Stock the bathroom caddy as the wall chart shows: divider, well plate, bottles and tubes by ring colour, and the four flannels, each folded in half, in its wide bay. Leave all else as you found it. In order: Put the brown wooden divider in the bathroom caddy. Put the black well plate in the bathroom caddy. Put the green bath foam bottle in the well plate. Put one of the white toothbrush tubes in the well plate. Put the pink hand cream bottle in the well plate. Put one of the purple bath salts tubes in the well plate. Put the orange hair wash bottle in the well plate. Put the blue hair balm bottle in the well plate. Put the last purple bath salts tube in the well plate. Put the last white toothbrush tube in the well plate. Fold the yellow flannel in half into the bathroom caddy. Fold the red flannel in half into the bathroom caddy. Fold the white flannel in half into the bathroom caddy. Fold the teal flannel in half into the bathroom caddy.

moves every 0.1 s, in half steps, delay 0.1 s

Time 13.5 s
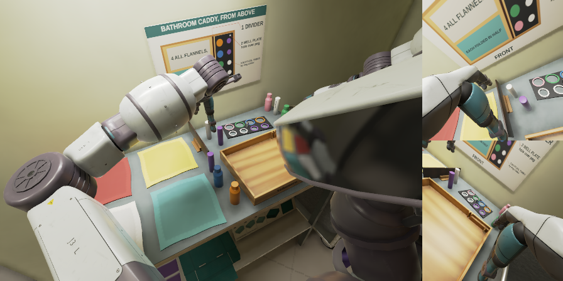C541 R601622417501600500444501583119t521486652i530630654m506630655e675494331 L484610412500600500556500417119t522514652i530370654m506370654e415577313

hold
L500500500500502500500m500501500
L500500500500504500500
L498502501500510500500t500499500
L497506503500516500500t500493502i500504501m500502500
L495508503500522500500t500499500i500501500
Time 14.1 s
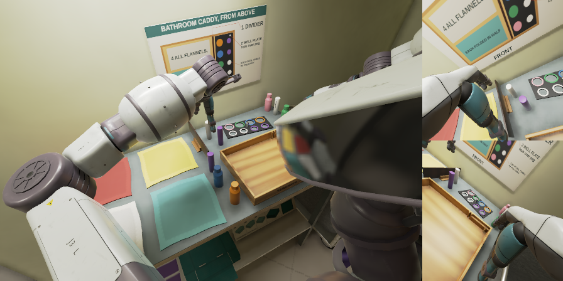C541 R601622417500600500444501583119t521486652i530630654m506630655e675494331 L484610413500600500554500416119t522513652i530370654m506371654e415577313

L495508503500526500500t500497501i500504501m500505500
L495508503500530500500t500496500i500505500m500505500
L497510503501530498500m500505500
L495510505501530498500t500495500i500505500m500505500
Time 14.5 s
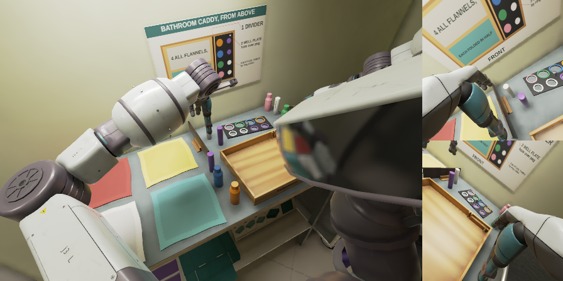C541 R601622417500600500444501583119t521486652i530630654m506630655e675494331 L483611413500600500538500408114t522509653i530375655m506375654e412579309

L495508505501528498500t500496501m500502501e485506479
L495508505500528500500t500485502i500509501m500506500
L495508503500528500500t500497500i500503500m500503500
L495510503500530500500t500499499i500504500m500504500
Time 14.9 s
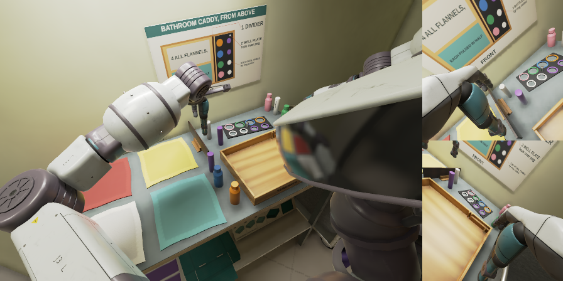C541 R601622417500600500444501583119t521486652i530630654m506630655e675494331 L482613414500600500516500401095t522498655i530384655m506381655e409581305

L495508503501530498500t499503499i500502500m500505500
L495510505501530498500t500499499i500504500
L495508505501528498500t500497500i500504500m500505500
L495508505500528500500t500497500i500503500m500505500
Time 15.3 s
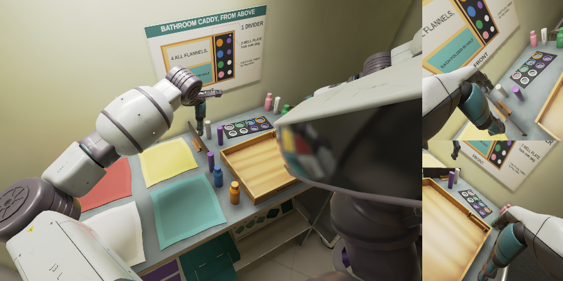C541 R601622417500600500444501583119t521486652i530630654m506630655e675494331 L481615415500600500498500400093t521499654i530387655m506386655e407583302

L495508505500528500500t500496500i500504500m500505500e494506490
L495510505500530500500t500496500i500504500m500505500e494506490
L495510503501530498500t500496500m500505500
L495510503501530498500t500496500i500504500m500505500
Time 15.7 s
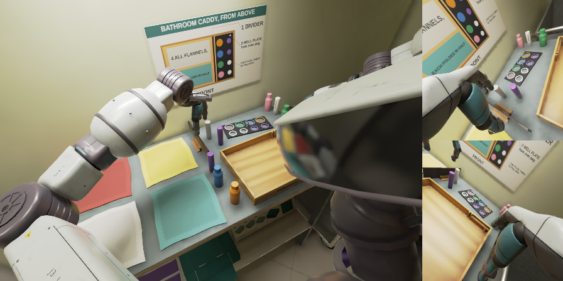C541 R601622417500600500444501583119t521486652i530630654m506630655e675494331 L480617416500600500475500403082t522494653i530392655m506392655e406586300

L495510505500528500500t500496500i500504500m500505500
L496508505500528500500t500496500i500504500m500505500
L496508505500528500500t500496500i500504500m500505500
L497508503500530500500t500493500i500504500m500505500
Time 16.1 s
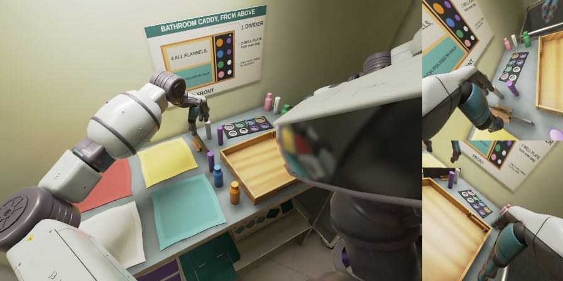C541 R601622417501600500444501583119t521486652i530630654m506630655e675494331 L479618416500600500459500409073t522490653i530396655m506397655e406588300

L495510503500530500500t500496500i500505500m500504500
L495510505500530500500t500494500i500505500m500505500
L495508505500528500500i500505500m500504500e508506510
L495508505498528499500t500493500i500505500m500505500e508504510
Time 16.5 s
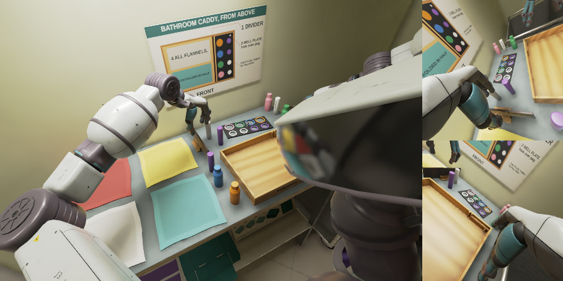C541 R601622417501600500444501583119t521486652i530630654m506630655e675494331 L478620417500600501439500421061t522484653i530402655m506404655e408591302

L495508503498528499500t500496500i500505500m500504500
L495508505500530500500t500496500i500506500m500505500
L496510505500530500500t500496500i500506500m500504500
L496510505500528500500t500496500i500506500m500505500
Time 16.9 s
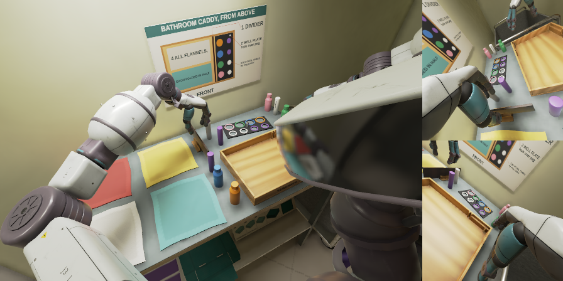C541 R601622417501600500444501583119t521486652i530630654m506630655e675494331 L477622418500600501424500435049t522479653i529408655m506410655e410593305

L495510503498528499500t500495500i500505500m500504500
L495506503500528500500t500495500i500505500m500505500
L497508503500524500500t500495500
L497506503499518502500t500495500i500503500
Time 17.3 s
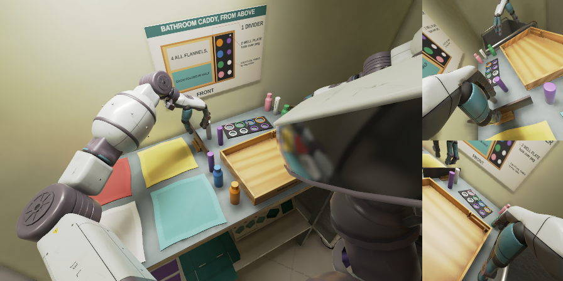C541 R601622417501600500444501583119t521486652i530630654m506630655e675494331 L477624419500600500414500449039t522474653i529414655m506414655e412594308

L498504501498512501500t500495500
L500500500500508500500t500493499i500505499m500503499
L500500500t500488497i500508498m500505499
L500500500500500500500t499499500i500499500m499500500
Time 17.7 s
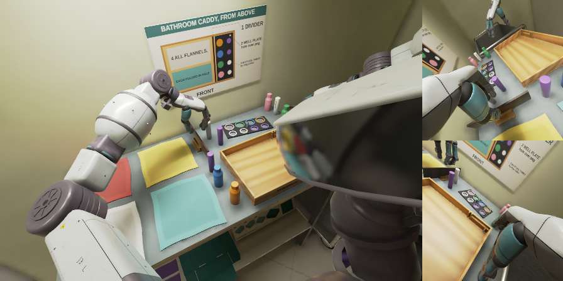C541 R601622417501600500444501583119t521486652i530630654m506630655e675494331 L476624419500600500409500458030t522468653i529418655m506417655e414595310

hold
hold
L500504500i500499500m500499500
L502510499t501500500e497496497
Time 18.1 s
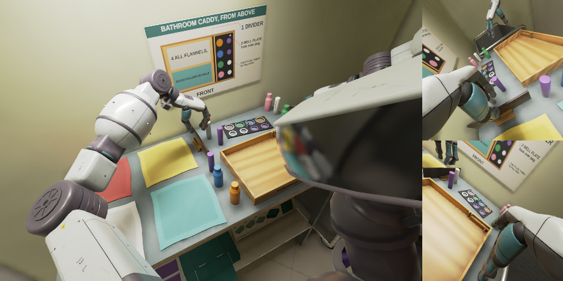C541 R601622417501600500444501583119t521486652i530630654m506630655e675494331 L476624419500600500409500458029t521466653i529417655m505417654e414595310

L503518497t500499500i500501500m500501500e497502495
L504524495t500498500i500501500m500502500
L504532495t500497500m500501500
L503538497t501491498i500505499m500502499
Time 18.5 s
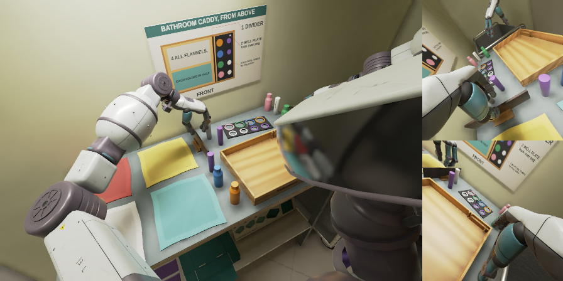C541 R601622417501600500444501583119t521486652i530630654m506630655e675494331 L477627419500600500409500458027t521465653i529418655m505418654e414596309

L502540499t500498500i500503500m500503500
L502538499t500496499i500503500m500502500
L502536499t501490497i500506498m500504499
L500530500t500501500i500501500m500501500
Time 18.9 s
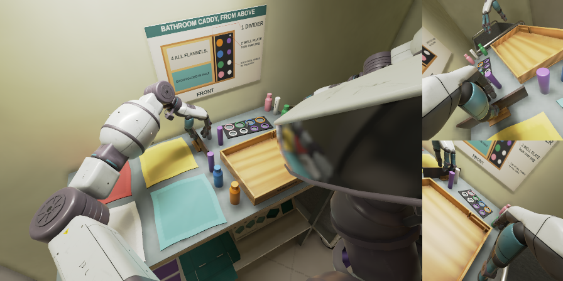C541 R601622417501600500444501583119t521486652i530630654m506630655e675494331 L477636418500600500409500458019t522460653i529422654m506421654e414601308

L500520500t500500501i500501500
L500514500t500498500i500502500m500501500
Lt500504501i500498501m500499501
Li500498501m500501501
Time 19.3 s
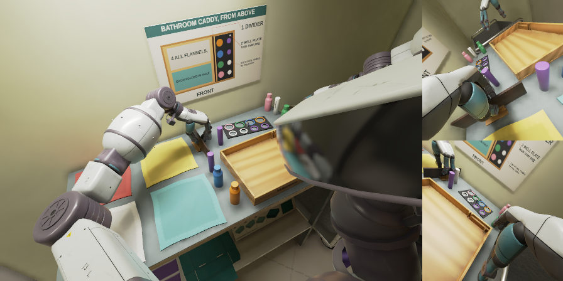C541 R601622417501600500444501583119t521486652i530630654m506630655e675494331 L477640418500600500409500458015t522458652i529424654m506422654e415603307

Lt499505501
Lm500501500
hold
Lt500497501i500504500m500504500
Lt500496500i500506500m500506500
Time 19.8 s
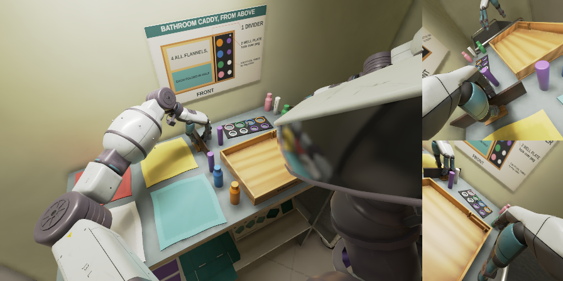C541 R601622417501600500444501583119t521486652i530630654m506630655e675494331 L477640418500600500409500458019t521461653i529422655m506423655e415603307

Lt500495500
Lt500494500i500506500m500506500
Li500506500m500506500
Lt500495500i500506500m500506500
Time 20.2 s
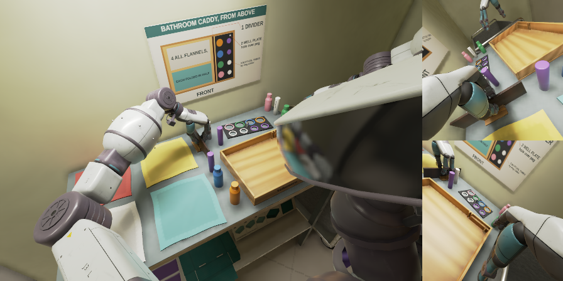C541 R601622417501600500444501583119t521486652i530630654m506630655e675494331 L477640418500600500409500458008t522456653i529428655m506429655e415603307

Lt500499499i500502499m500501499
Lt501488496i500507497m501503498
Lt502477491i500513494m501506496
Lt503470488i500518492m501510495
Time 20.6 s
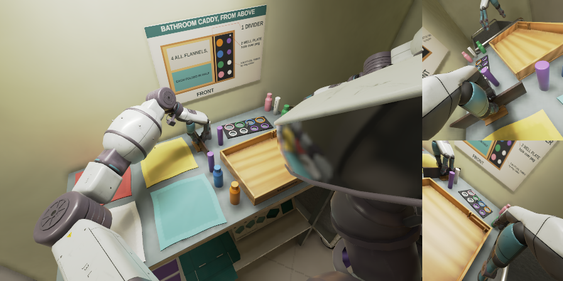C541 R601622417501600500444501583119t521486652i530630654m506630655e675494331 L477640418500600500409500458003t522455653i529432655m506432655e415603307

Lt503472488
hold
hold
hold
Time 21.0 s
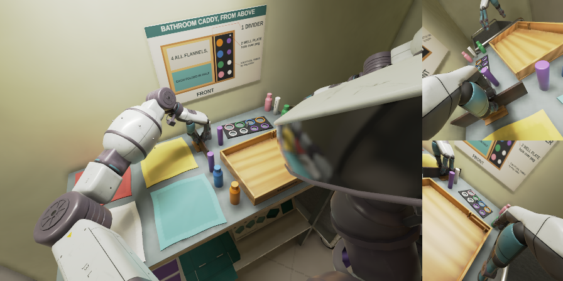C541 R601622417501600500444501583119t521486652i530630654m506630655e675494331 L477640418500600500409500458000t522453653i532433654m506432655e415603307

L500498500
L500494500
L500488500
L500482500e497484503
L500474500
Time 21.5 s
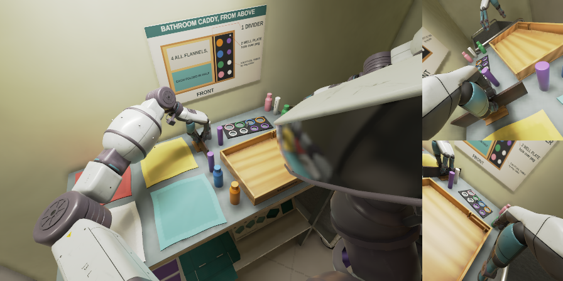C541 R601622417501600500444501583119t521486652i530630654m506630655e675494331 L477639418500600500409500458000t522453653i532433654m506432655e415603307

L500468500
L500460500
L500454500
L500446500
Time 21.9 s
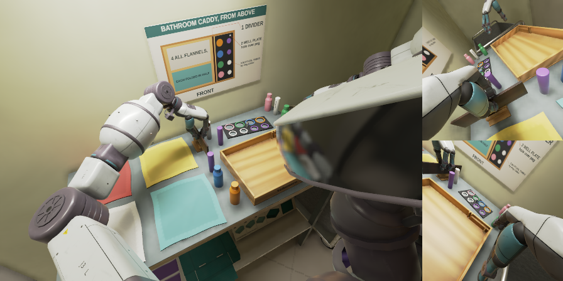C541 R601622417501600500444501583119t521486652i530630654m506630655e675494331 L477632418500600500409500458000t522453653i532433654m506432655e414598308

L500442500e498466508
L502436501e499460510
L500436500
L500440500t504473489i497518492m500511495
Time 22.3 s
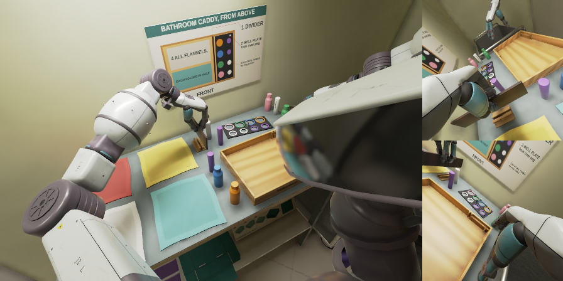C541 R601622417501600500444501583119t521486652i530630654m506630655e675494331 L477620418500600500409500458000t522453653i532433654m506432655e414591310

L500450500
L499462502
L500476500
L498490499
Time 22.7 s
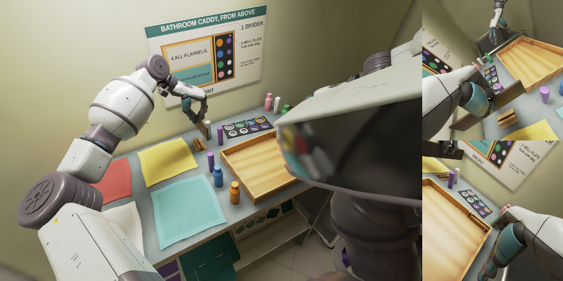C541 R601622417501600500444501583119t521486652i530630654m506630655e675494331 L477611418500600500409500458000t522453653i528432654m505433654e414588311

hold
hold
hold
L509500498
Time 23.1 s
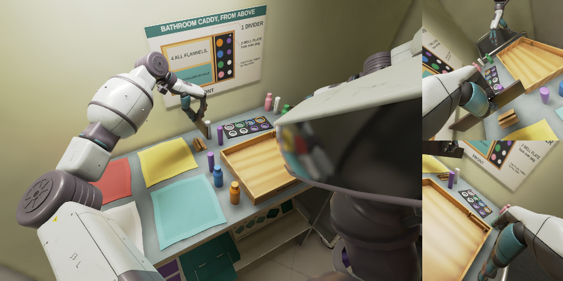C541 R601622417501600500444501583119t521486652i530630654m506630655e675494331 L477610418500600500409500458000t522453653i528432654m505433654e414587311

L520500495
L538500492500502500500
L551500487e505498505
L567500483501502498500e506500508
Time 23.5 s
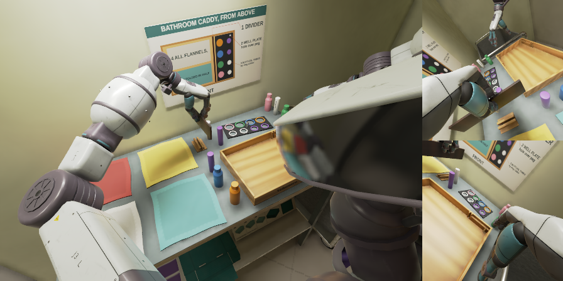C541 R601622417501600500444501583119t521486652i530630654m506630655e675494331 L482610417500600500409500459000t522453653i528432654m505433654e415588312

L576498481501502498500e508502508
L581500479501504496500e513506514
L581498479e513504514
L578500480501502498500e514504516
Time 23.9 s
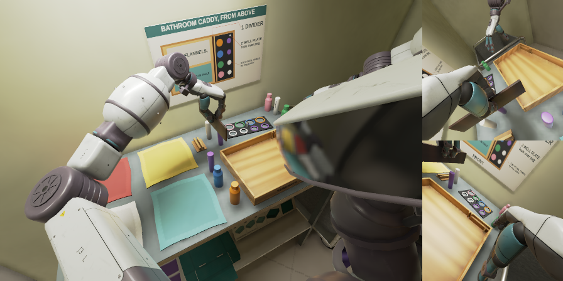C541 R601622417501600500444501583119t521486652i530630654m506630655e675494331 L497610413501600501408501461000t522453653i528432654m505433654e416588314

L580500480501502498500e518502519
L580500480501504498500e519502520
L581500479501504496500e519502520
L578502480
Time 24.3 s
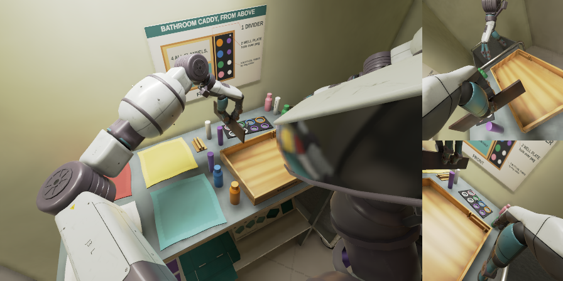C541 R601622417501600500444501583119t521486652i530630654m506630655e675494331 L515610409502600501407503462000t522453653i528432654m505433654e421588318

L578504480501502498500
L578506480
L578512480t503473489
L578516480
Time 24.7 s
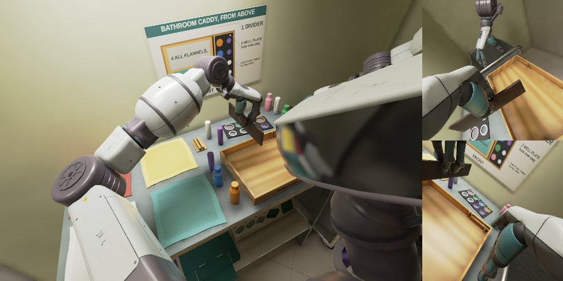C541 R601622417501600500444501583119t521486652i530630654m506630655e675494331 L531611405503600501407503463000t522453653i528432654m505433654e426589323

L578518480e527504524
L578518480e529502524
L578518480502502499500e530502525
L578520480
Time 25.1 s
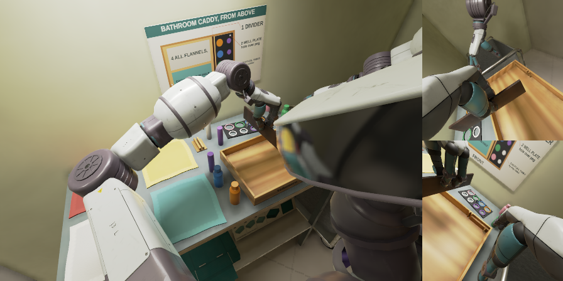C541 R601622417501600500444501583119t521486652i530630654m506630655e675494331 L546615401503600501407503463000t521453653i528432654m505433654e432589329

L578520480
L576520481
L574520481
L569520482
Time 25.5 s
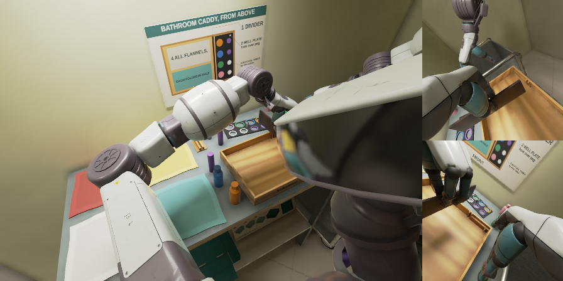C541 R601622417501600500444501583119t521486652i530630654m506630655e675494331 L560619398503600502407503464000t521453653i528432654m505433654e438590333

L562522484e533504522
L549524488
L536524491
L525524492
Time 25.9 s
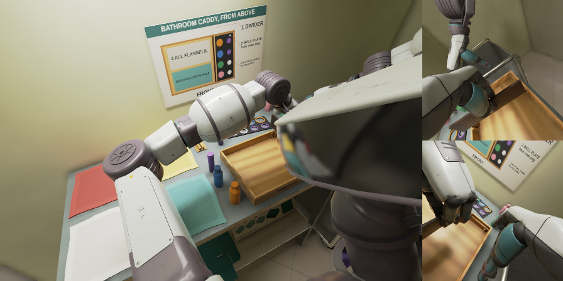C541 R601622417501600500444501583119t521486652i530630654m506630655e675494331 L572624395503600502407504464000t521453653i528432654m505433654e446592338

L518522495
L509516498
L506510500
hold
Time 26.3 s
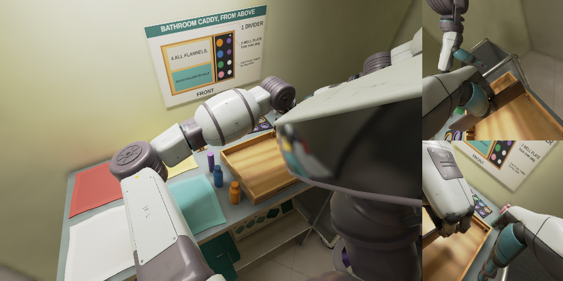C541 R601622417501600500444501583119t521486652i530630654m506630655e675494331 L574627394503600502407504464000t521453653i528432654m505433654e447594338

hold
hold
L500502500
hold
L498506499501498498500
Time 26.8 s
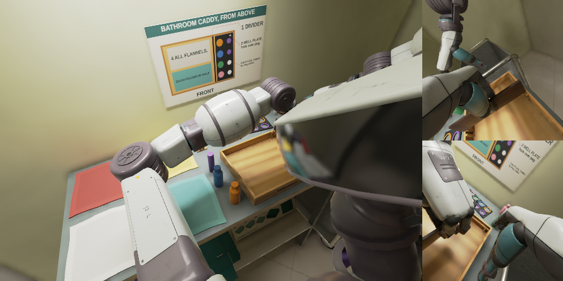C541 R601622417501600500444501583119t521486652i530630654m506630655e675494331 L575628394503600502407504464000t521453653i528432654m505433654e447595338

L498506501
L496508501501498496500
L498506501
L498506499
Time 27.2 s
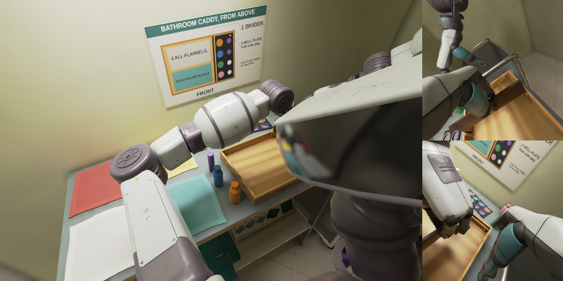C541 R601622417500600500444501583119t521486652i530630654m506630655e675494331 L574629394506600502407506463000t521453653i528432654m505433654e446597337

L500504500501500498500
hold
Lt502473489
hold
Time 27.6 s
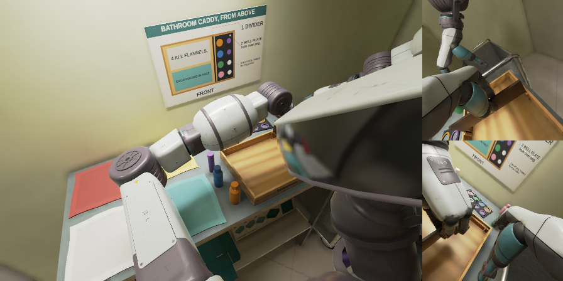C541 R601622417501600500444501583119t521486652i530630654m506630655e675494331 L574630394506600503408507463000t521453653i528432654m505433654e446598337

hold
L498500499
hold
L498500501
hold
L500502500
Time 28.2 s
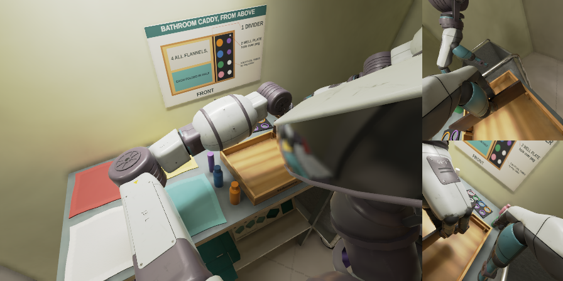C541 R601622417501600500444501583119t521486652i530630654m506630655e675494331 L574630394506600503408507463000t521453653i528432654m505433654e446598337

L500504500
L500506500
L500506500
L500508500
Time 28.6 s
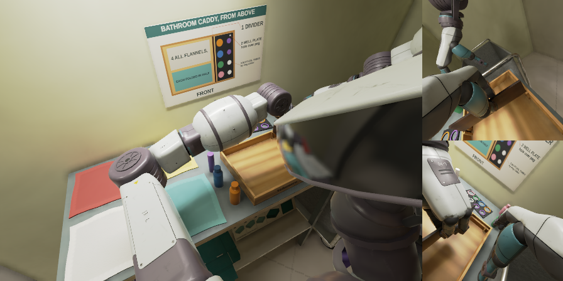C541 R601622417501600500444501583119t521486652i530630654m506630655e675494331 L574631394506600503408507463000t521453653i528432654m505433654e446598337

L500508500
L500510500
L500510500
L500510500
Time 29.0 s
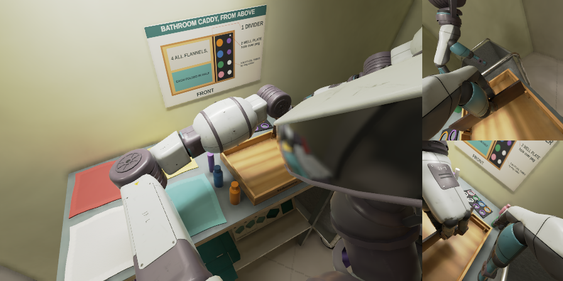C541 R601622417501600500444501583119t521486652i530630654m506630655e675494331 L574633394506600502408507463000t521453653i528432654m505433654e446599336

L500508500
L500508500
L500510500
L500510500
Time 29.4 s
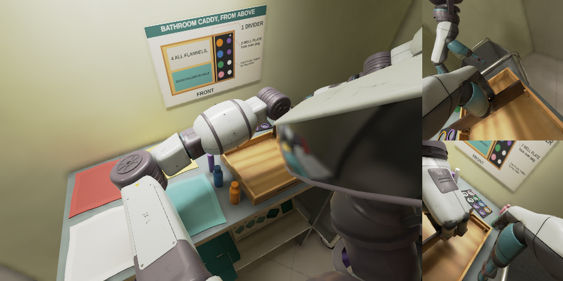C541 R601622417501600500444501583119t521486652i530630654m506630655e675494331 L574635394506600502407507463000t521453653i528432654m505433654e446600336

L500510500
L500508500e498498499
L500510500
L500510500
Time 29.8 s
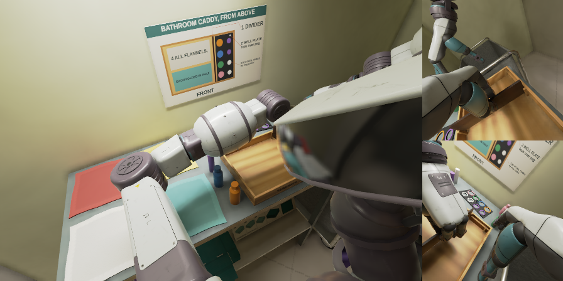C541 R601622417501600500444501583119t521486652i530630654m506630655e675494331 L574637394506600503408507463000t521453653i528432654m505433654e446601336

L500510500
L500510500
L500510500
L498510499
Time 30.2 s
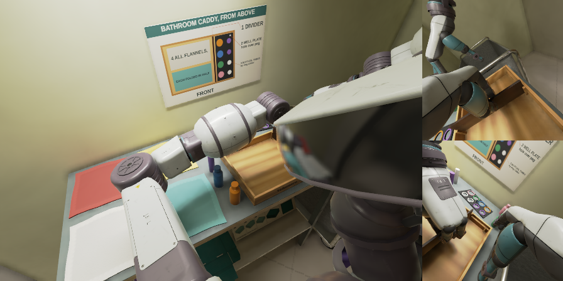C541 R601622417501600500444501583119t521486652i530630654m506630655e675494331 L574639394506600503408507463000t521453653i528432654m505433654e445602335

L500510500
L500508500
L500500500
hold
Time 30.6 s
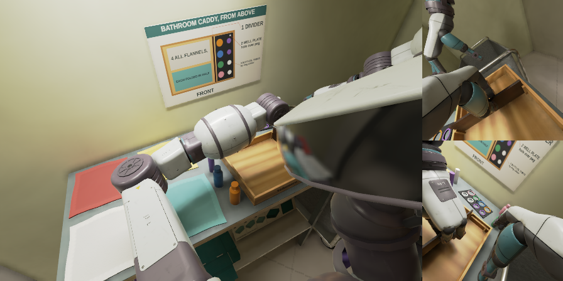C541 R601622417501600500444501583119t521486652i530630654m506630655e675494331 L574639394507600503408507463000t521453653i528432654m505433654e445603335

hold
hold
hold
hold
Lt501476490i501517493m501509495
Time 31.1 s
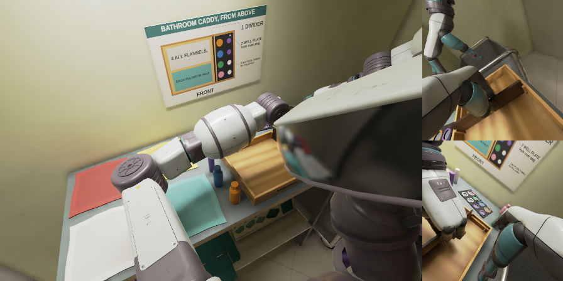C541 R601622417501600500444501583119t521486652i530630654m506630655e675494331 L574639394506600503408507463000t521453653i530432654m505433654e445603335

Lt500489496i501508497m501504498
Lt500501500i499500500m500499500
Li499499500
Li499499500
Lt500500499i500499500m500499500
Lt500501500i500498500m500498500
Lt500505500i500494500m500493500
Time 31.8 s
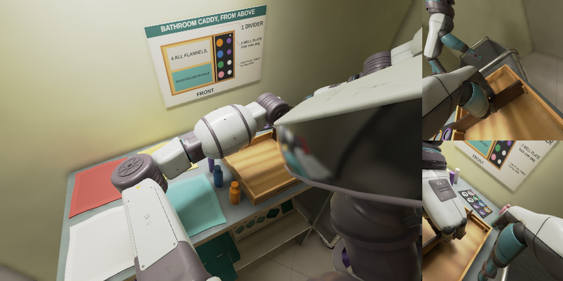C541 R601622417501600500444501583119t521486652i530630654m506630655e675494331 L574639394506600503408507463004t521455653i528430655m505431655e445603335

Lt500509500i500491499m500490499
Lt500507501i501493500m501493500
Lt500503500i501497500
hold
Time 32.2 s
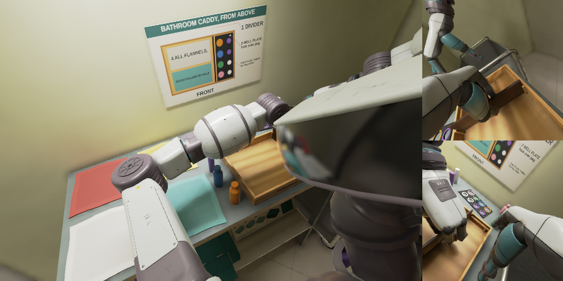C541 R601622417500600500444501583119t521486652i530630654m506630655e675494331 L574639394506600503408507463021t521463653i529422654m505422654e445603335

hold
hold
hold
L500496500i500499500
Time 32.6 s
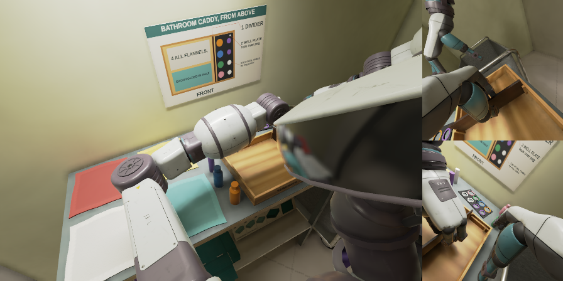C541 R601622417501600500444501583119t521486652i530630654m506630655e675494331 L574639394506600503408507463019t521462653i529422654m506422655e445603335

L500490500t500502500m500499500
L500478500
L501468498t500502500i500498500m500498500
L497456497t500502500m500498500
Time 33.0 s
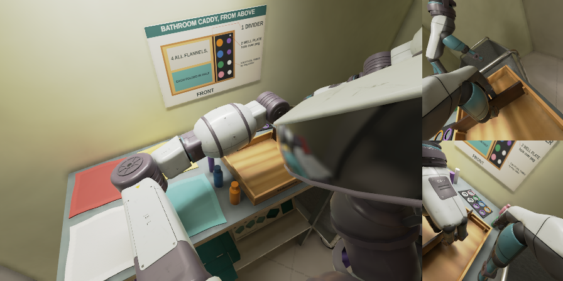C541 R601622417501600500444501583119t521486652i530630654m506630655e675494331 L574637394506600503408507463022t521463653i529421654m506421655e445602336

L491446494i500498500m500498500
L480436488t500503500i500497500m500497500
L470434479m500498500e472462490
L457434474498496499500t501503500i500497500m500497500e460460481
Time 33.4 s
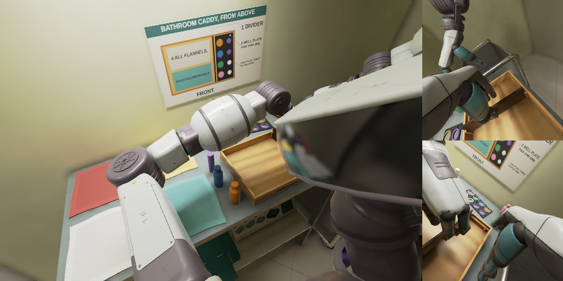C541 R601622417500600500444501583119t521486652i530630654m506630655e675494331 L572627393506600503407507463026t521465653i529419654m506419655e444597336

L447440467498490499500e450462472
L438454460498484499500t500502500i500498500m500497500e440470461
L432470452498478501500
L425482448498472501500t500502500i500498500m500498500
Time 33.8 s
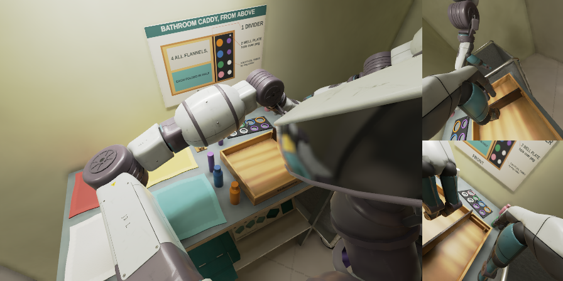C541 R601622417500600500444501583119t521486652i530630654m506630655e675494331 L561615385506600503411507455032t521468653i530416654m506415655e431589328

L422488445497468503500
L420492445497466503500t500502500i500498500m500499500
L422492445497466503500t500502501i500498500m500498500
L419492447497466503500e437480429
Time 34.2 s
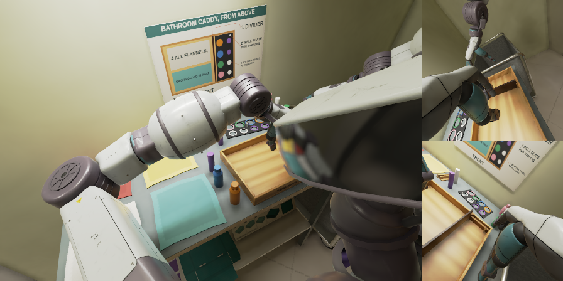C541 R601622417500600500444500583119t521486652i530630654m506630655e675494331 L545612374504600503423505437036t521470653i530414655m506414655e417586315

L422492445495466503500t500502500e442478430
L420492445495466503500i500499500m500499500e445478427
L422494445497468503500e444482423
L419490447497468503500t500502500i500498500m500498500e449480420
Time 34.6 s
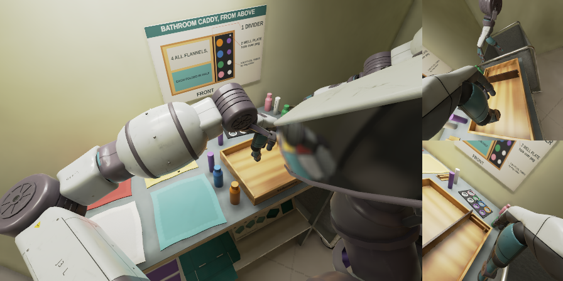C541 R601622417500600500444500583119t521486652i530630654m506630655e675494331 L531611365503600502438503422039t521472653i530412655m506412655e408583304

L421492447497468503500e452482418
L428494451497470503500i500498500e459486424
L439494458498474501500e468486433
L457496469498480501500
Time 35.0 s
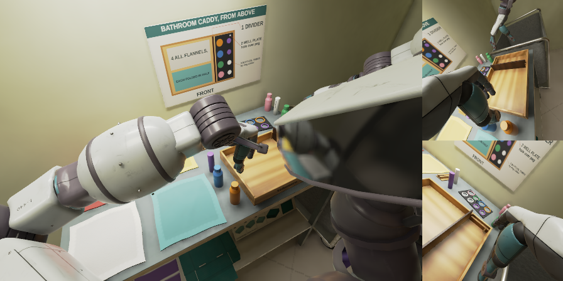C541 R601622417500600500444500583119t521486652i530630654m506630655e675494331 L514610353501600501458502409043t521474653i530410655m506410655e397580284

L472498482498488501500
L488500492
hold
hold
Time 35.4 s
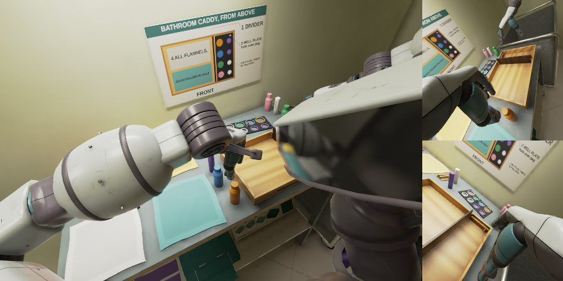C541 R601622417500600500444501583119t521486652i530630654m506630655e675494331 L509609349501600500465501406043t521474653i530410655m506410655e395579279

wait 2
Ri501500500
Ri502500500m502500500
Ri503500500m503500500
hold
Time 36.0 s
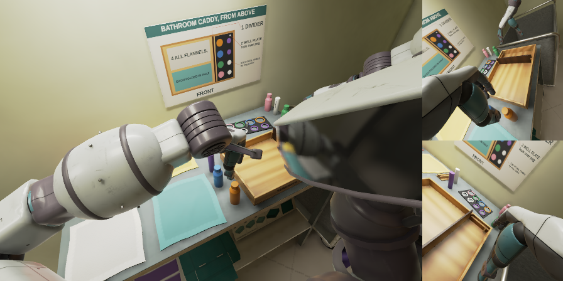C541 R601622417501600500444501583119t521486652i531629654m507630655e675494331 L509609350501600500465500406043t521474653i530410655m506410655e395579280

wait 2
Ri501500500
hold
R498500501m500499500
R495500503e518520503
R488500507500502500500i500498501m501500500e526530509
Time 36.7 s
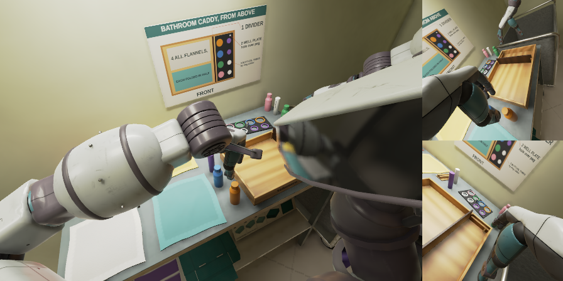C541 R600622417501600500444501583119t521486652i534629654m509630654e676495331 L509609350501600500465500406043t521474653i530410655m506410655e395579280

R478502513500504500500t500505501i500496501m500498500e526534518
R469502516500506500500t500501500m500499500e515532529
R462502519500506500500t500503501i500497500m500495500
R459502520500506500500t500504501i500496500m500495500
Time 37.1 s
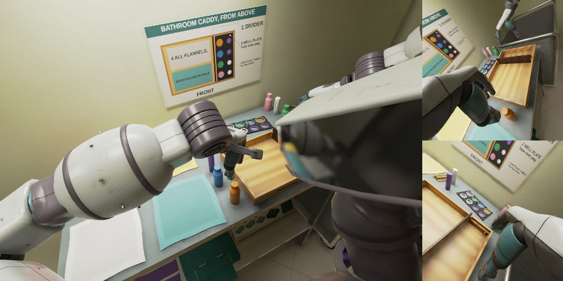C541 R596623419500600499447501585117t521489652i534625655m509629654e679500335 L509609350501600500465500406043t521474653i530410655m506410655e395579280

R459502522502506501500i500497500m500495500
R461502522502506501500t500506500i500495500m500495500
R461502522500506500500t500504500m500495500
R459502520500506500500t500503500i500496500m500495500
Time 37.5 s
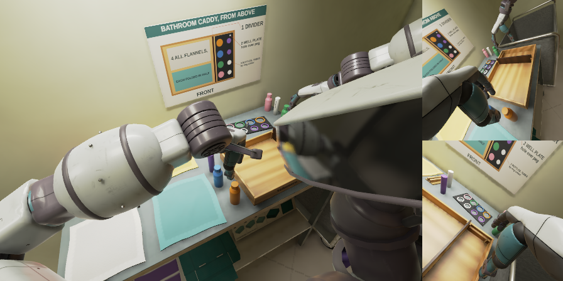C541 R588623424500600500450501587106t522495654i534620655m509622654e681507343 L509609350501600500465500406043t521474653i530410655m506410655e395579280

R459502520500506500500t500503500i500499500m500499500
R459502520502506501500t500511501i500495500m500495500
R459502522502506501500t500500499i500499500m500499500
R459502522502506501500t500501500i500496500m500495500
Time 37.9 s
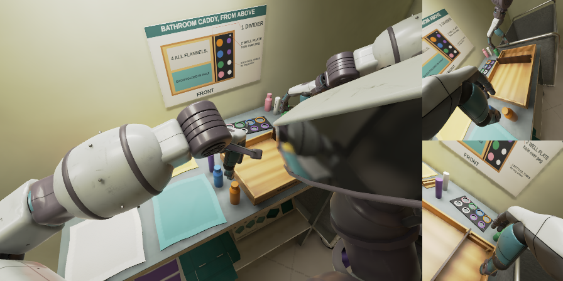C541 R579623428501600500454501589094t522502654i534616655m509617654e680514352 L509609350501600500465500406043t521474653i530410655m506410655e395579280

R459504522500506500500t500501499i500496500m500495500
R459504520499506502500t500504500
R459502520499506502500t500504500i500496500m500495500
R459502522502506501500t500505500i500496500m500495500e472508540
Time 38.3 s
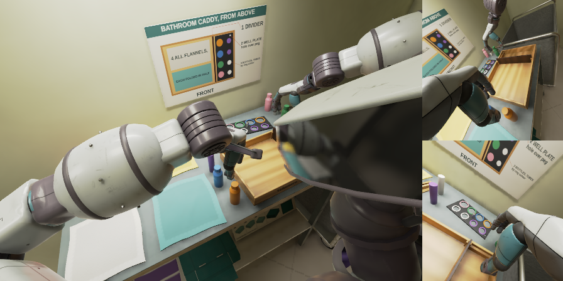C541 R570624433500600499459501591087t522504653i533611655m509612654e676520364 L509609350501600500465500406043t521474653i530410655m506410655e395579280

R459502522502506501500i500496500m500495500
R459502520502506501500t500504500i500496500m500495500
R459502522500506500500t500504500i500496500m500495500
R459504520500506500500t500505500i500495500m500495500
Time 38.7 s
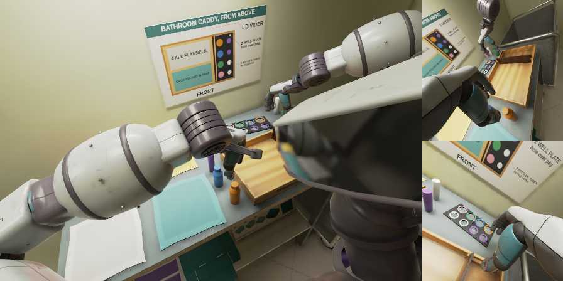C541 R563625436500600500462500593078t522508653i533607655m509606654e671520370 L509609350501600500465500406043t521474653i530410655m506410655e395579280

R459506520500506500500i500495500m500495500
R461508520501506502500t500504500i500495500m500495500
R461514522501504502500t500504500i500495500m500495500
R463518523500504500500t500507500i500495500m500495500
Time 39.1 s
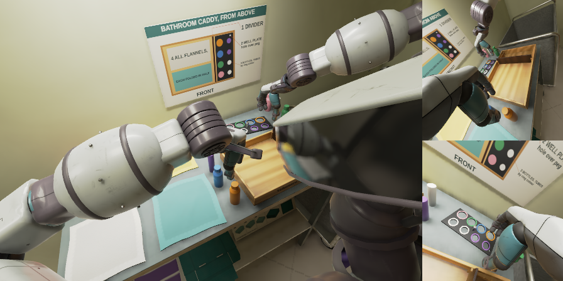C541 R554626441500600500466500594066t522513653i533600655m509599655e659518378 L509609350501600500465500406043t521474653i530410655m506410655e395579280

R463524521500504500500t500504500i500495500m500495500
R463524521502504501500t500506500i500495500m500495500
R463526521501504502500i500495500m500495500
R465526522499506502500t500507500i500495500m500495500
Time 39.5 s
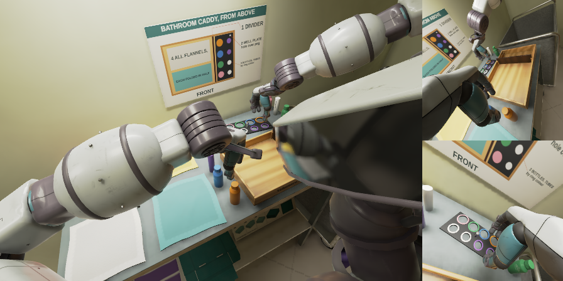C541 R547631445501600500469500595055t522519653i533595655m509594654e651518384 L509609350501600500465500406043t521474653i530410655m506410655e395579280

R465528522500506500500t500504500i500495500m500496500
R463528521500504500500t500504500i500495500m500495500
R463526521502504501500t500504500i500495500
R466524520502504501500t500504500i500495500m501495500
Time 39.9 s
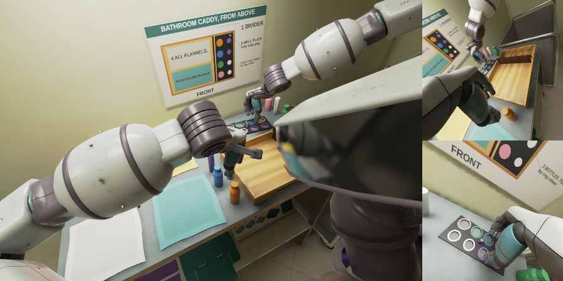C541 R539637450500600499472501596043t522525653i533588655m509587654e639519391 L509609350501600500465500406043t521474653i530410655m506410655e395579280

R470522519502504501500t500504500i500496500e455502521
R477518515t500504500i500497500m500497500
R485512510499502502500t499505500
R491506504t499505500
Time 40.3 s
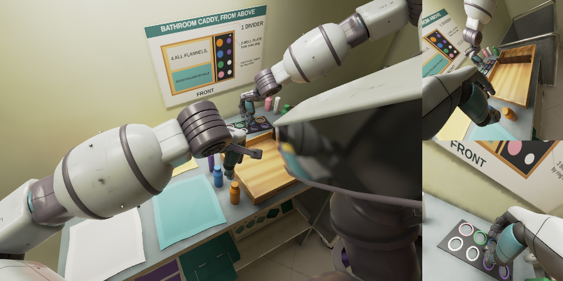C541 R534641453500600500474500597034t522529653i533584655m509584654e631520395 L509609350501600500465500406043t521474653i530410655m506410655e395579280

Rt500506499i500496499m500496499
Rt500501500i500499500m500499500
hold
Rt500499500
Rm500501500
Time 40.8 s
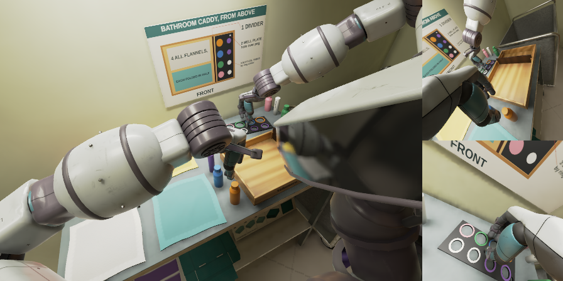C541 R534641453500600500474500597029t521533653i533582655m509582654e631520395 L509609350501600500465500406043t521474653i530410655m506410655e395579280

R502502501
R502506499t500501500i500499500m500499500
R504512495t500503500i500498500
R505518491t500501500
R506524491t500501500
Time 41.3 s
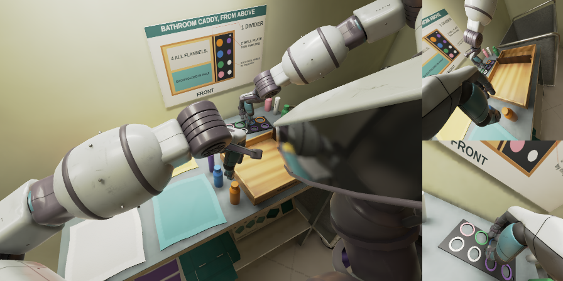C541 R534642452500600500474500597027t521534653i533581655m509582654e631521395 L509609350501600500465500406043t521474653i530410655m506410655e395579280

R506528493t500506499i500496499m500496499
R503526497t500500501i500498500m500499500
R501524498t500502500m500497500
R500518500t500504499i500498499m500498499
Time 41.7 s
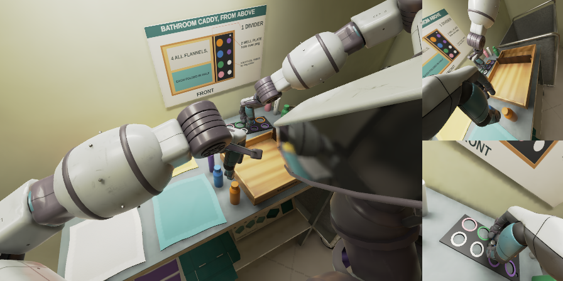C541 R535647451500600500474500597022t521537653i533578654m509580654e632524397 L509609350501600500465500406043t521474653i530410655m506410655e395579280

R502512501t500501500i500499500m500499500
Rt500504500i500498500m500499500
Rt501508498i500496499m500497499
Rt501514496i499493498m500493498
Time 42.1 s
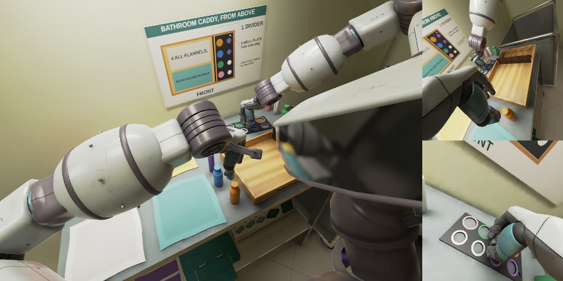C541 R535649451500600500474500597017t522540653i533577654m509578654e631525398 L509609350501600500465500406043t521474653i530410655m506410655e395579280

Rt500497501i500502501m500501501
Rt499492502
Rm500502501
Rt500496501m500496500
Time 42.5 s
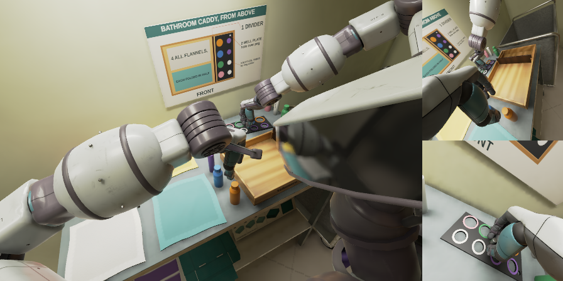C541 R535649451500600500474500597017t522540653i533577655m509577654e631525398 L509609350501600500465500406043t521474653i530410655m506410655e395579280

Rt500499500
Rm500496500
Rm500496500
Rm500496500
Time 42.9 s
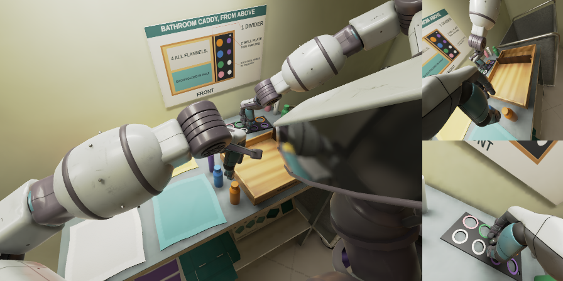C541 R535649451500600500474500597017t521538653i533578655m509573654e631525398 L509609350501600500465500406043t521474653i530410655m506410655e395579280

Rm500496500
Rt500502500i500497500m500500499
Rt501508498i500495498m500498498
Rt501511497i500493498m500497498
Rt501508498i500496499
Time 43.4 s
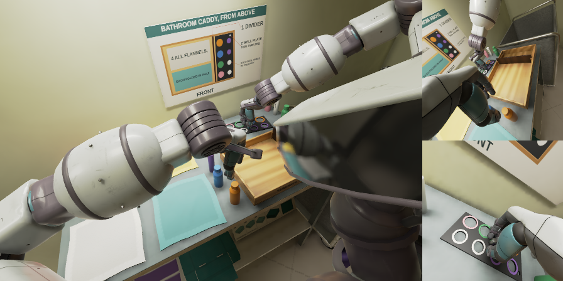C541 R535650451500600500474500597009t522542652i533574654m509570653e631525398 L509609350501600500465500406043t521474653i530410655m506410655e395579280

Rt500506498i499497499m500497499
Rt500507498i499497499m500497499
Ri499496499m499496499
Rt501508498i499495499m499495499
hold
Rt501509497i499495498
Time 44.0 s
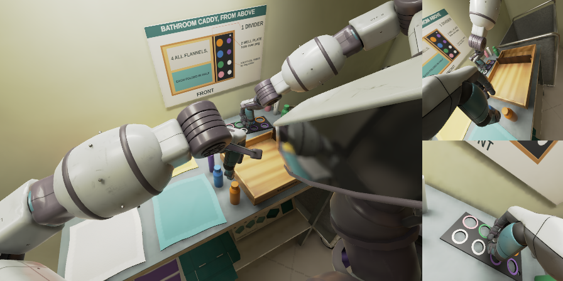C541 R535650451500600500474500597003t522546651i533572654m508566653e631525398 L509609350501600500465500406043t521474653i530410655m506410655e395579280

Rt501510497i499494498
hold
R500498500
R500494500i499493498m500497499
R500488500501500498500
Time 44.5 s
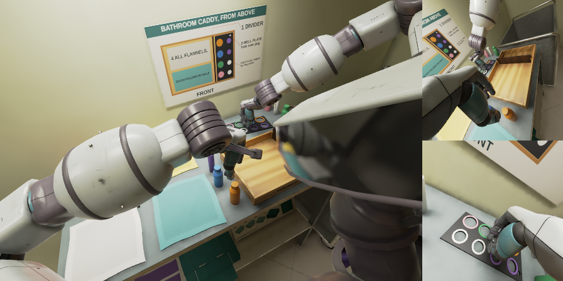C541 R535649451500600500474500597001t522547651i533572654m508566653e631525398 L509609350501600500465500406043t521474653i530410655m506410655e395579280

R501482498
R501474496
R501464496
R504454495t501511497i499491497m500496498
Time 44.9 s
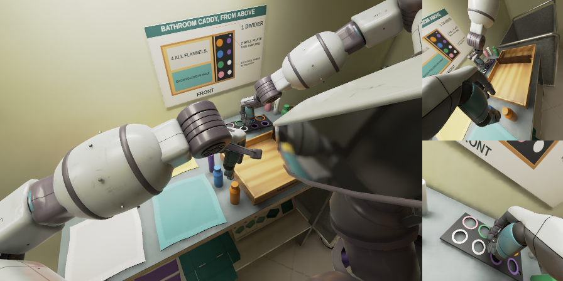C541 R536645451501600500474500597001t522547651i533572654m508565653e632522396 L509609350501600500465500406043t521474653i530410655m506410655e395579280

R506448493t501513496i499490497m500495498
R507442489t501515495i498489496m500494497
R505442489e518466474
R505446491t501515495i497488496m500496498e513468475
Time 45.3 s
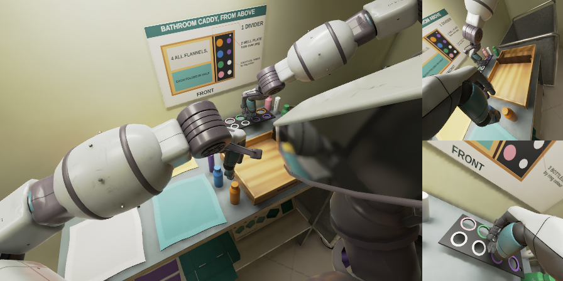C541 R537635449500600500474500597000t522548651i534572654m508563652e636518392 L509609350501600500465500406043t521474653i530410655m506410655e395579280

R504456493t502515495e512476480
R504472495e510486486
R502484499i498486496e504492493
R502494501e501496496
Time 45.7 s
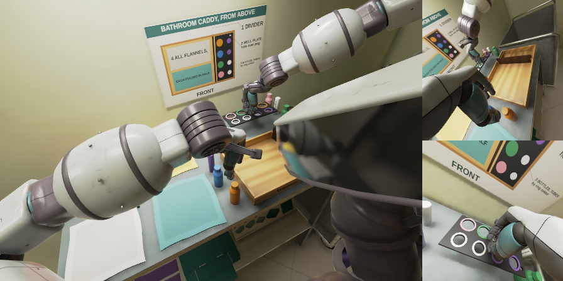C541 R537628448500600500474500597000t522549652i534572655m509563652e638514388 L509609350501600500465500406043t521474653i530410655m506410655e395579280

Re501498498
Rt502516494i497486494m500496499
hold
hold
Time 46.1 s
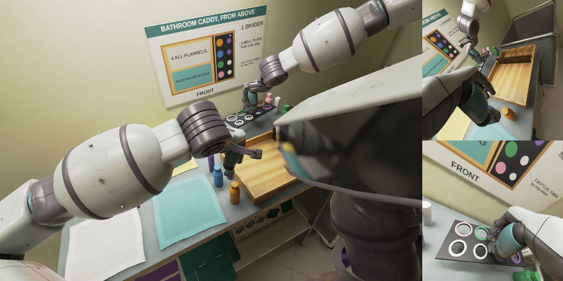C541 R537627448501600500474500597000t521549651i535570655m509562652e638513388 L509609350501600500465500406043t521474653i530410655m506410655e395579280

R503498497501498502500
R508494494501496502500
R516490488501490504500
R524486482502484507500t504517494
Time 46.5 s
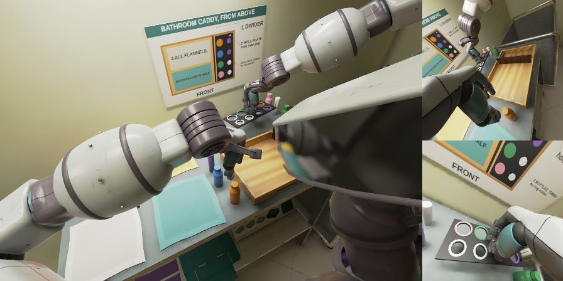C541 R538626447499600501473499596000t521549651i535570654m509562653e640514387 L509609350501600500465500406043t521474653i530410655m506410655e395579280

R532482475501478511500
R537480473501474511500
R537480473501474511500
R535482472502474509500e582534458
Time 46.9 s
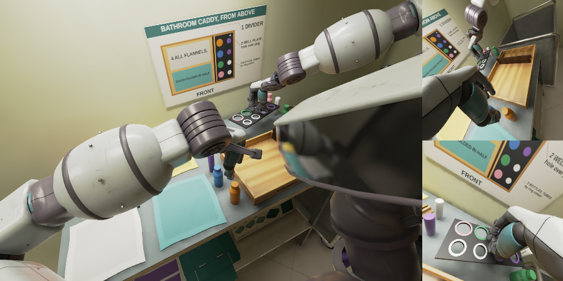C541 R544623443493600501458496591000t521549652i535570654m509562653e655519382 L509609350501600500465500406043t521474653i530410655m506410655e395579280

R532486474502472509500t505516495i496486495e567526458
R530490475500472506500e554516461
R531494477499472502500e543508464
R531498479500472500500e532498467
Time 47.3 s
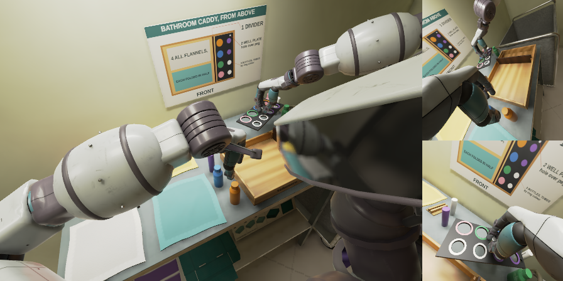C541 R551620437487599500440492580000t521549652i534571655m509562653e672525372 L509609350501600500465500406043t521474653i530410655m506410655e395579280

R531500479500470500500e525494470
R531498479498472499500e526502472
R530498481498472499500e536524475
R532500482500472500500t505517494i496485494m499497499e543548479
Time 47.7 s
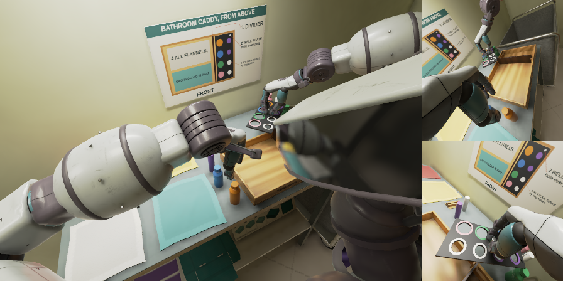C541 R557620433487599498427492568000t521549652i534571655m509562653e676525367 L509609350501600500465500406043t521474653i530410655m506410655e395579280

R531500479500470500500
R531500479500470500500
R531500479499470498500
R531500479499470498500
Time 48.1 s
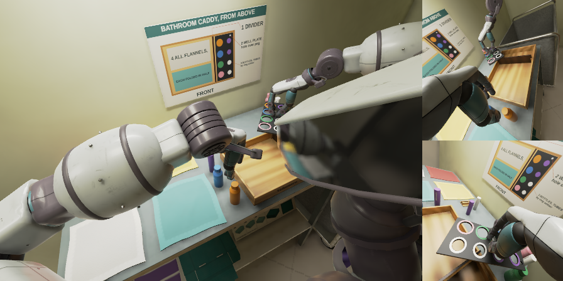C541 R564620428488599496414491550000t521549652i533571655m508561653e688540362 L509609350501600500465500406043t521474653i530410655m506410655e395579280

R529498479499470498500
R529500479500470500500
R531500479500470500500
R531500479501472498500
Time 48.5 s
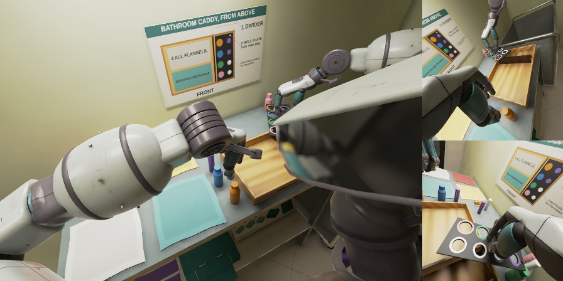C541 R569620424488599493406491531000t521549652i533571655m508561653e692548359 L509609350501600500465500406043t521474653i530410655m506410655e395579280

R531500479499472498500
R531500479499470498500
R532500480498470499500
R532502480499470498500t506517493i497484493m500498499
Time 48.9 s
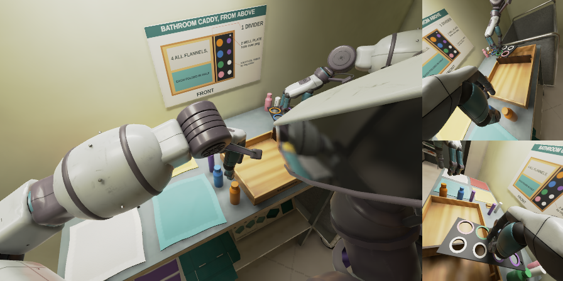C541 R574620420490599492401491514000t521549652i533571655m508561653e694550357 L509609350501600500465500406043t521474653i530410655m506410655e395579280

R533504478499472498500
R532508475499472498500
R534510474501472498500
R535514472500470500500
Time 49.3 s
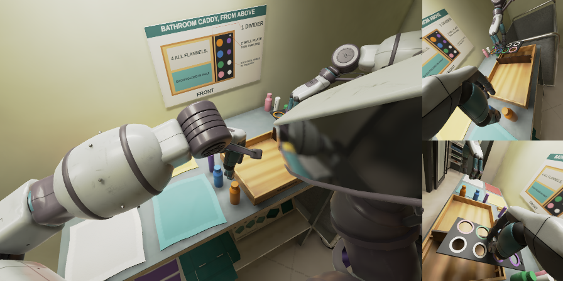C541 R582622415493599490401492492000t521549652i534571655m508561653e695550355 L509609350501600500465500406043t521474653i530410655m506410655e395579280

R532516474498472499500
R530520475499474498500
R524522480499480498500
R519522484499484498500
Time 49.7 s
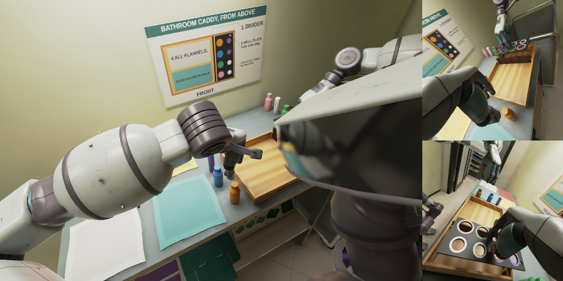C541 R587625410494599489404492475000t521549652i534571655m508561653e696550354 L509609350501600500465500406043t521474653i530410655m506410655e395579280

R511522489t507517494i497484493m500499500
R506520493500494500500
R503516497500498500500
R502510501
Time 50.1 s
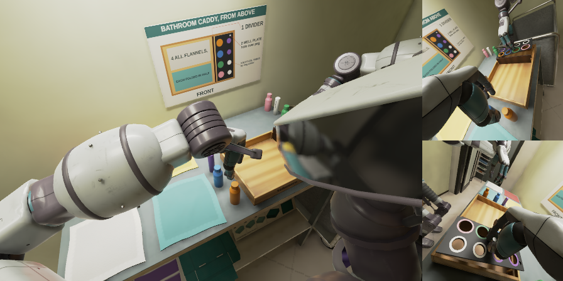C541 R589629408495599488405492470000t522549652i534571654m508562653e696551354 L509609350501600500465500406043t521474653i530410655m506410655e395579280

hold
hold
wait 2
R498500499502502499500
R499500498504504499500
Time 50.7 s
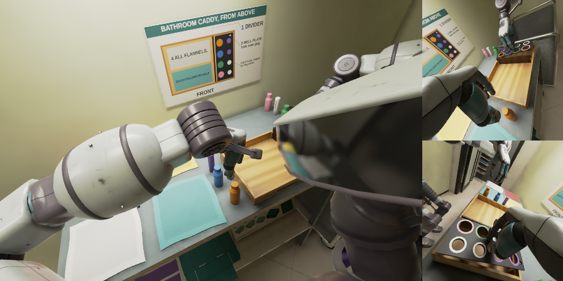C541 R589630408495599488405492471000t522549652i535571654m508562653e696551354 L509609350501600500465500406043t521474653i530410655m506410655e395579280

R499498496504506499500
R499498496506508500500
R499500496506510500500
R499502496506510502500
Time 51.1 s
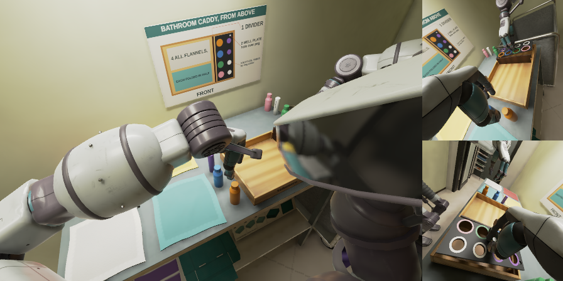C541 R589630408496600491404494474000t522549652i535571654m508562653e697549352 L509609350501600500465500406043t521474653i530410655m506410655e395579280

R499502496506508502500
R499506496504506499500
R499510498504504499500
R500514500
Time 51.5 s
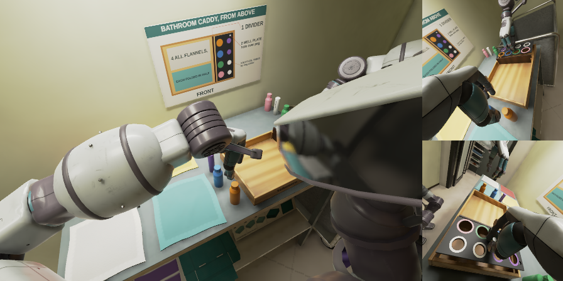C541 R589631407495600495402494479000t522549652i535571654m508562653e697545349 L509609350501600500465500406043t521474653i530410655m506410655e395579280

R500516500
R500516500
R498514499
R498510499
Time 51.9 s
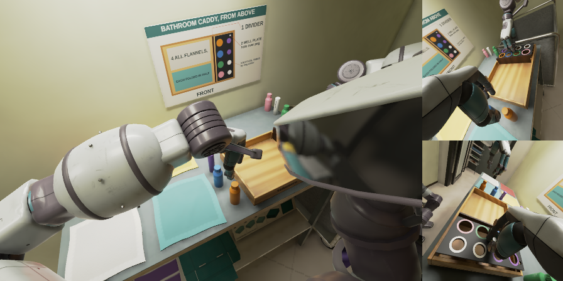C541 R589635407495600497402495480000t522549652i535571654m508562653e697546350 L509609350501600500465500406043t521474653i530410655m506410655e395579280

R500506500
R500502500
hold
hold
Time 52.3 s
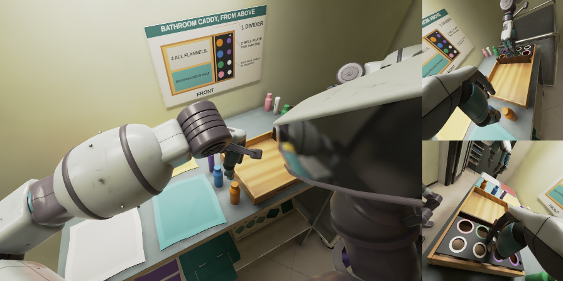C541 R589636407495600497402495480000t522549652i535571654m508562653e697546350 L509609350501600500465500406043t521474653i530410655m506410655e395579280

R501500498
R501502498502500501500
R501504498
R500504500
R500504500
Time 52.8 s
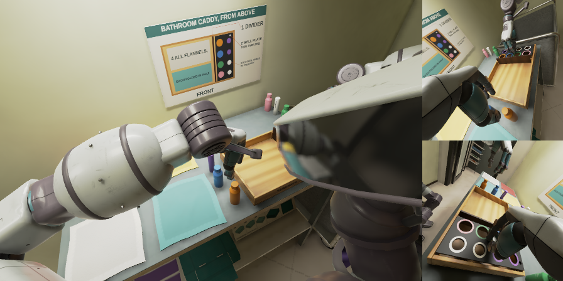C541 R589636407495600497402495480000t522549652i535571654m508562653e697546350 L509609350501600500465500406043t521474653i530410655m506410655e395579280

R500504500
R500506500
R500506500t508517494i496483493m501500500
R500506500
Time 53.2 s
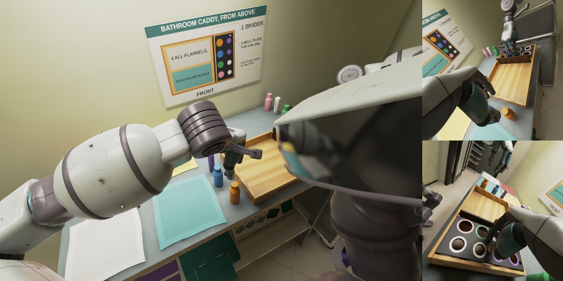C541 R589637407495600497402495480000t522549652i535571654m508562653e697546350 L509609350501600500465500406043t521474653i530410655m506410655e395579280

R500504500
R500504500
R500506500
R500506500
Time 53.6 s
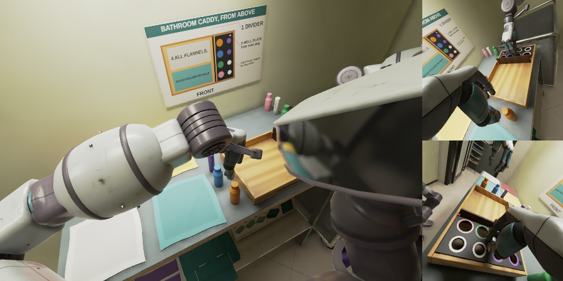C541 R589639407495600497402495480000t523549652i535571654m509562653e697546351 L509609350501600500465500406043t521474653i530410655m506410655e395579280

R500506500
R500504500
R500506500
R500506500
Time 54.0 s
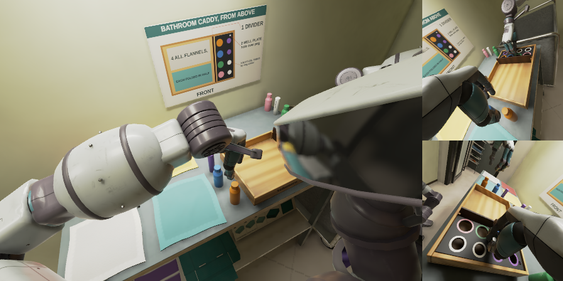C541 R589640407495600497402495480000t523549652i535571654m509562653e697547351 L509609350501600500465500406043t521474653i530410655m506410655e395579280

R500498500
hold
R500500500
hold
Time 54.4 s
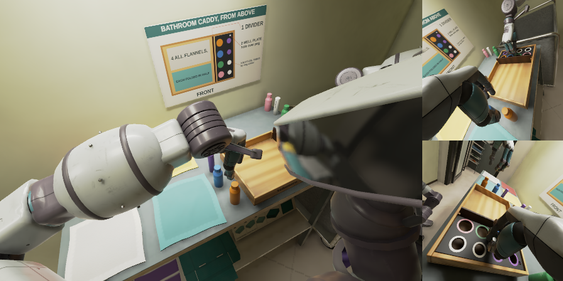C541 R589640407495600497402495480000t523549652i535571654m509562653e697547351 L509609350501600500465500406043t521474653i530410655m506410655e395579280

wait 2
Rt506514495i496486495
Rt503506498i498494498
Rt500499500i500500499
Ri500500499m500501500
Rt500499500i500501500
Rm500502500
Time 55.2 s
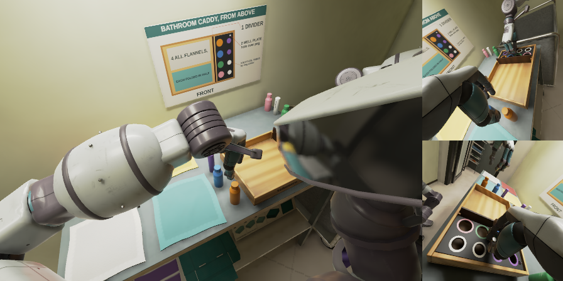C541 R589640407495600497402495480000t522547652i535573654m509562653e697547351 L509609350501600500465500406043t521474653i530410655m506410655e395579280

Rt500498500i500502500m500504500
Rt500493500i499505499m500510500
Rt500489501i500509500m500518501
Rt499490501i499510500m500521501
Ri499505500m500513501
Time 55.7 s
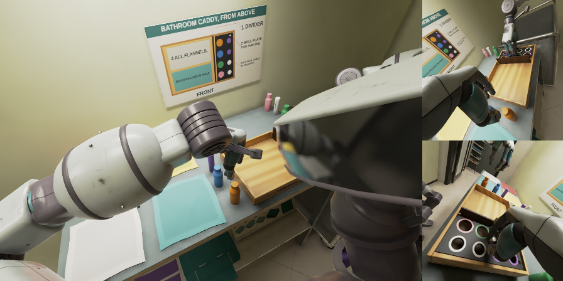C541 R589640407495600497402495480018t522540653i535580654m509575653e697547351 L509609350501600500465500406043t521474653i530410655m506410655e395579280

Rt499496501i499500500m500503501
Rt499497500i499497500m500497500
Rt499497500m500496500
Rm500498500
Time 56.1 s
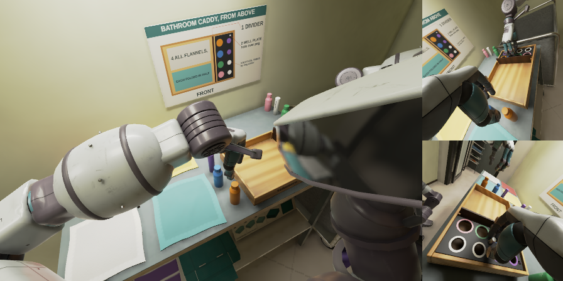C541 R589640407495600497402495480026t521536653i534582655m509583654e697547351 L509609350501600500465500406043t521474653i530410655m506410655e395579280

hold
Rt500498501
hold
R500500500t500499500
R500496500t500499500
R500488500t500498500i500501500m500501500
R499476502t500499500
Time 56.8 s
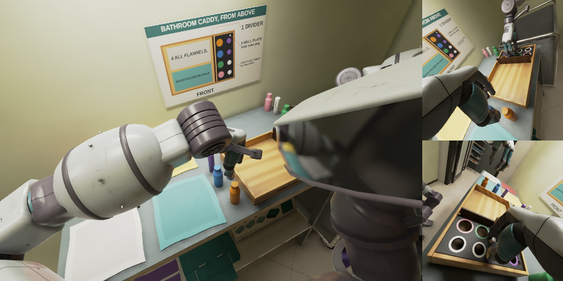C541 R589640407495600497402495480026t521534653i534581654m509581654e697547351 L509609350501600500465500406043t521474653i530410655m506410655e395579280

R500464506500502500500t500498500i500503500m500503500
R498454514501506498500i500502500
R497450526503510497500t501498500i500503500m500503500
R494448538503512497500
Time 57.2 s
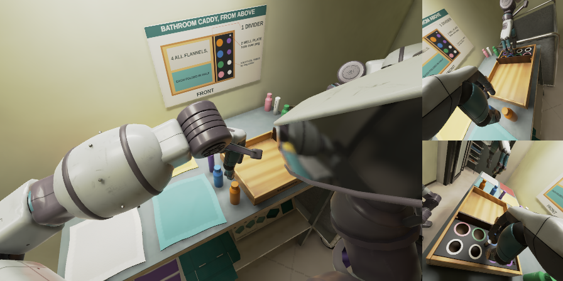C541 R589633408495600498402495482030t521532653i534583654m509583654e697545349 L509609350501600500465500406043t521474653i530410655m506410655e395579280

R492450552501516496500t500498500i500503500m500502500
R491452564501518496500t500498500m500502500
R489460570502520494500t500498500i500502500m500502500
R488472575503520497500t500498500m500502500
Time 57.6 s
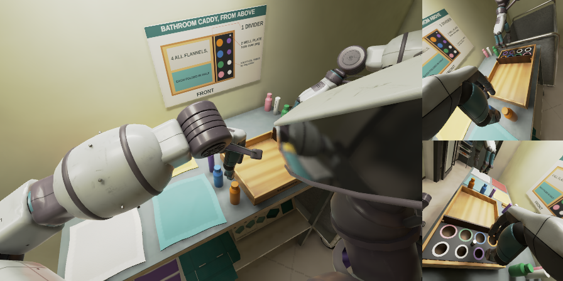C541 R587623418498600499400498492035t521530653i534586654m509586654e696546352 L509609349501600500465500406043t521474653i530410655m506410655e395579280

R489482580502518499500t500498500i500502500m500502500
R489492584502518501500i500501500e483552545
R489498586500518500500t500498500i500501500
R487500586502516501500i500501500m500501500
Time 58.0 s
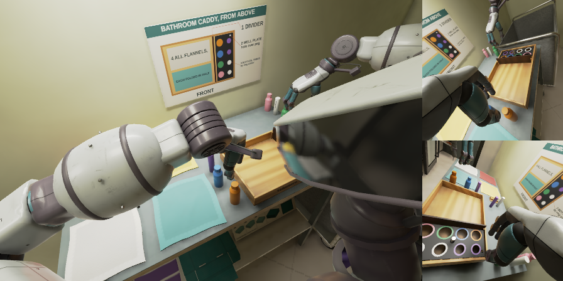C541 R585619433500600500400500505039t521528653i534588655m509588654e693554360 L509609349501600500465500406043t521474653i530410655m506410655e395579280

R488502582502516501500
R490508576502514499500
R491514564502512499500
R491518549502508499500
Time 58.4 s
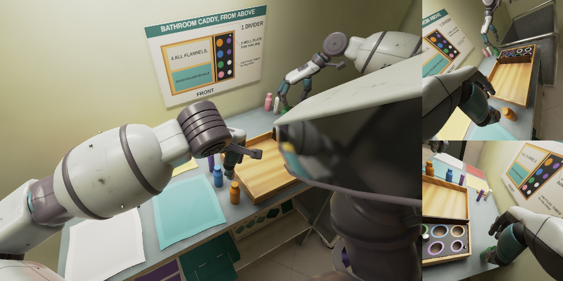C541 R583619449500600500401500516041t521527653i534589655m509589654e688577370 L509609350501600500465500406043t521474653i530410655m506410655e395579280

R493518533
R495516517
R498510508
hold
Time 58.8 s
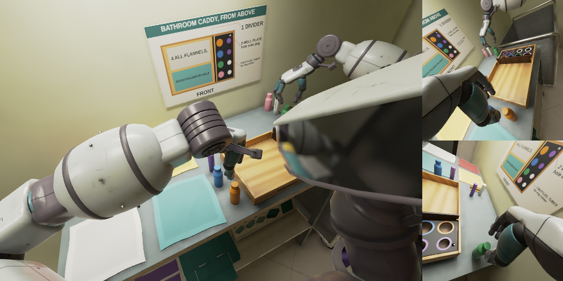C541 R582623457500600500402500519041t521527653i534589655m509589654e683591375 L509609350501600500465500406043t521474653i530410655m506410655e395579280

R500502500
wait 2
R500504500
R500508500t500501500
R500514500i500499500
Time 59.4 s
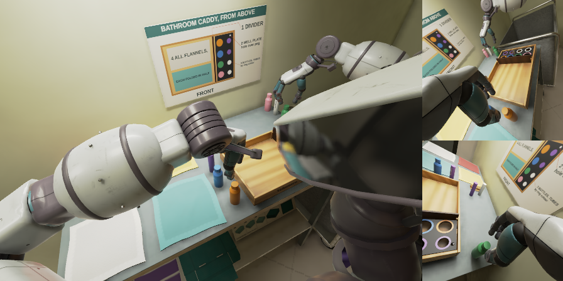C541 R582624457500600501402500519041t521527653i534589655m509589654e682591375 L509609350501600500465500406043t521474653i530410655m506410655e395579280

R500518500499500502500t500502500m500498500
R500524500t500502500m500499500
R500526500t501507499i500497499m500496499
R498526499t500502500i500497500m500498500
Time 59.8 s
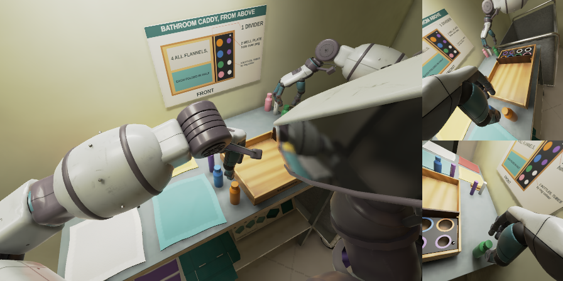C541 R582627457500600500402500519039t521529653i534588655m509588654e683591375 L509609350501600500465500406043t521474653i530410655m506410655e395579280

R498522499t500504500m500498500
R500518500t500498501i500501501
R500512500t499500500i499500500
Rt500498500i500499500
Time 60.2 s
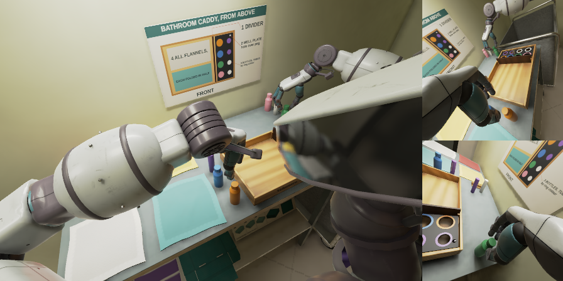C541 R582632457500600500402500519033t522532653i534586655m509586654e683591374 L509609350501600500465500406043t521474653i530410655m506410655e395579280

Rt500499500
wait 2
Rt500503500i500497500m500497500
Rt500505500i500495500m500496500
Rt500505500i500495500m500495500
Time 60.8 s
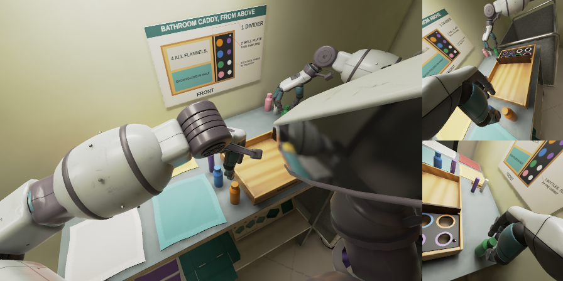C541 R582632457500600500402500519031t521532653i534583655m509584654e683591374 L509609350501600500465500406043t521474653i530410655m506410655e395579280

Rt500504500i500495500m500495500
Rt500504500i500495500m500495500
Rt500504500i500495500m500495500
Rt500504500i500495500m500495500
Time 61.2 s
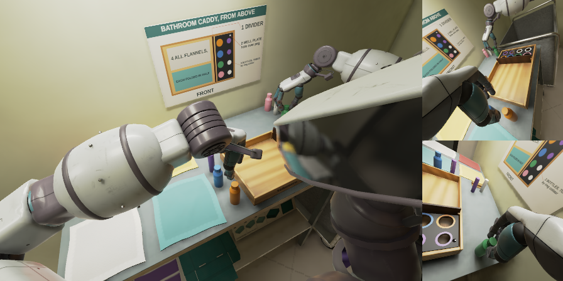C541 R582632457500600500402500519019t521537653i534577655m509577654e683591374 L509609350501600500465500406043t521474653i530410655m506410655e395579280

Rt500499500i500500499m500495500
Ri500500499m500495500
Rm500495500
Rt501507499i499497500m500499499
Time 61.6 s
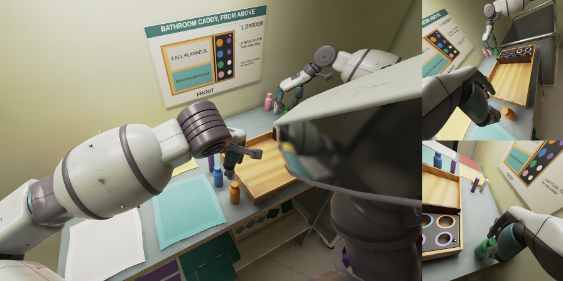C541 R582632457500600500402499519018t521536654i534576654m509573655e683591374 L509609350501600500465500406043t521474653i530410655m506410655e395579280

Rt501509498i499496500m500499499
Rt500509498
Rt500508498i500495499m500497499
Rt500509498m500497498
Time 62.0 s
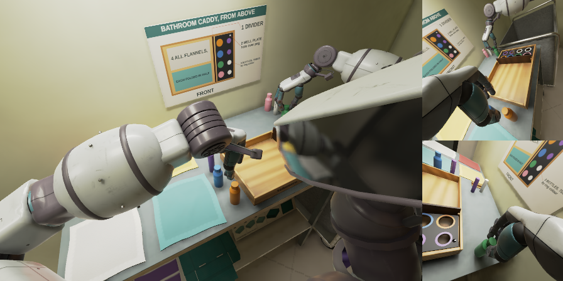C541 R582632457499600500402499519016t521538653i534576655m509573654e683591374 L509609350501600500465500406043t521474653i530410655m506410655e395579280

Ri499494498m500496498
Rt501510498
hold
Rt501511497
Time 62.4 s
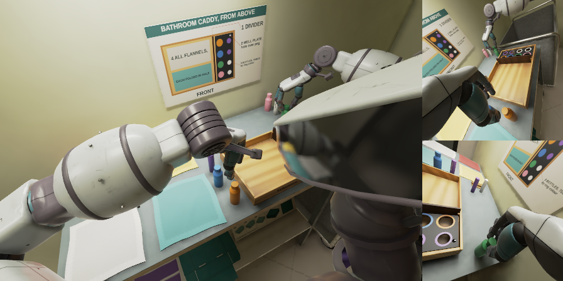C541 R582632457499600500402499519015t521538654i534575655m509572654e683591374 L509609350501600500465500406043t521474653i530410655m506410655e395579280

Rt501513497i499494498m499496499
R500500500
R500496500i499493498
R502486501t502512497
R502476499
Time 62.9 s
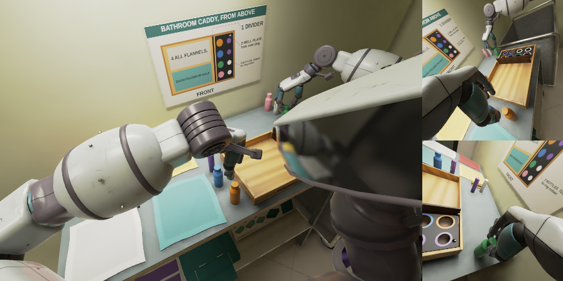C541 R582632457500600500402499519013t520540653i534576655m508571654e683591374 L509609350501600500465500406043t521474653i530410655m506410655e395579280

R501464496
R500456494
R500446494
R501440490498500499500
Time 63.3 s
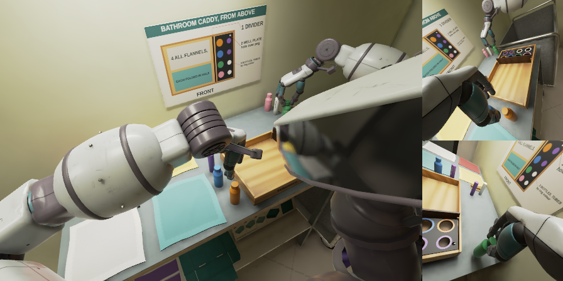C541 R582625457500600500402499519013t520540653i534576655m508571654e683590375 L509609350501600500465500406043t521474653i530410655m506410655e395579280

R501438482t503511497i498491497m500498499
R502442469
R503456451
R501472434e547362449
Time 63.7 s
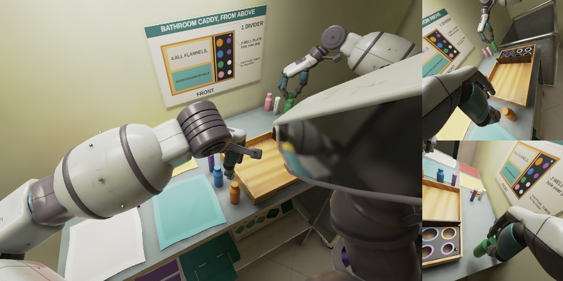C541 R582613452500600500402500519013t520540653i534576655m508571654e684587374 L509609350501600500465500406043t521474653i530410655m506410655e395579280

R501486419e548334432
R503494414e537342427
R504500408e529372425
R503502405
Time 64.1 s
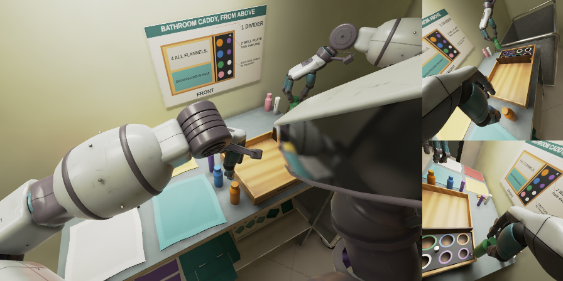C541 R582610434501600500402500519013t520540653i534576655m508571654e693553359 L509609349501600500465500406043t521474653i530410655m506410655e395579280

R504502402
R504502402
R504502402
R503502405
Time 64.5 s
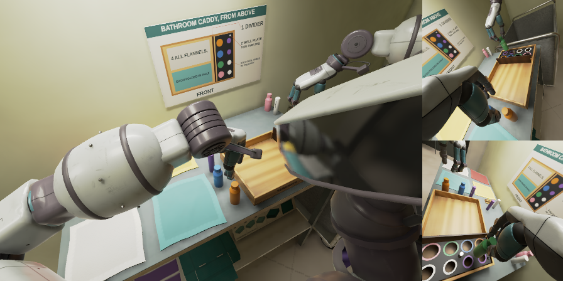C541 R583610418500600501402500519013t520540653i534576655m508571654e696541348 L509609350501600500465500406043t521474653i530410655m506410655e395579280

R503506414t504511497i498490497m500499500
R502512426
R501520444
R502526463
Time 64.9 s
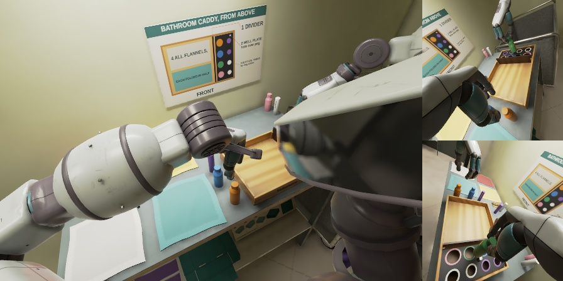C541 R583612401500600500402500519013t521540653i534576655m508571654e699532336 L509609349501600500465500406043t521474653i530410655m506410655e395579280

R501528482500500500500
R500528492
R499522496
R501516498
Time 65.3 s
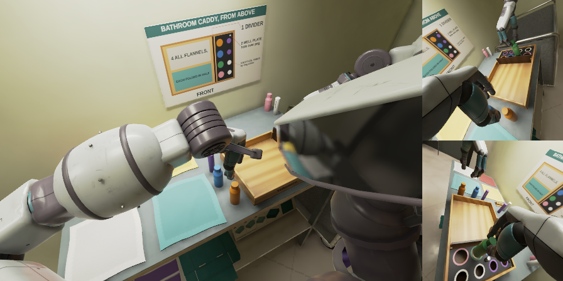C541 R584617397500600500402500519013t521540653i534576655m508571654e699530333 L509609350501600500465500406043t521474653i530410655m506410655e395579280

hold
R500502500
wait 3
R500500500501500502500
R502502501503500505500
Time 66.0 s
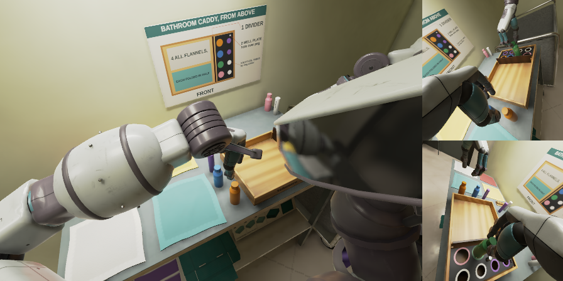C541 R584619397500600500402500519013t521540653i534576655m508571654e699531334 L509609350501600500465500406043t521474653i530410655m506410655e395579280

R502502501505500505500
R504504501505500505500m501500500
R501502502505500505500
R502504501503500505500
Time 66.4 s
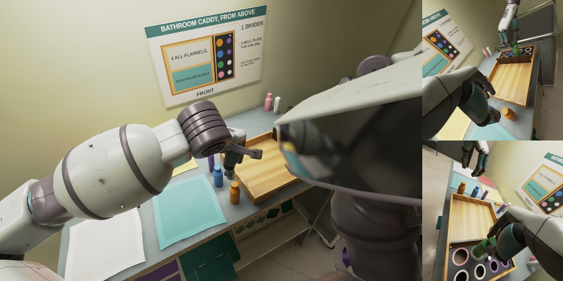C541 R584619397496600503402495519013t521540653i534576655m509571654e700531332 L509609350501600500465500406043t521474653i530410655m506410655e395579280

R500504500
R500508500
R500508500
R500510500
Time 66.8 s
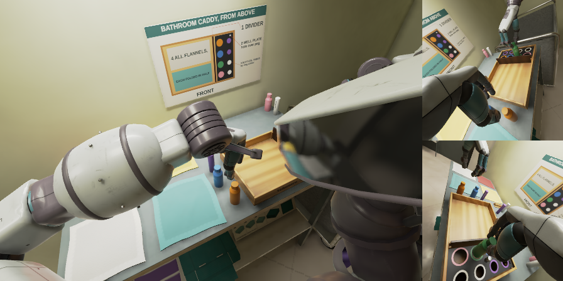C541 R584620398494600504402494519013t521540653i534576655m509571654e701532331 L509609350501600500465500406043t521474653i530410655m506410655e395579280

R500510500
R500512500
R500510500
R500510500
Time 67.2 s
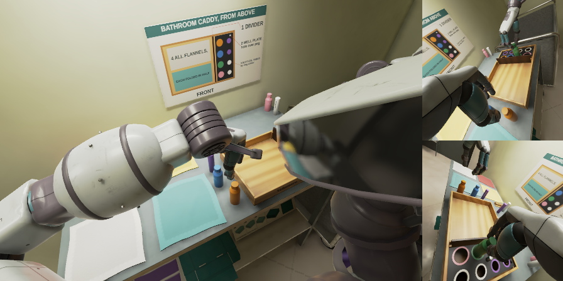C541 R584623398494600504402494519013t521540653i534576655m509571654e700533332 L509609350501600500465500406043t521474653i530410655m506410655e395579280

R500510500
R500512500
R500512500
R500510500
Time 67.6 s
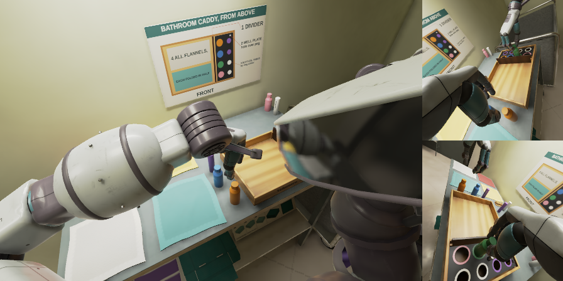C541 R584625398494600504402494519013t521540653i534576655m509571654e700533333 L509609350501600500465500406043t521474653i530410655m506410655e395579280

R500510500
R500510500
R500510500
R500510500
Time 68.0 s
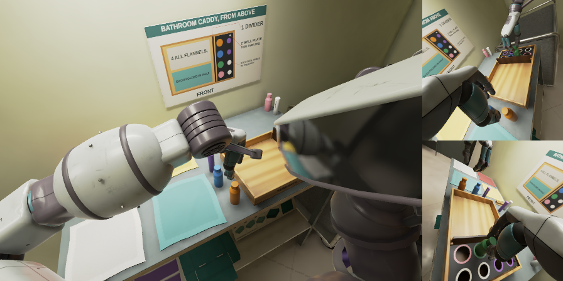C541 R584627398494600504402494519013t521540653i534576655m509571654e700534334 L509609350501600500465500406043t521474653i530410655m506410655e395579280

R500510500
R500512500
R500512500
R501510498
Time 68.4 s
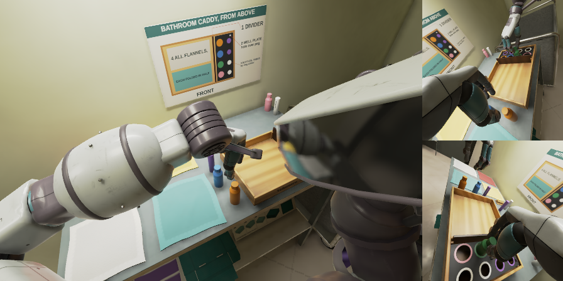C541 R584629398494600504402494519013t521540653i534576655m509571654e700534335 L509609350501600500465500406043t521474653i530410655m506410655e395579280

R500500500
hold
hold
R500500500
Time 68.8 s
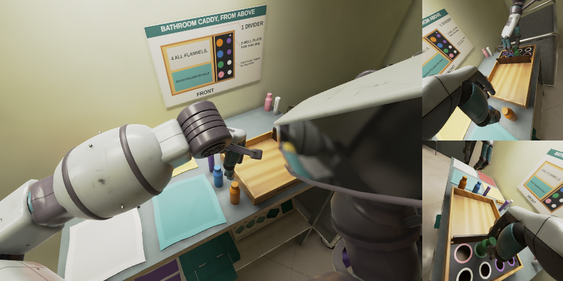C541 R584629398494600504402494519013t521540653i534576655m509571654e700534335 L509609350501600500465500406043t521474653i530410655m506410655e395579280

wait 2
Rt502505499i499495499
Rt501500500i500499500
Rt500499500i500501500m500501500
hold
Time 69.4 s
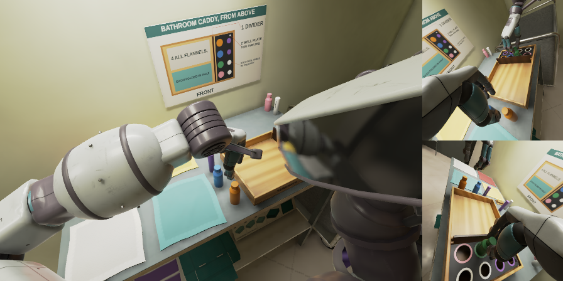C541 R584629398494600504402494519014t521539653i534577655m509571654e700534335 L509609350501600500465500406043t521474653i530410655m506410655e395579280

Rt500499500i500501500m500502500
Ri500501500m500502500
Rt500495500i500505500m500506500
Ri500504499m500507500
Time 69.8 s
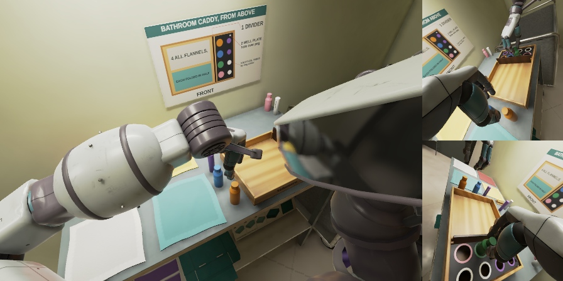C541 R584629398494600504402494519018t521538654i534578655m509573654e700534335 L509609350501600500465500406043t521474653i530410655m506410655e395579280

Rt500497499i500502499
Rt500501500
hold
hold
R500496500
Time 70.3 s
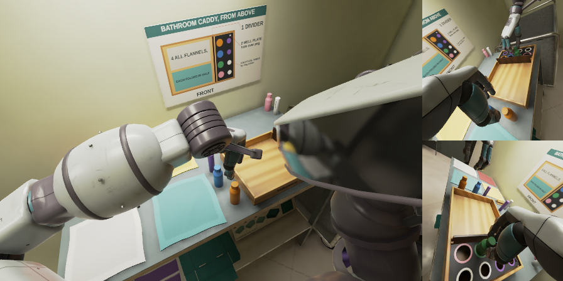C541 R584629398494600504402494519025t521535653i534581654m509580654e700534335 L509609350501600500465500406043t521474653i530410655m506410655e395579280

R500490500t500499500m500502501
R499480502
R500470506i500501500
R500462516t500499500m500502500
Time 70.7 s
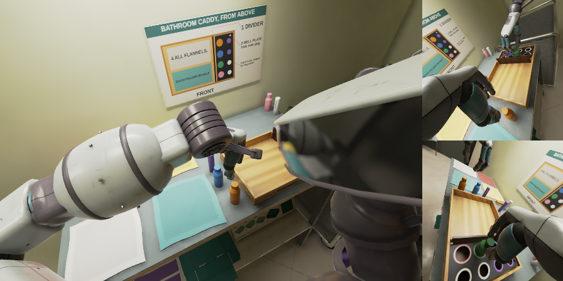C541 R584626398495600504402494519026t521534653i534581654m509582655e700534334 L509609350501600500465500406043t521474653i530410655m506410655e395579280

R498456529m500501500
R495460548500498500500t500498500i500502501m500502500
R492464566500496500500t500499500i500501500m500501500
R492478583498492499500t500497500i500503500m500503500
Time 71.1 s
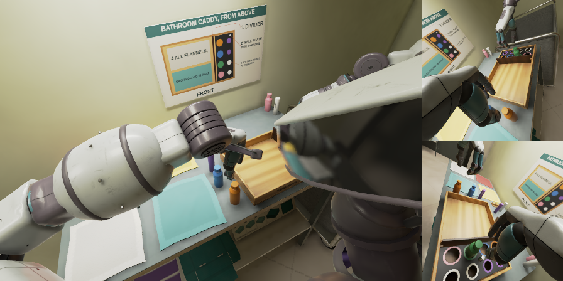C541 R583618405494600505402494518029t521533653i534583655m509583655e700536335 L509609349501600500465500406043t521474653i530410655m506410655e395579280

R491488593499490498500t500499500i499500500m499500500
R490496597499490498500t500497500i500503500m500502500
R490500599501490496500t500499500i500501500m500501500
R490502599501488496500t500498500i500502500m500502500
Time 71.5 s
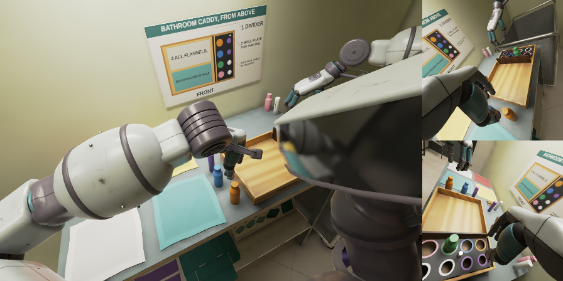C541 R581616423495600503401495512033t521531653i534585655m509585655e698548350 L509609350501600500465500406043t521474653i530410655m506410655e395579280

R490504599501486496500m500501500
R489504601499488498500t500498500i500502500m500502500
R489504601499488498500t501499500i500501500m500501500
R489502601499488496500t501498500i500502500m500502500
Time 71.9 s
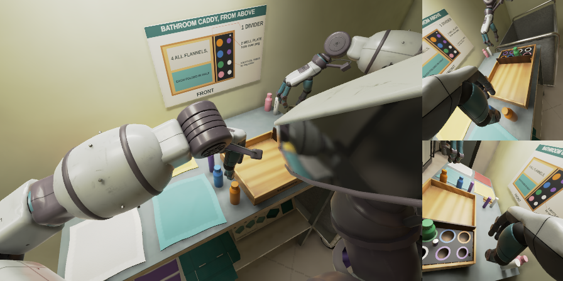C541 R580617442496600501400496503037t521530653i534587655m509587655e691570367 L509609350501600500465500406043t521474653i530410655m506410655e395579280

R490502599502488494500t500499500i500501500m500501500
R490504597502488494500t500498500i500502500m500502500
R490506591501488496500t500499500i500501500m500501500
R490512580501490496500t500498500i500501500e423538554
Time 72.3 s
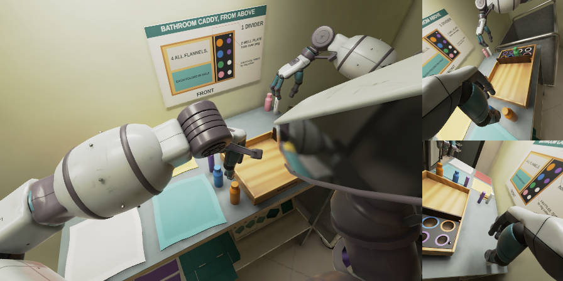C541 R578618462498600500400498494040t521528653i534588655m509589655e674594383 L509609350501600500465500406043t521474653i530410655m506410655e395579280

R492516568501494496500t500499500
R494520552
R496522536503498497500
R498518522
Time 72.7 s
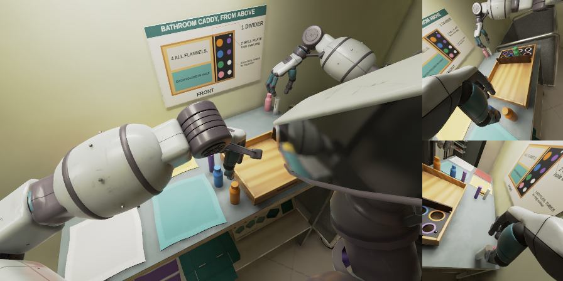C541 R576622474499600499401499490041t521527653i534589655m509589655e660600392 L509609350501600500465500406043t521474653i530410655m506410655e395579280

R501510513
R500504506
hold
hold
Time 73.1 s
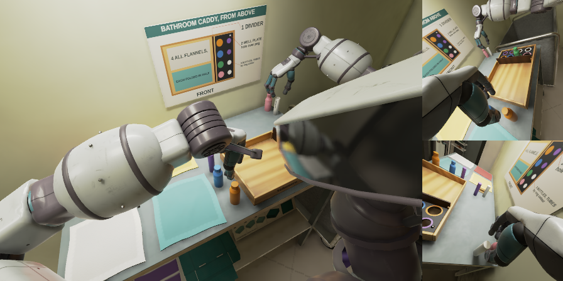C541 R576624477500600500401500489041t521527653i534589655m509589655e658601394 L509609350501600500465500406043t521474653i530410655m506410655e395579280

hold
R500504500
R500508500t500501500i500499500
R499514498
R499518498t500502500i500498500m500498500
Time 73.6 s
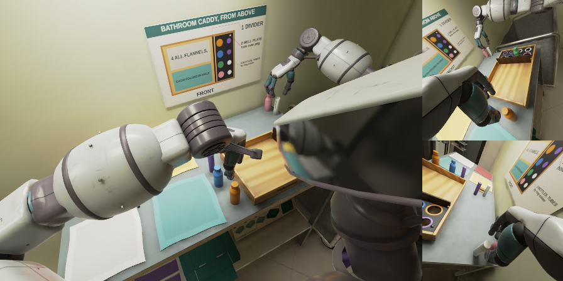C541 R576625477500600500401500489041t521527653i534589655m509589655e658601394 L509609350501600500465500406043t521474653i530410655m506410655e395579280

R499524498t500504499m500497499
R500526500t500502500i500498500
R500526500t500503500
R500522500t500505499i500497499m500498499
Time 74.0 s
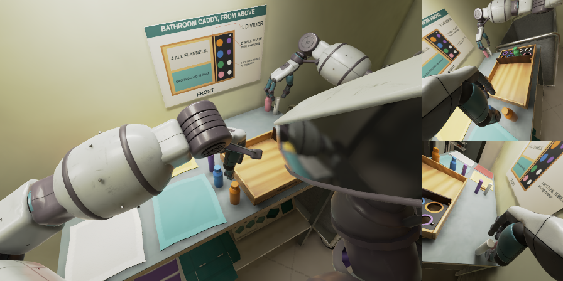C541 R576629476500600500401500489036t521530653i534587655m509586654e659603393 L509609350501600500465500406043t521474653i530410655m506410655e395579280

R500516500t500499500i500499500m500501500
R500510500t500503500i500498500m500499500
R500504500t500498501i500500501m500500501
Rt500501500i500499500
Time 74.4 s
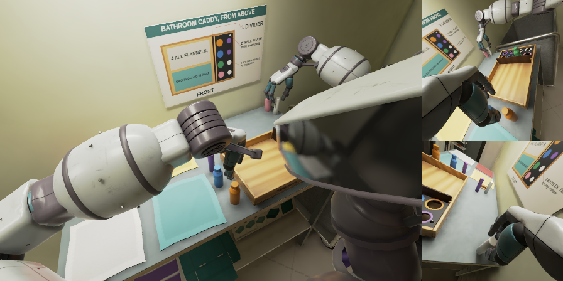C541 R576632476500600500401500489032t521532653i534585655m509586654e659604392 L509609350501600500465500406043t521474653i530410655m506410655e395579280

Rt500498500i500501500
R500500500
hold
Rt500504500i500496500m500496500
Rt500505500i500495500m500495500
Ri500494500m500495500
Rt500504500i500494500m500495500
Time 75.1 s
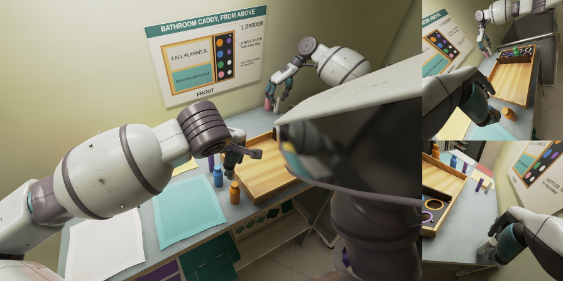C541 R576632476500600500401500489028t521534653i534582655m509582655e659604392 L509609350501600500465500406043t521474653i530410655m506410655e395579280

Rt500504500i500494500m500495500
Ri500494500m500495500
Rt500499500i500499500m500495500
Rm500495500
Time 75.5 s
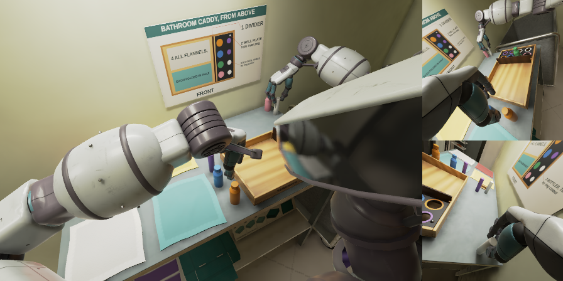C541 R576632476500600500401500489019t521537653i534577655m509577655e659604392 L509609350501600500465500406043t521474653i530410655m506410655e395579280

Rm500495500
Rm500494500
Rt500505499i500497499m500499499
Rt501509498i499495498m500499498
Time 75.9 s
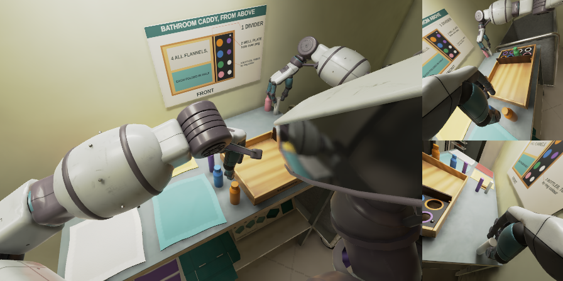C541 R576632476500600500401500489019t521535653i534576655m509571655e659604392 L509609350501600500465500406043t521474653i530410655m506410655e395579280

Ri499496499
Ri499496499m499498498
Rm499497499
hold
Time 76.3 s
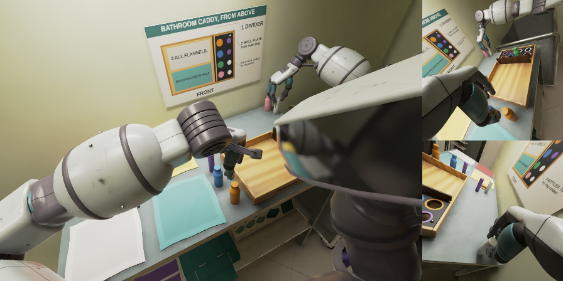C541 R576632476500600500401500489016t521537653i534576655m509572654e659604392 L509609350501600500465500406043t521474653i530410655m506410655e395579280

hold
R500498500
R500494500
R500484500
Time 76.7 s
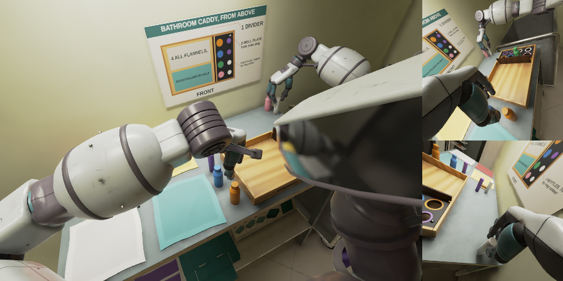C541 R576632476500600500401500489016t521537653i534576655m508572654e659604392 L509609350501600500465500406043t521474653i530410655m506410655e395579280

R500476500
R501466498
R502458494
R503446490
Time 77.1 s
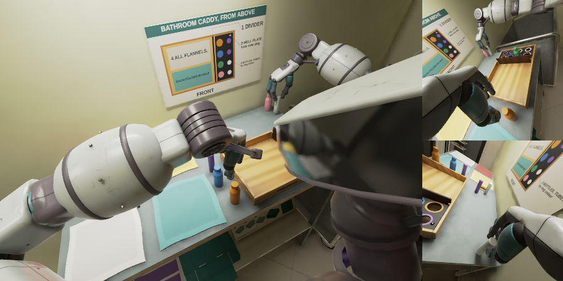C541 R576628476500600500401500489016t521537653i534576655m508572654e659603393 L509609350501600500465500406043t521474653i530410655m506410655e395579280

R504440486e506478502
R506442477498504499500t500507499e516474496
R510448465498506499500
R515464446499510502500
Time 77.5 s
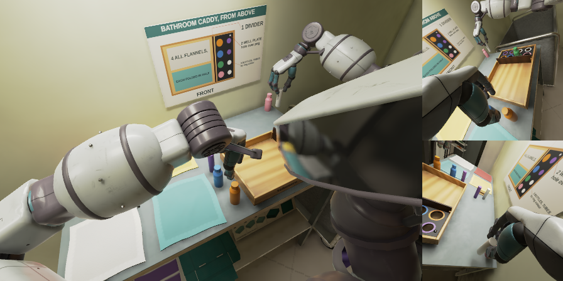C541 R577617474500600500400500490016t521537653i534576655m508572654e660599393 L509609350501600500465500406043t521474653i530410655m506410655e395579280

R519478431499512502500
R525492416500516500500t500508498i499495499
R527496408499518502500t500509497i499494498
R526500404499518502500t501510497m500497499
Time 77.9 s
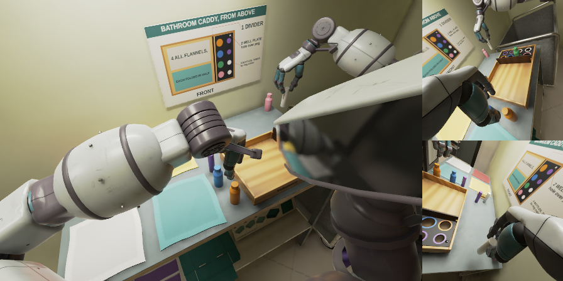C541 R581612459501600501400501500016t520537653i534575655m508572654e679588380 L509609350501600500465500406043t521474653i530410655m506410655e395579280

R524500405498518501500
R524502405498518501500e575354400
R526502405498520501500e560354396
R528502404499520504500e550376391
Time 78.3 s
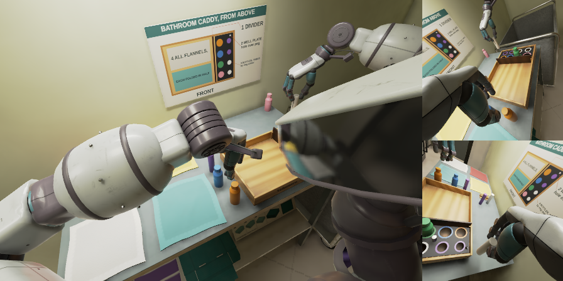C541 R585611442501600501401501511015t520538653i534575654m509572654e691568366 L509609350501600500465500406043t521474653i530410655m506410655e395579280

R529502402499520502500e540394393
R528500404499520502500
R528502404498518501500
R524504411498516501500
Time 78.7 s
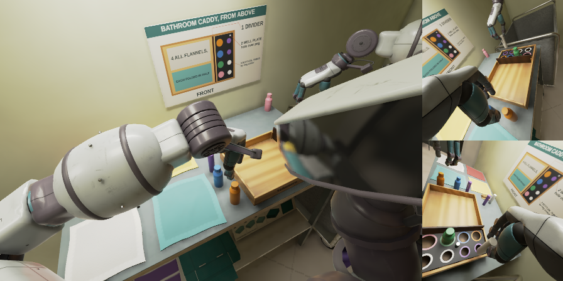C541 R591611423500600501403500525015t520538653i534575654m509572654e700545345 L509609350501600500465500406043t521474653i530410655m506410655e395579280

R522508421498516501500
R517514438499512502500
R513522454500508500500
R507526473
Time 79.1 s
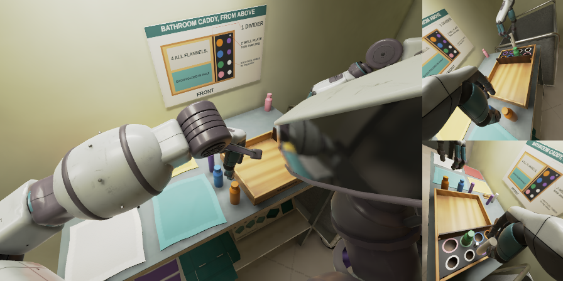C541 R595613407500600501406499535015t520538653i534575654m509572654e702533327 L509609349501600500465500406043t521474653i530410655m506410655e395579280

R504528485498502499500t502506499i499495499m500498499
R502522494
R501514496
R501506498
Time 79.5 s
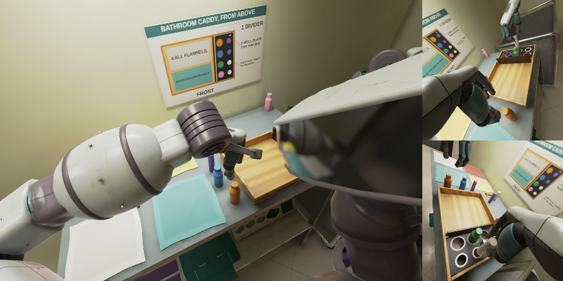C541 R596618403500600500407500537016t521537653i534575655m509572654e702531324 L509609350501600500465500406043t521474653i530410655m506410655e395579280

hold
hold
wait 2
R501502502
R502504501499500502500
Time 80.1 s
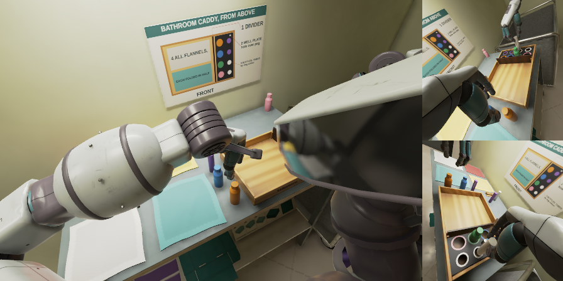C541 R596619403500600500407500537016t521537653i534575655m509572654e702531324 L509609350501600500465500406043t521474653i530410655m506410655e395579280

hold
R500504500499500502500
R500506500
R500508500
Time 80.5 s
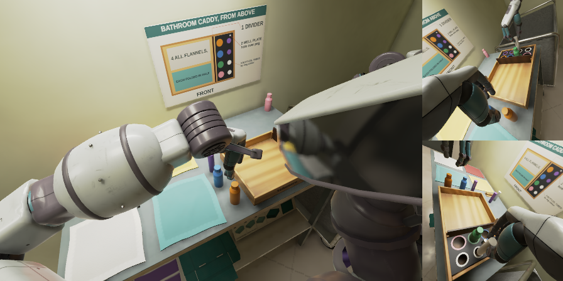C541 R596619403499600500407499537016t521537653i534575655m509572654e703532324 L509609350501600500465500406043t521474653i530410655m506410655e395579280

R500510500
R500510500
R500510500
R500510500
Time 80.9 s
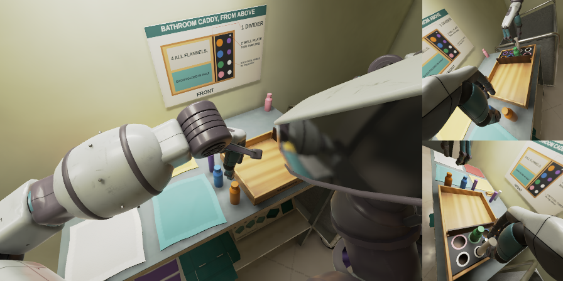C541 R596621403499600500407499537016t521537653i534575655m509572654e703532325 L509609350501600500465500406043t521474653i530410655m506410655e395579280

R500512500
R500512500
R500510500
R500510500
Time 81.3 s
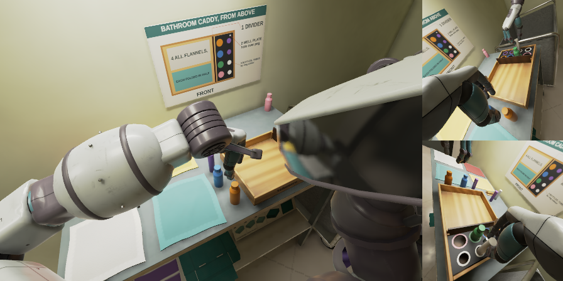C541 R596623403499600500407499537016t521537653i534575655m509572654e702532325 L509609350501600500465500406043t521474653i530410655m506410655e395579280

R500510500
R500512500
R500512500
R500512500
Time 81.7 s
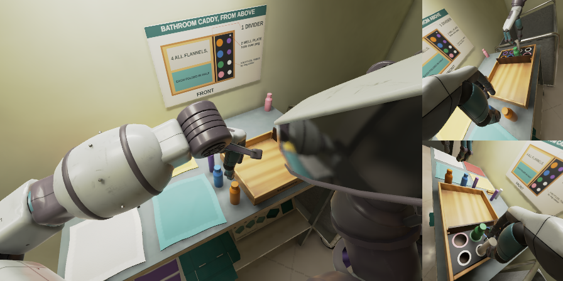C541 R596626403499600500407499537016t521537653i534575655m509572654e702533326 L509609350501600500465500406043t521474653i530410655m506410655e395579280

R500510500
R500510500
R500512500
R500512500
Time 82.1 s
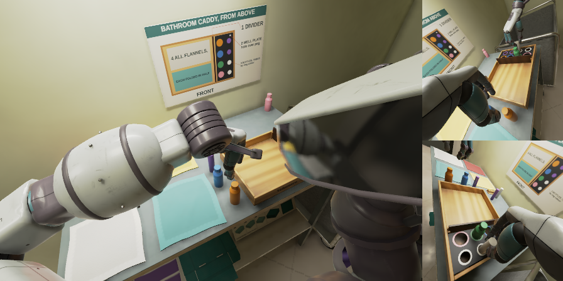C541 R596628403499600500407499537016t521537653i534575655m509572654e702533327 L509609350501600500465500406043t521474653i530410655m506410655e395579280

R500512500
R500508500
R500498500t501508498i499494498
R500498500
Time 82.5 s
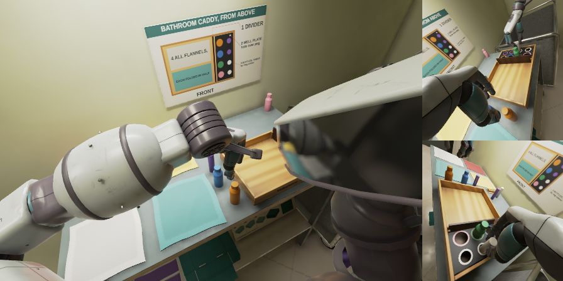C541 R596629403499600500407499537016t521537653i534575655m509572654e702533328 L509609349501600500465500406043t521474653i530410655m506410655e395579280

hold
hold
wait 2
Rt501504499i500497499m500499500
Rt500499500i500499500m500499500
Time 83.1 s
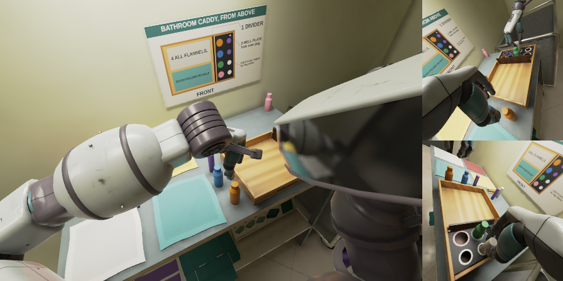C541 R596629403499600500407499537016t520537653i534575655m509572654e702533328 L509609350501600500465500406043t521474653i530410655m506410655e395579280

Ri500501500m500501500
hold
Rt500499500i500502500m500502500
Rm500502500
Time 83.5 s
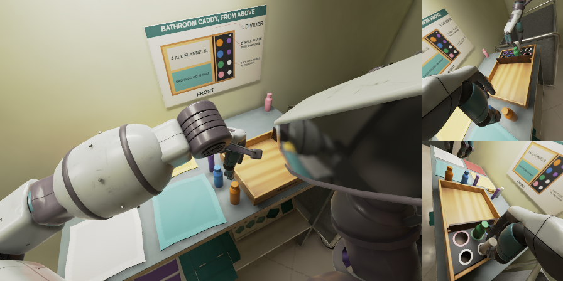C541 R596629403499600500407499537018t520536653i534576655m509573654e702533328 L509609350501600500465500406043t521474653i530410655m506410655e395579280

Rt500497500i500503500m500503500
Rt500498500
Rt501500500i500503500m500505500
Rt501502500
hold
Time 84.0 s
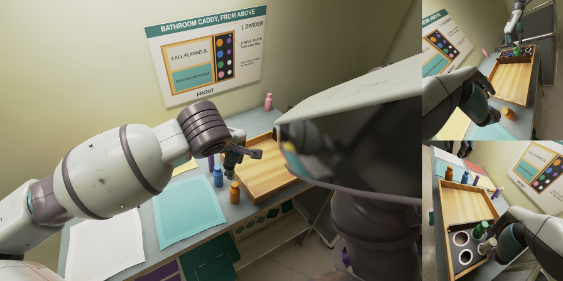C541 R596629403499600500407499537024t520534653i534580655m509577654e702533328 L509609350501600500465500406043t521474653i530410655m506410655e395579280

hold
R500496500
R500490500m500501500
R499480502
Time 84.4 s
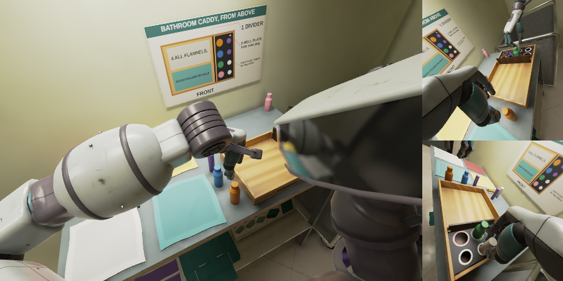C541 R596629403499600500407499537024t521535653i534580655m509579654e702533328 L509609350501600500465500406043t521474653i530410655m506410655e395579280

R498472506t501499500i500501500m500502500
R496462514t501498500i500502500m500502500
R494458523
R487458540502496501500t500497500i500503500m500503500
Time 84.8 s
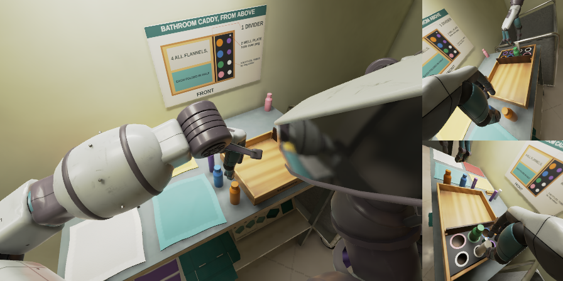C541 R596622405499600500407499537027t522534653i534582655m509581654e702533327 L509609349501600500465500406043t521474653i530410655m506410655e395579280

R483462555502490501500t500499500i500501500m500502500
R479472569504482501500t500498500i500502500m500503500
R476484579506476500500m500501500
R473492582506472500500t500498500i500502500m500502500
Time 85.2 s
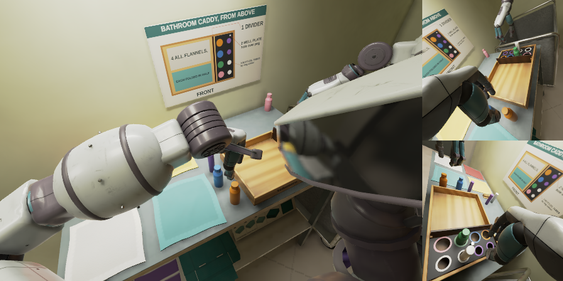C541 R592616416498600502404498529031t521532653i534584655m509584654e702539335 L509609349501600500465500406043t521474653i530410655m506410655e395579280

R473498582507468498500
R475500582509466498500t500498500i500502500
R475500584509466498500m500501500
R475500584508466500500
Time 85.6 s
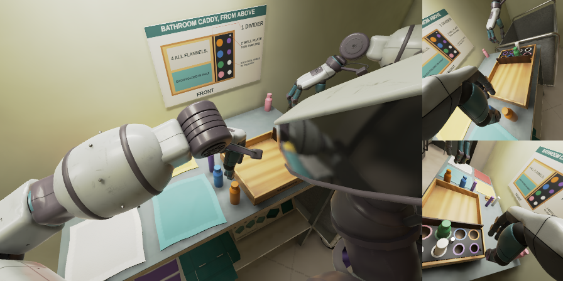C541 R587615433498600506400497507035t521530653i534586655m509586654e698556353 L509609350501600500465500406043t521474653i530410655m506410655e395579280

R475500582508466500500t500499500i500501500m500501500
R475500582509466498500t500499500m500501500
R473498584509466498500t500498500i500501500m500501500
R473500584509468498500m500501500
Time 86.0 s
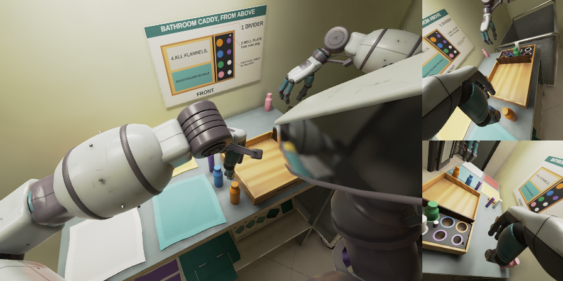C541 R581615451495599511402497480037t521529653i534587655m509587654e684581375 L509609350501600500465500406043t521474653i530410655m506410655e395579280

R472502586509472498500i500501500m500501500
R470504585507478498500t500499500m500501500e407556574
R469504585505486497500t500499500i500502500m500502500
R467506584503494497500
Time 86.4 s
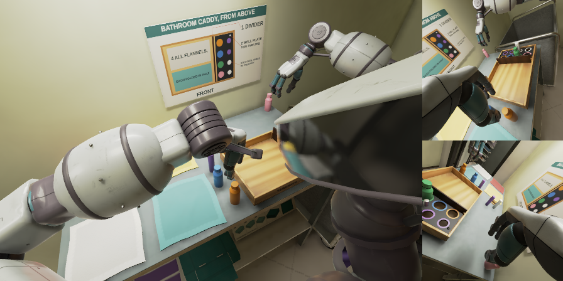C541 R576616468493599513407498464040t521528653i534588655m509588654e666594390 L509609350501600500465500406043t521474653i530410655m506410655e395579280

R468510580503498497500m500501500
R472516571
R479520563t500499500
R485522548
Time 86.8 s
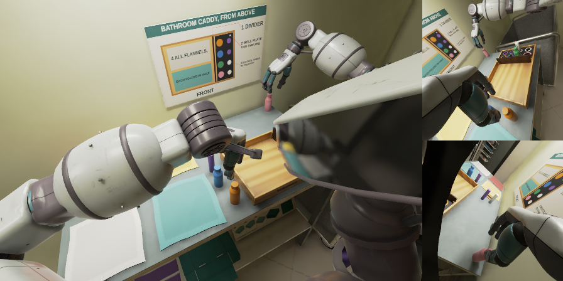C541 R570619481493599513407499462041t521528653i534589655m509589654e653597398 L509609350501600500465500406043t521474653i530410655m506410655e395579280

R488520536
R494516521
R497512512
hold
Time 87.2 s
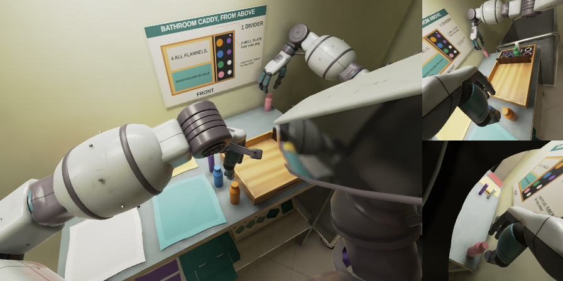C541 R568623488494599514407499462042t521527653i534589655m509589654e645599401 L509609350501600500465500406043t521474653i530410655m506410655e395579280

R499502502
hold
hold
R502502501
R502506501i499499500
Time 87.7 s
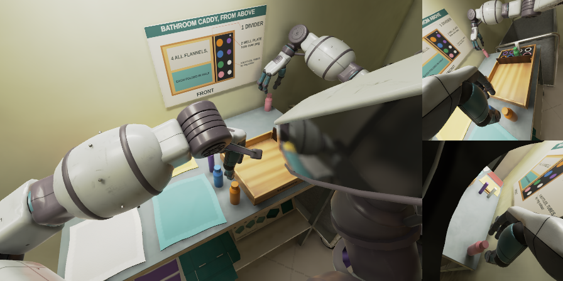C541 R568623488494599514407500463042t521527653i534589655m509589654e645599402 L509609350501600500465500406043t521474653i530410655m506410655e395579280

R502512501t500501500m500499500
R500520500i500498500m500498500
R500524500t501502500m500499500
R500526500t501505499i500496499m500498499e510504492
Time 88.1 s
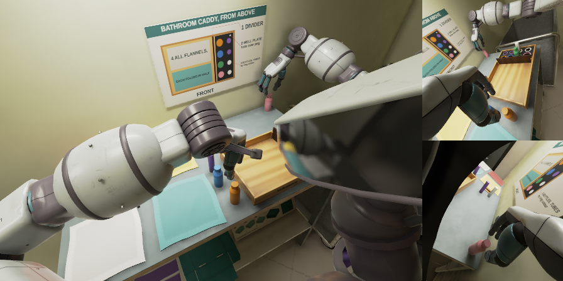C541 R568627488494599514407500463039t521528653i534588655m509588654e645600401 L509609350501600500465500406043t521474653i530410655m506410655e395579280

R500526500t500502500i500498500m500498500
R500524500t500501500i500498500m500499500
R500516500t500503500i500497500m500498500
R500510500t500501500i500499500m500499500
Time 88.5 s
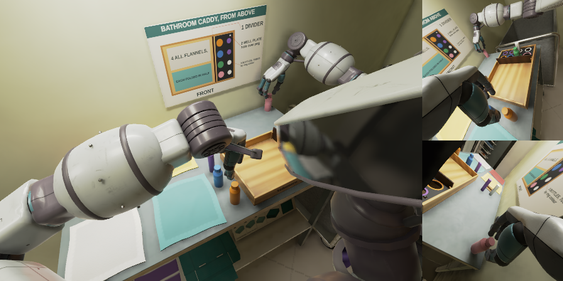C541 R568631488494599514407500463035t521530653i534585655m509586654e646601400 L509609350501600500465500406043t521474653i530410655m506410655e395579280

Rt500502500i500498500
Rt500499500i500501500
R500500500
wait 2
Rt500502500i500496500m500497500
Rt500503500i500495500m500496500
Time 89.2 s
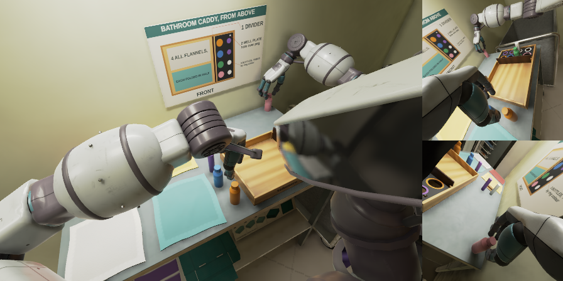C541 R568632488494599514407500463034t522531653i534585655m509585654e646601400 L509609350501600500465500406043t521474653i530410655m506410655e395579280

Ri500495500m500496500
Rt500503500i500495500m500496500
Ri500495500m500496500
Rt500503500i500495500m500496500
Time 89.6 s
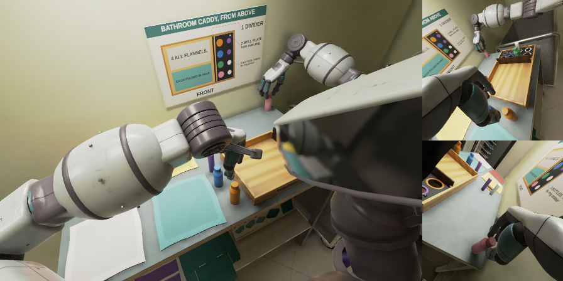C541 R568632488494599514407500463023t522535653i534578655m509580654e646601400 L509609350501600500465500406043t521474653i530410655m506410655e395579280

Ri500494500m500496501
Rt500503501i500494500m500496501
Rt500498501i500500499m500495500
Rm500494499
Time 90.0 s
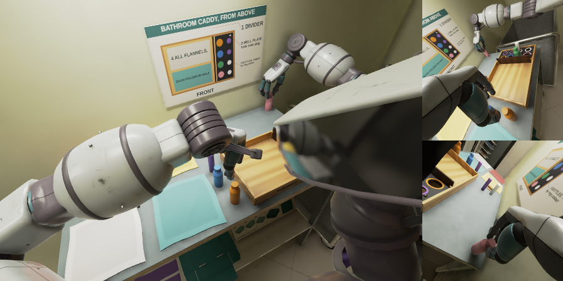C541 R568632488494599514407500463019t521535653i534574655m509575655e646601400 L509609350501600500465500406043t521474653i530410655m506410655e395579280

Rm500494499
Rm500495500
Ri500501500m500496500
Rm500495500
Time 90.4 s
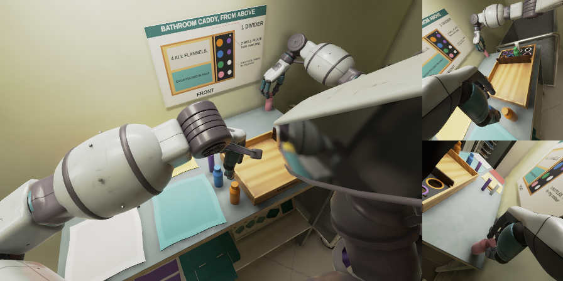C541 R568632488494599514407500463018t522534654i534575654m509569654e646601400 L509609350501600500465500406043t521474653i530410655m506410655e395579280

Rt500506499i499500500m500499499
Rt500511498i499497500m500498499
Rt500506499i500498500m500499500
Rt500502500i500499500m500499500
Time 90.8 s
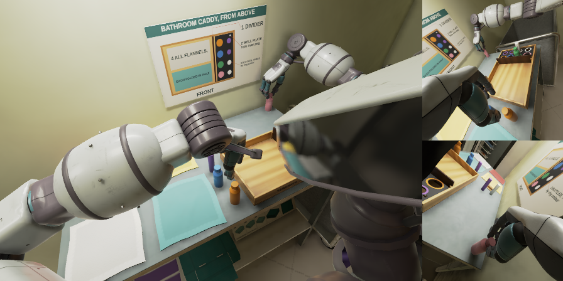C541 R568632488494599514407500463012t521539653i533576655m509566654e646601400 L509609350501600500465500406043t521474653i530410655m506410655e395579280

Rt501505499i499497499m500498499
Rt501510497i499495498m500496498
Rt502511497
Rt502512497i499493498m500496499
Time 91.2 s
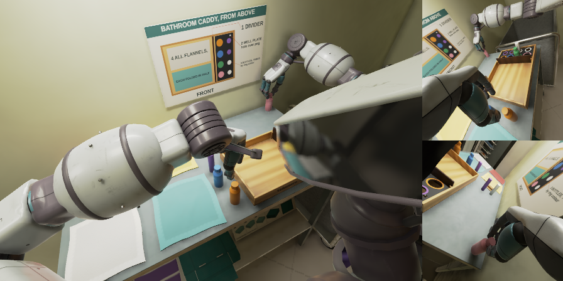C541 R568632488494599514407500463009t521540653i534576654m509563653e646601400 L509609350501600500465500406043t521474653i530410655m506410655e395579280

Rt502510498i499492498
hold
hold
hold
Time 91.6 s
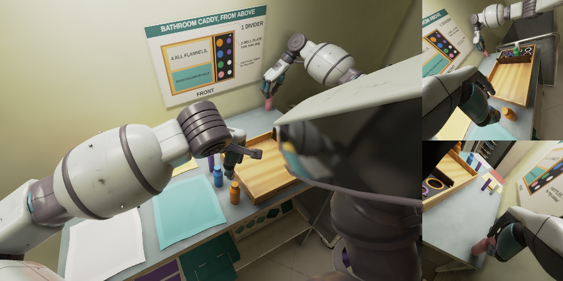C541 R568632488494599514407500463008t521541653i534576655m509563653e646601400 L509609350501600500465500406043t521474653i530410655m506410655e395579280

R501498498
R501494498
R501486498
R501476496
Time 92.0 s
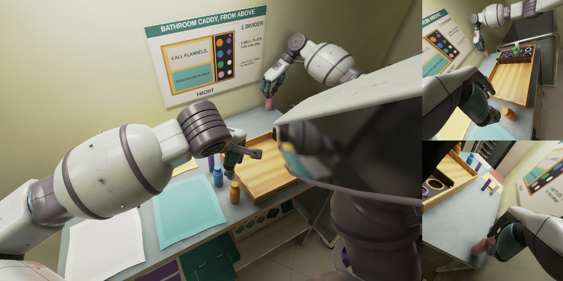C541 R569631488494599514407500463008t521541653i534576655m509562653e646601400 L509609350501600500465500406043t521474653i530410655m506410655e395579280

R503468488
R507460481
R509454474
R511448466
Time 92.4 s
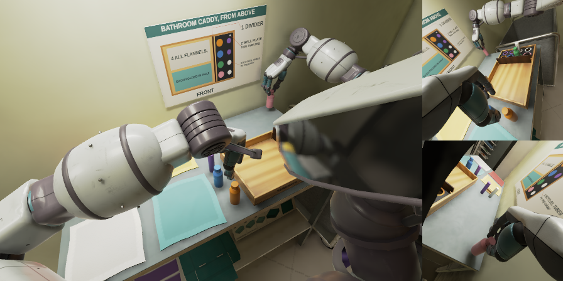C541 R569625485494599515407500463008t521541653i534576655m509562653e648600400 L509609350501600500465500406043t521474653i530410655m506410655e395579280

R514446458500500500500
R514446450
R514452440500504500500e553476473
R513458431499506502500e564474464
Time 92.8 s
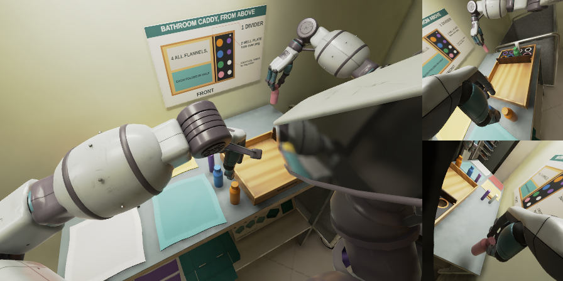C541 R572614477494599515407500463008t521541653i534576655m509562653e655596397 L509609350501600500465500406043t521474653i530410655m506410655e395579280

R515464421499508502500i498491497e572470456
R516470413498510501500e576466448
R515474407498512501500
R514476404498512501500
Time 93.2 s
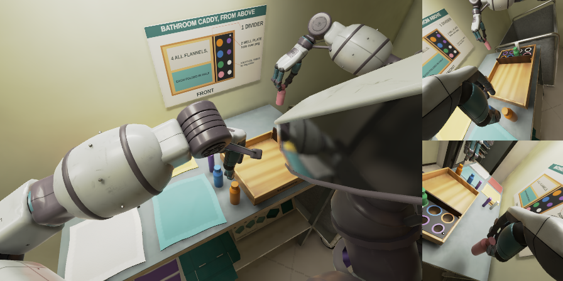C541 R575607461495599516405500469008t521541653i534576655m509562653e668591388 L509609350501600500465500406043t521474653i530410655m506410655e395579280

R514478402498512501500
R514478402498514501500
R516478405498514501500
R516480405498512501500
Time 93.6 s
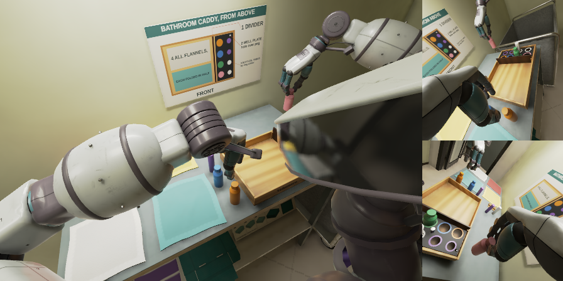C541 R577602442497599516402500478008t521541653i534576655m509562653e684579375 L509609350501600500465500406043t521474653i530410655m506410655e395579279

R517486407499510502500e556412416
R519492410499510502500e551418412
R519496414497510503500e543420412
R519498414497510503500e536428413
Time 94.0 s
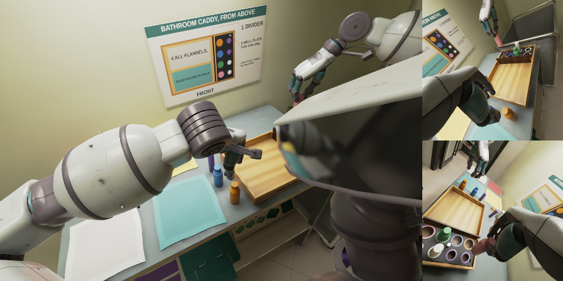C541 R581600423498599516401500486008t521541653i534576655m509562653e695562359 L509609350501600500465500406043t521474653i530410655m506410655e395579280

R519502414498510501500
R519500414499508502500
R519500416500508500500
R519500416498508499500t503510497m500499499
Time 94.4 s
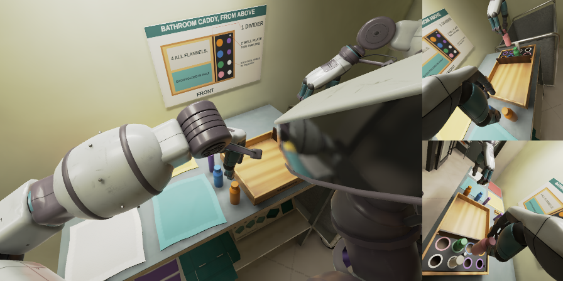C541 R585600404498599516400500493008t521541653i534576655m509562653e703546336 L509609350501600500465500406043t521474653i530410655m506410655e395579280

R518502420498508501500
R518506426498508501500
R515512438499508502500
R513518452500506500500
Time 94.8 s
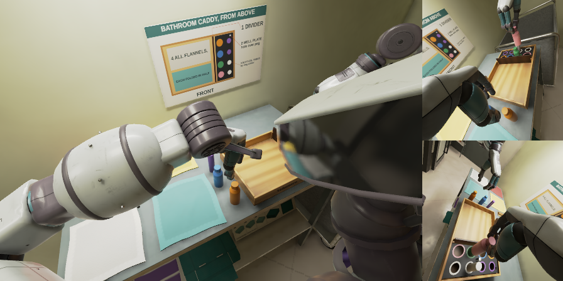C541 R588600391499599516400499498008t522541653i534576655m509562653e706541323 L509609350501600500465500406043t521474653i530410655m506410655e395579280

R508526471
R504532485
R502536494
R501538498
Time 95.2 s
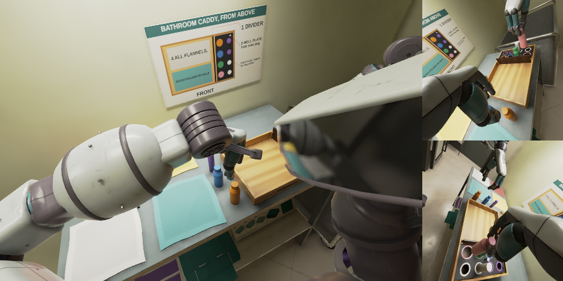C541 R590607385499599516400499500008t522541653i534576655m509562653e707538315 L509609350501600500465500406043t521474653i530410655m506410655e395579280

R500538500
R501538498
R500534500
R500530500i498490497m499500500
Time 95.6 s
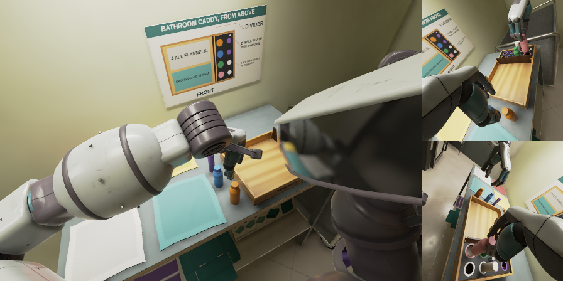C541 R590614385499599516400499500008t522541653i534576655m509562653e707538316 L509609350501600500465500406043t521474653i530410655m506410655e395579280

R500522500
R500514500
hold
hold
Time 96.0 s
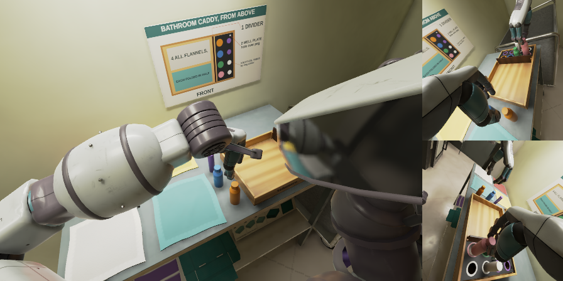C541 R590618385499599516400499500008t522541653i533576655m508562653e706538317 L509609350501600500465500406043t521474653i530410655m506410655e395579280

R500500500
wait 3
R500500500498496499500
R499500502498492501500
R499502504498488501500
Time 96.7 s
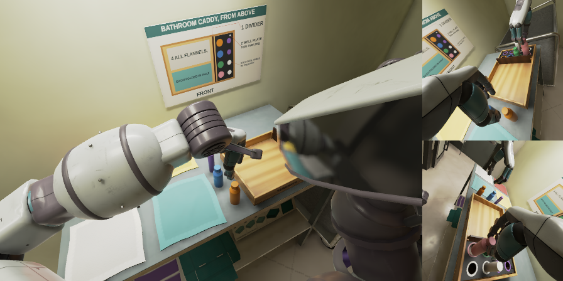C541 R590618385499599515400500498008t522541653i533576655m508562653e706538318 L509609349501600500465500406043t521474653i530410655m506410655e395579280

R501502504498486501500
R499502502496484501500
R499502502496484501500
R499504502496484501500
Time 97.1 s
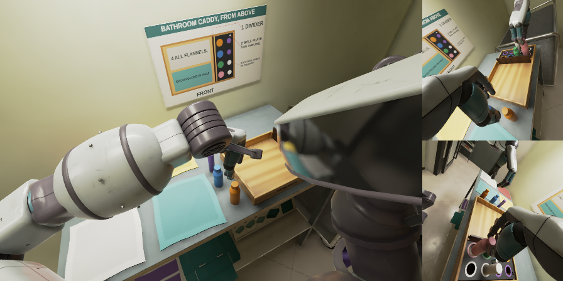C541 R589618385496599513401498488008t522541653i533576655m508562653e707542321 L509609350501600500465500406043t521474653i530410655m506410655e395579280

R501502504498488501500
R501502504498490501500
R500502500t502509498m501501501
R500504500
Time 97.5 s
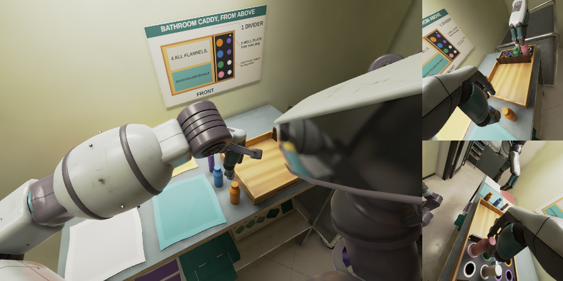C541 R589619386494599511402497480008t522541653i533576655m508562653e707546324 L509609350501600500465500406043t521474653i530410655m506410655e395579280

R500506500
R500510500500498500500
R500512500
R500512500500500500500
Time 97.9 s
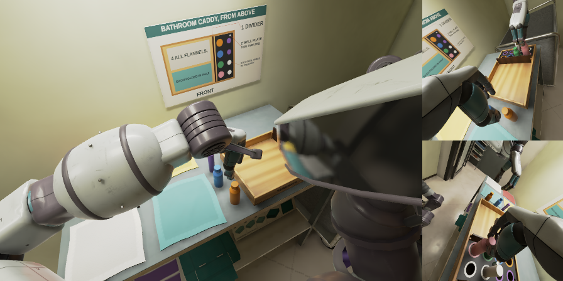C541 R589621386494599510402497479009t521541653i533576655m509563654e707546326 L509609350501600500465500406043t521474653i530410655m506410655e395579280

R500510500
R500510500
R500510500
R500510500
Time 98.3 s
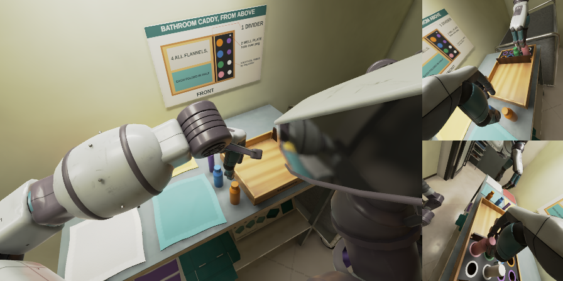C541 R589623386494599510402497480009t521541653i533576655m509563654e707546326 L509609350501600500465500406043t521474653i530410655m506410655e395579280

R500510500
R500510500
R500512500
R500512500
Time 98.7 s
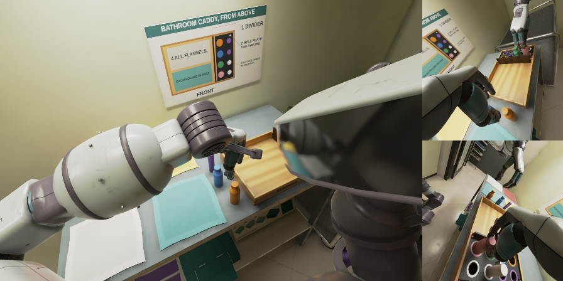C541 R589625386494599510402497480009t521541653i533576655m509563654e707546327 L509609350501600500465500406043t521474653i530410655m506410655e395579280

R500512500
R500510500
R500510500
R500510500
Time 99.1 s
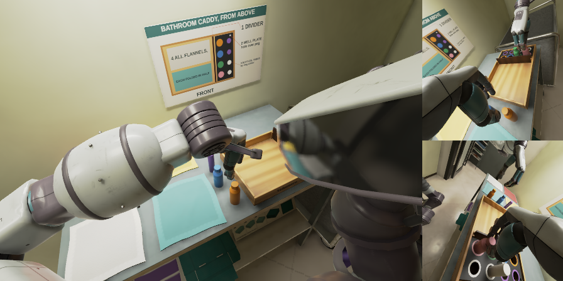C541 R589627386494599510402497480009t521541653i533576655m509563654e707547327 L509609350501600500465500406043t521474653i530410655m506410655e395579280

R500510500
R500510500
R500500500
hold
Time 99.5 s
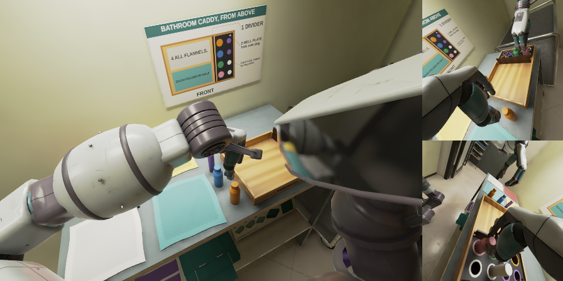C541 R589629386494599510402497480009t521541653i533576655m509563654e706547328 L509609349501600500465500406043t521474653i530410655m506410655e395579280

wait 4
Rt503508498i499492497m500499499
Rt501503499i500497499m500499500
Rt500499500i500501500m500501500
hold
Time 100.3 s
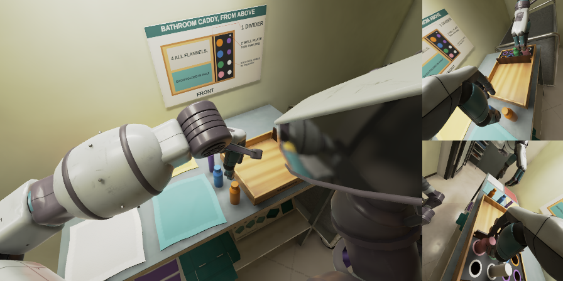C541 R589628386495599510402497480009t522540653i534577655m509563654e706547328 L509609350501600500465500406043t521474653i530410655m506410655e395579280

Rt500499500m500502500
Rt500499500i500501500m500502500
Rt500498500i500502500m500503500
Rt500494500i500506500m500508501
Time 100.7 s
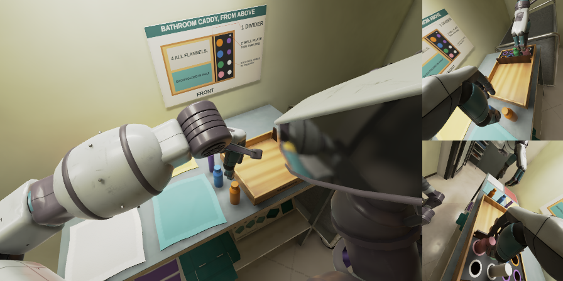C541 R589628386495599510402497480013t521538653i534578655m509565654e706547328 L509609350501600500465500406043t521474653i530410655m506410655e395579280

Ri500506500m500512501
Rt500497500i500504500m500513501
Rt500501500i500500499m500509500
Ri500498500
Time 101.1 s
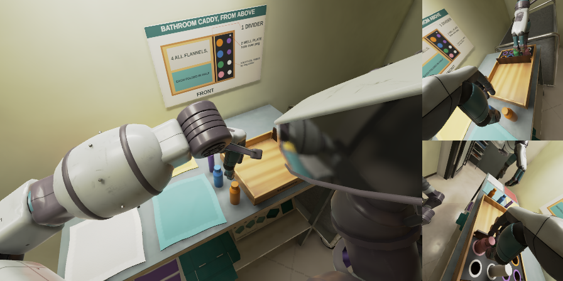C541 R589629386495599510402497480027t521534653i534584655m509579655e706547328 L509609350501600500465500406043t521474653i530410655m506410655e395579280

Ri500497500
hold
hold
R500496500
R500490500t500499500m500501500
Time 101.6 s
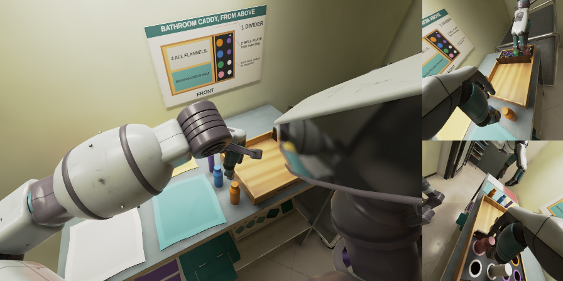C541 R589629386495599510402497480025t521535653i534581655m509580654e706547328 L509609350501600500465500406043t521474653i530410655m506410655e395579280

R498480501i500501500
R495472503t500498500i500502500m500502500
R486462505
R475460510m500502500
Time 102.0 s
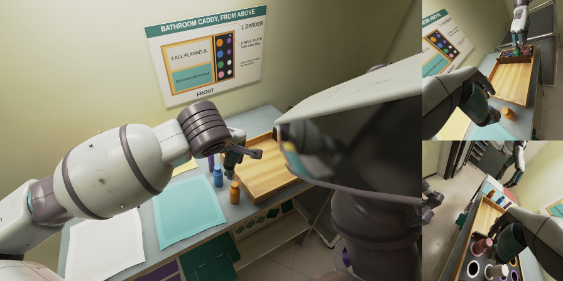C541 R589624386495599511402497480028t521534653i534582655m509582654e706547328 L509609350501600500465500406043t521474653i530410655m506410655e395579280

R457460519t500498500i500502500m500502500
R441468527
R427478532498500499500t500498500i500502500m500502500
R418488536496502499500
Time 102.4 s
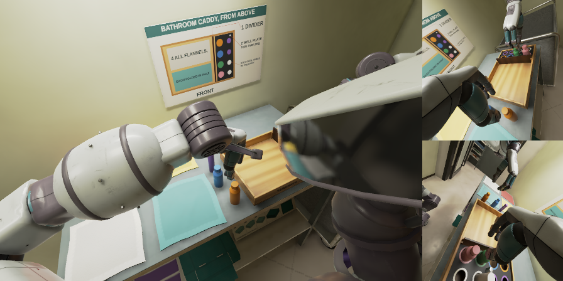C541 R581617389495599510402497480031t521532653i534584655m509584654e704550336 L509609349501600500465500406043t521474653i530410655m506410655e395579280

R413494538i500501500
R411498538498502499500t500499500i500501500m500501500
R411502538498502499500i500501500m500501500
R411502538498502499500t500498500i500501500m500502500
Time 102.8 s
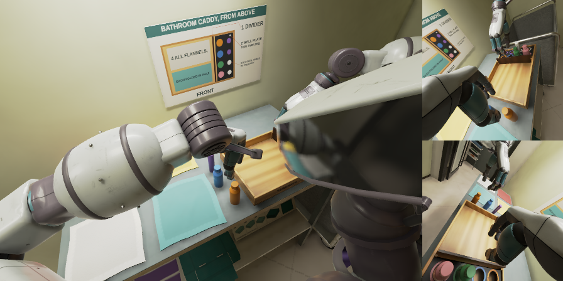C541 R564616397496600508402497481034t521531653i534585655m509585654e696564359 L509609350501600500465500406043t521474653i530410655m506410655e395579280

R410502540498502499500i500501500
R410502540498502499500i500501500e410594594
R411502538499502498500i500501500e402578587
R411502538499504498500t501498500i500502500m500501500e402566577
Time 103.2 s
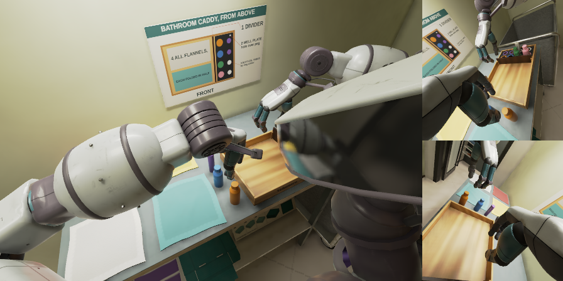C541 R547616404497600505402498482037t521530653i534586655m509587654e679584379 L509609350501600500465500406043t521474653i530410655m506410655e395579280

R409502537498504499500e398554570
R411502538498502499500m500501500e400546562
R411502538498502499500t500499500m500501500e400538556
R411502538498502499500i500501500m500501500e401532550
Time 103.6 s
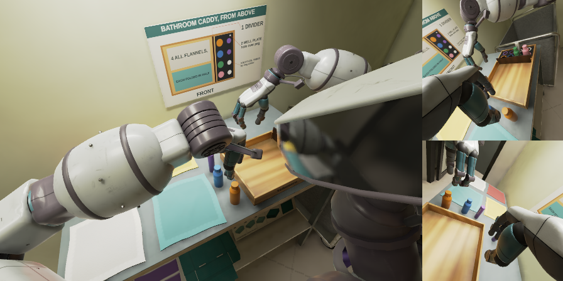C541 R529617412498600503401499484040t522528653i534588655m509588654e659596394 L509609350501600500465500406043t521474653i530410655m506410655e395579280

R414504534498502499500
R420506534498502499500
R431512531
R441518525t500499500m500501500
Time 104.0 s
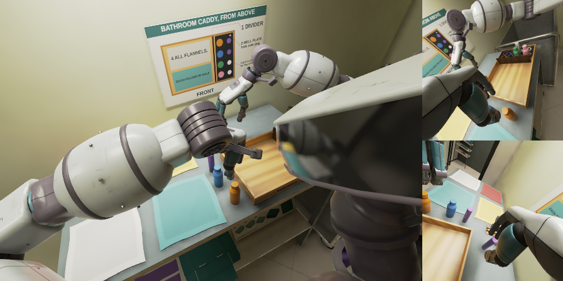C541 R510618420500600500401500485041t521528653i534589655m509589655e636603404 L509609350501600500465500406043t521474653i530410655m506410655e395579280

R455522519500500500500
R469522514
R481518509
R490512506
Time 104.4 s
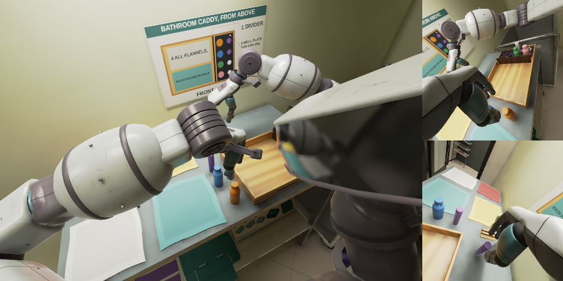C541 R502622423500600499401500485042t521527653i534589655m509590655e630605406 L509609350501600500465500406043t521474653i530410655m506410655e395579280

R496506501
hold
hold
R500502500
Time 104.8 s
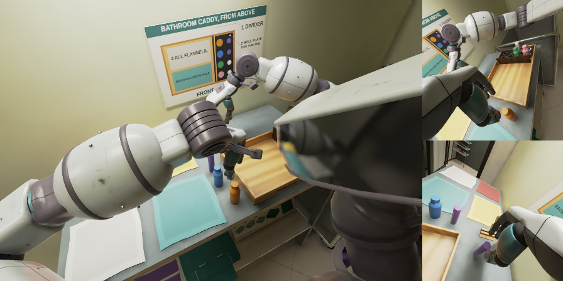C541 R500624424500600500401500486042t521527653i534589655m509590655e629606406 L509609350501600500465500406043t521474653i530410655m506410655e395579280

R500506500
R501514498t500501500i500499500m500499500
R501520496500502500500i500498500m500498500
R501524496t500502500i500499500
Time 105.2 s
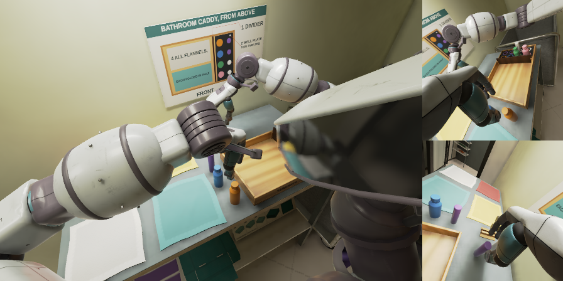C541 R500625423500600500401500486041t521527653i534589655m509589655e629606406 L509609350501600500465500406043t521474653i530410655m506410655e395579280

R501526496t500506499i500497499m500497499
R501526498t500502500i500498500m500497500
R500524500t500501500m500499500e505502497
R500518500t500504500i500498500m500498500
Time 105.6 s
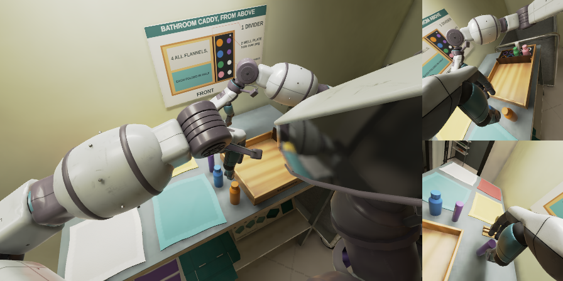C541 R501631423500600500401500486035t521530653i534586654m509586654e630609405 L509609350501600500465500406043t521474653i530410655m506410655e395579280

R500512500t500501500i500499500m500499500
Rt500503500i500498500m500498500
Rt500498500i500500501m500500501
Rm500501500
Ri500501500m500501500
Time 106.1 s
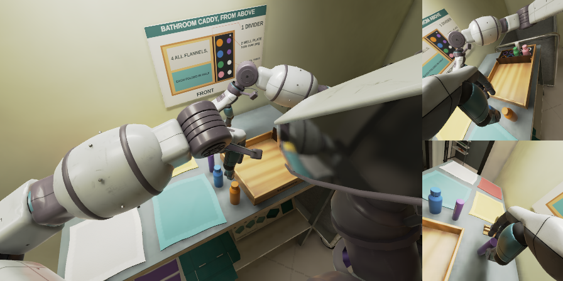C541 R501632423500600500401500486032t522532653i534585655m509585655e631609404 L509609350501600500465500406043t521474653i530410655m506410655e395579280

hold
Rt500503500i500494499m500495500
Rt500504501i500494500
Rm500495500
Rt500504500i500495500m500495500
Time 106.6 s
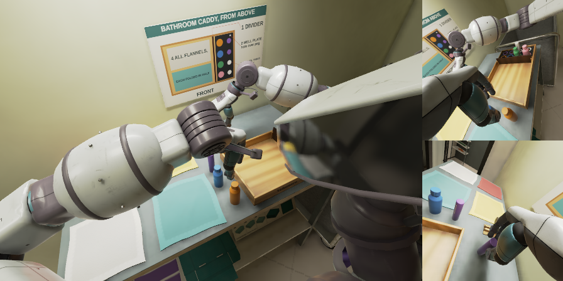C541 R501632423500600500401500486026t522534654i534580655m509581655e631609404 L509609350501600500465500406043t521474653i530410655m506410655e395579280

Rt500505500i500495500m500495500
Rt500506500i500494500m500495500
Ri500495500m500495500
Rt500502500i500499500m500499500
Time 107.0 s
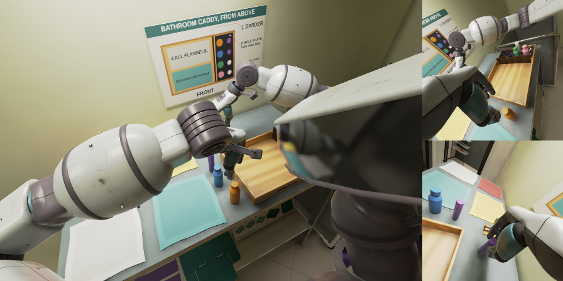C541 R501632423500600500401500486018t522537654i534575655m509576655e631609404 L509609350501600500465500406043t521474653i530410655m506410655e395579280

Rt500506498i499498499m500498499
Rt501510497i499496498m499497498
Rt501512496i499495498m499495497
Rt501511497
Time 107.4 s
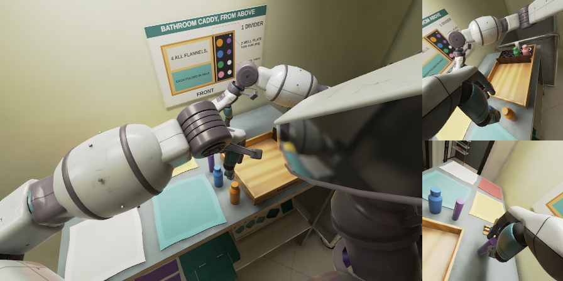C541 R501632423500600500401500486016t522539653i534575655m509576655e631609404 L509609350501600500465500406043t521474653i530410655m506410655e395579280

Rt501511497i499493498m500494498
hold
hold
hold
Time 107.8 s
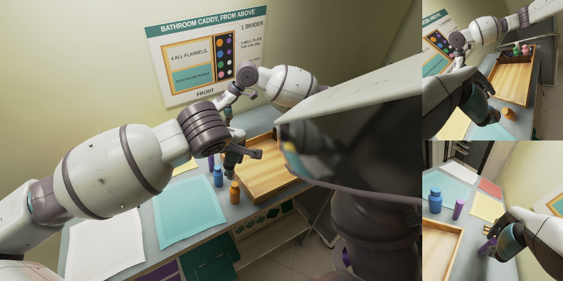C541 R501632423500600500401500486015t522539653i534574655m509575654e631609404 L509609350501600500465500406043t521474653i530410655m506410655e395579280

R500496500
R500492500
R500484500
R502478499
R504466499
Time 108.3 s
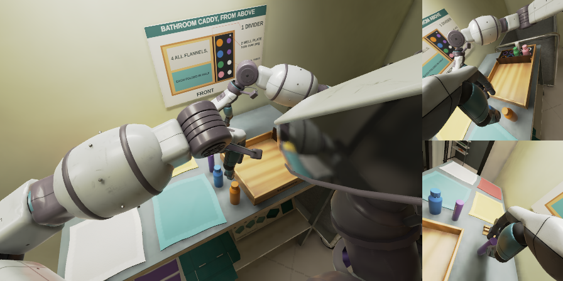C541 R501631423500600500401500486015t522539653i534574655m509575654e631608405 L509609350501600500465500406043t521474653i530410655m506410655e395579280

R504456499
R506444500
R511438499
R521438499
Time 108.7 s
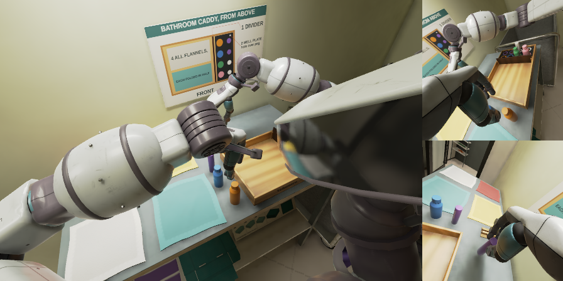C541 R501623423500600500401500486015t522539653i534574655m509575654e630605406 L509609350501600500465500406043t521474653i530410655m506410655e395579280

R532444498501500498500
R550458499e541472493
R566470500
R585486500
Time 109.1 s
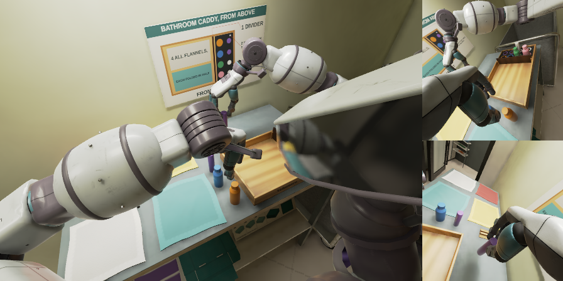C541 R507612422500600500401500486015t522539653i534574655m509575654e633600406 L509609350501600500465500406043t521474653i530410655m506410655e395579280

R595496501
R599500502
R599500502
R599498500
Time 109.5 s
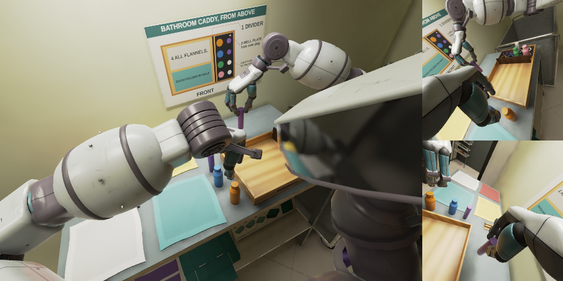C541 R525610423500600501401500486015t522539653i534574655m509575654e650597399 L509609350501600500465500406043t521474653i530410655m506410655e395579279

R599500500
R599500500
R599500500
R599498502
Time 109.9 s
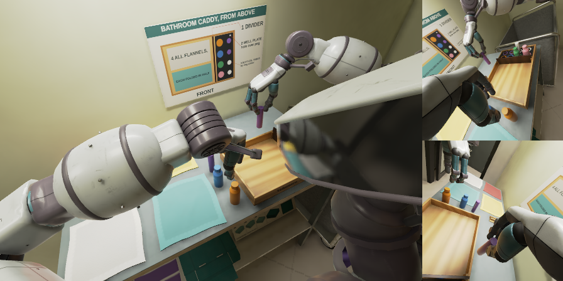C541 R545610423500600501401500486015t522539653i534574655m509575654e668590388 L509609350501600500465501406043t521474653i530410655m506410655e395579279

R598500500498498499500
R598500498
R597500493
R594502484
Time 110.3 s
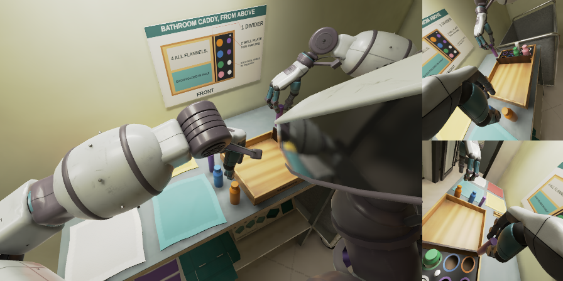C541 R565610423500600500401500486015t522539653i534574655m509575654e684579374 L509609350501600500465500406043t521474653i530410655m506410655e395579279

R587504476e556420416
R576510473e546434421
R563514474e535448433
R545524479
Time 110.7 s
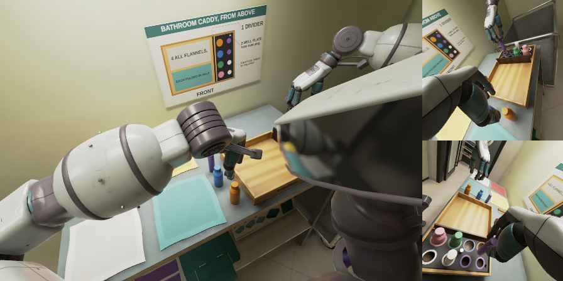C541 R584611418499600500401500486015t522539653i534574655m509575654e698560355 L509609349501600500465500406043t521474653i530410655m506410655e395579280

R530528488
R516532494
R509530498
R504522499
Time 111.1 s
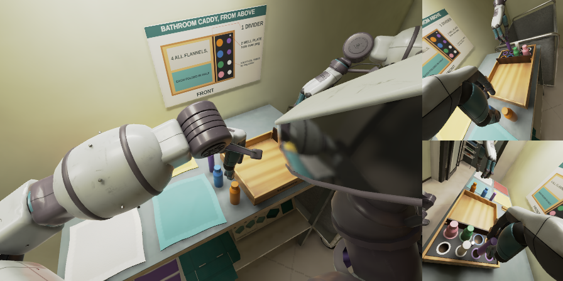C541 R590616416500600500401500486015t522539653i534574655m509575654e700557350 L509609350501600500465500406043t521474653i530410655m506410655e395579280

R502512499
R500504500
hold
hold
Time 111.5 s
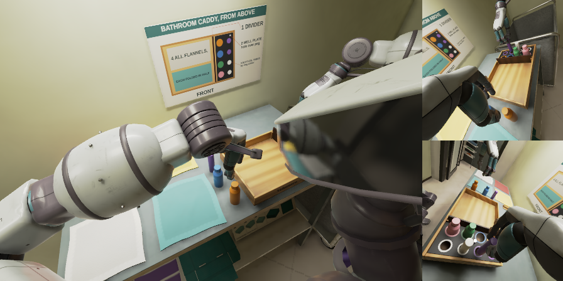C541 R590619415500600500401500486015t522539653i534574655m509575654e700556350 L509609350501600500465500406043t521474653i530410655m506410655e395579280

hold
R500500500
R500502500498500501500
R501504498496500505500
R501504498496500505500
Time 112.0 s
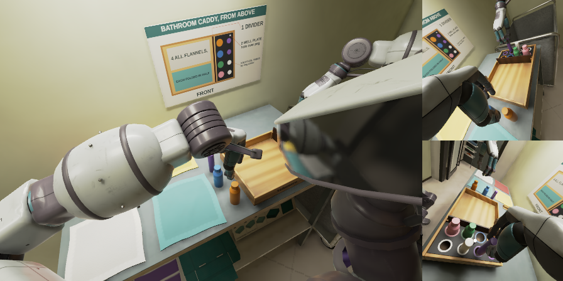C541 R590619416500600500401500486015t522539653i534574655m509575654e700557350 L509609350501600500465500406043t521474653i530410655m506410655e395579280

R502504501
R500506500499500502500
R500508500
R500510500
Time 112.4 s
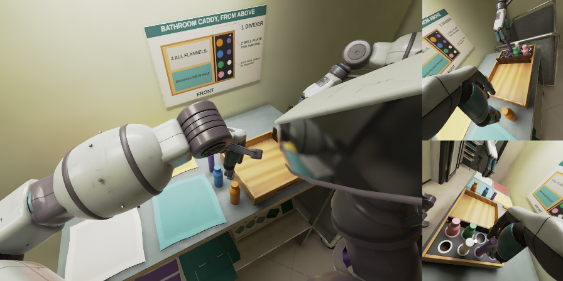C541 R590620415497600498401497486015t522539653i534574655m509575654e700556350 L509609350501600500465500406043t521474653i530410655m506410655e395579280

R500510500
R500510500
R500510500
R500512500
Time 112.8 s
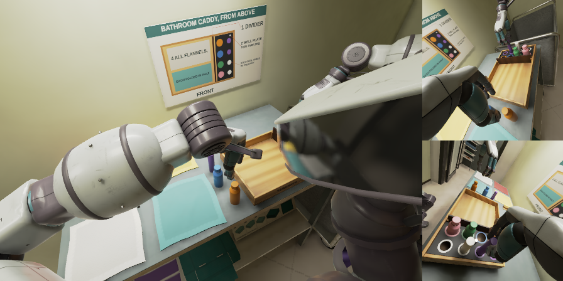C541 R590622415497600498401497486015t522539653i534574655m509575654e700557350 L509609350501600500465500406043t521474653i530410655m506410655e395579280

R500512500
R500510500
R500510500
R500510500
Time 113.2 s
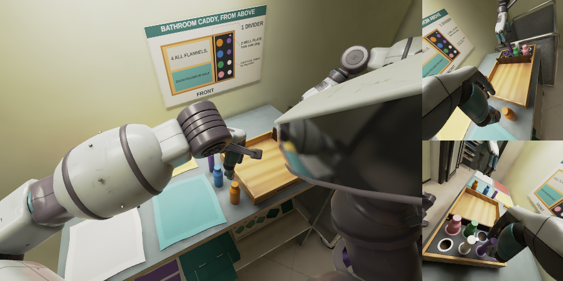C541 R590624415497600498401496486015t522539653i534574655m509575654e700557350 L509609350501600500465500406043t521474653i530410655m506410655e395579280

R500512500
R500512500
R500512500t500511497
R500510500
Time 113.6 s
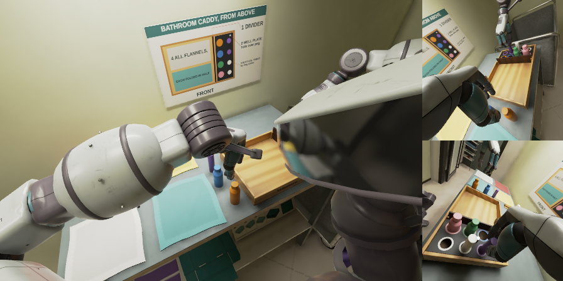C541 R590627415497600498401497486015t522539653i534574655m509575654e700557350 L509609350501600500465500406043t521474653i530410655m506410655e395579280

R500510500
R500510500
R500510500
R500510500
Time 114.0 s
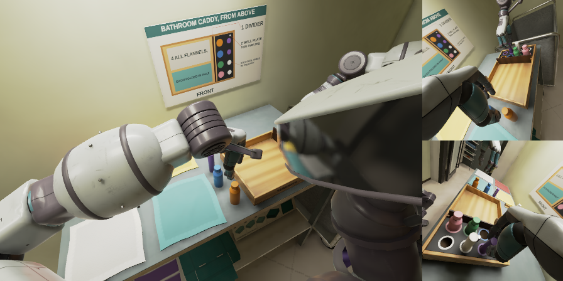C541 R590629415497600498401497486015t521539653i534574655m509575655e699557351 L509609350501600500465500406043t521474653i530410655m506410655e395579280

R500508500
R500500500
hold
hold
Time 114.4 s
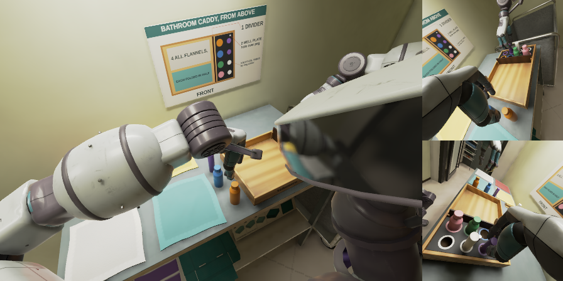C541 R590629415497600498401497486015t521539653i534574655m509575655e699557351 L509609349501600500465500406043t521474653i530410655m506410655e395579280

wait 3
Rt500507499i499496499m500496499
Rt500502500i500499500m500499500
Rt500499500i500501500m500501500
hold
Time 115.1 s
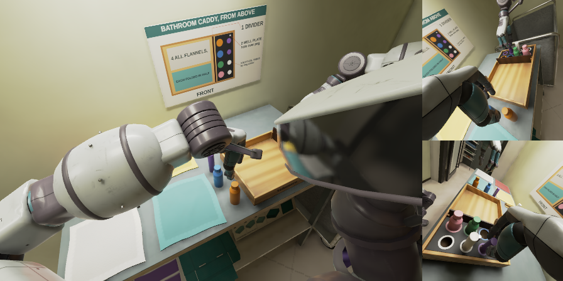C541 R590629415497600498401497486017t521538654i534575655m509576655e699557351 L509609350501600500465500406043t521474653i530410655m506410655e395579280

Ri500501500m500501500
Rt500499500i500501500m500501500
Rt500497500i500504500m500504500
Rt500496500i500504500m500504500
Rt500498500
Ri500502500
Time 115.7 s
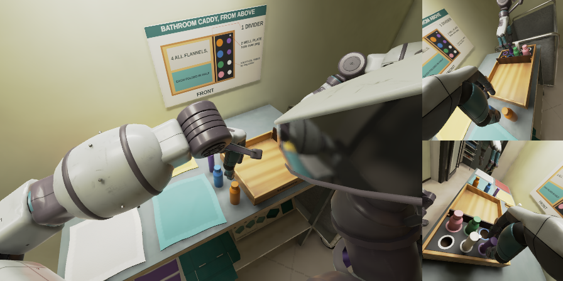C541 R590629415497600498401497486024t521535653i534579655m509580655e699557351 L509609350501600500465500406043t521474653i530410655m506410655e395579280

Rt500501500
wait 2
R500496500t500501500
R500490500t500500499i499501500
R500482500t500500499
R502474501t500499500m500501500
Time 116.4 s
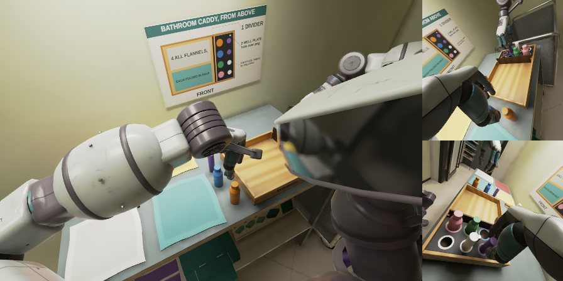C541 R590628415497600498401497486025t521535653i534581655m509581655e699557350 L509609350501600500465500406043t521474653i530410655m506410655e395579280

R507464506i500501500
R513458514t500498501m500502500
R522454527498502499500t500499500
R533456538498504499500i500501500
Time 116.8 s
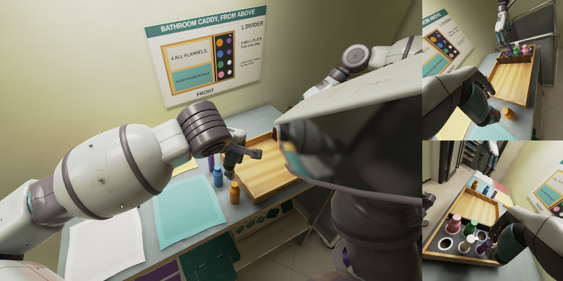C541 R591622417497600498401497486028t521534653i533582655m509582655e700556350 L509609350501600500465500406043t521474653i530410655m506410655e395579280

R540460550500510500500t500499500
R547468556501516498500i500501500m500501500
R551476564501522498500
R552482566501526498500
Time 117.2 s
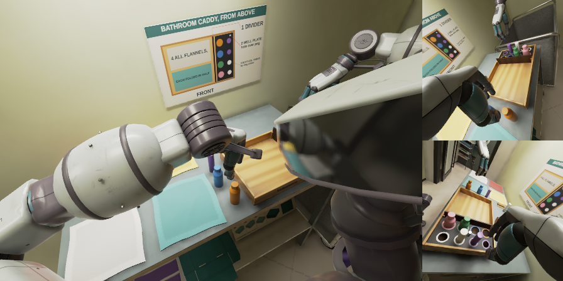C541 R599614426497600498400497492030t521533653i533583655m509583655e700556349 L509609350501600500465500406043t521474653i530410655m506410655e395579280

R551488570501530498500
R551490570501530496500t500499500i500501500
R553492571501532496500
R554492569503532497500
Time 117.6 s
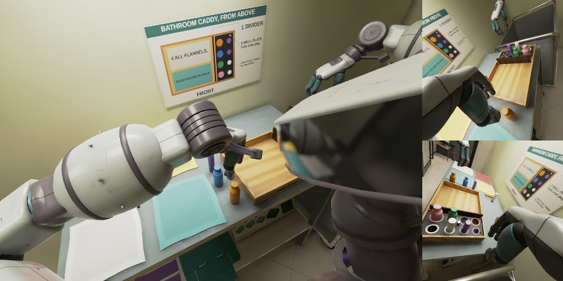C541 R609611439498600498401498511030t521533653i533583655m509584655e700555349 L509609350501600500465500406043t521474653i530410655m506410655e395579280

R549492563503530497500
R541492555503524497500
R529494539501518498500
R518498526502512499500
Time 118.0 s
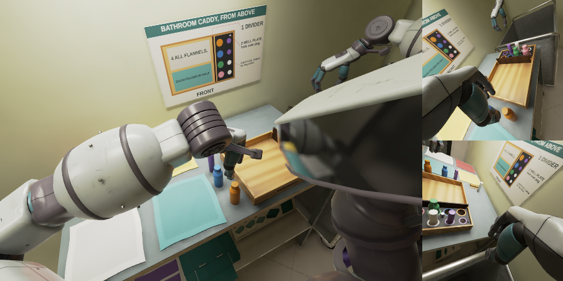C541 R620609453500600499405500532032t521532653i533584655m509584655e699555350 L509609350501600500465500406043t521474653i530410655m506410655e395579280

R507498512
hold
R500498500500500500500
hold
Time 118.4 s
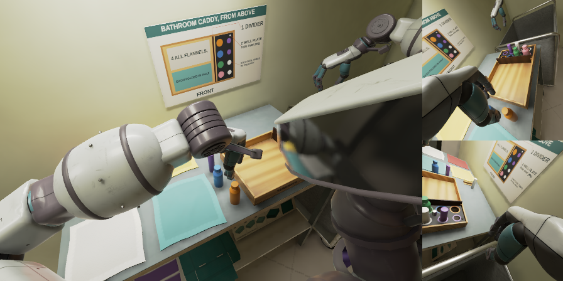C541 R622609455500600500407500536032t521532653i533584655m509584655e699555350 L509609350501600500465500406043t521474653i530410655m506410655e395579280

hold
Lt500502501i500498501m500499500
Lt500510502i501488503m500493501
Lt500523502i502475502m501480502
Lt501530500i503471500m503468501
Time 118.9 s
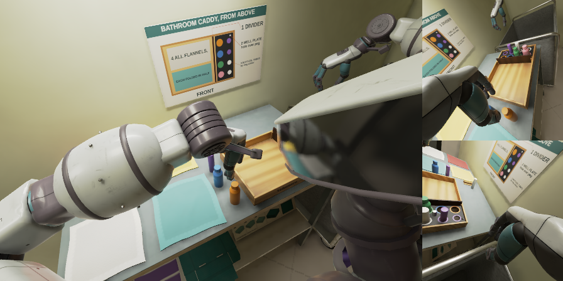C541 R622609455500600499407500536032t521532653i533584655m509584655e699555350 L509609350501600500465500406049t521477654i530406656m506408655e395579280

Lt501530497i503474497m503468499
Li502484496m502478497
Lm501490498
hold
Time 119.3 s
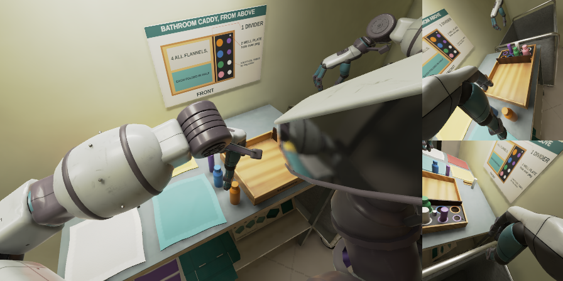C541 R622609455500600500407500536032t521532653i533584655m509584655e699555350 L509609350501600500465500406117t522510653i533373655m509373655e395579280

hold
Lt500501500
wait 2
Lt500499500i500501500m500501500
L500502500t500497501i500503501m500502500
L500506500500502500500m500503500
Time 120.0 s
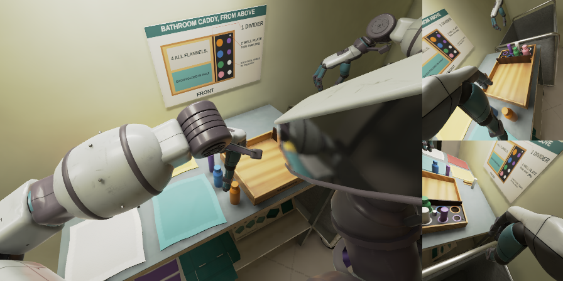C541 R622609455500600500407500536032t521532653i533584655m509584655e699555350 L509609350501600500465500406119t521514652i533371653m509370654e395579280

L500508500500504500500t500496501i500504501m500502500
L500508500500504500500t500497501m500504500
L500510500500504500500t500494501i500504501m500503500
L500512500500506500500t500498500i500501500m500501500
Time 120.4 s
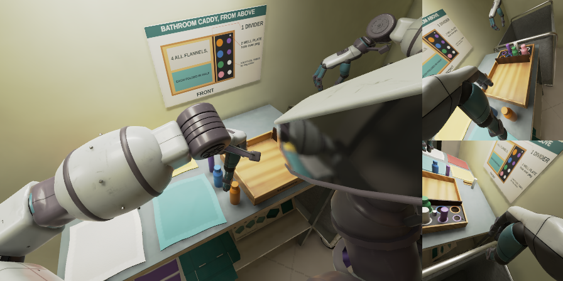C541 R622609455500600500407500536032t521532653i533584655m509584655e699555350 L509611350501600500463500407113t522508653i533376655m509375654e395580279

L500512500500506500500t500496500i500504500m500503500
L500510500500506500500t500497499m500505500
L500510500500504500500t500496500i500504500
L500510500500504500500t499496500i500504500m500505500
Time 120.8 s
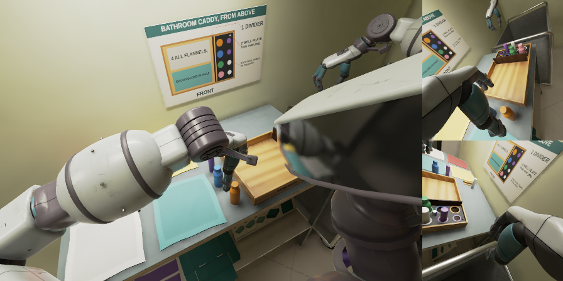C541 R622609455500600500407500536032t521532653i533584655m509584655e699555350 L509613350501600500459500409103t522503653i533380655m509379654e395582278

L502510501500504500500t499495500i500504500m500505500
L502510501500506500500i501504500m500505500
L500510500500506500500t500496500i501504500m500505500
L500510500500506500500t500496500i500504500m500505500
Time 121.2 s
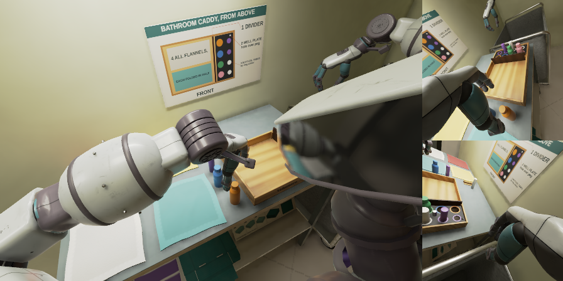C541 R622609455500600500407500536032t521532653i533584655m509584655e699555350 L509615350500600500456500410094t521498653i534384655m509384654e395583278

L500510500t500496500i500504500m500505500
L500510500500504500500t500496500i500504500m500505500
L500510500500504500500t500496500i500504500m500505500
L500512500500506500500t500496500i500504500m500505500
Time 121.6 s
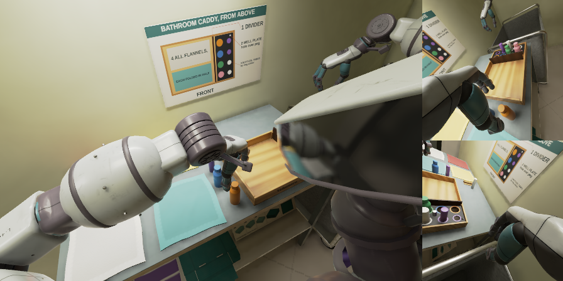C541 R622609455500600500407500536032t521532653i533584655m509584655e699555350 L509617350500600500454500411084t521494653i534389655m509390654e395585277

L500512500500506500500t500496500i500504500m500505500
L500512500500506500500t500496500i500504500m500505500
L502510501t500495500i500505500m500505500
L502510501500504500500i500505500m501505500
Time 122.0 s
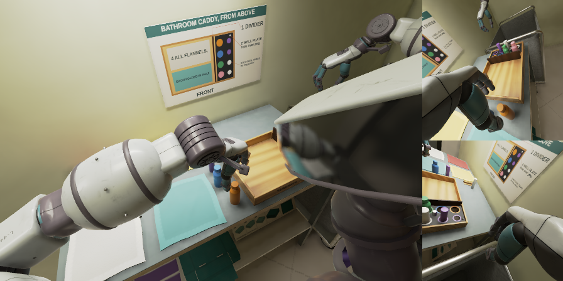C541 R622609455500600500407500536032t521532653i533584655m509584655e699555350 L509619350500600500450500413074t521490653i534394655m509396654e395587276

L500510500500506500500t500495500i500506500m501505500
L500510500500506500500t500496500i500505500m500505500
L500510500500504500500t500495500i500505500m500505500
L500510500501504498500i500505500m500505500
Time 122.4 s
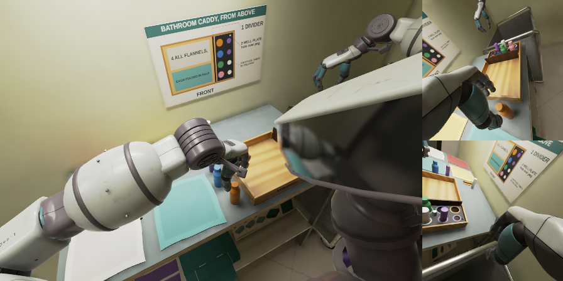C541 R622609455500600500407500536032t521532653i533584655m509584655e699555350 L509621350500600500447500415063t521484653i534401655m509402654e394588276

L500510500501506498500t500495500i500505500m500505500
L500510500i500505500m500505500
L500508500500504500500t500496500i500505500m500505500
L499506502t500496500i500505500
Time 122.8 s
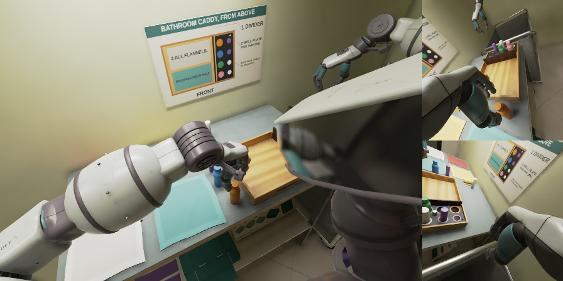C541 R622609455500600500407500536032t521532653i533584655m509584655e699555350 L509623350501600500445501417052t521479653i534407655m509408654e394590275

Lt500496500i500503500
L500502500t500496500
Lt500496499i500503499m500502499
Lt500499500i500501500m500499500
Lt500499500i500499500m500499500
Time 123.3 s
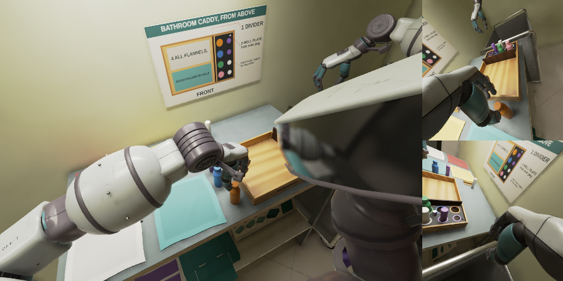C541 R622609455500600500407500536032t521532653i533584655m509584655e699555350 L509624350501600500444501417042t521474653i534412654m509412654e394591274

Li500499500
L500502500m500501500
L500506500t500499500m500501500
L501512498499500502500i500499500m500499500
L501520496t500494499i500502500m500502500e502502501
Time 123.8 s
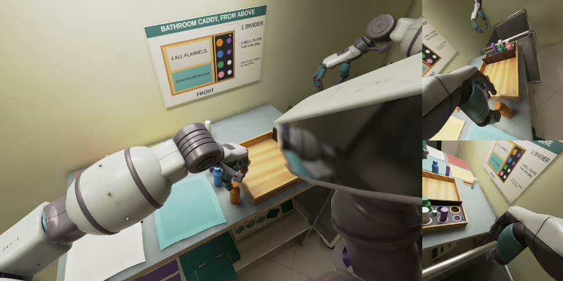C541 R622609455500600500407500536032t521532653i533584655m509584655e699555350 L509624350501600500444501417042t521473653i534411654m509411654e394591274

L503526497t500499500i500500501m500501500
L501528496m500501500
L501524496t501493499i500503499m500503499
L501518498t500500501i500503499m500501500
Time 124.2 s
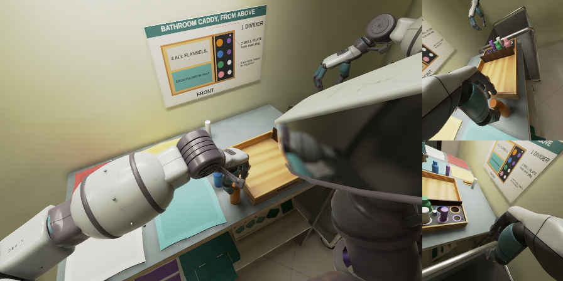C541 R622609455500600500407500536032t521532653i533584655m509584655e699555350 L509629349500600500444500417039t521471653i534411655m509412654e395593274

L500510500t500499500
Lt500491498i499506499m500505499
Lt499500500i500499501m500500501
Lt500499500i500499500m500500501
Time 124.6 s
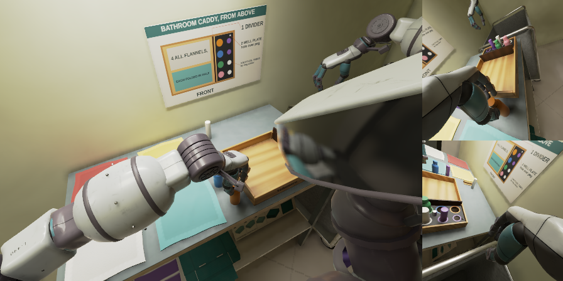C541 R622609455500600500407500536032t521532653i533584655m509584655e699555350 L509631349500600500444500417029t522465652i533417654m509416653e395595273

Lt500505501i501498501m500499501
Lt500501500m500501500
Lt500497501i500504501m500505500
Lt500496500i500505500m500505500
Lt500496500i500506500m500505500
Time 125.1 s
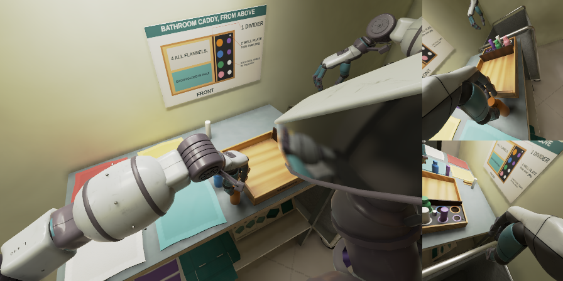C541 R622609455500600500407500536032t521532653i533584655m509584655e699555350 L509631349500600500444500417027t521465653i534417655m509418655e395595273

Lt500495500i500507500m500505500
Li500506500m500505500
Lt500496500i500506500m500505500
Lt500498499i500502499m500501499
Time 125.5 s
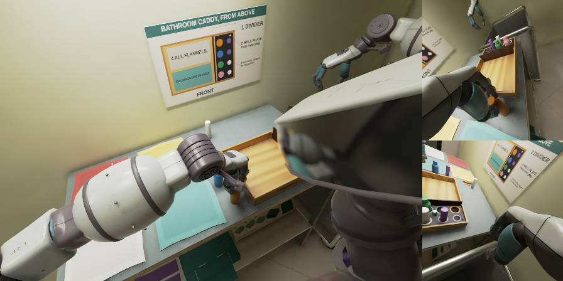C541 R622609455500600500407500536032t521532653i533584655m509584655e699555350 L509631349500600500444500417020t521463654i534423655m509422655e395595273

Lt501493498i499503499m500502499
Lt501488496i499504498m499504497
Lt501488496i499505498m499506497
Lt501488497i499506498m500507497
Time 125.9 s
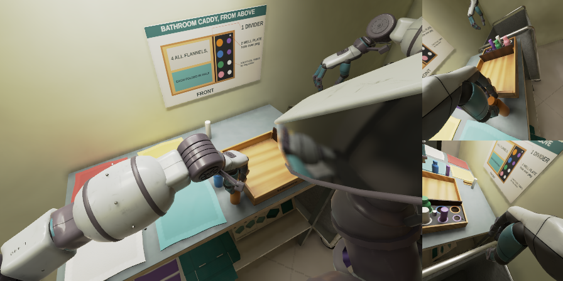C541 R622609455500600500407500536032t521532653i533584655m509584655e699555350 L509631349500600500444500417018t522461653i534424655m509422655e395595273

hold
hold
L500498500
L500494500
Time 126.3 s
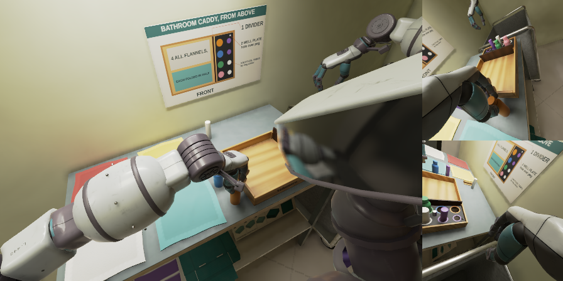C541 R622609455500600500407500536032t521532653i533584655m509584655e699555350 L509631349500600500444500417017t522461653i534425654m509422655e395595273

L500486500
L502478501
L501468502
L503458503
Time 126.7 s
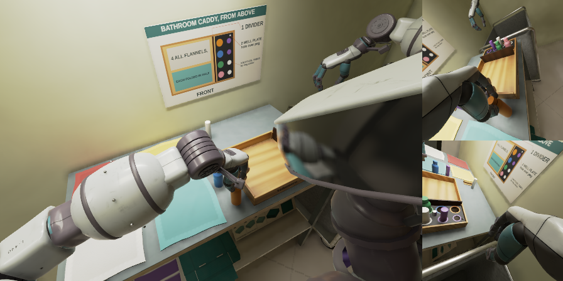C541 R622609455500600500407500536032t521532653i533584655m509584655e699555350 L510627349500600500444500417016t521460653i534424655m509424654e395592274

L505448505
L506440508e506456524
L510440515e508454531
L518444524
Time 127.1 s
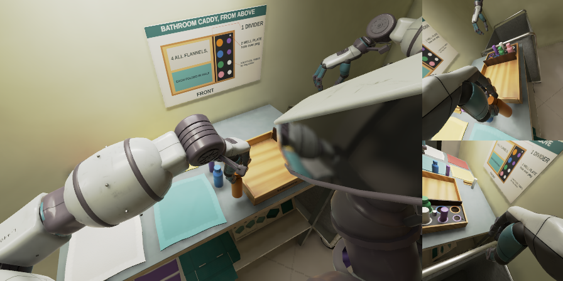C541 R622609455500600499407500536032t521532653i533584655m509584655e699555350 L510618350500600500444500417016t521460653i534424655m509424654e395587277

L529458537500498500500
L538470552500496500500
L547486565500496500500
L553494572500496500500
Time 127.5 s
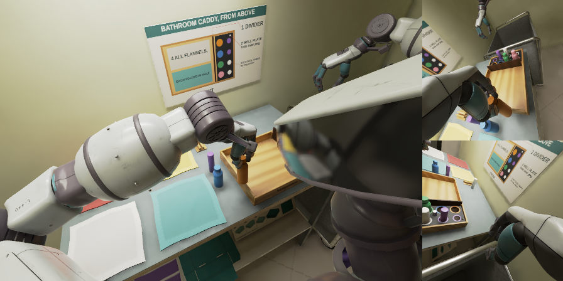C541 R622609455500600500407500536032t521532653i533584655m509584655e699555350 L516610358500600500445500416016t521460653i534424655m509424654e399581288

L556498575500494500500e553490587
L558498576500494500500e556486584
L558500576502494501500e554492577
L558500576502494499500e559496574
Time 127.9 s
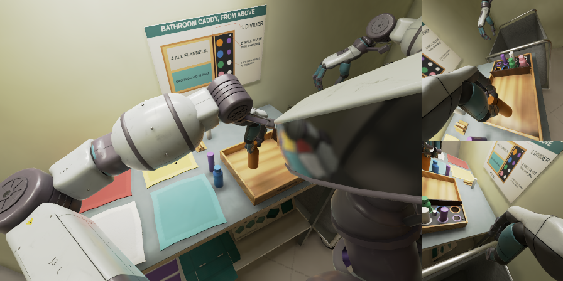C541 R622609455500600499407500536032t521532653i533584655m509584655e699555350 L528609373500600499448499414016t521460653i534424655m509424654e409579305

L557500578502494499500e560494570
R500500500 L557500578502494499500e557492563
L557500578
L556500577502496501500
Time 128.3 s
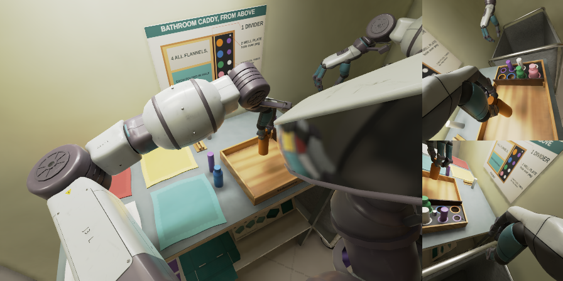C541 R622609455500600499407500536032t521532653i533584655m509584655e699555350 L539609389501600499452499412016t521460653i534424655m509424654e421577319

L556500575502494501500
L559500574502494499500
L563500573502494499500e569492552
L564502569e573490551
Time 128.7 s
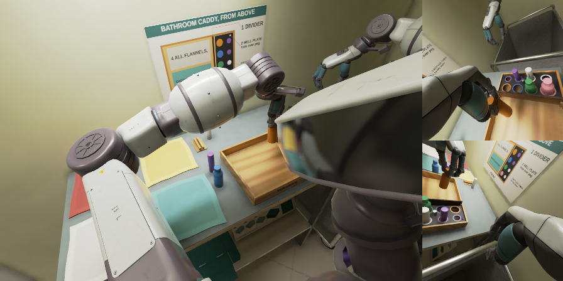C541 R622609455500600499407500536032t521532653i533584655m509584655e699554350 L551609404501600499455499411016t521460653i534424655m509424654e434577331

L567500566502496501500e572488547
L567504560502496501500e568472539
L562508552504496499500e560444531
L552514543504496499500e550432522
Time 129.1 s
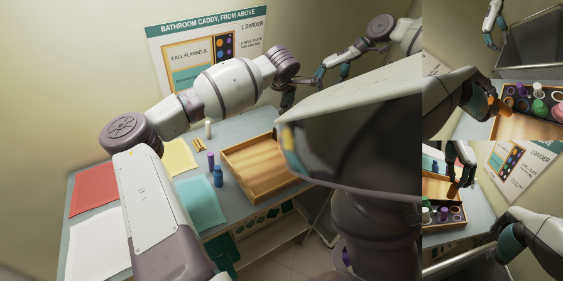C541 R622609456500600499407500536032t521532653i533584655m509584655e699555350 L564610417500600499457499410016t521460653i534424655m509424654e449573341

L535520530e534456513
L521524520
L509530511
L505530505
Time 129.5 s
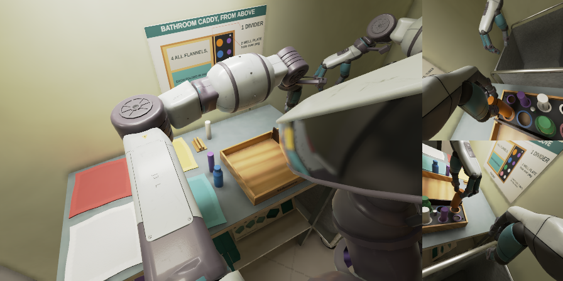C541 R622609455500600500407500536032t521532653i533584655m509584655e699554350 L571614422501600500458500409016t521460653i534424655m509424654e457565345

L503522503i499506498m499504499
L501512502
hold
L500502500500498500500
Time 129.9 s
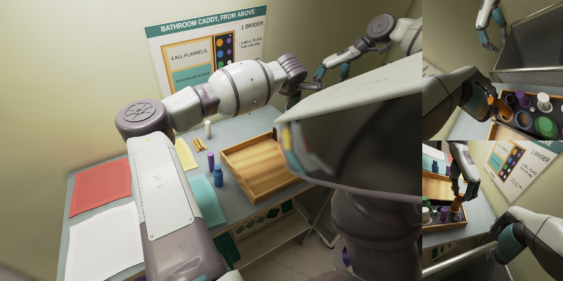C541 R622609455500600499407500536032t521532653i533584655m509584655e699554350 L572618423501600500458501409015t521460653i534425654m509424654e458568345

hold
L500500500
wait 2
L499500498502500501500
L499500496506500502500
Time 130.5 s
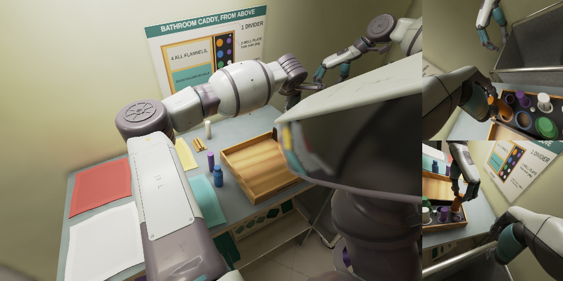C541 R622609455500600500407500536032t521532653i533584655m509584655e699554350 L572618423501600500459500409015t521460653i534425654m509425654e458568345

L498502493508500502500
L498504491511500505500
L496506491513500506500
L499504489513502506500e493488496
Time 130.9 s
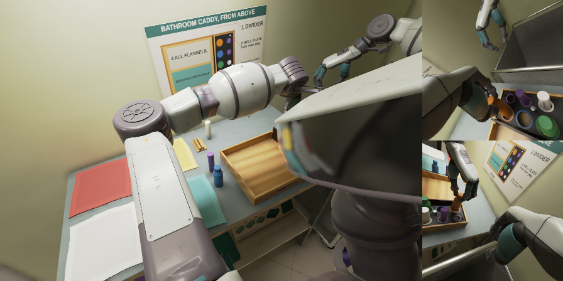C541 R622609455500600499407500536032t521532653i533584655m509584655e699554350 L571618422499600505459504409015t521460653i534425654m509425654e457567345

L498504491512500503500
L498502493510500503500
L497502495506500502500
L497502497503500503500
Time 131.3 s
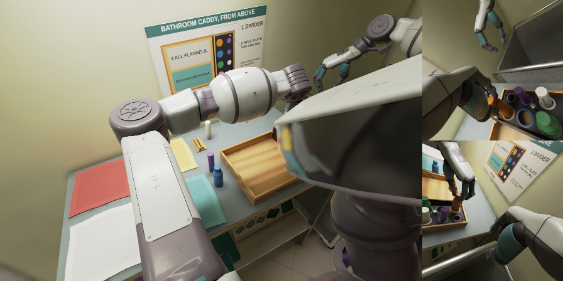C541 R622609455500600500407500536032t521532653i533584655m509584655e699555350 L571619421496599514459511410015t521460653i534425654m509425654e455566344

hold
hold
hold
hold
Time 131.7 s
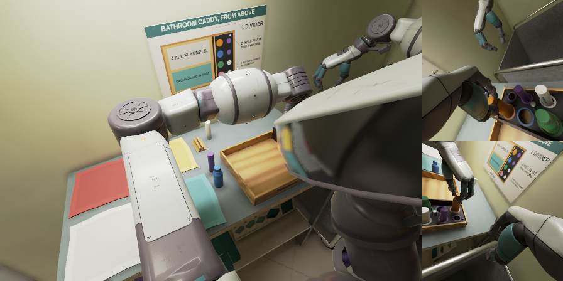C541 R622609455500600500407500536032t521532653i533584655m509584655e699555350 L570620421495599515459512410015t521460653i534425654m509425654e455566344

L502498501
hold
hold
L499500502502500501500
L499502502
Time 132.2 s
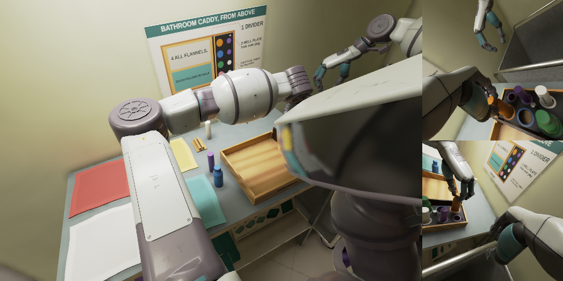C541 R622609455500600500407500536032t521532653i533584655m509584655e699555350 L571619421495599515459512410015t521460653i534425654m509425654e456566344

L500506500
L500508500
L500510500
L500510500
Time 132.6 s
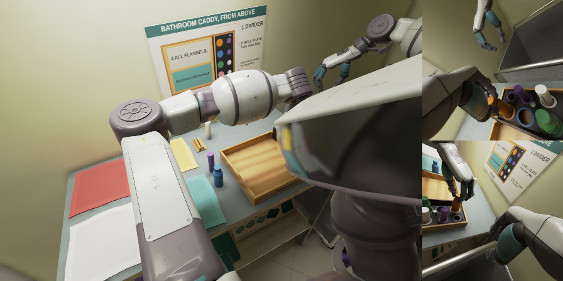C541 R622609455500600500407500536032t521532653i533584655m509584655e699555350 L571621421495599516459512410015t521460653i534425654m509425654e455567344

L500512500
L500510500
L500510500
L500510500
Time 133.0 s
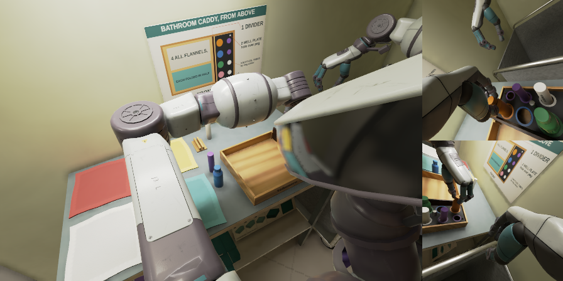C541 R622609455500600500407500536032t521532653i533584655m509584655e699555350 L571623421495599516459512410015t521460653i534425654m509425654e455568344

L500512500
L500512500
L500510500
L501510498e500500500
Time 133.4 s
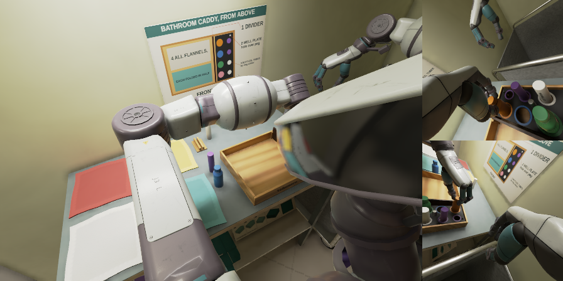C541 R622609455500600500407500536032t521532653i533584655m509584655e699555350 L571625421495599516459512410015t521460653i534425654m509425654e455570344

L501510498
L500512500
L500512500
L500512500
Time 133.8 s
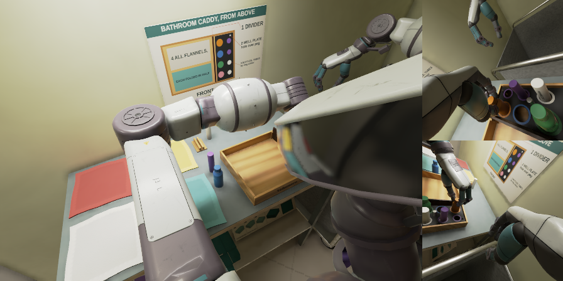C541 R622609455500600500407500536032t521532653i533584655m509584655e699555350 L571627421495599516459512410015t521460653i534425654m509425654e456570344

L500510500
L500510500
L500500500
hold
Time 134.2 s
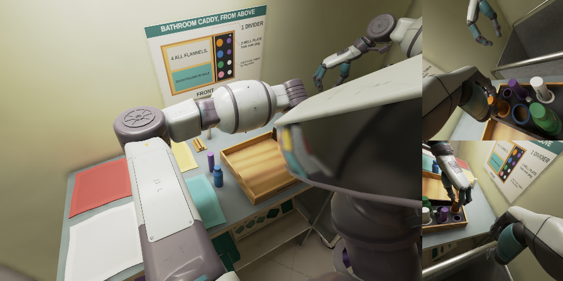C541 R622609455500600500407500536032t521532653i533584655m509584655e699555350 L571628421495599516459513410015t521460653i534425654m508424654e455571344

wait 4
Lt501495499i499503499m500502499
Lt499500500i500501500m500501500
Lt500501500i500499500m500499500
Lt500501500
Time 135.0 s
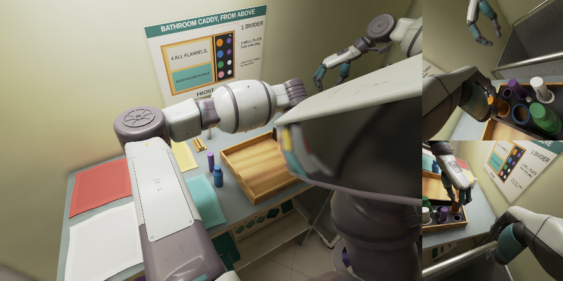C541 R622609455500600500407500536032t521532653i533584655m509584655e699555350 L571628421495599516459512410016t521461653i534424655m508424654e456571344

Li500499500m500498500
Lt500501500i500499500m500498500
Lt501504500i500496500m500496500
Lt501505500i500495500
Li500497500
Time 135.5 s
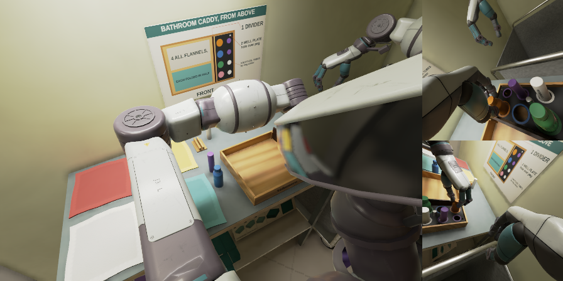C541 R622609455500600500407500536032t521532653i533584655m509584655e699555350 L571628421495599516459512410023t521464653i534421655m509421654e456571344

Lt500501500m500498500
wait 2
L500496500
L500490500t500501500i500499500m500499500
L498478499
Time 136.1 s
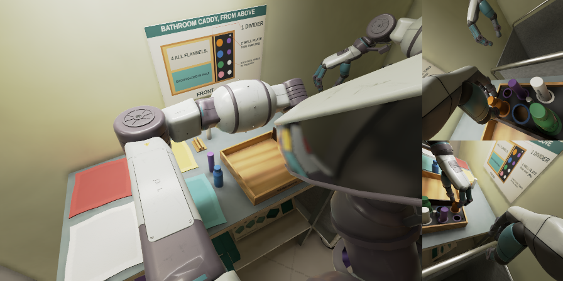C541 R622609455500600500407500536032t521532653i533584655m509584655e699555350 L571628421495599516459512410027t521466653i534419655m509418654e455571344

L495470496t500502500i499498500m500498500
L486462490
L474460481t500502500i500498500
L458460472498502499500e459474476
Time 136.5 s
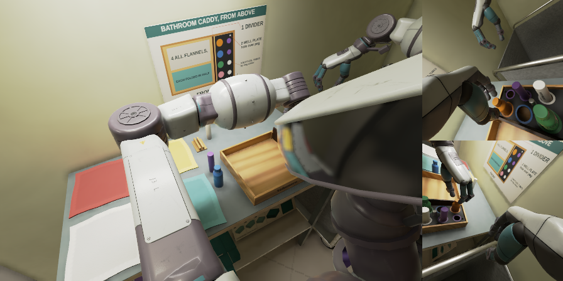C541 R622609455500600499407500536032t521532653i533584655m509584655e699555350 L569622420495599516459512410031t521468653i533417655m509416654e454569343

L446468462i500498500m500499500e441472465
L432478454496504499500t500501500
L425488448494504498500t500501500m500498500
L419496447492506498500e418498442
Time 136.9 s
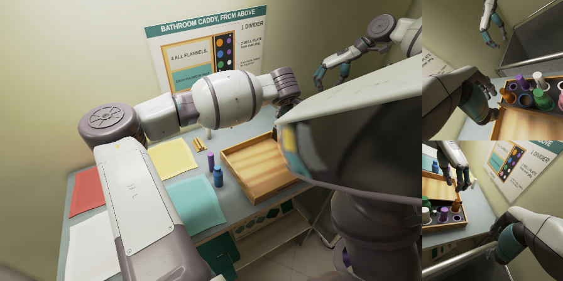C541 R622609455500600500407500536032t521532653i533584655m509584655e699555350 L558616412496599515457512411033t521469653i533415655m509415654e443564337

L420500445492506498500t500502500i500499500
L418504444492506500500
L418504442492506500500i500498500m500499500
L418504442492506500500i500499500e426502428
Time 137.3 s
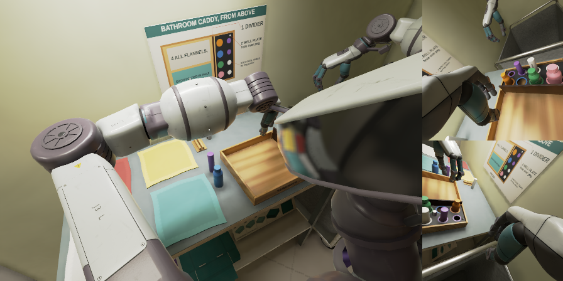C541 R622609455500600500407500536032t521532653i533584655m509584655e699554350 L542616400497599511453508412036t521470653i533414655m509414654e427565325

L418504444492506498500t501501500i500499500m500498500e428498422
L418504444492506498500
L418504444492506498500t500502500i500499500
L418506444492506500500
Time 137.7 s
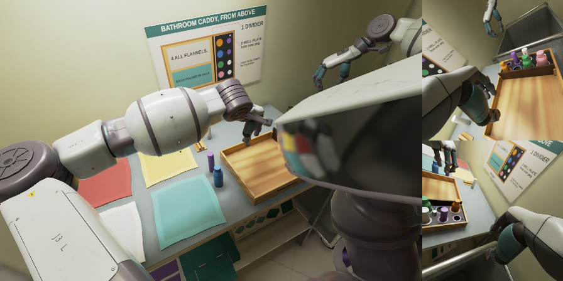C541 R622609455500600500407500536032t521532653i533584655m509584655e699555350 L524616387499600507449505414038t521471653i533413655m509412654e410566306

L418504444492506500500i500498500m500499500e443502412
L420504445492506500500i500499500e448502411
L423506448494506498500t500501500i500499500e452506410
L428512451494504498500e461508417
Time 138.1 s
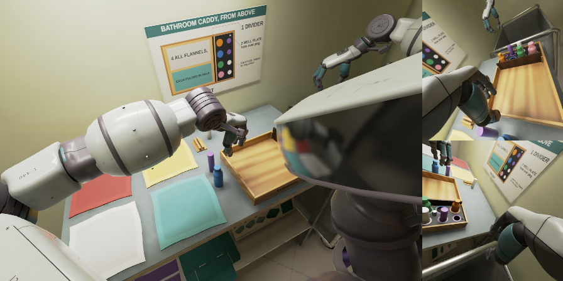C541 R622609455500600500407500536032t521532653i533584655m509584655e699555350 L508618376500600503446502416041t521472653i534411655m509411654e399568288

L437514458494504498500e467510425
L451516468
L463520475
L477516485498500501500
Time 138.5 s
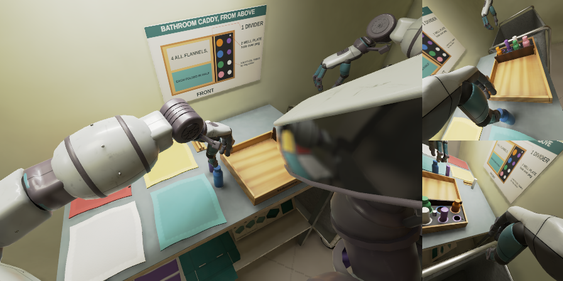C541 R622609455500600500407500536032t521532653i533584655m509584655e699555350 L498620370501600501444501417041t521473653i534411655m509411654e394570277

L488512491
hold
hold
hold
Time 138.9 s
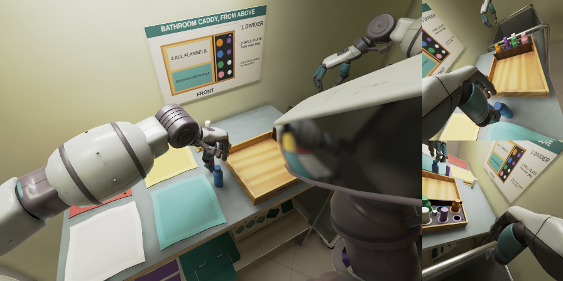C541 R622609455500600500407500536032t521532653i533584655m509584655e699555350 L496622368500600500444500417041t521473653i534411655m509411654e393571273

L498502499
L498506499t500500501i500501500
L498514499
L500520500t500499500i500502500m500502500
L501524498t501497500m500501500
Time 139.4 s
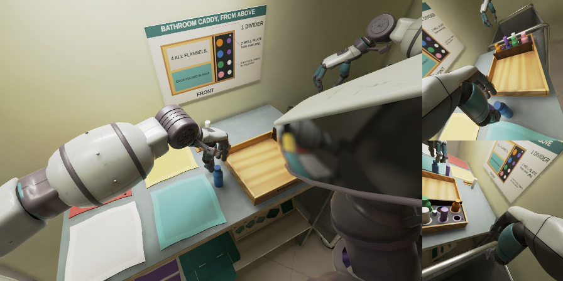C541 R622609455500600500407500536032t521532653i533584655m509584655e699555350 L496624368500600500444500417041t521473654i533412655m509411654e393573273

L501526498t501493499i500503500m500503500
L499526498t500497500i500502500
L500524500t500498500i500502500
L500516500t500501500
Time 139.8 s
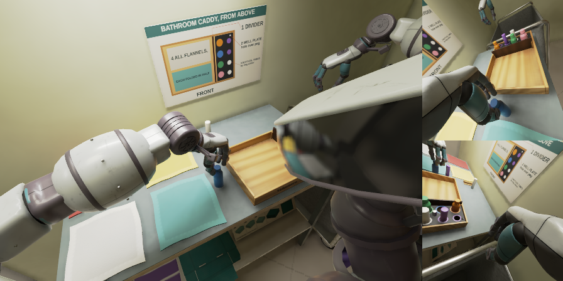C541 R622609455500600500407500536032t521532653i533584655m509584655e699555350 L496628367500600500444500417034t522468653i533414655m509414654e393575273

L500510500
L500504500
hold
hold
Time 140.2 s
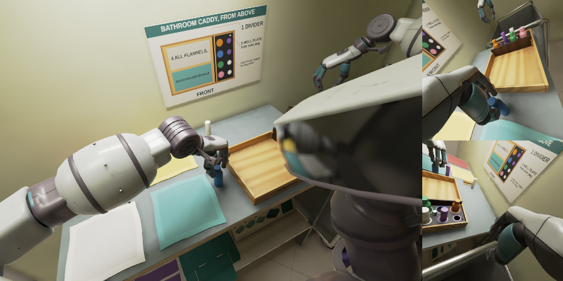C541 R622609455500600500407500536032t521532653i533584655m509584655e699555350 L496631367500600500444500417034t522469653i533415655m509414654e393577273

hold
Lt500498500i500504500m500503500
Lt500496500i500505500m500505500
Li500505500
Lt500496500i500505500m500505500
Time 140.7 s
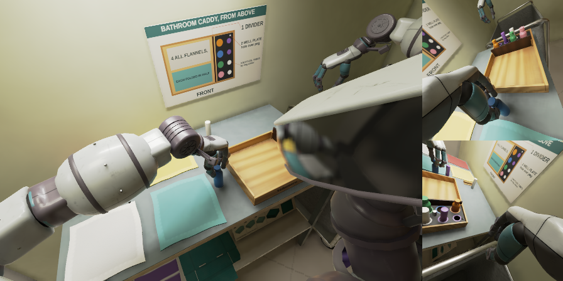C541 R622609455500600500407500536032t521532653i533584655m509584655e699555350 L496631367500600500444500417028t522467653i533419655m509418654e393577273

Lt500497500i500505500m500505500
Lt500497500i500505500m500505500
Lt499497500i500506500m500505500
Lt500501500i500501500m500505500
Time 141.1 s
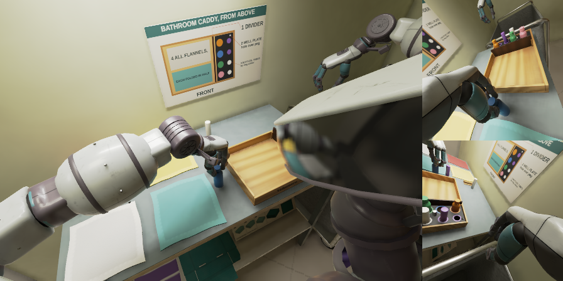C541 R622609455500600500407500536032t521532653i533584655m509584655e699555350 L496631367500600500444500417019t522464653i534424655m509424654e393577273

Lm500505500
Lt501495499i500503499m500501499
Lt500492499i500504499m500501499
hold
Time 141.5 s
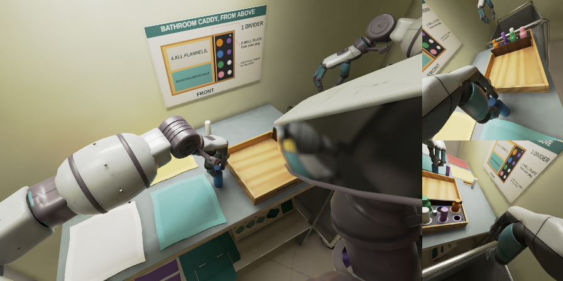C541 R622609455500600500407500536032t521532653i533584655m509584655e699555350 L496631367500600500444500417017t522463653i534426655m509426654e393577273

Lt500493499i499505499m500503499
Lt501492498i499506498m500504498
L500502500t501491498i499507498m500505498
Lt501490497
Lt501491498m500504499
Lt501490498
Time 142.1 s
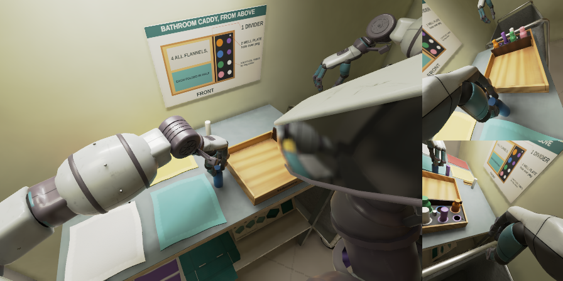C541 R622609455500600500407500536032t521532653i533584655m509584655e699555350 L496631368500600500444500417016t521463653i534427655m509427654e393577273

Lt501488497i498507498
Lt502487497m500505498
L500500500e500490500
L500496500
L500488500
L500478500t501490497m500502499
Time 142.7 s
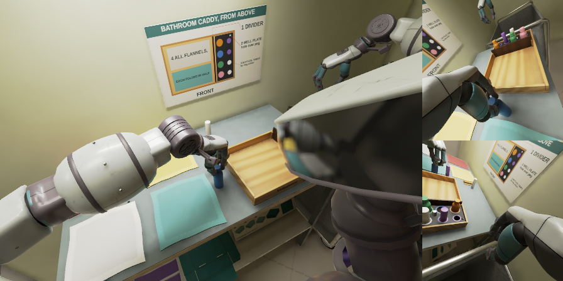C541 R622609455500600500407500536032t521532653i533584655m509584655e699554350 L496630367500600500444500417014t522462653i534426655m509428653e393575273

L501466502
L503456503
L505446504t502489497i499508497
L507440504t502488497i498509497m500503499
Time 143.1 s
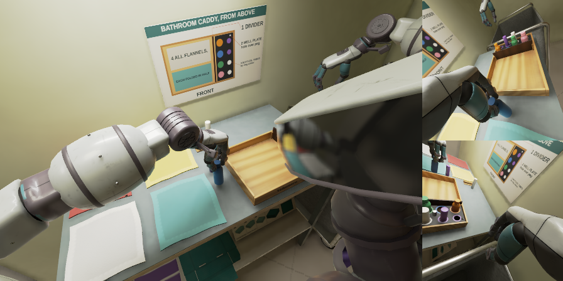C541 R622609455500600499407500536032t521532653i533584655m509584655e699554350 L496623368500600500444500417014t521462653i534426655m509428653e393572273

L513438506e510458517
L522440510t503488497
L535450518500498500500
L545462525500496500500
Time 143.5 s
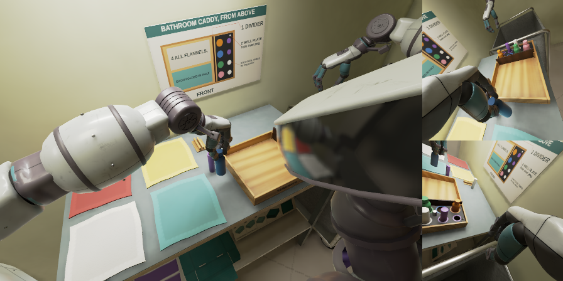C541 R622609455500600500407500536032t521532653i533584655m509584655e699555350 L500610370500600500445500417014t521462653i534426655m509428653e395564278

L561476533500496500500
L572488538500494500500e539476579
L580496543500494500500e550476588
L583498544500492500500e553478587
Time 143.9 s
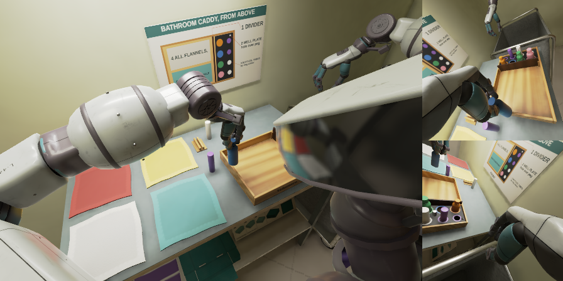C541 R622609455500600499407500536032t521532653i533584655m509584655e699555350 L511607376500600499447500415014t522462653i534426655m509428653e400561289

L585498544502494501500m499502500e559482589
L585502544502492501500
L583502544502492501500
L583498546502492501500e564486576
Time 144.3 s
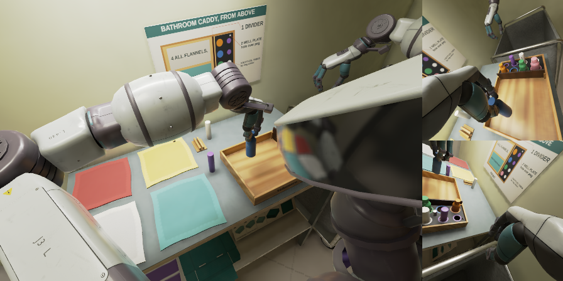C541 R622609455500600499407500536032t521532653i533584655m509584655e699555350 L530607386500600499453499412014t521462653i534426655m508429654e415556311

L585500544502494499500e569488573
L585500544501494498500e570490569
L585502544501494498500e577496569
L585498546502492501500e580492565
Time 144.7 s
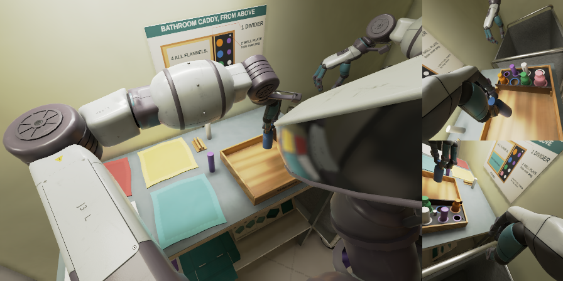C541 R622609455500600499407500536032t521532653i533584655m509584655e699555350 L545607394500600499456499410014t521462653i534426655m508429654e426555322

L586500542502494501500e579488559
L586500540502494501500
L581500537502494499500
L576506533
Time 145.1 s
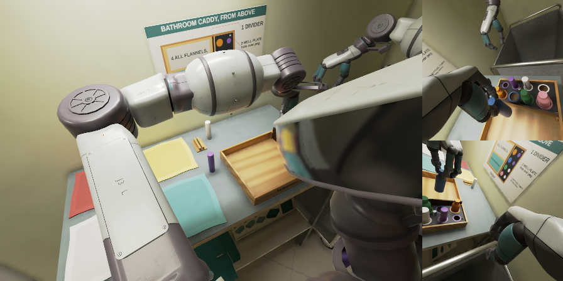C541 R622609455500600499407500536032t521532653i533584655m509584655e699555350 L562607402500600499460499408014t521462653i534426655m508429654e442552334

L563510528502496499500e559500533
L550516522
L534524513i499510497m501500500
L520530510
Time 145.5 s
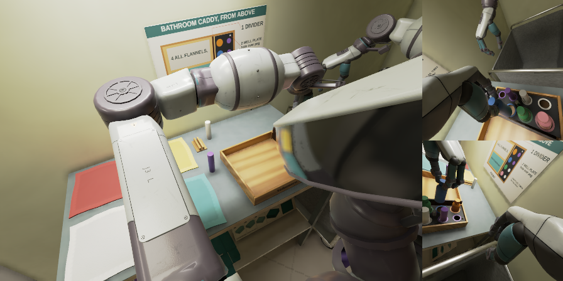C541 R622609455500600499407500536032t521532653i533584655m509584655e699555350 L574609408500600500462500407014t522462653i534426655m508429654e455553342

L509532505500500500500
L503528503
L502522501
L502514501
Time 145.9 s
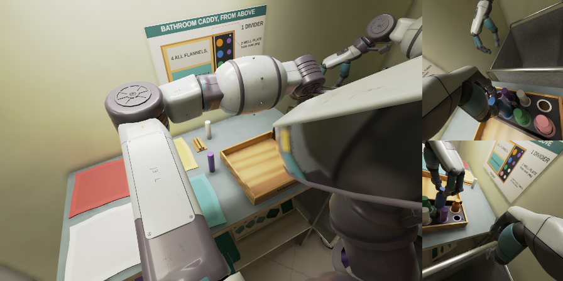C541 R622609455500600500407500536032t521532653i533584655m509584655e699555350 L576615409500600500462500407014t521462653i535426655m509428654e458556344

hold
hold
hold
L500500500502500501500
L500502500504500501500
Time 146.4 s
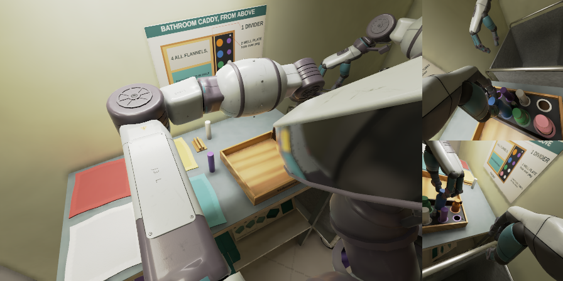C541 R622609455500600500407500536032t521532653i533584655m509584655e699555350 L577617409500600500462500407014t521462653i535426655m509428654e458558344

L501506498508500502500
L501508498510500503500
L501508498512500503500e499492498
L501506498510500503500
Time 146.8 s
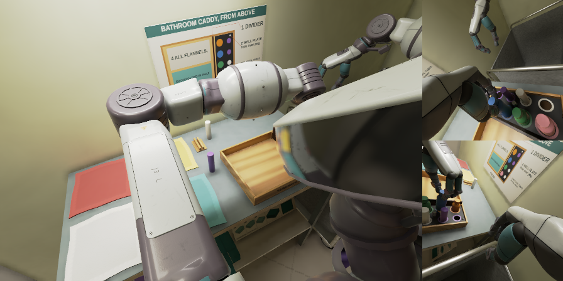C541 R622609455500600500407500536032t521532653i533584655m509584655e699555350 L577618409499600505462504407014t521462653i535426655m509428654e458558344

L501506498508500502500
L501506498506500502500
Lt504488497i497510496
hold
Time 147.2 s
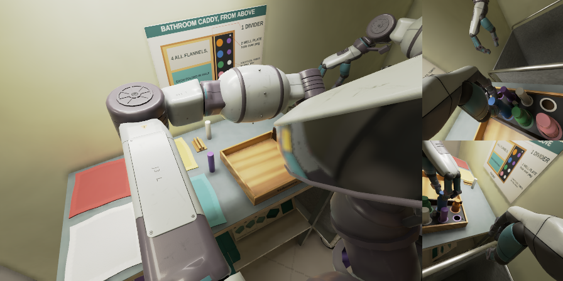C541 R622609455500600499407500536032t521532653i533584655m509584655e699555350 L577619409497599511462509408014t521462653i535426655m509428654e458557344

hold
hold
L499500502498500499500
hold
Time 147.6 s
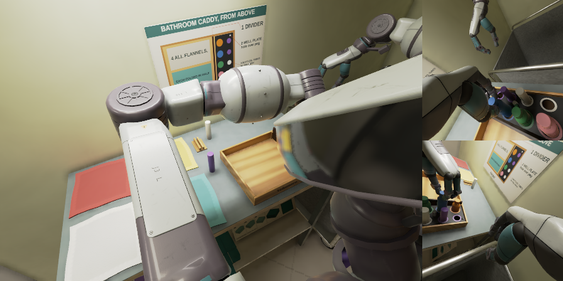C541 R622609455500600500407500536032t521532653i533584655m509584655e699555350 L577619409497599511462509408014t522462653i534426655m509428654e458557344

L499498504498500499500
L499500502498500501500
L500502500
L501508498
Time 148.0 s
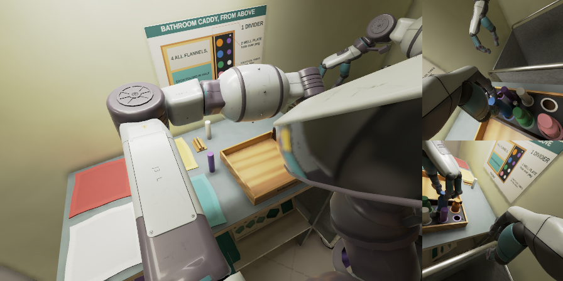C541 R622609455500600500407500536032t521532653i533584655m509584655e699555350 L576619409497600509462507408014t522462653i534426655m509428654e458557344

L500510500
L500512500
L500510500
L500510500
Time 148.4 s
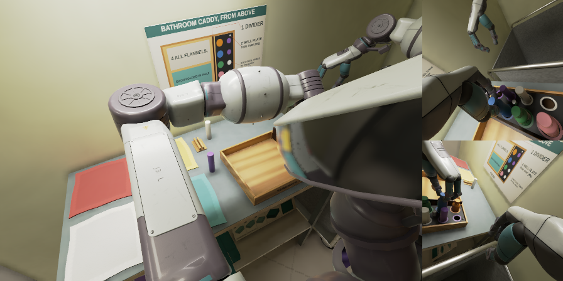C541 R622609455500600500407500536032t521532653i533584655m509584655e699555350 L576621409497600509462507408014t522462653i534426655m509428654e458558344

L500510500e496520501
L500512500e497534503
L500512500e495540503
L501514498e499538504
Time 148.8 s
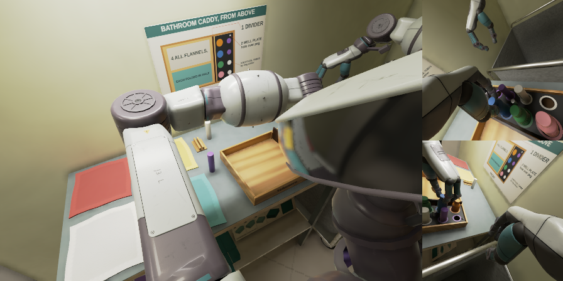C541 R622609455500600500407500536032t521532653i533584655m509584655e699554350 L576623409497600509462507408014t522462653i534426655m509428654e458561345

L502508501e501520502
L500512500e498508499
L500510500
L500510500
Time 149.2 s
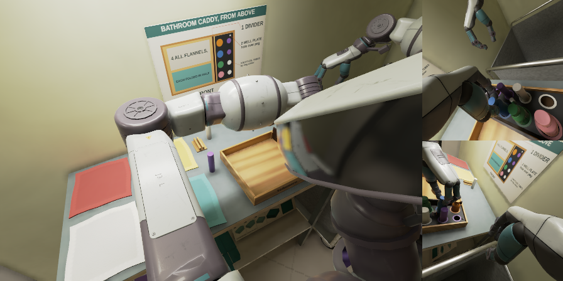C541 R622609455500600500407500536032t521532653i533584655m509584655e699555350 L576625409497600509462507408014t522462653i534426655m509428654e458566345

L501512498
L500510500
L500510500
L500510500
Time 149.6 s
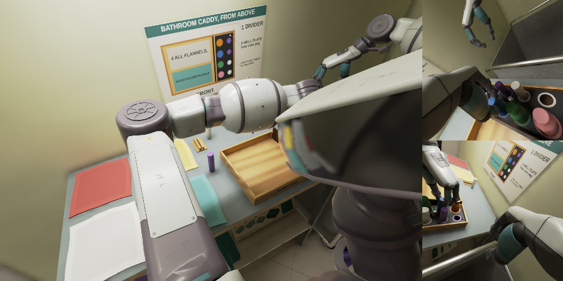C541 R622609455500600499407500536032t521532653i533584655m509584655e699554350 L576628409497600509462507408014t522462653i534426655m509428654e458568345

L500500500
hold
hold
L500500500
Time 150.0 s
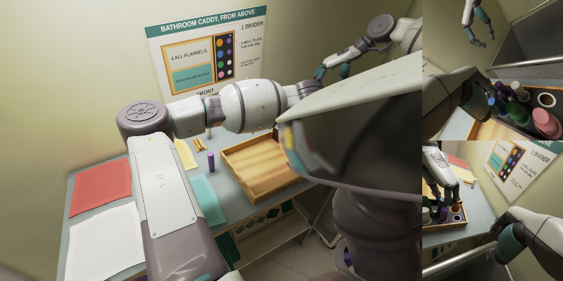C541 R622609455500600499407500536032t521532653i533584655m509584655e699554350 L577628409497600509462507408014t522462653i534426655m509428654e458568345

hold
hold
Lt503490498i499509498
Lt501496499i500503499
Lt500501500i499500500m500499500
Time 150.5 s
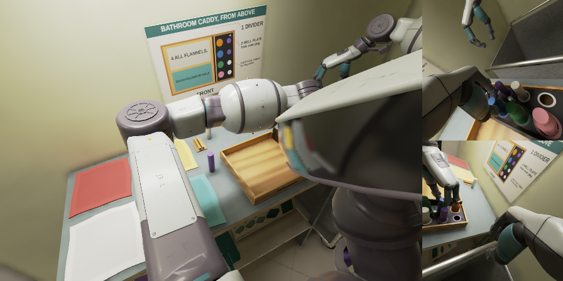C541 R622609455500600500407500536032t521532653i533584655m509584655e699554350 L577628409497600509462507408015t522462653i534426655m509428654e458568345

Li499499500
Lt500501500m500498500
Lt500501500i500499500
Lt500503500i500498499m500497500
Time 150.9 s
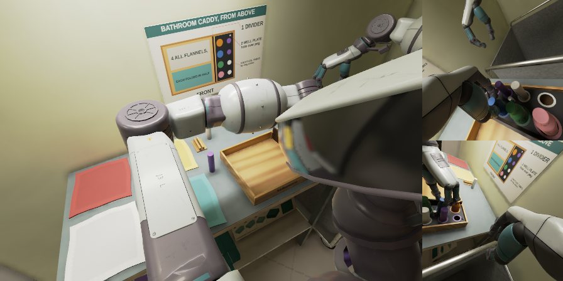C541 R622609455500600500407500536032t521532653i533584655m509584655e699554350 L577628409497600509462507408018t522463653i533424656m509426654e458568345

Lt500504500i500497499m500497500
Lt500503500
Lt501500500i500497500m500497500
Lt500498500m500497500
Lt500497500m500497500
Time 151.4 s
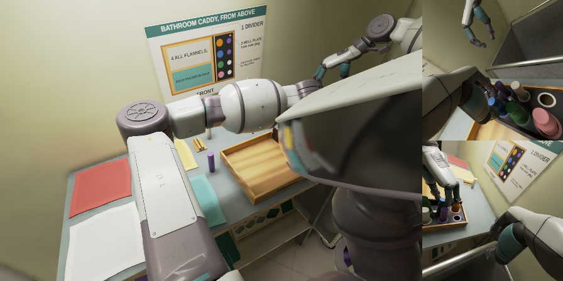C541 R622609455500600500407500536032t521532653i533584655m509584655e699554350 L577628409497600509462507408025t522465653i533420655m509421654e458568345

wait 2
L500496500
L500490500t499501500m500499500
L498480499
L492472498t500502500i500499500m500498500
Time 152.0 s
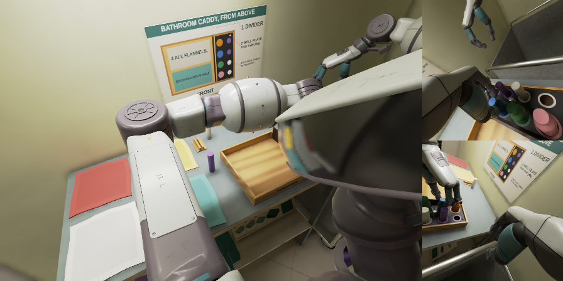C541 R622609455500600499407500536032t521532653i533584655m509584655e699554350 L577627409497600509462507408024t522464653i533420655m509420654e458568345

L483464495t500502500i500498500
L471460492
L451462489t500502500i500497500m500498500e455476475
L434468484498502499500i500499500e437478464
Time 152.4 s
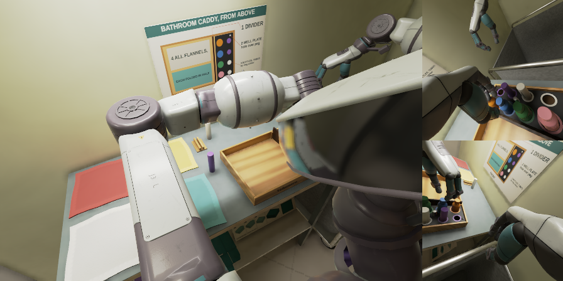C541 R622609455500600499407500536032t521532653i533584655m509584655e699554350 L573619408497600509462507408028t521466653i533418655m509418654e455564343

L421480478496504499500t500503500i500497500m500497500e427488457
L411488476496504499500t500501500i500499500m500499500e417496448
L407500475496506499500t500502500i500498500m500498500e414506443
L405496476496506499500e419506440
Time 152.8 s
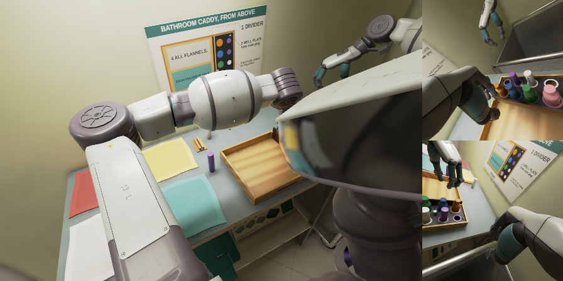C541 R622609455500600499407500536032t521532653i533584655m509584655e699554350 L556616404498600508460506408033t521468653i533415655m509415654e441562335

L405504474494506498500t500502500i500498500m500498500e418514436
L405502476496506499500i500499500e425508434
L405504474496506499500t500502500i500499500e428508430
L405504474496506499500i500499500m500499500e429510427
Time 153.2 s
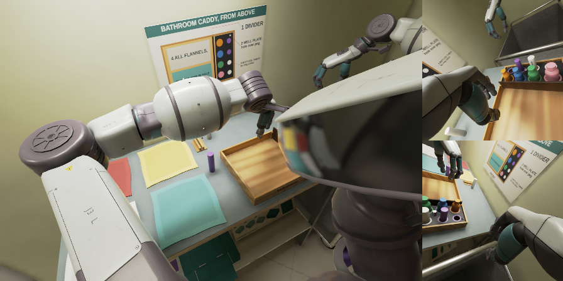C541 R622609455500600500407500536032t521532653i533584655m509584655e699554350 L538616399499600506456505410036t521470653i533414655m509414654e425564322

L405504474496506499500e435510426
L405504476494506500500t500501500i500499500m500499500e438508425
L405504474494506500500t500501500i500499500m500499500e444506425
L405502476496506499500i500499500m500499500e447506421
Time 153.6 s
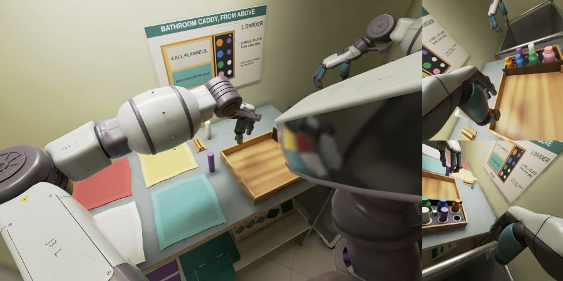C541 R622609455500600500407500536032t521532653i533584655m509584655e699554350 L519617393499600503452503412038t521471653i533413655m509413654e411566308

L407504475496506499500t500502500i500499500m500499500
L411508476496506499500i500499500m500499500
L421512478496504499500i500499500
L432516483496504499500
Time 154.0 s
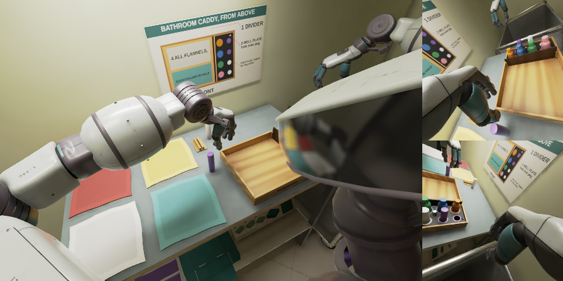C541 R622609455500600500407500536032t521532653i533584655m509584655e699554350 L501618388501600502448502414041t521473653i534412655m510412654e401568292

L448518486e482508460
L461520489
L475516493499500502500
L485512496
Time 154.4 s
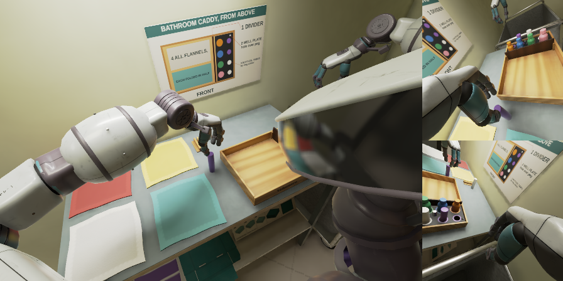C541 R622609455500600500407500536032t521532653i533584655m509584655e699554350 L491622385501600500447501415041t521473653i534411655m510411654e397571282

hold
hold
hold
L500504500
L500508500t501499500i500501500
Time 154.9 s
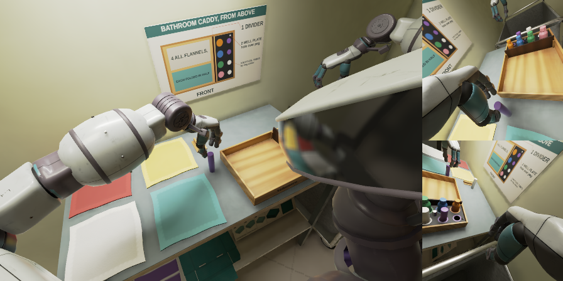C541 R622609455500600500407500536032t521532653i533584655m509584655e699554350 L490622385500600500447500415041t521473653i534411655m510411654e396572281

L500514500
L500518500t501498500i500502500m500502500
L501524498t500497500
L501526498t500499500i500502500
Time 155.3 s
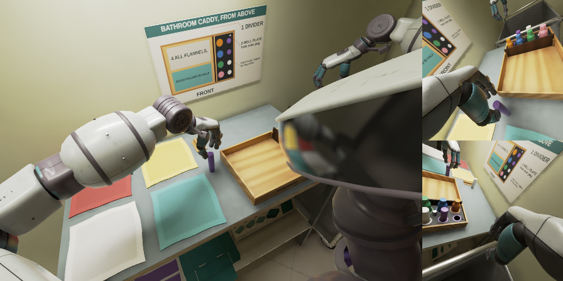C541 R622609455500600500407500536032t521532653i533584655m509584655e699554350 L490625385500600500447500415040t521472653i533412655m510412654e396573281

L501526498t500499500
L500522500t500496499i500503499m499502499
L500518500t500501500i500501500m499500500
L500510500t500497500i500502500m500502500
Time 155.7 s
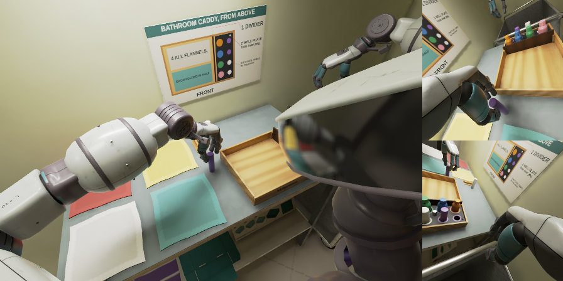C541 R622609455500600500407500536032t521532653i533584655m509584655e699554350 L490630385500600500447500415036t522470653i533414655m509413654e396576281

L500504500t500494499i500503499m500503499
Lt501489498i499506499m500506499
Lt500501500i500499500m500500501
Lm500498501
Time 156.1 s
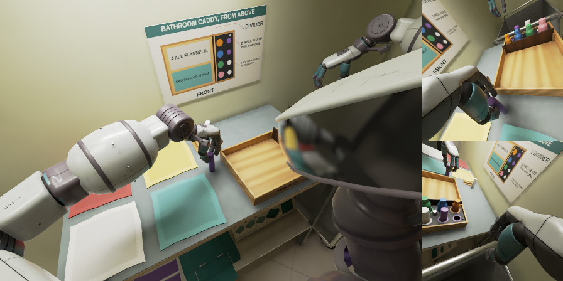C541 R622609455500600500407500536032t521532653i533584655m509584655e699554350 L490631385500600500447500415026t522464652i533418654m509417653e396577281

hold
Lt500499501i500502501m500503500
Li500504500m500505500
Lt500496500i500505500
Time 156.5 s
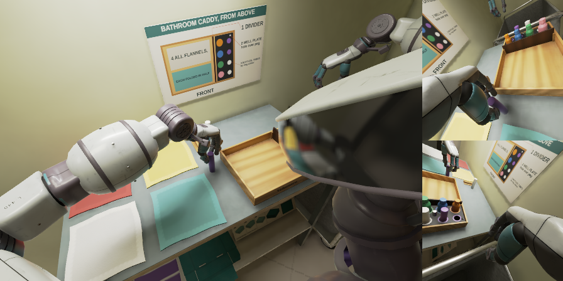C541 R622609455500600500407500536032t521532653i533584655m509584655e699554350 L490631385500600500447500415032t522468653i533416655m509416654e396577281

Lt500495500i500506500m500505500
Lm500505500
Lt500496500i500505500m500505500
Lt500501500i500501500m500505500
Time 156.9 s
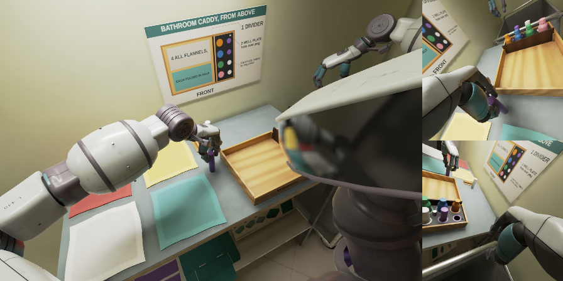C541 R622609455500600500407500536032t521532653i533584655m509584655e699554350 L490631385500600500447500415020t522463653i533422655m509422655e396577281

Lm500505500
Lm500505500
Lt500496499i500503499m500500499
Lt500492498i500504499m500500499
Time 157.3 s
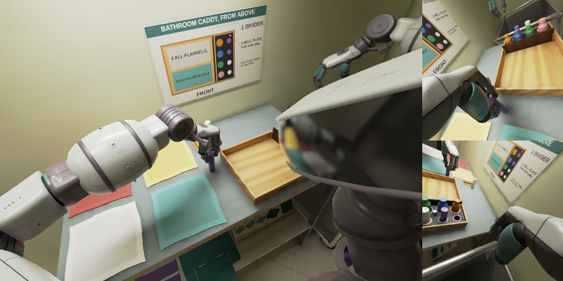C541 R622609455500600500407500536032t521532653i533584655m509584655e699554350 L490631385500600500447500415019t522465653i533423655m509428655e396577281

Lt500491498i500504499m500500499
Li499504499m500503499
hold
Li499505499
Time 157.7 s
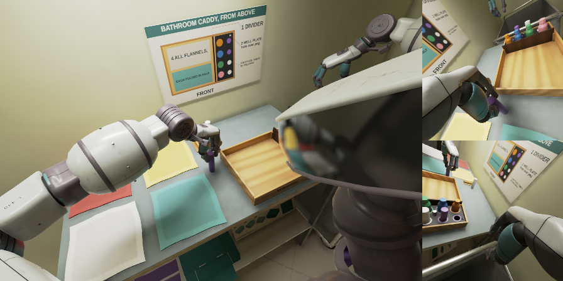C541 R622609455500600500407500536032t521532653i533584655m509584655e699554350 L490631385500600500447500415017t521462653i534424655m509426654e396577281

hold
Lt501493499
hold
hold
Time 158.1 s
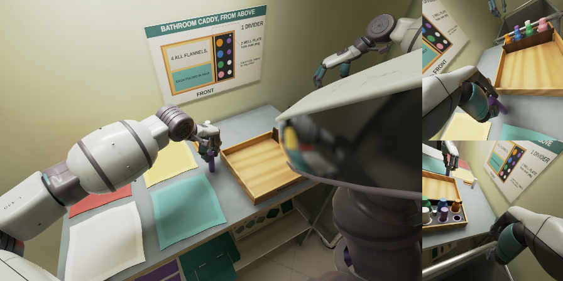C541 R622609455500600500407500536032t521532653i533584655m509584655e699554350 L490631385500600500447500415016t521462653i534424655m509427654e396577281

L500498500
L500494500e501488502
L500486500
L502476501
L504466501
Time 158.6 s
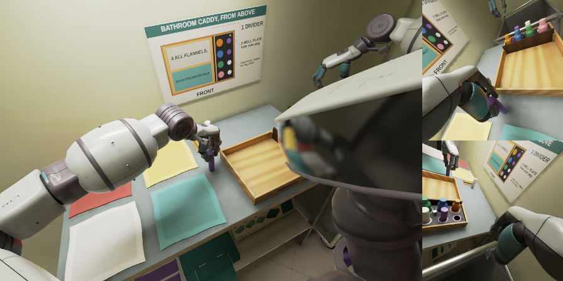C541 R622609455500600499407500536032t521532653i533584655m509584655e699554350 L490630385500600500447500415016t521462653i534424655m509427654e396575281

L505456504
L509446506
L514440508e506466514
L524440511e511460522
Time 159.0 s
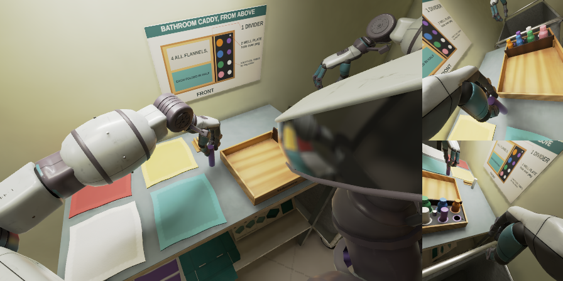C541 R622609455500600500407500536032t521532653i533584655m509584655e699554350 L491622385500600500447500415016t521462653i534424655m509427654e396571282

L533442515500498500500t502492498
L549452524500496500500t502491497i499505498m500504498
L564464530500494500500t502492498m500503498
L577476536500494500500e544474574
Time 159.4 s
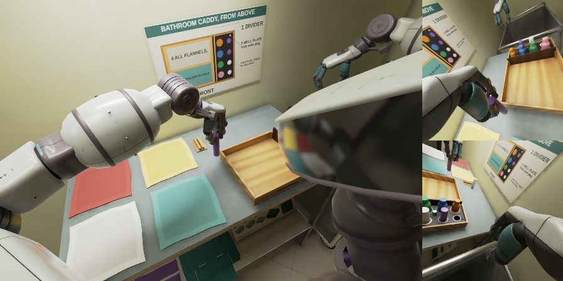C541 R622609455500600500407500536032t521532653i533584655m509584655e699554350 L497610388500600500448500414016t521462653i534424655m509427654e400564288

L584480542500492500500m499502499e551468578
L588482541500492500500
L590480541502492501500
L589486539500492500500t502490498m500503499e562478577
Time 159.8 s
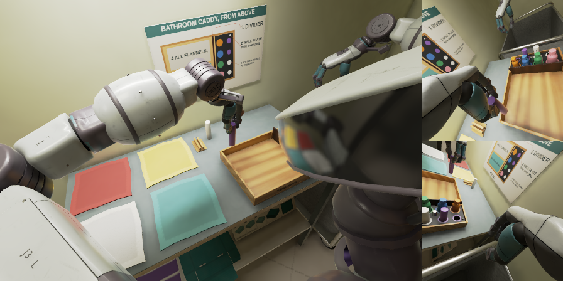C541 R622609456500600500407500536032t521532653i533584655m509584655e699553350 L513606396500600500453500412016t522462653i534424655m509427654e409558304

L588482543502492501500t502491498e569474575
L588482541502492501500t501493499e568474568
L588480541502492499500t501492498e571476565
L589484539502492499500t501491498i499506498e572478561
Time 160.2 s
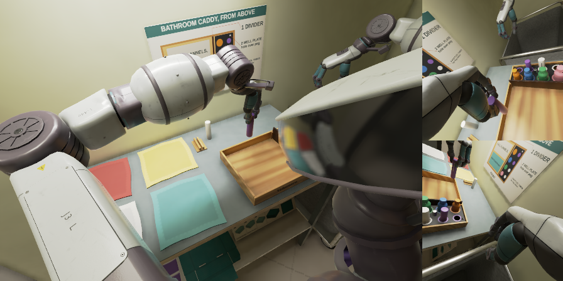C541 R622609456500600499407500536032t521532653i533584655m509584655e699554350 L531603404500600499458499409016t522462653i534424655m509427654e423554319

L587486538500492500500t501492498e575486560
L585490538t502491497e576488556
L581492537502498501500t502492498e572488549
L581496537t502491498e571490544
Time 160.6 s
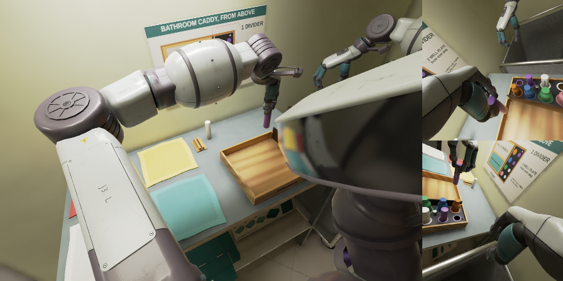C541 R622609455500600499407500536032t521532653i533584655m509584655e699554350 L548600412500600499462499407016t522462653i534424654m509427654e438550331

L580498534t501490498m500504499e571496542
L580502534i499506498e574498541
L578500534e573496537
L576502533m500503499e573500535
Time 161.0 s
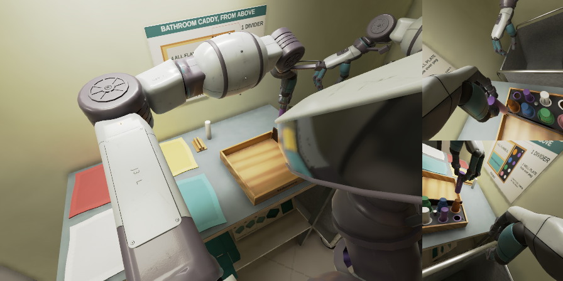C541 R622609455500600499407500536032t521532653i533584655m509584655e699554350 L564599419500600499462499407016t522462653i534424654m509427654e453549340

L571506530e565504528
L558510524
L545518518
L530524512t501491498i499506499
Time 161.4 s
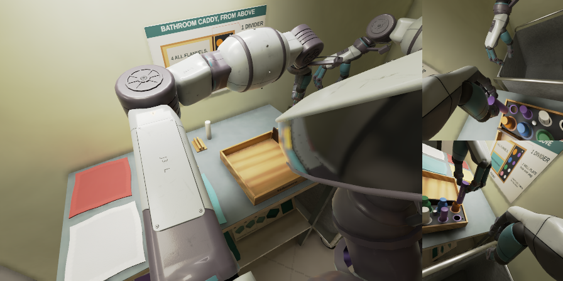C541 R622609455500600499407500536032t521532653i533584655m509584655e699554350 L579601426500600499462499407016t522462653i534424654m509427654e469550347

L516532509t501493498i499505499m500502499
L505536504
L501538502
L500540500e498512501
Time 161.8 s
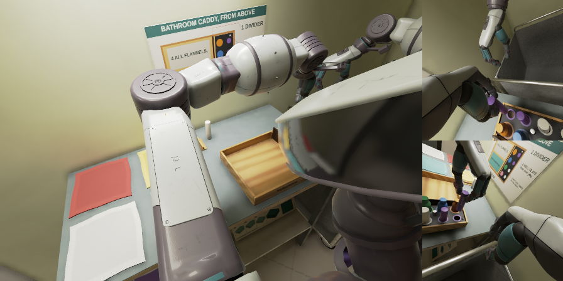C541 R622609455500600500407500536032t521532653i533584655m509584655e699554350 L583606427500600500462500407016t522462653i534424655m509427654e471553348

L500540500e497514503
L501534498
L498532499
L500520500
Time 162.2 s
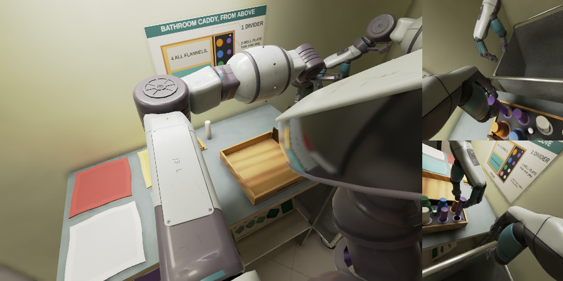C541 R622609455500600500407500536032t521532653i533584655m509584655e699554350 L583614427500600500462500407016t522462653i534424655m509427654e470556349

L500514500
hold
L500502500
hold
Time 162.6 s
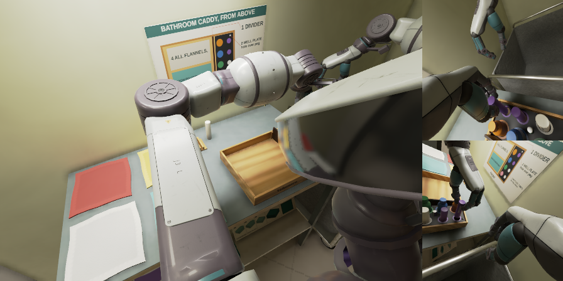C541 R622609455500600500407500536032t521532653i533584655m509584655e699554350 L583617427500600500462500407016t522462653i534424655m509427654e470558349

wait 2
L500502500501500498500
L500506500
L498508501503500497500
L498508501
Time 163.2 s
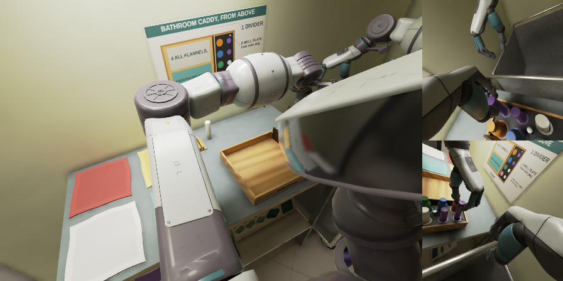C541 R622609455500600500407500536032t521532653i533584655m509584655e699554350 L583618427501600500462501407016t522462653i534424655m509427654e470559349

hold
L500506500
L500506500
L500508500
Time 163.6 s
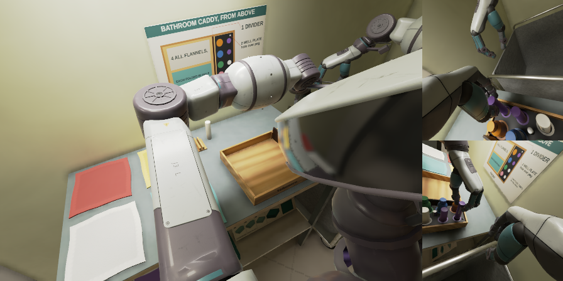C541 R622609455500600500407500536032t521532653i533584655m509584655e699554350 L582620428502600501462502407016t522462653i534424655m509427654e469561349

L500508500
L500512500
L500512500
L500512500
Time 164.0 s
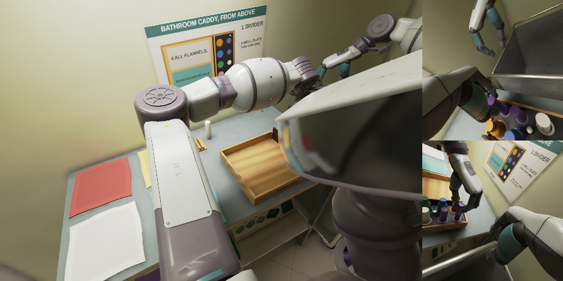C541 R622609455500600500407500536032t521532653i533584655m509584655e699554350 L582621428502600501462502407016t522462653i534424655m509427654e469561349

L500510500e500500500
L501510498
L501510498
L500512500
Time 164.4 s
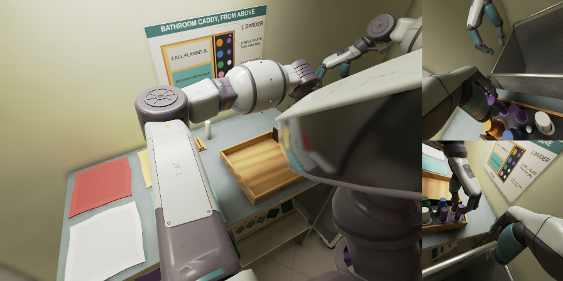C541 R622609455500600500407500536032t521532653i533584655m509584655e699554350 L583624427502600501462502407016t522462653i534424655m509427654e469562349

L499512502e498524501
L500510500e496530501
L500510500e496536501
L500510500e499530502
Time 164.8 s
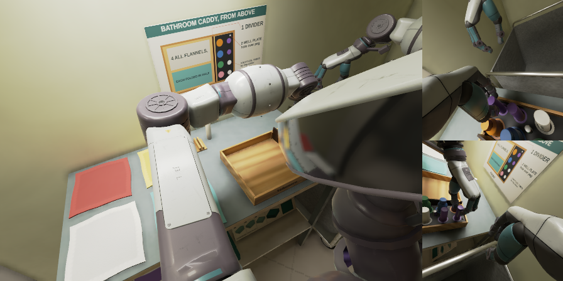C541 R622609455500600499407500536032t521532653i533584655m509584655e699554350 L583626427502600501462502407016t522462653i534424655m509427654e469566349

L500512500e498518499
L502512501
L502508501
L501512498
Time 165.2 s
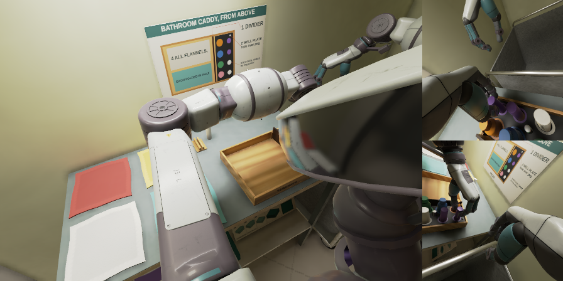C541 R622609455500600500407500536032t521532653i533584655m509584655e699554350 L583628428502600501462502407016t522462653i534424655m509427654e469570349

L500510500
L498510499
L500500500t501491498i499506498
hold
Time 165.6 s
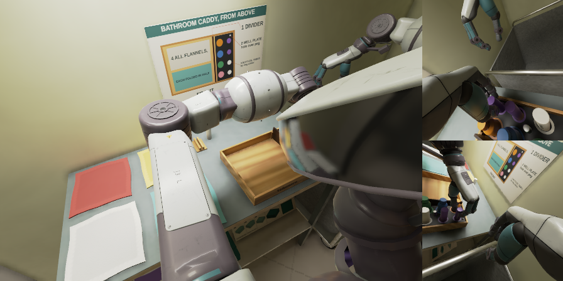C541 R622609455500600500407500536032t521532653i533584655m509584655e699554350 L583629427502600502462502407016t522462653i534424655m509427654e469571349

hold
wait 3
Lt501495499i499503499m500501499
Lt500499500i500501500m500501500
Lt500501500i500499500m500499500
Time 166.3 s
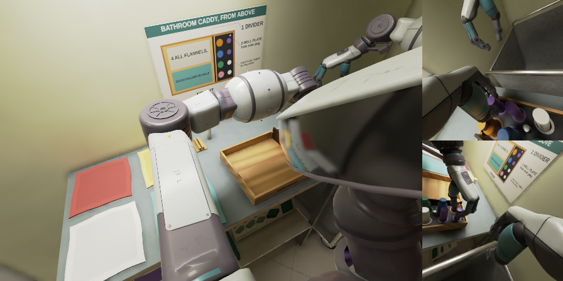C541 R622609455500600500407500536032t521532653i533584655m509584655e699554350 L583629427502600501462502407018t521463653i534423655m509427654e469571349

hold
Lt500501500i500499500m500499500
Lt500501500i500499500m500498500
Lt500503500i500497500m500496500
Li500497500
Lm500497500
Lt500499500m500497500
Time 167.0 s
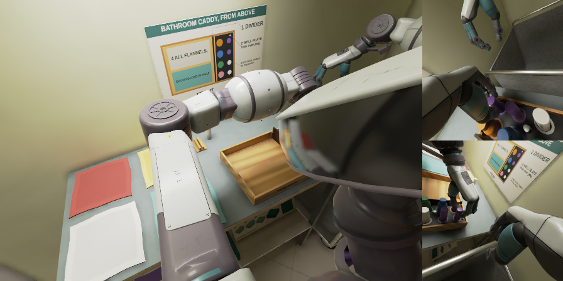C541 R622609455500600500407500536032t521532653i533584655m509584655e699554350 L583629427502600501462502407025t521466653i534420655m509422654e469571349

Lm500497500
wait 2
L500496500
L498490499i500499500m500499500
L498480501
L494470500t500501500m500499500
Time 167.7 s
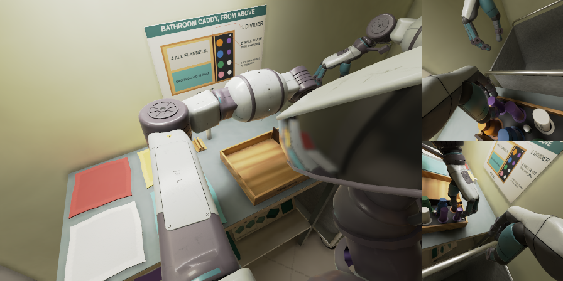C541 R622609455500600500407500536032t521532653i533584655m509584655e699554350 L583628427502600501462502407025t521465653i534419655m509419654e469570349

L485462502t500502500i500499500m500499500
L474458503
L455460504t500502500i500498500m500498500e466478487
L439464504500502500500t500501500m500499500e453482481
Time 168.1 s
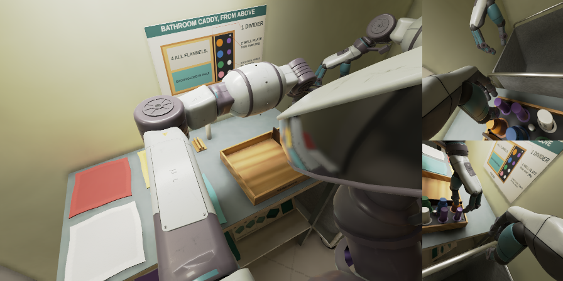C541 R622609455500600500407500536032t521532653i533584655m509584655e699554350 L580621428502600502462502407028t521466653i534418655m509418654e466567348

L421472507t500502500i500497500m500497500e439486473
L413484507500504500500t500501500i500499500m500499500e434498469
L407496508498506499500t500502500i500498500m500498500e432504467
L405504507498508499500i500499500
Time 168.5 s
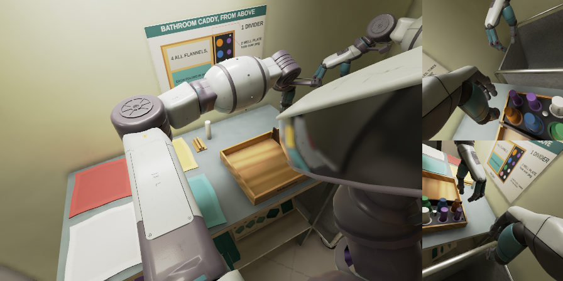C541 R622609455500600500407500536032t521532653i533584655m509584655e699554350 L566615429502600502461503408032t521468653i534416655m509415654e455565344

L404502509499508502500t500502500m500498500
L404504509499506502500m500499500
L406502510498506501500i500499500m500499500e444508464
L406504510498506499500e447510465
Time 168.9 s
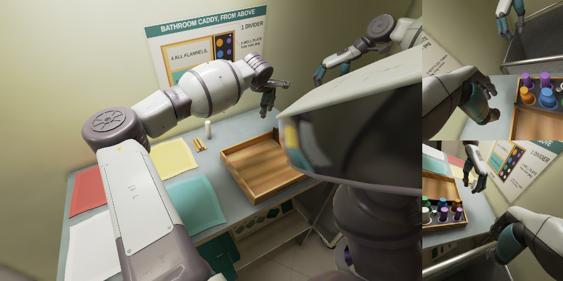C541 R622609455500600500407500536032t521532653i533584655m509584655e699554350 L544616431502600502456502410035t521470653i534415655m509414654e440568335

L405502507500508500500t500501500i500498500m500499500e448510463
L405502507500506500500e452512464
L404502509499506502500t500502500m500499500e454510463
L404504509498506501500e460512466
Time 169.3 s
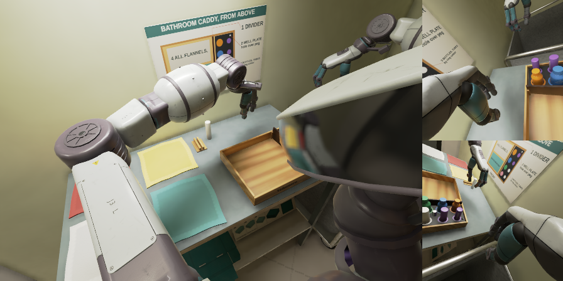C541 R622609455500600500407500536032t521532653i533584655m509584655e699554350 L528616432502600501452502412037t521470653i534413655m509413654e432569329

L404504509498506501500i500499500m500499500e460514464
L407506508499506502500e467514470
L409504508499506502500t501501500m500498500e467512468
L411504509500506500500m500499500e471514471
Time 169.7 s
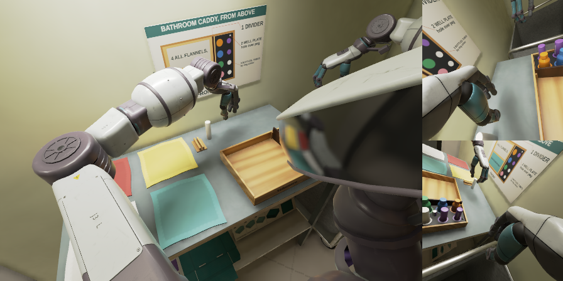C541 R622609455500600500407500536032t521532653i533584655m509584655e699554350 L509617434501600501448501414039t521472653i534412655m509412654e424572322

L419510507500506500500t500502500i499499500e477516477
L429514508t500501500e481514480
L447520504499502502500
L460520503
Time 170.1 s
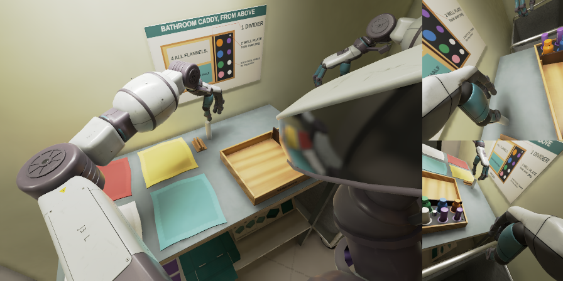C541 R622609455500600500407500536032t521532653i533584655m509584655e699554350 L491619435501600501445501416042t521473653i533411655m509411655e418576316

L477514502500502500500
L485510502
hold
hold
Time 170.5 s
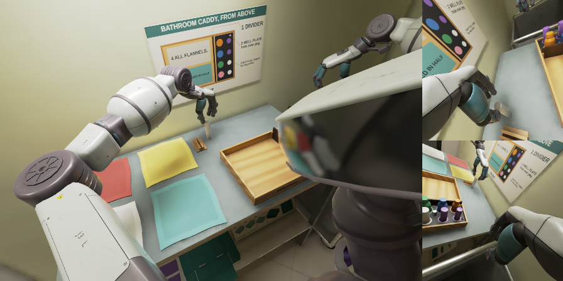C541 R622609455500600500407500536032t521532653i533584655m509584655e699554350 L486622436501600501444501417042t521473653i533411655m509411655e417578315

hold
L501504498
L501506498t500499500i500501500
L501514498
L502518499498500501500t500498500i500502500m500502500
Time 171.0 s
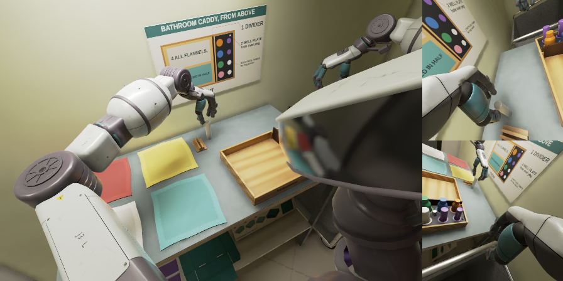C541 R622609455500600500407500536032t521532653i533584655m509584655e699554350 L486623435501600501444501417042t521473653i533411655m509411655e417578315

L502526499t500497500i500503500
L502526501t500494499i500504499m499503499
L500528500t500498500i500502500m500502500
L500522500t500498500i500502500m500502500
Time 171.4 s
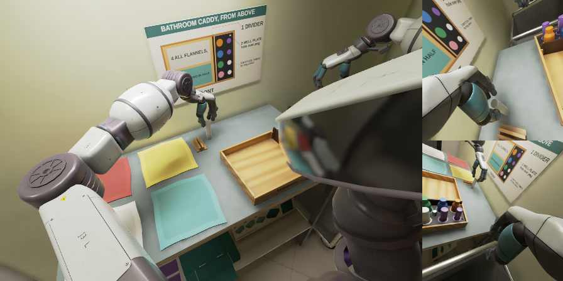C541 R622609455500600500407500536032t521532653i533584655m509584655e699554350 L486627435500600499444499417036t521470653i533414655m509413654e418580315

L501516498t500501500i501500500m500500501
L501510498m500501500e499498498
L500506500t500501500
hold
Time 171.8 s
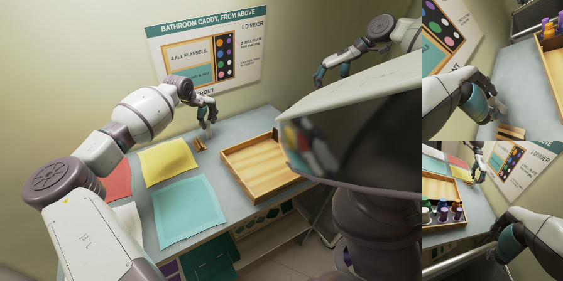C541 R622609455500600500407500536032t521532653i533584655m509584655e699554350 L486631435500600500444500417033t521469653i534415655m509414655e417582315

hold
hold
hold
Lt500497500i500503500m500503500
Lt500496500i500505500m500505500
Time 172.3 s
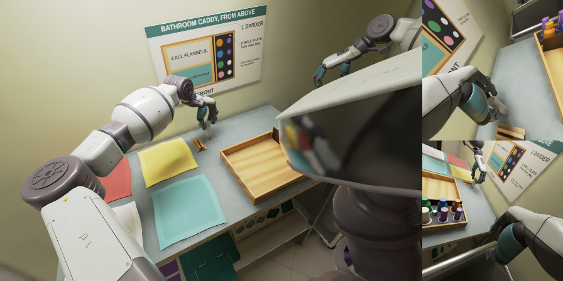C541 R622609455500600500407500536032t521532653i533584655m509584655e699554350 L486631435500600500444500417034t521469653i534415654m509415654e418582315

Lm500505500
Lt500496500i500505500m500505500
Li500505500m500505500
Lt500497500i500505500m500505500
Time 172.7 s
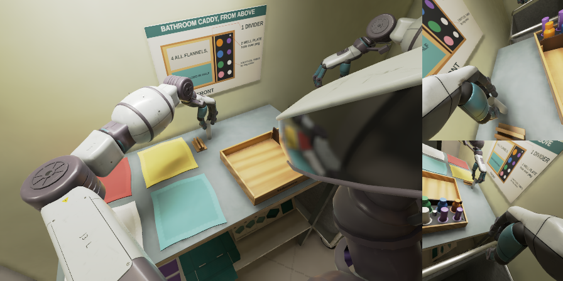C541 R622609455500600500407500536032t521532653i533584655m509584655e699554350 L486631435500600500444500417023t522465653i534421655m509421654e417582315

Lt500497500i500505500m500505500
Lt500501500i499500500m500505500
Lm500505500
Lt500499500i499502500m500501500
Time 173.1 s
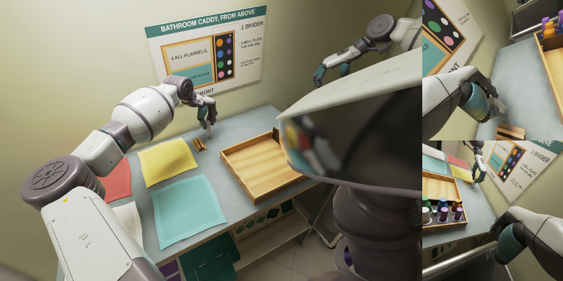C541 R622609455500600500407500536032t521532653i533584655m509584655e699554350 L486631435500600500444500417019t521465653i534424655m509427655e417582315

Lt500493499i500504499m500500499
Lt500491498i500505499m500500499
Lt500493499i500503499
Lt501493499i499504499m500503499
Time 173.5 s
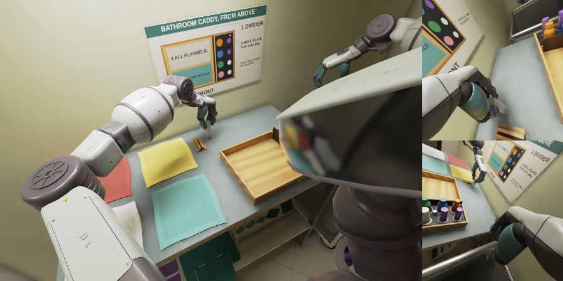C541 R622609455500600500407500536032t521532653i533584655m509584655e699554350 L486631435500600500444500417017t521463653i534425655m509427654e417582315

hold
Lt502493498
Li499505498
hold
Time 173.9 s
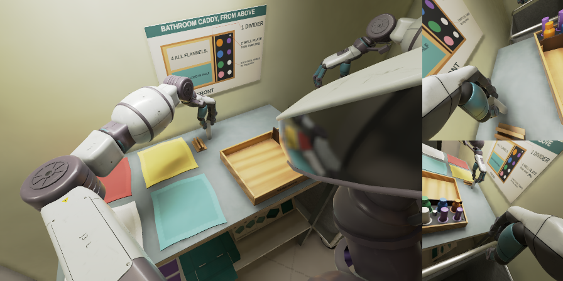C541 R622609455500600500407500536032t521532653i533584655m509584655e699554350 L486631435500600500444500417016t521462653i534425655m509427654e417582315

hold
L500496500t502492498
L500492500m499503498
L500486500
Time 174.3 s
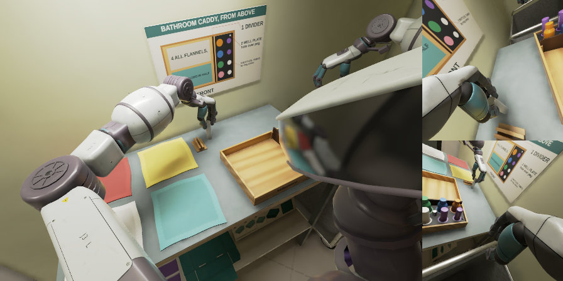C541 R622609455500600500407500536032t521532653i533584655m509584655e699554350 L486631435500600500444500417016t521463653i534425654m509427654e418582315

L502480499
L504468499
L507458498
L509448496
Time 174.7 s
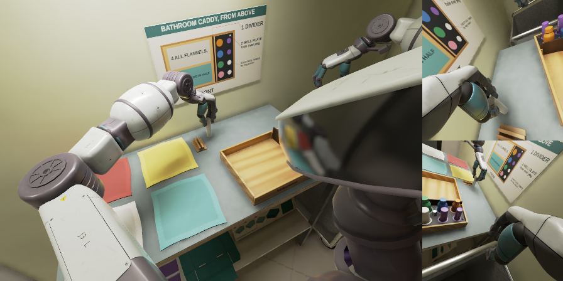C541 R622609455500600499407500536032t521532653i533584655m509584655e699554350 L487626435500600500444500417016t521462653i534425654m509428653e417580315

L516442496e501464502
L523440492
L534444489500498500500
L551454481
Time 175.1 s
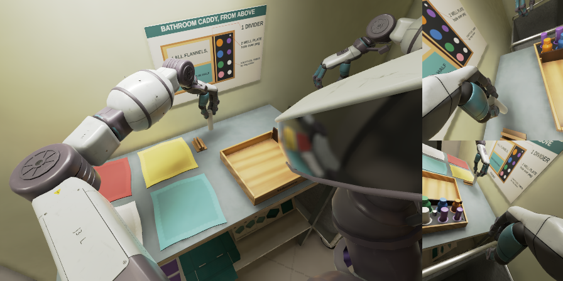C541 R622609455500600499407500536032t521532653i533584655m509584655e699554350 L491614433500600500445500417016t521462653i534425654m509428653e418572316

L568464473500496500500
L582474464500494500500e513468512
L591480463500494500500t501491498i499506499m500502500e515464512
L596482460500494500500t501490498
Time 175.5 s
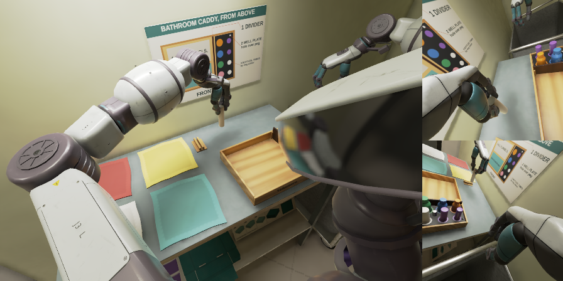C541 R622609455500600499407500536032t521532653i533584655m509584655e699554350 L504608428500600500447500415016t521462653i534425655m509428653e420568318

L598486459500494500500i499507498m500503499
L598484459500494500500
L597486458501494498500e530472525
L598486459501494498500
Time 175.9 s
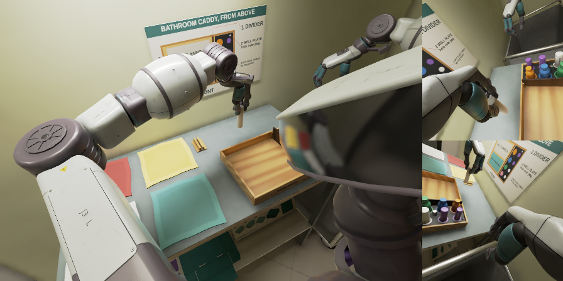C541 R622609455500600499407500536032t521532653i533584655m509584655e699554350 L524605420500600500451500413015t521462653i534425655m509428654e424562322

L598484459501494498500
L600484459500494500500
L598486459500494500500e550472537
L597486458500494500500e553464533
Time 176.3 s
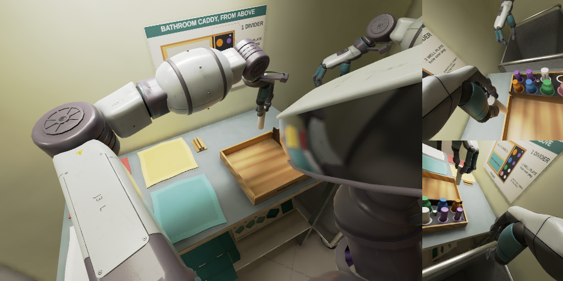C541 R622609455500600499407500536032t521532653i533584655m509584655e699554350 L543602412500600500455500411015t521462653i534425655m509428654e432557328

L594486459500494500500
L594486461500494500500
L591490463
L588496466e562478531
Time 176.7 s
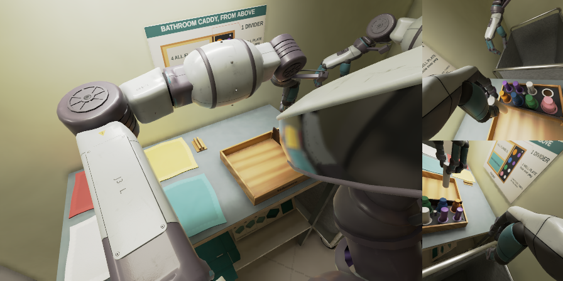C541 R622609455500600499407500536032t521532653i533584655m509584655e699554350 L565599403500600500459500409015t521462653i534425655m509428654e446550336

L583498469501498498500e560458523
L581498470e560438514
L579498470e562448515
L577498469
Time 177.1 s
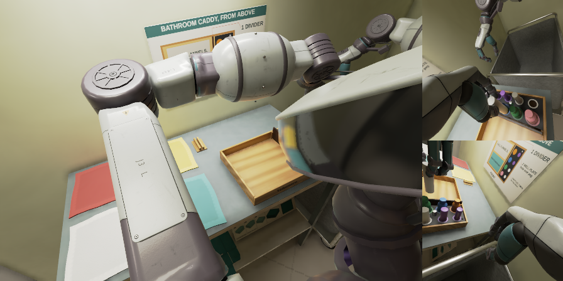C541 R622609455500600499407500536032t521532653i533584655m509584655e699554350 L579599397501600501460501408015t521462653i534425655m509428654e455543339

L576502471
L571504474e558504524
L562508478e551518524
L548514482t503490497
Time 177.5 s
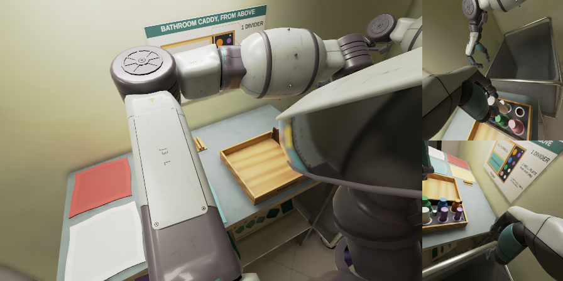C541 R622609455500600499407500536032t521532653i533584655m509584655e699554350 L595600391501600500460501408015t521462653i534425655m509428654e470541345

L532522488
L519530493
L509536496
L502538499
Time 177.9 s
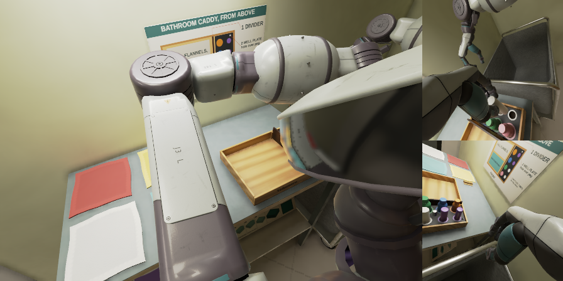C541 R622609455500600500407500536032t521532653i533584655m509584655e699554350 L600605390501600500460501408015t522462653i534425655m509428654e474544347

L500538500
L500538500
L500538500e503510503
L500534500e503510503
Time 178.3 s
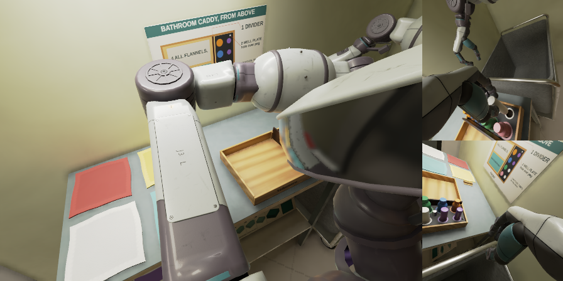C541 R622609455500600500407500536032t521532653i533584655m509584655e699554350 L600612390501600500460501408015t522462653i534425655m509428654e475548348

L500528500
L500522500i498508498
L498514499
L500506500
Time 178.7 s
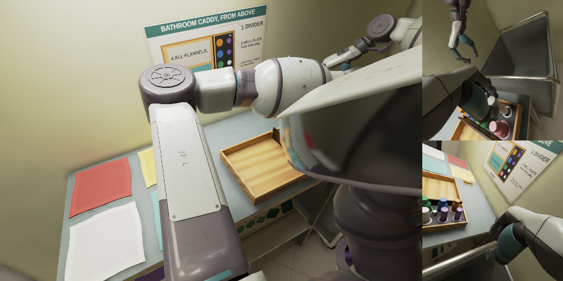C541 R622609455500600500407500536032t521532653i533584655m509584655e699554350 L600617390501600500460501408015t522462653i534425655m509428654e475550349

hold
hold
Li499508497m500502500
hold
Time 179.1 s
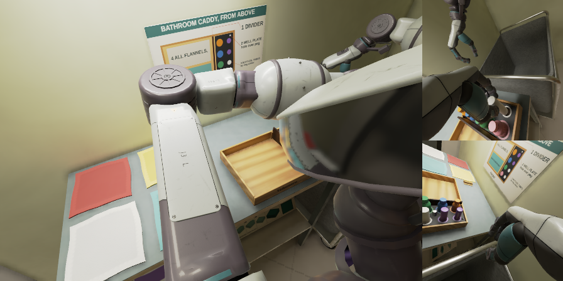C541 R622609455500600500407500536032t521532653i533584655m509584655e699554350 L600618390501600500460501408015t522462653i533425655m509428654e475551349

hold
L500502500
L501504498502500501500
L501506498t502494499i499506498m500501499
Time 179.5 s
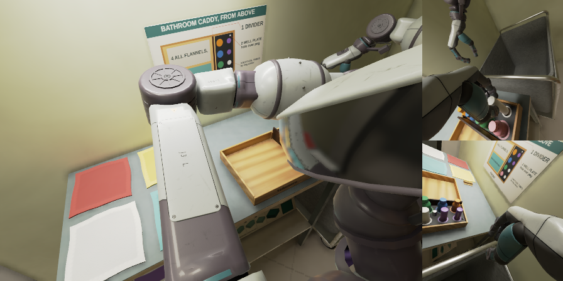C541 R622609455500600500407500536032t521532653i533584655m509584655e699554350 L600618390501600501460501408015t522462653i534425655m509428655e475551349

L501506498502500499500
L500506500502500499500
L500506500
L500506500
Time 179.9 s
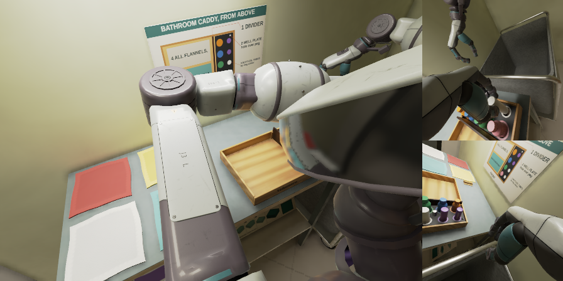C541 R622609455500600500407500536032t521532653i533584655m509584655e699554350 L600619389501600502460503408016t522463653i534425655m509428654e475552349

L501508498
L500510500
L500510500
L500510500
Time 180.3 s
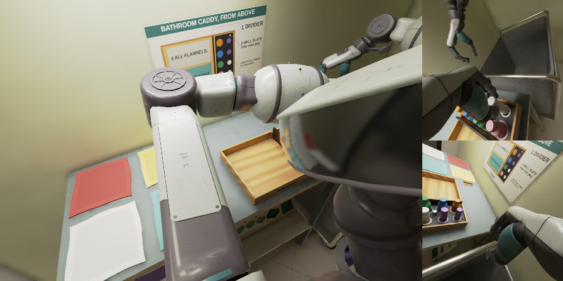C541 R622609455500600500407500536032t521532653i533584655m509584655e699554350 L600621389501600503460503408016t522463653i534425655m509428654e475552349

L501510498
L500512500e497520503
L500512500e495536505
L500512500e495540505
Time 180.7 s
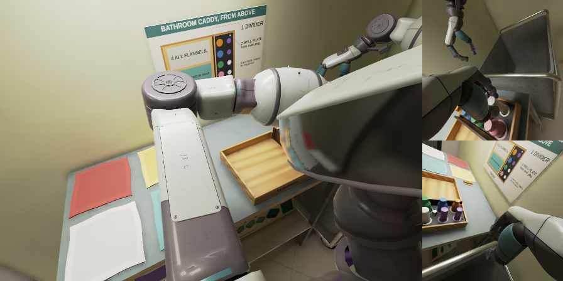C541 R622609455500600500407500536032t521532653i533584655m509584655e699554350 L600623389501600502460503408016t522463653i534425655m509428654e475554350

L500510500e499532504
L500508500
L501514498
L500512500
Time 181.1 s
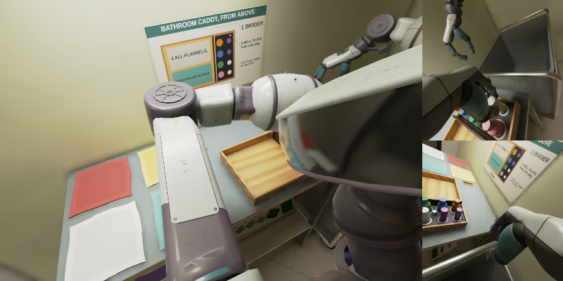C541 R622609455500600500407500536032t521532653i533584655m509584655e699554350 L600625389501600502460503408016t522463653i534425655m509428654e474561350

L500512500
L500512500
L500512500
L500510500e498522501
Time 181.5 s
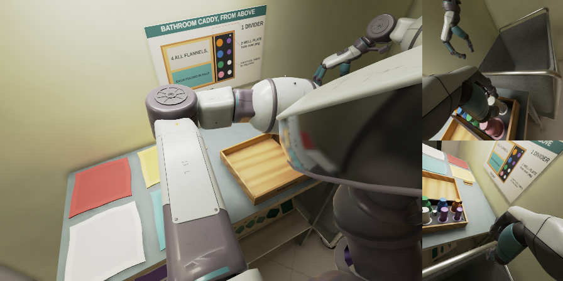C541 R622609455500600499407500536032t521532653i533584655m509584655e699554350 L600628389501600502460503408016t522463653i534425655m509428654e474562350

L500510500e499534502
L500510500e499542502
L500500500e500500500
Lt501492498
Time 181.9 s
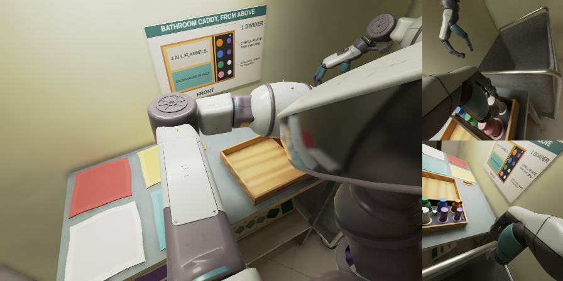C541 R622609455500600500407500536032t521532653i533584655m509584655e699553350 L601629389501600502460503408016t522463653i534425655m509428654e474568351

hold
hold
hold
hold
hold
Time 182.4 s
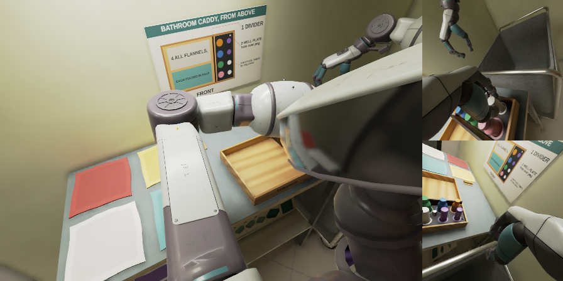C541 R622609455500600500407500536032t521532653i533584655m509584655e699554350 L600629389501600502460503408016t521462653i534425655m509428654e474566351

Lt501496499i499503499
Lt500501500i500499500m500499500
hold
Lt500501500i500499500m500499500
Lt500501500i500499500m500499500
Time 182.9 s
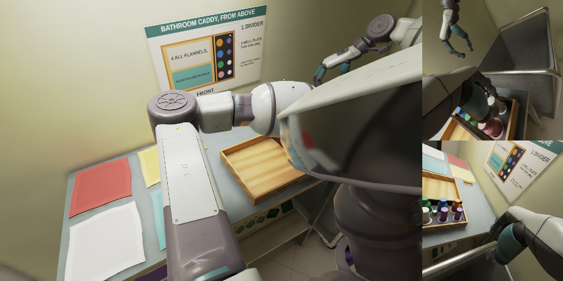C541 R622609455500600500407500536032t521532653i533584655m509584655e699554350 L600629389501600502460503408018t521464653i534424655m509427654e474566351

Lt500502500i500499500m500498500
Lt500503500i500497500m500496500
Li500498500m500497500
Lt500501500i500497500m500495500
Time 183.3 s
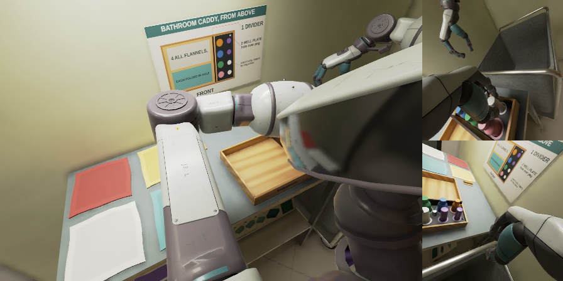C541 R622609455500600500407500536032t521532653i533584655m509584655e699554350 L600629389501600502460503408022t521465653i534422655m509425654e474566351

Lt501499500
Lt501498500
hold
hold
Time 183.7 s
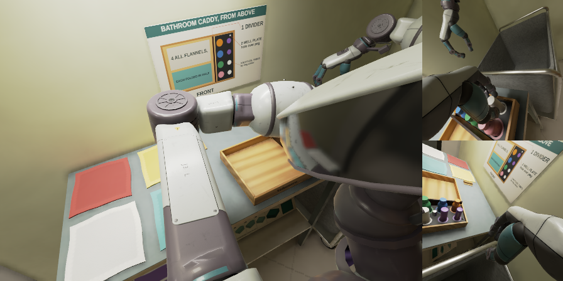C541 R622609455500600500407500536032t521532653i533584655m509584655e699554350 L600629389501600502460503408025t521465653i534420655m509420654e474566351

L500496500
L500490500t500501500i499499500m500499500
L498480499
L494470498i500498500m500498500
L486458496i500499500
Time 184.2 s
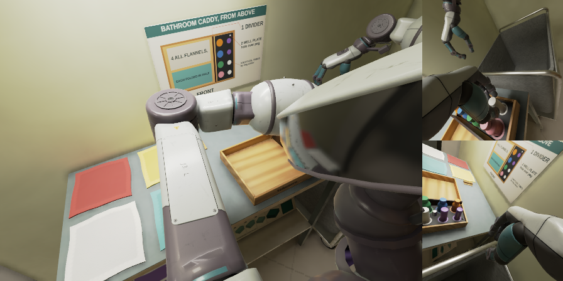C541 R622609455500600499407500536032t521532653i533584655m509584655e699554350 L600625389501600503460503408027t521466653i533418655m509419654e473564350

L474450495t500502500i500499500m500498500
L455450490i500499500e459468483
L437456487
L418466482498498499500i500499500
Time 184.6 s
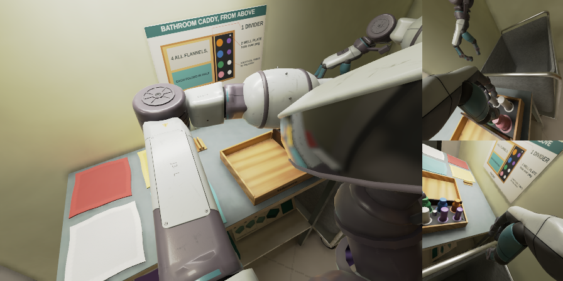C541 R622609455500600500407500536032t521532653i533584655m509584655e699553350 L594617388501600503460503408030t521467653i534417655m509417654e469561349

L406482480498496499500t500501500i500499500m500499500
L398494480498494501500e408498456
L396502480498494501500i500499500m500499500e408494450
L394504479498494501500e408496444
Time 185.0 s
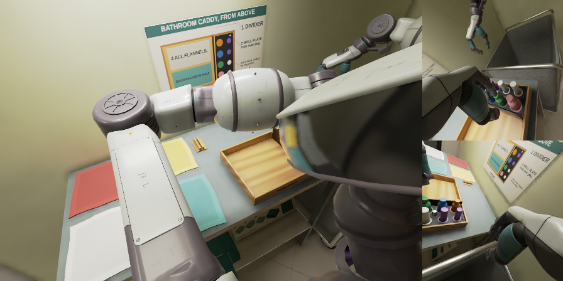C541 R622609455500600499407500536032t521532653i533584655m509584655e699554350 L573614383501600502463503407031t521468653i534416655m509416654e447559339

Re500500500 L394504479t500501500i500499500m500499500e407502439
L392506479498496501500
L392506479498494501500t500502500i500499500m500499500
L393500481498494501500e415504425
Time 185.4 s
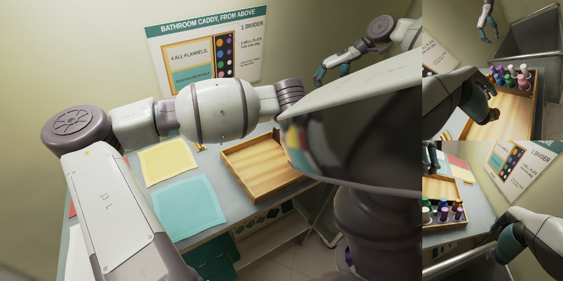C541 R622609455500600499407500536032t521532653i533584655m509584655e699554350 L554615379501600502465502406033t521468653i534415655m509415654e433560329

L394504479498494501500i500499500m500499500e418502420
L394504477498494501500e423504417
L394506479498494501500i500499500m500499500e426510413
L394506479498494501500e428508408
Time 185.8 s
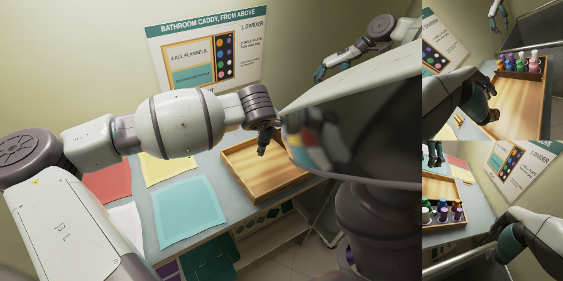C541 R622609455500600500407500536032t521532653i533584655m509584655e699553350 L533615375501600501469501405035t521470653i534414655m509414654e416561313

L395502482t500501500i500499500m500499500e437506406
L404504480499496502500e444506410
L417504484499496502500e455504421
L441502488498496501500
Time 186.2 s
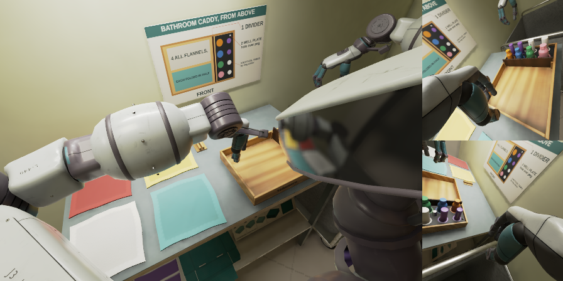C541 R622609455500600500407500536032t521532653i533584655m509584655e699554350 L512616371500600501472501404037t521470653i534413655m509413654e403563294

L462502494
L484502498
hold
hold
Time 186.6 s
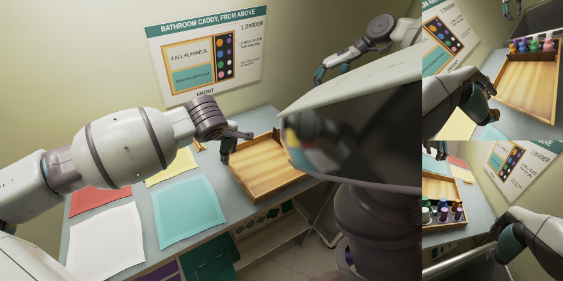C541 R622609455500600500407500536032t521532653i533584655m509584655e699553350 L506616370500600500473500404037t521470653i534413655m509413654e398564286

hold
R500492500 L500494500e499516502
R500480500e501484498 L500482500e501530502
R500466500e501472498 L500468500502500501500e503530503
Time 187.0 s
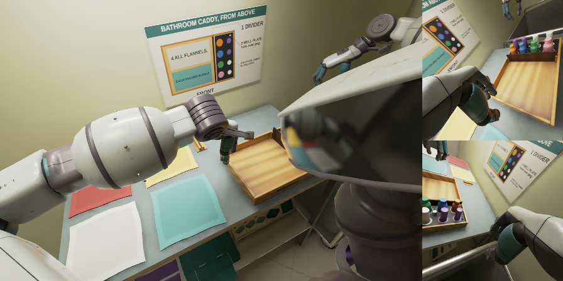C541 R622608455500600499407500536032t521532653i533584655m509584655e699553350 L506615370500600500473500404037t521470653i534413655m509413654e399564286

R500456500e502464499 L500456500e506516502
R501446498502500501500e502460499 L500448500e508504502
R500440500e502458499 L500440500e510494503
R500446500e502460501 L502446501e508488502
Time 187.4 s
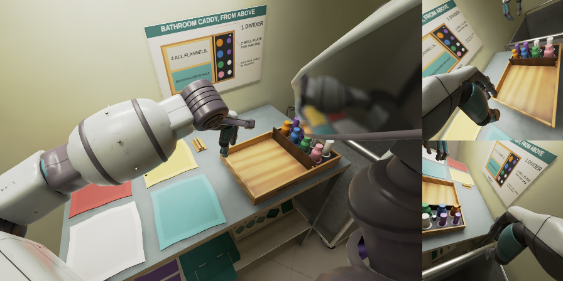C541 R622597455500600501407499536032t521532653i533584655m509584655e700545350 L505604370500600501474501404037t521470653i534413655m509413654e400568286

R500452500e501462502 L502452501e508482500
R500450500e502460501 L500452500e509476498
R500448500e502458501 L500448500e507474496
R500450500e502460501 L501450498e509472496
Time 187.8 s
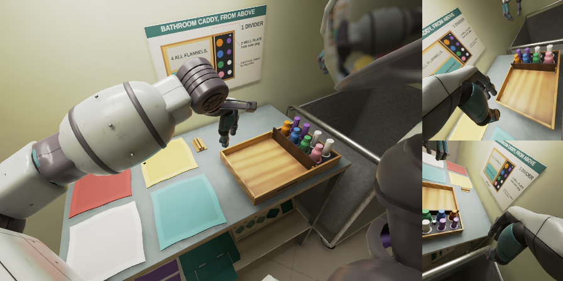C541 R622586455499600500407499536032t521532653i533584655m509584655e700537350 L506594370500600501473500404037t521470653i534413655m509413654e401563286

R500452500e502460501 L500452500e509470496
R500452500e502462499 L500454500502500501500e510470494
R500456500e502464499 L500456500e508472492
R500456500e504466499 L500458500e510472492
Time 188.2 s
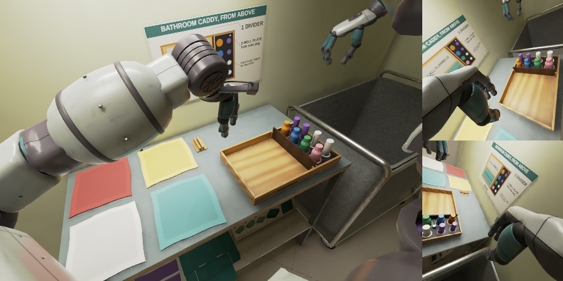C541 R622577455499600500407499536032t521532653i533584655m509584655e700529351 L506584370499600501473501404037t521470653i534413655m509413654e403557285

R500456500e504464499 L500456500e512470493
R500454500502500501500e504464499 L500456500e513470491
R500460500e504466501 L500460500e513472489
R500462500500500500500e502468501 L500462500e516476488
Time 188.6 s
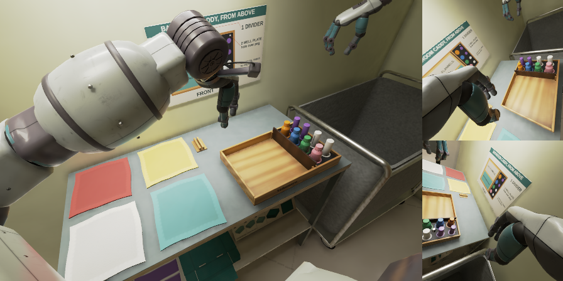C541 R622569455499600501407499536032t521532653i533584655m509584655e701524351 L506577370499600501473501404037t521470653i534413655m509413654e405553284

R500466500e501470504 L500466500e516480486
R500476500498500499500e501474504 L500476500498500499500e519488482
R499490502e499482504 L500492500e518504486
R499504502498500499500 L500502500498500499500e512516493
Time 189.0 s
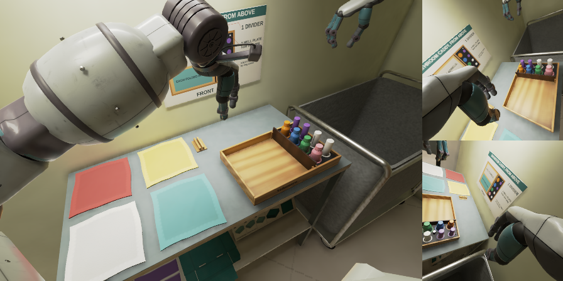C541 R622563455499600500407499536032t521532653i533584655m509584655e701517351 L506570370500600501473500404037t521470653i534413655m509413654e409549280

L500510500
L499500502
hold
hold
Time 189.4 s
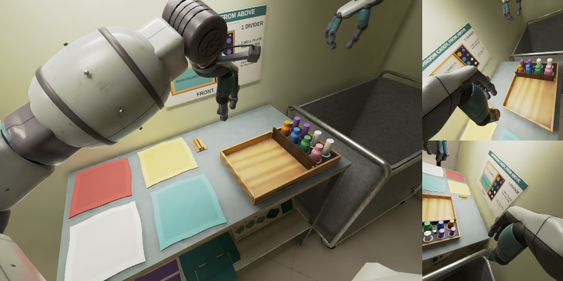C541 R622564456500600499407500536032t521532653i533584655m509584655e701517352 L505572370500600500474500404037t521470653i534413655m509413654e409551280

hold
B499503498
B498508495
B496516490
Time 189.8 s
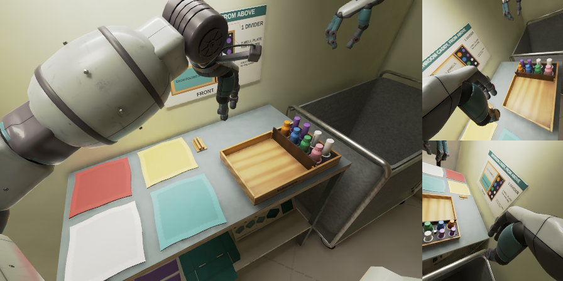C541 R622565455499600499407500536032t521532653i533584655m509584655e700517350 L506572370500600500473500404037t521470653i534413655m509413654e409551280

B495523485
B493529481
B492533478
B491536476
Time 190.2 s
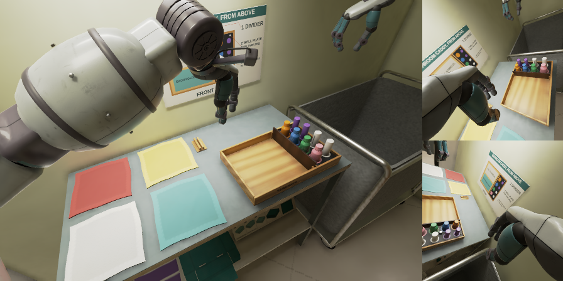C541 R624564445499600499408500540032t521532653i533584655m509584655e699517340 L504571365500600500469500405037t521470653i534413655m509413654e405551280

B492538476
B492537476
B492534478
B493530480
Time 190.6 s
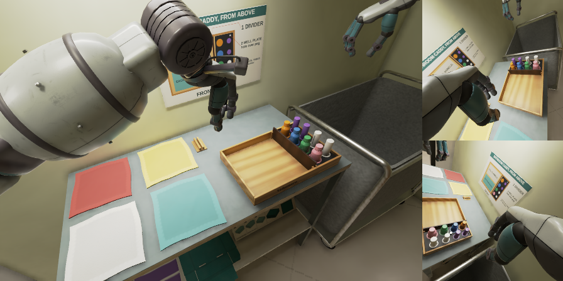C541 R627564428499600500412500547032t521532653i533584655m509584655e693517315 L501571357500600500462500407037t521470653i534413655m509413654e395551279

B494525484
B495519487
B497512492
hold
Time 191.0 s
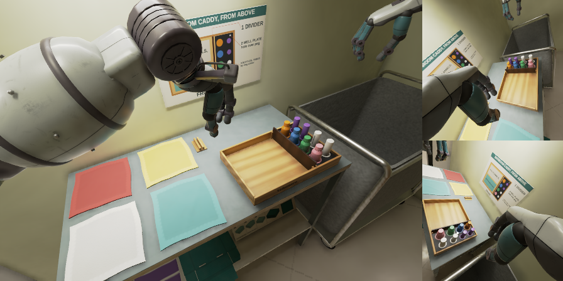C541 R628564419500600500413500550032t521532653i533584655m509584655e690517306 L500571352500600500459500409037t521470653i534413655m509413654e391551279

hold
hold
hold
hold
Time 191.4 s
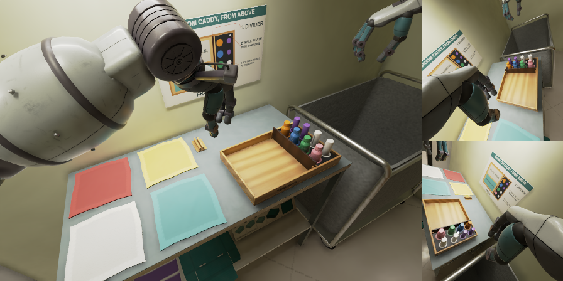C541 R628564419499600499413500550032t521532653i533584655m509584655e690517304 L500572353500600500459500409037t521470653i534413655m509413654e391551279

hold
hold
hold
hold
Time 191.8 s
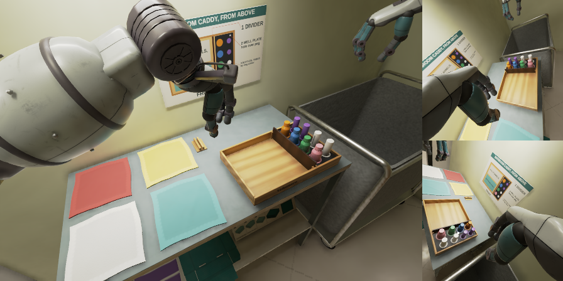C541 R628564419499600500413500550032t521532653i533584655m509584655e690517304 L500571352500600500459500409037t521470653i534413655m509413654e391551279

hold
hold
E512502
E536505
E562509
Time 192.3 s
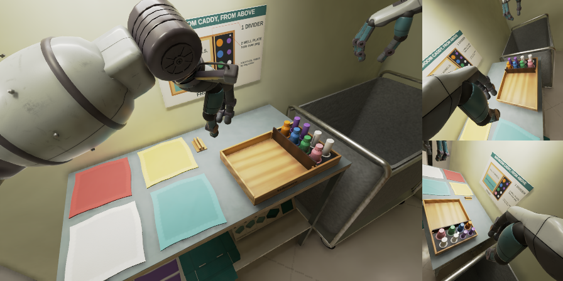C541 R628564419499600500413500550032t521532653i533584655m509584655e690517304 L500571353500600500459500409037t521470653i534413655m509413654e391551279

E575511
E565509
hold
hold
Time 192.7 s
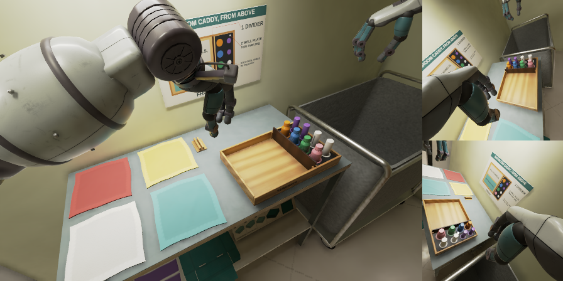C541 R628564419499600500413500550032t521532653i533584655m509584655e690517304 L500571353500600500459500409037t521470653i534413655m509413654e391551279

hold
hold
hold
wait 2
R491504500m500501500 L495504502
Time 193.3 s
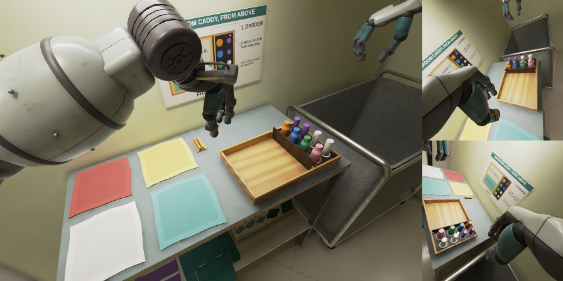C541 R628564419499600500413500550032t521532653i533584655m509584655e690517304 L500571353500600500459500409037t521470653i534413655m509413654e391551279

R478508499500502500500i500501500 L489508506500498500500
R456518499 L480516510500494500500
R436524499500504500500t500499500 L471522515500492500500t501501500m500499500
R419532498500504500500 L462528520500492500500
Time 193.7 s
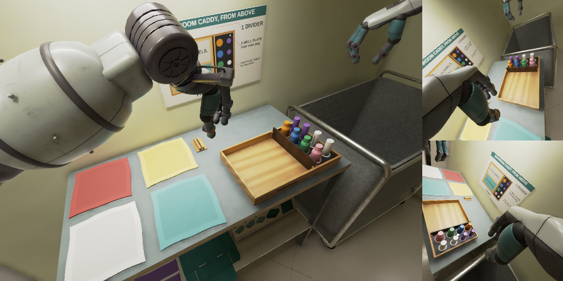C541 R621567419499600499414500551032t521532653i533585655m509585655e689519306 L496574354500600500462500408037t521471653i534413655m509413654e389553277

R409536497500506500500m500501500 L455532525500492500500
R404538497502506501500 L453534524500490500500i500499500
R402538496502506501500t501499500 L454534523502490501500t500501500
R404536497502506501500i500501500 L453532524502488501500
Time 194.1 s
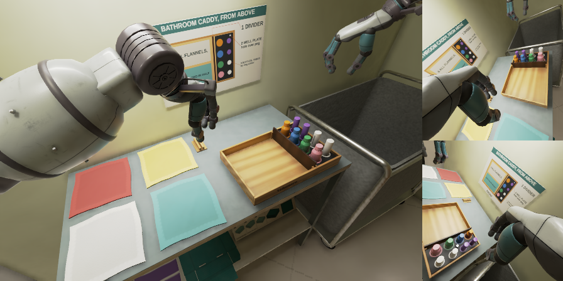C541 R602574418500600500416500555034t521531653i533585655m509585655e686526312 L487581359500600500467500405038t522471653i534413655m509412654e387556272

R404536497500506500500 L453534524500488500500
R404536497500506500500t500499500m500501500 L456534524500490500500
R404538497502506501500 L455534525502490501500i500499499m500499500
R404538497502506501500t500499500i500501500 L453534524502490501500i500499499e489508477
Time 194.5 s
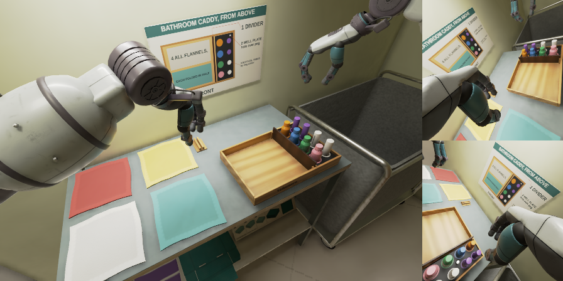C541 R585581418500600499419500558035t521530653i533586655m509586655e682534319 L479586363500600500474500404039t522472653i534412655m509412654e386558268

R404538497502506501500 L454534523502490501500i500499500
R404536497502506501500t500499500m500501500e456550546 L454532523500490500500
R406536498502506501500e455548545 L456534524500490500500t500501500m500499500
R404536497500506500500t500499500i500501500e450550545 L453534524502490501500
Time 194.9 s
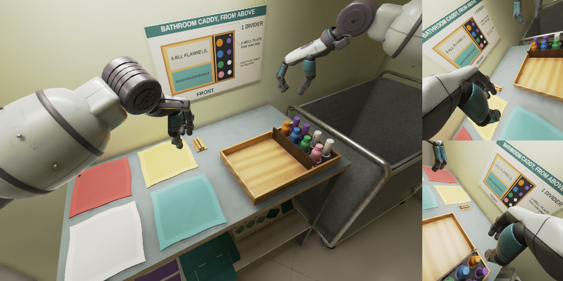C541 R566589417500600500421500562037t521529653i534587655m509587655e674545328 L470593368500600500481500402040t522472653i534411655m509411654e384560264

R404540497500506500500 L454536523502490501500
R404536497502506501500t500499500m500501500 L453532525503490499500
R404538497502506501500 L456532524501490498500t500501500i500499500
R404538497502506501500t500499500i500501500 L456534524500490500500
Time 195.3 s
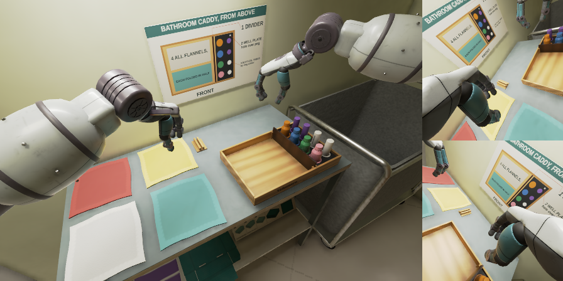C541 R545597417499600500424499565039t521528653i534588655m509588655e660558339 L460601374500600500488500401041t521473653i534411655m509411654e383563260

R404536497502506501500 L456534524502490501500
R404538497500506500500t500499500m500501499 L453534524502488501500
R404538497500506500500e428542537 L453534524502488501500t500501500m500499500
R404536497502506501500t500499500i500501500 L454532523500490500500
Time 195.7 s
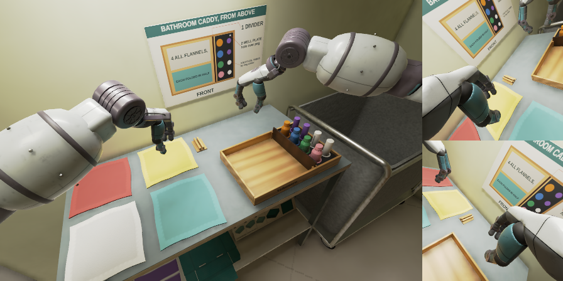C541 R528604416499600500427500568040t521528653i534588655m509588655e649566345 L452607378500600501495501400042t521473653i534410655m509411654e383565259

R406536498502506501500t500499500m500501500 L454536523500490500500
R405538495502506501500 L454534523502490501500e500504496
R404536497502506501500t500498500i500501500m500501500 L456534524502490501500i500499500
R404538497502506501500 L453532524502490501500
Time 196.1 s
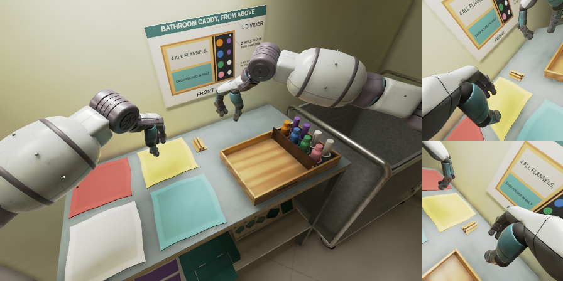C541 R509611416499600501430499571042t521527653i534589655m509589654e634574351 L443614383500600501502501400043t521474653i534410655m509410654e383567258

R404538497502506501500m500501500 L455532525502490501500
R404538497502506501500 L453534524502490501500
R404536497502506501500i500501500m500501500e414526515 L454534523500488500500t500501500i500499500m500499500
R404536497500506500500 L454534523500488500500
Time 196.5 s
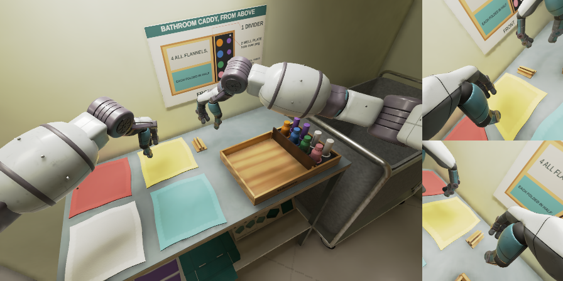C541 R487620415499600501433499574044t521526653i534590655m509590654e612583356 L432621388500600501510501400044t521474653i534409655m509410654e384570258

R404536497502506501500t500499500m500501500 L456532524502490501500
R407538496502506501500 L456534524502490501500
R410538498502506501500i500501499 L457536522502490501500t500501501
R419538498i500501500 L462534520502492501500
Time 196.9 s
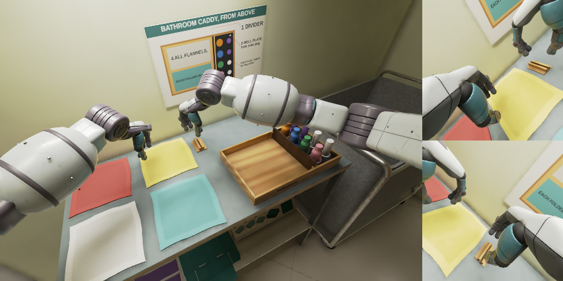C541 R471626414499600501436499577045t521525653i534591655m509591654e598586357 L425627392500600501516501401046t521475653i534409655m509409654e385571259

R432542499502504501500i500501500 L468538516502494501500
R454544499e456514495 L477542511500494500500e506510505
R471544500502502501500 L488544507
R488546501 L496546505
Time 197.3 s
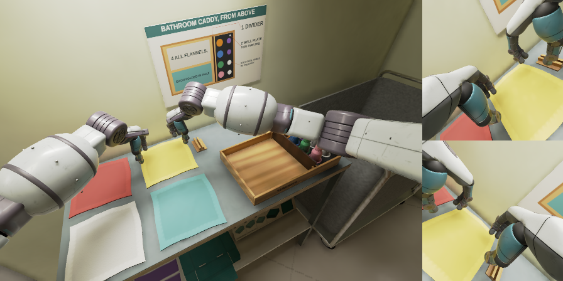C541 R458635414499600501438499578046t521525653i534592655m509591654e585590356 L419635395500600501521501402046t521476654i534409655m509409654e387574260

R497548501 L501546503
R502544501 L500544500
R501538498 L500538500
R500528500 L498528499
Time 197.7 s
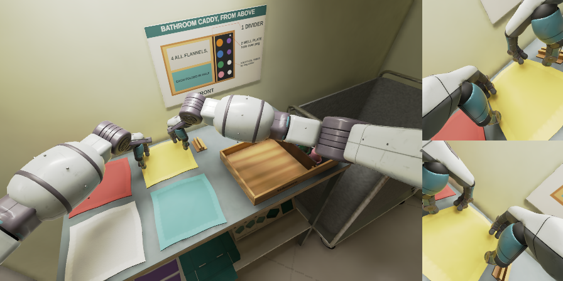C541 R458644414499600501438498578046t521525653i534592655m509591654e583593354 L418644396500600501521501402046t521476654i534409655m509409654e389578260

R500518500 L499518497
L501508498
hold
hold
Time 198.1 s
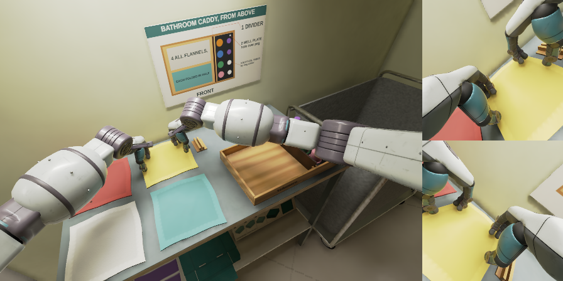C541 R458647414499600502438498578046t521525653i534592655m509591654e583595353 L418647396500600501521501402046t521476654i534409655m509409654e390580260

hold
R501506498 L500502500
R504510497 L503506499
R505514498 L504508500
R505512498 L504508500
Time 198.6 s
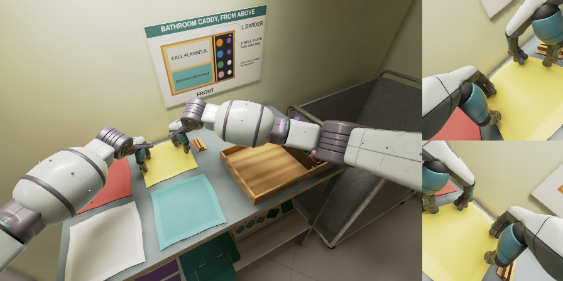C541 R458648414499600502438498578046t521525653i534592655m509591654e583596352 L419648395500600501521501402046t521475654i534409655m509409654e390580260

R505512498 L504508500
R504512497 L504510500t501500499
R503508499 Lm500499500
hold
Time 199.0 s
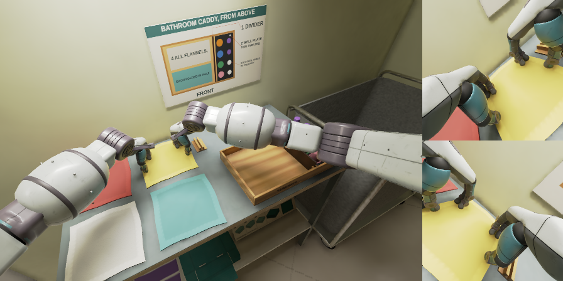C541 R459651413499600502438498578046t521525653i534592655m509591654e584597351 L419649395499600501521501402047t520476653i534409655m509409654e391581260

L503508499500500500500
R499500502
Lt503500501
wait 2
R499502502 L504506502m500499501
R499504502 L504504502
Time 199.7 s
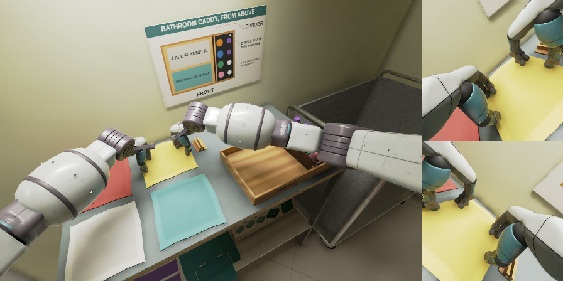C541 R459651413499600502438498578046t521525653i534592655m509591654e584597351 L419649395499600501521501402047t520475653i534408655m509408654e391581260

Lt504501501
R500504500t501499500 Lt504501500
L503504499
Lt504501500m501499500
R501504503
L504502502
hold
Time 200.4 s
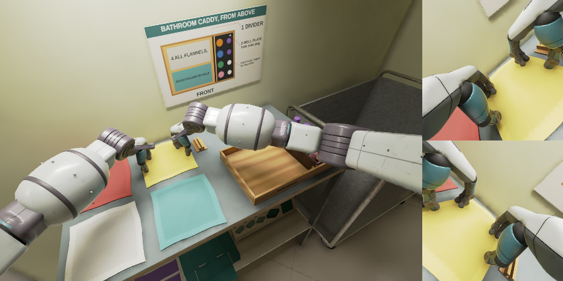C541 R459651413499600501438498578047t521525653i534592655m509591654e584597351 L419648395499600501521502402047t522476653i534408655m509408655e390581260

R500504500t500499500 L504504502
Lt502501500m500499500
hold
Lt501501500
hold
Lm499499501
Rt500502500i500496500m500497500 Lt500497500i500504500m499503500
Rt500504500i500494500m500495500 Lt499495500i500505500m500505500
Li500505500m500505500
Rt500504500i500494500m500495500 Lt500495500i500506500m500505500
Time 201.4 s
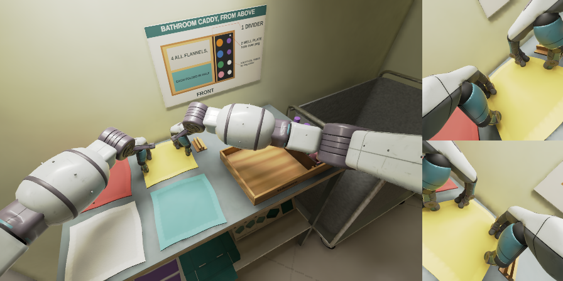C541 R459651413499600501438498578044t521525653i534589655m509589654e584597351 L419648395499600501521501402045t521476653i534411655m509410655e391581260

Rt500505500i500494500m500495500 L500504500t500495500i500506500m500505500
Ri500494500m500495500 Lt500495500i500506500m500505500
Rt500505500i500494500m500495500 Lt500495500i500506500m500506500
Rt500501500i500494500m500495500 Lt500494500i500507500m500506500
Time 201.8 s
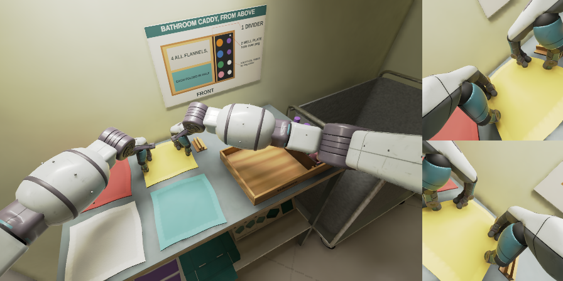C541 R459651413499600501438499578035t521526654i534581655m509582654e584597351 L420648395499600501521502402035t521472654i534417655m509416655e391581260

Ri500494500m500495500 Lt500494500i500507500m500506500
Ri500493500m500495500 Lt500493499i500508499m500506499
R499506502i500493500m500495500 Lt500493499i499508499m500506499
Ri500493499m500495500 Lt500493499i499508499m500506499
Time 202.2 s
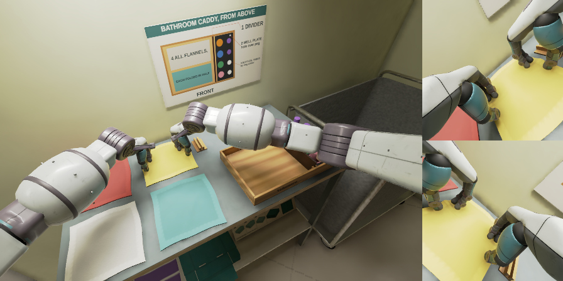C541 R459651413499600501438498578029t521526654i534574655m509577655e584597351 L420648395499600501521502402024t521468654i534424655m509422655e391581260

Ri500492499m500495500 Li499507500m500505500
R501504503i500493499m500495500 Lt500495500i500507499m500505500
Ri499494500m500494500 Lt500495500i500508499m500505500
Ri499494500m500494500 Lt500494500i500503499m500505500
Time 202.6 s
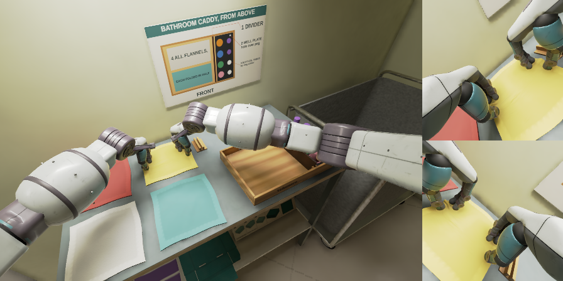C541 R459651413499600501438498578023t521526654i534568655m509571655e584597351 L420648395499600502521502402015t521463653i534429656m509428655e391581260

Ri499494499m500494499 Lt500493499m500505500
Rm500494500 Lt500492499m500505500
Rm499494500 Lt500492500m500506500
Rt501512499i499496499m499497499 Lm500506500
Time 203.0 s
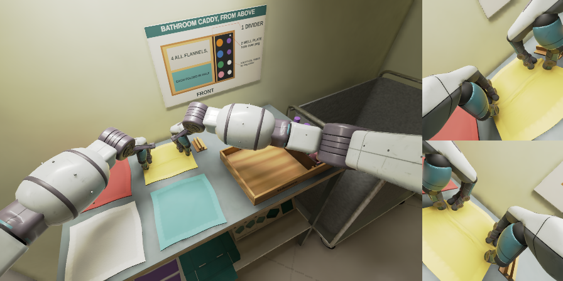C541 R459651413499600501438498578017t521526654i534562655m510565655e584597351 L420648395499600502521502402007t521459654i534431655m509433655e391581260

R500506500t501519497i498494498m499495497 Lt500495499i499503499m500503499
Rt502524495i498492497m499493495 Lt501488496i498508498m499506497
Rt501520495 Lt501482494i498511497m499509495
Rm499495498 Lt502480494i498511497m499510495
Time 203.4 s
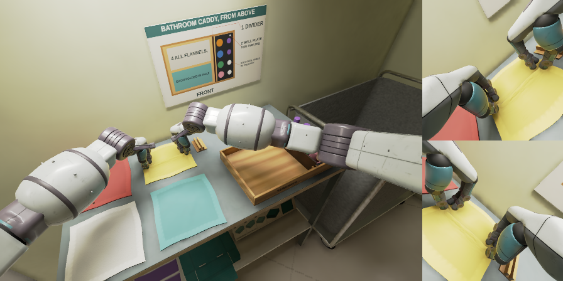C541 R459651413499600501438498578000t522539652i533557653m509559652e584597351 L420648395499600502521502402000t522455654i533433655m509436655e391581260

Lt501482494
Rt501513497m500495498
Rm500495498 Lm498510495
Rt501513497
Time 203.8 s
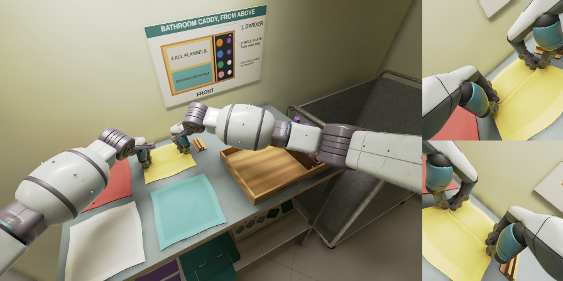C541 R459651413499600501438498578000t522540652i533557653m509558653e584597351 L420648395499600502521502402000t522453653i533437654m510436655e391581260

Rt501514497 Li498507497
Rt501514496
hold
R502504505t501514496 L500504500
R500500504 L499500502
R500496504 L499496502
R501490503 L497490501
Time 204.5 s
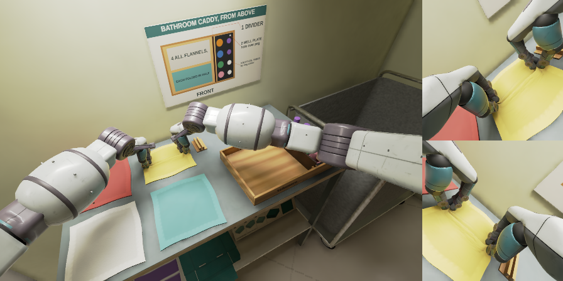C541 R459651413499600501438498578000t522541652i533557653m509558653e584597351 L420648395499600501521501402000t522453653i533437654m510436655e390581260

R502484501 L498484499
R502480501m499494497 L498480499
R502480501 L499480497
R502482501 L498480499
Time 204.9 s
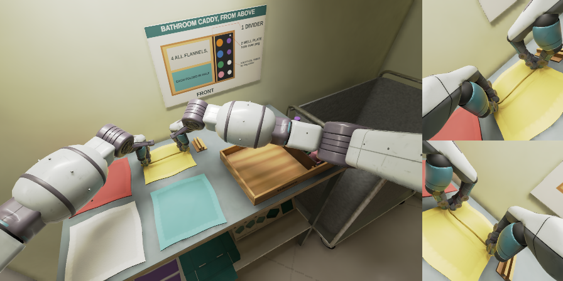C541 R459648413499600502438498578000t523544652i533556653m509559654e584596352 L420645395499600501521502402000t522453653i533437654m510437655e390580260

R500482500 L500482500
R500482500 L500482500
R500482500 L500482500
R501486498 L498484499
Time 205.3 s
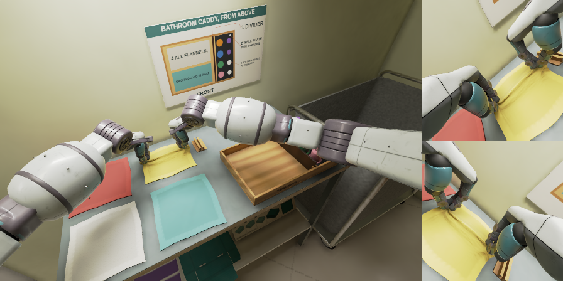C541 R459643413499600502438498578000t523544652i533556653m509559654e584595353 L420640395499600502521502402000t522453653i533437654m510437655e389578260

R501490498 L498490499
R502496501 L498496499
L500498500
hold
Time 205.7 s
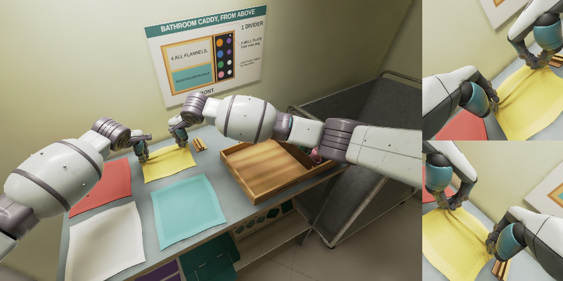C541 R459642413499600502438498578000t523544652i533556653m509559654e584594353 L419639395499600501521501402000t522453653i533436654m510437655e389577260

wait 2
R500498500 L500498500
R500496500 L500496500
R500490500 L500490500
R502486501 L500486500
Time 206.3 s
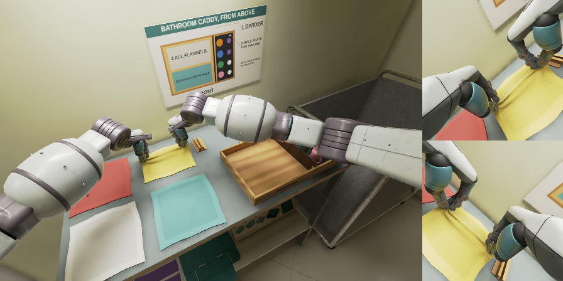C541 R459641413499600502438498578000t523544652i533556653m509559654e584594353 L420638395500600501521501402000t522453653i533437654m510437655e389577260

R502478501 L500478500
R502472501 L500472500
R500466500 L500468500e492480503
R500464500500502500500 L500466500
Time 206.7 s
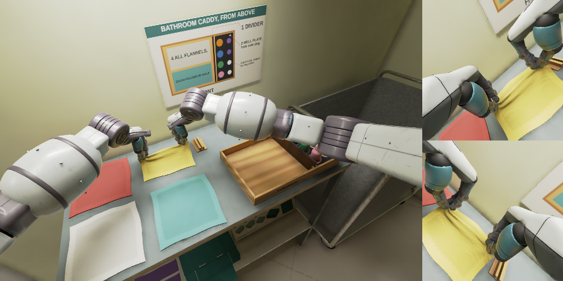C541 R459637414499600502438498578000t523544652i533556653m509559654e584593354 L420634395499600501521501402000t522453653i533437654m510437655e388576260

R500464500 L500464500
R503466499e501482512 L500464500
R502466501 L500464500
R502464501501500498500 L502464501
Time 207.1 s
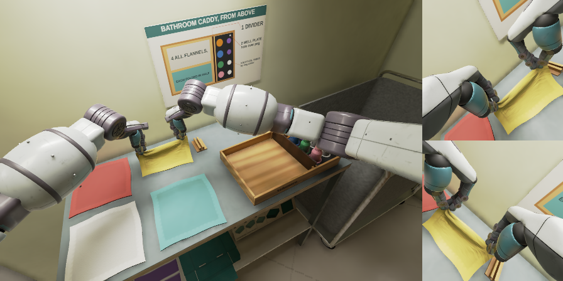C541 R459629413499600502439498579000t523544652i533556653m509559654e585589356 L420626396499600501521502402000t522453653i533437654m510437655e386571260

R502464501 L502466501
R504464500 L504464502
R508464502 L508464502
R513466501 L514466502
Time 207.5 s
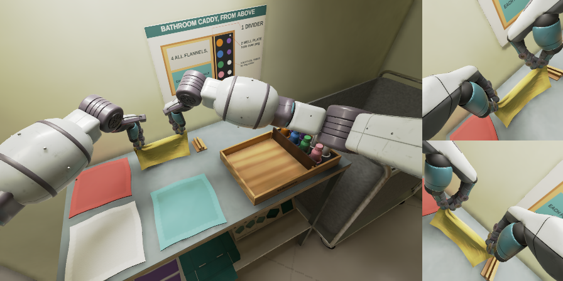C541 R459623414499600502439498579000t523544652i533556653m509559654e585587358 L420620396499600501521502402000t522453653i533437654m510437655e386570261

R520466505 L522468504
R528470506 L530470507
R537472511 L537472511e507488523
R543478511 L542476513e510488527
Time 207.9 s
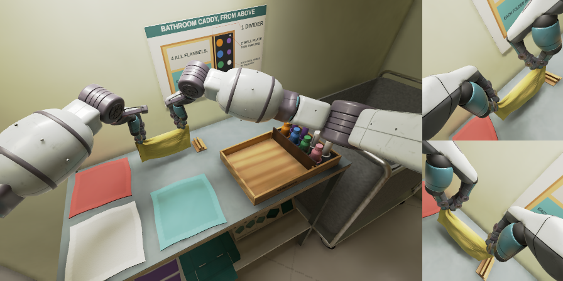C541 R463616414499600502439498579000t523544652i533556653m509559654e587585359 L424613396500600501521502402000t522453653i533437654m510437655e386568263

R550484515 L550482515
R556488517e548486501 L556488517
R561494520e554486499 L563494521
R567496522 L565496522
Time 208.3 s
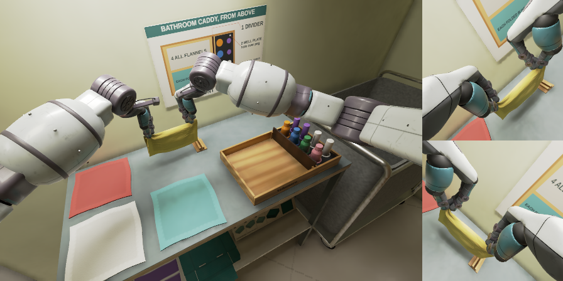C541 R472612417499600502439498579000t523544652i533556653m509559654e595583359 L434610399500600501521501402000t522453653i533437654m510437655e389567269

R569500523 L568500521
R567500522 L567500522
R568498525 L567500522
R569500523 L569500523e533500542
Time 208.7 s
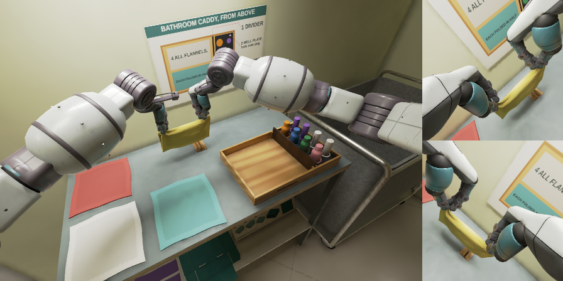C541 R487612422499600502439498579000t523544652i533556653m509559654e609581357 L449609404500600501521501402000t522453653i533437654m510437655e397569279

R569500523 L569500523
R567502522 L567498522
R569500523e553482490 L567500522
R569500523 L569500523
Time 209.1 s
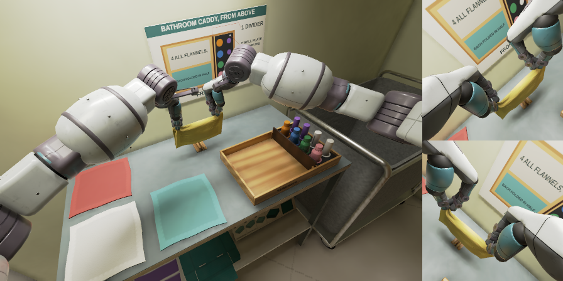C541 R499612426499600502439498579000t523544652i533556653m509559654e617579356 L461609408500600501521501402000t522453653i533437654m510437655e403569286

R569500523 L569500523
R569502523 L569500521
R570500524 L567500522e542496537
R569500523 L567500522
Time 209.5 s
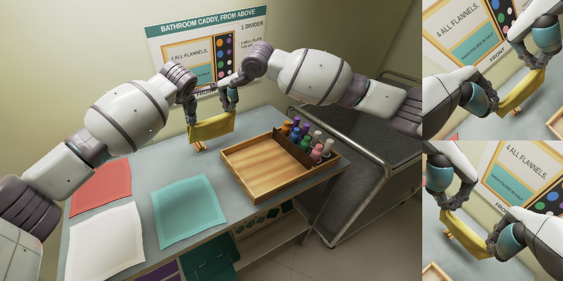C541 R515612431499600502439498579000t523544652i533556653m509559654e630576352 L476609413500600501521501402000t522453653i533437654m510437655e414570296

R567498522 L565498522502500501500
R563502521 L564500519
R560502519 L560500519
R555500519 L556498517
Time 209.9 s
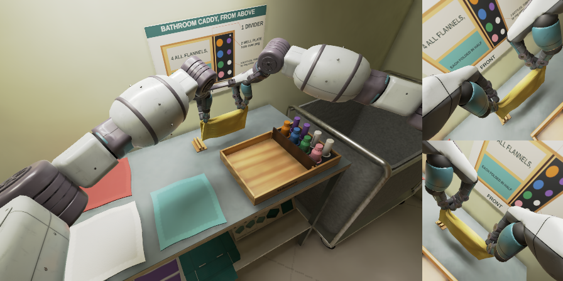C541 R526612435499600502439498579000t523544652i533556653m509559654e636574350 L487609417499600501521501402000t522453653i533437654m510437655e421570301

R550500517 L546500515e533494524
R542500513 L541500512
R531500510 L529500509
R523500507 L523502507
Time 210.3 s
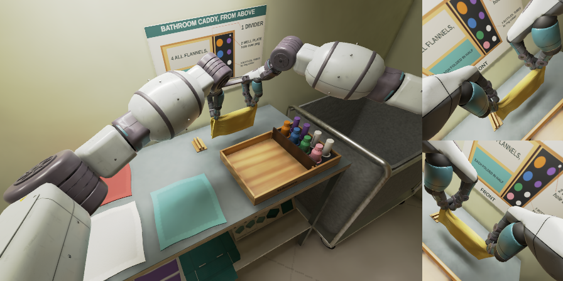C541 R536612438499600502439498579000t523544652i533556653m509559654e642571347 L497609421499600502521502402000t522453653i533437654m510437655e428569306

R514500504 L514500504
R510500502 L507500503
hold
hold
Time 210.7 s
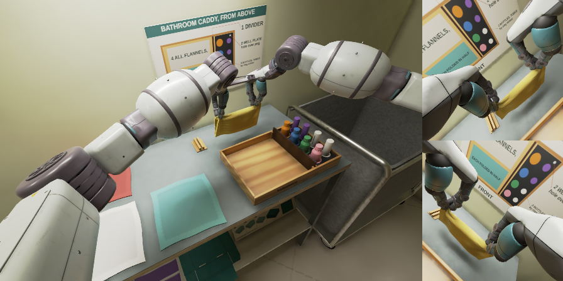C541 R540612440499600502439498579000t523544652i533556653m509559654e644571346 L501609422499600502521502402000t522453653i533437654m510437655e431569308

hold
hold
hold
hold
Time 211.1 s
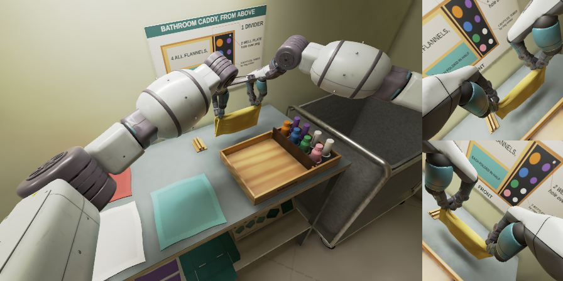C541 R540612440499600502439498579000t523544652i533556653m509559654e644571346 L501609422499600502521502402000t522453653i533437654m510437655e431569308

hold
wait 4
R501502498 L502504496
R504506497 L503508495
R506514492e512496493 L507514490502502501500
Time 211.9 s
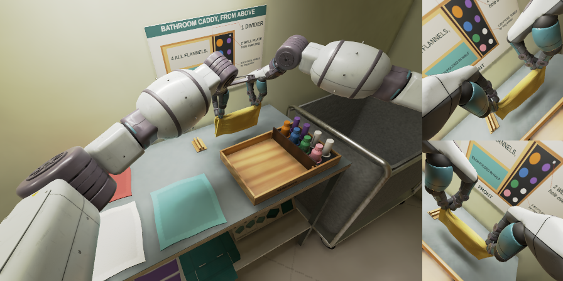C541 R540612439499600502439498579000t523544652i533556653m509559654e644571346 L501609422499600502521502402000t522453653i533437654m510437655e431569308

R509520486502500501500 L509520486
R510526483 L510526483502500501500
R511532481502500501500 L511530481504500502500
R514532480504500502500 L512528479
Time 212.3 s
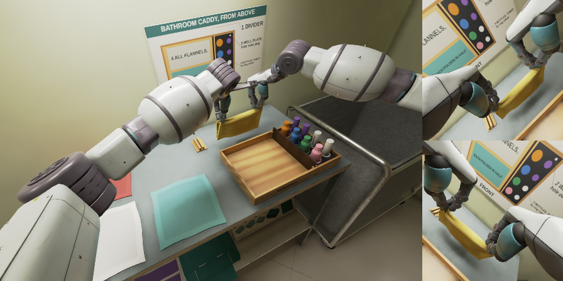C541 R541616437499600503439497579000t523544652i533556653m509559654e647570344 L503613419499600503521503402000t522453653i533437654m510437655e431572306

R515530478504500502500 L513530477503500504500
R515526474504500502500 L514526475503500504500e495512491
R515522474505500503500 L515522472504500502500e492512489
R516518470505500503500 L514516469505500503500
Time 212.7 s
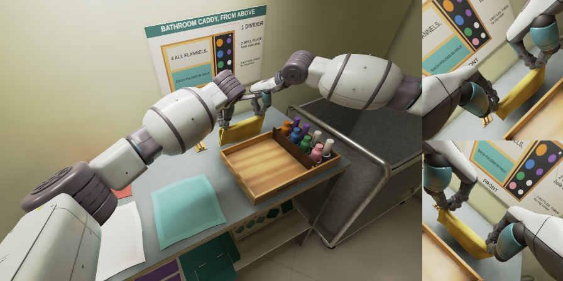C541 R544622432498600505439494579000t523544652i533556653m509559654e653571339 L505620414497600506521506402000t522453653i533437654m510437655e430576304

R515518467505500503500 L515516467505500503500
R516514466505500503500 L516516466505500503500
R516514466505500503500 L516514466505500503500
R516514466505500503500 L516514466505500503500
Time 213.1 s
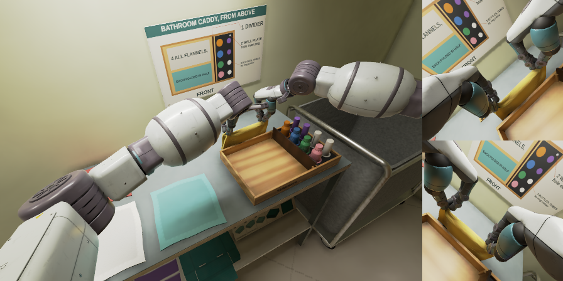C541 R547625426496599510439490579000t523544652i533556653m509559654e660570333 L508623408496599510521510403000t522453653i533437654m510437655e429580301

R516514466505500503500 L516514466505500503500e494512489
R515516467505500503500 L513516467505500504500e493512490
R514518469507500503500 L514516469505500504500e496512489
R514522471507500503500 L514520469505500503500e499518488
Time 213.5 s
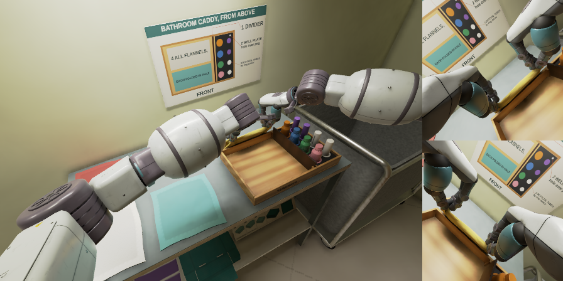C541 R550627420494599513439486578000t523544652i533556653m509559654e665568329 L511625402494599513520514403000t522453653i533437654m510436655e428582299

R515520474507500503500 L513520473507500503500e497516488
R512522475505500503500 L512522475507500503500
R512522475505498503500 L512524475505500503500
R513522477505500503500 L511522476505500503500
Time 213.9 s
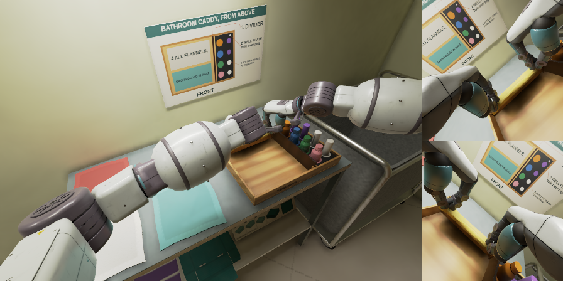C541 R552632415492598518440481578000t523544652i533556653m509559654e669567325 L514629397492598518520519404000t522453653i533437654m510436655e427586296

R511524476507500503500 L509524476505500503500
R509524476507500503500 L512522475507500503500
R511522476507500503500 L511522476506500505500
R512520479505500503500 L510520478506500505500
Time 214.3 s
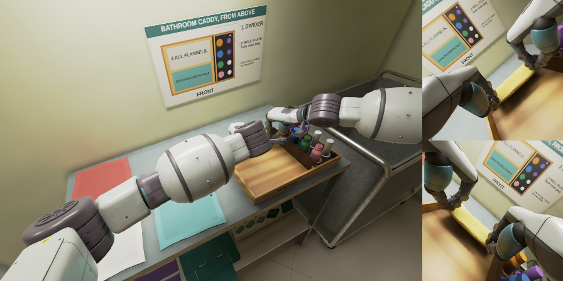C541 R555637410490597523440475576000t523544652i533557653m509559654e674567319 L516634391489597523520525405000t523451653i533439653m510436655e428591293

R509522480505500503500 L510520478505500503500e500510491
R508520482505500503500 L509520480505500503500
R509520480505500503500 L508518482505500503500
R508518482505500503500e511496485 L508518482505500503500
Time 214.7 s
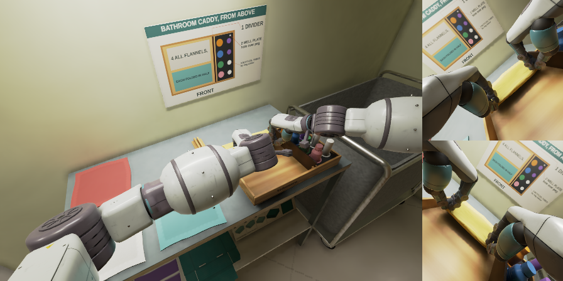C541 R557641406488596527441471575000t523544652i533557653m509559654e676567315 L518638388487595527519529406000t523451653i533439653m510436655e428593292

R508514482505500503500e510496487 L508516482
R508512484504500502500 L508514484504500502500
R508514482502500501500 L508514482
R507510486502500501500 L508510484
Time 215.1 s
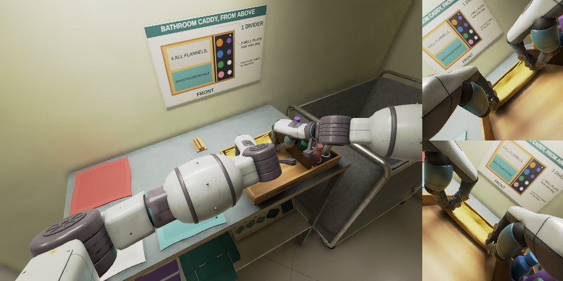C541 R558643403487595530441468574000t523545652i533557653m509559654e677567313 L519641385486595529519531407000t523451653i533439653m510436655e429595290

R508510484502500501500 L508508484502500501500
R507510486 L507510486
R506508487 L506508487502500501500e501502498
R503506493 L503506493
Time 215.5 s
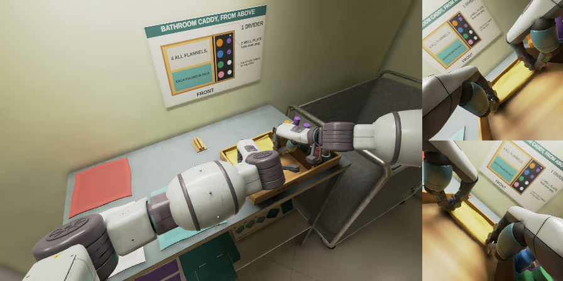C541 R560645399486594531441467574000t523545652i533557653m509559654e679567311 L521643381486594530518533407000t523451653i533439653m510436655e429597289

R503504495 L503504495
hold
R501500498502500501500
hold
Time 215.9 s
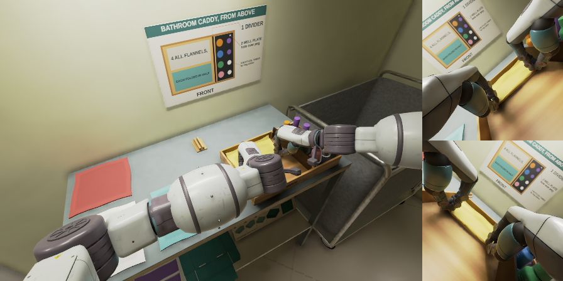C541 R560646398486594531441467574000t523545652i533557653m509559654e679567310 L521643380486594531518533408000t523451653i533439653m510436655e429598289

hold
hold
R501502498 L499500497
R502502496 L500500496
R503502495 L503502495
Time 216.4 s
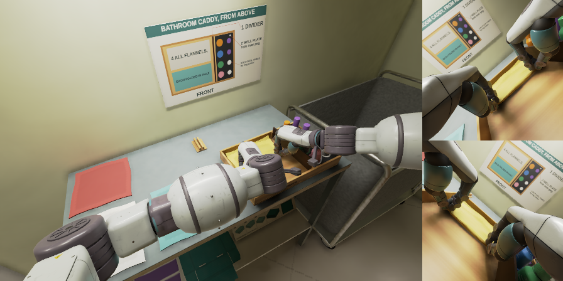C541 R560646398486594531442466574000t523545652i533557653m509559654e679567310 L521643380486594531518533407000t523451653i533439653m510436655e429598289

R504502495 L503502493
R505502494 L503502493
R503502493 L503502495
L502500496
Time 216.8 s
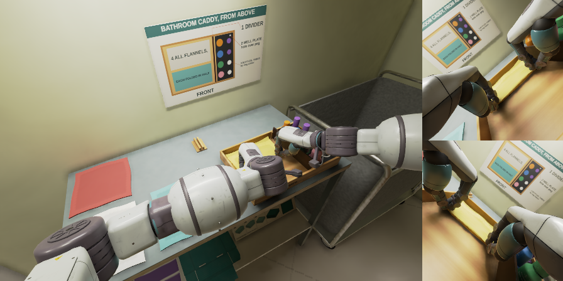C541 R561646397486594531442466574000t523545652i533556653m509559654e680566309 L522644379486594531518533407000t523451653i533439653m510436655e429598288

L501500498
hold
hold
hold
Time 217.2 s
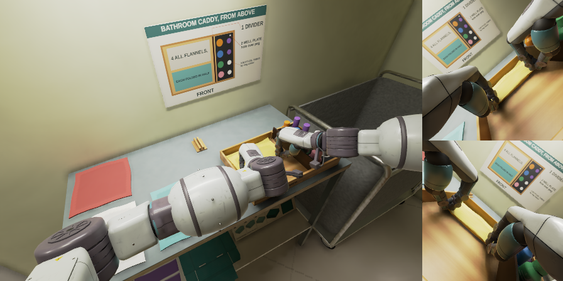C541 R561646396486594531442466574000t523545652i533557653m509559654e680566309 L522644378486594531518533407000t523451653i533439653m510436655e430598288

Rt500508497i499498499m499497497 Lt500488496i500502499m498507496
Rt499500500i502509502m500508500 Lt500499498i501493501m499497498
Rt499491501i501520502m500518500 Lt499512500i502486502m499485499
Rt499488502i501521502m500522501 Lt499517501i501481502m500481500
Ri500516499m500517501 Lt499517502i500483501m500483501
Ri499511500 Lt500508501m500492501
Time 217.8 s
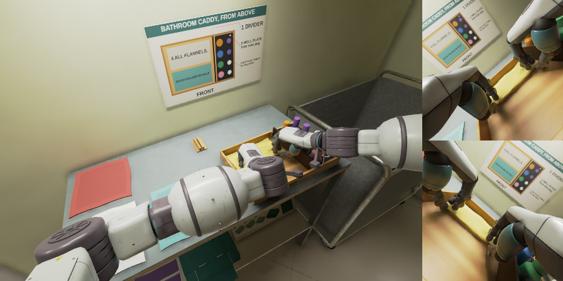C541 R561646396486594531442466574020t522536653i534576655m509578654e680566309 L522644378486594531518533407020t522462653i534423655m509421654e430598288

Lm500498500
Rt500499500i500503500 Li500499500
hold
hold
hold
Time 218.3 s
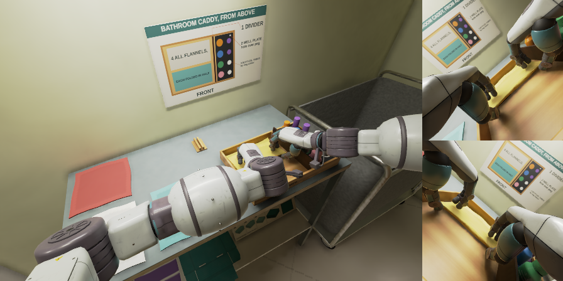C541 R561646396486594531442466574029t522533653i534583654m509583654e680566309 L522644378486594531518533407031t522467653i534417655m509416655e430598288

hold
R500496500t500499500m500501500 L500496500
R500492500498500499500t500498500i500501500m500502500 L501492498t500501500i500499500m500499500
R500486500 L499486497
R499484497t500498500i500502500 L499484497498500499500
R500482496498500499500m500501500 L498482499t500501500i500499500m500499500
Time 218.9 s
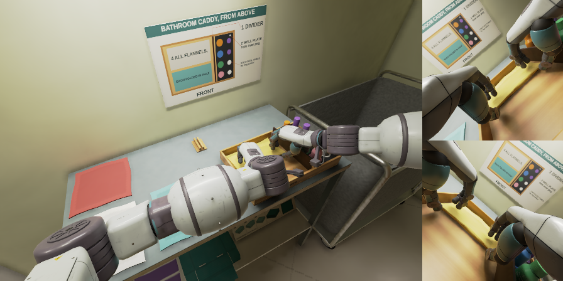C541 R561645396486594531441467574032t521532653i534584654m509585655e680565310 L522642378486594531518533407032t522468653i534416655m509416655e429598288

R499480497t500498500i500502500m500502500 L498480499498500499500e496488509
R496476498496500498500i500502500 L496474498496500498500t500503500i500498500m500498500e492484507
R495470497495500497500t500498500m500502500 L493468497495500497500t500501500i500499500m500499500e490482507
R491460496493500497500t500497500i500503500m500503500 L489460495493500497500t500504500i500497500m500497500
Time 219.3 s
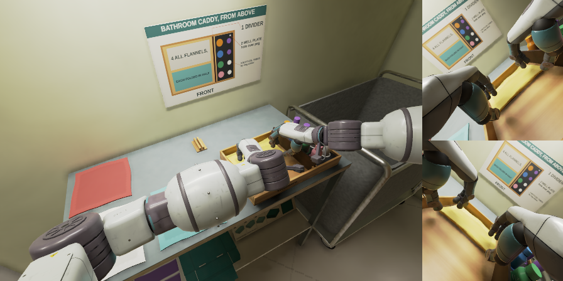C541 R561640396487595529441469575036t521530653i534586654m509586655e681562311 L522638378487595529519531407035t522470653i534414655m509414655e428596289

R490458493489500495500t500498500m500502500 L486458493490500498500t500501500i500499500m500499500
R487454494489500495500t500496500i500504500m500503500 L484454492489500495500t500504500i500496500m500496500
R488454497489500495500t500498500i500502500m500501500 L485456495489500495500t500501500i500500499m500499500e483478508
R489464495491500496500t500497500i500503500m500503500 L486464496491500496500t500504500i500497500m500497500e486480507
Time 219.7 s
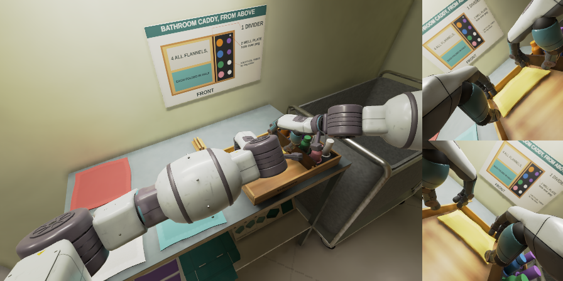C541 R559632395490597523441476577042t521527653i534589654m509589655e681556314 L519629376489597523519525405040t521472653i534412655m509411655e425593290

R493472497493500497500t500498500 L492472498492500498500i500497500m500497500e490484507
R496484498 L496484498e496492503
R500494500 L501496498498500499500
L501500498
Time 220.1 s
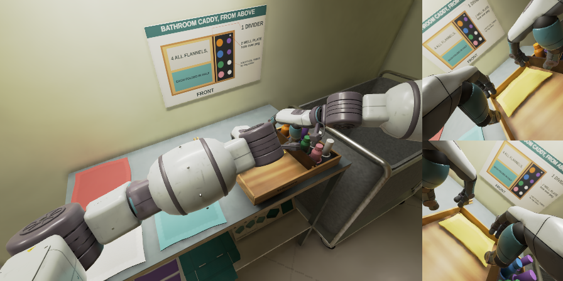C541 R557627394492598519440480577046t521525653i534592654m509592655e680554316 L517624375491598519520520404046t521475653i534409655m509408655e423589291

hold
hold
R494498499 L493500501
R484496497498500499500 L485498500498500499500
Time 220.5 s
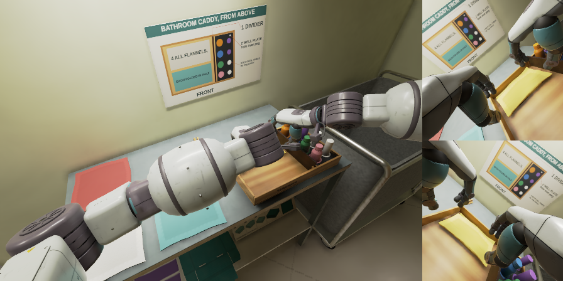C541 R557627394492598519440480577047t521525653i534592654m509592655e680554316 L517624375491598519520520404047t521475653i534409655m509408655e423590291

R469492496 L468492498
R453490496496500498500 L453488496496500498500
R438488495495500497500 L436488495495500497500e449480472
R426488492495500497500 L426490494495500497500e443476467
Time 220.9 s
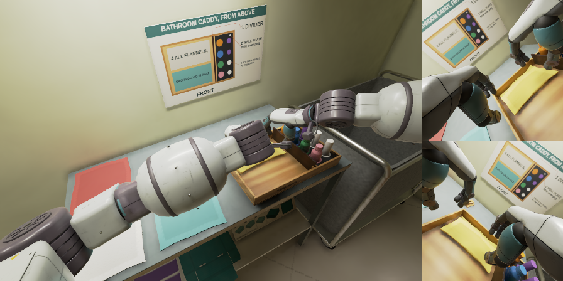C541 R551625393492598517440482578047t521525653i534592654m509592655e677560318 L511623374492598517520518404047t521475653i534409655m509408655e419589288

R417492492495500497500 L416492496495500497500e438476458
R412496494 L412496494495500497500e438480449
R408500494496500498500 L408502494e438480444
R405504495 L403506494496500498500e438480440
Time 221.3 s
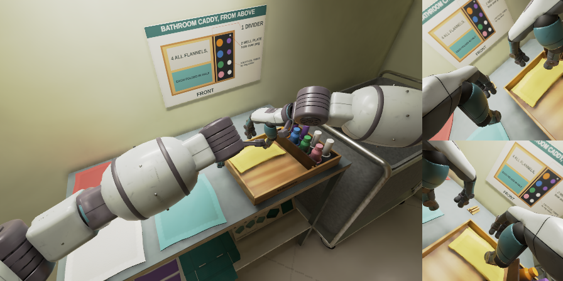C541 R532624391494599513440486578047t521525653i534592654m509592655e661579327 L492621373493599513520515403047t521475653i534409655m509408655e404583277

R401508494 L401508495e438480438
R399508495499502497500 L398508496496500498500e442478435
R400508493 L399510495e445476434
R399506495498502499500 L398508496498502499500e449474434
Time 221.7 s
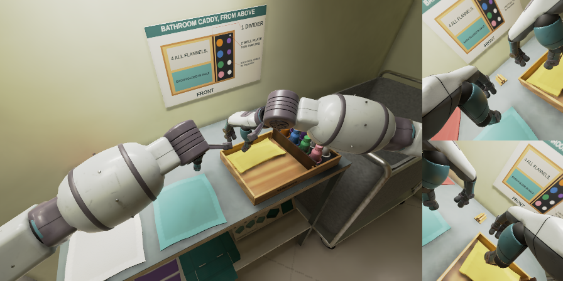C541 R512626390495599512440488579047t521525653i534592654m509592655e641593334 L472623372494599511520512403047t521475653i534409655m509408655e392579264

R401510494498500499500 L399510495498502499500e453474436
R399508495496500498500 L399510495496500498500e456474438
R401508495 L399510495e459474441
R399506495498502499500 L398508496497500496500
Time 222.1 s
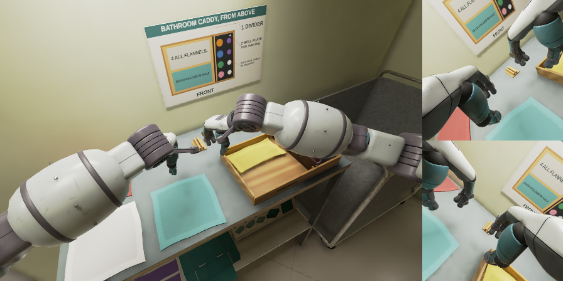C541 R494627389496599510440490579047t521525653i534592654m509592655e626599338 L454625371495599510519511402047t521475653i534409655m509408655e385575255

R400510493e400522520 L398510496
R400506493498500499500 L398508496498502499500
R401508494498500499500 L401508495498502499500
R401510494 L399510495
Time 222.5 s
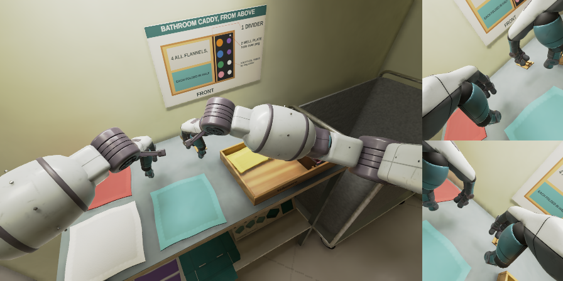C541 R472629388497600508441492580047t521525653i534592654m509592655e600605343 L432627370496600508518509402047t521475653i534409655m509408655e378569242

R399508495498502499500 L399508495498500499500e477472459
R399506495 L399508495498500499500e479470464
R400508493498500499500 L398508496496500498500
R401510494e407494501 L398510496
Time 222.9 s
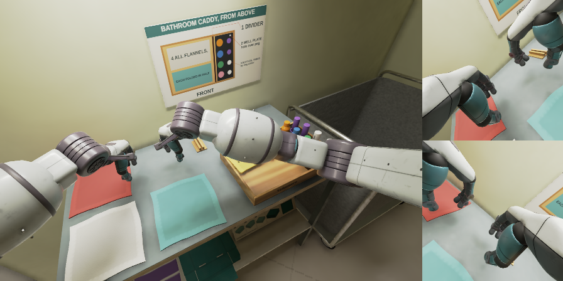C541 R454631387498600506441494581047t521525653i534592654m509592655e584606344 L414628369497600507518507402047t521475653i534409655m509408655e374565235

R401508495497500501500e405490500 L399508495498500499500
R400508493e405488495 L399508495498500499500
R400508493498502499500e402488492 L399510495496500498500
R400506493e403484490 L398508496
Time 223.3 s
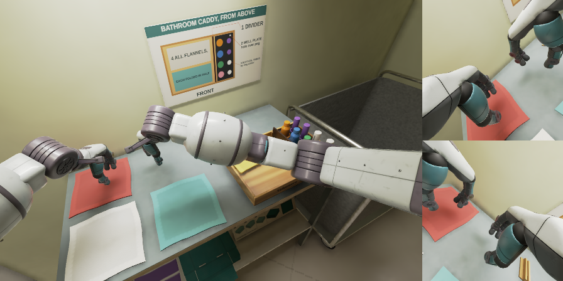C541 R432633385499600504441496581047t521525653i534592654m509592655e560604344 L391630368498600504518504402047t521475653i534409655m509408655e372560229

R399508495500500500500e403480486 L401508495498502499500
R401510494497500501500e406478483 L399510495
R405508495e409476482 L405508495498500499500
R414514495e416478481 L412516494
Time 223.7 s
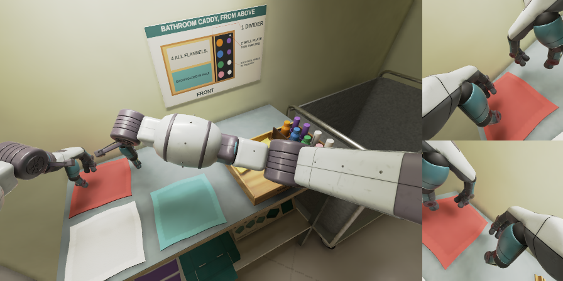C541 R415634384500600502442498581047t521525653i534592654m509592655e545600342 L374632367499600503517503401047t521475653i534408655m509408655e371558228

R429522496500500500500e432482481 L428520497498500499500
R445526499e452476493 L444524498
R467536500e474478503 L467534500
R484540501e491486505 L483540499499500502500
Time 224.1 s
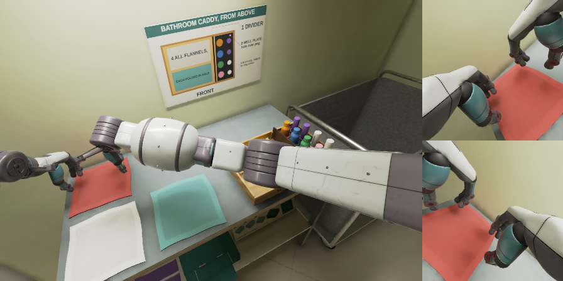C541 R401639383500600502442499581047t521525653i534592654m509592655e530595338 L360636366500600502517502401047t521475653i534409655m509408655e371558228

R494540499499500502500e501492507 L496540500
R500536500e504490511 L498536499
R502526501e505492509 L500528500
R502516501e503498504 L499516502
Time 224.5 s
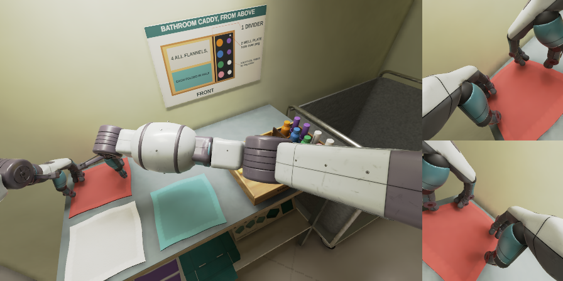C541 R400647383500600502442499581047t521525653i534592654m509592655e529593340 L359644366499600501517502401047t521475653i534408655m509408655e372561230

R500508500 L500508500
hold
hold
hold
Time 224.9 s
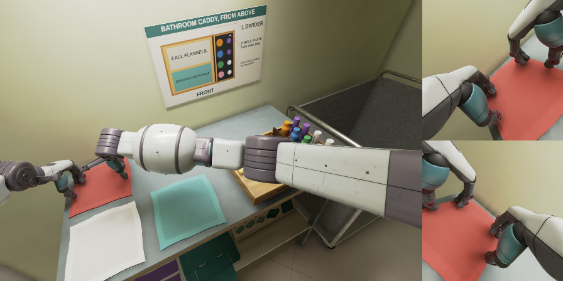C541 R400648383500600502442498581047t521525653i534592654m509592655e529592340 L359645367499600502517502401047t521475653i534408655m509408655e372562230

hold
R501504498 L501504498
R503508495 L501508498
R503512493 L501510498
R503510493 L500510500
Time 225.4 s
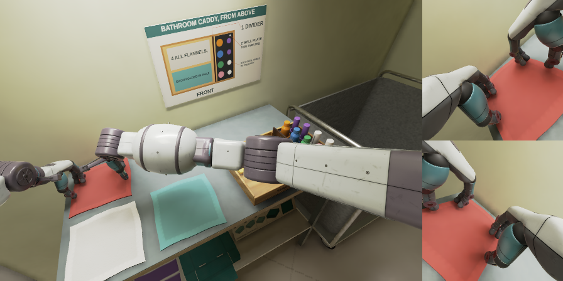C541 R400649383500600502442498581047t521525653i534592654m509592655e530593340 L359646366499600502517502401047t521475653i534408655m509408655e372562230

L500506500
hold
hold
hold
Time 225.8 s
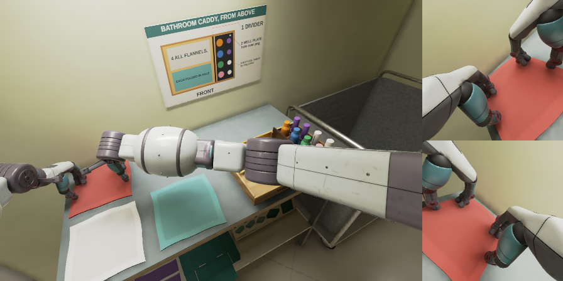C541 R400650382500600502442498581047t521525653i534592654m509592655e530594340 L359647366499600502517502401047t521475653i534408655m509408655e373563230

R500502500
L500502500
R500504500 L500504500
R500504500 L500504500
R500506500 L500504500
R500504500 L500504500
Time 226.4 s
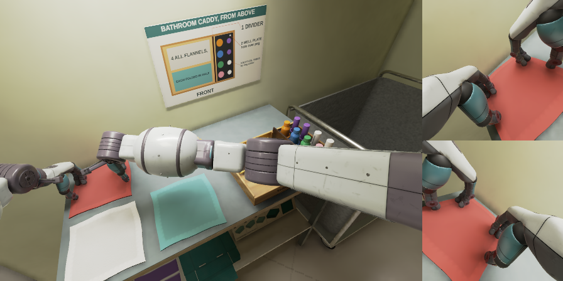C541 R400650382500600502442498581047t521525653i534592654m509592655e530594339 L359648366499600502517502401047t521475653i534408655m509408655e373563231

R500504500 L500504500
R500504500 L500504500t500501500
R500506500
hold
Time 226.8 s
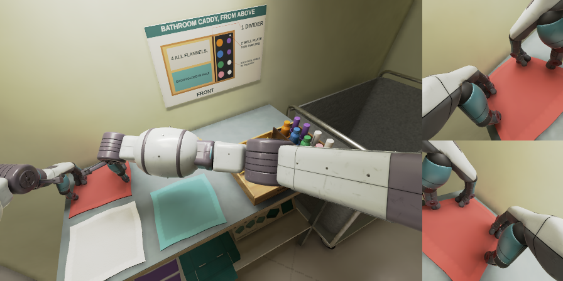C541 R400651382500600502442498581047t521525653i534592654m509592655e530594339 L359648366499600502517502401047t521475653i534409655m509408655e373563231

Rt501499501
hold
L500504500m500500499
hold
Rt501498500
Lt501501500
hold
Rt500501500i500499500m500498500 Lt501499500i500502500
Rt500505500i500496500m500495500 Lt500495500i500506500m500504501
Rm500495500
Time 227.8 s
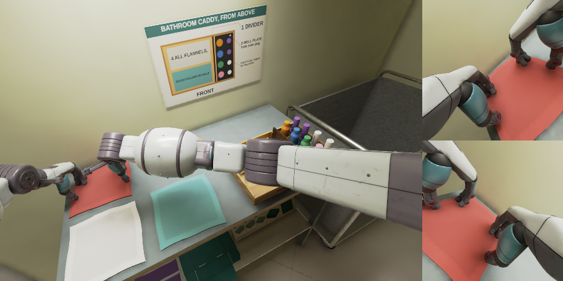C541 R400651382500600502442499581046t521525653i534592654m509591655e530594339 L359648366499600502517502401047t521475653i534409655m509408654e373563231

Rt500505500i500496500m500495500 Li500506500m500504500
Rt501506500i500496501m500494500 Lt500495500i500507500m500506500
Li500507500
Rt501502500i500495500m500494500 Lt500495500i500507499m500505500
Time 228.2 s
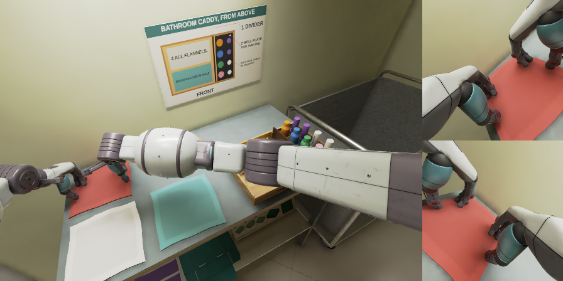C541 R400651381500600502442499581038t521527654i534587655m509585655e530594339 L359648366499600502517502401037t521472653i534415655m509413655e373563231

Ri500493499m500494499 Lt500495500i500508499m500506500
Ri500493499m500494499 L497506501t500494500i499508500m500506500
R499504502i500494500m500494500 Lt500494500i499506500m500506500
Ri500496500m500495500 Lt500497499i499507499m500506499
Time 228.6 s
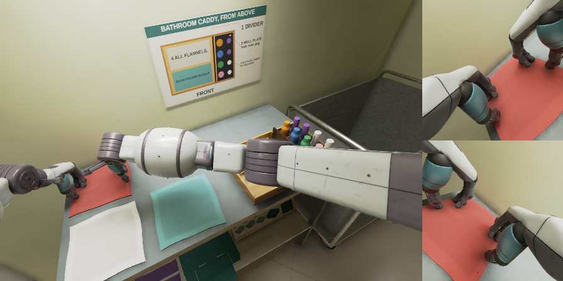C541 R400651382500600502442499581030t521527654i534579654m509577654e530594339 L359648366499600502517502401027t521469654i534422656m509420655e373563231

Ri500496500m500495500 L498504499i500509499m500506499
Ri500495500m500495500 Lm500506499
R499504502i500495500m500495500 L498504499i500507500m500505500
Ri499495500m500495500 Li499507499m500505500
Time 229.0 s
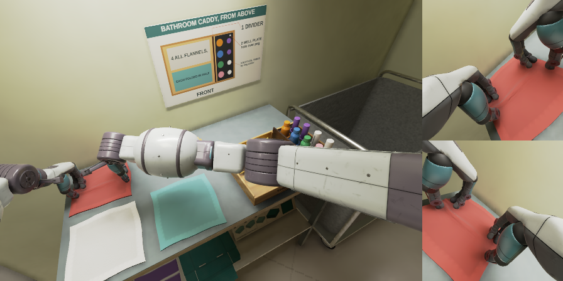C541 R400651382500600502442499581026t521527654i534574655m509572655e530594339 L359648366499600502517502401020t521468653i534429656m509427654e373563231

Ri499494500m500494500 Li499508499m500505500
Ri500494500m500494500 L498506499i499509499m500505500
Ri500493499m500494499 Li500508499m500505500
Rt500502499i500493499m500493499 Lm500505500
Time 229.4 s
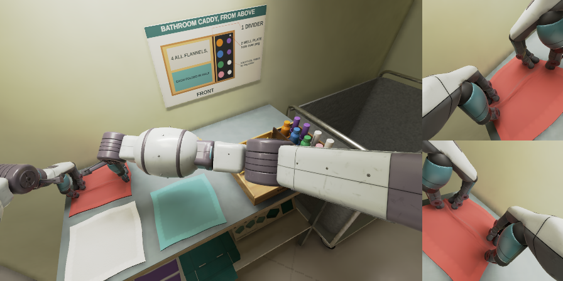C541 R400651382500600502442498581021t521527654i534569655m509566655e530594339 L359648366499600502517502401015t521467653i534434656m509431655e373563231

Ri500493499 Lm500506499
Li499503499m500507499
Rt501509499i499499499 Lt500495500i499503499m499502499
Rt501516498i498497499m499496498 Lt501489498i498505498m499503498
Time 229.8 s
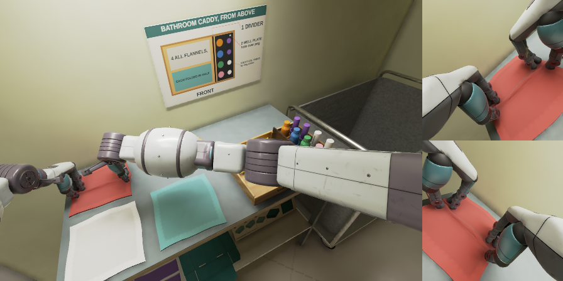C541 R400651382500600502442498581014t521527653i534562654m510561654e530594339 L359648366499600502517502401009t521467653i534439655m510437655e373563231

Rt502522496i498495497m499494496 L498504499t502483496i498507497m499506496
Rt501519496i498494498m499493496 Lt502482496i498508497m499507497
R499504502t501514497i499494498
L500504500
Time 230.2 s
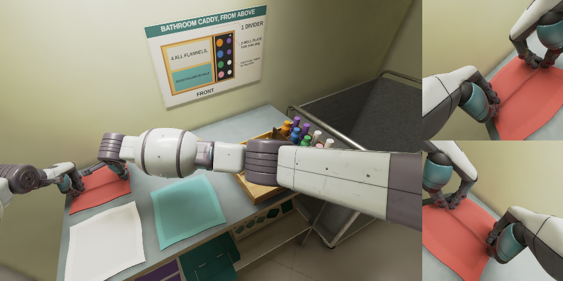C541 R400651382500600502442498581000t522539652i533560653m509558653e530594339 L359648366499600502517502401000t522460652i534441654m509439653e373563231

Rt501514496i499493498 Lt501486496m500506497
Rt501515496 Lt501485496m500507497
hold
Ri498493498
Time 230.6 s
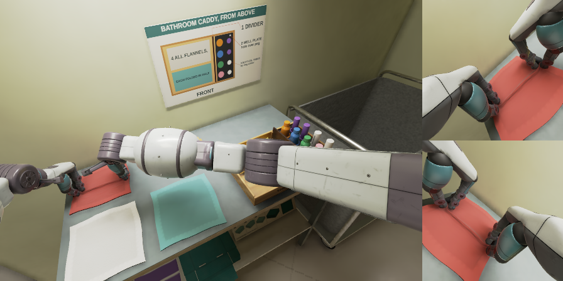C541 R400651382500600502442498581000t522539653i533559654m510559653e530594339 L359648366499600502517502401000t521460653i534442654m509439653e373563231

Rt501516496
L498504499
R500502500 L498502499
R500498500 L498498499
R500492500 L500492500
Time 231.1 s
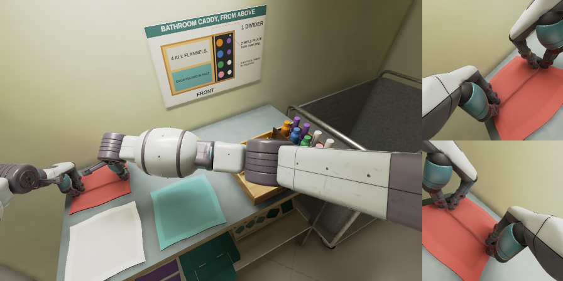C541 R400651382500600502442498581000t523539653i533558654m510559653e530594339 L359648366499600502517502401000t521460653i534442654m510439654e373563231

R500486500t500516495 L500486500m498507497
R500482500 L500482500
R500480500 L498480499
R500480500 L500480500
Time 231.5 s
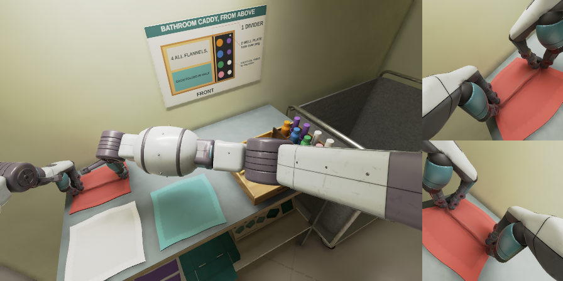C541 R400649382500600502442498581000t522539653i533558654m510558653e530594340 L359646366499600502517502401000t521460653i534442654m508440654e372562230

R500478500 L500478500
R500476500 L500478500
R500472500 L500474500
R500470500 L500468500
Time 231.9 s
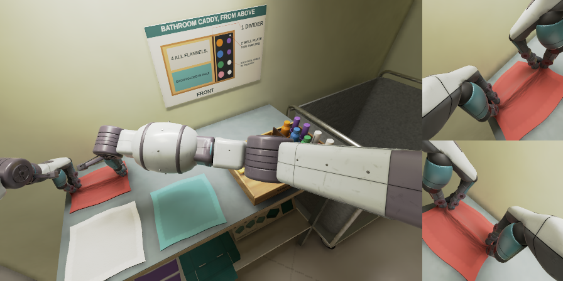C541 R400644382499600502442498581000t522539653i533558654m510558653e530593341 L359641366499600502517502401000t521460653i534442654m508440654e372561229

R500466500 L500464500
R501464498 L500462500
R500462500e500482513 L500462500
R500462500 L500462500
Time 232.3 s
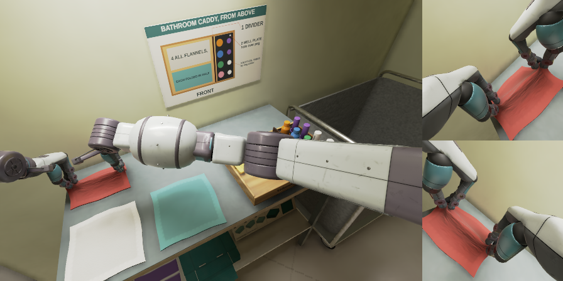C541 R400637382499600502442498581000t522539653i533558654m510558653e530591342 L359634366499600502517502401000t521460653i534442654m508440654e371558228

R500460500 L500462500
R499460497 L499460502e495480497
R501460498 L502460501e495478497
R504462500 L504462500
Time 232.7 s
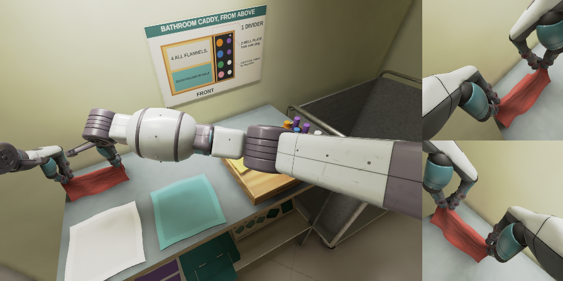C541 R400630382499600502442498581000t522539653i533558654m510558653e530588344 L359627366499600502517502401000t521460653i534442654m508440654e370555227

R509464500 L510464498
R516468499 L515468496i497505498
R522470499498498499500 L523470493500498500500
R529474498 L532472493500496500500
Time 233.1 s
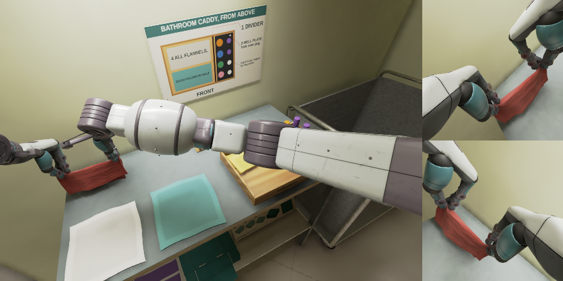C541 R402622382499600502442498581000t522539653i533558654m510558653e531585346 L361619366499600502517502401000t521460653i534442654m508440654e369552226

R536474499500496500500 L537474491t502484495
R537476495500496500500 L542476491500498500500
R538478498e538498518 L540478490499498497500
R533480496498498499500 L537480491499496497500
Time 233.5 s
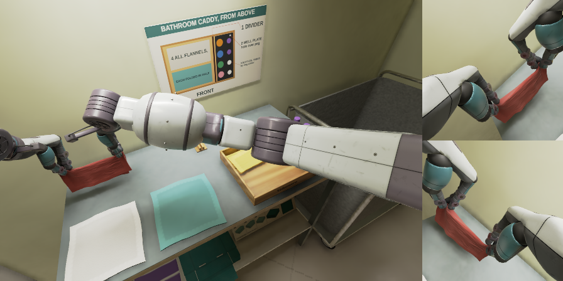C541 R409616381499600502440498580000t523539653i533558654m510558653e539586350 L369613364499600502519502402000t520459653i533442654m508440654e368550223

R527484499 L528484493
R518490500498498499500 L520492496
R511496501 L510496498
hold
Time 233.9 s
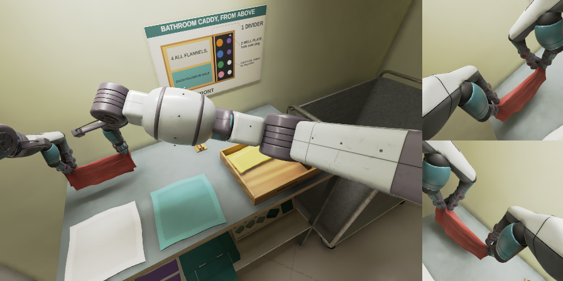C541 R414613381499600501439499579000t523539653i533558654m510558653e543585351 L374611363500600502521502402000t520459653i533442654m508440654e368550222

hold
hold
hold
hold
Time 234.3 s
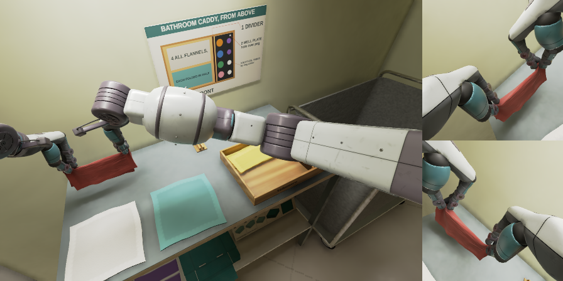C541 R414613381499600501439499579000t523539653i533558654m510558653e543585351 L374611363500600502521502402000t520459653i533442654m508440654e368550222

hold
hold
hold
hold
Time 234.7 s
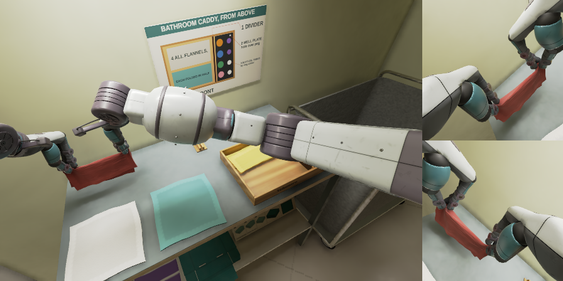C541 R414613381500600501439499579000t523539653i533558654m510558653e543585351 L375611363500600502521502402000t520459653i533442654m508440654e368550222

hold
hold
hold
hold
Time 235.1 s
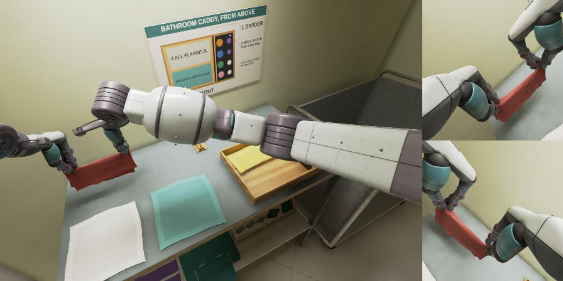C541 R414613381500600501439499579000t523539653i533558654m510558653e543585351 L375611363500600502521502402000t520459653i533442654m508440654e368550222

hold
hold
hold
hold
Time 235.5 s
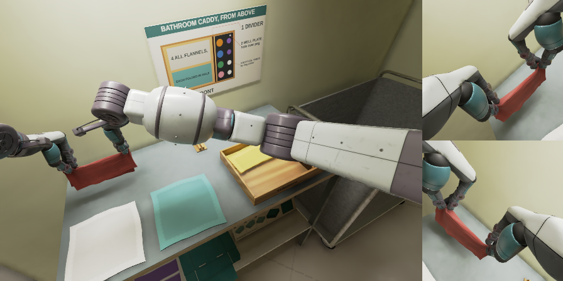C541 R414613381500600501439499579000t523539653i533558654m510558653e543585351 L375611363500600502521502402000t520459653i533442654m508440654e368550222

hold
hold
hold
hold
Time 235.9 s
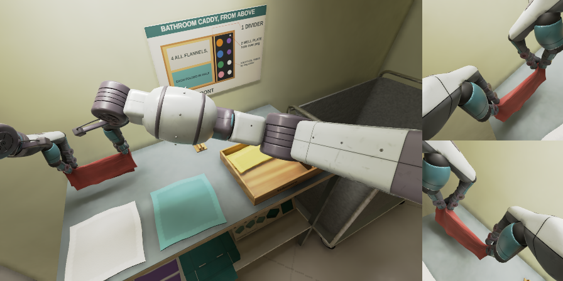C541 R414613381500600501439499579000t523539653i533558654m510558653e543585351 L375611363500600502521502402000t520459653i533442654m508440654e368550222

hold
hold
hold
hold
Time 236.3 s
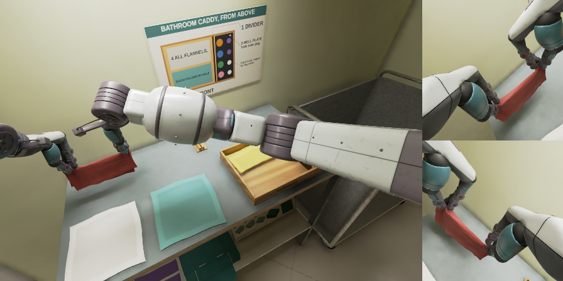C541 R414613381500600501439499579000t523539653i533558654m510558653e543585351 L375611363500600502521502402000t520459653i533442654m508440654e368550222

hold
hold
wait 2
R503498499 L503500499
R507498499 L507498499
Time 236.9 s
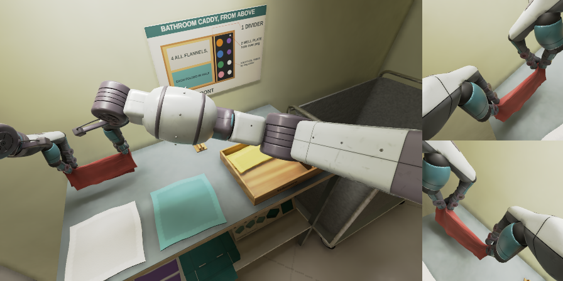C541 R414613381500600501439499579000t523539653i533558654m510558653e543585351 L375611363500600502521502402000t520459653i533442654m508440654e368550222

R516496499 L514496498
R523494498 L522494499
R534492498 L534492498
R542490500 L543490498e498494504
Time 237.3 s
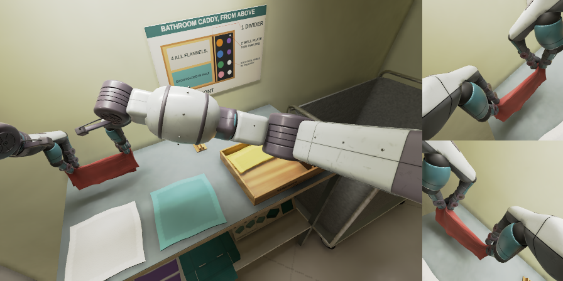C541 R417613380499600501439499579000t523539653i533558654m510558653e545586352 L377610362500600502521502402000t520459653i533442654m508440654e368550222

R551490500 L550488497e498494504
R554488497 L554488497e500496504
R562490496 L562490496
R568494496 L569492495
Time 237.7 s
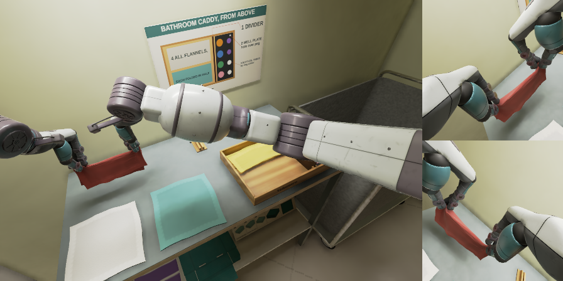C541 R426611380499600501439498579000t523539653i533558654m510558653e554588354 L386608362500600502521502402000t520459653i533442654m508440654e368549223

R576500494e570508511 L576498494500500500500
R580498495496498498500 L580498495
R586496496 L584498495
R588500495495500497500 L588498495e506508525
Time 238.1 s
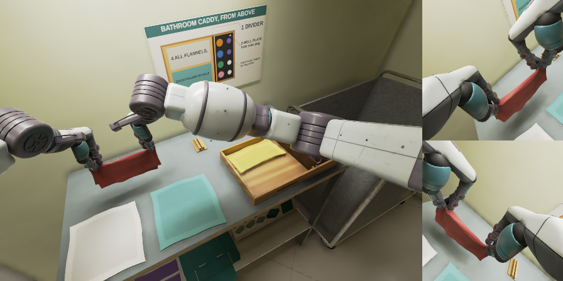C541 R440609379499600501439499579000t523539653i533558654m510558653e567589356 L401607361499600502521502402000t520459653i533442654m508440654e369551225

R588500495 L589498493e507506528
R587500494497500496500 L587498494502500501500e508508530
R587502494497500496500 L587502492
R587500494495500497500 L587502492
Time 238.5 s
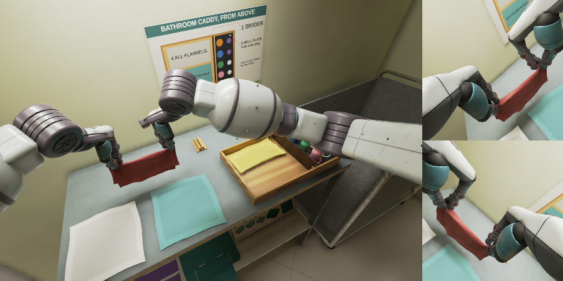C541 R458609378500600499439501579000t523539653i533558654m510558653e584591355 L418606360499600503521503402000t520459653i533442654m508440654e370552230

R586500496 L588498495
R588500497496500498500e585490493 L588498495
R588502495497500496500 L589500493e517514550
R588498495497500496500 L587500492e518514551
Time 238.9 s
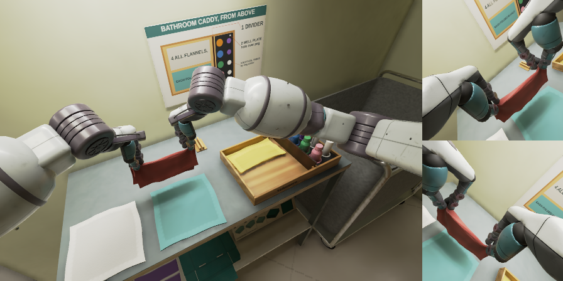C541 R475609376501600497439503579000t523539653i533558654m510558653e600591354 L436607358499600503521503402000t520459653i533442654m508440654e372556238

R587498494496500498500 L589500493e521516554
R588500495496500498500 L588500495e525520556
R588502495495500497500 L588500495e528520559
R581498496 L582498494501500503500e529518556
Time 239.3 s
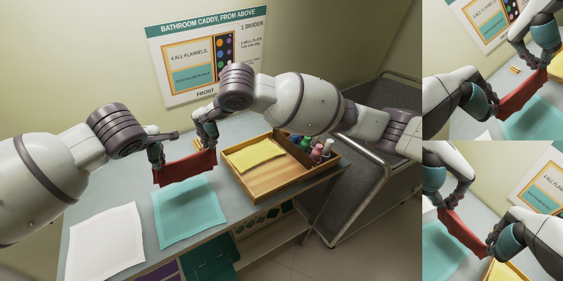C541 R493609375502600495439505579000t523539653i533558653m510558653e618588350 L454607357499600503521503402000t520459653i533442654m508440654e377560248

R553502496 L554502494e520512538
L521500499
R501502498
R496500500 L496500500
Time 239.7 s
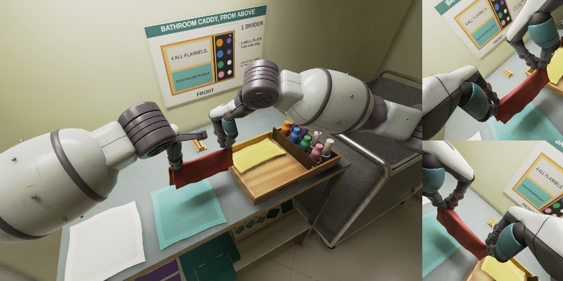C541 R505609374502600494439506579000t523539653i533558653m510558653e630585347 L465607356498600504521504402000t520459653i533441654m508440654e381562256

hold
hold
hold
R504500502 L502500501
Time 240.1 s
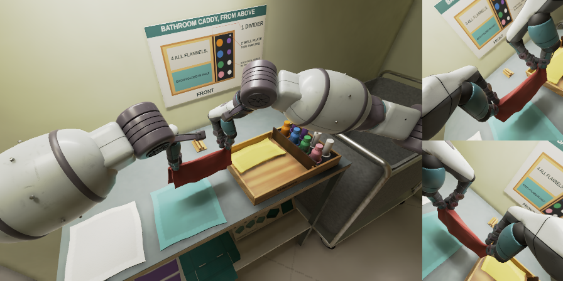C541 R504609374503600494439507579000t523539653i533558653m510558653e629585347 L465607356498600503521504402000t520459653i533442654m508440654e381562256

L500500500
L500500500
hold
hold
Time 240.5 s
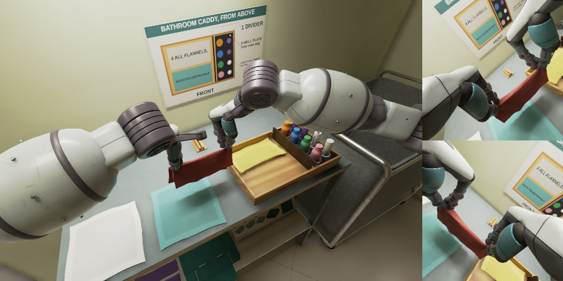C541 R505609375503600494439507579000t523539653i533558653m510558653e630585347 L465607356498600503521504402000t520459653i533441654m508440654e381562257

R534500498498500499500 L534500498
R569500495 L569500495
R591500494496500498500 L594498493
R595500496 L594498493502500501500e544518567
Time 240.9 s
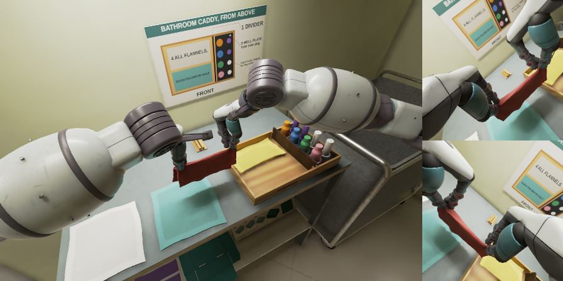C541 R513609374504600493439508579000t523539653i533558653m510558653e641581343 L473607356499600504521504402000t520459653i533441654m508440654e386565264

R590500496496500498500 L589500493e546514566
R587500494496500498500 L586502491e551516566
R583498492496500498500 L585498493e555518566
R586502491 L587500492e558518565
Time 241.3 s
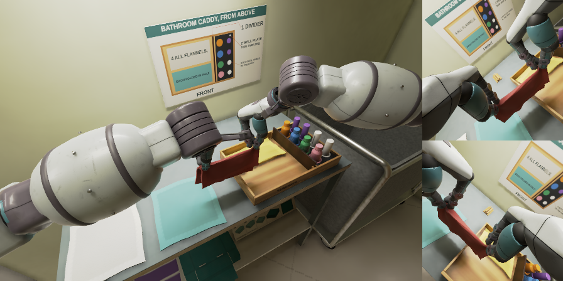C541 R529609373504600491439509579000t522539653i533558653m510558653e654574337 L489606355498600505521505402000t520459653i533441654m508440654e393568274

R586502491496500498500 L586500491e560518561
R583500492496500498500 L582498490e560516557
R576500489 L577500487502500501500e558516551
R569500486496500498500 L571500485e556514546
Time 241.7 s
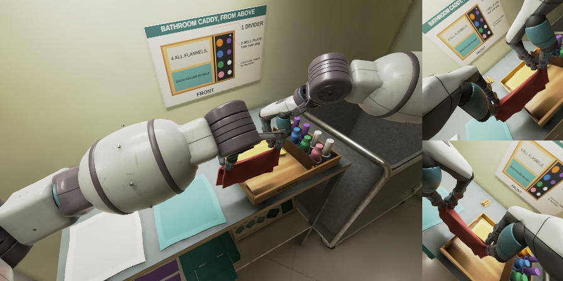C541 R545609371505599489439512579000t522539653i533558653m510558653e670560327 L506606353498600504521505402000t520459653i533441654m508440654e404571286

R565500484 L566502482e554514541
R563502483496500498500 L563502483e553514538
R561502482 L561502482
R559502483 L559500481502500501500
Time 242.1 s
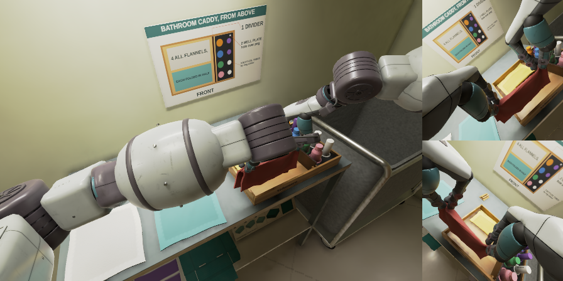C541 R559609368506599488439513578000t522539653i533558653m510558653e681543318 L519607350498600505521506402000t520459653i533441654m508440654e415574295

R556502484497500501500 L555502482
R552506483 L552506483
R548508483 L547508484
R541510484 L541510484m500507496e537506520
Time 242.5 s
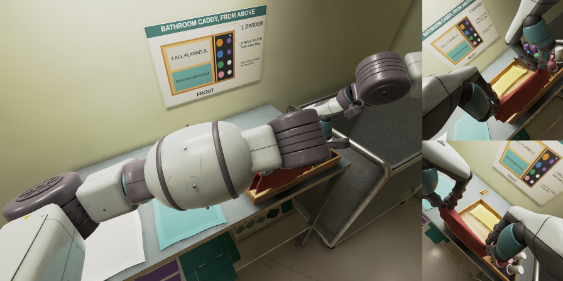C541 R571610364506599487439514578000t522539653i533558653m510558653e688520308 L532607346498600506521506402000t520459653i533441654m508440654e428578301

R533510487 L534510485e530504516
R528512487 L527512489e525506512
R522512490 L522510490e522510506
R517508492 L515508492e516508503
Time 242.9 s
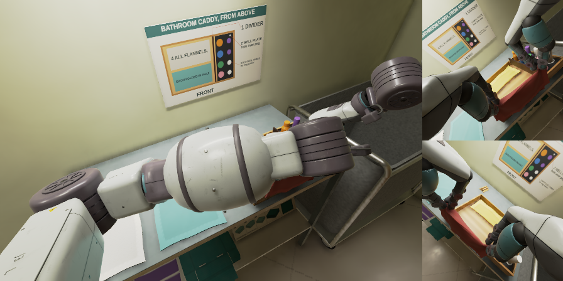C541 R577612362506599487439514578000t522539653i533558653m510558653e689512305 L538609343498600506521506402000t521459653i533441654m509440654e432579304

R511506496 L510506493
L506504496
R503502499 L503500499
hold
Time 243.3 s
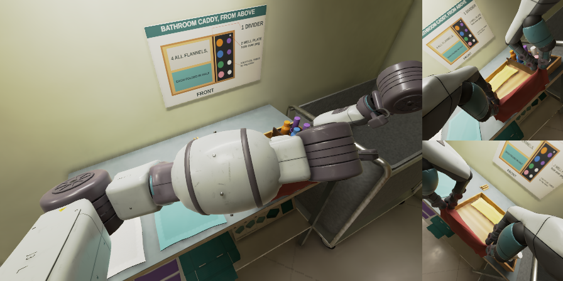C541 R580613361506599487439514578000t522539653i533558653m510558653e689509303 L540610342498600506521506402000t521459653i533441654m509440654e435580304

hold
R498500499502500501500
hold
R500500500
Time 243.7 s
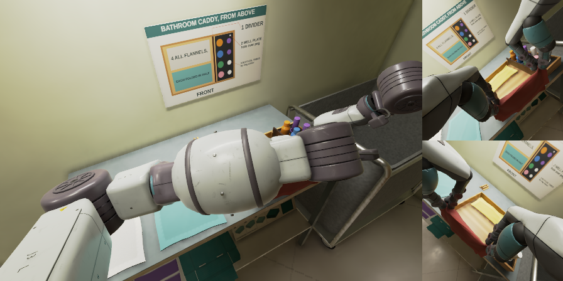C541 R580613360506599487439514578000t522539653i533558653m510558653e689509303 L540610342498600506521506402000t521459653i533441654m509440654e435580304

hold
hold
hold
R498498499 L497500501
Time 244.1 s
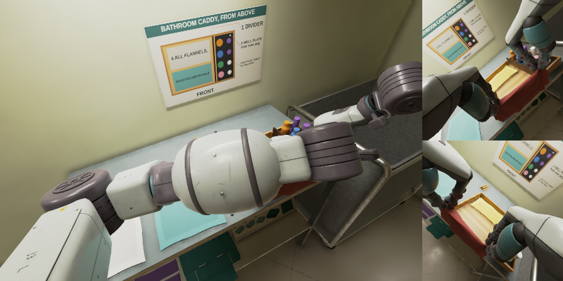C541 R580613360506599487439514578000t522539653i533558653m510558653e689509303 L540610342498600506521506402000t521459653i533441654m509440654e435580304

hold
R497500501
hold
hold
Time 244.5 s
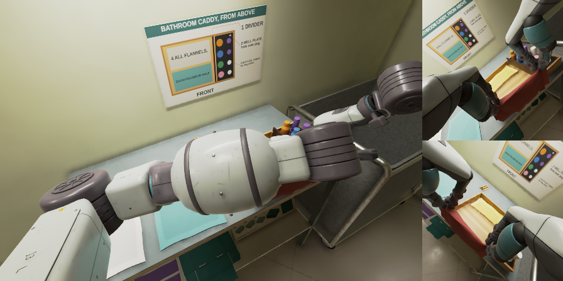C541 R580613360506599487439513578000t522539653i533558653m510558653e689509303 L540610342498600506521506402000t521459653i533441654m509440654e434580304

hold
hold
hold
hold
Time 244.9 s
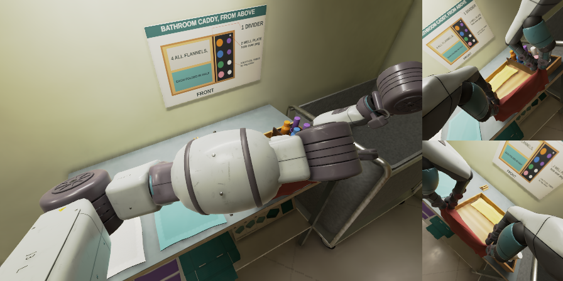C541 R580613361506599487439513578000t522539653i533558653m510558653e689509303 L540610342498600506521506402000t521459653i533441654m509440654e434580304

hold
hold
hold
hold
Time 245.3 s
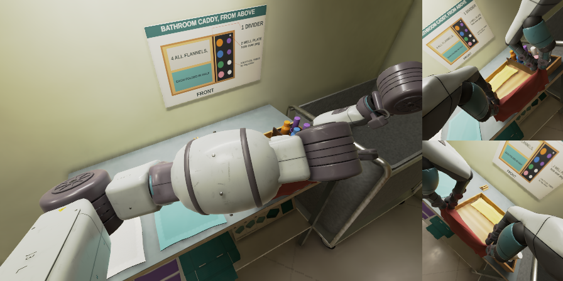C541 R580613361506599487439514578000t522539653i533558653m510558653e689509303 L540610342498600506521506402000t521459653i533441654m509440654e434580304

hold
hold
hold
hold
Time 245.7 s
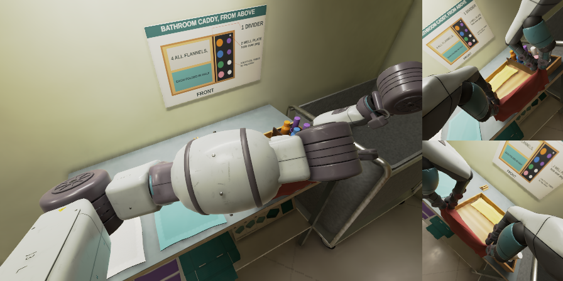C541 R580613361506599487439514578000t522539653i533558653m510558653e689509303 L540610342498600506521506402000t521459653i533441654m509440654e434580304

hold
R500504500 L498504499
R500508500 L497510501
R499516502 L498518504
R497524505 L497524505
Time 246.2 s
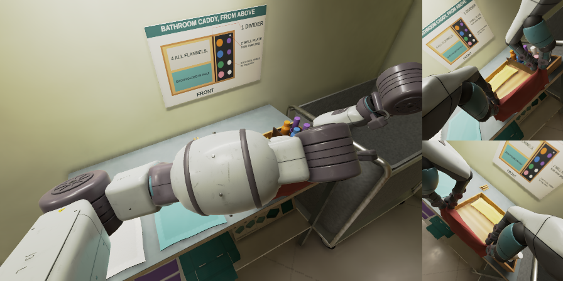C541 R580614360506599487439514578000t522539653i533558653m510558653e689510304 L540611342498600506521506402000t521459653i533441654m509440654e434581304

R497532507502500501500 L497530505
R497534507 L497534507498500499500
R496532509 L495534511
R494530513 L491532514496500498500e489504490
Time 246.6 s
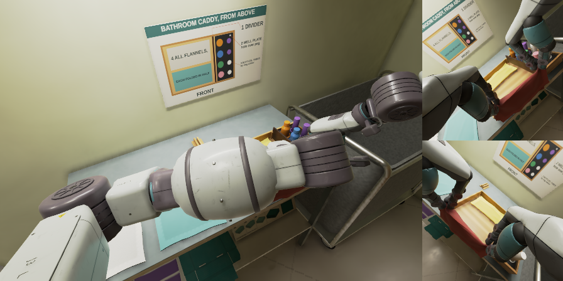C541 R579620362505599488439513578000t522539653i533558653m510558653e688514306 L540617343498600505521506402000t521459653i533441654m509440654e433583302

R491526520 L490526522
R487520527 L487520527496500498500
R486516531 L486516531495500497500
R485514533 L485512533493500497500
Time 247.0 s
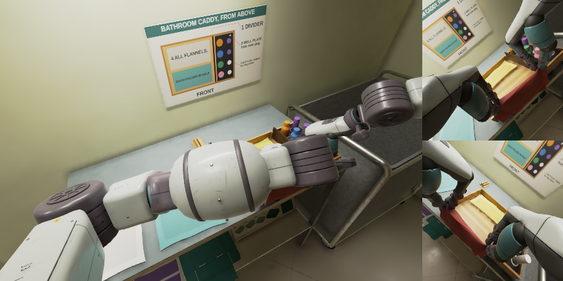C541 R577625365505599488439513578000t522539653i533558653m510558653e688522309 L538622347498600503521504402000t521459653i533441654m509440654e431584300

R485512533 L484512534495500496500
R485512533 L484514534495500496500
R485512533498500499500 L483514532495500497500e486494496
R486514531 L486514531495500497500e490492498
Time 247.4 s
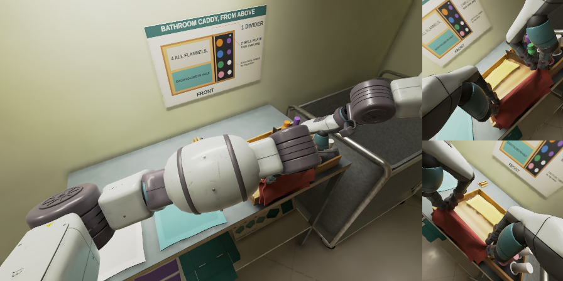C541 R574628372505599488439513578000t522539653i533558653m510558653e686531312 L535625354501600499521499402000t521459653i533441654m509440654e429584298

R486516529499500497500 L486516529495500497500e491496496
R487518527499500497500 L486518529493500497500e494502495
R487520527498500499500 L487520527494500495500e494504495
R489518528496500498500 L487520527494500495500
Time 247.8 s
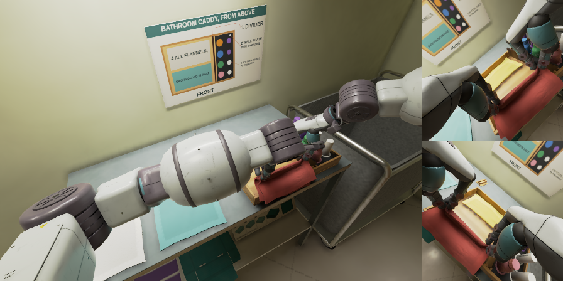C541 R571631378507599486439515578000t522539653i533558653m510558653e682543316 L532629360503600493521493402000t521459653i533441654m509440654e427584298

R488520525 L488520525493500497500
R486520525496500498500 L488520525493500497500
R489520524 L489520524493500497500
R489518524498500499500 L487520523493500497500
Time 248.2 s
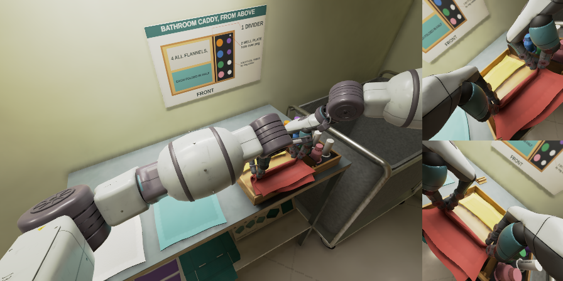C541 R569635383507598483440518578000t522539653i533558653m510558653e679551319 L530633365505599488520488403000t521459653i533442654m509440654e427584297

R490518522498500499500 L487518523495500497500
R491518520496500498500 L490518522495500496500
R491518520 L491518520495500496500
R491516520499500497500 L491516520495500497500
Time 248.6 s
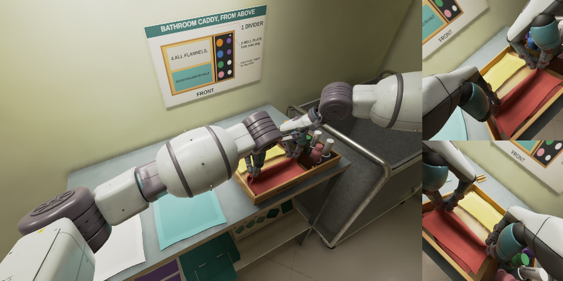C541 R567639387508598481440520577000t522539653i533558653m510558653e676557322 L527637369508598484520483404000t521459653i533442654m509440654e427585296

R492514518 L492514518495500497500e501494503
R492514518498500499500 L492514518496500498500
R494514517498500499500 L492512518496500498500
R492514516498500499500 L492514516496500498500
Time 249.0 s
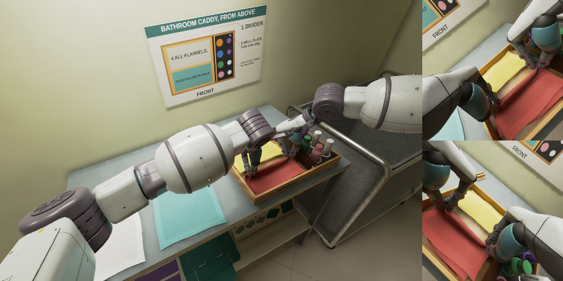C541 R566642391509598481440521577000t522539653i533558653m510558653e673560323 L526639373509598481520480404000t521459653i533442654m509440654e427584297

R492510516498500499500 L492510516
R491508515498500499500 L492510516498500499500
R493508514 L493508514
R496506514 L494506513
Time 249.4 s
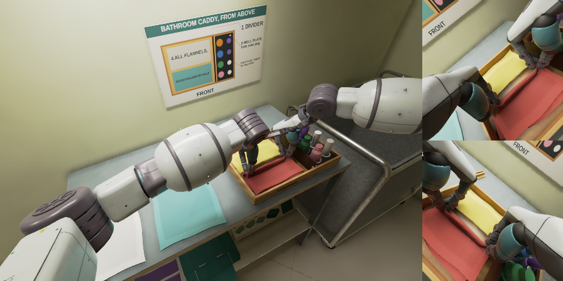C541 R564644394510597479440523577000t522539653i533558653m510558653e670565325 L524642376510597478519477405000t521459653i533442654m509440654e428585297

R496506509498500499500 L496504509
R497504505 L497504505
R499502502
hold
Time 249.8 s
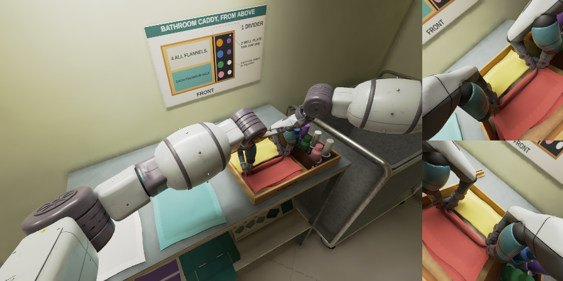C541 R563645396510597478440524576000t522539653i533558653m510558653e668567326 L524643378510597478520477405000t521459653i533442654m509440654e428585297

hold
Ri498496498m499497498 Lt502486496i499504498m499505497
Rt500509498i500505501m499506500 L500500500498500499500t501492498i501493502m500496499
Rt499501500i501517502m500517502 Lt501500500i501485502m500485501
Rt499497500i502522503m500520502 Lt500504501i501482502m500481501
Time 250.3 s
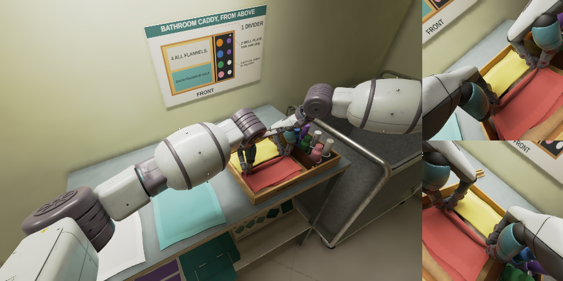C541 R563645396510597478440524576000t522540653i532559654m509561653e668567326 L523643378510597478519476405000t521458653i533440654m509438653e428585297

Rt500494501i501519500m500517502 Lt500507501i500482500m500483501
Ri500511499m500508501 Li501488500m500492501
Rt500498500i500503499m500502500 Lt500502500i500495499m500498500
hold
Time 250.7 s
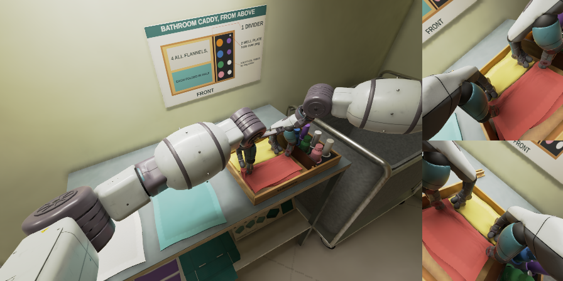C541 R563645396510597478440524576023t522537653i534580655m509580655e668567326 L523643378510597478519476405023t521464653i534420655m509420655e428585297

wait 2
R500496500t500499500m500501500 L500496500502500501500t500501500i500499500
R500492500t500498500i500502500m500502500 L500492500t500502500i500498500m500499500
R497488501502500501500 L498488499502500501500m500498500
R497484501504500502500e505486503 L497484501502500501500
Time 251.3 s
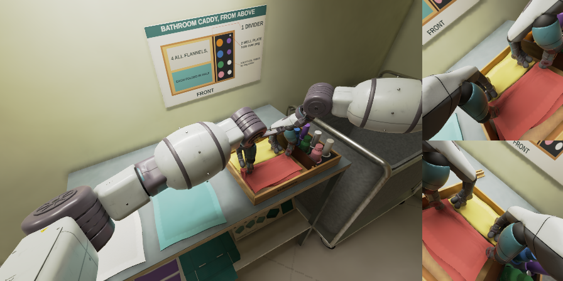C541 R563644396510597478440524576025t521535653i534580655m509581654e668566326 L523642378510597479520477405025t521465653i533419654m509420654e428585297

R497482501504500502500t500497500i500503500m500503500 L497482501504500502500t500503500i500497500m500497500
R497480501504500502500t500498500i500502500m500502500 L496480500504500502500t500502500i500498500m500498500e492486503
R495476497505500503500t500496500i500504500m500504500 L494476499505500503500t500504500i500496500m500496500
R491470496507500503500t500499500i500501500m500501500 L491470496507500503500t500501500i500499500m500499500
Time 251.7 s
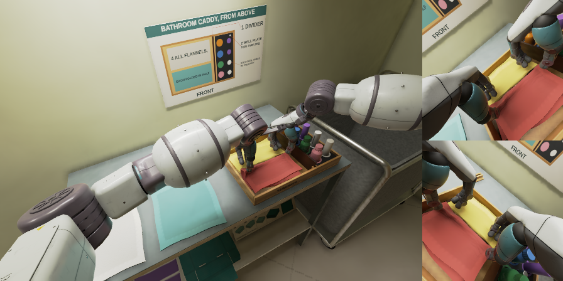C541 R562640396509598481440520577031t521533653i534584655m509584655e670563326 L522637378509598482520480404031t521468653i533416654m509416654e427582298

R489466490509500504500t500496500i500504500m500504500 L488466492509500504500t500504500i500496500m500496500
R486460491511500505500t500499500i500501500m500501500 L485460491511500505500t500501500i500499500m500499500
R485456491513500506500t500495500i500504500m500505500 L485456491511500505500t500505500i500495500m500496500
R485460491511500505500t500498500i500501500m500501500 L485460489511500505500t500502500i500499500m500499500
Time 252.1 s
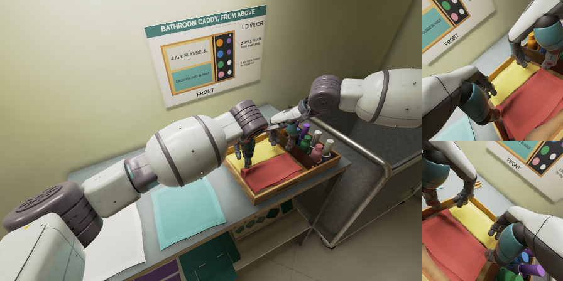C541 R560633395506599488439514578036t521530653i534586655m509586655e672561325 L520631377506599488520487403036t521470653i533414654m509414654e424581297

R488466492509500504500t500495500i500504500m500504500 L486468491509500504500t500505500i500496500m500496500e480480500
R492476494505500503500t500496500i500504500m500504500 L489476495507500503500i500496500m500496500
R495488496 L495486497
R498494499502500501500 Lt501502500i500498500
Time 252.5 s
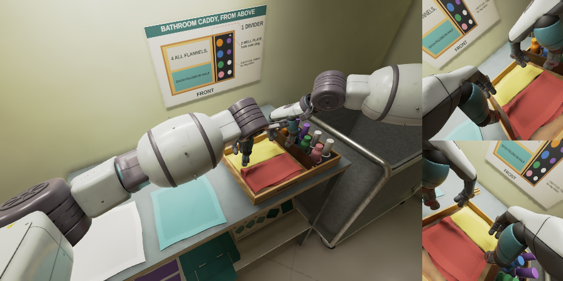C541 R558627394504600493439508579045t521525653i534591655m509591655e673558324 L518625376503600494521493402045t521474653i533409654m509409655e420577297

hold
hold
hold
R493500497 L495500497
R486498493 L486498493
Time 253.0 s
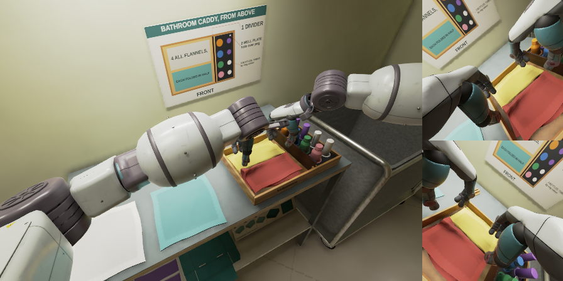C541 R557627394503600494439507579047t521525653i534592655m509592655e674558324 L517624376503600494521493402047t522476653i533408654m509408655e420577297

R471496486 L471496486
R458494481 L457494480502500501500
R444494474502500501500 L444494474
R437492470 L437494470e445488457
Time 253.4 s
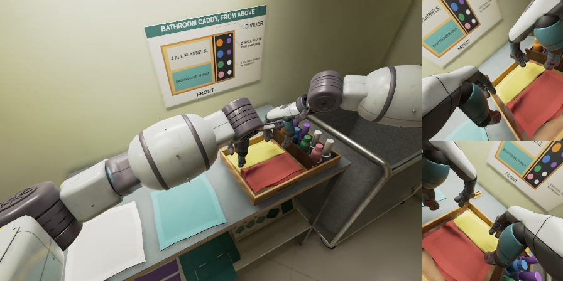C541 R552626391503600494439507579047t521525653i534592655m509592655e671561326 L513624373503600494521494402047t522476653i533408654m509408655e415577293

R432494466502500501500 L431494468e441486452
R428496464 L428496466502500501500e440486445
R424502460502500501500 L423502462e437492435
R418502459 L418504459e436488428
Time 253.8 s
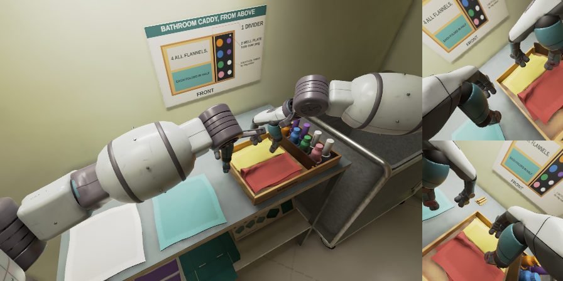C541 R537625384502600495439506579047t521524653i534592655m509592655e661573331 L497623366503600496520495402047t522476653i533408654m509408655e401574280

R413508455 L413508455e436488424
R411510454 L411510454500500500500e437486418
R410508451502500501500 L411510454502500501500e440484412
R412508452 L411508454e443480409
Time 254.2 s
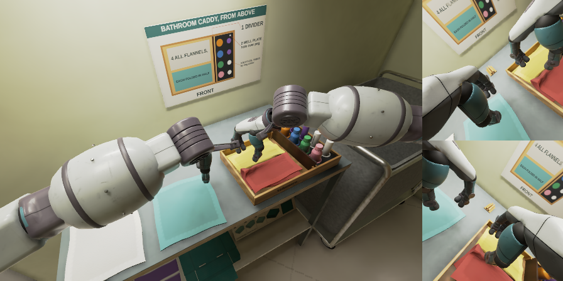C541 R522626376502600495439505579047t521524653i534592655m509592655e650583335 L482624358502600496521496402047t522476653i533408654m509408655e391573268

R412510452 L412510452e448480407
R411510454 L410510451499500502500e451478406
R411508454502500501500 L411508454e454474405
R412512452 L411510454502500501500e459472404
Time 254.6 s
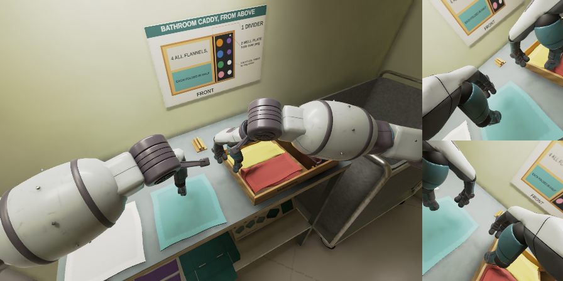C541 R505628367502600496439504579047t521524653i534592655m509592655e633594339 L465625349501600497520497402047t522476653i533408654m509408655e380568250

R412510452 L411510454e462472401
R411508454502500501500 L411510454e467468401
R412508452 L409510453500500500500e472466403
R411510454 L409510453e477464403
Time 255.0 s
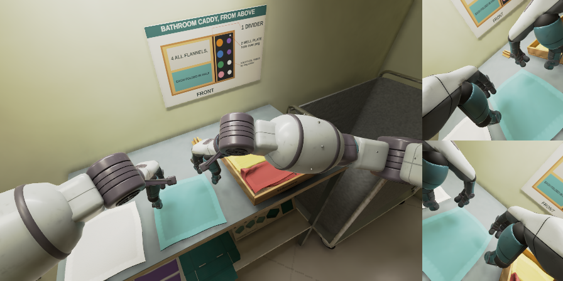C541 R485630357501600497439503579047t521524653i534592655m509592655e610605341 L445628339501600498520498402047t522476653i533408654m509408655e371561225

R411510454502500501500 L410510451502500501500e481464403
R411508454e404524497 L411508454e486462407
R412508452e405520495 L411510454e490460409
R412510452502500501500e405518491 L411508454
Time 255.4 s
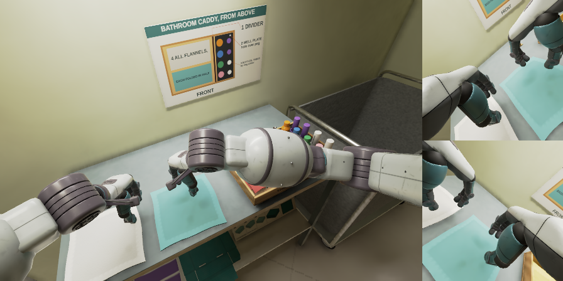C541 R469632349501600498439502579047t521524653i534592655m509592655e595609340 L429629330500600499520499402047t522476653i533408654m509408655e369556211

R412510452e405518486 L411510454502500501500
R411510454e406516483 L412510452
R409508453e407512481 L410510451
R412510452502500501500e409510477 L409510453502500501500
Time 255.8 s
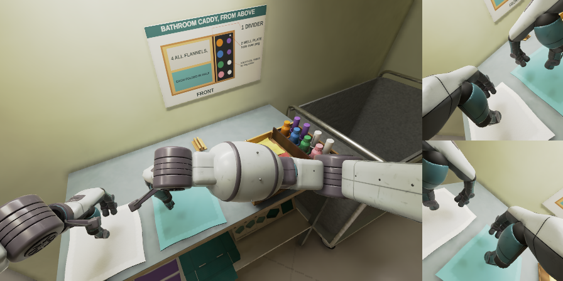C541 R451634339501600498439502579047t521524653i534592655m509592655e576612338 L411631321500600500520500402047t522476653i533408654m509408655e368548194

R416512454e416508476 L413512455
R420512458e423506475 L420514458
R433516464501500503500e438504477 L432516466
R447524471 L446524473
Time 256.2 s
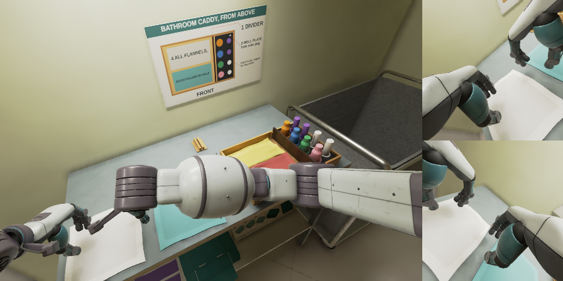C541 R434636330501600499439501579047t521524653i534592655m509592655e558614333 L394633312500600501520501402047t522476653i533408654m509408655e369541181

R465534481 L465532481
R480538491 L479538488
R491538496 L494540495502500501500
R498536499 L498536499
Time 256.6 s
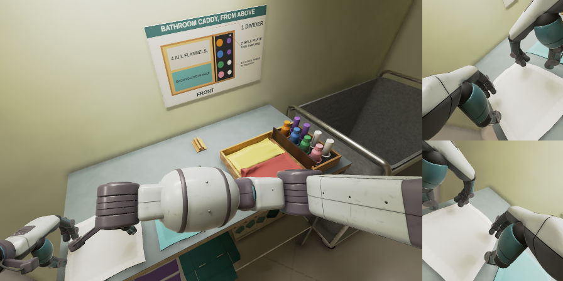C541 R426643325500600499439501580047t521524653i534592655m509592655e552616329 L386640308500600501520501402047t522476653i533408654m509408655e370540178

R500528500 L500526500
R501518503 L502516501
L500508500
R500502500 L500504500
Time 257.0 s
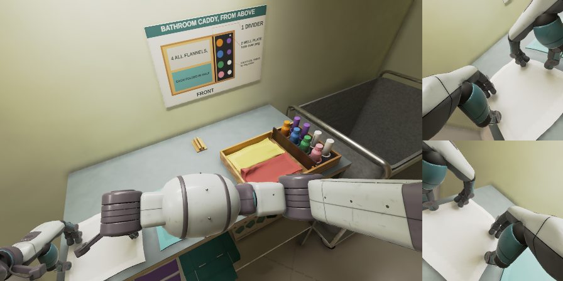C541 R426648325500600499439501580047t521524653i534592655m509592655e553617328 L386645308500600502520502402047t522476653i533408654m509408655e370542179

hold
hold
R500504500 L499504502
R500508500 L499508502
R500512500 L499512502
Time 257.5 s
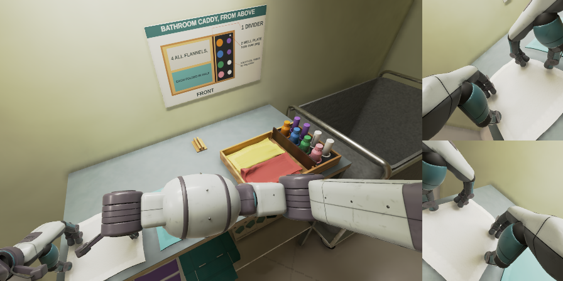C541 R426648325500600500439500580047t521524653i534592655m509592655e553618327 L386646308499600502520502402047t522476653i533408654m509408655e370542180

R500512500 L498510504
L499508502
hold
hold
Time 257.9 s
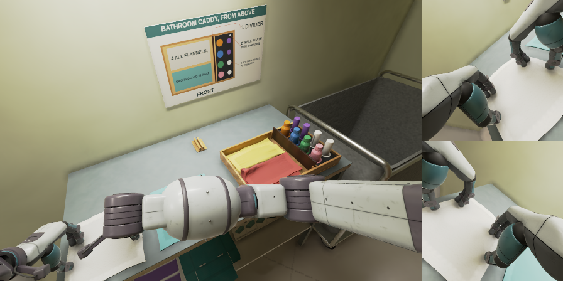C541 R426650325500600499439500579047t521524653i534592655m509592655e553618327 L385648308499600502520502402047t522476653i533408654m509408655e370543181

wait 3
R500502500
R500504500 L500502500
R500504500 L500504500
R500504500
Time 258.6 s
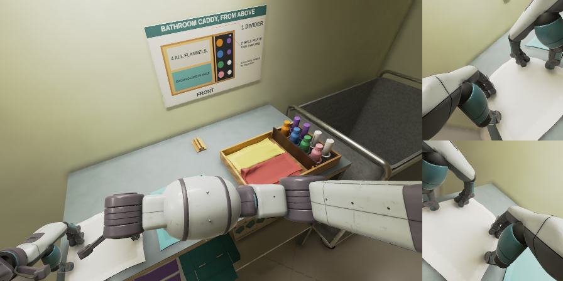C541 R426651325500600499439500580047t521525653i534592655m509592655e554618327 L385648308499600502520502402047t522476653i533408654m509408655e370543181

R499504502 L500504500
Rt501500500 L500504500
R500504500
hold
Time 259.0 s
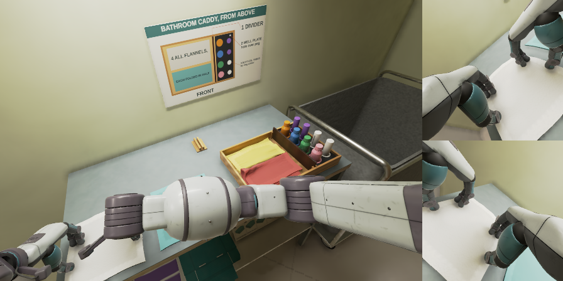C541 R426651325500600499439500580047t521524653i534592655m509592654e554618327 L385648308499600502520502402047t521475653i533408654m509408654e370543181

Rt501500501i499500500m499500500 Lt500501500
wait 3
Rt502499500
Lm499500500
Rm500499500
hold
Rt501502500i500498500m500498500 L499504502t500499500i500501500m500502500
Rt501505500i500495500m500495500 Lt500496500i500504500m501505500
L500502500
Rt500506500i500495500m500495500 Li500504500m500505500
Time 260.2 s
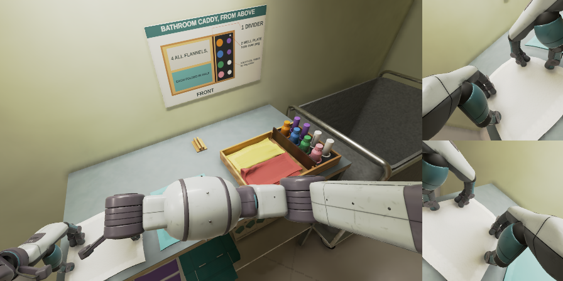C541 R426651325500600499439500579045t521525653i533590655m509591655e554618327 L385648308499600502520502402046t521476653i533409654m509409655e370544181

R499502502t500506500i500494500m500495500 Lt501495500i500504500m500505500
Rt500502500m500495500 Lt501495500i500504500m500505500
R499504502i500494500m500495500 Li500505500m500506500
Ri500494500m500494500 Lt501494500i500505500m500506500
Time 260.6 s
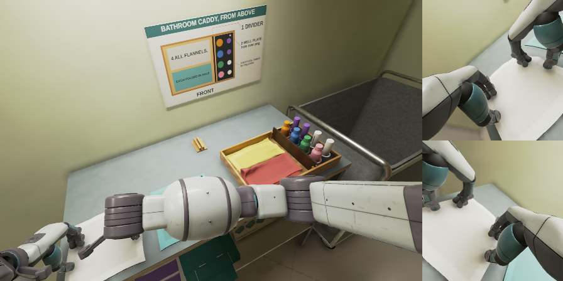C541 R426651325500600499439501579036t521528654i533584655m509586655e553618327 L386648308499600502520502402040t521474653i533413655m509415655e370544181

Ri500494500m500494500 Lt500494500i500505500m500506500
Ri500493499m500494499 Lt500494500i500505500m500506500
Ri500493499m500494499 Lt500497500i500506500m500507500
Ri500493499m500494499 Li500506500m500507499
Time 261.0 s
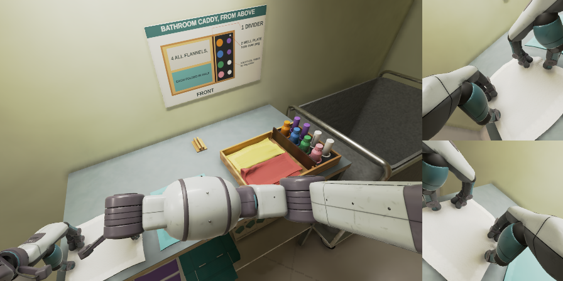C541 R426651326500600499439500579032t521527654i534579655m509580655e553618327 L386648308499600502520502402032t521471654i534418655m509421655e370544181

Rm500495500 Li500506500m500507499
Ri500495500m500495500 Li500507499m499507499
Ri500495500m500495500 Li500507499m499506499
Ri500495500m500495500 Li500507499m500506499
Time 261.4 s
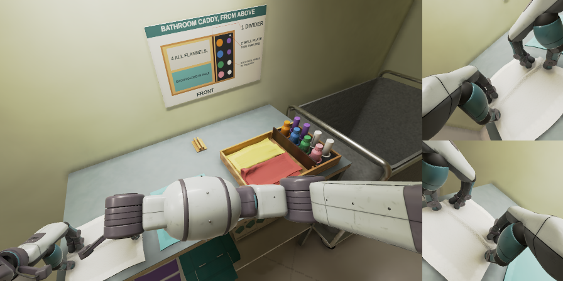C541 R426651326500600499439500580026t521528654i534573655m509575655e553618327 L386648308499600502520502402025t521471654i534424655m509427655e370544181

Ri500494500m500495500 Lm500506500
Ri499493500m500494500 Li499505500m500505500
Ri499493499m500494499 L497502501i499505500m500506500
Ri499492498m500494499 Li500505500m500507499
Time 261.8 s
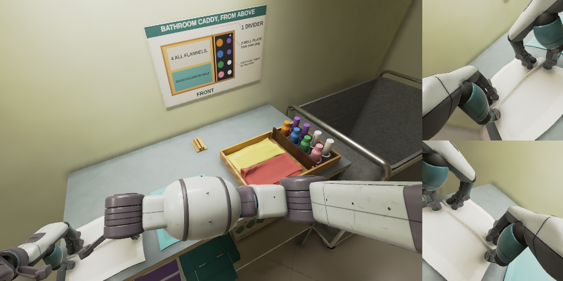C541 R425651326500600499439500580020t521527654i534568656m509569655e553618327 L386648308499600502520502402019t521471654i534431655m509433655e370544181

Rm500494499 L498504499i500506499
Rm500494500 Li500506499
Rt501510499m499498499 Lt500493499i500503500
Rt501517497i498495498m499496497 Lt501487498i499503499m499504498
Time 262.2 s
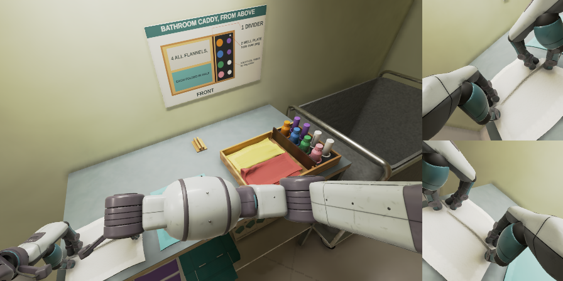C541 R425651326500600499439500579014t521528654i534562654m510563655e553618327 L386648309499600502520502402012t521470654i534437655m510438655e370544181

Rt502523495i498493497m499494495 Lt502481496i498505498m499507497
Rt502519496i498493498m499494497 Lt502480495i498507497m498509496
Rm499494498 L498502499i498507497
Ri498493498 Lt501485496
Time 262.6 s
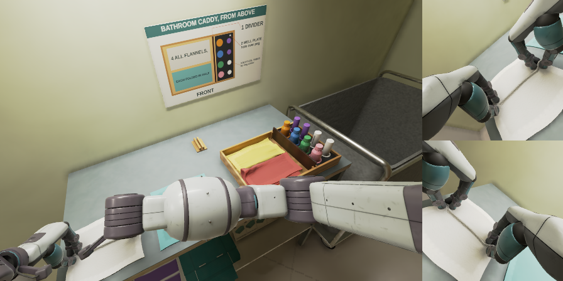C541 R426651325500600499439500580001t522539652i533559654m509561653e553619326 L386648309499600502520502402001t522460652i533438654m509440655e370544181

R500504500t501516495m499493497 Li498507497
Rm500493497 L496504498
hold
hold
Rt501517495 L498504499
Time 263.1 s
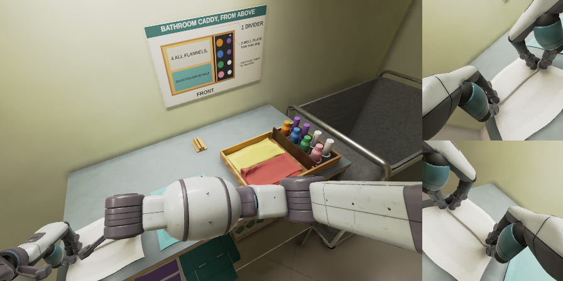C541 R426651325500600499439500580000t522539653i533559654m509560653e554618326 L386648309499600502520502402000t522459652i533439654m508440655e370544181

Rm498493497
hold
Lt501485496
hold
R502502501 Li498508498
R502500501 L497500496
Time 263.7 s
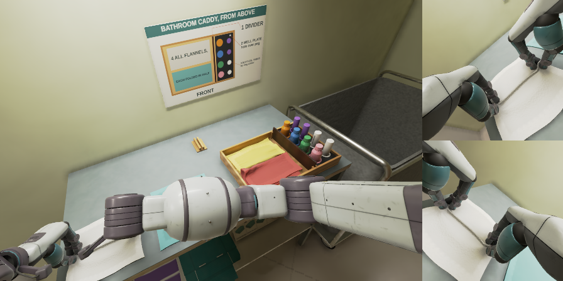C541 R426651325500600499439500580000t522539653i533559654m508559654e553618326 L386648309499600502520502402000t522459653i533439654m508440655e370544181

R502498501 L496496498
R500492500 L498492499t501485495i498507497
R500488500 L498488499i498507497
R500482500 L498484499
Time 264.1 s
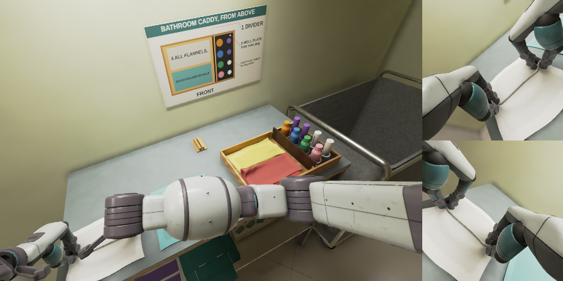C541 R426650326500600499439500580000t522539653i533559654m508559654e553618327 L386647308500600502520502402000t522458653i533441654m508440655e370543181

R500482500 L498482499
R500480500 L500480500t501486496
R500480500 L500480500
R500476500 L500478500
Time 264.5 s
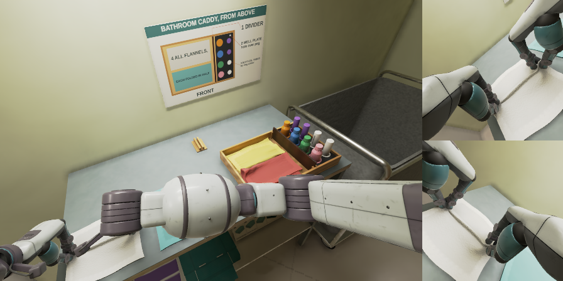C541 R426647326500600500439500580000t522539653i533559654m508559654e553618327 L385644308499600502520502402000t522457652i532446652m508440655e370542179

R500472500 L500474500
R500470500 L500470500
R500466500e490486513 L500466500
R500464500 L500464500
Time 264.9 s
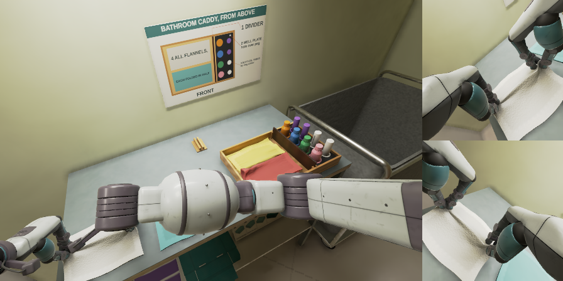C541 R425641326500600499439500580000t522539653i533559654m508559654e551616329 L385638308499600502520502402000t522457652i532445652m508440655e370539177

R500462500 L500462500
R501464498 L500462500
R501462498 L500462500
R500460500 L499462502
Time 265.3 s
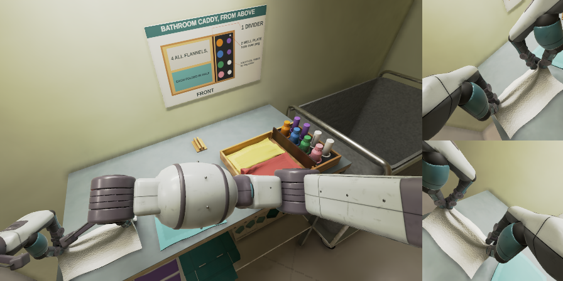C541 R426634326500600499439500580000t522539653i533559654m508559654e549614330 L386631308499600502520502402000t522457652i532445652m508440655e370537176

R502462501 L501462503
R501462503 L503462504
R505464504e491482514 L504462506
R508464511 L507464510
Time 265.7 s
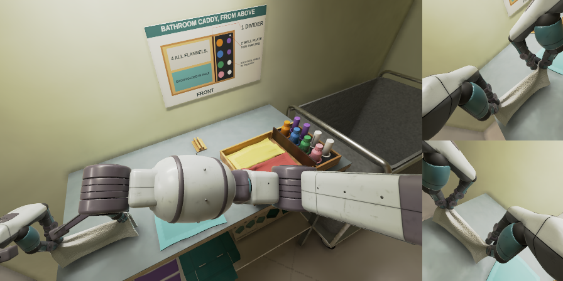C541 R426625326500600499439500580000t522539653i533559654m508559654e546611332 L386622309499600502520502402000t522457652i532445652m508440655e371535174

R511464518503500499500 L511464514
R516466523 L519468520498498499500
R520466527 L520466527
R523468531500498500500 L523468531
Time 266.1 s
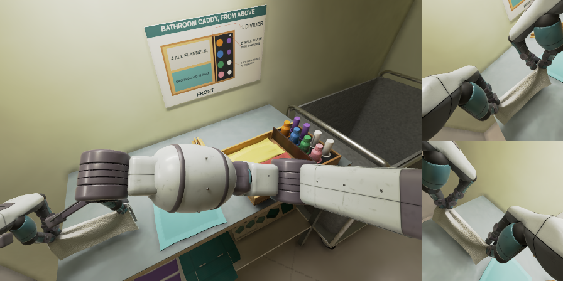C541 R428619329500600501439500580000t522539653i533559654m508559654e547609335 L388616311500600502520502402000t522457652i532445652m508440655e370535175

R527470537502498501500 L526470534
R523476531 L524478529
L515488516
R503498504
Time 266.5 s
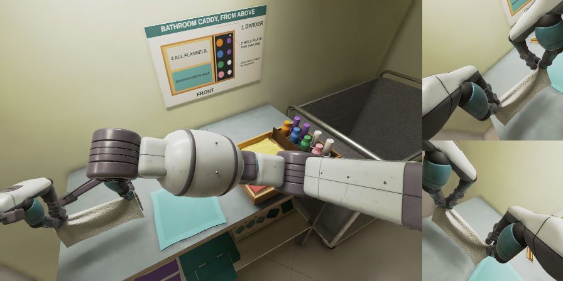C541 R432613335499600501439499579000t522539653i533559654m508559654e551607338 L393610318500600501520501402000t522457652i532445652m508440655e369537181

hold
hold
R516494518e520484523 L516494518
R533486538e543460549 L533488538e491512547
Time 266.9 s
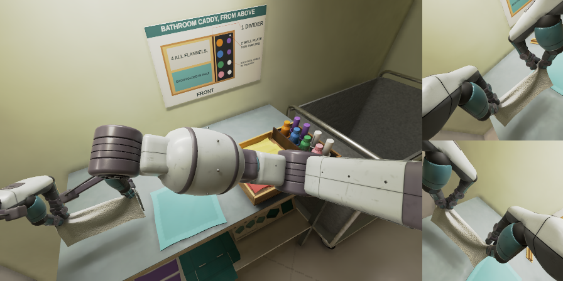C541 R433613335500600501439499579000t522539653i533559654m508559654e552606340 L393610318500600501521501402000t522457652i532445652m508440655e369538183

R549484556e561460553 L550486554499500502500e489518566
R553490560500500500500e565476535 L553490558
R558498560e569492521 L558498560
R558496560e571492518 L558498560
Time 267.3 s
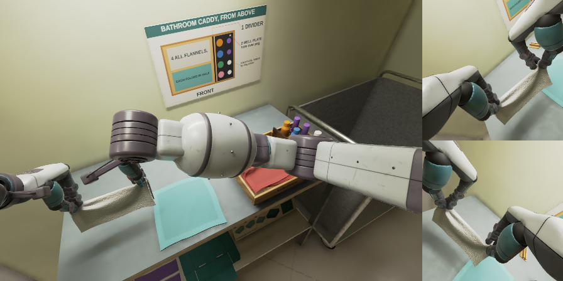C541 R442611346500600502439498579000t522539653i533559654m508559654e564600348 L403608328499600501521501402000t522457652i532445652m508440655e367542197

R559498563e574492517 L560500561
R561500564e573490514 L561500564
R561500564e574488512 L560500566
R561500564e573488510 L561500564
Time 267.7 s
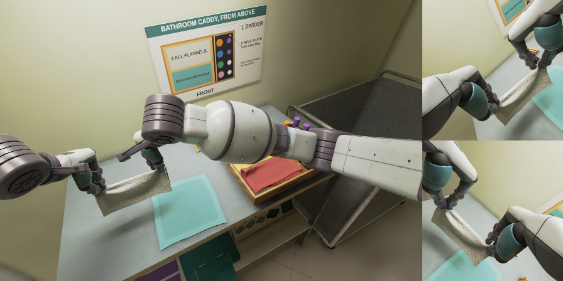C541 R454610358500600502439498579000t522539653i533559654m508559654e579598351 L415608341499600501521501402000t522457652i532445652m508440655e367548214

R561498564e571488509 L562498562
R561500564e570488506 L562500562
R561498564e564494499 L561500564
R561500564e561500493 L561500564
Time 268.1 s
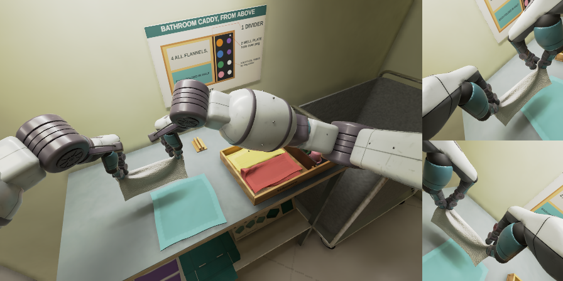C541 R465610370500600502439498579000t522539653i533559654m508559654e589596352 L425607352499600501521501402000t522457652i532445652m508440655e369552227

R562502562 L561500564
R561500564 L562500562
R559498563 L559498563
R559500563 L560500561e533510581
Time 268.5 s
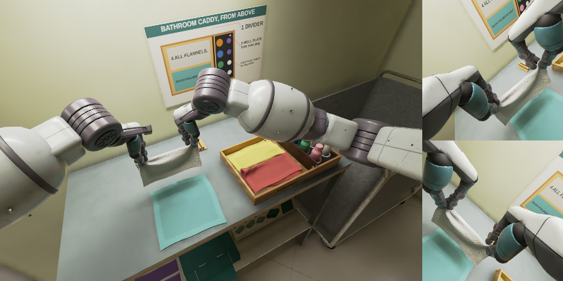C541 R478610384500600502439498579000t522539653i533559654m508559654e604594351 L439607366499600501521501402000t522457652i532445652m508440655e376557249

R561500564 L559500563e535506580
R561500564 L561500564e540506580
R561500564 L561500564e543510578
R560500561 L562500562e545510574
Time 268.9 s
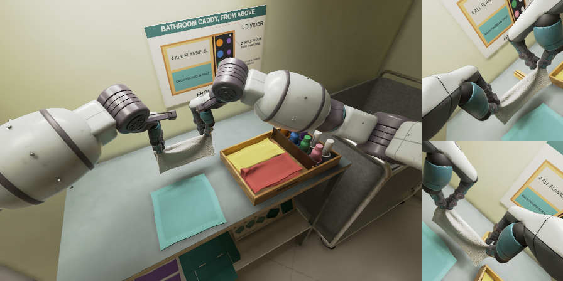C541 R489610395500600502439499579000t522539653i533559654m508559654e612591350 L449607377499600501521501402000t522457652i532445652m508440655e381558261

R560498561 L559500558e545508570
R558498556 L560498557e546506566
R558500551 L558500551e545504561
R559500549 L558500547e546504557
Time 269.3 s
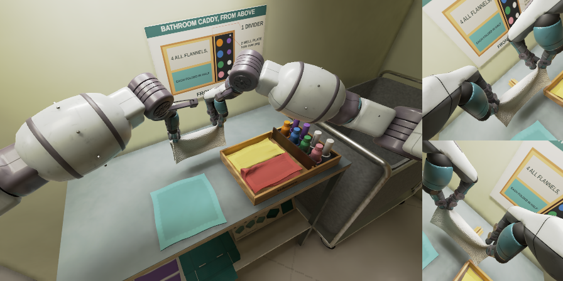C541 R500610407500600501439499579000t522539653i533559654m508559654e621587350 L461607389499600501521501402000t522457652i532445652m508440655e391559276

R556502546 L557502544e543504553
R555502543 L556500541e544504552
R554502541 L554502541e546504548
R554500541 L554498541e547502546
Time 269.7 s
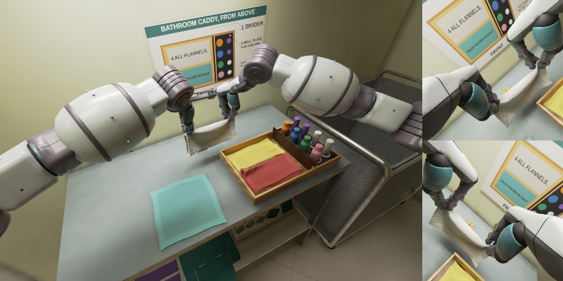C541 R512610416500600501439499579000t522539653i533559654m508559654e629584348 L473608398499600500521500402000t522457652i532445652m508440655e400560287

R555498539 L556498541e548500544
R555504539 L557502540e548502544
R555500539 L555500539e549500543
R553502538 L551500537e548500538
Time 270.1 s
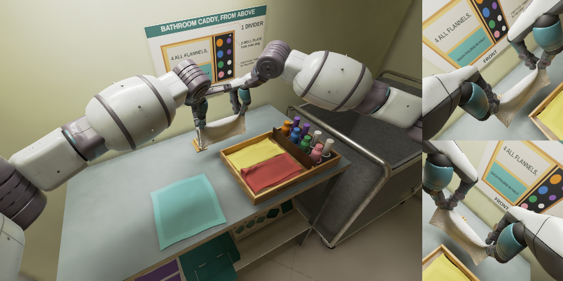C541 R523610424500600502439498579000t522539653i533559654m508559654e636581346 L484608406499600500521501402000t522457652i532445652m508440655e409560296

R550502534 L548504534502500501500e546500535
R547502531 L546504530
R543506527 L544508525
R540506523 L539506520
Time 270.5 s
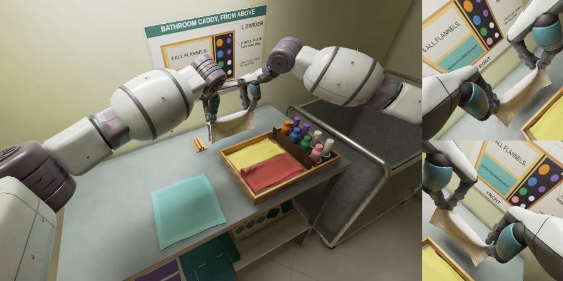C541 R534611432499600501439498579000t522539653i533559654m508559654e642577344 L495608414499600501521501402000t522457652i532445652m508440655e421560305

R534510518 L536508517
R529510514 L531508514
R525506512 L525506512
R520504509 L517504510
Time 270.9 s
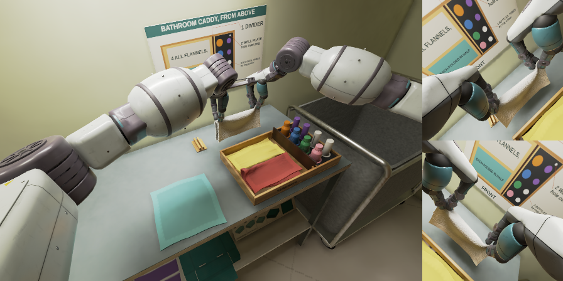C541 R541613435499600501439498579000t522539653i533559654m508559654e645577343 L502610417499600501521501402000t522457652i532445652m508440655e427561308

R513502506 L511504505
R505502503 L507502503
hold
R500500500
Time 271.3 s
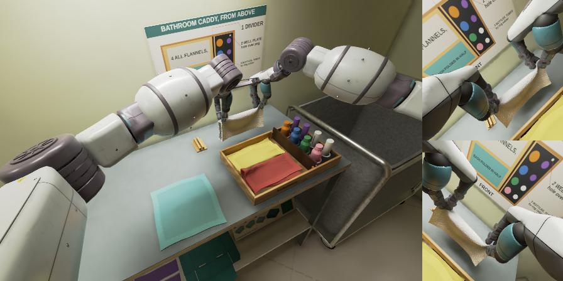C541 R543613437499600502439498579000t522539653i533559654m508559654e646576342 L504611418499600501521501402000t522457652i532445652m508440655e428562309

hold
hold
hold
hold
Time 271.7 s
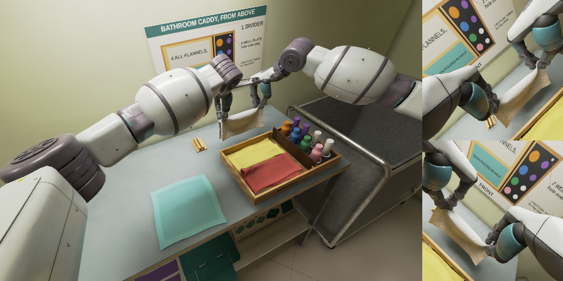C541 R543613437499600502439498579000t522539653i533559654m508559654e646576342 L504610419499600501521501402000t522457652i532445652m508440655e429562309

hold
hold
hold
hold
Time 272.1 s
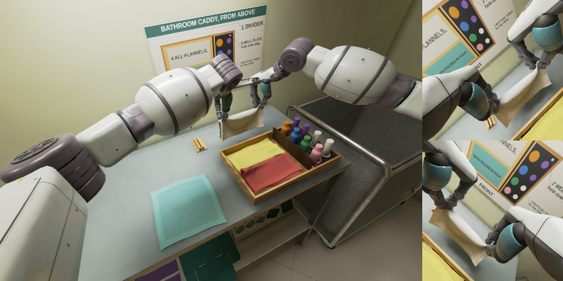C541 R543613437499600502439498579000t522539653i533559654m508559654e646576342 L504610419499600501521501402000t522457652i532445652m508440655e429562309

hold
hold
hold
hold
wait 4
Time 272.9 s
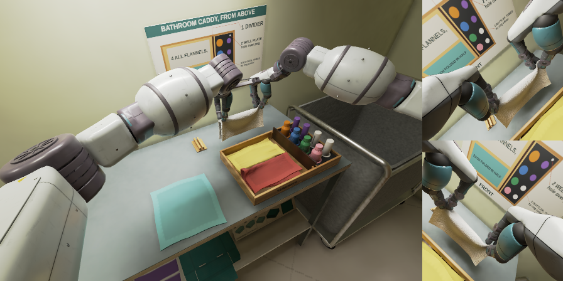C541 R543613437499600502439498579000t522539653i533559654m508559654e646576342 L504610419499600501521501402000t522457652i532445652m508440655e429562309

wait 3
R501504498 L501504498e497496501
R500508496 L502510496e496498498
R501518494502500501500 L501518494
R502522492 L502522492502500501500
R502532490504500502500 L503530488504500502500
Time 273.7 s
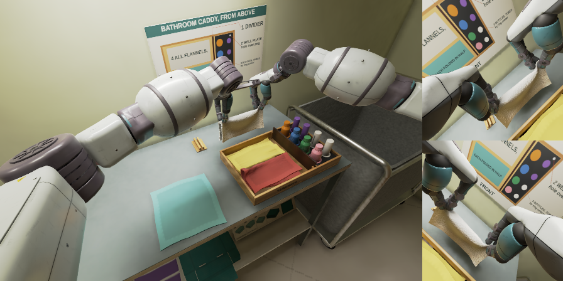C541 R543615436499600502439497579000t522539653i533559654m508559654e647577341 L504613418499600501521502402000t522457652i532445652m508440655e428562309

R503532488 L504534486504500502500
R506532483504500502500 L506532483504500502500
R509528480505500503500 L508528479504500502500
R512522475505500503500 L512522475505500503500
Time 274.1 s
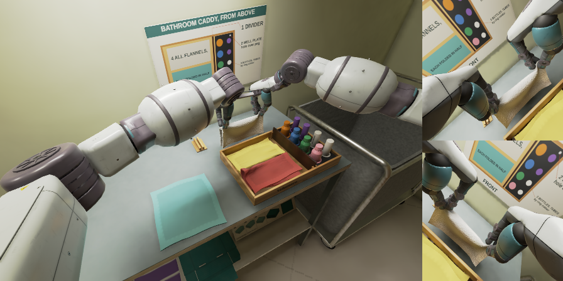C541 R544621434498600504439496579000t522539653i533559654m508559654e649579339 L505618416498600503521504402000t522457652i532445652m508440655e428566307

R514518471505500503500 L514518469505500503500e492512489
R513514467505498503500 L515514467505500503500e490510489
R516514466505500503500 L513510467505500503500e490510489
R515512463505500503500 L517514464505500503500e492514489
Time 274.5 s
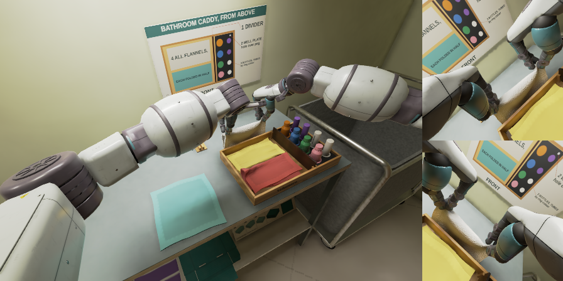C541 R547625427496600509439491578000t522539653i533559654m508559654e656578332 L507622409496600508521509403000t522457652i532445652m508440655e426569304

R517512464505500503500e537482473 L517512464505500503500
R516512466505498503500 L516512466505500503500
R517512468505500503500 L515512467505500503500
R513518467505500504500 L515518467505500504500
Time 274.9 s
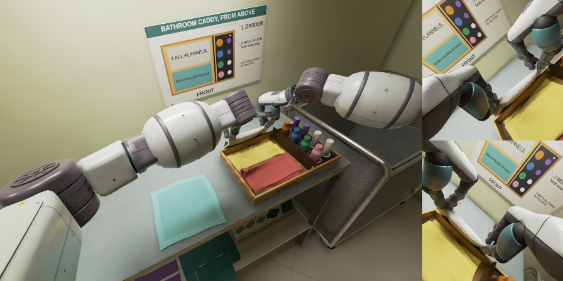C541 R549627421495599513439487578000t522539653i533559654m508559654e662576328 L510624404495599512520513403000t522457652i532445652m508440655e425571303

R514518471507500503500 L514518469506500505500
R513518473507500503500 L514516471507500503500
R513520473507500503500 L513522473507500503500
R513520473505500503500 L512520475507500503500e499514493
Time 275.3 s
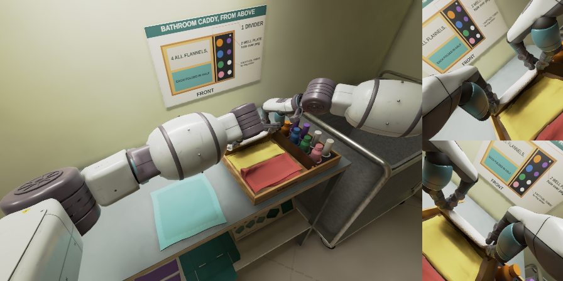C541 R552630416492598517439482577000t522539653i533559654m508559654e667574322 L513628397492598516520518404000t522457652i532445652m508440655e424575301

R513522473505500503500 L512520475507500503500e500512496
R512522475507500503500 L513520473505500503500
R512520475507500503500 L512520475505500503500
R511520476507500503500 L511518476507500503500
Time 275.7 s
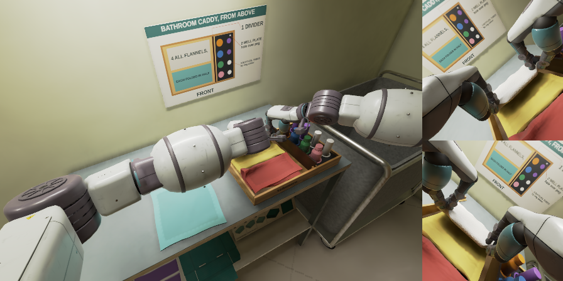C541 R554634410491597522440477577000t522539653i533559654m508559654e672573317 L515632392490597521520523405000t522457652i532445652m508440655e424578299

R510518478507500503500 L511520476507500503500
R509520480507500503500 L512520479505500503500
R509518480505500503500 L511518481505500503500
R509518480505500503500 L509516480505500504500e504508497
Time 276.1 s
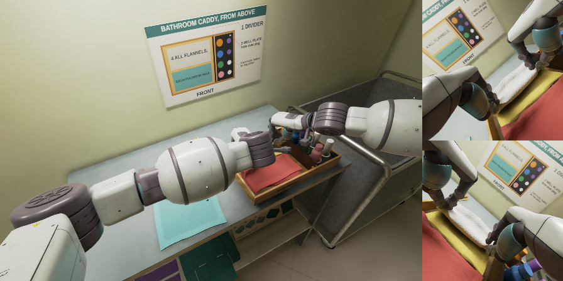C541 R556638406488596527440472575000t522539653i533560654m508559654e675573312 L517635388488596526519527406000t522457652i532445652m508440655e425582297

R508516482 L509516480505500504500e504508497
R508512482504500502500 L508512484e504508497
R508512484504500502500 L508514482502500501500e503510495
R508510482 L506510483504500502500e502508496
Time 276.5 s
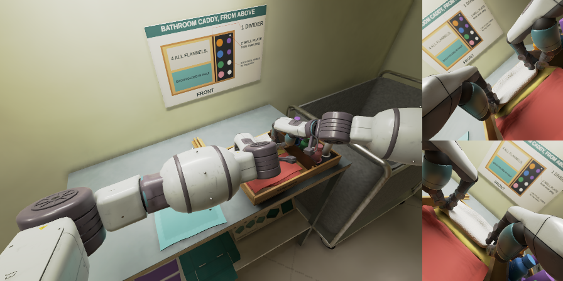C541 R558641402487595529441469574000t522539653i533560654m508559654e677574308 L519638384486595528519531407000t522457652i532445652m508440655e426584296

R506508483 L508508484
R507508486502500501500 L507508486
R506508487 L506506487
R504506491 L504504491
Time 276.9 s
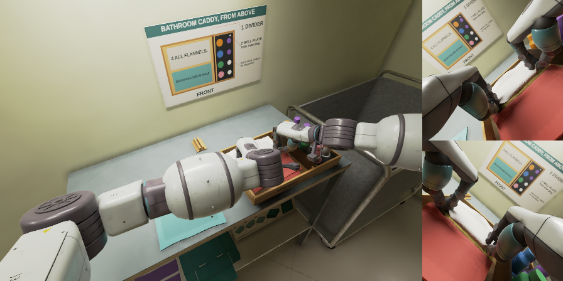C541 R560643399486594531441467574000t522539653i533560654m508559654e679574305 L520640381486594530518532407000t522456652i532445652m508440655e426586296

R503504495 L503504493
hold
hold
hold
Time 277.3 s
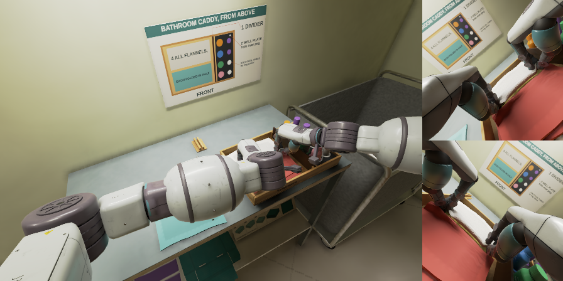C541 R560644398486594531441467574000t522539653i533560654m508559654e679575304 L521641380486594530518532407000t522456652i532445652m508440655e427587295

hold
Rt501515496i498495498m500495497 Lt501488496i500501500m500506496
Rt500508498i500505501m501505499 Lt501495498i502490503m501496498
Rt500499500i501515501m501516500 Lt500504500i503483502m501484500
Rt499495500i501520501m500518500 Lt499509501i501483501m500482500
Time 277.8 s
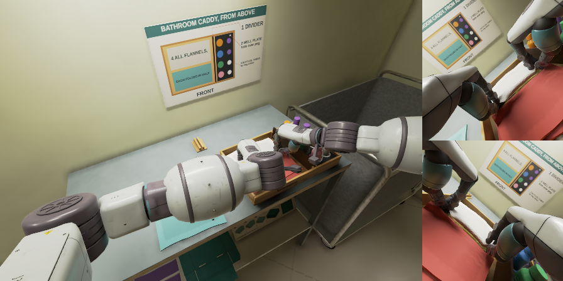C541 R560644398486594531441467574001t522541652i533563655m509563654e679575304 L521641380486594530518532407000t522455652i533440654m509437654e427587295

Rt499492501i500518500m499518501 Lt499511502i501480500m500483500
Rt499495501i500509500m499509501 Li499488500m500492500
hold
Lt500501500
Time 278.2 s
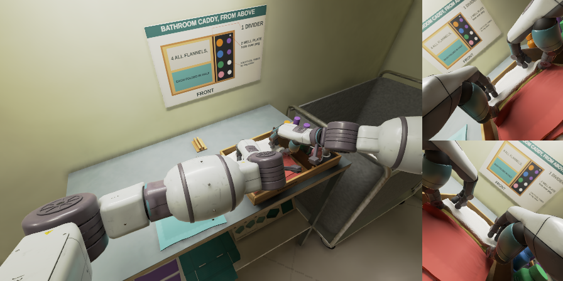C541 R560644398486594531441467574026t521535653i534581655m509581655e679575304 L521641380486594530518532407025t521465653i534420654m509419654e427587295

Rm500499500
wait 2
R500496500 L500496500
R499492497t500499500i500501500m501501500 L500492500t500502500i500498500m500498500
R499486497t500498500i500502500m501502500 L498486499
R499484497498500499500t500499500i500501500 L498484499
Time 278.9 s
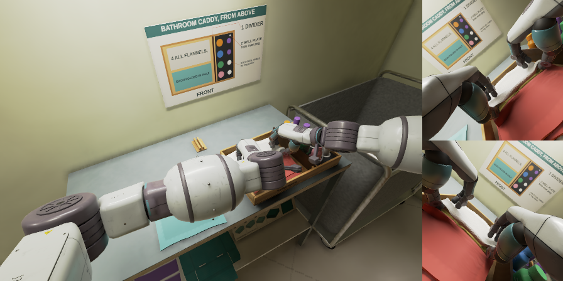C541 R560643398486594531441467574026t521535653i534581655m509581655e680574304 L521640380486594530518532407027t521466653i533418654m509418654e426586295

R500482500t500497500i500503500m500503500 L498482499498500499500t500502500i500498500m500498500
R498480499498500499500t500499500i500501500m500501500 L498482499e496488505
R495476497496500498500t500497500i500504500m500503500 L495478497496500498500t500503500i500497500m500497500e491484505
R494472495493500497500t501500500i500500499m500501500 L494472495493500497500t500502500i500498500m500499500e488482503
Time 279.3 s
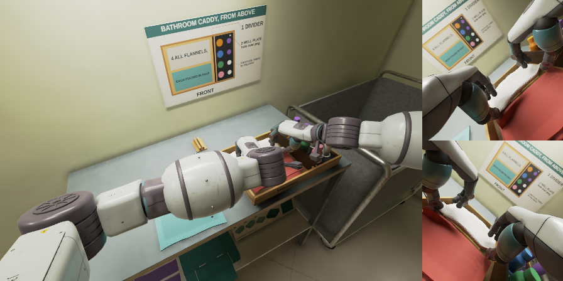C541 R560640397486594530441468574031t521532653i534584655m509584655e680571305 L521637380486595529518532407031t521468653i533416654m509416654e426585296

R490466493489500495500t500496500i500504500m500504500 L488464492489500495500t500504500i500496500m500496500e482480500
R486462491487500494500t500499500i499500500m500501500 L485460491487500494500t500502500i500499500m500499500e478478499
R485458491487500494500t500496500i500504500m500504500 L481458489487500494500t500505500i500496500m500495500e477478498
R485460491486500493500t500499500i500501500m500501500 L480460491487500494500t500502500i500499500m500499500e478478496
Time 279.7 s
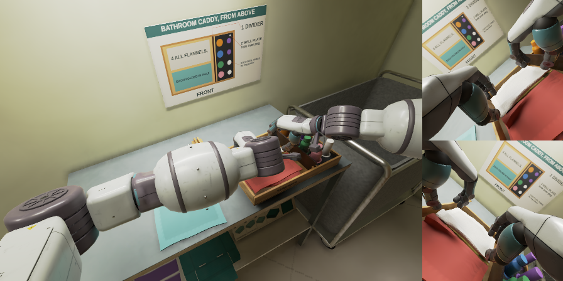C541 R558633396489596525440474576036t521530653i534586655m509586655e680566310 L519630378489597524519525405038t521471653i534413654m509413654e422581296

R488466492489500495500t500496500i500504500m500504500 L486466493489500495500t500504500i500496500m500496500e483480499
R492474494491498496500t500495500i500504500m500504500 L489474495491500496500i500497500m500497500
R497490496 L495490496
hold
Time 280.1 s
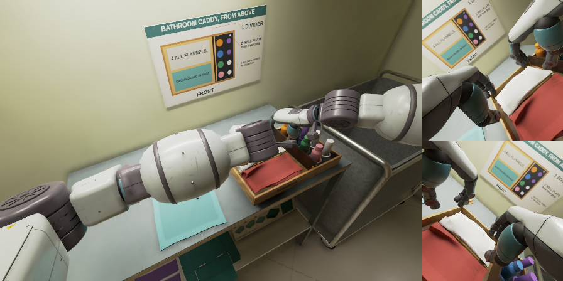C541 R556627394493598517439482577043t521527653i534590655m509590655e679563314 L516624376493598516520517404045t521474653i534410654m509409655e419577295

hold
R500500500 L500500500
hold
R496500498 L496498498
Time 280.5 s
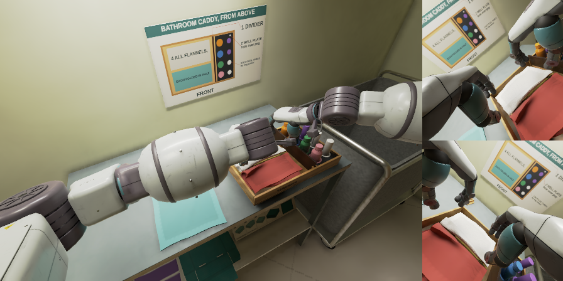C541 R556626394493598516439483577047t521524653i534591655m509592655e678563314 L516623376493599515520517403047t521475653i534408654m509408655e418577295

R491498496 L491498496498500499500
R481496489498500499500 L482498492
R470494484496500498500 L470496484496500498500
R458492476495500497500 L456494475496500498500
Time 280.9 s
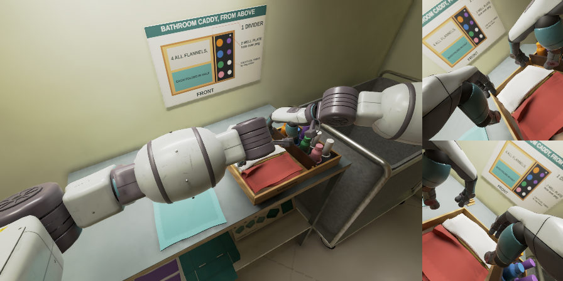C541 R553625393493599515439484577047t521524653i534591655m509592655e677565315 L513623374493599515520516403047t521475653i534408654m509408655e417577294

R447492471495500497500e467546520 L445492472495498497500e453486465
R440494468495502497500e459554523 L440494468495500497500e446484459
R436498466 L437496469495500497500e444484454
R434504462495502497500 L435504465495502497500e442490444
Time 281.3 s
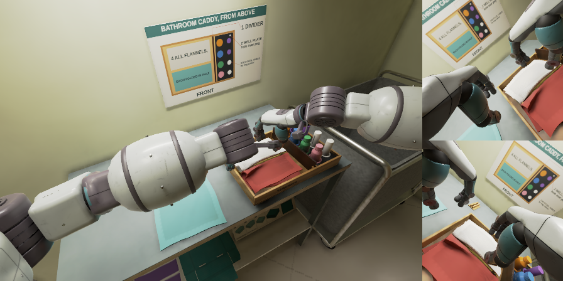C541 R543624387495599512439487578047t521524653i534591655m509592655e671574318 L503621368495599512520513403047t521475653i534408654m509408655e408575287

R431506459 L431506463495502497500e440488439
R427508457495502497500 L426510461e439486432
R426514455 L424514460496502498500e441486428
R425510458496502498500 L422512459496502498500e443484425
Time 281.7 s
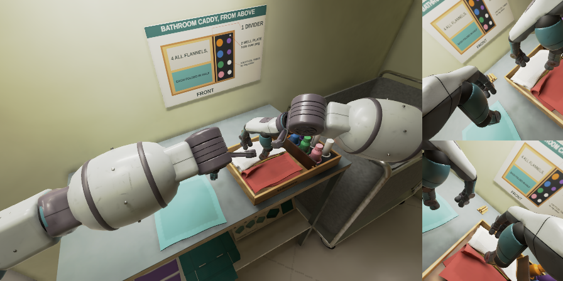C541 R529625378496600509440491579047t521524653i534591655m509592655e659587322 L489623361496600509519510402047t521475653i534408654m509408655e396573275

R426516455495502497500 L422514459495502497500e446484422
R425512456495502497500 L424514460495502497500e449482421
R425514456496502498500 L424514460495502497500e454480419
R425514456496502498500 L425516458496502498500e457478418
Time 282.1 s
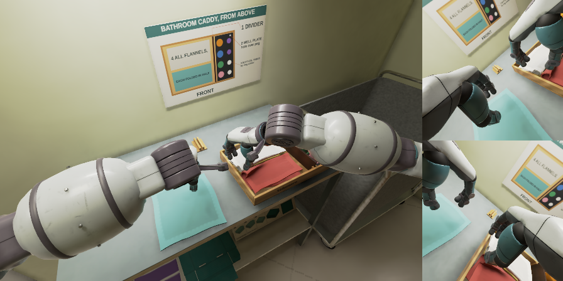C541 R512629368497600505441494581047t521524653i534591655m509592655e640603326 L472626352498600506518506402047t521475653i534408654m509408655e383569256

R426514455495502497500 L425512458496502498500
R427514457495502497500 L424514460496502498500
R427516457496502498500 L425514463495502497500
R433516460496502498500 L431518463e472474427
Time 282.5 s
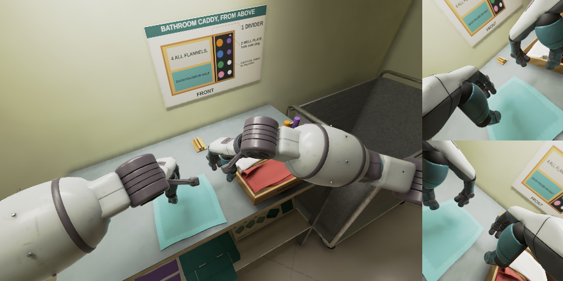C541 R500631361499600502442498581047t521524653i534591655m509592655e628610327 L459628344498600504516504401047t521475653i534408654m509408655e377565243

R442520464 L442522468496502498500
R456528475498502499500 L456528475
R473534483498502499500 L472532485498502499500
R486540491e492510489 L485540491
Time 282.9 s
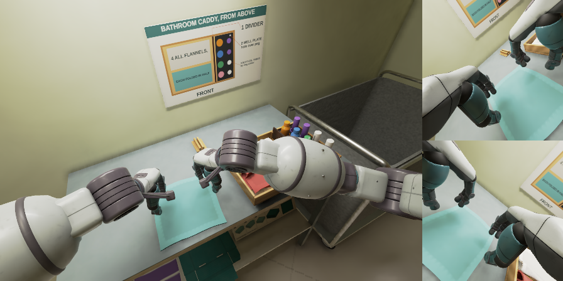C541 R489636354500600501443499582047t521524653i534591655m509592655e614617326 L448633338499600502515502401047t521475653i534408654m509408655e372561230

R495544497 L495544497
R500544500 L498544499
R500540500 L502540501
R499530502 L499530502
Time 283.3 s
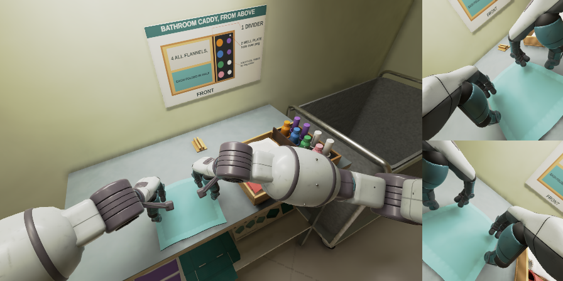C541 R488645353500600500443500582047t521524653i534591655m509592655e614620323 L446642338500600501515501401047t521475653i534408654m509408655e373565228

R500520500 L500522500
R500512500 L500512500
hold
hold
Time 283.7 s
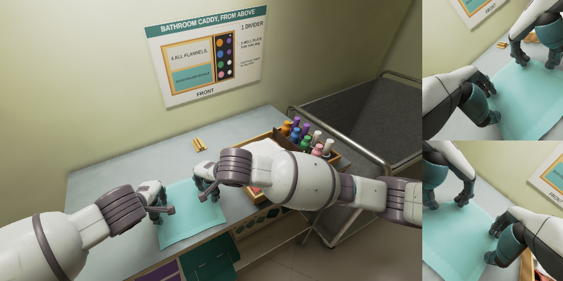C541 R488648353500600500443500582047t521524653i534591655m509592655e615620322 L446645338500600501515501401047t521475653i534408654m509408655e373567227

hold
R500504500 L500504500
R500508500 L500508500
R500512500 L500512500
R500510500 L500510500
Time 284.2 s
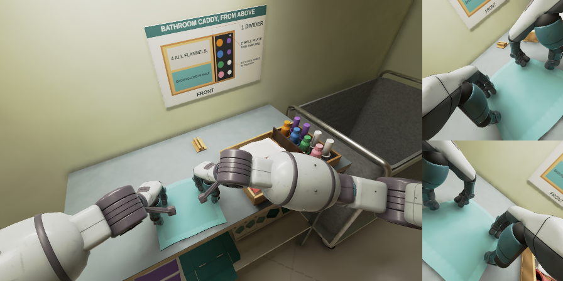C541 R488649353500600500443500582047t521524653i534591655m509592655e615620321 L447646338500600501515501401047t521475653i534408654m509408655e374567228

hold
R499502497
L498502499
Le498494504
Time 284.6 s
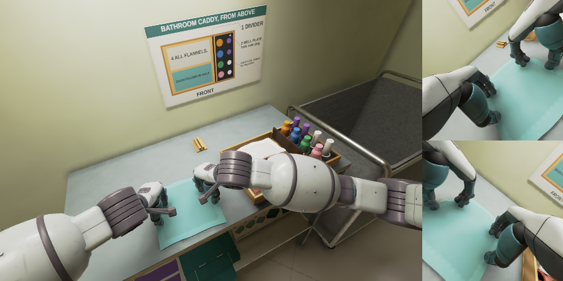C541 R487650353500600500443500582047t521524653i534591655m509592655e615621321 L447647338500600501515501401047t521475653i534408654m509408655e374568228

hold
L500498500
hold
hold
hold
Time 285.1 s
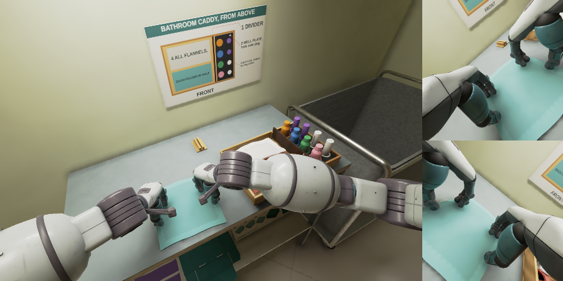C541 R487650353500600500443500582047t521524653i534591655m509592655e615621321 L446647338500600501515501401047t521475653i534408654m509408655e374567228

R500502500 L500502500
R500504500
R500504500 L500504500
R500504500 L500504500
R500504500 L500504500
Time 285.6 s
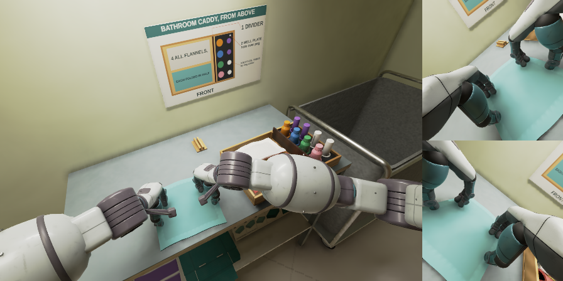C541 R487651353500600500443500582047t521524653i534591655m509592655e615621321 L446648338500600501515501401047t521475653i534408654m509408655e374567228

R500504500t501500500 L502504501
R500504500 L500504500
Rm499500500 L500504500
Lt501501500
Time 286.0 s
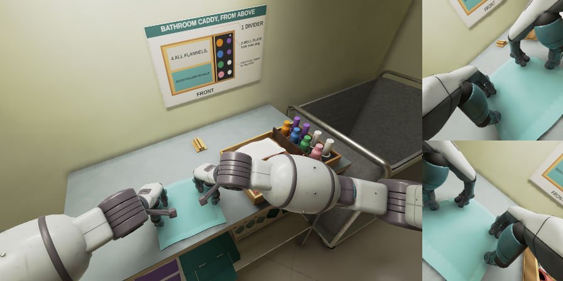C541 R487651353500600500443500582047t521524653i534591655m509592655e615621320 L446648338499600501515501401047t521475653i534408654m509408654e374568228

hold
L500504500
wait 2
Rt501502500i500498500m500498500 Lt501499500i500501500m500502500
Rt501505500i500495500m500495500 L500502500t501496500i500504500m500505500
hold
Ri500494500m500495500 Li500505500m500505500
R499502502t500505500i500494500m500495500 L500504500t500496500i500505500m500505500
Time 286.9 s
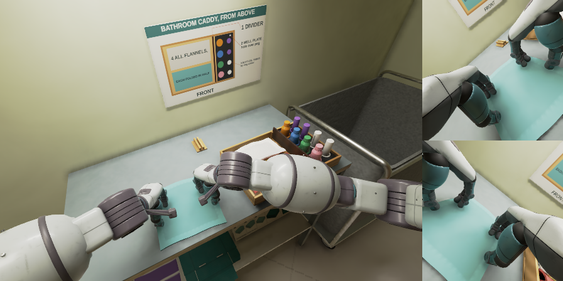C541 R488651353500600500443500582043t521525653i534588655m509589655e615621320 L446649338499600501515501401043t521474653i534411655m509411655e374568228

Rt500505500i500494500m500495500 Lt500496500i500505500m500505500
Rt500506500i500494500m500494500 Lt500496500i500505500m500506500
Rt500506500i500493500m500494500 Lt500495500i500506500m500506500
Rt500507500i500493500m500494500 Lt500494500i500506500m500506500
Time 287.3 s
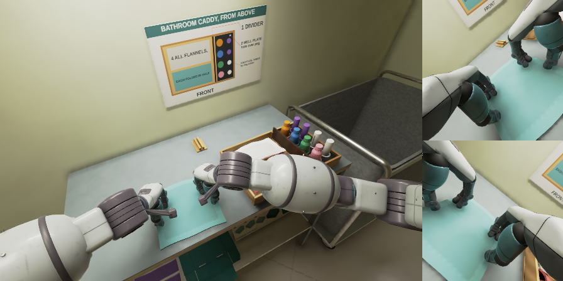C541 R487651353500600500443500582034t521528654i534582655m509583655e615621321 L447649338500600501515501401037t521473653i534415655m509416655e374568228

Rt500507499i500492499m500494499 L500502500i500506500m500506500
Rt500508499i499492499m500494499 Lt501493499i500507499m500507499
Rt500507499i499492499m500494499 L498504499t501493499i500507499m500507499
R502504501t500506500m500495500 Li500507499m500507499
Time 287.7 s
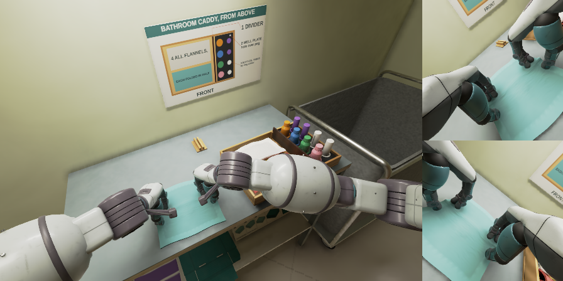C541 R487651353500600500443500582023t521533654i534575655m509577654e615621321 L447648338500600501515501401028t521469653i534421655m510422655e374568228

Rt500506500i500494500m500496500 Lt500495500m499506500
Rt500506500i500494500m500495500 Lt500496500i499505500m499506500
Rt500508499i500493499m500495500 L500504500t500496500i499505500m500506499
Rt500508499i499491499m500495500 Lt500495500i499506500m500507499
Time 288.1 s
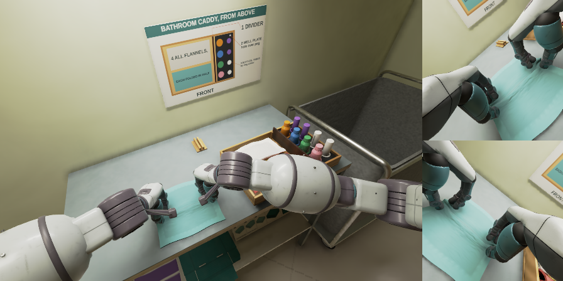C541 R488651353500600500443500582012t521537654i534570656m509571655e615621320 L447648338500600502515502401016t521464653i534426655m509428655e374568228

R500504500t500503499i499491499m500495500 Lt500495500i500507499m500506499
Rm500494499 Lt500494500i500507499m500505500
R500504500m500494499 Lt500494500i500507500m500505500
Ri499497499m500494500 Lt500493500i499501500m500505500
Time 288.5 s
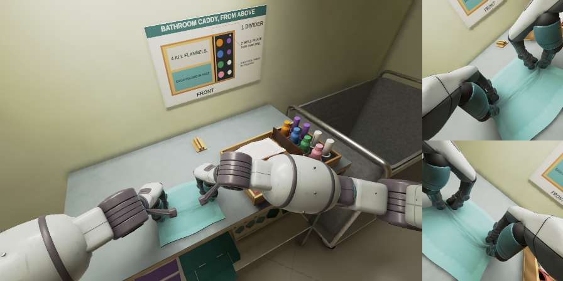C541 R487651353500600500443500582005t521540654i534564655m509566655e615621320 L447648338500600502515502401008t522461654i534431655m509434655e374568228

Rt501508498i498495498m500498498 L499504497t499493499
Rt501515496i498492497m499496497 Lt499496499i499503499m499502499
Rt502520494i497489496m499493495 Lt500491497i499510498m499505497
Rt502518495 L498504499t501485495i498513496m499508495
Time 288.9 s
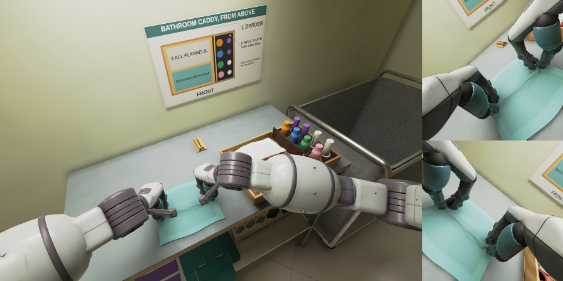C541 R487651353500600500443500582001t521542653i534562655m509563654e615621320 L447648338500600502515502401004t522457654i534431656m510436656e374568228

Lt501481494i497514495m499510495
hold
hold
L498504499
hold
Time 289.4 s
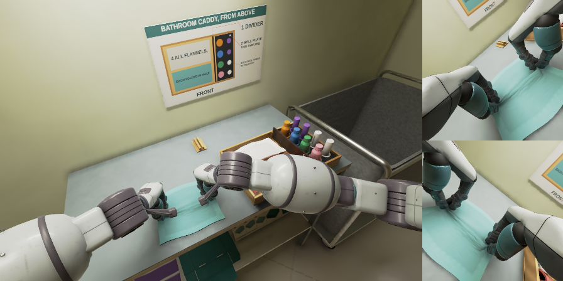C541 R487651353500600500443500582000t521544653i534561654m509563654e615621320 L447648338500600502515502401000t521456653i534437655m510437655e374568228

hold
R502502501 L498502499
R502500501
R501498503 L498498499
R501494503 L498494499
R502488501 L498490499
R502484501t502516495 L498486499
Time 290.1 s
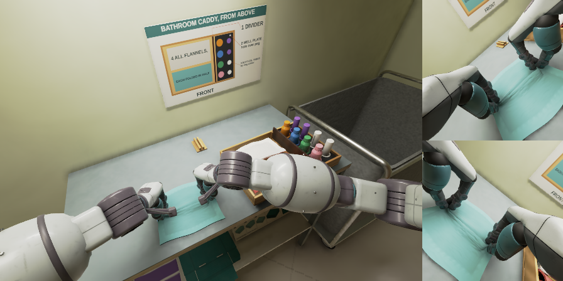C541 R487650353500600500443500582000t521544653i534561654m509563654e615621321 L447647338500600501515501401000t522455653i534438654m510437655e374567228

R500482500 L498482499
R500482500 L500480500
R500478500 L502478501
R500476500 L502478501
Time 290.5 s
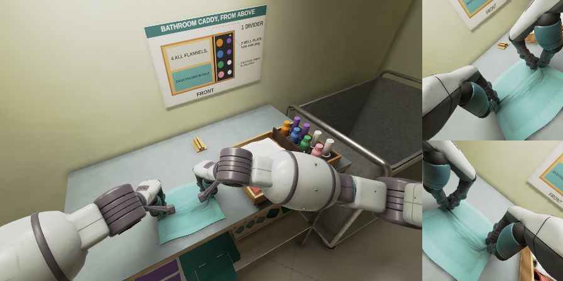C541 R487647353500600500443500582000t521544653i534560654m509563654e614621322 L446644338499600501515501401000t522450652i533440654m509441653e373566228

R500474500 L500474500
R500472500 L500472500i499504498m499502498
R500468500 L500468500
R500464500 L500464500e496478505
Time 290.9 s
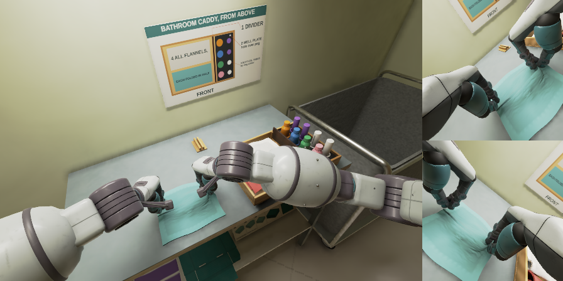C541 R487641353500600500443500582000t521544653i534560654m509563654e613620323 L446639338500600501515501401000t522450652i533439654m509441653e372564227

R499462497 L500462500t501495498i499502499m500500499
R498460499 L500460500t500502501i500498501m500497501
R501464498e489488519 L500462500t499503500i500499500m500497501
R502462501 L500462500i500499500
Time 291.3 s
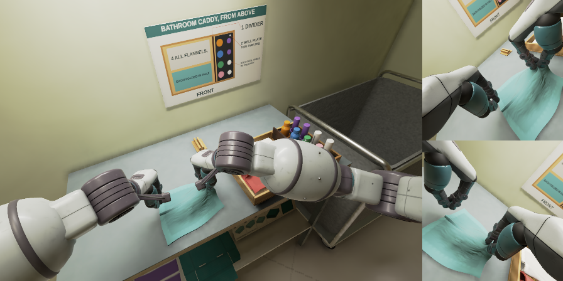C541 R487634353500600500443500582000t521544653i534560654m509563654e611618326 L447631338500600502515502401000t522450652i534438654m508439653e371560228

R502460501 L502462501
R500460500 L502462501t500499500i500501500m501500500
R502462501 L502460501t501494499i499503499m500503499
R504462502499498497500 L504460500500498500500t502488496i498506497m500506497
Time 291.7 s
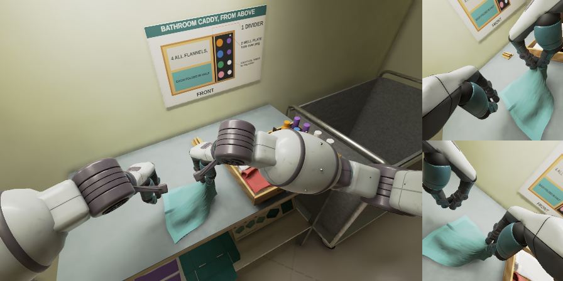C541 R487626353500600500443500582000t521544653i534560654m509563654e609616329 L447623338499600502515502401000t521452652i534437654m508437654e371557228

R506460505 L510460502t501489497i498505498m499505498e500482515
R510458507498496499500 L514460502499496502500t501498500i500501500m500501500
R517460510496496498500 L522462506499496502500t500501501i500500501m500499500
R523464513496494498500 L528462506500494500500t500502500i501500500m500499500
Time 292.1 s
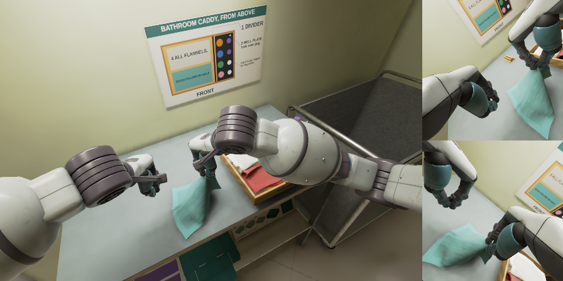C541 R489617354500600499442501581000t521544653i534560654m509563654e607613334 L449614338499600502517502401000t521450652i533437654m509438654e370554231

R532468517496494498500 L534468507
R534472516496496498500 L538472509500496500500i500501499
R525482512 L528484506
Lt501494499i499503499m500503499
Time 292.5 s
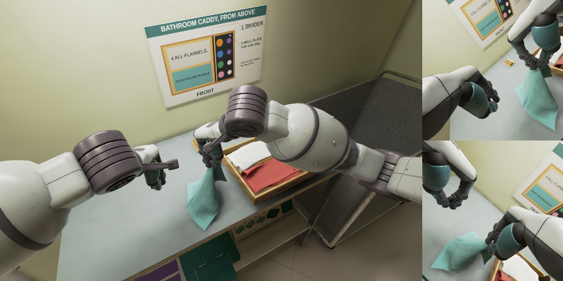C541 R494611357502600497439503579000t521544653i534560654m509563654e611610335 L454609339499600502520502402000t521451652i534437654m509437654e372554237

Lt502488496i498505498m500506497
Lt501489497m500505497
Lt500498499i499501499m500501499
Lt500502500i500499500m500499500
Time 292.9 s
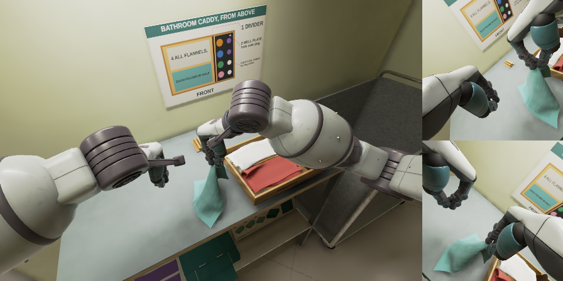C541 R495611357502600497439504579000t521544653i534560654m509563654e612609336 L456608340499600502520502402000t522449652i533438654m509438653e372554239

L502500501
L502500501i500501500
R500500500500498500500 Li500501500
Lt500500501
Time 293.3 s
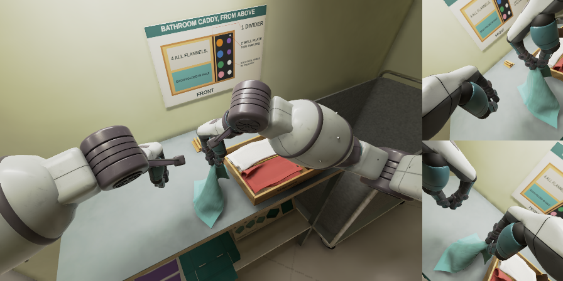C541 R496611357502600497439504579000t521544653i534560654m509563654e612609336 L456608340499600502520502402000t522451652i533437654m509437653e372554239

hold
hold
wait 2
R500502500 L500506500
R502504501 L500512500i500499500m500498501
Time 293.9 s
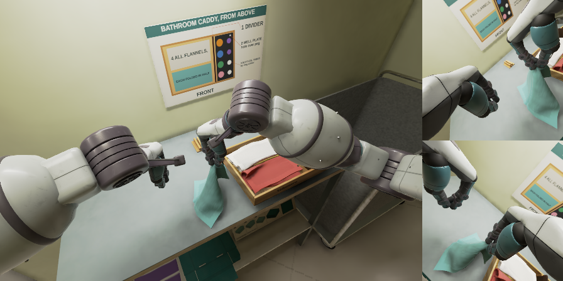C541 R496611357502600497439504579000t521544653i534560654m509563654e612609336 L456608340499600502520502402000t521451653i533437654m509437653e372554239

R505508503502498501500 L503524499t500503500i500494500m500493501e503506504
R509512504e524496496 L503532499t500501501m500495501e503510504
R512518503502498501500 L505544498t500505500i500492500m500493500e505518503
R513518506504496502500 L504548497t500502500i500497500m500497500e508524497
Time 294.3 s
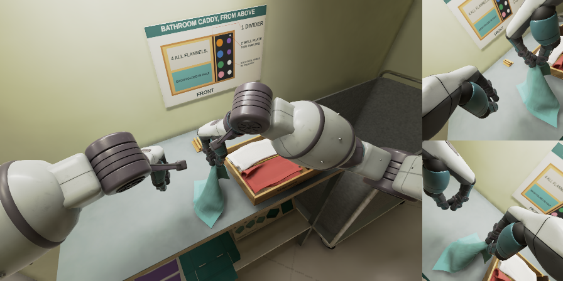C541 R496612358502600498438503578000t521544653i534560654m509563654e614609335 L457612340499600501520502402000t521453653i533433654m509432654e372556239

R512520503 L505554498498498499500t500505500i500495500m500495500e508526502
R511518505504496502500 L506548501500498500500t500502500i500498500m500498500
R511520505 L513548501t500505500i500495500m500495500
R511520505 L516546503t500502500i500498500m500498500
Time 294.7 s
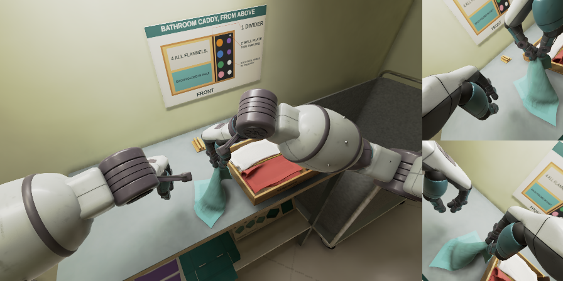C541 R499616359501600500436500577000t521544653i534560654m509563654e621609332 L458623339499600501521501402009t521457653i533427654m509427654e374562240

R507518503499498502500 L521540508t500505500i500495500m500495500
R505516503 L524538509t500502500i500498500m500498500
R505514503500498500500 L528536511t500505500i500495500m500495500
R505516503 L529538509t500502500i500498500m500498500e519522526
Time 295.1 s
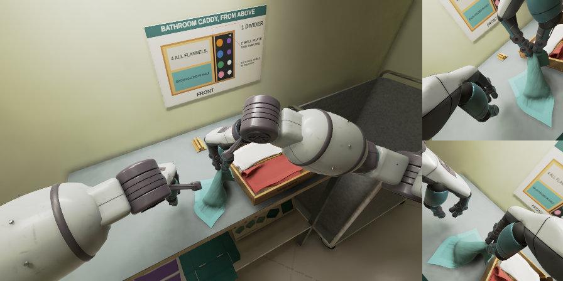C541 R500619359500600500435500576000t521544653i534560654m509563654e623609331 L461630341499600501521501402017t521461653i533423654m509423654e377566242

R505516503 L529534509t500505500i500495500m500495500
R504512502 L528530511t500507500i500493500m500493500
R502510501500498500500 L529528509t500510500i500490500m500490500
R502508501 L528524511t500511500i500489500m500489500
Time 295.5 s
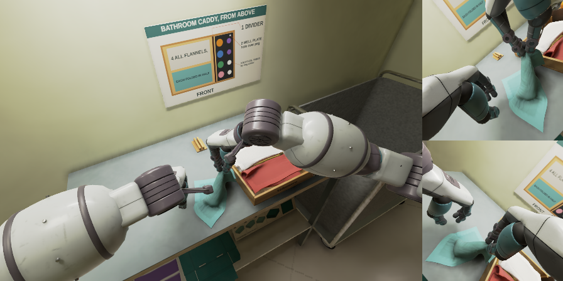C541 R501622360501600500435500576000t521544653i534560654m509563654e625609330 L467637343499600501521501402027t521466653i533418654m509418654e380571247

L528516511
R500504500 L528514511
L526512510
L523510508
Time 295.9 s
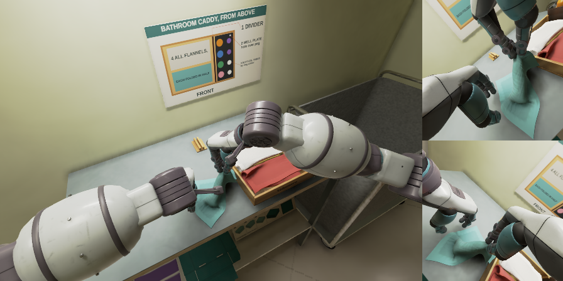C541 R501624360501600500434500575000t521544653i534560654m509563654e626609329 L473641345499600501521501402049t521476653i533407654m509407654e385576253

L517508506
L510504502e505500513
L504502502e501496507
R500502500
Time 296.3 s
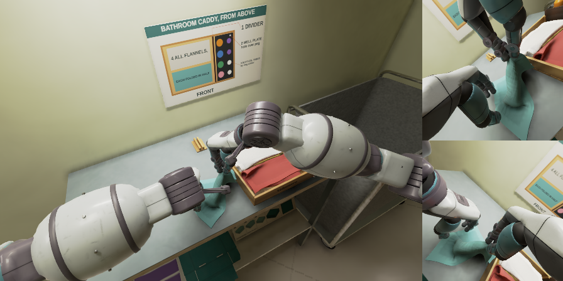C541 R501624360501600500434500575000t521544653i534560654m509563654e626609329 L476643346499600501521501402049t521476653i533407654m509407654e386577255

hold
hold
hold
hold
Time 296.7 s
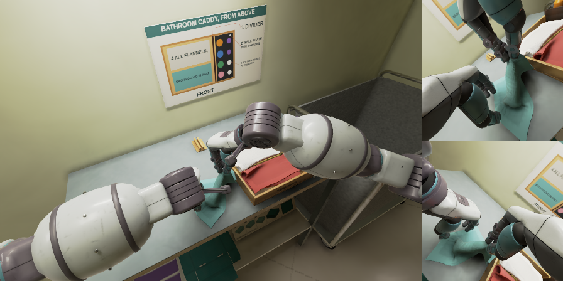C541 R501624360501600500434500575000t521544653i534560654m509563654e626609329 L476643347499600501521501402049t521476653i533407654m509407654e386577255

hold
hold
L498500499
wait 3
L506504501
L510508502
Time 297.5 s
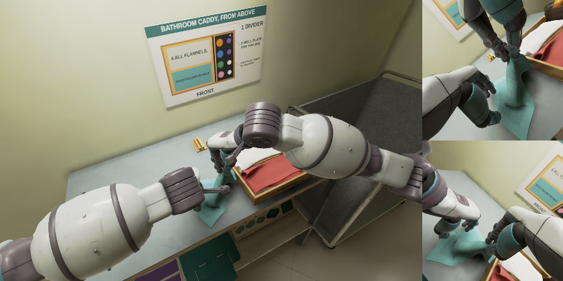C541 R501624360501600500434500575000t521544653i534560654m509563654e626609329 L476643346499600501521501402049t521476653i533407654m509407654e386577255

L514510504
L511510505
L510510502
L508512502
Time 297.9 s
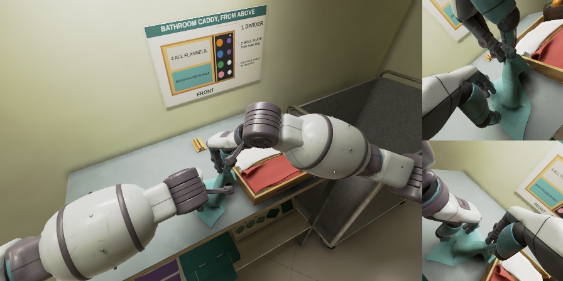C541 R501624360501600500434500575000t521544653i534560654m509563654e626609329 L478644347499600501521501402049t521476653i533407654m509407654e388579257

L505514503
L504514502
hold
hold
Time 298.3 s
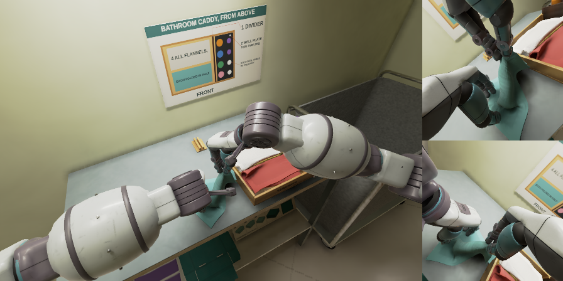C541 R501624360501600500434500575000t521544653i534560654m509563654e626609329 L480647347499600501521501402049t521476653i533407654m509407654e389581257

L500500500
hold
L500502500
hold
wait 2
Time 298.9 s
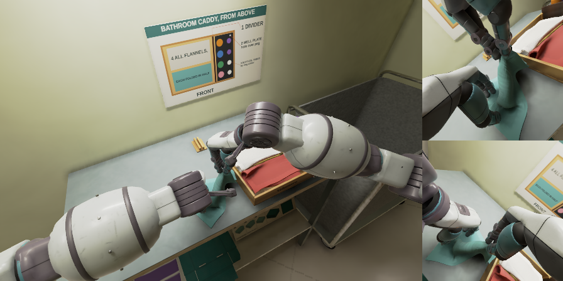C541 R501624360501600500434500575000t521544653i534560654m509563654e626609329 L480648347499600501521501402049t521476653i533407654m509407654e389581257

hold
L500502500
L500504500
L500504500
L500504500
L500504500
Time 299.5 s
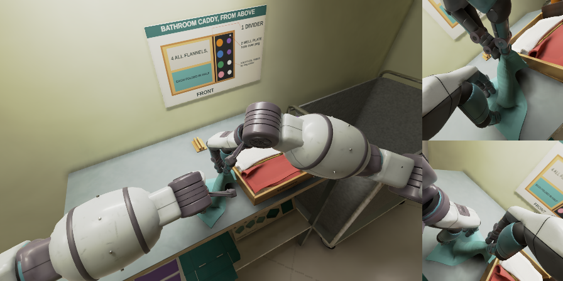C541 R501624360501600500434500575000t521544653i534560654m509563654e626609329 L480648347499600501521501402049t521476653i533407654m509407654e389581257

L500506500
Lt501501500
L500504500
L500504500i500500501
Lt501501501
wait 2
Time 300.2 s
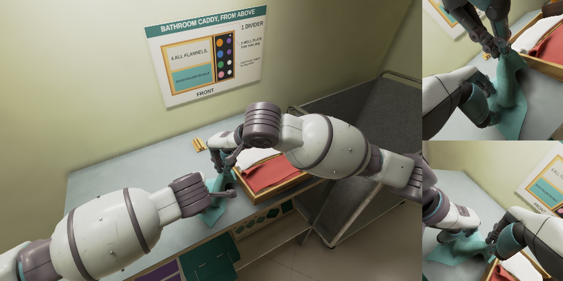C541 R501624360501600500434500575000t521544653i534560654m509563654e626609329 L480649347499600501521501402049t521476653i533408655m509407654e390581257

Li501499500
Lt502502500
hold
Lm499499501
hold
Lt501499500i500502500m500501500
Lt500495500i500505500m500505500
hold
Li500506500m500505500
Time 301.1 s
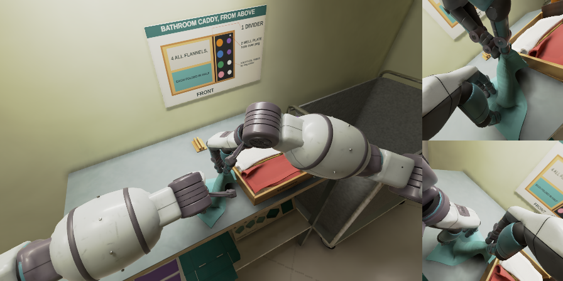C541 R501624360501600500434500575000t521544653i534560654m509563654e626609329 L480649347499600501521501402047t521476653i534409655m509409655e390581257

L500502500t501499500i500506500m500506500
Li500506500m500506500
L500504500i500507500m500506500
Li500507500m500506500
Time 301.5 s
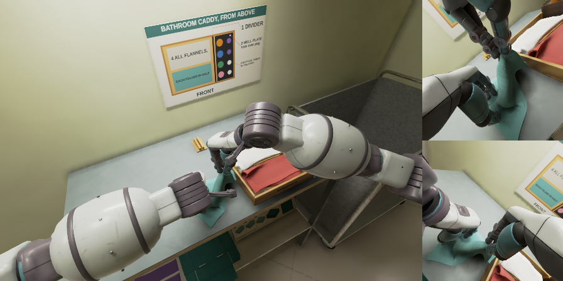C541 R501624360501600500434500575000t521544653i534560654m509563654e626609329 L480649348499600501521501402041t521476653i534415655m509416655e390581257

Li500507500m500506500
Li499509499m500506499
Li499509499m500507499
Li499509499m500506499
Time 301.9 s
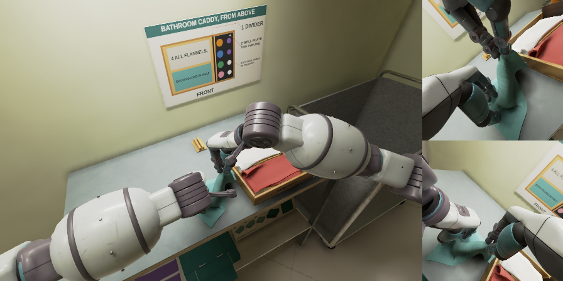C541 R501624360501600500434500575000t521544653i534560654m509563654e626609329 L480649348499600501521502402034t521476653i534422655m509422655e390582257

Li500507499m500505500
Li500508499m500505500
Li500507499m500505500
Li500506500m500505500
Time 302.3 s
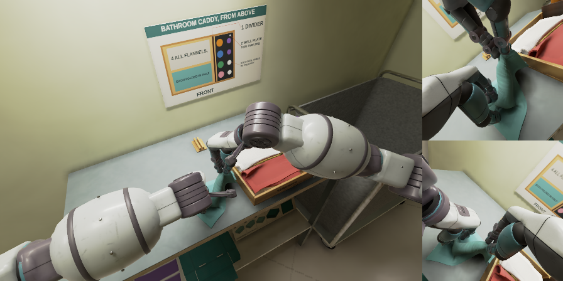C541 R501624360501600500434500575000t521544653i534560654m509563654e626609329 L480649347499600501521501402028t521476653i534428655m509428655e390582257

Li500506500m500505500
Li499507500m500505500
Li499508499m500506500
L501504498i499505499m500506500
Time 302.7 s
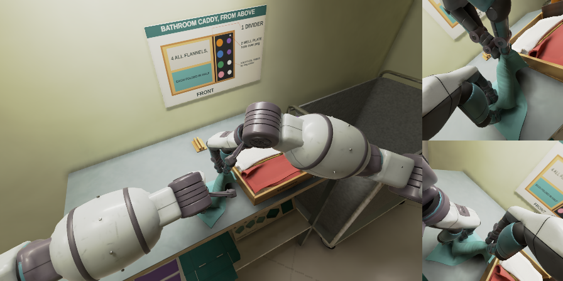C541 R501624360501600500434500575000t521544653i534560654m509563654e626609329 L480648348499600501521502402023t521476653i534433656m509433655e390581257

Lt500494500m500503500
Lt501486499i499507498m500504498
Lt502479497i498509497m499507496
Lt502475495i497511496m499510495
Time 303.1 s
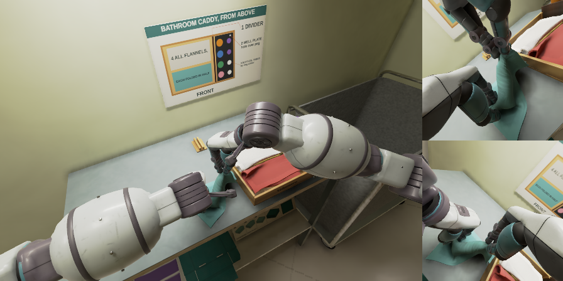C541 R502624360501600500434500575000t521544653i534560654m509563654e626609329 L480649347499600501521501402013t521471654i534439655m509437655e390582257

Lt502478495m499509496
Lm499508496
Lt502479494m499508496
Lt502478494
R500500500
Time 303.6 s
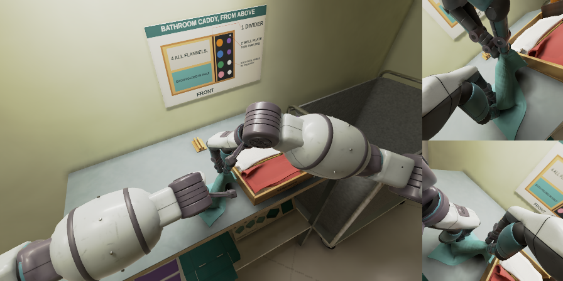C541 R501624360501600500434500575000t521544653i534560654m509563654e626609329 L480649347499600501521501402005t521467653i533442654m510441653e390582257

hold
Lm497507497
hold
hold
Lm499508496
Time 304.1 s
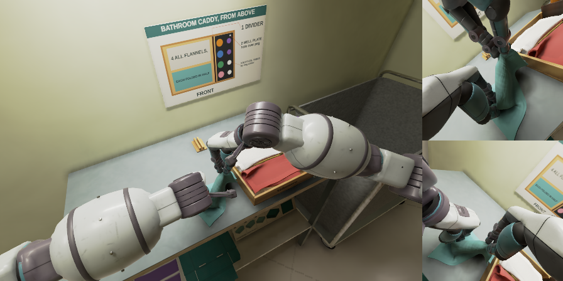C541 R502624360501600500434500575000t521544653i534560654m509563654e626609329 L480649347499600501521501402005t521467653i533442654m508441654e390582257

hold
L497500501
R500498500 L496498500
L493494501
R500496500 L494490499500502500500
R502496501 L492488498
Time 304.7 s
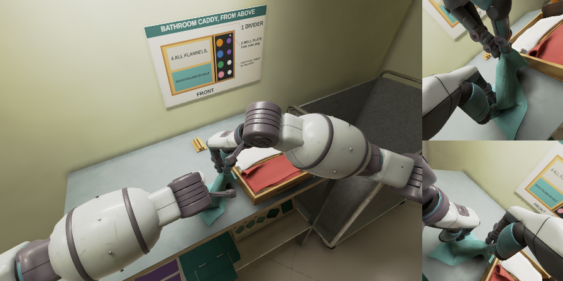C541 R502623360501600500434500575000t521544653i534560654m509563654e626609329 L479648347499600501521501402005t521466653i533442654m508441653e389581256

R502494501 L492486498
R500494500 L490486498
R500494500 L490484498502502501500
R500494500 L488484497
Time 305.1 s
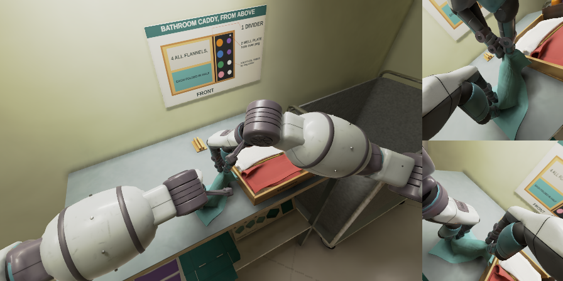C541 R502622360501600500434500575000t521544653i534560654m509563654e626609330 L477645347499600501520501402005t521466653i533442654m508441653e387579255

R500494500 L488480497
R500492500 L486476496
R500492500 L485474495500502500500
R498492499 L482474496e483474490
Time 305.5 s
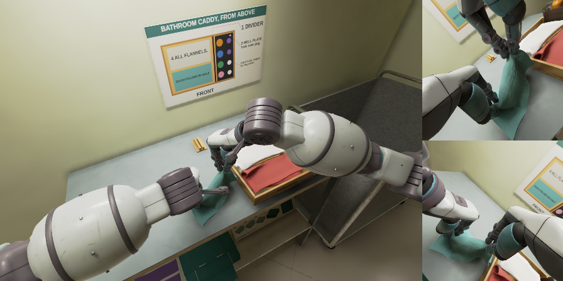C541 R502621360501600500434500575000t521544653i534560654m509563654e626608330 L475642346499600502519502402005t521466653i533442654m508441653e386577253

R498492499 L482474496
R498492499 L482472496
R500492500 L483472494498500499500
R498492499 L482470496498502499500
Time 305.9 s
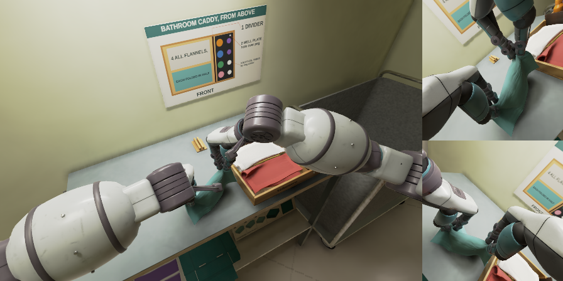C541 R501619360500600500434500575000t521544653i534560654m509563654e625608331 L471635345499600502518502402005t521466653i533441654m508441653e382572251

R498490499 L482472496
R498490499 L482472496
R498490499 L485468495
R498488499t502516495 L486462496e486474491
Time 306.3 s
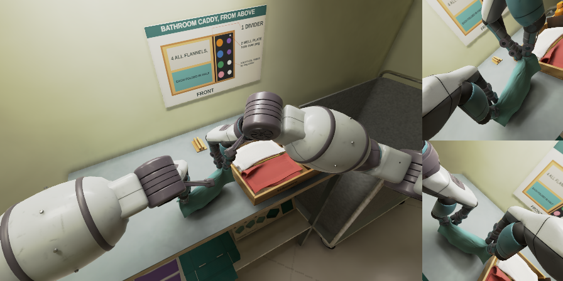C541 R501618360501600500434500575000t521544653i534560654m509563654e624608332 L468630344499600501518502402005t522466653i533441654m508441653e380569249

R498486499 L487460499e487472494
R496486498498500499500 L487460499e489474495
R496486498 L487460499e489476495
R496486498496500498500 L487460499e489476495
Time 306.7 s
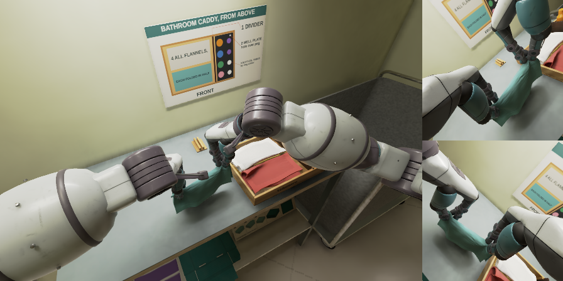C541 R501615359501600500434501575000t521545653i534560654m509563654e623607333 L466623344499600502517502402005t522466653i533441654m508441653e378564247

R496486498 L489458499e489476495
R496486500 L489458499e491476496
R496486500 L489460499e491478496
R496486498498500499500 L489464499e492480494
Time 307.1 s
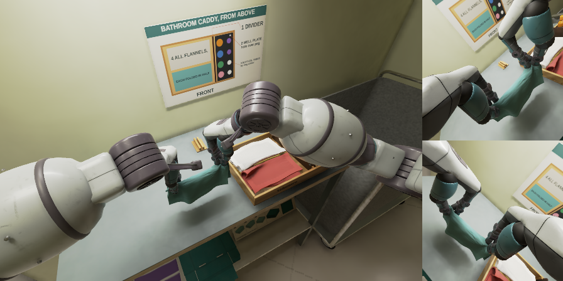C541 R500612359501600498434502575000t521545653i534560654m509563654e620606335 L463613343499600502518502402005t522466653i533441654m508441653e375558246

R498490499 L492470498e493482497
R500492500 L494480499
R500498500 L496490498
hold
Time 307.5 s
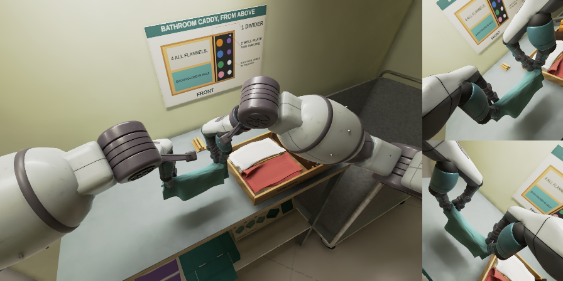C541 R499610359502600497434503575000t522547652i533557653m509564654e618606336 L462609343499600501517502402005t522466653i533441654m508441653e375556246

hold
Rm499492497
hold
hold
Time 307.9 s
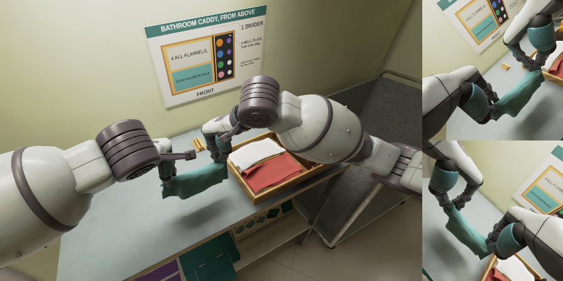C541 R499610359501600497434503575000t522547652i533557653m510564654e618606336 L462608343499600501517502402005t522466653i533441654m508441653e375556246

hold
Rm498492496
hold
hold
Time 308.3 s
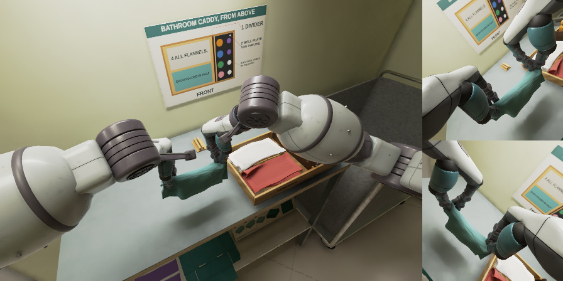C541 R499610359501600497434503575000t522547652i533557653m509563655e618606336 L462608343499600501518502402005t522466653i533441654m508441653e375556246

hold
hold
hold
hold
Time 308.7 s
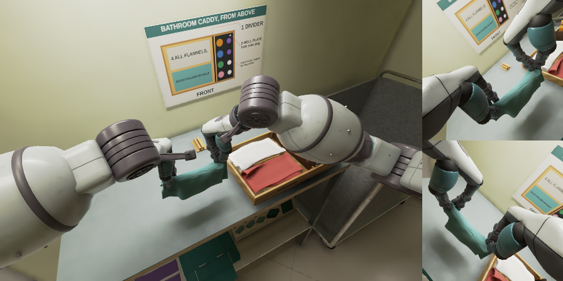C541 R499610359501600497434503575000t522547652i533558653m508563655e618606336 L462608343499600501517502402005t522466653i533441654m508441653e375556246

hold
hold
hold
R504500502 L502498501
R507500503 L505498503
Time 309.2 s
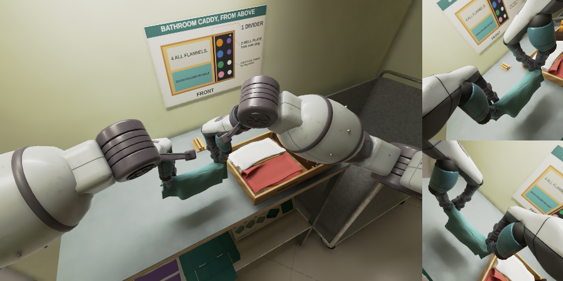C541 R499610359501600497434503575000t522547652i533558653m508563655e618606336 L462608343499600501518502402005t522466653i533441654m508441653e375556246

R515498505498500499500 L513498506
R522498506 L523496508
R533498509 L534494512
R542498513498500499500 L544494514
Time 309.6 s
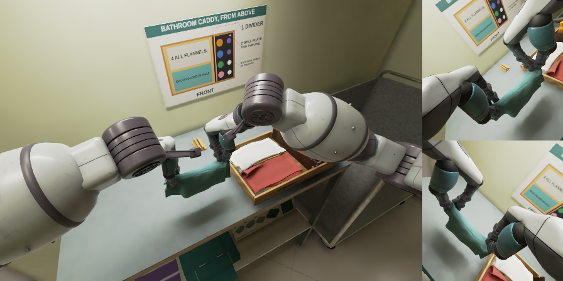C541 R502609360502600496434504575000t522547652i533558653m508563655e621605336 L465607344499600501518501402005t522466653i533441654m508441653e376556248

R554496516 L552494516e526508554
R560496519496500498500 L560496517502500501500e529508560
R566498520497500496500 L567496518e535510567
R570502520495500496500 L571500518e540516570
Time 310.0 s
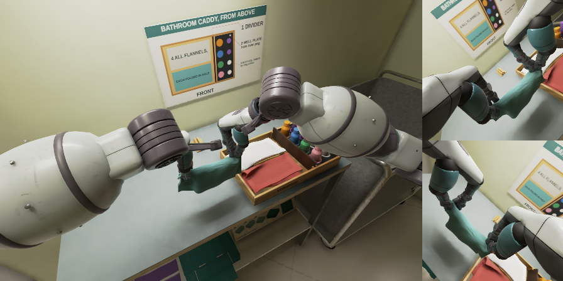C541 R513609363502600495434505575000t522547652i533558653m508563655e631601334 L476606348499600502518502402005t522466653i533441654m508441653e381558259

R572500520496500498500 L572496520502500501500e546516572
R574498521496500498500 L574496521e548514571
R576500522496500498500 L577500520502502501500e553514571
R576500522496500498500 L577500519502502501500e555514567
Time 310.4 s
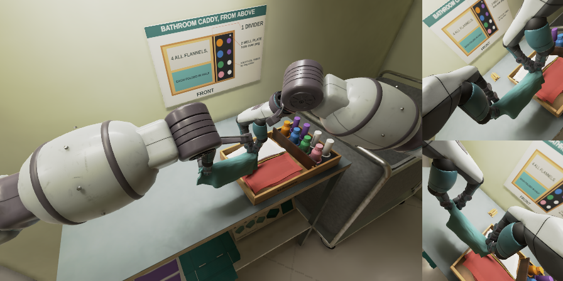C541 R527609367504600492434508575000t522547652i533558653m508563655e645595329 L490606352499600503518503402005t522466653i533441654m508441653e389561273

R575502520496500498500 L574500517504500502500e556514564
R573500514496500498500 L573498514e558512560
R571500509496500498500 L572500507e556512555
R567500503496500498500 L568500501502500501500e554512550
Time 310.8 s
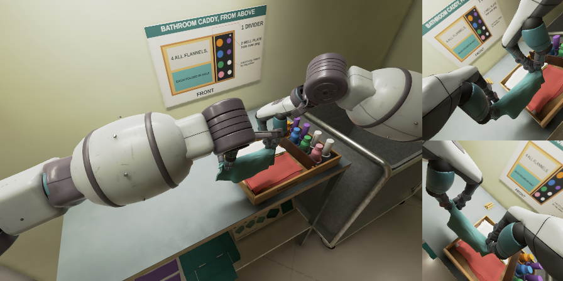C541 R542609370505599490434511575000t522547652i533558653m508563655e660585323 L505606355498600504517505402005t522466653i533441654m508441654e401564286

R564502495496500498500 L565502493e552512544
R563502488 L563500488e550512539
R563502483498500499500 L562500480e549512536
R559502481496500498500e565394464 L558500479502500501500e548512534
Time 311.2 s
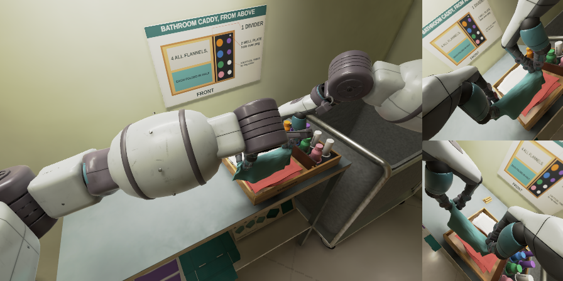C541 R555609369506599488434513574000t522547652i533558653m508563655e673572316 L518606354497600505517505402005t522466653i533441654m508441654e411566295

R547502484e551394475 L546502482e538510527
R531500490e537402486 L531502490
R521502492e525422490 L521502492
R520502494e519444487 L521502492
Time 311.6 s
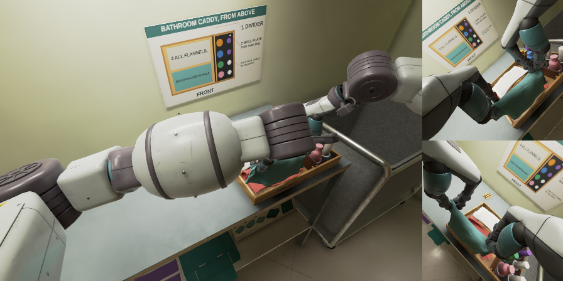C541 R564609366506599487434514574000t522547652i533558653m508563655e685548310 L527606351497600506518506402005t522466653i533441654m508441654e420568301

R523504493e515466483 L521502492
R527504489e516512466 L529504489
R536502488e516560443 L537502486502502501500
R543508485498500499500e512588433 L542508482
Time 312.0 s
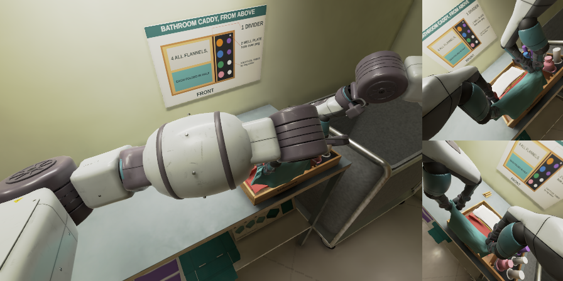C541 R568609364506599487434514574000t522547652i533558653m508563655e687545307 L532607349497600506518506402005t522466653i533441654m508441654e424569303

R541510484e508578435 L539510483
R534510485 L534510485
R526512486501500498500 L526516486
R520510490503500499500 L520514490
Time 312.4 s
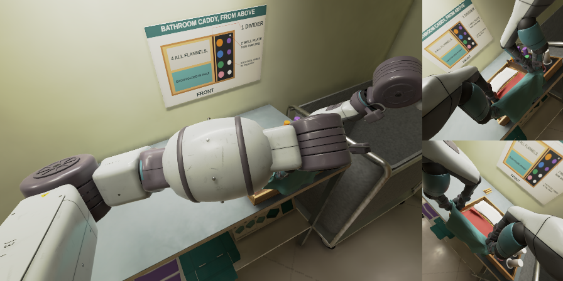C541 R576611361506599486434514574000t522547652i533558653m508563655e689561294 L539609346497600506517507402005t522466653i533441654m508441654e431571306

R516508490 L515512492
R512508493 L511506494
R508504497 L506504496
L503502499
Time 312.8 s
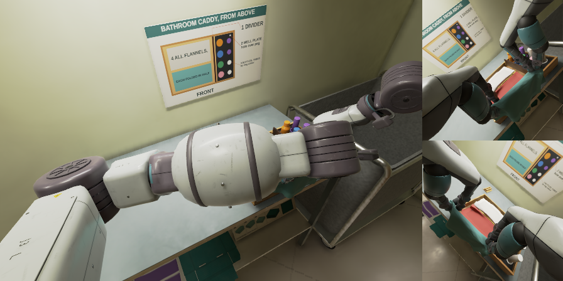C541 R579613359506599488434513574000t522547652i533558653m508563655e689567286 L542611344497600506517507402005t522466653i533441654m508441654e434574307

hold
hold
hold
hold
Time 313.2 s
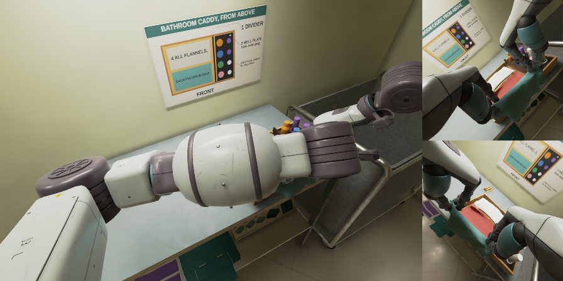C541 R579613360507599488434514574000t522547652i533558653m508563655e689567286 L542611344497600506517507402005t522466653i533441654m508441654e435574307

hold
hold
hold
hold
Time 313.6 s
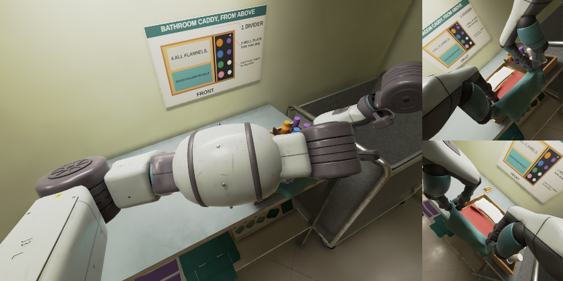C541 R579613359507599488434514574000t522547652i533558653m508563655e689567286 L542611344497600506517507402005t522466653i533441654m508441654e434574307

hold
hold
hold
hold
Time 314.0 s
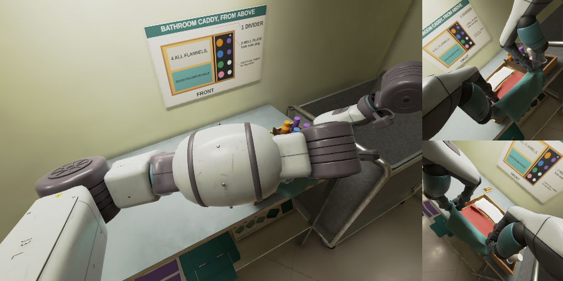C541 R579613359507599488434514574000t522547652i533558653m508563655e689567286 L542611344497600506517507402005t522466653i533441654m508441654e434574307

hold
hold
hold
hold
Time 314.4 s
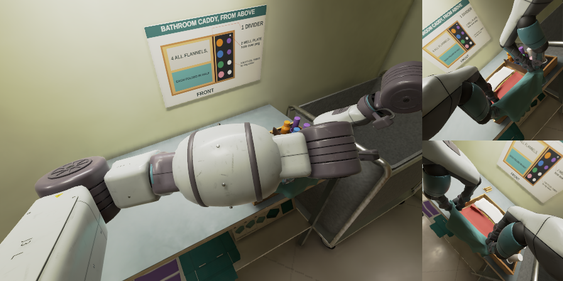C541 R579613359507599488434514574000t522547652i533558653m508563655e689567286 L542611344497600506517507402005t522466653i533441654m508441654e434574307

R500504500 L500502500
R500508500 L500508500
R499516502 L499518502
R501520503502500501500 L496526503
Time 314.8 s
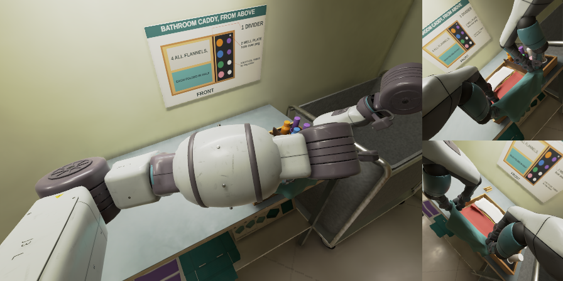C541 R579615359507599487434514574000t522547652i533558653m508563655e689567286 L542613344497600506517507402005t522466653i533441654m508441654e434575307

R500526504 L496532503498500499500e494510493
R498530504 L496536503e493510492
R497532507502500501500 L497536505e493512490
R495530511 L496534509498500499500e494514489
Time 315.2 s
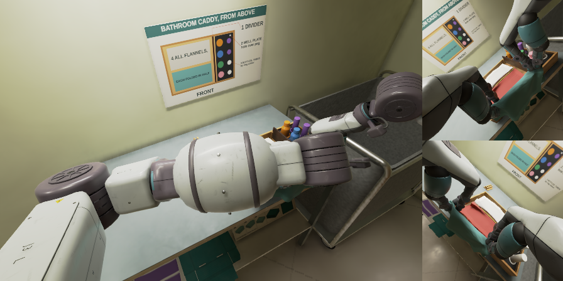C541 R579620360506599488434513574000t522547652i533558653m508563655e689568286 L542620345497600506517506402005t522466653i533441654m508441654e433577305

R493526514 L493530514496500498500e492510489
R492522518 L492524518e489506490
R488518525 L488520525497500496500e486502491
R486516529 L486516529495500496500
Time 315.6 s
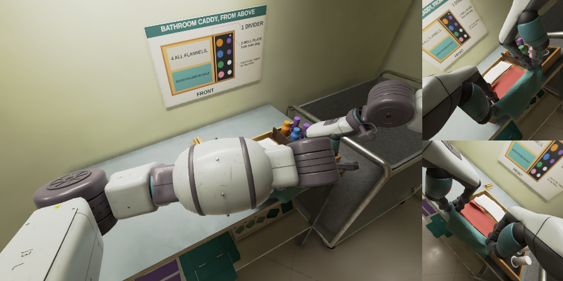C541 R578625363506599489434512574000t522547652i533558653m508563655e689568288 L541624348498600504517504402005t522466653i533441654m508441654e432578304

R487512533 L483512532495500497500
R484510534500500500500 L485510533495500497500
R484510534498500499500 L485508533495500497500
R484510534 L485510533495500497500
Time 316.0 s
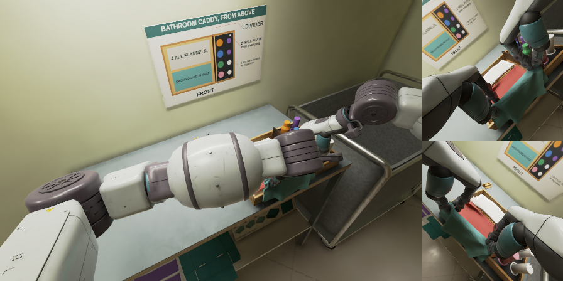C541 R575627370506599488434513574000t522547652i533558653m508563655e687565296 L538627354500600500517500401005t522466653i533441654m508441653e430578303

R485512533 L485510533495500496500e488494497
R486514531498500499500 L484512530495500496500
R486514529 L485510528493500497500
R486514531498500499500 L486510529493500497500
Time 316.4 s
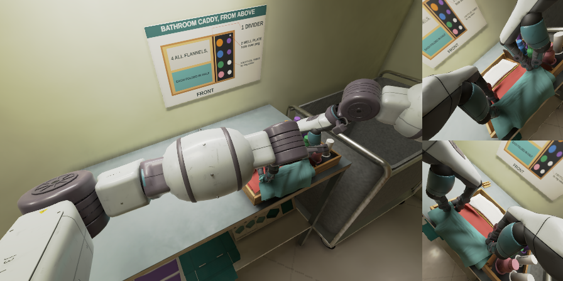C541 R571630377507599487434515574000t522547652i533558653m508563655e682569304 L534629361502600495517495402005t522466653i533441654m508442653e428578302

R486518529496500498500 L487510527493500497500
R487518527 L487510527494500495500
R487518527496500498500 L488510525494500495500
R488518525 L486510525493500497500
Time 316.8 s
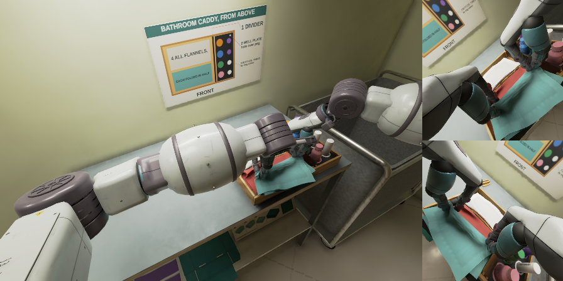C541 R569633382508598485434517574000t522547652i533558653m508563655e678574307 L532631366504599491517490402005t522466653i533441654m508442653e427578301

R490516526498502499500 L489510524493500497500e497494501
R491516524498500499500 L489510524495500497500e497492501
R492516523496500498500 L490512522495500497500
R491518520 L491510520495500497500
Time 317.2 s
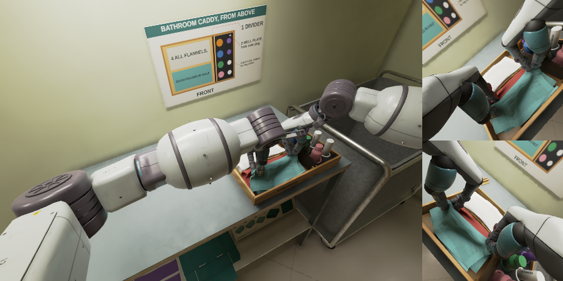C541 R567637387509598482435519573000t522547652i533558653m508563655e671581311 L530634370506599486517485403005t522466653i533441654m508442653e427577301

R491516520499500497500 L492510518493500497500
R491514520499500497500 L492508518
R492512521 L490510517495500497500
R492512518498500499500 L491508515
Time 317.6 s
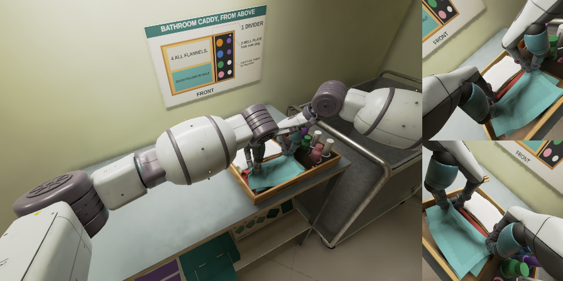C541 R565640390510598480435521573000t522547652i533558653m508563655e668585313 L529635374508598482517481403005t522466653i533441654m508442653e427577301

R492512518498500499500 L493508514496500498500
R492510516498500499500 L493506514497500496500
R495508515 L494504513497500496500
R496508514498500499500 L493504510496500498500
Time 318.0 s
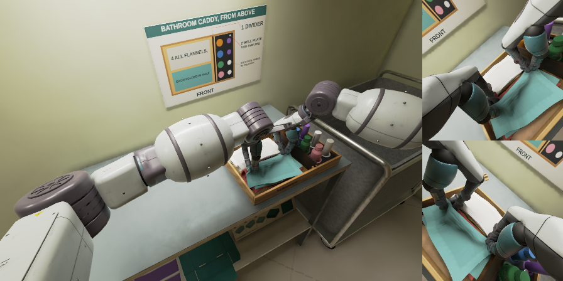C541 R563642394510597479435523573000t522547652i533558653m508563655e664588315 L527637377510597480516478404005t522466653i533441654m508442653e428578301

R498504510 L497502507
R499504506 L496502505
hold
L498500499
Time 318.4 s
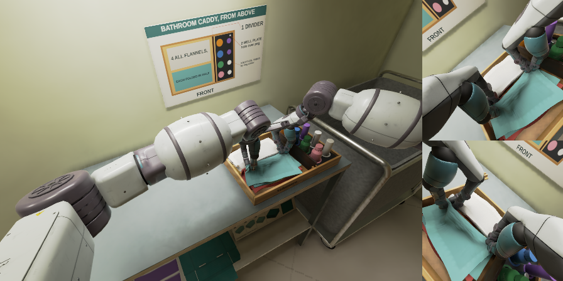C541 R563643395510597478435523573000t522547652i533558653m508563655e662589317 L526637378510597478516477404005t522466653i533441654m508442653e428578301

R500500500
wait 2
L499500497
R501496498 L499498497
R502492496 L501494494
R505488494502500501500 L502490492502500501500
R506484492 L504486491504500502500
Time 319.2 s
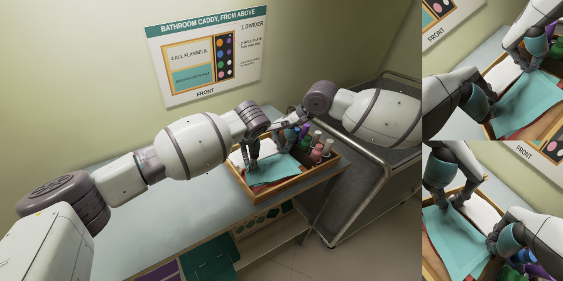C541 R563642395510597478435523573000t522547652i533558653m508563655e662589317 L527637378510597478516477404005t522466653i533441654m508442653e428578301

R508480488502500501500 L505482489505500503500e494488504
R507476486504500502500 L506478487505500503500
R507474486 L504478486505500503500
R507472486504500500500 L507474486505502503500
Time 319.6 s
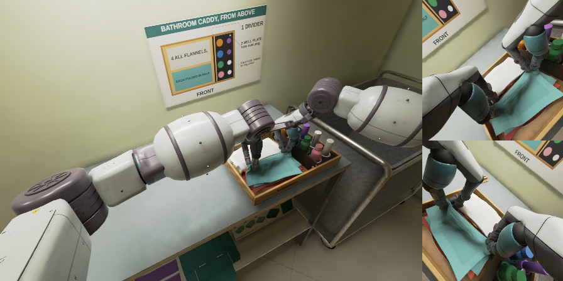C541 R564638393509597480435521573000t522547652i533558653m508563655e665586315 L527633376508598482517481403004t522466653i533441654m508442653e427576302

R508468484504500500500 L507472486505502503500
R508466482504500502500 L507468486507500503500
R510462483504500502500 L507466486507500503500
R508458482504500502500 L508462484507500503500
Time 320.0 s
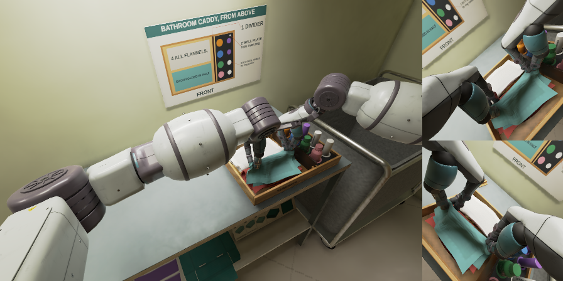C541 R565632390509598483435519574000t522547652i533558653m508563655e670582314 L529628374506599486517485403005t522466653i533441654m508442653e426575302

R507456481505500503500 L507462486507500503500e498478508
R503454484 L502460486508500506500e496474509
R503456484504500502500 L500458485508500506500e494476508
R499456484504500502500 L496458485507500503500e491480505
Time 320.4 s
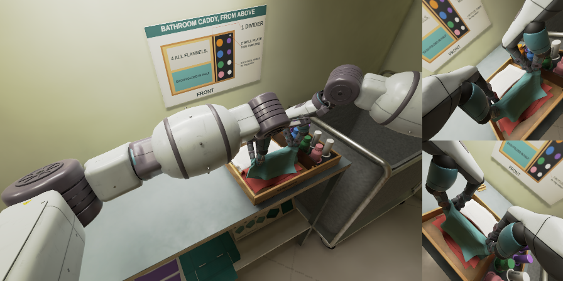C541 R566624387507599486435515574000t522547652i533558653m508563655e674575312 L530620371504600492517492402004t522466653i533441654m508442653e426571304

R492456485504500502500 L490456489507500503500
R483456485504500502500 L481456489507500503500
R475462484 L474464485505500503500
R463470480502500501500 L462470482504500502500
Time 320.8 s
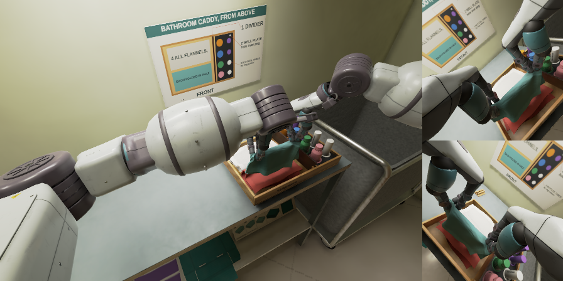C541 R565615384506599489435512575000t522548652i533558653m508563655e676571312 L528612368501600498517498402004t522466653i533441654m508442653e423567304

R453476478502500501500 L450476479
R442484473502500501500 L441484475501500503500e445484466
R435490470502500501500 L434492471e438484458
R429496467502500501500 L428496469e435488450
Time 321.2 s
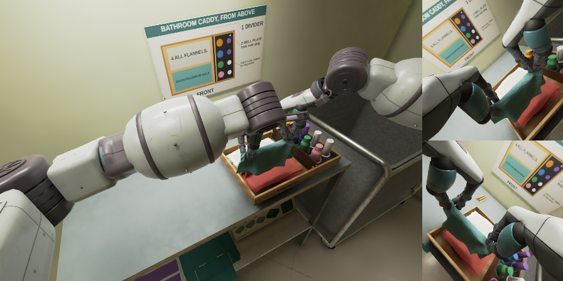C541 R556610380505599490435511575000t522548652i533558653m508563655e671576316 L519607364500600500517500402004t522466653i533441654m508442653e415564299

R426500465502500501500 L426500465500500500500e433494440
R426500465502500501500 L424500464e432494437
R427500463502500501500 L424498464e434492434
R427502463502500501500 L424502464e436492433
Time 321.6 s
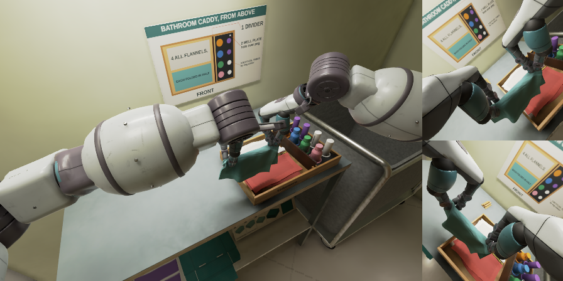C541 R541609373504600492435509575000t522548652i533558653m508563655e660587322 L504606358499600501517501402004t522466653i533441654m508441654e402562288

R426498465504500502500 L425498467e440488430
R426500465 L426500465500500500500e442486426
R426500465502500501500 L426500465e444486421
R426500465502500501500 L426502465e447486420
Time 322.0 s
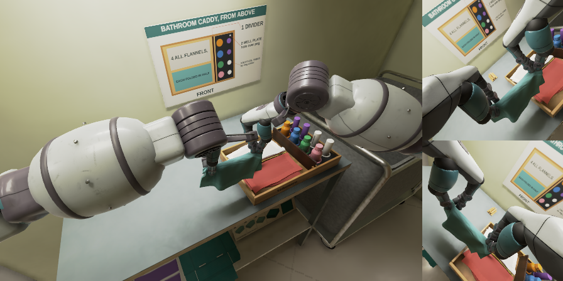C541 R527609366504600493434507575000t522548652i533558653m508563655e646596327 L489606351499600501517501402004t522466653i533441654m508441654e390560274

R428502464504500502500 L426504465e450486419
R432506466 L429508467500500500500e456488420
R437508469 L437508470e462488425
R460506481502498501500 L460506481
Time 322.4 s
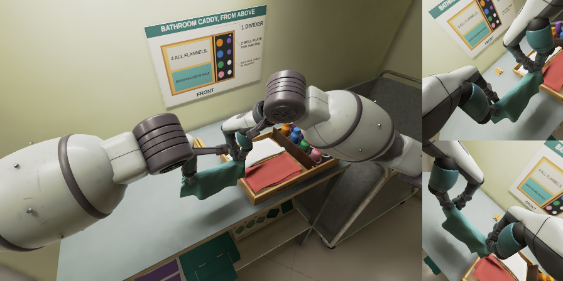C541 R512610359503600495435506575000t522548652i533558653m508563655e631604332 L475607344499600501517501401004t522466653i533441654m508441654e380558258

L484504492
R501498503
hold
hold
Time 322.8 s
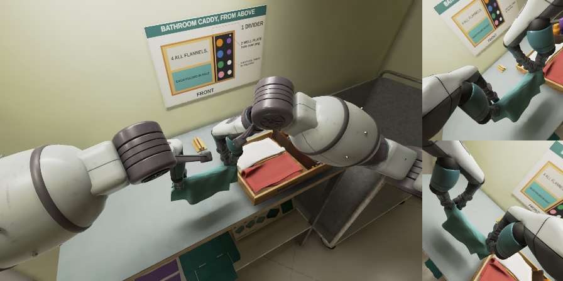C541 R507611356503600496434505575000t522548652i533558653m508563655e625606332 L470608341499600502517502401004t522466653i533441654m508441654e377557252

hold
hold
L498500499
R500502500 L498500499
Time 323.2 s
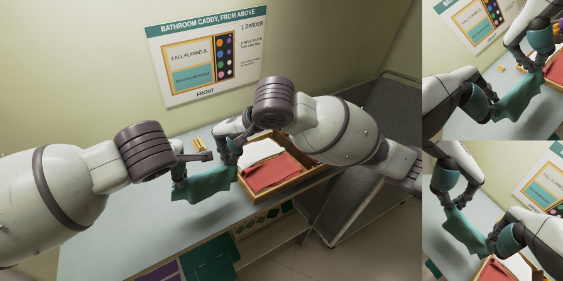C541 R507610357502600496434505575000t522548652i533558653m508563655e625606332 L470608341499600501517501402004t522466653i533441654m508441654e377557252

hold
hold
hold
R478508490 L478510490
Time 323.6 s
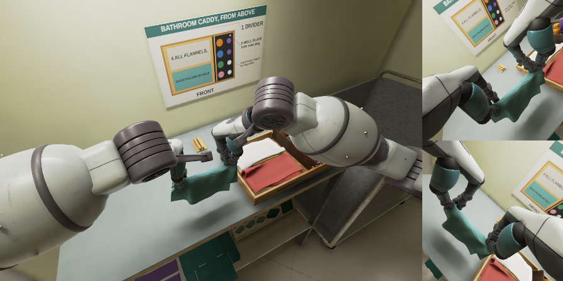C541 R507611357502600496434505575000t522548652i533558653m508563655e625607332 L469608341499600501517501402004t522466653i533441654m508441654e377557251

R458516481502502501500 L458520481
R446524473 L444530474
R447526475504500500500 L444532474
R452530480 L450534479e482496439
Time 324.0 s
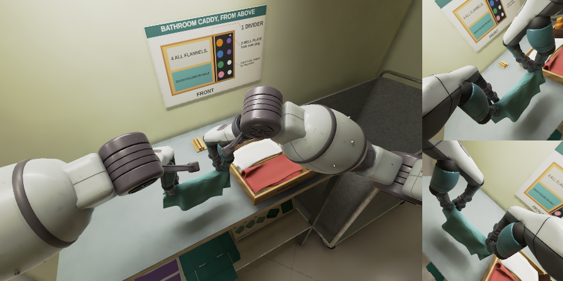C541 R499614353502600496434504575000t522548652i533558653m508563655e619610332 L462612338499600501517501402004t522466653i533441654m508441654e374557243

R456534486504500502500 L457536484e486494445
R460534495 L460536497
R463534503 L461536504
R467536513 L465538513
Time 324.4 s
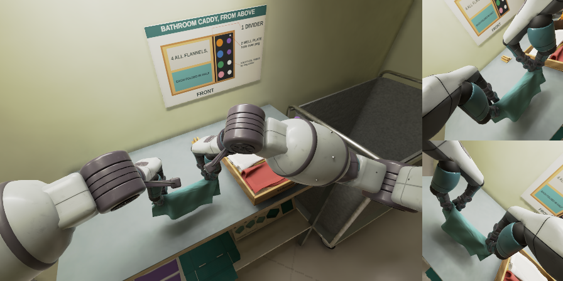C541 R490621351502600498434502575000t522548652i533558653m508563655e611614330 L453619336499600501517501402004t522466653i533441654m508441654e371556232

R469536523 L467538522
R472536531 L472538531500500500500
R472536536 L473538534
R474534536 L475536535498500499500
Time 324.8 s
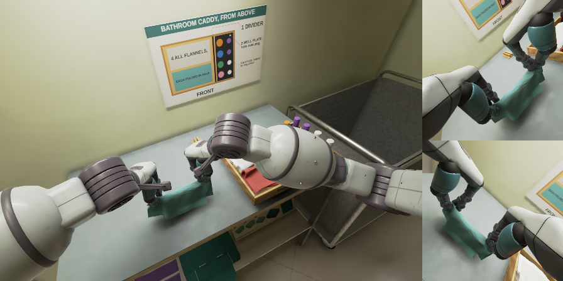C541 R484628355502600498434503575000t522548652i533558653m508563655e607616329 L447627340499600501517501402004t522466653i533441654m508441654e371558230

R474534536 L475536535e504504515
R477532536 L475532535
R479530536 L477530536500500500500
R481526535 L479526535498500499500
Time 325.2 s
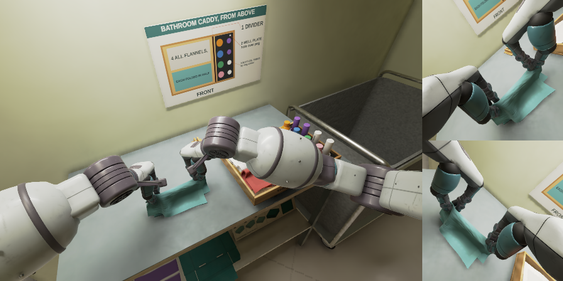C541 R478635363502600498434503575000t522548652i533558653m508563655e603617330 L441634348500600500517500401004t522466653i533441654m508442654e373560234

R481524535500500500500 L481522535496500498500
R483522536498500499500 L481518535
R483520536 L483518536498500499500
R486520535497500501500e488494512 L484518534498500499500
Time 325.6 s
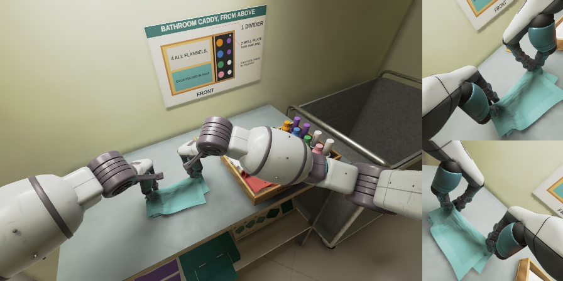C541 R475640369502600497434504575000t522548652i533558653m508563655e600617331 L438638354501600497517497402004t522466653i533441654m508442653e374562237

R484518534 L484516534498500499500e506500525
R487516533498500499500 L485512533498500499500
R486514531 L486510531498500499500
R486512529 L485510528498500499500
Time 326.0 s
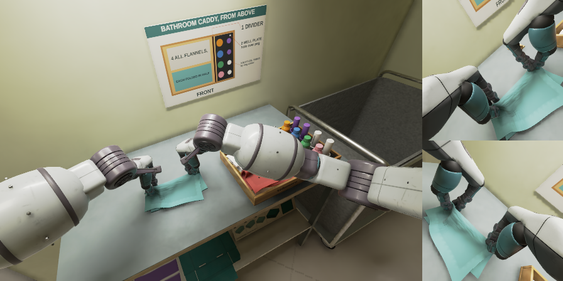C541 R472644377503600495434506575000t522548652i533558653m508563655e596616333 L435641362502600495517495402004t522466653i533441654m508442653e376562243

R487510527500500500500 L485508526498500499500
R489508528 L487506527
R490508526 L488506525
R489508524500500500500 L489506524
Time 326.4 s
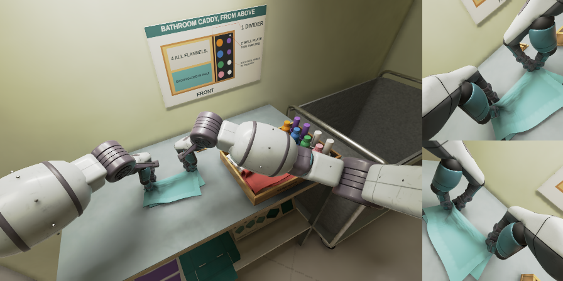C541 R469646382503600495434506575000t522548652i533558653m508563655e593615335 L432643367502600494517494402004t522466653i533441654m508442653e377563247

R490506522498500499500 L490504522500500500500
R491504520 L492502518
R493504514 L493502514498500499500
R496502509 L496502509
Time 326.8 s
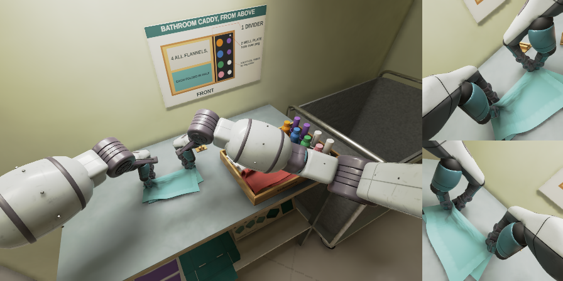C541 R468647386504600494434507575000t522548652i533558653m508563655e591614336 L431644370502600494517494402004t522466653i533441654m508442653e378563249

R499500506 L496500505e500494504
L497500501e497494501
Le498496499
R500502500
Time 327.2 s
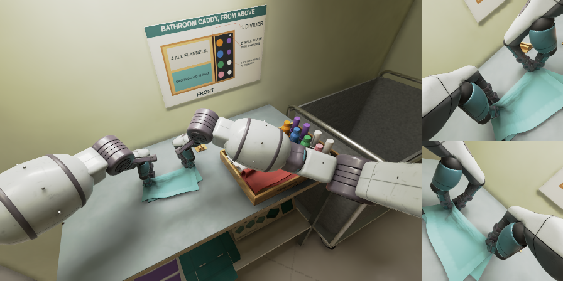C541 R467647387503600494434507575000t522548652i533558653m508563655e590614336 L430644372502600494517493402004t522466653i533441654m508442653e378562250

L500500500
hold
hold
hold
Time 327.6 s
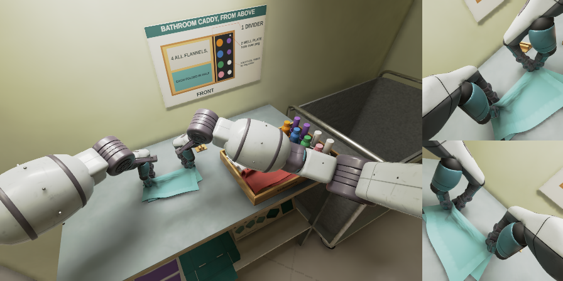C541 R467647387503600494434507575000t522548652i533558653m508563655e590614336 L430644371502600493517493402004t522466653i533441654m508442653e378563250

Rt501512496i499496498m500493496
Rt501504498i501508502m500502498
Rt500492501i501516502m501513500
Rt499486501i501521501m500518500
Rt499485502i500515500m500516501
Ri500511500
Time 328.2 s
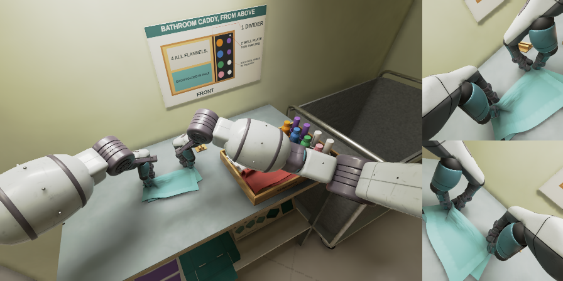C541 R467647387503600494434507575009t522542652i534571655m509574654e590614336 L430644371502600493517493402004t522466653i533441654m508442653e378563250

Rt500497500m500502500
hold
hold
hold
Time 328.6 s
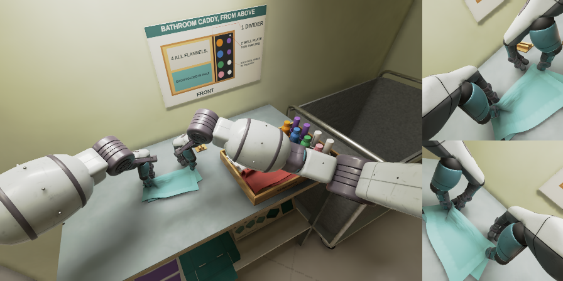C541 R467647387503600494434507575027t522534653i534582655m509582655e590614336 L430644371502600493517493402004t522466653i533441654m508442653e378563250

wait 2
R497500496t500498501i500502500m500502500
R494498493500498500500i500501500m500501500
R493498492500496500500t500497500i500503500m500504500
R494498493t500500499i500500499m500501500
R494500493499496502500t500497500i500503500m500504500
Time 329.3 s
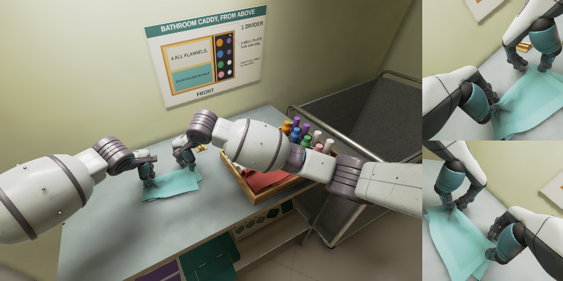C541 R466646385504600494433507574032t521532654i534584655m509584655e589614336 L430644371502600493517493402004t522466653i533441654m508442653e378563250

R494498493t500497500i500503500
R495498496500498500500
hold
hold
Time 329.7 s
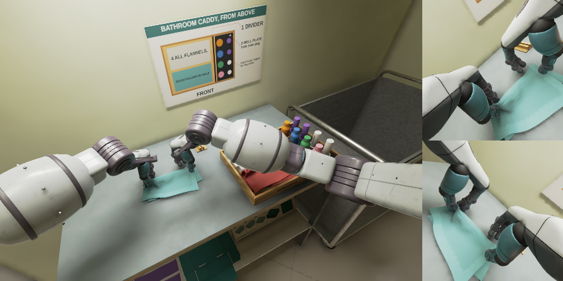C541 R465646384503600494432507573037t521529653i534587655m509587655e589614336 L430644371502600493517493402004t522466653i533441654m508442653e378563250

hold
R500504500t500499500i500501500
R497508501m500501500
R496512503
R496510503t500499500
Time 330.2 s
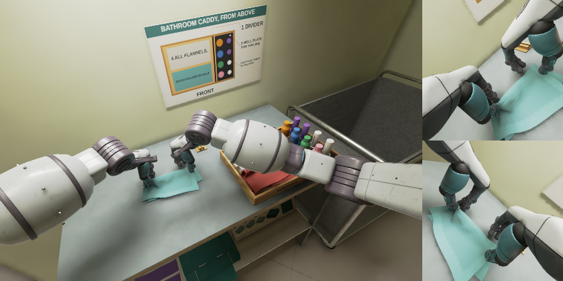C541 R465647384503600494432507573039t521528653i534588655m509588655e589614336 L430644371502600493517493402004t522466653i533441654m508442653e378563250

R497510501i500501500
R496508500
R497506501
hold
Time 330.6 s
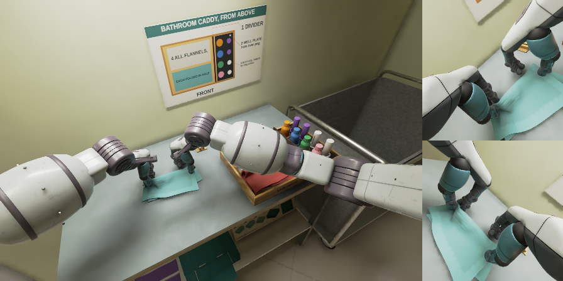C541 R464649385503600494432507573040t521528653i534589655m509588655e588615335 L430644371502600493517493402004t522466653i533441654m508442653e378563250

hold
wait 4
R502500501
hold
hold
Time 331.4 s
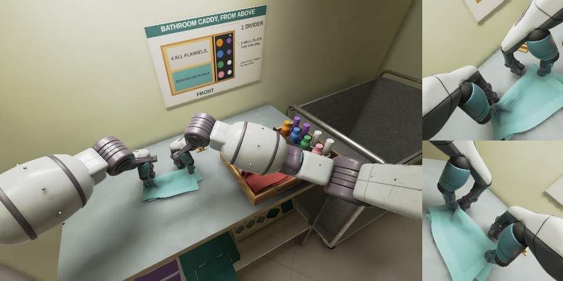C541 R464649385503600494432507573040t521528653i534589655m509588655e588615335 L430644371502600493517493402004t522466653i533441654m508442653e378563250

hold
hold
R500502500
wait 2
R500502500
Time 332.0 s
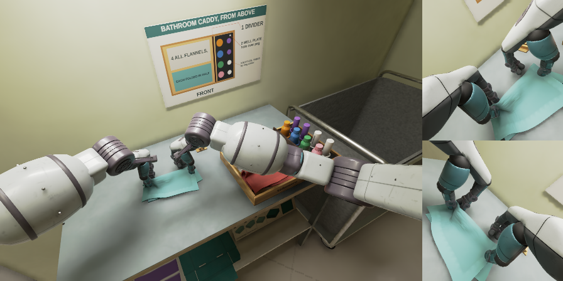C541 R465649385503600494432507573040t521528653i534589655m509588655e588615335 L430644371502600493517493402004t522466653i533441654m508442653e378563250

hold
R501504498
hold
R500504500
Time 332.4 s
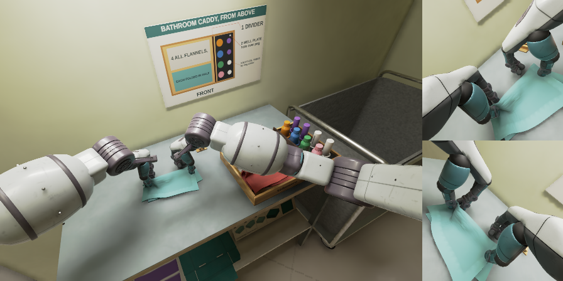C541 R465650385503600494432507573040t521528653i534589655m509588655e588615335 L430644371502600493517493402004t522466653i533441654m508442653e378563250

hold
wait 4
R500502500
hold
R500504500
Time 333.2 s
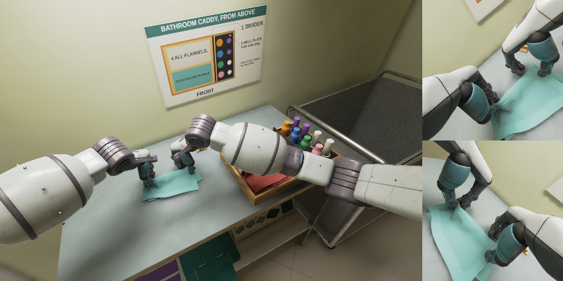C541 R465650385503600494432507573040t521528653i534589655m509588655e588615335 L430644371502600493517493402004t522466653i533441654m508442653e378563250

hold
hold
hold
R499502502t501501500i499499500m500499500
R498502504t501505499i499497499m500498499
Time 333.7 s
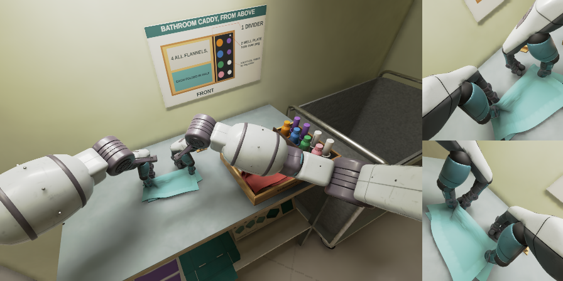C541 R465651385503600494432507573040t521528653i534589655m509588655e588615335 L430644371502600493517493402004t522466653i533441654m508442653e378563250

R497502505t500502500i500498500m500498500
R497500507t500505500i500495500m500496500
R497500507t500503500i500499500m500499500
R497500507t500501500i500499500m500499500
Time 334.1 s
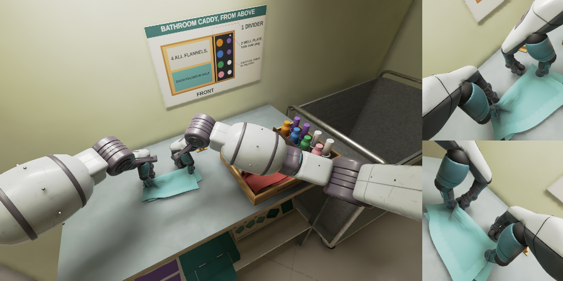C541 R464651386503600494432507573034t522530653i534584655m509585654e587615335 L430644371502600493517493402004t522466653i533441654m508442653e378563250

R497502507t500503500i500497500m500497500
R498502508i500499500m500499500
Rt500510498i500496499m500496499
Rt500504500i500498500m500498500
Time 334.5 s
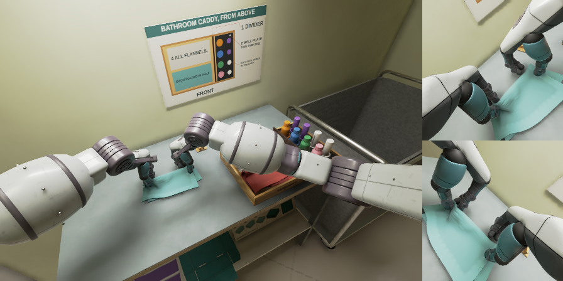C541 R464651387503600494432507573031t522531653i534583654m509583654e587615336 L430644371502600493517493402004t522466653i533441654m508442653e378563250

Rt500505499i500498500m500498500
Rt500509498i499496499m500496499
Rt500501500i500499500m500499500
R499500502t499500500i500501500m500501500
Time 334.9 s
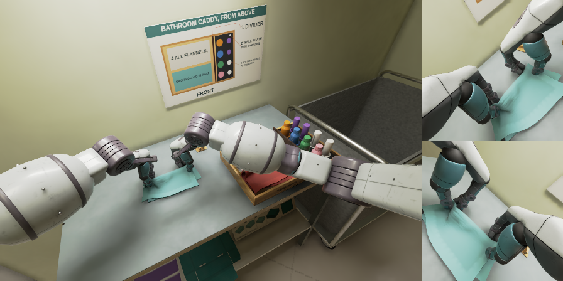C541 R464651387503600494432507573022t522537652i533579654m509579654e587615336 L430644371502600493517493402004t522466653i533441654m508442653e378563250

R498500504t499497501m500502501
R497500507
R497500507
R496500509
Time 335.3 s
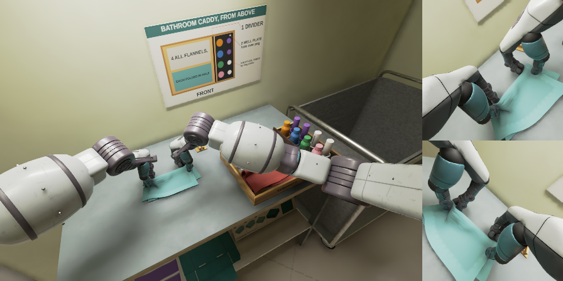C541 R463651388503600494432507573027t522534653i533581654m509581654e586615336 L430644371502600493517493402004t522466653i533441654m508442653e378563250

R496500509t499500500
R496500509
R496500509
R497502507t499502500
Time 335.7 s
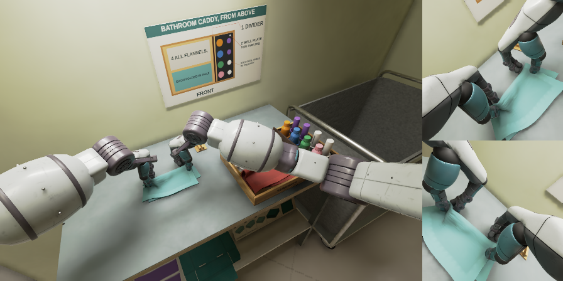C541 R463651390503600494432507573028t521532654i533581654m509581655e585614336 L430644371502600493517493402004t522466653i533441654m508442653e378563250

R495500506
R495502506t499503499
R494500508t499504499
R496502509t500504499
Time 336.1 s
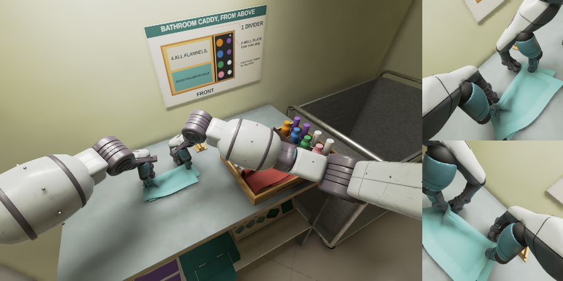C541 R462651391503600494432507573028t521533654i533581654m509581655e584614337 L430644371502600493517493402004t522466653i533441654m508442653e378563250

R496500509
R497500507
hold
hold
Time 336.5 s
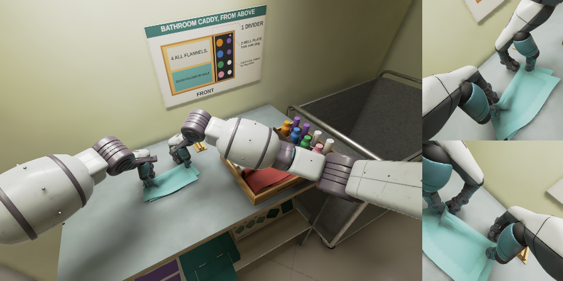C541 R461651393503600494432507573025t521535653i533581654m509581655e583613337 L430644371502600493517493402004t522466653i533441654m508442653e378563250

hold
R498502504t500503500i500499500m500497500
R497502507t500504500i500496500m500496500
R494500508t500504500m500495500
R494500508t500505500i500496500m500495500
R494500508t500506500i500496500m500496500
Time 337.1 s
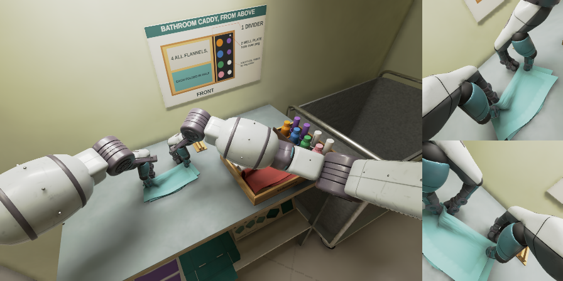C541 R460651394503600494432507573019t521538653i533578654m509577655e582613338 L430644371502600493517493402004t522466653i533441654m508442653e378563250

R496502509t500506500m500496500
R496500509t500506499i500496500m500496500
R496502509t500507499i500496500m500495500
R496500509t500507499i500496500m500494500
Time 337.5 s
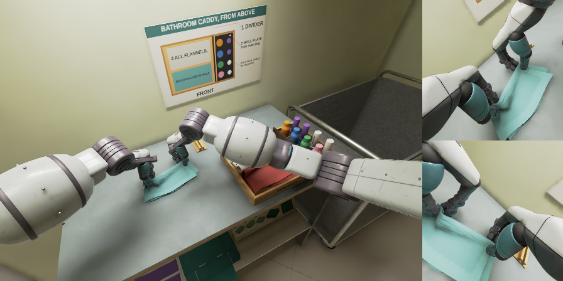C541 R459651395503600494432507573012t522541654i533574654m509573655e581612338 L430644371502600493517493402004t522466653i533441654m508442653e378563250

R497502507i500496500m500494500
R496502505t500506499i500495500m500494499
Rt499504499i500495500m500494499
Rt499502499i500495500m500493499
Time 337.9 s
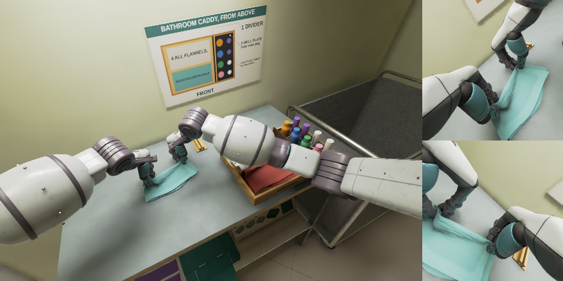C541 R459651397503600494432507573004t522544654i534570655m509567655e580612339 L430644371502600493517493402004t522466653i533441654m508442653e378563250

Ri500494499
Ri500493499m499499499
Rm499497499
Rt500511497i499497498m499494497
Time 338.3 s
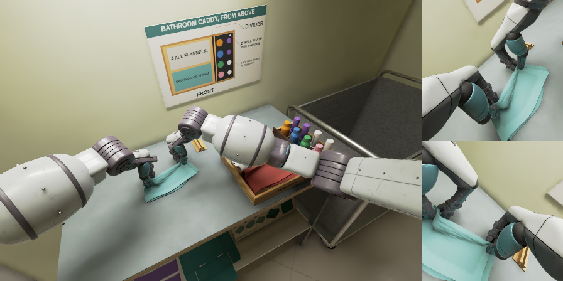C541 R458651397503600494432507573002t522542654i534565655m510564656e580612339 L430644371502600493517493402004t522466653i533441654m508442653e378563250

Rt501518495i497494497m499490496
Rt502523492i497492496m498488494
hold
hold
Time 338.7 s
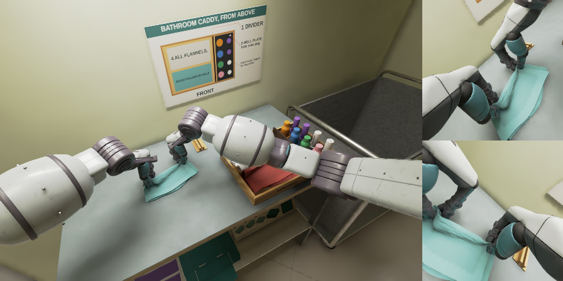C541 R458651397503600494432507573001t522543654i534565655m510565656e580612339 L430644371502600493517493402004t522466653i533441654m508442653e378563250

R502502501
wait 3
R500500500
R500498500 L500498500
R500494500 L499496502
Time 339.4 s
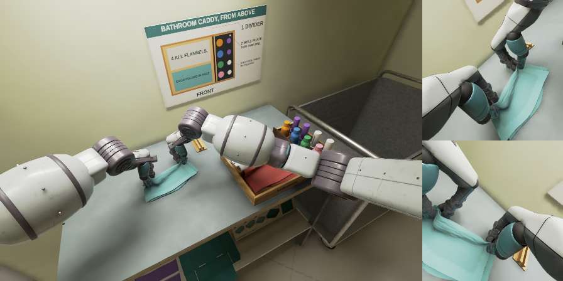C541 R459651396503600494432507573000t522544654i534565654m508564656e580612339 L430644371502600493517493402004t522466653i533441654m508442653e378563250

R503490499 L499492502
R504486497 L499492502
R502484496 L500490500
R502484496 L500490500
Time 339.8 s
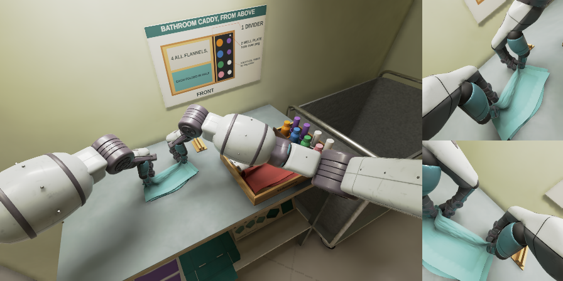C541 R459648396503600494432507573000t522544654i534565654m508564656e580612339 L430642372502600493517493402004t522466653i533441654m508442653e378562250

R502484496 L499490502
R504484497 L499490502
R504484497 L499490502
hold
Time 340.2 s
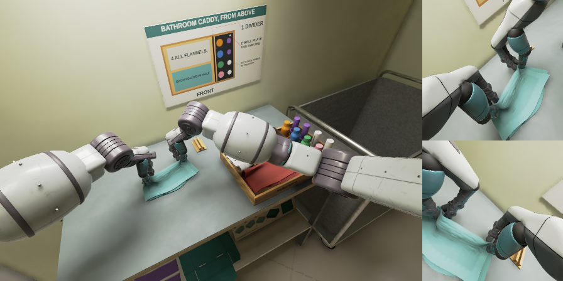C541 R459645395503600494432506573000t522544654i534565654m508564656e581611339 L430641372502600493517493402004t522466653i533441654m508442653e378562250

R501496498
L500500500
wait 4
L502500501
hold
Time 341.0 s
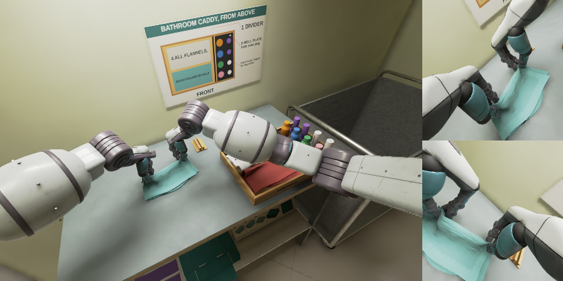C541 R460644395503600494432507573000t522544654i534565654m508564656e581611340 L430640372502600493517493402004t522466653i533441654m508442653e378561250

hold
hold
R502492496 L500492500
R506482492 L500484500503500499500
R510474489501500503500 L500478500
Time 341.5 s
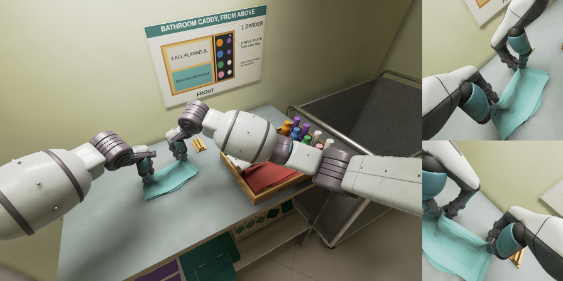C541 R460643395503600494432507573000t522544654i534565654m508564656e581611340 L430639372502600493517493402004t522466653i533441654m508442653e378561251

R510474487 L500478500502500501500
R509474485 L502476501
R509472486502500501500e512492508 L502474501502500501500e496484500
R510472487 L502476501
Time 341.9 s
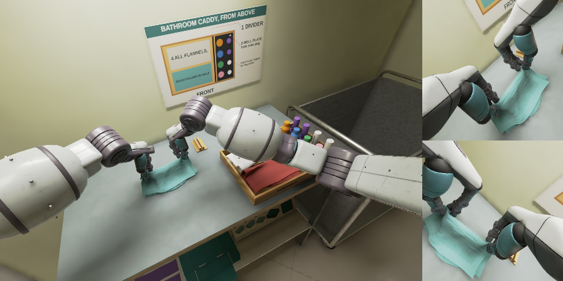C541 R462638392502600495432505573000t522544654i534565654m508564656e583611340 L430634372502600495517495402004t522466653i533441654m508442653e377560250

R510472487 L502476501502500501500
R511472485500500500500 L502474501
R511472485502500501500 L503474499502500501500
R510472487 L503472499
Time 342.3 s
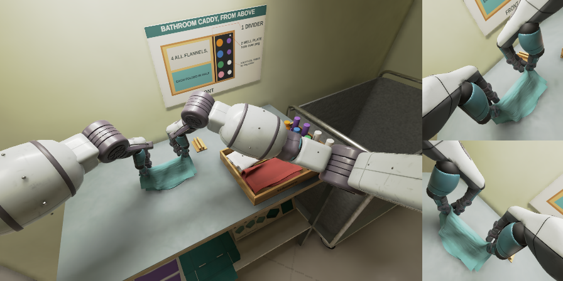C541 R464632390501600496432504573000t522544654i534565654m508564656e586610341 L430629372502600496517496402004t522466653i533441654m508442653e376557250

R510470487 L504472497502500501500
R511466490 L506468496
R514464489 L509466495502500501500
R516462490 L511462494502500501500
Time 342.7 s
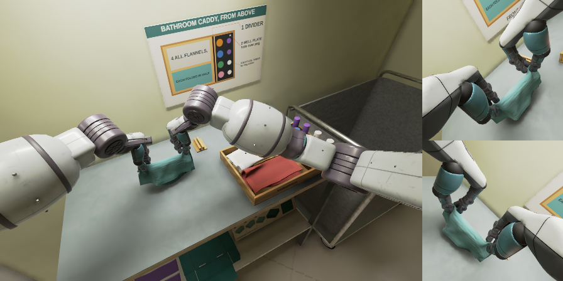C541 R466625387501600497432503573000t522544654i534565654m508564656e588608342 L432623372501600498517498401004t522466653i533441654m508442653e375555249

R516464490 L511462494504500502500e496482500
R513468491 L514466493e496482500
R511472492 L511472494502500501500e497486501
R507478494 L508478497
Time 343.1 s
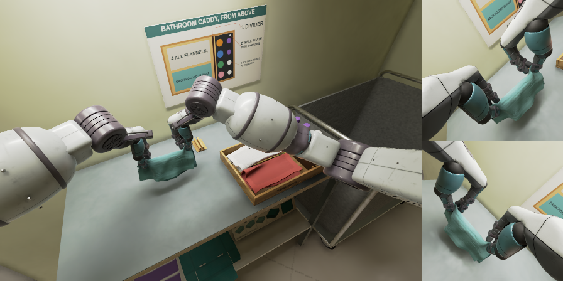C541 R469619385501600497432503573000t522544654i534565654m508564656e589607343 L434616371500600500517500401004t522466653i533441654m508442653e375552248

R504486497 L504486497
R503494499
L500498500
R500500500
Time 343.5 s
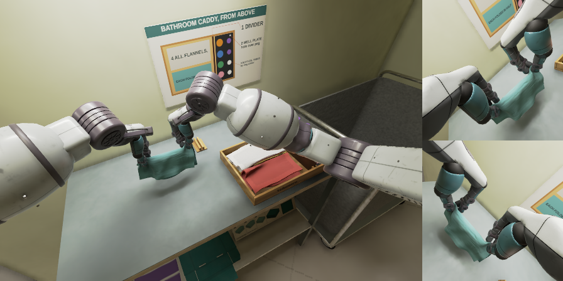C541 R470616385501600497432503573000t522544654i534565654m508564656e590606344 L435614370500600500517500401004t522466653i533441654m508442653e374551248

hold
hold
hold
hold
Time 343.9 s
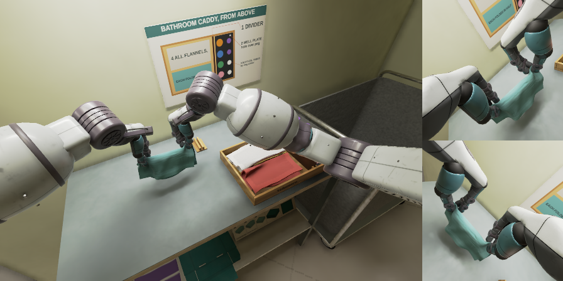C541 R470617385501600497432503573000t522544654i534565654m508564656e590606344 L435614370500600500517500401004t522466653i533441654m508442653e374551248

hold
hold
hold
hold
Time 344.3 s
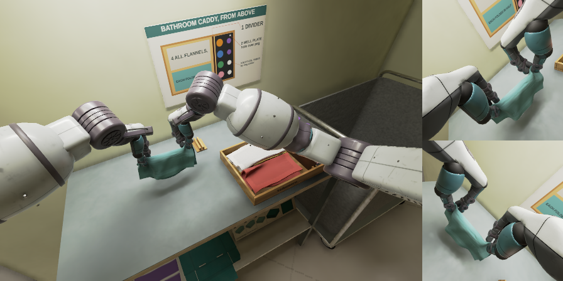C541 R470617385501600496432503573000t522544654i534565654m508564656e590606344 L435614370500600500517500401004t522466653i533441654m508442653e374551248

hold
hold
hold
hold
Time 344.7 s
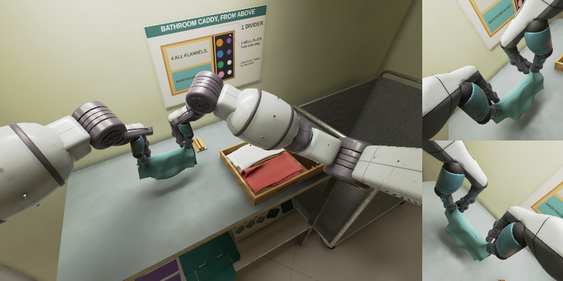C541 R470617385501600496432503573000t522544654i534565654m508564656e590606344 L435614370500600500517500401004t522466653i533441654m508442653e374551248

hold
R503498499 L503500499
R507496499 L507498499502500501500
R514492498 L514492498
R521490497 L521488497
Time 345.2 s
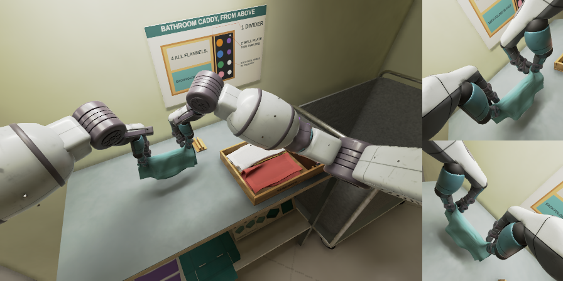C541 R470616385501600497432503573000t522544654i534565654m508564656e590606344 L435614370500600500517500401004t522466653i533441654m508442654e374551248

R532486497 L533484496
R542482495498500499500 L542482495502500501500
R552482493 L552480493
R557482491496500498500 L557482491e511498527
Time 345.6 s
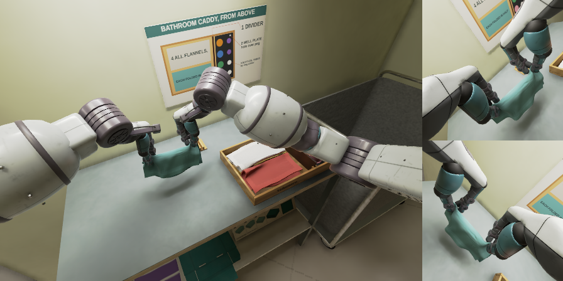C541 R476614384501600496432504573000t522544654i534565654m508564656e595606344 L441611369500600501517501401004t522466653i533441654m508441654e375551251

R564488490 L565488488e513498533
R569490488496500498500 L570490487501500503500
R577496487 L577496485
R579496486496500498500 L582496485502500501500
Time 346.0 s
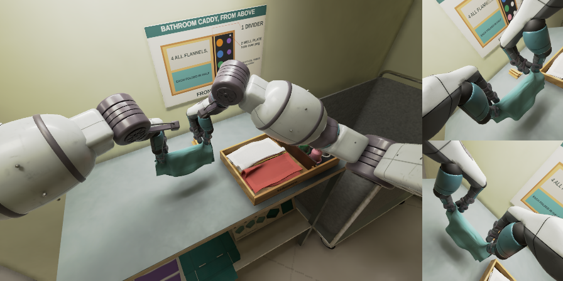C541 R488611382502600495432505573000t522544654i534565654m508564656e606604342 L453608367499600502517502402004t522466653i533441654m508441654e378552257

R582500485 L582498485e527512546
R582502485497500496500 L583500483e528510548
R582502485e585478478 L585500484e533512553
R584500486496500498500 L585500484502500501500e536516555
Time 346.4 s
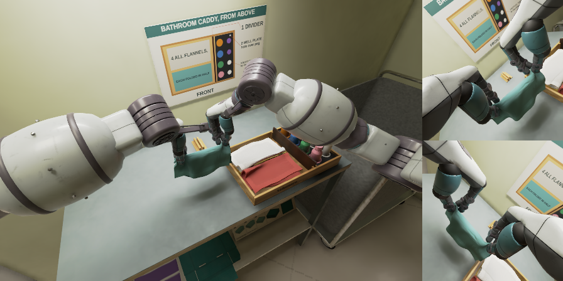C541 R506610379503600493432507573000t522544654i534565654m508564656e626602337 L472608364499600503517503402004t522466653i533441654m508441654e384555268

R584500486496500498500 L584500486e539516554
R585500484495500497500 L585500484e543516555
R583500484 L583500484e546516557
R582502485496500498500 L583500484e549516556
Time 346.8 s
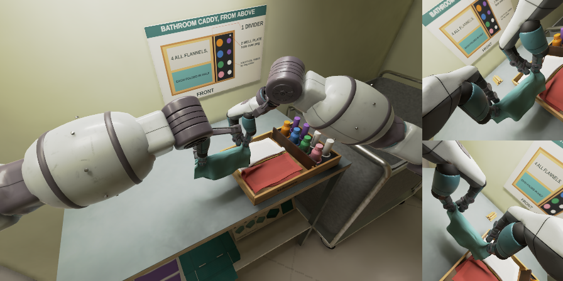C541 R521610376504600492432509573000t522544654i534565654m508564656e639597332 L486608361498600504517504402004t522466653i533441654m508441654e390557276

R582502485 L583500484502500501500e551514557
R582500485496500498500 L583498483
R578504484 L579502482
R574500484496500498500 L574500484
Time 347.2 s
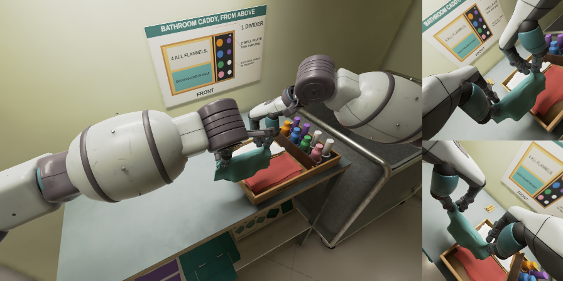C541 R538611373505599490432510573000t522544654i534565654m508564656e656589324 L503608358498600505517505402004t522466653i533441654m508441654e400561287

R568502481 L568502481501500503500
R565504480496500498500 L565504480e552510540
R563504479 L563504479502500501500e551508537
R562502480496500498500 L560502480e550508534
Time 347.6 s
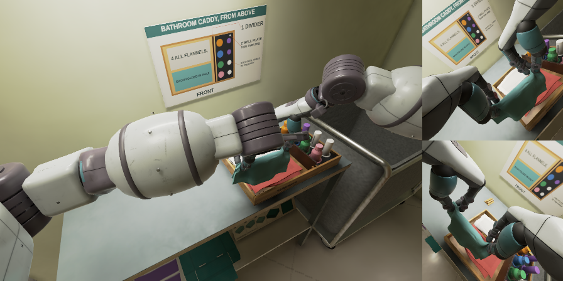C541 R552611369505599489432512573000t522544654i534565654m508564656e671577315 L517608354497600505517506402004t522466653i533441654m508441654e411564296

R554506483e559408468 L555504482
R544502485e546416473 L547502484
R540502486e533450467 L542502486
R541504484498498499500e525500452 L541506484502500501500
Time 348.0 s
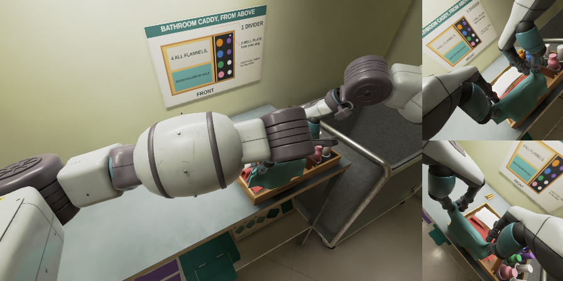C541 R563611366506599487432513572000t522544654i534565654m508564656e683560308 L528609351497600506517506402004t522466653i533441654m508441654e420566302

R543508483 L543508483
R543508485 L543510483
R541512484 L541514484
R535516486500502500500 L534520485
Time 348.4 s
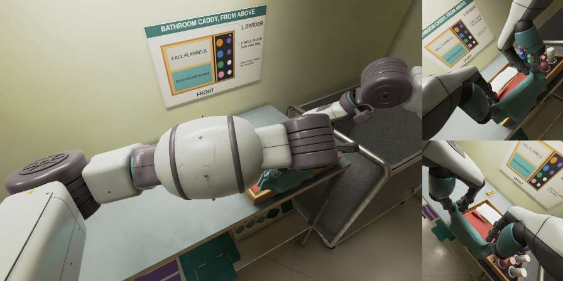C541 R571612362506599487432514572000t522544654i534565654m508564656e687562298 L536610348497600507517507402004t522466653i533441654m508441654e428569306

R528518487 L526522486
R518522489502500501500 L518524489
R512524493 L514526493e511510501
R508526497 L508530497498500499500e504510497
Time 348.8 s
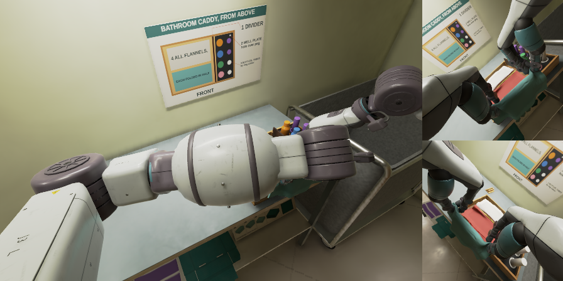C541 R577616359505599487432513572000t522544654i534565654m508564656e688570287 L542614345497600507517507402004t522466653i533441654m508441654e434572308

R504526500 L503532499e500512496
R500530500502500501500 L500534500498500499500e497516492
R497526501 L499530502
R499522502 L499524502
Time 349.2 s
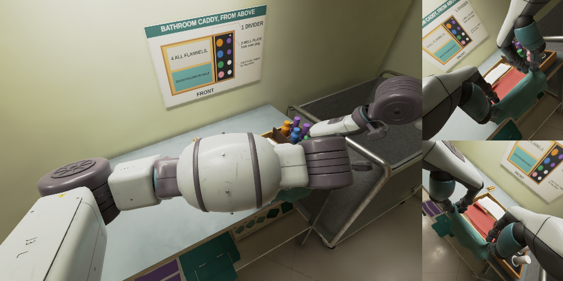C541 R578622359505599488432512572000t522544654i534565654m508564656e688574283 L543621345497600505517506402004t522466653i533441654m508441654e435575307

R500518500 L500520500
R502512501 L499514502
R500506500 L499508502
hold
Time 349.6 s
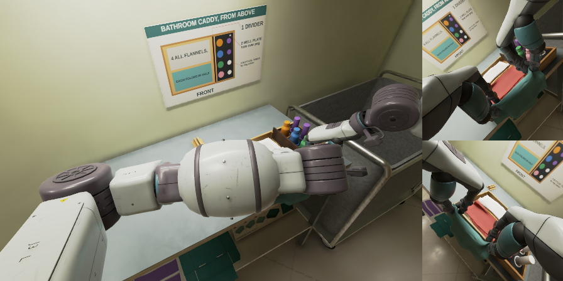C541 R578625359505599488432512572000t522544654i534565654m508564656e687574283 L543625345497600505517506402004t522466653i533441654m508441654e434577306

hold
R500500500
L500500500498500499500
hold
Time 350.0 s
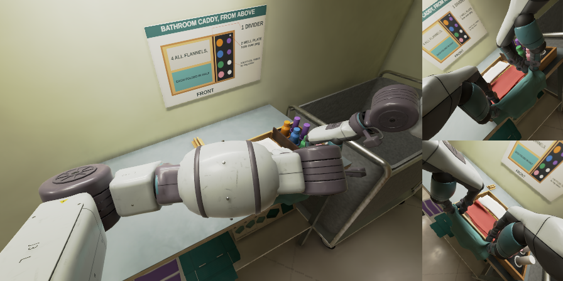C541 R578625359505599489432512572000t522544654i534565654m508564656e687574283 L543625345497600505517506402004t522466653i533441654m508441654e434577306

hold
R498502504 L498500504
R497502507 L497502507
R493504514 L493504514498500499500
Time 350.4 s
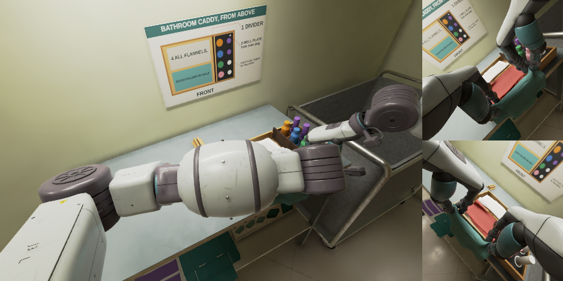C541 R578625359505599489432512572000t522544654i534565654m508564656e687574283 L543625345498600505517505402004t522466653i533441654m508441654e434577305

R490506522 L490506522496500498500
R486508529 L486508529496500498500e486492498
R485510533 L486510531495500497500e486492498
R485510533498500499500 L484510534495500497500e486492496
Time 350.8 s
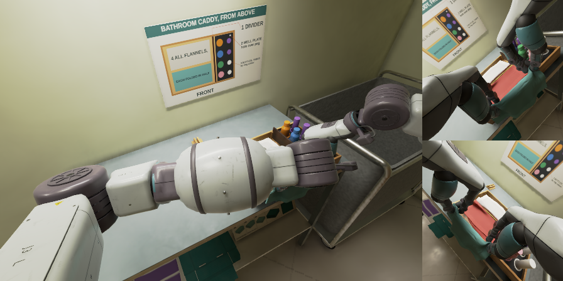C541 R576627364505599488432512572000t522544654i534565654m508564656e686573290 L541627350498600502517503402004t522466653i533441654m508441654e432576305

R485510533 L485510533495500496500e486496493
R485510533 L482508534497500496500
R486512531 L485510533495500497500
R486510531498500499500 L486508531495500497500
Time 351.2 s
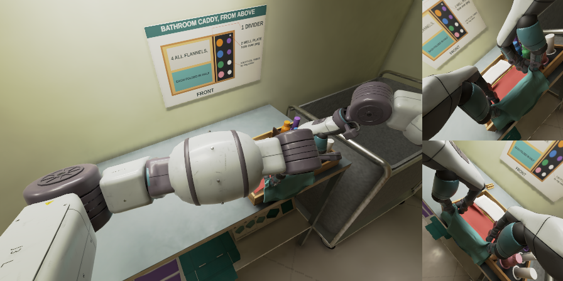C541 R573629371506599487432513572000t522544654i534565654m508564656e683573297 L538629356500600499517499401004t522466653i533441654m508441654e429575304

R486512531 L486510529493500497500
R486514529496500498500 L486512529494500495500
R487516527496500498500 L486510529492500494500
R487516527496500498500 L486510529491500496500
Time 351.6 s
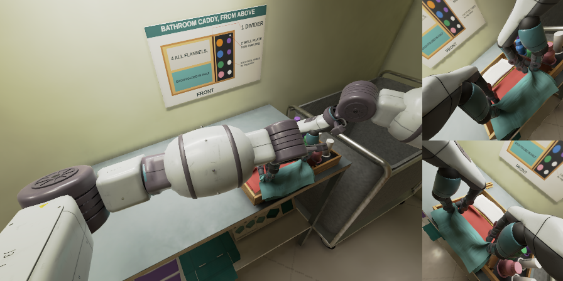C541 R570632376507599485432515572000t522544654i534565654m508564656e679576303 L535631362503600494517494402004t522466653i533441654m508442653e428576303

R488516525495500497500 L485510526491500496500e496494500
R488518525495500497500 L488512525491500496500e496494500
R488516525495500497500 L487510527492500494500
R489516524495500497500 L489510524492500494500
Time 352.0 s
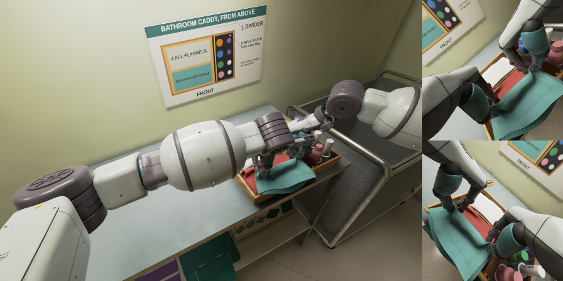C541 R568635381508598482432519571000t522544654i534565654m508564656e673582308 L533633367505599487517486402004t522466653i533441654m508442653e427575303

R490514522495500497500 L489510524491498496500
R491516520495500497500 L490510522491500496500
R492516521495500497500 L490510522489500495500
R492514518495500497500 L490508522491500496500
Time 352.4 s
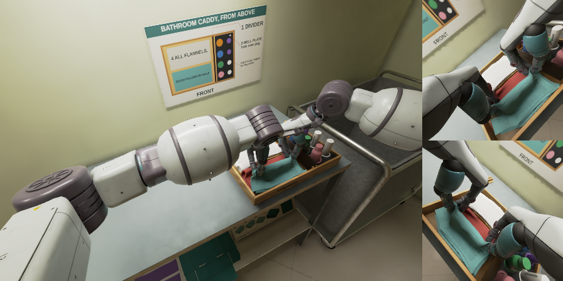C541 R566638385510597477433523570000t522544654i534565654m508564655e668586312 L531635371509598481516480403004t522466653i533441654m508442653e427576302

R492512518495500496500 L491506520493500497500
R492512516495500496500 L492506518493500497500
R492510516496500498500 L492506518493500497500
R493508514496500498500 L492506516495500497500
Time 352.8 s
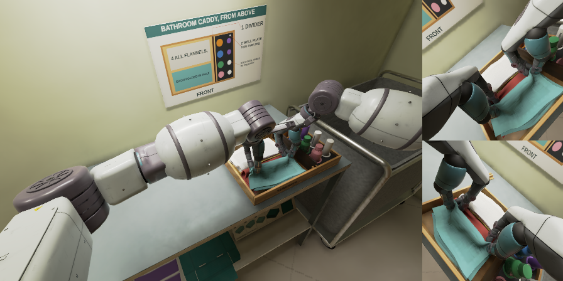C541 R565641388512596474433527569000t522544654i534565654m508564655e664589314 L529636374511596476516474405004t522466653i533441654m508442653e428576303

R496508514 L493504514496500498500e500494504
R496506509498500499500 L496504509496500498500
L497500507
R499502502
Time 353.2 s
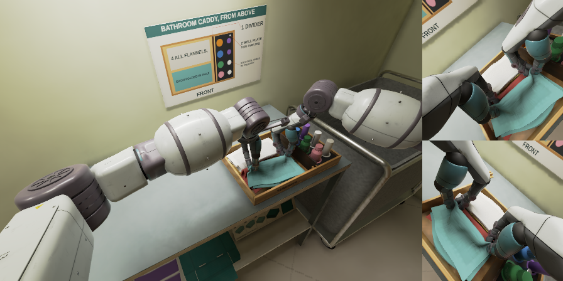C541 R563642391513595472433529569000t522544654i534565654m508564655e661591317 L528637377512595472515471406004t522467653i533441654m508442653e428575303

hold
hold
hold
R498500504498500499500 L499502502498500499500
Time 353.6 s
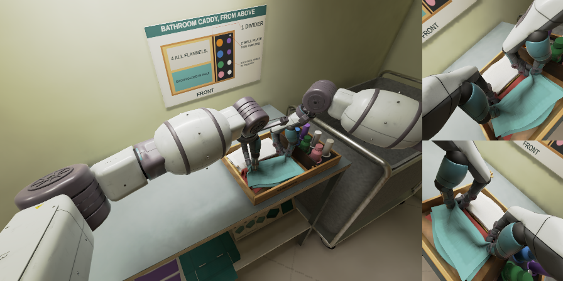C541 R563642391513595472433529569000t522544654i534565654m508564655e661591317 L528637377513595472515471406004t522467653i533441654m508442653e428575303

R497500505 L499504502496500498500
R497502507496500498500 L499506502
R497502507496500498500 L499506502496500498500
R496502509496500498500 L499504502
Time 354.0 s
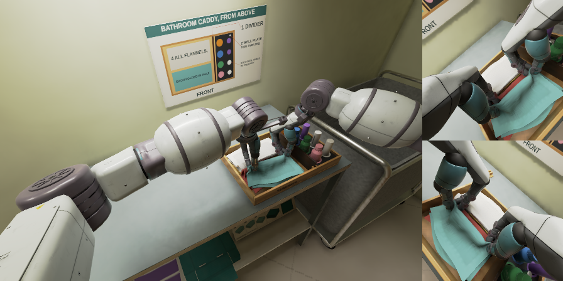C541 R563643392514595470434531568000t522544654i534565654m508564655e660591318 L528638378513595471515469406004t522467653i533441654m508442653e428575303

R497500507 L498502504496500498500
R497500505498500499500 L499502502
hold
hold
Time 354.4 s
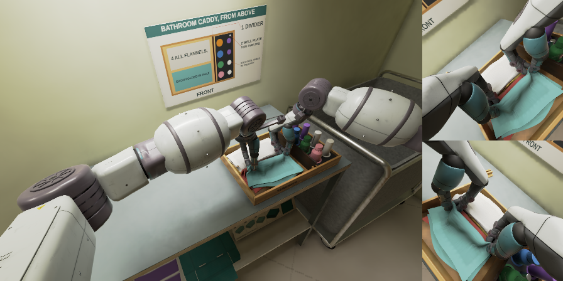C541 R562643393514594469434532568000t522544654i534565654m508564655e658592319 L528638378514594469515467407004t522467653i533442654m508442653e429576303

hold
Ri498492497 Lm500505497
Rt501514495i499498498m500496496 Lt501483496i500500499m500498499
Rt500501498i500509500m501508498 Lt500492498i501487502m501485501
Rt500491499i500516501m501517499 Lt500499500i502479501m500478502
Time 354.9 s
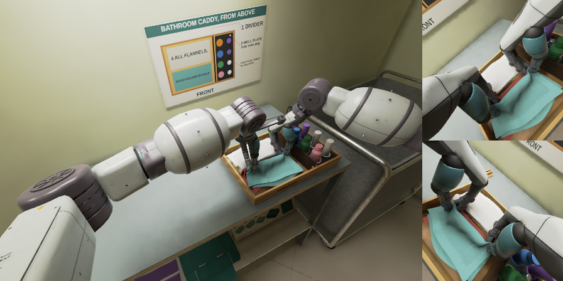C541 R562643393514594469434532568001t522545653i534567654m509566654e658592319 L528638378514594469515467407007t522464653i533437654m509437653e429576303

Rt499488500i500516500m500517500 Lt499502500i501480500m500479501
Rm500513501 Li500484499m500484501
Rt500496501i500504500 Li499494499m500495500
Li499499500m500500501
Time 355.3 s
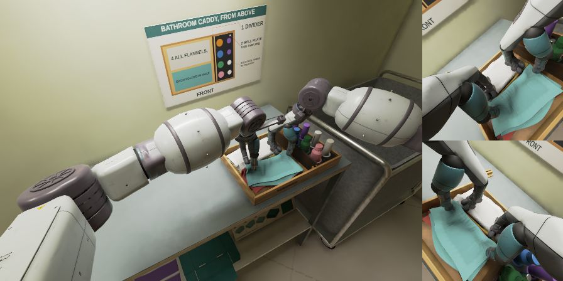C541 R562643393514594469434532568028t521534653i534582654m509582654e658592319 L528638378514594469515467407029t521466653i534417654m509416654e429576303

Ri500499500 Lm500503500
hold
hold
R501498498 L500498500
R501494498t500498500i500502500m500502500 L499494497502500501500t500501500i500499500m500498500
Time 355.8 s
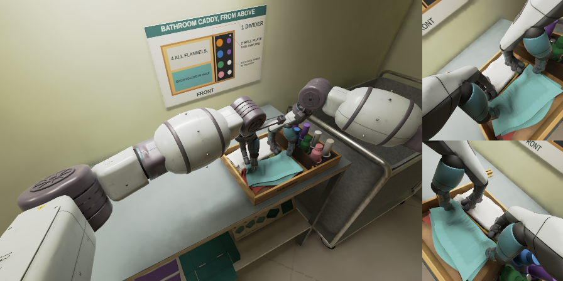C541 R562643393514594469434532568028t521534653i534582654m509583654e658592319 L528638378514594469515467407028t521466653i533418654m509418654e429576303

R499488497502500501500 L499488497
R498484499 L499484497502500501500t500502500i500498500m500498500
R499482497504500502500t500498500i500502500 L501482498502500501500t500502500i500498500m500498500
R501482498 L501482498502500501500t500502500
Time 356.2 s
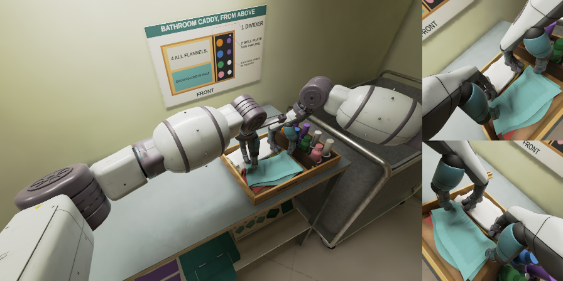C541 R562640393514594470434531568032t521532653i534584654m509585654e658591319 L527636378514594470515468406031t521468653i533416654m509416654e428575303

R501482498502500501500t500498500i500502500m500501500 L499482497504500502500t500502500i500498500m500498500
R501480498504500502500 L497482496
R499476497505500503500t500496500i500503500m500503500 L495478496505500503500t500504500i500496500m500497500
R497472496509500504500t500499500i500501500m500501500 L494474495509500504500t500502500i500498500m500499500e487480500
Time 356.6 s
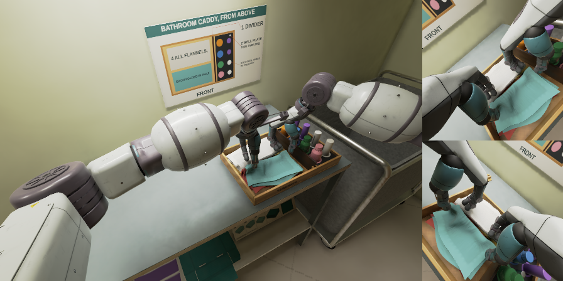C541 R562637393513595472433529569035t521530653i534586654m509586654e660590319 L527632377513595472515470406035t521470653i533414654m509414654e427574303

R497464496513500506500t500496500i500504500m500504500 L490468493514500507500t500505500i500496500m500496500
R498458495516500508500t500499500i500501500m500501500 L487464490516500508500t501501500i500499500m500498500
R500458496516500508500t500496500i500504500m500504500 L486464487516500508500t501504500i500496500m500495500
R499458497518500508500t500499500i500501500m500501500 L485464489516500508500t500501500i500499500m500499500
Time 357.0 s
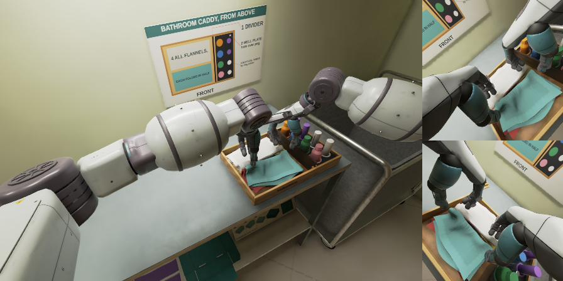C541 R561629392509598481433520571041t521527653i534589654m509589654e664587317 L525626376509598482516481403042t521473653i533411654m509410654e424570303

R499466497514500507500t500496500i500504500m500504500 L488470492514500507500t500505500i500496500m500496500
R499474497511500505500t501494500i500506500m500506500 L492478494511500505500t500506500i500495500m500495500
R498486499 Lt500505500
L497496501
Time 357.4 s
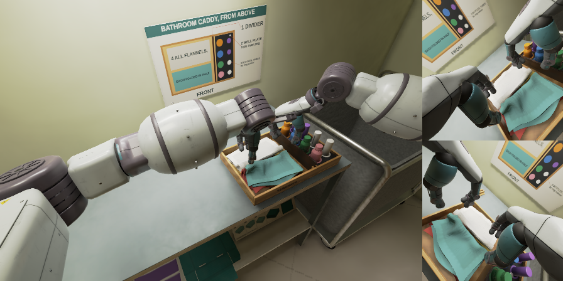C541 R561623392504599491432510573053t521522653i534595654m509595654e668584314 L522620375505600491517491402054t521479653i534405655m509405655e420567302

Rt500498500
hold
hold
L502502496t500499500i500501500m500502500
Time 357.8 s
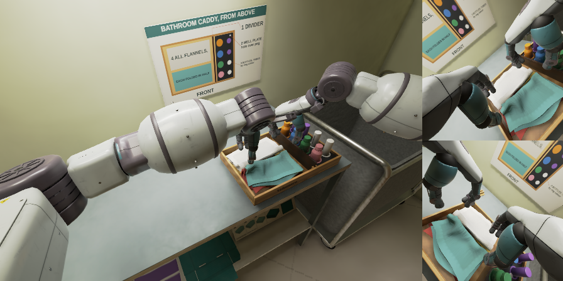C541 R561623392504599490432510573056t522520653i534596654m509596654e668584314 L522620375504599491517490402055t521480653i534404655m509404655e421567302

L504506495t500497500
L506512492t500498500i501500500m500501500
L507514490t500494500i500502500m500501500
L508516488498498499500t500499500i500501500m500502500e504504502
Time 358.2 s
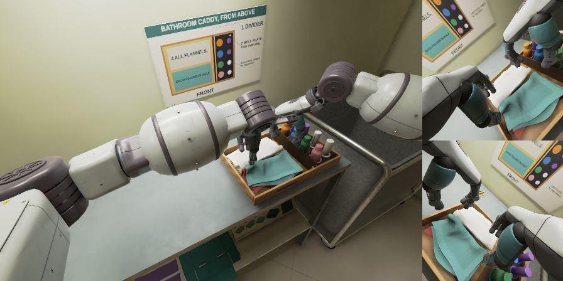C541 R561623392504599490432510573056t521520653i534596654m509596654e668584314 L523622374504599491517490402052t521478653i534405655m509405655e421568302

L508516488t500497500i500505500m500505500
L507514490t500497500i500505500m500505500
L508514488i500506500m500505500
L509514491499498502500t500496500i500505500m500505500
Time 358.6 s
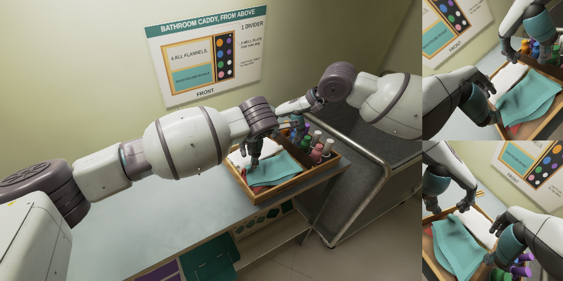C541 R561623392504599490432510573056t521520653i534596654m509596654e668584314 L525625371505599490518489402044t521474653i534410655m509410654e421569302

L509516491t500495500i500505500m500505500
L509516491t500496500i500505500m500505500
L508516488t500495500i500505500m500505500
L508516488i500505500m500505500
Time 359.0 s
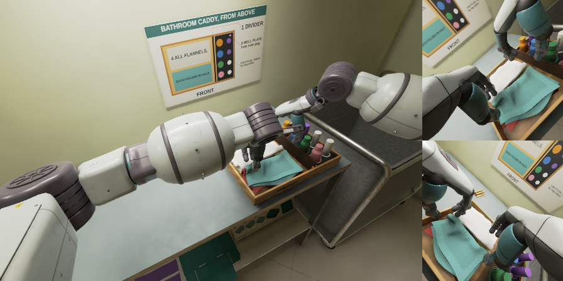C541 R561623392504599490432510573056t521520653i534596654m509596654e668584314 L526628370504599490519489402033t522469653i534416655m509416655e423571302

L508516488498498499500t500495500i500505500m500505500
L508516488i500505500m500505500
L507514490t500495500i500505500m500505500
L506516492t500496500i500505500m500505500
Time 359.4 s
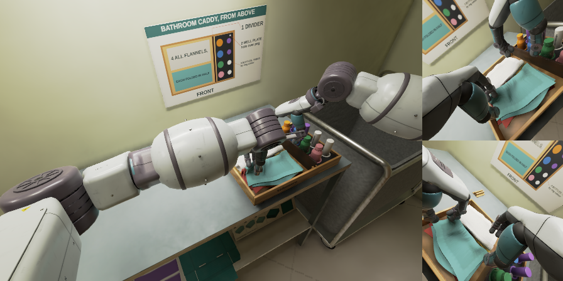C541 R561623392504599490432510573056t521520653i534596654m509596654e668584314 L528631367505599489520488403022t522464653i534422655m509422655e424574301

L505518494500498500500t500496500i500505500m500505500
L503522495t499496500i500505500m500504500
L502524496t499496500i500504500m500503500e502506496
L500528500t500495500m500502500
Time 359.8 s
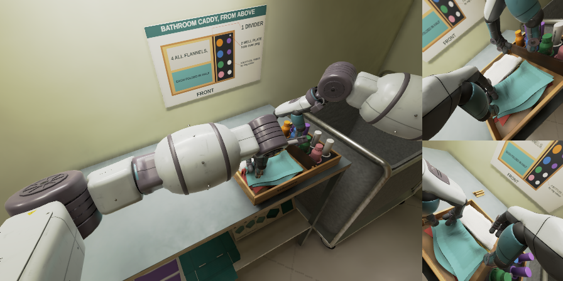C541 R561623392504599490432510573056t521520653i534596654m509596654e668584314 L529635366505599489521488403011t521460653i534428655m509428655e425576301

L501528503t500495500i500502500m500502500
L500530500t500496499i499503499m500503499
L500526500t501492497i499506498m500505498
L499522502t500501500i500501500m500501500
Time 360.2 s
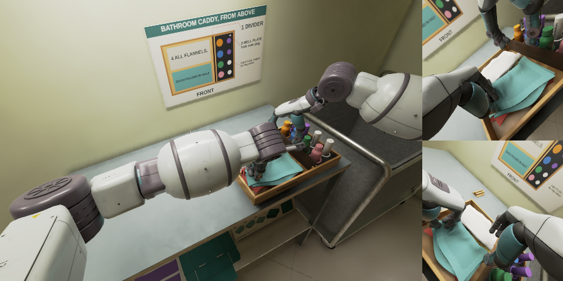C541 R561623392505599490432510573056t521520653i534596654m509596654e668584314 L529640366505599489521488403003t521454653i533431654m509431654e426578300

L499516502t500498500i500501500m500501500
L500508500t500495499i500501500m500502499
L500504500t501488496i499504498m499504498
Lt501492498i499503499
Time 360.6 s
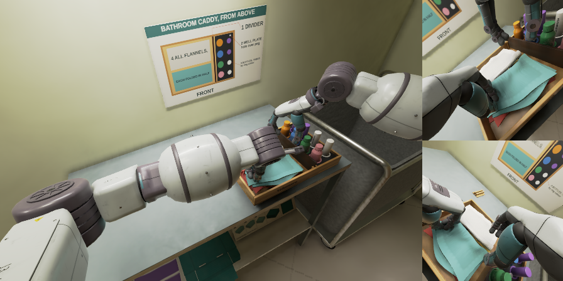C541 R561623392504599490432510573056t521520653i534596654m509596654e668584314 L529643366505599489521488403000t522450652i533434654m509434653e426580299

Lt500498500i500501500m500501500
Lt500501500
Lt500501500m500499501
Lt500502501i500500501m500499501
Lt500502501i500499500
Lt500502501i500499500m500499501
hold
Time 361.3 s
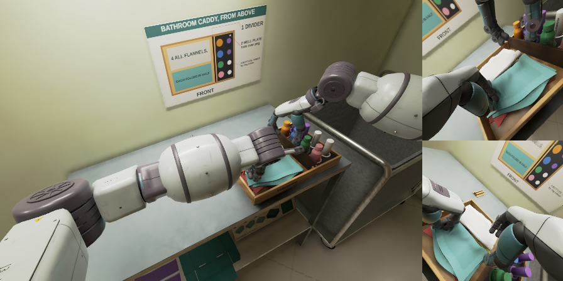C541 R561623392504599490432510573056t521520653i534596654m509596654e668584314 L529643366505599489521488403000t521449652i533434654m509434653e426580299

Lt500502501
hold
L500502500
Lt500501500
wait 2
L501502498
L503502495
L504500491
L504500491
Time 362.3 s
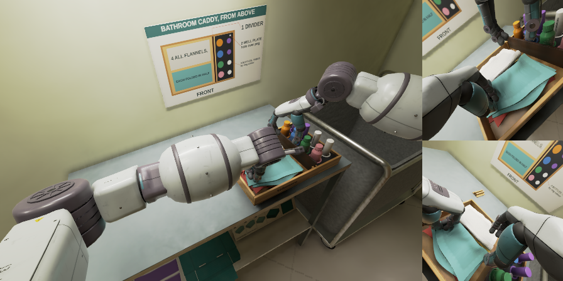C541 R561623392504599490432510573056t521520653i534596654m509596654e668584314 L529643366505599489521488403000t521451653i533434654m509434654e426580299

L504500491
L504502491
L503502493
hold
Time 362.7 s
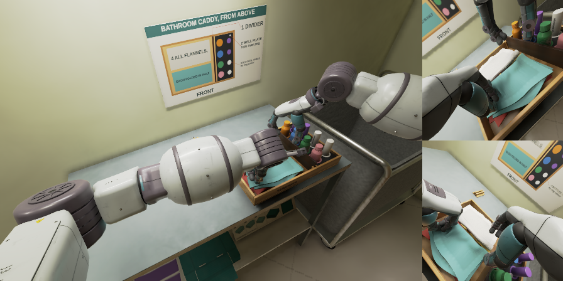C541 R561623392504599490432510573056t521520653i534596654m509596654e668584314 L530643364505599489521488403000t521451653i533433654m509434654e426581299

hold
hold
L501502498505500503500
L502502496514498507500
L503500495524496511500
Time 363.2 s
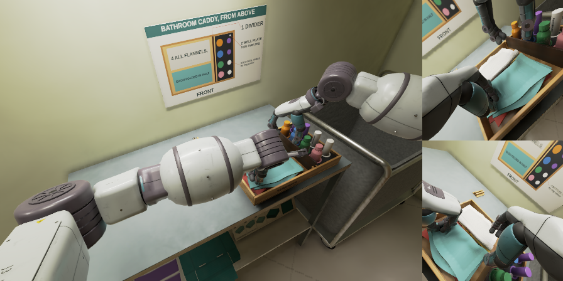C541 R561623392504599490432510573056t521520653i534596654m509596654e668584314 L530643364504599490521490403000t521451653i533433654m509434654e426581299

L503500493527496513500
L503498495527496513500t500501500m500499500e511504505
L502498496528496511500t500502501i500498501m500497501
L501498498526494510500t500504501i500495501m500495501
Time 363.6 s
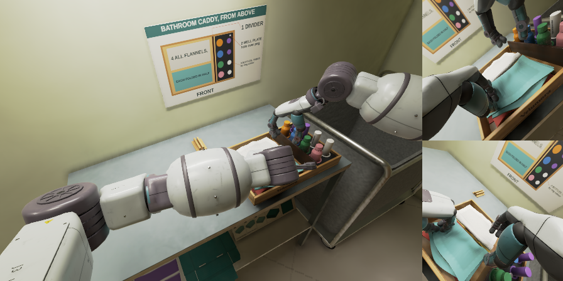C541 R561623392504599490432510573056t521520653i534596654m509596654e668584314 L530643363497600507523508403000t521451653i533433654m509434654e428583299

L501500498524494509500t500506500i500493500m500493500
L501498503516496508500t500504500i500496500m500496500e514500509
L499498506509498504500t500507500i500495500m500495500
L498498508504498502500t500504500i500498500m500498500
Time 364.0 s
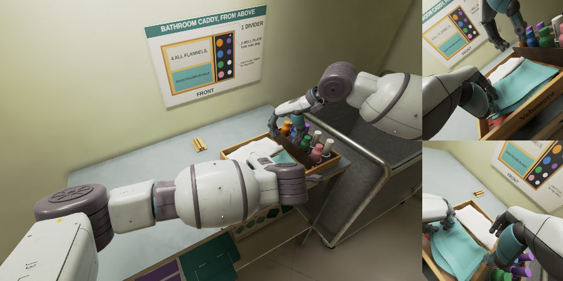C541 R561623392505599490432510573056t521520653i534596654m509596654e668584314 L530642364490597522526524406008t521456653i533428654m509427654e430584300

L497500505500496500500t500507500i500495500m500495500
L497500505t500504500i500498500m500498500
L499498506500498500500t500507500i500495500m500495500
L499498506503498499500t500504500
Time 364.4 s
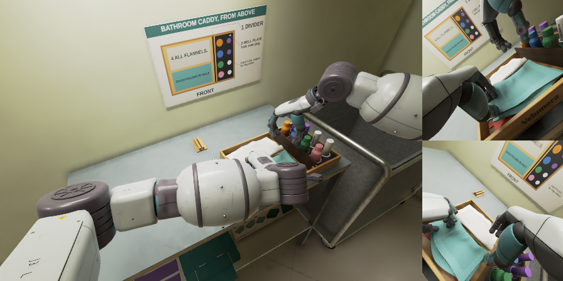C541 R561623392505599490432510573056t521520653i534596654m509596654e668584314 L529642365489597523528526407019t521462653i533424654m509423654e431583300

L497498507t500507500i500494500m500494500
L497500507500498500500t501505500i500497500m500497500
L497498507500498500500t501507500i500495500m500495500
L499498506
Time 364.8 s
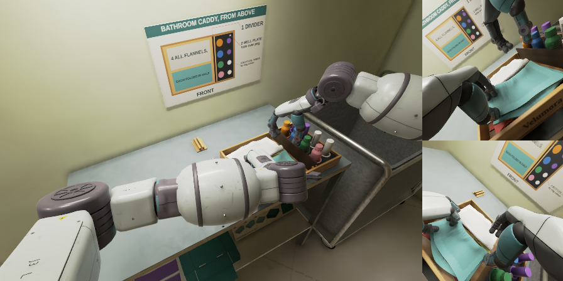C541 R561623392504599490432510573056t521520653i534596654m509596654e668584314 L529641366489596524529526408030t521468653i533418654m509418654e431584300

L497498505503496499500t501508500i500494500m500494500
L497500505t500505500m500496500
L497500505t500508500i500494500m500494500
L497498505500498500500t500505500
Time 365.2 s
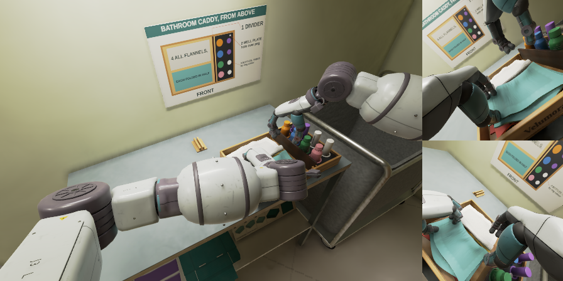C541 R561623392504599490432510573056t521520653i534596654m509596654e668584314 L529641368489596525531527409041t522475653i533413654m509413654e432584300

L497498505t500508500i500494500m500493500
L497500505500498500500t500507500i500494500m501492500
Lt500507500m500495500
L500500500m500497500
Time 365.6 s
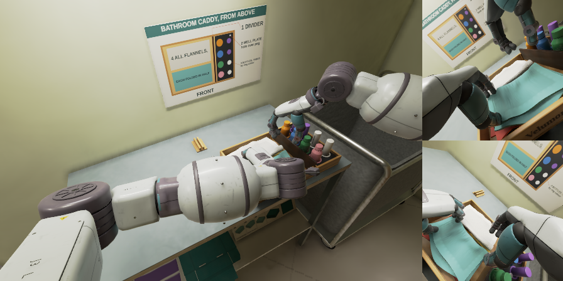C541 R561623392504599490432510573056t521520653i534596654m509596654e668584314 L528641369489596525532527409054t521481653i533407654m509406654e432584300

Lt500502500m500500501
Lt500495500i500501500m500501500
Lt501489500i500504500m500504500
Lt501483499i500507500m500506499
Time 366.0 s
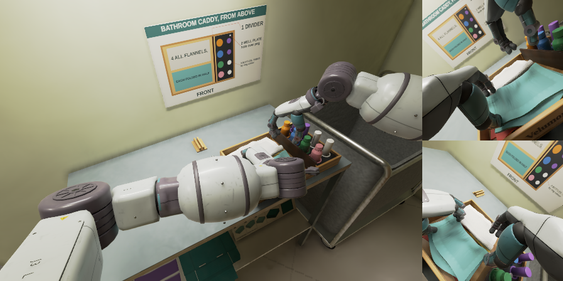C541 R561623392504599490432510573056t521520653i534596654m509596654e668584314 L528641369489596525532527409059t521483653i533404654m509404655e432584300

Lt501484498i500507499m500507498
Lt500487498i500507499m500507498
Lt500491499i500506499m500506499
L500496500t500498500i500503500m500503500
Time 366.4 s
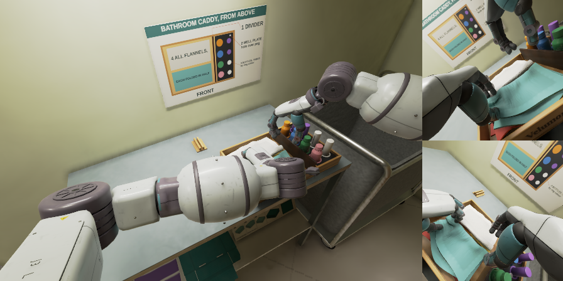C541 R561623392504599490432510573056t521520653i534596654m509596654e668584314 L528641369489596525532527409034t522466651i533412654m509411653e432584300

L500492500t500502501m500501501
L500486500i500501501m500501501e499488506
L500482500t499504501i500500501m500500501
L499474502
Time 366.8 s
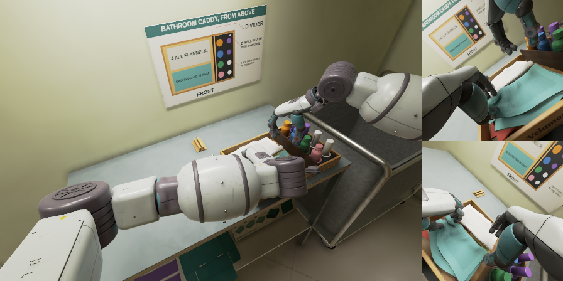C541 R561623392504599490432510573056t521520653i534596654m509596654e668584314 L528639369489596525532527409029t522465652i533415654m509414653e432582301

L496472503498502499500
L491466505495504497500t500503501i500499500
L487462505489506495500e475472502
R500500500 L481458507483508494500t500506501i500496500m500496501e469464501
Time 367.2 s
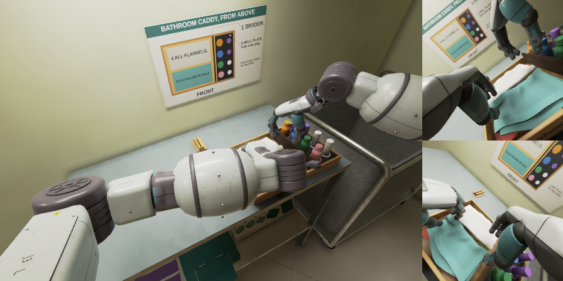C541 R561623392504599490432510573056t521520653i534596654m509596654e668584314 L527634369490597523531525408032t522467652i533415654m509414654e430580301

L476454509479510492500e464462496
L475452510477510492500t500505500i500496500e463462494
L476452509477510492500t500501500i500499500m500499500e465464495
L479456508479510492500t500503500i500497500m500498500e471468495
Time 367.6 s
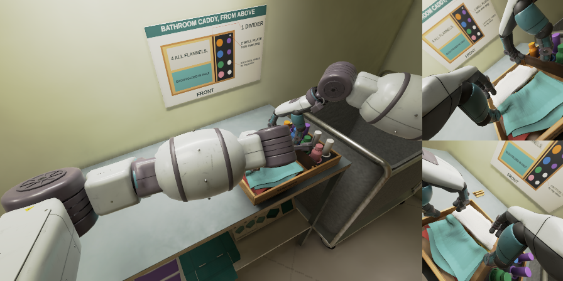C541 R561623392504599490432510573056t521520653i534596654m509596654e668584314 L523625370495599511526512404041t521473653i533411654m509411655e423573301

L483466508486508493500t500506500i500494500m500494500e478476496
L489478506491506496500t500509500i500491500m500491500
Lt500508500m500492500
Li500496500
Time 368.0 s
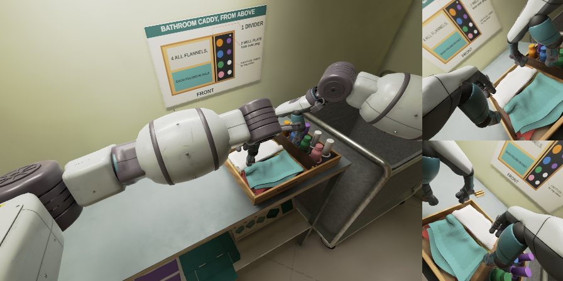C541 R561623392504599490432510573056t521520653i534596654m509596654e668584314 L520618371500600501521501402053t521478653i533405655m509405655e419568300

hold
hold
R502496501 L498498499
R502492501t500499500i500501500m500501500 L496494498t500501500i500499500
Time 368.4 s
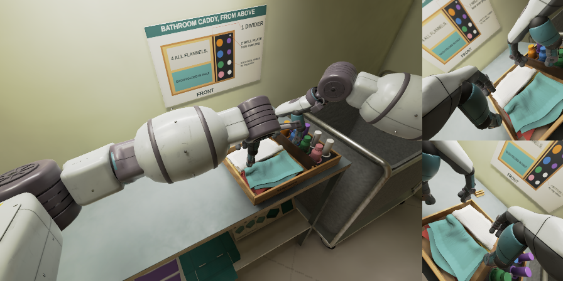C541 R561623392504599490432510573056t521520653i534596654m509596654e668584314 L520618371500600500520500402061t521483653i533401655m509401655e418568300

R504484502t500498500i500502500m500502500 L491488496t500502500i500498500m500499500
R506476501502500501500i500501500m500501500 L486482493t500501500i500499500
R510462502t500496500i500504500m500503500 L480474491t500503500i500497500m500497500
R514454502502500501500t500499500i500501500m500501500 L475466488t500501500i500499500m500499500
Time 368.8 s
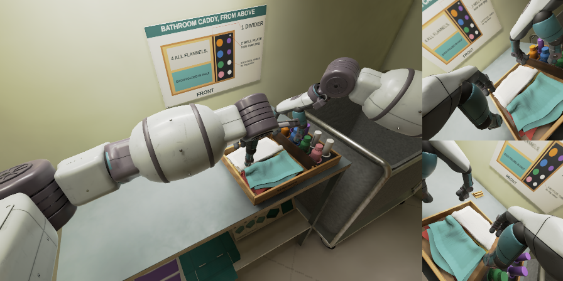C541 R562619393504600491432509573059t521518653i534597654m509598654e669582314 L518615370500600500520500402064t521484653i533400655m509400655e417567299

R516448503502500501500t500496500i500504500m500504500 L471462486t500504500i500496500m500496500
R520448505504500502500t500499500i500501500m500501500 L466460484t500501500i500499500m500499500e469474486
R529448509t500496500i500504500m500504500 L462462482t500504500i500496500m500496500e465472481
R536452512502500501500t500499500i500501500m500501500 L461464480t500501500i500499500m500499500e464474477
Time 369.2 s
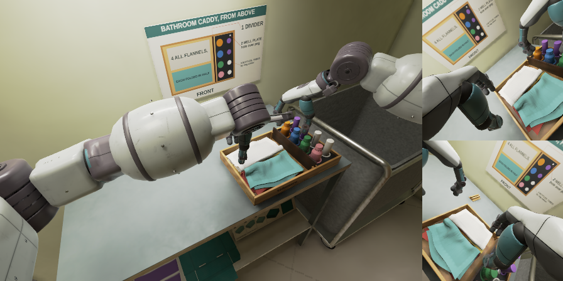C541 R565609394503600493432507573065t521515653i534601654m509601654e672576314 L512607367500600500520500402069t521487653i533397655m509397655e411563297

R547456518502500501500t500496500i500504500m500504500 L455470479t500504500i500496500m500496500e461480471
R556462522t500499500i500501500m500501500 L452474475t500501500i500499500m500499500
R563466525502498501500t500495500i500504500m500504500 L448478474t500504500i500496500m500496500
R567466527t500499500i500501500m500501500 L448478474t500501500i500499500m500499500
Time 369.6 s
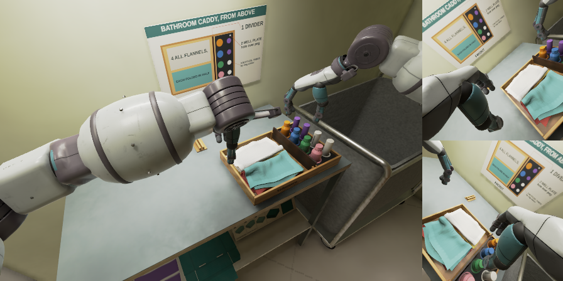C541 R575600397502600494432506573070t521513653i534604654m509603654e678568312 L503602362500600500520500402075t521489653i534394655m509394655e403559291

R569470528t500495500i500504500m500504500e519484478 L446478473498502499500t500505500i500496500m500496500
R571470529502500501500t500499500i500501500m500502500 L445480472t500502500i500499500m500499500
R571470529t500495500i500505500m500505500 L444480474t500505500i500496500m500496500e454478452
R572470529t500498500i500502500m500502500 L446480473t500501500i500499500m500499500e457476451
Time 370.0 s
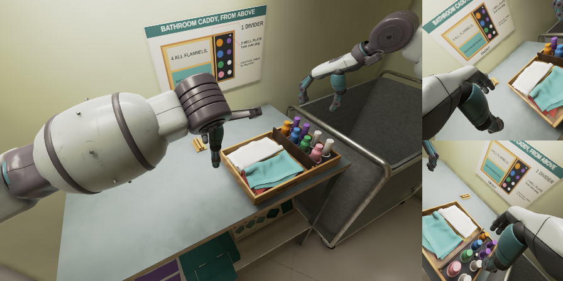C541 R589594403501600496431504572077t521509654i534606655m509607654e682564307 L492597357501600500519500402081t521493653i534391655m509391655e394557282

R571470529501498498500t500495500i500505500m500504500 L446480473t500504500i500495500m500496500
R572470529503498499500t500498500i500501500m500502500 L445480472499502502500t500501500i500498500m500499500
R571470527t500495500i500505500m500505500 L445482472t500505500i500495500m500495500
R571470527t500498500i500502500m500502500 L445478472t500502500i500499500m500498500
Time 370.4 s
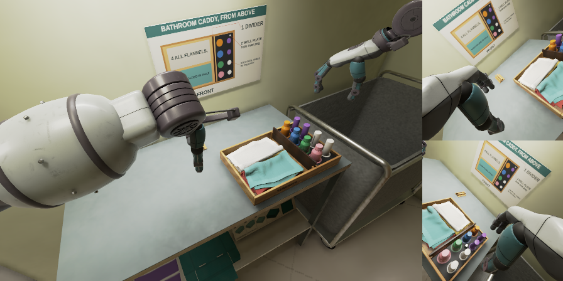C541 R603588409501600497430502572085t521505654i534610655m509611654e683565304 L481593351500600500518500402087t521496653i534388655m509388655e386553271

R571468529500500500500t500495500i500505500m500505500 L446478473t500505500i500496500m500495500e463478443
R571470529502500501500t500498500i500502500m500502500 L444480474t500502500i500499500m500498500e464476439
R571470529t500495500i500505500m500505500 L445480472t500505500i500495500m500495500e465478437
R571470529503498499500t500498500i500502500m500502500 L446480473498502499500t500502500i500498500m500498500e469480435
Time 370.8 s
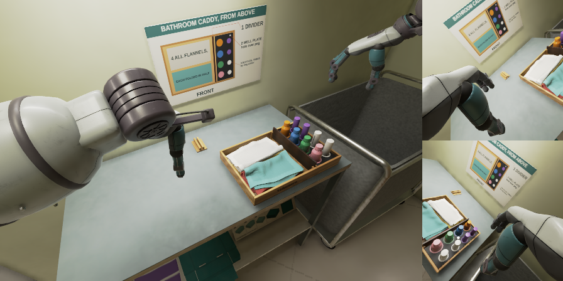C541 R617582414499600498430501571093t521501654i534615655m510615654e683565304 L470589346500600500518500402096t521500653i534384655m509384655e379549259

R569472528t500495500i499505500m499505500 L448482474t501504500i500495500m500495500e472482438
R561472526t500498500i499502500m499502500 L452482475t501502500i500498500m500498500e476482442
R550478521501500498500t500495500i500505500m500505500 L461486480500500500500t500505500i500495500m500495500
R541482517t500498500i500502500m500503500 L469488486t500502500i500499500m500498500
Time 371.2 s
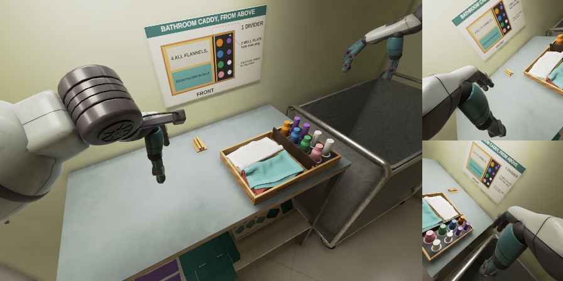C541 R631576420499600499429500571102t521497654i533619655m509619655e684562305 L461586340500600500517500401104t522504653i534380655m509380655e373545247

R528490511t500495500i500505500m500506500 L480492491t500504500i500496500m500495500
R516496508t500494499i500506500m500507500 L487496494t500506499m500493500
Rt501493498i500507499m500508500 Lt500507499i500496500m500492500
Li500495499
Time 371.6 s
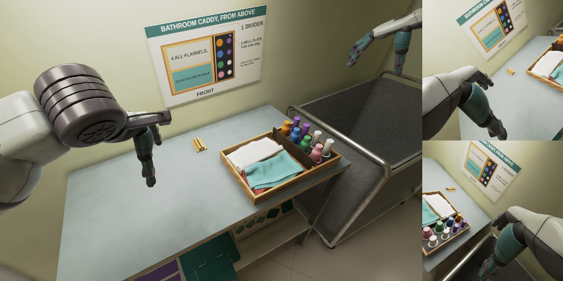C541 R636574422500600500429500571116t521490653i534627654m509626655e684560306 L457584338500600500517500401116t521511653i534375655m510373655e371544241

hold
Ri500501500
Rt500499500
hold
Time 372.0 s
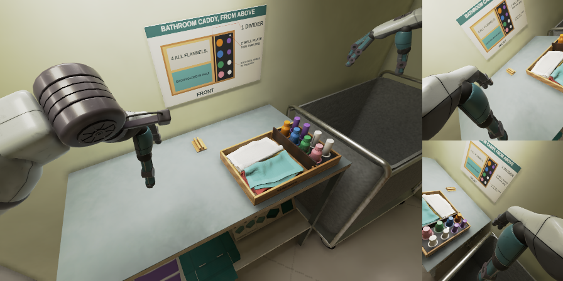C541 R636574422500600500429500571119t522487652i534630654m509630655e684560306 L457584339500600500517500401119t521514652i534371654m510370655e371544241

hold
hold
hold
hold
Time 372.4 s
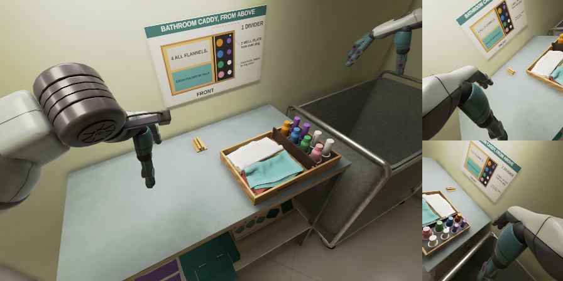C541 R636574422500600500429500571119t522486652i534630654m509630655e684560306 L457584339500600500517500401119t521514652i534371654m510370655e371544241

hold
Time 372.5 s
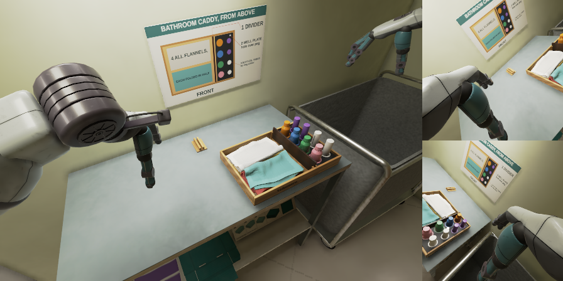C541 R636574422500600500429500571119t522486652i534630654m509630655e684560306 L457584339500600500517500401119t521514652i534371654m510370655e371544241

hold
hold
hold
hold
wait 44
done
